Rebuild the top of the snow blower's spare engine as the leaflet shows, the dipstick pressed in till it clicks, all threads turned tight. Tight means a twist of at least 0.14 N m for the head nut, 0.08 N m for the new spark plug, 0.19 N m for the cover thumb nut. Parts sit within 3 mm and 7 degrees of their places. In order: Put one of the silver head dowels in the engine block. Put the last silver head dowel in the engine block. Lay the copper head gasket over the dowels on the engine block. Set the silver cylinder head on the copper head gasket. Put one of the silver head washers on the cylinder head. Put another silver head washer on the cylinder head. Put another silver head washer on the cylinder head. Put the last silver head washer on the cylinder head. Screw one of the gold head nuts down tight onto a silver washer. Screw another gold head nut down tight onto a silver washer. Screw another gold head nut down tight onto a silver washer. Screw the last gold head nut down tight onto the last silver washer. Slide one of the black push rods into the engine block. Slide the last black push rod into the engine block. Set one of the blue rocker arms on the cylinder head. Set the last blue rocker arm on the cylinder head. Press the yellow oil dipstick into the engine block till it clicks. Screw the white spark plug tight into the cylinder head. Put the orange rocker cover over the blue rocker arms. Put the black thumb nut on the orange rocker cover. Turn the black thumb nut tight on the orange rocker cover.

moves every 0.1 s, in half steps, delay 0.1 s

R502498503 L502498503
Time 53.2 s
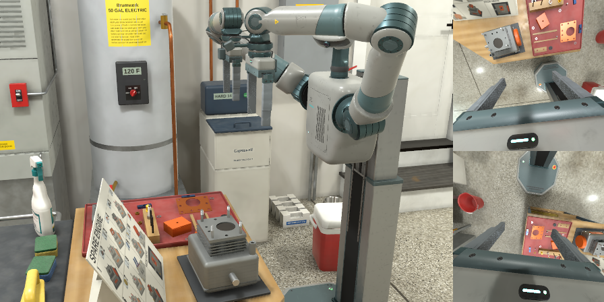C519 R510595681500600500523500403128e501543764 L528590586500600500477500597128e607525556

R502496503 L502494503
R502488503e499492498 L502486503e496488501
R502474503e499478498 L502474503e496476501
R502460503e497464500 L502460503e494460499
R502448503e497452500 L502448503e494450499
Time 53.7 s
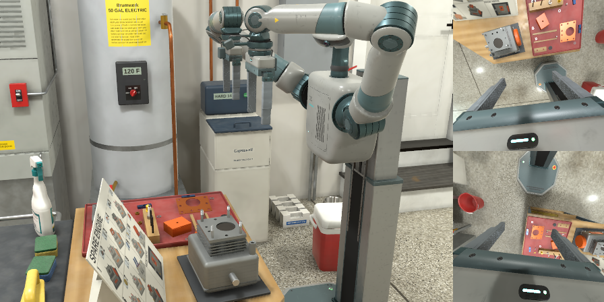C519 R510593681500600500523500403128e501542764 L528588586500600500477500597128e608523556

R502438503e499446498 L502438503e494442502
R501430502e500442497 L501430502e495440504
R501434502e500444497 L501434502e495442504
R502440503e499446498 L502438503e495444504
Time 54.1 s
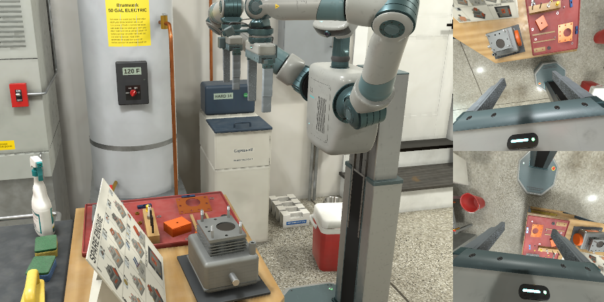C519 R510583681500600500523500403128e502533764 L528579586500600500478500597128e608515556

R502444503e499448498 L502442503e496446501
R502446503e497450500 L502446503e496446501
R502446503e497448500 L502444503e496446501
R502444503e497448500 L502444503e496446501
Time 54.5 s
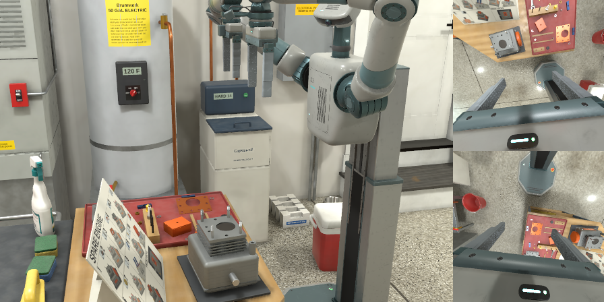C519 R510574681500600500523500403128e502524764 L528569586500600500478500597128e608505556

R502442503e499448498 L501442502e494446502
R502444503e499450498 L501446502e494448502
R502450503e497452500 L502448503e494450499
R501450502e497452500 L502448503e494448499
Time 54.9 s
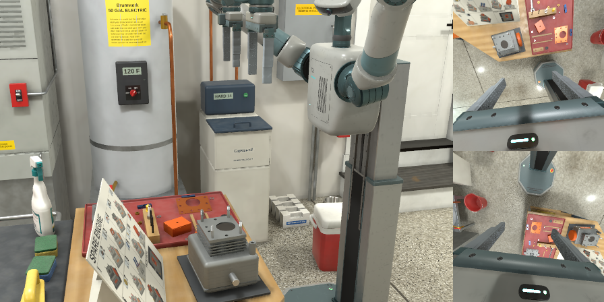C519 R510564681500600500523500403128e502514764 L528560586500600500478500597128e608496556

R501448502e497450500 L502446503e494446499
R502444503e497448500 L502444503e494444502
R502442503e499448498 L502442503e494444502
R502444503e499448498 L502444503e494446502
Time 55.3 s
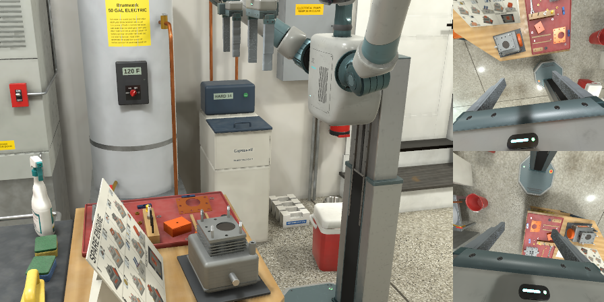C519 R510556681500600500523500403128e502506764 L528552586500600500477500597128e608488556

R502448503e497450500 L502446503e494448499
R502452503e496452501 L502452503e493448498
R502462503e493458500 L502460503e492452496
R502474503e496470501 L502474503e493466498
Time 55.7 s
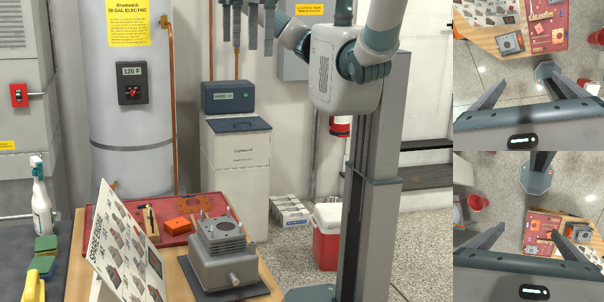C519 R510547681500600500523500403128e502497764 L528543586500600500478500597128e608479556

Re497486500 L502486503
hold
hold
hold
B502503505
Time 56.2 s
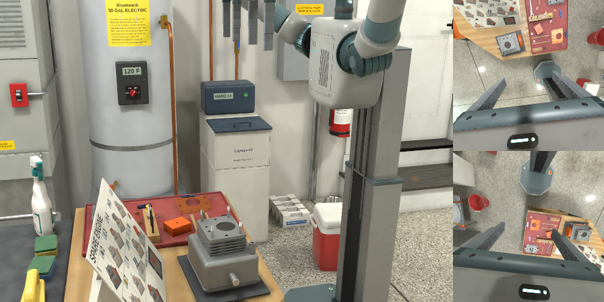C519 R510544681500600500522500403128e501493764 L528540586500600500477500597128e607474555

B507511517
B514520532
B519530546
B524537557
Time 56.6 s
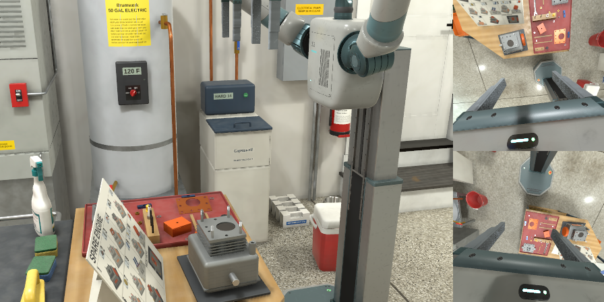C519 R509544674500600499527499404128e497493754 L531539580500600499473501596128e612474551

B527544567
R507496492 B530548574
B530551578
B530551578
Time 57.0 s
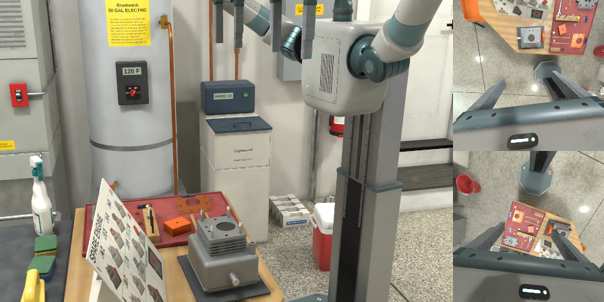C519 R507545632501600500544500410128e481493711 L546540544500600500456500590128e632475532

B529549575
B528545570
B525540562
B521533551
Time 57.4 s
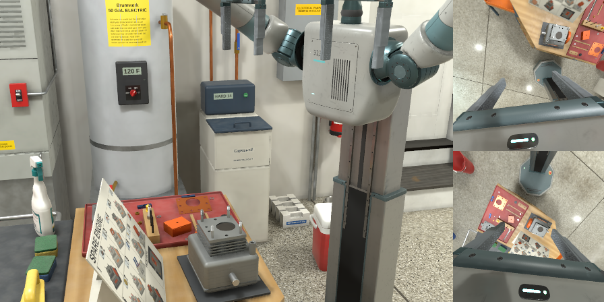C519 R518544587500600500562500422128e474492659 L574540509500600500438500578128e660474516

B515524537
B509514523
hold
hold
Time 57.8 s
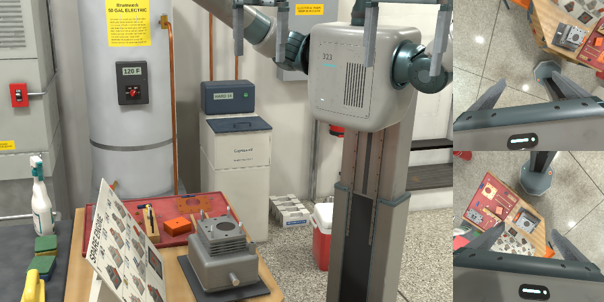C519 R526544563500600501571501429128e474493631 L592540492500600501429499571128e675474510

hold
hold
hold
hold
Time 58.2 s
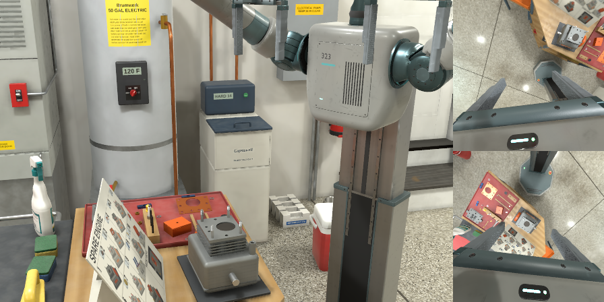C519 R525544566500600500571500430128e475493630 L591539495500600500429500571128e675474510

hold
hold
hold
hold
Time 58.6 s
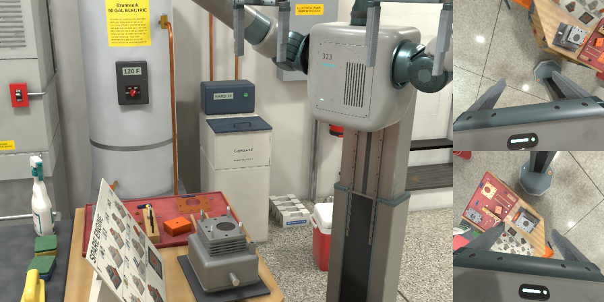C519 R526544563500600500571500430128e475493630 L592540493500600500429500570128e676474510

hold
hold
R490506510500506500500
R477514522500514500500
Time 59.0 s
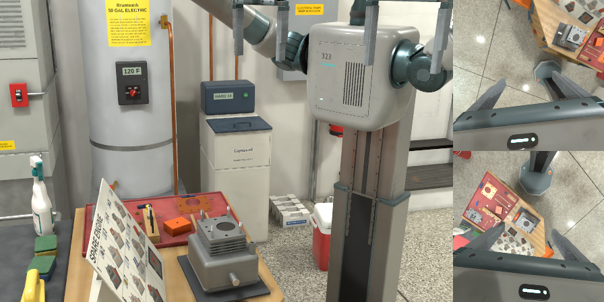C519 R526544564500600500571500430128e475493630 L591540494500600500429500571128e675474510

R460536540500528500500
R445560553500536500460
R431584565500542500460e451546578
R423600571500544500460e448556588
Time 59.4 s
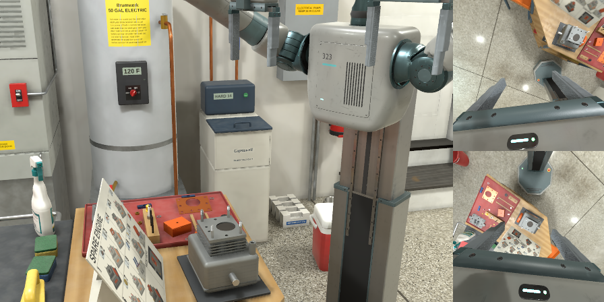C519 R521549568500600500562500421127e471496636 L592540493500600500429500570128e676474510

R421610571500546500460e450564591
R422614570500546500460e452572593
R425614570500546500464e458576591
R425614570500544500500e463576592
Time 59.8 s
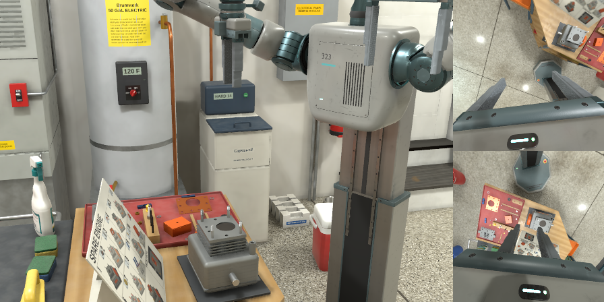C519 R507567580500600500539500408047e462506651 L591540494500600500429500570128e676475510

R425614570500544500500
R425616570501544502500
R425616570501546502500
R425616567501544502500
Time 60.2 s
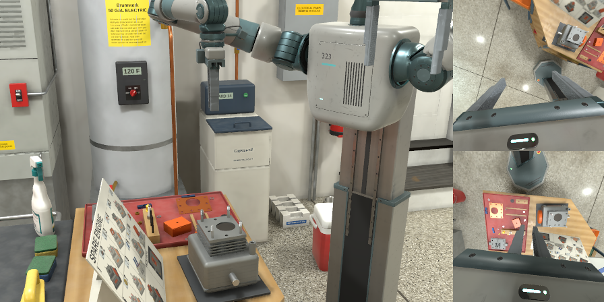C519 R495586591501600500514500401022e457519667 L592540494500600500429500570128e676474510

R425616567498546501500e496576590
R427616566498544501500e501574586
R428618568498546501500e507568584 L502498503
R427616566501544502500
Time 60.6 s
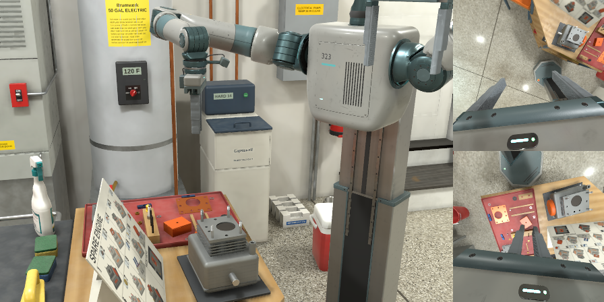C519 R482606602501600500488500401022e455532683 L591540494500600500429500570128e676474510

R427618566501544502500
R427618566501544502500
R429618565500546503500
R429618565500546503500
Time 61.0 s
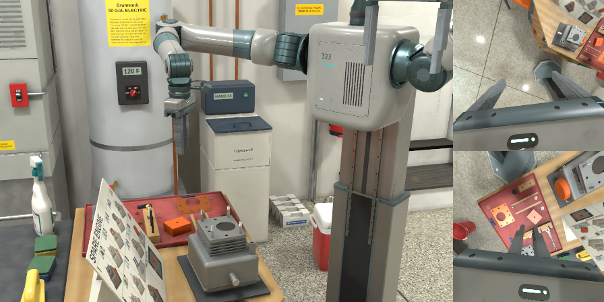C519 R469626613501600500463501407022e457543695 L591539494500600500429500570128e675474510

R429618565500546503500e516540545
R427620563498544501500e515536534
R429620562498544501500e511532524
R431620561498544501500
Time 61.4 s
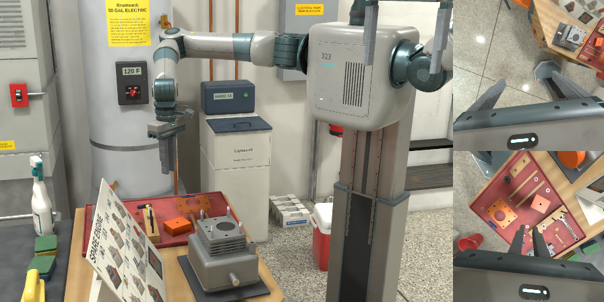C519 R457647623501600500439501420022e460551704 L591539494500600500429500570128e675474510

R434616559500546503500
R440608554500546503500
R452588543500546503500
R465568531500544503500
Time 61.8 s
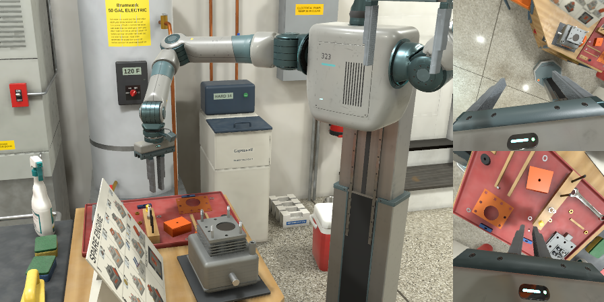C519 R446667633501600500421501439022e461557706 L591540494500600500429500570128e675474510

R480546520500536503500
R488532511500528500500
R495516506500516500500
hold
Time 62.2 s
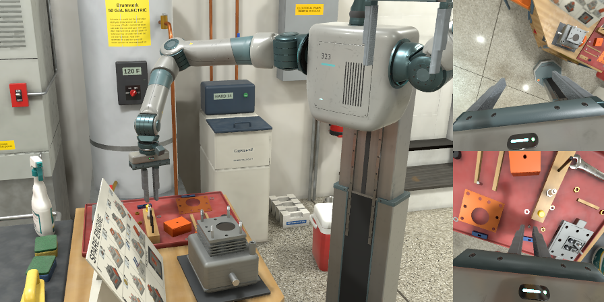C519 R441677638500600500409500458022e461561705 L591540494500600500429500570128e675474510

hold
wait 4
R504496499
hold
hold
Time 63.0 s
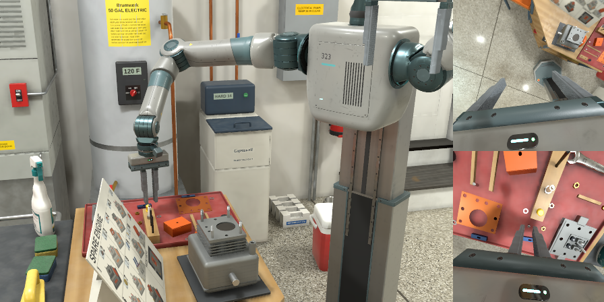C519 R440678638500600500408500461022e461561704 L591540494500600500429500570128e675474510

R503496500
hold
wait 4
R501510502
R500524500
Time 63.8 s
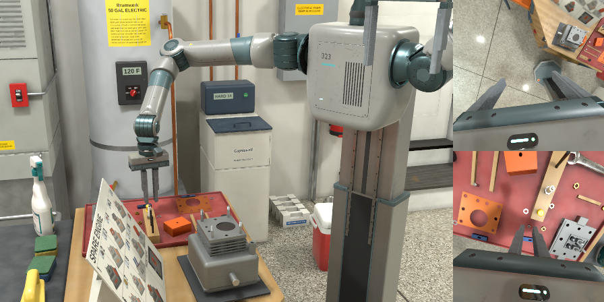C519 R440678638500600500408500461022e461561704 L591540494500600500429500570128e675474510

R500534500
R500534500
R501528502e493508480
R501520502
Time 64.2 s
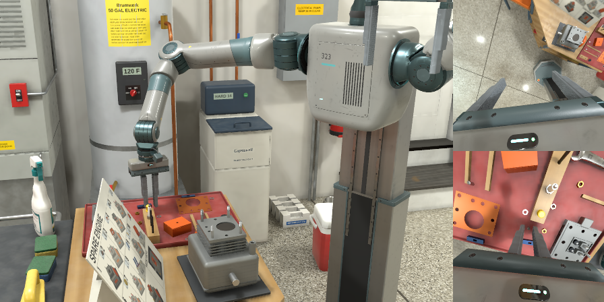C519 R440683638501600500408501461022e460563702 L591540494500600500429500570128e675474510

hold
R502504499
R503500500
R503498500498500501478
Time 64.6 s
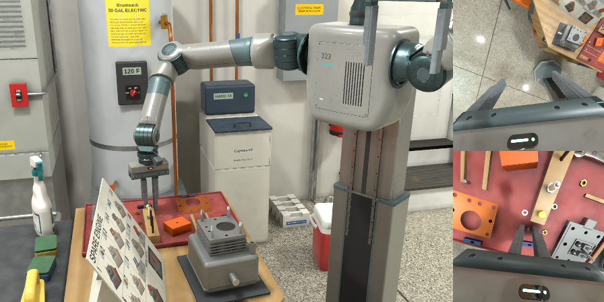C519 R440685638500600500408500461022e459563700 L591540494500600500429500570128e675474510

hold
hold
R503498500
hold
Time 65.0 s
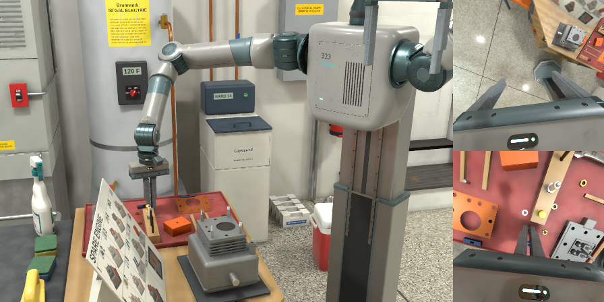C519 R440685638500600499408500461006e459563701 L591539494500600500429500570128e675474510

hold
R503480500
R503460498
R511428487500496500500
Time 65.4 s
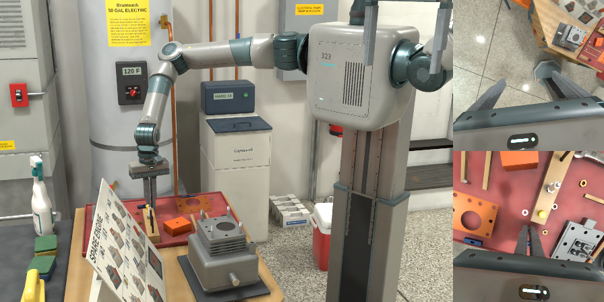C519 R440684638500600499408500461007e459563701 L591540494500600500429500570128e675474510

R520408473500492500500
R536394448500486500500
R550392426503482500500e486468471
R560400406503478500500e478470449
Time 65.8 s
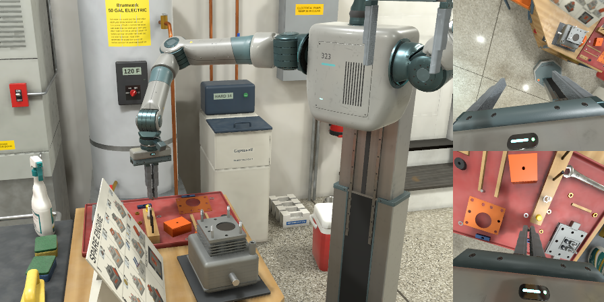C519 R443670632500600499410499456007e461559705 L591539494500600500429500570128e675474510

R566410394502476499500e471468427
R571420388502476499500
R573426384500478500500
R578434383500478500500
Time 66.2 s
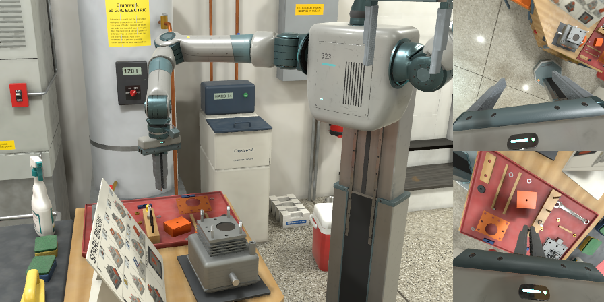C519 R454655615500600500417500445007e457554695 L591540494500600500429500570128e675474510

R577440381500478500500e475474379
R579446377499476498500
R579450375499476498500
R582458375499478498500
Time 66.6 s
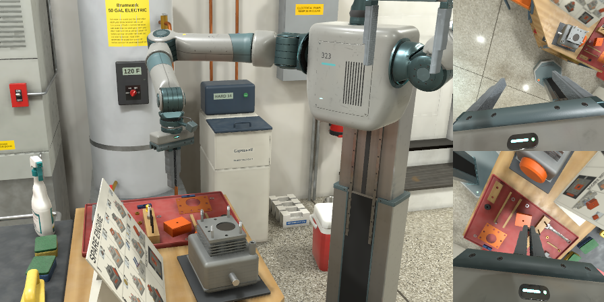C519 R466645594499600500425500434007e452550676 L591539494500600500429500571128e675474510

R582460375500478500500e500480358
R581466373500478500500e510480348
R581468373500476500500e519482347
R582474372500476500500e525490355
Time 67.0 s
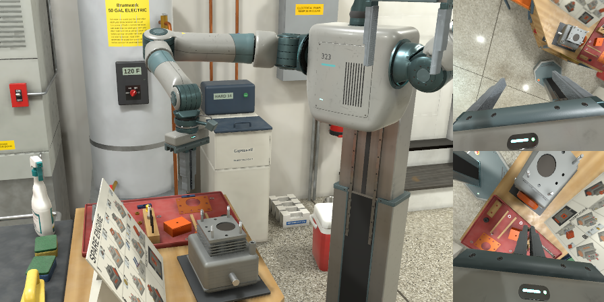C519 R480639573500600500434500425007e452546653 L591540494500600500429500570128e675474510

R582482372497476500500e535494355
R582492372497478500500
R581498371497478500500
R577512379498478501500
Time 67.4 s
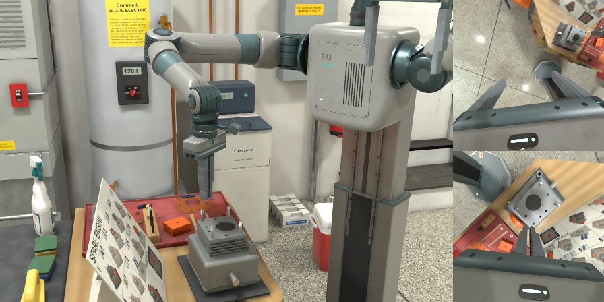C519 R493636551500600500445500417007e457545628 L592540494500600500429500570128e676475510

R571524391498478501500
R554536418497478500500
R536540444497478500500
R519538471497480500500
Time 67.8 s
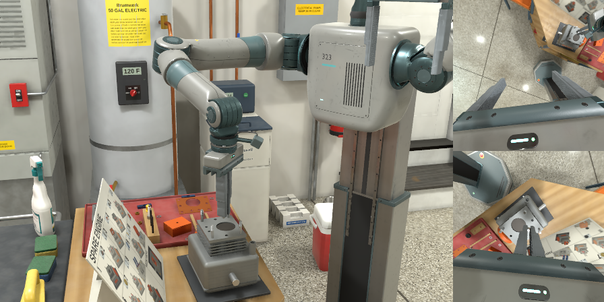C519 R504641533500600501456501410007e466548607 L592540493500600500429500571128e676474510

R509530488498484501500
R503518500
hold
hold
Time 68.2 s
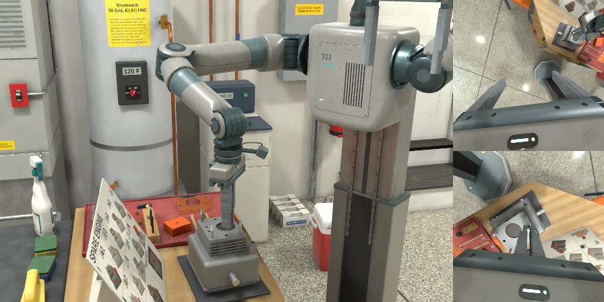C519 R506646531499600500463500407007e468553603 L592540494500600500429500571128e676474510

hold
hold
R500498503
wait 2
R496498505
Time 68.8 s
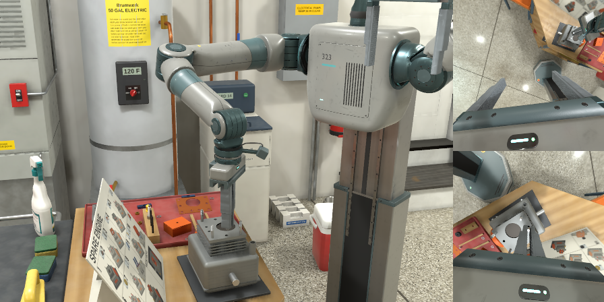C519 R506646531499600500463500407007e469553603 L592540493500600500429500570128e676475510

hold
hold
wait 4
R500508503499500498500
R500516503
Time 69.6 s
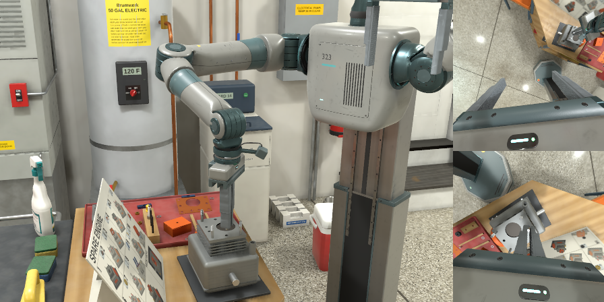C519 R506646531499600500463500407007e468553603 L592540493500600500429500570128e676475510

R500520503
R500516503
R500514503
R500512503
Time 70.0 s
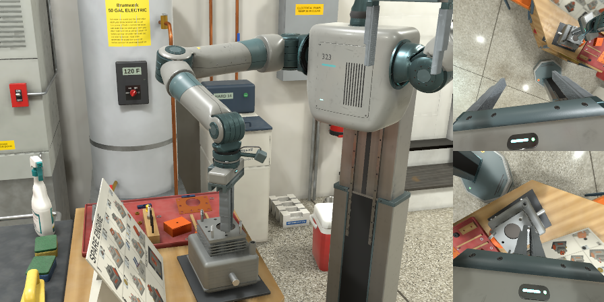C519 R505649531500600500463500407007e468555603 L592540493500600500429500570128e676475510

R500510503
R500510503
R500510503
R500510503
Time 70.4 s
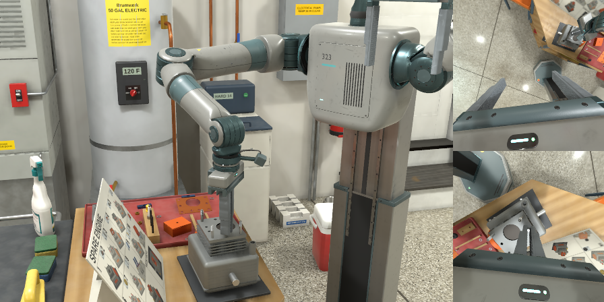C519 R505651531500600500463500407007e468556603 L592540493500600500429500570128e676475510

hold
hold
hold
R501502504500500500510
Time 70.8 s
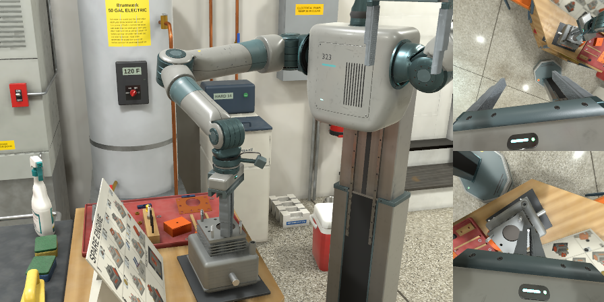C519 R505652531500600500463500407007e469557603 L592540494500600500429500570128e676475510

hold
hold
hold
hold
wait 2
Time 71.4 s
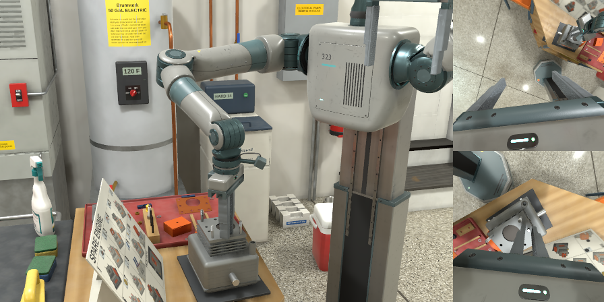C519 R505652531500600500463500407017e469557603 L592540493500600500429500570128e676475510

hold
R501498502
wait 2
R501480504
R500460507
R497430520500504500500e487454517
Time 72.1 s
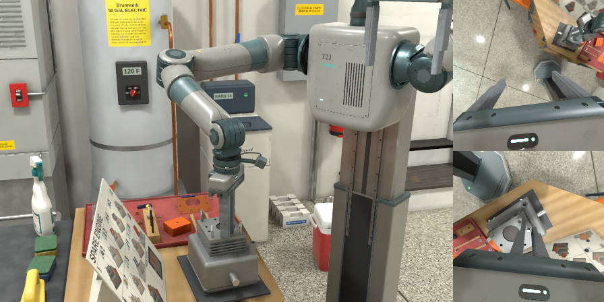C519 R506651531500600500463500407017e469557603 L592540493500600500429500570128e676475510

R491416539500510500505e481440531
R485424578500516500500
R477448614500520500500
R471480643502522499500
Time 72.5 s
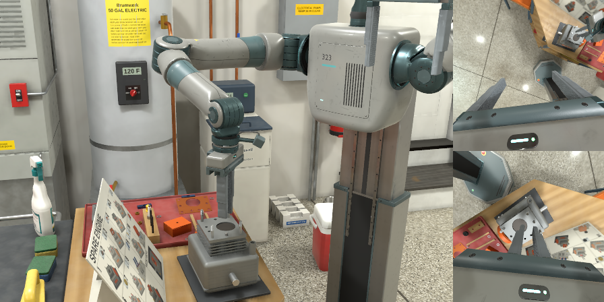C519 R504639538500600499458499409022e465548608 L592540493500600500429500570128e676475510

R468506653502524499500
R470528654502524499500
R472542650502526499500
R474550646502524499500e468528628
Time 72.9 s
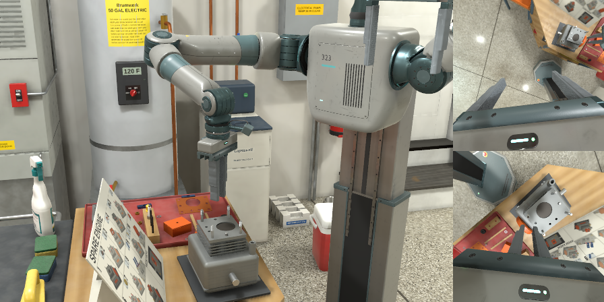C519 R499640563500600499446499416022e456547629 L591539494500600500429500570128e676475510

R472554645502524499500e475532631
R474558643502524499500e483530632
R474564643502526499500
R473566639500526500500
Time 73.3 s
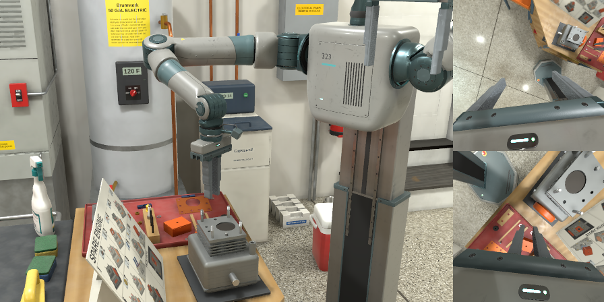C519 R494649586500600499435500424022e452552651 L592540494500600500429500570128e676474510

R475570638500524500500
R474572636501524502500
R476574632501524502500e520532632
R477574627501524502500e526528620
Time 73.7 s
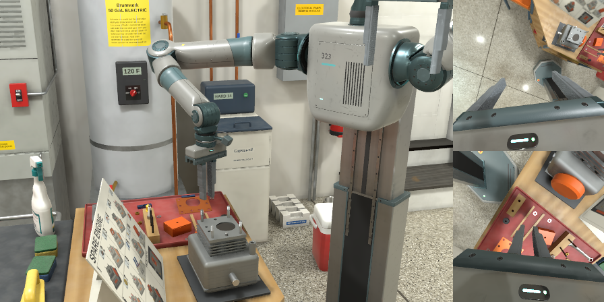C519 R489661609500600499425500434022e452559675 L591540494500600500429500570128e676474510

R480572614500524500500e528522606
R484562593500524500500
R488550568500524500500
R494536542500520500500
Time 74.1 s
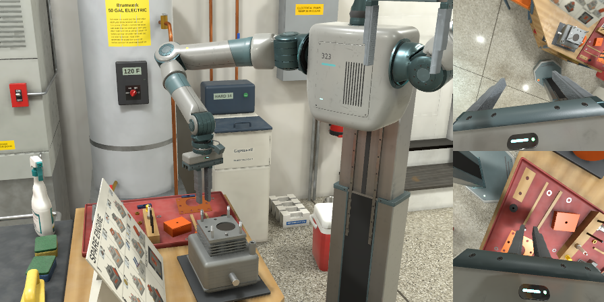C519 R486673627500600499416500446022e457563694 L591539494500600500429500570128e675474510

R496528525500516500500
R498516511
hold
hold
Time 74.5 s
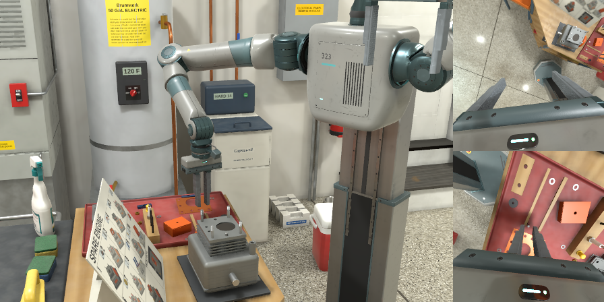C519 R485678631501600499412500453022e459565699 L591540494500600500429500570128e675474510

hold
hold
hold
R503498500
R503498498
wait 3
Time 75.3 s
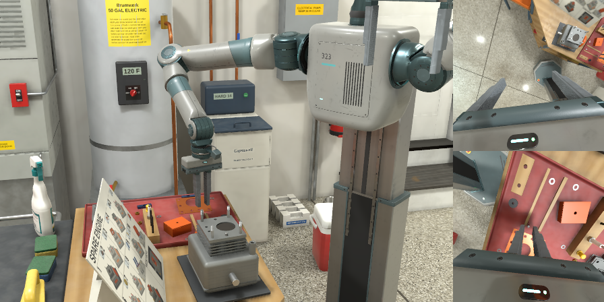C519 R485678631500600499412500453022e459565699 L591540494500600500429500570128e675474510

hold
R503510500
R503522500501500502500
R503532500
R503532500
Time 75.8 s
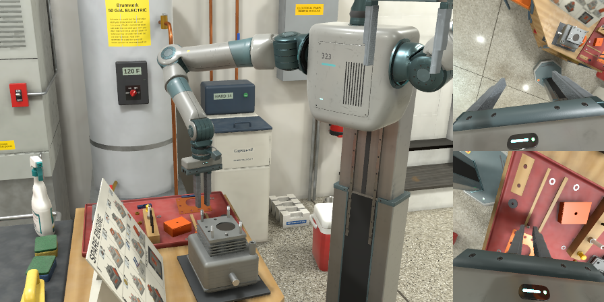C519 R485679631500600499412500453022e459566698 L591540494500600500429500570128e675474510

R502528499
R502520499
hold
R501504502
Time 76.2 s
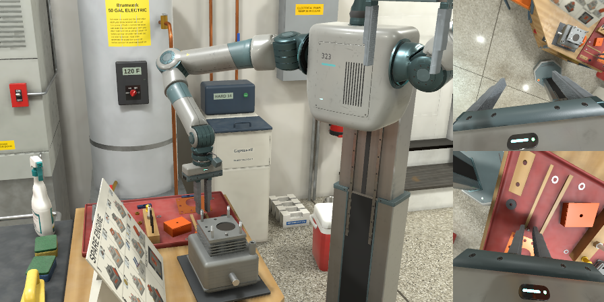C519 R485685631500600500412500453022e458569695 L591540494500600500429500570128e675474510

hold
R501498502500500500478
R501498502
hold
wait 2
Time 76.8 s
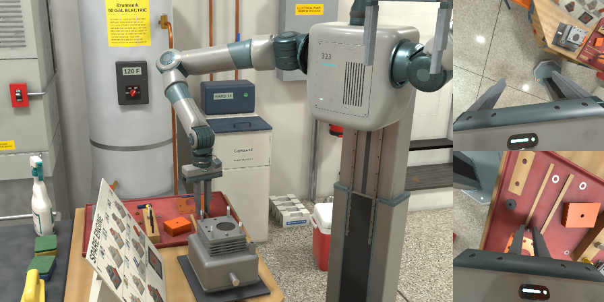C519 R485685631500600500412500453022e458569695 L591540494500600500429500570128e675474510

hold
hold
hold
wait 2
R503482500
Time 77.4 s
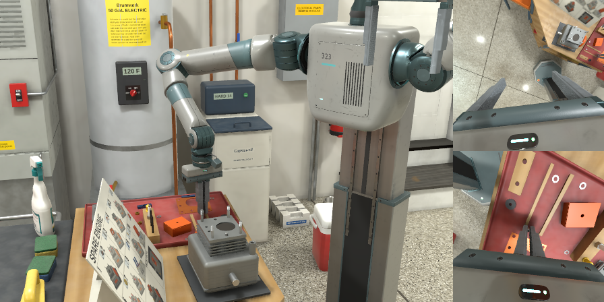C519 R485685631500600500412500453007e458569695 L591540494500600500429500570128e675474510

R503462498
R505440476e493474490
R510426450e484470465
R515422417500498500500
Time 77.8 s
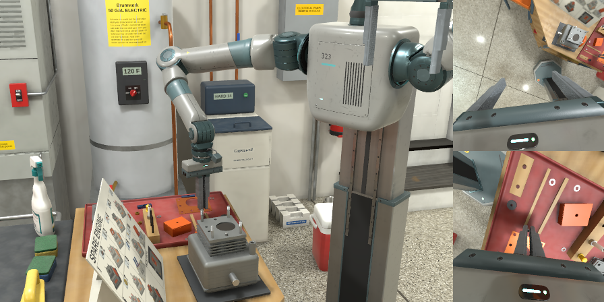C519 R486679629500600500412500453007e458567697 L591540494500600500429500570128e675474510

R520420393502496499500
R523424379
R523428373502496499500e475476369
R524434371500496500500e482474364
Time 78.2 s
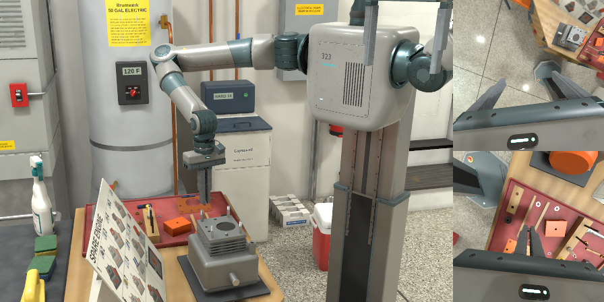C519 R488666612500600500412500452007e454563683 L591540494500600500429500570128e675474510

R524436371498494501500e489472364
R524438368e496472366
R524440368498496501500e503468366
R525444365500496500500
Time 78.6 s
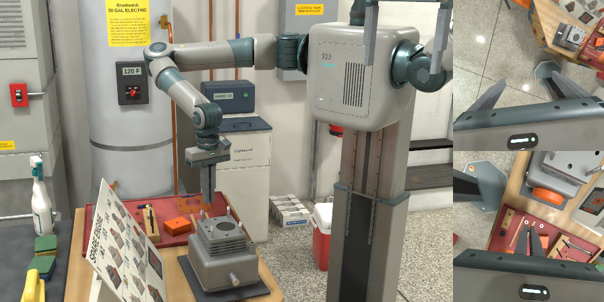C519 R492656590500600500414500449007e451559661 L591540494500600500429500571128e675474510

R525448365500496500500
R523454369497496500500
R521460377497496500500
R519472401497494500500
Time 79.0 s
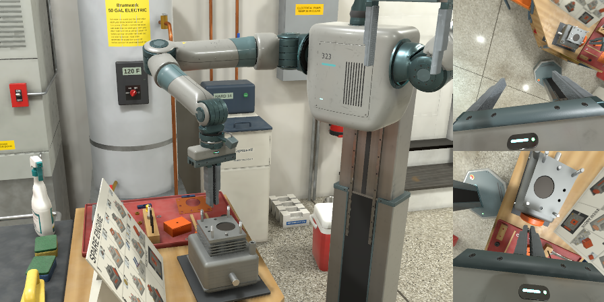C519 R496648567500600501415500448007e454554639 L591540493500600500429500570128e675474510

R514482425
R509494451498496501500
R506502471
R502506486
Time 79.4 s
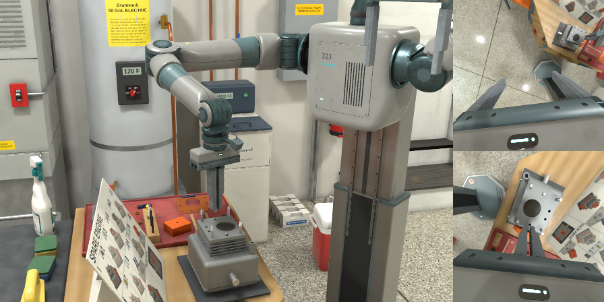C519 R498645554500600500416500445007e457553626 L592540493500600500429500571128e676474510

R502504496
hold
hold
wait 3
R498498504
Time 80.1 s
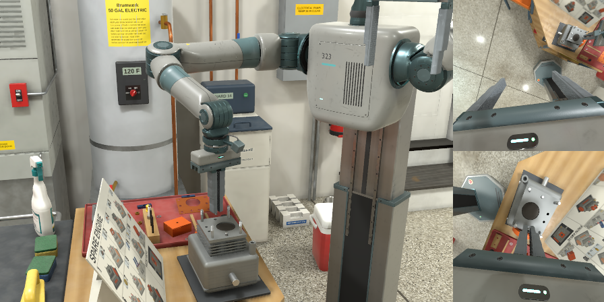C519 R498646553500600500416500445007e458554624 L592540494500600500429500570128e676474510

hold
hold
R501498504
hold
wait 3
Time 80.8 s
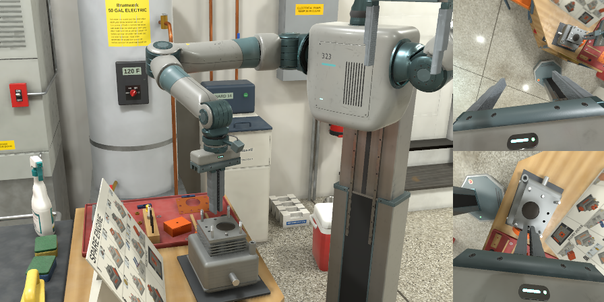C519 R498646553500600500416500445007e458554624 L592540494500600500429500570128e676474510

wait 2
R500508503
R500514503e502502493
R500518503e502504493
R500514503e502506496
R501512502
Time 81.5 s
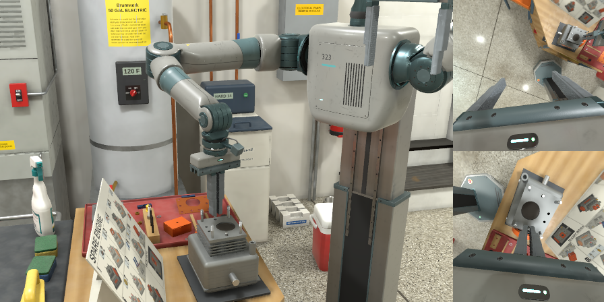C519 R498648553500600500416500445007e458554624 L592540494500600500429500570128e676475510

R501512502
R501512502
R500510503
R500510503
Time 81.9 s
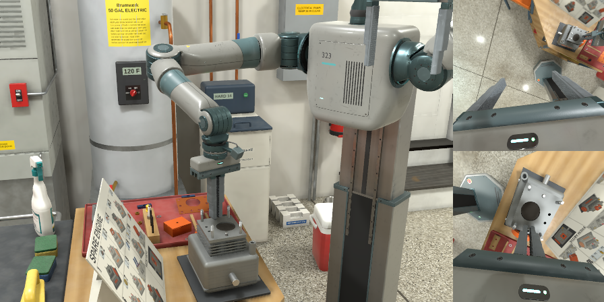C519 R498650553500600500416500445007e458556623 L592540494500600500429500571128e676474510

R501510504
hold
hold
R501502502
hold
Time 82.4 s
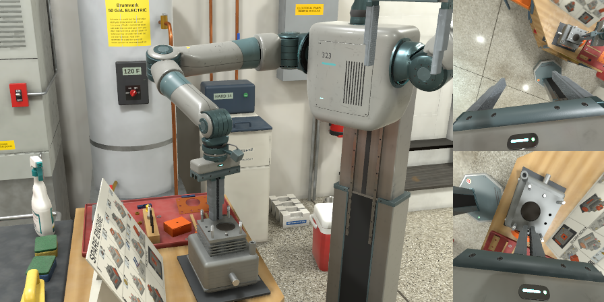C519 R498652553500600500416500445007e458557624 L592540494500600500429500570128e676474510

hold
R500498503
hold
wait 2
R501498502500500500510
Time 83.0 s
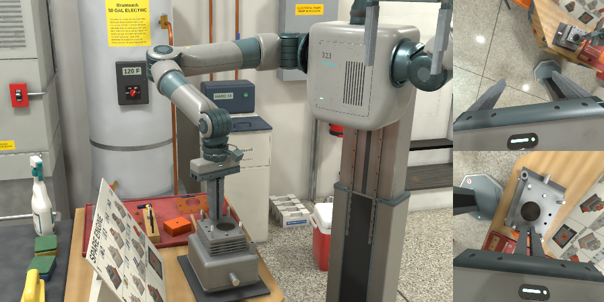C519 R498652553500600500416500445007e458557624 L592540493500600500429500570128e676474510

hold
hold
hold
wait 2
R501482504
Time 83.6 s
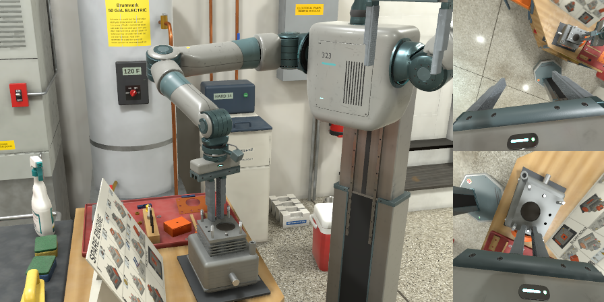C519 R498652553500600500416500445017e458557623 L592540494500600500429500570128e676474510

R500464510
R494442532500502500500
R487434564503504500500
R477450604504508502500
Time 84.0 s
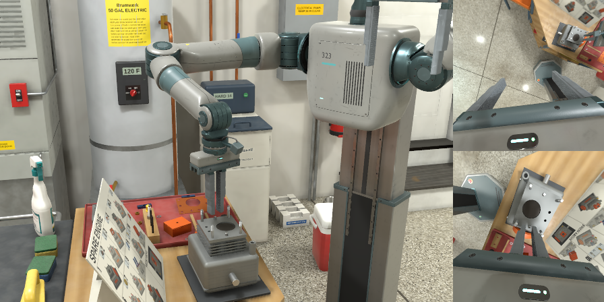C519 R498646555500600500416500445017e458554625 L592540493500600500429500570128e676474510

R470476634506510501500
R467504654506512501500e473492629
R463522659507514500500
R465536658508514501500
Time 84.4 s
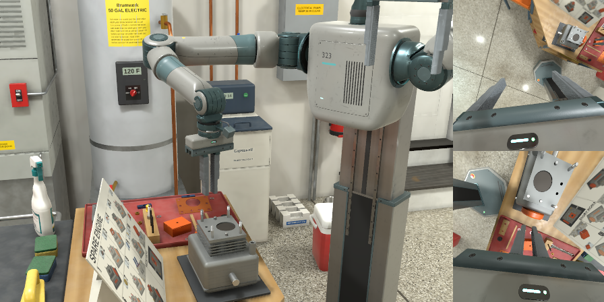C519 R493642577499600502413500450017e453550643 L592540494500600500429500571128e676474510

R465544655508514501540
R468550653507514502540
R470554651507514502540
R469560650507514502540e519526633
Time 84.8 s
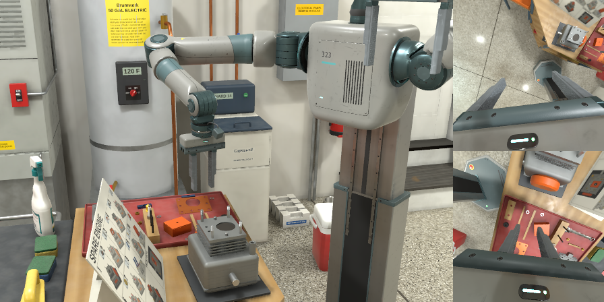C519 R486650602499600506409501458057e451553667 L591540494500600500429500570128e676473509

R470564649508512504540e524522627
R470570644508512504540e529522620
R472574640507512502536e534520614
R472578630507514502500
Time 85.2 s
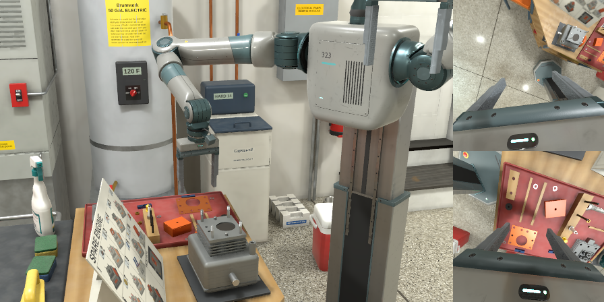C519 R481661626498599510407501465115e455557689 L591539494500600500429500570128e676474510

R475578618507514502500
R480570591506514505500
R487558567506512505500
R493544538505510504500e507524510
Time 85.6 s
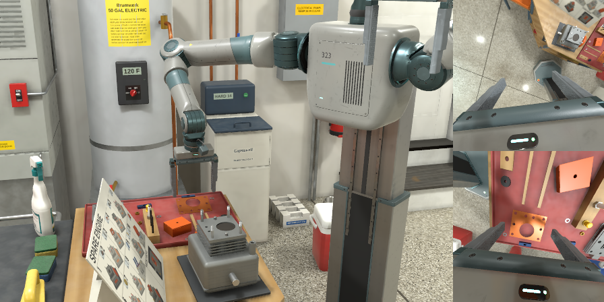C519 R477674645497599514404501472128e461561705 L591539494500600500429500570128e675474510

R498532521504508502500e504524502
R500518510
hold
hold
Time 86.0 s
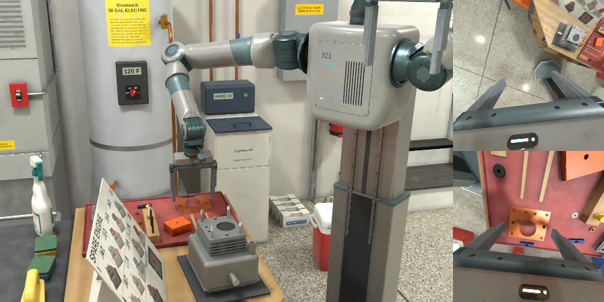C519 R476679649497599516403501476128e462564706 L591540494500600500429500570128e675474510

R503498500
hold
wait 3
R503498498
hold
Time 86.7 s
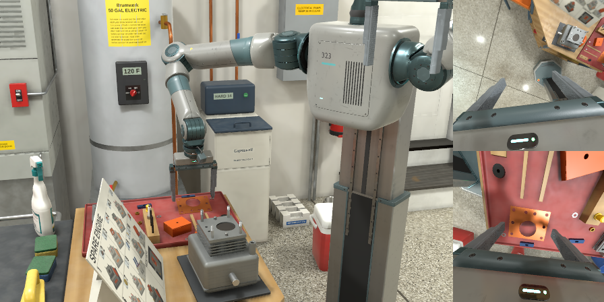C519 R476679649497599516403500476128e462565706 L591540494500600500429500570128e675474510

hold
hold
hold
R503510500
R503522500
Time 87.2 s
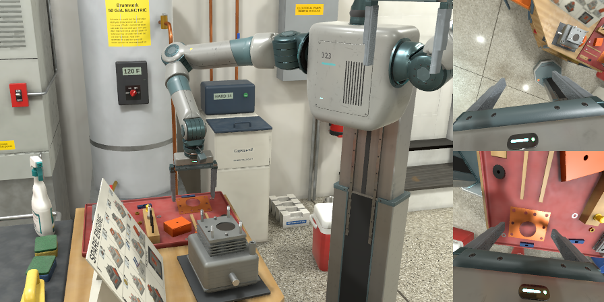C519 R476679649497599516403500476128e462565706 L591540494500600500429500570128e675474510

R504532502
R503534500
R503528500500502503500
R503520500
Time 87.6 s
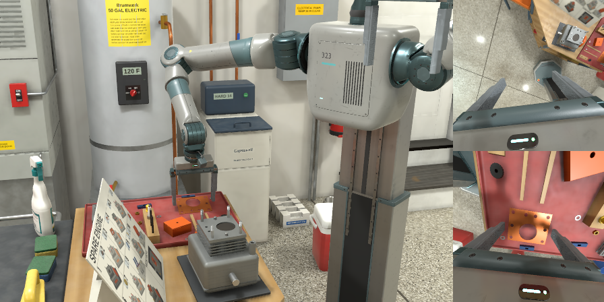C519 R476684649497599516403501476128e461567704 L591540494500600500429500570128e675474510

R503510500
R500504500500500500500
hold
hold
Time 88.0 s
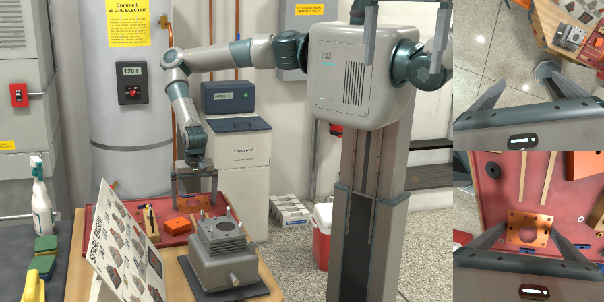C519 R476687649496599516403500477128e461568703 L591540494500600500429500570128e675474510

hold
R503498500500500500495
hold
R503498500500500500495
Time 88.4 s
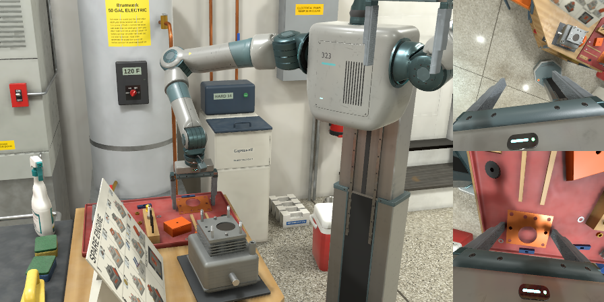C519 R476687649496599516403500477125e461568702 L591540494500600500429500570128e675474510

R503498500500500500495
R503498500500500500495
R501498502500500500495
R501498502500500500495
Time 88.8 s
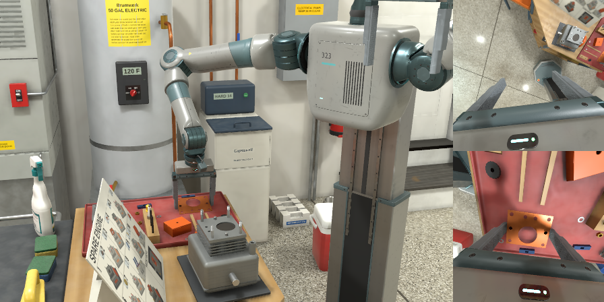C519 R477687648496599517403500477116e461568702 L591540494500600500429500570128e675474510

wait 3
R503480498
R504460492
R509438466497508502500
R517424438497518502500
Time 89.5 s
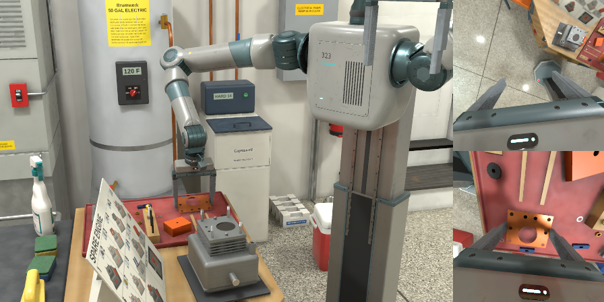C519 R477684648496599516403500477116e461568703 L591540494500600500429500570128e675474510

R524416405495532504500e475484439
R529412384494542505500e468484417
R532414372495548506500
R534416368495550506500
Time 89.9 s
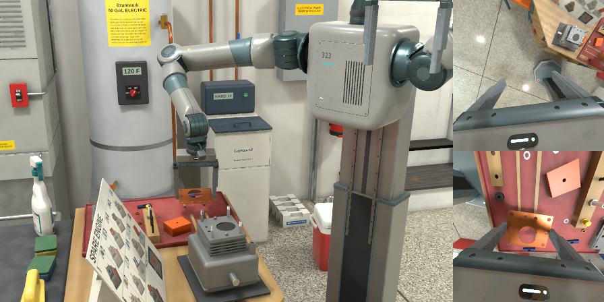C519 R479671635497599514400498492116e458565696 L591539494500600500429500570128e675474510

R535418365494550505500
R536420364491550504500
R535424362491550504500e484482370
R537428361492550503500e489480367
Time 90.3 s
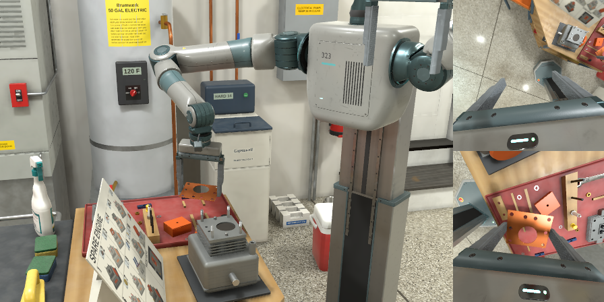C519 R485658612497599512402495521116e453563678 L591540494500600500429500571128e675474510

R534430358492550503500e495474362
R536434357492550503500
R535436355492550503500
R536440357492550503500
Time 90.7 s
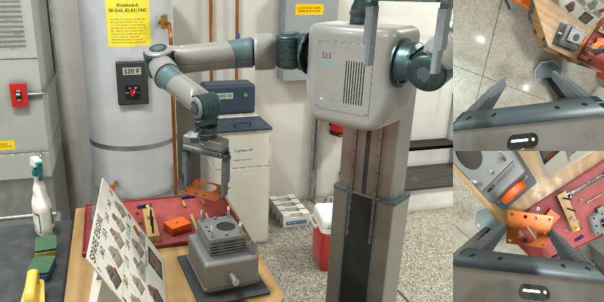C519 R490646589498600508413494549116e452559656 L591540494500600500429500570128e675474510

R536446354494550502500
R539454354494550502500
R536468357493550500500
R535484365491550502500e540498386
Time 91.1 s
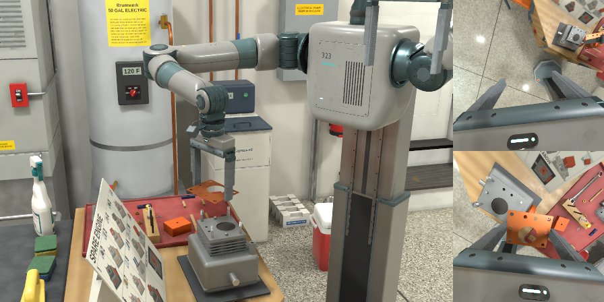C519 R496637564499600506431495572116e455557633 L592540494500600500429500570128e676474510

R526506394491550502500
R518522427491548502500
R509530461493540500500
R504528485494530499500
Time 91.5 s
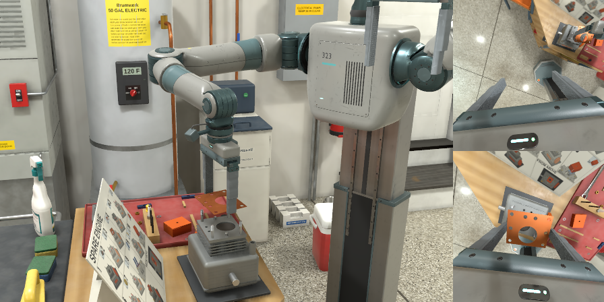C519 R501637544500600503455497589116e461558617 L592540493500600500429500571128e676474510

R500518497497518500500
hold
hold
hold
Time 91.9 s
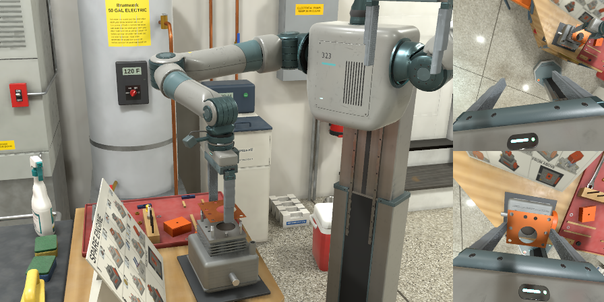C519 R502641542500600501468500595116e462561616 L591540494500600500429500571128e676474510

hold
hold
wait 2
R498498507
hold
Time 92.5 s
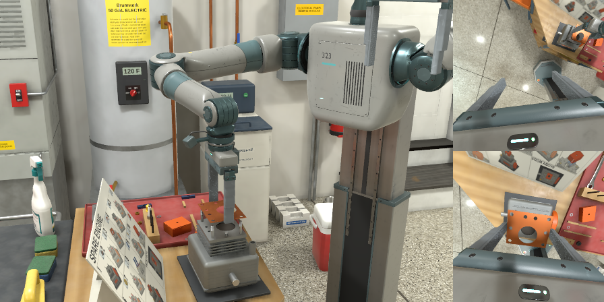C519 R502641542500600501468499595116e462561616 L592540494500600500429500570128e676474510

hold
hold
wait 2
R500504503498502501500
R500508503
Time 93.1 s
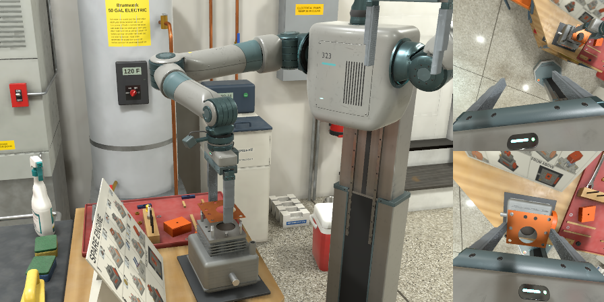C519 R501641542500600501468499595116e462561616 L592540493500600500429500570128e676474510

R501512504
R501510504
R502510503
R501510502
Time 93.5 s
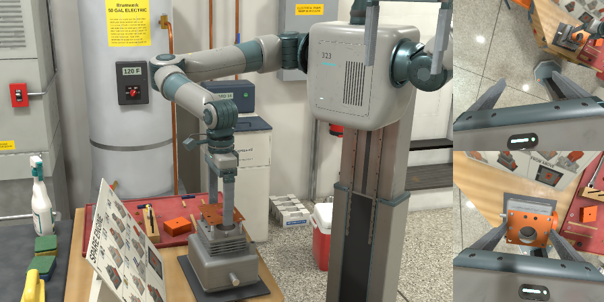C519 R501643542500600500469500595116e462562616 L592540494500600500429500570128e676474510

R501512502
R500512503
R500512503
R500512503
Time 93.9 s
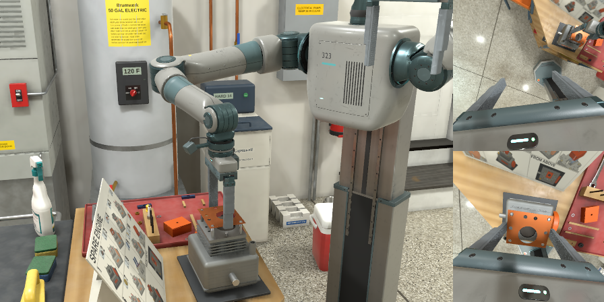C519 R501645542500600500469500595116e462563616 L592540493500600500429500570128e676474510

R500514503
R501514504
R501514504
R500512503
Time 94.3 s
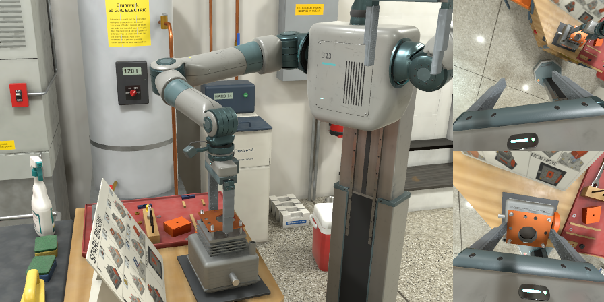C519 R501648542500600500469500595116e462565616 L592540494500600500429500570128e676474510

R500512503
R500512503
R501512502
R501512502
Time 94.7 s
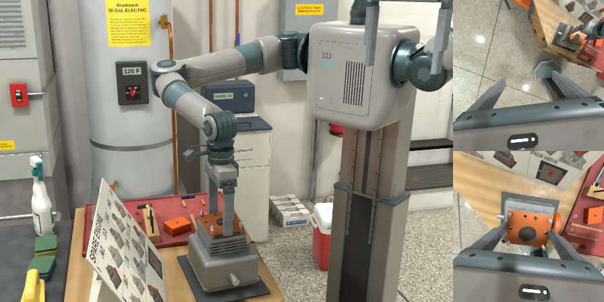C519 R501651542500600500469500595116e462567616 L592540494500600500429500570128e676474510

R501512502
R501512504
hold
R501504504
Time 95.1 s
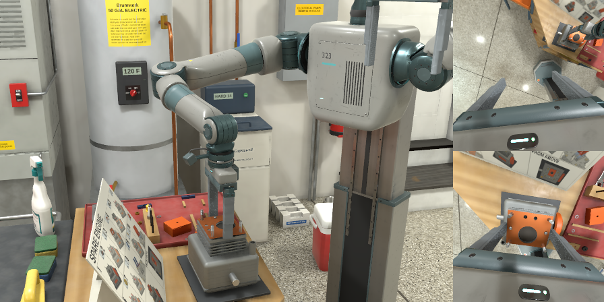C519 R501652542500600500469500595116e463568616 L592540494500600500429500570128e676474510

hold
hold
R500498503500500500500
hold
hold
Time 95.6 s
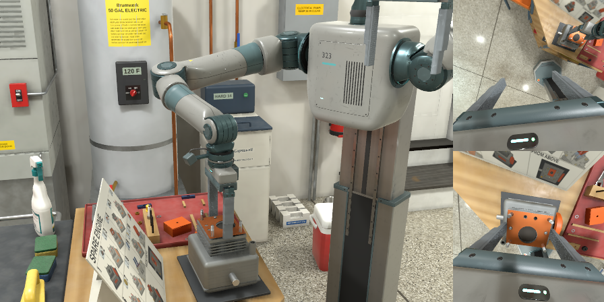C519 R501652542500600500469500595116e463568616 L592540494500600500429500570128e676474510

hold
hold
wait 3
R500498503500500500512
hold
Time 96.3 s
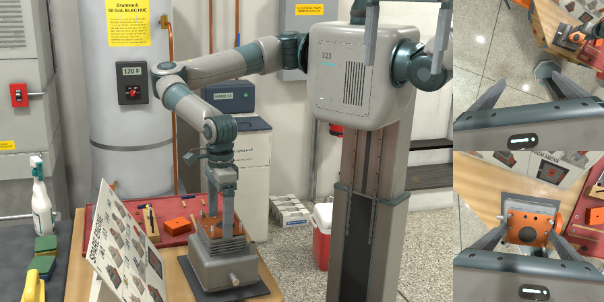C519 R501652542500600500469500595116e463568616 L592540494500600500429500570128e676474510

hold
hold
R502484503
R499466506500498500500
R484442519500486500500
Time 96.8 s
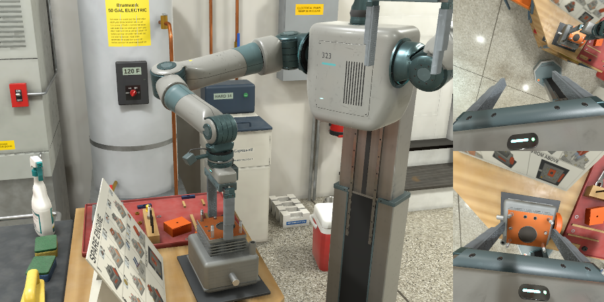C519 R501652542500600500469500595128e463568616 L592540494500600500429500570128e676474510

R465426536500470500500
R435432563500448500500
R413452584500434500490
R395478600500424500500
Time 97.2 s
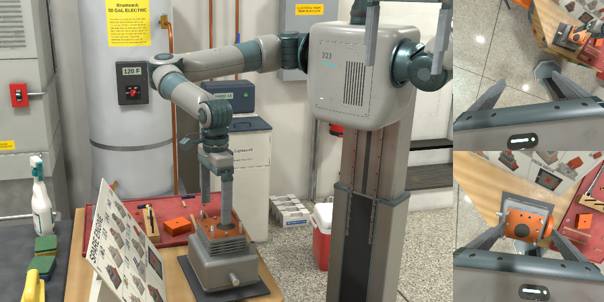C519 R496642546500600500455500590128e459561622 L592540493500600500429500570128e676474510

R388498605502422499500
R390512606502420499500e474490623
R390522603502420499500e482496617
R392528602500418500500e488500616
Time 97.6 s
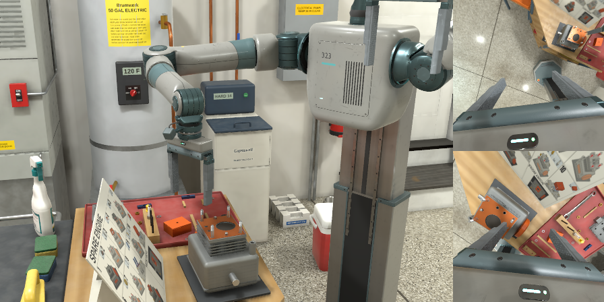C519 R478640563500600500421500562118e453558643 L591540494500600500429500570128e676474510

R392534602500418500500e494504606
R392538602501420502500
R393542601501420502500
R395544600500424503500
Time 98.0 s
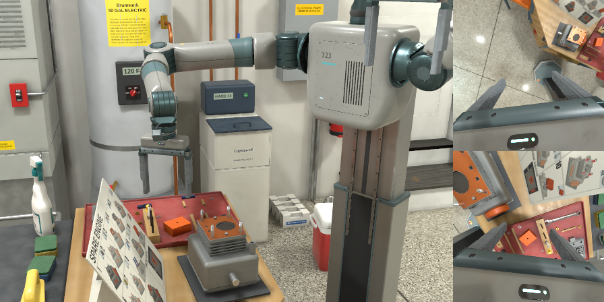C519 R460646580501600500402501519118e451558663 L592540494500600500429500570128e676474510

R395548600500432500500
R395550600500454500500
R395550597e511510562
R396554599e511514552
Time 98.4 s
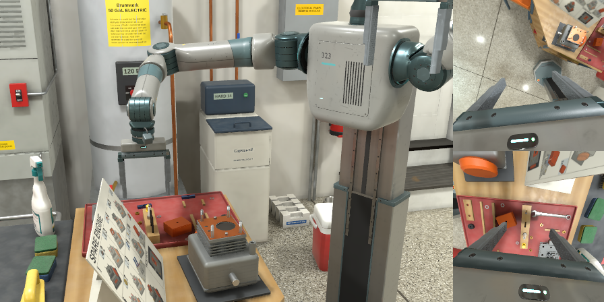C519 R442654596501600500402501480118e453561677 L591539494500600500429500570128e676474510

R397556596e510514540
R400558596
R401560595
R405560590
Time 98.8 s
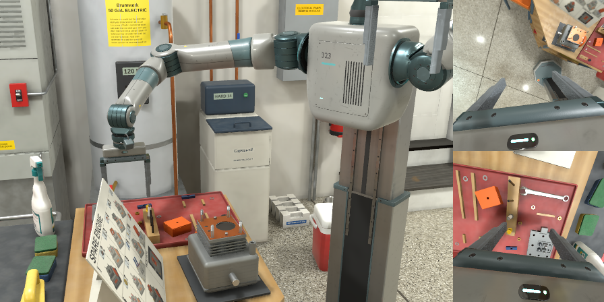C519 R424663612501600500403501476118e455563685 L591539494500600500429500570128e676474510

R412558582
R430550567
R448540548
R468530531
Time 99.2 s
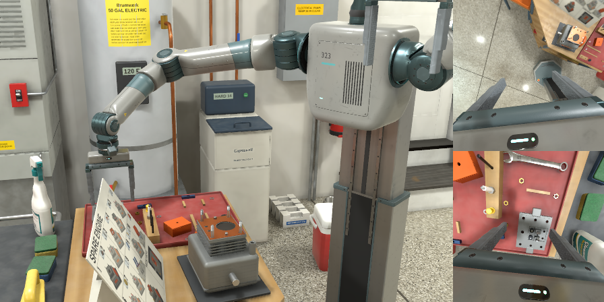C519 R409673626501600500403501477118e456568687 L591539494500600500429500570128e676474510

R481522519
R493512510
hold
hold
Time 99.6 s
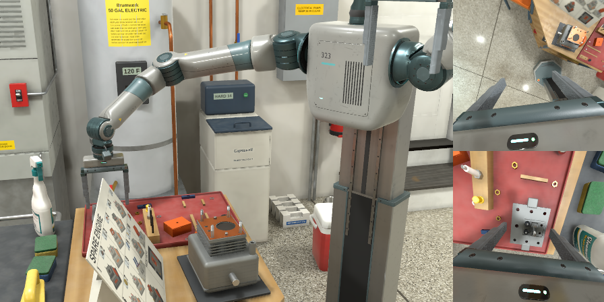C519 R404678631501600500403501477118e456570686 L591540494500600500429500570128e676474510

hold
R503498500
hold
R503498498
R505498496
hold
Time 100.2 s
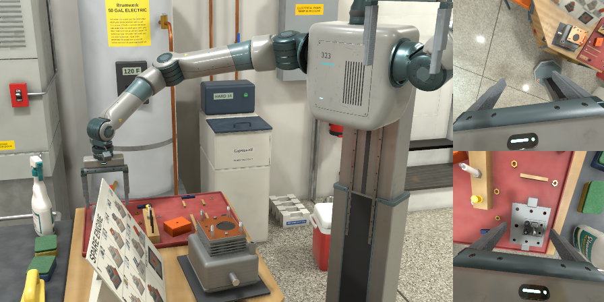C519 R404679631500600500403500477118e456571686 L591539494500600500429500570128e676474510

hold
hold
R503504500500500500496
R503514500
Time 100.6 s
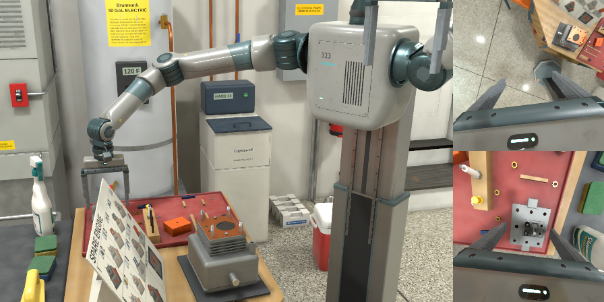C519 R405679630500600500403500477118e456571686 L591540494500600500429500570128e676474510

R503526500
R502536499
R502534499
R503528500
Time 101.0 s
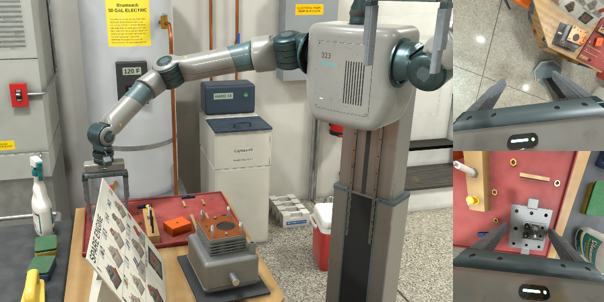C519 R405683630501600500403500477114e456573684 L591539494500600500429500570128e676474510

R503518500
R503510500
R503506500
hold
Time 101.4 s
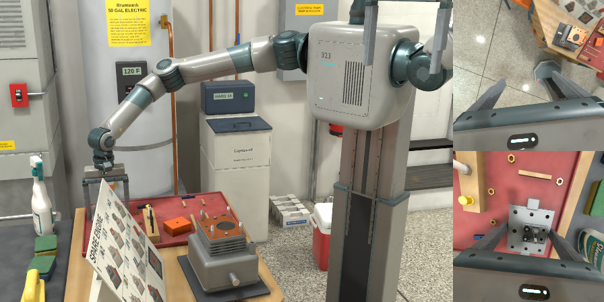C519 R405687630500600500403500477114e456575682 L591540494500600500429500570128e676474510

hold
hold
R501496502498500501460
R501496502498500501460
R504496502500500500460
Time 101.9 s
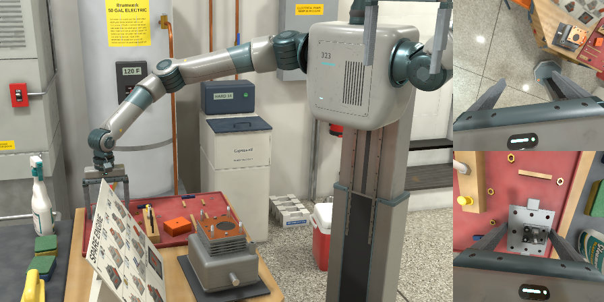C519 R405687630500600500403500477106e456576682 L591540494500600500429500570128e676474510

R504496502500500500490
R503496500500500500490
R503496500500500500490
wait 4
R503482500
R503466500
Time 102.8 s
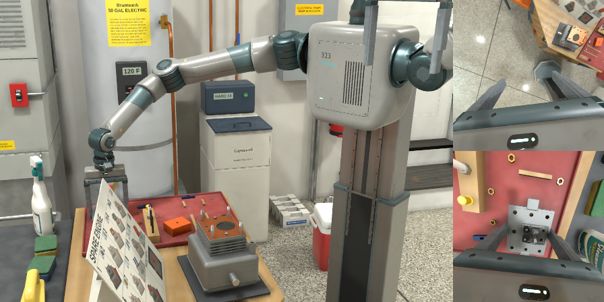C519 R405687630500600499403500476106e456576683 L591539494500600500429500571128e676474510

R510438493e495464514
R521418482
R543402464501498502500
R561400448
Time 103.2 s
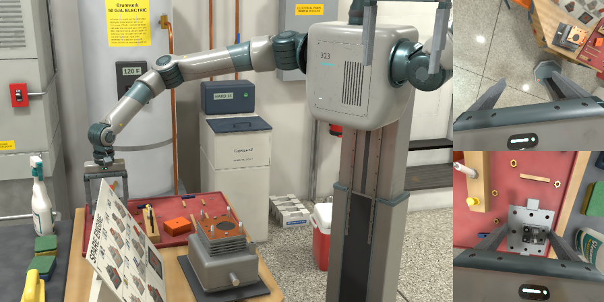C519 R406681629500600500403500477106e456571685 L591540494500600500429500570128e676474510

R576408434500498500500
R584418425499498498500
R589428422499498498500
R591434418
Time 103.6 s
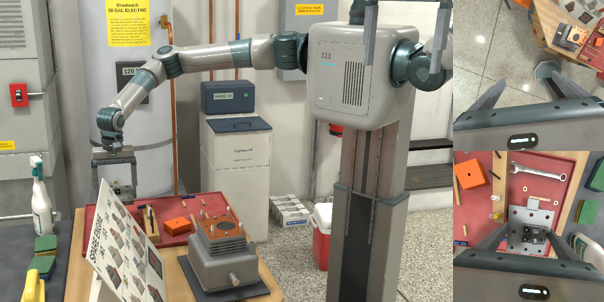C519 R416666620500600500403499476106e455564688 L591539494500600500429500570128e676474510

R593438417500498500500e489476461
R594440416500496500500
R597444416
R597448416
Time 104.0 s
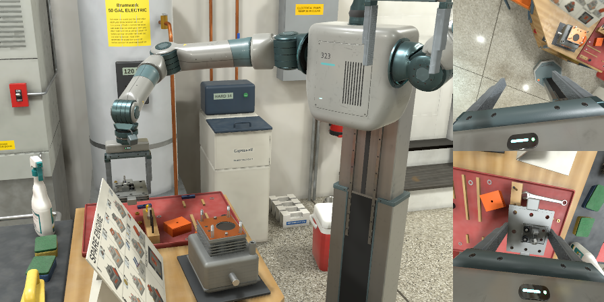C519 R431657606499600500403499475106e454560684 L591539494500600500429500570128e676474510

R597450416500498500500
R596452414
R598454413e491486417
R598456413499498498500e494486410
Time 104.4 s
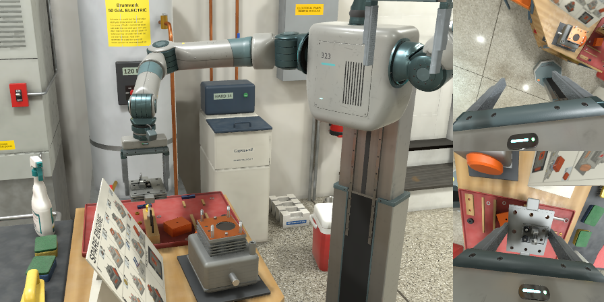C519 R447649592499600500404499473106e452559674 L591540494500600500429500570128e676474510

R598458413499496498500e497488408
R599460415e500490403
R599462415e504490398
R600466414500498500500e508492392
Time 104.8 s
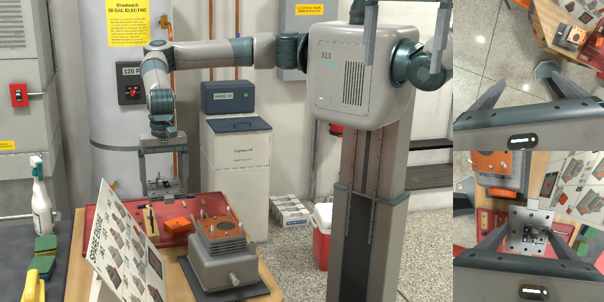C519 R463643577500600500404500472106e451556660 L591539494500600500429500571128e676474510

R599466412e512492392
R599470412500496500500e519492384
R599472412e525496385
R599478415e531496383
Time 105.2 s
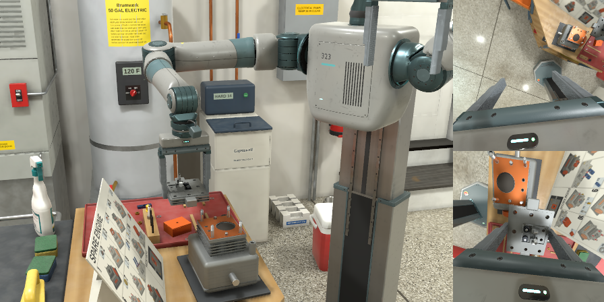C519 R479638562500600500404500471106e453555642 L591540494500600500429500570128e676474510

R595484417e534502391
R589494425498498501500e535504399
R572500439e533506416
R552508456497496500500e527508438
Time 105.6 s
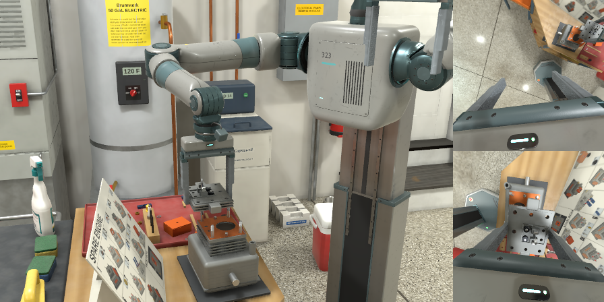C519 R495636548500600500405500470106e458555623 L592540493500600500429500570128e676474510

R533512473
R518512487499498498500
hold
R502502503
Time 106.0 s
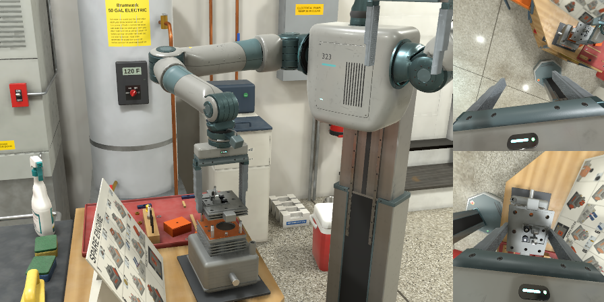C519 R502639541500600499405500468106e462556615 L592540493500600500429500570128e676474510

hold
hold
hold
hold
hold
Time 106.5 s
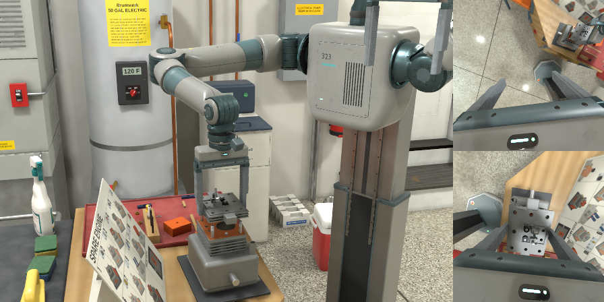C519 R502640541500600500405500468106e462557615 L592540493500600500429500570128e676474510

hold
R499492506
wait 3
R500496503
R500500503
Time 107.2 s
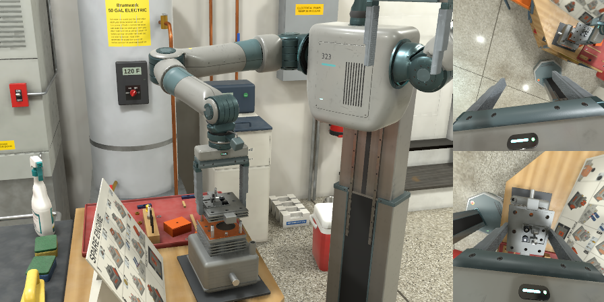C519 R502640541500600500405500468106e462557615 L592540493500600500429500570128e676474510

R498504504
R501508504
R501508504
R501506504
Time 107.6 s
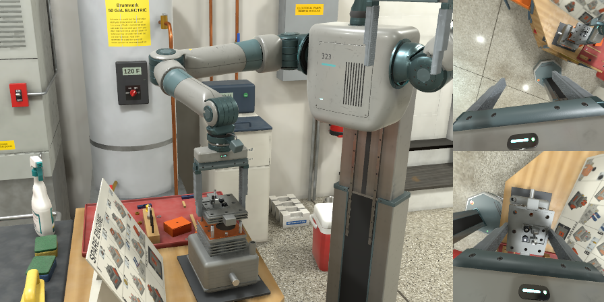C519 R502641541500600500405500468106e462558615 L592540493500600500429500570128e676474510

R500506503
R500508503
R502510503
R502510503
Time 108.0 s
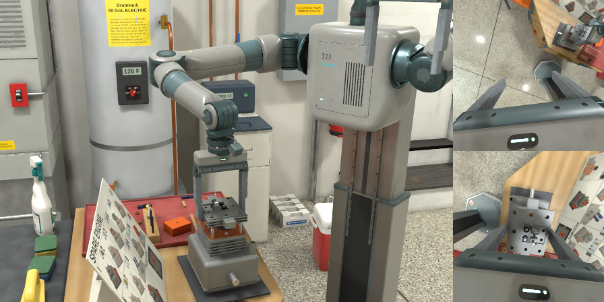C519 R502643541500600500405500468106e462559615 L592540493500600500429500570128e676474510

R502508503
R500508503
R500508503
R500508503
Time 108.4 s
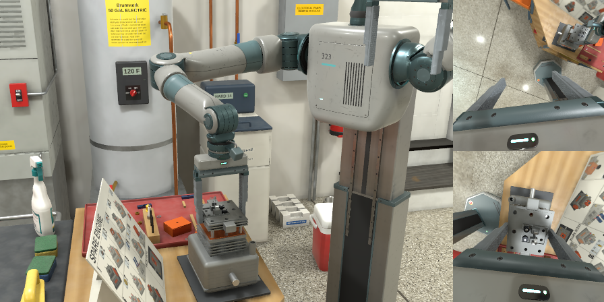C519 R502646541500600500405500468106e462561615 L592540493500600500429500570128e676474510

R501508504
R501508504
R501508504
R501510502
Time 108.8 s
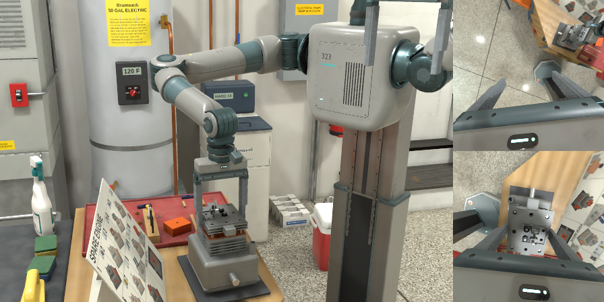C519 R502648542500600500405500468106e462562615 L592540493500600500429500570128e676474510

R501510502
R501510502
R500506503
R501502504
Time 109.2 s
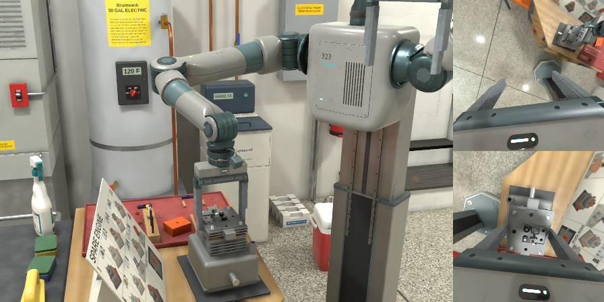C519 R502651541500600500405500468106e463564615 L592540493500600500429500570128e676474510

hold
hold
R501502504501500502512
hold
hold
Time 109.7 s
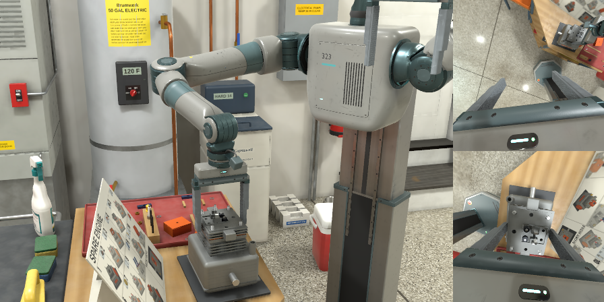C519 R502652541500600500405500468118e463564615 L592540494500600500429500570128e676474510

hold
hold
hold
R501478502
R499458506
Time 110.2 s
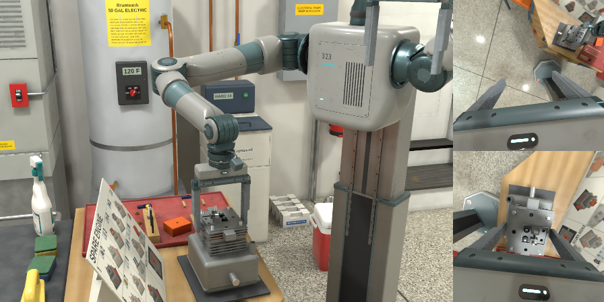C519 R502652542500600500405500468118e463565615 L592540493500600500429500570128e676474510

R489436523
R476430548500502500500
R454444586
R438468615499504498500e454474623
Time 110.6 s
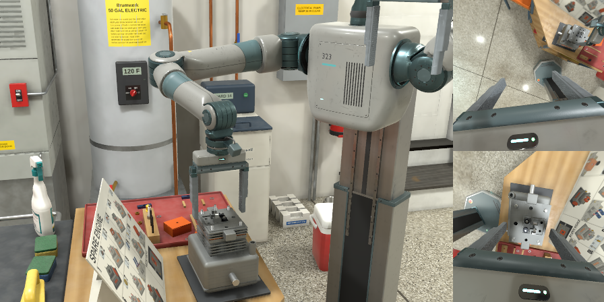C519 R500642545499600500405500469118e461560618 L592540493500600500429500570128e676474510

R426502636500504500500
R424526640500506500500
R430552634
R435572625502506499460
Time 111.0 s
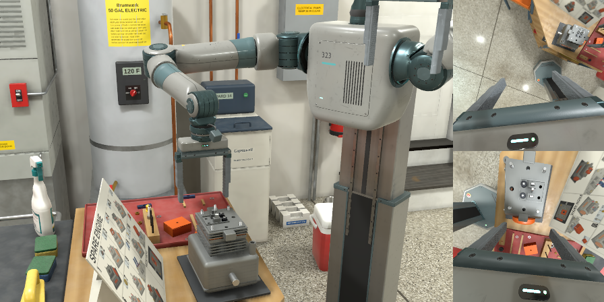C519 R488643567500600499404499471118e454557640 L591540494500600500429500571128e676474510

R445596610502506499460
R452614593500506500460e501548586
R463626572500504500460
R474626552501504502460
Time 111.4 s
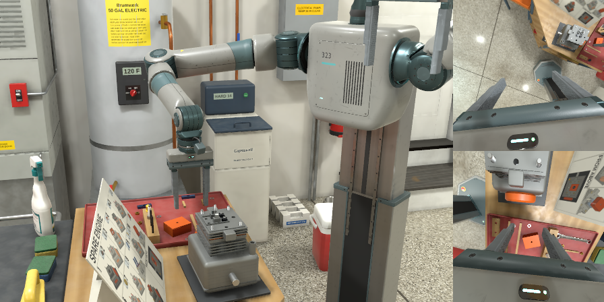C519 R478659584500600500403500474063e452564660 L591540494500600500429500570128e676474510

R485608531500504500480
R492586516
R498558507498504501500
R501538504
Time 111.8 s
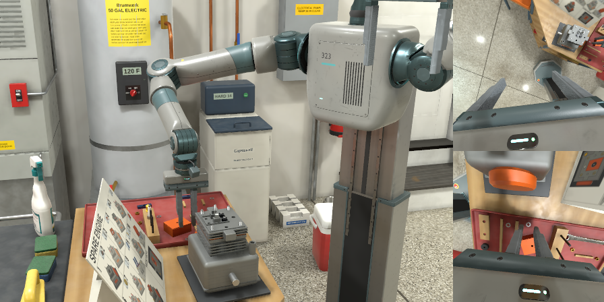C519 R475677590501600500403501476028e453573664 L591540494500600500429500570128e676474510

R501520502
hold
hold
hold
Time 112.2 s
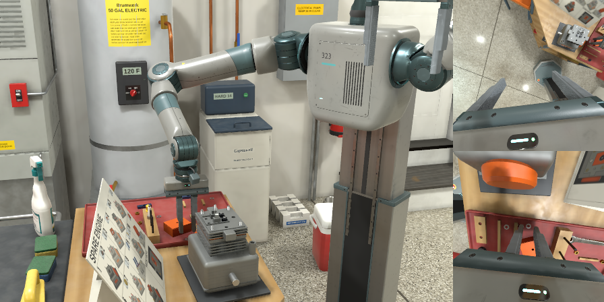C519 R475681590500600500403500477028e454576664 L591540494500600500429500570128e676474510

hold
hold
hold
R502498499
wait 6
R502510503500502500500
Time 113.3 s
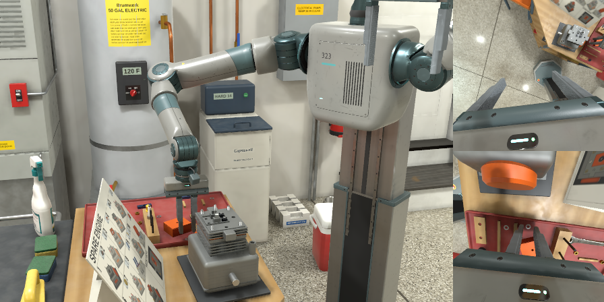C519 R475681589500600500403500477028e454576663 L591540494500600500429500570128e676474510

R502522503
R502532503
R502534503e504514485
R502528503
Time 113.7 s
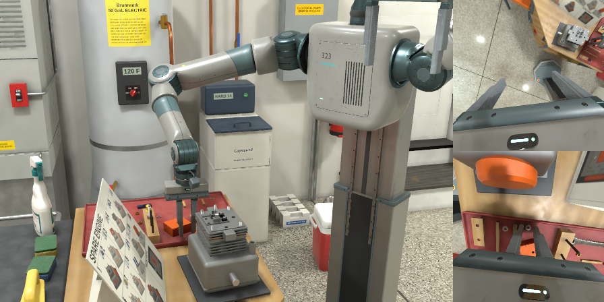C519 R475685590500600500402500478028e455578663 L591540494500600500429500570128e676474510

R501520502
hold
R501504502
hold
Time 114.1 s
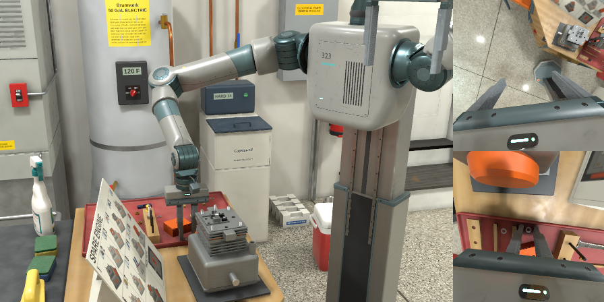C519 R475688590500600500402500478028e455579662 L591540494500600500429500570128e676474510

hold
R501500502
R501500502500500500497
hold
R501500502500500500497
R501500502500500500497
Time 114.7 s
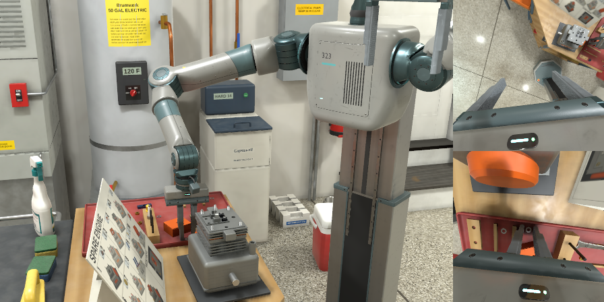C519 R475688590500600500402500478025e455579662 L591540494500600500429500570128e676474510

R501500502500500500497
R501500502500500500497
R501500502500500500497
R501500502500500500497
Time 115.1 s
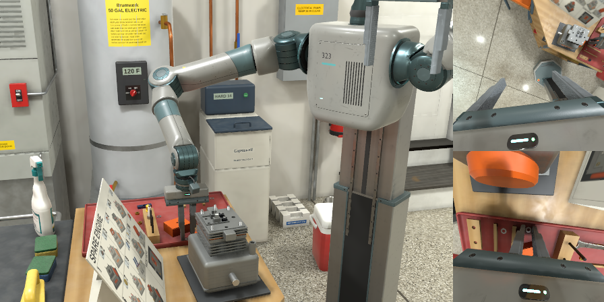C519 R475688590500600500402500478019e455579662 L591540494500600500429500570128e676474510

R501500502500500500497
R501500502500500500497
hold
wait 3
R501480502500500500493
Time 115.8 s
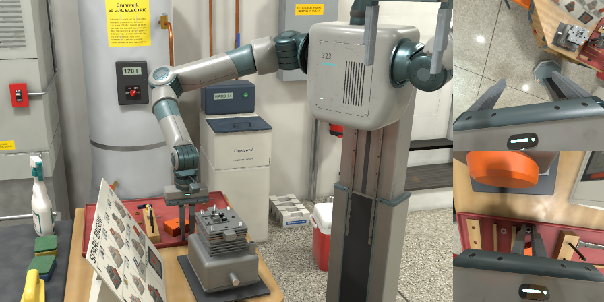C519 R475688590500600500402500478015e455579662 L591540494500600500429500570128e675474510

R503458500500500500493
R505422496500498500493
R508394491500494500500
R519370479500490500500
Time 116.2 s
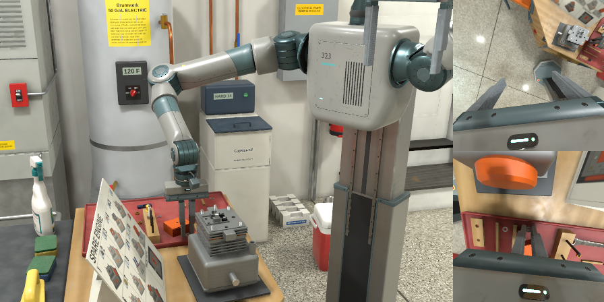C519 R475683589500600500402500478014e454577663 L591540494500600500429500570128e676474510

R530358463500486500500e489432471
R543358444503484500500e490432446
R553364426503484500500e493434423
R562378412502484499500e501442400
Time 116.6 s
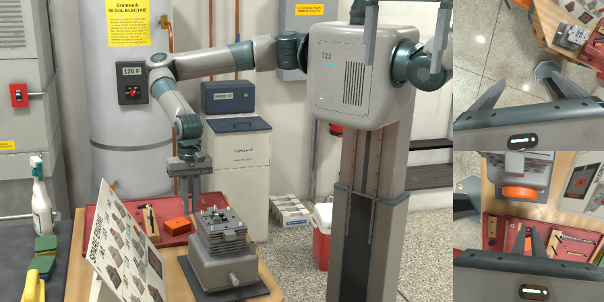C519 R479660584500600499404499471014e452566661 L591539494500600500429500570128e676474510

R570390403502486499500e507446388
R578404393500484500500e516454374
R583416387500484500500e526462364
R587430382500484500500e538468356
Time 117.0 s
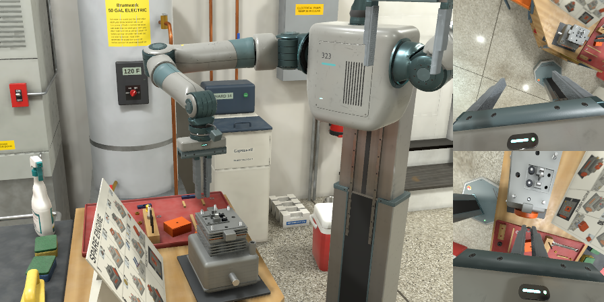C519 R490641568500600500407500463014e453556643 L591540494500600500429500570128e675474510

R589446378500484500500e546472354
R589464378500486500500
R582484385498484501500
R567502409497484500500
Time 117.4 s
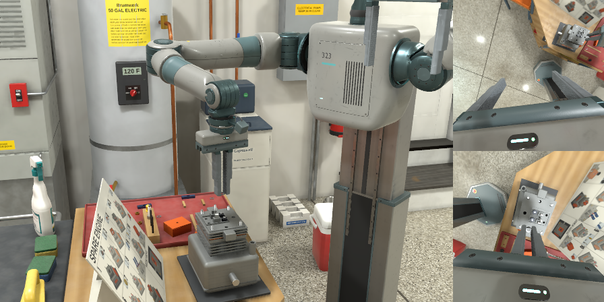C519 R504631548500600501411500455014e460551619 L592540494500600500429500570128e676474510

R549518434497484500500
R528526464497488500500
R514526485497492500500
R505518496
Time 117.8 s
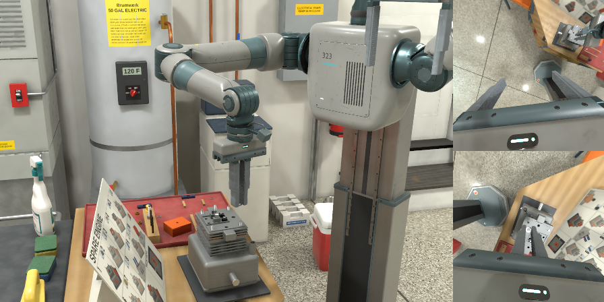C519 R514633534500600501415500447014e467553605 L592540493500600500429500570128e676474510

hold
R501502502500498500500
hold
hold
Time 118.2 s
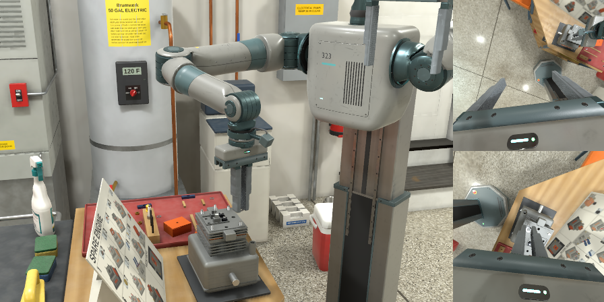C519 R514636533500600500416500445014e468555604 L592540494500600500429500571128e676474510

hold
hold
hold
hold
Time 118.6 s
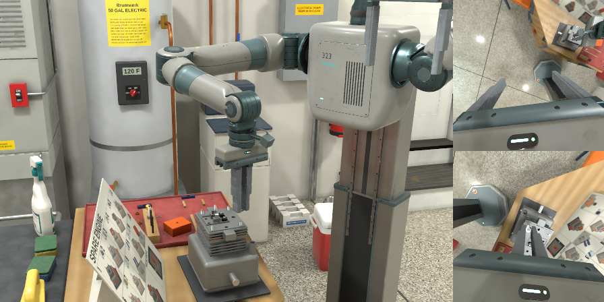C519 R514636533500600500417500445014e468555604 L592540493500600500429500570128e676474510

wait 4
R499498506
hold
hold
hold
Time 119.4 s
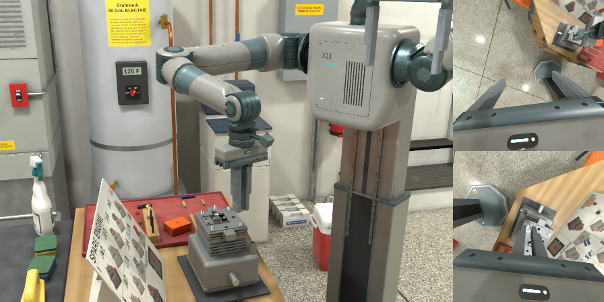C519 R514636534500600500417500445014e468555604 L592540493500600500429500570128e676474510

hold
R499510506
R499520506
R500530507
R499530506
R499528506
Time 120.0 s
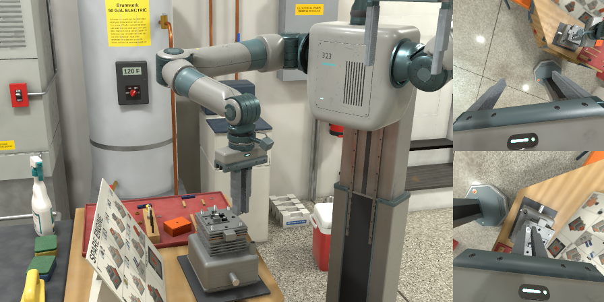C519 R514639534500600500417500445014e468557604 L592540493500600500429500570128e676474510

R498522504
R500518503
R500514503
R502514503
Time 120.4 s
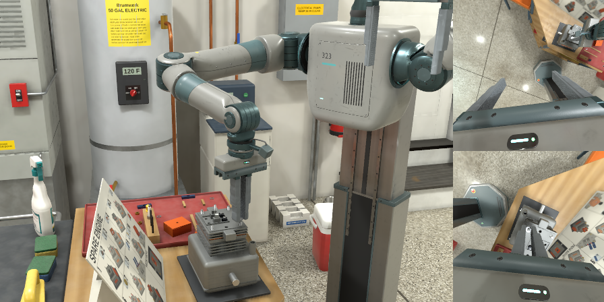C519 R514643534500600500417500445014e468559604 L592540493500600500429500570128e676474510

R500514503
R500516503
R500520503
hold
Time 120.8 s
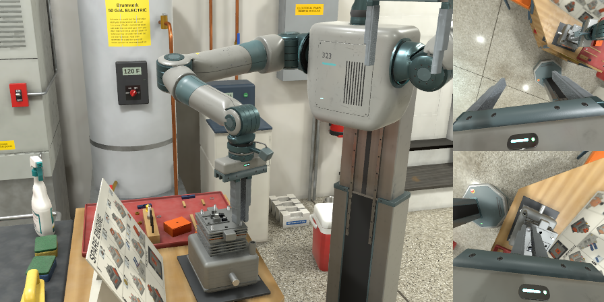C519 R514644534500600500417500445014e468560604 L592540494500600500429500571128e676474510

hold
R499506506
hold
hold
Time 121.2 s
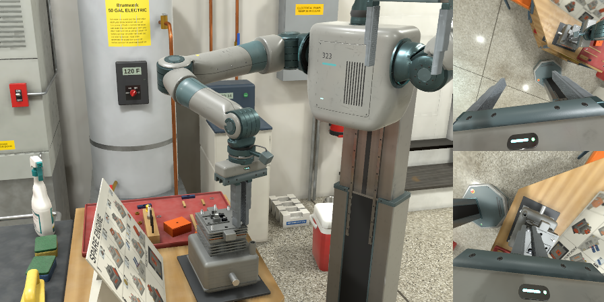C519 R514646534500600500417500445014e468562604 L592540493500600500429500570128e676474510

hold
R500498503500500500500
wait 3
R500498503500500500512
hold
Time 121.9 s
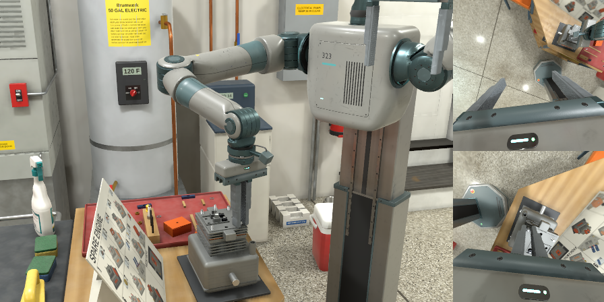C519 R514646534500600500417500445014e469562604 L592540493500600500429500570128e676474510

hold
hold
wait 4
R499482506
R498462507
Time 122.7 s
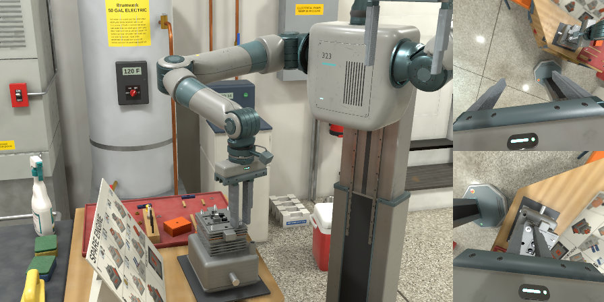C519 R514646534500600500417500445026e469561604 L592540493500600500429500570128e676474510

R487430517500502500500
R474410529500504500503
R450410560500506500500
R427424586500506500500
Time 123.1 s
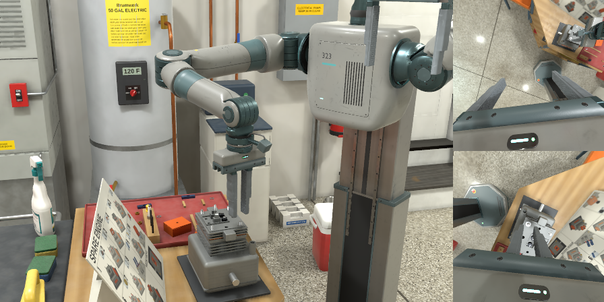C519 R513637536500600500416500445028e467556606 L592540493500600500429500570128e676474510

R413454614500506500500
R408480628500506500500
R415506637502508499500e452498647
R422520640502508499500e460506651
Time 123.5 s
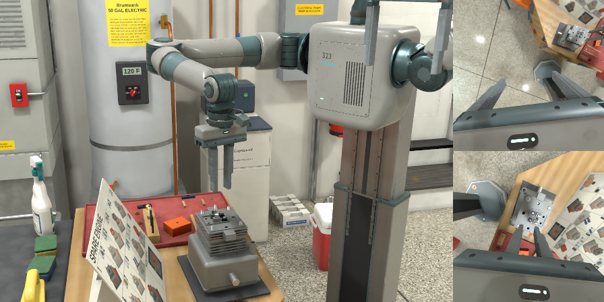C519 R500628552500600499414499448029e457551625 L592540494500600500429500571128e676474510

R434534643502508499500e472512650
R441542646502508499500
R452548647
R458554648501508502500
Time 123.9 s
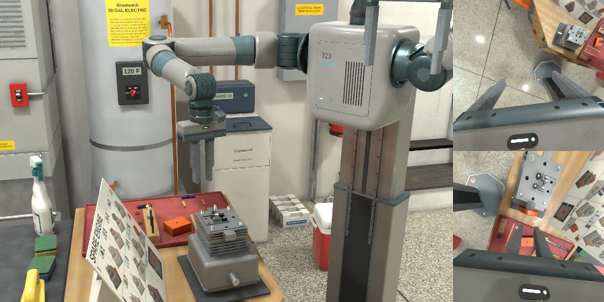C519 R487633575500600499412500452029e452552652 L592540494500600500429500570128e676474510

R468558648501506502500
R476562649501508502500
R485566648502508499500e527520644
R492568648502508499500
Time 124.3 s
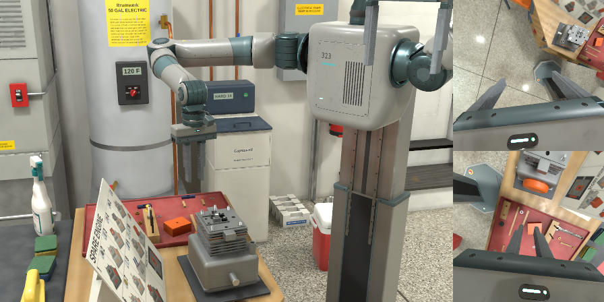C519 R481642599500600499410499456029e453557678 L591540494500600500429500570128e676474510

R501570646500508500500
R510572644500506500500
R517572644500506500500
R523574642500508500500
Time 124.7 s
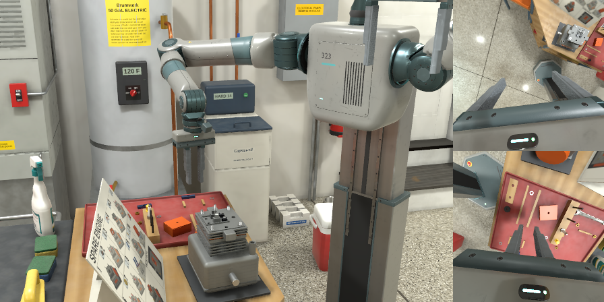C519 R480654624500600499408500460029e460560702 L591540494500600500429500570128e675474510

R530574639501508502500
R538576636501508502500
R542574628500506500500
R544570617500508500500
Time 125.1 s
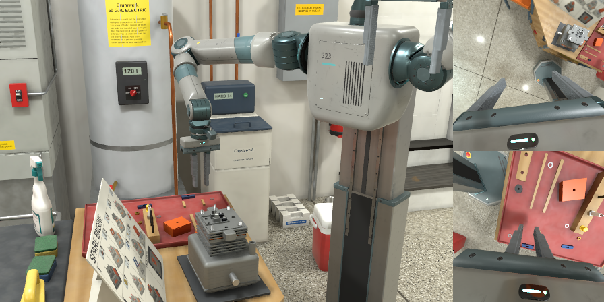C519 R484667647500600499407500464029e470561721 L591539494500600500429500570128e675474510

R539558593500508500500
R534546569
R522532543500506500500
R516524528
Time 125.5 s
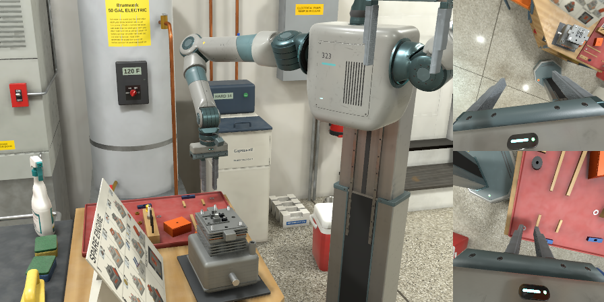C519 R490678664500600499405500468029e477560731 L591539494500600500429500570128e675474510

R509514513
hold
hold
hold
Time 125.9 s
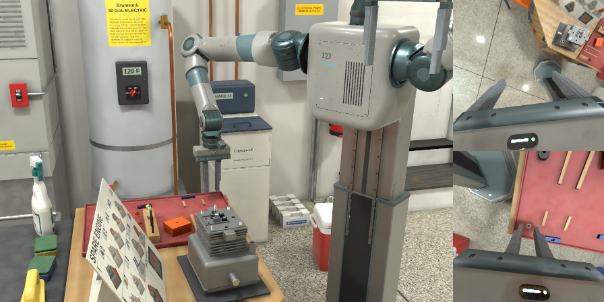C519 R492681667500600499405500469029e478560732 L591540494500600500429500570128e675474510

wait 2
R502498499
R502498496
hold
R503498498
hold
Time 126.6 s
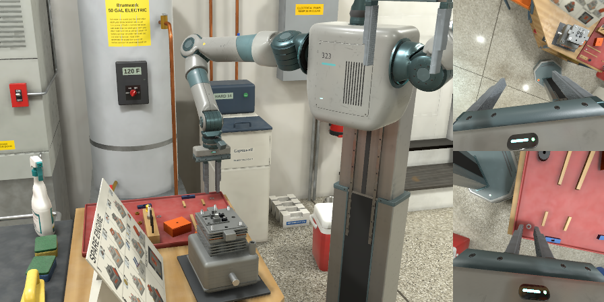C519 R492681667500600499405500469029e477560731 L591540494500600500429500570128e675474510

hold
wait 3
R501510502
R501520502
R501530502
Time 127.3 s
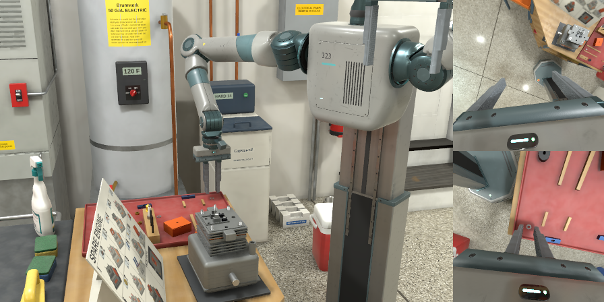C519 R492682667500600499405500469029e477560731 L591539494500600500429500570128e675474510

R501530502
R501526502503500500500
R500518500
R500510500
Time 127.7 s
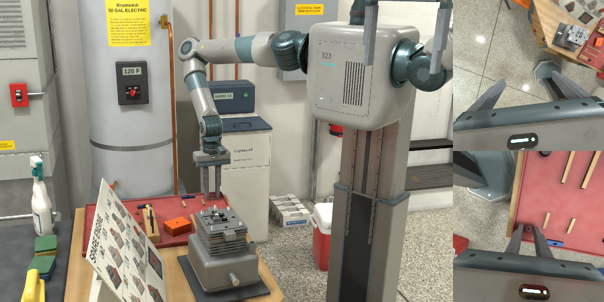C519 R492687667500600500405500469029e475563728 L591540494500600500429500570128e675474510

hold
hold
R503500500500500500497
hold
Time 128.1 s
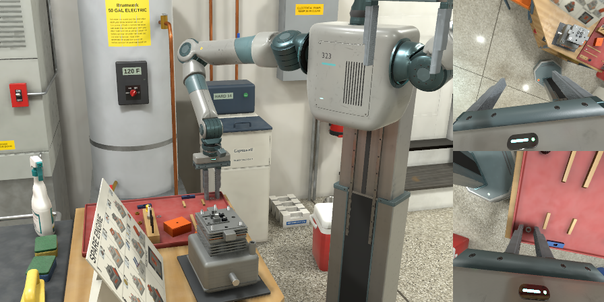C519 R492688667500600501405500469029e475564727 L591540494500600500429500570128e675474510

R503500500500500500497
hold
R503500500500500500497
hold
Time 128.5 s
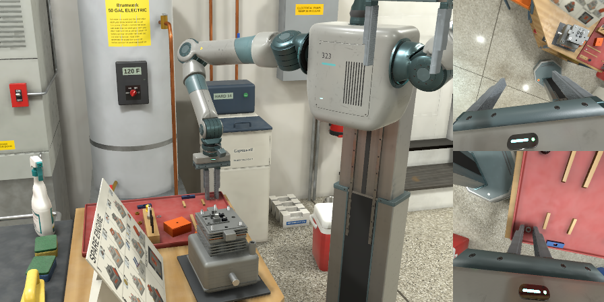C519 R492688667500600501405500470024e475564727 L591540494500600500429500570128e675474510

R503500500500500500497
hold
R503500500500500500497
hold
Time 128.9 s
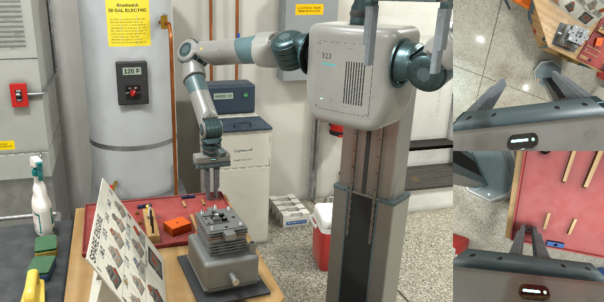C519 R492688667500600501405500470018e475564727 L591540494500600500429500570128e675474510

R503500500500500500497
hold
hold
hold
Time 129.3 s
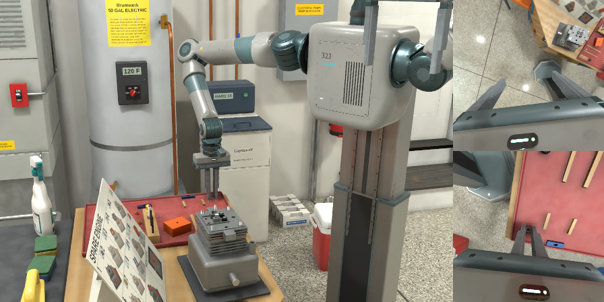C519 R492688667500600501405500470015e475564727 L591540494500600500429500570128e675474510

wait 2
R502484499500500500493
R498466491500500500493
R488446467500500500493
R476436441
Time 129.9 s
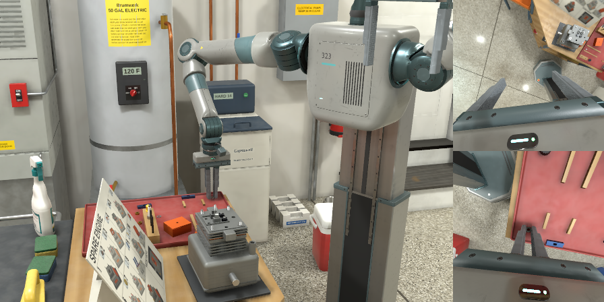C519 R492686666500600500405500470014e475563728 L591540494500600500429500570128e675474510

R466430411e468496459
R461428390
R462428374
R467430371
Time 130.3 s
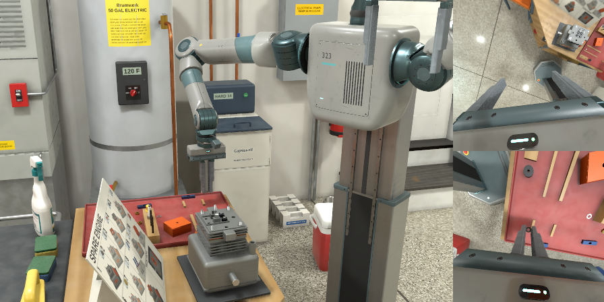C519 R487675654500600500405500470014e472562723 L591539494500600500429500570128e675474510

R471434367
R476434366e443498386
R482436364e444490377
R486436363498498501500
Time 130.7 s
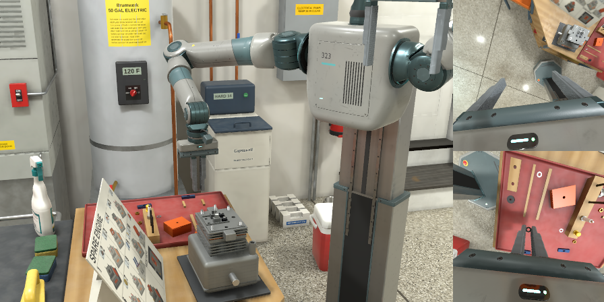C519 R481664632500600501405500470014e462563707 L591540494500600500429500571128e675474510

R491440360
R496440359
R501442360
R506442359
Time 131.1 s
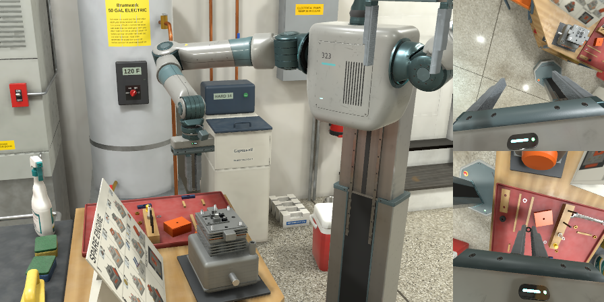C519 R479654609500600501405500469014e454561686 L591540494500600500429500570128e675474510

R511444360e486478359
R516444359
R521448360
R525450362
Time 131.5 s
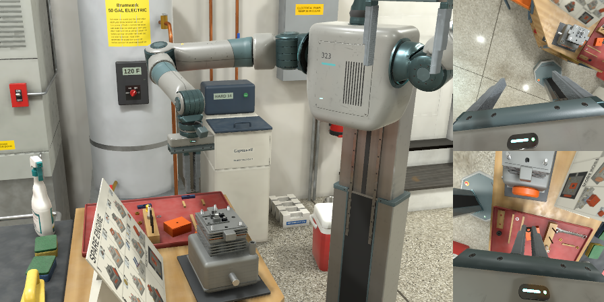C519 R480645585500600501405500469014e451558662 L591540494500600500429500570128e675474510

R530456366
R533462376
R531472400e523486393
R527482425
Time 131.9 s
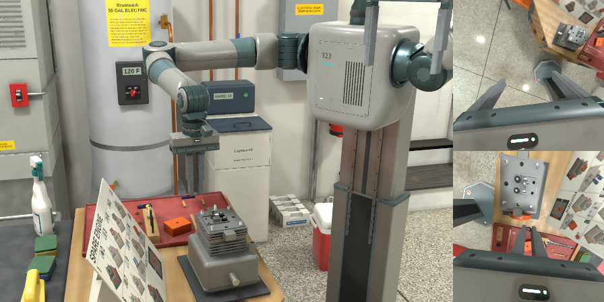C519 R484637562500600501405500469014e454555640 L591540494500600500429500570128e676474510

R519492451
R515500469
R507504485
hold
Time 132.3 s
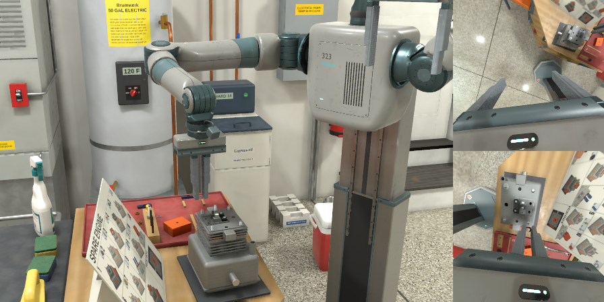C519 R488635551500600501405500469014e456554629 L592540493500600500429500570128e676474510

hold
hold
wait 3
R499498506
hold
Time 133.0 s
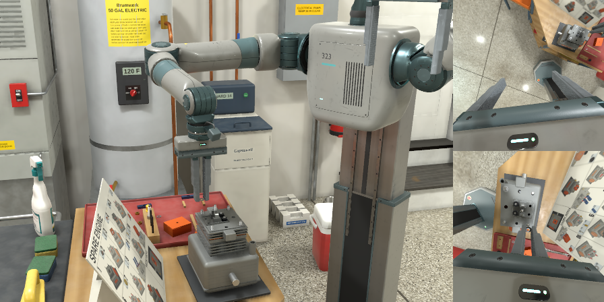C519 R488636550500600500405500469014e457554628 L592540494500600500429500570128e676474510

hold
R501498504
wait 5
R501508502
R504518502500498500500
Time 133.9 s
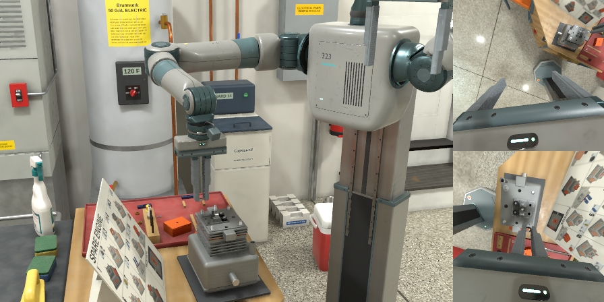C519 R488636551500600500405500469014e456554628 L592540494500600500429500570128e676474510

R504528502
R502530503
R501528502
R501522502
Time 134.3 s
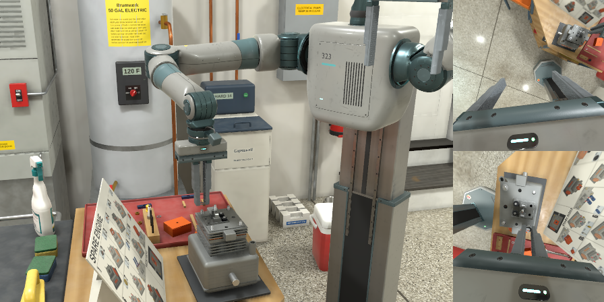C519 R489640551500600501405500468014e457557628 L592540494500600500429500570128e676474510

R501516502
R501514502
R500514503
R500514503
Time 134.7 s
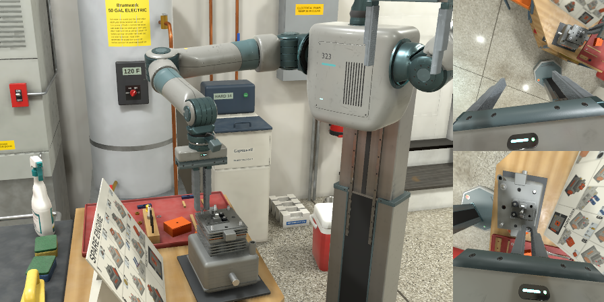C519 R489644551500600500405500468014e457559628 L592540494500600500429500570128e676474510

R500514503
R501512502
R501508502
hold
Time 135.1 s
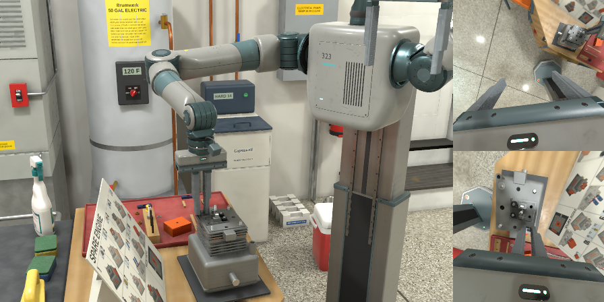C519 R489646551500600500405500468014e457560627 L592540494500600500429500570128e676474510

hold
R501502504500500500511
hold
hold
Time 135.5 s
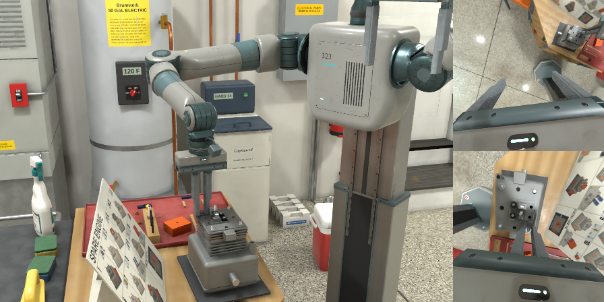C519 R489646550500600500405500468025e457561627 L592540494500600500429500570128e676474510

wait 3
R501482504
R502466509500498500500
R502456536500484500500
R504464569500468500503
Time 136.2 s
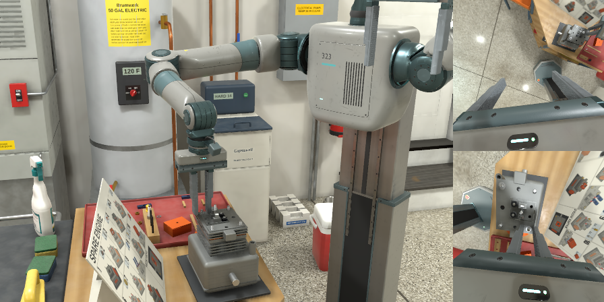C519 R489645551500600500405500468025e457560628 L591540493500600500429500570128e676474510

R505498608500446500500
R505532628500432500500e477510604
R505566635500422500500e483524605
R506586632502418499500e488530601
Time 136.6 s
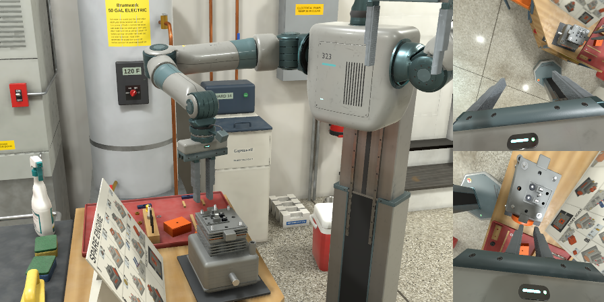C519 R489643565499600500416499445028e453558640 L592540494500600500429500571128e676474510

R507600624502416499500
R506608612502414499500
R507614597502416499500
R505614578500416500500
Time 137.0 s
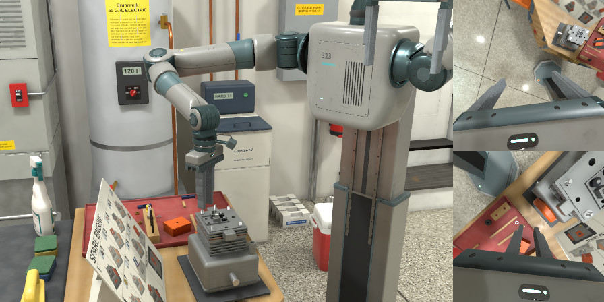C519 R490658586500600500451500413028e452564657 L591540494500600500429500570128e676474510

R505598554500416500500e504532519
R502578533500418500500
R502554516500430500500
R502536509500446500500
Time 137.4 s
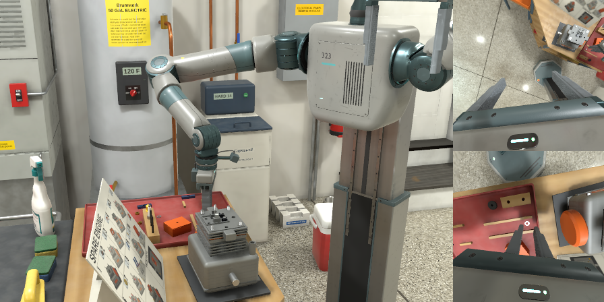C519 R491676596500600500498500400028e453570662 L591539494500600500429500570128e676474510

R502520503500468500500
hold
hold
hold
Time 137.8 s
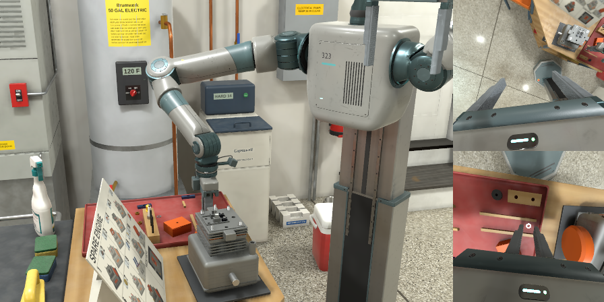C519 R491681597500600500522500403028e453571661 L591540494500600500429500570128e675474510

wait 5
R502498499
hold
hold
R501498502
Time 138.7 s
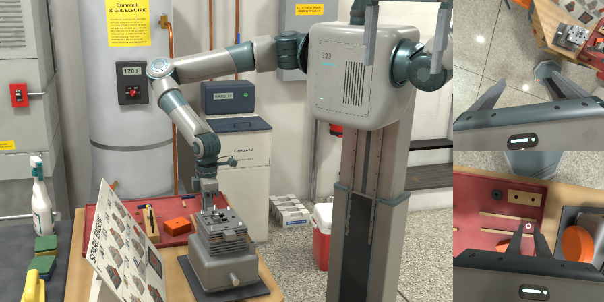C519 R491681597500600500522500403028e453572661 L591540494500600500429500570128e676474510

hold
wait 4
R500510503
R500522503
R500532503
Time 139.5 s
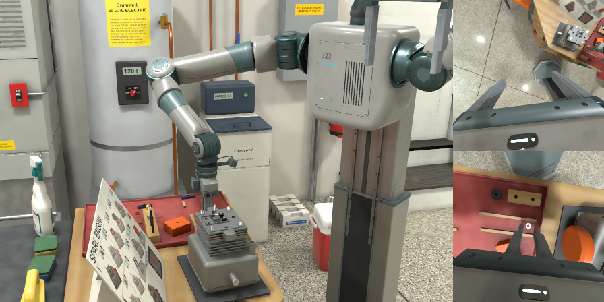C519 R490682597500600500522500403028e453572661 L591540494500600500429500570128e676474510

R501534502
R501528502
R501520502
R501510502
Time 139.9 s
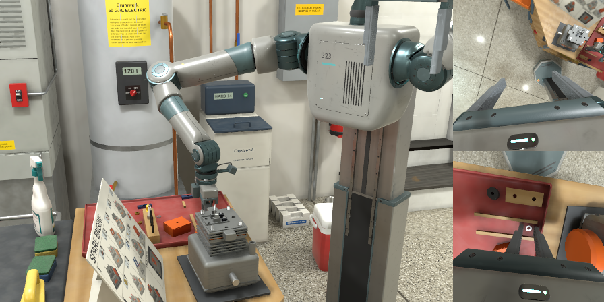C519 R490687597500600500522500403028e454575660 L591540494500600500429500570128e676474510

hold
hold
R501500502500500500497
hold
R501500502500500500497
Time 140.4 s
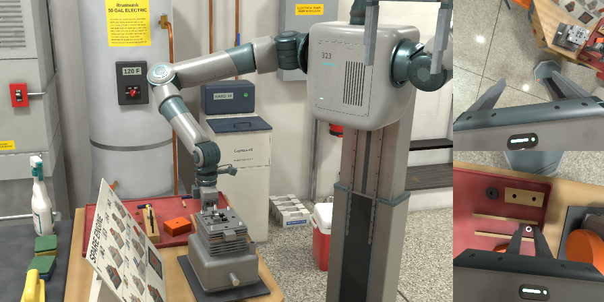C519 R490688597500600500522500403025e454576660 L592540494500600500429500570128e676474510

hold
R501500502500500500497
hold
R501500502500500500497
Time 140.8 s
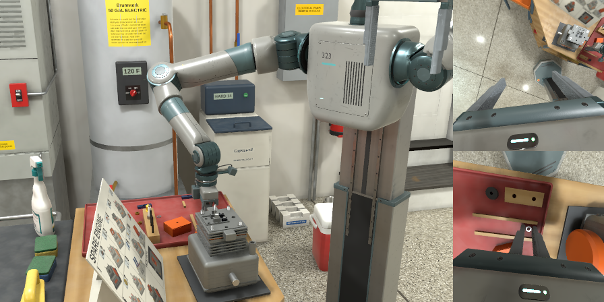C519 R490688597500600500522500403019e454576660 L591540494500600500429500570128e675474510

hold
R501500502500500500497
hold
R501500502500500500497
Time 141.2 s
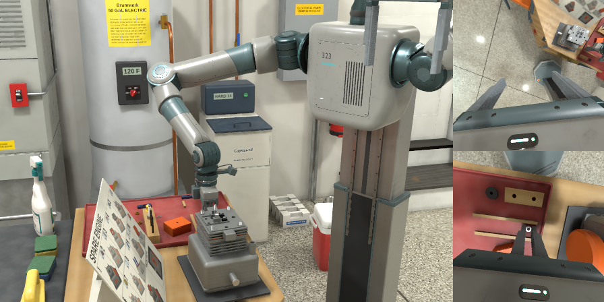C519 R490688597500600500522500403015e454576660 L591540494500600500429500570128e675474510

hold
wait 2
R501482502500500500493
R503460500500498500493
R504426492500490500493e490454500
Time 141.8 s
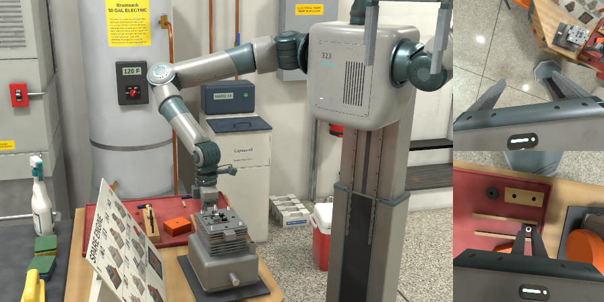C519 R490688597500600500522500403014e454576660 L591540494500600500429500570128e675474510

R510402483500480500500e489438488
R516382464500466500500e489424468
R524372445500454500500e492418449
R530370426501446502500
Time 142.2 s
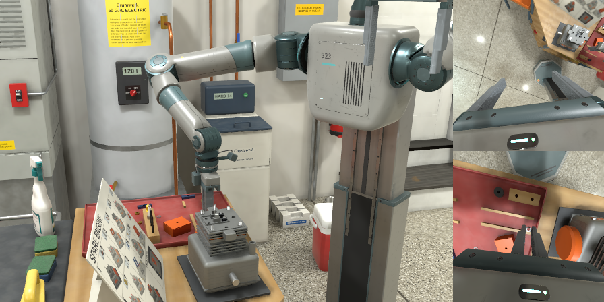C519 R491674594500600499532499405014e452567659 L591539494500600500429500570128e676474510

R538376413503446500500
R542384405502458499500
R546392397502474499500
R544404395500488500500e523438393
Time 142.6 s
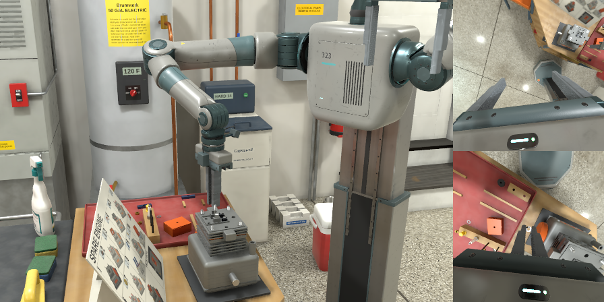C519 R497653580500600500558500418014e452554646 L591540494500600500429500570128e675474510

R544416398
R536436414
R530456433
R521478455
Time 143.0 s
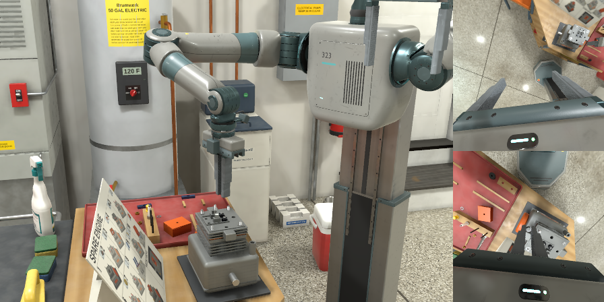C519 R504638563500600501562501422014e457544629 L592540494500600500429500571128e676474510

R513492471
R507498485
hold
hold
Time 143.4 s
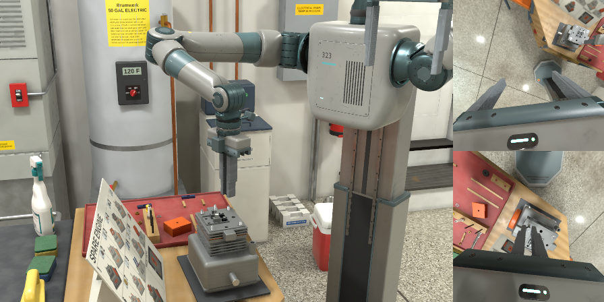C519 R506636556500600500562500422014e459543622 L592540493500600500429500571128e676474510

hold
hold
hold
R500500503
R499500506
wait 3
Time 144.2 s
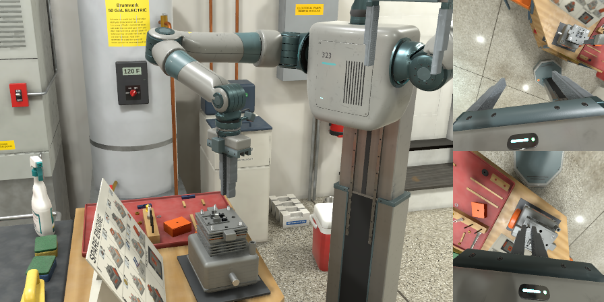C519 R506636556500600500562500422014e459543622 L592540493500600500429500570128e676474510

hold
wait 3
R501510502
R500520500
R501530502
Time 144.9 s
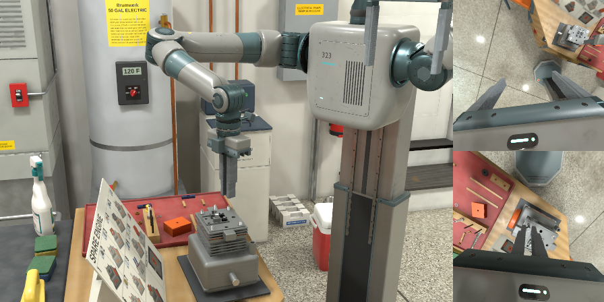C519 R506637557500600500562500422014e459544622 L592540494500600500429500570128e676474510

R500530500
R501526502
R501520502
R500518503
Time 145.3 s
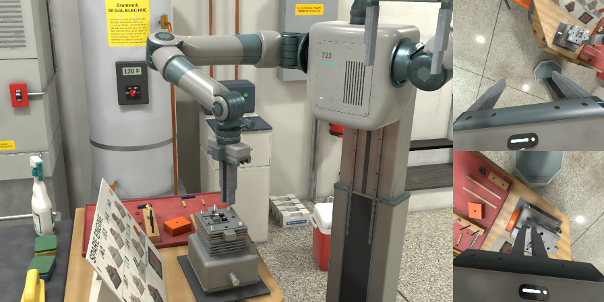C519 R506642556500600500562500422014e459547622 L592540493500600500429500570128e676474510

R500516503
R500514503
R500514503
R501514502
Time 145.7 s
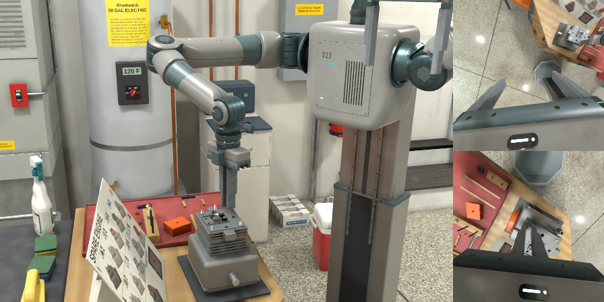C519 R506645556500600500562500422014e459549621 L592540494500600500429500570128e676474510

R502514503
hold
hold
hold
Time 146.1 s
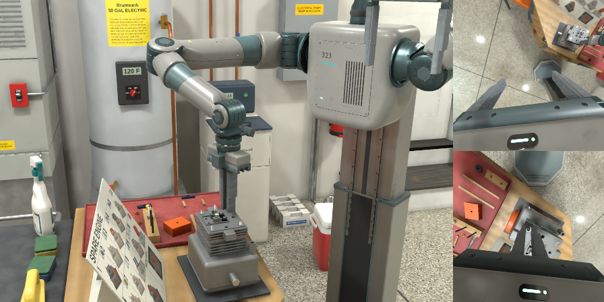C519 R506646556500600500562500422014e459551621 L592540494500600500429500570128e676474510

R500502503500498500511
hold
hold
R501500504500500500500
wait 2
R501484504
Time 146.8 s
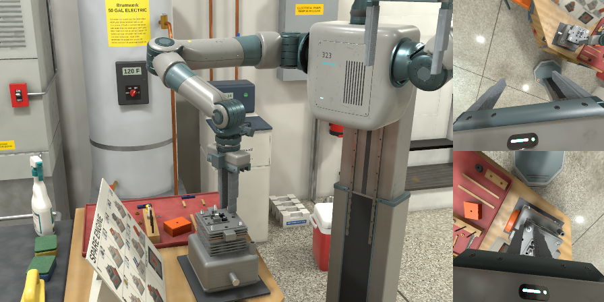C519 R506646556500600500563500422025e459551621 L592540493500600500429500570128e676474510

R498466507
R480452527500504500500
R460454554500506500503e477464567
R436476585500512500500
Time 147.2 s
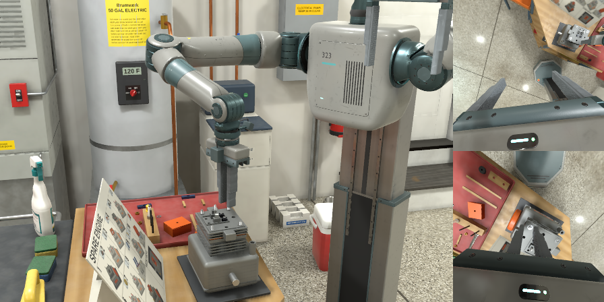C519 R505642558500600500562500421025e458548623 L592540493500600500429500571128e676474510

R421504605500514500500
R412528617500516500500
R409542619500518500500
R409550616500518500500e484524641
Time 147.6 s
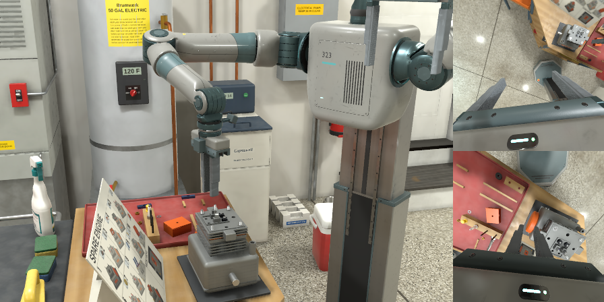C519 R492642575500600499555500417028e453547642 L592540494500600500429500571128e676474510

R413556614500518500500e494524634
R414558613500516500500e501522626
R416560612501516502500
R416562612501516502500
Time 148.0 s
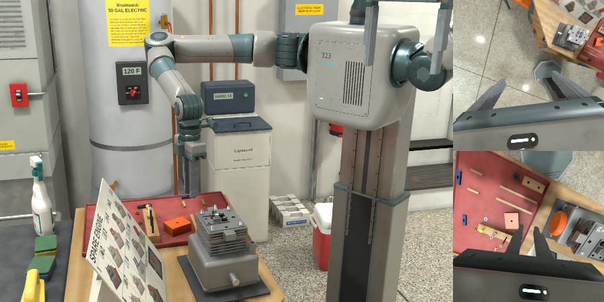C519 R477652593500600499547499412028e451551666 L591540494500600500429500570128e676474510

R416566612501518502500
R417570611500518500500
R418572608500518500500
R423572601500518500500e521520572
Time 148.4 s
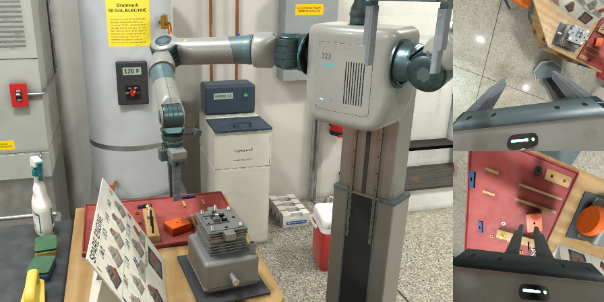C519 R463663612500600499538499407028e454556685 L591539494500600500429500570128e676474510

R429568592501516502500e518516554
R443558574501516502500e512514533
R459548555501516502500
R475536533500514503500
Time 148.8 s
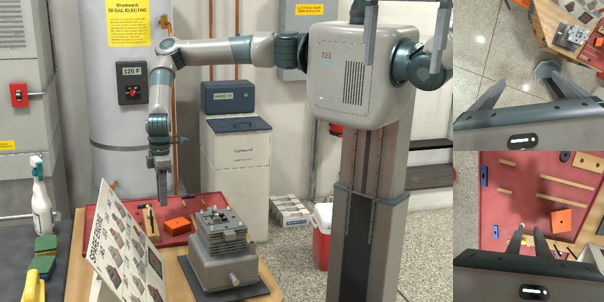C519 R451675626501600500529500404028e457559696 L591539494500600500429500570128e675474510

R487524519500512503500
R494514509
hold
R501500502
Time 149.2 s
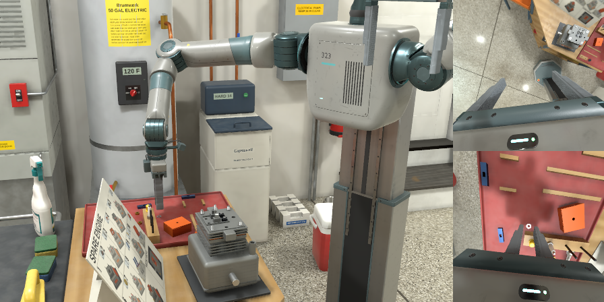C519 R448679630500600500522500403028e458561698 L591540494500600500429500570128e675474510

R503498500500500500500
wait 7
R503496498
hold
hold
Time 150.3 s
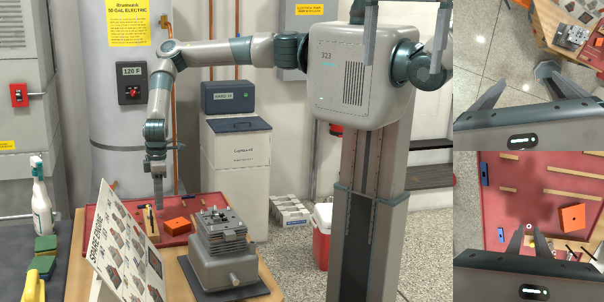C519 R448679630500600500522500403028e458561698 L591540494500600500429500570128e675474510

hold
R503498500
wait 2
R503506500
R503516500
R504530499
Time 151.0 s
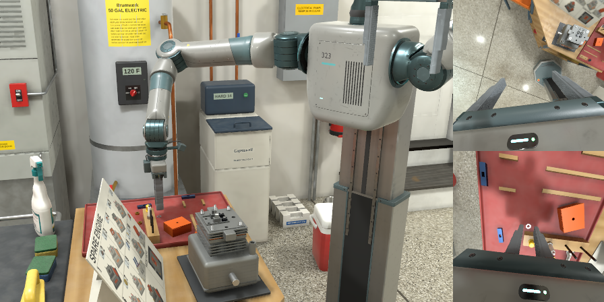C519 R449679629500600500522500403028e458561698 L591540494500600500429500570128e675474510

R504538499
R503536500
R501530502
R502520499
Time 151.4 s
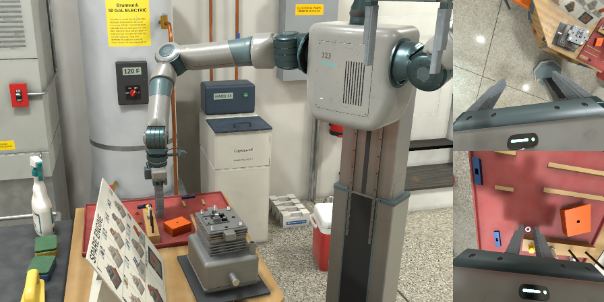C519 R449686629500600500522500403028e457564695 L591540494500600500429500570128e675474510

R501512502
hold
R501502502
hold
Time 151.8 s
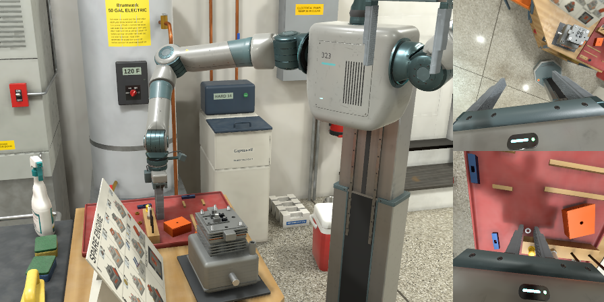C519 R449688629500600500522500403028e457565694 L591540494500600500429500570128e675474510

R503500500500500500497
hold
hold
R500500500500500500497
hold
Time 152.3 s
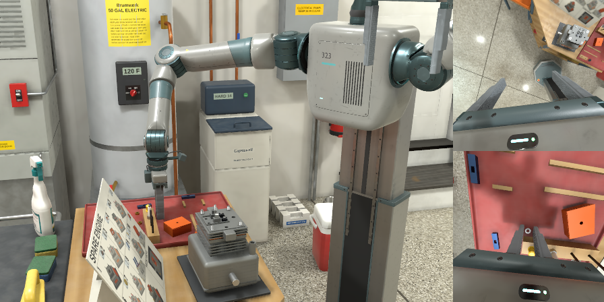C519 R449688629500600500522500403025e457565694 L591540494500600500429500570128e675474510

R501500502500500500497
hold
R501500502500500500497
hold
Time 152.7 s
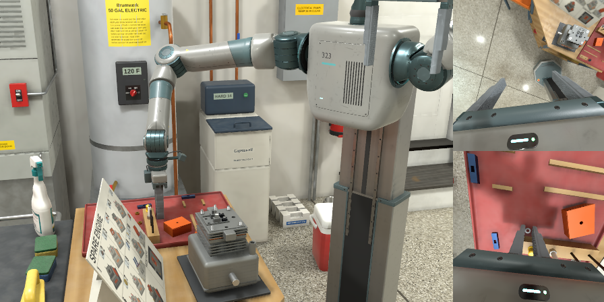C519 R449688629500600500522500403019e457565694 L591540494500600500429500570128e675474510

R501500502500500500497
hold
hold
hold
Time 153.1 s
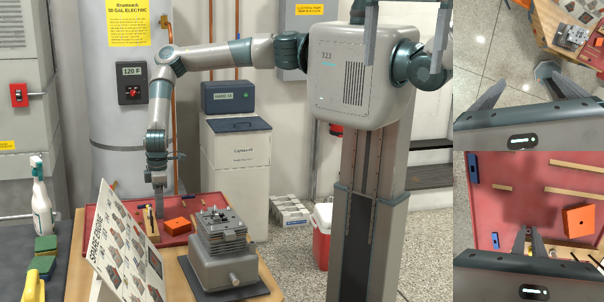C519 R449688629500600500522500403015e457565694 L591540494500600500429500570128e675474510

hold
R501482502500500500493
R503460500500500500493
R507428490500504500493
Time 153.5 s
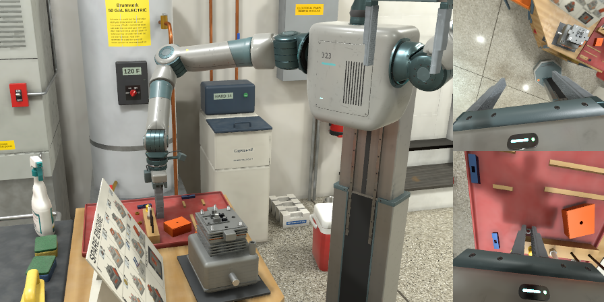C519 R449687629500600500522500403014e457565694 L591540494500600500429500570128e675474510

R515408477500510500500e499460508
R530398443500522500500
R543400414500534500500
R554408391502542499500
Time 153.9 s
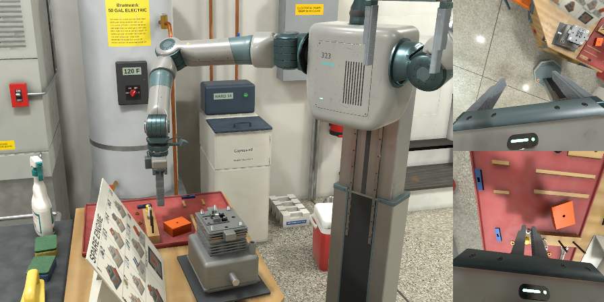C519 R451672624500600499515499401014e457559697 L591539494500600500429500570128e675474510

R558414380502546499500
R559418377500548500500
R560422376500548500500e478474389
R563424377500548500500e483470383
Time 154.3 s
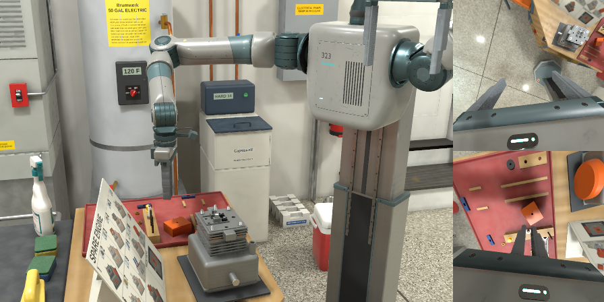C519 R460658604500600500488500401014e454556683 L591540494500600500429500570128e675474510

R565426375499546498500e487472375
R563428374500546500500e495472369
R564434371500546500500e502474364
R563436369498548501500
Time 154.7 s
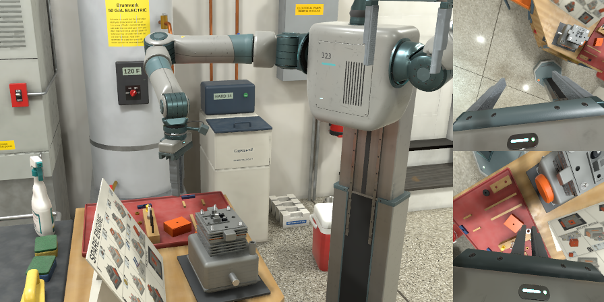C519 R470646583500600500462500407014e451551664 L591540494500600500429500570128e675474510

R563436369497548500500
R564440368497548500500
R564444368499546498500
R566450367500546500500e540478362
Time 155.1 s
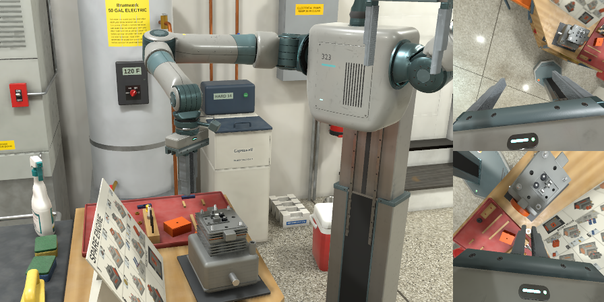C519 R481636561500600500438500422014e453547642 L591540494500600500429500570128e675475510

R566458367498546501500e548482360
R565472370498548501500e555490365
R560490379498548501500e557498378
R547508406497548500500e549510404
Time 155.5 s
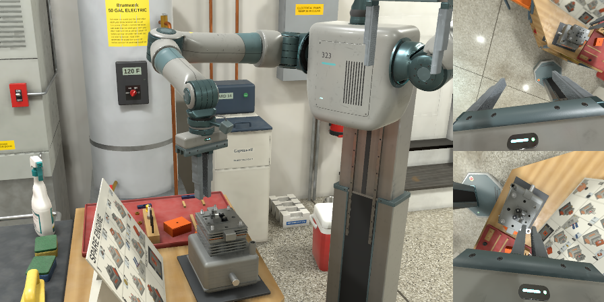C519 R491630538500600501419501441014e461543618 L592540493500600500429500571128e676474510

R531522435497544500500e536520434
R517528465497538500500
R508528487498528501500
R503518498498518501500
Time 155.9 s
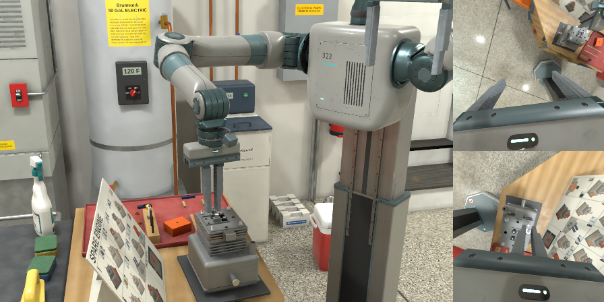C519 R497633527501600500407501463014e467545605 L592540493500600500429500570128e676474510

hold
hold
hold
hold
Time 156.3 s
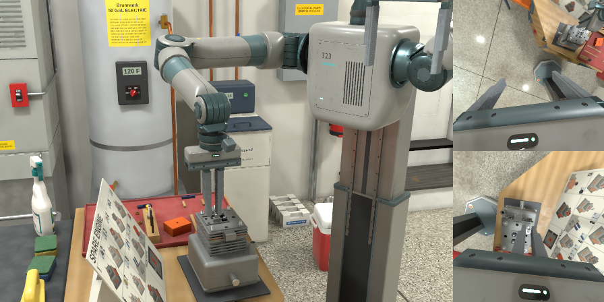C519 R497635526500600500405500468014e468547604 L592540494500600500429500571128e676474510

hold
hold
hold
R498498507
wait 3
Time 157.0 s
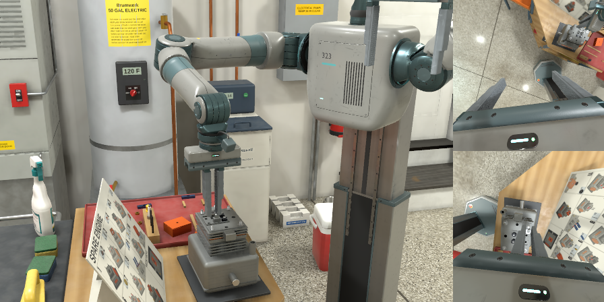C519 R497635527500600500405500468014e468547604 L592540493500600500429500570128e676474510

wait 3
R500510503
R500522503
R500532503
R500532503
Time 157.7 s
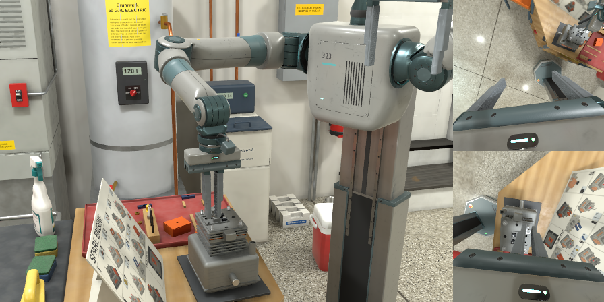C519 R497638527500600500405500468014e468548604 L592540494500600500429500570128e676474510

R500528503
R501524504
R501518504
R500514503
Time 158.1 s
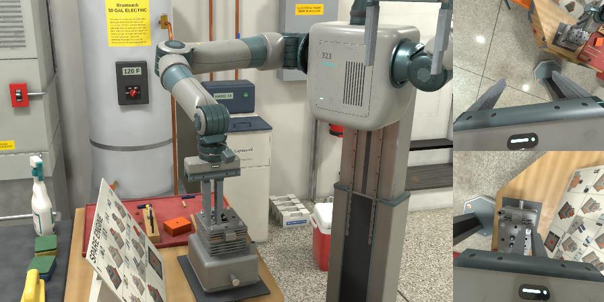C519 R497643527500600500405500468014e468551604 L592540493500600500429500570128e676474510

R500512503
R500514503
R500514503
R500514503
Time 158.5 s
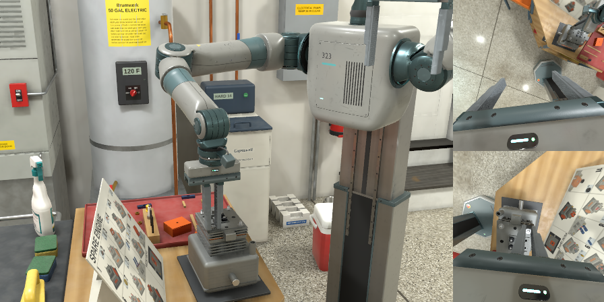C519 R497645527500600500405500468014e468553604 L592540493500600500429500570128e676474510

hold
R501504504
hold
hold
R501500504500500500511
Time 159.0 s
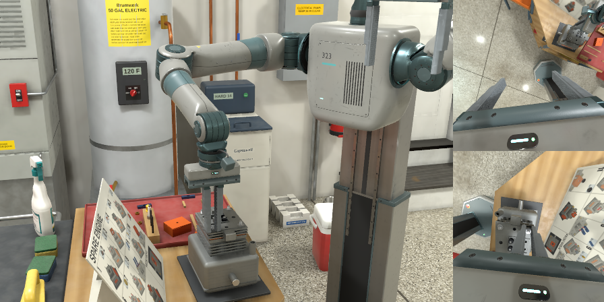C519 R497647527500600500405500468014e468554603 L592540494500600500429500570128e676474510

hold
hold
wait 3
R500482503
R499460506500498500500
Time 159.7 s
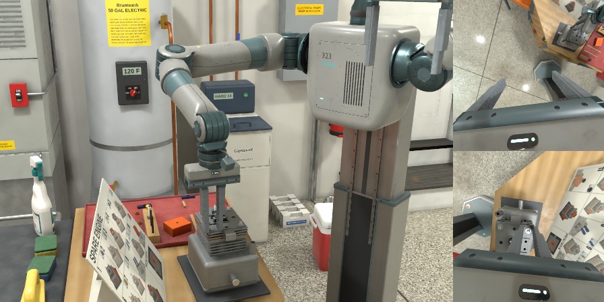C519 R497647527500600500405500468025e468554604 L592540493500600500429500570128e676474510

R488426514500494500500
R474406532500486500500
R442410560500478500500
R418432588500470500500e452458597
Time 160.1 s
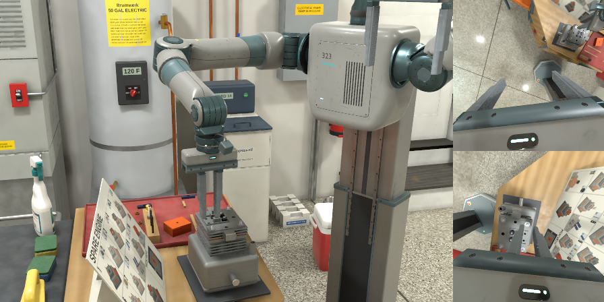C519 R494635529500600500407500464025e466548606 L592540493500600500429500570128e676474510

R396466609500466500500e448476615
R388492617500464500500
R387516620502462499500
R389532616502462499500
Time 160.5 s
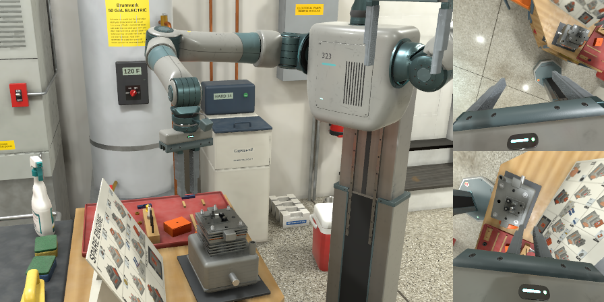C519 R477630546500600499416499447025e458543625 L592540494500600500429500571128e676474510

R391546615502464499500
R393556611501464502500e479530610
R395564610501464502500e485532601 Le493498498
R398570608501464502500e489532593
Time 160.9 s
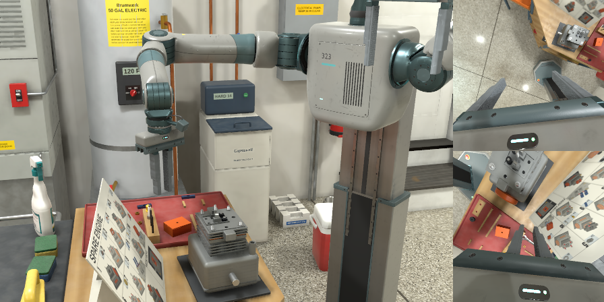C519 R459637565500600500429500430025e452547645 L591540494500600500429500570128e676474510

R401578605500464500500e495536584
R404590603500464500500
R408598595500462500500
R415606587501462502500
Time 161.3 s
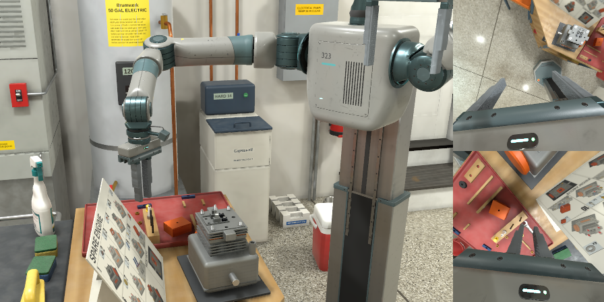C519 R442651582501600499445500416025e451553661 L591540494500600500429500570128e676474510

R428612578501462502500
R442612563500464503500
R460598544498464501500
R477580527498464501500
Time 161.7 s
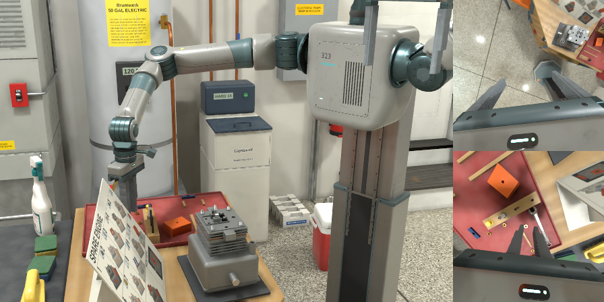C519 R430670594501600500465500406025e452562667 L591540494500600500429500570128e676474510

R489556513500470503500
R498538507500478503500
R500520503
R501508502500494500500
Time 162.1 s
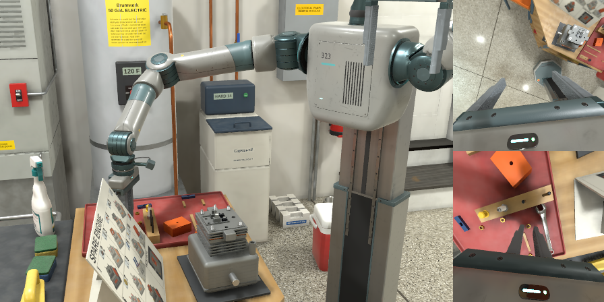C519 R428680597500600500481500402025e453568666 L591540494500600500429500570128e676474510

hold
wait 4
R503496500
R505496496
hold
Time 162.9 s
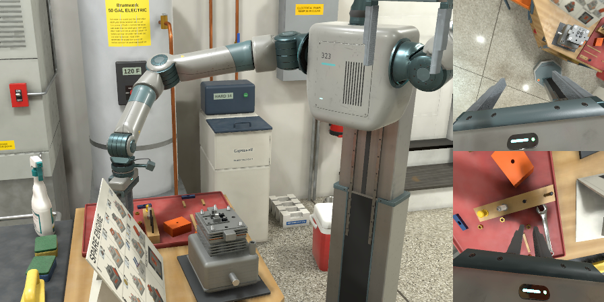C519 R428681597500600500482500402025e453569666 L591540494500600500429500570128e676474510

hold
hold
hold
R501510502
R501522502
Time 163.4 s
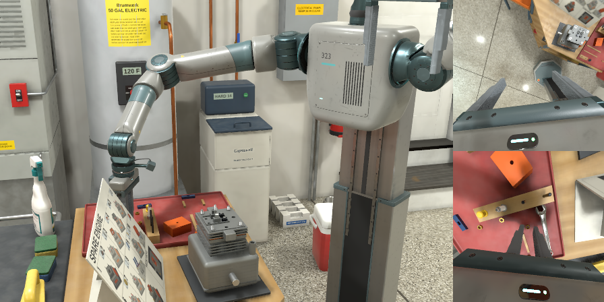C519 R428680596500600500482500402025e453569666 L591540494500600500429500570128e676474510

R502532503
R503532500
R501526502e503512483
R501518502
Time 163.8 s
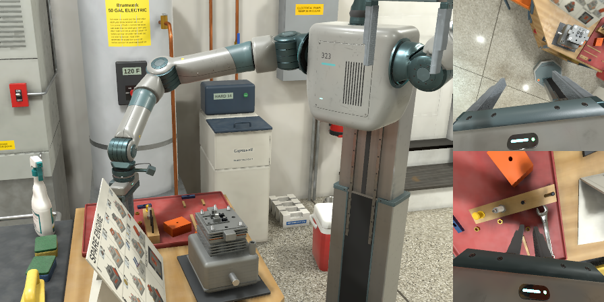C519 R428685596501600500482500402025e453572664 L591540494500600500429500570128e676474510

R502510503
hold
hold
hold
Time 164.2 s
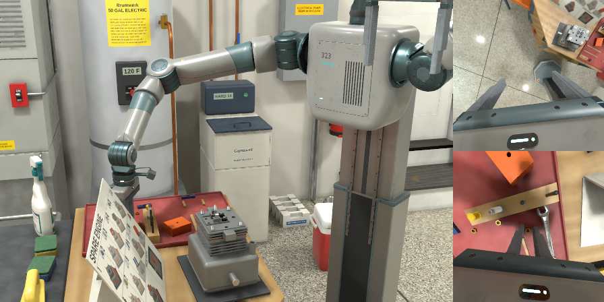C519 R428688596501600500482500402025e453572663 L591540494500600500429500570128e676474510

R501498502498498501475
hold
R501498502
R503498500501500502500
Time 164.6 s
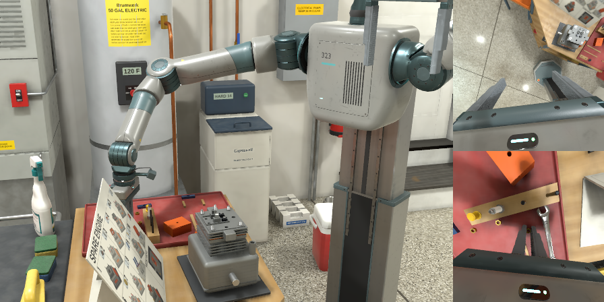C519 R428688597500600499483499401012e453572663 L591540494500600500429500570128e676474510

hold
hold
hold
R503480500
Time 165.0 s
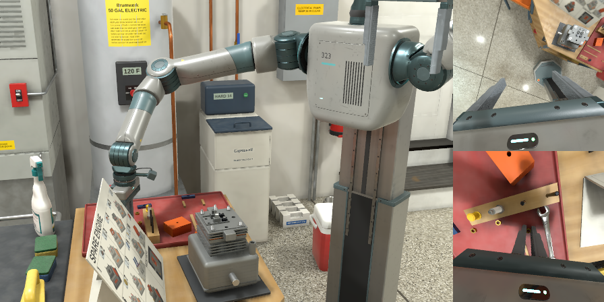C519 R428688596500600500483500402012e453572663 L591540494500600500429500570128e676474510

R503460500500498500500
R508426497500490500500
R517402490499478498500
R536382478500464497500
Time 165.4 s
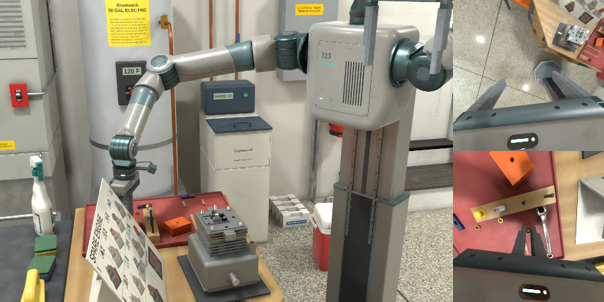C519 R428681596499600500486500401012e453570665 L591540494500600500429500570128e676474510

R552376466502452499500
R570378453502444499500e493438488
R584386443502440499500
R596398434502440499500
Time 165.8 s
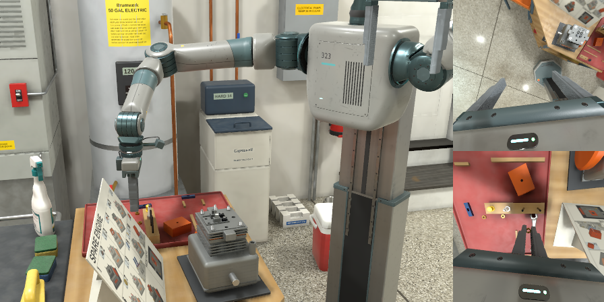C519 R437661590499600499513499401012e452560668 L591540494500600500429500570128e676474510

R604408428502440499500
R609418425500442500500
R612426423500442500500e503464426
R615436420500442500500e506466414 Le495496494
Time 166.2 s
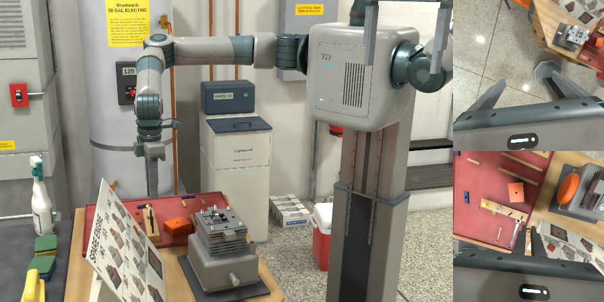C519 R454646578499600500546500411012e451552661 L591540494500600500429500570128e675474510

R617442419502440499500e508468407
R620448417502440499500e514474395
R623456417502440499500e519480391
R622462415499442498500e525482389
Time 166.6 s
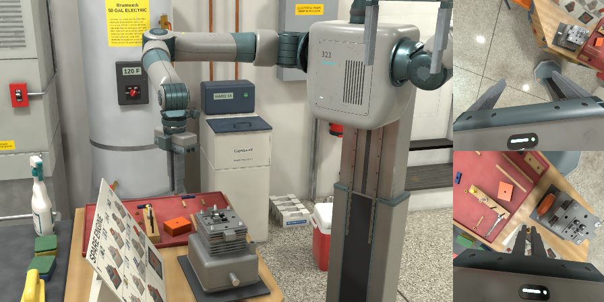C519 R473636564499600500573500432012e452546646 L591540494500600500429500571128e676473509

R623466414499442498500e532484385
R624474416499442498500e540490379
R624482416500440500500e547492376
R619492419500440500500
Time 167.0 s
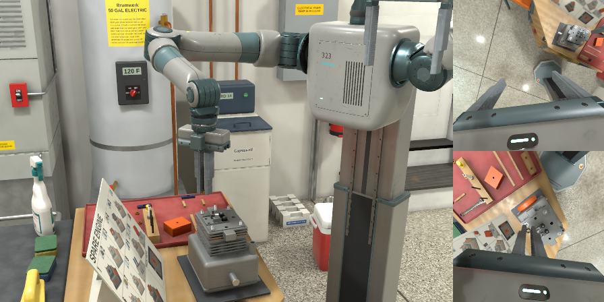C519 R493631550500600500592500460012e457543627 L592540494500600500429500571128e676474510

R610502424499440498500
R589512439499442498500
R565520457499444498500
R538524477497452500500
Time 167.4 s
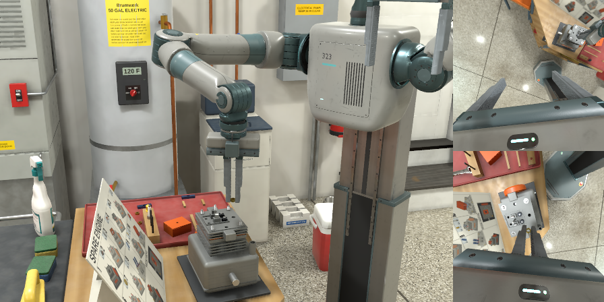C519 R511632537500600501600500494012e466544608 L592540493500600500429500570128e676474510

R520522490497462500500
R508514497
R503508500500490500500
R501502502
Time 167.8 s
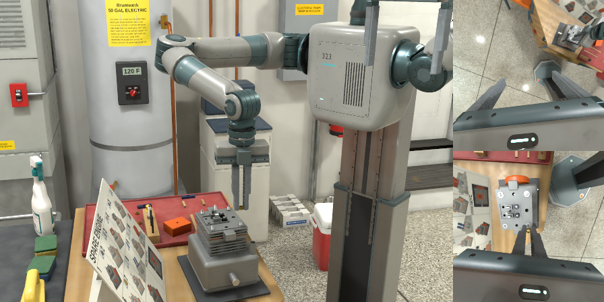C519 R515635534500600500599500514012e468547603 L592540494500600500429500571128e676474510

hold
hold
hold
hold
hold
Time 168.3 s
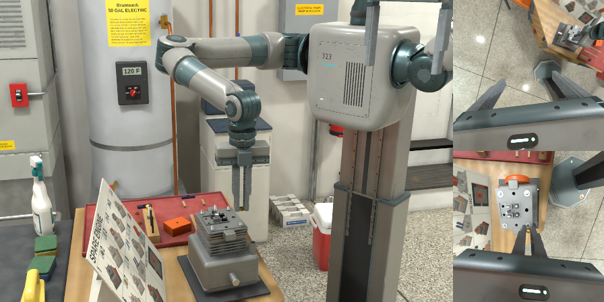C519 R515636534500600500599500515012e469547603 L592540493500600500429500570128e676474510

R498498507
hold
hold
hold
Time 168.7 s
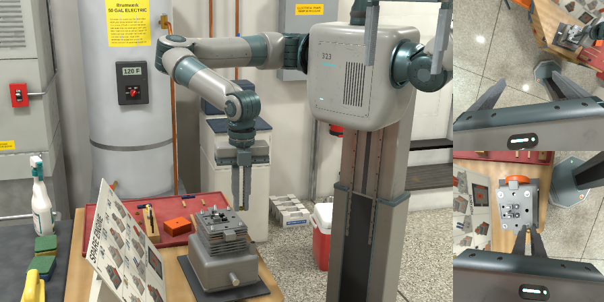C519 R514636535500600500599500515012e468547603 L592540493500600500429500570128e676474510

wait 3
R500510503
R500520503
R500530503
R500530503
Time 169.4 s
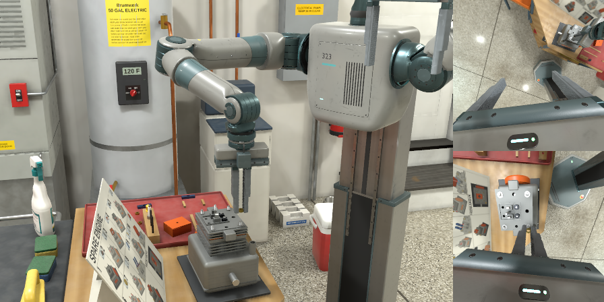C519 R514638535500600500599500515012e468548603 L592540494500600500429500570128e676474510

R500526503498500501500
R500520503
R500516503
R501514504
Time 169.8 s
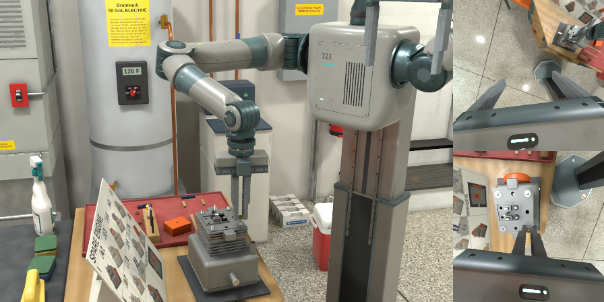C519 R514642535500600500599500515012e469551603 L592540493500600500429500570128e676474510

R500514503
R500512503
R500508503
hold
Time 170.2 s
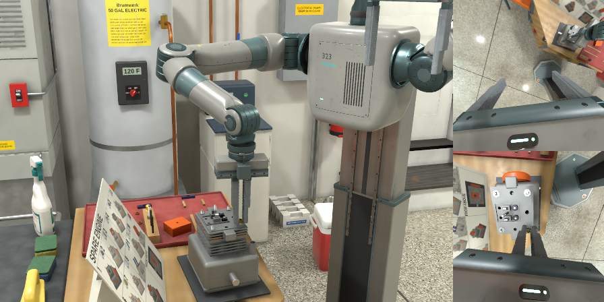C519 R514645534500600500599500515012e469553603 L592540493500600500429500570128e676474510

hold
R501500504500546500500
R501500504500592500500e504504495
R502500503500630500500
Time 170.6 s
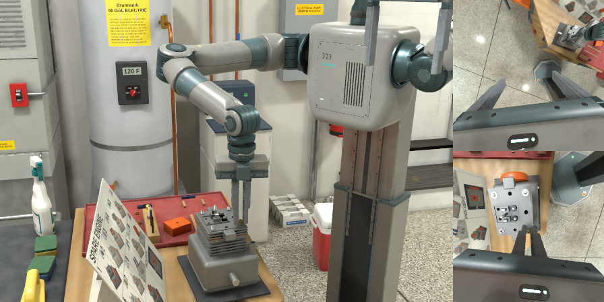C519 R514645534500600500600500503012e469553603 L592540493500600500429500570128e676474510

R502500503500642500500
R502500503499644498500
R502500503499644498500e500506500
R501500502499644498500
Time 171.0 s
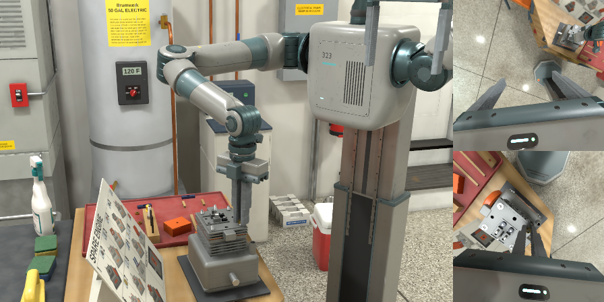C519 R515645534500600500572500430012e469554602 L592540493500600500429500570128e676474510

R501500502500644500500
R501500502500646500500
R500500500500646500500
R498500501498646501500
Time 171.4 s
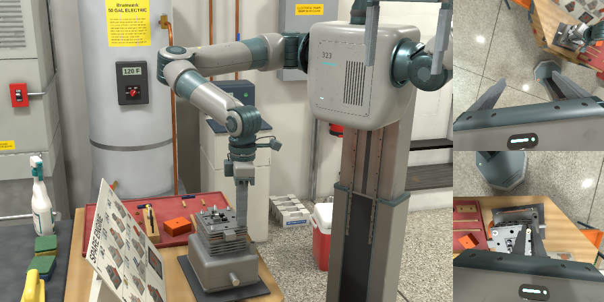C519 R515645534500600500496500400012e469555602 L592540493500600500429500570128e676474510

R498500501498644501500e500508500
R498500501497644500500
R498500501499644498500
R497500502499644498500
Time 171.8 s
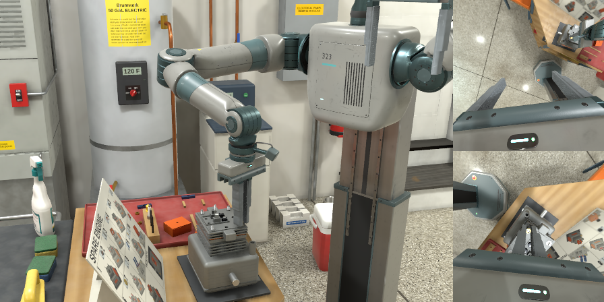C519 R515645533500600500423500436012e469556602 L592540493500600500429500570128e676474510

R497500502500644500500
R497500502498646501500
R497500502498646501500e500512503
R496500505498646501500
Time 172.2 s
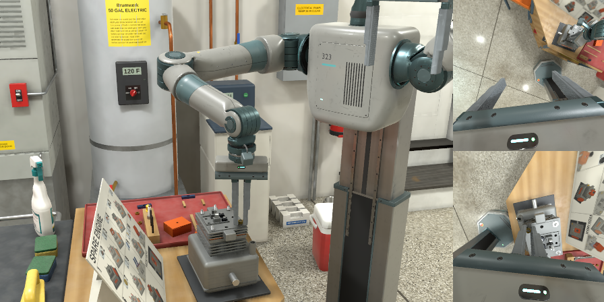C519 R514645533500600500401500514012e469558603 L592540494500600500429500570128e676474510

R496500505499644498500
R496500505499644498500e500512503
R498500507500644500500
R498500507500644500500
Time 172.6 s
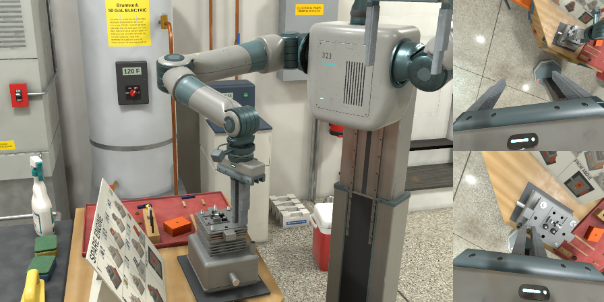C519 R514645533500600500444500583012e468560604 L592540493500600500429500571128e676474510

R498500507500646500500
R499500506500646500500
R500500507500638500500e500512503
R499500506500598500500
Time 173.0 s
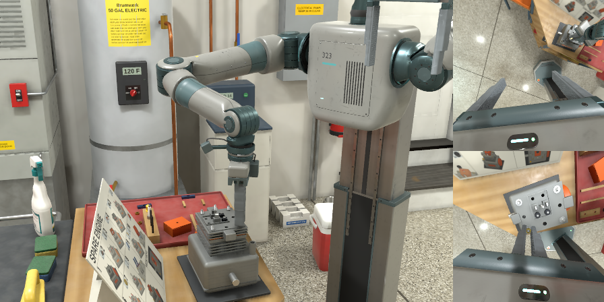C519 R514645534500600500524500597012e468563605 L592540493500600500429500570128e676474510

R499500506500552500500
R499500506500518500500
hold
hold
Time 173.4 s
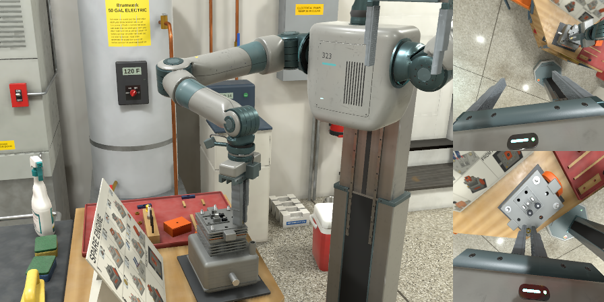C519 R514645534500600499554500584012e468563605 L592540493500600500429500570128e676474510

hold
R500498503500500500500
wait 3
R500498503500500500510
R500498503500500500509
hold
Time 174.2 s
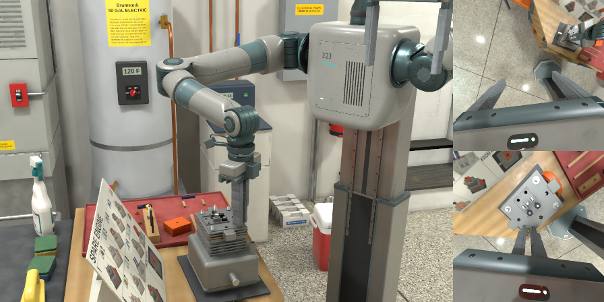C519 R514645534500600500555500584014e468563605 L592540494500600500429500571128e676474510

hold
R501498504500482500500
R500500503500440500500
R500500503500398500500
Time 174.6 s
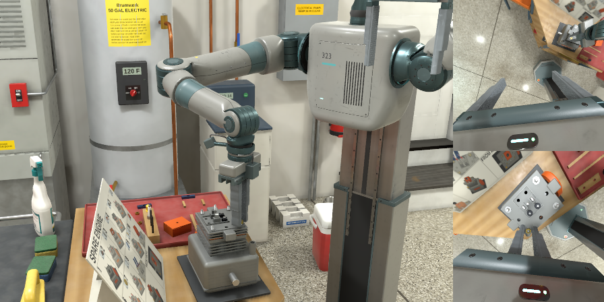C519 R514645534500600500553500585021e468563605 L592540493500600500429500570128e676474510

R500500500500372500500
R500498500500364500500
R501498502500362500500e502484493
R501498502500362500500
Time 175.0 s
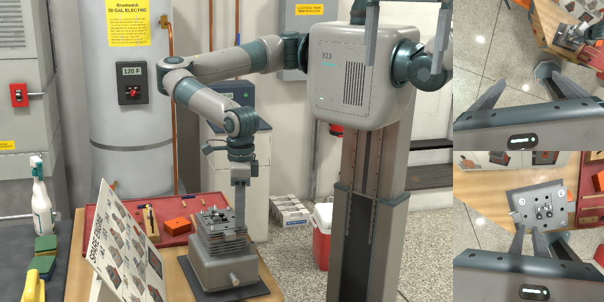C519 R514645534500600500492500600021e468562604 L592540493500600500429500570128e676474510

R501498502500360500500
R501498502500360500500
R501498502500360500500
R502498503500360500500
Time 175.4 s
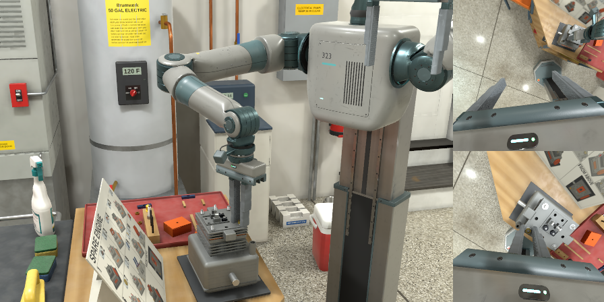C519 R514645534500600500423500564021e469560603 L592540493500600500429500570128e676474510

R502498503500360500500e500484497
R502498503500362500500
R502498503500362500500
R502498503500362500500
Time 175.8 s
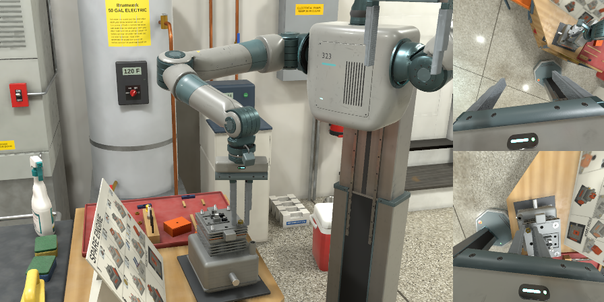C519 R514645533500600500401500488021e469557603 L592540493500600500429500570128e676474510

R502498503500360500500
R501498504500360500500
R501498504500360500500
R501498504500360500500e502488496
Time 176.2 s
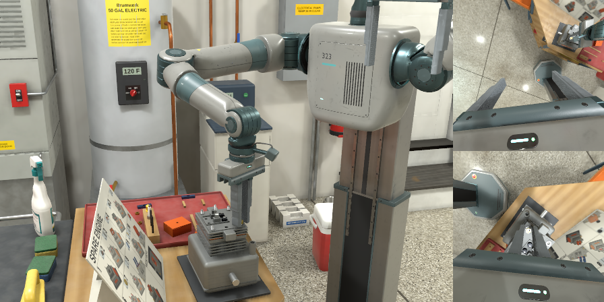C519 R515645534500600500440499420021e469556602 L592540493500600500429500570128e676474510

R501498504500360500500
R499496506500362500500
R499496506500362500500
R498496504500362500500
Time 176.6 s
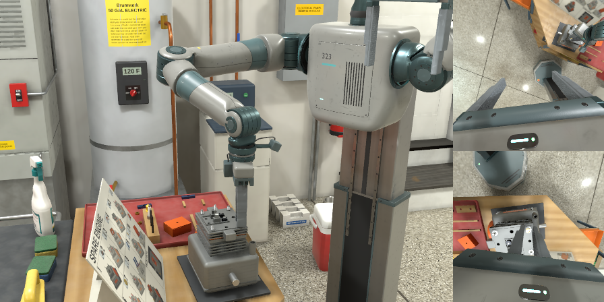C519 R515645534500600499516499401021e469555602 L592540493500600500429500570128e676474510

R500498503501360502500
R500498503501360502500
R501498504501360502500e504494495
R501498504500378500500
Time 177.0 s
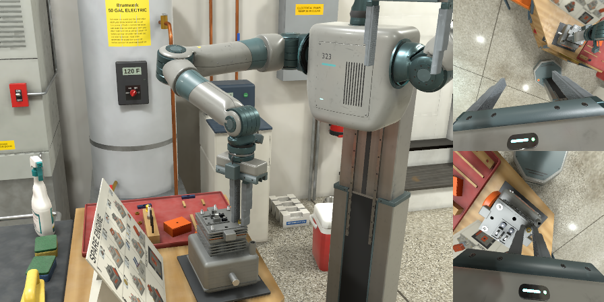C519 R514645534500600499582500443021e469554602 L592540494500600500429500570128e676474510

R500498503500418500500
hold
hold
hold
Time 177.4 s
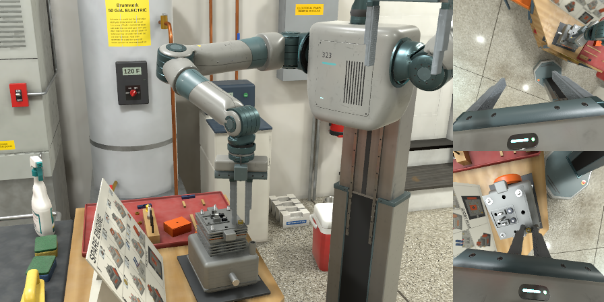C519 R514645534500600499600500494021e469553602 L592540493500600500429500570128e676474510

hold
R501498504500500500479
hold
hold
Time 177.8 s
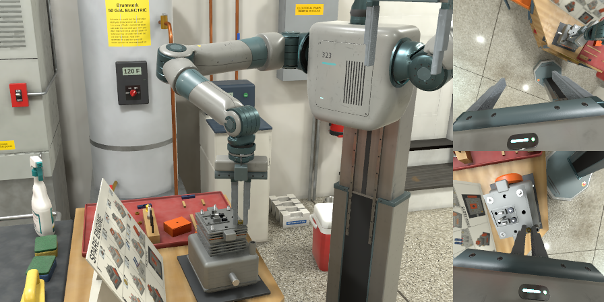C519 R514645534500600500600500495012e469553602 L592540493500600500429500570128e676474510

hold
R500498503500504500500
R500498503500536500500
R500498503500580500500
R500498503500616500500e504506495
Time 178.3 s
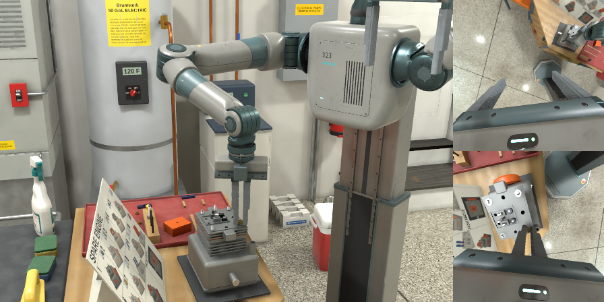C519 R514645534500600500599500486012e469553602 L592540493500600500429500570128e676474510

R500500503500634500500
R500500503500638500500
R500500503498640501500
R500500503498640501500e500506500
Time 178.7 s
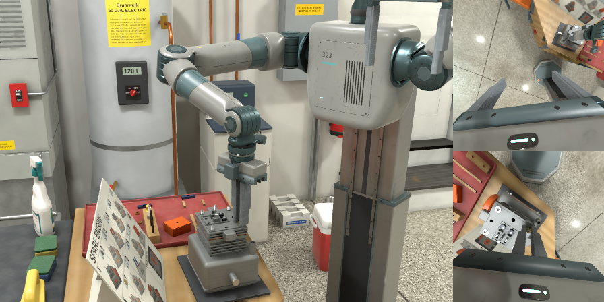C519 R514645534500600500562500422012e469554602 L592540493500600500429500570128e676474510

R500500503498640501500
R500500503500640500500
R500500503500640500500
R500500503497640500500
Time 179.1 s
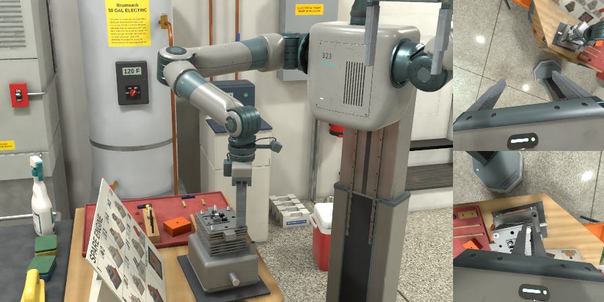C519 R514645534500600500487500401012e469555602 L592540493500600500429500570128e676474510

R500500503498638501500e498506504
R500500503498638501500
R500500503500640500500
R500500503500640500500
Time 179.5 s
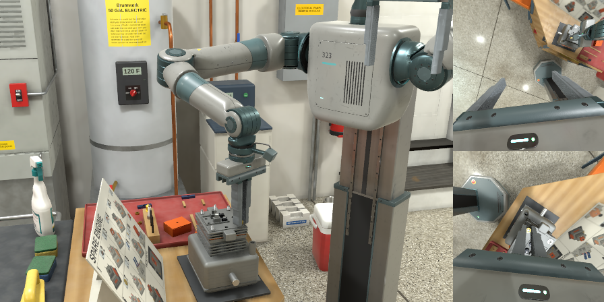C519 R514645534500600500419500441012e469556603 L592540493500600500429500571128e676474510

R498500504498640501500
R498500504498640501500e500506500
R498500504498640501500
R498500504500640500500
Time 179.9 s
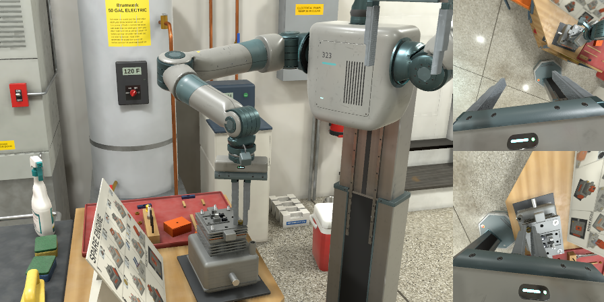C519 R514645534500600500402500518012e469558603 L592540493500600500429500570128e676474510

R498500504500638500500
R498500504500640500500
R498500504498640501500
R498500504498640501500
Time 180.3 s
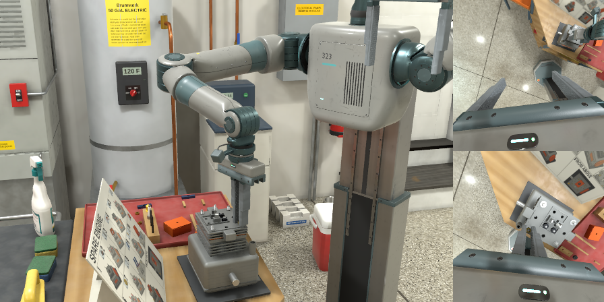C519 R514645534500600500445500583012e468560604 L592540493500600500429500570128e676474510

R499500506498640501500e500512503
R501500504500640500500
R501500504500636500500
R501500504500602500500
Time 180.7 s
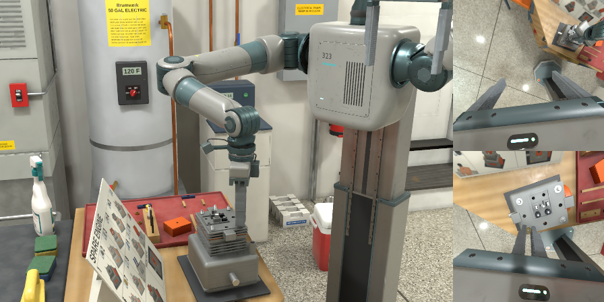C519 R514645534500600500522500598012e468562604 L592540493500600500429500570128e676474510

R501500504500560500500
hold
hold
hold
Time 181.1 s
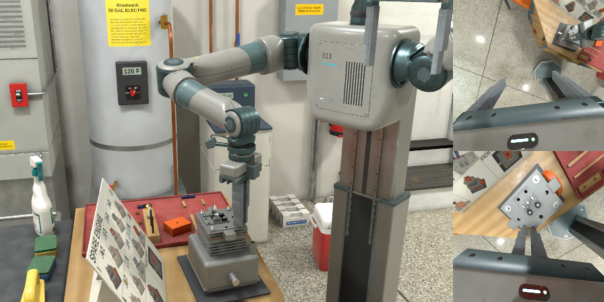C519 R514645534500600500555500583012e468564605 L592540493500600500429500570128e676474510

hold
R500500503500498500510
R500500503500498500509
R500498503
hold
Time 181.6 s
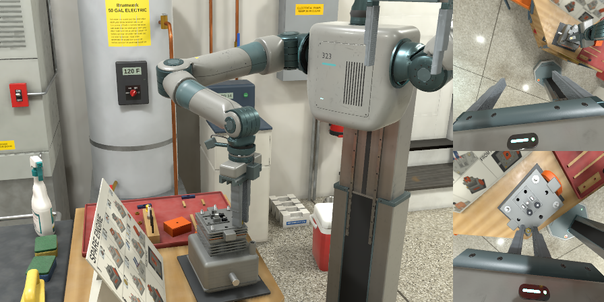C519 R514646534500600500555500583021e468564605 L592540493500600500429500570128e676474510

R500496503500482500500
R500498503500442500500
R500498503500400500500e502484493
R500498503500374500500
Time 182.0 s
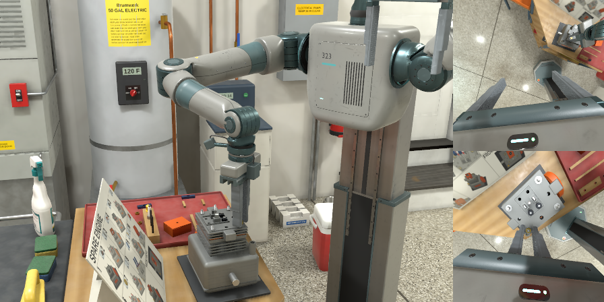C519 R514646534500600500546500589021e468564604 L592540493500600500429500570128e676474510

R501496502500364500500
R502498503500362500500
R501498502500360500500
R500498503500360500500
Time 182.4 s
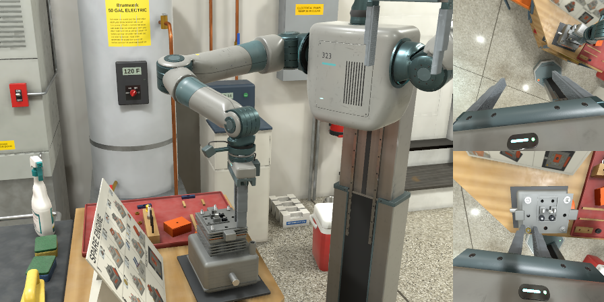C519 R514645534500600500474500596021e469561604 L592540493500600500429500570128e676474510

R500498503500360500500
R500498503500360500500e500484497
R500498503500360500500
R501498502500360500500
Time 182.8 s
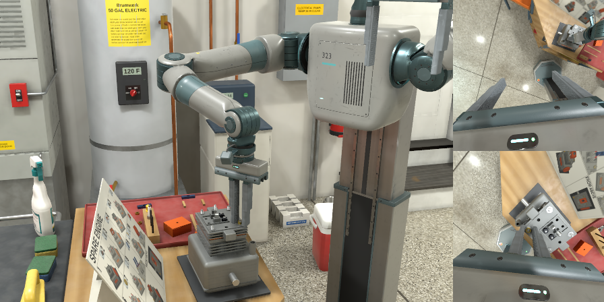C519 R514645534500600500412500547021e469559603 L592540493500600500429500570128e676474510

R502498503500362500500
R502498503500362500500
R501498504500362500500
R501498504500360500500
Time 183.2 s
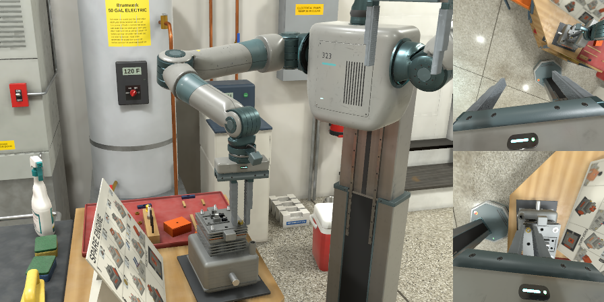C519 R514645534500600500405500470021e469557603 L592540493500600500429500570128e676474510

R501498504500360500500
R500498503500360500500e502490496
R500498503500360500500
R500498503501360502500
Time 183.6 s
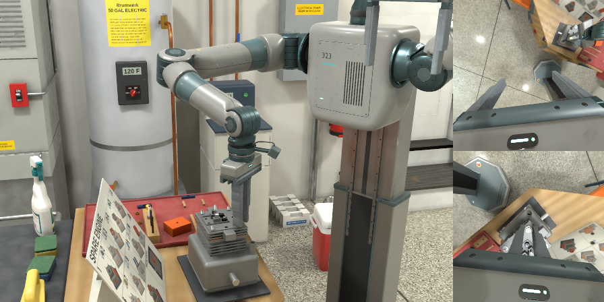C519 R514645534500600499456499410021e469556603 L592540493500600500429500570128e676474510

R501498504501360502500
R501496504501362502500
R501496504502362499500
R500498503502362499500e502490496
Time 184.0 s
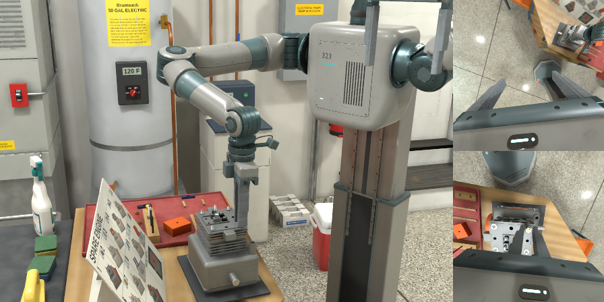C519 R514645534499600500535500406021e469555602 L592540493500600500429500570128e676474510

R500498503500360500500
R500498503500360500500
R501498504500376500500
R500498503500418500500
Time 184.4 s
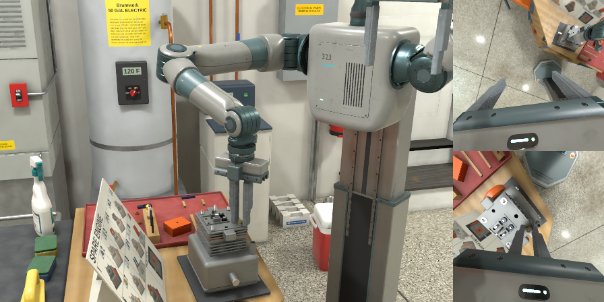C519 R514645534500600500592500460021e469553602 L592540493500600500429500570128e676475510

hold
R500498503
hold
hold
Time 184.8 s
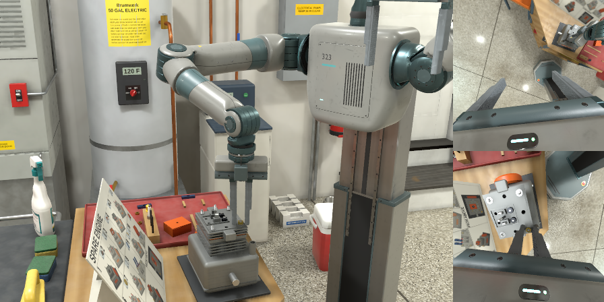C519 R514645534500600500600500495021e469553602 L592540493500600500429500570128e676475510

R500498503500500500479
hold
hold
hold
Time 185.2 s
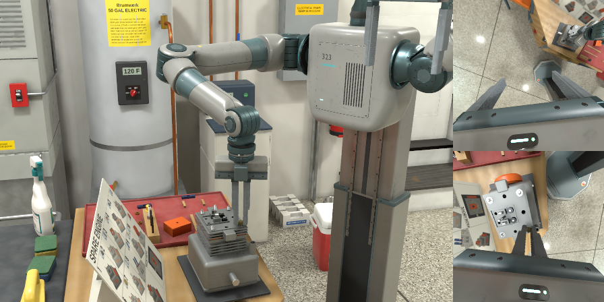C519 R514645534500600500600500495012e469553602 L592540494500600500429500570128e676475510

R500498503500518500500
R500498503500558500500
R500498503500600500500
R500498503498626501500
R500498503498636501500e500502500
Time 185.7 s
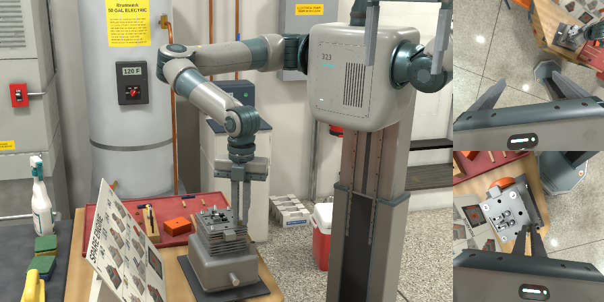C519 R514645534500600500595500469012e469553602 L592540493500600500429500570128e676475510

R500498503498638501500
R500498503500640500500
R500498503500640500500
R500498503500640500500
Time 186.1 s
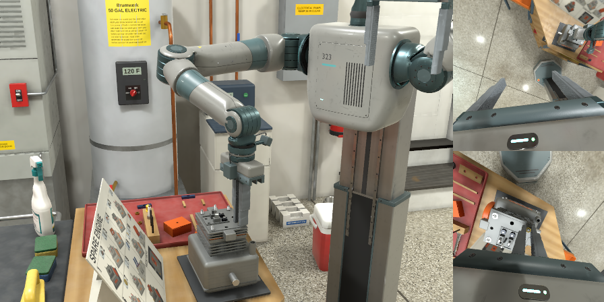C519 R514645534499600500545500411012e469554602 L592540493500600500429500570128e676474510

R500498503498640501500
R500498503498640501500e502504499
R500498503498640501500
R500498503498638501500
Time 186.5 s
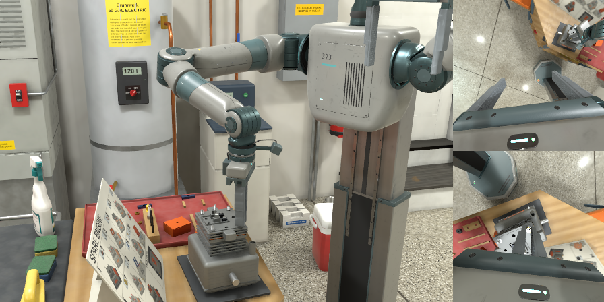C519 R514645534499600500467500406012e469556602 L592540493500600500429500571128e676474510

R500498503498638501500
R500498503498638501500
R500498503498640501500
R500498503498640501500e498510504
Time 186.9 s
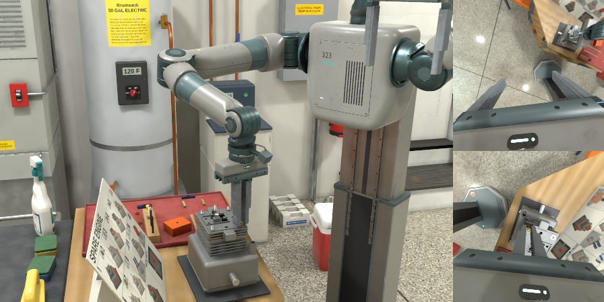C519 R514645534500600501409500458012e469557602 L592540493500600500429500570128e676474510

R500498503498640501500
R500498503498640501500
R500498503498640501500
R500498503498640501500e498506504
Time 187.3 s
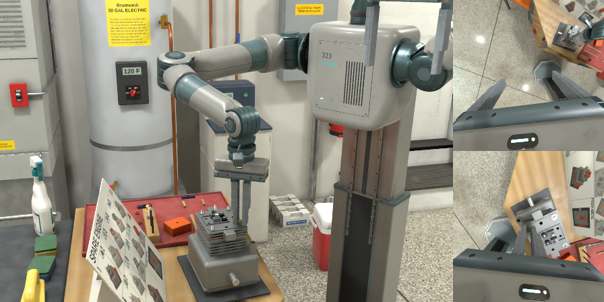C519 R514645534500600501407500537012e469559603 L592540493500600500429500570128e676474510

R500498503498638501500
R500500503498638501500
R498500504500638500500
R498500504500640500500
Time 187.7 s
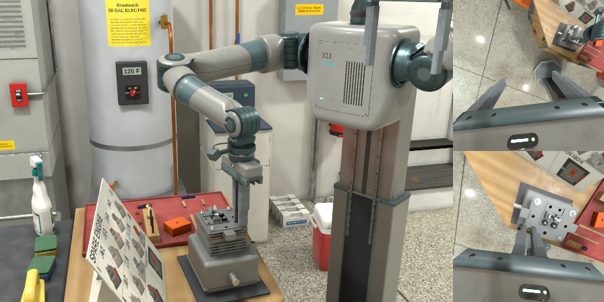C519 R514645534500600500462500593012e469560603 L592540494500600500429500570128e676474510

R500500503500640500500
R500500503498624501500e500512503
R500500503498582501500
hold
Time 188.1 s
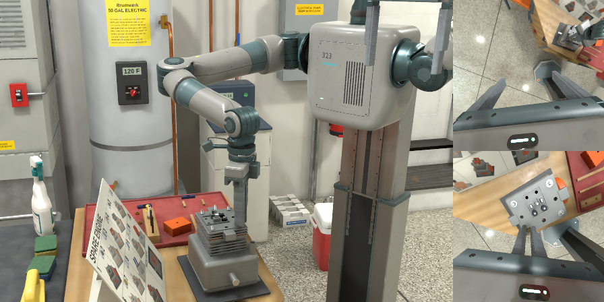C519 R514645534500600500539500592012e469563604 L592540494500600500429500570128e676474510

R500498503500512500500
hold
hold
R500498503500500500510
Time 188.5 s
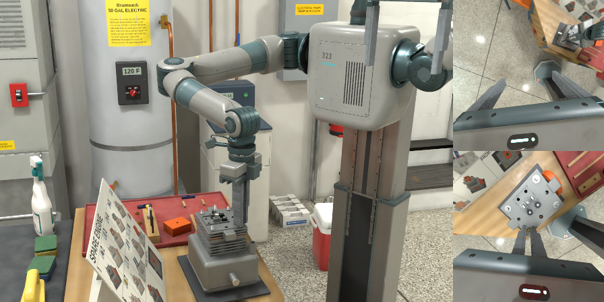C519 R514645534500600500555500584012e468563604 L592540493500600500429500570128e676474510

R500498503500500500509
hold
R501498504
R501498504500496500500
R501498504500464500500
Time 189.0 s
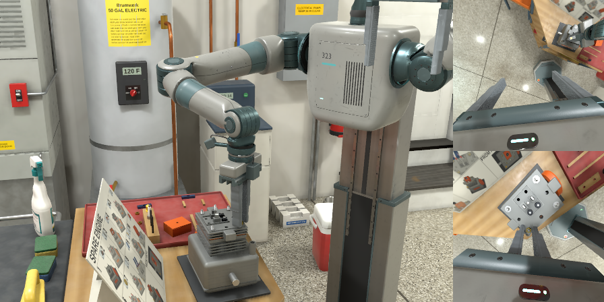C519 R514645534500600500555500584021e469563604 L592540493500600500429500570128e676474510

R500498503500420500500
R500498503500384500500
R500498503500366500500e500488497
R501498504500362500500
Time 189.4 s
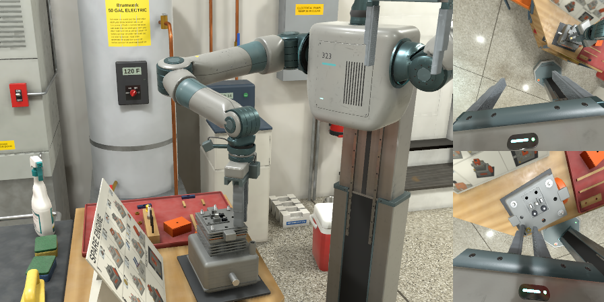C519 R514645534500600500523500597021e469562604 L592540493500600500429500570128e676474510

R501498504500360500500
R501498502500360500500
R501498502500360500500e504488492
R500498503500360500500
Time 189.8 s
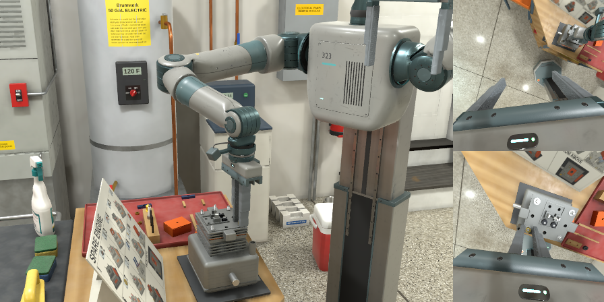C519 R514645534500600500446500584021e469560604 L592540493500600500429500570128e676474510

R500498503500362500500
R500498503502362499500
R500498503502362499500
R500498503502360499500e502490496
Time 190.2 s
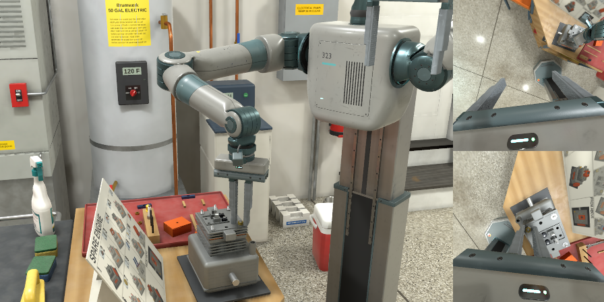C519 R514645534499600500402499519021e469558603 L592540493500600500429500570128e676474510

R501498504500360500500
R502498503500360500500
R502498503500360500500
R501498502500360500500
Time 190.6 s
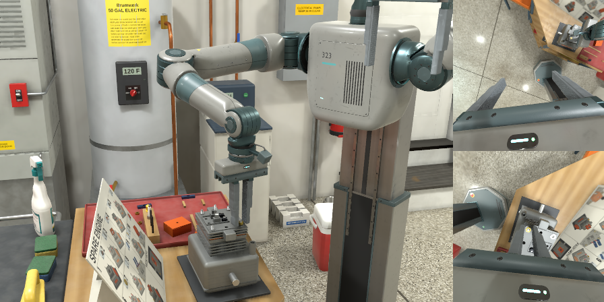C519 R514645534499600500418499442021e469556603 L592540493500600500429500570128e676474510

R500498503502360499500e502490496
R500498503502362499500
R501498504502362499500
R501496504500362500500
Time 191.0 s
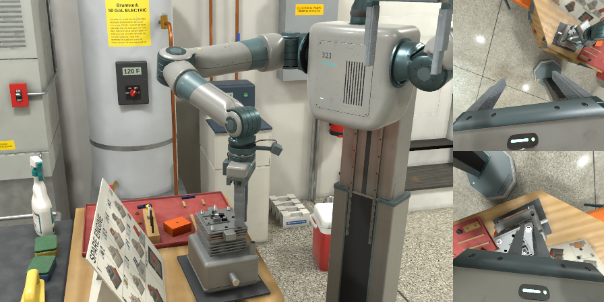C519 R514645534499600500485500401021e469555602 L592540493500600500429500570128e676474510

R501496504500360500500
R498496504500360500500
R500498503500360500500e502490496
R500498503500360500500
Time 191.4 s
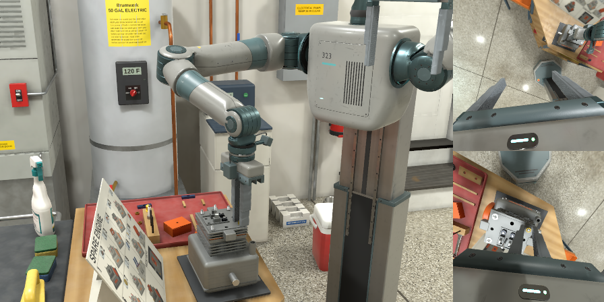C519 R514645534500600500561500421021e469554602 L592540493500600500429500570128e676474510

R500498503500364500500
R501498504500398500500
R498498504500440500500
hold
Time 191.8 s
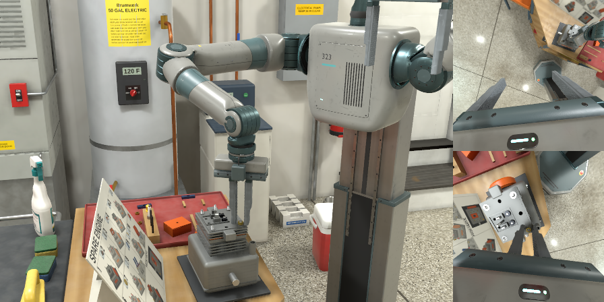C519 R514645534500600499599500485021e469553602 L592540493500600500429500570128e676475510

hold
hold
hold
R502498503500502500479
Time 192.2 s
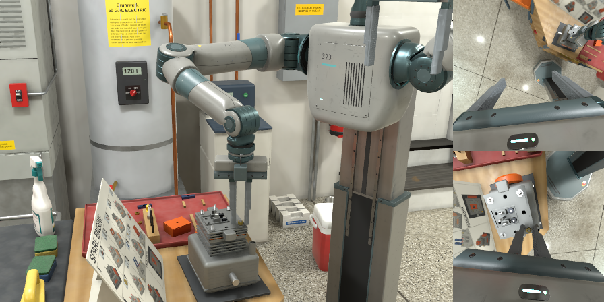C519 R514645534500600500600500495021e469553602 L592540494500600500429500570128e676474510

hold
hold
hold
R500498503500516500500
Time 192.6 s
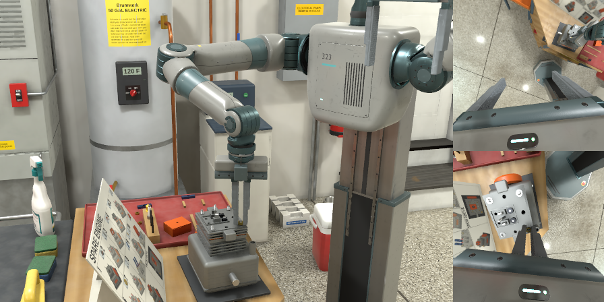C519 R514645534500600500600500494012e469553602 L592540493500600500429500570128e676474510

R500498503500558500500
R500498503500600500500
R500498503500626500500
R500498503500636500500e504504495
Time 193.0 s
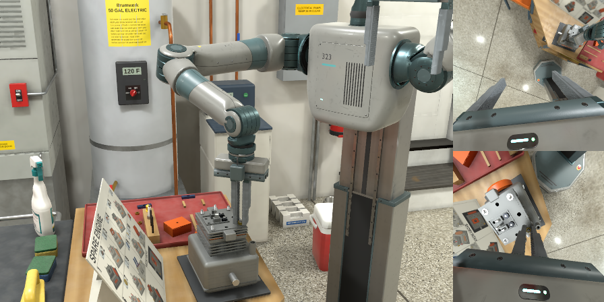C519 R514645534500600500592500460012e469553602 L592540493500600500429500570128e676474510

R500498503498638501500
R500498503498640501500
R500498503498640501500
R500498503500640500500
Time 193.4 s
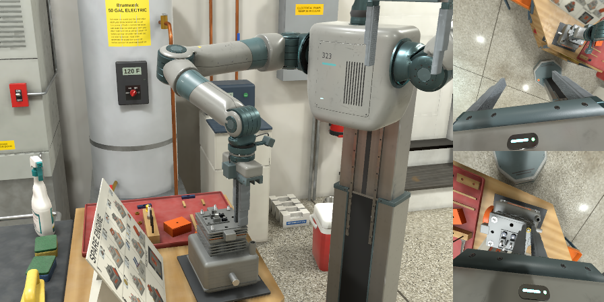C519 R515645534500600500536500407012e469554602 L592540493500600500429500571128e676474510

R498498504500640500500
R498498504500638500500e500504500
R498498504498638501500
R498498504498640501500
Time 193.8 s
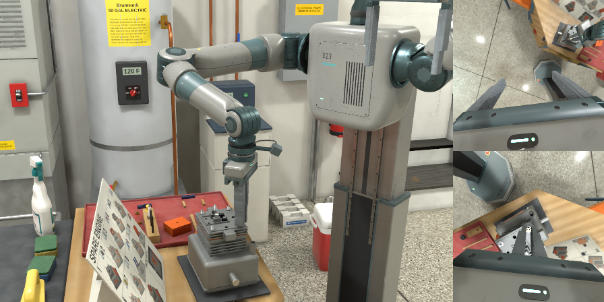C519 R515645534500600500457500410012e469556602 L592540493500600500429500570128e676474510

R498498504498640501500
R498498504500640500500
R498498504500640500500
R498498504500640500500
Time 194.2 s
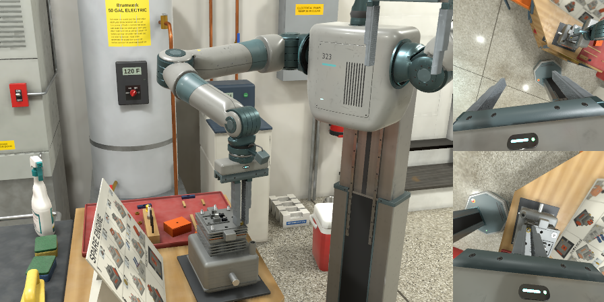C519 R514645534500600500405500468012e469557603 L592540493500600500429500570128e676474510

R498498504498640501500e502508499
R498498504498638501500
R498500504498638501500
R498500504500640500500
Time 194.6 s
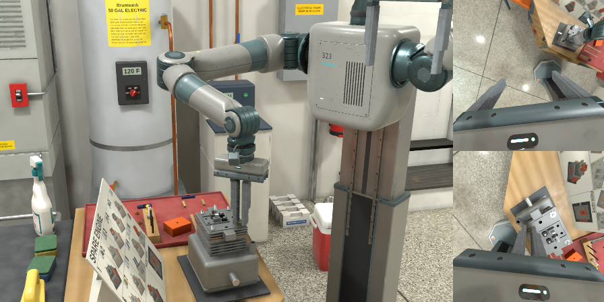C519 R514645534500600500411500546012e469558603 L592540493500600500429500571128e676474510

R498500504500640500500e502510499
R499500506500640500500
R499500506500640500500
R499500506500640500500
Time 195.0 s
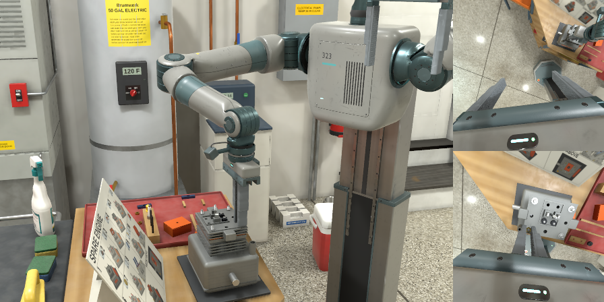C519 R514645534500600500472500596012e468560604 L592540493500600500429500570128e676474510

R499500506500640500500
R499500506500622500500
R499500506500580500500
R500498503500540500500
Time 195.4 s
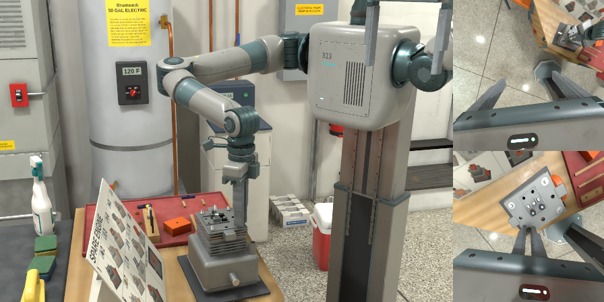C519 R514645534500600500546500589012e468563605 L592540493500600500429500570128e676474510

hold
hold
hold
R500498503501498502510
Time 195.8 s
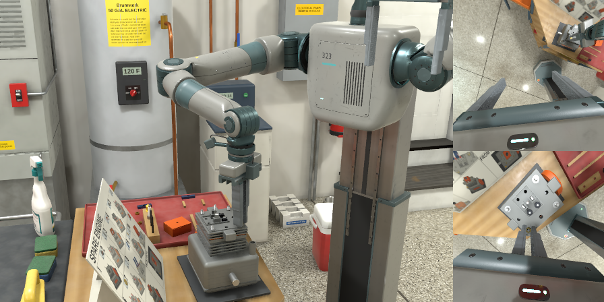C519 R514645534500600500555500583012e468564605 L592540494500600500429500571128e676474510

R498498504500498500509
hold
R501498504500500500500
R502498503500498500500
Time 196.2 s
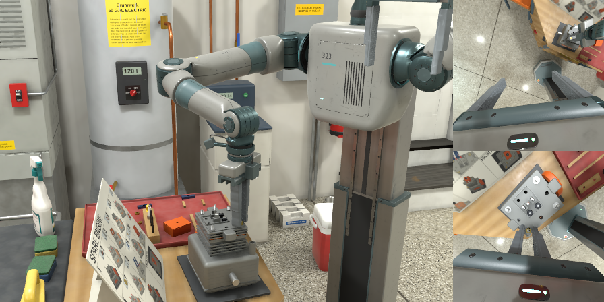C519 R514645534500600500555500584021e468563605 L592540493500600500429500571128e676474510

R502498503500464500500e504492492
R501498502500420500500
R500498500500384500500
R500498503500366500500
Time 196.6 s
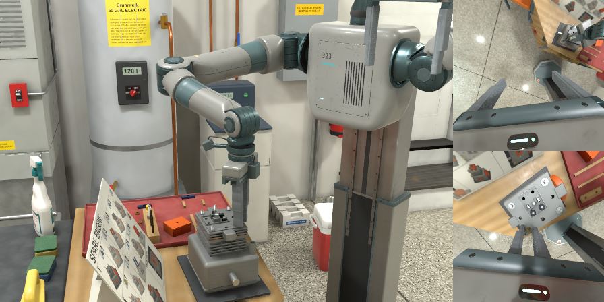C519 R514645534500600500532500595021e468562604 L592540493500600500429500570128e676474510

R500498503500362500500
R500498503500360500500e504488492
R501498502500360500500
R501498502500360500500
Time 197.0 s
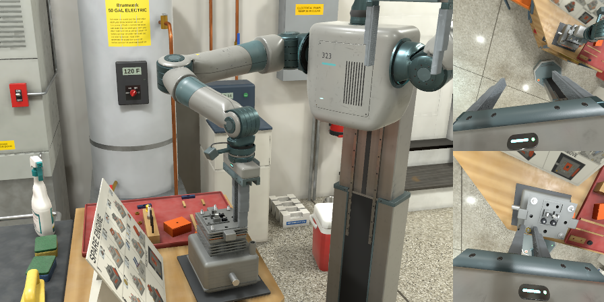C519 R514645534500600500455500589021e469561604 L592540494500600500429500570128e676474510

R502498503500362500500
R502498503500362500500e500486497
R502498503500362500500
R501498502502360499500
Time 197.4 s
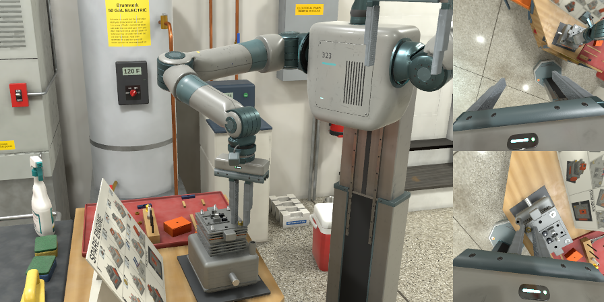C519 R514645534499600500404499529021e469559603 L592540493500600500429500570128e676474510

R500498503502360499500
R500498503502360499500
R501498504500360500500
R501498504500360500500e502488496
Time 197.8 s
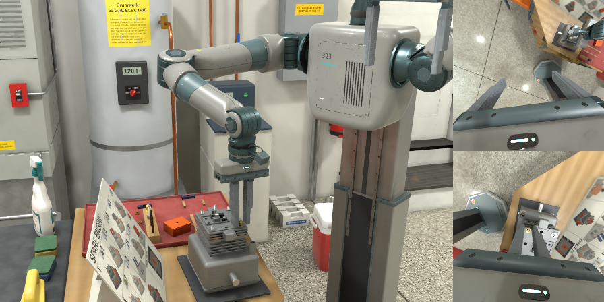C519 R514645534499600501413500451021e469557602 L592540493500600500429500570128e676474510

R501498504500360500500
R501498504502362499500
R501498504502362499500
R500496503502362499500
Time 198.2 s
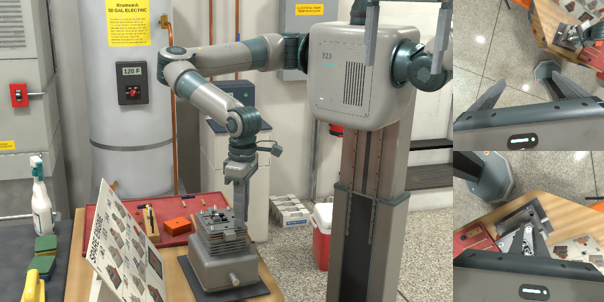C519 R515645534499600500475500403021e469555602 L592540494500600500429500570128e676474510

R500496503500360500500
R500498503500360500500
R501498504500360500500e500494500
R500498503500362500500
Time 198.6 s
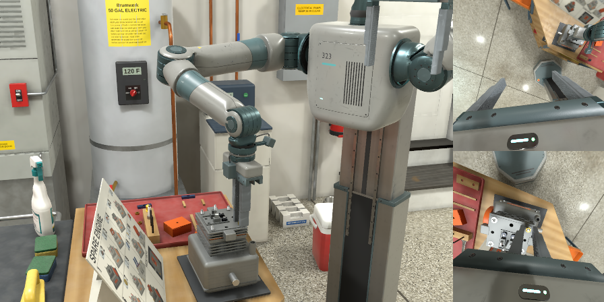C519 R515645534499600500552500415021e469554602 L592540493500600500429500570128e676474510

R500498503500362500500
R500498503502364499500
R500498503502396499500
R500498503500440500500
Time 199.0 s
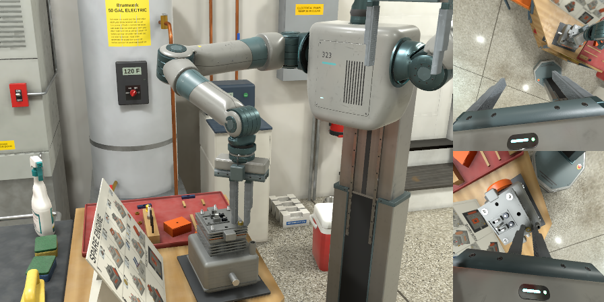C519 R514645534500600500597500477021e469553602 L592540493500600500429500570128e676474509

hold
hold
hold
R501498504500500500479
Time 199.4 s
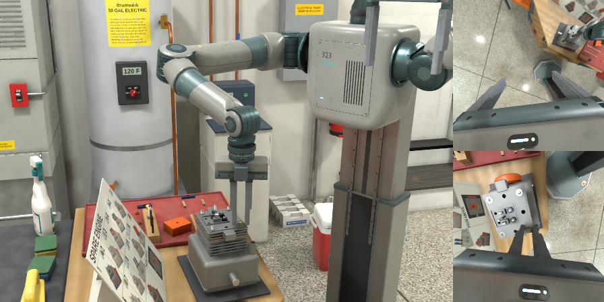C519 R514645534500600500600500494021e469553602 L592540493500600500429500570128e676474509

hold
hold
hold
R501498504500502500500
R501498504500534500500e502496496
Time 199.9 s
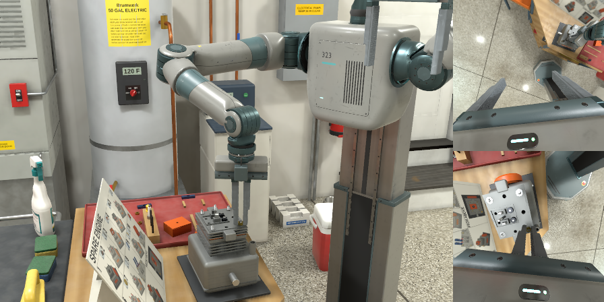C519 R514645534500600500600500494012e469553602 L592540493500600500429500570128e676474509

R501498504500576500500
R501498504500612500500
R501498504500628500500
R501498504500634500500
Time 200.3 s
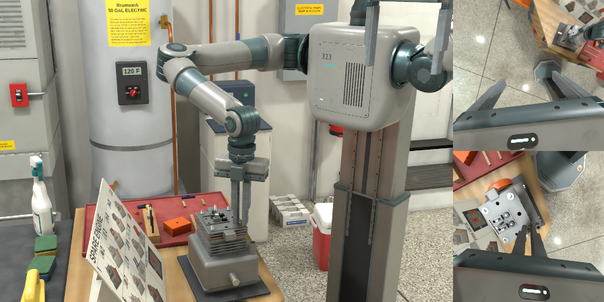C519 R514645534500600500593500462012e469553602 L592540493500600500429500570128e676475510

R500498503500634500500
R500498503500634500500
R500498503500634500500
R501498502498634501500e500502500
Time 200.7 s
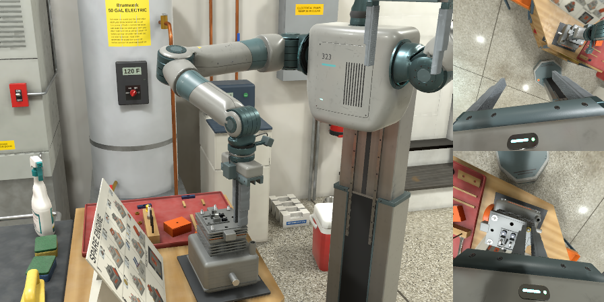C519 R514645534500600500540500408012e469554602 L592540493500600500429500570128e676474510

R501498502498634501500
R500498503498634501500
R500498503498634501500
R500498503498634501500
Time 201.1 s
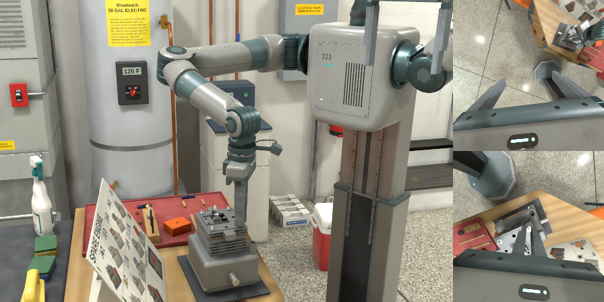C519 R514645534499600501464500407012e469555602 L592540494500600500429500570128e676475510

R500498503498634501500
R500498503498634501500
R500498503497632500500e498506504
R500498503498632501500
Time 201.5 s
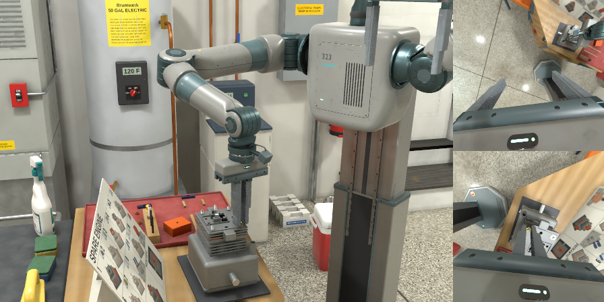C519 R514645534499600501409500458012e469557602 L592540493500600500429500570128e676475510

R500498503498634501500
R500498503498634501500
R500498503498632501500
R500498503498616501500
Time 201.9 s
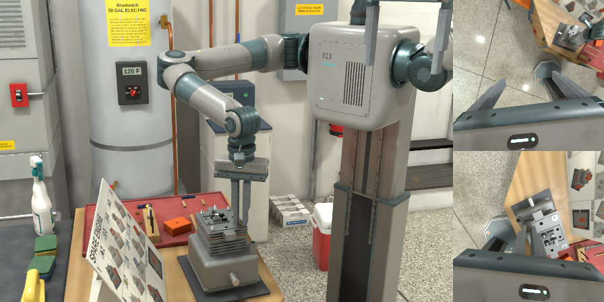C519 R514645534500600501406500533012e469558603 L592540494500600500429500571128e676474510

R500498503500598500500
R500498503500580500500e502506499
R500498503500572500500
R500498503498552501500
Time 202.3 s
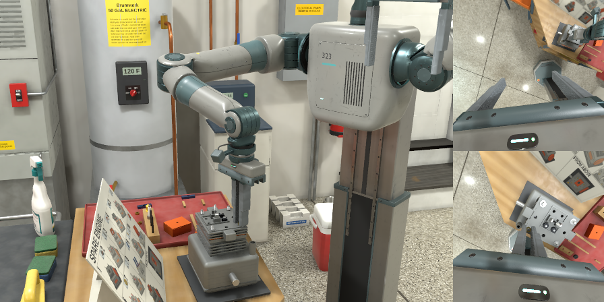C519 R514645534500600501442500581012e469560603 L592540494500600500429500570128e676474510

hold
hold
R500498503500504500500
hold
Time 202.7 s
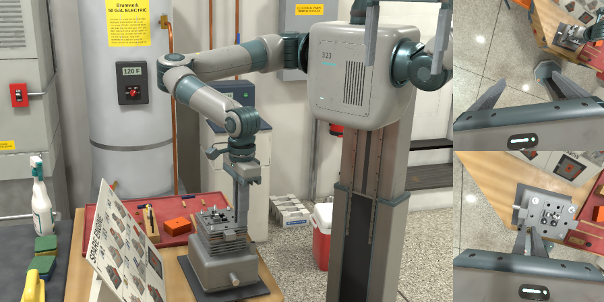C519 R514645534500600500461500592012e469560603 L592540493500600500429500570128e676474510

hold
R500498503500502500510
R500498503500500500508
hold
R501498504500500500500
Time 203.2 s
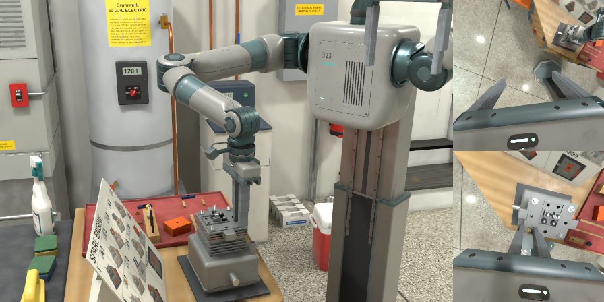C519 R514645534500600500462500592020e469560603 L592540493500600500429500570128e676474510

hold
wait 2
R500480503
R497464510
R487450537500492500500
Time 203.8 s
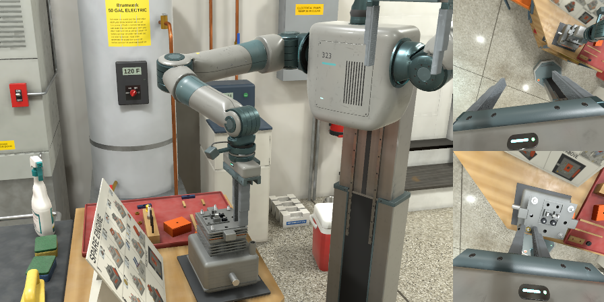C519 R514644534500600500462500592020e469560603 L592540493500600500429500570128e676474510

R475452571500482500504
R457464606500470500500e445468598
R441482628499460498500
R432500640502454499500
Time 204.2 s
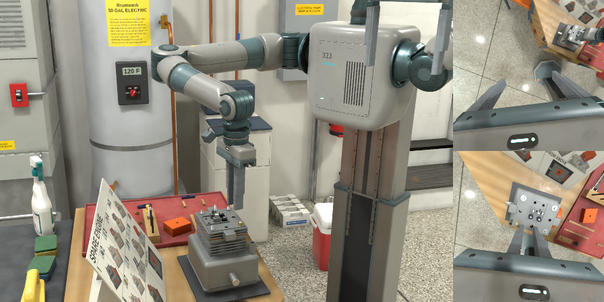C519 R510637545499600500452500588024e463555612 L592540493500600500429500570128e676474510

R424510640502452499500
R422518637502452499500
R419524632502452499500e467504651
R415528630500452500500e479504650
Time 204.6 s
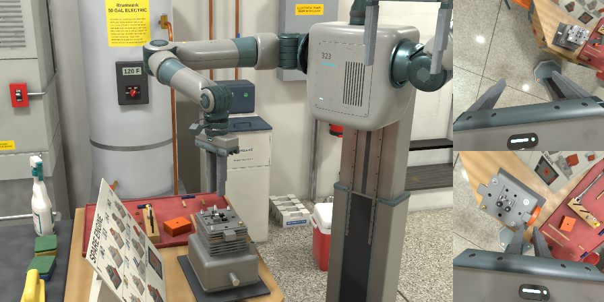C519 R497639568500600500430500571024e454554636 L591540494500600500429500570128e676474510

R412530627501452502500e486498649
R407534623500452500500
R405536620500452500500
R401540615500452500500
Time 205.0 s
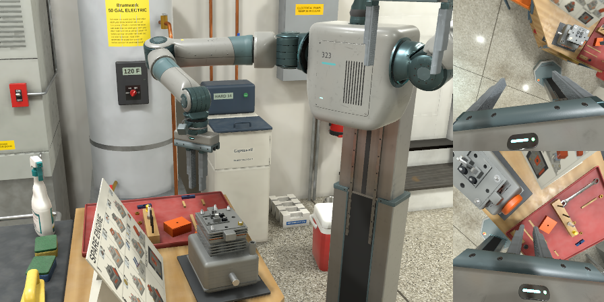C519 R482644588500600499413500549024e451554662 L592540494500600500429500570128e676474509

R400542614501452502500
R398546608501452502500e521504609
R396550604501452502500
R391552598501452502500
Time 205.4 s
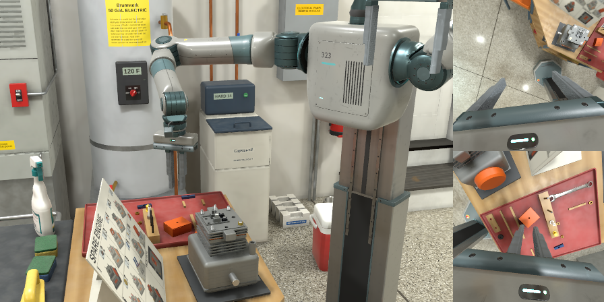C519 R465652607500600500403500523024e454556685 L591540494500600500429500570128e676474509

R391556595500452500500
R389562589500452500500
R391568585501452502500
R396574574500452503500e506518511
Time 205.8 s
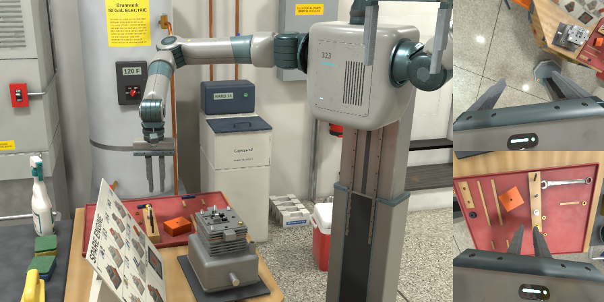C519 R446662622501600500400501496024e458558698 L591539494500600500429500570128e676474509

R407576563500452503500
R429570545500452503500
R451560528500452503500
R473544515500460503500
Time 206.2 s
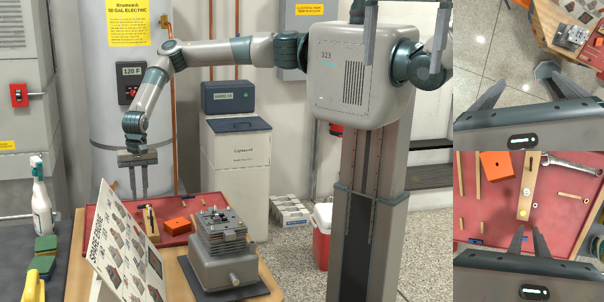C519 R431675633501600500405501469024e459561700 L591539494500600500429500570128e675474509

R488532507500470503500
R497518502501482502500
hold
hold
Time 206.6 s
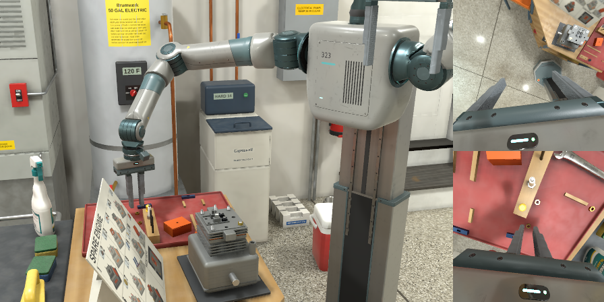C519 R428680634500600500412500453024e458563697 L591540494500600500429500570128e676474509

hold
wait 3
R505496496
hold
hold
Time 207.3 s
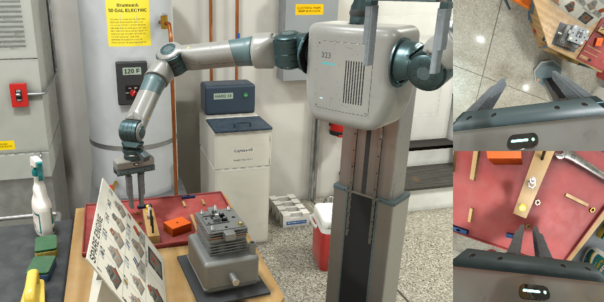C519 R428680634500600500412500453024e458564697 L591539494500600500429500570128e676474509

hold
hold
R503510500
R503522500497498500500
R504532499
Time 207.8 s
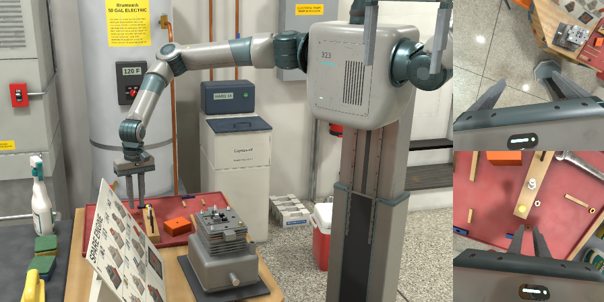C519 R429681633500600500412500453024e458564697 L591539494500600500429500570128e675474509

R503532500
R503526500500500500500
R503520500
hold
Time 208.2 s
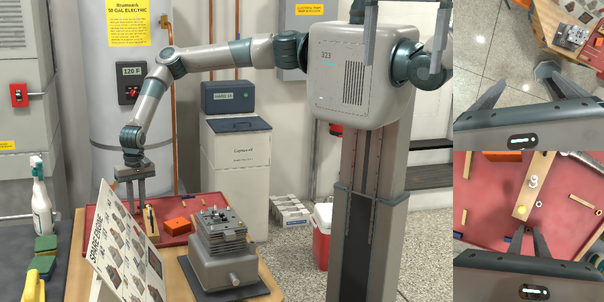C519 R429686633500600499412500452024e458566695 L591540494500600500429500570128e675474509

hold
hold
R503498500500500500475
hold
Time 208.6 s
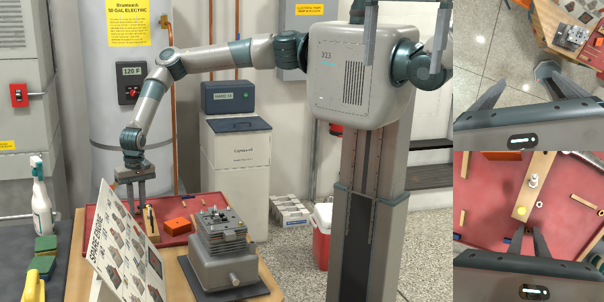C519 R429688633500600500412500452024e458567694 L591540494500600500429500570128e676474509

hold
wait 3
R503478500
R503458498501498502500
R509426488501484502500e499466513
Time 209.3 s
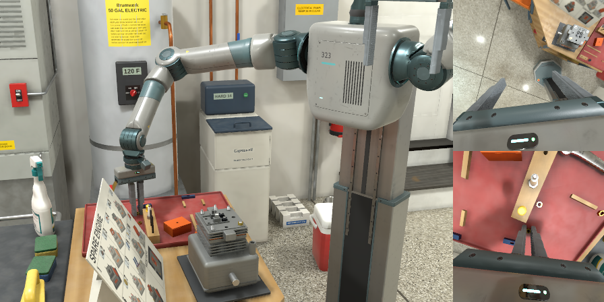C519 R429687633500600500412500452012e458567694 L591540494500600500429500570128e676474509

R521406477500466500500e498460511
R537390456500444500500e496452505
R551388435500426500500
R564392415502414499500
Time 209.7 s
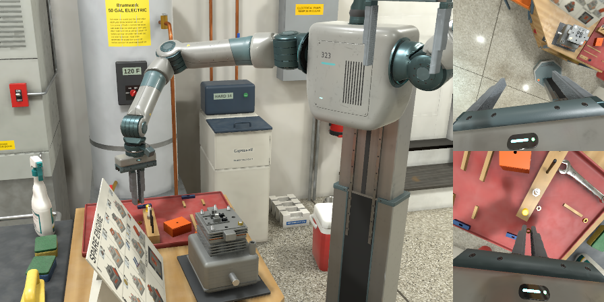C519 R431674630499600499421499439012e458561698 L591540494500600500429500570128e675474509

R572402405502410499500
R578412397502410499500
R582422392502410499500
R585430390500410500500e477472408
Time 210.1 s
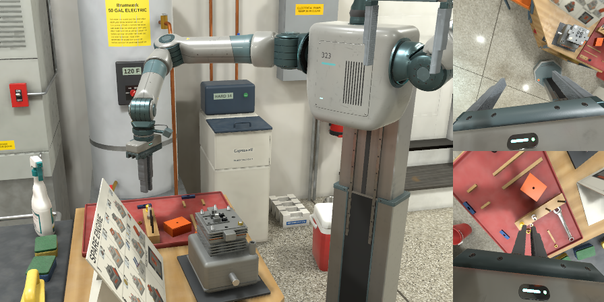C519 R442657615499600500460499408012e456555692 L591540494500600500429500570128e675474509

R587436386500410500500e480470398
R589440385499410498500e483470389
R589444385502410499500e486474383
R589448382500410500500e492478374
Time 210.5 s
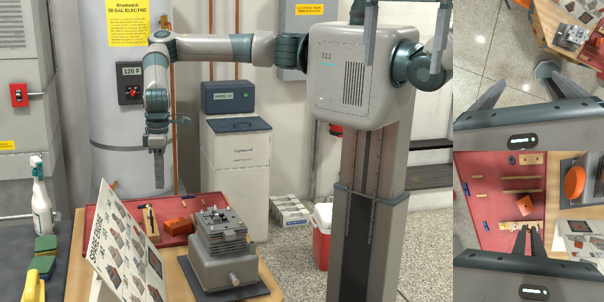C519 R456646596499600500511500401012e452550677 L591540494500600500429500570128e675474510

R589454382500412500500e499476367
R590460379499412498500e507478361
R591464381499412498500
R587470386500410500500
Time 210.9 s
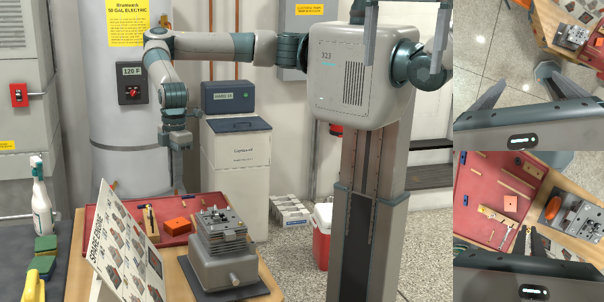C519 R471638576500600500559500419012e452546655 L591540494500600500429500570128e676474510

R582476392500410500500
R568486413500410500500
R551494435499412498500e520500423
R534502458497426500500
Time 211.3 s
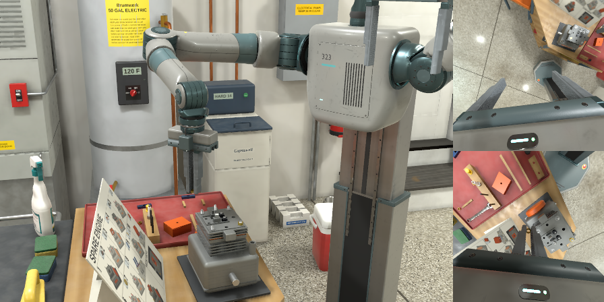C519 R484634557500600501592500460012e455544634 L592540494500600500429500570128e676475510

R521506475497444500500
R511508487498468501500
hold
hold
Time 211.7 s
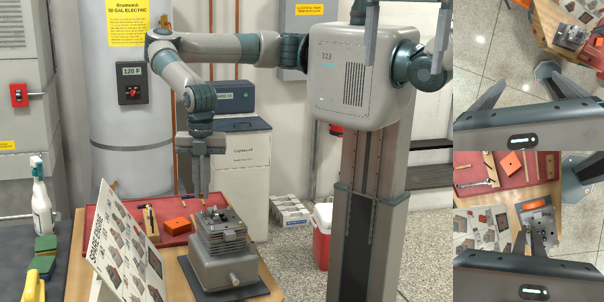C519 R489635551500600500600500495012e457545627 L592540494500600500429500571128e676474510

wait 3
R501498504
R499500506
hold
hold
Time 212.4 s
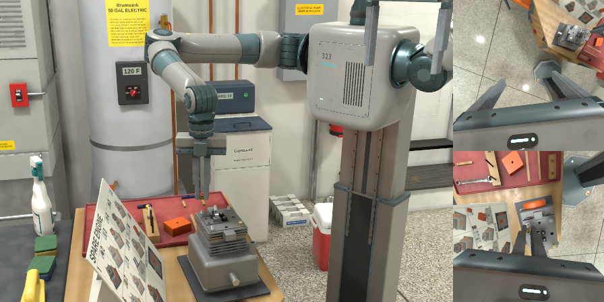C519 R489635551500600500600500497012e457545627 L592540494500600500429500570128e676474510

hold
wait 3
R501508504500498500500
R501520504
R501530504
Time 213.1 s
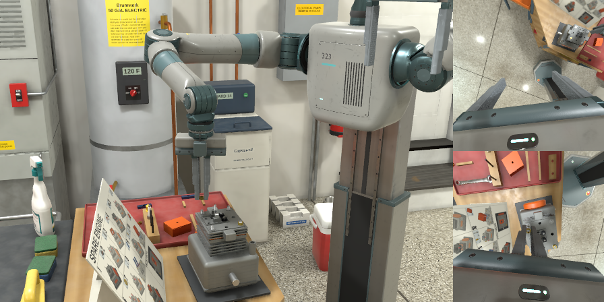C519 R489636551500600500600500497012e457545627 L592540494500600500429500570128e676474510

R501532502
R501526502
R501522502
R501516504
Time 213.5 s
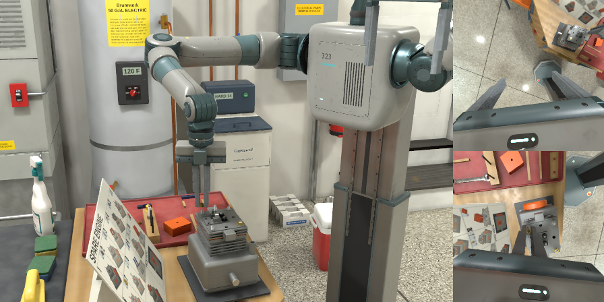C519 R489641551500600500600500498012e457548626 L592540494500600500429500570128e676474510

R501514504
R500512503
R501512502
R501508502
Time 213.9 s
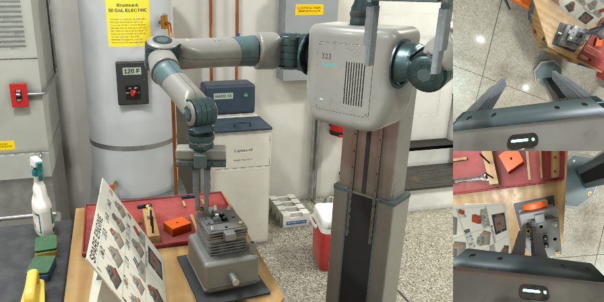C519 R489644551500600500600500498012e457550626 L592540494500600500429500570128e676474510

hold
hold
R502500503500544500500
R504500502499586498500e500504497
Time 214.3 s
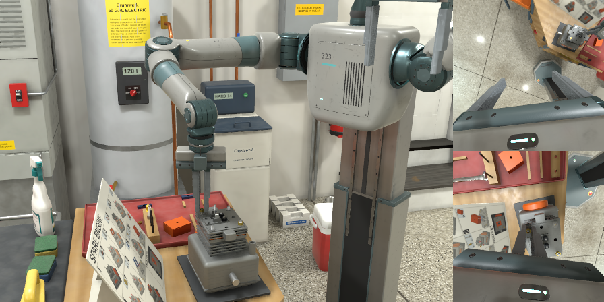C519 R489645551500600500600500497012e457551626 L592540494500600500429500570128e676474510

R504500502499622498500
R504500502499632498500
R503500500500634500500
R503500500500634500500e502508493
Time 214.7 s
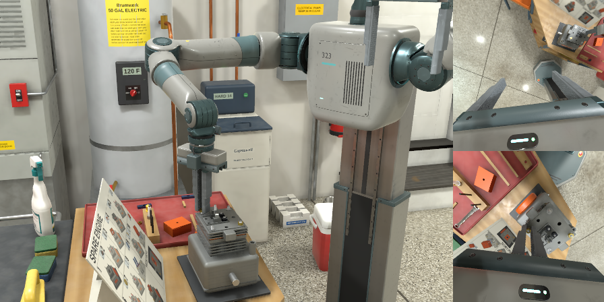C519 R489645551500600500577500436012e457551626 L592540494500600500429500571128e676474510

R503500500500634500500
R502500499499634498500
R502500499499634498500e500508500
R500500500499636498500
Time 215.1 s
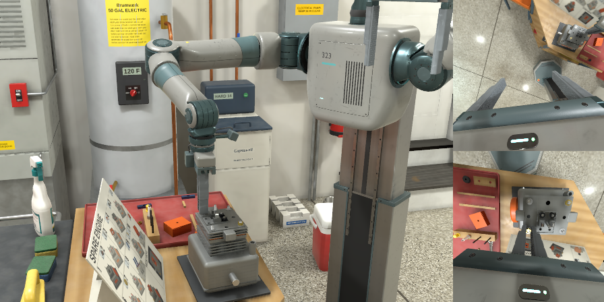C519 R489645551500600500511500401012e457552626 L592540494500600500429500570128e676474510

R500500500500636500500
R498500501500636500500
R498500501500634500500e500508500
R498500501498634501500
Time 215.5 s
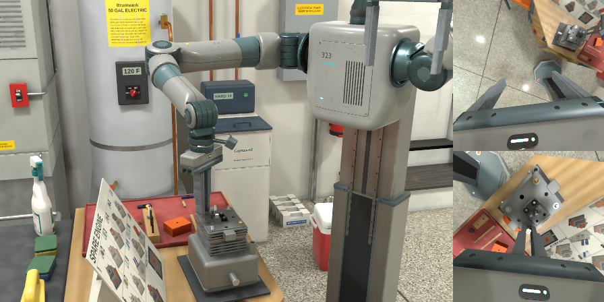C519 R489645550500600500437500422012e457554626 L592540493500600500429500570128e676474510

R497500502500634500500
R497500502500634500500
R497500502500636500500e500506500
R498500504500636500500
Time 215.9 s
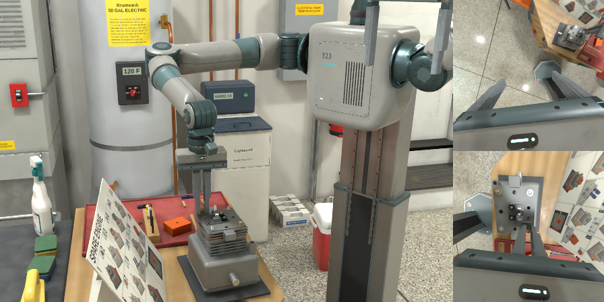C519 R489645550500600500401500488012e457555626 L592540494500600500429500570128e676474510

R498500504500634500500
R496500505500634500500
R498500507500634500500
R499502506500634500500e500508503
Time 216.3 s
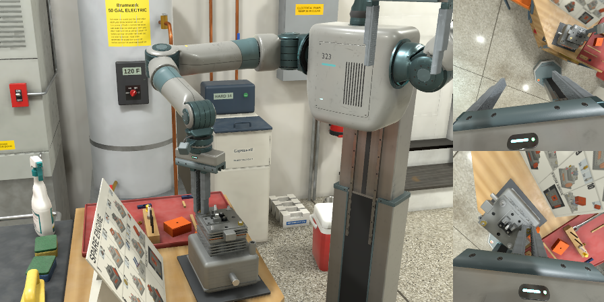C519 R488645550501600500421501561012e457556627 L592540494500600500429500570128e676474510

R500502507501634502500
R500502507501634502500
R500502507500636500500
R500502507500636500500e500510503
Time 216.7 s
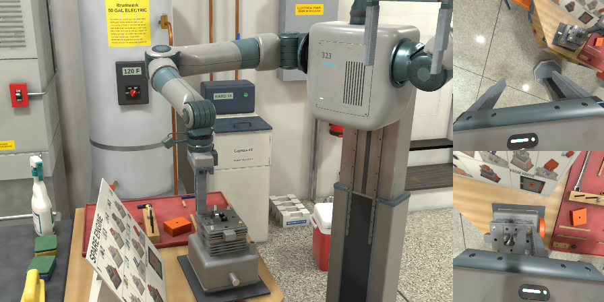C519 R488645550500600500487500599012e457557627 L592540494500600500429500571128e676474510

R502502506500634500500
R502502506500626500500
R502502506500592500500
hold
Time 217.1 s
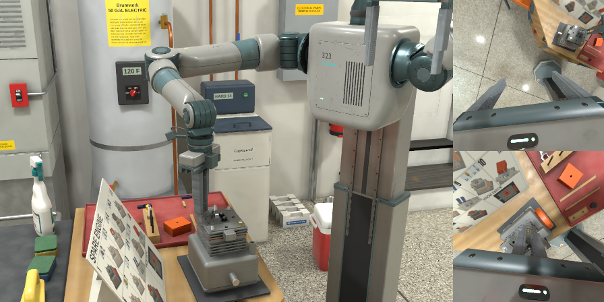C519 R488645551500600500558501581012e457558628 L592540494500600500429500570128e676474510

hold
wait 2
R500498503500500500500
hold
hold
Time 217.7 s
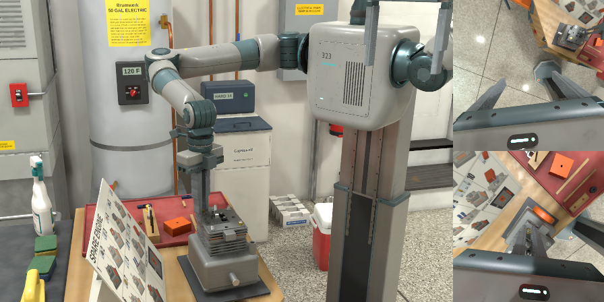C519 R488645551500600500569500572012e457559629 L592540494500600500429500570128e676474510

hold
R500498503500500500510
R500498503500500500509
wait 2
R501498502500496500500
R501500502500464500500
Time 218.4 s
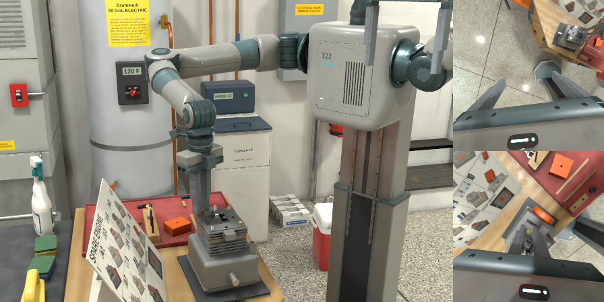C519 R488645551500600500569500572021e457559629 L592540494500600500429500570128e676474510

R501500502500422500500
R501500502500388500500
R500500500500370500500e503492490
R502498499500364500500
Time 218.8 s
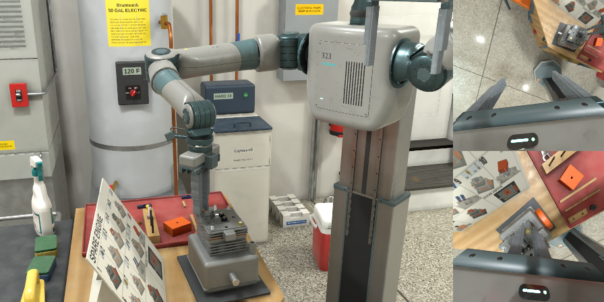C519 R488645551500600500541500591021e457559628 L592540494500600500429500570128e676474510

R502498499500360500500
R503498500500360500500
R503498500500360500500e501488494
R503498500500360500500
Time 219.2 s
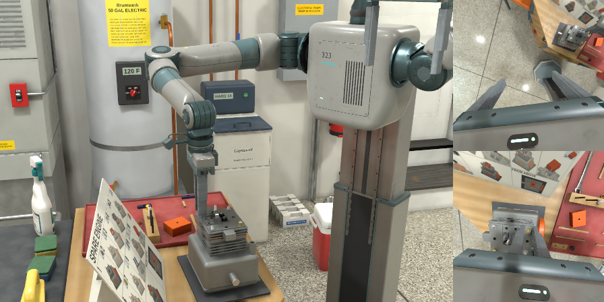C519 R488645550500600500464500593021e457558627 L592540494500600500429500570128e676474510

R503498500500360500500
R504498502500362500500
R504498502500362500500
R502498503500362500500e500490497
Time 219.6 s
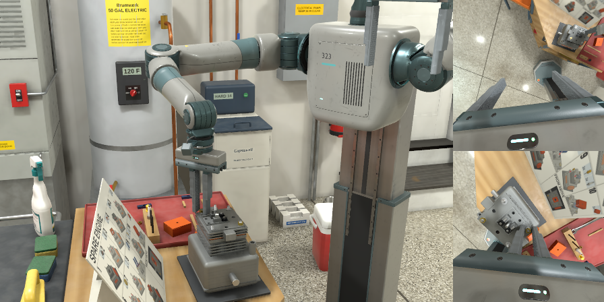C519 R488645550500600500408500538021e457556626 L592540494500600500429500570128e676474510

R502498503500360500500
R502498503500360500500
R502498503500360500500
R501498504500360500500
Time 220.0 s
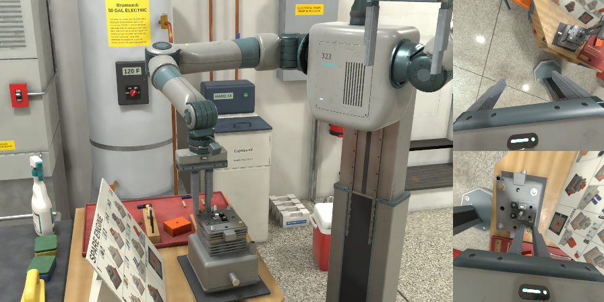C519 R489645550500600500408500460021e457554626 L592540494500600500429500570128e676474510

R501498504500360500500e500490497
R501498504500362500500
R501498504502362499500
R501498504502362499500
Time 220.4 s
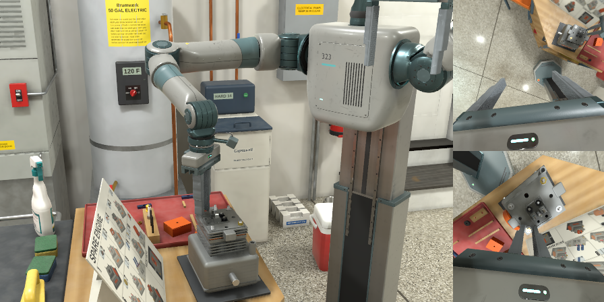C519 R489645550500600499466499406021e457553626 L592540494500600500429500570128e676475510

R500496503500360500500
R500498503500360500500e502494493
R500498503500360500500
R500498503500360500500
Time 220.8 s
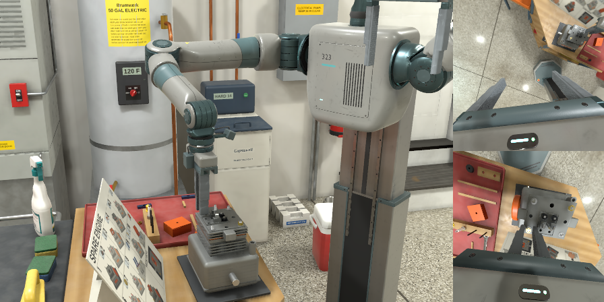C519 R489645551500600500544500410021e457553626 L592540494500600500429500571128e676475510

R500498503500362500500
R500498503500394500500
R500498503500436500500
hold
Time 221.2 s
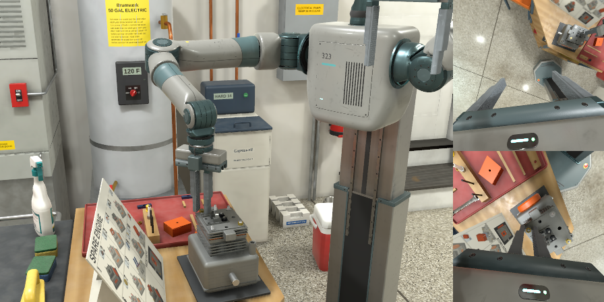C519 R489645551500600500594500466021e457552626 L592540494500600500429500571128e676474510

hold
hold
hold
R502498503500502500479
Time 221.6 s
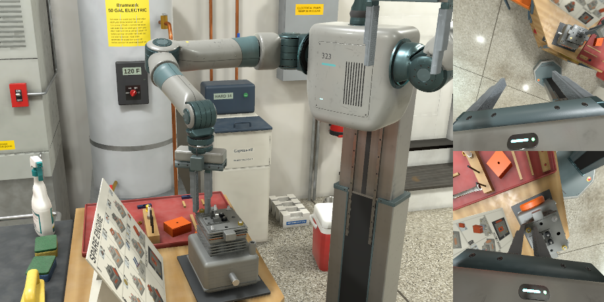C519 R489645551500600500597500477021e457552626 L592540494500600500429500570128e676474510

hold
hold
hold
R501498502500512500500
R501498502500552500500e500496497
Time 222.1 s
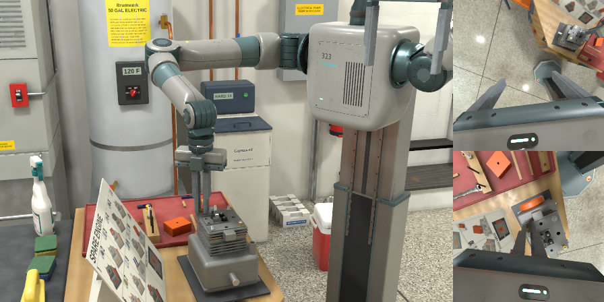C519 R489645551500600500597500476012e457552626 L591540494500600500429500570128e676474510

R501498502498596501500
R501498502498626501500
R501498502498636501500
R501498502500638500500e500510500
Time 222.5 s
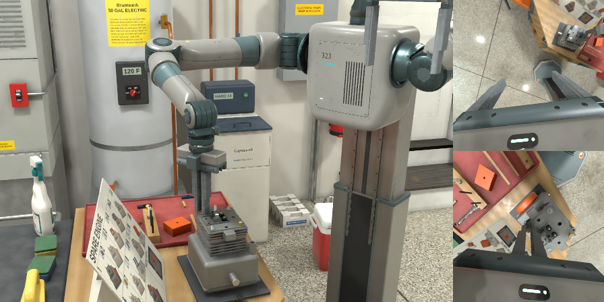C519 R489645551500600500578500438012e457552626 L592540494500600500429500571128e676474510

R501498502499640498500
R501498502499640498500e500504500
R500498503497640500500
R500498503500640500500
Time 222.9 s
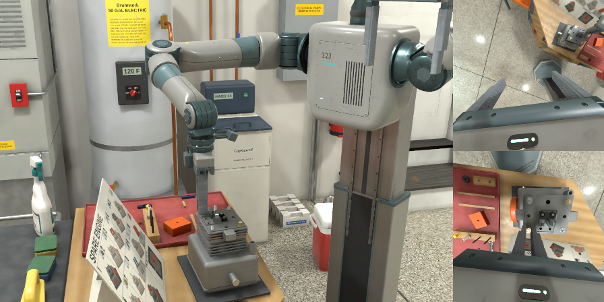C519 R489645551500600500510500400012e457553626 L592540494500600500429500570128e676474510

R500498503500640500500
R500498503500640500500
R500498503498640501500e500504500
R500498503498640501500
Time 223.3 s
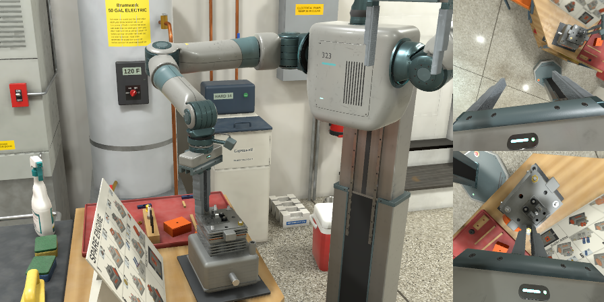C519 R489645550500600500435500424012e457554626 L592540493500600500429500570128e676474510

R500498503500640500500
R500498503500640500500
R500498503500640500500
R500498503498640501500e500506500
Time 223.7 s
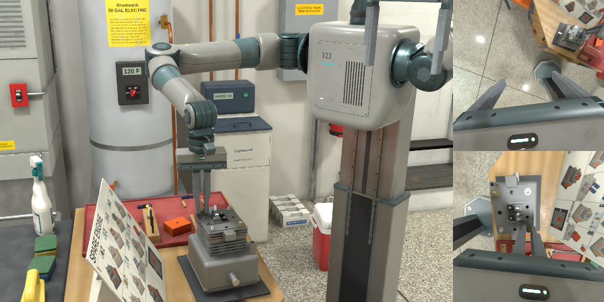C519 R489645550500600500400500495012e457555627 L592540494500600500429500570128e676474510

R501498504500640500500
R501498504500640500500
R501498504500640500500
R501498504500640500500e502512499
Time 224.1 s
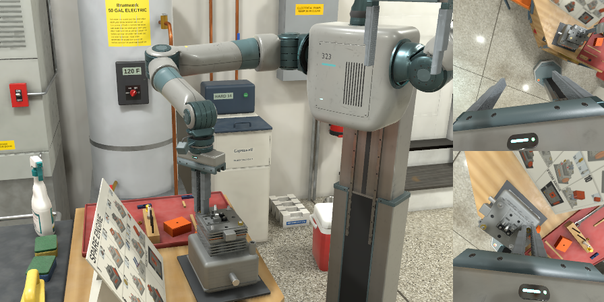C519 R489645550500600500427500569012e457557627 L592540493500600500429500570128e676474510

R501498504500638500500
R501498504500640500500
R501498504500640500500e502508496
R501498504500640500500
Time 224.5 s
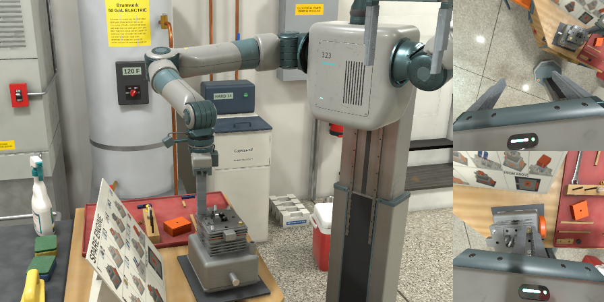C519 R488645550500600500499500600012e457559628 L592540494500600500429500571128e676474510

R501498504500626500500
R502498503500586500500
hold
hold
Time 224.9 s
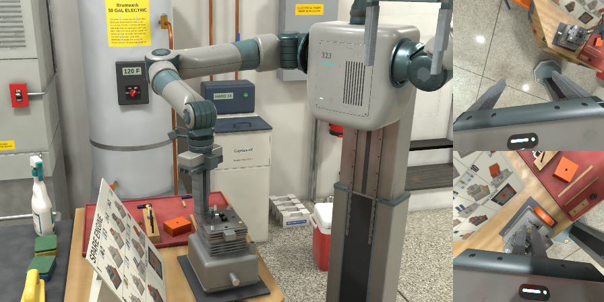C519 R489645551500600500566500575012e457560628 L592540494500600500429500570128e676474510

hold
hold
R502498503500500500510
R502498503500500500509
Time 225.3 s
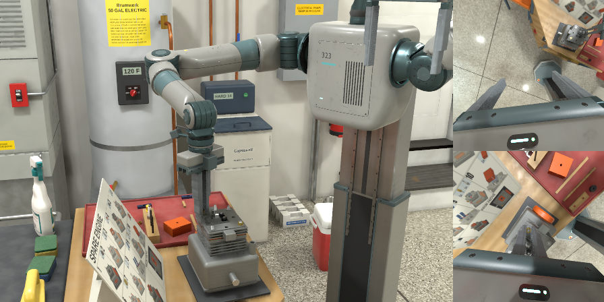C519 R489645551500600500570500571012e457560628 L591540494500600500429500571128e676474510

hold
R500498503
R500500503500488500500
R498500501500448500500
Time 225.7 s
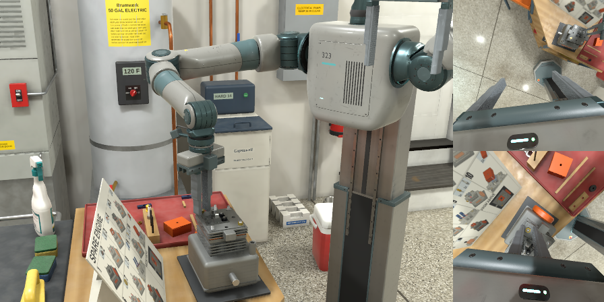C519 R489645551500600500570500572021e457560628 L592540494500600500429500570128e676474510

R500500503500404500500
R500498503500374500500e501490494
R501496502500364500500
R503496500500360500500
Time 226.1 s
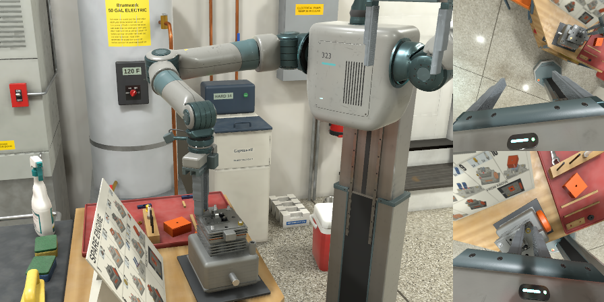C519 R488646551500600500525500597021e457560628 L591540494500600500429500570128e676474510

R504498499500360500500e501486494
R503498500500360500500
R501498502500360500500
R500498503500360500500
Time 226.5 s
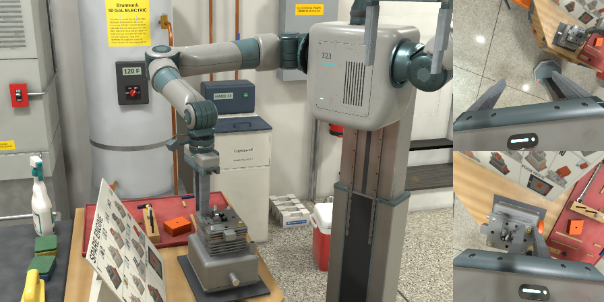C519 R489645550499600500447500585021e457557627 L592540494500600500429500570128e676474510

R500498503500360500500
R500498503500362500500e500490497
R501498502500362500500
R501498502500362500500
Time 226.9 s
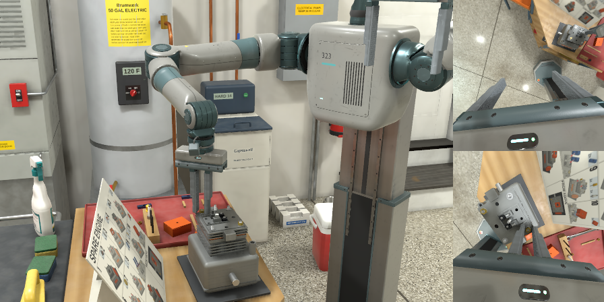C519 R488645551499600500402499521021e457556627 L592540494500600500429500570128e676474510

R502500503502360499500
R502498503502360499500e500490497
R502498503500360500500
R501498502500360500500
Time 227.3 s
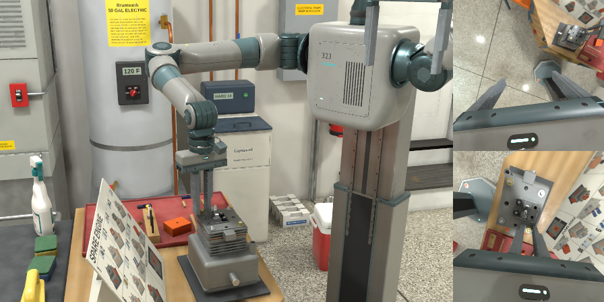C519 R489645551500600500417500444021e457555626 L592540494500600500429500570128e676474510

R500498503500362500500
R500498503500362500500
R501498504500362500500e502492493
R501500504500360500500
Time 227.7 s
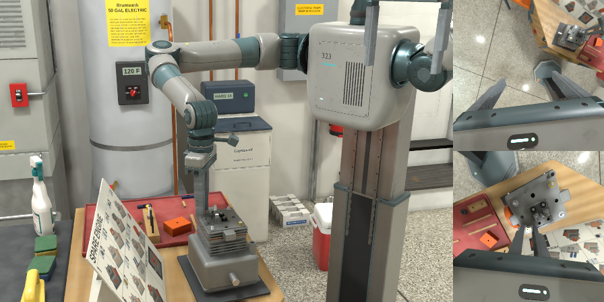C519 R489645550500600499483499401021e457554626 L592540494500600500429500570128e676474510

R501498504500360500500
R501498502500360500500
R501498502500360500500
R501498502501360502500e503494490
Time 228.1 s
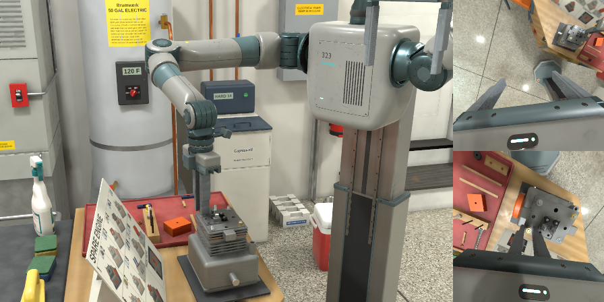C519 R489645551500600499559499420021e457552626 L592540494500600500429500570128e676474510

R500498503501374502500
R500498503500414500500
hold
hold
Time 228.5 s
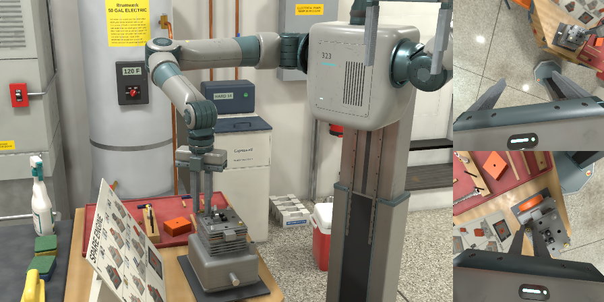C519 R489645551500600500596500473021e457551626 L592540494500600500429500570128e676474510

hold
hold
R501498504500500500479
hold
hold
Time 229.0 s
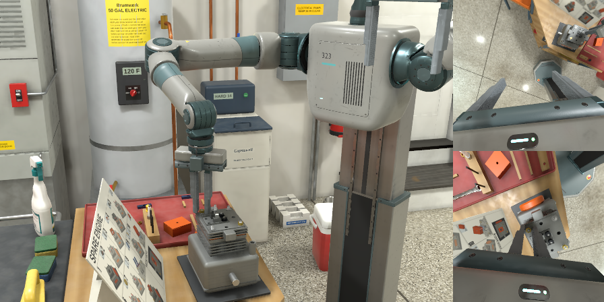C519 R489645551500600500597499475012e457551626 L592540494500600500429500570128e676474510

hold
R501498504500502500500
R501498502500532500500
R501498502500576500500
R501498502500614500500e502504493
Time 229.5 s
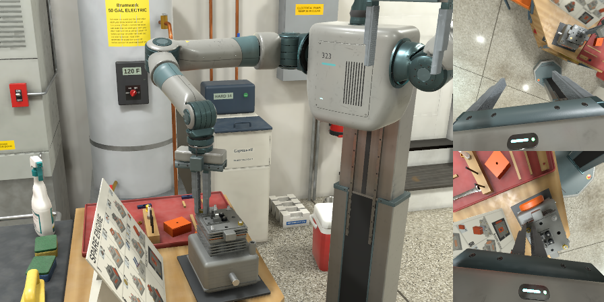C519 R489645551500600500596499472012e457552626 L592540493500600500429500570128e676474510

R501498502500632500500
R501498502500638500500
R501498502500638500500
R500498503498640501500e500508500
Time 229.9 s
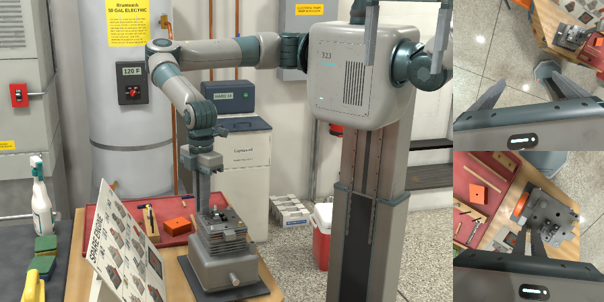C519 R489645551500600500556500417012e457552626 L592540494500600500429500571128e676474510

R500498503498638501500
R500498503498640501500
R500498503500640500500e500506500
R500498503500640500500
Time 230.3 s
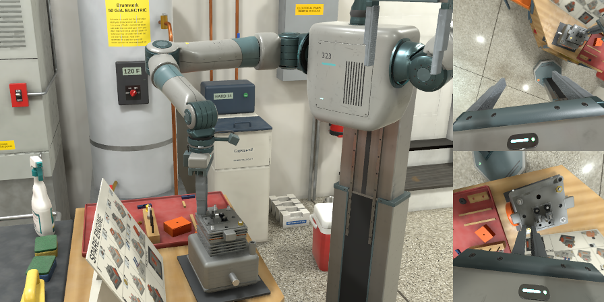C519 R489646550500600500479500402012e457554626 L592540494500600500429500570128e676474510

R500498503500638500500
R500498503498638501500
R500498503498638501500e500504500
R500498503498640501500
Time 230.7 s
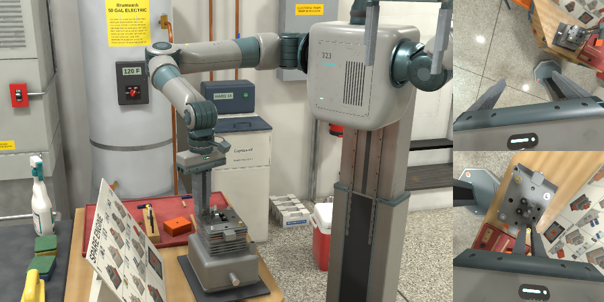C519 R489646550500600500415500447012e457555626 L592540493500600500429500570128e676474510

R500498503498640501500
R500498503498640501500
R500498503500640500500
R500498503500640500500e502510496
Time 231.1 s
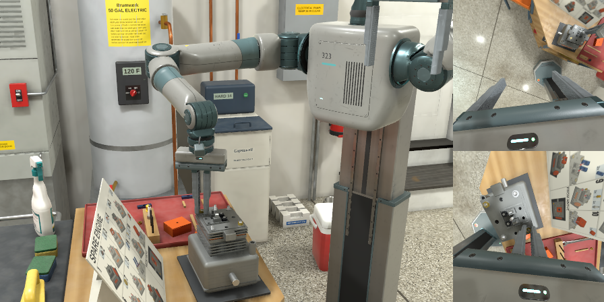C519 R489646550500600500403500525012e457556627 L592540494500600500429500570128e676474510

R501498504500638500500
R501498504498638501500
R501498504498638501500
R501498504500640500500e500510503
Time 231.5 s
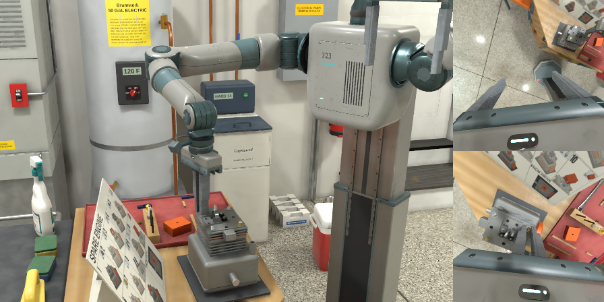C519 R489646550500600500451500587012e457558627 L592540494500600500429500571128e676474510

R501498504500640500500
R501498504500640500500
R501498504500638500500e502512499
R501498504500608500500
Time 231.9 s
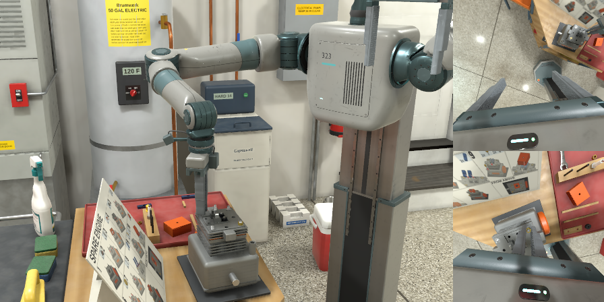C519 R489646551500600500529500596012e457559628 L592540494500600500429500570128e676474510

R501498504500564500500
hold
hold
hold
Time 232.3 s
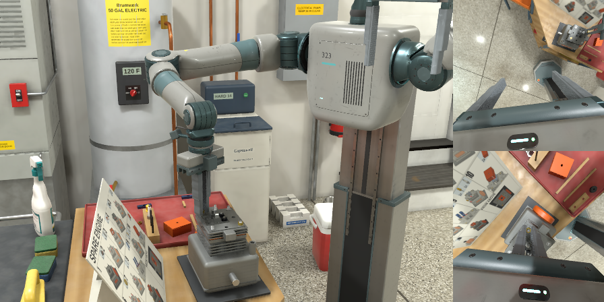C519 R489646551500600500570500572012e457560628 L592540493500600500429500570128e676474510

hold
R501498504500500500510
R501498504500500500509
hold
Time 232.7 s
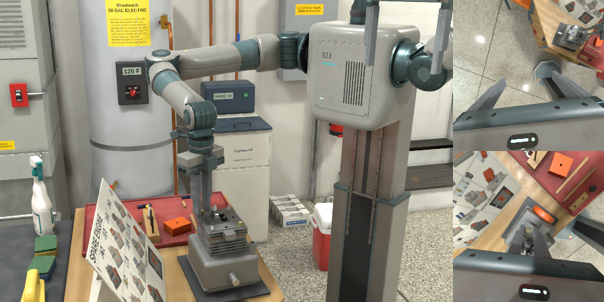C519 R489646551500600500570500571022e457560628 L592540494500600500429500570128e676474510

hold
R500498500500486500500
R500498500500446500500
R501498502500404500500
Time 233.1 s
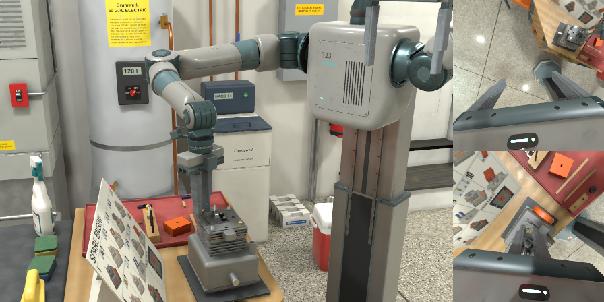C519 R489646551500600500567500574021e457560628 L592540494500600500429500571128e676474510

R501498502500374500500e501490494
R501498502500364500500
R503498500500360500500
R504498499500360500500e501488494
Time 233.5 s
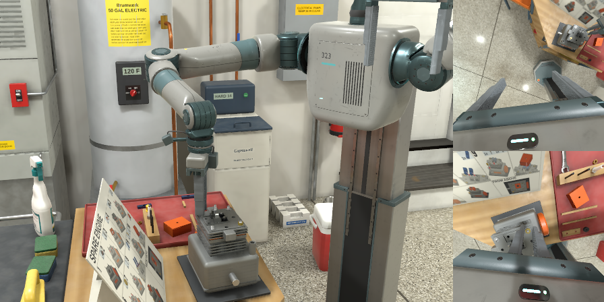C519 R488646551500600500505500600021e457559628 L591540494500600500429500571128e676474510

R503498500500360500500
R501498502500360500500
R502498503500360500500
R506498501500360497500e500490497
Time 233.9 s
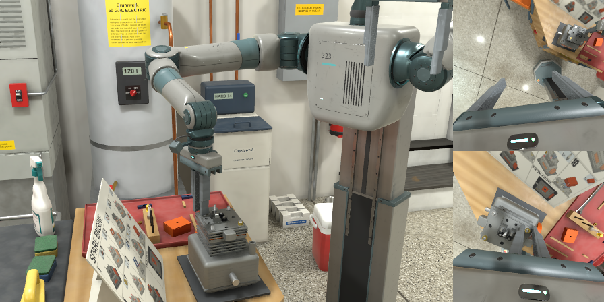C519 R488646551499600500431499572020e457557627 L591540494500600500429500571128e676474510

R507498502502360499500
R509498506502358499500
R512498509502358499500
R505496506502358499500e500492497
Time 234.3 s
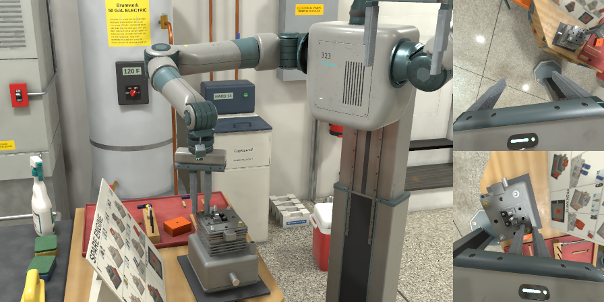C519 R489646550499600500400499501021e457555626 L591540493500600500429500570128e676474510

R501498504502360499500e500492497
R498500501502360499500
R500500500500360500500
R500498500500360500500e500490497
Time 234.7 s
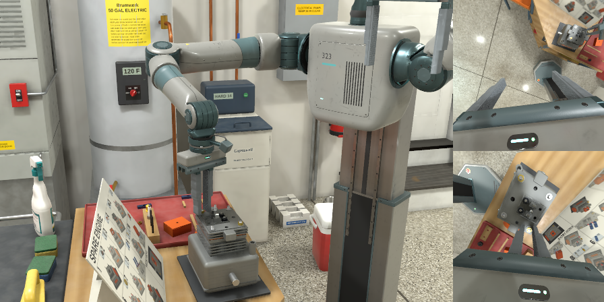C519 R489646551499600500430499428021e457554626 L592540494500600500429500570128e676474510

R502498503500360500500
R504496505502360499500
R509498506502360499500
R505498504502360499500
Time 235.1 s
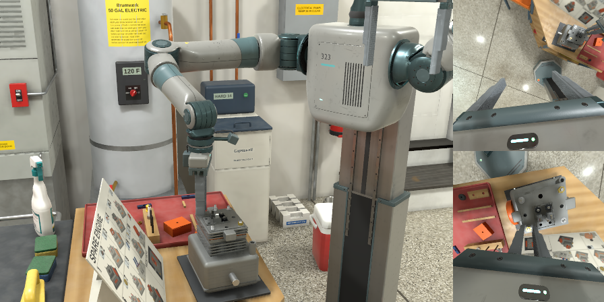C519 R489645551500600499504499400021e457553626 L591540494500600500429500571128e676475510

R501498502500362500500e502494493
R500498503500360500500
R500498503500360500500
R500498503500374500500
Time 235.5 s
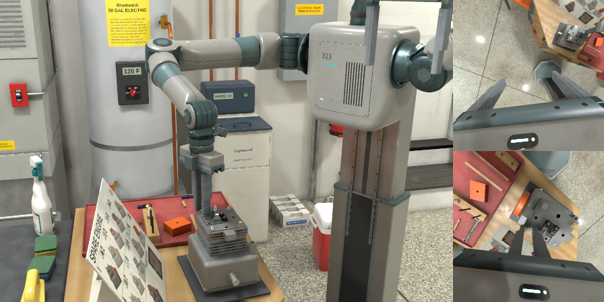C519 R489645550500600499575500434021e457552626 L592540493500600500429500570128e676474510

R500498503500414500500
hold
hold
hold
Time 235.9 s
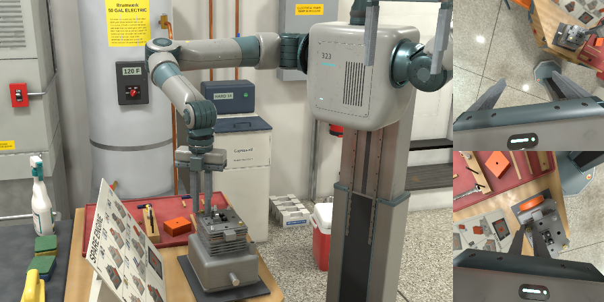C519 R489645551500600499597500475021e457552626 L592540494500600500429500570128e676474510

hold
R501498504500500500479
hold
hold
hold
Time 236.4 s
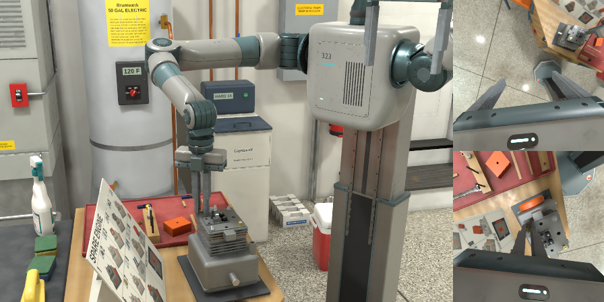C519 R489645551500600500597500476013e457552626 L592540494500600500429500570128e676474510

R500498503500514500500
R501498502500554500500
R501498502500596500500e501498492
R501498502500626500500
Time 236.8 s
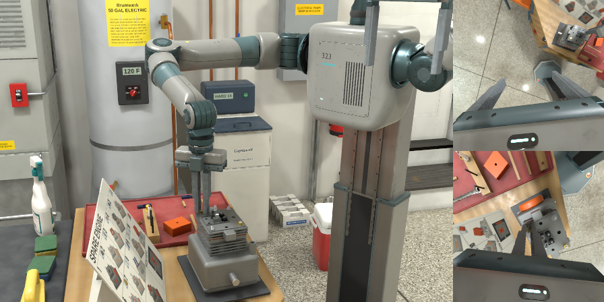C519 R489645551500600500595500467012e457552626 L592540494500600500429500570128e676474510

R501498502500636500500
R501498502500638500500
R500498503500638500500
R500498503498638501500
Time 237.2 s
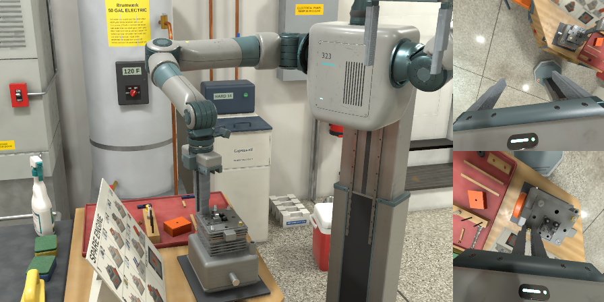C519 R489645551500600500547500412012e457552626 L592540494500600500429500571128e676474510

R500498503498640501500e500506500
R500498503498640501500
R500498503500640500500
R500498503500640500500
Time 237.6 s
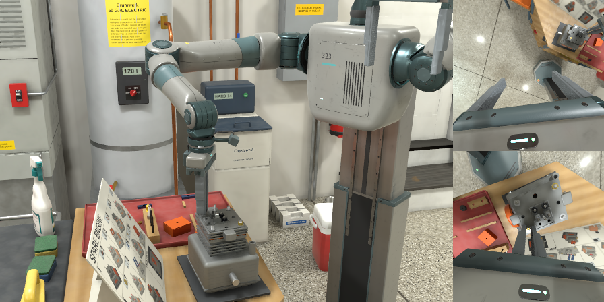C519 R489646550500600500469500405012e457553626 L592540493500600500429500570128e676474510

R500498503500640500500e502506493
R500498503498640501500
R498498504498638501500
R498498504498638501500
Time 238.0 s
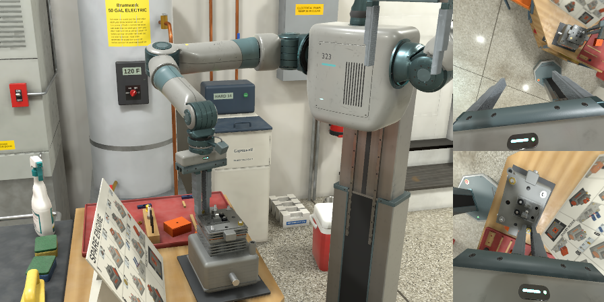C519 R489646550500600500410500456012e457554626 L592540493500600500429500570128e676475510

R498498504500638500500
R499498506500640500500e502506496
R499498506500640500500
R501498504500640500500
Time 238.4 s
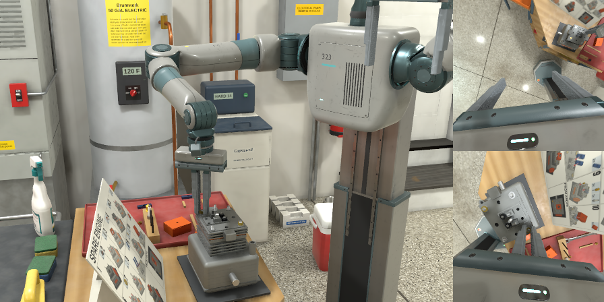C519 R489646550500600500406500534012e457556627 L592540493500600500429500570128e676475510

R501498504500640500500
R501498504500640500500
R501498504500638500500e502510496
R501498504500638500500
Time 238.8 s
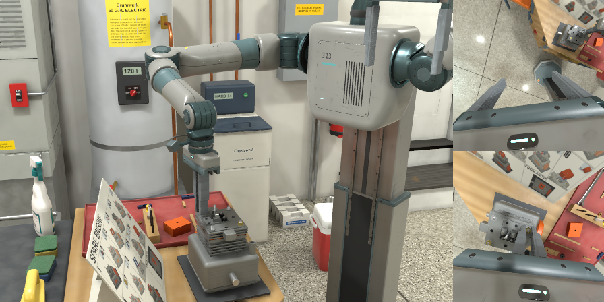C519 R489646550500600500460500592012e457558627 L592540493500600500429500571128e676474510

R501498504500638500500
R501498504500640500500
R501498504500626500500e502508496
R501498504500586500500
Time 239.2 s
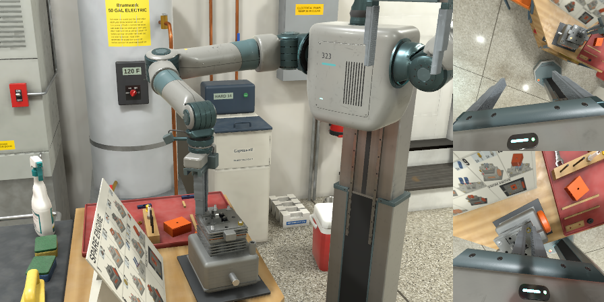C519 R489646551500600500538500593012e457560628 L592540493500600500429500570128e676474510

R501498504500544500500
hold
hold
hold
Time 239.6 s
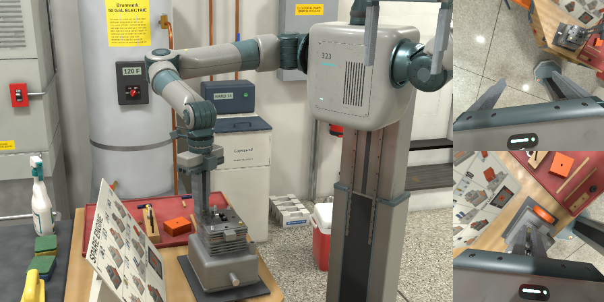C519 R489646551500600500570500572012e457560628 L592540493500600500429500570128e676474510

R501498504500500500510
R501498504500500500509
hold
R501498502
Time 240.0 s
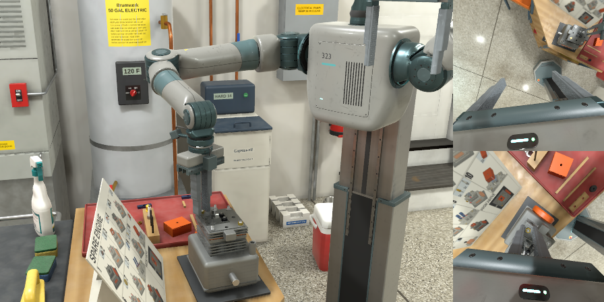C519 R489646551500600500570500572021e457560628 L592540494500600500429500570128e676474510

R500500500500498500500
R500500500500468500500
R501498502500424500500
R501498502500386500500
R501496502500368500500
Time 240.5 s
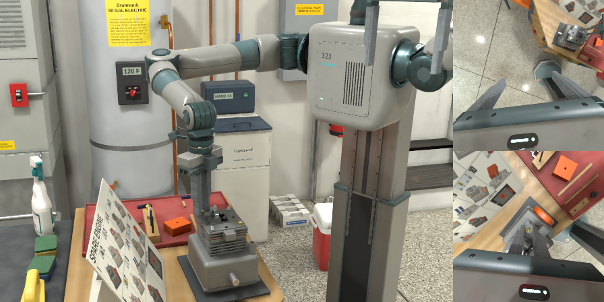C519 R488646551500600500558500581021e457560628 L592540494500600500429500570128e676474510

R501498502500362500500e503490490
R504498502500360500500
R504498502500360500500
R501498502500360500500
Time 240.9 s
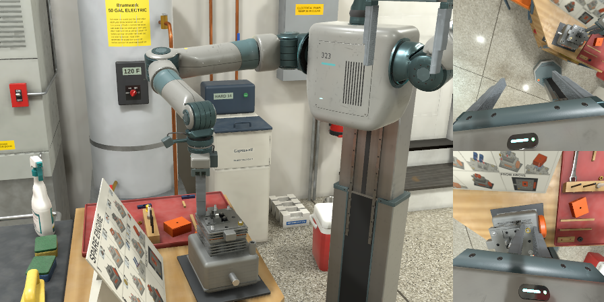C519 R488646551500600500484500599021e457558627 L591539494500600500429500571128e676474510

R501498502500360500500e501486494
R501498502500360500500
R504498502500360500500
R503498500500360500500
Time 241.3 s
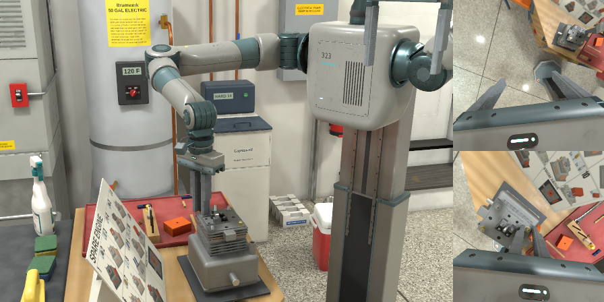C519 R488646551499600500418499557021e457556627 L591540494500600500429500570128e676474510

R501498502502360499500
R501498502502362499500
R500498503502362499500e500490497
R501498504500362500500
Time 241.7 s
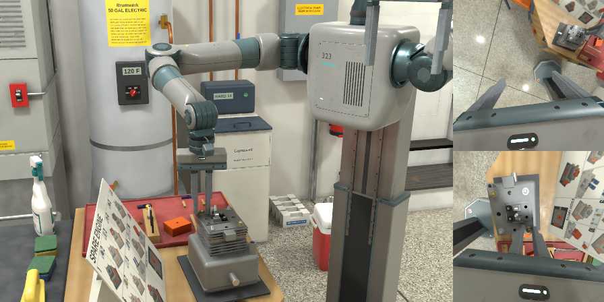C519 R489646550499600500402499480021e457555626 L592540494500600500429500570128e676474510

R501498504500360500500
R502496503500360500500
R501498502500360500500e502492493
R501498502500360500500
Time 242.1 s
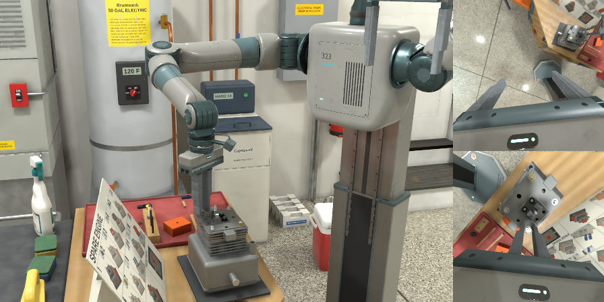C519 R489646551499600500446499416021e457554626 L592540494500600500429500570128e676474510

R501498502500360500500
R501498504502362499500
R501498504502362499500
R500498503502362499500e500494497
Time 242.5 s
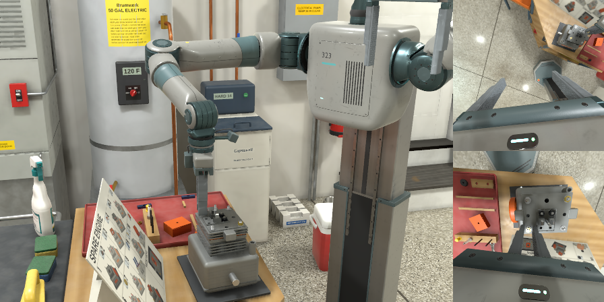C519 R489645551500600499524500403021e457552626 L592540494500600500429500571128e676474510

R500498503500360500500
R500498503500362500500
R501498504500392500500
R501498504500436500500
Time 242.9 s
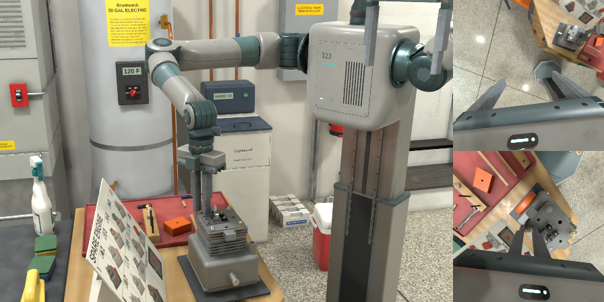C519 R489645551500600500586500450021e457552626 L592540494500600500429500570128e676474510

hold
R501498502
hold
hold
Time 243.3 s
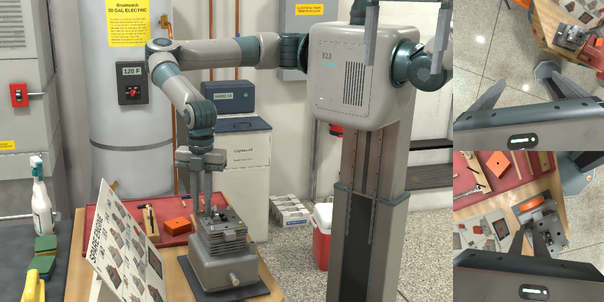C519 R489645551500600500597500476021e457552626 L592540494500600500429500570128e676474510

hold
R500498503500500500479
hold
hold
hold
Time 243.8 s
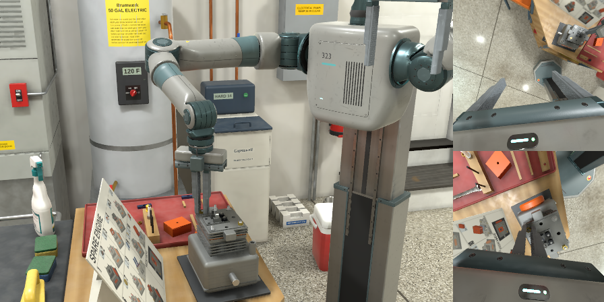C519 R489645551500600500597500476012e457552626 L592540494500600500429500570128e676474510

R500498503500502500500
R500498503500532500500
R500498503500572500500e501498494
R500498503498610501500
R500498503498626501500
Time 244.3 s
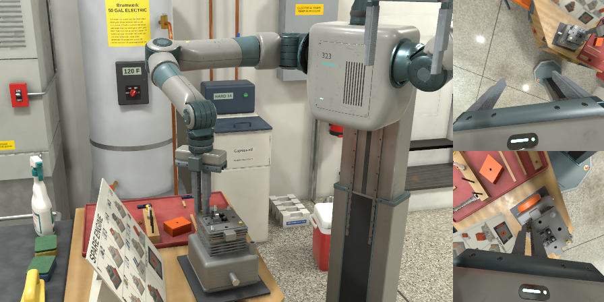C519 R489645551500600500589500454012e457552626 L592540494500600500429500570128e676474510

R500498503498632501500
R500498503500634500500
R500498503500634500500e500506500
R500498503500634500500
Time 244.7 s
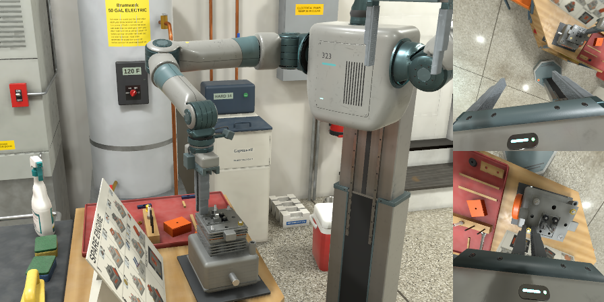C519 R489645551500600500533500406012e457552626 L592540493500600500429500570128e676474510

R500498503498634501500
R500500503498634501500e500506500
R500500503498634501500
R498500504500632500500
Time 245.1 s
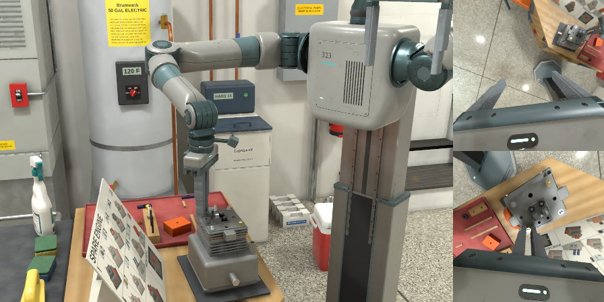C519 R489645550500600500457500410012e457553626 L592540493500600500429500570128e676474510

R498500504500632500500
R498500504500634500500e500506500
R498500504498634501500
R499500506498634501500
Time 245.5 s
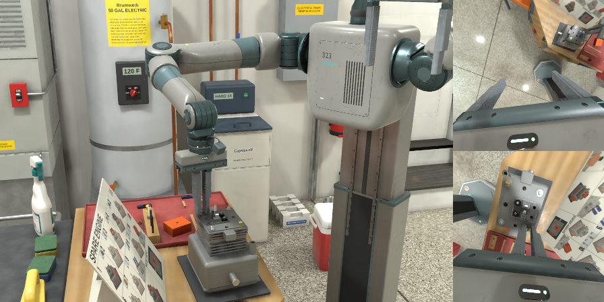C519 R489646550500600500406500465012e457555626 L592540493500600500429500570128e676474510

R499500506498634501500
R499500506500634500500
R499500506500634500500e502510496
R499500506500632500500
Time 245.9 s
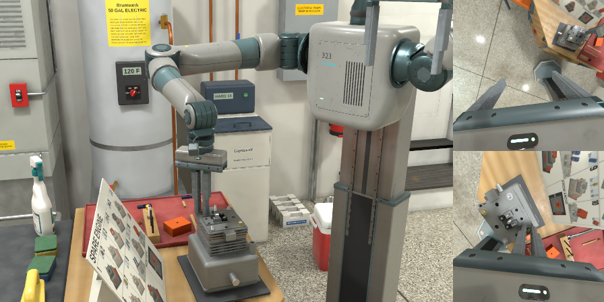C519 R489646550500600500408500540012e457556627 L592540493500600500429500570128e676474510

R501500504500618500500
R501500504500598500500
R501500504500582500500e502502493
R501500504500572500500
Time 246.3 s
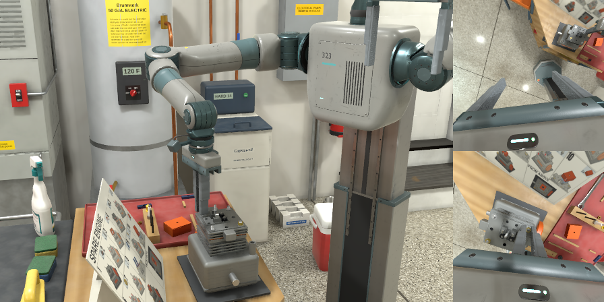C519 R489646550500600500452500588012e457558627 L592540494500600500429500570128e676474510

R501500504500556500500
hold
hold
hold
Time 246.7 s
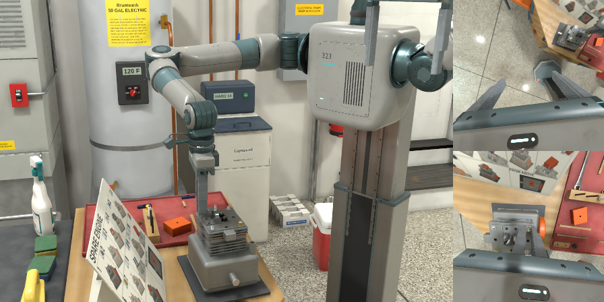C519 R489646550500600500479500598013e457557627 L592540493500600500429500570128e676474510

hold
R499498506500502500510
R499498506501502502508
hold
R501498502500500500500
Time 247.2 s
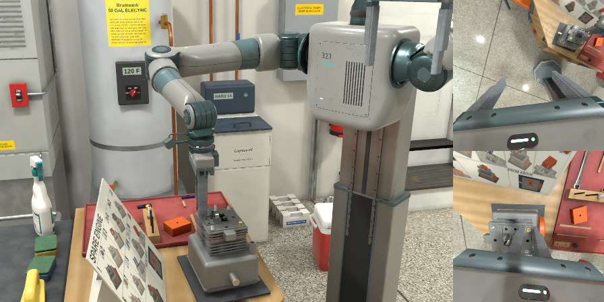C519 R489646551500600500480500598022e457557628 L592540494500600500429500571128e676474510

hold
hold
hold
R500480503
R498464507
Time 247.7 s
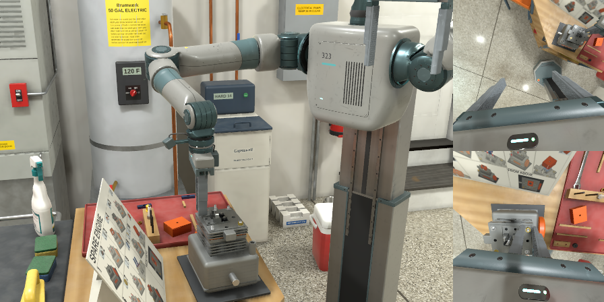C519 R489646551500600500480500598021e457557627 L592540494500600500429500570128e676474510

R485450521500498500500
R470452544500496500506
R442476570500496500500
R419502592500494500500
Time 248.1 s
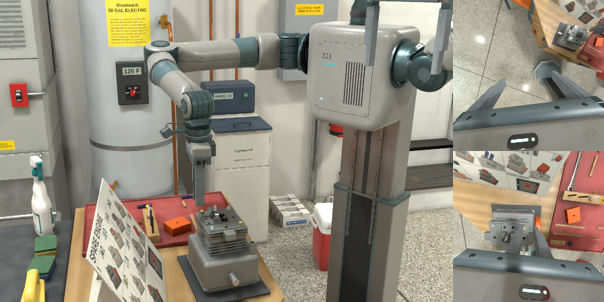C519 R486639554500600500479500598027e456554631 L592540493500600500429500570128e676474510

R402530602502492499500
R393542601502492499500e485516608
R389548592500492500500e491518599
R387552586500492500500e495516591
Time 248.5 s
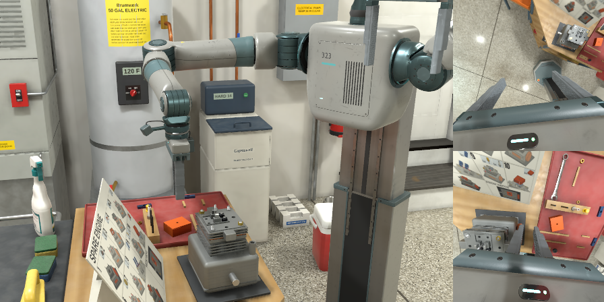C519 R469643570500600500475500597027e452555649 L591539494500600500429500571128e676474510

R385556580500492500500e498522578
R380556573500492500500e501522562
R377556566500492503500
R376560561500492503500
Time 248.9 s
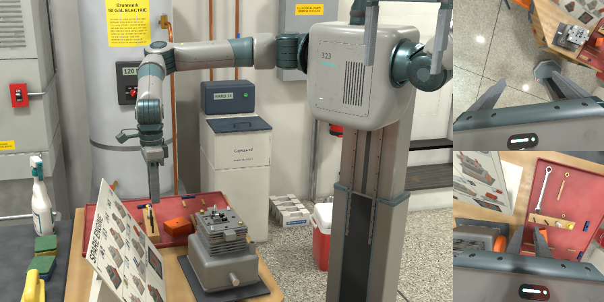C519 R450652583501600500470500595027e451558663 L591540494500600500429500570128e676474510

R373560554500492503500
R371562548498492501500
R371562541498492501500
R372566535500492503500
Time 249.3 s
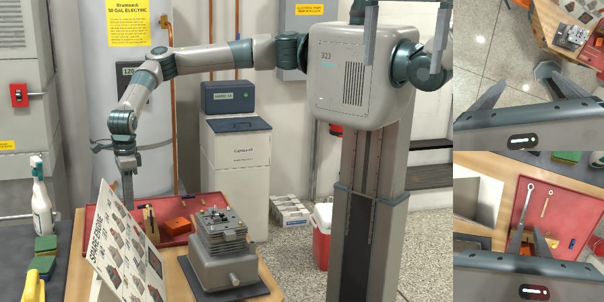C519 R428663592501600500466500594027e452563668 L591539494500600500429500570128e676474510

R376564524500492503500
R386562517500492503500
R407552509500492503500
R432542505500492503500
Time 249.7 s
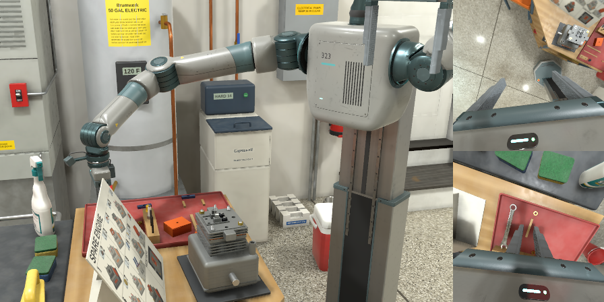C519 R407674597501600500461500592027e453571661 L591540494500600500429500570128e676474510

R457530499500494503500
R474522499500496503500
hold
R497504500
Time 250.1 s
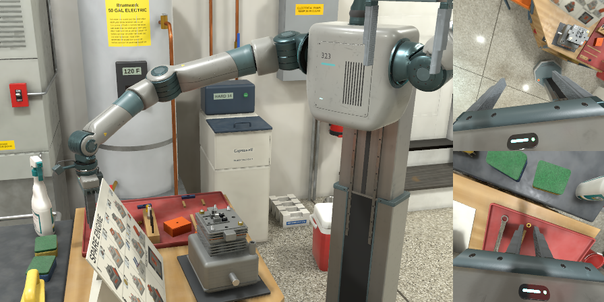C519 R400680597501600500458500591027e455577653 L591540494500600500429500571128e676474510

hold
hold
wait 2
R503496498
hold
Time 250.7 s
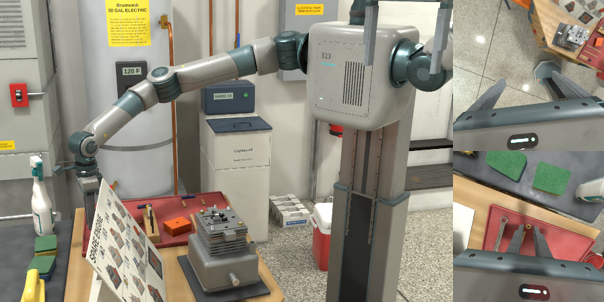C519 R399680597500600500458500591027e455577652 L591540494500600500429500570128e676474510

hold
hold
hold
R503510500
R503522500
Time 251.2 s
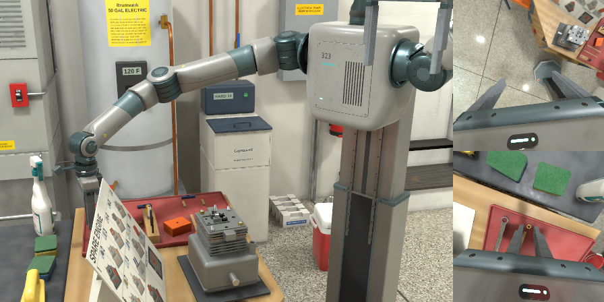C519 R399680596500600500458500591027e455577652 L591540494500600500429500570128e676474510

R503532500500502500500
R501532502
R503528500
R503520500
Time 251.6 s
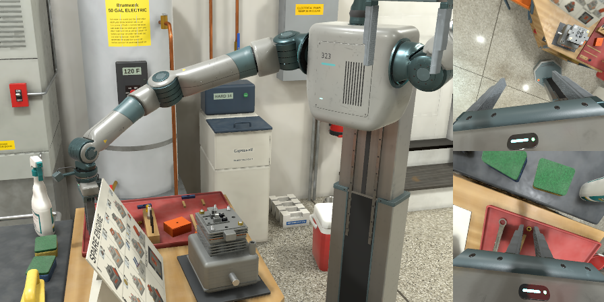C519 R399685596500600500459500591027e456581649 L591540494500600500429500570128e676474510

hold
hold
hold
R501498502500500500473
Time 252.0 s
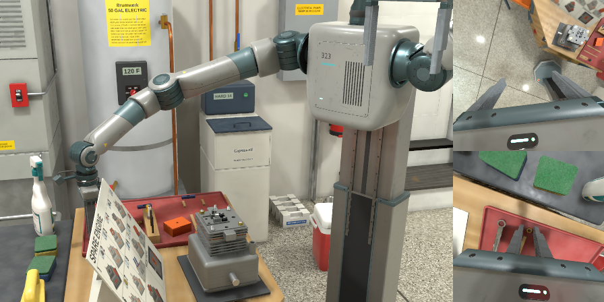C519 R399687596500600500459500591027e457582648 L591540494500600500429500570128e676474510

hold
hold
hold
hold
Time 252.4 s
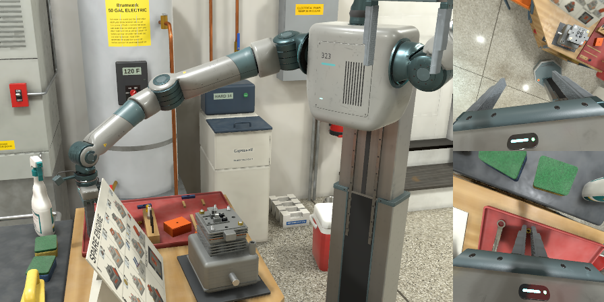C519 R399688596500600500459500591012e457583647 L591540494500600500429500570128e676474510

hold
R504482502
R507466502500496500500
R520442503500480500500
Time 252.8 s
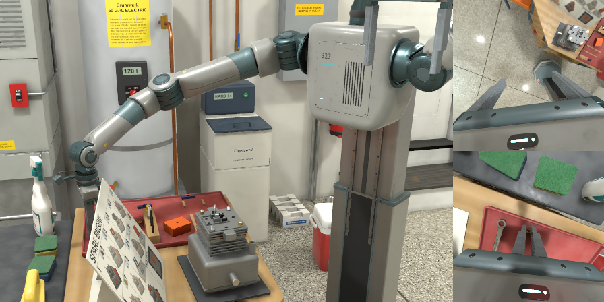C519 R399687596500600500459500591012e457582648 L591540494500600500429500570128e676474510

R538428504500460500500
R564420503500434500500e481434569
R587422503500414500500
R604426500500400497500
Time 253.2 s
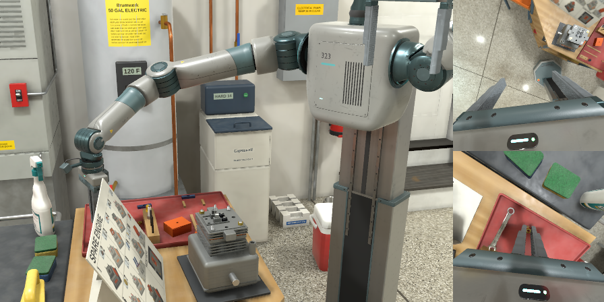C519 R405676596499600500438499578012e454574657 L591540494500600500429500570128e676474510

R614432496500396497500
R617436491500394497500
R618440485500394497500
R619444482500392497500
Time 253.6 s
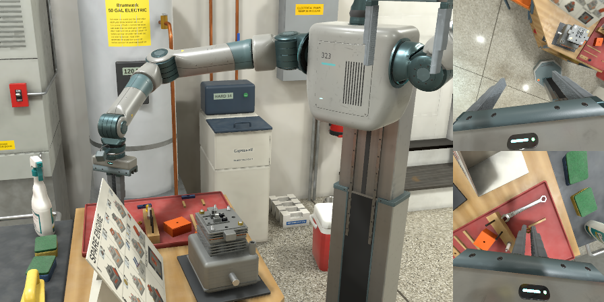C519 R424664595499600499405499530012e452565669 L591540494500600500429500570128e676474510

R619446479503392498500e497470500
R618448475502392499500e497472492
R617450471502392499500e496472481
R617452466500394497500e496474471
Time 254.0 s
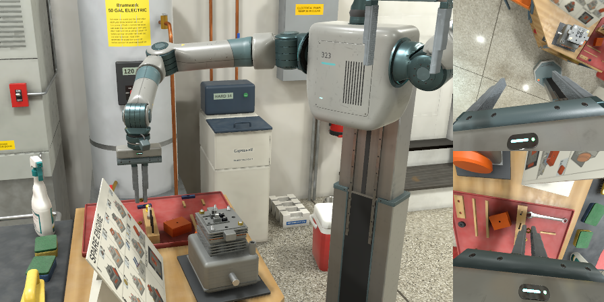C519 R443656592499600500405499469012e452560672 L591539494500600500429500570128e676474510

R617452463500394497500e496478458
R618454461502394499500
R617454456502394499500
R614456453502394499500
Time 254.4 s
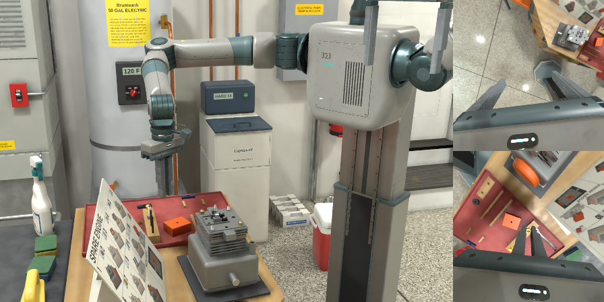C519 R462648585499600499441499420012e451556667 L591539494500600500429500571128e676474510

R612458450502394499500
R611460445502394499500e502476412
R610462444502394499500e508478402
R608464438502394499500e511476397
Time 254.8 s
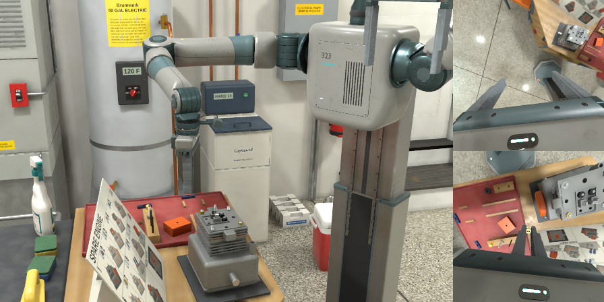C519 R480641576499600500498500400012e451553655 L591540494500600500429500570128e676474510

R604466436499394498500e517478395
R599470435499394498500
R590474436499394498500
R571482445500394500500
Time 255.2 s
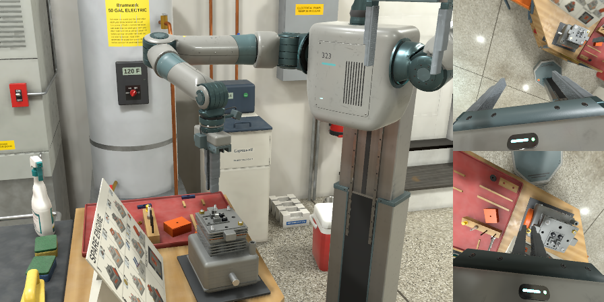C519 R497636565500600500556500417012e454548638 L592540494500600500429500570128e676474510

R554492458500398500500
R534500472500414500500
R523504483500434500500
R511504492499460498500
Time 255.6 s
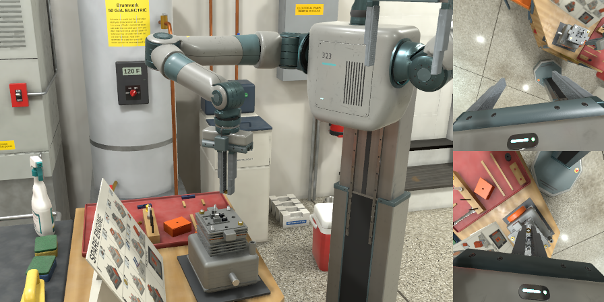C519 R506635558500600500592500460012e457548626 L592540493500600500429500570128e676474510

hold
hold
hold
hold
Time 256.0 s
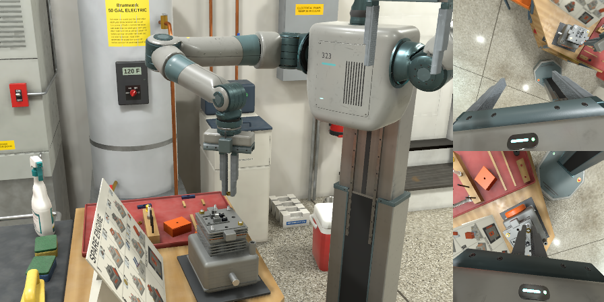C519 R507635557500600500596500472012e458548624 L592540494500600500429500570128e676474510

hold
hold
R499500506
hold
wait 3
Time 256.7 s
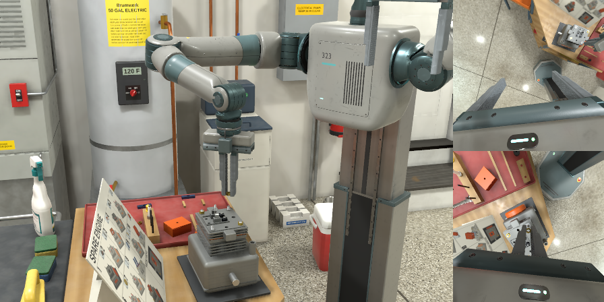C519 R507636557500600500596500472012e458548624 L592540494500600500429500570128e676474510

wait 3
R501510502
R501520502501500502500e503504490
R502530503e503514490
R500530503e501514494
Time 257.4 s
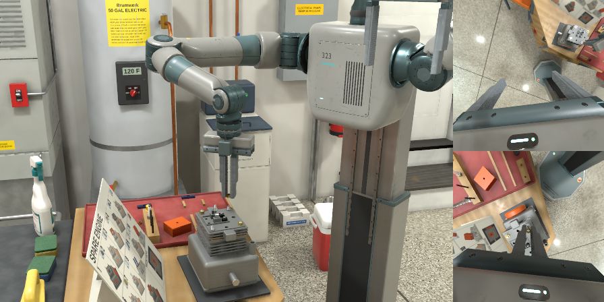C519 R507638557500600500596500472012e458549624 L592540494500600500429500570128e676474510

R501526502
R500520503
R501518504
R501514504
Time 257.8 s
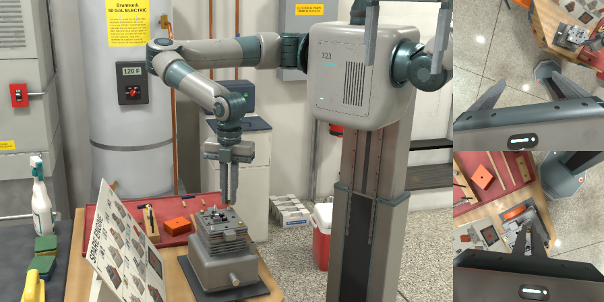C519 R507642557500600501596500472012e458551623 L592540494500600500429500571128e676474510

R500512503
R501512502
hold
hold
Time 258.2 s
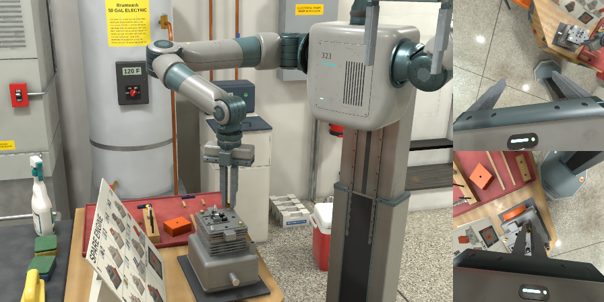C519 R507645557500600500596500472012e458553623 L592540494500600500429500570128e676474510

R501500504
hold
hold
R502500503500546500500
R502500503498592501500
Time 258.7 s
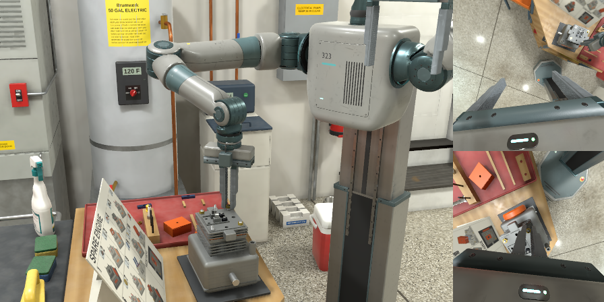C519 R507645557500600500596500471012e459553623 L592540493500600500429500570128e676474510

R504500502498630501500
R504500502497640500500e500516503
R503500500499642498500
R503500500499642498500
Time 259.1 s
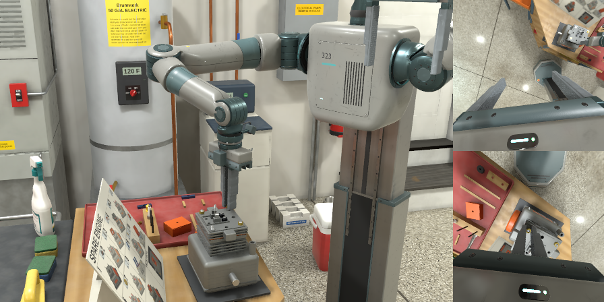C519 R507645557499600500555500416012e458556623 L592540493500600500429500570128e676474510

R503500500499642498500
R500500500498644501500
R500500500498644501500e500516503
R500500500498644501500
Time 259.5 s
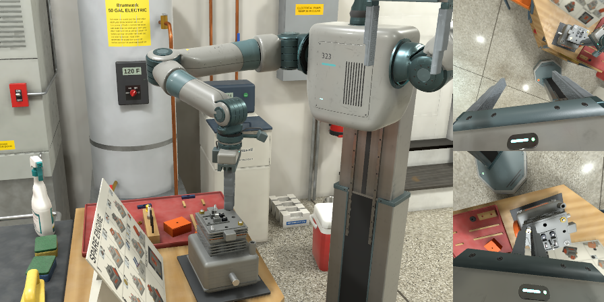C519 R507645556499600500476500403012e458559623 L592540494500600500429500570128e676474510

R500500500497642500500
R498500501497642500500
R498500501497642500500e501520504
R497500502500644500500
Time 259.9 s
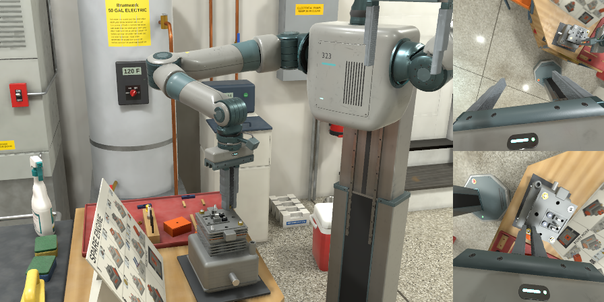C519 R507645556499600500412500452012e458562624 L592540494500600500429500570128e676474510

R497500502500644500500
R497500502500644500500
R498500504498642501500e499518508
R498500504498642501500
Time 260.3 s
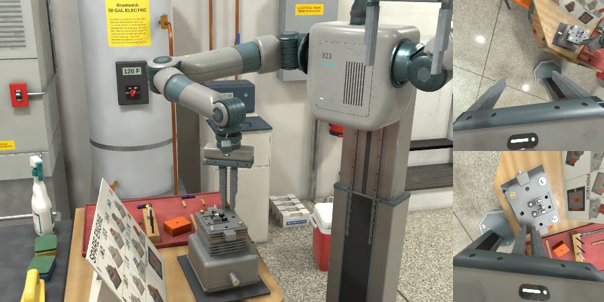C519 R507645556500600501405500532012e459565625 L592540494500600500429500570128e676474510

R498500504498642501500
R499500506498642501500
R499500506498642501500
R499500506498644501500e502524506
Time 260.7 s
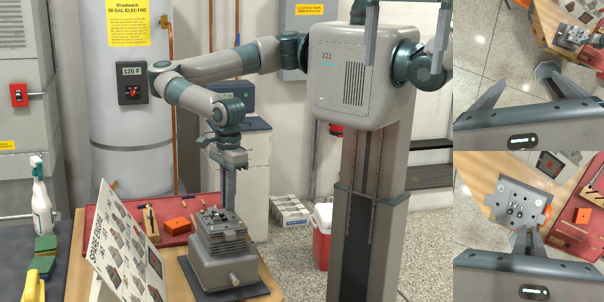C519 R506645556500600500459500591012e459568626 L592540494500600500429500570128e676474510

R500500507500644500500
R500500507500636500500
R501500504500596500500
R501500504500552500500
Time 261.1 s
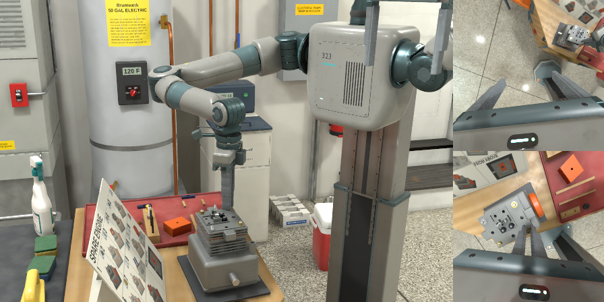C519 R506645557500600500538500593012e459573627 L592540493500600500429500570128e676474510

hold
hold
hold
hold
R501500504500500500510
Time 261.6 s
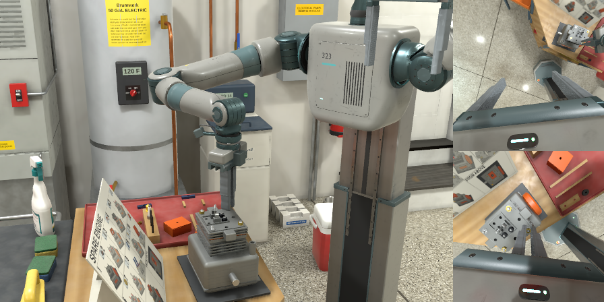C519 R506645557500600500550500586012e459574627 L592540494500600500429500570128e676474510

hold
hold
hold
R498498501500476500500
R500498500500434500500e498484497
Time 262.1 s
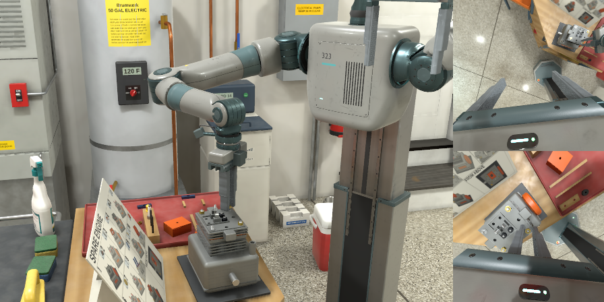C519 R506645557500600500550500586022e459574628 L592540494500600500429500570128e676474510

R500498500500392500500
R502498499500370500500
R500498500500362500500
R501498502500362500500e498474491
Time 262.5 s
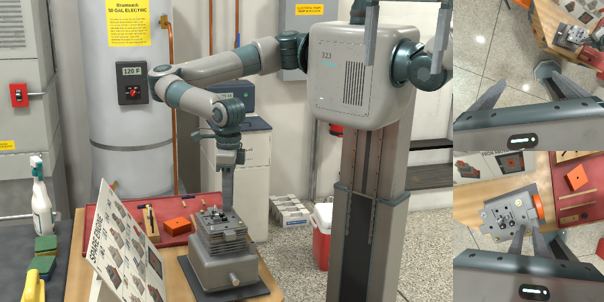C519 R506645557499600500504500600022e459571627 L592540494500600500429500571128e676474510

R501498502500360500500
R503498500502360499500
R503498500502360499500
R503498500502362499500
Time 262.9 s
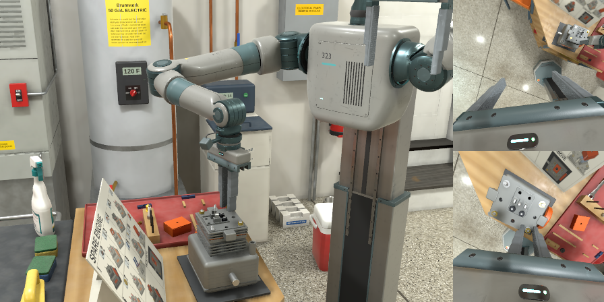C519 R506645556499600500431499572022e459567626 L592540494500600500429500570128e676474510

R502498503500362500500e498478497
R502498503499362498500
R502498503499360498500
R502498503502360499500
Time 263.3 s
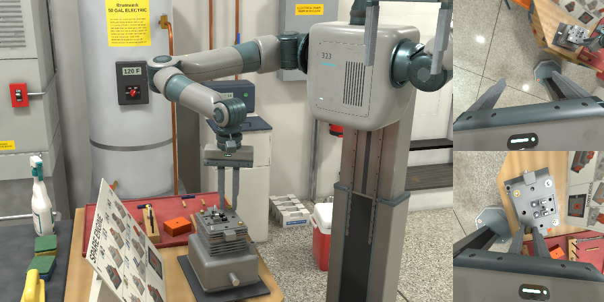C519 R507645556499600500400499500022e458564625 L592540494500600500429500570128e676474510

R502498503502360499500e501480492
R501498504500360500500
R501498504500360500500
R501498504500360500500
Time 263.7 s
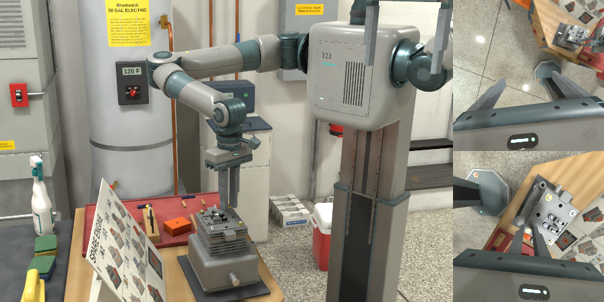C519 R507645556500600500431500428022e458561624 L592540494500600500429500571128e676474510

R501498504500362500500e503480490
R501498504502362499500
R501498504502362499500
R500498503500360500500
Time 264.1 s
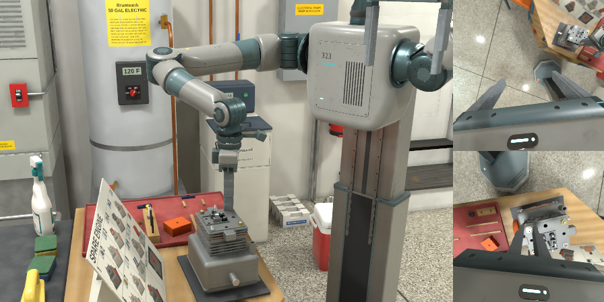C519 R507645557500600500504500400022e458558623 L592540494500600500429500570128e676474510

R500498503500360500500
R500500503500360500500e502486493
R500498503500362500500
R500498503500362500500
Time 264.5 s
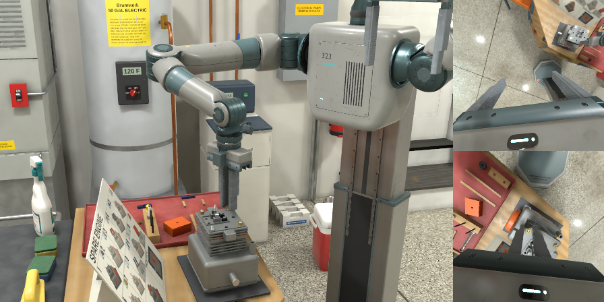C519 R507645557500600500575500434022e458555623 L592540494500600500429500571128e676474510

R500498503500384500500
R500498503500426500500
hold
hold
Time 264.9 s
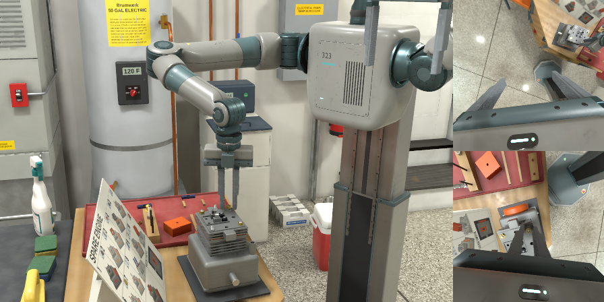C519 R507645557500600500600500496022e458553623 L592540494500600500429500570128e676474510

hold
hold
R501498502500502500478
hold
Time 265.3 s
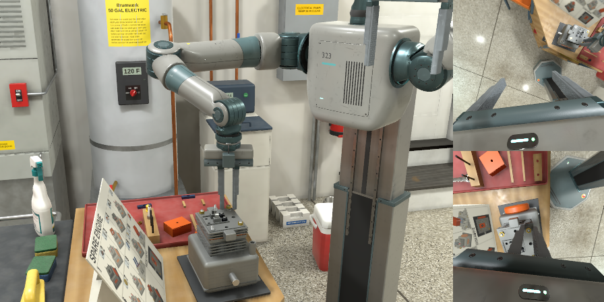C519 R507645557500600500600500500022e458553623 L592540494500600500429500570128e676474510

hold
hold
R500498503500506500500
R500498503500544500500e502500496
R500500503500588500500
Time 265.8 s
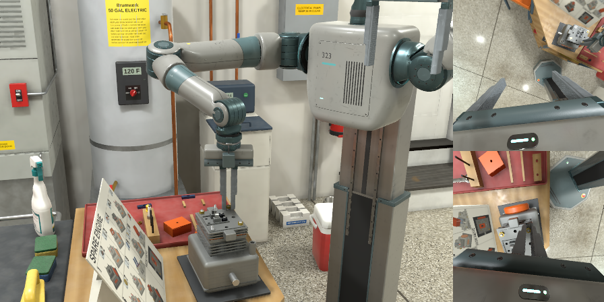C519 R507645557500600500600500499012e459553623 L592540494500600500429500570128e676474510

R500500503498622501500
R500500503498636501500
R500500503498638501500e502514499
R500500503500638500500
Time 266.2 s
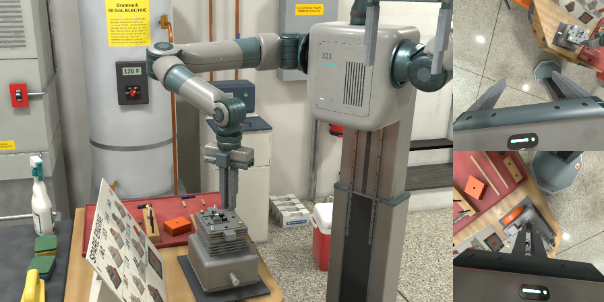C519 R507645557500600500583500444012e458555623 L592540494500600500429500570128e676474510

R500500503500640500500
R500500503500640500500
R500500503498640501500
R500500503498640501500e501518502
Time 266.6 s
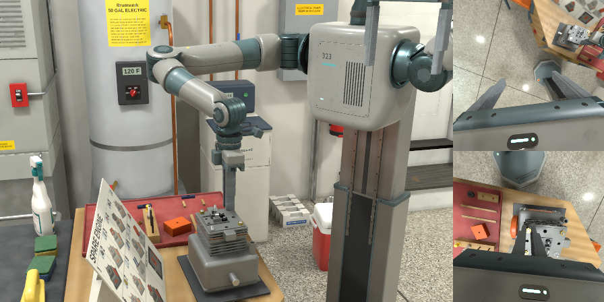C519 R507645557500600500517500401012e458557623 L592540493500600500429500570128e676474510

R500500503498640501500
R498500504500640500500
R498500504500638500500
R498500504500638500500e501516502
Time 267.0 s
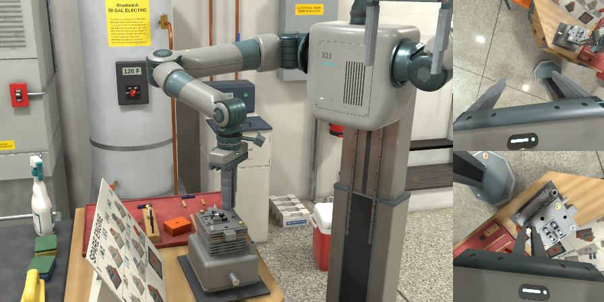C519 R507645556500600500441500420012e458560624 L592540493500600500429500571128e676474510

R498500504498640501500
R498500504498640501500
R499500506498640501500
R499500506500640500500
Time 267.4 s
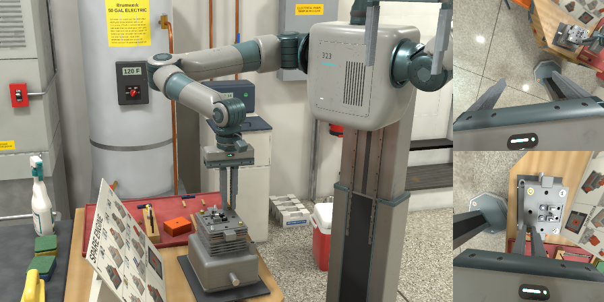C519 R507645556500600500401500487012e458563625 L592540493500600500429500570128e676474510

R499500506500640500500e502522503
R499500506500640500500
R499500506501640502500
R501500504501640502500e503520500
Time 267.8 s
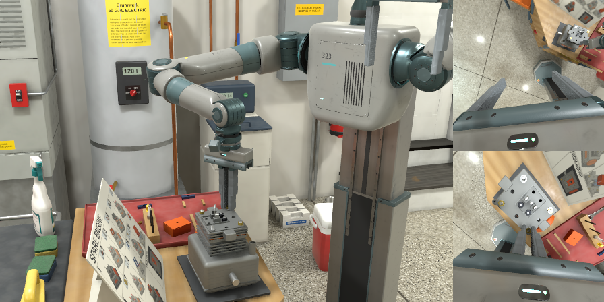C519 R507645556500600500422500563012e458567626 L592540493500600500429500570128e676474510

R501500504501638502500
R501500504500638500500
R501500504498640501500
R501500504498632501500e502522506
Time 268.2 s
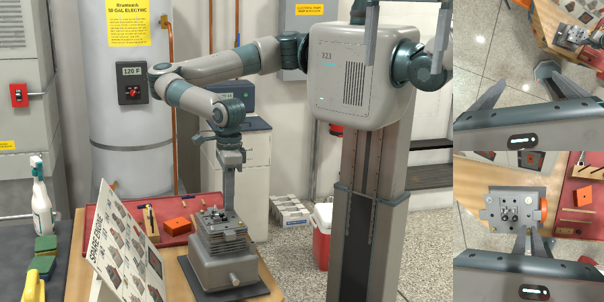C519 R507645557500600500491500600012e459571627 L592540494500600500429500571128e676474510

R501500504500596500500
hold
R501500504500518500500
hold
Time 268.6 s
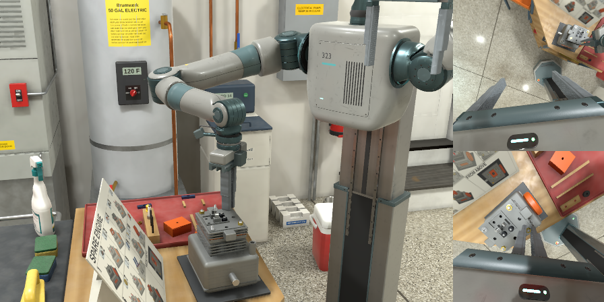C519 R507646557500600500550500587012e459574627 L592540494500600500429500570128e676474510

hold
hold
R501500504500500500510
hold
hold
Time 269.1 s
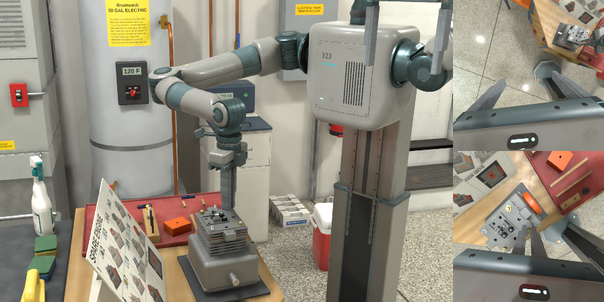C519 R507646557500600500551500586016e459574627 L592540493500600500429500570128e676474510

hold
R501498502500476500500
R500498500500432500500
R500498500500392500500
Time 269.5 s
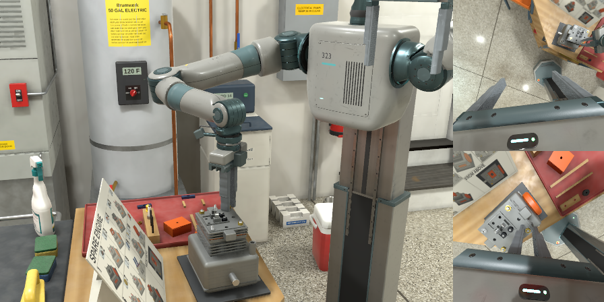C519 R507646557500600500546500589022e459574627 L592540494500600500429500571128e676474510

R500496500500370500500
R501496502500364500500e498474491
R501498502500362500500
R501498502500360500500
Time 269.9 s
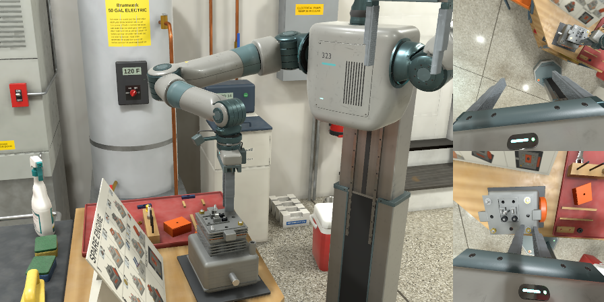C519 R507646557500600500475500597022e459571627 L592540494500600500429500570128e676474510

R501498504502360499500
R500498503502360499500e498476494
R500498503500360500500
R501498502500360500500
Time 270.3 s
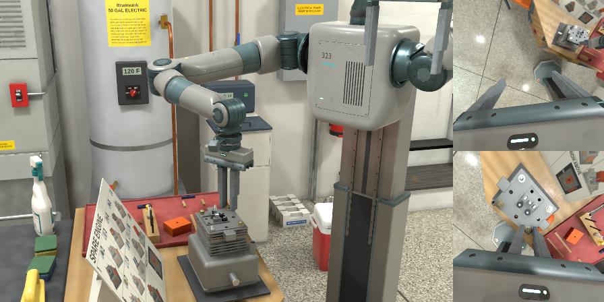C519 R507646557500600500413500549022e459567626 L592540494500600500429500570128e676474510

R502498503500360500500
R502498503500362500500e501480492
R502498503502362499500
R501498502502362499500
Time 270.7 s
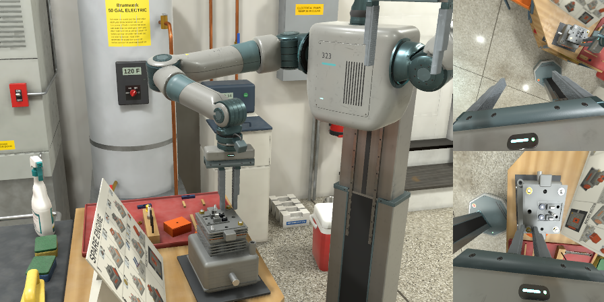C519 R507646557499600500404499471022e458563625 L592540494500600500429500570128e676474510

R500498503502360499500
R500498503500360500500e501482494
R501498504500360500500
R502496503500360500500
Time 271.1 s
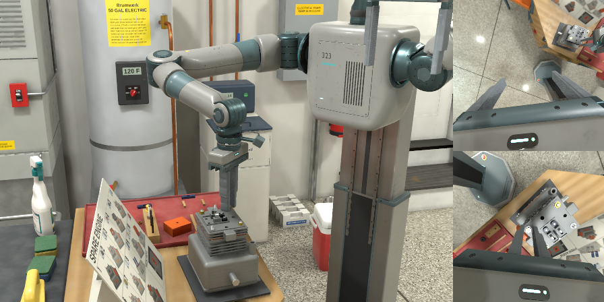C519 R507646557499600500455500411022e458560624 L592540494500600500429500570128e676474510

R502498503502360499500
R501498502502362499500e499478496
R500498503502362499500
R500496503500362500500
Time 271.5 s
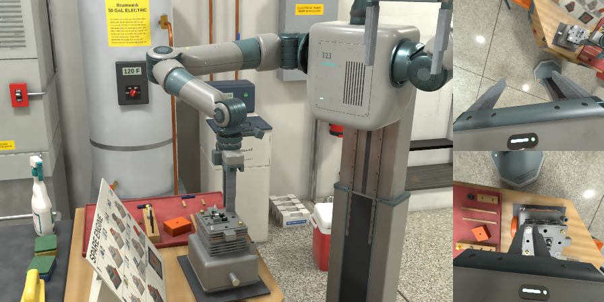C519 R507645557500600500533500406022e458557623 L592540494500600500429500570128e676474510

R501498504500360500500
R500498503500360500500
R500498503500360500500e502482493
R500498503500384500500
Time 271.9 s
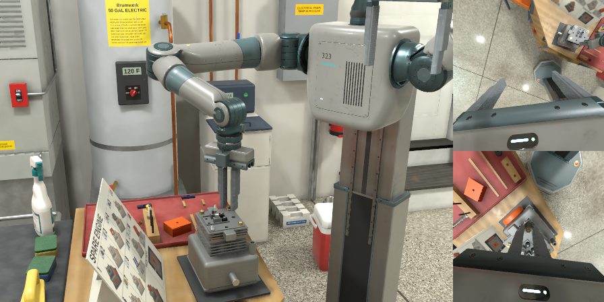C519 R507645557500600500591500458022e458554623 L592540494500600500429500570128e676474510

R500498503500428500500
hold
hold
hold
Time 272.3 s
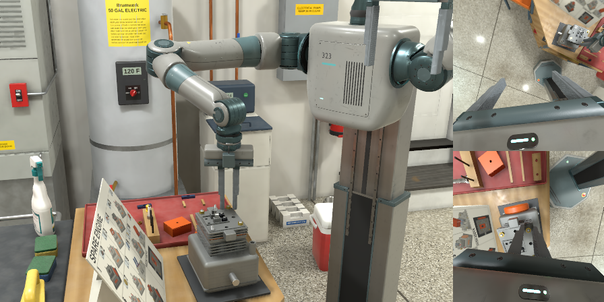C519 R507645557500600500600500499022e459552622 L592540494500600500429500570128e676474510

hold
R500498503500500500478
hold
R500498503
hold
R500498503500524500500
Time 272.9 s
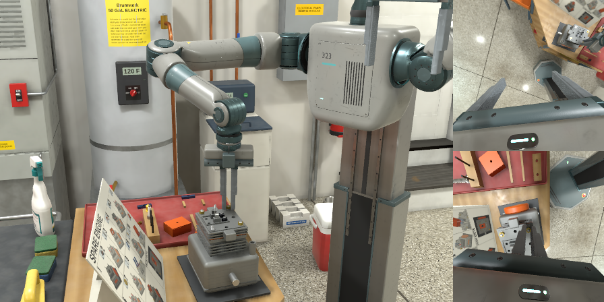C519 R507645557500600500600500499012e459552622 L592540494500600500429500570128e676474510

R500498503500566500500
R501498502500608500500
R501498502500630500500
R500498503498636501500
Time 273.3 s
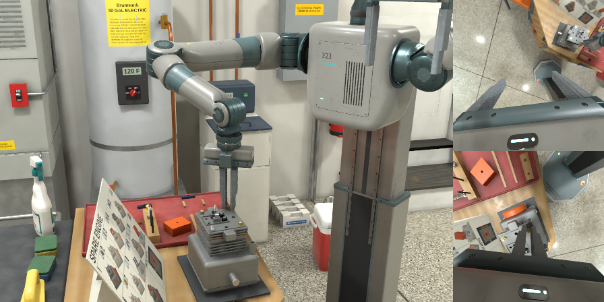C519 R507645557500600500595500470012e459553622 L592540493500600500429500570128e676474510

R500498503498638501500e500514503
R500498503498638501500
R500498503498640501500
R500498503498640501500e500516503
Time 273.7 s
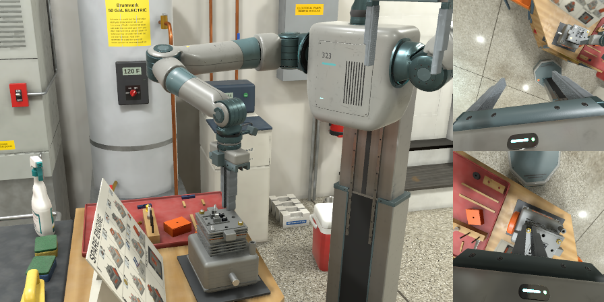C519 R507645557500600500545500411012e458556623 L592540493500600500429500570128e676474510

R500498503498640501500
R500498503500638500500
R500498503500638500500
R500498503498638501500e501516502
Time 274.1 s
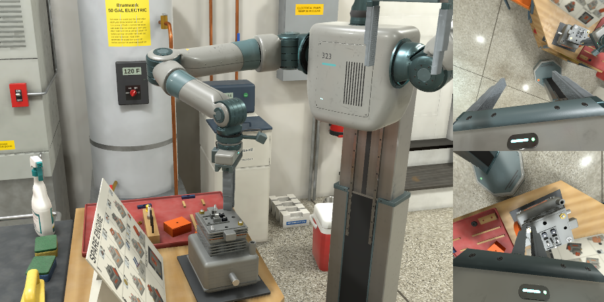C519 R507645556500600500467500406012e458559624 L592540493500600500429500570128e676474510

R498498504498640501500
R498500504498640501500
R498500504498640501500
R499500506500638500500e503518500
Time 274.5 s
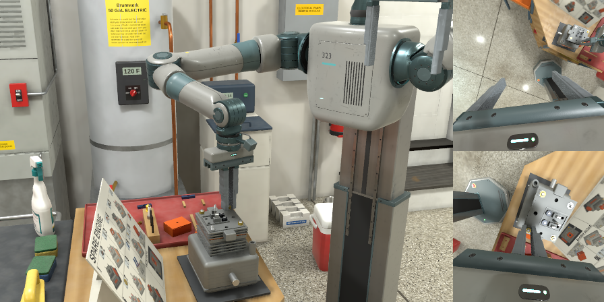C519 R507645556500600500409500458012e458562625 L592540493500600500429500571128e676474510

R499500506500638500500
R499500506500640500500
R499500506500640500500
R501500504501640502500
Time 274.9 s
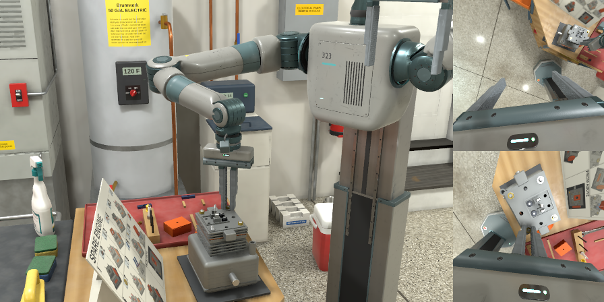C519 R507645556500600500407500536012e458565626 L592540493500600500429500570128e676474510

R501500504500638500500e504520499
R501500504501638502500
R501500504498638501500
R501500504498640501500
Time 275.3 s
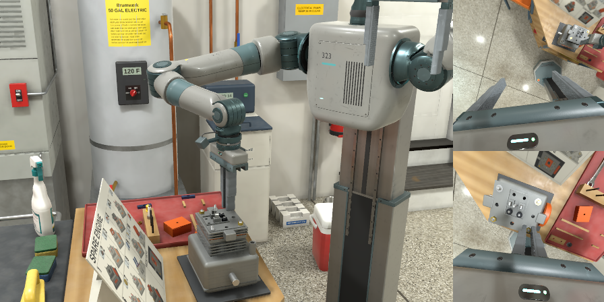C519 R507646556500600500461500592012e459569626 L592540494500600500429500571128e676474510

R501500504500640500500e504522502
R501500504500616500500
R501500504500572500500
R501500504500532500500
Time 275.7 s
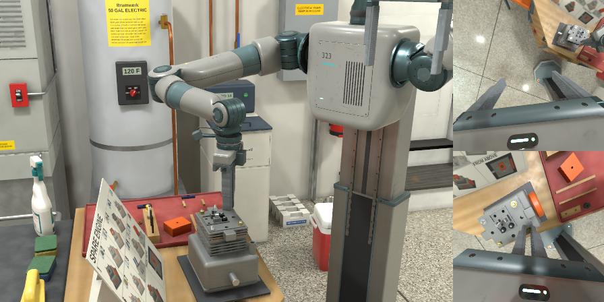C519 R507646557500600500538500593012e459573627 L592540494500600500429500570128e676474510

hold
hold
hold
R501500504500500500510
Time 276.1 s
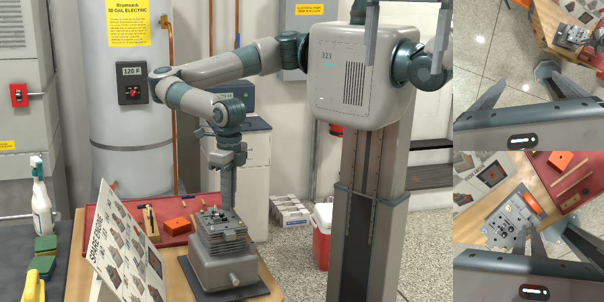C519 R507646557500600500551500586012e459573627 L592540493500600500429500570128e676474510

hold
hold
hold
R501496502500492500500
R500496500500454500500
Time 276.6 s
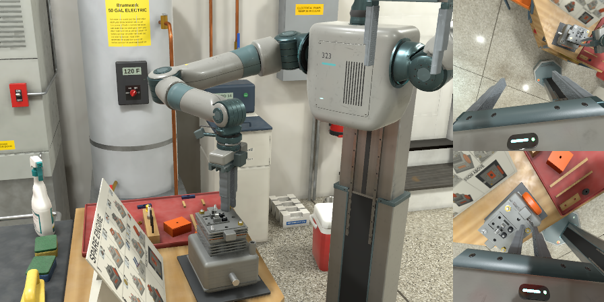C519 R507646557500600500551500586022e459573627 L592540494500600500429500571128e676474510

R500498500500412500500
R501498502500378500500
R500498503500366500500
R500498503500362500500e496474495
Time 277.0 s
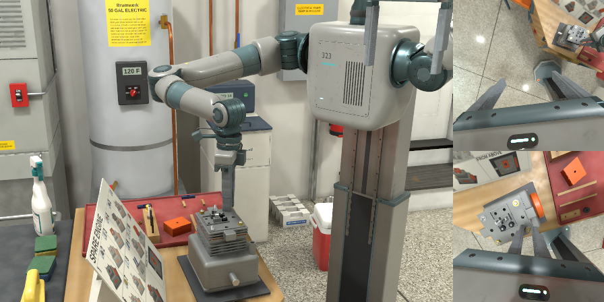C519 R507646557500600500514500599022e459572627 L592540494500600500429500570128e676474510

R500498503502360499500
R501498502502360499500
R501498502502360499500
R501498502500362500500e500478493
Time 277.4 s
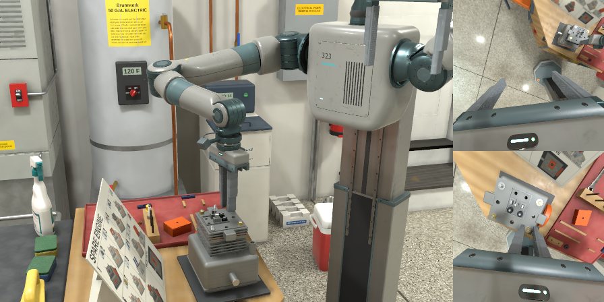C519 R507646557500600501438499579022e459568626 L592540494500600500429500570128e676474510

R500498503500362500500
R502496503499360498500
R502498503499360498500
R502498503502360499500e500478493
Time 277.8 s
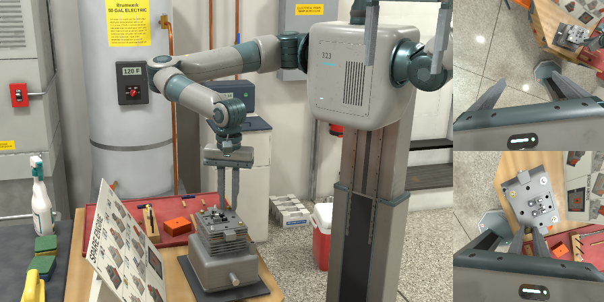C519 R507646556499600500401499510022e458564625 L592540494500600500429500571128e676474510

R501498502500362500500
R501498502500360500500
R501498502500360500500
R501498504502360499500
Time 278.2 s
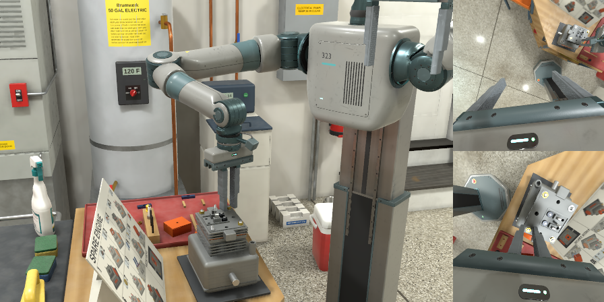C519 R507645556500600500424500435022e458561624 L592540494500600500429500570128e676474510

R500496503502362499500e503482490
R500498503502362499500
R501498504500360500500
R501498504500360500500e501480494
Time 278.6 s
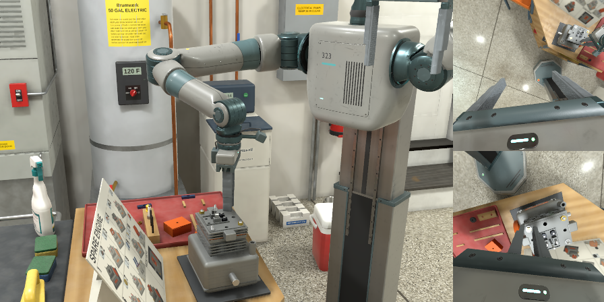C519 R507645557500600500494500400022e458558623 L592540494500600500429500571128e676474510

R500498503500360500500
R500498503500362500500
R501498502502362499500
R500498503500362500500e502482493
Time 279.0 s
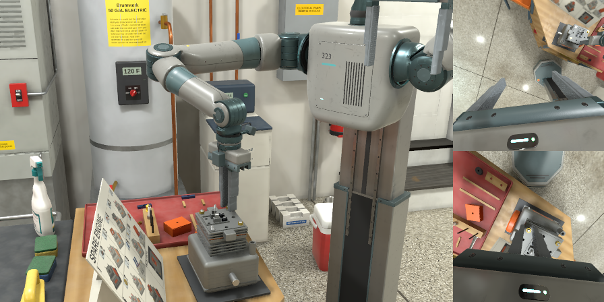C519 R507645557500600500568500427022e458555623 L592540494500600500429500570128e676474510

R500498503500368500500
R501498504500404500500
hold
hold
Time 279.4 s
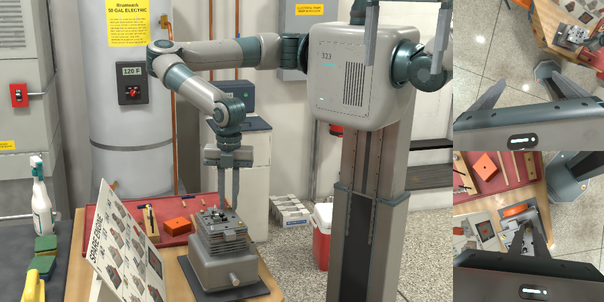C519 R507645557500600500600500492022e459552622 L592540494500600500429500570128e676474510

R500498503
hold
R500498503500500500500
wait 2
R500498503500500500478
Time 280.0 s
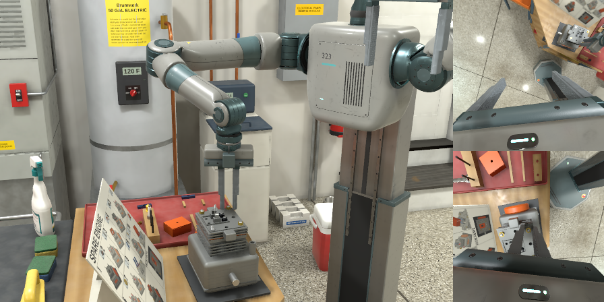C519 R507645557500600500600500500022e459552622 L592540494500600500429500570128e676474510

hold
hold
hold
R500498503500524500500
R500500503500566500500
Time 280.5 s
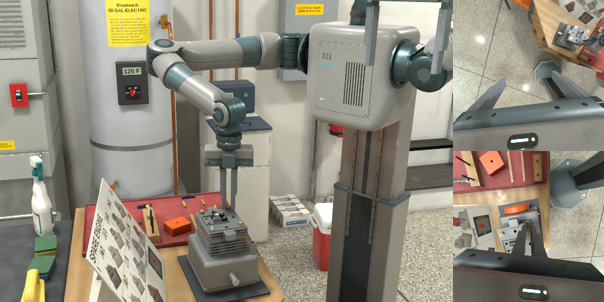C519 R507645557500600500600500500012e459552622 L592540494500600500429500570128e676474510

R500500503498608501500
R500500503498630501500
R500500503498638501500e500516503
R500500503500638500500
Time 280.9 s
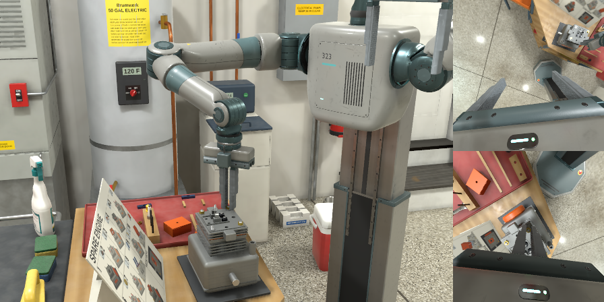C519 R507645557500600500588500453012e458554623 L592540493500600500429500570128e676474510

R500500503500640500500
R498500501500640500500
R498500501498640501500e500516503
R498500504498638501500
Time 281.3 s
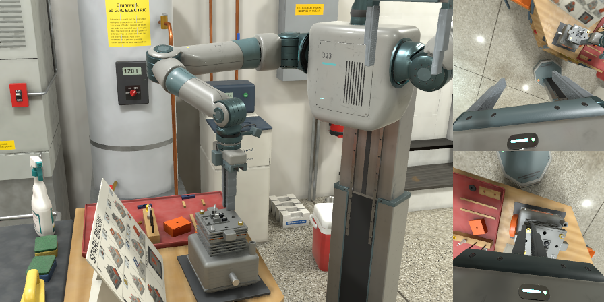C519 R507645557500600501527500404012e458557623 L592540493500600500429500570128e676474510

R498500504498638501500
R498500504498640501500
R498500504500640500500e501516502
R498500504500640500500
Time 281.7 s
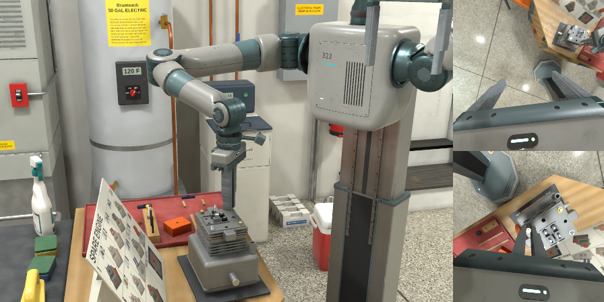C519 R507645556500600500450500414012e458560624 L592540493500600500429500570128e676474510

R498500504500640500500
R498500504501640502500
R499500506501640502500
R499500506498638501500e501518504
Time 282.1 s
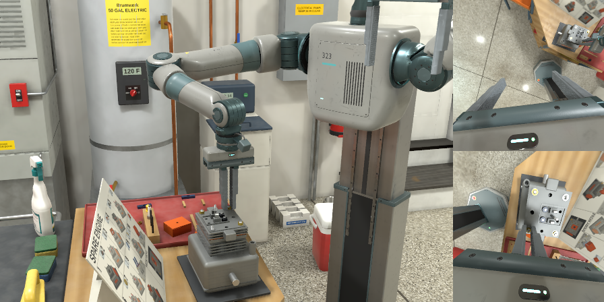C519 R507645556500600500403500477012e458563625 L592540493500600500429500570128e676474510

R499500506498638501500
R499500506498638501500
R499500506500640500500
R499500506500640500500e502522503
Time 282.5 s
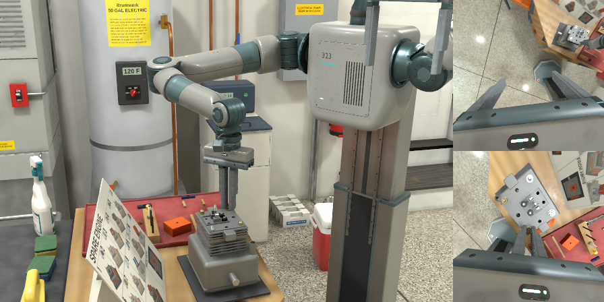C519 R507645556500600500416500554012e458566626 L592540493500600500429500570128e676474510

R501500504500640500500
R501500504500640500500
R501500504500640500500
R501500504500638500500e504524502
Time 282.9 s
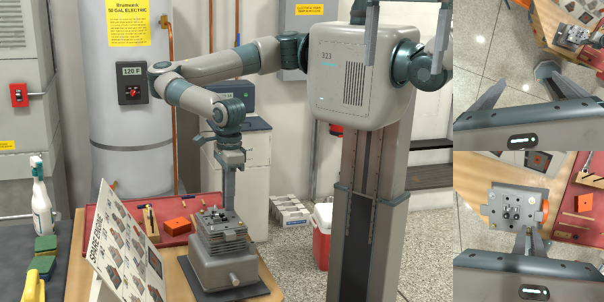C519 R506645556500600500481500598012e459570627 L592540493500600500429500570128e676474510

R501500504500614500500
R501500504500572500500
hold
hold
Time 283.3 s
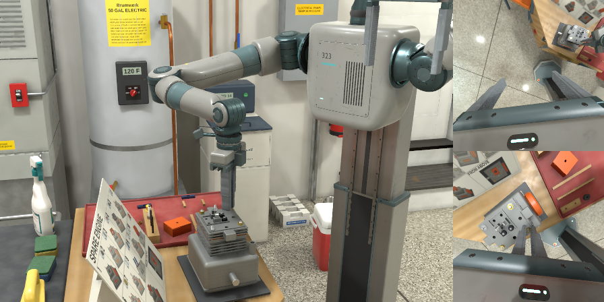C519 R507645557500600500547500588012e459573627 L592540494500600500429500570128e676474510

hold
hold
R501500504500500500510
hold
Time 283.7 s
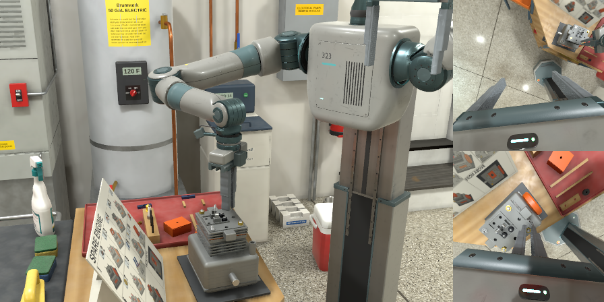C519 R507645557500600500550500586012e459573627 L592540494500600500429500570128e676474510

hold
hold
R501498502500492500500
R501498502500456500500
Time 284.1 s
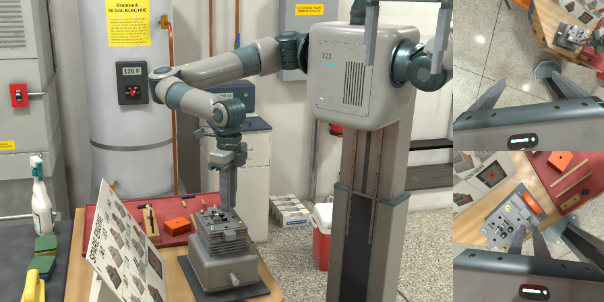C519 R507646557500600500550500586022e459574627 L592540494500600500429500570128e676474510

R501498502500412500500
R500498500500380500500e496476495
R500496503500366500500
R500496503500362500500
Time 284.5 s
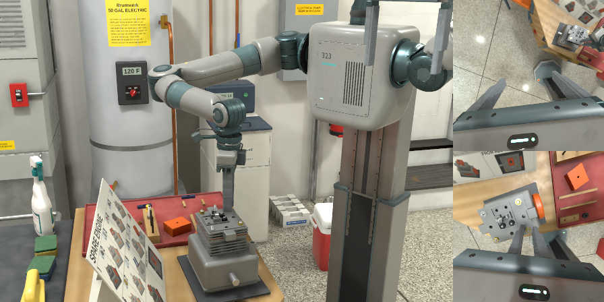C519 R507646557500600500504500600022e459572627 L592540494500600500429500570128e676474510

R501496502500360500500
R501498502502360499500e498478494
R501498502502360499500
R500498503500360500500
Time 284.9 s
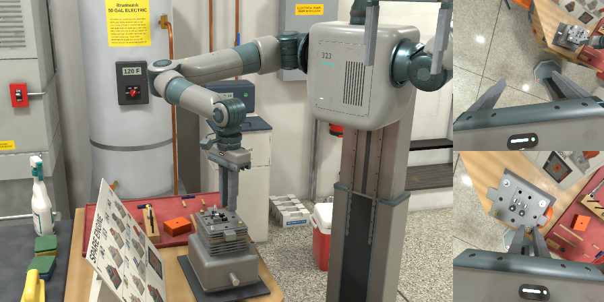C519 R507645557500600500431500572022e459568626 L592540494500600500429500570128e676474510

R500500503500360500500e498478497
R501498502499360498500
R501498502500362500500
R502498503502362499500
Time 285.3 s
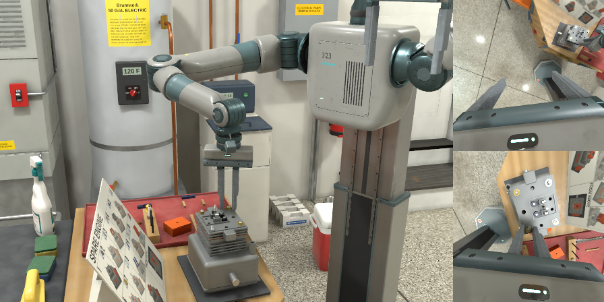C519 R506646557500600500400500500022e458564625 L592540494500600500429500570128e676474510

R502498503500362500500e501480492
R500498503502360499500
R501498502500360500500
R501498502500360500500
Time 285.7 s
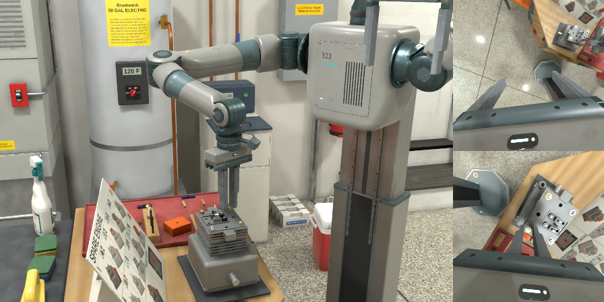C519 R507646557500600500431500428022e458561624 L592540494500600500429500570128e676474510

R502496503500360500500
R501498504502360499500e501482494
R501498504502362499500
R500498503502362499500
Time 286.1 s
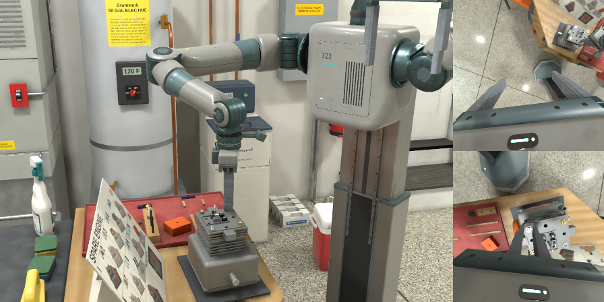C519 R507645557500600500504500400022e458558624 L592540494500600500429500571128e676474510

R500498503500362500500e501480494
R500498503500360500500
R500498503500360500500
R500496503500360500500
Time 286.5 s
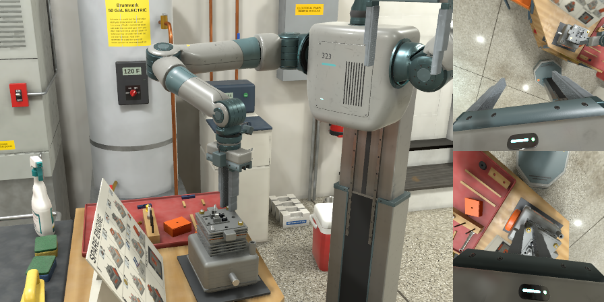C519 R507645557500600500575500434022e458555623 L592540494500600500429500570128e676474510

R501498504500368500500
R501498504500406500500
R501498504500448500500
hold
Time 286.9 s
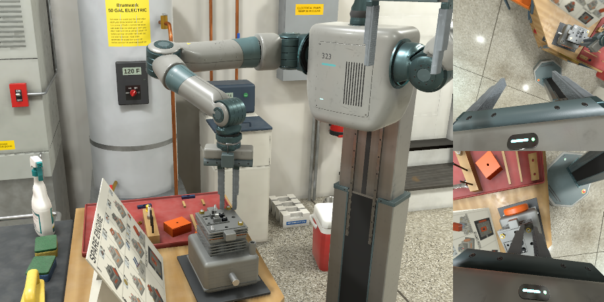C519 R507645557500600500600500496022e459553623 L592540494500600500429500570128e676474510

hold
hold
hold
R501500502500502500478
hold
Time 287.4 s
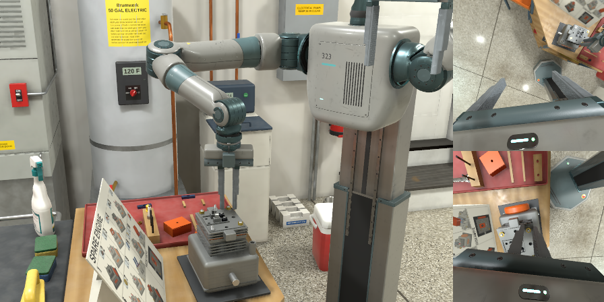C519 R507645557500600500600500500022e459553623 L592540494500600500429500570128e676474510

hold
hold
R500500503500524500500e502498496
R500500503500566500500
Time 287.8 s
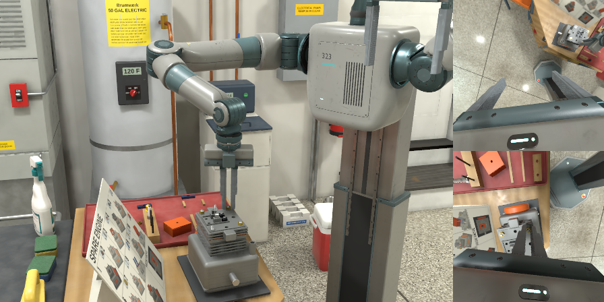C519 R507645557500600500600500499012e459553622 L592540494500600500429500570128e676474510

R500500503500606500500
R498500501498628501500
R498500501498634501500e500516503
R498500501498636501500
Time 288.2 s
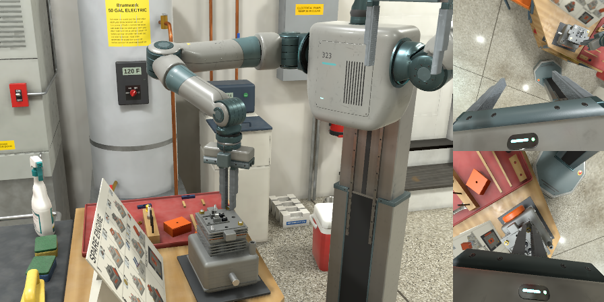C519 R507645557500600500588500453012e458554623 L592540493500600500429500570128e676474510

R498500501498638501500
R498500501498638501500e500518503
R497500502500638500500
R497500502500638500500
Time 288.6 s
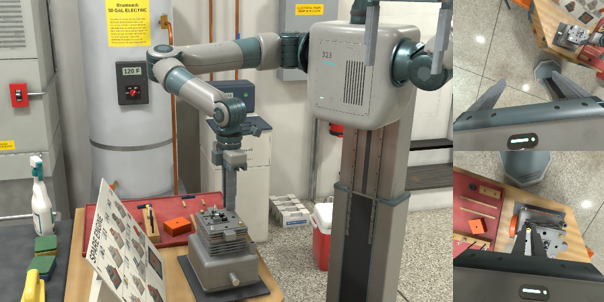C519 R507645557500600500529500404012e458557623 L592540493500600500429500570128e676474509

R497500502500638500500e501518502
R497500502498638501500
R498500504500638503500
R496500505500638503500e501516502
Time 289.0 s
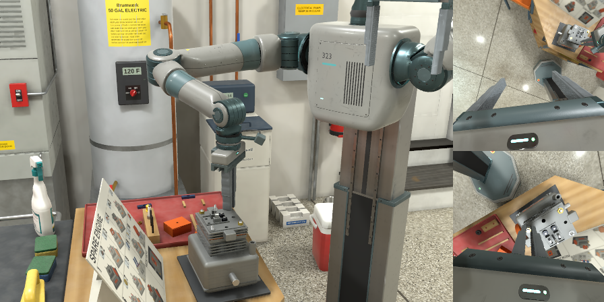C519 R507645556501600500452501412012e458559624 L592540493500600500429500570128e676474510

R496500505501638502500
R496500505500638500500
R498500507498638501500
R498500507498638501500e502522503
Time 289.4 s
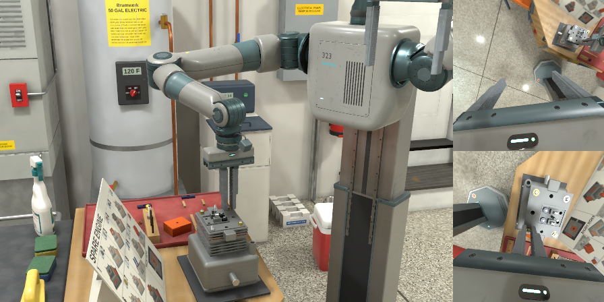C519 R507645556500600500404500473012e458562625 L592540493500600500429500570128e676474510

R499500506500638500500
R499500506500638500500
R499500506500636500500e503518500
R499500506500636500500
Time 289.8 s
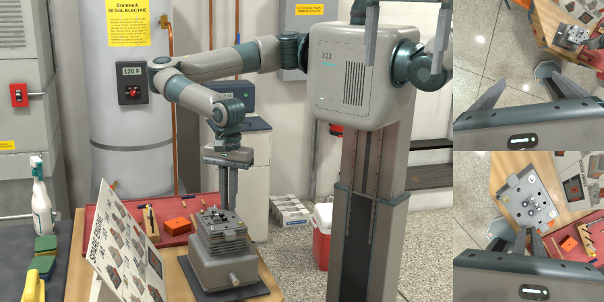C519 R507645556500600499414500550012e458566626 L592540493500600500429500571128e676474510

R499500506500626500500
R499500506500606500500
R501500504500586500500
R501500504500574500500
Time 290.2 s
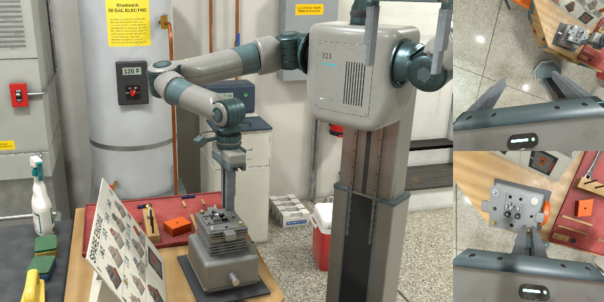C519 R506645556500600499469501595012e459569627 L592540493500600500429500570128e676474510

R501500504500558500500
R501500504500536500500
hold
hold
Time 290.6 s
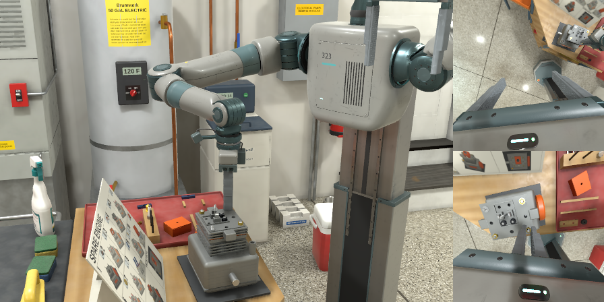C519 R506645557500600499504501600012e459571627 L592540494500600500429500570128e676474510

hold
hold
R501500504500500500510
hold
hold
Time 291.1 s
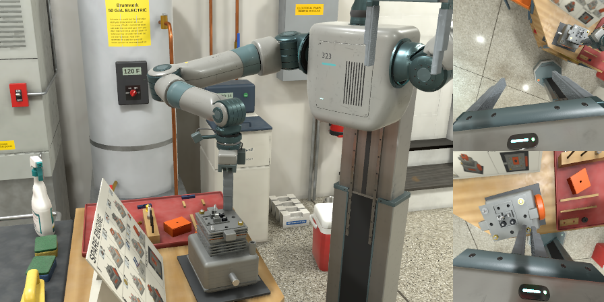C519 R506645557500600499506501600020e459571627 L592540493500600500429500570128e676474510

hold
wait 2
R501480502e498482497
R495462506
R472454526
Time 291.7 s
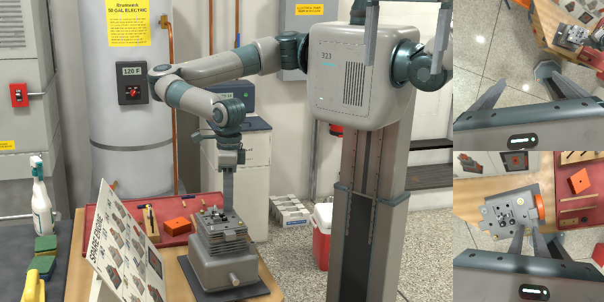C519 R507645557500600500506500600022e459571627 L592540494500600500429500570128e676474510

R441464551502500499503
R410484576
R390502591500498500500
R381518598
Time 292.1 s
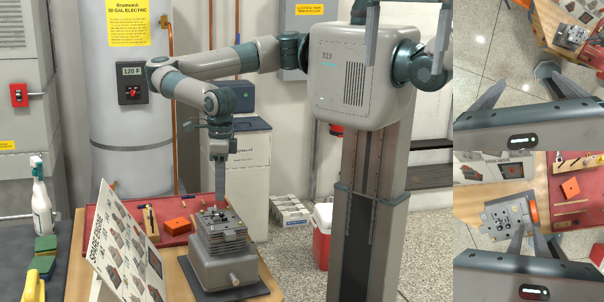C519 R499639563500600500506500600025e455566636 L592540493500600500429500570128e676474510

R379526599500496500500e485498635
R381534598e492494628
R382538597500496500500
R382544597
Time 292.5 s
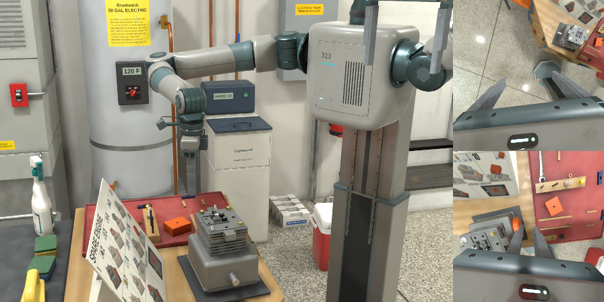C519 R479643579500600500504500600025e452566659 L591539494500600500429500570128e676474510

R384548595501496502500
R383552594
R386558591501498502500
R388566590500498500500e514508567
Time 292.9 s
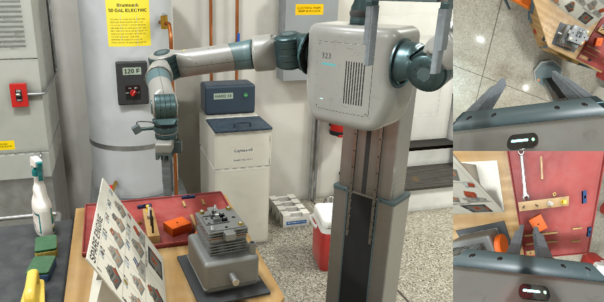C519 R459651594500600500502500600025e454566678 L591540494500600500429500570128e676474510

R392572587e512508551
R404580578500496503500
R418584568500496503500
R441578551
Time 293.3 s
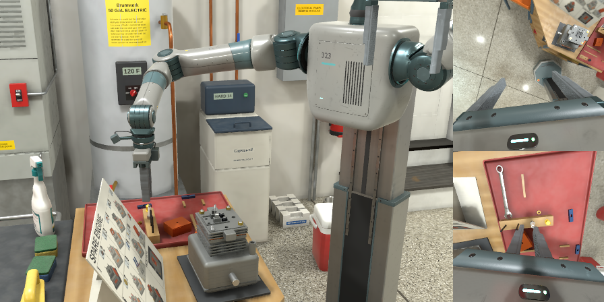C519 R440663609501600500501500600025e456568688 L591539494500600500429500570128e676474510

R462566533
R482550516500498503500
R493536508
hold
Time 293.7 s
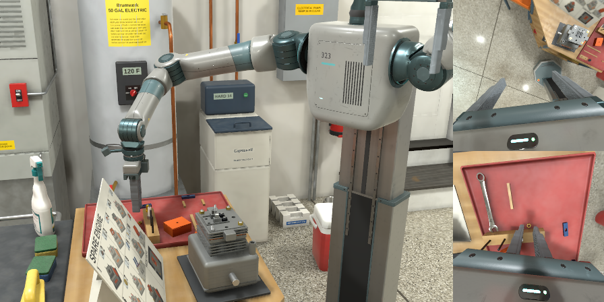C519 R432675616500600500500500600025e457572689 L591539494500600500429500570128e676474510

R501508502500498500500
hold
hold
hold
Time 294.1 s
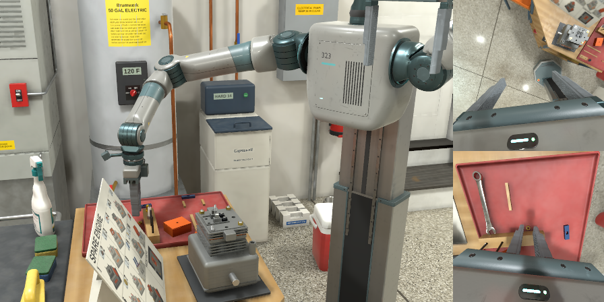C519 R432678616500600500498500600025e457573688 L591540494500600500429500570128e676474510

hold
hold
R503496500
R504496499
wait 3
R503506500500498500500
R503516500500494500500
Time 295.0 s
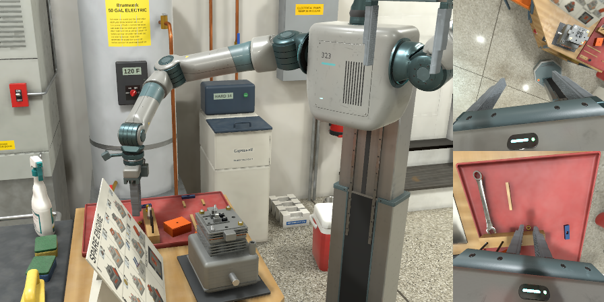C519 R432678616500600500498500600025e457573688 L591540494500600500429500570128e676474510

R501530502500492500500
R501538502
R501538502
R503532500498498501500
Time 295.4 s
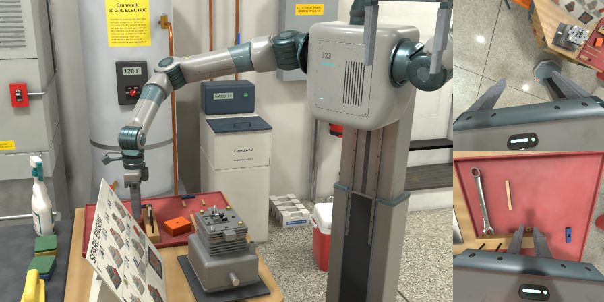C519 R432682616500600500495500600025e457575687 L591540494500600500429500570128e676474510

R503522500
R503514500
hold
hold
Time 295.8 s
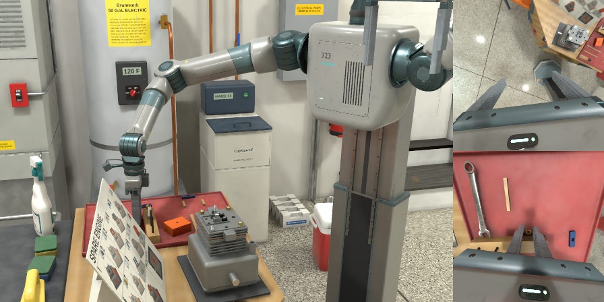C519 R432687616500600500494500600025e457578686 L591540494500600500429500570128e676474510

hold
R501498502501500502475
hold
hold
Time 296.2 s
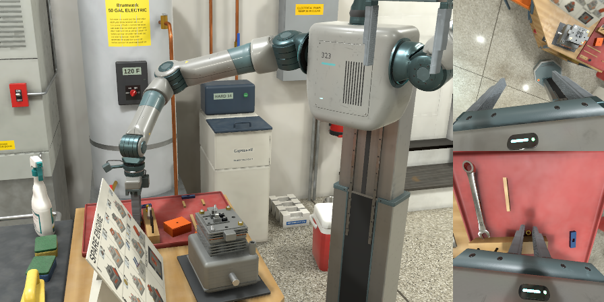C519 R432688616500600500494500600012e457578686 L591540494500600500429500570128e676474510

R503498500500500500500
hold
hold
R501484502
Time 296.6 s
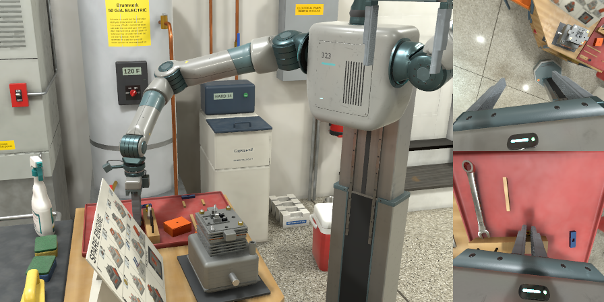C519 R432688616500600500494500600012e457578686 L591540494500600500429500570128e676474510

R501468502
R503444500
R504426499500496500500
R510408490500482500500e494458512
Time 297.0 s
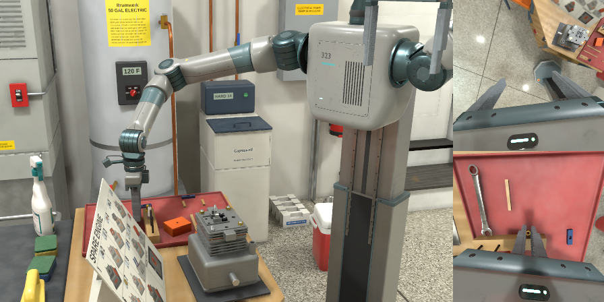C519 R432682616499600500494500600012e457576687 L591540494500600500429500570128e676474510

R516400481500462500500e492454506
R529400466502436499500
R538406454502416499500
R547414443502402499500
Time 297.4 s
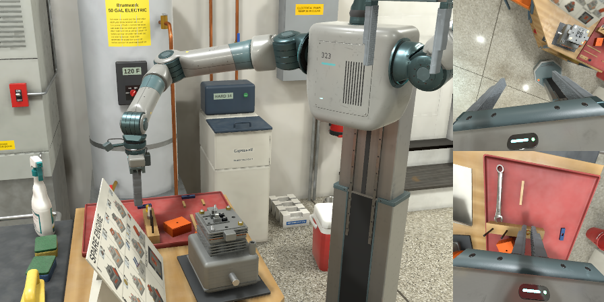C519 R435666612499600500470500595012e456569690 L591540494500600500429500570128e675474510

R551422435502398499500
R557430428502398499500
R560436426502398499500
R560440423500398500500e486478433
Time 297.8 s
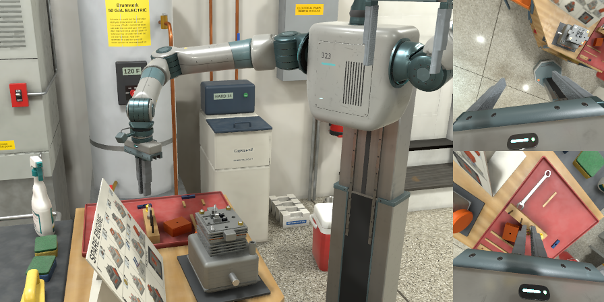C519 R443654601499600500422499563012e455565684 L591540494500600500429500570128e675474510

R562446422499396498500e487478425
R562450419499398498500
R567454419502398499500
R565456417500398500500
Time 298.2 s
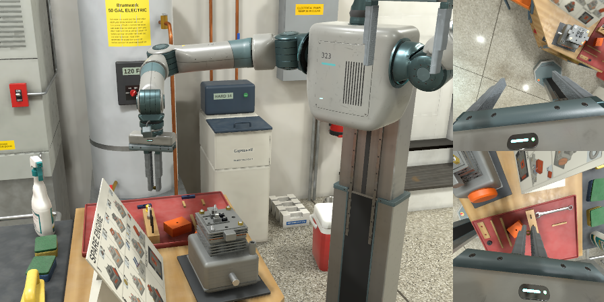C519 R453645588500600500400500508012e452561673 L591539494500600500429500571128e675474510

R567460416500396500500
R567462416499396498500
R567464416499398498500e503482403
R567466416500398500500e506478401
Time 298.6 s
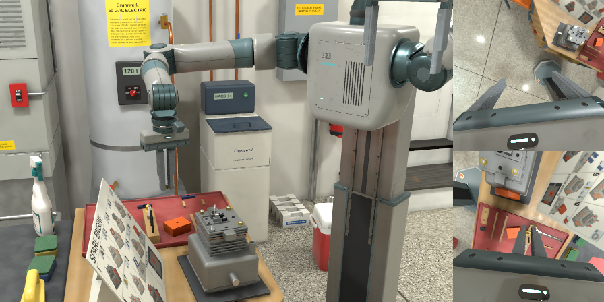C519 R464639573500600500413500451012e452559659 L591540494500600500429500570128e676474510

R567470416500398500500
R569472415500398500500
R569476415500398500500
R568478413500398500500
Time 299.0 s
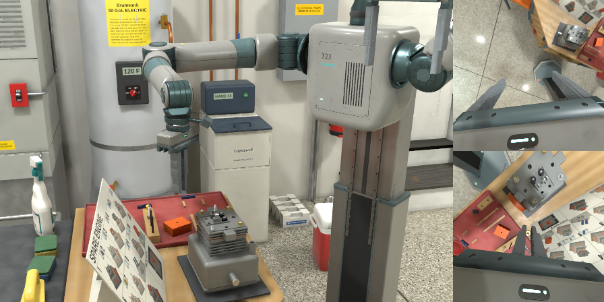C519 R475634559500600500455500410012e453556643 L591540494500600500429500570128e676474510

R568482413500396500500
R568486413500396500500
R569490415498396501500
R567498419497398500500
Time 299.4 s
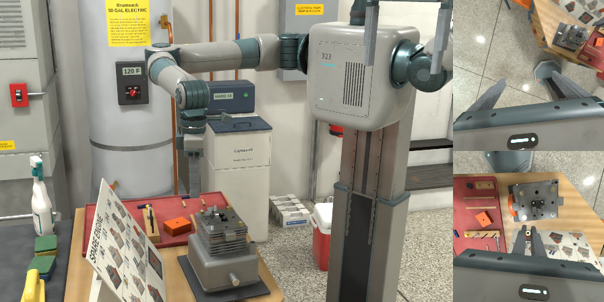C519 R486631544500600501514501401012e457555626 L592540494500600500429500570128e676474510

R561506425497398500500
R548514440499398498500e535504429
R534518458500400500500
R518518477500416500500
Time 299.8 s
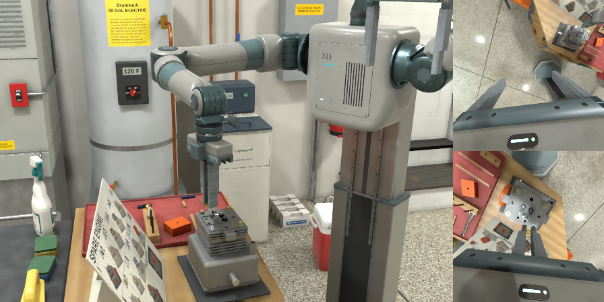C519 R495633532500600500567500426012e463555612 L592540493500600500429500570128e676474510

R510518490498436501500
R504512499498462501500
hold
R501500504500494500500
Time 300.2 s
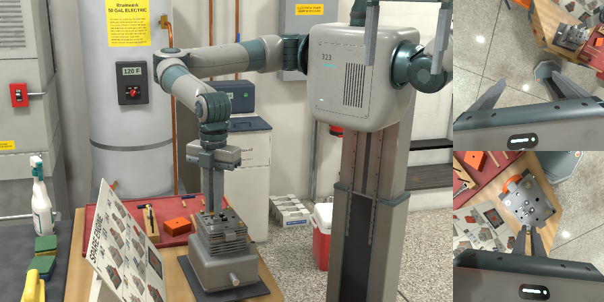C519 R497635529500600500589500454012e466556608 L592540494500600500429500570128e676475510

hold
hold
R501498502
hold
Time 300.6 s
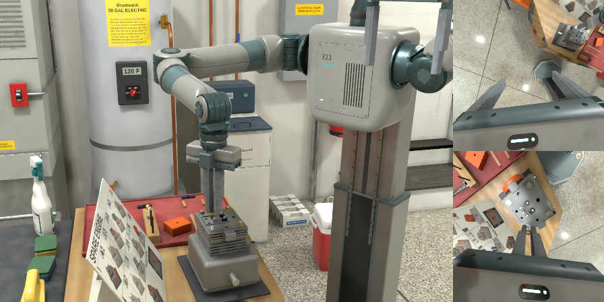C519 R497636529500600500589500455012e466556608 L592540493500600500429500570128e676475510

hold
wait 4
R498498507
hold
hold
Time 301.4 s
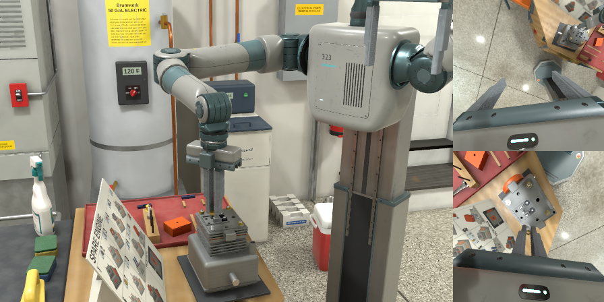C519 R497636529500600500589500455012e466556608 L592540493500600500429500570128e676475510

hold
hold
R501510504500498500500
R501520504
R501530504
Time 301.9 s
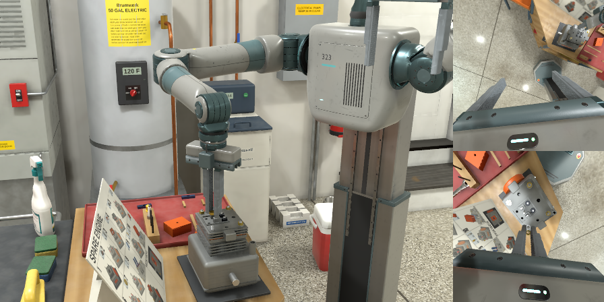C519 R497636530500600500589500455012e466557608 L592540493500600500429500570128e676475510

R501530504
R501526504
R501522504
R500518503
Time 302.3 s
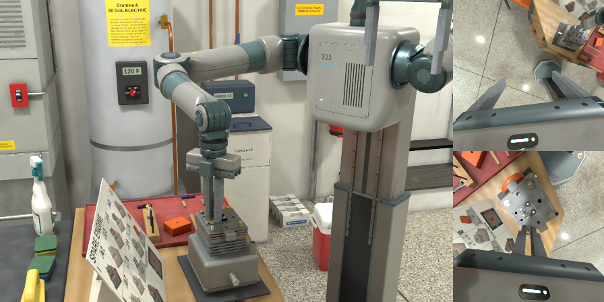C519 R497641530500600500590500456012e466560608 L592540493500600500429500570128e676475510

R500514503
R500512503
R500510503
R500508503
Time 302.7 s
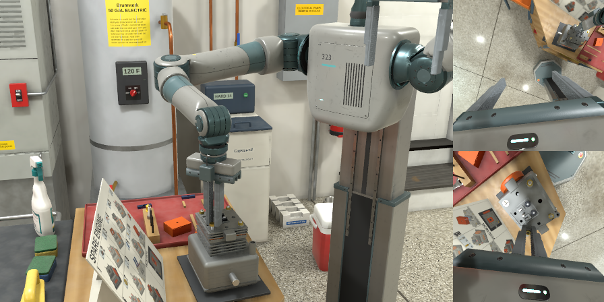C519 R497644530500600500590500456012e466561608 L592540493500600500429500570128e676475510

hold
hold
R502500503500544500500
R504500499500586500500
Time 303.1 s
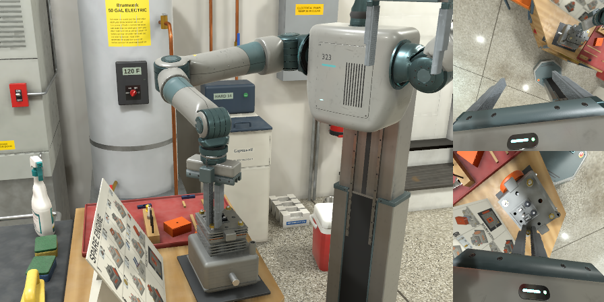C519 R497645530500600500589500455012e466562608 L592540494500600500429500570128e676475510

R506500498500622500500
R505500496500630500500
R504500495498634501500
R502500493498634501500
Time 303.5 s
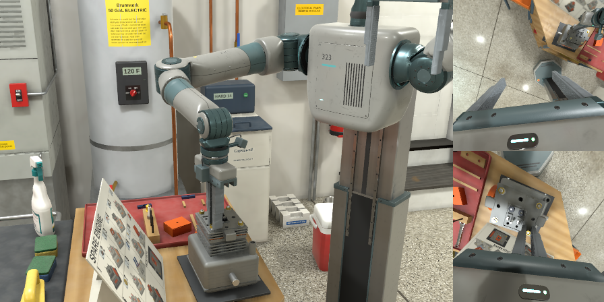C519 R498645529500600500543500410012e467563607 L592540493500600500429500570128e676475510

R500500493498634501500
R498500494499634498500
R495500494497634500500
R494500495498634501500
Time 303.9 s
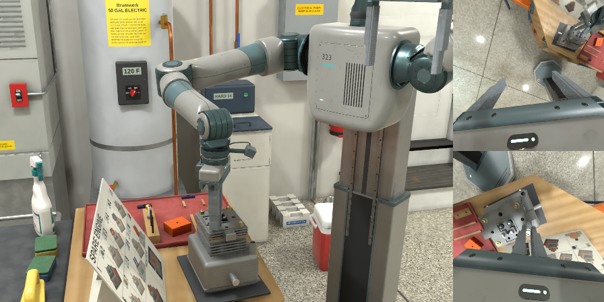C519 R498645527500600500468500405012e468565606 L592540493500600500429500570128e676475510

R492500496498634501500
R492500496498634501500
R492500499498634501500
R490500500498634501500e503508500
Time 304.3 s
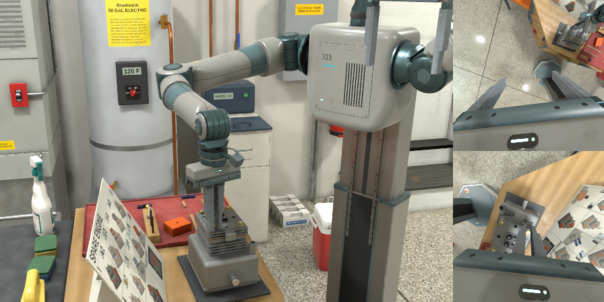C519 R497645526500600500411500455012e468568606 L592540494500600500429500570128e676475510

R490500503498634501500
R488500504500634500500
R489500506500634500500
R490500507500634500500
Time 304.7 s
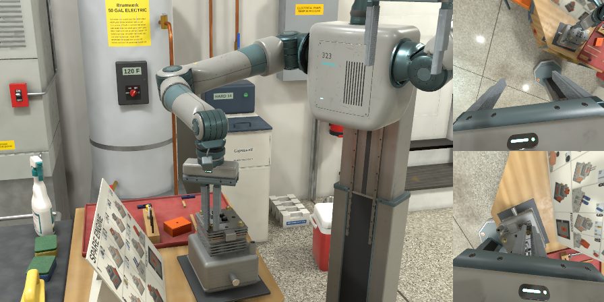C519 R496645526500600500405500530012e468569606 L592540494500600500429500571128e676474510

R492500509500634503500
R493500510500634503500
R494500512500634503500
R495500514500634500500
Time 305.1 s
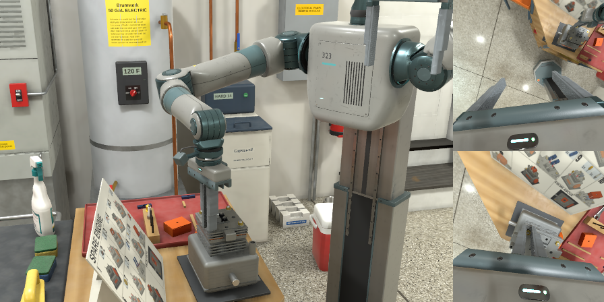C519 R494645527500600500453500588012e468572608 L592540494500600500429500571128e676474510

R498500514500634500500
R499500513500634500500
R502500513500634500500
R502500513500626500500e502516503
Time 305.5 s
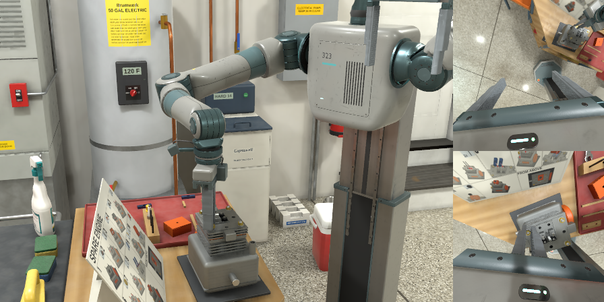C519 R494645528500600500528500596012e468575610 L592540493500600500429500570128e676474510

R503500510500592500500
hold
hold
hold
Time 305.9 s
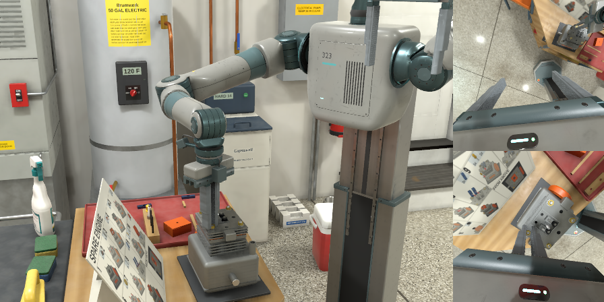C519 R495645529500600500571500571012e468577611 L592540493500600500429500570128e676474510

hold
R498500504501500502510
hold
R500498503500492500500
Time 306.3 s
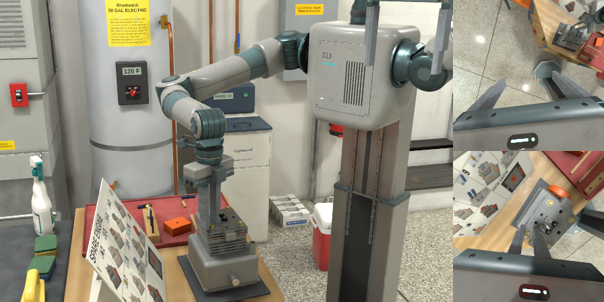C519 R494645529500600500571500570022e468577611 L592540493500600500429500570128e676474510

R500498500500454500500
R499498496500412500500
R498498494500378500500
R500498493500364500500
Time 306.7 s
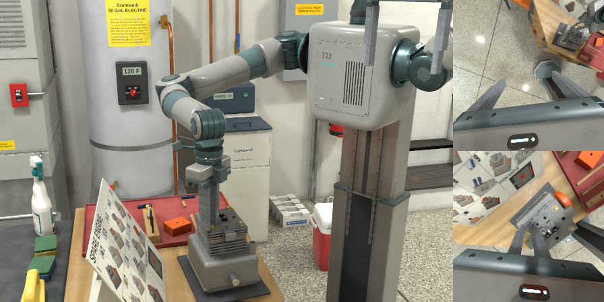C519 R494645529500600500548500588022e468576610 L592540494500600500429500571128e676474510

R501498494500362500500
R502498496500360500500
R504498495499360498500
R505498496499360498500
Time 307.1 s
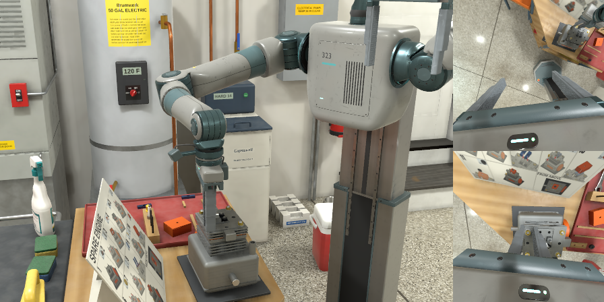C519 R495646527500600500470500595022e468573608 L592540493500600500429500570128e676474510

R506498498500362500500
R507498500500362500500
R508498501500360500500
R507498502500360500500
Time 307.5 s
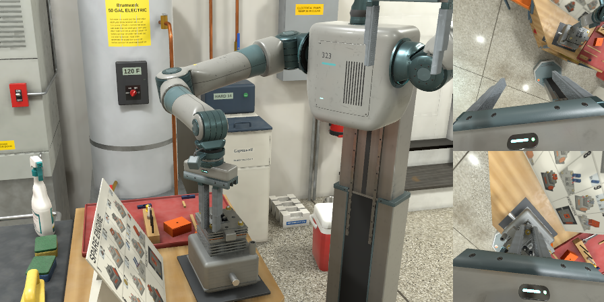C519 R496645526500600500411500545022e468571607 L592540493500600500429500570128e676474510

R506498505500360500500
R505496506500362500500
R505496506499362498500
R503498508502360499500
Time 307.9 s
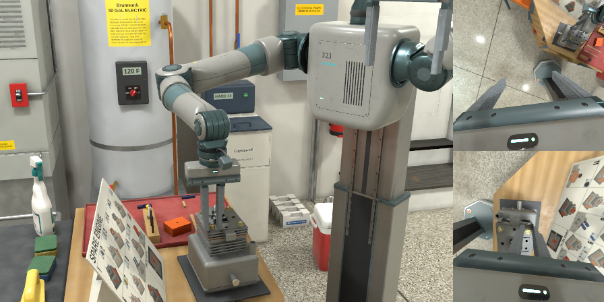C519 R496645527499600500406499467022e468568607 L592540493500600500429500570128e676474510

R503498508502360499500
R502498506500360500500
R500498507500362500500
R498498507500362500500
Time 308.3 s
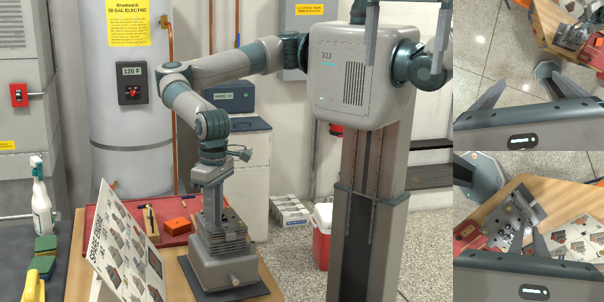C519 R497645527500600500459500409022e468566607 L592540493500600500429500570128e676474510

R498498507500360500500
R498498507502360499500
R499498506502360499500
R498498504502362499500
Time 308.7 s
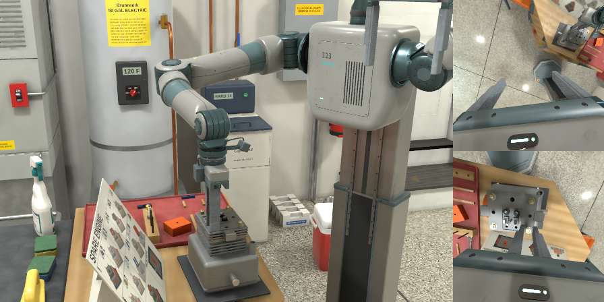C519 R497645528500600500537500407022e467565607 L592540494500600500429500570128e676474510

R498498501500362500500
R498498501500368500500e500486497
R500498503500404500500
R500498503500448500500
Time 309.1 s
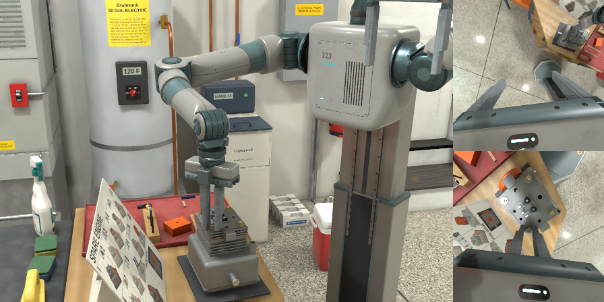C519 R496645528500600500592500461022e467563607 L592540493500600500429500570128e676474510

hold
R500498503
hold
hold
R500498503500500500478
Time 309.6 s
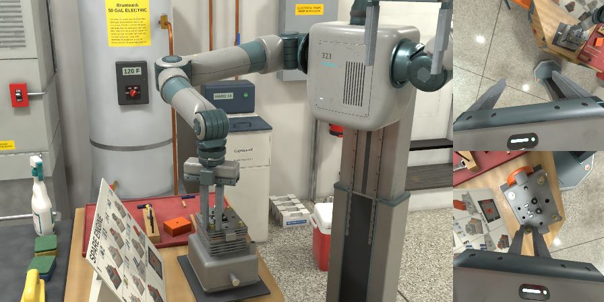C519 R496645528500600500597500474022e467562606 L592540493500600500429500570128e676474510

hold
hold
hold
R500498503498524501500
R500498503498568501500
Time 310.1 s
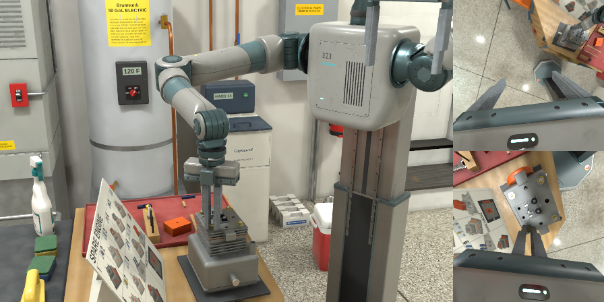C519 R496645528500600500597500474012e467562606 L592540494500600500429500570128e676474510

R500498503498608501500
R500498503500630500500
R500498503500638500500
R500498503500640500500
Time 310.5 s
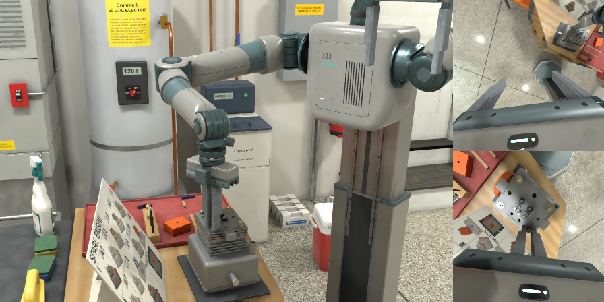C519 R496645528500600500573500431012e467563607 L592540493500600500429500570128e676474510

R500498503498640501500
R500498503498640501500
R500498503498640501500
R500498503497640500500
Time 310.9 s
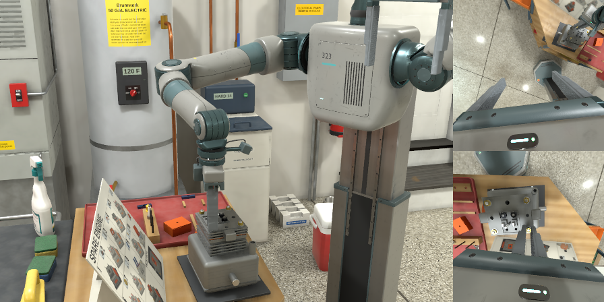C519 R496645528500600500501500400012e467565607 L592540493500600500429500570128e676474510

R500498503497640500500e500508503
R500498503498640501500
R500498503500640500500
R498498504500640500500
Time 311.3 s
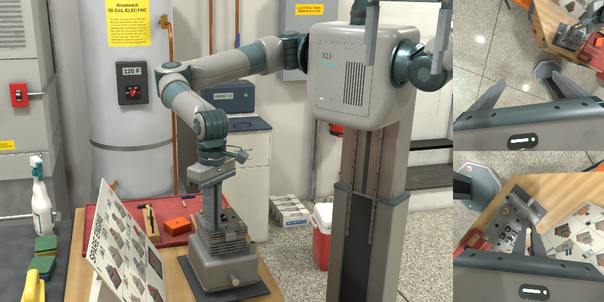C519 R496645528500600500428500430012e467566607 L592540493500600500429500570128e676474510

R498498504500640500500
R498498504498640501500
R498498504498640501500
R498498504498640501500
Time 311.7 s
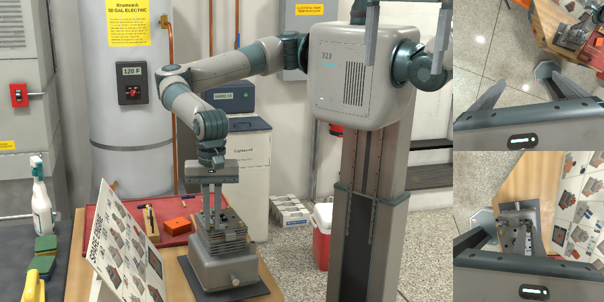C519 R496646528500600500400500504012e467569608 L592540493500600500429500570128e676474510

R498500504500640500500
R498500504500640500500
R498500504500640500500
R498500504500640500500
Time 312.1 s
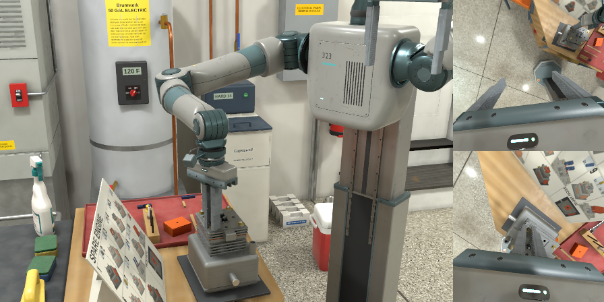C519 R496646528500600500434500575012e468572608 L592540493500600500429500570128e676474510

R498500504501640502500e504514499
R498500504501640502500
R498500504501640502500
R500500503500640500500
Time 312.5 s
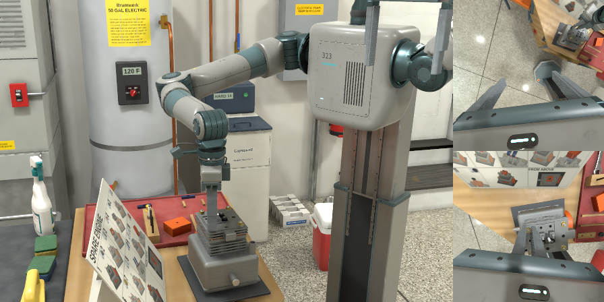C519 R496646528500600500509500600012e468574609 L592540493500600500429500570128e676474510

R500500503500616500500
R500500503500574500500
hold
hold
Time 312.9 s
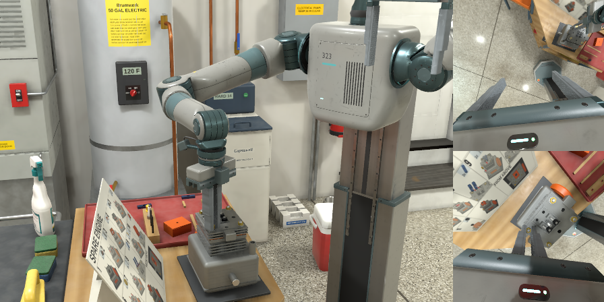C519 R496646528500600500570500571012e469578609 L592540494500600500429500570128e676474510

hold
hold
R498498504500498500510
hold
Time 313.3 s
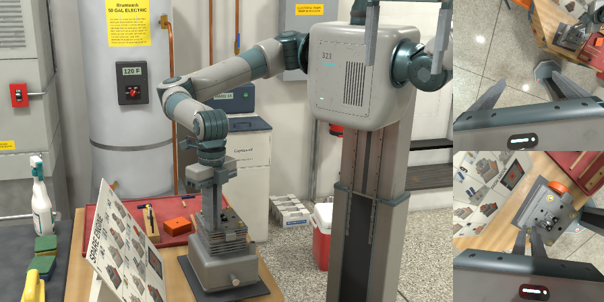C519 R496646528500600500573500568012e469578609 L592540494500600500429500571128e676474510

R501498504
hold
R502498503500492500500
R502498503500456500500
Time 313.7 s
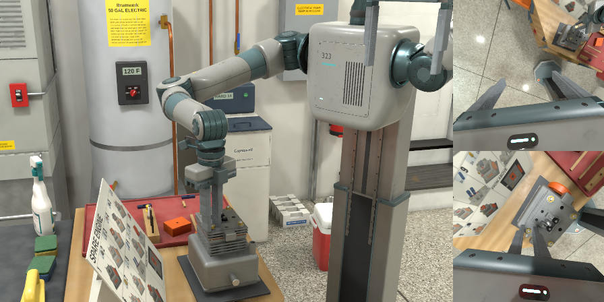C519 R496646528500600500573500569022e469578609 L591540493500600500429500571128e676474510

R501498502500412500500
R500498503498378501500
R500498503498364501500
R496498505500362500500
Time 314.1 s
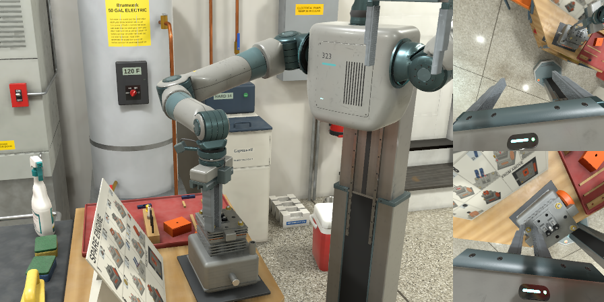C519 R497646528500600500541500591022e469576608 L592540493500600500429500570128e676474510

R495498506501360502500
R494498505501360502500
R495498504498360501500
R500498503500360500500
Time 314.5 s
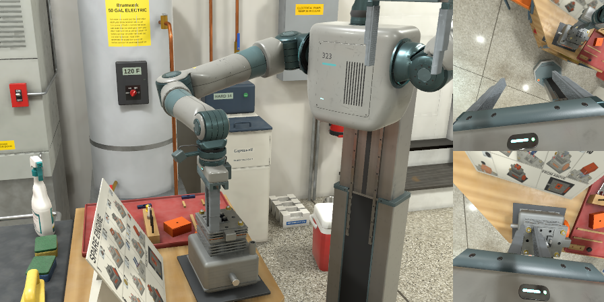C519 R496646528500600500463500593022e468573608 L592540494500600500429500570128e676474510

R496498505500360500500
R496498505501360502500e500476493
R496498505500362500500
R498498504500362500500
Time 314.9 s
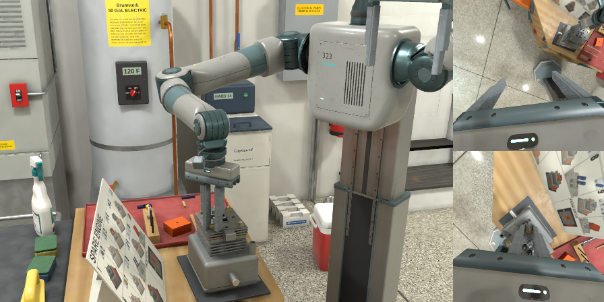C519 R496646528500600500407500538022e467570608 L592540493500600500429500570128e676474510

R501496502499360498500
R502496503500360500500
R502498503500360500500
R502498503500362500500
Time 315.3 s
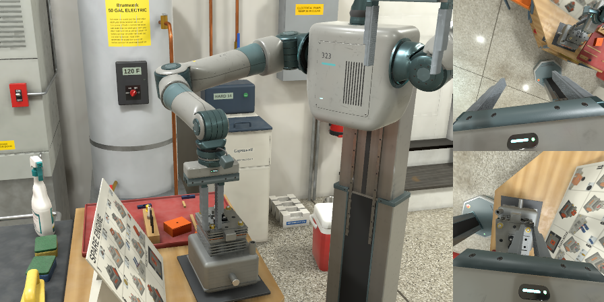C519 R496646528500600500409500459022e467567608 L592540494500600500429500571128e676474510

R500498503500360500500
R500498503500360500500
R500498503500360500500
R496498505500362500500
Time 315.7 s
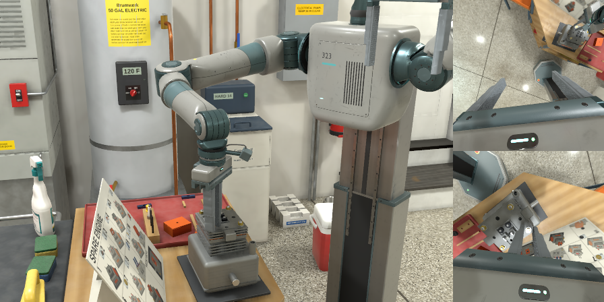C519 R497646527500600500466500406022e467565607 L592540493500600500429500570128e676474510

R495498506500362500500
R499498506500360500500
R501498504500360500500
R501498502501360502500
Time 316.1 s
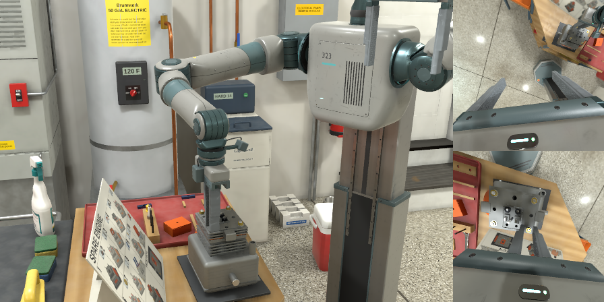C519 R496645528500600500544499410022e467564607 L591540494500600500429500571128e676474510

R500498503501368502500
R500498503500406500500
R500498503500448500500
hold
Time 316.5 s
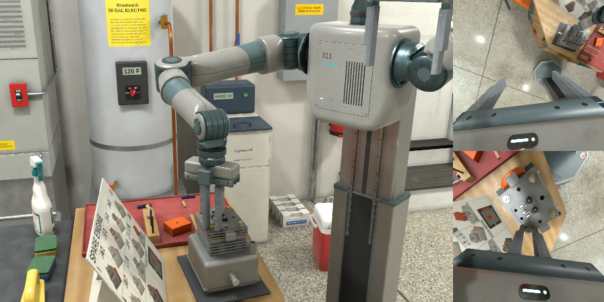C519 R496645528500600500593500464022e467563607 L592540493500600500429500570128e676474510

hold
R501498504
hold
R501498504500502500478
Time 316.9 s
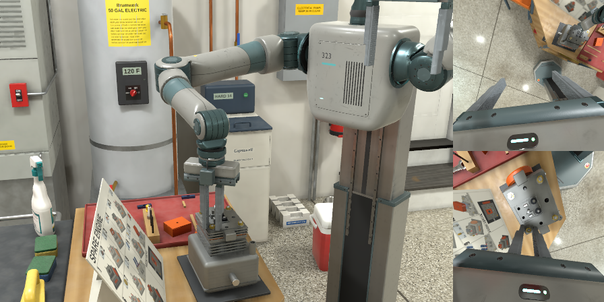C519 R496645528500600500596500472022e467562607 L592540494500600500429500570128e676474510

hold
hold
hold
R500498503500524500500
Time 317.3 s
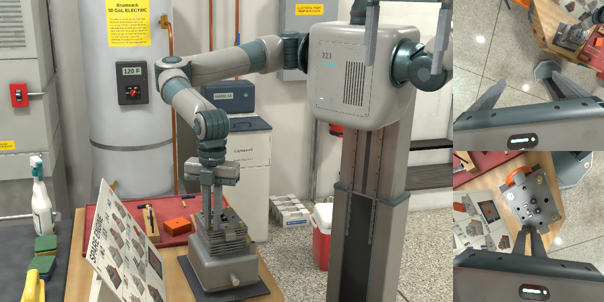C519 R496645528500600500596500471012e467562607 L592540493500600500429500570128e676474510

R500498503500566500500
R500498503500606500500
R500498503500630500500e502504499
R500498503500638500500
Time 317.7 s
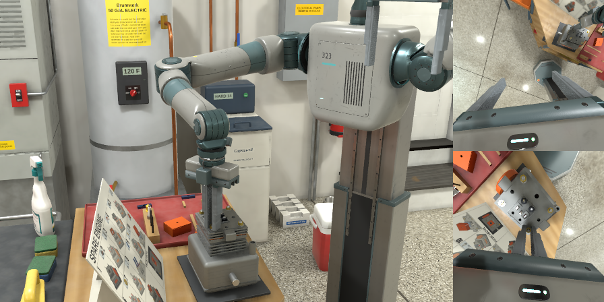C519 R496645528500600500578500437012e467563607 L592540493500600500429500570128e676474510

R500498503498640501500
R500498503498638501500
R500498503498638501500
R500498503500638500500
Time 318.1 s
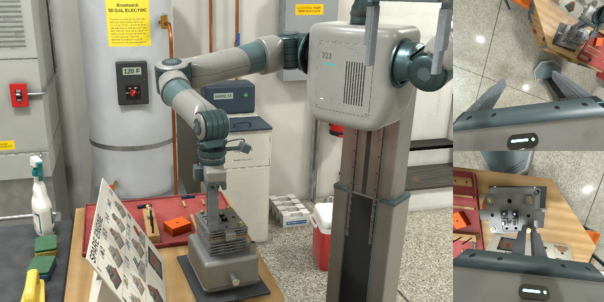C519 R496646528500600500509500400012e467564607 L592540493500600500429500570128e676474510

R500498503500640500500
R500498503500640500500
R500498503498640501500
R498498504498640501500
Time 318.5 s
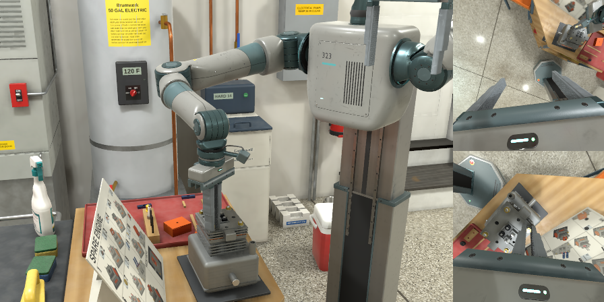C519 R496646528500600500434501425012e467566607 L592540493500600500429500570128e676474510

R498498504498640501500
R498498504498640501500e502508499
R498498504500640500500
R498498504500638500500
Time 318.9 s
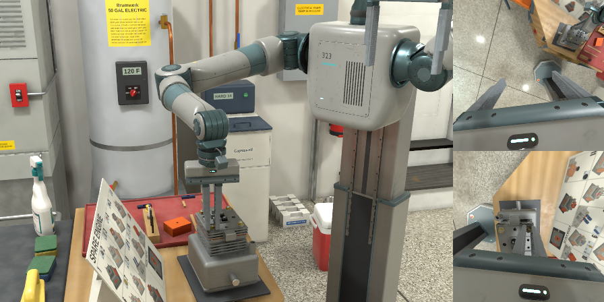C519 R496646528500600500400500495012e467568608 L592540493500600500429500570128e676474510

R498498504500638500500
R498498504500638500500
R498498504500640500500
R498498504500640503500
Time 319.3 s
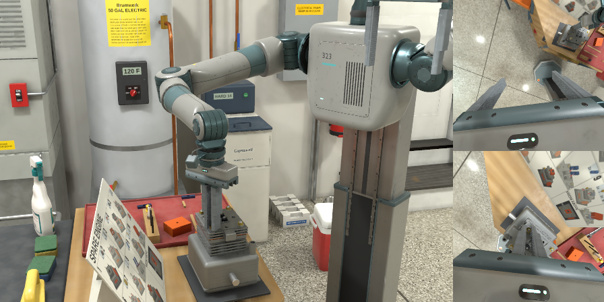C519 R496646528501600500427501568012e467570608 L592540493500600500429500570128e676474510

R501498504501640502500
R501498504501640502500
R501498504500640500500
R501498504500640500500
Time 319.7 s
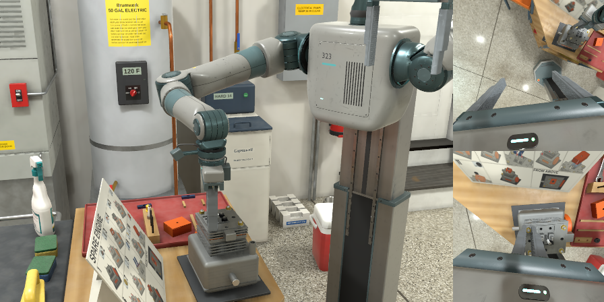C519 R496646528500600500499500600012e468573608 L592540493500600500429500570128e676474510

R501498504500640500500
R501498504500614500500
R500498503500572500500
hold
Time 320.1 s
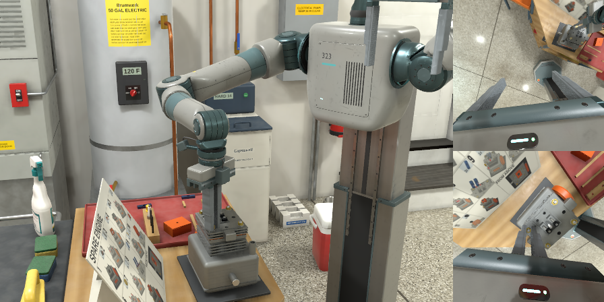C519 R496646528500600500567500574012e469577609 L592540493500600500429500570128e676474510

hold
hold
hold
R500498503500500500510
hold
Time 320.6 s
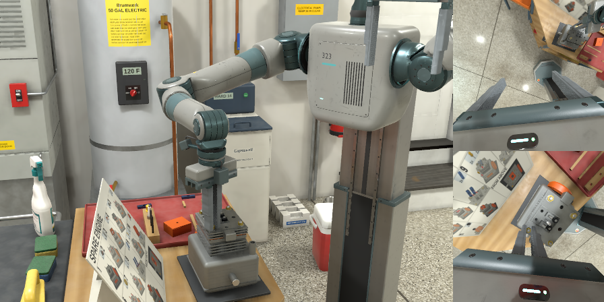C519 R496646528500600500573500569012e469578609 L592540494500600500429500570128e676474510

hold
hold
R501498504500492500500
R501498504500456500500
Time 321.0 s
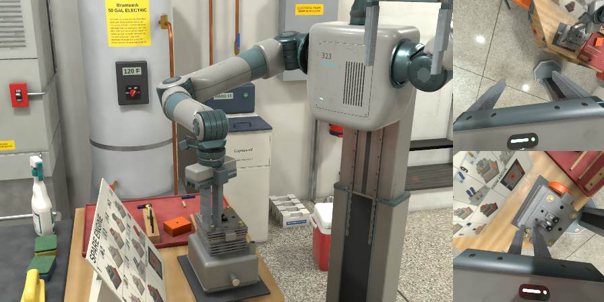C519 R496646528500600500573500569022e469578609 L592540493500600500429500570128e676474510

R501498504500412500500
R500498503500378500500
R500498503500366500500e496474495
R495498504498362501500
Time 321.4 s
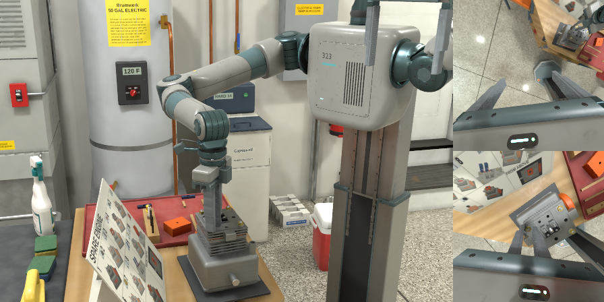C519 R497646527500600500532500595022e469576608 L592540493500600500429500570128e676474510

R494498505498360501500
R495498504500360500500
R498498504500360500500
R500498503500360500500
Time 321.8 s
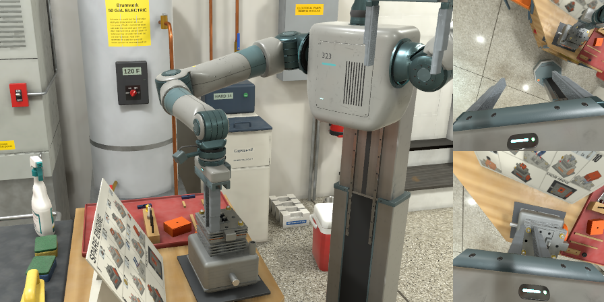C519 R497646528500600500454500589021e468572608 L591540494500600500429500571128e676474510

R498496504498360501500
R496498505500360503500
R499498506500360500500
R501498504500360500500
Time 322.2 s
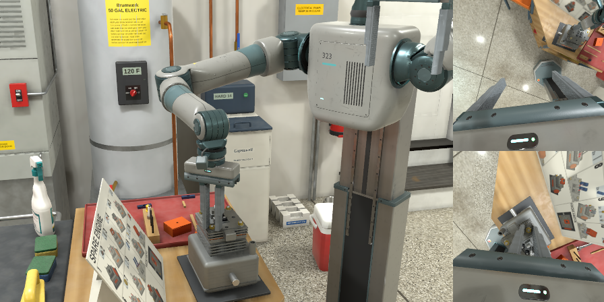C519 R496646528500600500404500529022e467570608 L592540493500600500429500570128e676474510

R501496502500360500500
R502498503500362500500
R502498503500362500500
R501498504500362500500
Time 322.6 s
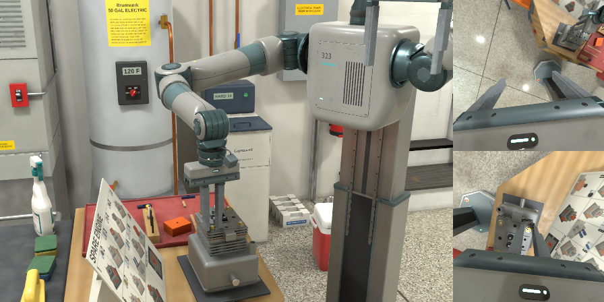C519 R496646528500600500413500451022e467567607 L592540493500600500429500571128e676474510

R500498503500360500500
R498498504500360500500
R500496503500360500500
R496496505500360500500
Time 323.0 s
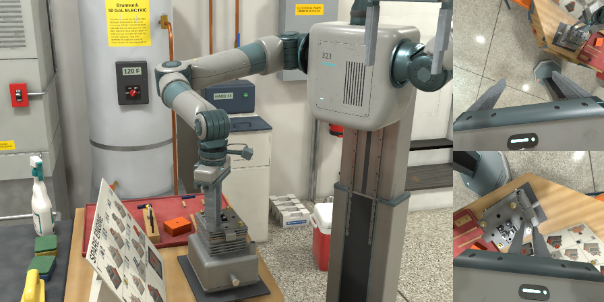C519 R497646527500600500475500403022e467566607 L592540493500600500429500570128e676474510

R495498506501360502500
R499498506500360500500
R501498504500362500500
R501498502500362500500e502486493
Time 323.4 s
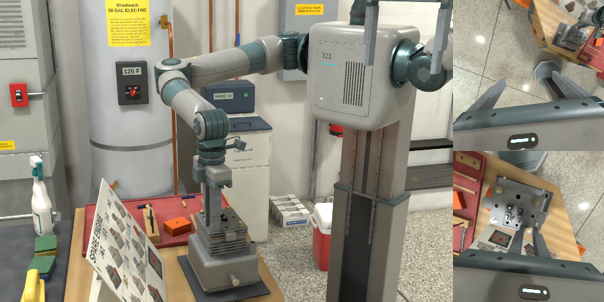C519 R496645528500600500553500415022e467564607 L591540494500600500429500571128e676474510

R501498502501368502500
R500498503501404502500
hold
hold
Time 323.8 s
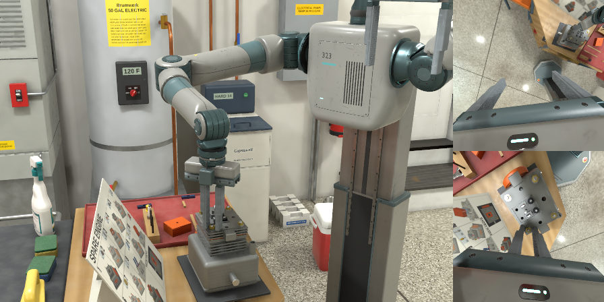C519 R496645528500600500595500468022e467562606 L592540493500600500429500570128e676474510

hold
hold
hold
R501498502500500500478
hold
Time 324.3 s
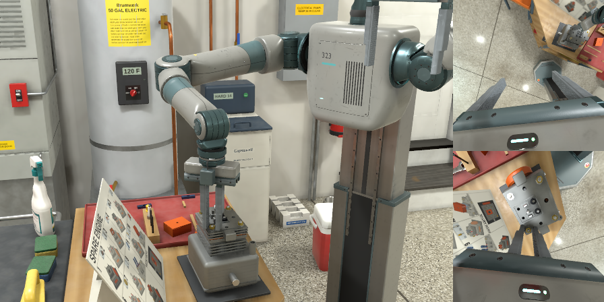C519 R496645528500600500596500471022e467562606 L592540494500600500429500570128e676474510

hold
hold
R500498503499524498500
R500498503499566498500
R500498503500608500500
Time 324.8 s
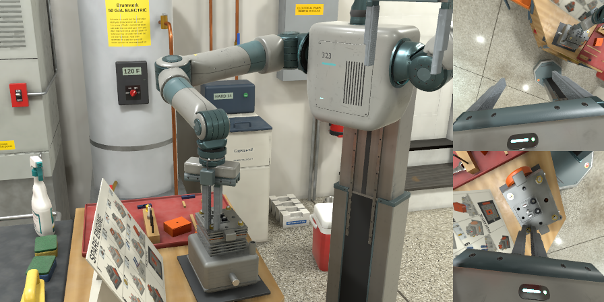C519 R496645528500600500595500469012e467562606 L592540494500600500429500570128e676474510

R500498503500630500500
R500498503500636500500
R500498503498638501500
R500498503498640501500
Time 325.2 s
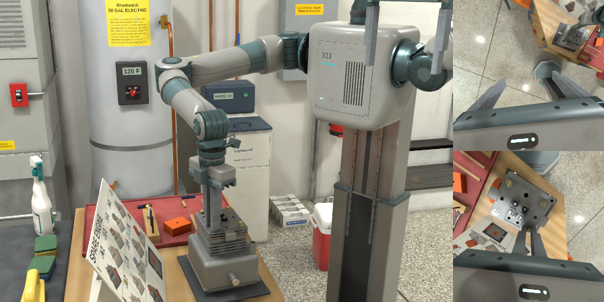C519 R496645528500600500556500417012e467563607 L592540493500600500429500570128e676474510

R500498503498640501500
R500498503500640500500
R500498503500638500500
R500498503500638500500
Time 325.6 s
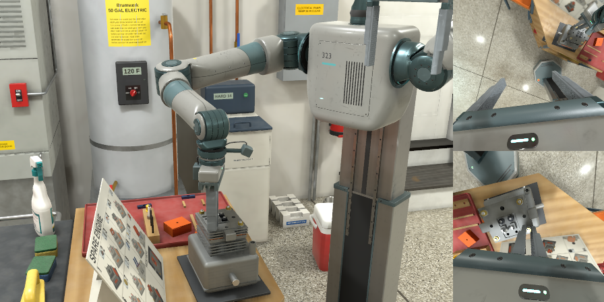C519 R496646528500600500479500402012e467565607 L592540493500600500429500570128e676474510

R500498503500638500500e502508499
R500498503498640501500
R500498503498640501500
R500498503498640501500
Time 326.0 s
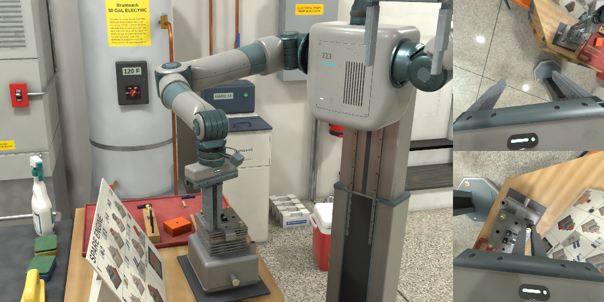C519 R496646528501600500415501447012e467567607 L592540493500600500429500570128e676474510

R500498503500640500500
R500498503500638500500
R501498504500638500500
R501498504500638500500
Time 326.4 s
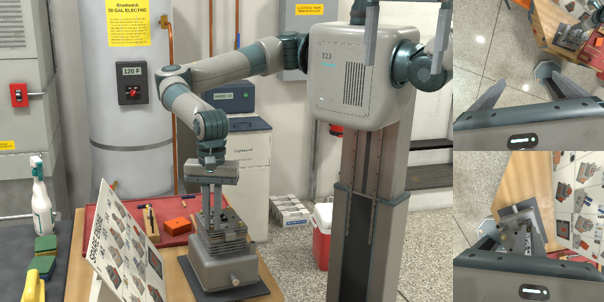C519 R496646528500600500403500525012e467569608 L592540493500600500429500570128e676474510

R501498504500640500500
R501498504500640500500
R501498504500640500500
R501498504500640500500e503510500
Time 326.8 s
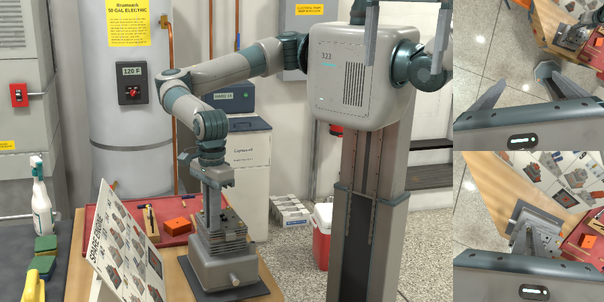C519 R496646528500600500451500587012e468572608 L592540493500600500429500570128e676474510

R501498504500638500500
R501498504500638500500
R501498504500638500500
R501498504500616500500
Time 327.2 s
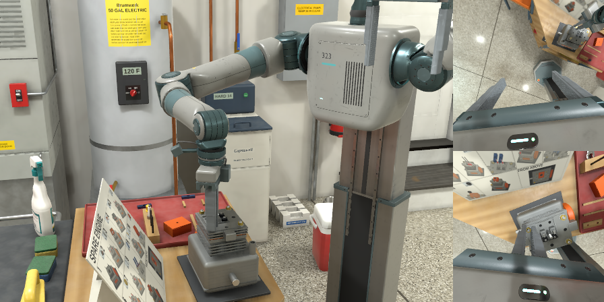C519 R496646528500600500528500596012e468574609 L592540493500600500429500571128e676474510

R501498504500574500500
hold
hold
hold
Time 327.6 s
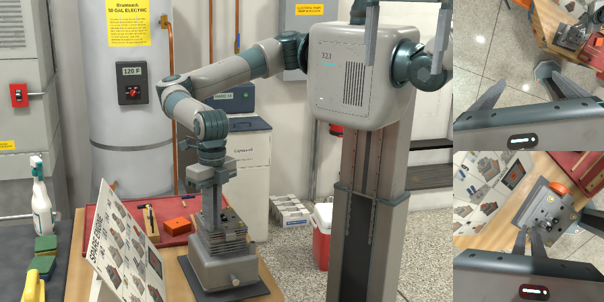C519 R496646528500600500572500569012e468576609 L592540493500600500429500570128e676474510

hold
R501498504500500500510
hold
hold
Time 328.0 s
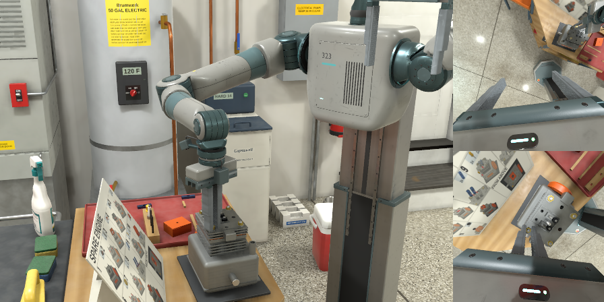C519 R496646528500600500573500569023e468576609 L592540493500600500429500570128e676474510

R500498503
R501498502500492500500
R501498502500454500500
R500498503500412500500
R500498503500378500500
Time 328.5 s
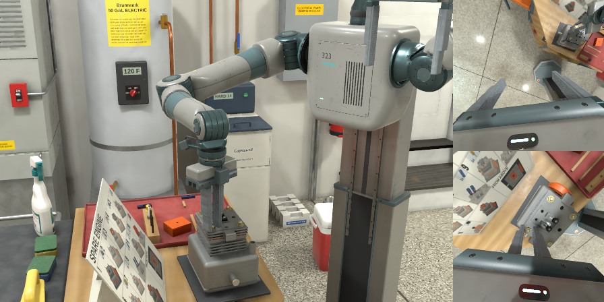C519 R496646528500600500568500573022e468576609 L592540493500600500429500570128e676474510

R498498504500366500500
R494498505500362500500
R494498505500360500500
R494498505500360500500
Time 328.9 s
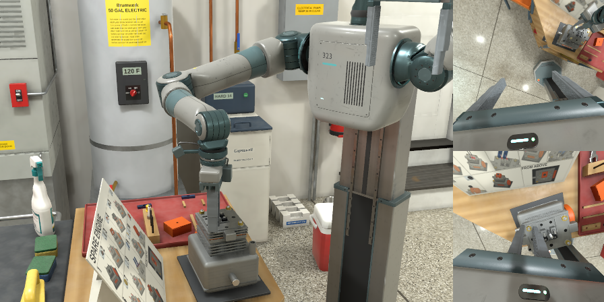C519 R497646527500600500502500600022e468574608 L592540493500600500429500570128e676474510

R496498505498360501500
R500496503498360501500
R495496504498360501500
R494496505501360502500
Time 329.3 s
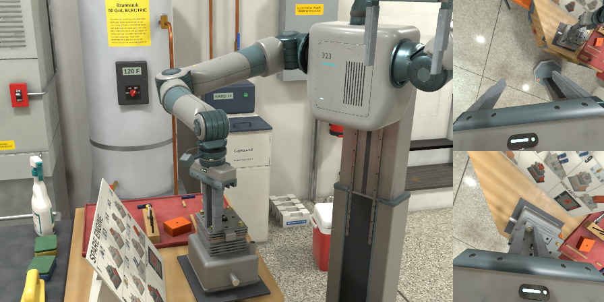C519 R497646527501600499429501571021e468571608 L592540493500600500429500570128e676474510

R496498505500360500500
R500498503500360500500
R504498502500362500500
R504496502500362500500
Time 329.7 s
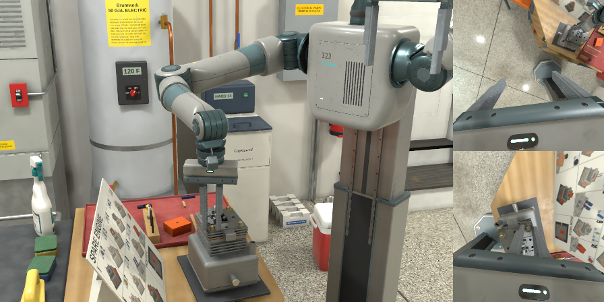C519 R496646528500600500400500498022e467569608 L591540494500600500429500571128e676474510

R502496503500360500500
R501496504500360500500
R501498504500360500500e501484494
R501498504500362500500
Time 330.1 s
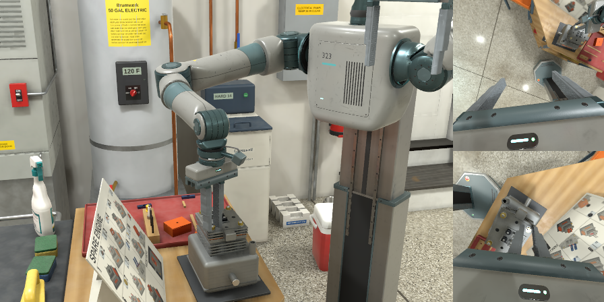C519 R497645528500600500432500426022e467566607 L592540493500600500429500570128e676474510

R500498503500362500500
R500498503500360500500
R500498503500360500500
R500498503500360500500
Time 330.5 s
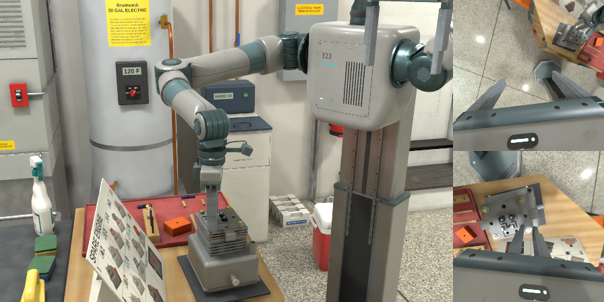C519 R496646528500600500506500400022e467564607 L592540494500600500429500570128e676474510

R501498504500360500500
R501498504500360500500
R499498506500368500500
R498498504500406500500
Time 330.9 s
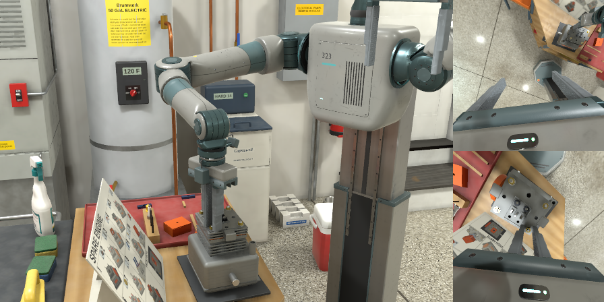C519 R497645528500600500576500435022e467563607 L592540493500600500429500570128e676474510

R500498503500450500500
hold
hold
hold
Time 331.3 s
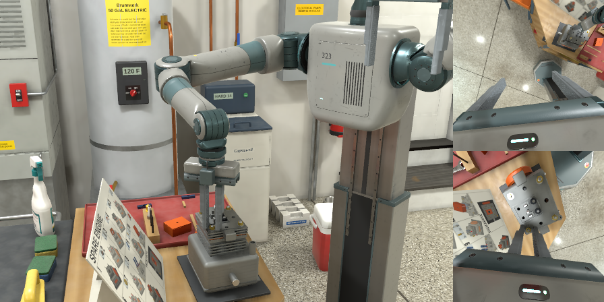C519 R496645528500600500596500472022e467562607 L592540493500600500429500570128e676474510

R501498504500500500478
hold
hold
hold
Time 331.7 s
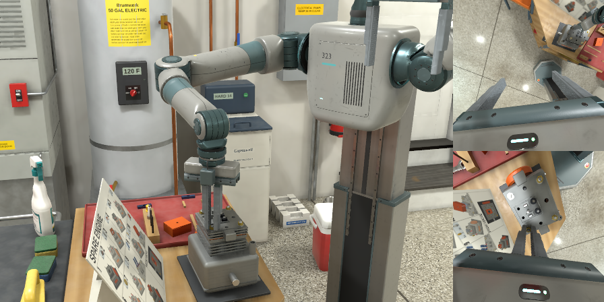C519 R496645528500600500596500472012e467562607 L592540493500600500429500570128e676474510

R501498504500508500500
R501498504500542500500
R501498504500584500500
R501498504500616500500
R500498503500630500500e504506495
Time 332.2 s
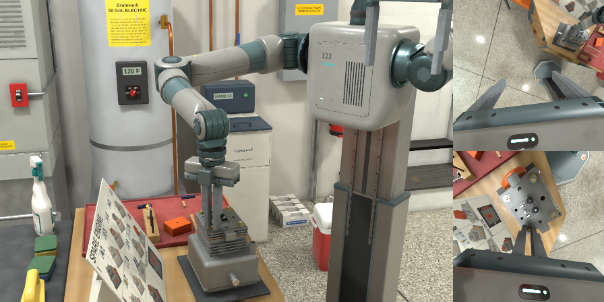C519 R496645528500600500589500454012e467562607 L592540493500600500429500570128e676474510

R500498503500632500500
R500498503500634500500
R500498503500634500500
R500498503500634500500
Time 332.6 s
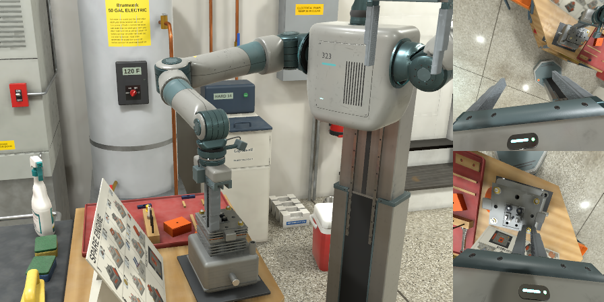C519 R496645528500600500533500406012e467563607 L592540494500600500429500570128e676474510

R500498503498634501500
R500498503498634501500
R500498503498634501500
R500498503500634500500
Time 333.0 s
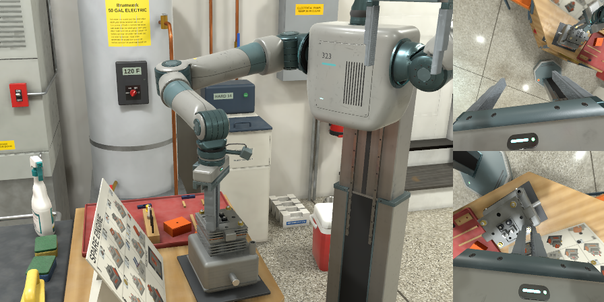C519 R496646528500600500457500409012e467565607 L592540493500600500429500570128e676474510

R500498503500634500500
R500498503498634501500e501510502
R500498503498634501500
R500498503498634501500
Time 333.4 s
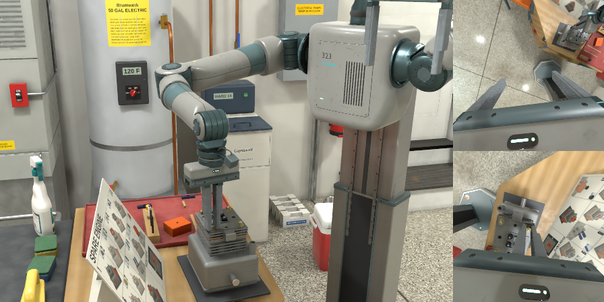C519 R496646528500600500406500465012e467567607 L592540493500600500429500570128e676474510

R500498503500634500500
R500498503500634500500
R500498503500634500500
R501498504498632501500
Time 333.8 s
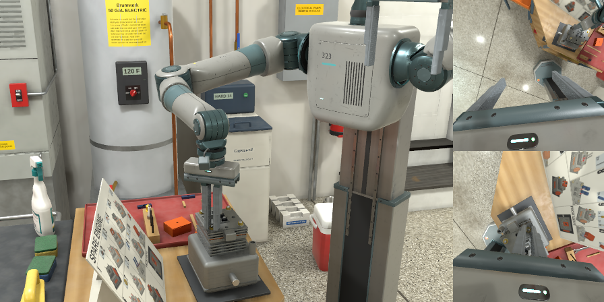C519 R496646528500600500409500541012e467570608 L592540493500600500429500570128e676474510

R501498504498632501500e501510502
R501498504498630501500
R501498504500614500500
R501498504500594500500
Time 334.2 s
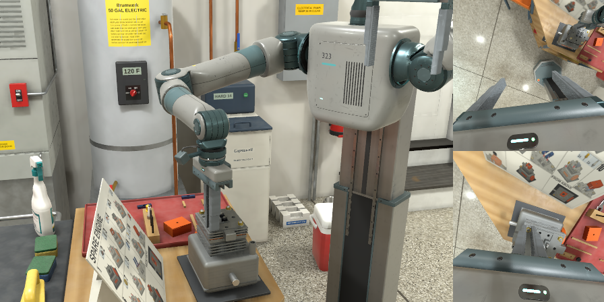C519 R496646528500600500462500593012e468572608 L592540493500600500429500570128e676474510

R501498504500578500500
R501498504500568500500
R501498504500548500500
hold
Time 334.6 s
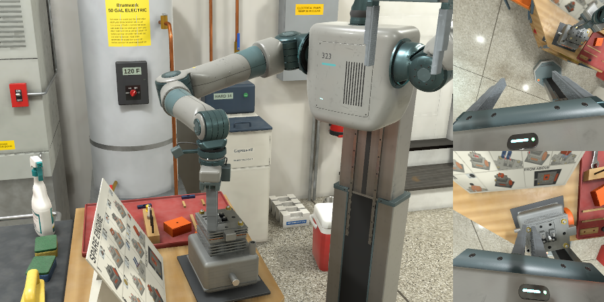C519 R496646528500600500511500599012e468573608 L592540493500600500429500570128e676474510

hold
hold
hold
R498498504500502500510
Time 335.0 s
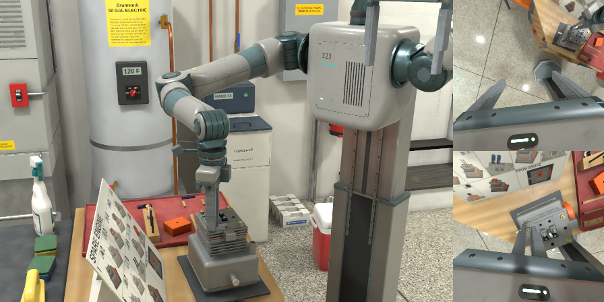C519 R496646528500600500522500598013e468574608 L592540493500600500429500570128e676474510

hold
hold
R501500504
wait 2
R501482504
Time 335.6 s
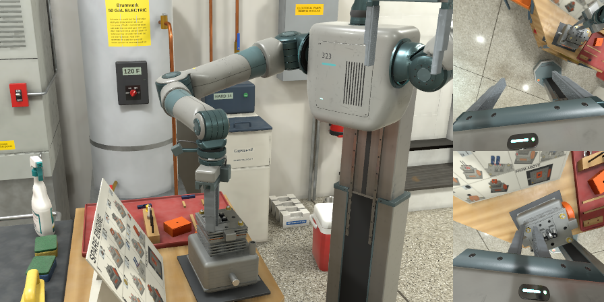C519 R496646528500600500523500597022e468574608 L592540494500600500429500571128e676474510

R499462506
R492432513
R482416526500498500497
R457426556500496500500
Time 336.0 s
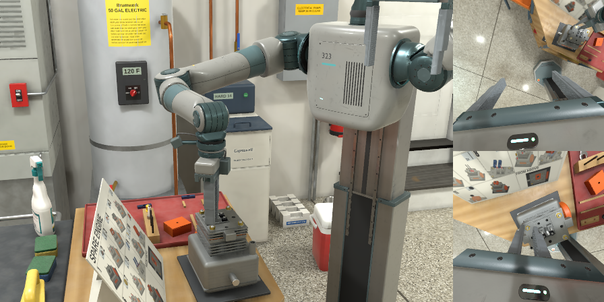C519 R495639529500600500523500597021e467571609 L592540493500600500429500570128e676474510

R433454584
R413490608500496500500
R408514615500496497500
R408534618502494499500
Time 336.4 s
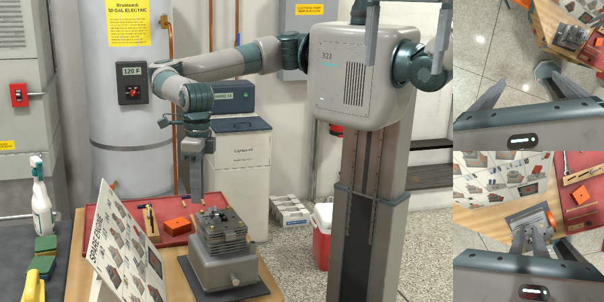C519 R485632542499600499521501598020e460566621 L592540494500600500429500571128e676474510

R410544614
R413552611500494500500e477512617
R416558609500496500500
R417562606500496500500
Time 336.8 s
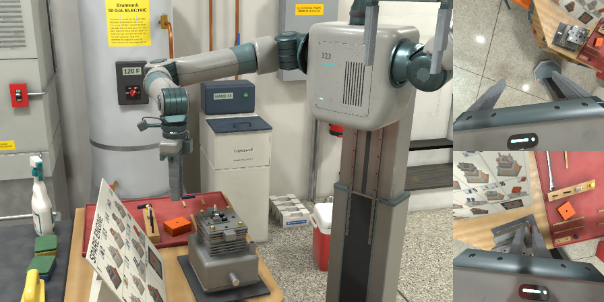C519 R469640560500600500518500598020e454569642 L591540494500600500429500570128e676474510

R418568605500496500500
R422570600500496500500
R429570592500496500500
R445560573501496502500
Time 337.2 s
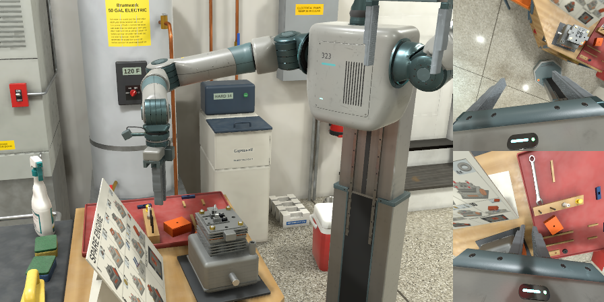C519 R456651577501600500515500599020e453572660 L591540494500600500429500570128e676474510

R459548552501496502500
R477536532500496500500
R487526519
R494516509498498501500
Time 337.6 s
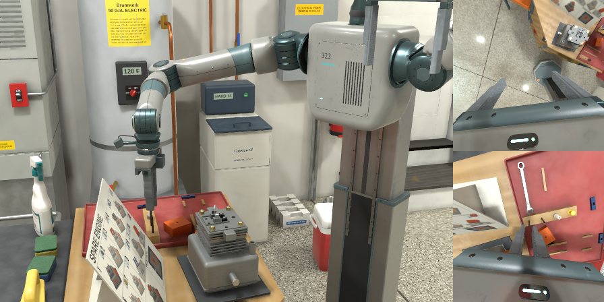C519 R449660586501600500513500599020e454575669 L591540494500600500429500570128e676474510

hold
hold
hold
hold
hold
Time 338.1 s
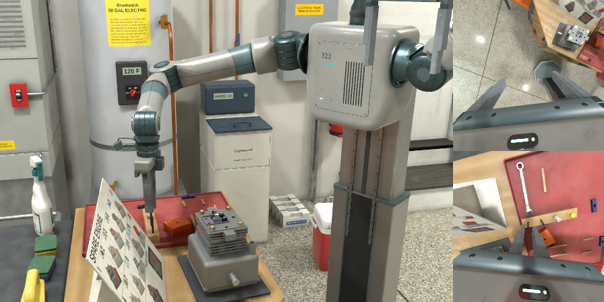C519 R448661587500600499512501599020e454575670 L591540494500600500429500571128e676474510

R503498500
R504496499
hold
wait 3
R502510499
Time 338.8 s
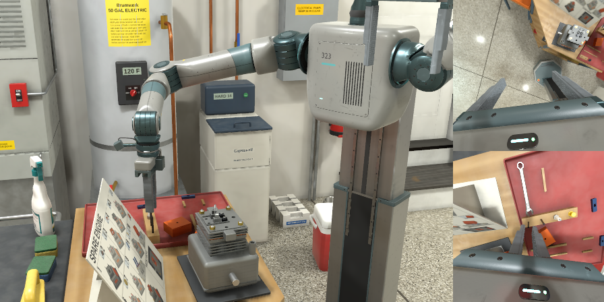C519 R448661587500600499512501599020e454575670 L591540494500600500429500570128e676474510

R502524499
R502534499
R503534500
R503526500500500500500
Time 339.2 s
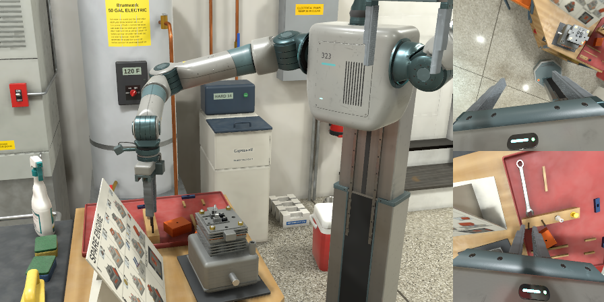C519 R448665586500600500512500599020e455577669 L591540494500600500429500570128e676474510

R501520502
hold
hold
hold
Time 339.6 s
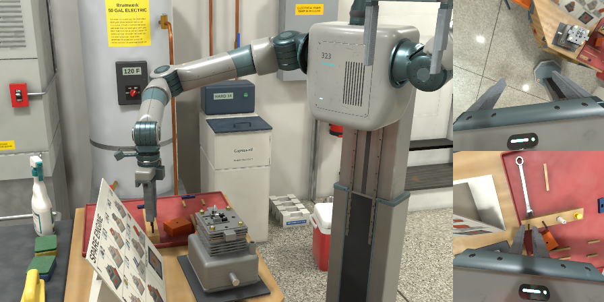C519 R448668586500600500512500599020e455579669 L591540494500600500429500570128e676474510

R501498502500500500480
hold
hold
hold
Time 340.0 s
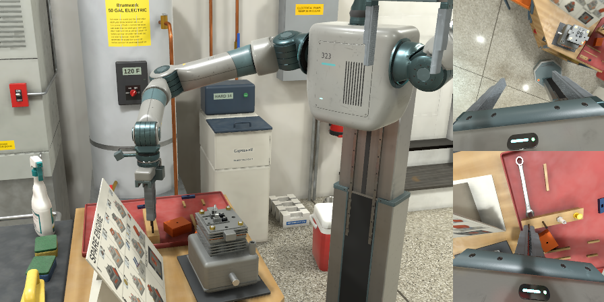C519 R448669586500600500512500599005e455579669 L591540494500600500429500570128e676474510

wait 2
R503482500
R503462500e495480496
R505430496e492464499
R511408492500498500500
R532396469500492500500
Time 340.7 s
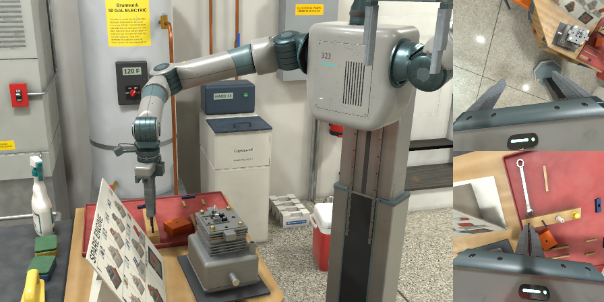C519 R448664586500600500512500599005e454576669 L591540494500600500429500571128e676474510

R552396446500486500500
R570400426502482499500
R575406417503480500500
R579412412502478499500
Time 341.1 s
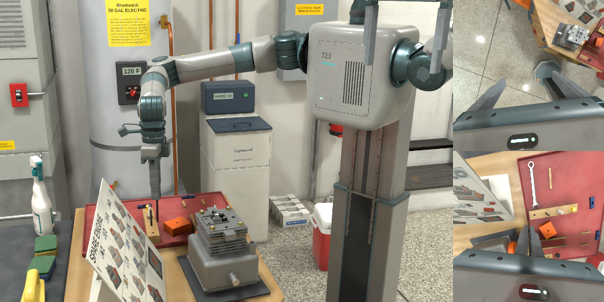C519 R455647579500600499506501600005e453570664 L591539494500600500429500570128e676474510

R584418411500478500500
R585422410500480500500e508466392
R587424409500480500500
R587428406500480500500
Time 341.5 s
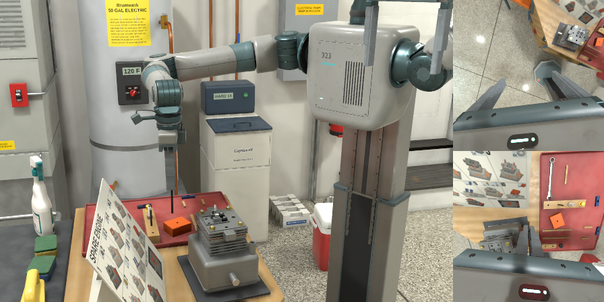C519 R468633564500600500494500600005e453565648 L591540494500600500429500570128e676474510

R589434405500480500500
R587446406499480498500
R584458411499480498500
R568478427497480500500
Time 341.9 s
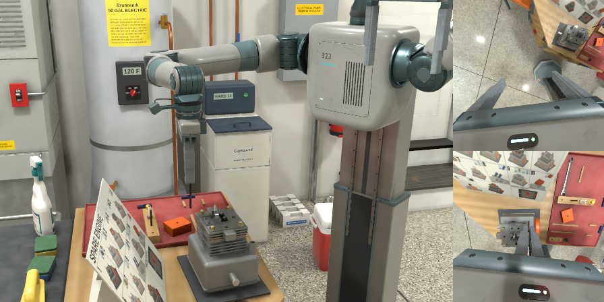C519 R483622547500600501482499598005e457559628 L592540494500600500429500570128e676474510

R552496446498480501500
R530510470498482501500
R517516485500486500500
hold
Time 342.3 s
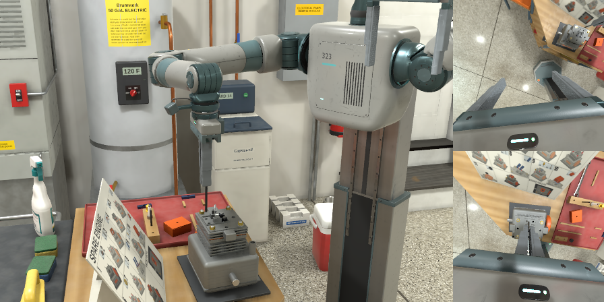C519 R493620536500600500471500596005e462559616 L592540493500600500429500570128e676474510

R501506502
hold
hold
hold
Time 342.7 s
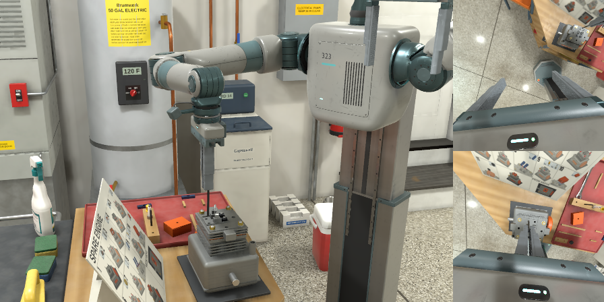C519 R493622536500600500468500595005e462560615 L592540494500600500429500570128e676474510

hold
hold
hold
R499500506
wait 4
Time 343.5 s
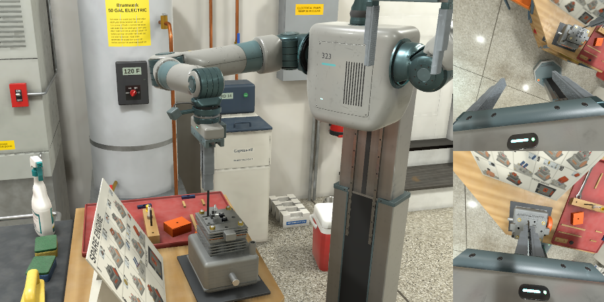C519 R493622536500600500468500595005e462560615 L592540493500600500429500570128e676474510

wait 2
R500500503
R500504503
R501510502
R501512502
R501514502
R501512502
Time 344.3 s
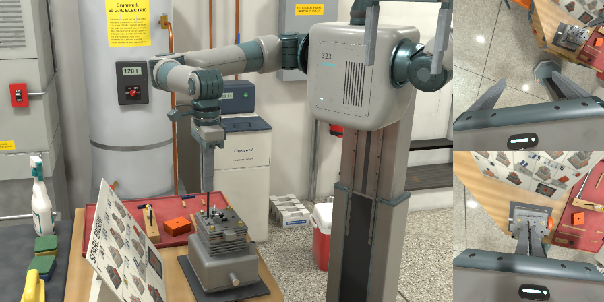C519 R493624536500600500468500595005e462561615 L592540494500600500429500570128e676474510

R501514502
R501512502
R501514504
R501512504
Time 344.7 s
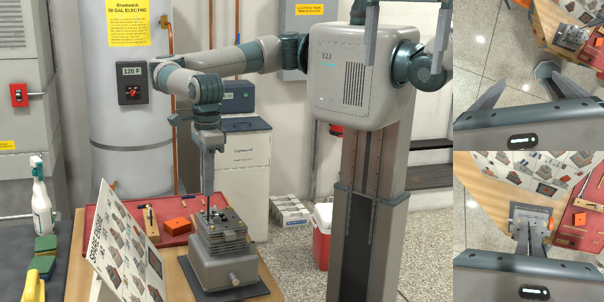C519 R493626536500600500468500595005e462562615 L592540494500600500429500570128e676474510

R501514504
R500514503
R500520503
R500498503
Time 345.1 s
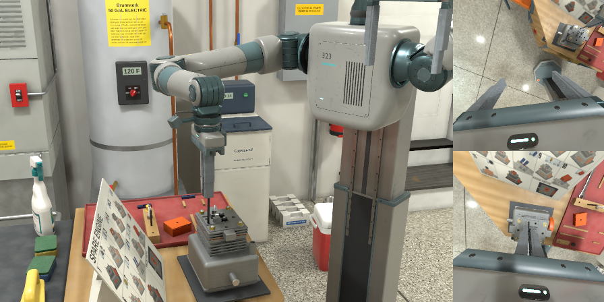C519 R493627536500600500468500595005e462563615 L592539494500600500429500570128e676474510

hold
hold
hold
hold
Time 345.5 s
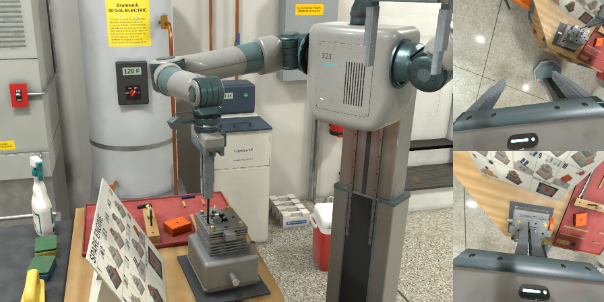C519 R493628535500600500468500595005e463563615 L591540493500600500429500570128e675474510

hold
R501492504
R500488503
R500478503
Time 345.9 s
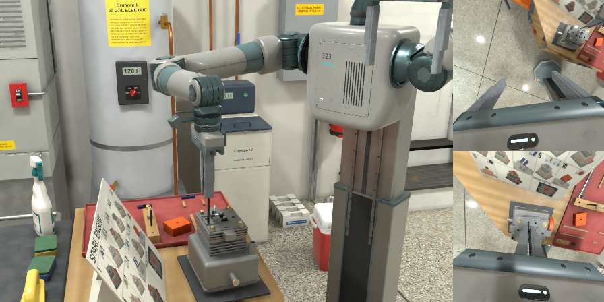C519 R494627536500600500468500595005e462563615 L592540494500600500429500571128e676474510

R500472503497500500500
R501470504
R501476504
R501484504
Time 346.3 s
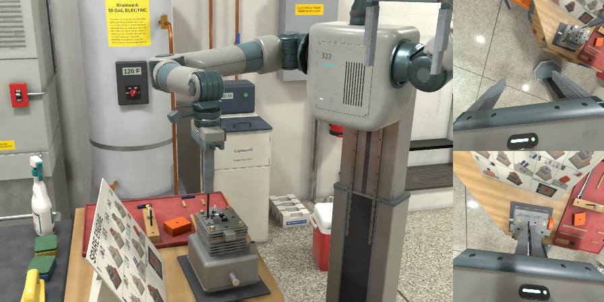C519 R493623536500600499468501595005e462561615 L592540493500600500429500570128e676474510

hold
hold
hold
hold
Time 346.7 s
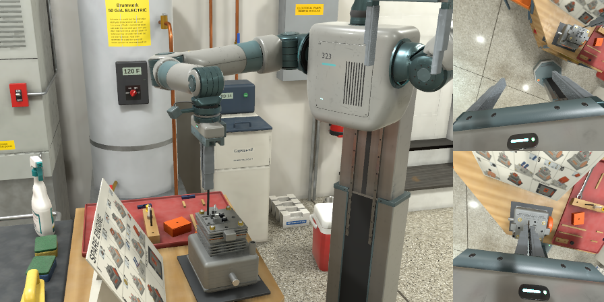C519 R493622536500600499468501595005e462560616 L592540493500600500429500570128e676474510

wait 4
R500502503
R502506503
R502510503
R504512505
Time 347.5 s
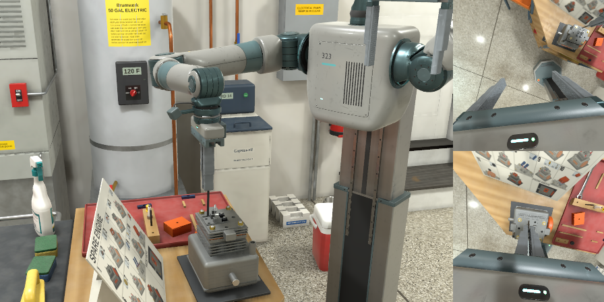C519 R493622536500600499468501595005e462560616 L592540493500600500429500570128e676474510

R504512505501500502500
R504512505
R502512503
R501512502
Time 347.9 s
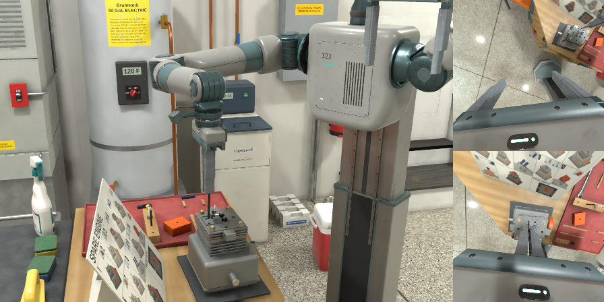C519 R494625536499600500468500595005e462561615 L592540494500600500429500570128e676474510

R500514503
R500514503
R501514504
R501514504
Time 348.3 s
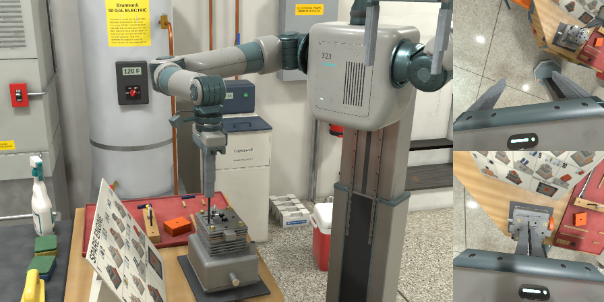C519 R494627536499600500468500595005e462563615 L592540493500600500429500570128e676474510

R501514504
R500514503
R500512503
R500512503
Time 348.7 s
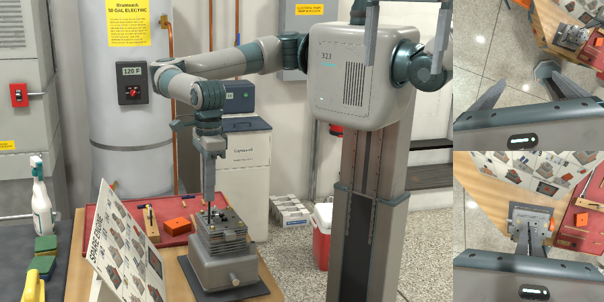C519 R494630536499600500468500595005e462564615 L592540494500600500429500570128e676474510

R501512502
R501512502
R501512502
R501514504
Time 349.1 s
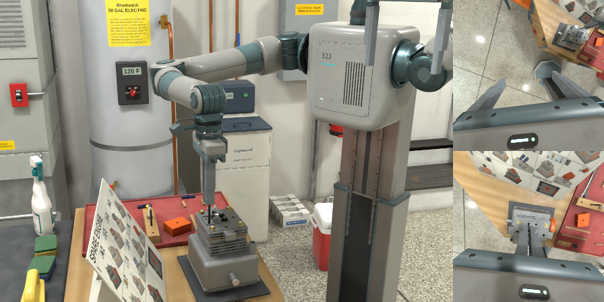C519 R494632536499600500468500595005e463566615 L592540494500600500429500570128e676474510

R501514504
R501514504
R500512503
R500512503
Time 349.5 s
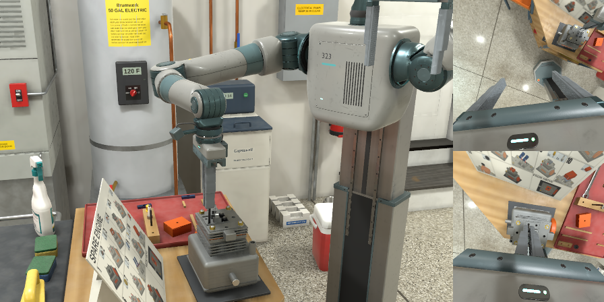C519 R494635536499600500468500595005e463567615 L592540494500600500429500570128e676474510

R500512503
R500514503
R500514503
R500514503
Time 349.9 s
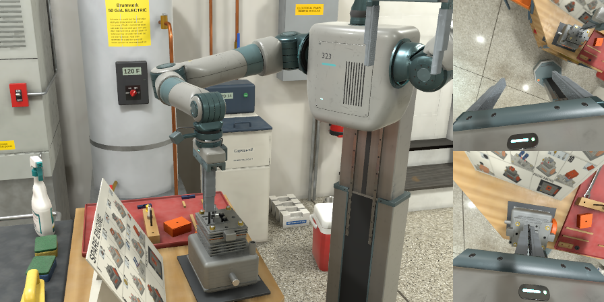C519 R494637536500600500468500595005e463568615 L592540494500600500429500570128e676474510

R502512503
R502512503
R502512503
R500514503
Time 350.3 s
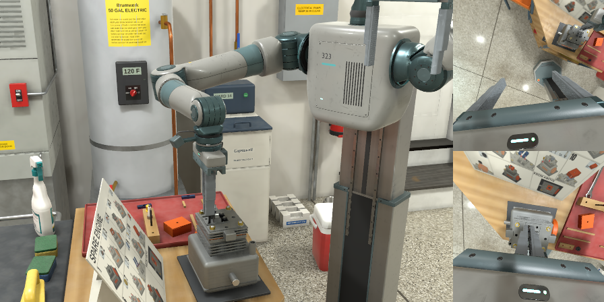C519 R494640536499600500468500595005e463570616 L592540494500600500429500570128e676474510

R500514503
R500514503
R500512503
R501512504
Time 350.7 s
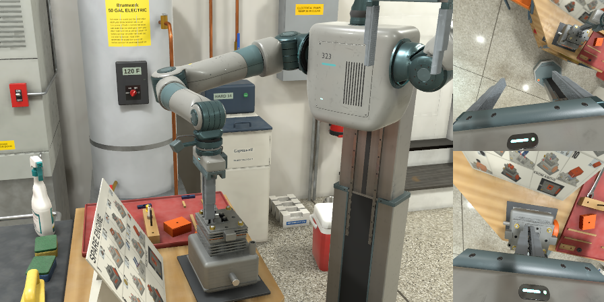C519 R494642536499600500468500595005e464571616 L592540494500600500429500570128e676474510

R501512504
R500514503
R501512502
R501508502
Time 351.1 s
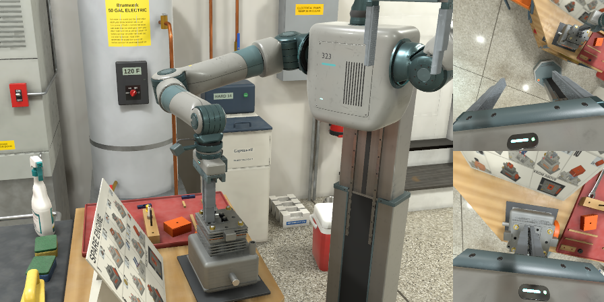C519 R494645536499600500468500595005e464573616 L592540494500600500429500570128e676474510

hold
hold
R501500504499502498510
R501500504500500500508
R501500504500500500500
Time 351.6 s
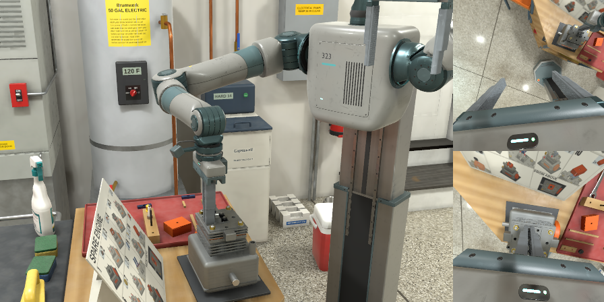C519 R494645536499600500468500595006e464573616 L592540494500600500429500570128e676474510

hold
hold
hold
hold
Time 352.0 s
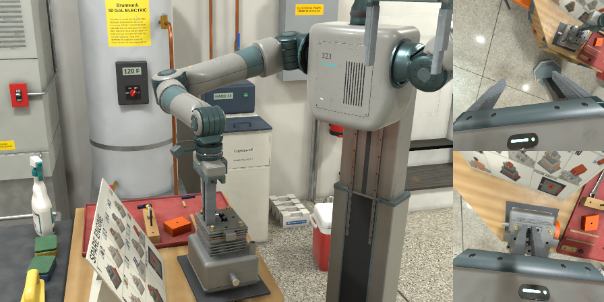C519 R494645536500600500468500595013e464573616 L592540493500600500429500570128e676474510

R500482503
R500460503
R496426505
R490410517500502500507
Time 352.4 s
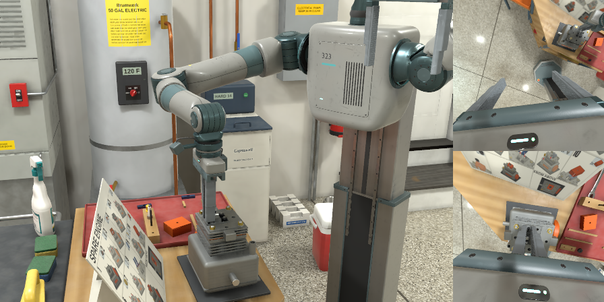C519 R494642536500600500468500595013e464572616 L592540493500600500429500570128e676474510

R465430551500504500500
R437468586500508500500
R415508615502514499500
R407530623500518497500e462510630
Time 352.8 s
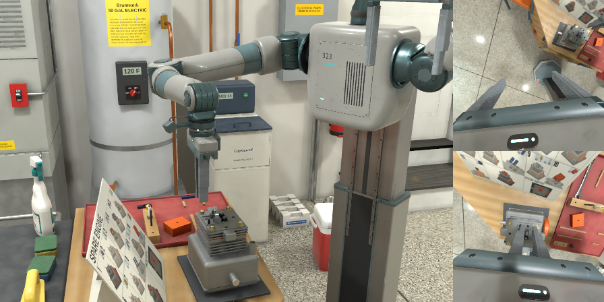C519 R488632544499600500471500596020e460566622 L592540493500600500429500571128e676474510

R407542623500522497500e469510633
R409548622500522500500
R412552620500522500500
R413554618501522502500
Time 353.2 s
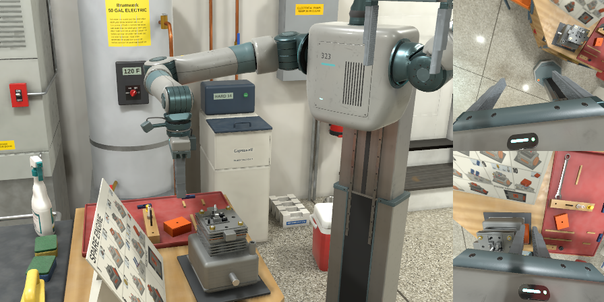C519 R472639564500600500483501598020e454568645 L591540494500600500429500570128e676474510

R414556616500522500500
R414560613500522500500
R416562609500522500500
R425562600501522502500
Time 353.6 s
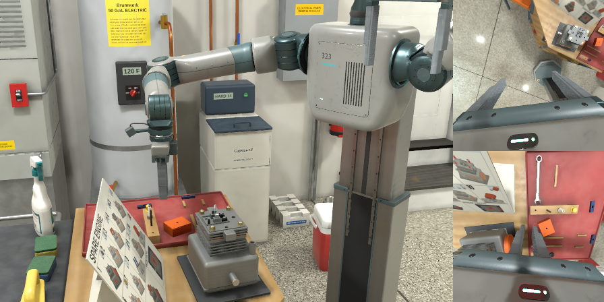C519 R457649583500600499495501600020e453571666 L591540494500600500429500570128e676474510

R441554581501522502500
R460544560501522502500e508508541
R474532536500518500500e505504524
R485524521500514500500
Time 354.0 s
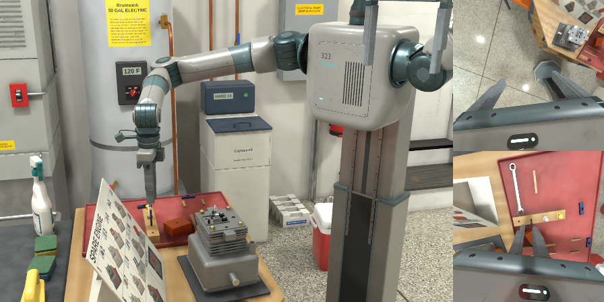C519 R447658597500600500508500600020e455573679 L591539494500600500429500570128e676474510

R493516510
hold
hold
hold
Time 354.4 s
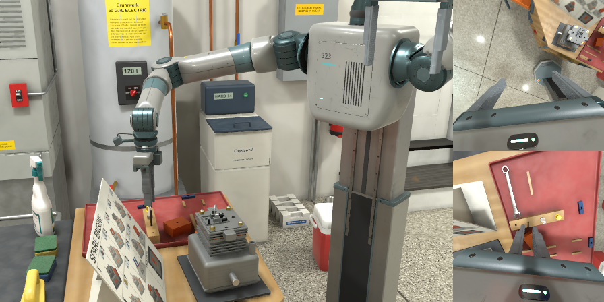C519 R446661598500600500513500599020e455573681 L591540494500600500429500570128e676474510

hold
hold
hold
R504496499
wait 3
R503510500
R502522499
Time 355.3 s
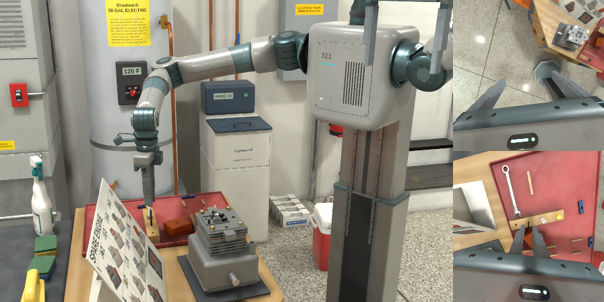C519 R446661598500600500513500599020e455573681 L591540494500600500429500570128e676474510

R501532502
R501534502
R501528502
R502520499
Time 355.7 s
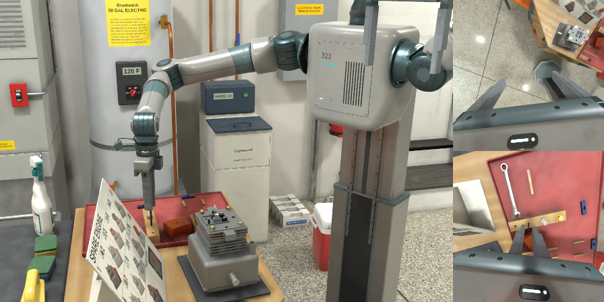C519 R446666598500600500513500599020e456576680 L591540494500600500429500570128e676474510

hold
hold
hold
R501498502498500501480
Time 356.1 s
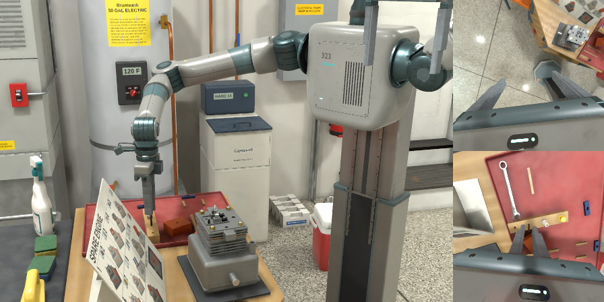C519 R446668598500600500513500599020e456577679 L591540494500600500429500570128e676474510

hold
hold
hold
hold
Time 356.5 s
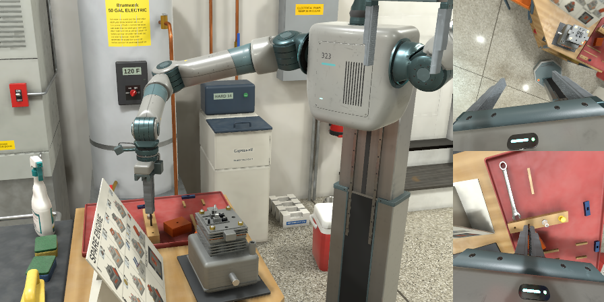C519 R446668598500600499513501599005e456577680 L591540494500600500429500570128e676474510

hold
R503482500
R503460500
R506428495
R513406488502496499500
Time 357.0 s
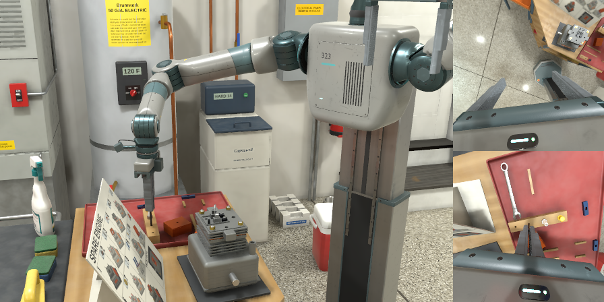C519 R446665598500600499513501599005e456576680 L591540494500600500429500570128e676474510

R533394463502492499500e487462469
R554394438502486499500e485466446
R571400418500482500500e485468422
R580408406501480502500
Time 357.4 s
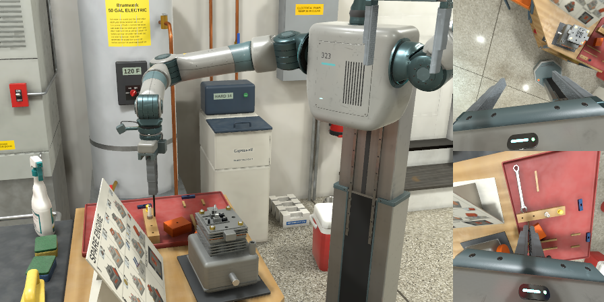C519 R451648591500600499508501600005e454570677 L591539494500600500429500570128e676474510

R582414402500480500500
R585418400500480500500
R585420400500480500500
R587424399500480500500
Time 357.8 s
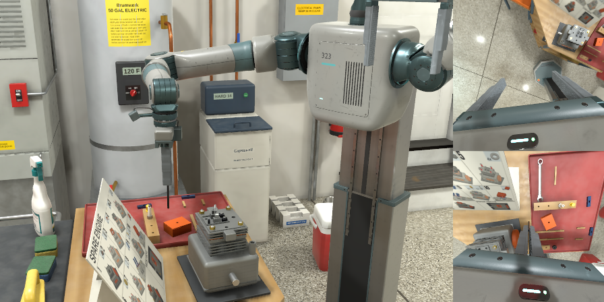C519 R465634575500600500496500600005e452566662 L591540494500600500429500570128e675474510

R587430396500478500500e512470372
R589436395500480500500e520470369
R588446398500480500500e527474371
R585458403499480498500e531478380
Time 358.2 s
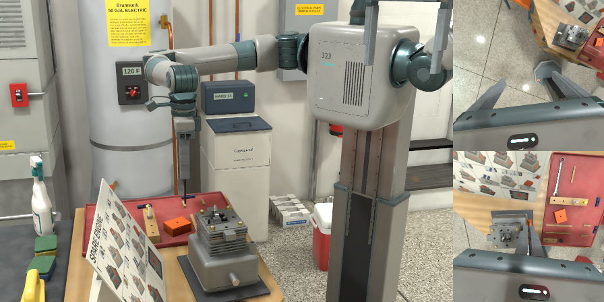C519 R479623557499600500484500599005e454561641 L591540494500600500429500571128e676474510

R568478420499480498500
R550494440499480498500
R532510466498484501500
R517516483498486501500
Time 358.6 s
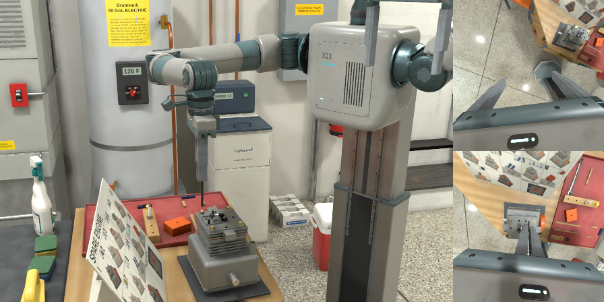C519 R490619543500600500473500596005e458558624 L592540493500600500429500570128e676474510

R508514497
hold
hold
R500500503
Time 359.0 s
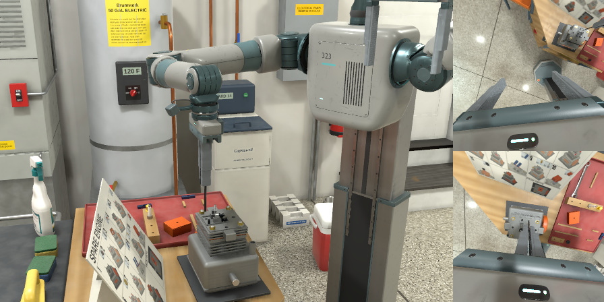C519 R492622542500600500468500595005e460559621 L592540494500600500429500571128e676474510

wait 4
R498498504
hold
hold
R501498504
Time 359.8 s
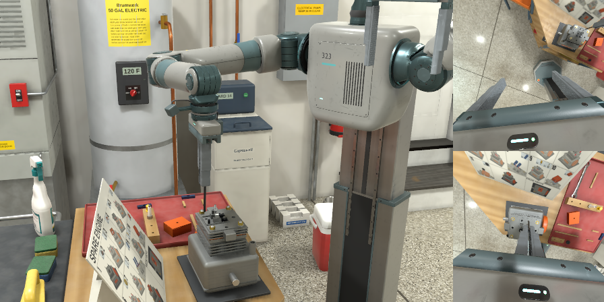C519 R491622542500600500468500595005e459560621 L592540494500600500429500570128e676474510

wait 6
R501500502
R502506503
R504510502
R505512504
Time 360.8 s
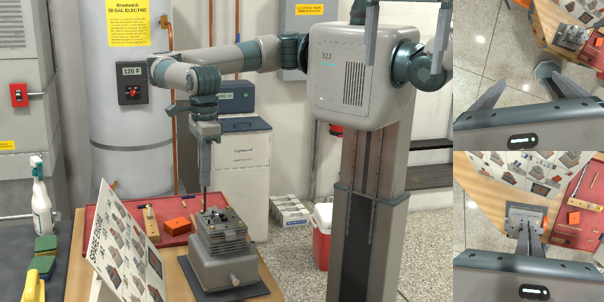C519 R491622542500600500468500595005e459560621 L592540494500600500429500570128e676474510

R505512504
R505512504
R502512503
R501512502
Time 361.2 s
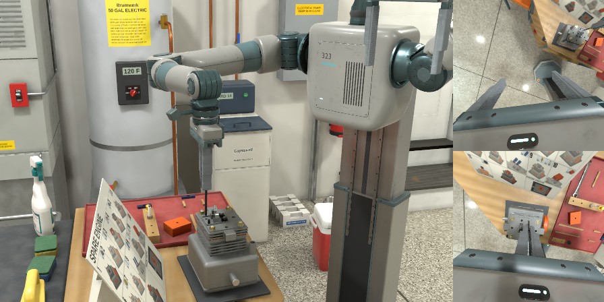C519 R492625542500600500468500595005e460561621 L592540494500600500429500570128e676474510

R500512503
R500514503
R501514504
R501514504
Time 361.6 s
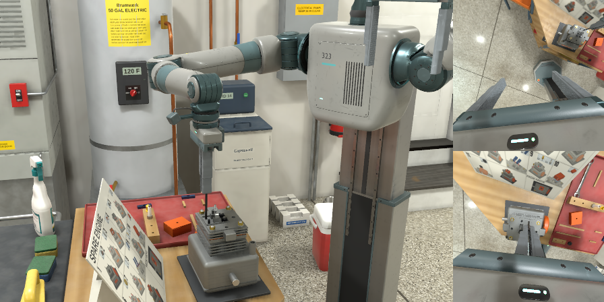C519 R492627542500600500468500595005e460563621 L592540494500600500429500570128e676474510

R501514504
R500514503
R500512503
R501512502
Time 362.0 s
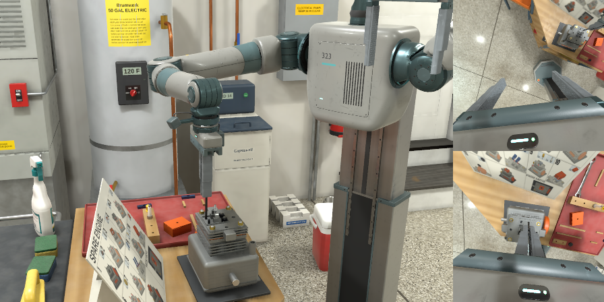C519 R492630542500600500468500595005e460564621 L592540494500600500429500570128e676474510

R501512502
R501514502
R500514503
R501514504
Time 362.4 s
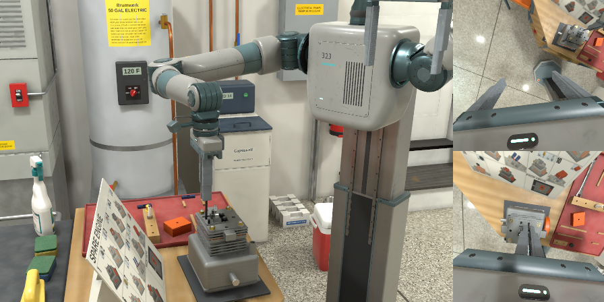C519 R492632542500600500468500595005e460565621 L592540494500600500429500570128e676474510

R501512504
R501512504
R501512502
R501512502
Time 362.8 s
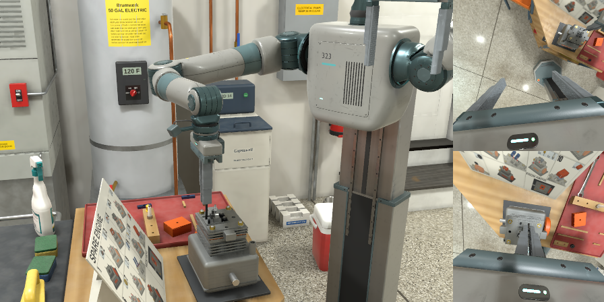C519 R492635542500600500468500595005e460567621 L592540494500600500429500570128e676474510

R501512502
R500514503
R500514503
R500514503
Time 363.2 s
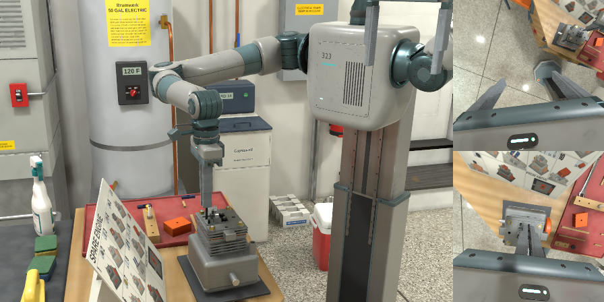C519 R492637542500600500468500595005e460568621 L592540494500600500429500570128e676474510

R500514503
R501514504
R501514504
R502512503
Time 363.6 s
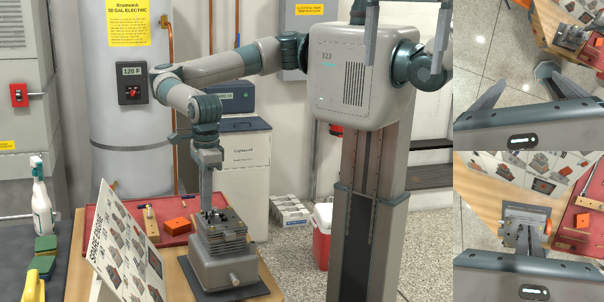C519 R492640542500600500468500595005e461570621 L592540494500600500429500570128e676474510

R501512502
R501512502
R500512503
R500512503
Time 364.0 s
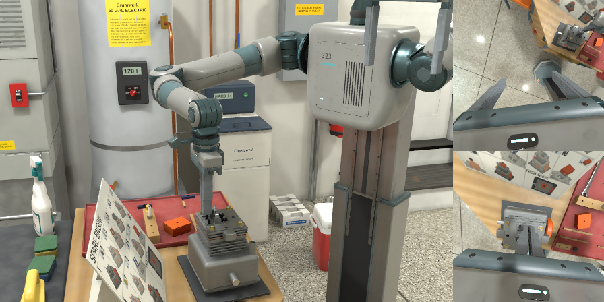C519 R492642542500600500468500595005e461571621 L592540494500600500429500570128e676474510

R500514503
R501514502
R502512503
hold
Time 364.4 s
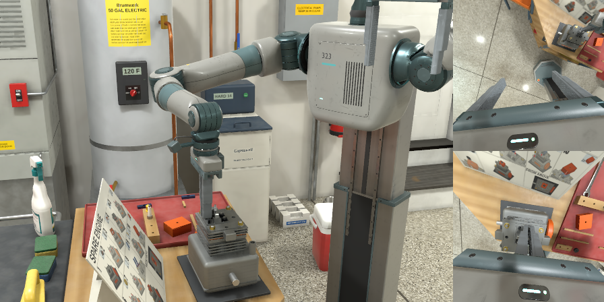C519 R492645542500600500468500595005e461573622 L592540494500600500429500570128e676474510

hold
hold
R501500502499500498510
R501500502499500498508
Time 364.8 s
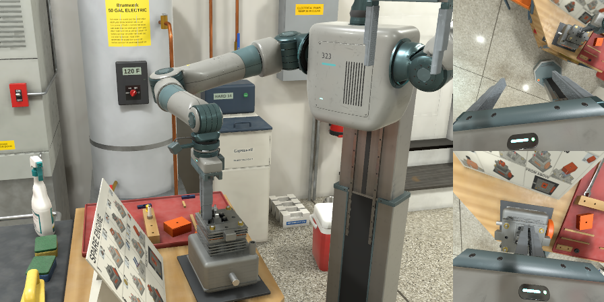C519 R492645542499600500468500595007e461573622 L592540494500600500429500570128e676474510

hold
R500498503500500500500
hold
hold
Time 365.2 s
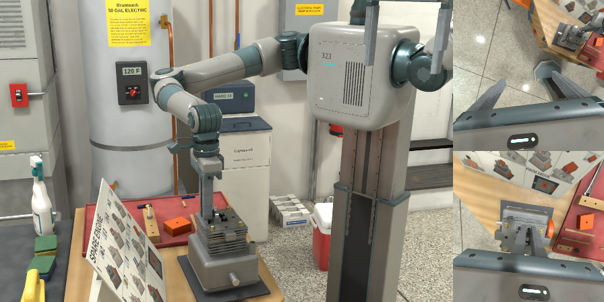C519 R492645542500600500468500595013e461573622 L592540494500600500429500570128e676474510

hold
R500480503
R501458504
R497428510
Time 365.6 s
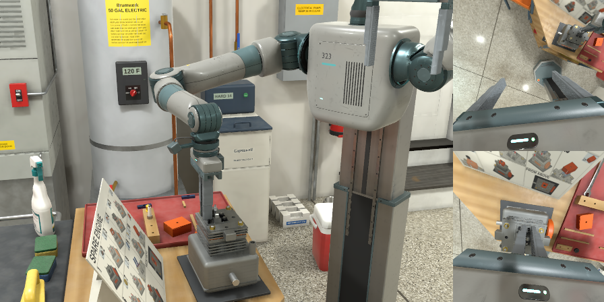C519 R492644542500600500468500595013e461573622 L592540493500600500429500570128e676474510

R491416524500504500540
R468440561500518500540
R445480600500532500538
R427518631502544499500e464508633
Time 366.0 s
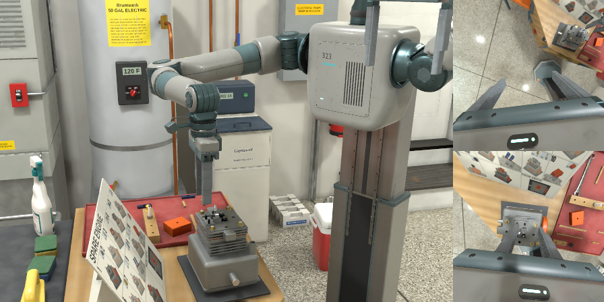C519 R489633547500600499473500596053e459567625 L592540493500600500429500571128e676474510

R423538641502548499500e469512647
R423548641502550499500
R426552639500550500500
R426554636500550500500
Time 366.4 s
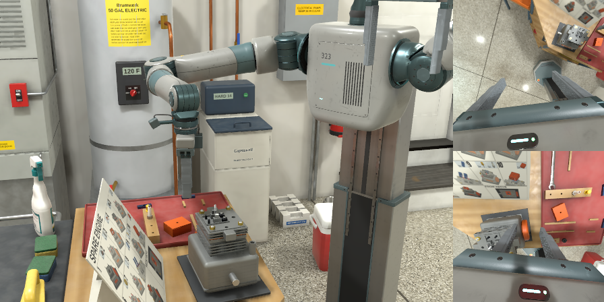C519 R476639570500600500500500600062e453568649 L591540494500600500429500570128e676474510

R428556635500550500500
R428558635502550499500
R428558635500550500500e519500630
R428560635500550500500
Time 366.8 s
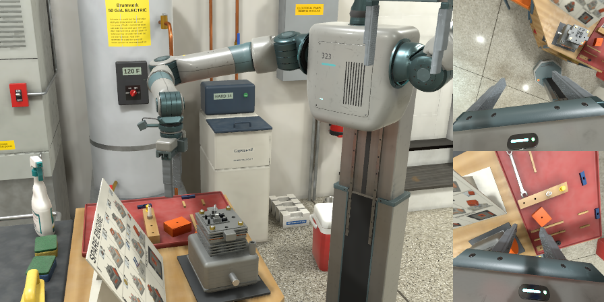C519 R464649592500600499529500596062e454571674 L592540494500600500429500570128e676474510

R427560633501550502500
R429562632501550502500
R427562631501550502500
R430566631500550500500
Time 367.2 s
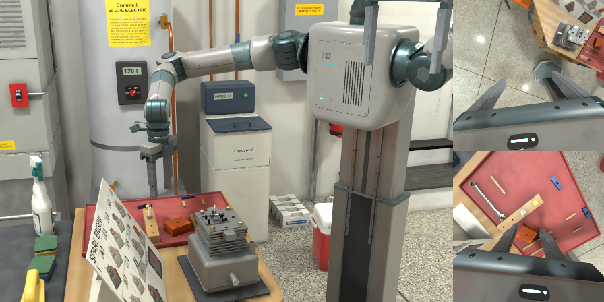C519 R452659614500600500556500583062e458571694 L591540494500600500429500570128e676474510

R429566629500550500500
R434566623500550500500
R440564614501550502500
R453556592501550502500
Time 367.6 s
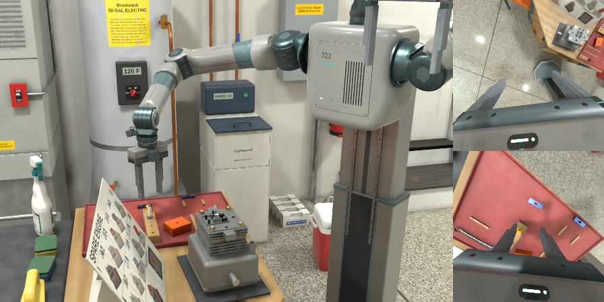C519 R440671635501600500577500564062e464570709 L591539494500600500429500570128e675474509

R465544568501548502500
R476532542500540503500
R487524527501530502500
R495514514500518500500
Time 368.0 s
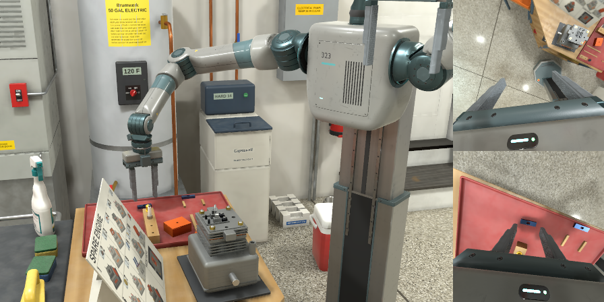C519 R434679646500600500591500541062e467570713 L591539494500600500429500570128e675474509

R499506506500508500500e496498495
hold
hold
hold
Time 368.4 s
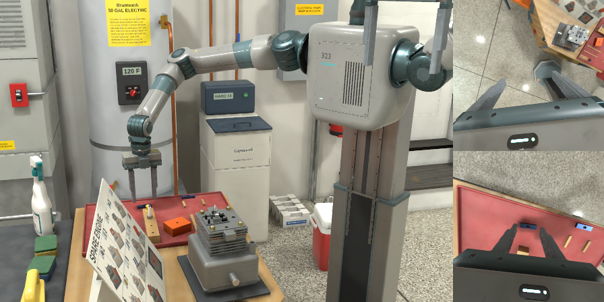C519 R433680648500600500593500536062e466570713 L591540494500600500429500570128e675474510

hold
R501508502
R500520503
R500530503
R500532503
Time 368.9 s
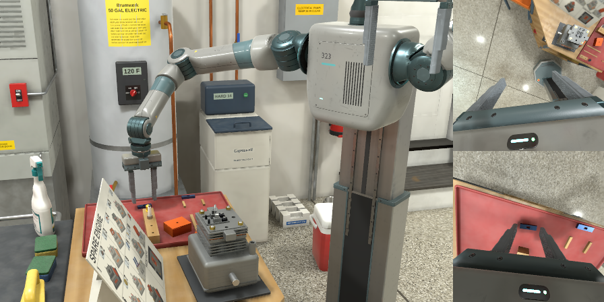C519 R433682648500600500593500536062e466570713 L591539494500600500429500570128e675474510

R501528502
R501520502
hold
hold
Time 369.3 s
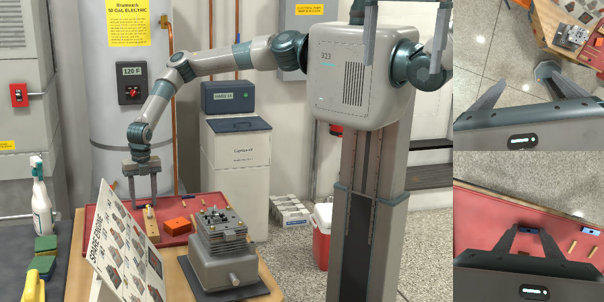C519 R432687648501600500593500536062e466573711 L591540494500600500429500570128e675474510

hold
R503498500501502502460
R503498500500502500460
R503498500500500500460
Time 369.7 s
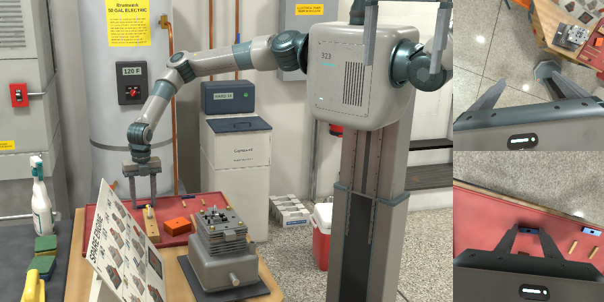C519 R432687648500600500593500536049e466573711 L591539494500600500429500570128e675474510

R502498499498500501490
R503498500498500501490
R503498500500500500490
hold
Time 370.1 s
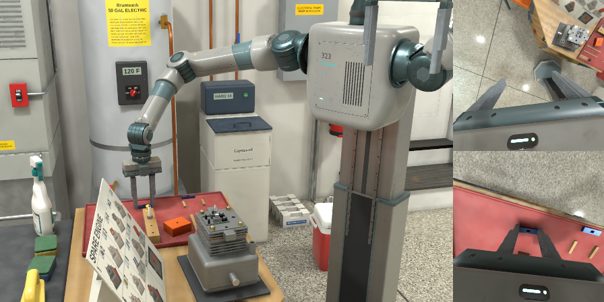C519 R432687648500600499593500536049e466573711 L591539494500600500429500570128e675474510

hold
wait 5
R503498498
R505498496
hold
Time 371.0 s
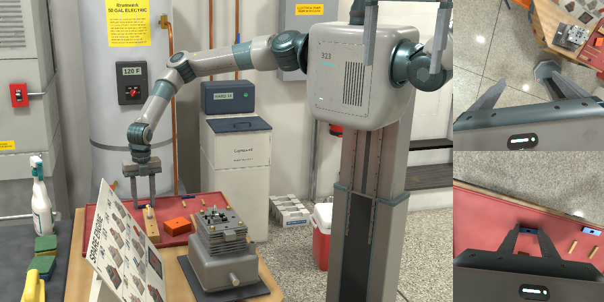C519 R432688648500600500593500536049e466573711 L591540494500600500429500570128e675474510

hold
hold
R504478499
R508458494500498500500
R518432474498484501500
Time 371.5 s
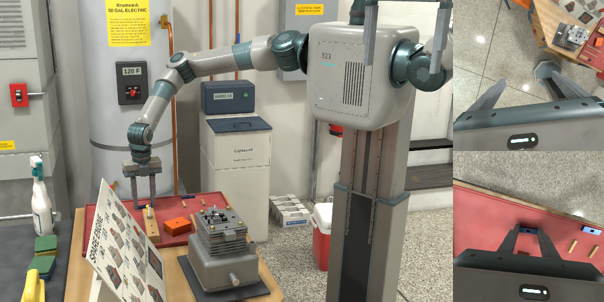C519 R433687648501600500593500536049e466573711 L591540494500600500429500570128e675474510

R534416448500464500500
R551408418500438500500
R564408395500420500500
R574412381500408500500e470496440
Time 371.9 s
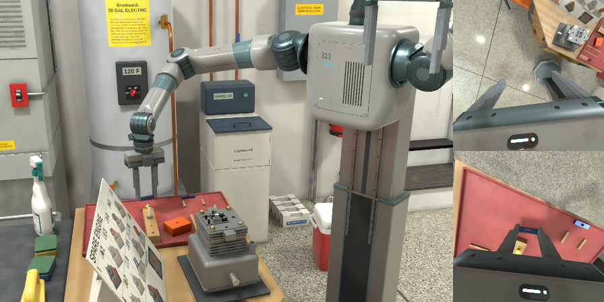C519 R437675641500600499586500551049e466570712 L591539494500600500429500570128e675474510

R575416375500404500500
R578422373500404500500
R581426373500404500500
R582430372500404500500
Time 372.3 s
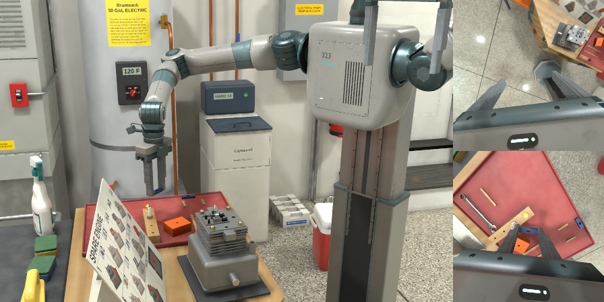C519 R449661620500600500547500588049e461569702 L591540494500600500429500570128e675474510

R583432369500404500500e466502376
R583434369500404500500e469494367
R581436368500404500500e474492357
R581438368500404500500e481486353
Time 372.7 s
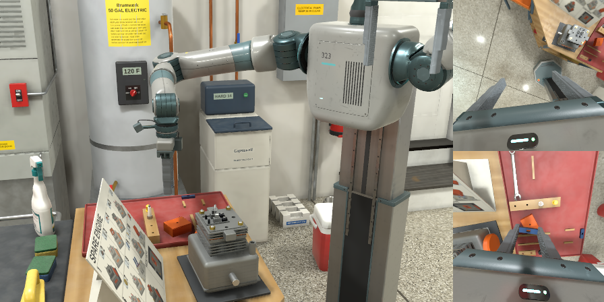C519 R462650599500600500493500600049e455570683 L591540494500600500429500570128e675474510

R583442367500404500500
R584444368500404500500
R585448365500404500500
R585450365499404498500
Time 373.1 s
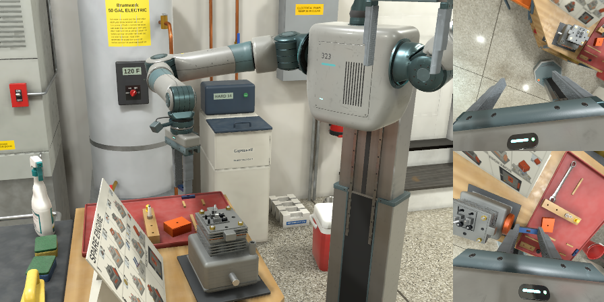C519 R476640576500600500441500581049e452567658 L591540494500600500429500570128e675474510

R586456364499404498500
R583464369499404498500
R577472379498404501500
R564486401498402501500e540482386
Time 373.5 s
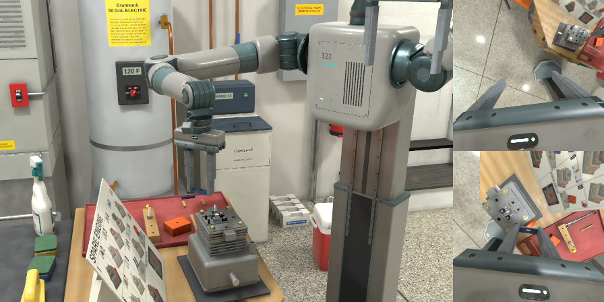C519 R489633553500600500407500537049e456565632 L591540494500600500429500570128e676474510

R547496426498406501500
R531508455497420500500
R517514475499440498500
R507514492499464498500
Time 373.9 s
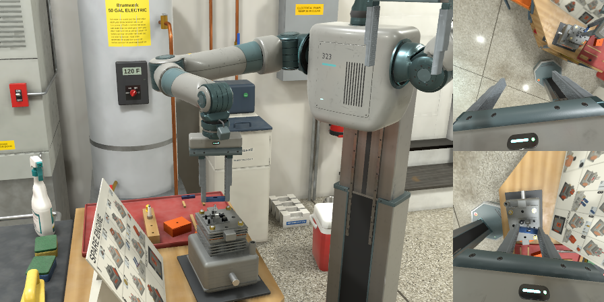C519 R499632538500600500401500484049e462562615 L592540493500600500429500571128e676474510

R502508499
hold
R501498502
hold
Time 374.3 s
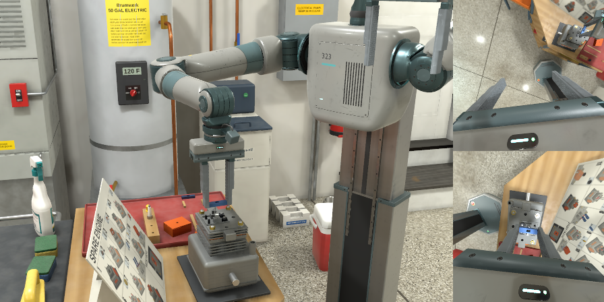C519 R499634537500600500405500469049e463563614 L591540494500600500429500571128e676474510

hold
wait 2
R499498506
R498498507
hold
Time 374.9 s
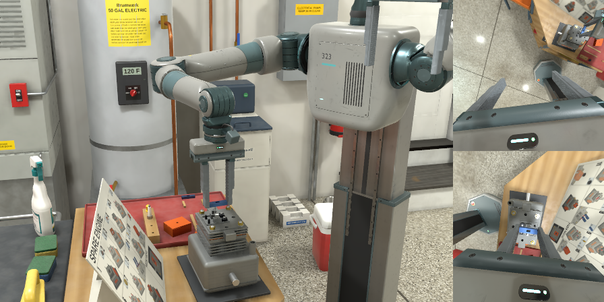C519 R500634537500600500405500469049e463563614 L592540494500600500429500570128e676474510

hold
hold
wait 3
R500512503
R500524503498498501500
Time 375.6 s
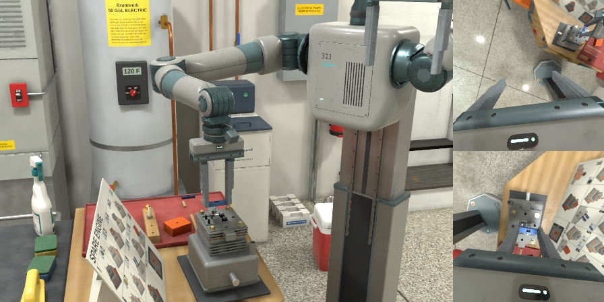C519 R499634537500600500405500469049e463563615 L592540493500600500429500570128e676474510

R501532504
R501528504
R501520504
R500516503
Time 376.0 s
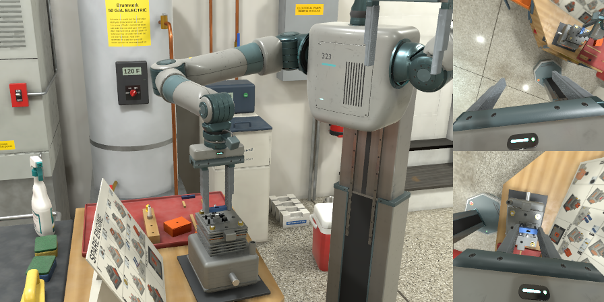C519 R499638537500600500405500468049e463566615 L592540493500600500429500570128e676474510

R500514503
R501514502
R501514502
R501512502
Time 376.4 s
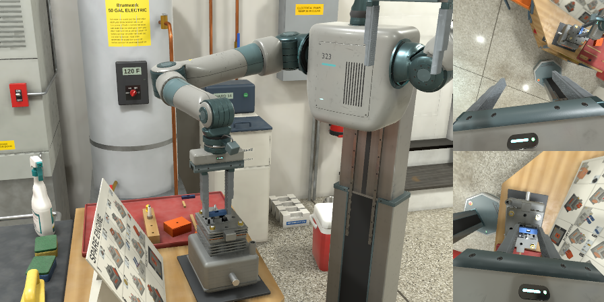C519 R499641537500600500405500468049e463568615 L592540494500600500429500570128e676474510

R500508503
hold
R500500503
hold
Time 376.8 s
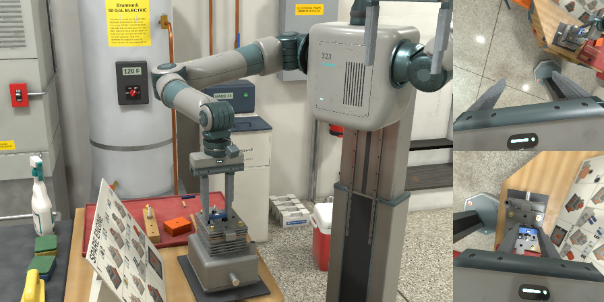C519 R499643537500600499405500468049e463569615 L592540494500600500429500570128e676474510

hold
R500500503500500500510
R500500503500500500508
hold
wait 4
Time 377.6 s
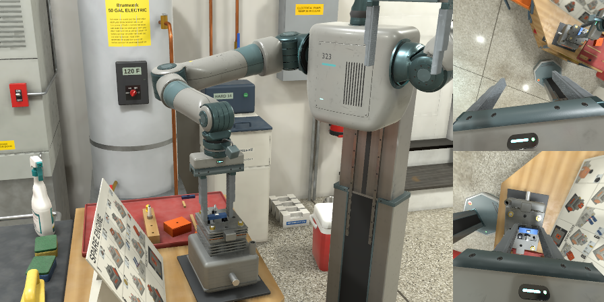C519 R499643537500600500405500468057e463569615 L592540493500600500429500570128e676474510

hold
R502478503
R500462510500504500500
R492456540500518500500
R482468580500538500505
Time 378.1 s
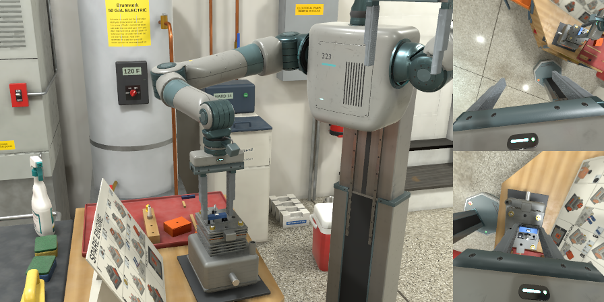C519 R499641537500600500405500468057e463567615 L592540494500600500429500570128e676474510

R473490622500562500500
R465508648500582500500
R464524661500594500500
R464530663502600499500
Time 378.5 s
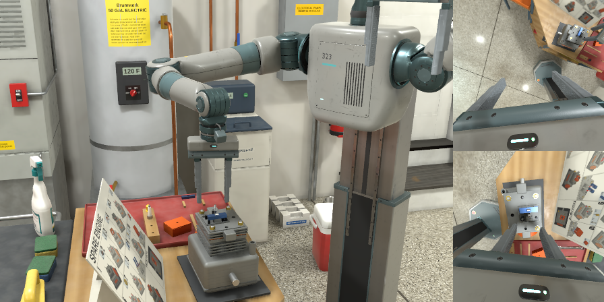C519 R495638553499600499400499497062e457567630 L592540493500600500429500571128e676474510

R464536661502600499500e478516663
R464538661502600499500
R466542659502600499500
R466542659500600500500
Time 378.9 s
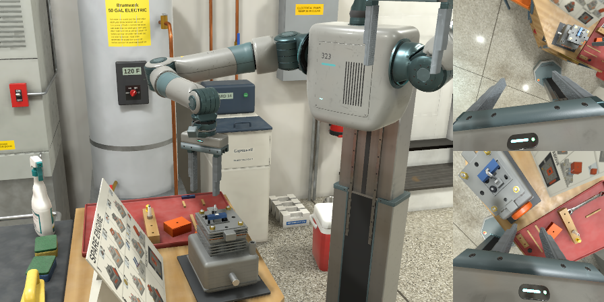C519 R489643580500600499415500552062e453570657 L591540494500600500429500570128e676474510

R466544659500600500500
R466546659500600500500
R467550658502600499500
R466550657502600499500
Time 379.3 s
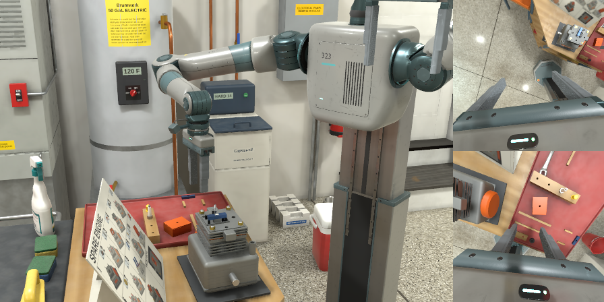C519 R483651606500600499458501591062e456572687 L591540494500600500429500570128e676474510

R467552654500600500500
R467554654501600502500
R468558653501600502500
R467562651500600500500
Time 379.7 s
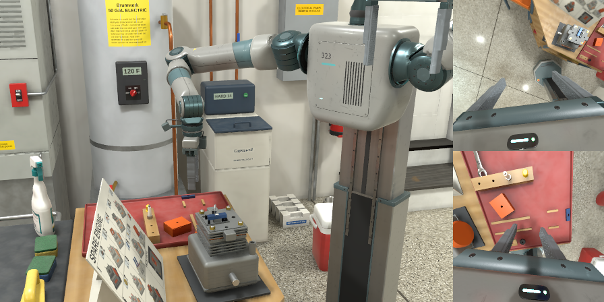C519 R477660632500600499515501599062e466568713 L591539494500600500429500570128e675474510

R468564643500600500500
R472564630500600500500
R480558601500600500500
R486550572500596500500
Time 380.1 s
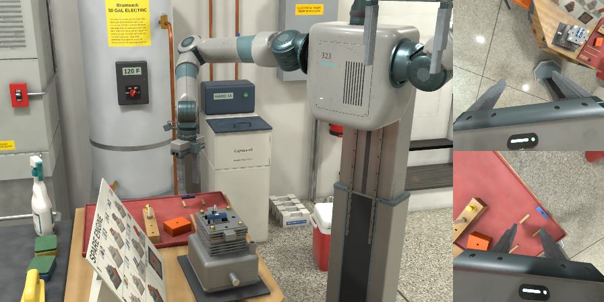C519 R472671656500600500567500574062e476560729 L591539494500600500429500570128e675474509

R492540543501580502500
R496530525501562502500
R501518512501536502500
R501508504500518500500
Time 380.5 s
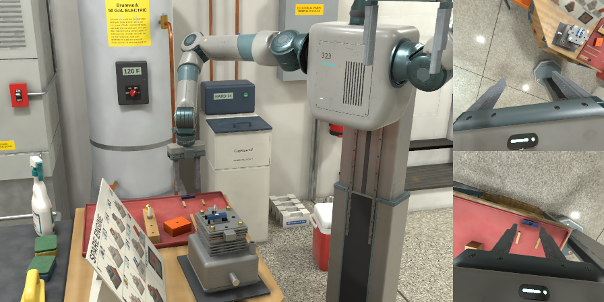C519 R470679666500600500594500534062e478558732 L591539494500600500429500570128e675474509

R502500503
hold
hold
hold
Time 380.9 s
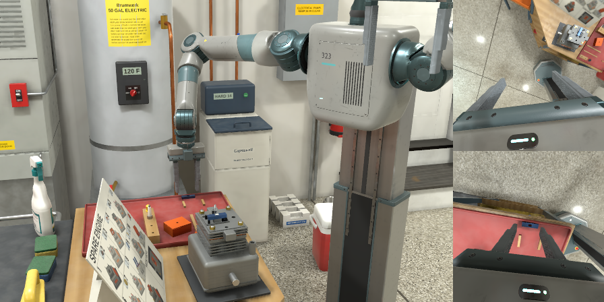C519 R469680667500600500597500526062e478558732 L591540494500600500429500571128e675474509

hold
R502498499
R505498496
hold
R505498496
hold
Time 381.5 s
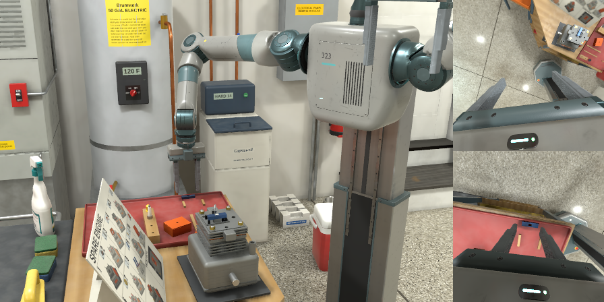C519 R470680666500600500597500526062e478559732 L591540494500600500429500570128e675474509

hold
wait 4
R504510502
R507522502
R508532501
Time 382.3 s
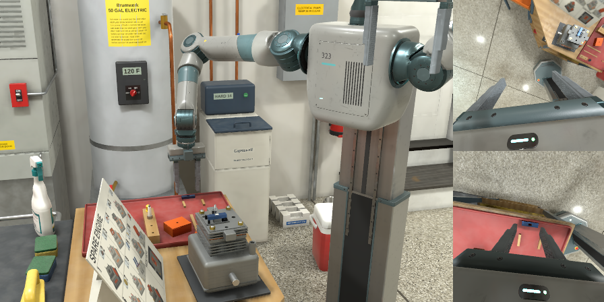C519 R470680666500600500597500526062e478559732 L591539494500600500429500570128e675474509

R507532500
R506528501
R504520502
R503512500
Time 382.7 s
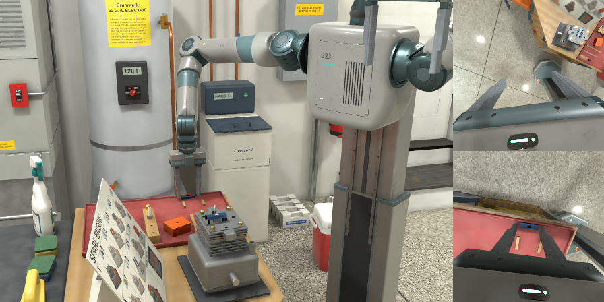C519 R470686666500600500597500526062e477562730 L591539494500600500429500570128e675474509

hold
hold
hold
R501498502501500502460
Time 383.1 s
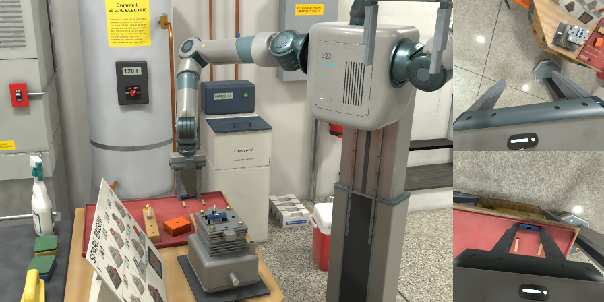C519 R471688666500600500597500526062e476563729 L591539494500600500429500570128e675474510

R501498502500500500460
R503498500500500500460
R503498500500500500490
R503498500500500500490
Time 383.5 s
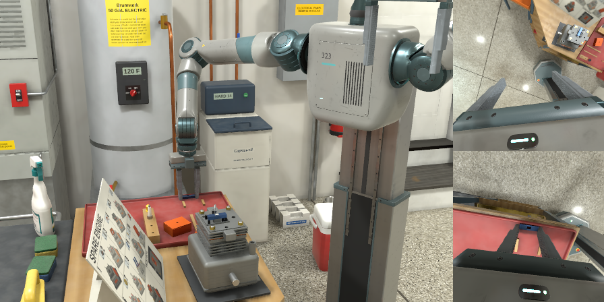C519 R471688666500600500597500526049e476563729 L591540494500600500429500570128e675474510

R503498500500500500490
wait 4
R503480500
R502460496500498500500
R507436472500482500500
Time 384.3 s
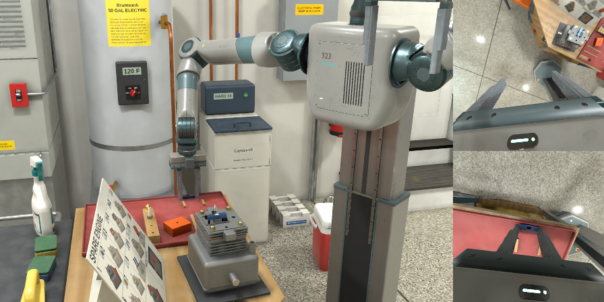C519 R471687666500600500597500526049e476563729 L591540494500600500429500570128e675474510

R516424444500462500500
R522420409500438500500
R526422384500418500500e461524447
R530426369500406500500
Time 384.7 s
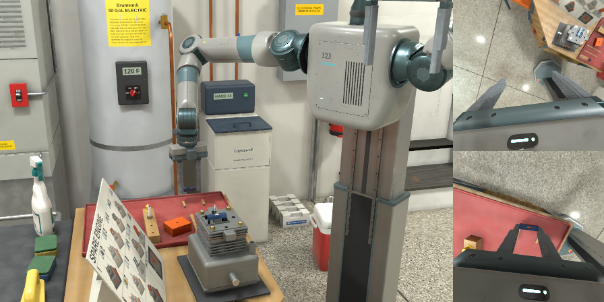C519 R472676659500600500591500542049e476561729 L591539494500600500429500570128e675474510

R531428360500400500500
R533430356501396502500
R533434359500398500500
R532436357500400500500e440528365
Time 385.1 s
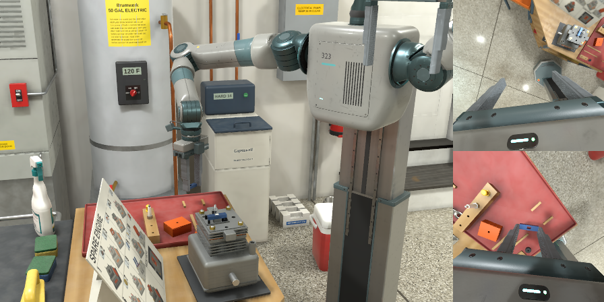C519 R477664637500600500555500584049e467567716 L591540494500600500429500570128e675474510

R534438358500400500500e445522354
R533440356500400500500e449510344
R533442356500400500500
R532442355500400500500
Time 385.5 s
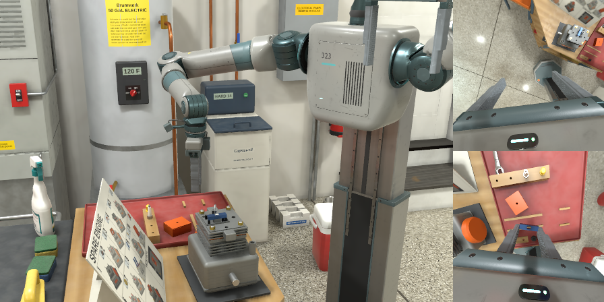C519 R482654613500600500499500600049e458571692 L591540494500600500429500571128e675474510

R535444355498400501500
R535444355498402501500
R535446355498402501500e496478339
R535448355499400498500e504470343
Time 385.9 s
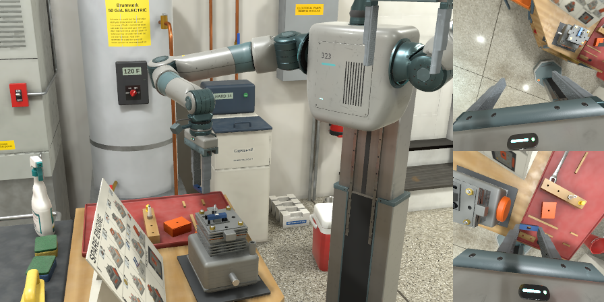C519 R487645588499600500444499583049e453571666 L591540494500600500429500571128e675474510

R533450356500400500500
R531454360499400498500
R530460369498400501500
R526470394497400500500
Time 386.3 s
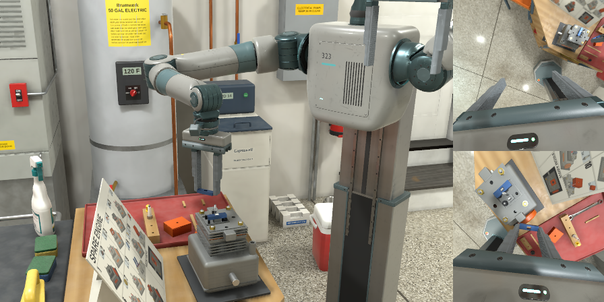C519 R492637564500600501408500539049e454566639 L591540494500600500429500570128e676474510

R521482420498402501500
R514492448497418500500
R508500467498438501500
R503502483497462500500
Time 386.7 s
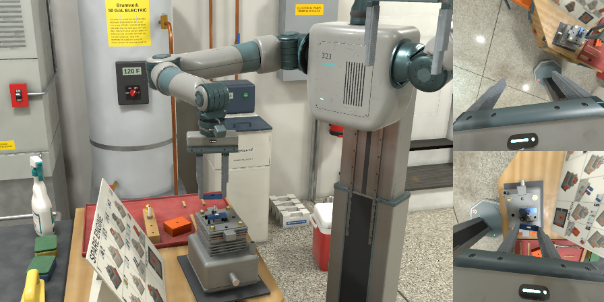C519 R496633548500600500401500484049e459563624 L592540493500600500429500571128e676474510

R501502494500482500500
hold
hold
hold
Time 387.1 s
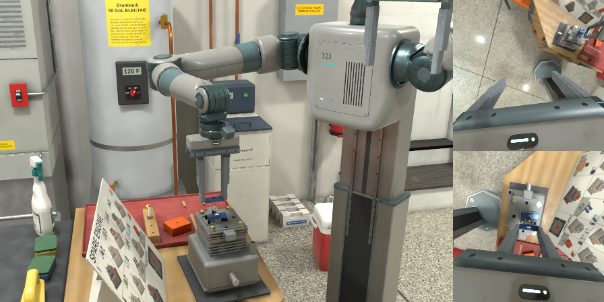C519 R496634545500600500405500468049e459563622 L592540494500600500429500570128e676474510

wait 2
R499498506
hold
R499498506
hold
R501498504
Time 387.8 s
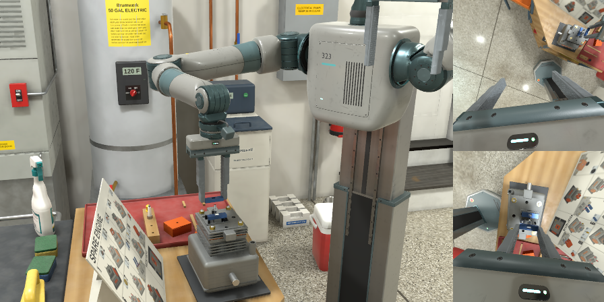C519 R496634546500600500405500468049e459563622 L592540494500600500429500570128e676474510

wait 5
R500512503
R500524503
R500532503
R501528502
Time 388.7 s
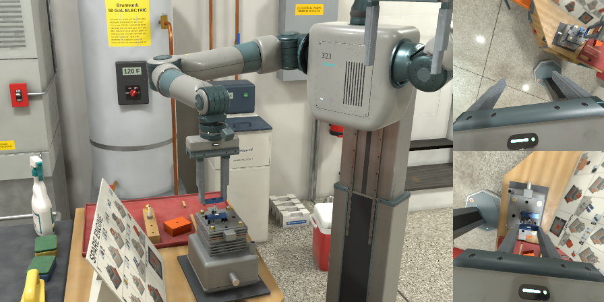C519 R496636546500600500405500468049e459564622 L592540494500600500429500570128e676474510

R501520502
R501516502
R500514503
R500514503
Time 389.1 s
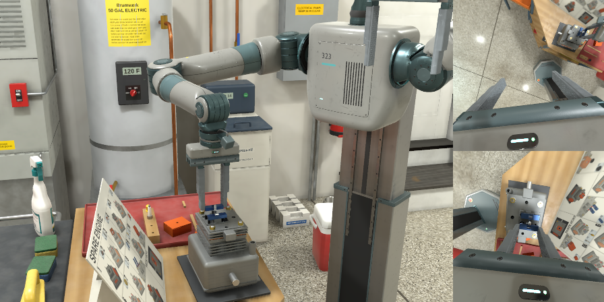C519 R496640546500600500405500468049e460566622 L592540494500600500429500570128e676474510

R500514503
R500512503
R501508502
hold
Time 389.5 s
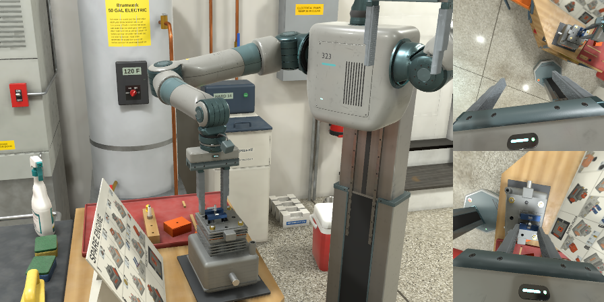C519 R496643546500600500405500468049e460568622 L592540494500600500429500570128e676474510

hold
R501500504500500500510
R501500504500500500508
hold
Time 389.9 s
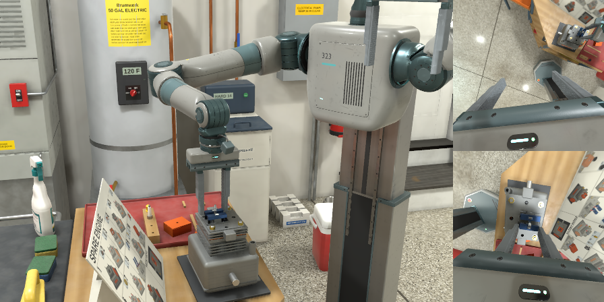C519 R496643546500600500405500468058e460568622 L592540494500600500429500570128e676474510

hold
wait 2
R501480502
R498464507
R481458529500504500500e486470525
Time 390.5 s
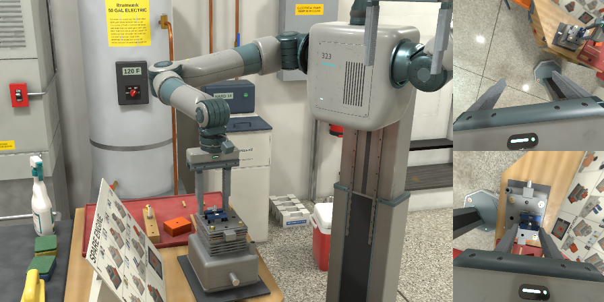C519 R496642546500600500405500468057e460568623 L592540494500600500429500570128e676474510

R460468557499508498471
R439490590499514498500
R423510609499520498500
R415528620500522500500
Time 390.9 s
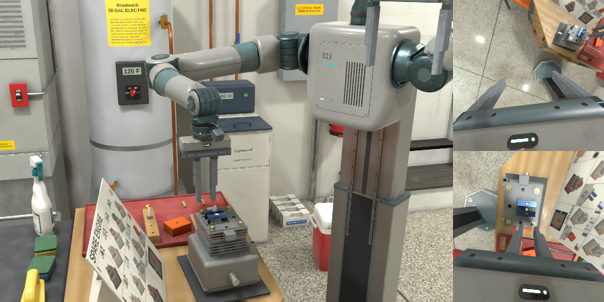C519 R490638555500600499404500473028e456564631 L592540493500600500429500570128e676474510

R414538623500524500500
R416544622502524499500
R416546619500524500500e495506631
R416548619501524502500
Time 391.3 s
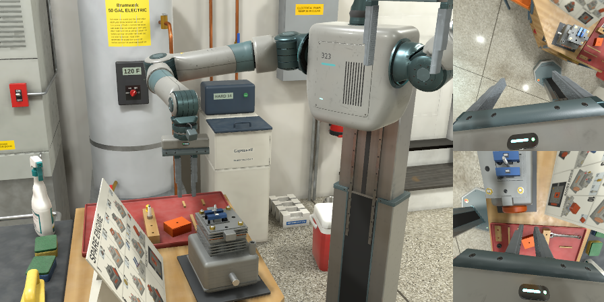C519 R475644575500600499401500487028e452566654 L591540494500600500429500570128e676474510

R418550618501524502500
R418552618500524500500
R418554618500524500500
R418556618500524500500
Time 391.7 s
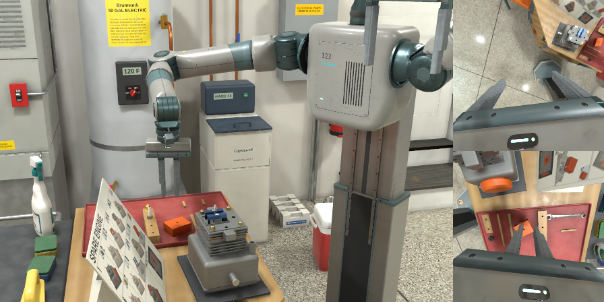C519 R461653594500600499400500501028e453567675 L591540494500600500429500570128e676474510

R421558615500522500500
R423558609501522502500
R431556598501524502500
R444550579501524502500e514498542
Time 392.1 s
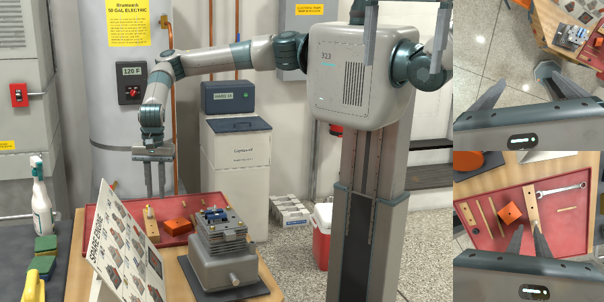C519 R448663613500600500401501514028e457569692 L591539494500600500429500570128e676474510

R460540560500524500500e510502527
R473530537500520500500e505502514
R485522523500514500500
R496514511500508503500
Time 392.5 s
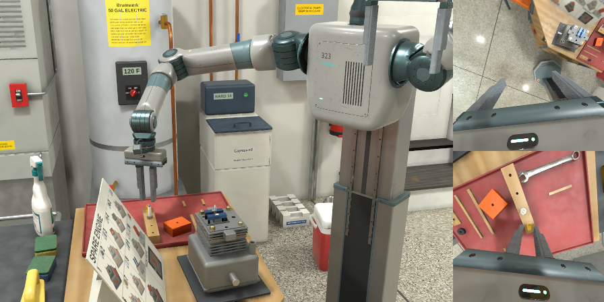C519 R440670623501600500404501527028e459569699 L591540494500600500429500570128e675474510

hold
hold
R501498502500500500500
hold
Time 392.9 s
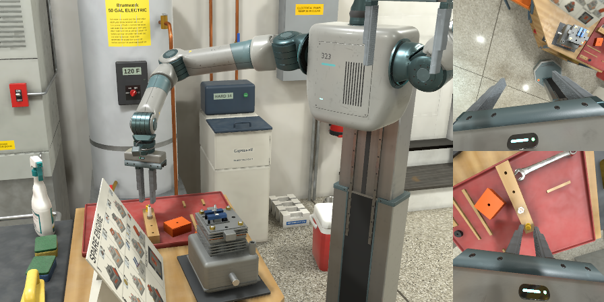C519 R440671624500600500404500529028e460569700 L591539494500600500429500570128e675474510

hold
hold
R503510500
R504522499
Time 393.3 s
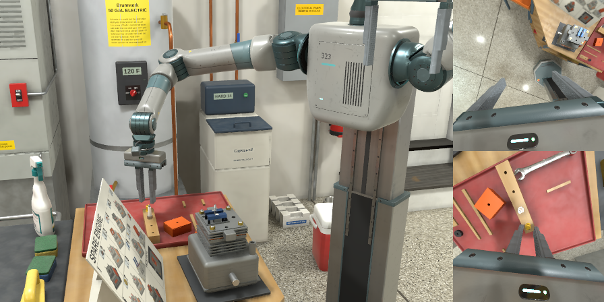C519 R440672624500600500404500529028e460569700 L591540494500600500429500570128e675474510

R504532499
R503532500
R503528500
R501522502
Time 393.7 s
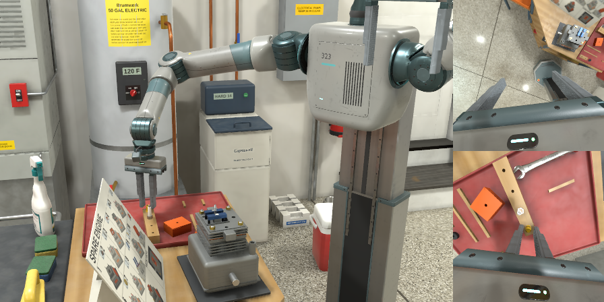C519 R440677624500600500404500529028e460571698 L591540494500600500429500570128e675474510

hold
hold
hold
R503498500500500500472
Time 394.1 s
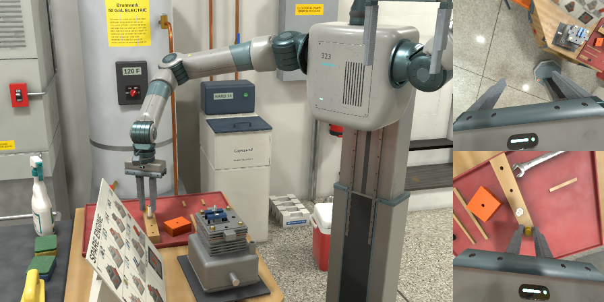C519 R440679624500600500404500529028e460573697 L591540494500600500429500570128e675474510

hold
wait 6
R504498499
hold
hold
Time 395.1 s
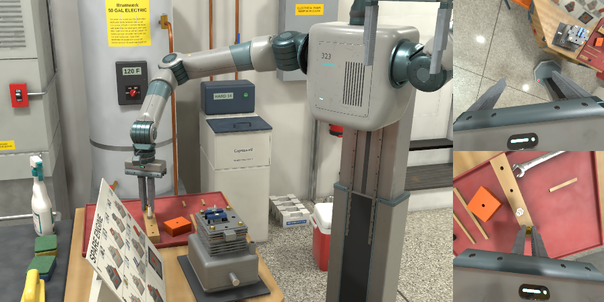C519 R440679624500600500404500529014e460573697 L591540494500600500429500570128e675474510

hold
R502480499
R504458499
R514426495500498500500
R528404487500492500500
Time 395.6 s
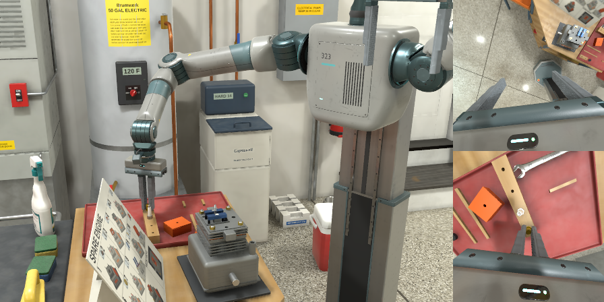C519 R440677623500600500404500529014e460572698 L591540494500600500429500570128e675474510

R561396468500482500500
R589400449500470500500e490474483
R610408434500462500500e483478460
R617416423502460499500
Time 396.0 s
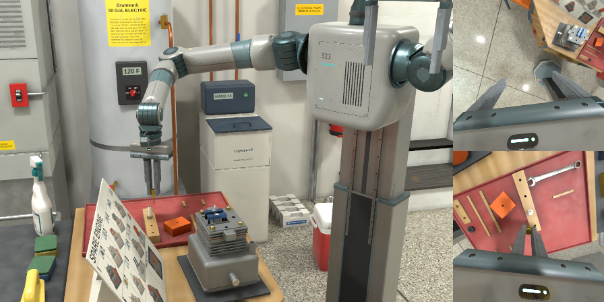C519 R448661619500600499402500521014e459567700 L591539494500600500429500570128e675474510

R619422415502458499500
R620426409502458499500
R616428405502458499500
R614430401502458499500e473486373
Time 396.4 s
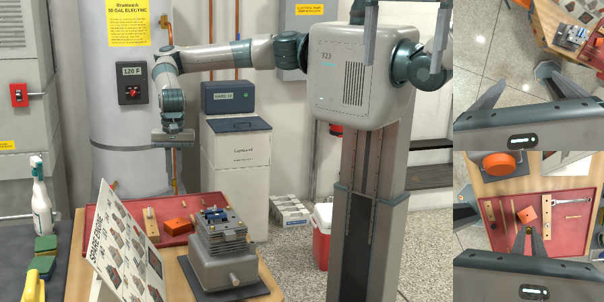C519 R467648605499600500400499497014e456565689 L591540494500600500429500570128e675474510

R610432397500458500500
R608436393500458500500
R606442387499460498500
R603446384499460498500e508480335
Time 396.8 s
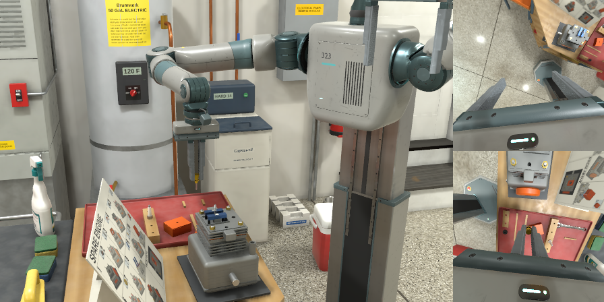C519 R485636588499600500404499473014e452563666 L591540494500600500429500571128e675474510

R600452379499460498500
R596458374500458500500
R593466370500458500500
R589476365500458500500
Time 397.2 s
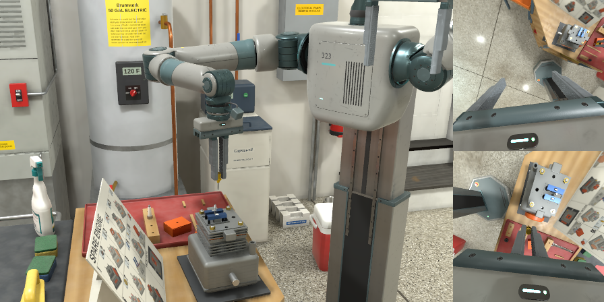C519 R502628568500600500413500451014e454559638 L591540494500600500429500570128e675474510

R582492362497460500500
R575510363497460500500
R563540377497460500500
R549564394497458500500
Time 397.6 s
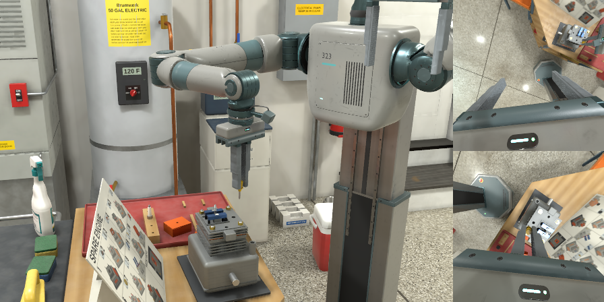C519 R516626545500600501427501432014e464559612 L592540493500600500429500570128e676474510

R529574429497458500500
R515570459497460500500
R504556485497466500500
R500540497497474500500
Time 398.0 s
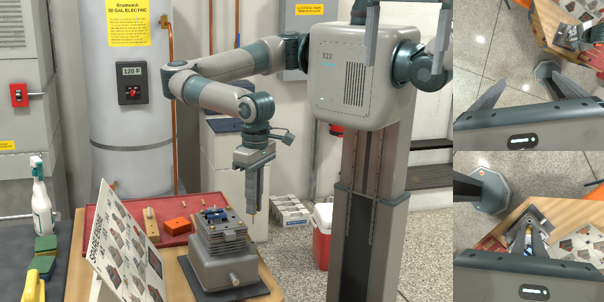C519 R523637530500600501445501416014e473565599 L592540493500600500429500570128e676474510

R498522501498484501500
R500510503
hold
hold
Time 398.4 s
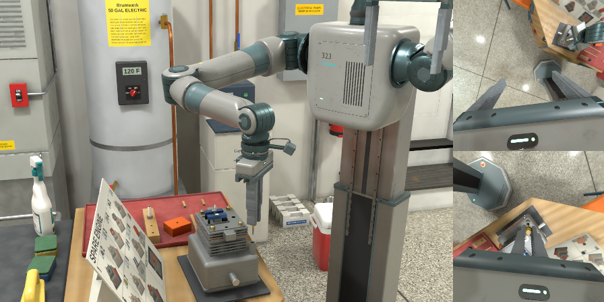C519 R523642529500600500456500410014e473568598 L592540494500600500429500571128e676474510

hold
hold
hold
hold
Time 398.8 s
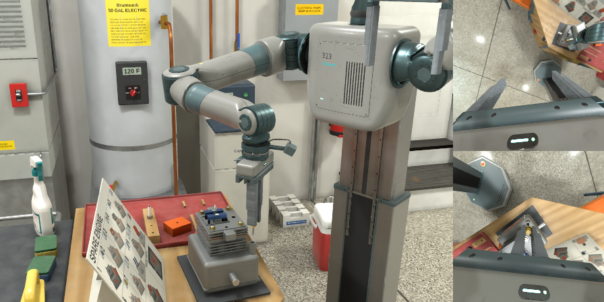C519 R523643529500600500456500410014e473568598 L592540493500600500429500570128e676474510

R498498504
hold
hold
R499498506
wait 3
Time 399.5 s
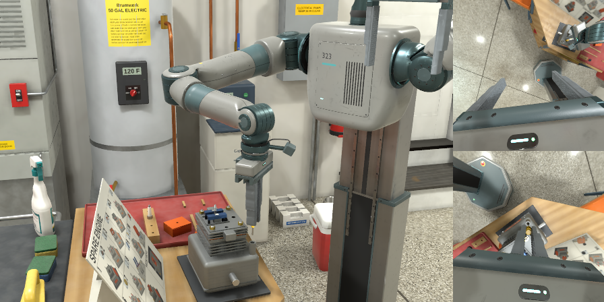C519 R522643529500600500456500410014e473568599 L592540493500600500429500570128e676474510

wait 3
R500500503
R500504503
R501510504
R501512504
R501512504
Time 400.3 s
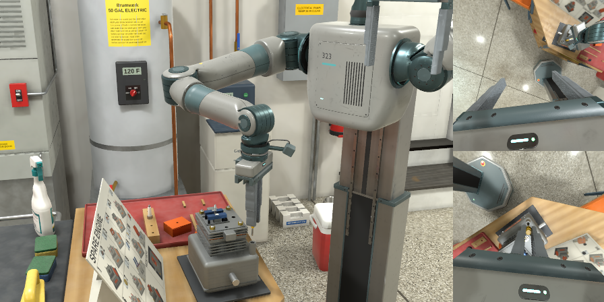C519 R522643529500600500456500410014e473568599 L592540493500600500429500570128e676474510

R500512503
R500512503
R500514503
R501514504e502502499
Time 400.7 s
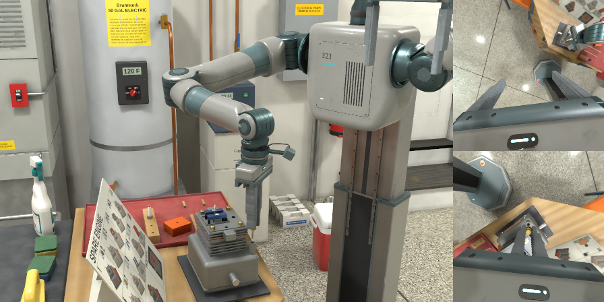C519 R522646529500600500456500410014e473570599 L592540493500600500429500570128e676474510

R501514504
R500512503
R500512503
R500512503
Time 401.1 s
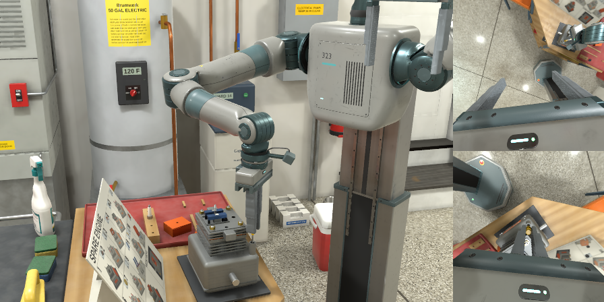C519 R522648530500600500456500410014e474570599 L592540493500600500429500571128e676474510

R501514504
R500514503
R501514504
R501512502
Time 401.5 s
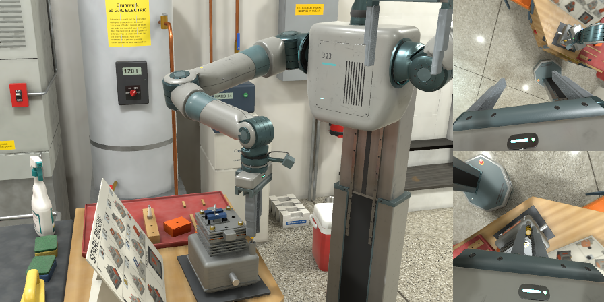C519 R522651530500600500456500410014e474572599 L592540493500600500429500570128e676474510

R502512503
R501512502
R500514503
R500514503
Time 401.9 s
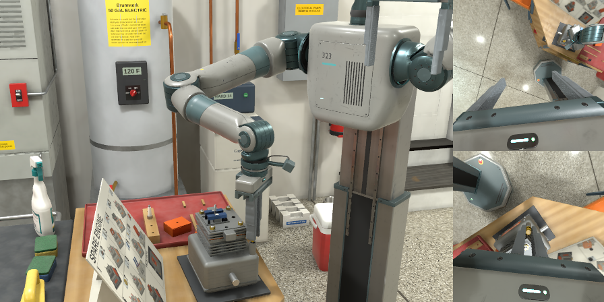C519 R522653530500600500456500410014e474573599 L592540493500600500429500570128e676474510

R500512503
R500512503
R500512503
R500516503
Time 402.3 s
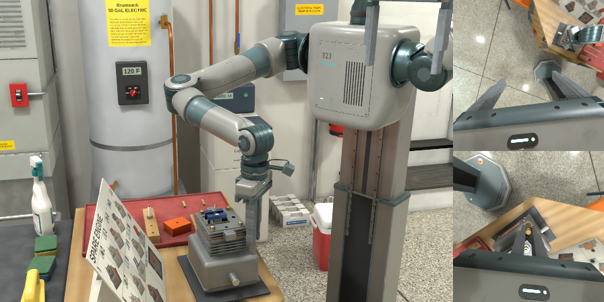C519 R522655530500600500456500410014e475574599 L592540494500600500429500570128e676474510

hold
hold
hold
R501504502
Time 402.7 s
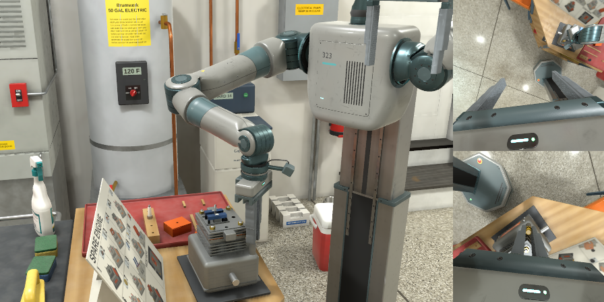C519 R522656530500600500455500410014e475575599 L592540494500600500429500571128e675474510

R501496502
R501494502
hold
hold
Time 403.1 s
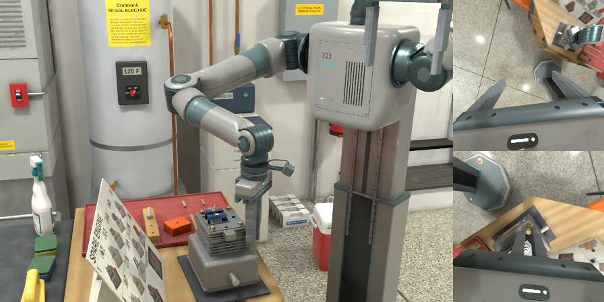C519 R522656530500600500456500410014e475575599 L591540493500600500429500570128e675474510

hold
hold
hold
R500498503
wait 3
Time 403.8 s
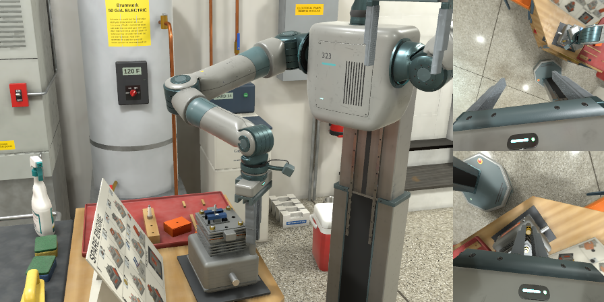C519 R522656530500600500456500410014e474575599 L592540494500600500429500570128e676474510

R500498503500500500514
hold
hold
hold
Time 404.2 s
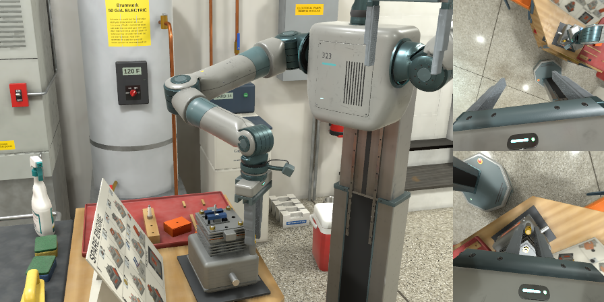C519 R522656530500600500456500410028e474575599 L592540493500600500429500570128e676474510

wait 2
R502478503
R501456504
R498424511499496498500
R492408526500492500496
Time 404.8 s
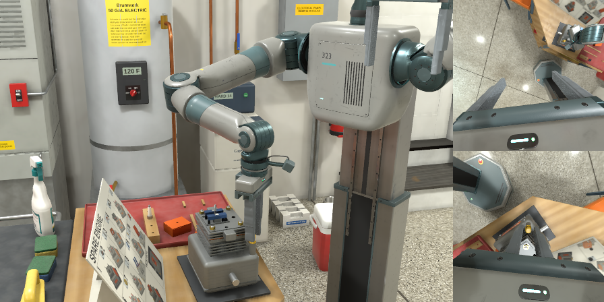C519 R522652530500600500456500410028e474573599 L592540493500600500429500570128e676474510

R475408561500486500500
R458422595500482500500
R441450623502480499500
R430474634502480499500
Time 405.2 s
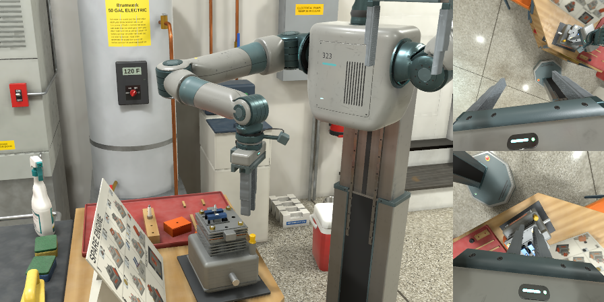C519 R518638539500600499463499407024e468565605 L592540493500600500429500571128e676474510

R422496634502480499500
R417510631502478499500
R412520627502478499500
R407528623503478500500e465500648
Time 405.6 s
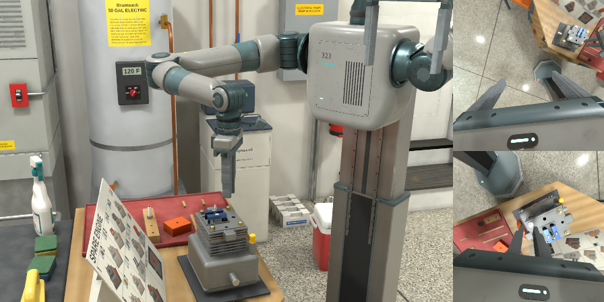C519 R505637561500600499474499403024e457562628 L591540494500600500429500570128e676474510

R403534618501478502500e475500648
R400538614501478502500e484500643
R397542606500480500500e493504639
R394546603502480499500
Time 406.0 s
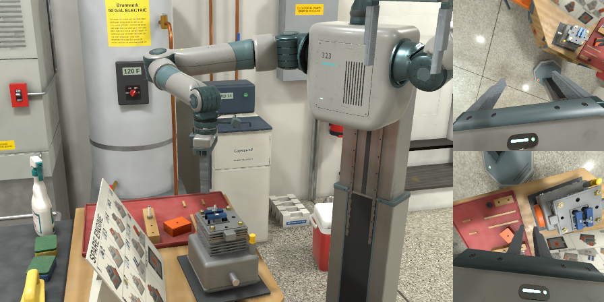C519 R489642580500600499487499401024e452563653 L592540494500600500429500570128e676474510

R390548596500480500500
R387550593501478502500
R387554586501478502500
R385554580501478502500
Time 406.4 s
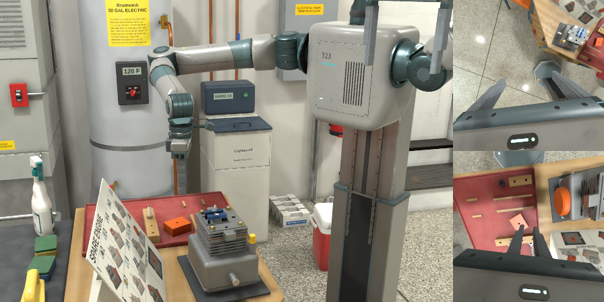C519 R470651596501600500499500400024e453564675 L591540494500600500429500570128e676474510

R386556571500478500500
R393556561498478501500e510502544
R413548547498480501500e507506522
R435540533500480503500e502502506
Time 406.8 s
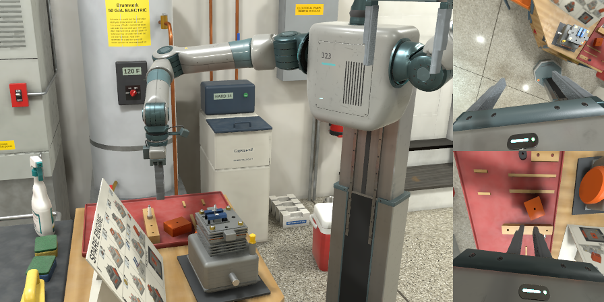C519 R451661608501600500512499401024e455565688 L591540494500600500429500570128e676474510

R460528520500482503500e500506497
R475522513501486502500e500508497
R489512506
hold
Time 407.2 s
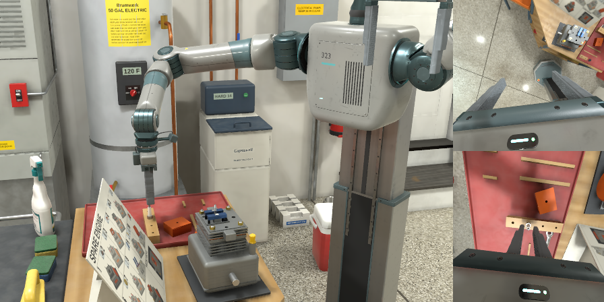C519 R444666611501600500522500402024e456565689 L591540494500600500429500571128e675474510

R500500500
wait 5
R506498498
hold
hold
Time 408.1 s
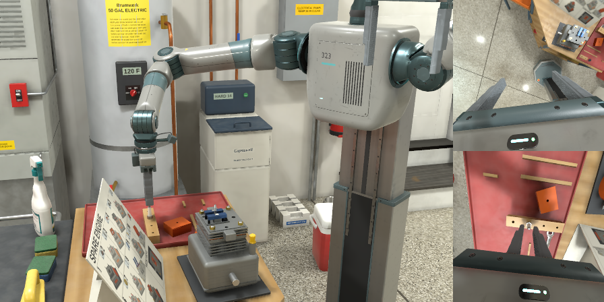C519 R443667611500600500522500402024e456566689 L591540494500600500429500570128e675474510

hold
R503510500
R503522498
R503532498
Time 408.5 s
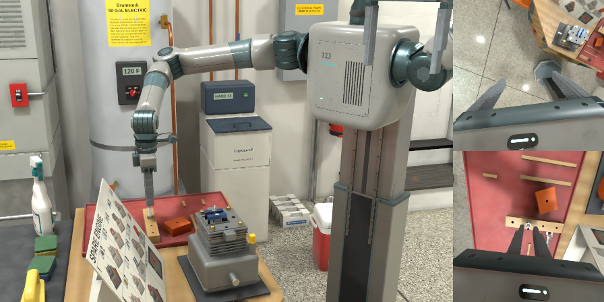C519 R444667611500600500522500402024e456566689 L591540494500600500429500570128e675474510

R503534498
R503528500498500501500
R503520500
R502510503
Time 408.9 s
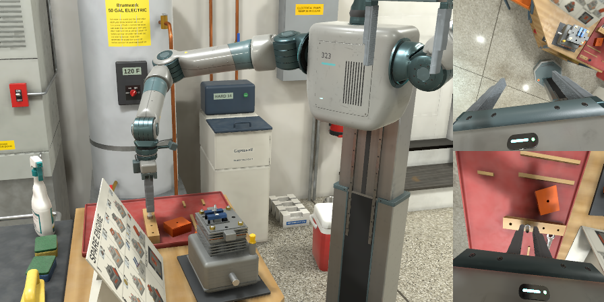C519 R444673610501600500522500402024e456569687 L591540494500600500429500570128e675474510

hold
hold
hold
R500498500500500500476
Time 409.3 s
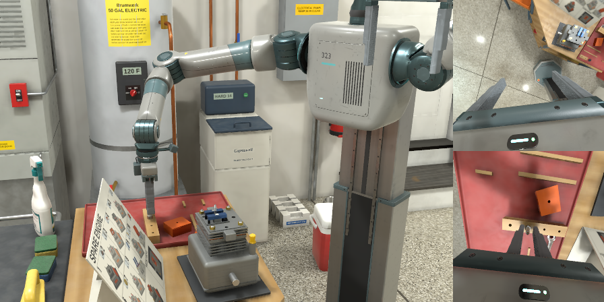C519 R444674611500600500522500402024e456570687 L591539494500600500429500570128e676474510

hold
hold
hold
hold
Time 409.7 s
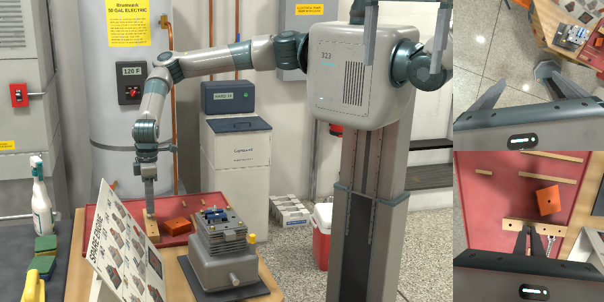C519 R444674611500600500522500402010e456570687 L591540494500600500429500570128e675474510

hold
R503480500
R506460498500498500500
R518434484500490500500
R538418467500478500500
R561412445500464500500
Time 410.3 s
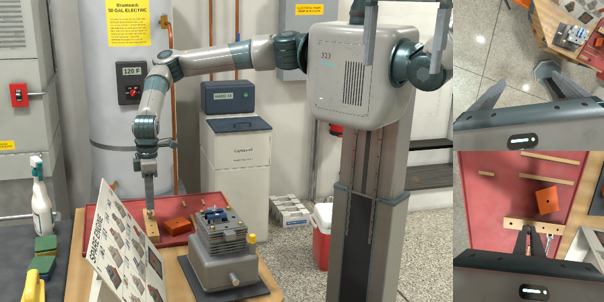C519 R444669610500600500524500403010e456568688 L591540494500600500429500570128e675474510

R580410426500452500500e484470445
R592416412500446500500e483474426
R598422408500444500500e482470409
R600426406502444499500e485476399
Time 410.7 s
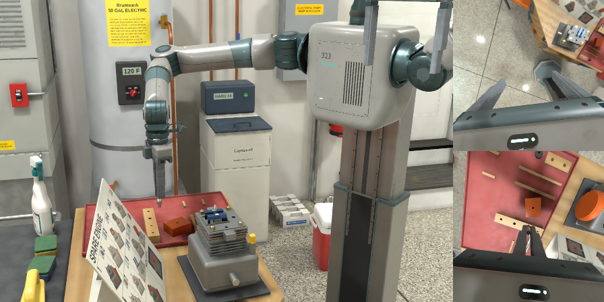C519 R456655599500600499546500411010e454563681 L591540494500600500429500570128e675474510

R602430405502444499500e488474389
R602430405500442500500
R603434404500442500500
R605438403500442500500
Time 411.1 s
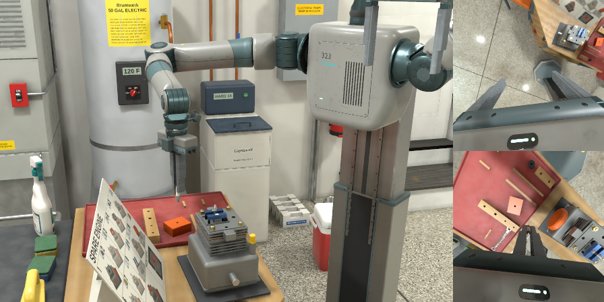C519 R472643583500600500572500431010e451559664 L591540494500600500429500570128e675474510

R606442402500444500500
R607444399500444500500
R605448400500444500500
R603458404499442498500e534474368
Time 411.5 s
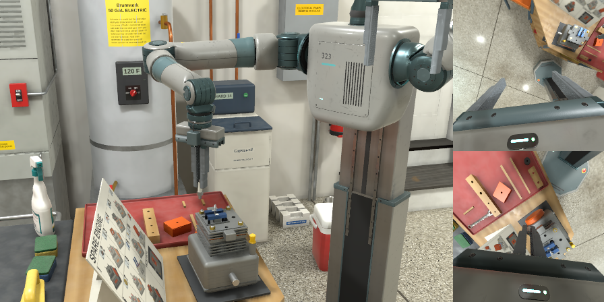C519 R489633566499600500591501458010e453555642 L591540494500600500429500570128e676474510

R597468409499442498500e540480376
R580484426499444498500
R560500446500446500500
R536512468500454500500
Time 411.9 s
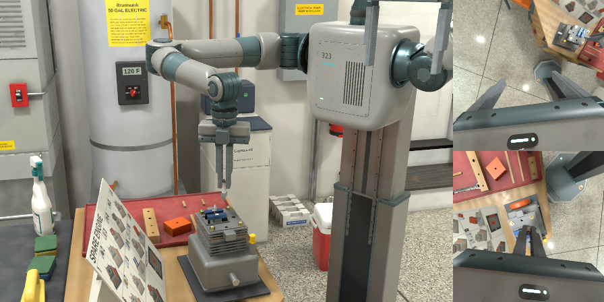C519 R506627550500600500600500491010e459551621 L592540493500600500429500571128e676474510

R521518485497464500500
R509514496497478500500
hold
hold
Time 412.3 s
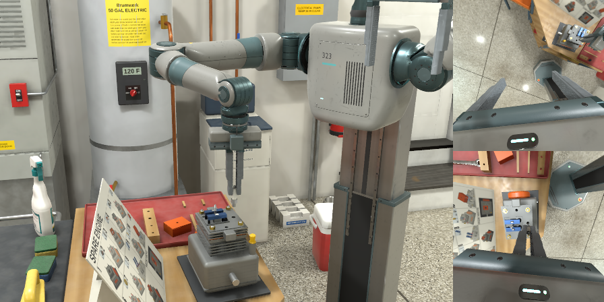C519 R510630546500600500599500514010e462553615 L592540493500600500429500571128e676474510

R500498503500500500500
hold
hold
hold
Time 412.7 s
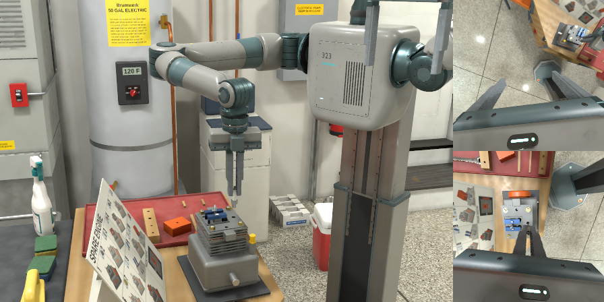C519 R510630546500600500599500515010e462553615 L592540493500600500429500570128e676474510

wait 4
R499498506
hold
hold
hold
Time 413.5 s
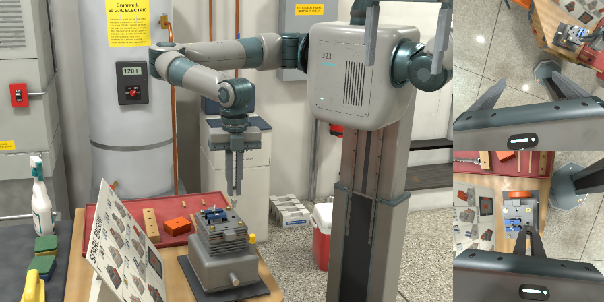C519 R510630546500600500599500515010e462553615 L592540493500600500429500570128e676474510

hold
R498514504
R496530505
R496538505
R498532504
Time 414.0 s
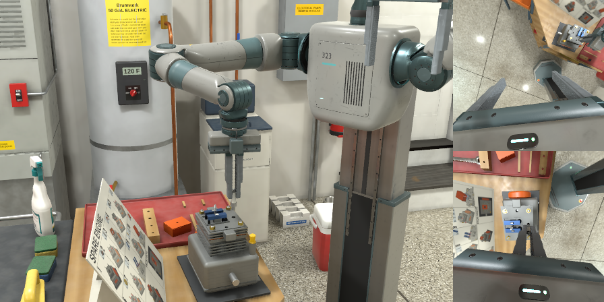C519 R510633546500600500599500515010e462554615 L592540493500600500429500570128e676474510

R500522503
R501516504
R501512504
R501512504
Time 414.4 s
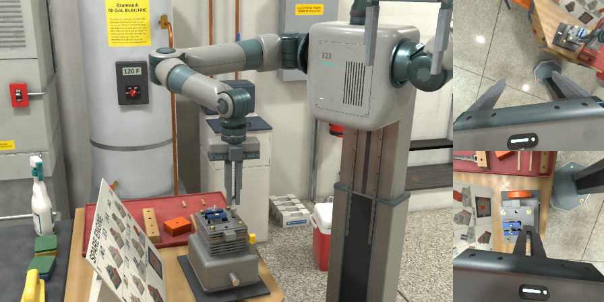C519 R510637546500600500599500515010e462557616 L592540493500600500429500570128e676474510

R500510503
R499512506
R498508504
hold
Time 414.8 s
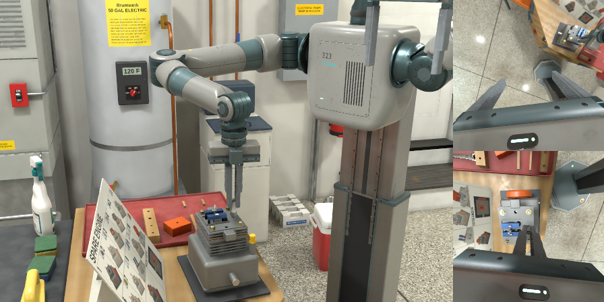C519 R510639546500600499599500515010e462559616 L592540493500600500429500570128e676474510

hold
hold
hold
R501500504501546502500
R502500506501594502500
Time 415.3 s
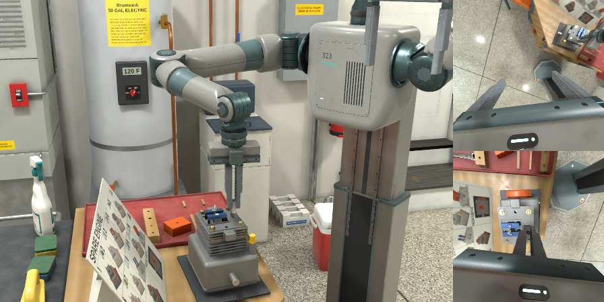C519 R510639546500600499599500515010e462559616 L592540493500600500429500570128e676474510

R504500505500630500500
R504500505500642500500e502514499
R504500502500644500500
R504500502500646500500
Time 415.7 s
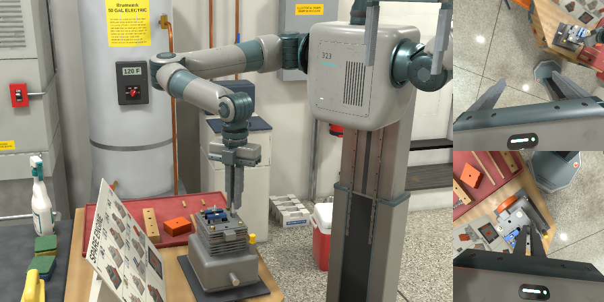C519 R510639546500600500585500447010e462561615 L592540493500600500429500570128e676474510

R503500500500646500500
R503500500500646500500
R502500499500646500500e503518498
R502502499500646500500
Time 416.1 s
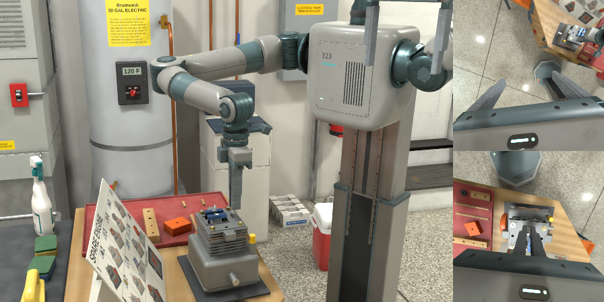C519 R511639545500600500518500402010e463563615 L592540493500600500429500570128e676474510

R500502500500644500500
R499502498498644501500
R497502500498644501500e501516502
R497502500498644501500
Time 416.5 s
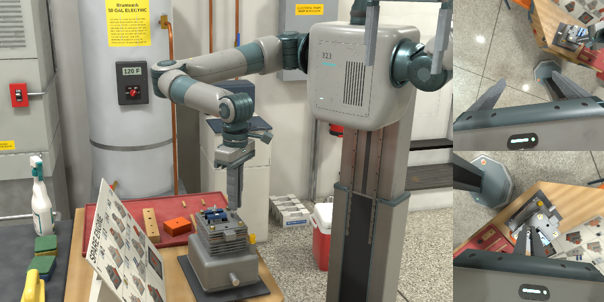C519 R511640545500600500439500421010e463566615 L592540494500600500429500571128e676474510

R496502501498644501500
R496502501498644501500
R496502501498646501500
R494502502498646501500
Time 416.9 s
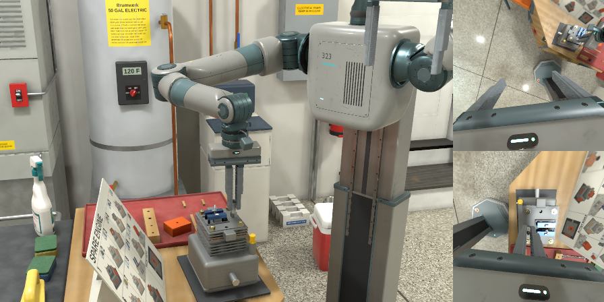C519 R510640544500600501400500492010e463569615 L592540494500600500429500570128e676474510

R495502504498644501500
R494502505498644501500
R495502506498644501500e502520506
R495502506498644501500
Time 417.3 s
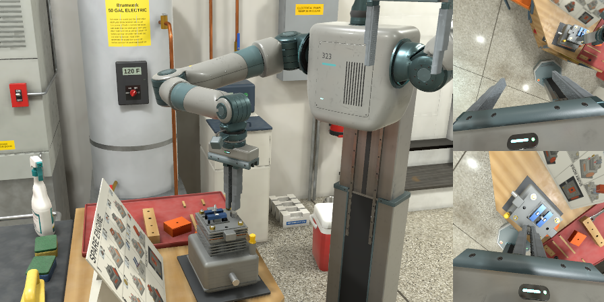C519 R509640544500600500427500569010e464573616 L592540494500600500429500570128e676474510

R496502508498644501500
R496502508498644501500
R498502507500646500500
R499502508501638502500
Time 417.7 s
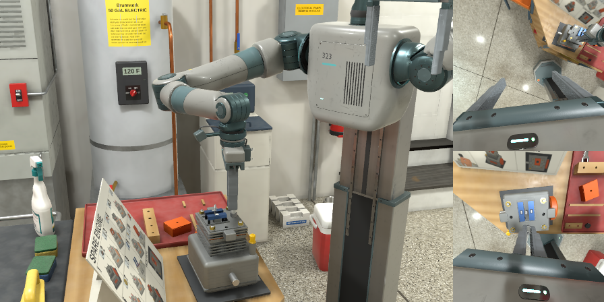C519 R509640545500600500502500600010e464577617 L592540493500600500429500570128e676474510

R498502507501600502500
hold
hold
hold
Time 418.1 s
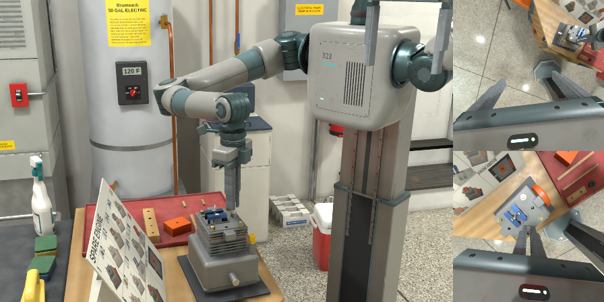C519 R509640545500600500553500585010e465581618 L592540493500600500429500570128e676474510

hold
R500498503500500500500
hold
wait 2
R500498503500500500500
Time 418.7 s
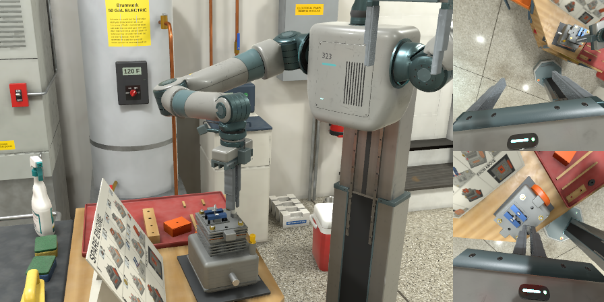C519 R509640545500600500554500584010e465581618 L592540493500600500429500571128e675474510

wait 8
R500498503500500500510
hold
hold
hold
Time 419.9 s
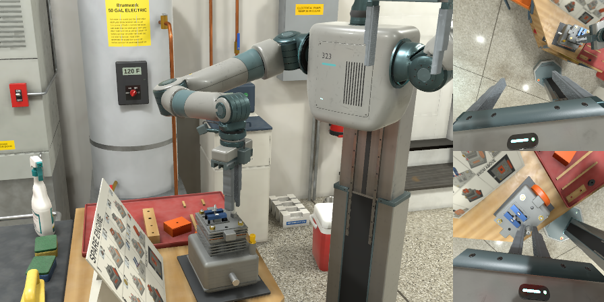C519 R509640545500600500554500584020e465581618 L592540493500600500429500570128e676474510

R500500503500480500500
R500500503500438500500
R498502501500400500500
R499500498498374501500
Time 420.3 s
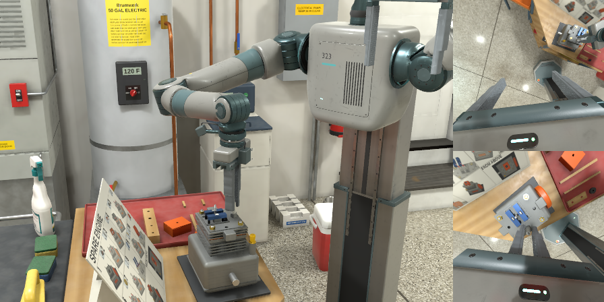C519 R509640545500600500537500593020e465580618 L592540494500600500429500570128e676474510

R499498498498364501500
R502498499500360500500
R503498500500360500500
R503498500500360500500
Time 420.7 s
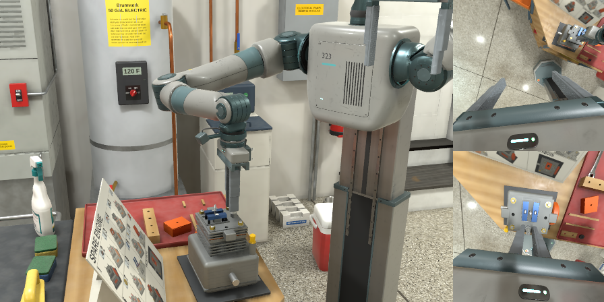C519 R509640545500600500462500592020e464577617 L592540494500600500429500570128e676474510

R503498500499360498500
R504498502500360500500e496474495
R504496502500360500500
R504498502500360500500
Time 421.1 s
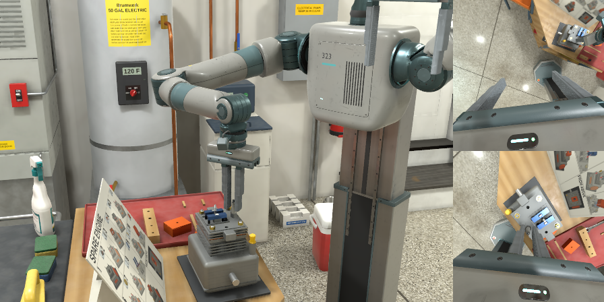C519 R510640544500600500407500536020e464573616 L592540494500600500429500570128e676474510

R504498505502362499500
R504498505502362499500
R504498505500360500500
R502498506499360498500
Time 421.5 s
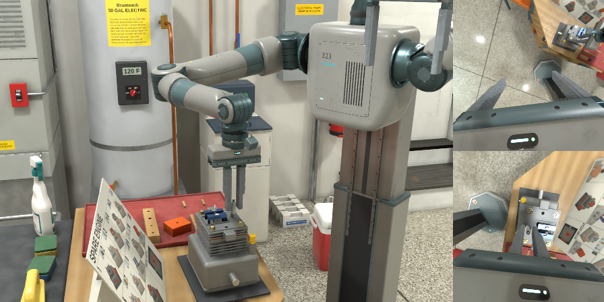C519 R510640545500600500409500458020e463569615 L592540493500600500429500570128e676474510

R501498504499360498500
R499496506500360500500
R501498504500360500500
R502498506500360500500e499478496
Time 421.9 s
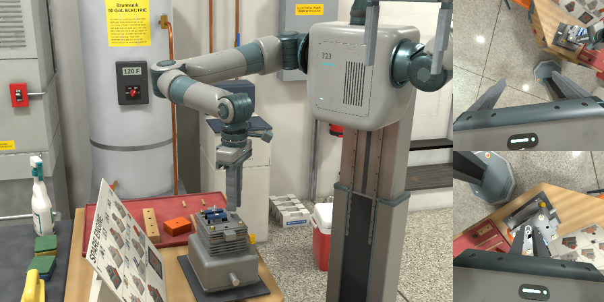C519 R510640545500600500468500405020e463566615 L592540494500600500429500570128e676474510

R501498504502360499500
R499496506500360500500
R498498504500360500500
R498498504500360500500
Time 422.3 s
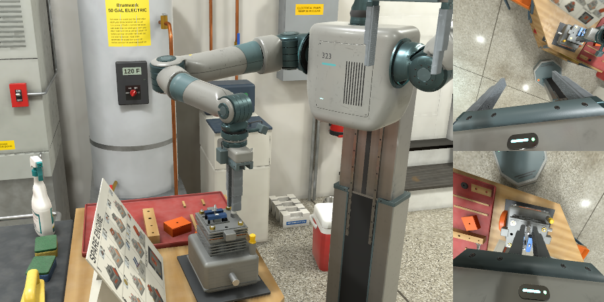C519 R510640545500600500546500411020e462563615 L592540493500600500429500570128e676474510

R498498504500360500500
R498498504500360500500
R500498503500360500500
R500498503500360500500
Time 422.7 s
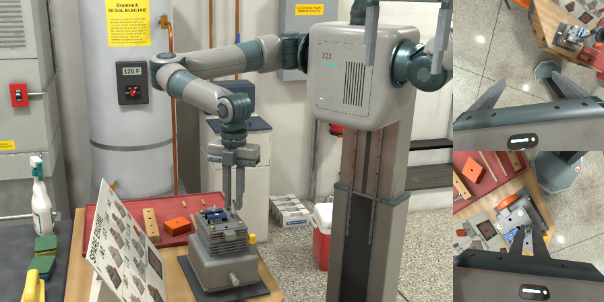C519 R510640545500600500596500473020e462561615 L592540494500600500429500570128e676474510

R500498503500378500500
R500498503500420500500
R500498503500460500500
hold
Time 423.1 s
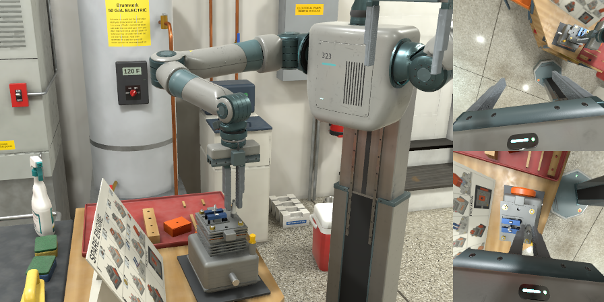C519 R510640545500600500594500535020e462559615 L592540493500600500429500570128e676474510

hold
hold
R501498502498502501480
hold
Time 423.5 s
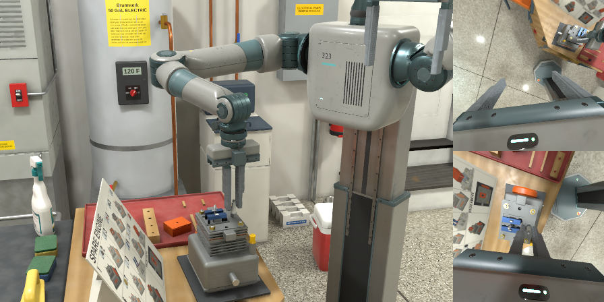C519 R510640545500600500593500538020e462559615 L592540494500600500429500570128e676474510

hold
R500498503500500500500
R500498503500502500500
R500498503500536500500e502498496
R500498503500580500500
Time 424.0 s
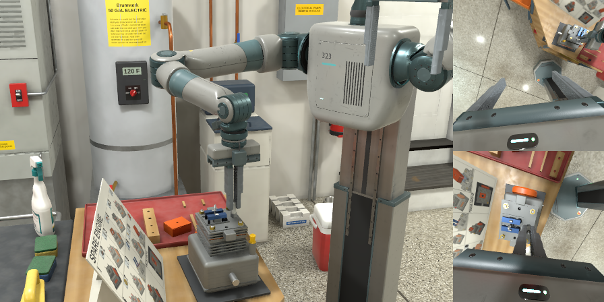C519 R510640545500600500593500537010e462559615 L592540494500600500429500570128e676474510

R500498503500618500500
R500498503500634500500
R500498503500638500500
R498498501498640501500
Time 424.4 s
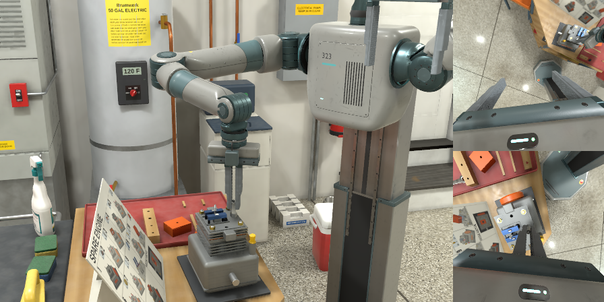C519 R510640545500600500596500474010e462560615 L592540494500600500429500570128e676474510

R498498501498640501500
R498498501498640501500e500512503
R498500501498640501500
R498500501498640501500
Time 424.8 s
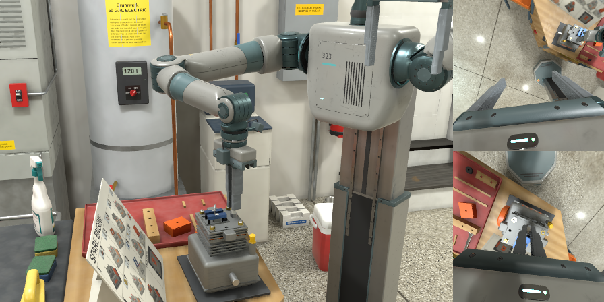C519 R510640545500600500548500412010e462563615 L592540494500600500429500570128e676474510

R498500501498642501500
R498500501498642501500
R497500502498640501500
R497500502498640501500e501514502
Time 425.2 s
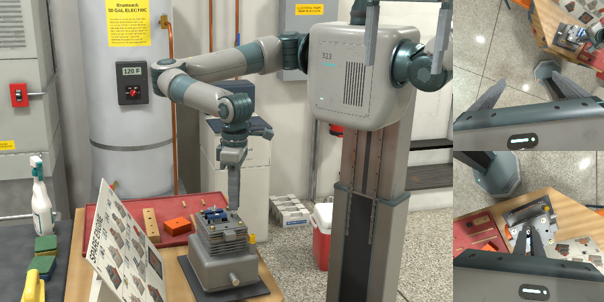C519 R510640545500600500469500405010e463566615 L592540494500600500429500570128e676474510

R497500502498640501500
R497500502498640501500
R497500502498640501500
R498500504498640501500
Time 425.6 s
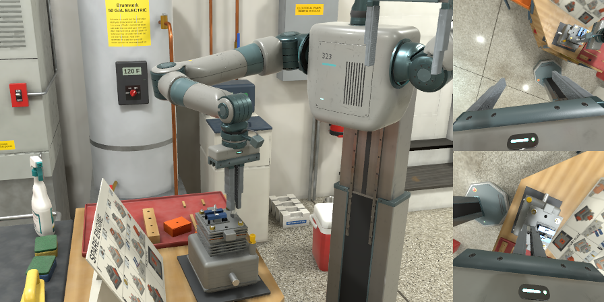C519 R510640545500600500410500457010e463568616 L592540493500600500429500570128e676474510

R498500504498640501500
R498500504498640501500
R498500504500640500500
R498500504500640500500e504516499
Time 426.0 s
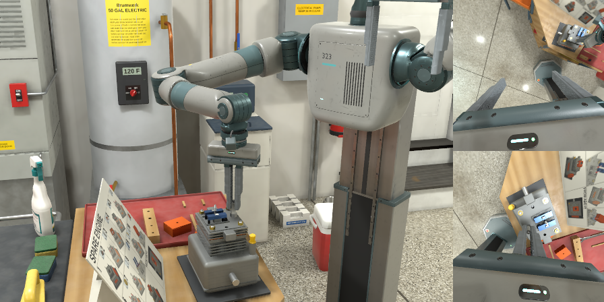C519 R510640545500600500407500536010e463572616 L592540493500600500429500570128e676474510

R498500504500640500500
R498500504498640501500
R499500506498642501500
R501500504500640500500
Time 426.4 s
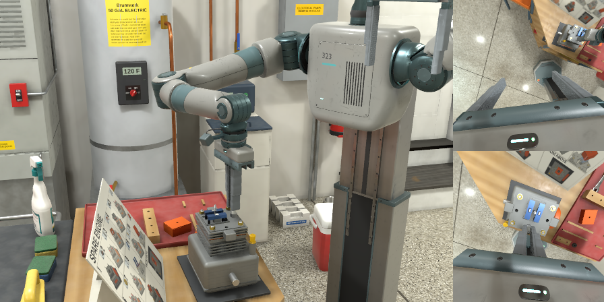C519 R510640545500600500461500592010e464575617 L592540494500600500429500570128e676474510

R501500504500640500500
R501500504500638500500
R500500503500604500500
R500500503500560500500
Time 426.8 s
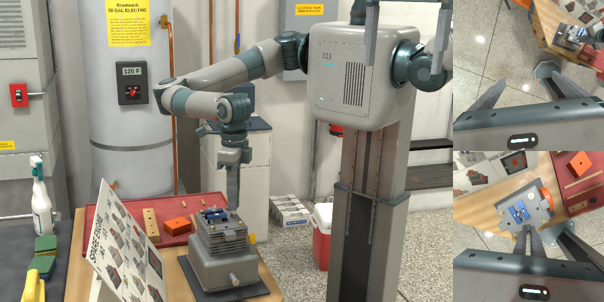C519 R510640545500600500540500592010e465580617 L592540493500600500429500570128e676474510

hold
hold
hold
hold
R500500503500500500510
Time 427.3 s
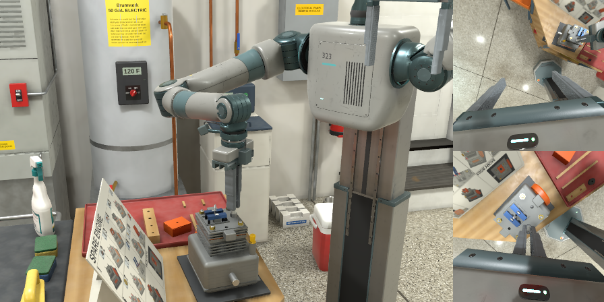C519 R510640545500600500554500584010e465582617 L592540494500600500429500570128e676474510

hold
hold
hold
R502498503500482500500
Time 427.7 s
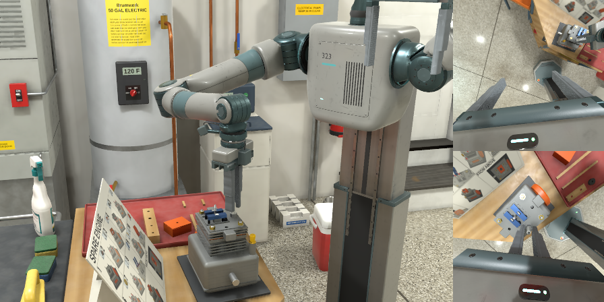C519 R510640545500600500555500584020e465582617 L592540493500600500429500570128e676474510

R502498503500442500500
R501498502500400500500
R500498503500372500500
R498498501500362500500
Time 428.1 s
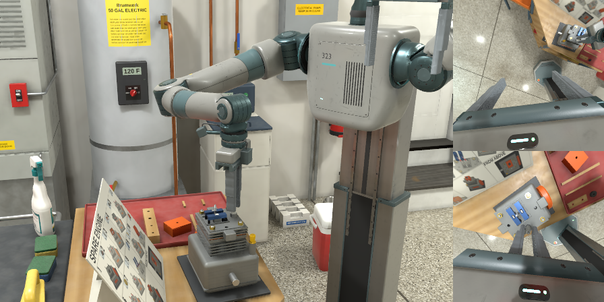C519 R510640545500600500531500595020e465580617 L592540494500600500429500570128e676474510

R500498503500360500500e492468499
R501498502500360500500
R500496503500360500500
R501496502500360500500
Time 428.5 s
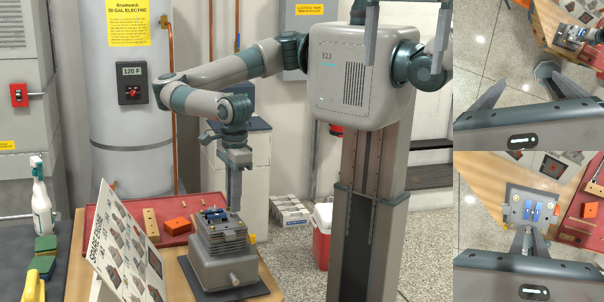C519 R510640545499600500454499589020e464575616 L592540493500600500429500570128e676474510

R501496502499360498500
R501498502499360498500
R501500504500360500500
R501498504500360500500
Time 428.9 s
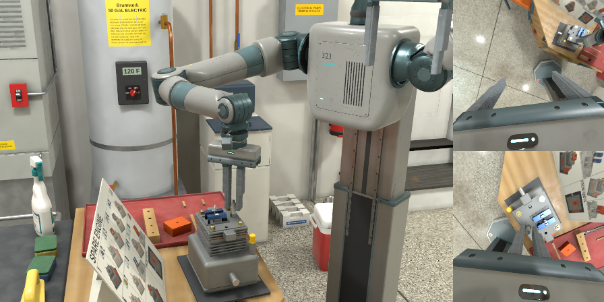C519 R510640545500600500404500527020e463572616 L592540493500600500429500570128e676474510

R501498504500360500500
R502498503502360499500
R502498503500360500500e498478497
R501498502500360500500
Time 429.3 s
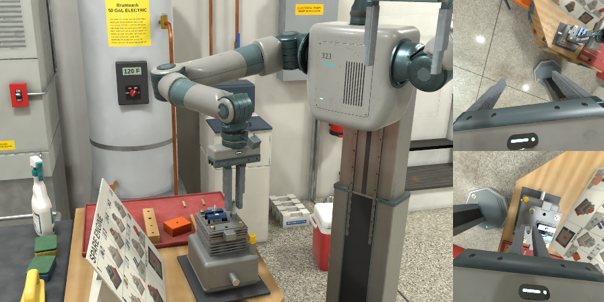C519 R510640545500600500414499449020e463569616 L592540494500600500429500570128e676474510

R500498503500360500500
R501498504500360500500
R501498504500358500500
R499498506500358500500
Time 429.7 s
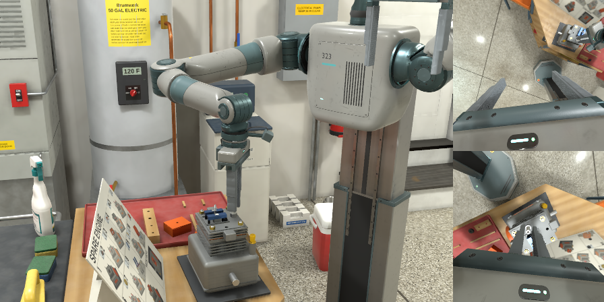C519 R510640545500600499477499403020e463565615 L592540493500600500429500570128e676474510

R499500506503360500500
R500498503503360500500
R500498503500360500500e501480494
R500498503500360500500
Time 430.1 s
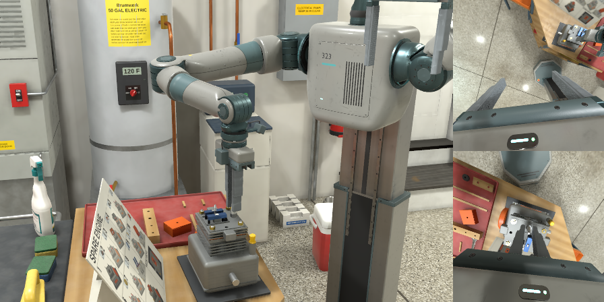C519 R510640545500600500555500417020e462563615 L592540494500600500429500570128e676474510

R501498504500360500500
R501498504500360500500
R500498503500360500500
R500498503500376500500
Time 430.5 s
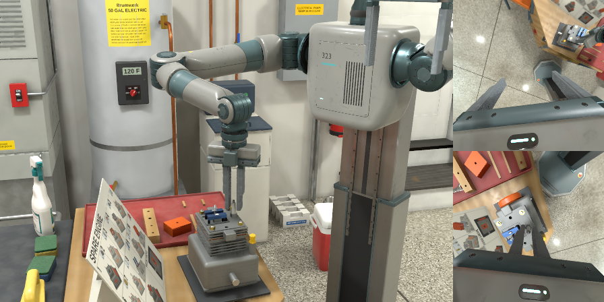C519 R510640545500600500598500483020e462560615 L592540494500600500429500570128e676474510

R500498503500418500500
R500498503500460500500
hold
hold
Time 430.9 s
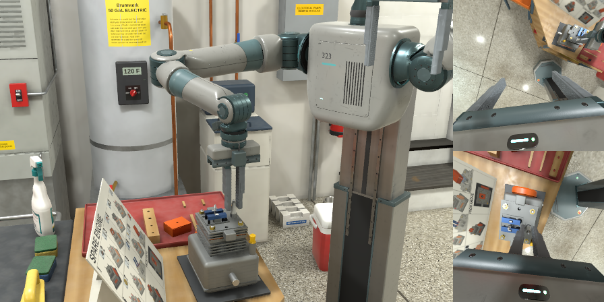C519 R510640545500600500593500537020e462559615 L592540493500600500429500570128e676474510

hold
R501498502500500500480
hold
hold
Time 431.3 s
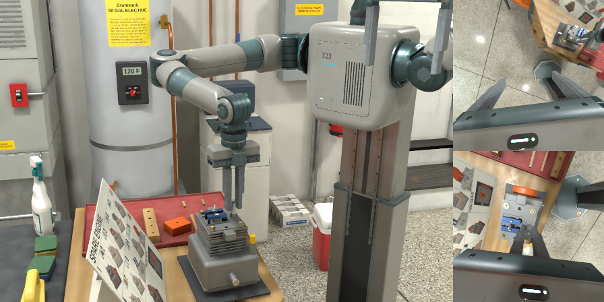C519 R510640545500600500592500538010e462559615 L592540494500600500429500570128e676474510

R500498503
R500498503500502500500
R500498503500536500500
R500498503500580500500
R500498503498618501500
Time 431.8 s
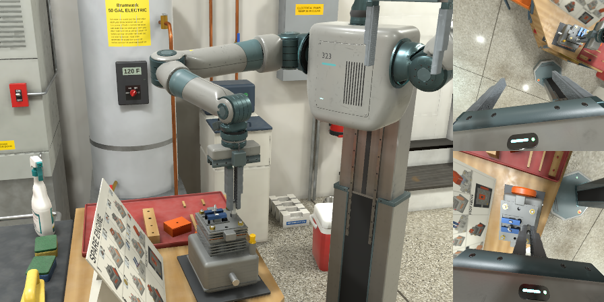C519 R510640545500600500596500529010e462559614 L592540493500600500429500570128e676474510

R501498502498634501500
R501498502498638501500e502512499
R501498502500640500500
R500498503498640501500
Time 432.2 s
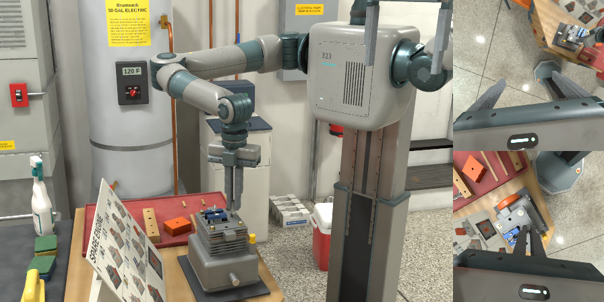C519 R510640545500600500590500456010e462561615 L592540494500600500429500570128e676474510

R498498501498640501500
R498498501498640501500
R498498501498640501500e500510503
R498498501498642501500
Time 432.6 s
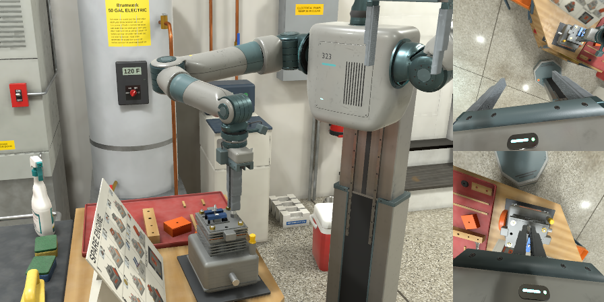C519 R510640545500600500530500405010e463563615 L592540493500600500429500570128e676474510

R498498501498640501500
R498500501498640501500
R498500501498640501500
R498500501498640501500
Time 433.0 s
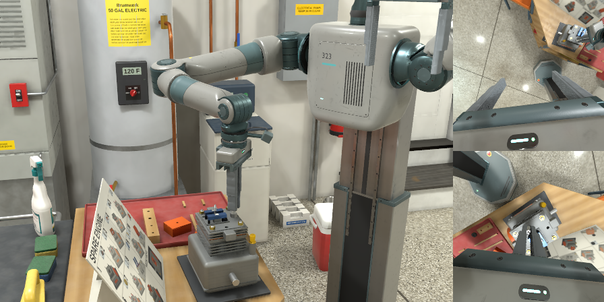C519 R510640545500600500451500413010e463566615 L592540494500600500429500570128e676474510

R497500502498640501500
R498500504498640501500
R498500504498642501500
R498500504498642501500e503516500
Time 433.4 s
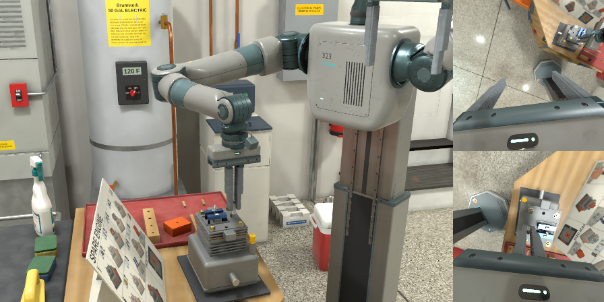C519 R510640545500600500403500475010e463569616 L592540493500600500429500570128e676474510

R498500504498640501500
R498500504498640501500
R498500504498640501500
R498500504498640501500
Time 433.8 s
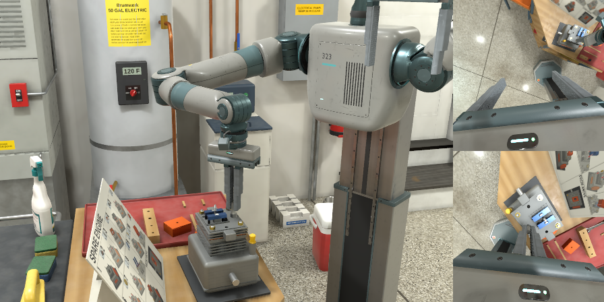C519 R510640545500600500415500553010e463572616 L592540493500600500429500570128e676474510

R500500503500640500500
R500500503500640500500
R500500503500640500500
R501500504500640500500
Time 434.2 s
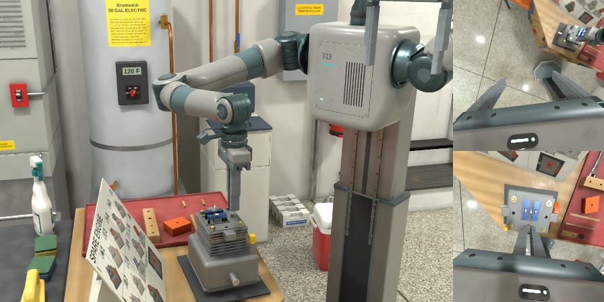C519 R510640545500600500480500598010e464577617 L592540494500600500429500570128e676474510

R501500504500638500500e507522500
R501500504500604500500
R500500503500560500500
hold
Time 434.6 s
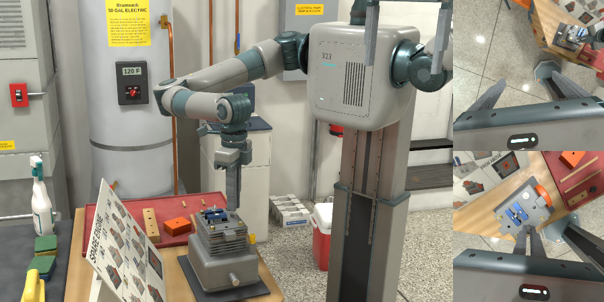C519 R510640545500600500549500587010e465581617 L592540493500600500429500571128e676474510

hold
hold
hold
R500500503500500500510
hold
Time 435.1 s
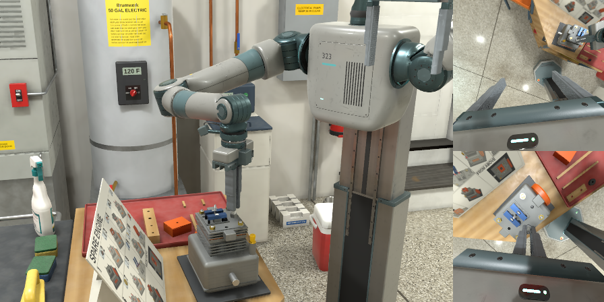C519 R510640545500600500554500584010e465581617 L592540494500600500429500570128e676474510

hold
hold
R502496503498482501500
R502496503500442500500
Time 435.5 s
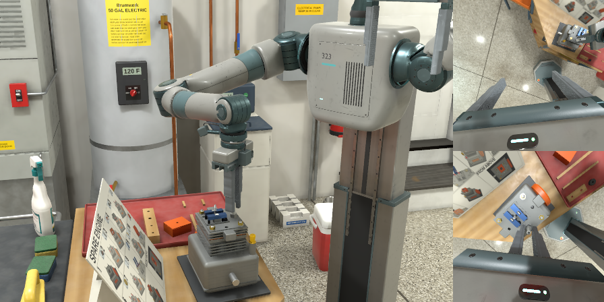C519 R510641545500600500554500584020e465581617 L592540493500600500429500570128e676474510

R500498503500400500500
R500498503500372500500
R500498503500362500500
R501498502500360500500
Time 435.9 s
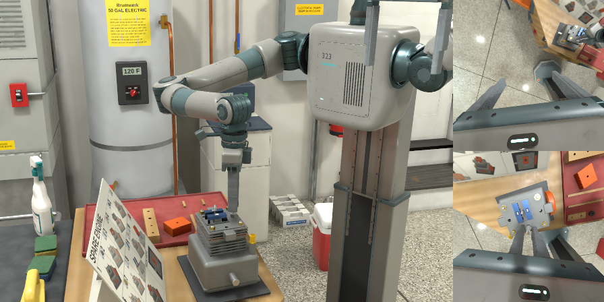C519 R510640545500600500502500600020e465579617 L592540494500600500429500570128e676474510

R500498503500360500500
R501498502500360500500
R501498502500360500500
R501498502500360500500e495470496
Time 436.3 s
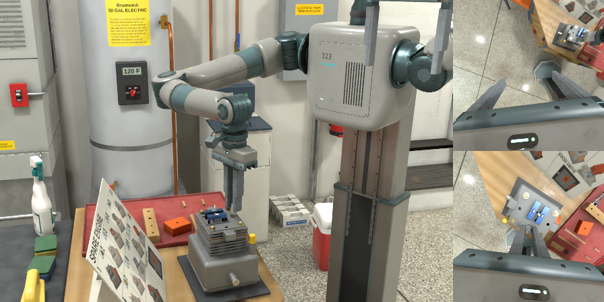C519 R510640545499600500429499570020e464575616 L592540493500600500429500570128e676474510

R501498502500360500500
R501498504500360500500
R501498504500360500500
R501498504502360499500
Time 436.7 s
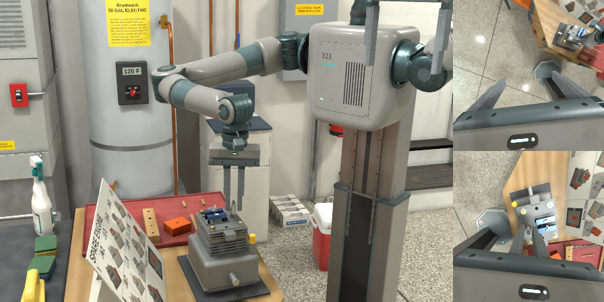C519 R510640545499600500400499497020e463570616 L592540493500600500429500570128e676474510

R501498504502360499500
R501498502502360499500
R501498502500360500500
R501498504500360500500
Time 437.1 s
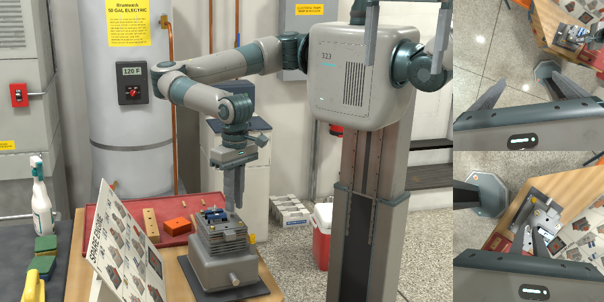C519 R510640545499600500434500425020e463567615 L592540494500600500429500570128e676474510

R501498504500360500500
R500498503500360500500
R500498503502360499500
R501498504502360499500e501482494
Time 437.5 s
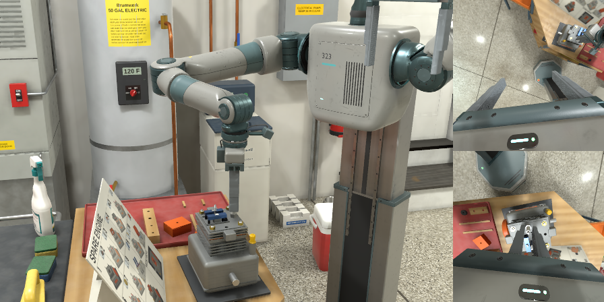C519 R510640545499600499508499400020e463565615 L592540494500600500429500570128e676474510

R501498504502360499500
R500498503500360500500
R500498503500360500500
R500498503500360500500
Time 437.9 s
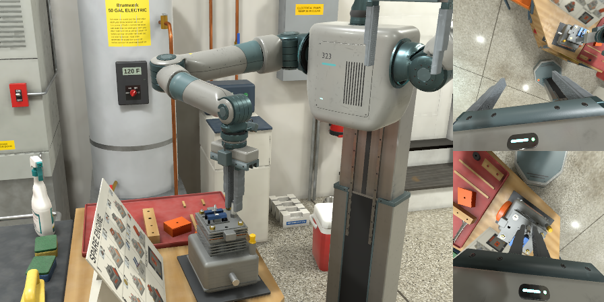C519 R510640545500600500578500437020e462562615 L592540493500600500429500570128e676474510

R501498504500360500500
R501498504500360500500e502484493
R501498504500376500500
R500498503500418500500
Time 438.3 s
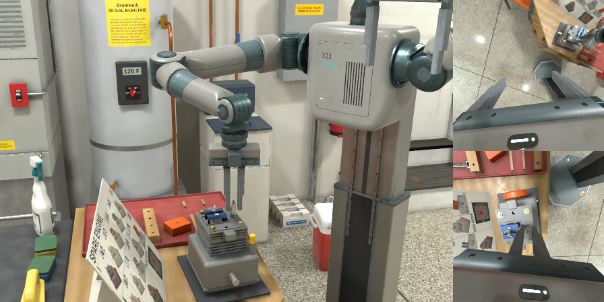C519 R510640545500600500599500513020e462560615 L592540494500600500429500570128e676474510

hold
hold
hold
hold
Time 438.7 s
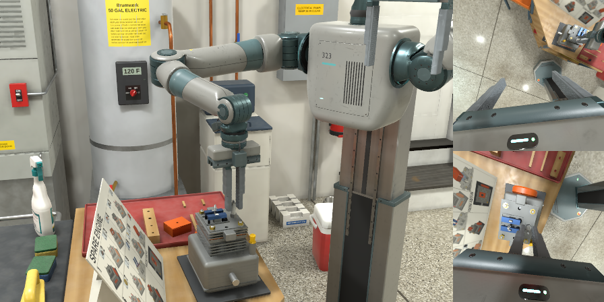C519 R510640545500600500592500538020e462558614 L592540493500600500429500570128e676474510

R500498503500500500480
hold
hold
hold
R500498503500516500500
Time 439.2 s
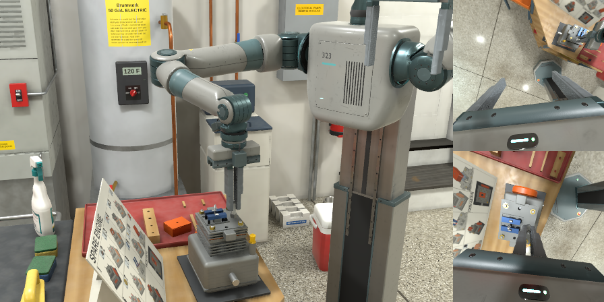C519 R510640545500600500592500538010e462558614 L592540494500600500429500570128e676474510

R501498504500558500500
R501498504498600501500
R502498503498628501500
R501498502500638500500
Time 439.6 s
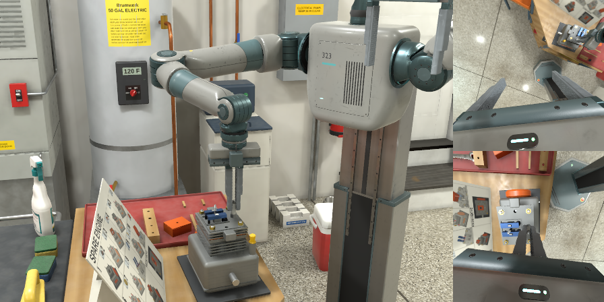C519 R510640545500600500600500504010e462559615 L592540493500600500429500570128e676474510

R501498502500640500500e502514499
R501498502499640498500
R501498502498640501500
R501498502498640501500
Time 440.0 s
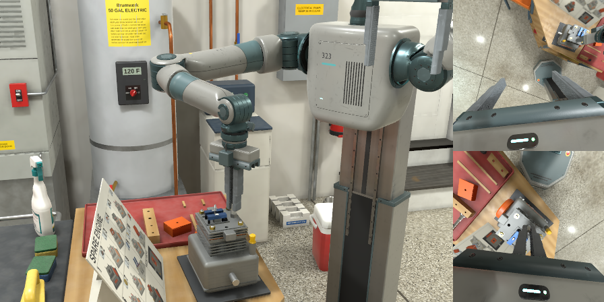C519 R510640545500600500572500431010e462562615 L592540494500600500429500570128e676474510

R501498502498640501500e500512503
R501498502497640500500
R500498503497640500500
R500498503497640500500
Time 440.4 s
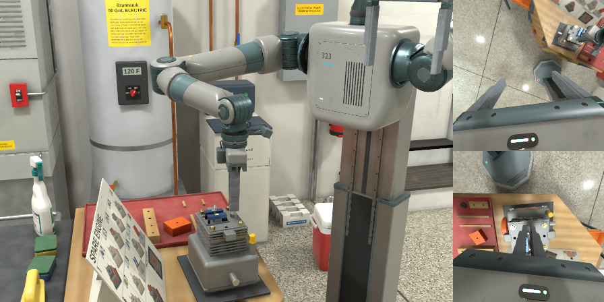C519 R510640545500600500499500400010e463564615 L592540494500600500429500570128e676474510

R500500503498640501500
R500500503500640500500
R500500503500640500500
R500500503498640501500e503518500
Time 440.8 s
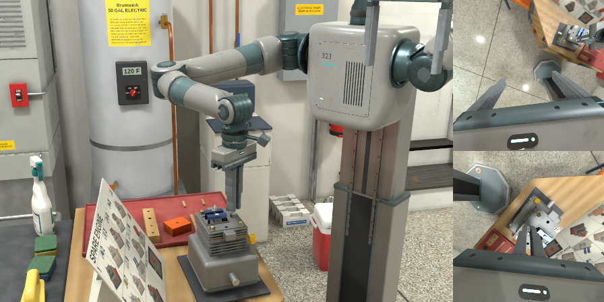C519 R510641545500600500427500431010e463567615 L592540493500600500429500570128e676474510

R500500503498640501500
R500500503498640501500
R500500503498640501500
R500500503498640501500
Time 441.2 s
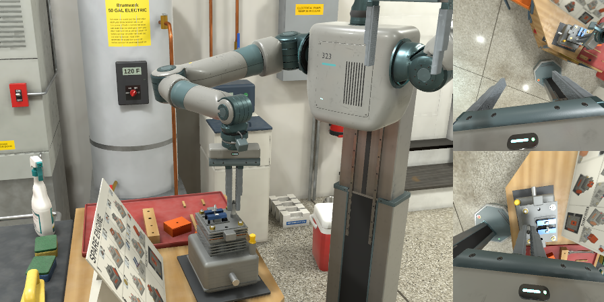C519 R510641545500600500400500505010e463570616 L592540494500600500429500570128e676474510

R500500503498640501500
R500500503498640501500e504520502
R500500503498640501500
R500500503498640501500
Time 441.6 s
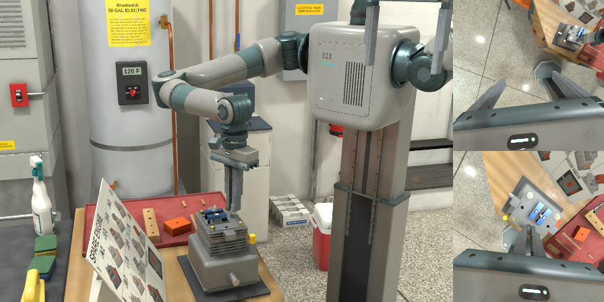C519 R510641545500600500435500576010e464574616 L592540494500600500429500571128e676474510

R501500504500640500500
R501500504500640500500
R501500504500640500500
R501500504498624501500
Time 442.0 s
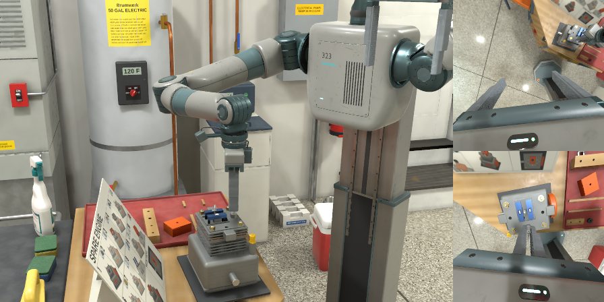C519 R510641545500600500510500600010e465578617 L592540493500600500429500570128e676474510

R501500504498582501500
R501500504500540500500
hold
hold
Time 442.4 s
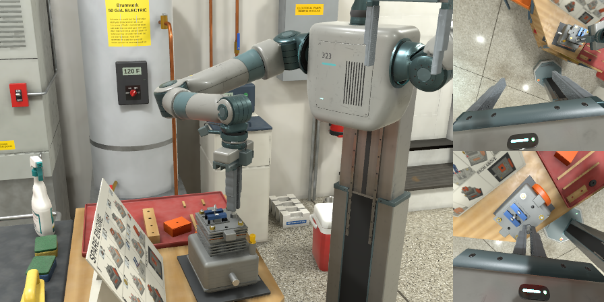C519 R510641545500600500553500585010e466582617 L592540493500600500429500570128e676474510

hold
R500500503500500500510
hold
hold
hold
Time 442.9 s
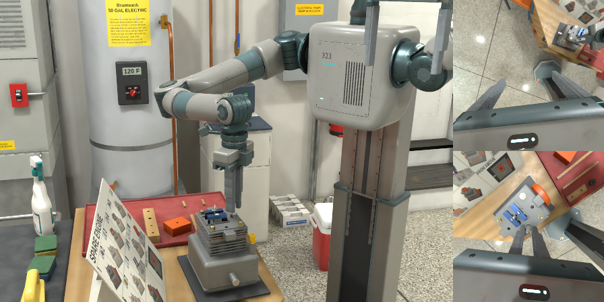C519 R510641545500600500554500584020e466582617 L592540493500600500429500570128e676474510

R500498503500484500500e496490501
R500496503500442500500
R500496503500400500500
R501496502500374500500
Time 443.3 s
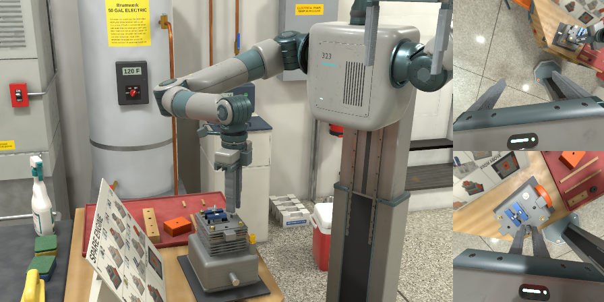C519 R510641545500600500539500592020e465581617 L592540493500600500429500570128e676474510

R502498503500364500500
R501498502500362500500
R500498503500362500500
R500498503500362500500
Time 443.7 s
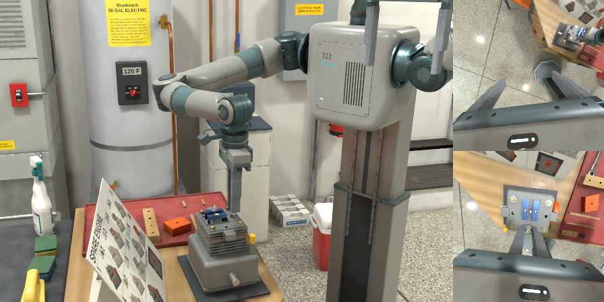C519 R510641545499600500463500593020e464577616 L592540494500600500429500570128e676474510

R500498503500362500500
R501498504502360499500
R501496502502360499500e495472496
R501498502502360499500
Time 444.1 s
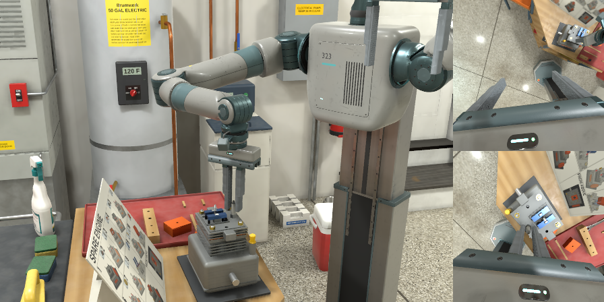C519 R510641545499600500407499538020e464573616 L592540494500600500429500570128e676474510

R501498502500362500500
R502498503500362500500
R501498504500362500500
R501498504500362500500
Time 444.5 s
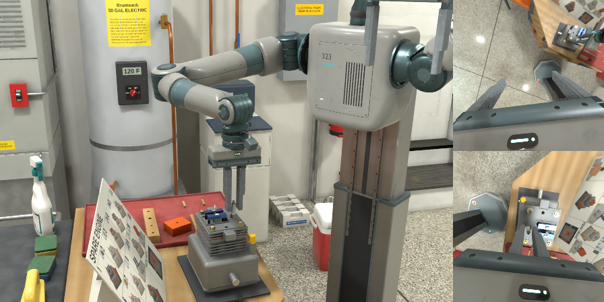C519 R510641545499600500408499460020e463569615 L592540493500600500429500570128e676474510

R500498503500378500500
R500498503502418499500
R500498503
hold
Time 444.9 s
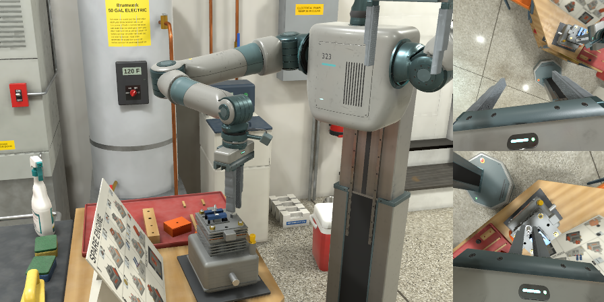C519 R510641545499600500450500413020e463567615 L592540494500600500429500570128e676474510

hold
hold
R501498504497500500480
hold
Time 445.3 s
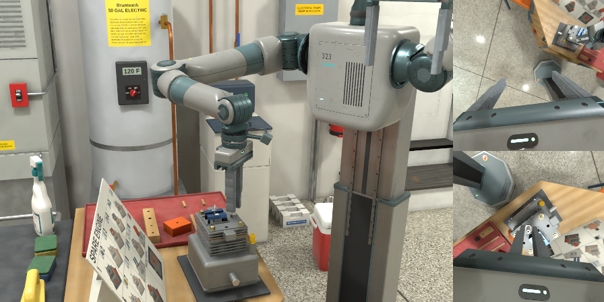C519 R510641545500600500452500412018e463566615 L592540493500600500429500570128e676474510

hold
R500498503500500500500
R500498503500504500500
R500498503500534500500
R500498503500574500500e502504499
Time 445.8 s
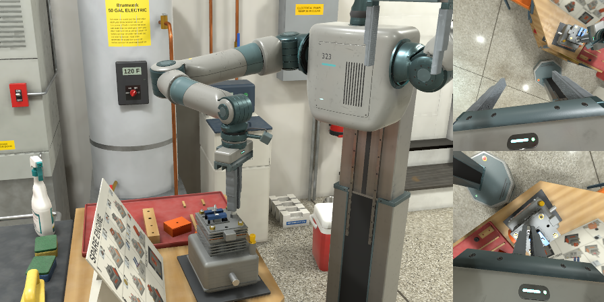C519 R510641545500600500451499413010e463566616 L592540493500600500429500570128e676474510

R500498503500608500500
R500498503500624500500
R500500503500630500500
R500500503500630500500
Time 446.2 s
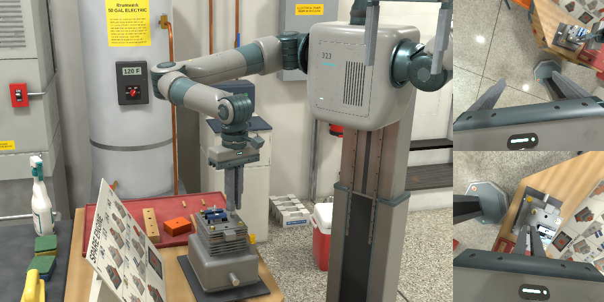C519 R510641545500600500411500455010e463568616 L592540493500600500429500570128e676474510

R500500503500630500500
R500500503500630500500
R500500503500630500500
R500500503498630501500e502518503
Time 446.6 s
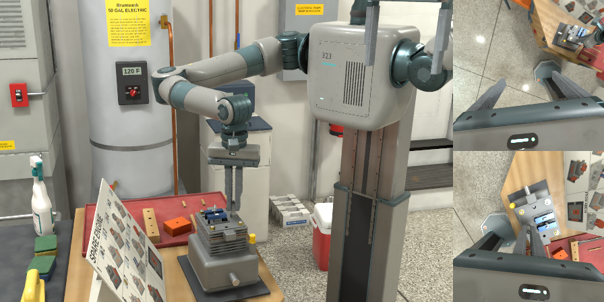C519 R510641545500600500404500528010e463571616 L592540494500600500429500570128e676474510

R500500503498630501500
R500500503498630501500
R500500503500616500500
R500500503500596500500
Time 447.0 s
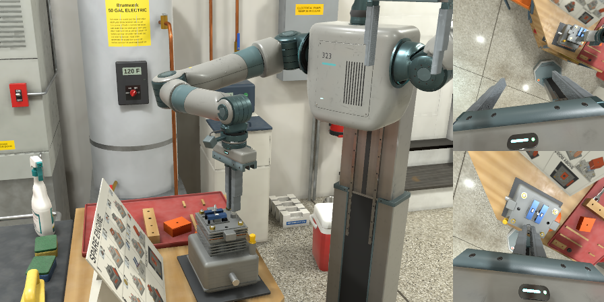C519 R510641545500600500449500586010e464575616 L592540494500600500429500570128e676474510

R500500503498578501500
R500500503498570501500
R500500503498552501500
hold
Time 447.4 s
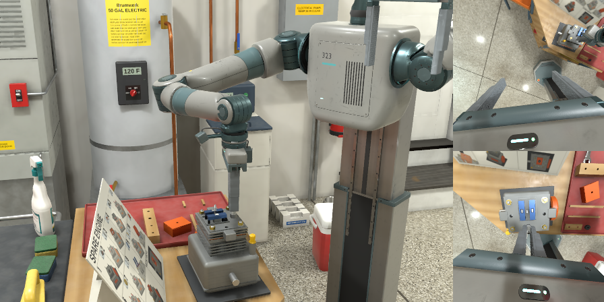C519 R510641545500600500493500600010e465578617 L592540494500600500429500570128e676474510

hold
hold
hold
R500500503499502498510
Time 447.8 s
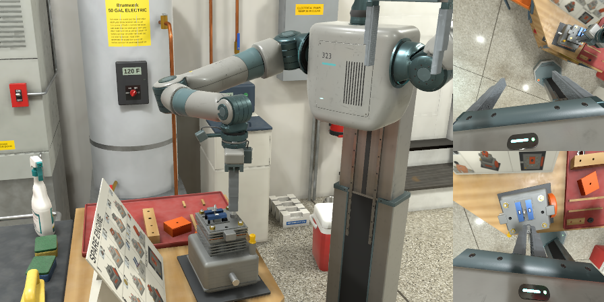C519 R510641545500600500501500600010e465578617 L592540494500600500429500570128e676474510

hold
hold
R501496504500500500500
hold
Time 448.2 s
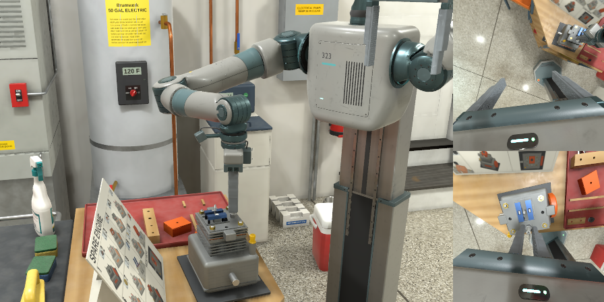C519 R510641545500600499502501600020e465579617 L592540493500600500429500570128e676474510

hold
hold
R500480503
R498460504
R491436514500496500500
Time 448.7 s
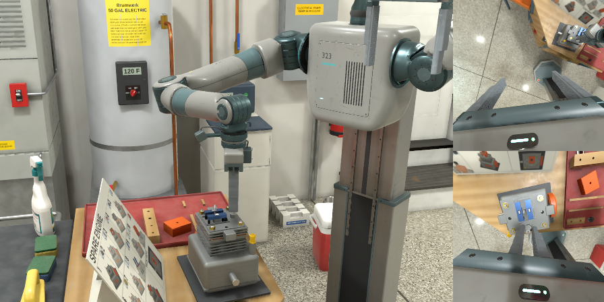C519 R510640545500600500502500600020e465578617 L592540494500600500429500570128e676474510

R479428533500492500500e478454524
R454458566500484500500e464466566
R433502594500478500500
R419544612500474500500
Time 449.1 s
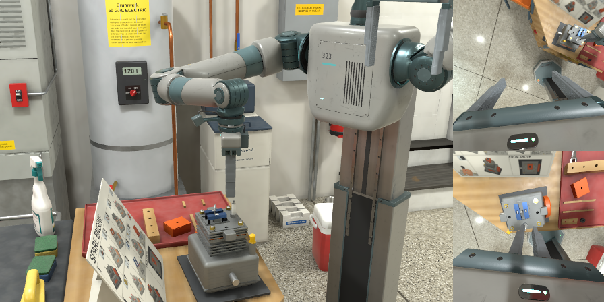C519 R507630549500600500498500600020e461572621 L592540493500600500429500570128e676474510

R415568617500472500500
R417578613500472500500
R420584611502472499500
R425588607502472499500
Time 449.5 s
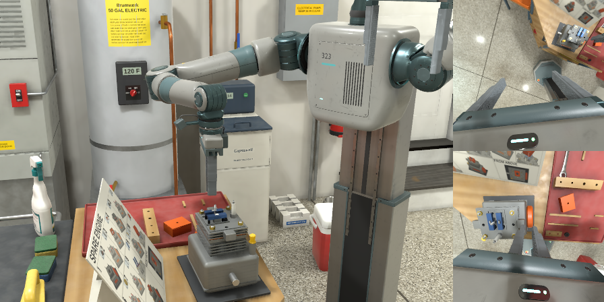C519 R493639567500600499482501598020e455575644 L591539494500600500429500571128e676474510

R426590605500472500500e500516624
R426594605501470502500e503510619
R426596602500470503500
R430596597501470502500
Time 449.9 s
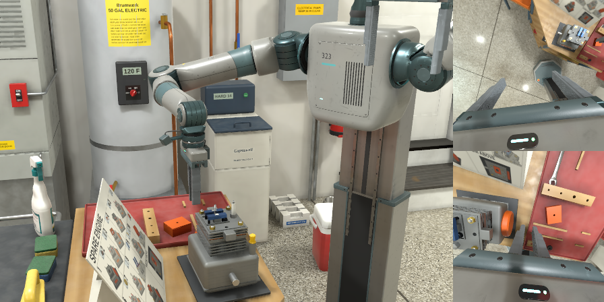C519 R480655585501600500466501594020e455578666 L592540494500600500429500570128e676474510

R437592586500472500540
R451578568500472500540
R465560551498472501540
R481542531498476501518
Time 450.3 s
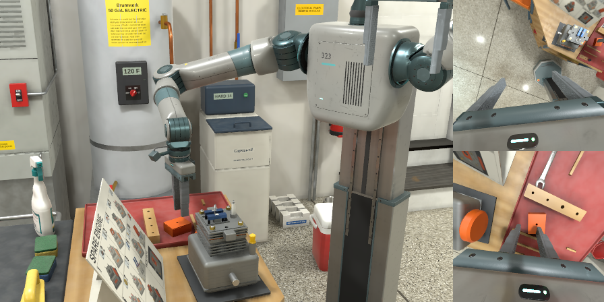C519 R469670600501600500451500587058e457580681 L591539494500600500429500570128e676474510

R489530518498482501500
R494518509
hold
hold
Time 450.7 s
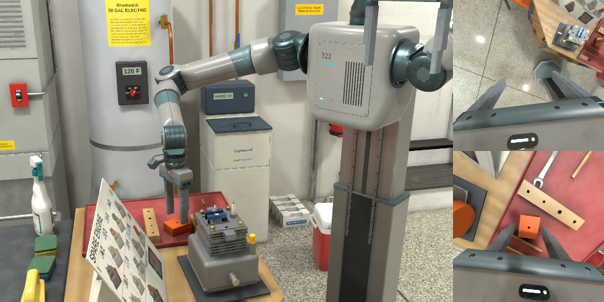C519 R466677604500600499441501581076e458582684 L591540494500600500429500570128e675474510

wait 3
R503498500
R503498498
hold
hold
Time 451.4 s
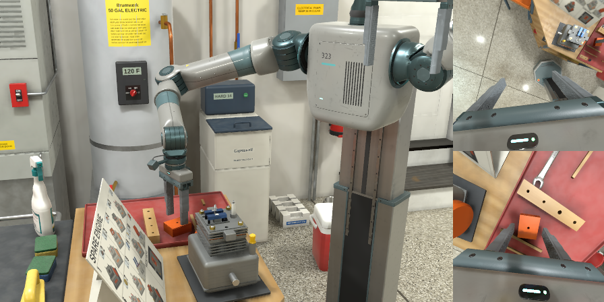C519 R466677604500600499441501580076e458582684 L591540494500600500429500570128e675474510

hold
hold
R503510500
R503522500
R503534500
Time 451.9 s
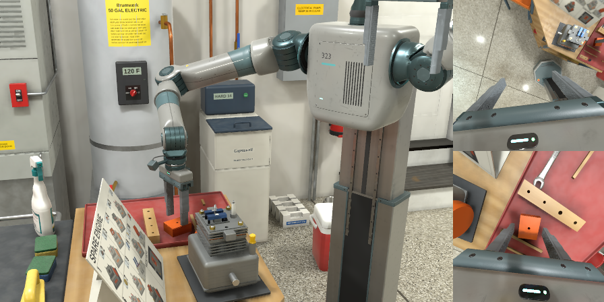C519 R466678603500600499441501580076e458582684 L591540494500600500429500570128e675474510

R501534502501500502500
R501528502
R503522500
hold
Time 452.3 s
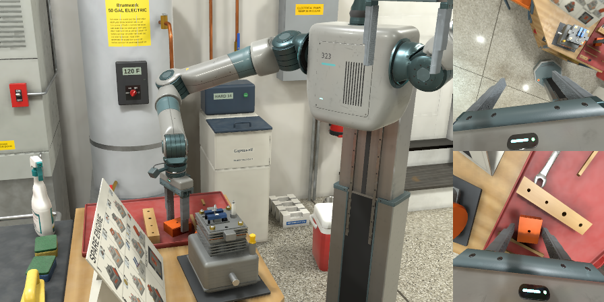C519 R466684603500600500441500580076e459585683 L591540494500600500429500570128e675474510

hold
hold
R501498502500500500460
R501498502500500500460
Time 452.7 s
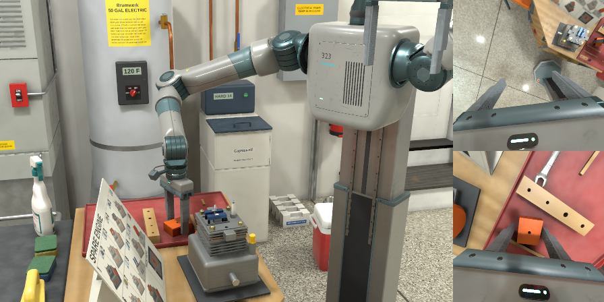C519 R466685603500600500441500580075e459586682 L591540494500600500429500570128e675474510

R501498502500500500460
R501498502500500500490
R501498502500500500490
R501498502500500500490
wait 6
R503480500
R503460498e493478500
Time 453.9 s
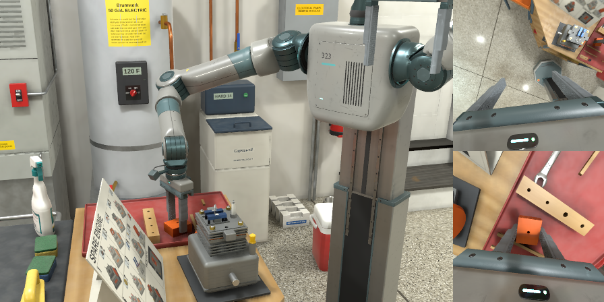C519 R466685603500600500441500580058e459586682 L591540494500600500429500570128e675474510

R508428487500502500500
R515404474500506500500
R529386451500510500500
R537380433500512500500
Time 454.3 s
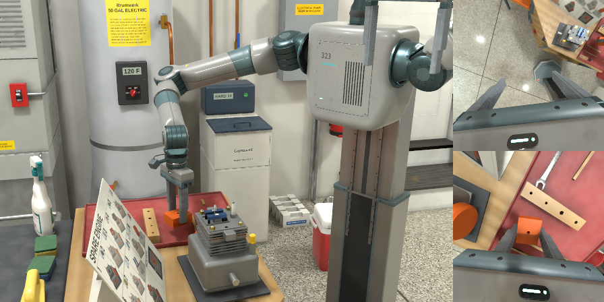C519 R467673601500600500442500582058e458581682 L591539494500600500429500570128e675474510

R545382417500512500500e481470420
R550386406502512499500
R554392398502512499500
R556398394502512499500
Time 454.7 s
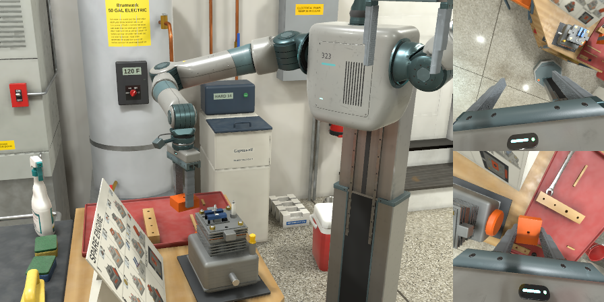C519 R475654587500600500448500585058e455576671 L591540494500600500429500570128e675474510

R558404393500514500500
R560408389500514500500
R562414385498514501500e512468364
R562422382500512500500e520466361
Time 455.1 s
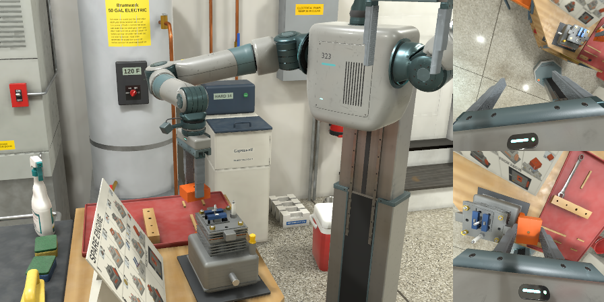C519 R484638568500600500455500589058e454572651 L591540494500600500429500571128e675474510

R563434384498512501500e528468365
R560448389497512500500
R550468406497514500500
R538490430497514500500
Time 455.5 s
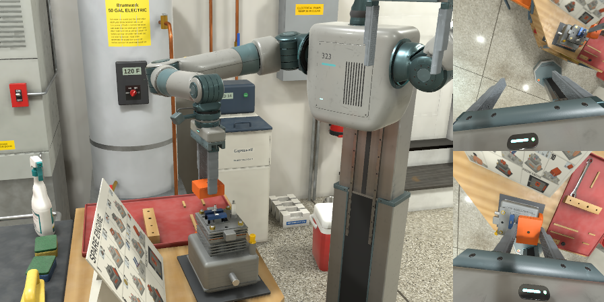C519 R494628549500600500462500592058e458567628 L592540493500600500429500571128e676474510

R524506458498512501500
R513516481498508501500
R505514494
hold
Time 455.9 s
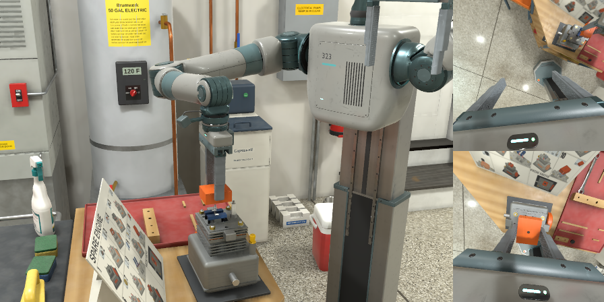C519 R498629541500600500468500595058e462567618 L592540493500600500429500570128e676474510

hold
hold
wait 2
R499498506
R498498507
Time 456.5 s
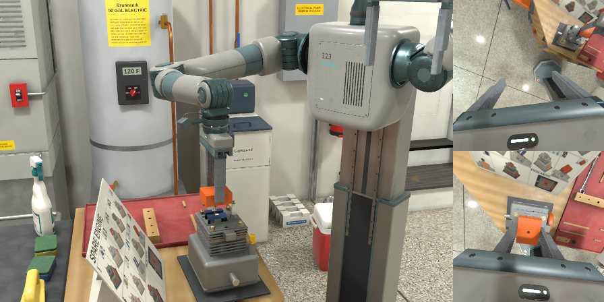C519 R498630540500600500468500595058e462568618 L592540493500600500429500570128e676474510

hold
hold
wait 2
R500502503
R500508503
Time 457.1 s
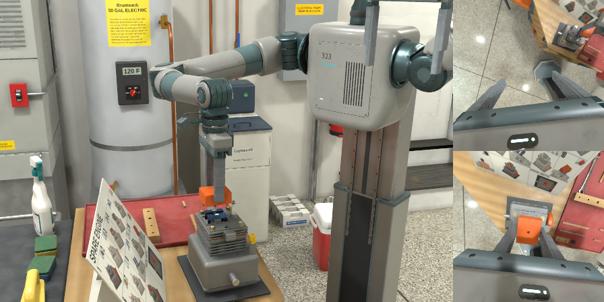C519 R498630541500600500468500595058e462568618 L592540494500600500429500570128e676474510

R501512504
R501514504
R501512504
R501512502
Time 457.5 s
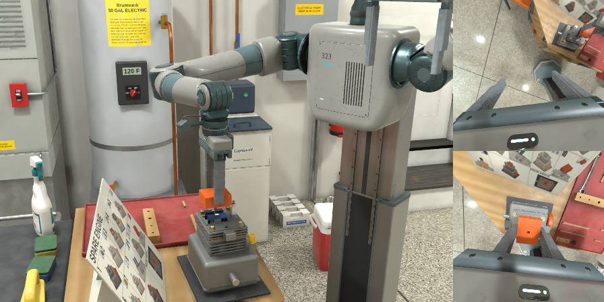C519 R498631541500600500468500595058e462569618 L592540494500600500429500570128e676474510

R501512502
R501514502
R500514503
R500512503
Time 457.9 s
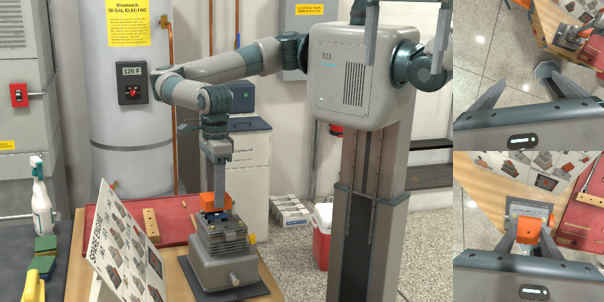C519 R498634541500600500468500595058e462571618 L592540494500600500429500570128e676474510

R500512503
R501512504
R501514504
R501514504
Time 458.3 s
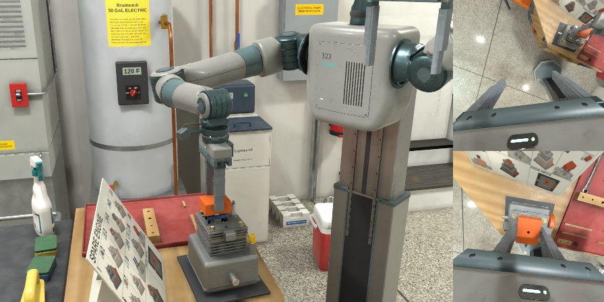C519 R498636541500600500468500595058e462572618 L592540494500600500429500570128e676474510

R500514503
R500512503
R501512502
R501512502
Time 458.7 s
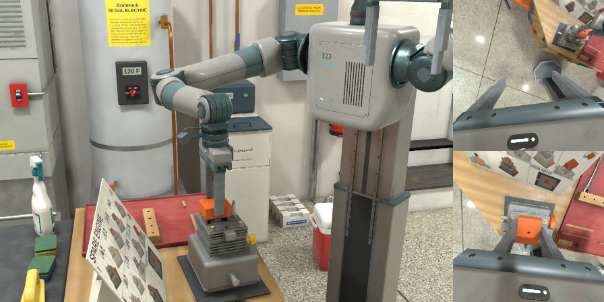C519 R498639541500600500468500595058e463573619 L592540494500600500429500570128e676474510

R501512502
R500512503
R501512504
R501514504
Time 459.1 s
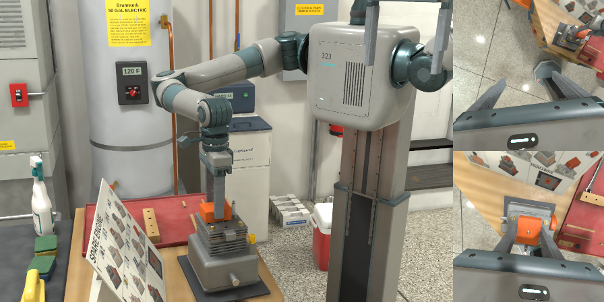C519 R498641541500600500468500595058e463575619 L592540494500600500429500570128e676474510

R501512504
hold
hold
R501502502500500500512
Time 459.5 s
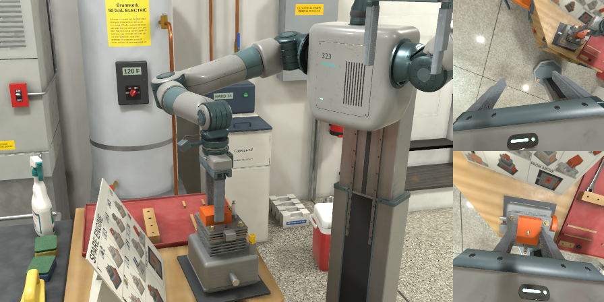C519 R498643541500600500468500595058e463576619 L592540494500600500429500570128e676474510

hold
hold
R500498503
hold
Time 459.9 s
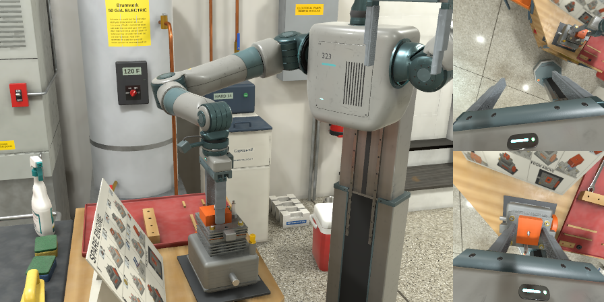C519 R498644541500600500468500595070e463576619 L592540493500600500429500570128e676474510

hold
R500478503
R501458504500498500500
R500424510500486500500
R502408526500468500470
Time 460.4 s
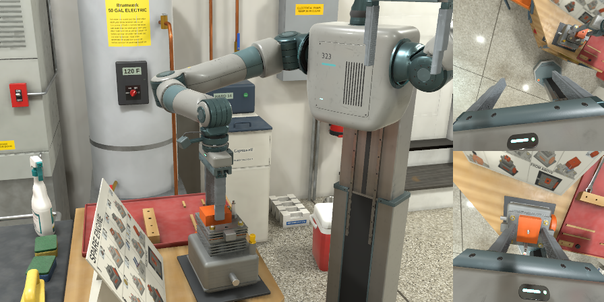C519 R498640541500600500467500595070e463575619 L592540494500600500429500570128e676474510

R506416565500442500500
R510448607502422499500
R510494639502408499500
R509530650502404499500
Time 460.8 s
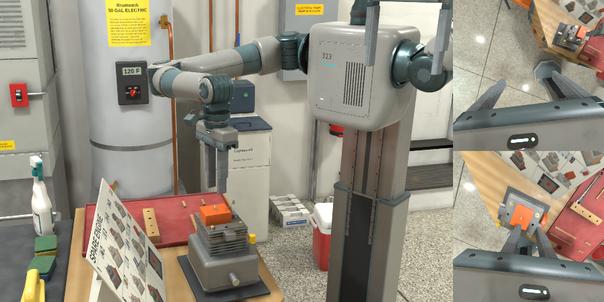C519 R499628552499600500438500579040e459567625 L592540493500600500429500571128e676474510

R512558651502402499500e473522625
R511574646502404499500e481526623
R512582641502404499500e489526620
R514586637502404499500
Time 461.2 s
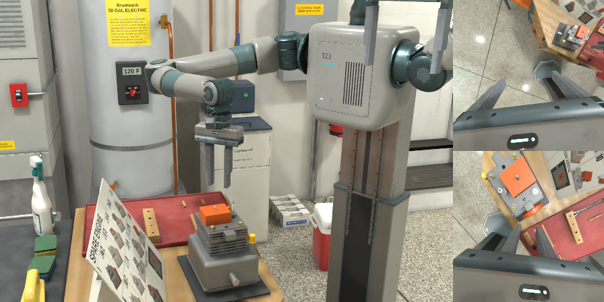C519 R500637576499600499406500534040e454570645 L591540494500600500429500570128e676474510

R514590634502402499500
R513594632502402499500
R511596629502404499500
R510598624502404499500
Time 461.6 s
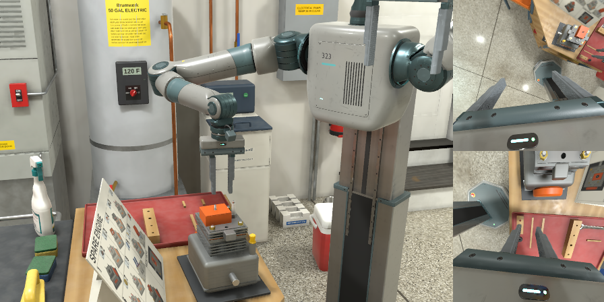C519 R502653598500600500402500478040e454575665 L592540494500600500429500570128e676474510

R511598616502404499500e518516599
R511594606500402500500e519510583
R509580583500402500500e514504559
R506562562500406500500e510502540
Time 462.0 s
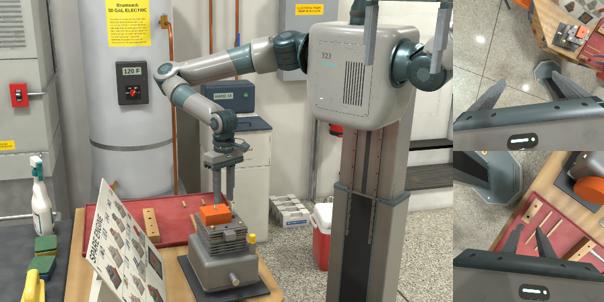C519 R503669617500600500429500429040e457579683 L591539494500600500429500570128e675474510

R504544539500420500500e504498519
R503532525500440500500e502500509
R504518512500464500500
hold
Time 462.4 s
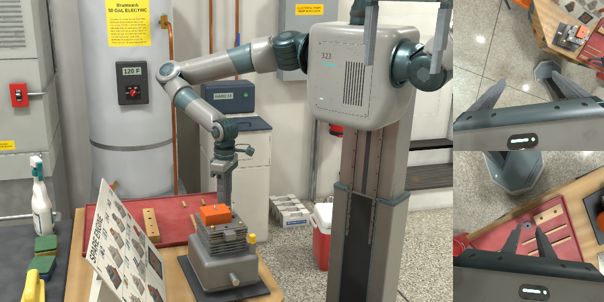C519 R504677624500600500466500406040e458579688 L591540494500600500429500570128e675474510

hold
R501498502
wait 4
R502498499
R503498498
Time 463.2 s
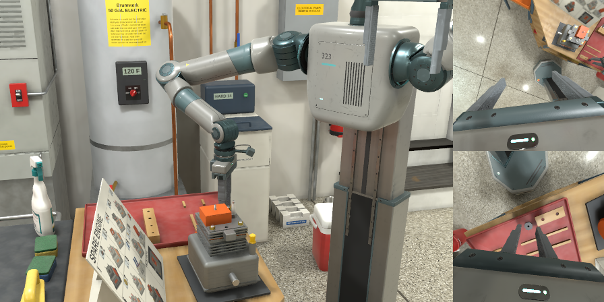C519 R504678624500600500470500405040e458579688 L591540494500600500429500570128e675474510

hold
hold
hold
R501512502
R502524503
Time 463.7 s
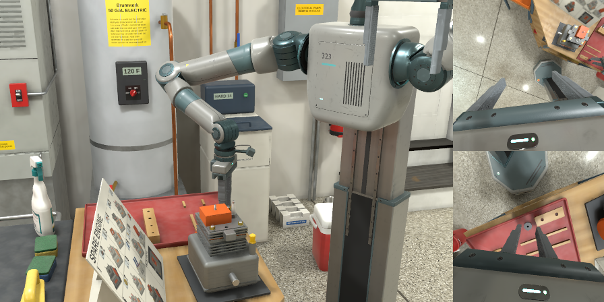C519 R504678623500600500470500405040e458579688 L591540494500600500429500570128e675474510

R502534503
R501534502
R501528502
R501520502
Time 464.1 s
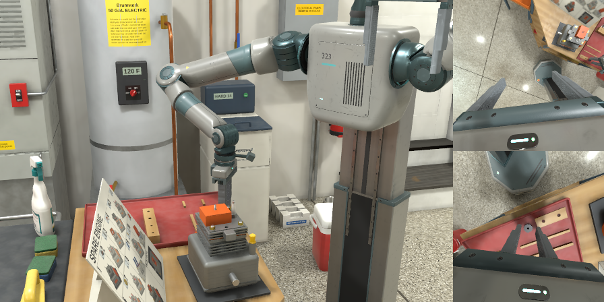C519 R504682624500600500470500405040e459582687 L591540494500600500429500570128e675474510

R501512502
hold
hold
hold
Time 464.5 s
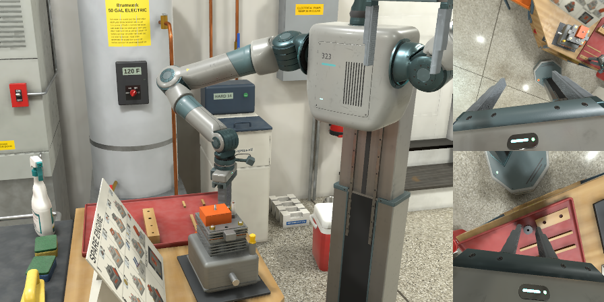C519 R504685624500600500470500405040e459583687 L591540494500600500429500570128e675474510

R501498502500500500460
hold
hold
hold
hold
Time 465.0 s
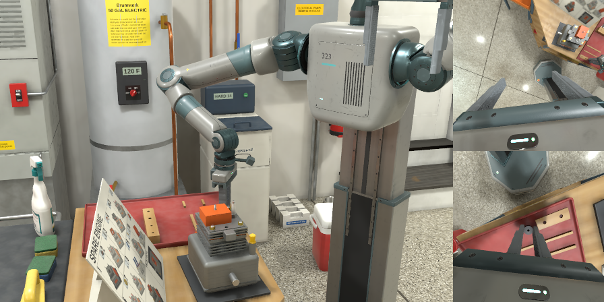C519 R504685624500600500470500405024e459583687 L591540494500600500429500570128e675474510

hold
R502482499
R502462493500498500500
R500438473500486500500
R498422450500472500500
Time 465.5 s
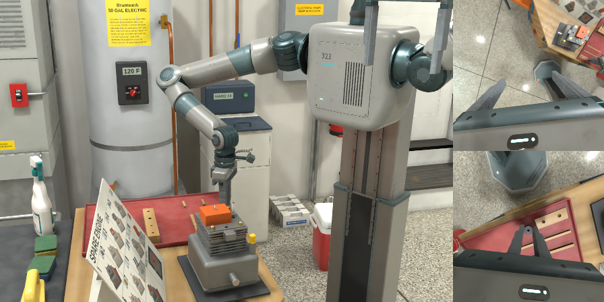C519 R504682623500600500471500404024e459582687 L591540494500600500429500570128e675474510

R496410424500456500500e473450420
R494406405500442500500e472444399
R492404392501434502500
R493404386501430502500
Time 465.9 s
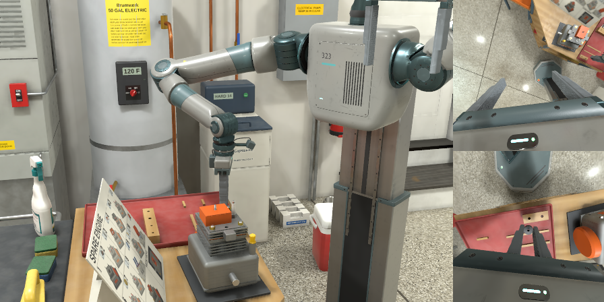C519 R503668610500600499496499400024e455575677 L591539494500600500429500570128e675474510

R493406386500430500500
R493408383500430500500
R493410383500430500500
R494410380500430500500
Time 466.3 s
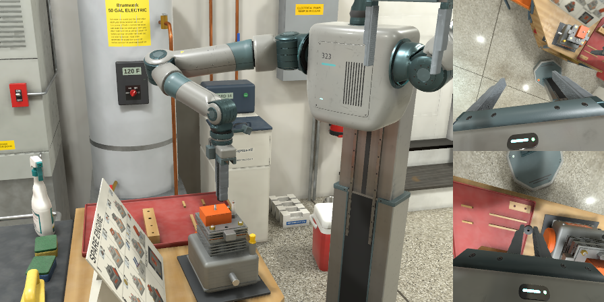C519 R502652591500600500536500407024e452565659 L591540494500600500429500571128e675474510

R494412380500430500500
R493414379500430500500e515436399 Le495500496
R493418379500430500500e521438400
R491418377498430501500
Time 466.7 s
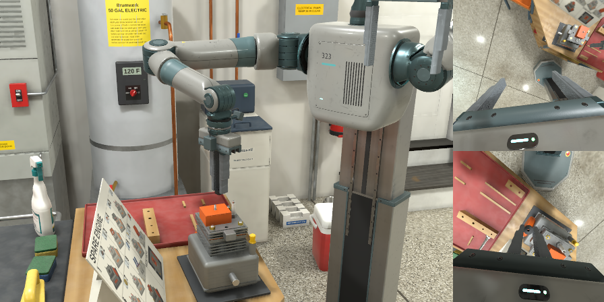C519 R500638570500600501570500429024e453554641 L591540494500600500429500570128e675474510

R492424382498430501500
R493432389498430501500
R494448408497430500500
R495464429500432500500
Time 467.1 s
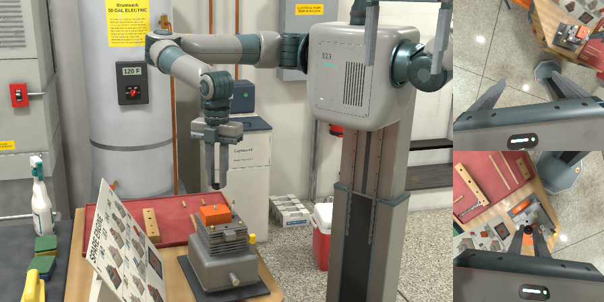C519 R499626551500600501593500463024e458545626 L592540493500600500429500571128e676474510

R497482452497442500500
R497494470498456501500
R498500487498474501500
hold
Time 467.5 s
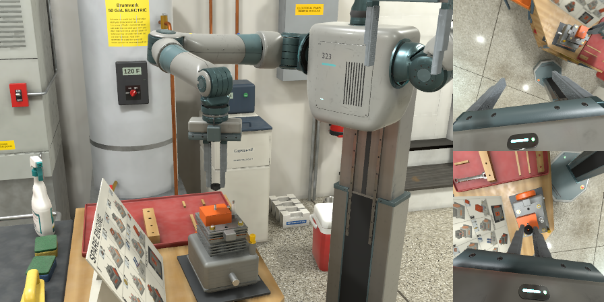C519 R498623542500600500600500494024e461544618 L592540493500600500429500570128e676474510

R501498502500496500500
hold
hold
R500498503
hold
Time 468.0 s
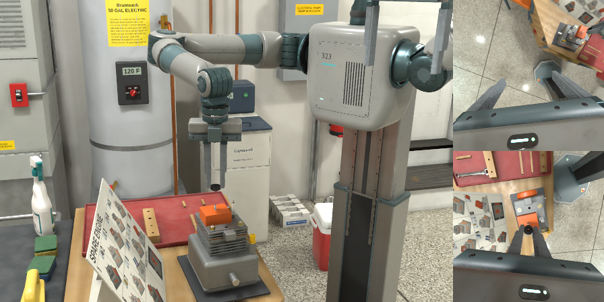C519 R498623541500600500600500497024e461544617 L592540494500600500429500570128e676474510

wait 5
R499498506
hold
hold
hold
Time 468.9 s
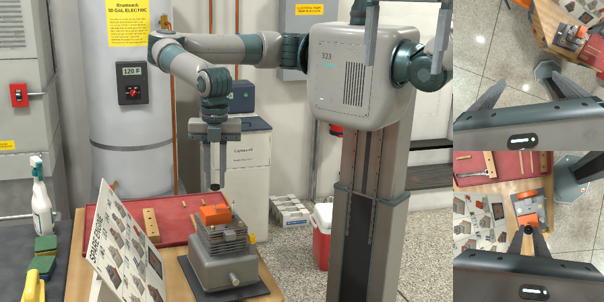C519 R498623542500600500600500497024e461544617 L592540493500600500429500570128e676474510

hold
R501512504
R501528504
R499540506500498500500
R498542504
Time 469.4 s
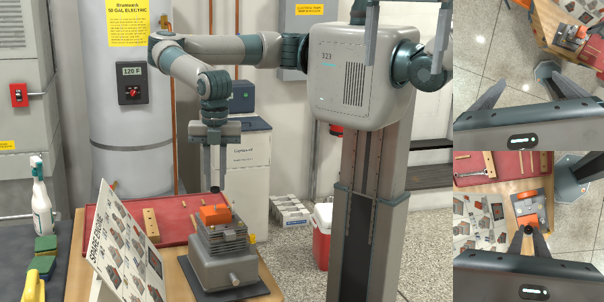C519 R498626542500600500600500497024e461545618 L592540494500600500429500570128e676474510

R500536503
R500528503
R502520503
R501516504
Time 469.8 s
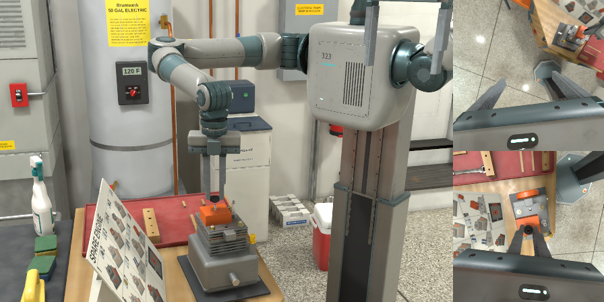C519 R498632542500600500600500498024e461549617 L592540493500600500429500570128e676474510

R501514504
R500512503
R500514503
R500516503
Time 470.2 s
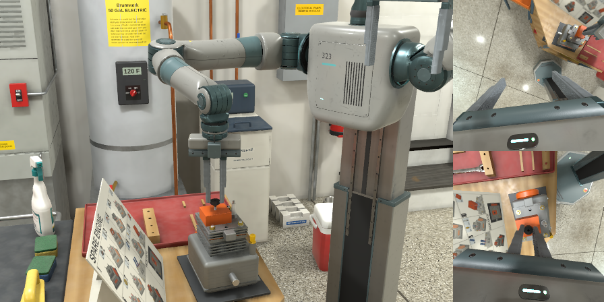C519 R498634542500600500600500498024e461551617 L592540494500600500429500570128e676474510

R501514504
hold
hold
hold
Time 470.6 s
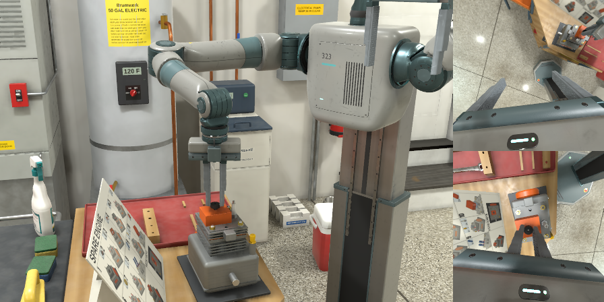C519 R498636541500600500600500498024e461552617 L592540493500600500429500570128e676474510

R499500506500500500510
hold
hold
hold
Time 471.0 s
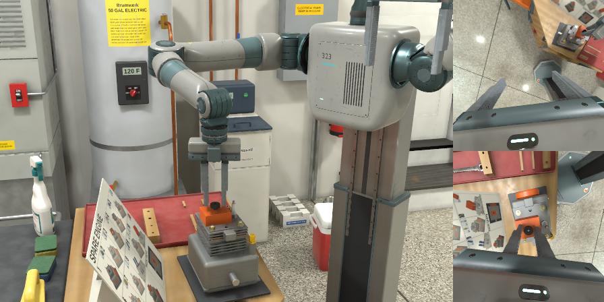C519 R498636542500600500600500498034e461552617 L592540494500600500429500571128e676474510

R501500502
R502506499
R502508499500500500466
hold
R500502503
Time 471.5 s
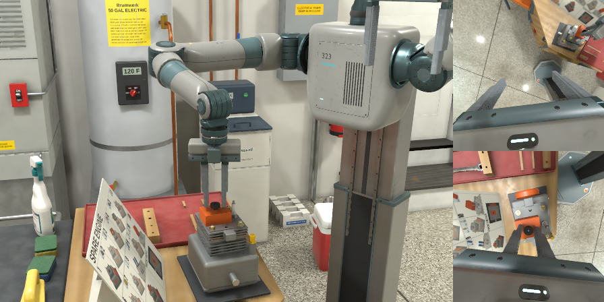C519 R498637541500600500600500498024e461553617 L592540494500600500429500570128e676474510

hold
hold
hold
R500502503500546500500e500498500
R500502503500594500500
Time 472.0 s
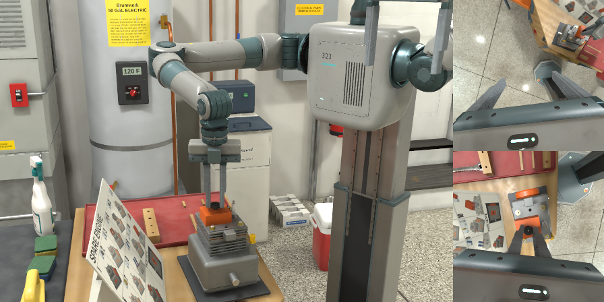C519 R498637541500600500600500498024e461553617 L592540494500600500429500570128e676474510

R500502503500630500500
R500502503498642501500
R500502503498644501500e500508500
R500502503498646501500
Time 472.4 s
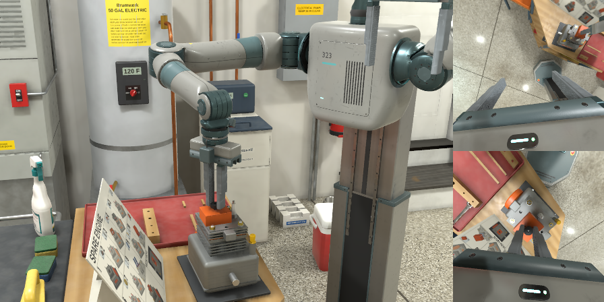C519 R498637541500600500575500434024e461553616 L592540494500600500429500570128e676474509

R498502504500646500500
R498502504500646500500e500506500
R498502504500644500500
R496502505500644500500
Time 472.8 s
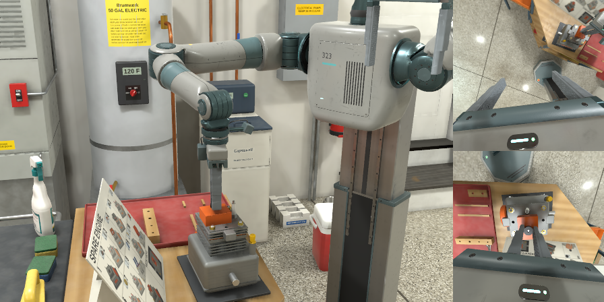C519 R498637541500600500501500400024e461554616 L592540493500600500429500570128e676474510

R496502505500644500500
R498502507500646500500e500504500
R498502507501646502500
R498502507501646502500
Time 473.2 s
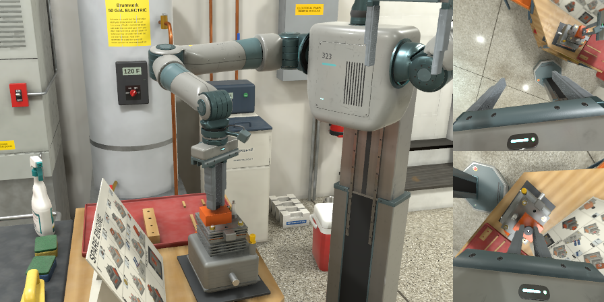C519 R498637541500600500427500432024e461555617 L592540493500600500429500570128e676474510

R499502508501646502500
R499502508500646500500
R499502508500646500500
R500502510500644500500e500506500
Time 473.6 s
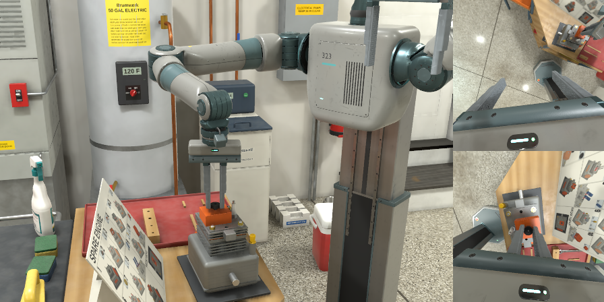C519 R498637540500600499400500508024e461555617 L592540493500600500429500570128e676474510

R500502510502644499500
R502502509502644499500
R502502509502646499500
R502502509502646499500
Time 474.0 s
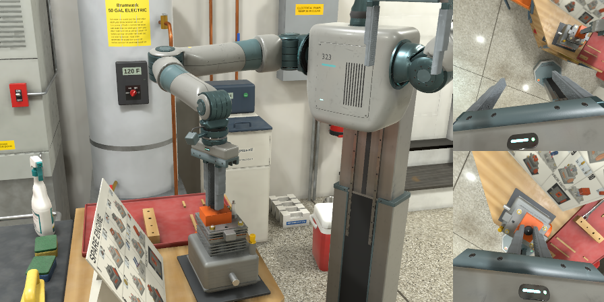C519 R498637541500600499439500579024e461556617 L592540493500600500429500570128e676475510

R503502508502646499500
R503504508502644499500
R503504508500644500500e502510499
R502504506500636500500e502510499
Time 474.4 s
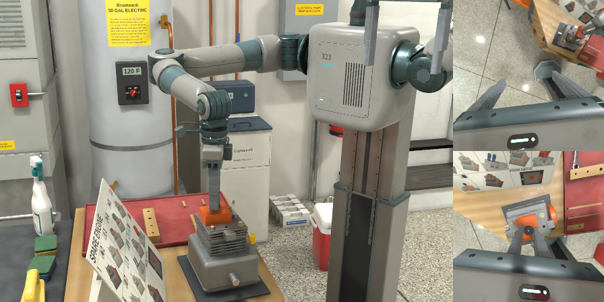C519 R497637541500600500517501598024e461558617 L592540494500600500429500571128e676475510

R504504505502600499500
hold
hold
hold
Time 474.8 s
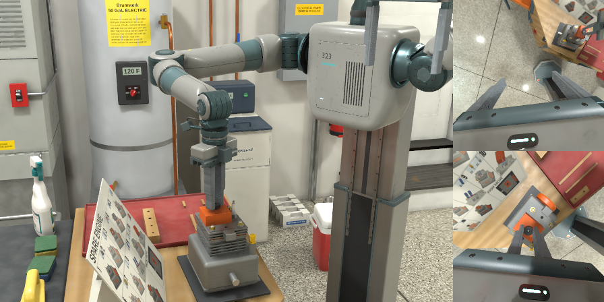C519 R498637541500600500565500576024e461559617 L592540494500600500429500571128e676474510

hold
R501498502500500500500
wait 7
R501498502500500500510
hold
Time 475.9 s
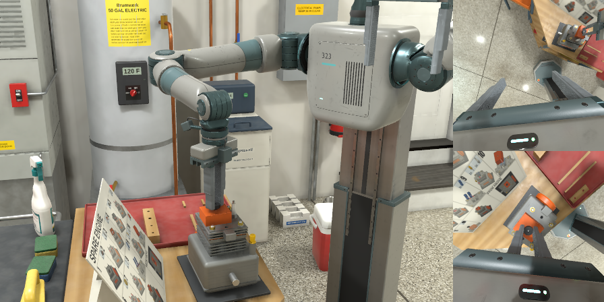C519 R498637541500600500566500575024e461559617 L592540494500600500429500570128e676474510

hold
R501500504499472498500
R501502504499428498500
R502502506499388498500
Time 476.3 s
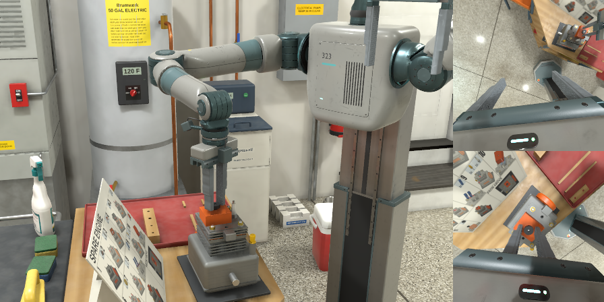C519 R498637541500600501564500577034e461559617 L592540493500600500429500570128e676474510

R501502504500366500500
R500500503500360500500
R500498503500360500500e500490497
R501498502500360500500
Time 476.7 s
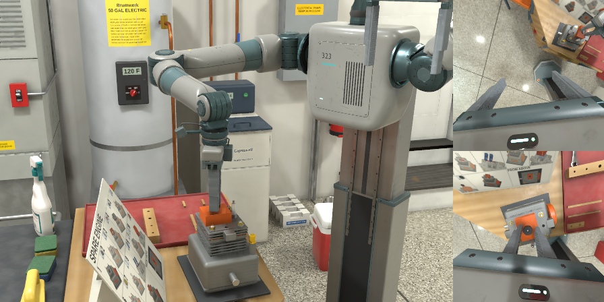C519 R498638541500600500500500600034e461559617 L592540494500600500429500570128e676474510

R501496502499358498500
R501498502500358500500
R500498503500358500500
R501498504500360500500e500488497
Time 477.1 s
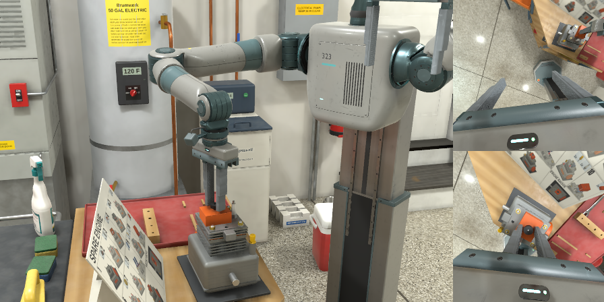C519 R498637541500600500427500568034e461557617 L592540493500600500429500570128e676474510

R501498504500358500500
R500498503499358498500
R501498502499358498500
R500498503500360500500
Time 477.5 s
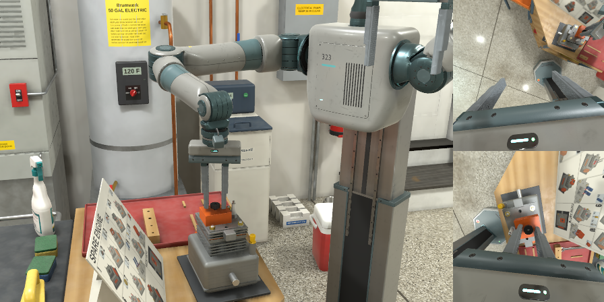C519 R498637541500600500400500493034e461556617 L592540494500600500429500570128e676475510

R501498504500360500500
R501498504500358500500e502494496
R502498503500358500500
R501498502500358500500
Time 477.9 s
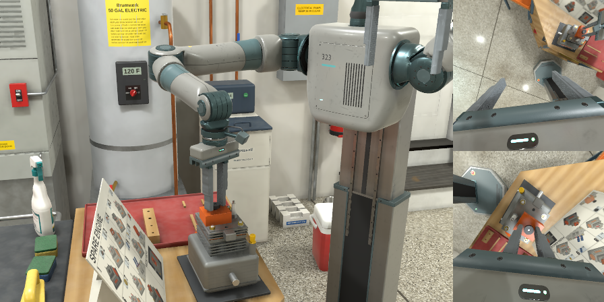C519 R498637541500600500436500423034e461555617 L592540494500600500429500571128e676475510

R502500503500360500500
R501498504500360500500
R501496504500360500500e500490497
R500496503500358500500
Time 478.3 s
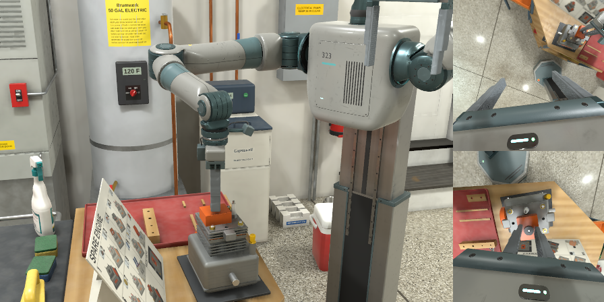C519 R498637541500600500513500401034e461554617 L592540493500600500429500570128e676474510

R500498503500358500500
R500498503500358500500
R501498504500358500500
R500498503500358500500e502496496
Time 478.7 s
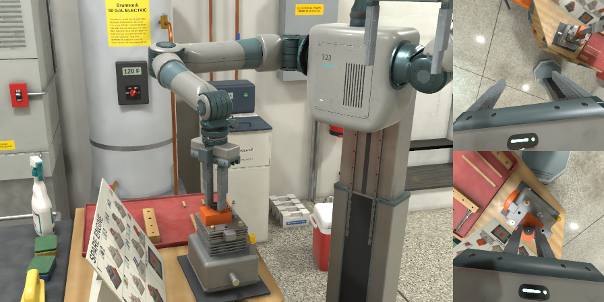C519 R498637541500600500581500441034e461553617 L592540494500600500429500570128e676475510

R498498504501360502500
R500498503501388502500
R501498504500432500500
hold
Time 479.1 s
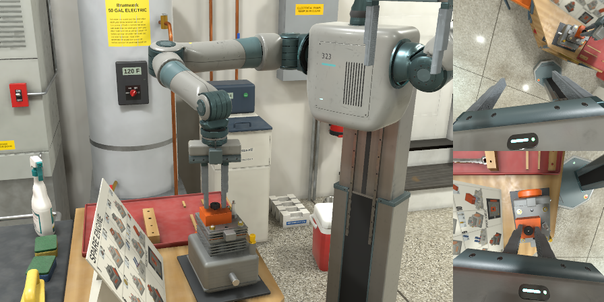C519 R498637541500600500599500516034e461552616 L592540494500600500429500571128e676474510

R500498503500492500500
hold
hold
R500498503500500500466
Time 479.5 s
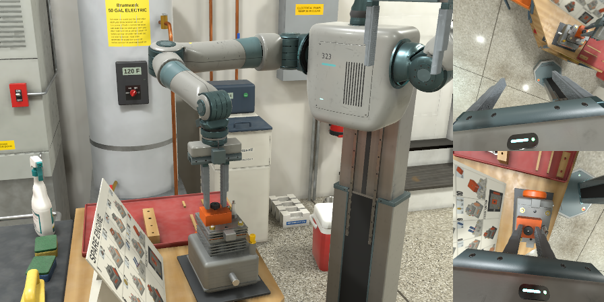C519 R498637541500600500596500529034e461552616 L592540494500600500429500570128e676474510

hold
hold
hold
R501498504498512501500
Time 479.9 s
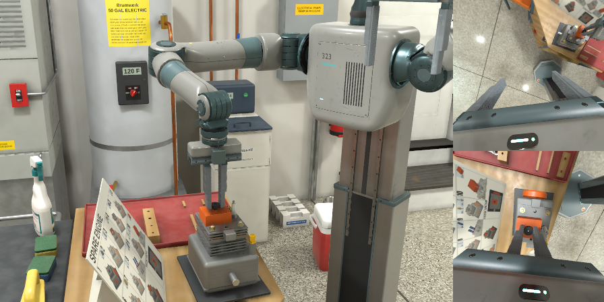C519 R498637541500600500596500529024e461552616 L592540493500600500429500570128e676474510

R501498504498550501500
R502498503498594501500
R502498503500624500500e500502500
R501498502500638500500
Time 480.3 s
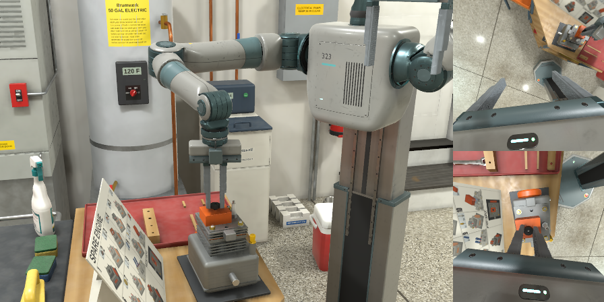C519 R498637541500600500600500497024e461553617 L592540493500600500429500570128e676474510

R500498503500640500500
R500498503500642500500
R500498503498642501500
R500498503498642501500e500506500
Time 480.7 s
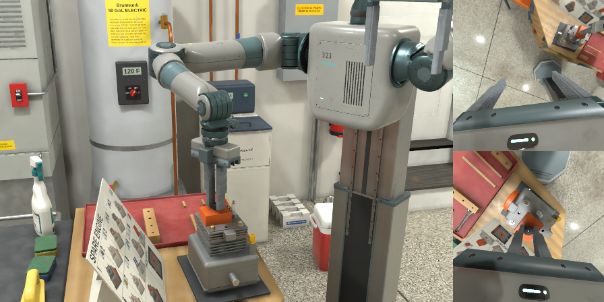C519 R498637541500600500567500426024e461553617 L592540493500600500429500570128e676474510

R498498504498642501500
R498498504500640500500
R498498504500640500500e500502500
R498498504500642500500
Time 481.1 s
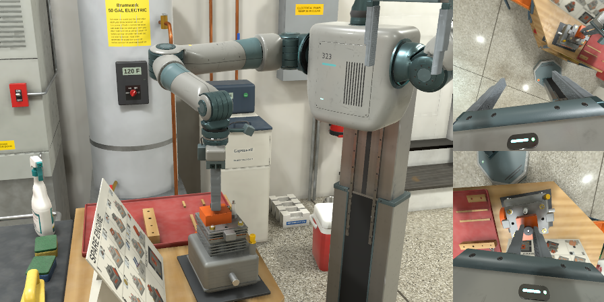C519 R498637541500600500492500400024e461554617 L592540493500600500429500570128e676474510

R496498505500642500500
R496498505500642500500
R498498507500642500500
R498498507500642500500e500504500
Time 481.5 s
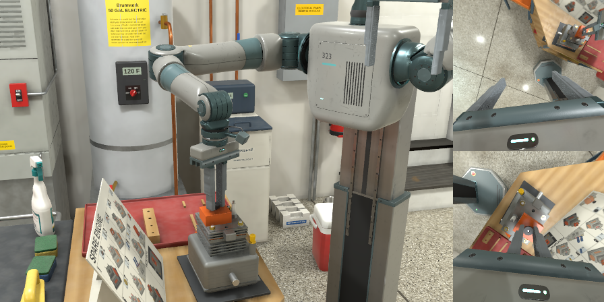C519 R498637541500600500422500438024e461555617 L592540493500600500429500570128e676474510

R498498507500642500500
R499500508501642502500
R499500508501642502500
R499500508501640502500
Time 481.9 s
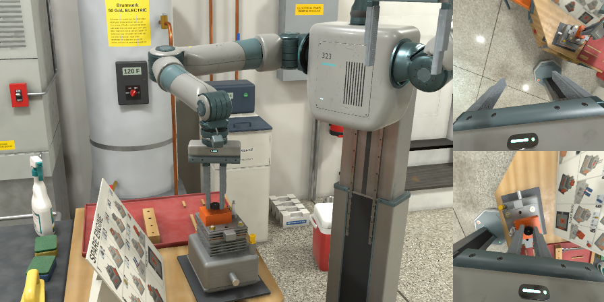C519 R498637540500600499401500515024e461556617 L592540493500600500429500570128e676474510

R499500508500640500500
R500500510500640500500e500504500
R502500509500642500500
R502500509502642499500
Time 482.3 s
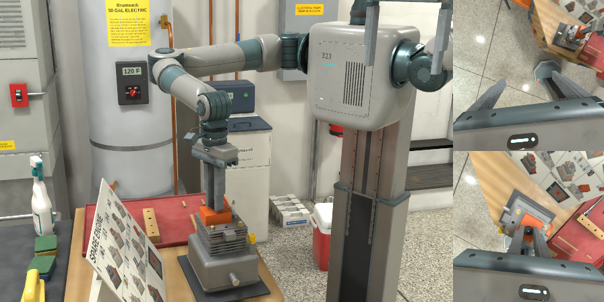C519 R498637541500600499443501582024e461558618 L592540493500600500429500571128e676474510

R502500509502642499500
R503500508502642499500
R503500508500642500500
R502500506500630500500
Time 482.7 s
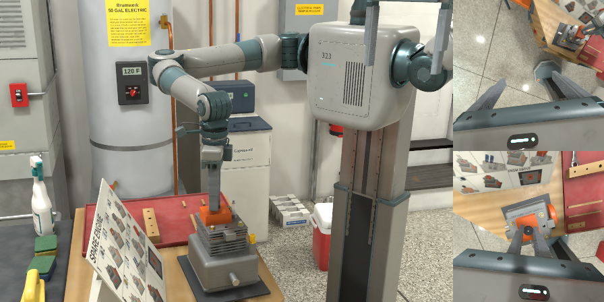C519 R498637541500600500521500598024e461559618 L592540493500600500429500571128e676474510

R502500506500590500500e500502500
R502500506500548500500
hold
hold
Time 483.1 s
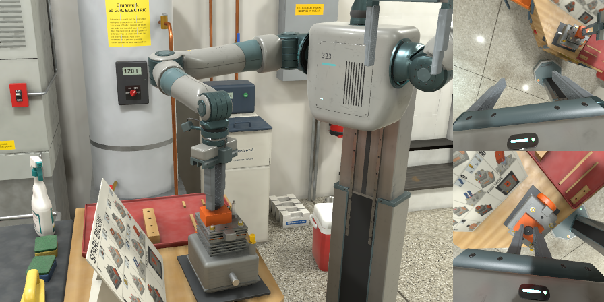C519 R498637541499600500565501576024e461559618 L592540493500600500429500570128e676474510

hold
R501500504500498500510
hold
hold
hold
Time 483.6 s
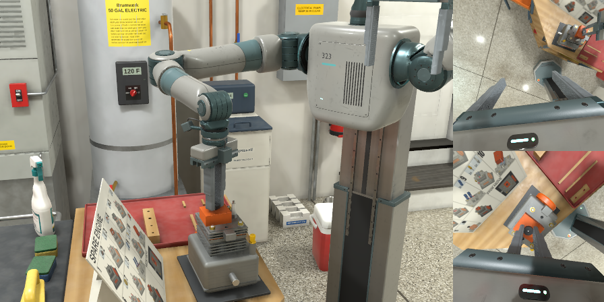C519 R498637541499600500566500575024e461559618 L592540493500600500429500570128e676474510

hold
R502498503
hold
R501498502500472500500
R500498503500428500500
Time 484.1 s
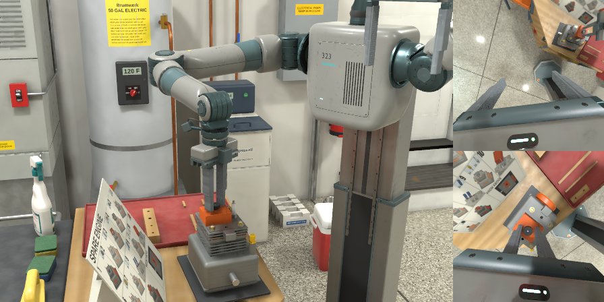C519 R498638542499600500565500576034e461559618 L592540494500600500429500571128e676474510

R500498503500388500500
R500498503500366500500
R501498502500360500500
R501498502502358499500
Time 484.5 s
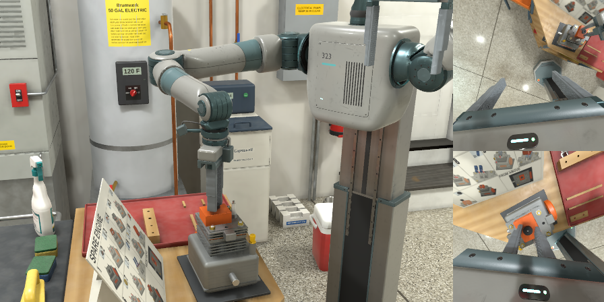C519 R498638541499600500520500598034e461559618 L592540494500600500429500570128e676474510

R501498502502358499500e502490493
R501498502500358500500
R501498502500358500500
R500498503500360500500
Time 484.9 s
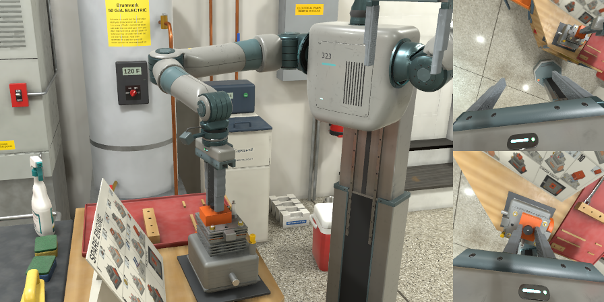C519 R498638541500600500442500581034e461557617 L592540494500600500429500571128e676474510

R500498503500360500500
R500498503500360500500
R501498502500358500500e500488497
R501498502500358500500
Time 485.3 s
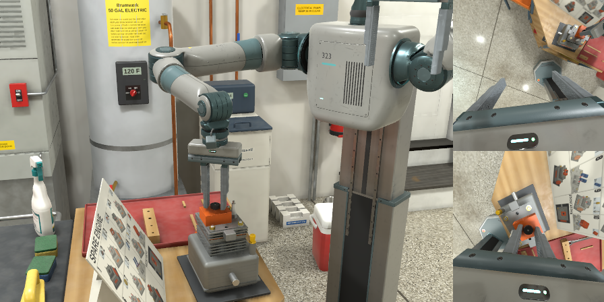C519 R498638541499600500401499514034e461557617 L592540494500600500429500570128e676474510

R501498502500358500500
R501498504502358499500
R501498504502358499500
R501498504502358499500
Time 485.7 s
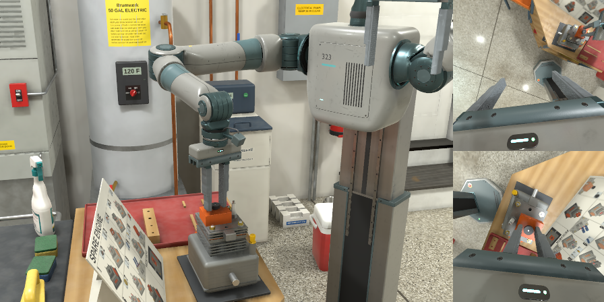C519 R498638541499600500423499437034e461555616 L592540493500600500429500570128e676475510

R501498504500358500500e500494500
R501498504500358500500
R501498504500358500500
R502498503500360500500
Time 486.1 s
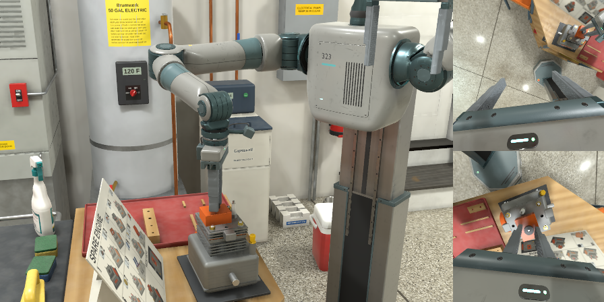C519 R498638541500600500494500400034e461554617 L592540494500600500429500571128e676474510

R501498504500360500500
R500498503500360500500
R500498503500358500500e500490497
R500498503500358500500
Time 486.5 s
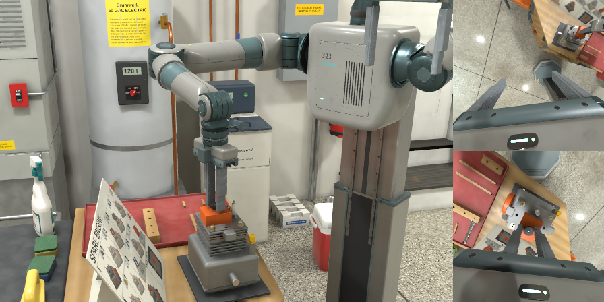C519 R498638541500600500568500427034e461554617 L592540493500600500429500570128e676474510

R500498503500358500500
R501498504500358500500
R500498503500386500500
R500498503500430500500
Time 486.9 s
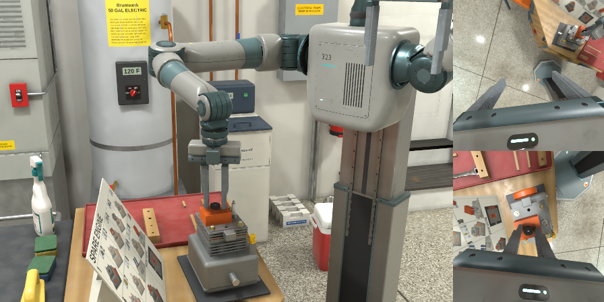C519 R498638541500600500600500500034e461552617 L592540494500600500429500570128e676475510

hold
hold
hold
hold
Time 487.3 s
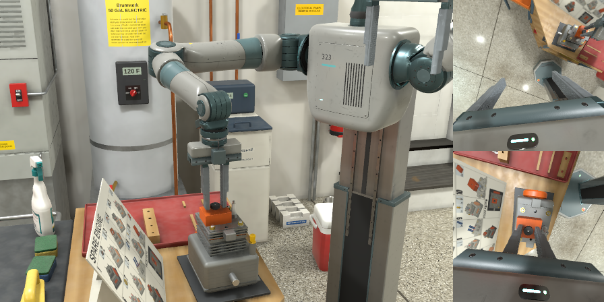C519 R498637541500600500595500530034e461553617 L592540494500600500429500570128e676475510

R501498504500500500466
hold
hold
hold
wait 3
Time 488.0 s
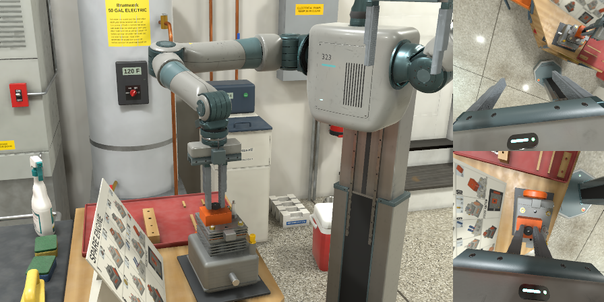C519 R498637541501600500595499530024e461553617 L592540493500600500429500570128e676475510

hold
R501498502500512500500
R501498502500550500500
R501500502498594501500
R501500502498626501500e502500496
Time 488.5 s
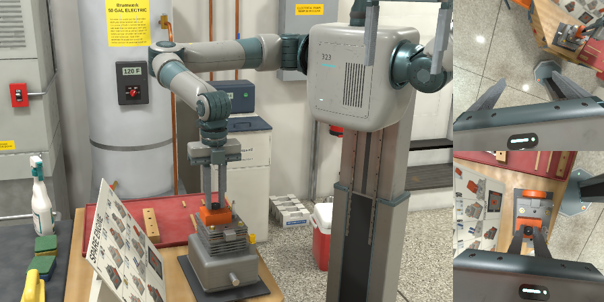C519 R498637541501600500597499523024e461553617 L592540494500600500429500570128e676475510

R501500502498638501500
R500500503500640500500
R500500503500642500500
R500500503500642500500
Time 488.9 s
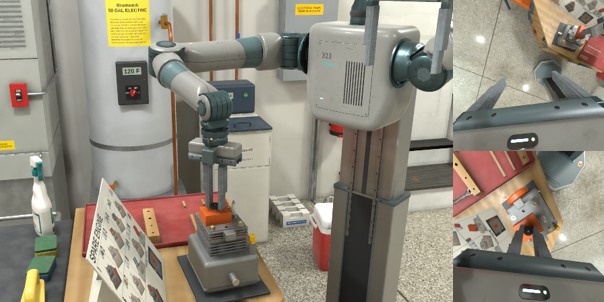C519 R498638541500600499587500450024e461553617 L592540494500600500429500571128e676474510

R498500501500642500500
R497500502500642500500e502506496
R497500502500642500500
R498500504500642500500
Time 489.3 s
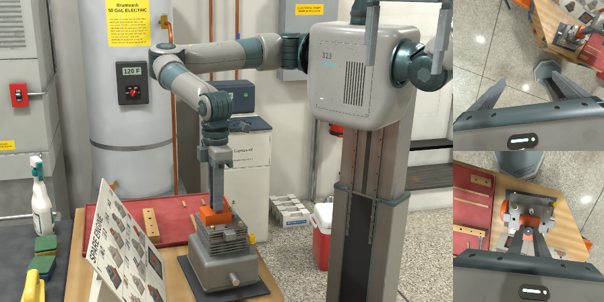C519 R498638541500600500523500403024e461554617 L592540493500600500429500570128e676474510

R496500505498642501500
R496500505498642501500e500506500
R496500505498642501500
R498500507500642500500
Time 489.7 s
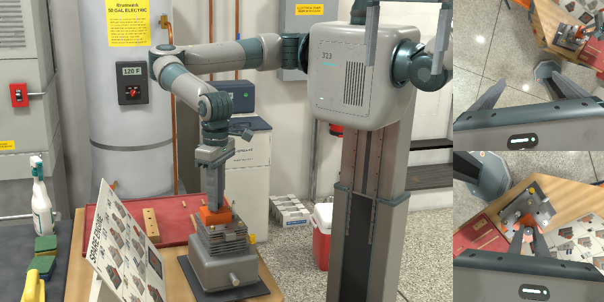C519 R498638541500600500445500417024e461555617 L592540493500600500429500570128e676474510

R498500507500642500500
R496500508500642500500e500504500
R499500508501642502500
R499500508501642502500
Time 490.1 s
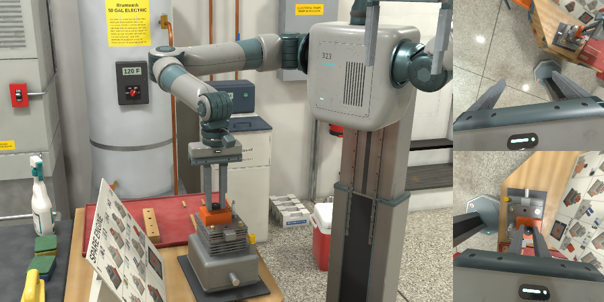C519 R498638540500600499401500483024e461556617 L592540493500600500429500570128e676474510

R500500510500642500500
R500500510500642500500
R500500510500642500500
R502500509502642499500e502510499
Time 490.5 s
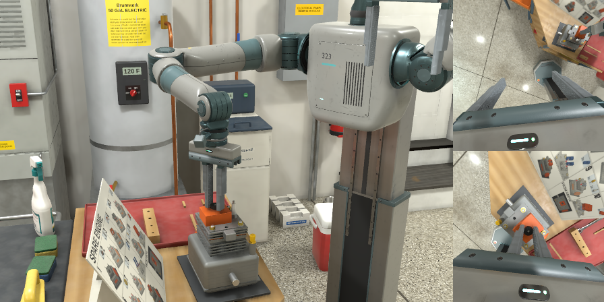C519 R498638541499600499421500561024e461557617 L592540493500600500429500571128e676474510

R502500509502642499500e502510499
R503500508502642499500e502506496
R503500508500642500500
R503500508500640500500
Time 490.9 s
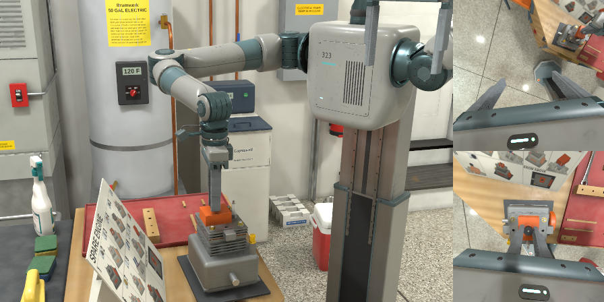C519 R497638541499600500490500600024e461558617 L592540493500600500429500570128e676474510

R503500508499630498500
R504500505499592498500
hold
R504500505500516500500
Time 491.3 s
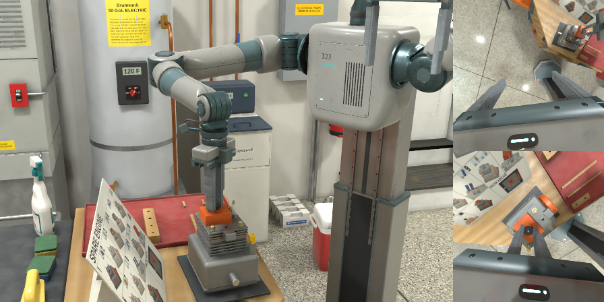C519 R498638541500600500560500580024e461560618 L592540493500600500429500570128e676474510

hold
hold
R500498503500500500500
hold
hold
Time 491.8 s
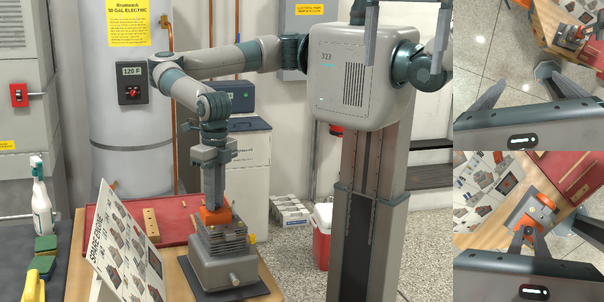C519 R498638541500600500566500575024e461560618 L592540493500600500429500570128e676474510

hold
hold
R501498502500500500510
hold
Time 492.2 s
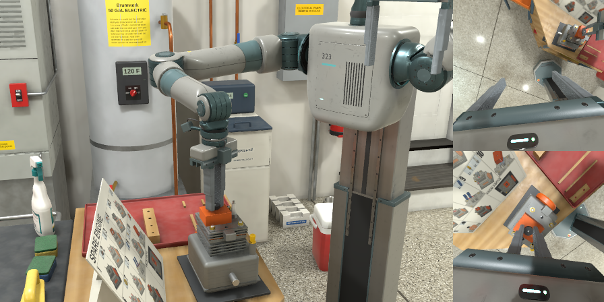C519 R498638541500600500566500575024e461560618 L592540494500600500429500570128e676474510

hold
hold
R501498504500480500500
R501498504500438500500
R501500504500398500500
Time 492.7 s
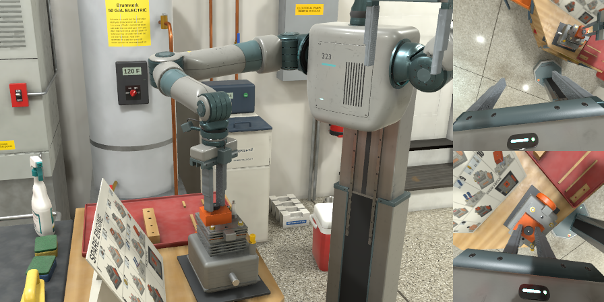C519 R498638541500600500565500576034e461560618 L592540493500600500429500570128e676474510

R502500503500372500500
R502500503500362500500
R501498502500360500500e502490493
R501498502500358500500
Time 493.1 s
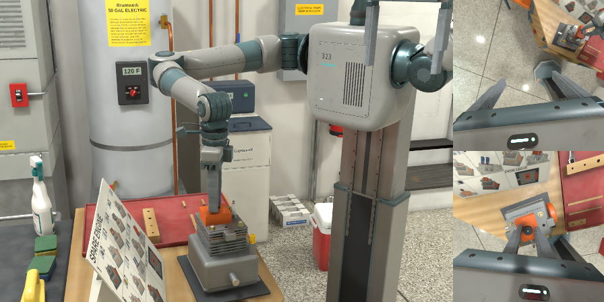C519 R498638541500600500506500600034e461560617 L592540494500600500429500570128e676474510

R501498502500358500500
R502498503500358500500
R500498503500358500500
R500498503500358500500
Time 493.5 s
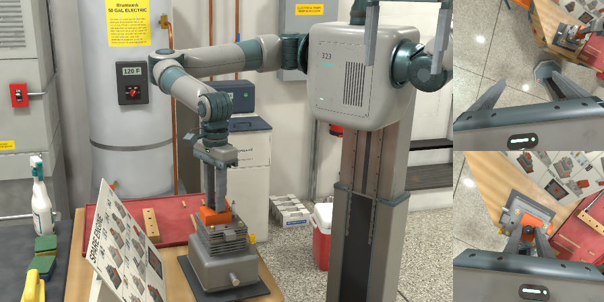C519 R498638541500600500431500572034e461558617 L592540494500600500429500570128e676474510

R500498503500358500500e502488493
R502498503500360500500
R502498503500360500500
R502496503500360500500
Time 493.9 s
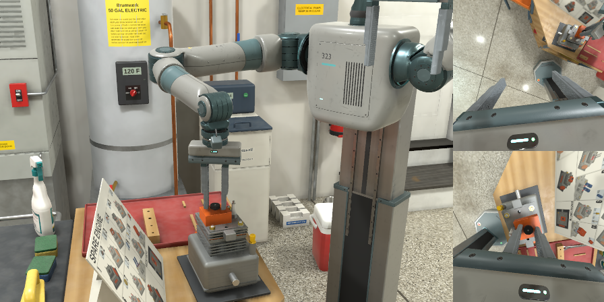C519 R498638541499600500400499499034e461556617 L592540494500600500429500570128e676474510

R501498504500358500500
R501498504500358500500
R501498504502358499500
R500498503501358502500e502490493
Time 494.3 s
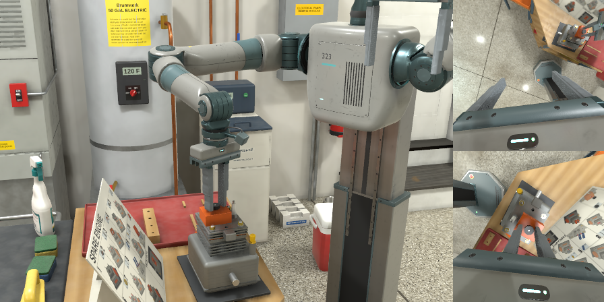C519 R498638541500600499432499427034e461556617 L592540494500600500429500570128e676474510

R500498503501358502500
R501498504500358500500
R501496504502358499500
R501498504502360499500
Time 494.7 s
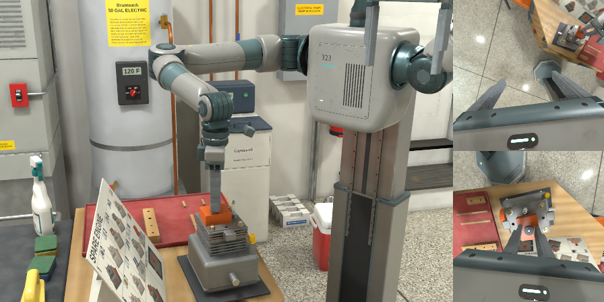C519 R498638541499600500508500400034e461554617 L592540493500600500429500570128e676475510

R500498503500360500500e502494496
R500498503500358500500
R500498503500358500500
R500500503500358500500
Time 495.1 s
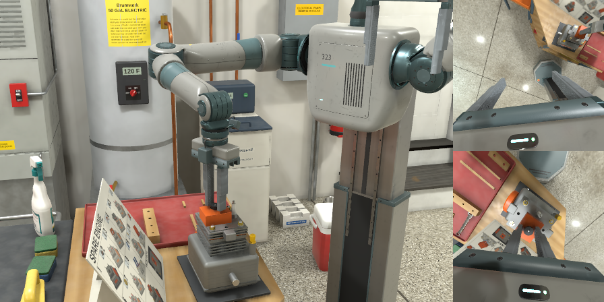C519 R498637541500600500578500437034e461553617 L592539494500600500429500571128e676474510

R500500503500358500500
R500498503500376500500
R498498504500418500500
R501498504500460500500
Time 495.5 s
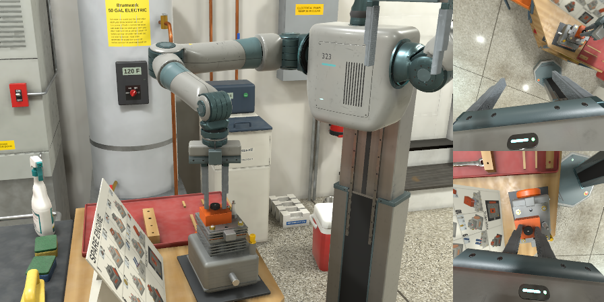C519 R498638541500600500599500512034e461553617 L592540493500600500429500570128e676474510

hold
hold
R500498503
R500498503500500500466
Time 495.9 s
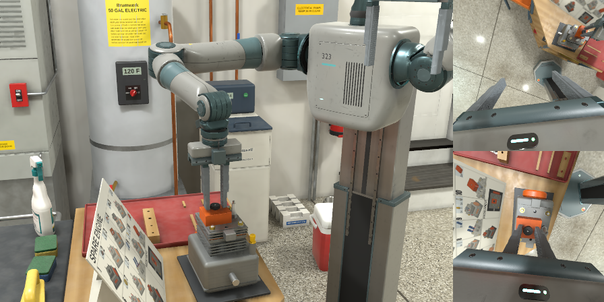C519 R498638542500600500595500530034e461553617 L592540494500600500429500570128e676474510

hold
hold
hold
R502498503500504500500
R502498503500538500500e502496496
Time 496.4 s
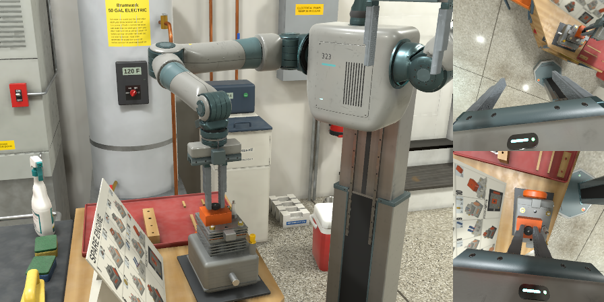C519 R498638541500600500595500530024e461553617 L592540493500600500429500570128e676474510

R502498503498582501500
R502498503498618501500
R502498503498634501500
R501498502500640500500
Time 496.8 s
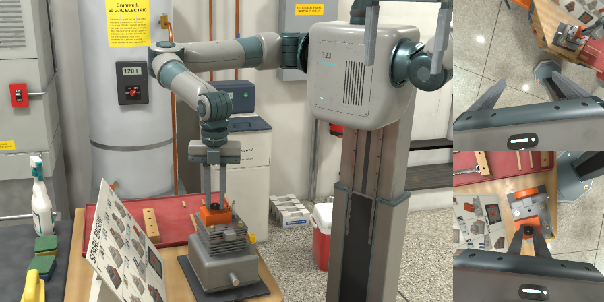C519 R498638541500600499599500484024e461553617 L592540494500600500429500571128e676474510

R500498503500642500500e502504496 Le493502498
R500498503500642500500
R500498503500642500500
R498498504500642500500
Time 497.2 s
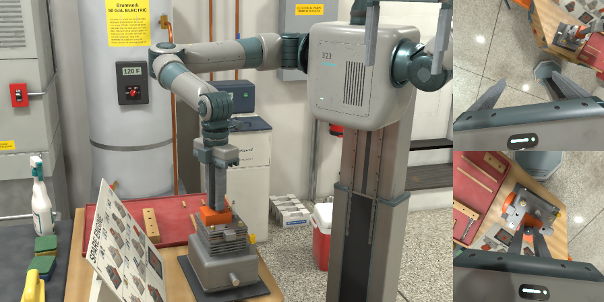C519 R498638541500600500557500417024e461554617 L592540493500600500429500570128e676474510

R498498504498642501500
R498498504498642501500e500504500
R496498505498642501500
R496498505498642501500
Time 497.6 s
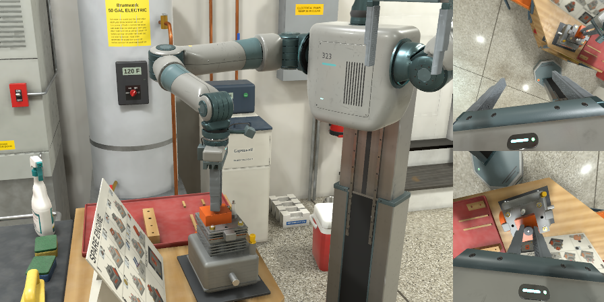C519 R498638541500600500478500402024e461555616 L592540493500600500429500570128e676474510

R498498507498642501500
R498498507498642501500e500504500
R498498507500642500500
R499498508500642500500
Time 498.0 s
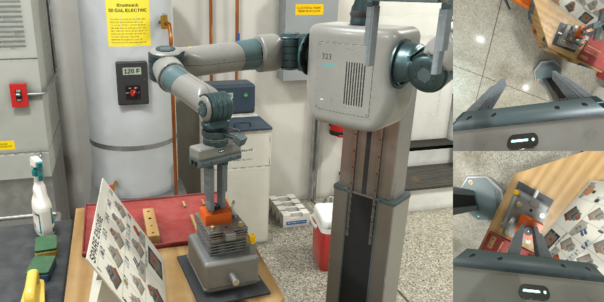C519 R498638541500600500414499449024e461556617 L592540493500600500429500570128e676474510

R499498508500642500500
R499498508500642500500
R500498510500642500500
R500498510500642500500e502506496
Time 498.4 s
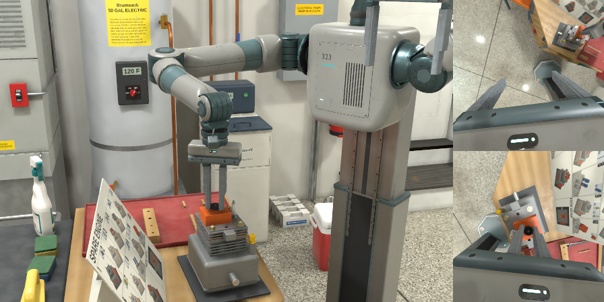C519 R498638540500600500404500528024e461557617 L592540493500600500429500570128e676475510

R500498510500640500500e502502496
R502498509502640499500
R502498509502642499500
R502498509502642499500
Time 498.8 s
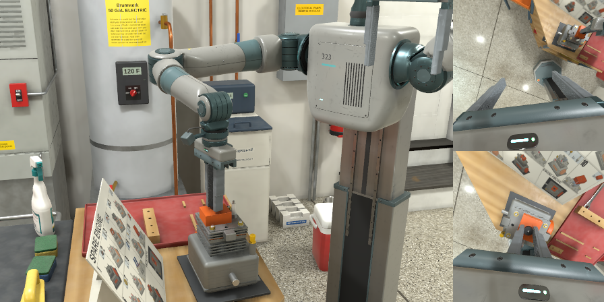C519 R497638541499600500455500589024e461558617 L592540493500600500429500571128e676475510

R503498508500642500500
R503498508500642500500
R503500508499638498500
R505498506499604498500e502508499
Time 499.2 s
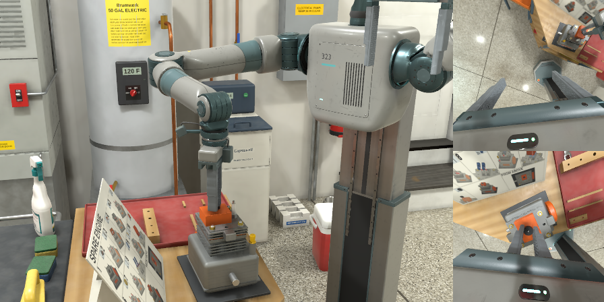C519 R497638541499600500535500594024e461560617 L592540493500600500429500571128e676475510

R504498505500560500500e500500500
hold
R504498505500506500500
hold
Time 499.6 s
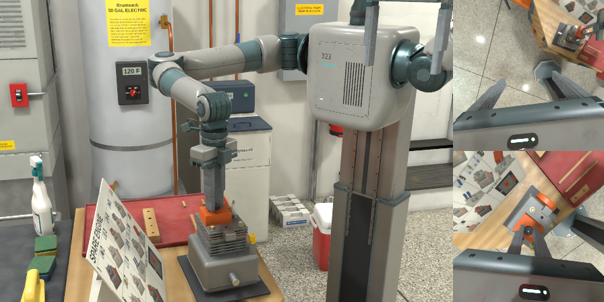C519 R498638541500600500566500575024e461560618 L592540494500600500429500570128e676474510

hold
R504498505500498500510
hold
hold
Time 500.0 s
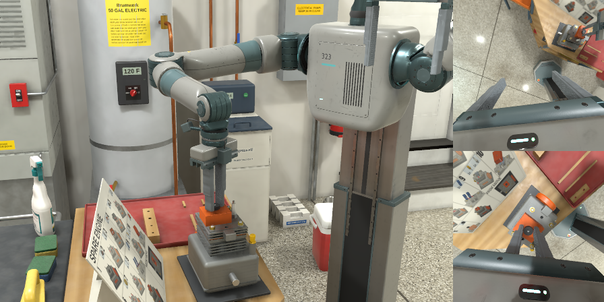C519 R498638541500600500566500575034e461560618 L592540493500600500429500570128e676474510

hold
R500500503500484500500
R498500501500442500500
R498498501500400500500
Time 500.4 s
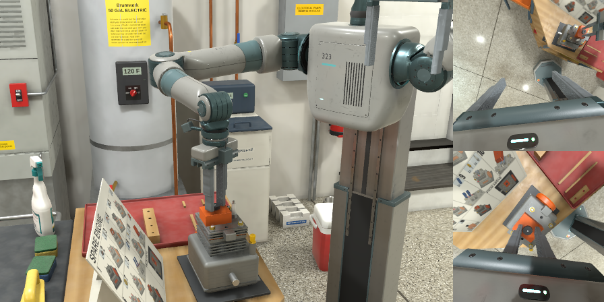C519 R498638542500600500562500578034e461560618 L592540494500600500429500570128e676474510

R500498503500372500500
R500496503500362500500
R500498503500360500500
R501498502500358500500e502490493
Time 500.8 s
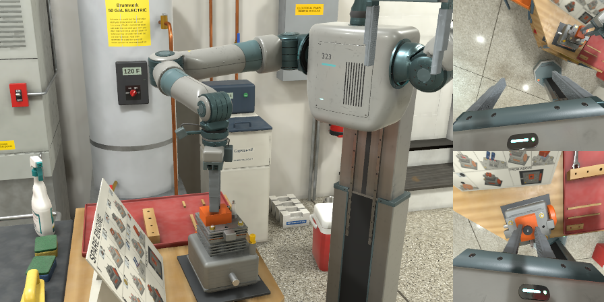C519 R498638541500600500496500600034e461560617 L592540494500600500429500570128e676474510

R501498502502358499500
R501498502502358499500
R501498502500360500500
R501498502500360500500
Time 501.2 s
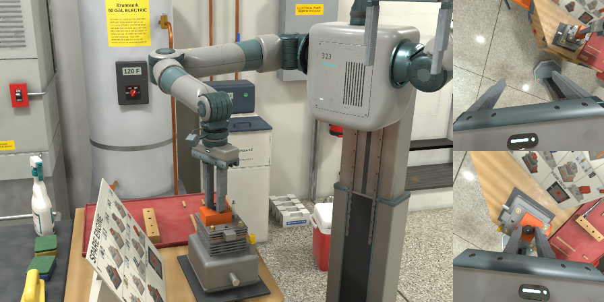C519 R498638541500600501424499565034e461558617 L592540493500600500429500570128e676474510

R500498503500360500500e500488497
R500498503500360500500
R500498503500360500500
R502498503502360499500
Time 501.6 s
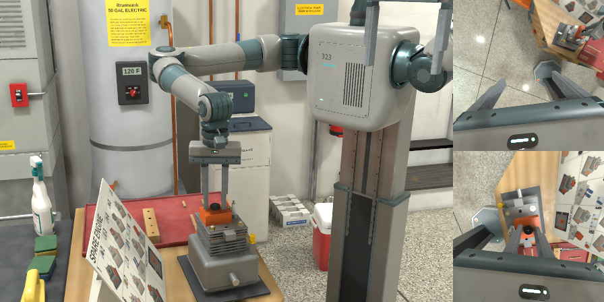C519 R498638541499600500400499490034e461556616 L592540494500600500429500570128e676475510

R502498503502360499500
R502498503502358499500
R501498504500358500500e500492500
R501498504500376500500
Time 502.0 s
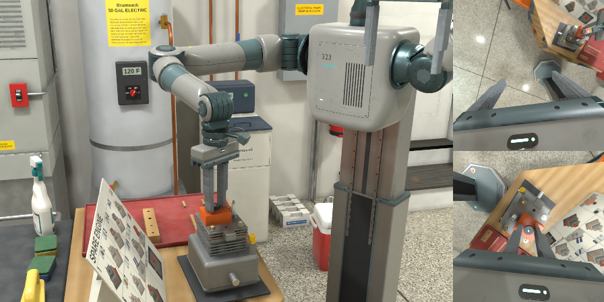C519 R498638541499600500439500421034e461556616 L592540494500600500429500570128e676475510

R500498503500418500500
hold
hold
hold
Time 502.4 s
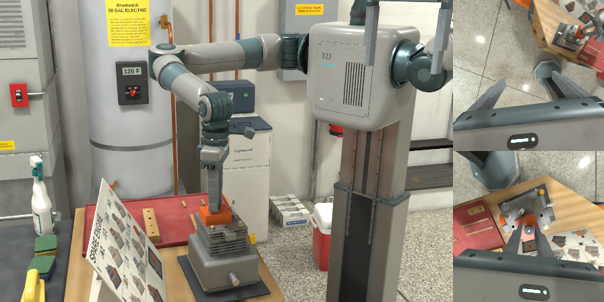C519 R498638541499600500480500402034e461554616 L592540494500600500429500571128e676474510

hold
R501498504500500500466
hold
hold
hold
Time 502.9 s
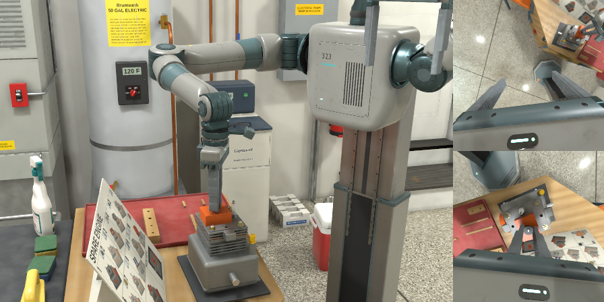C519 R498638541499600500481500402024e461554616 L592540493500600500429500570128e676474510

R501498504500502500500
R501498504500534500500
R501498504500576500500
R501498504500610500500
R501498504500626500500
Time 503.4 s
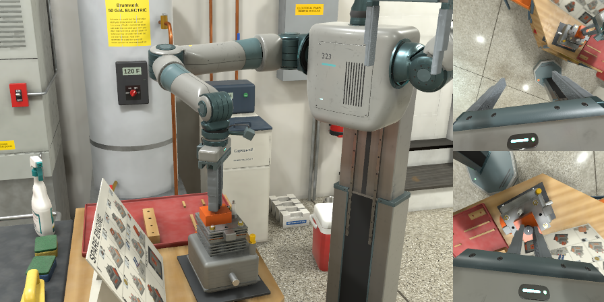C519 R498638541499600500465500406024e461555616 L592540493500600500429500570128e676474510

R501498504498630501500e500504500
R501498504498632501500
R501498504498632501500
R499498506498632501500
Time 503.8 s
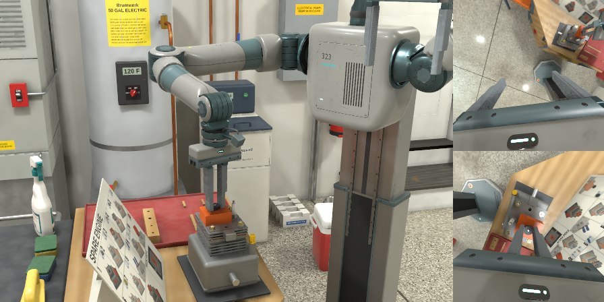C519 R498638541499600500411500454024e461556616 L592540493500600500429500570128e676475510

R499498506498632501500
R499498506500630500500e500504500
R499498506500630500500
R499498506500630500500
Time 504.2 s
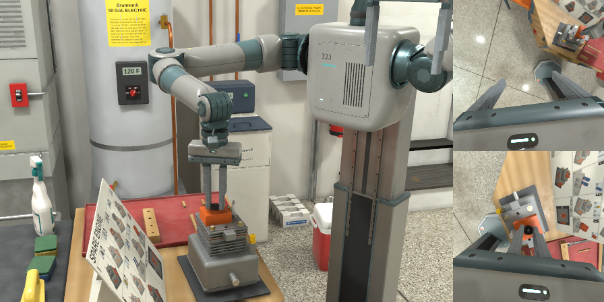C519 R498638541500600500404500528024e461557617 L592540493500600500429500570128e676475510

R499498506500632500500
R499498506500630500500
R499498506500616500500
R499498506500596500500
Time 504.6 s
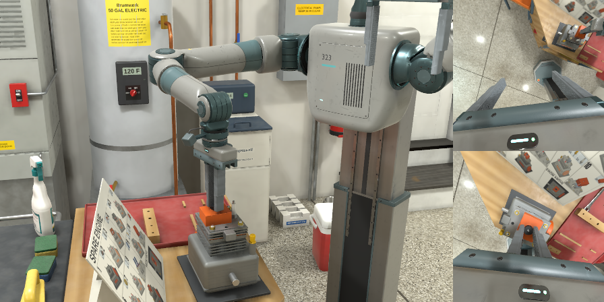C519 R498638541500600501449500586024e461558617 L592540493500600500429500570128e676475510

R499498506500580500500
R499498506500572500500
R499498506500554500500
hold
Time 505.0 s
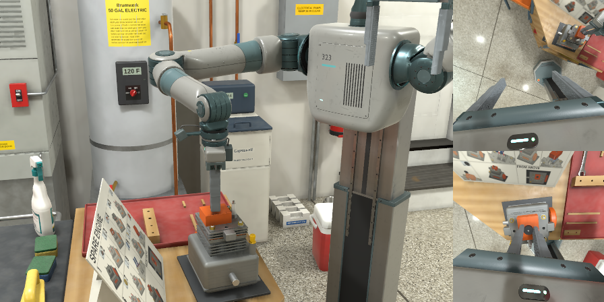C519 R498638541501600500498500600024e461560617 L592540493500600500429500570128e676475510

R499498506
hold
hold
R499498506501512502500
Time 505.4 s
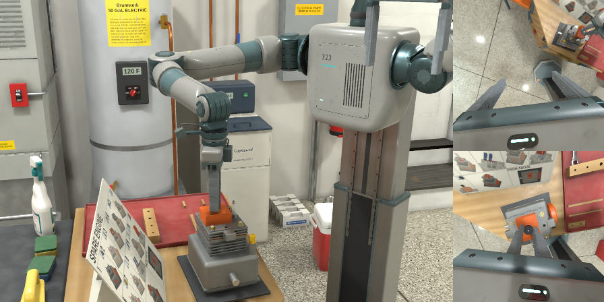C519 R498638541501600500511500599024e461560618 L592540493500600500429500570128e676475510

R499498506501524502500
R499498506501536502500e502498496
R499498506500536500500
R499498506500526500500
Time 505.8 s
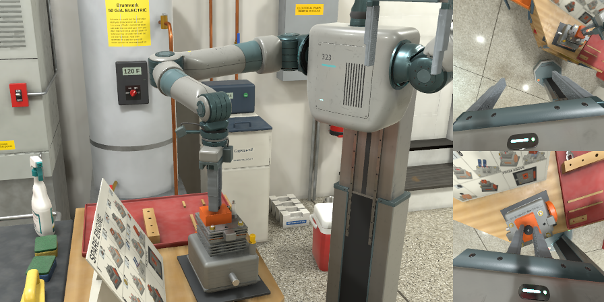C519 R498638541500600500525500597024e461560617 L592540493500600500429500571128e676475510

R499498506500514500500
hold
hold
hold
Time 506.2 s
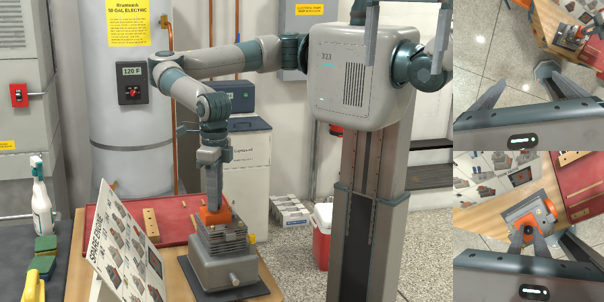C519 R498638541500600500533500594024e461560618 L592540493500600500429500570128e676474510

R501498504500516500500
R501498504500530500500
R502498506500542500500
R500498507500544500500
R500498507500532500500
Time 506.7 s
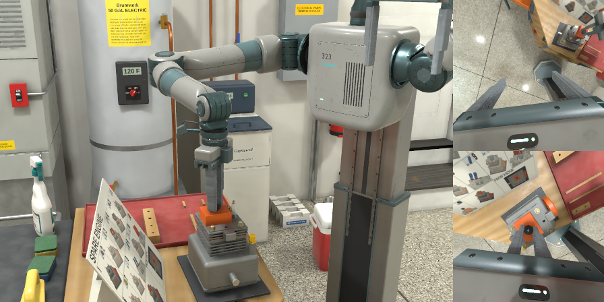C519 R498638541500600500545500589024e461560618 L592540493500600500429500570128e676474510

hold
hold
hold
hold
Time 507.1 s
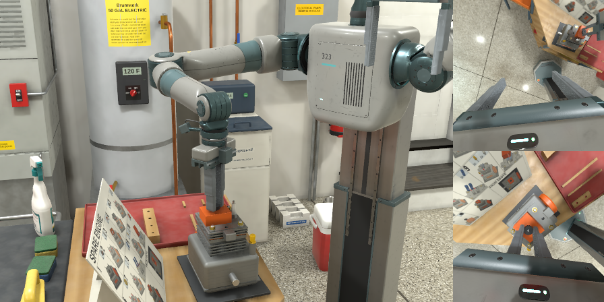C519 R498638541500600499557500582024e461561618 L592540493500600500429500570128e676474510

R501498504500500500500
hold
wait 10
R501498504500500500510
hold
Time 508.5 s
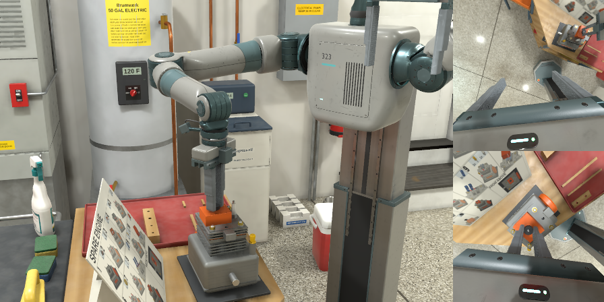C519 R498638541500600499557500582024e461561618 L592540493500600500429500570128e676474510

R500498503
hold
hold
hold
hold
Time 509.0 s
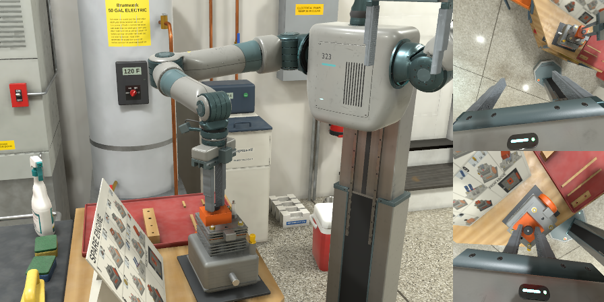C519 R498638541500600499557500582034e461561618 L592540494500600500429500570128e676474510

hold
R501486504
R502472506500498500500
R505454514501486502500
R511440524501470502526
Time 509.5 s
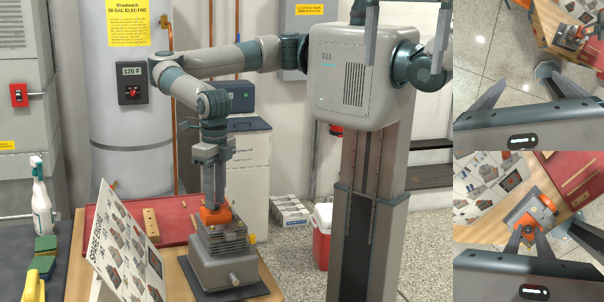C519 R498635541500600499557500582034e461560618 L592540494500600500429500570128e676474510

R520430540500442500500
R526426555502418499500
R530426565502402499500
R534430569502396499500
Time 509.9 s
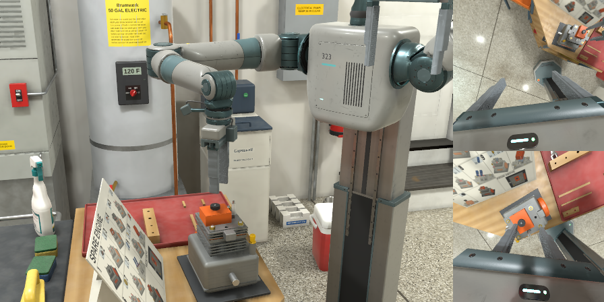C519 R501624548500600500526500597060e459554621 L592540493500600500429500570128e676474510

R533434568500394500500
R535440564500394500500e491464529
R528452554500394500500e495472521
R522466543503396500500e495482516
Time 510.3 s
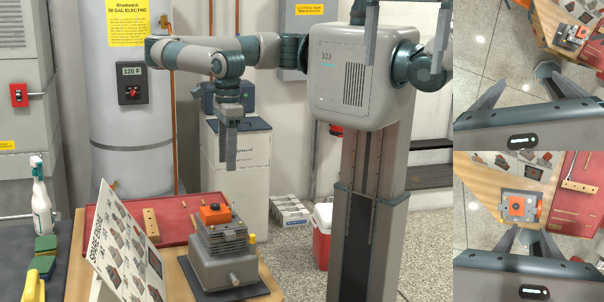C519 R507614558500600499465501594060e457547627 L592540494500600500429500570128e676474510

R515480531502412499500e497492512
R511490522502434499500
R505496514502460499500
R503498508
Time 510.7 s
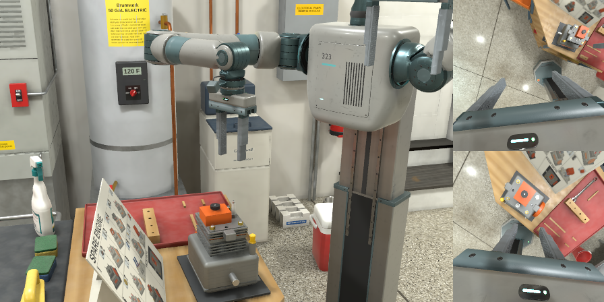C519 R509610563500600500425500566060e456545630 L592540494500600500429500570128e676475510

hold
hold
hold
hold
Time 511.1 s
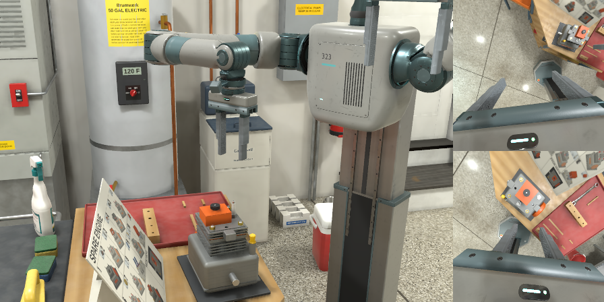C519 R509610563500600500422500563060e456545630 L592540494500600500429500570128e676475510

hold
hold
hold
hold
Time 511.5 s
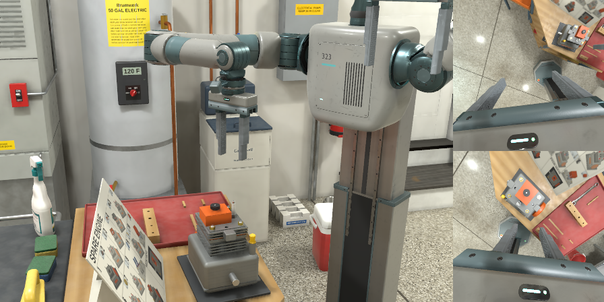C519 R509610563500600500422500563060e456545630 L592540494500600500429500570128e676475510

hold
hold
hold
hold
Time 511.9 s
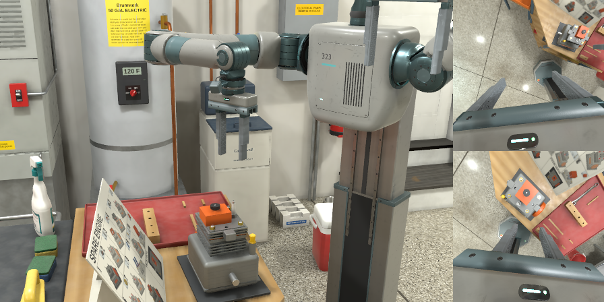C519 R509610563500600500422500563060e456545630 L592540494500600500429500570128e676475510

done
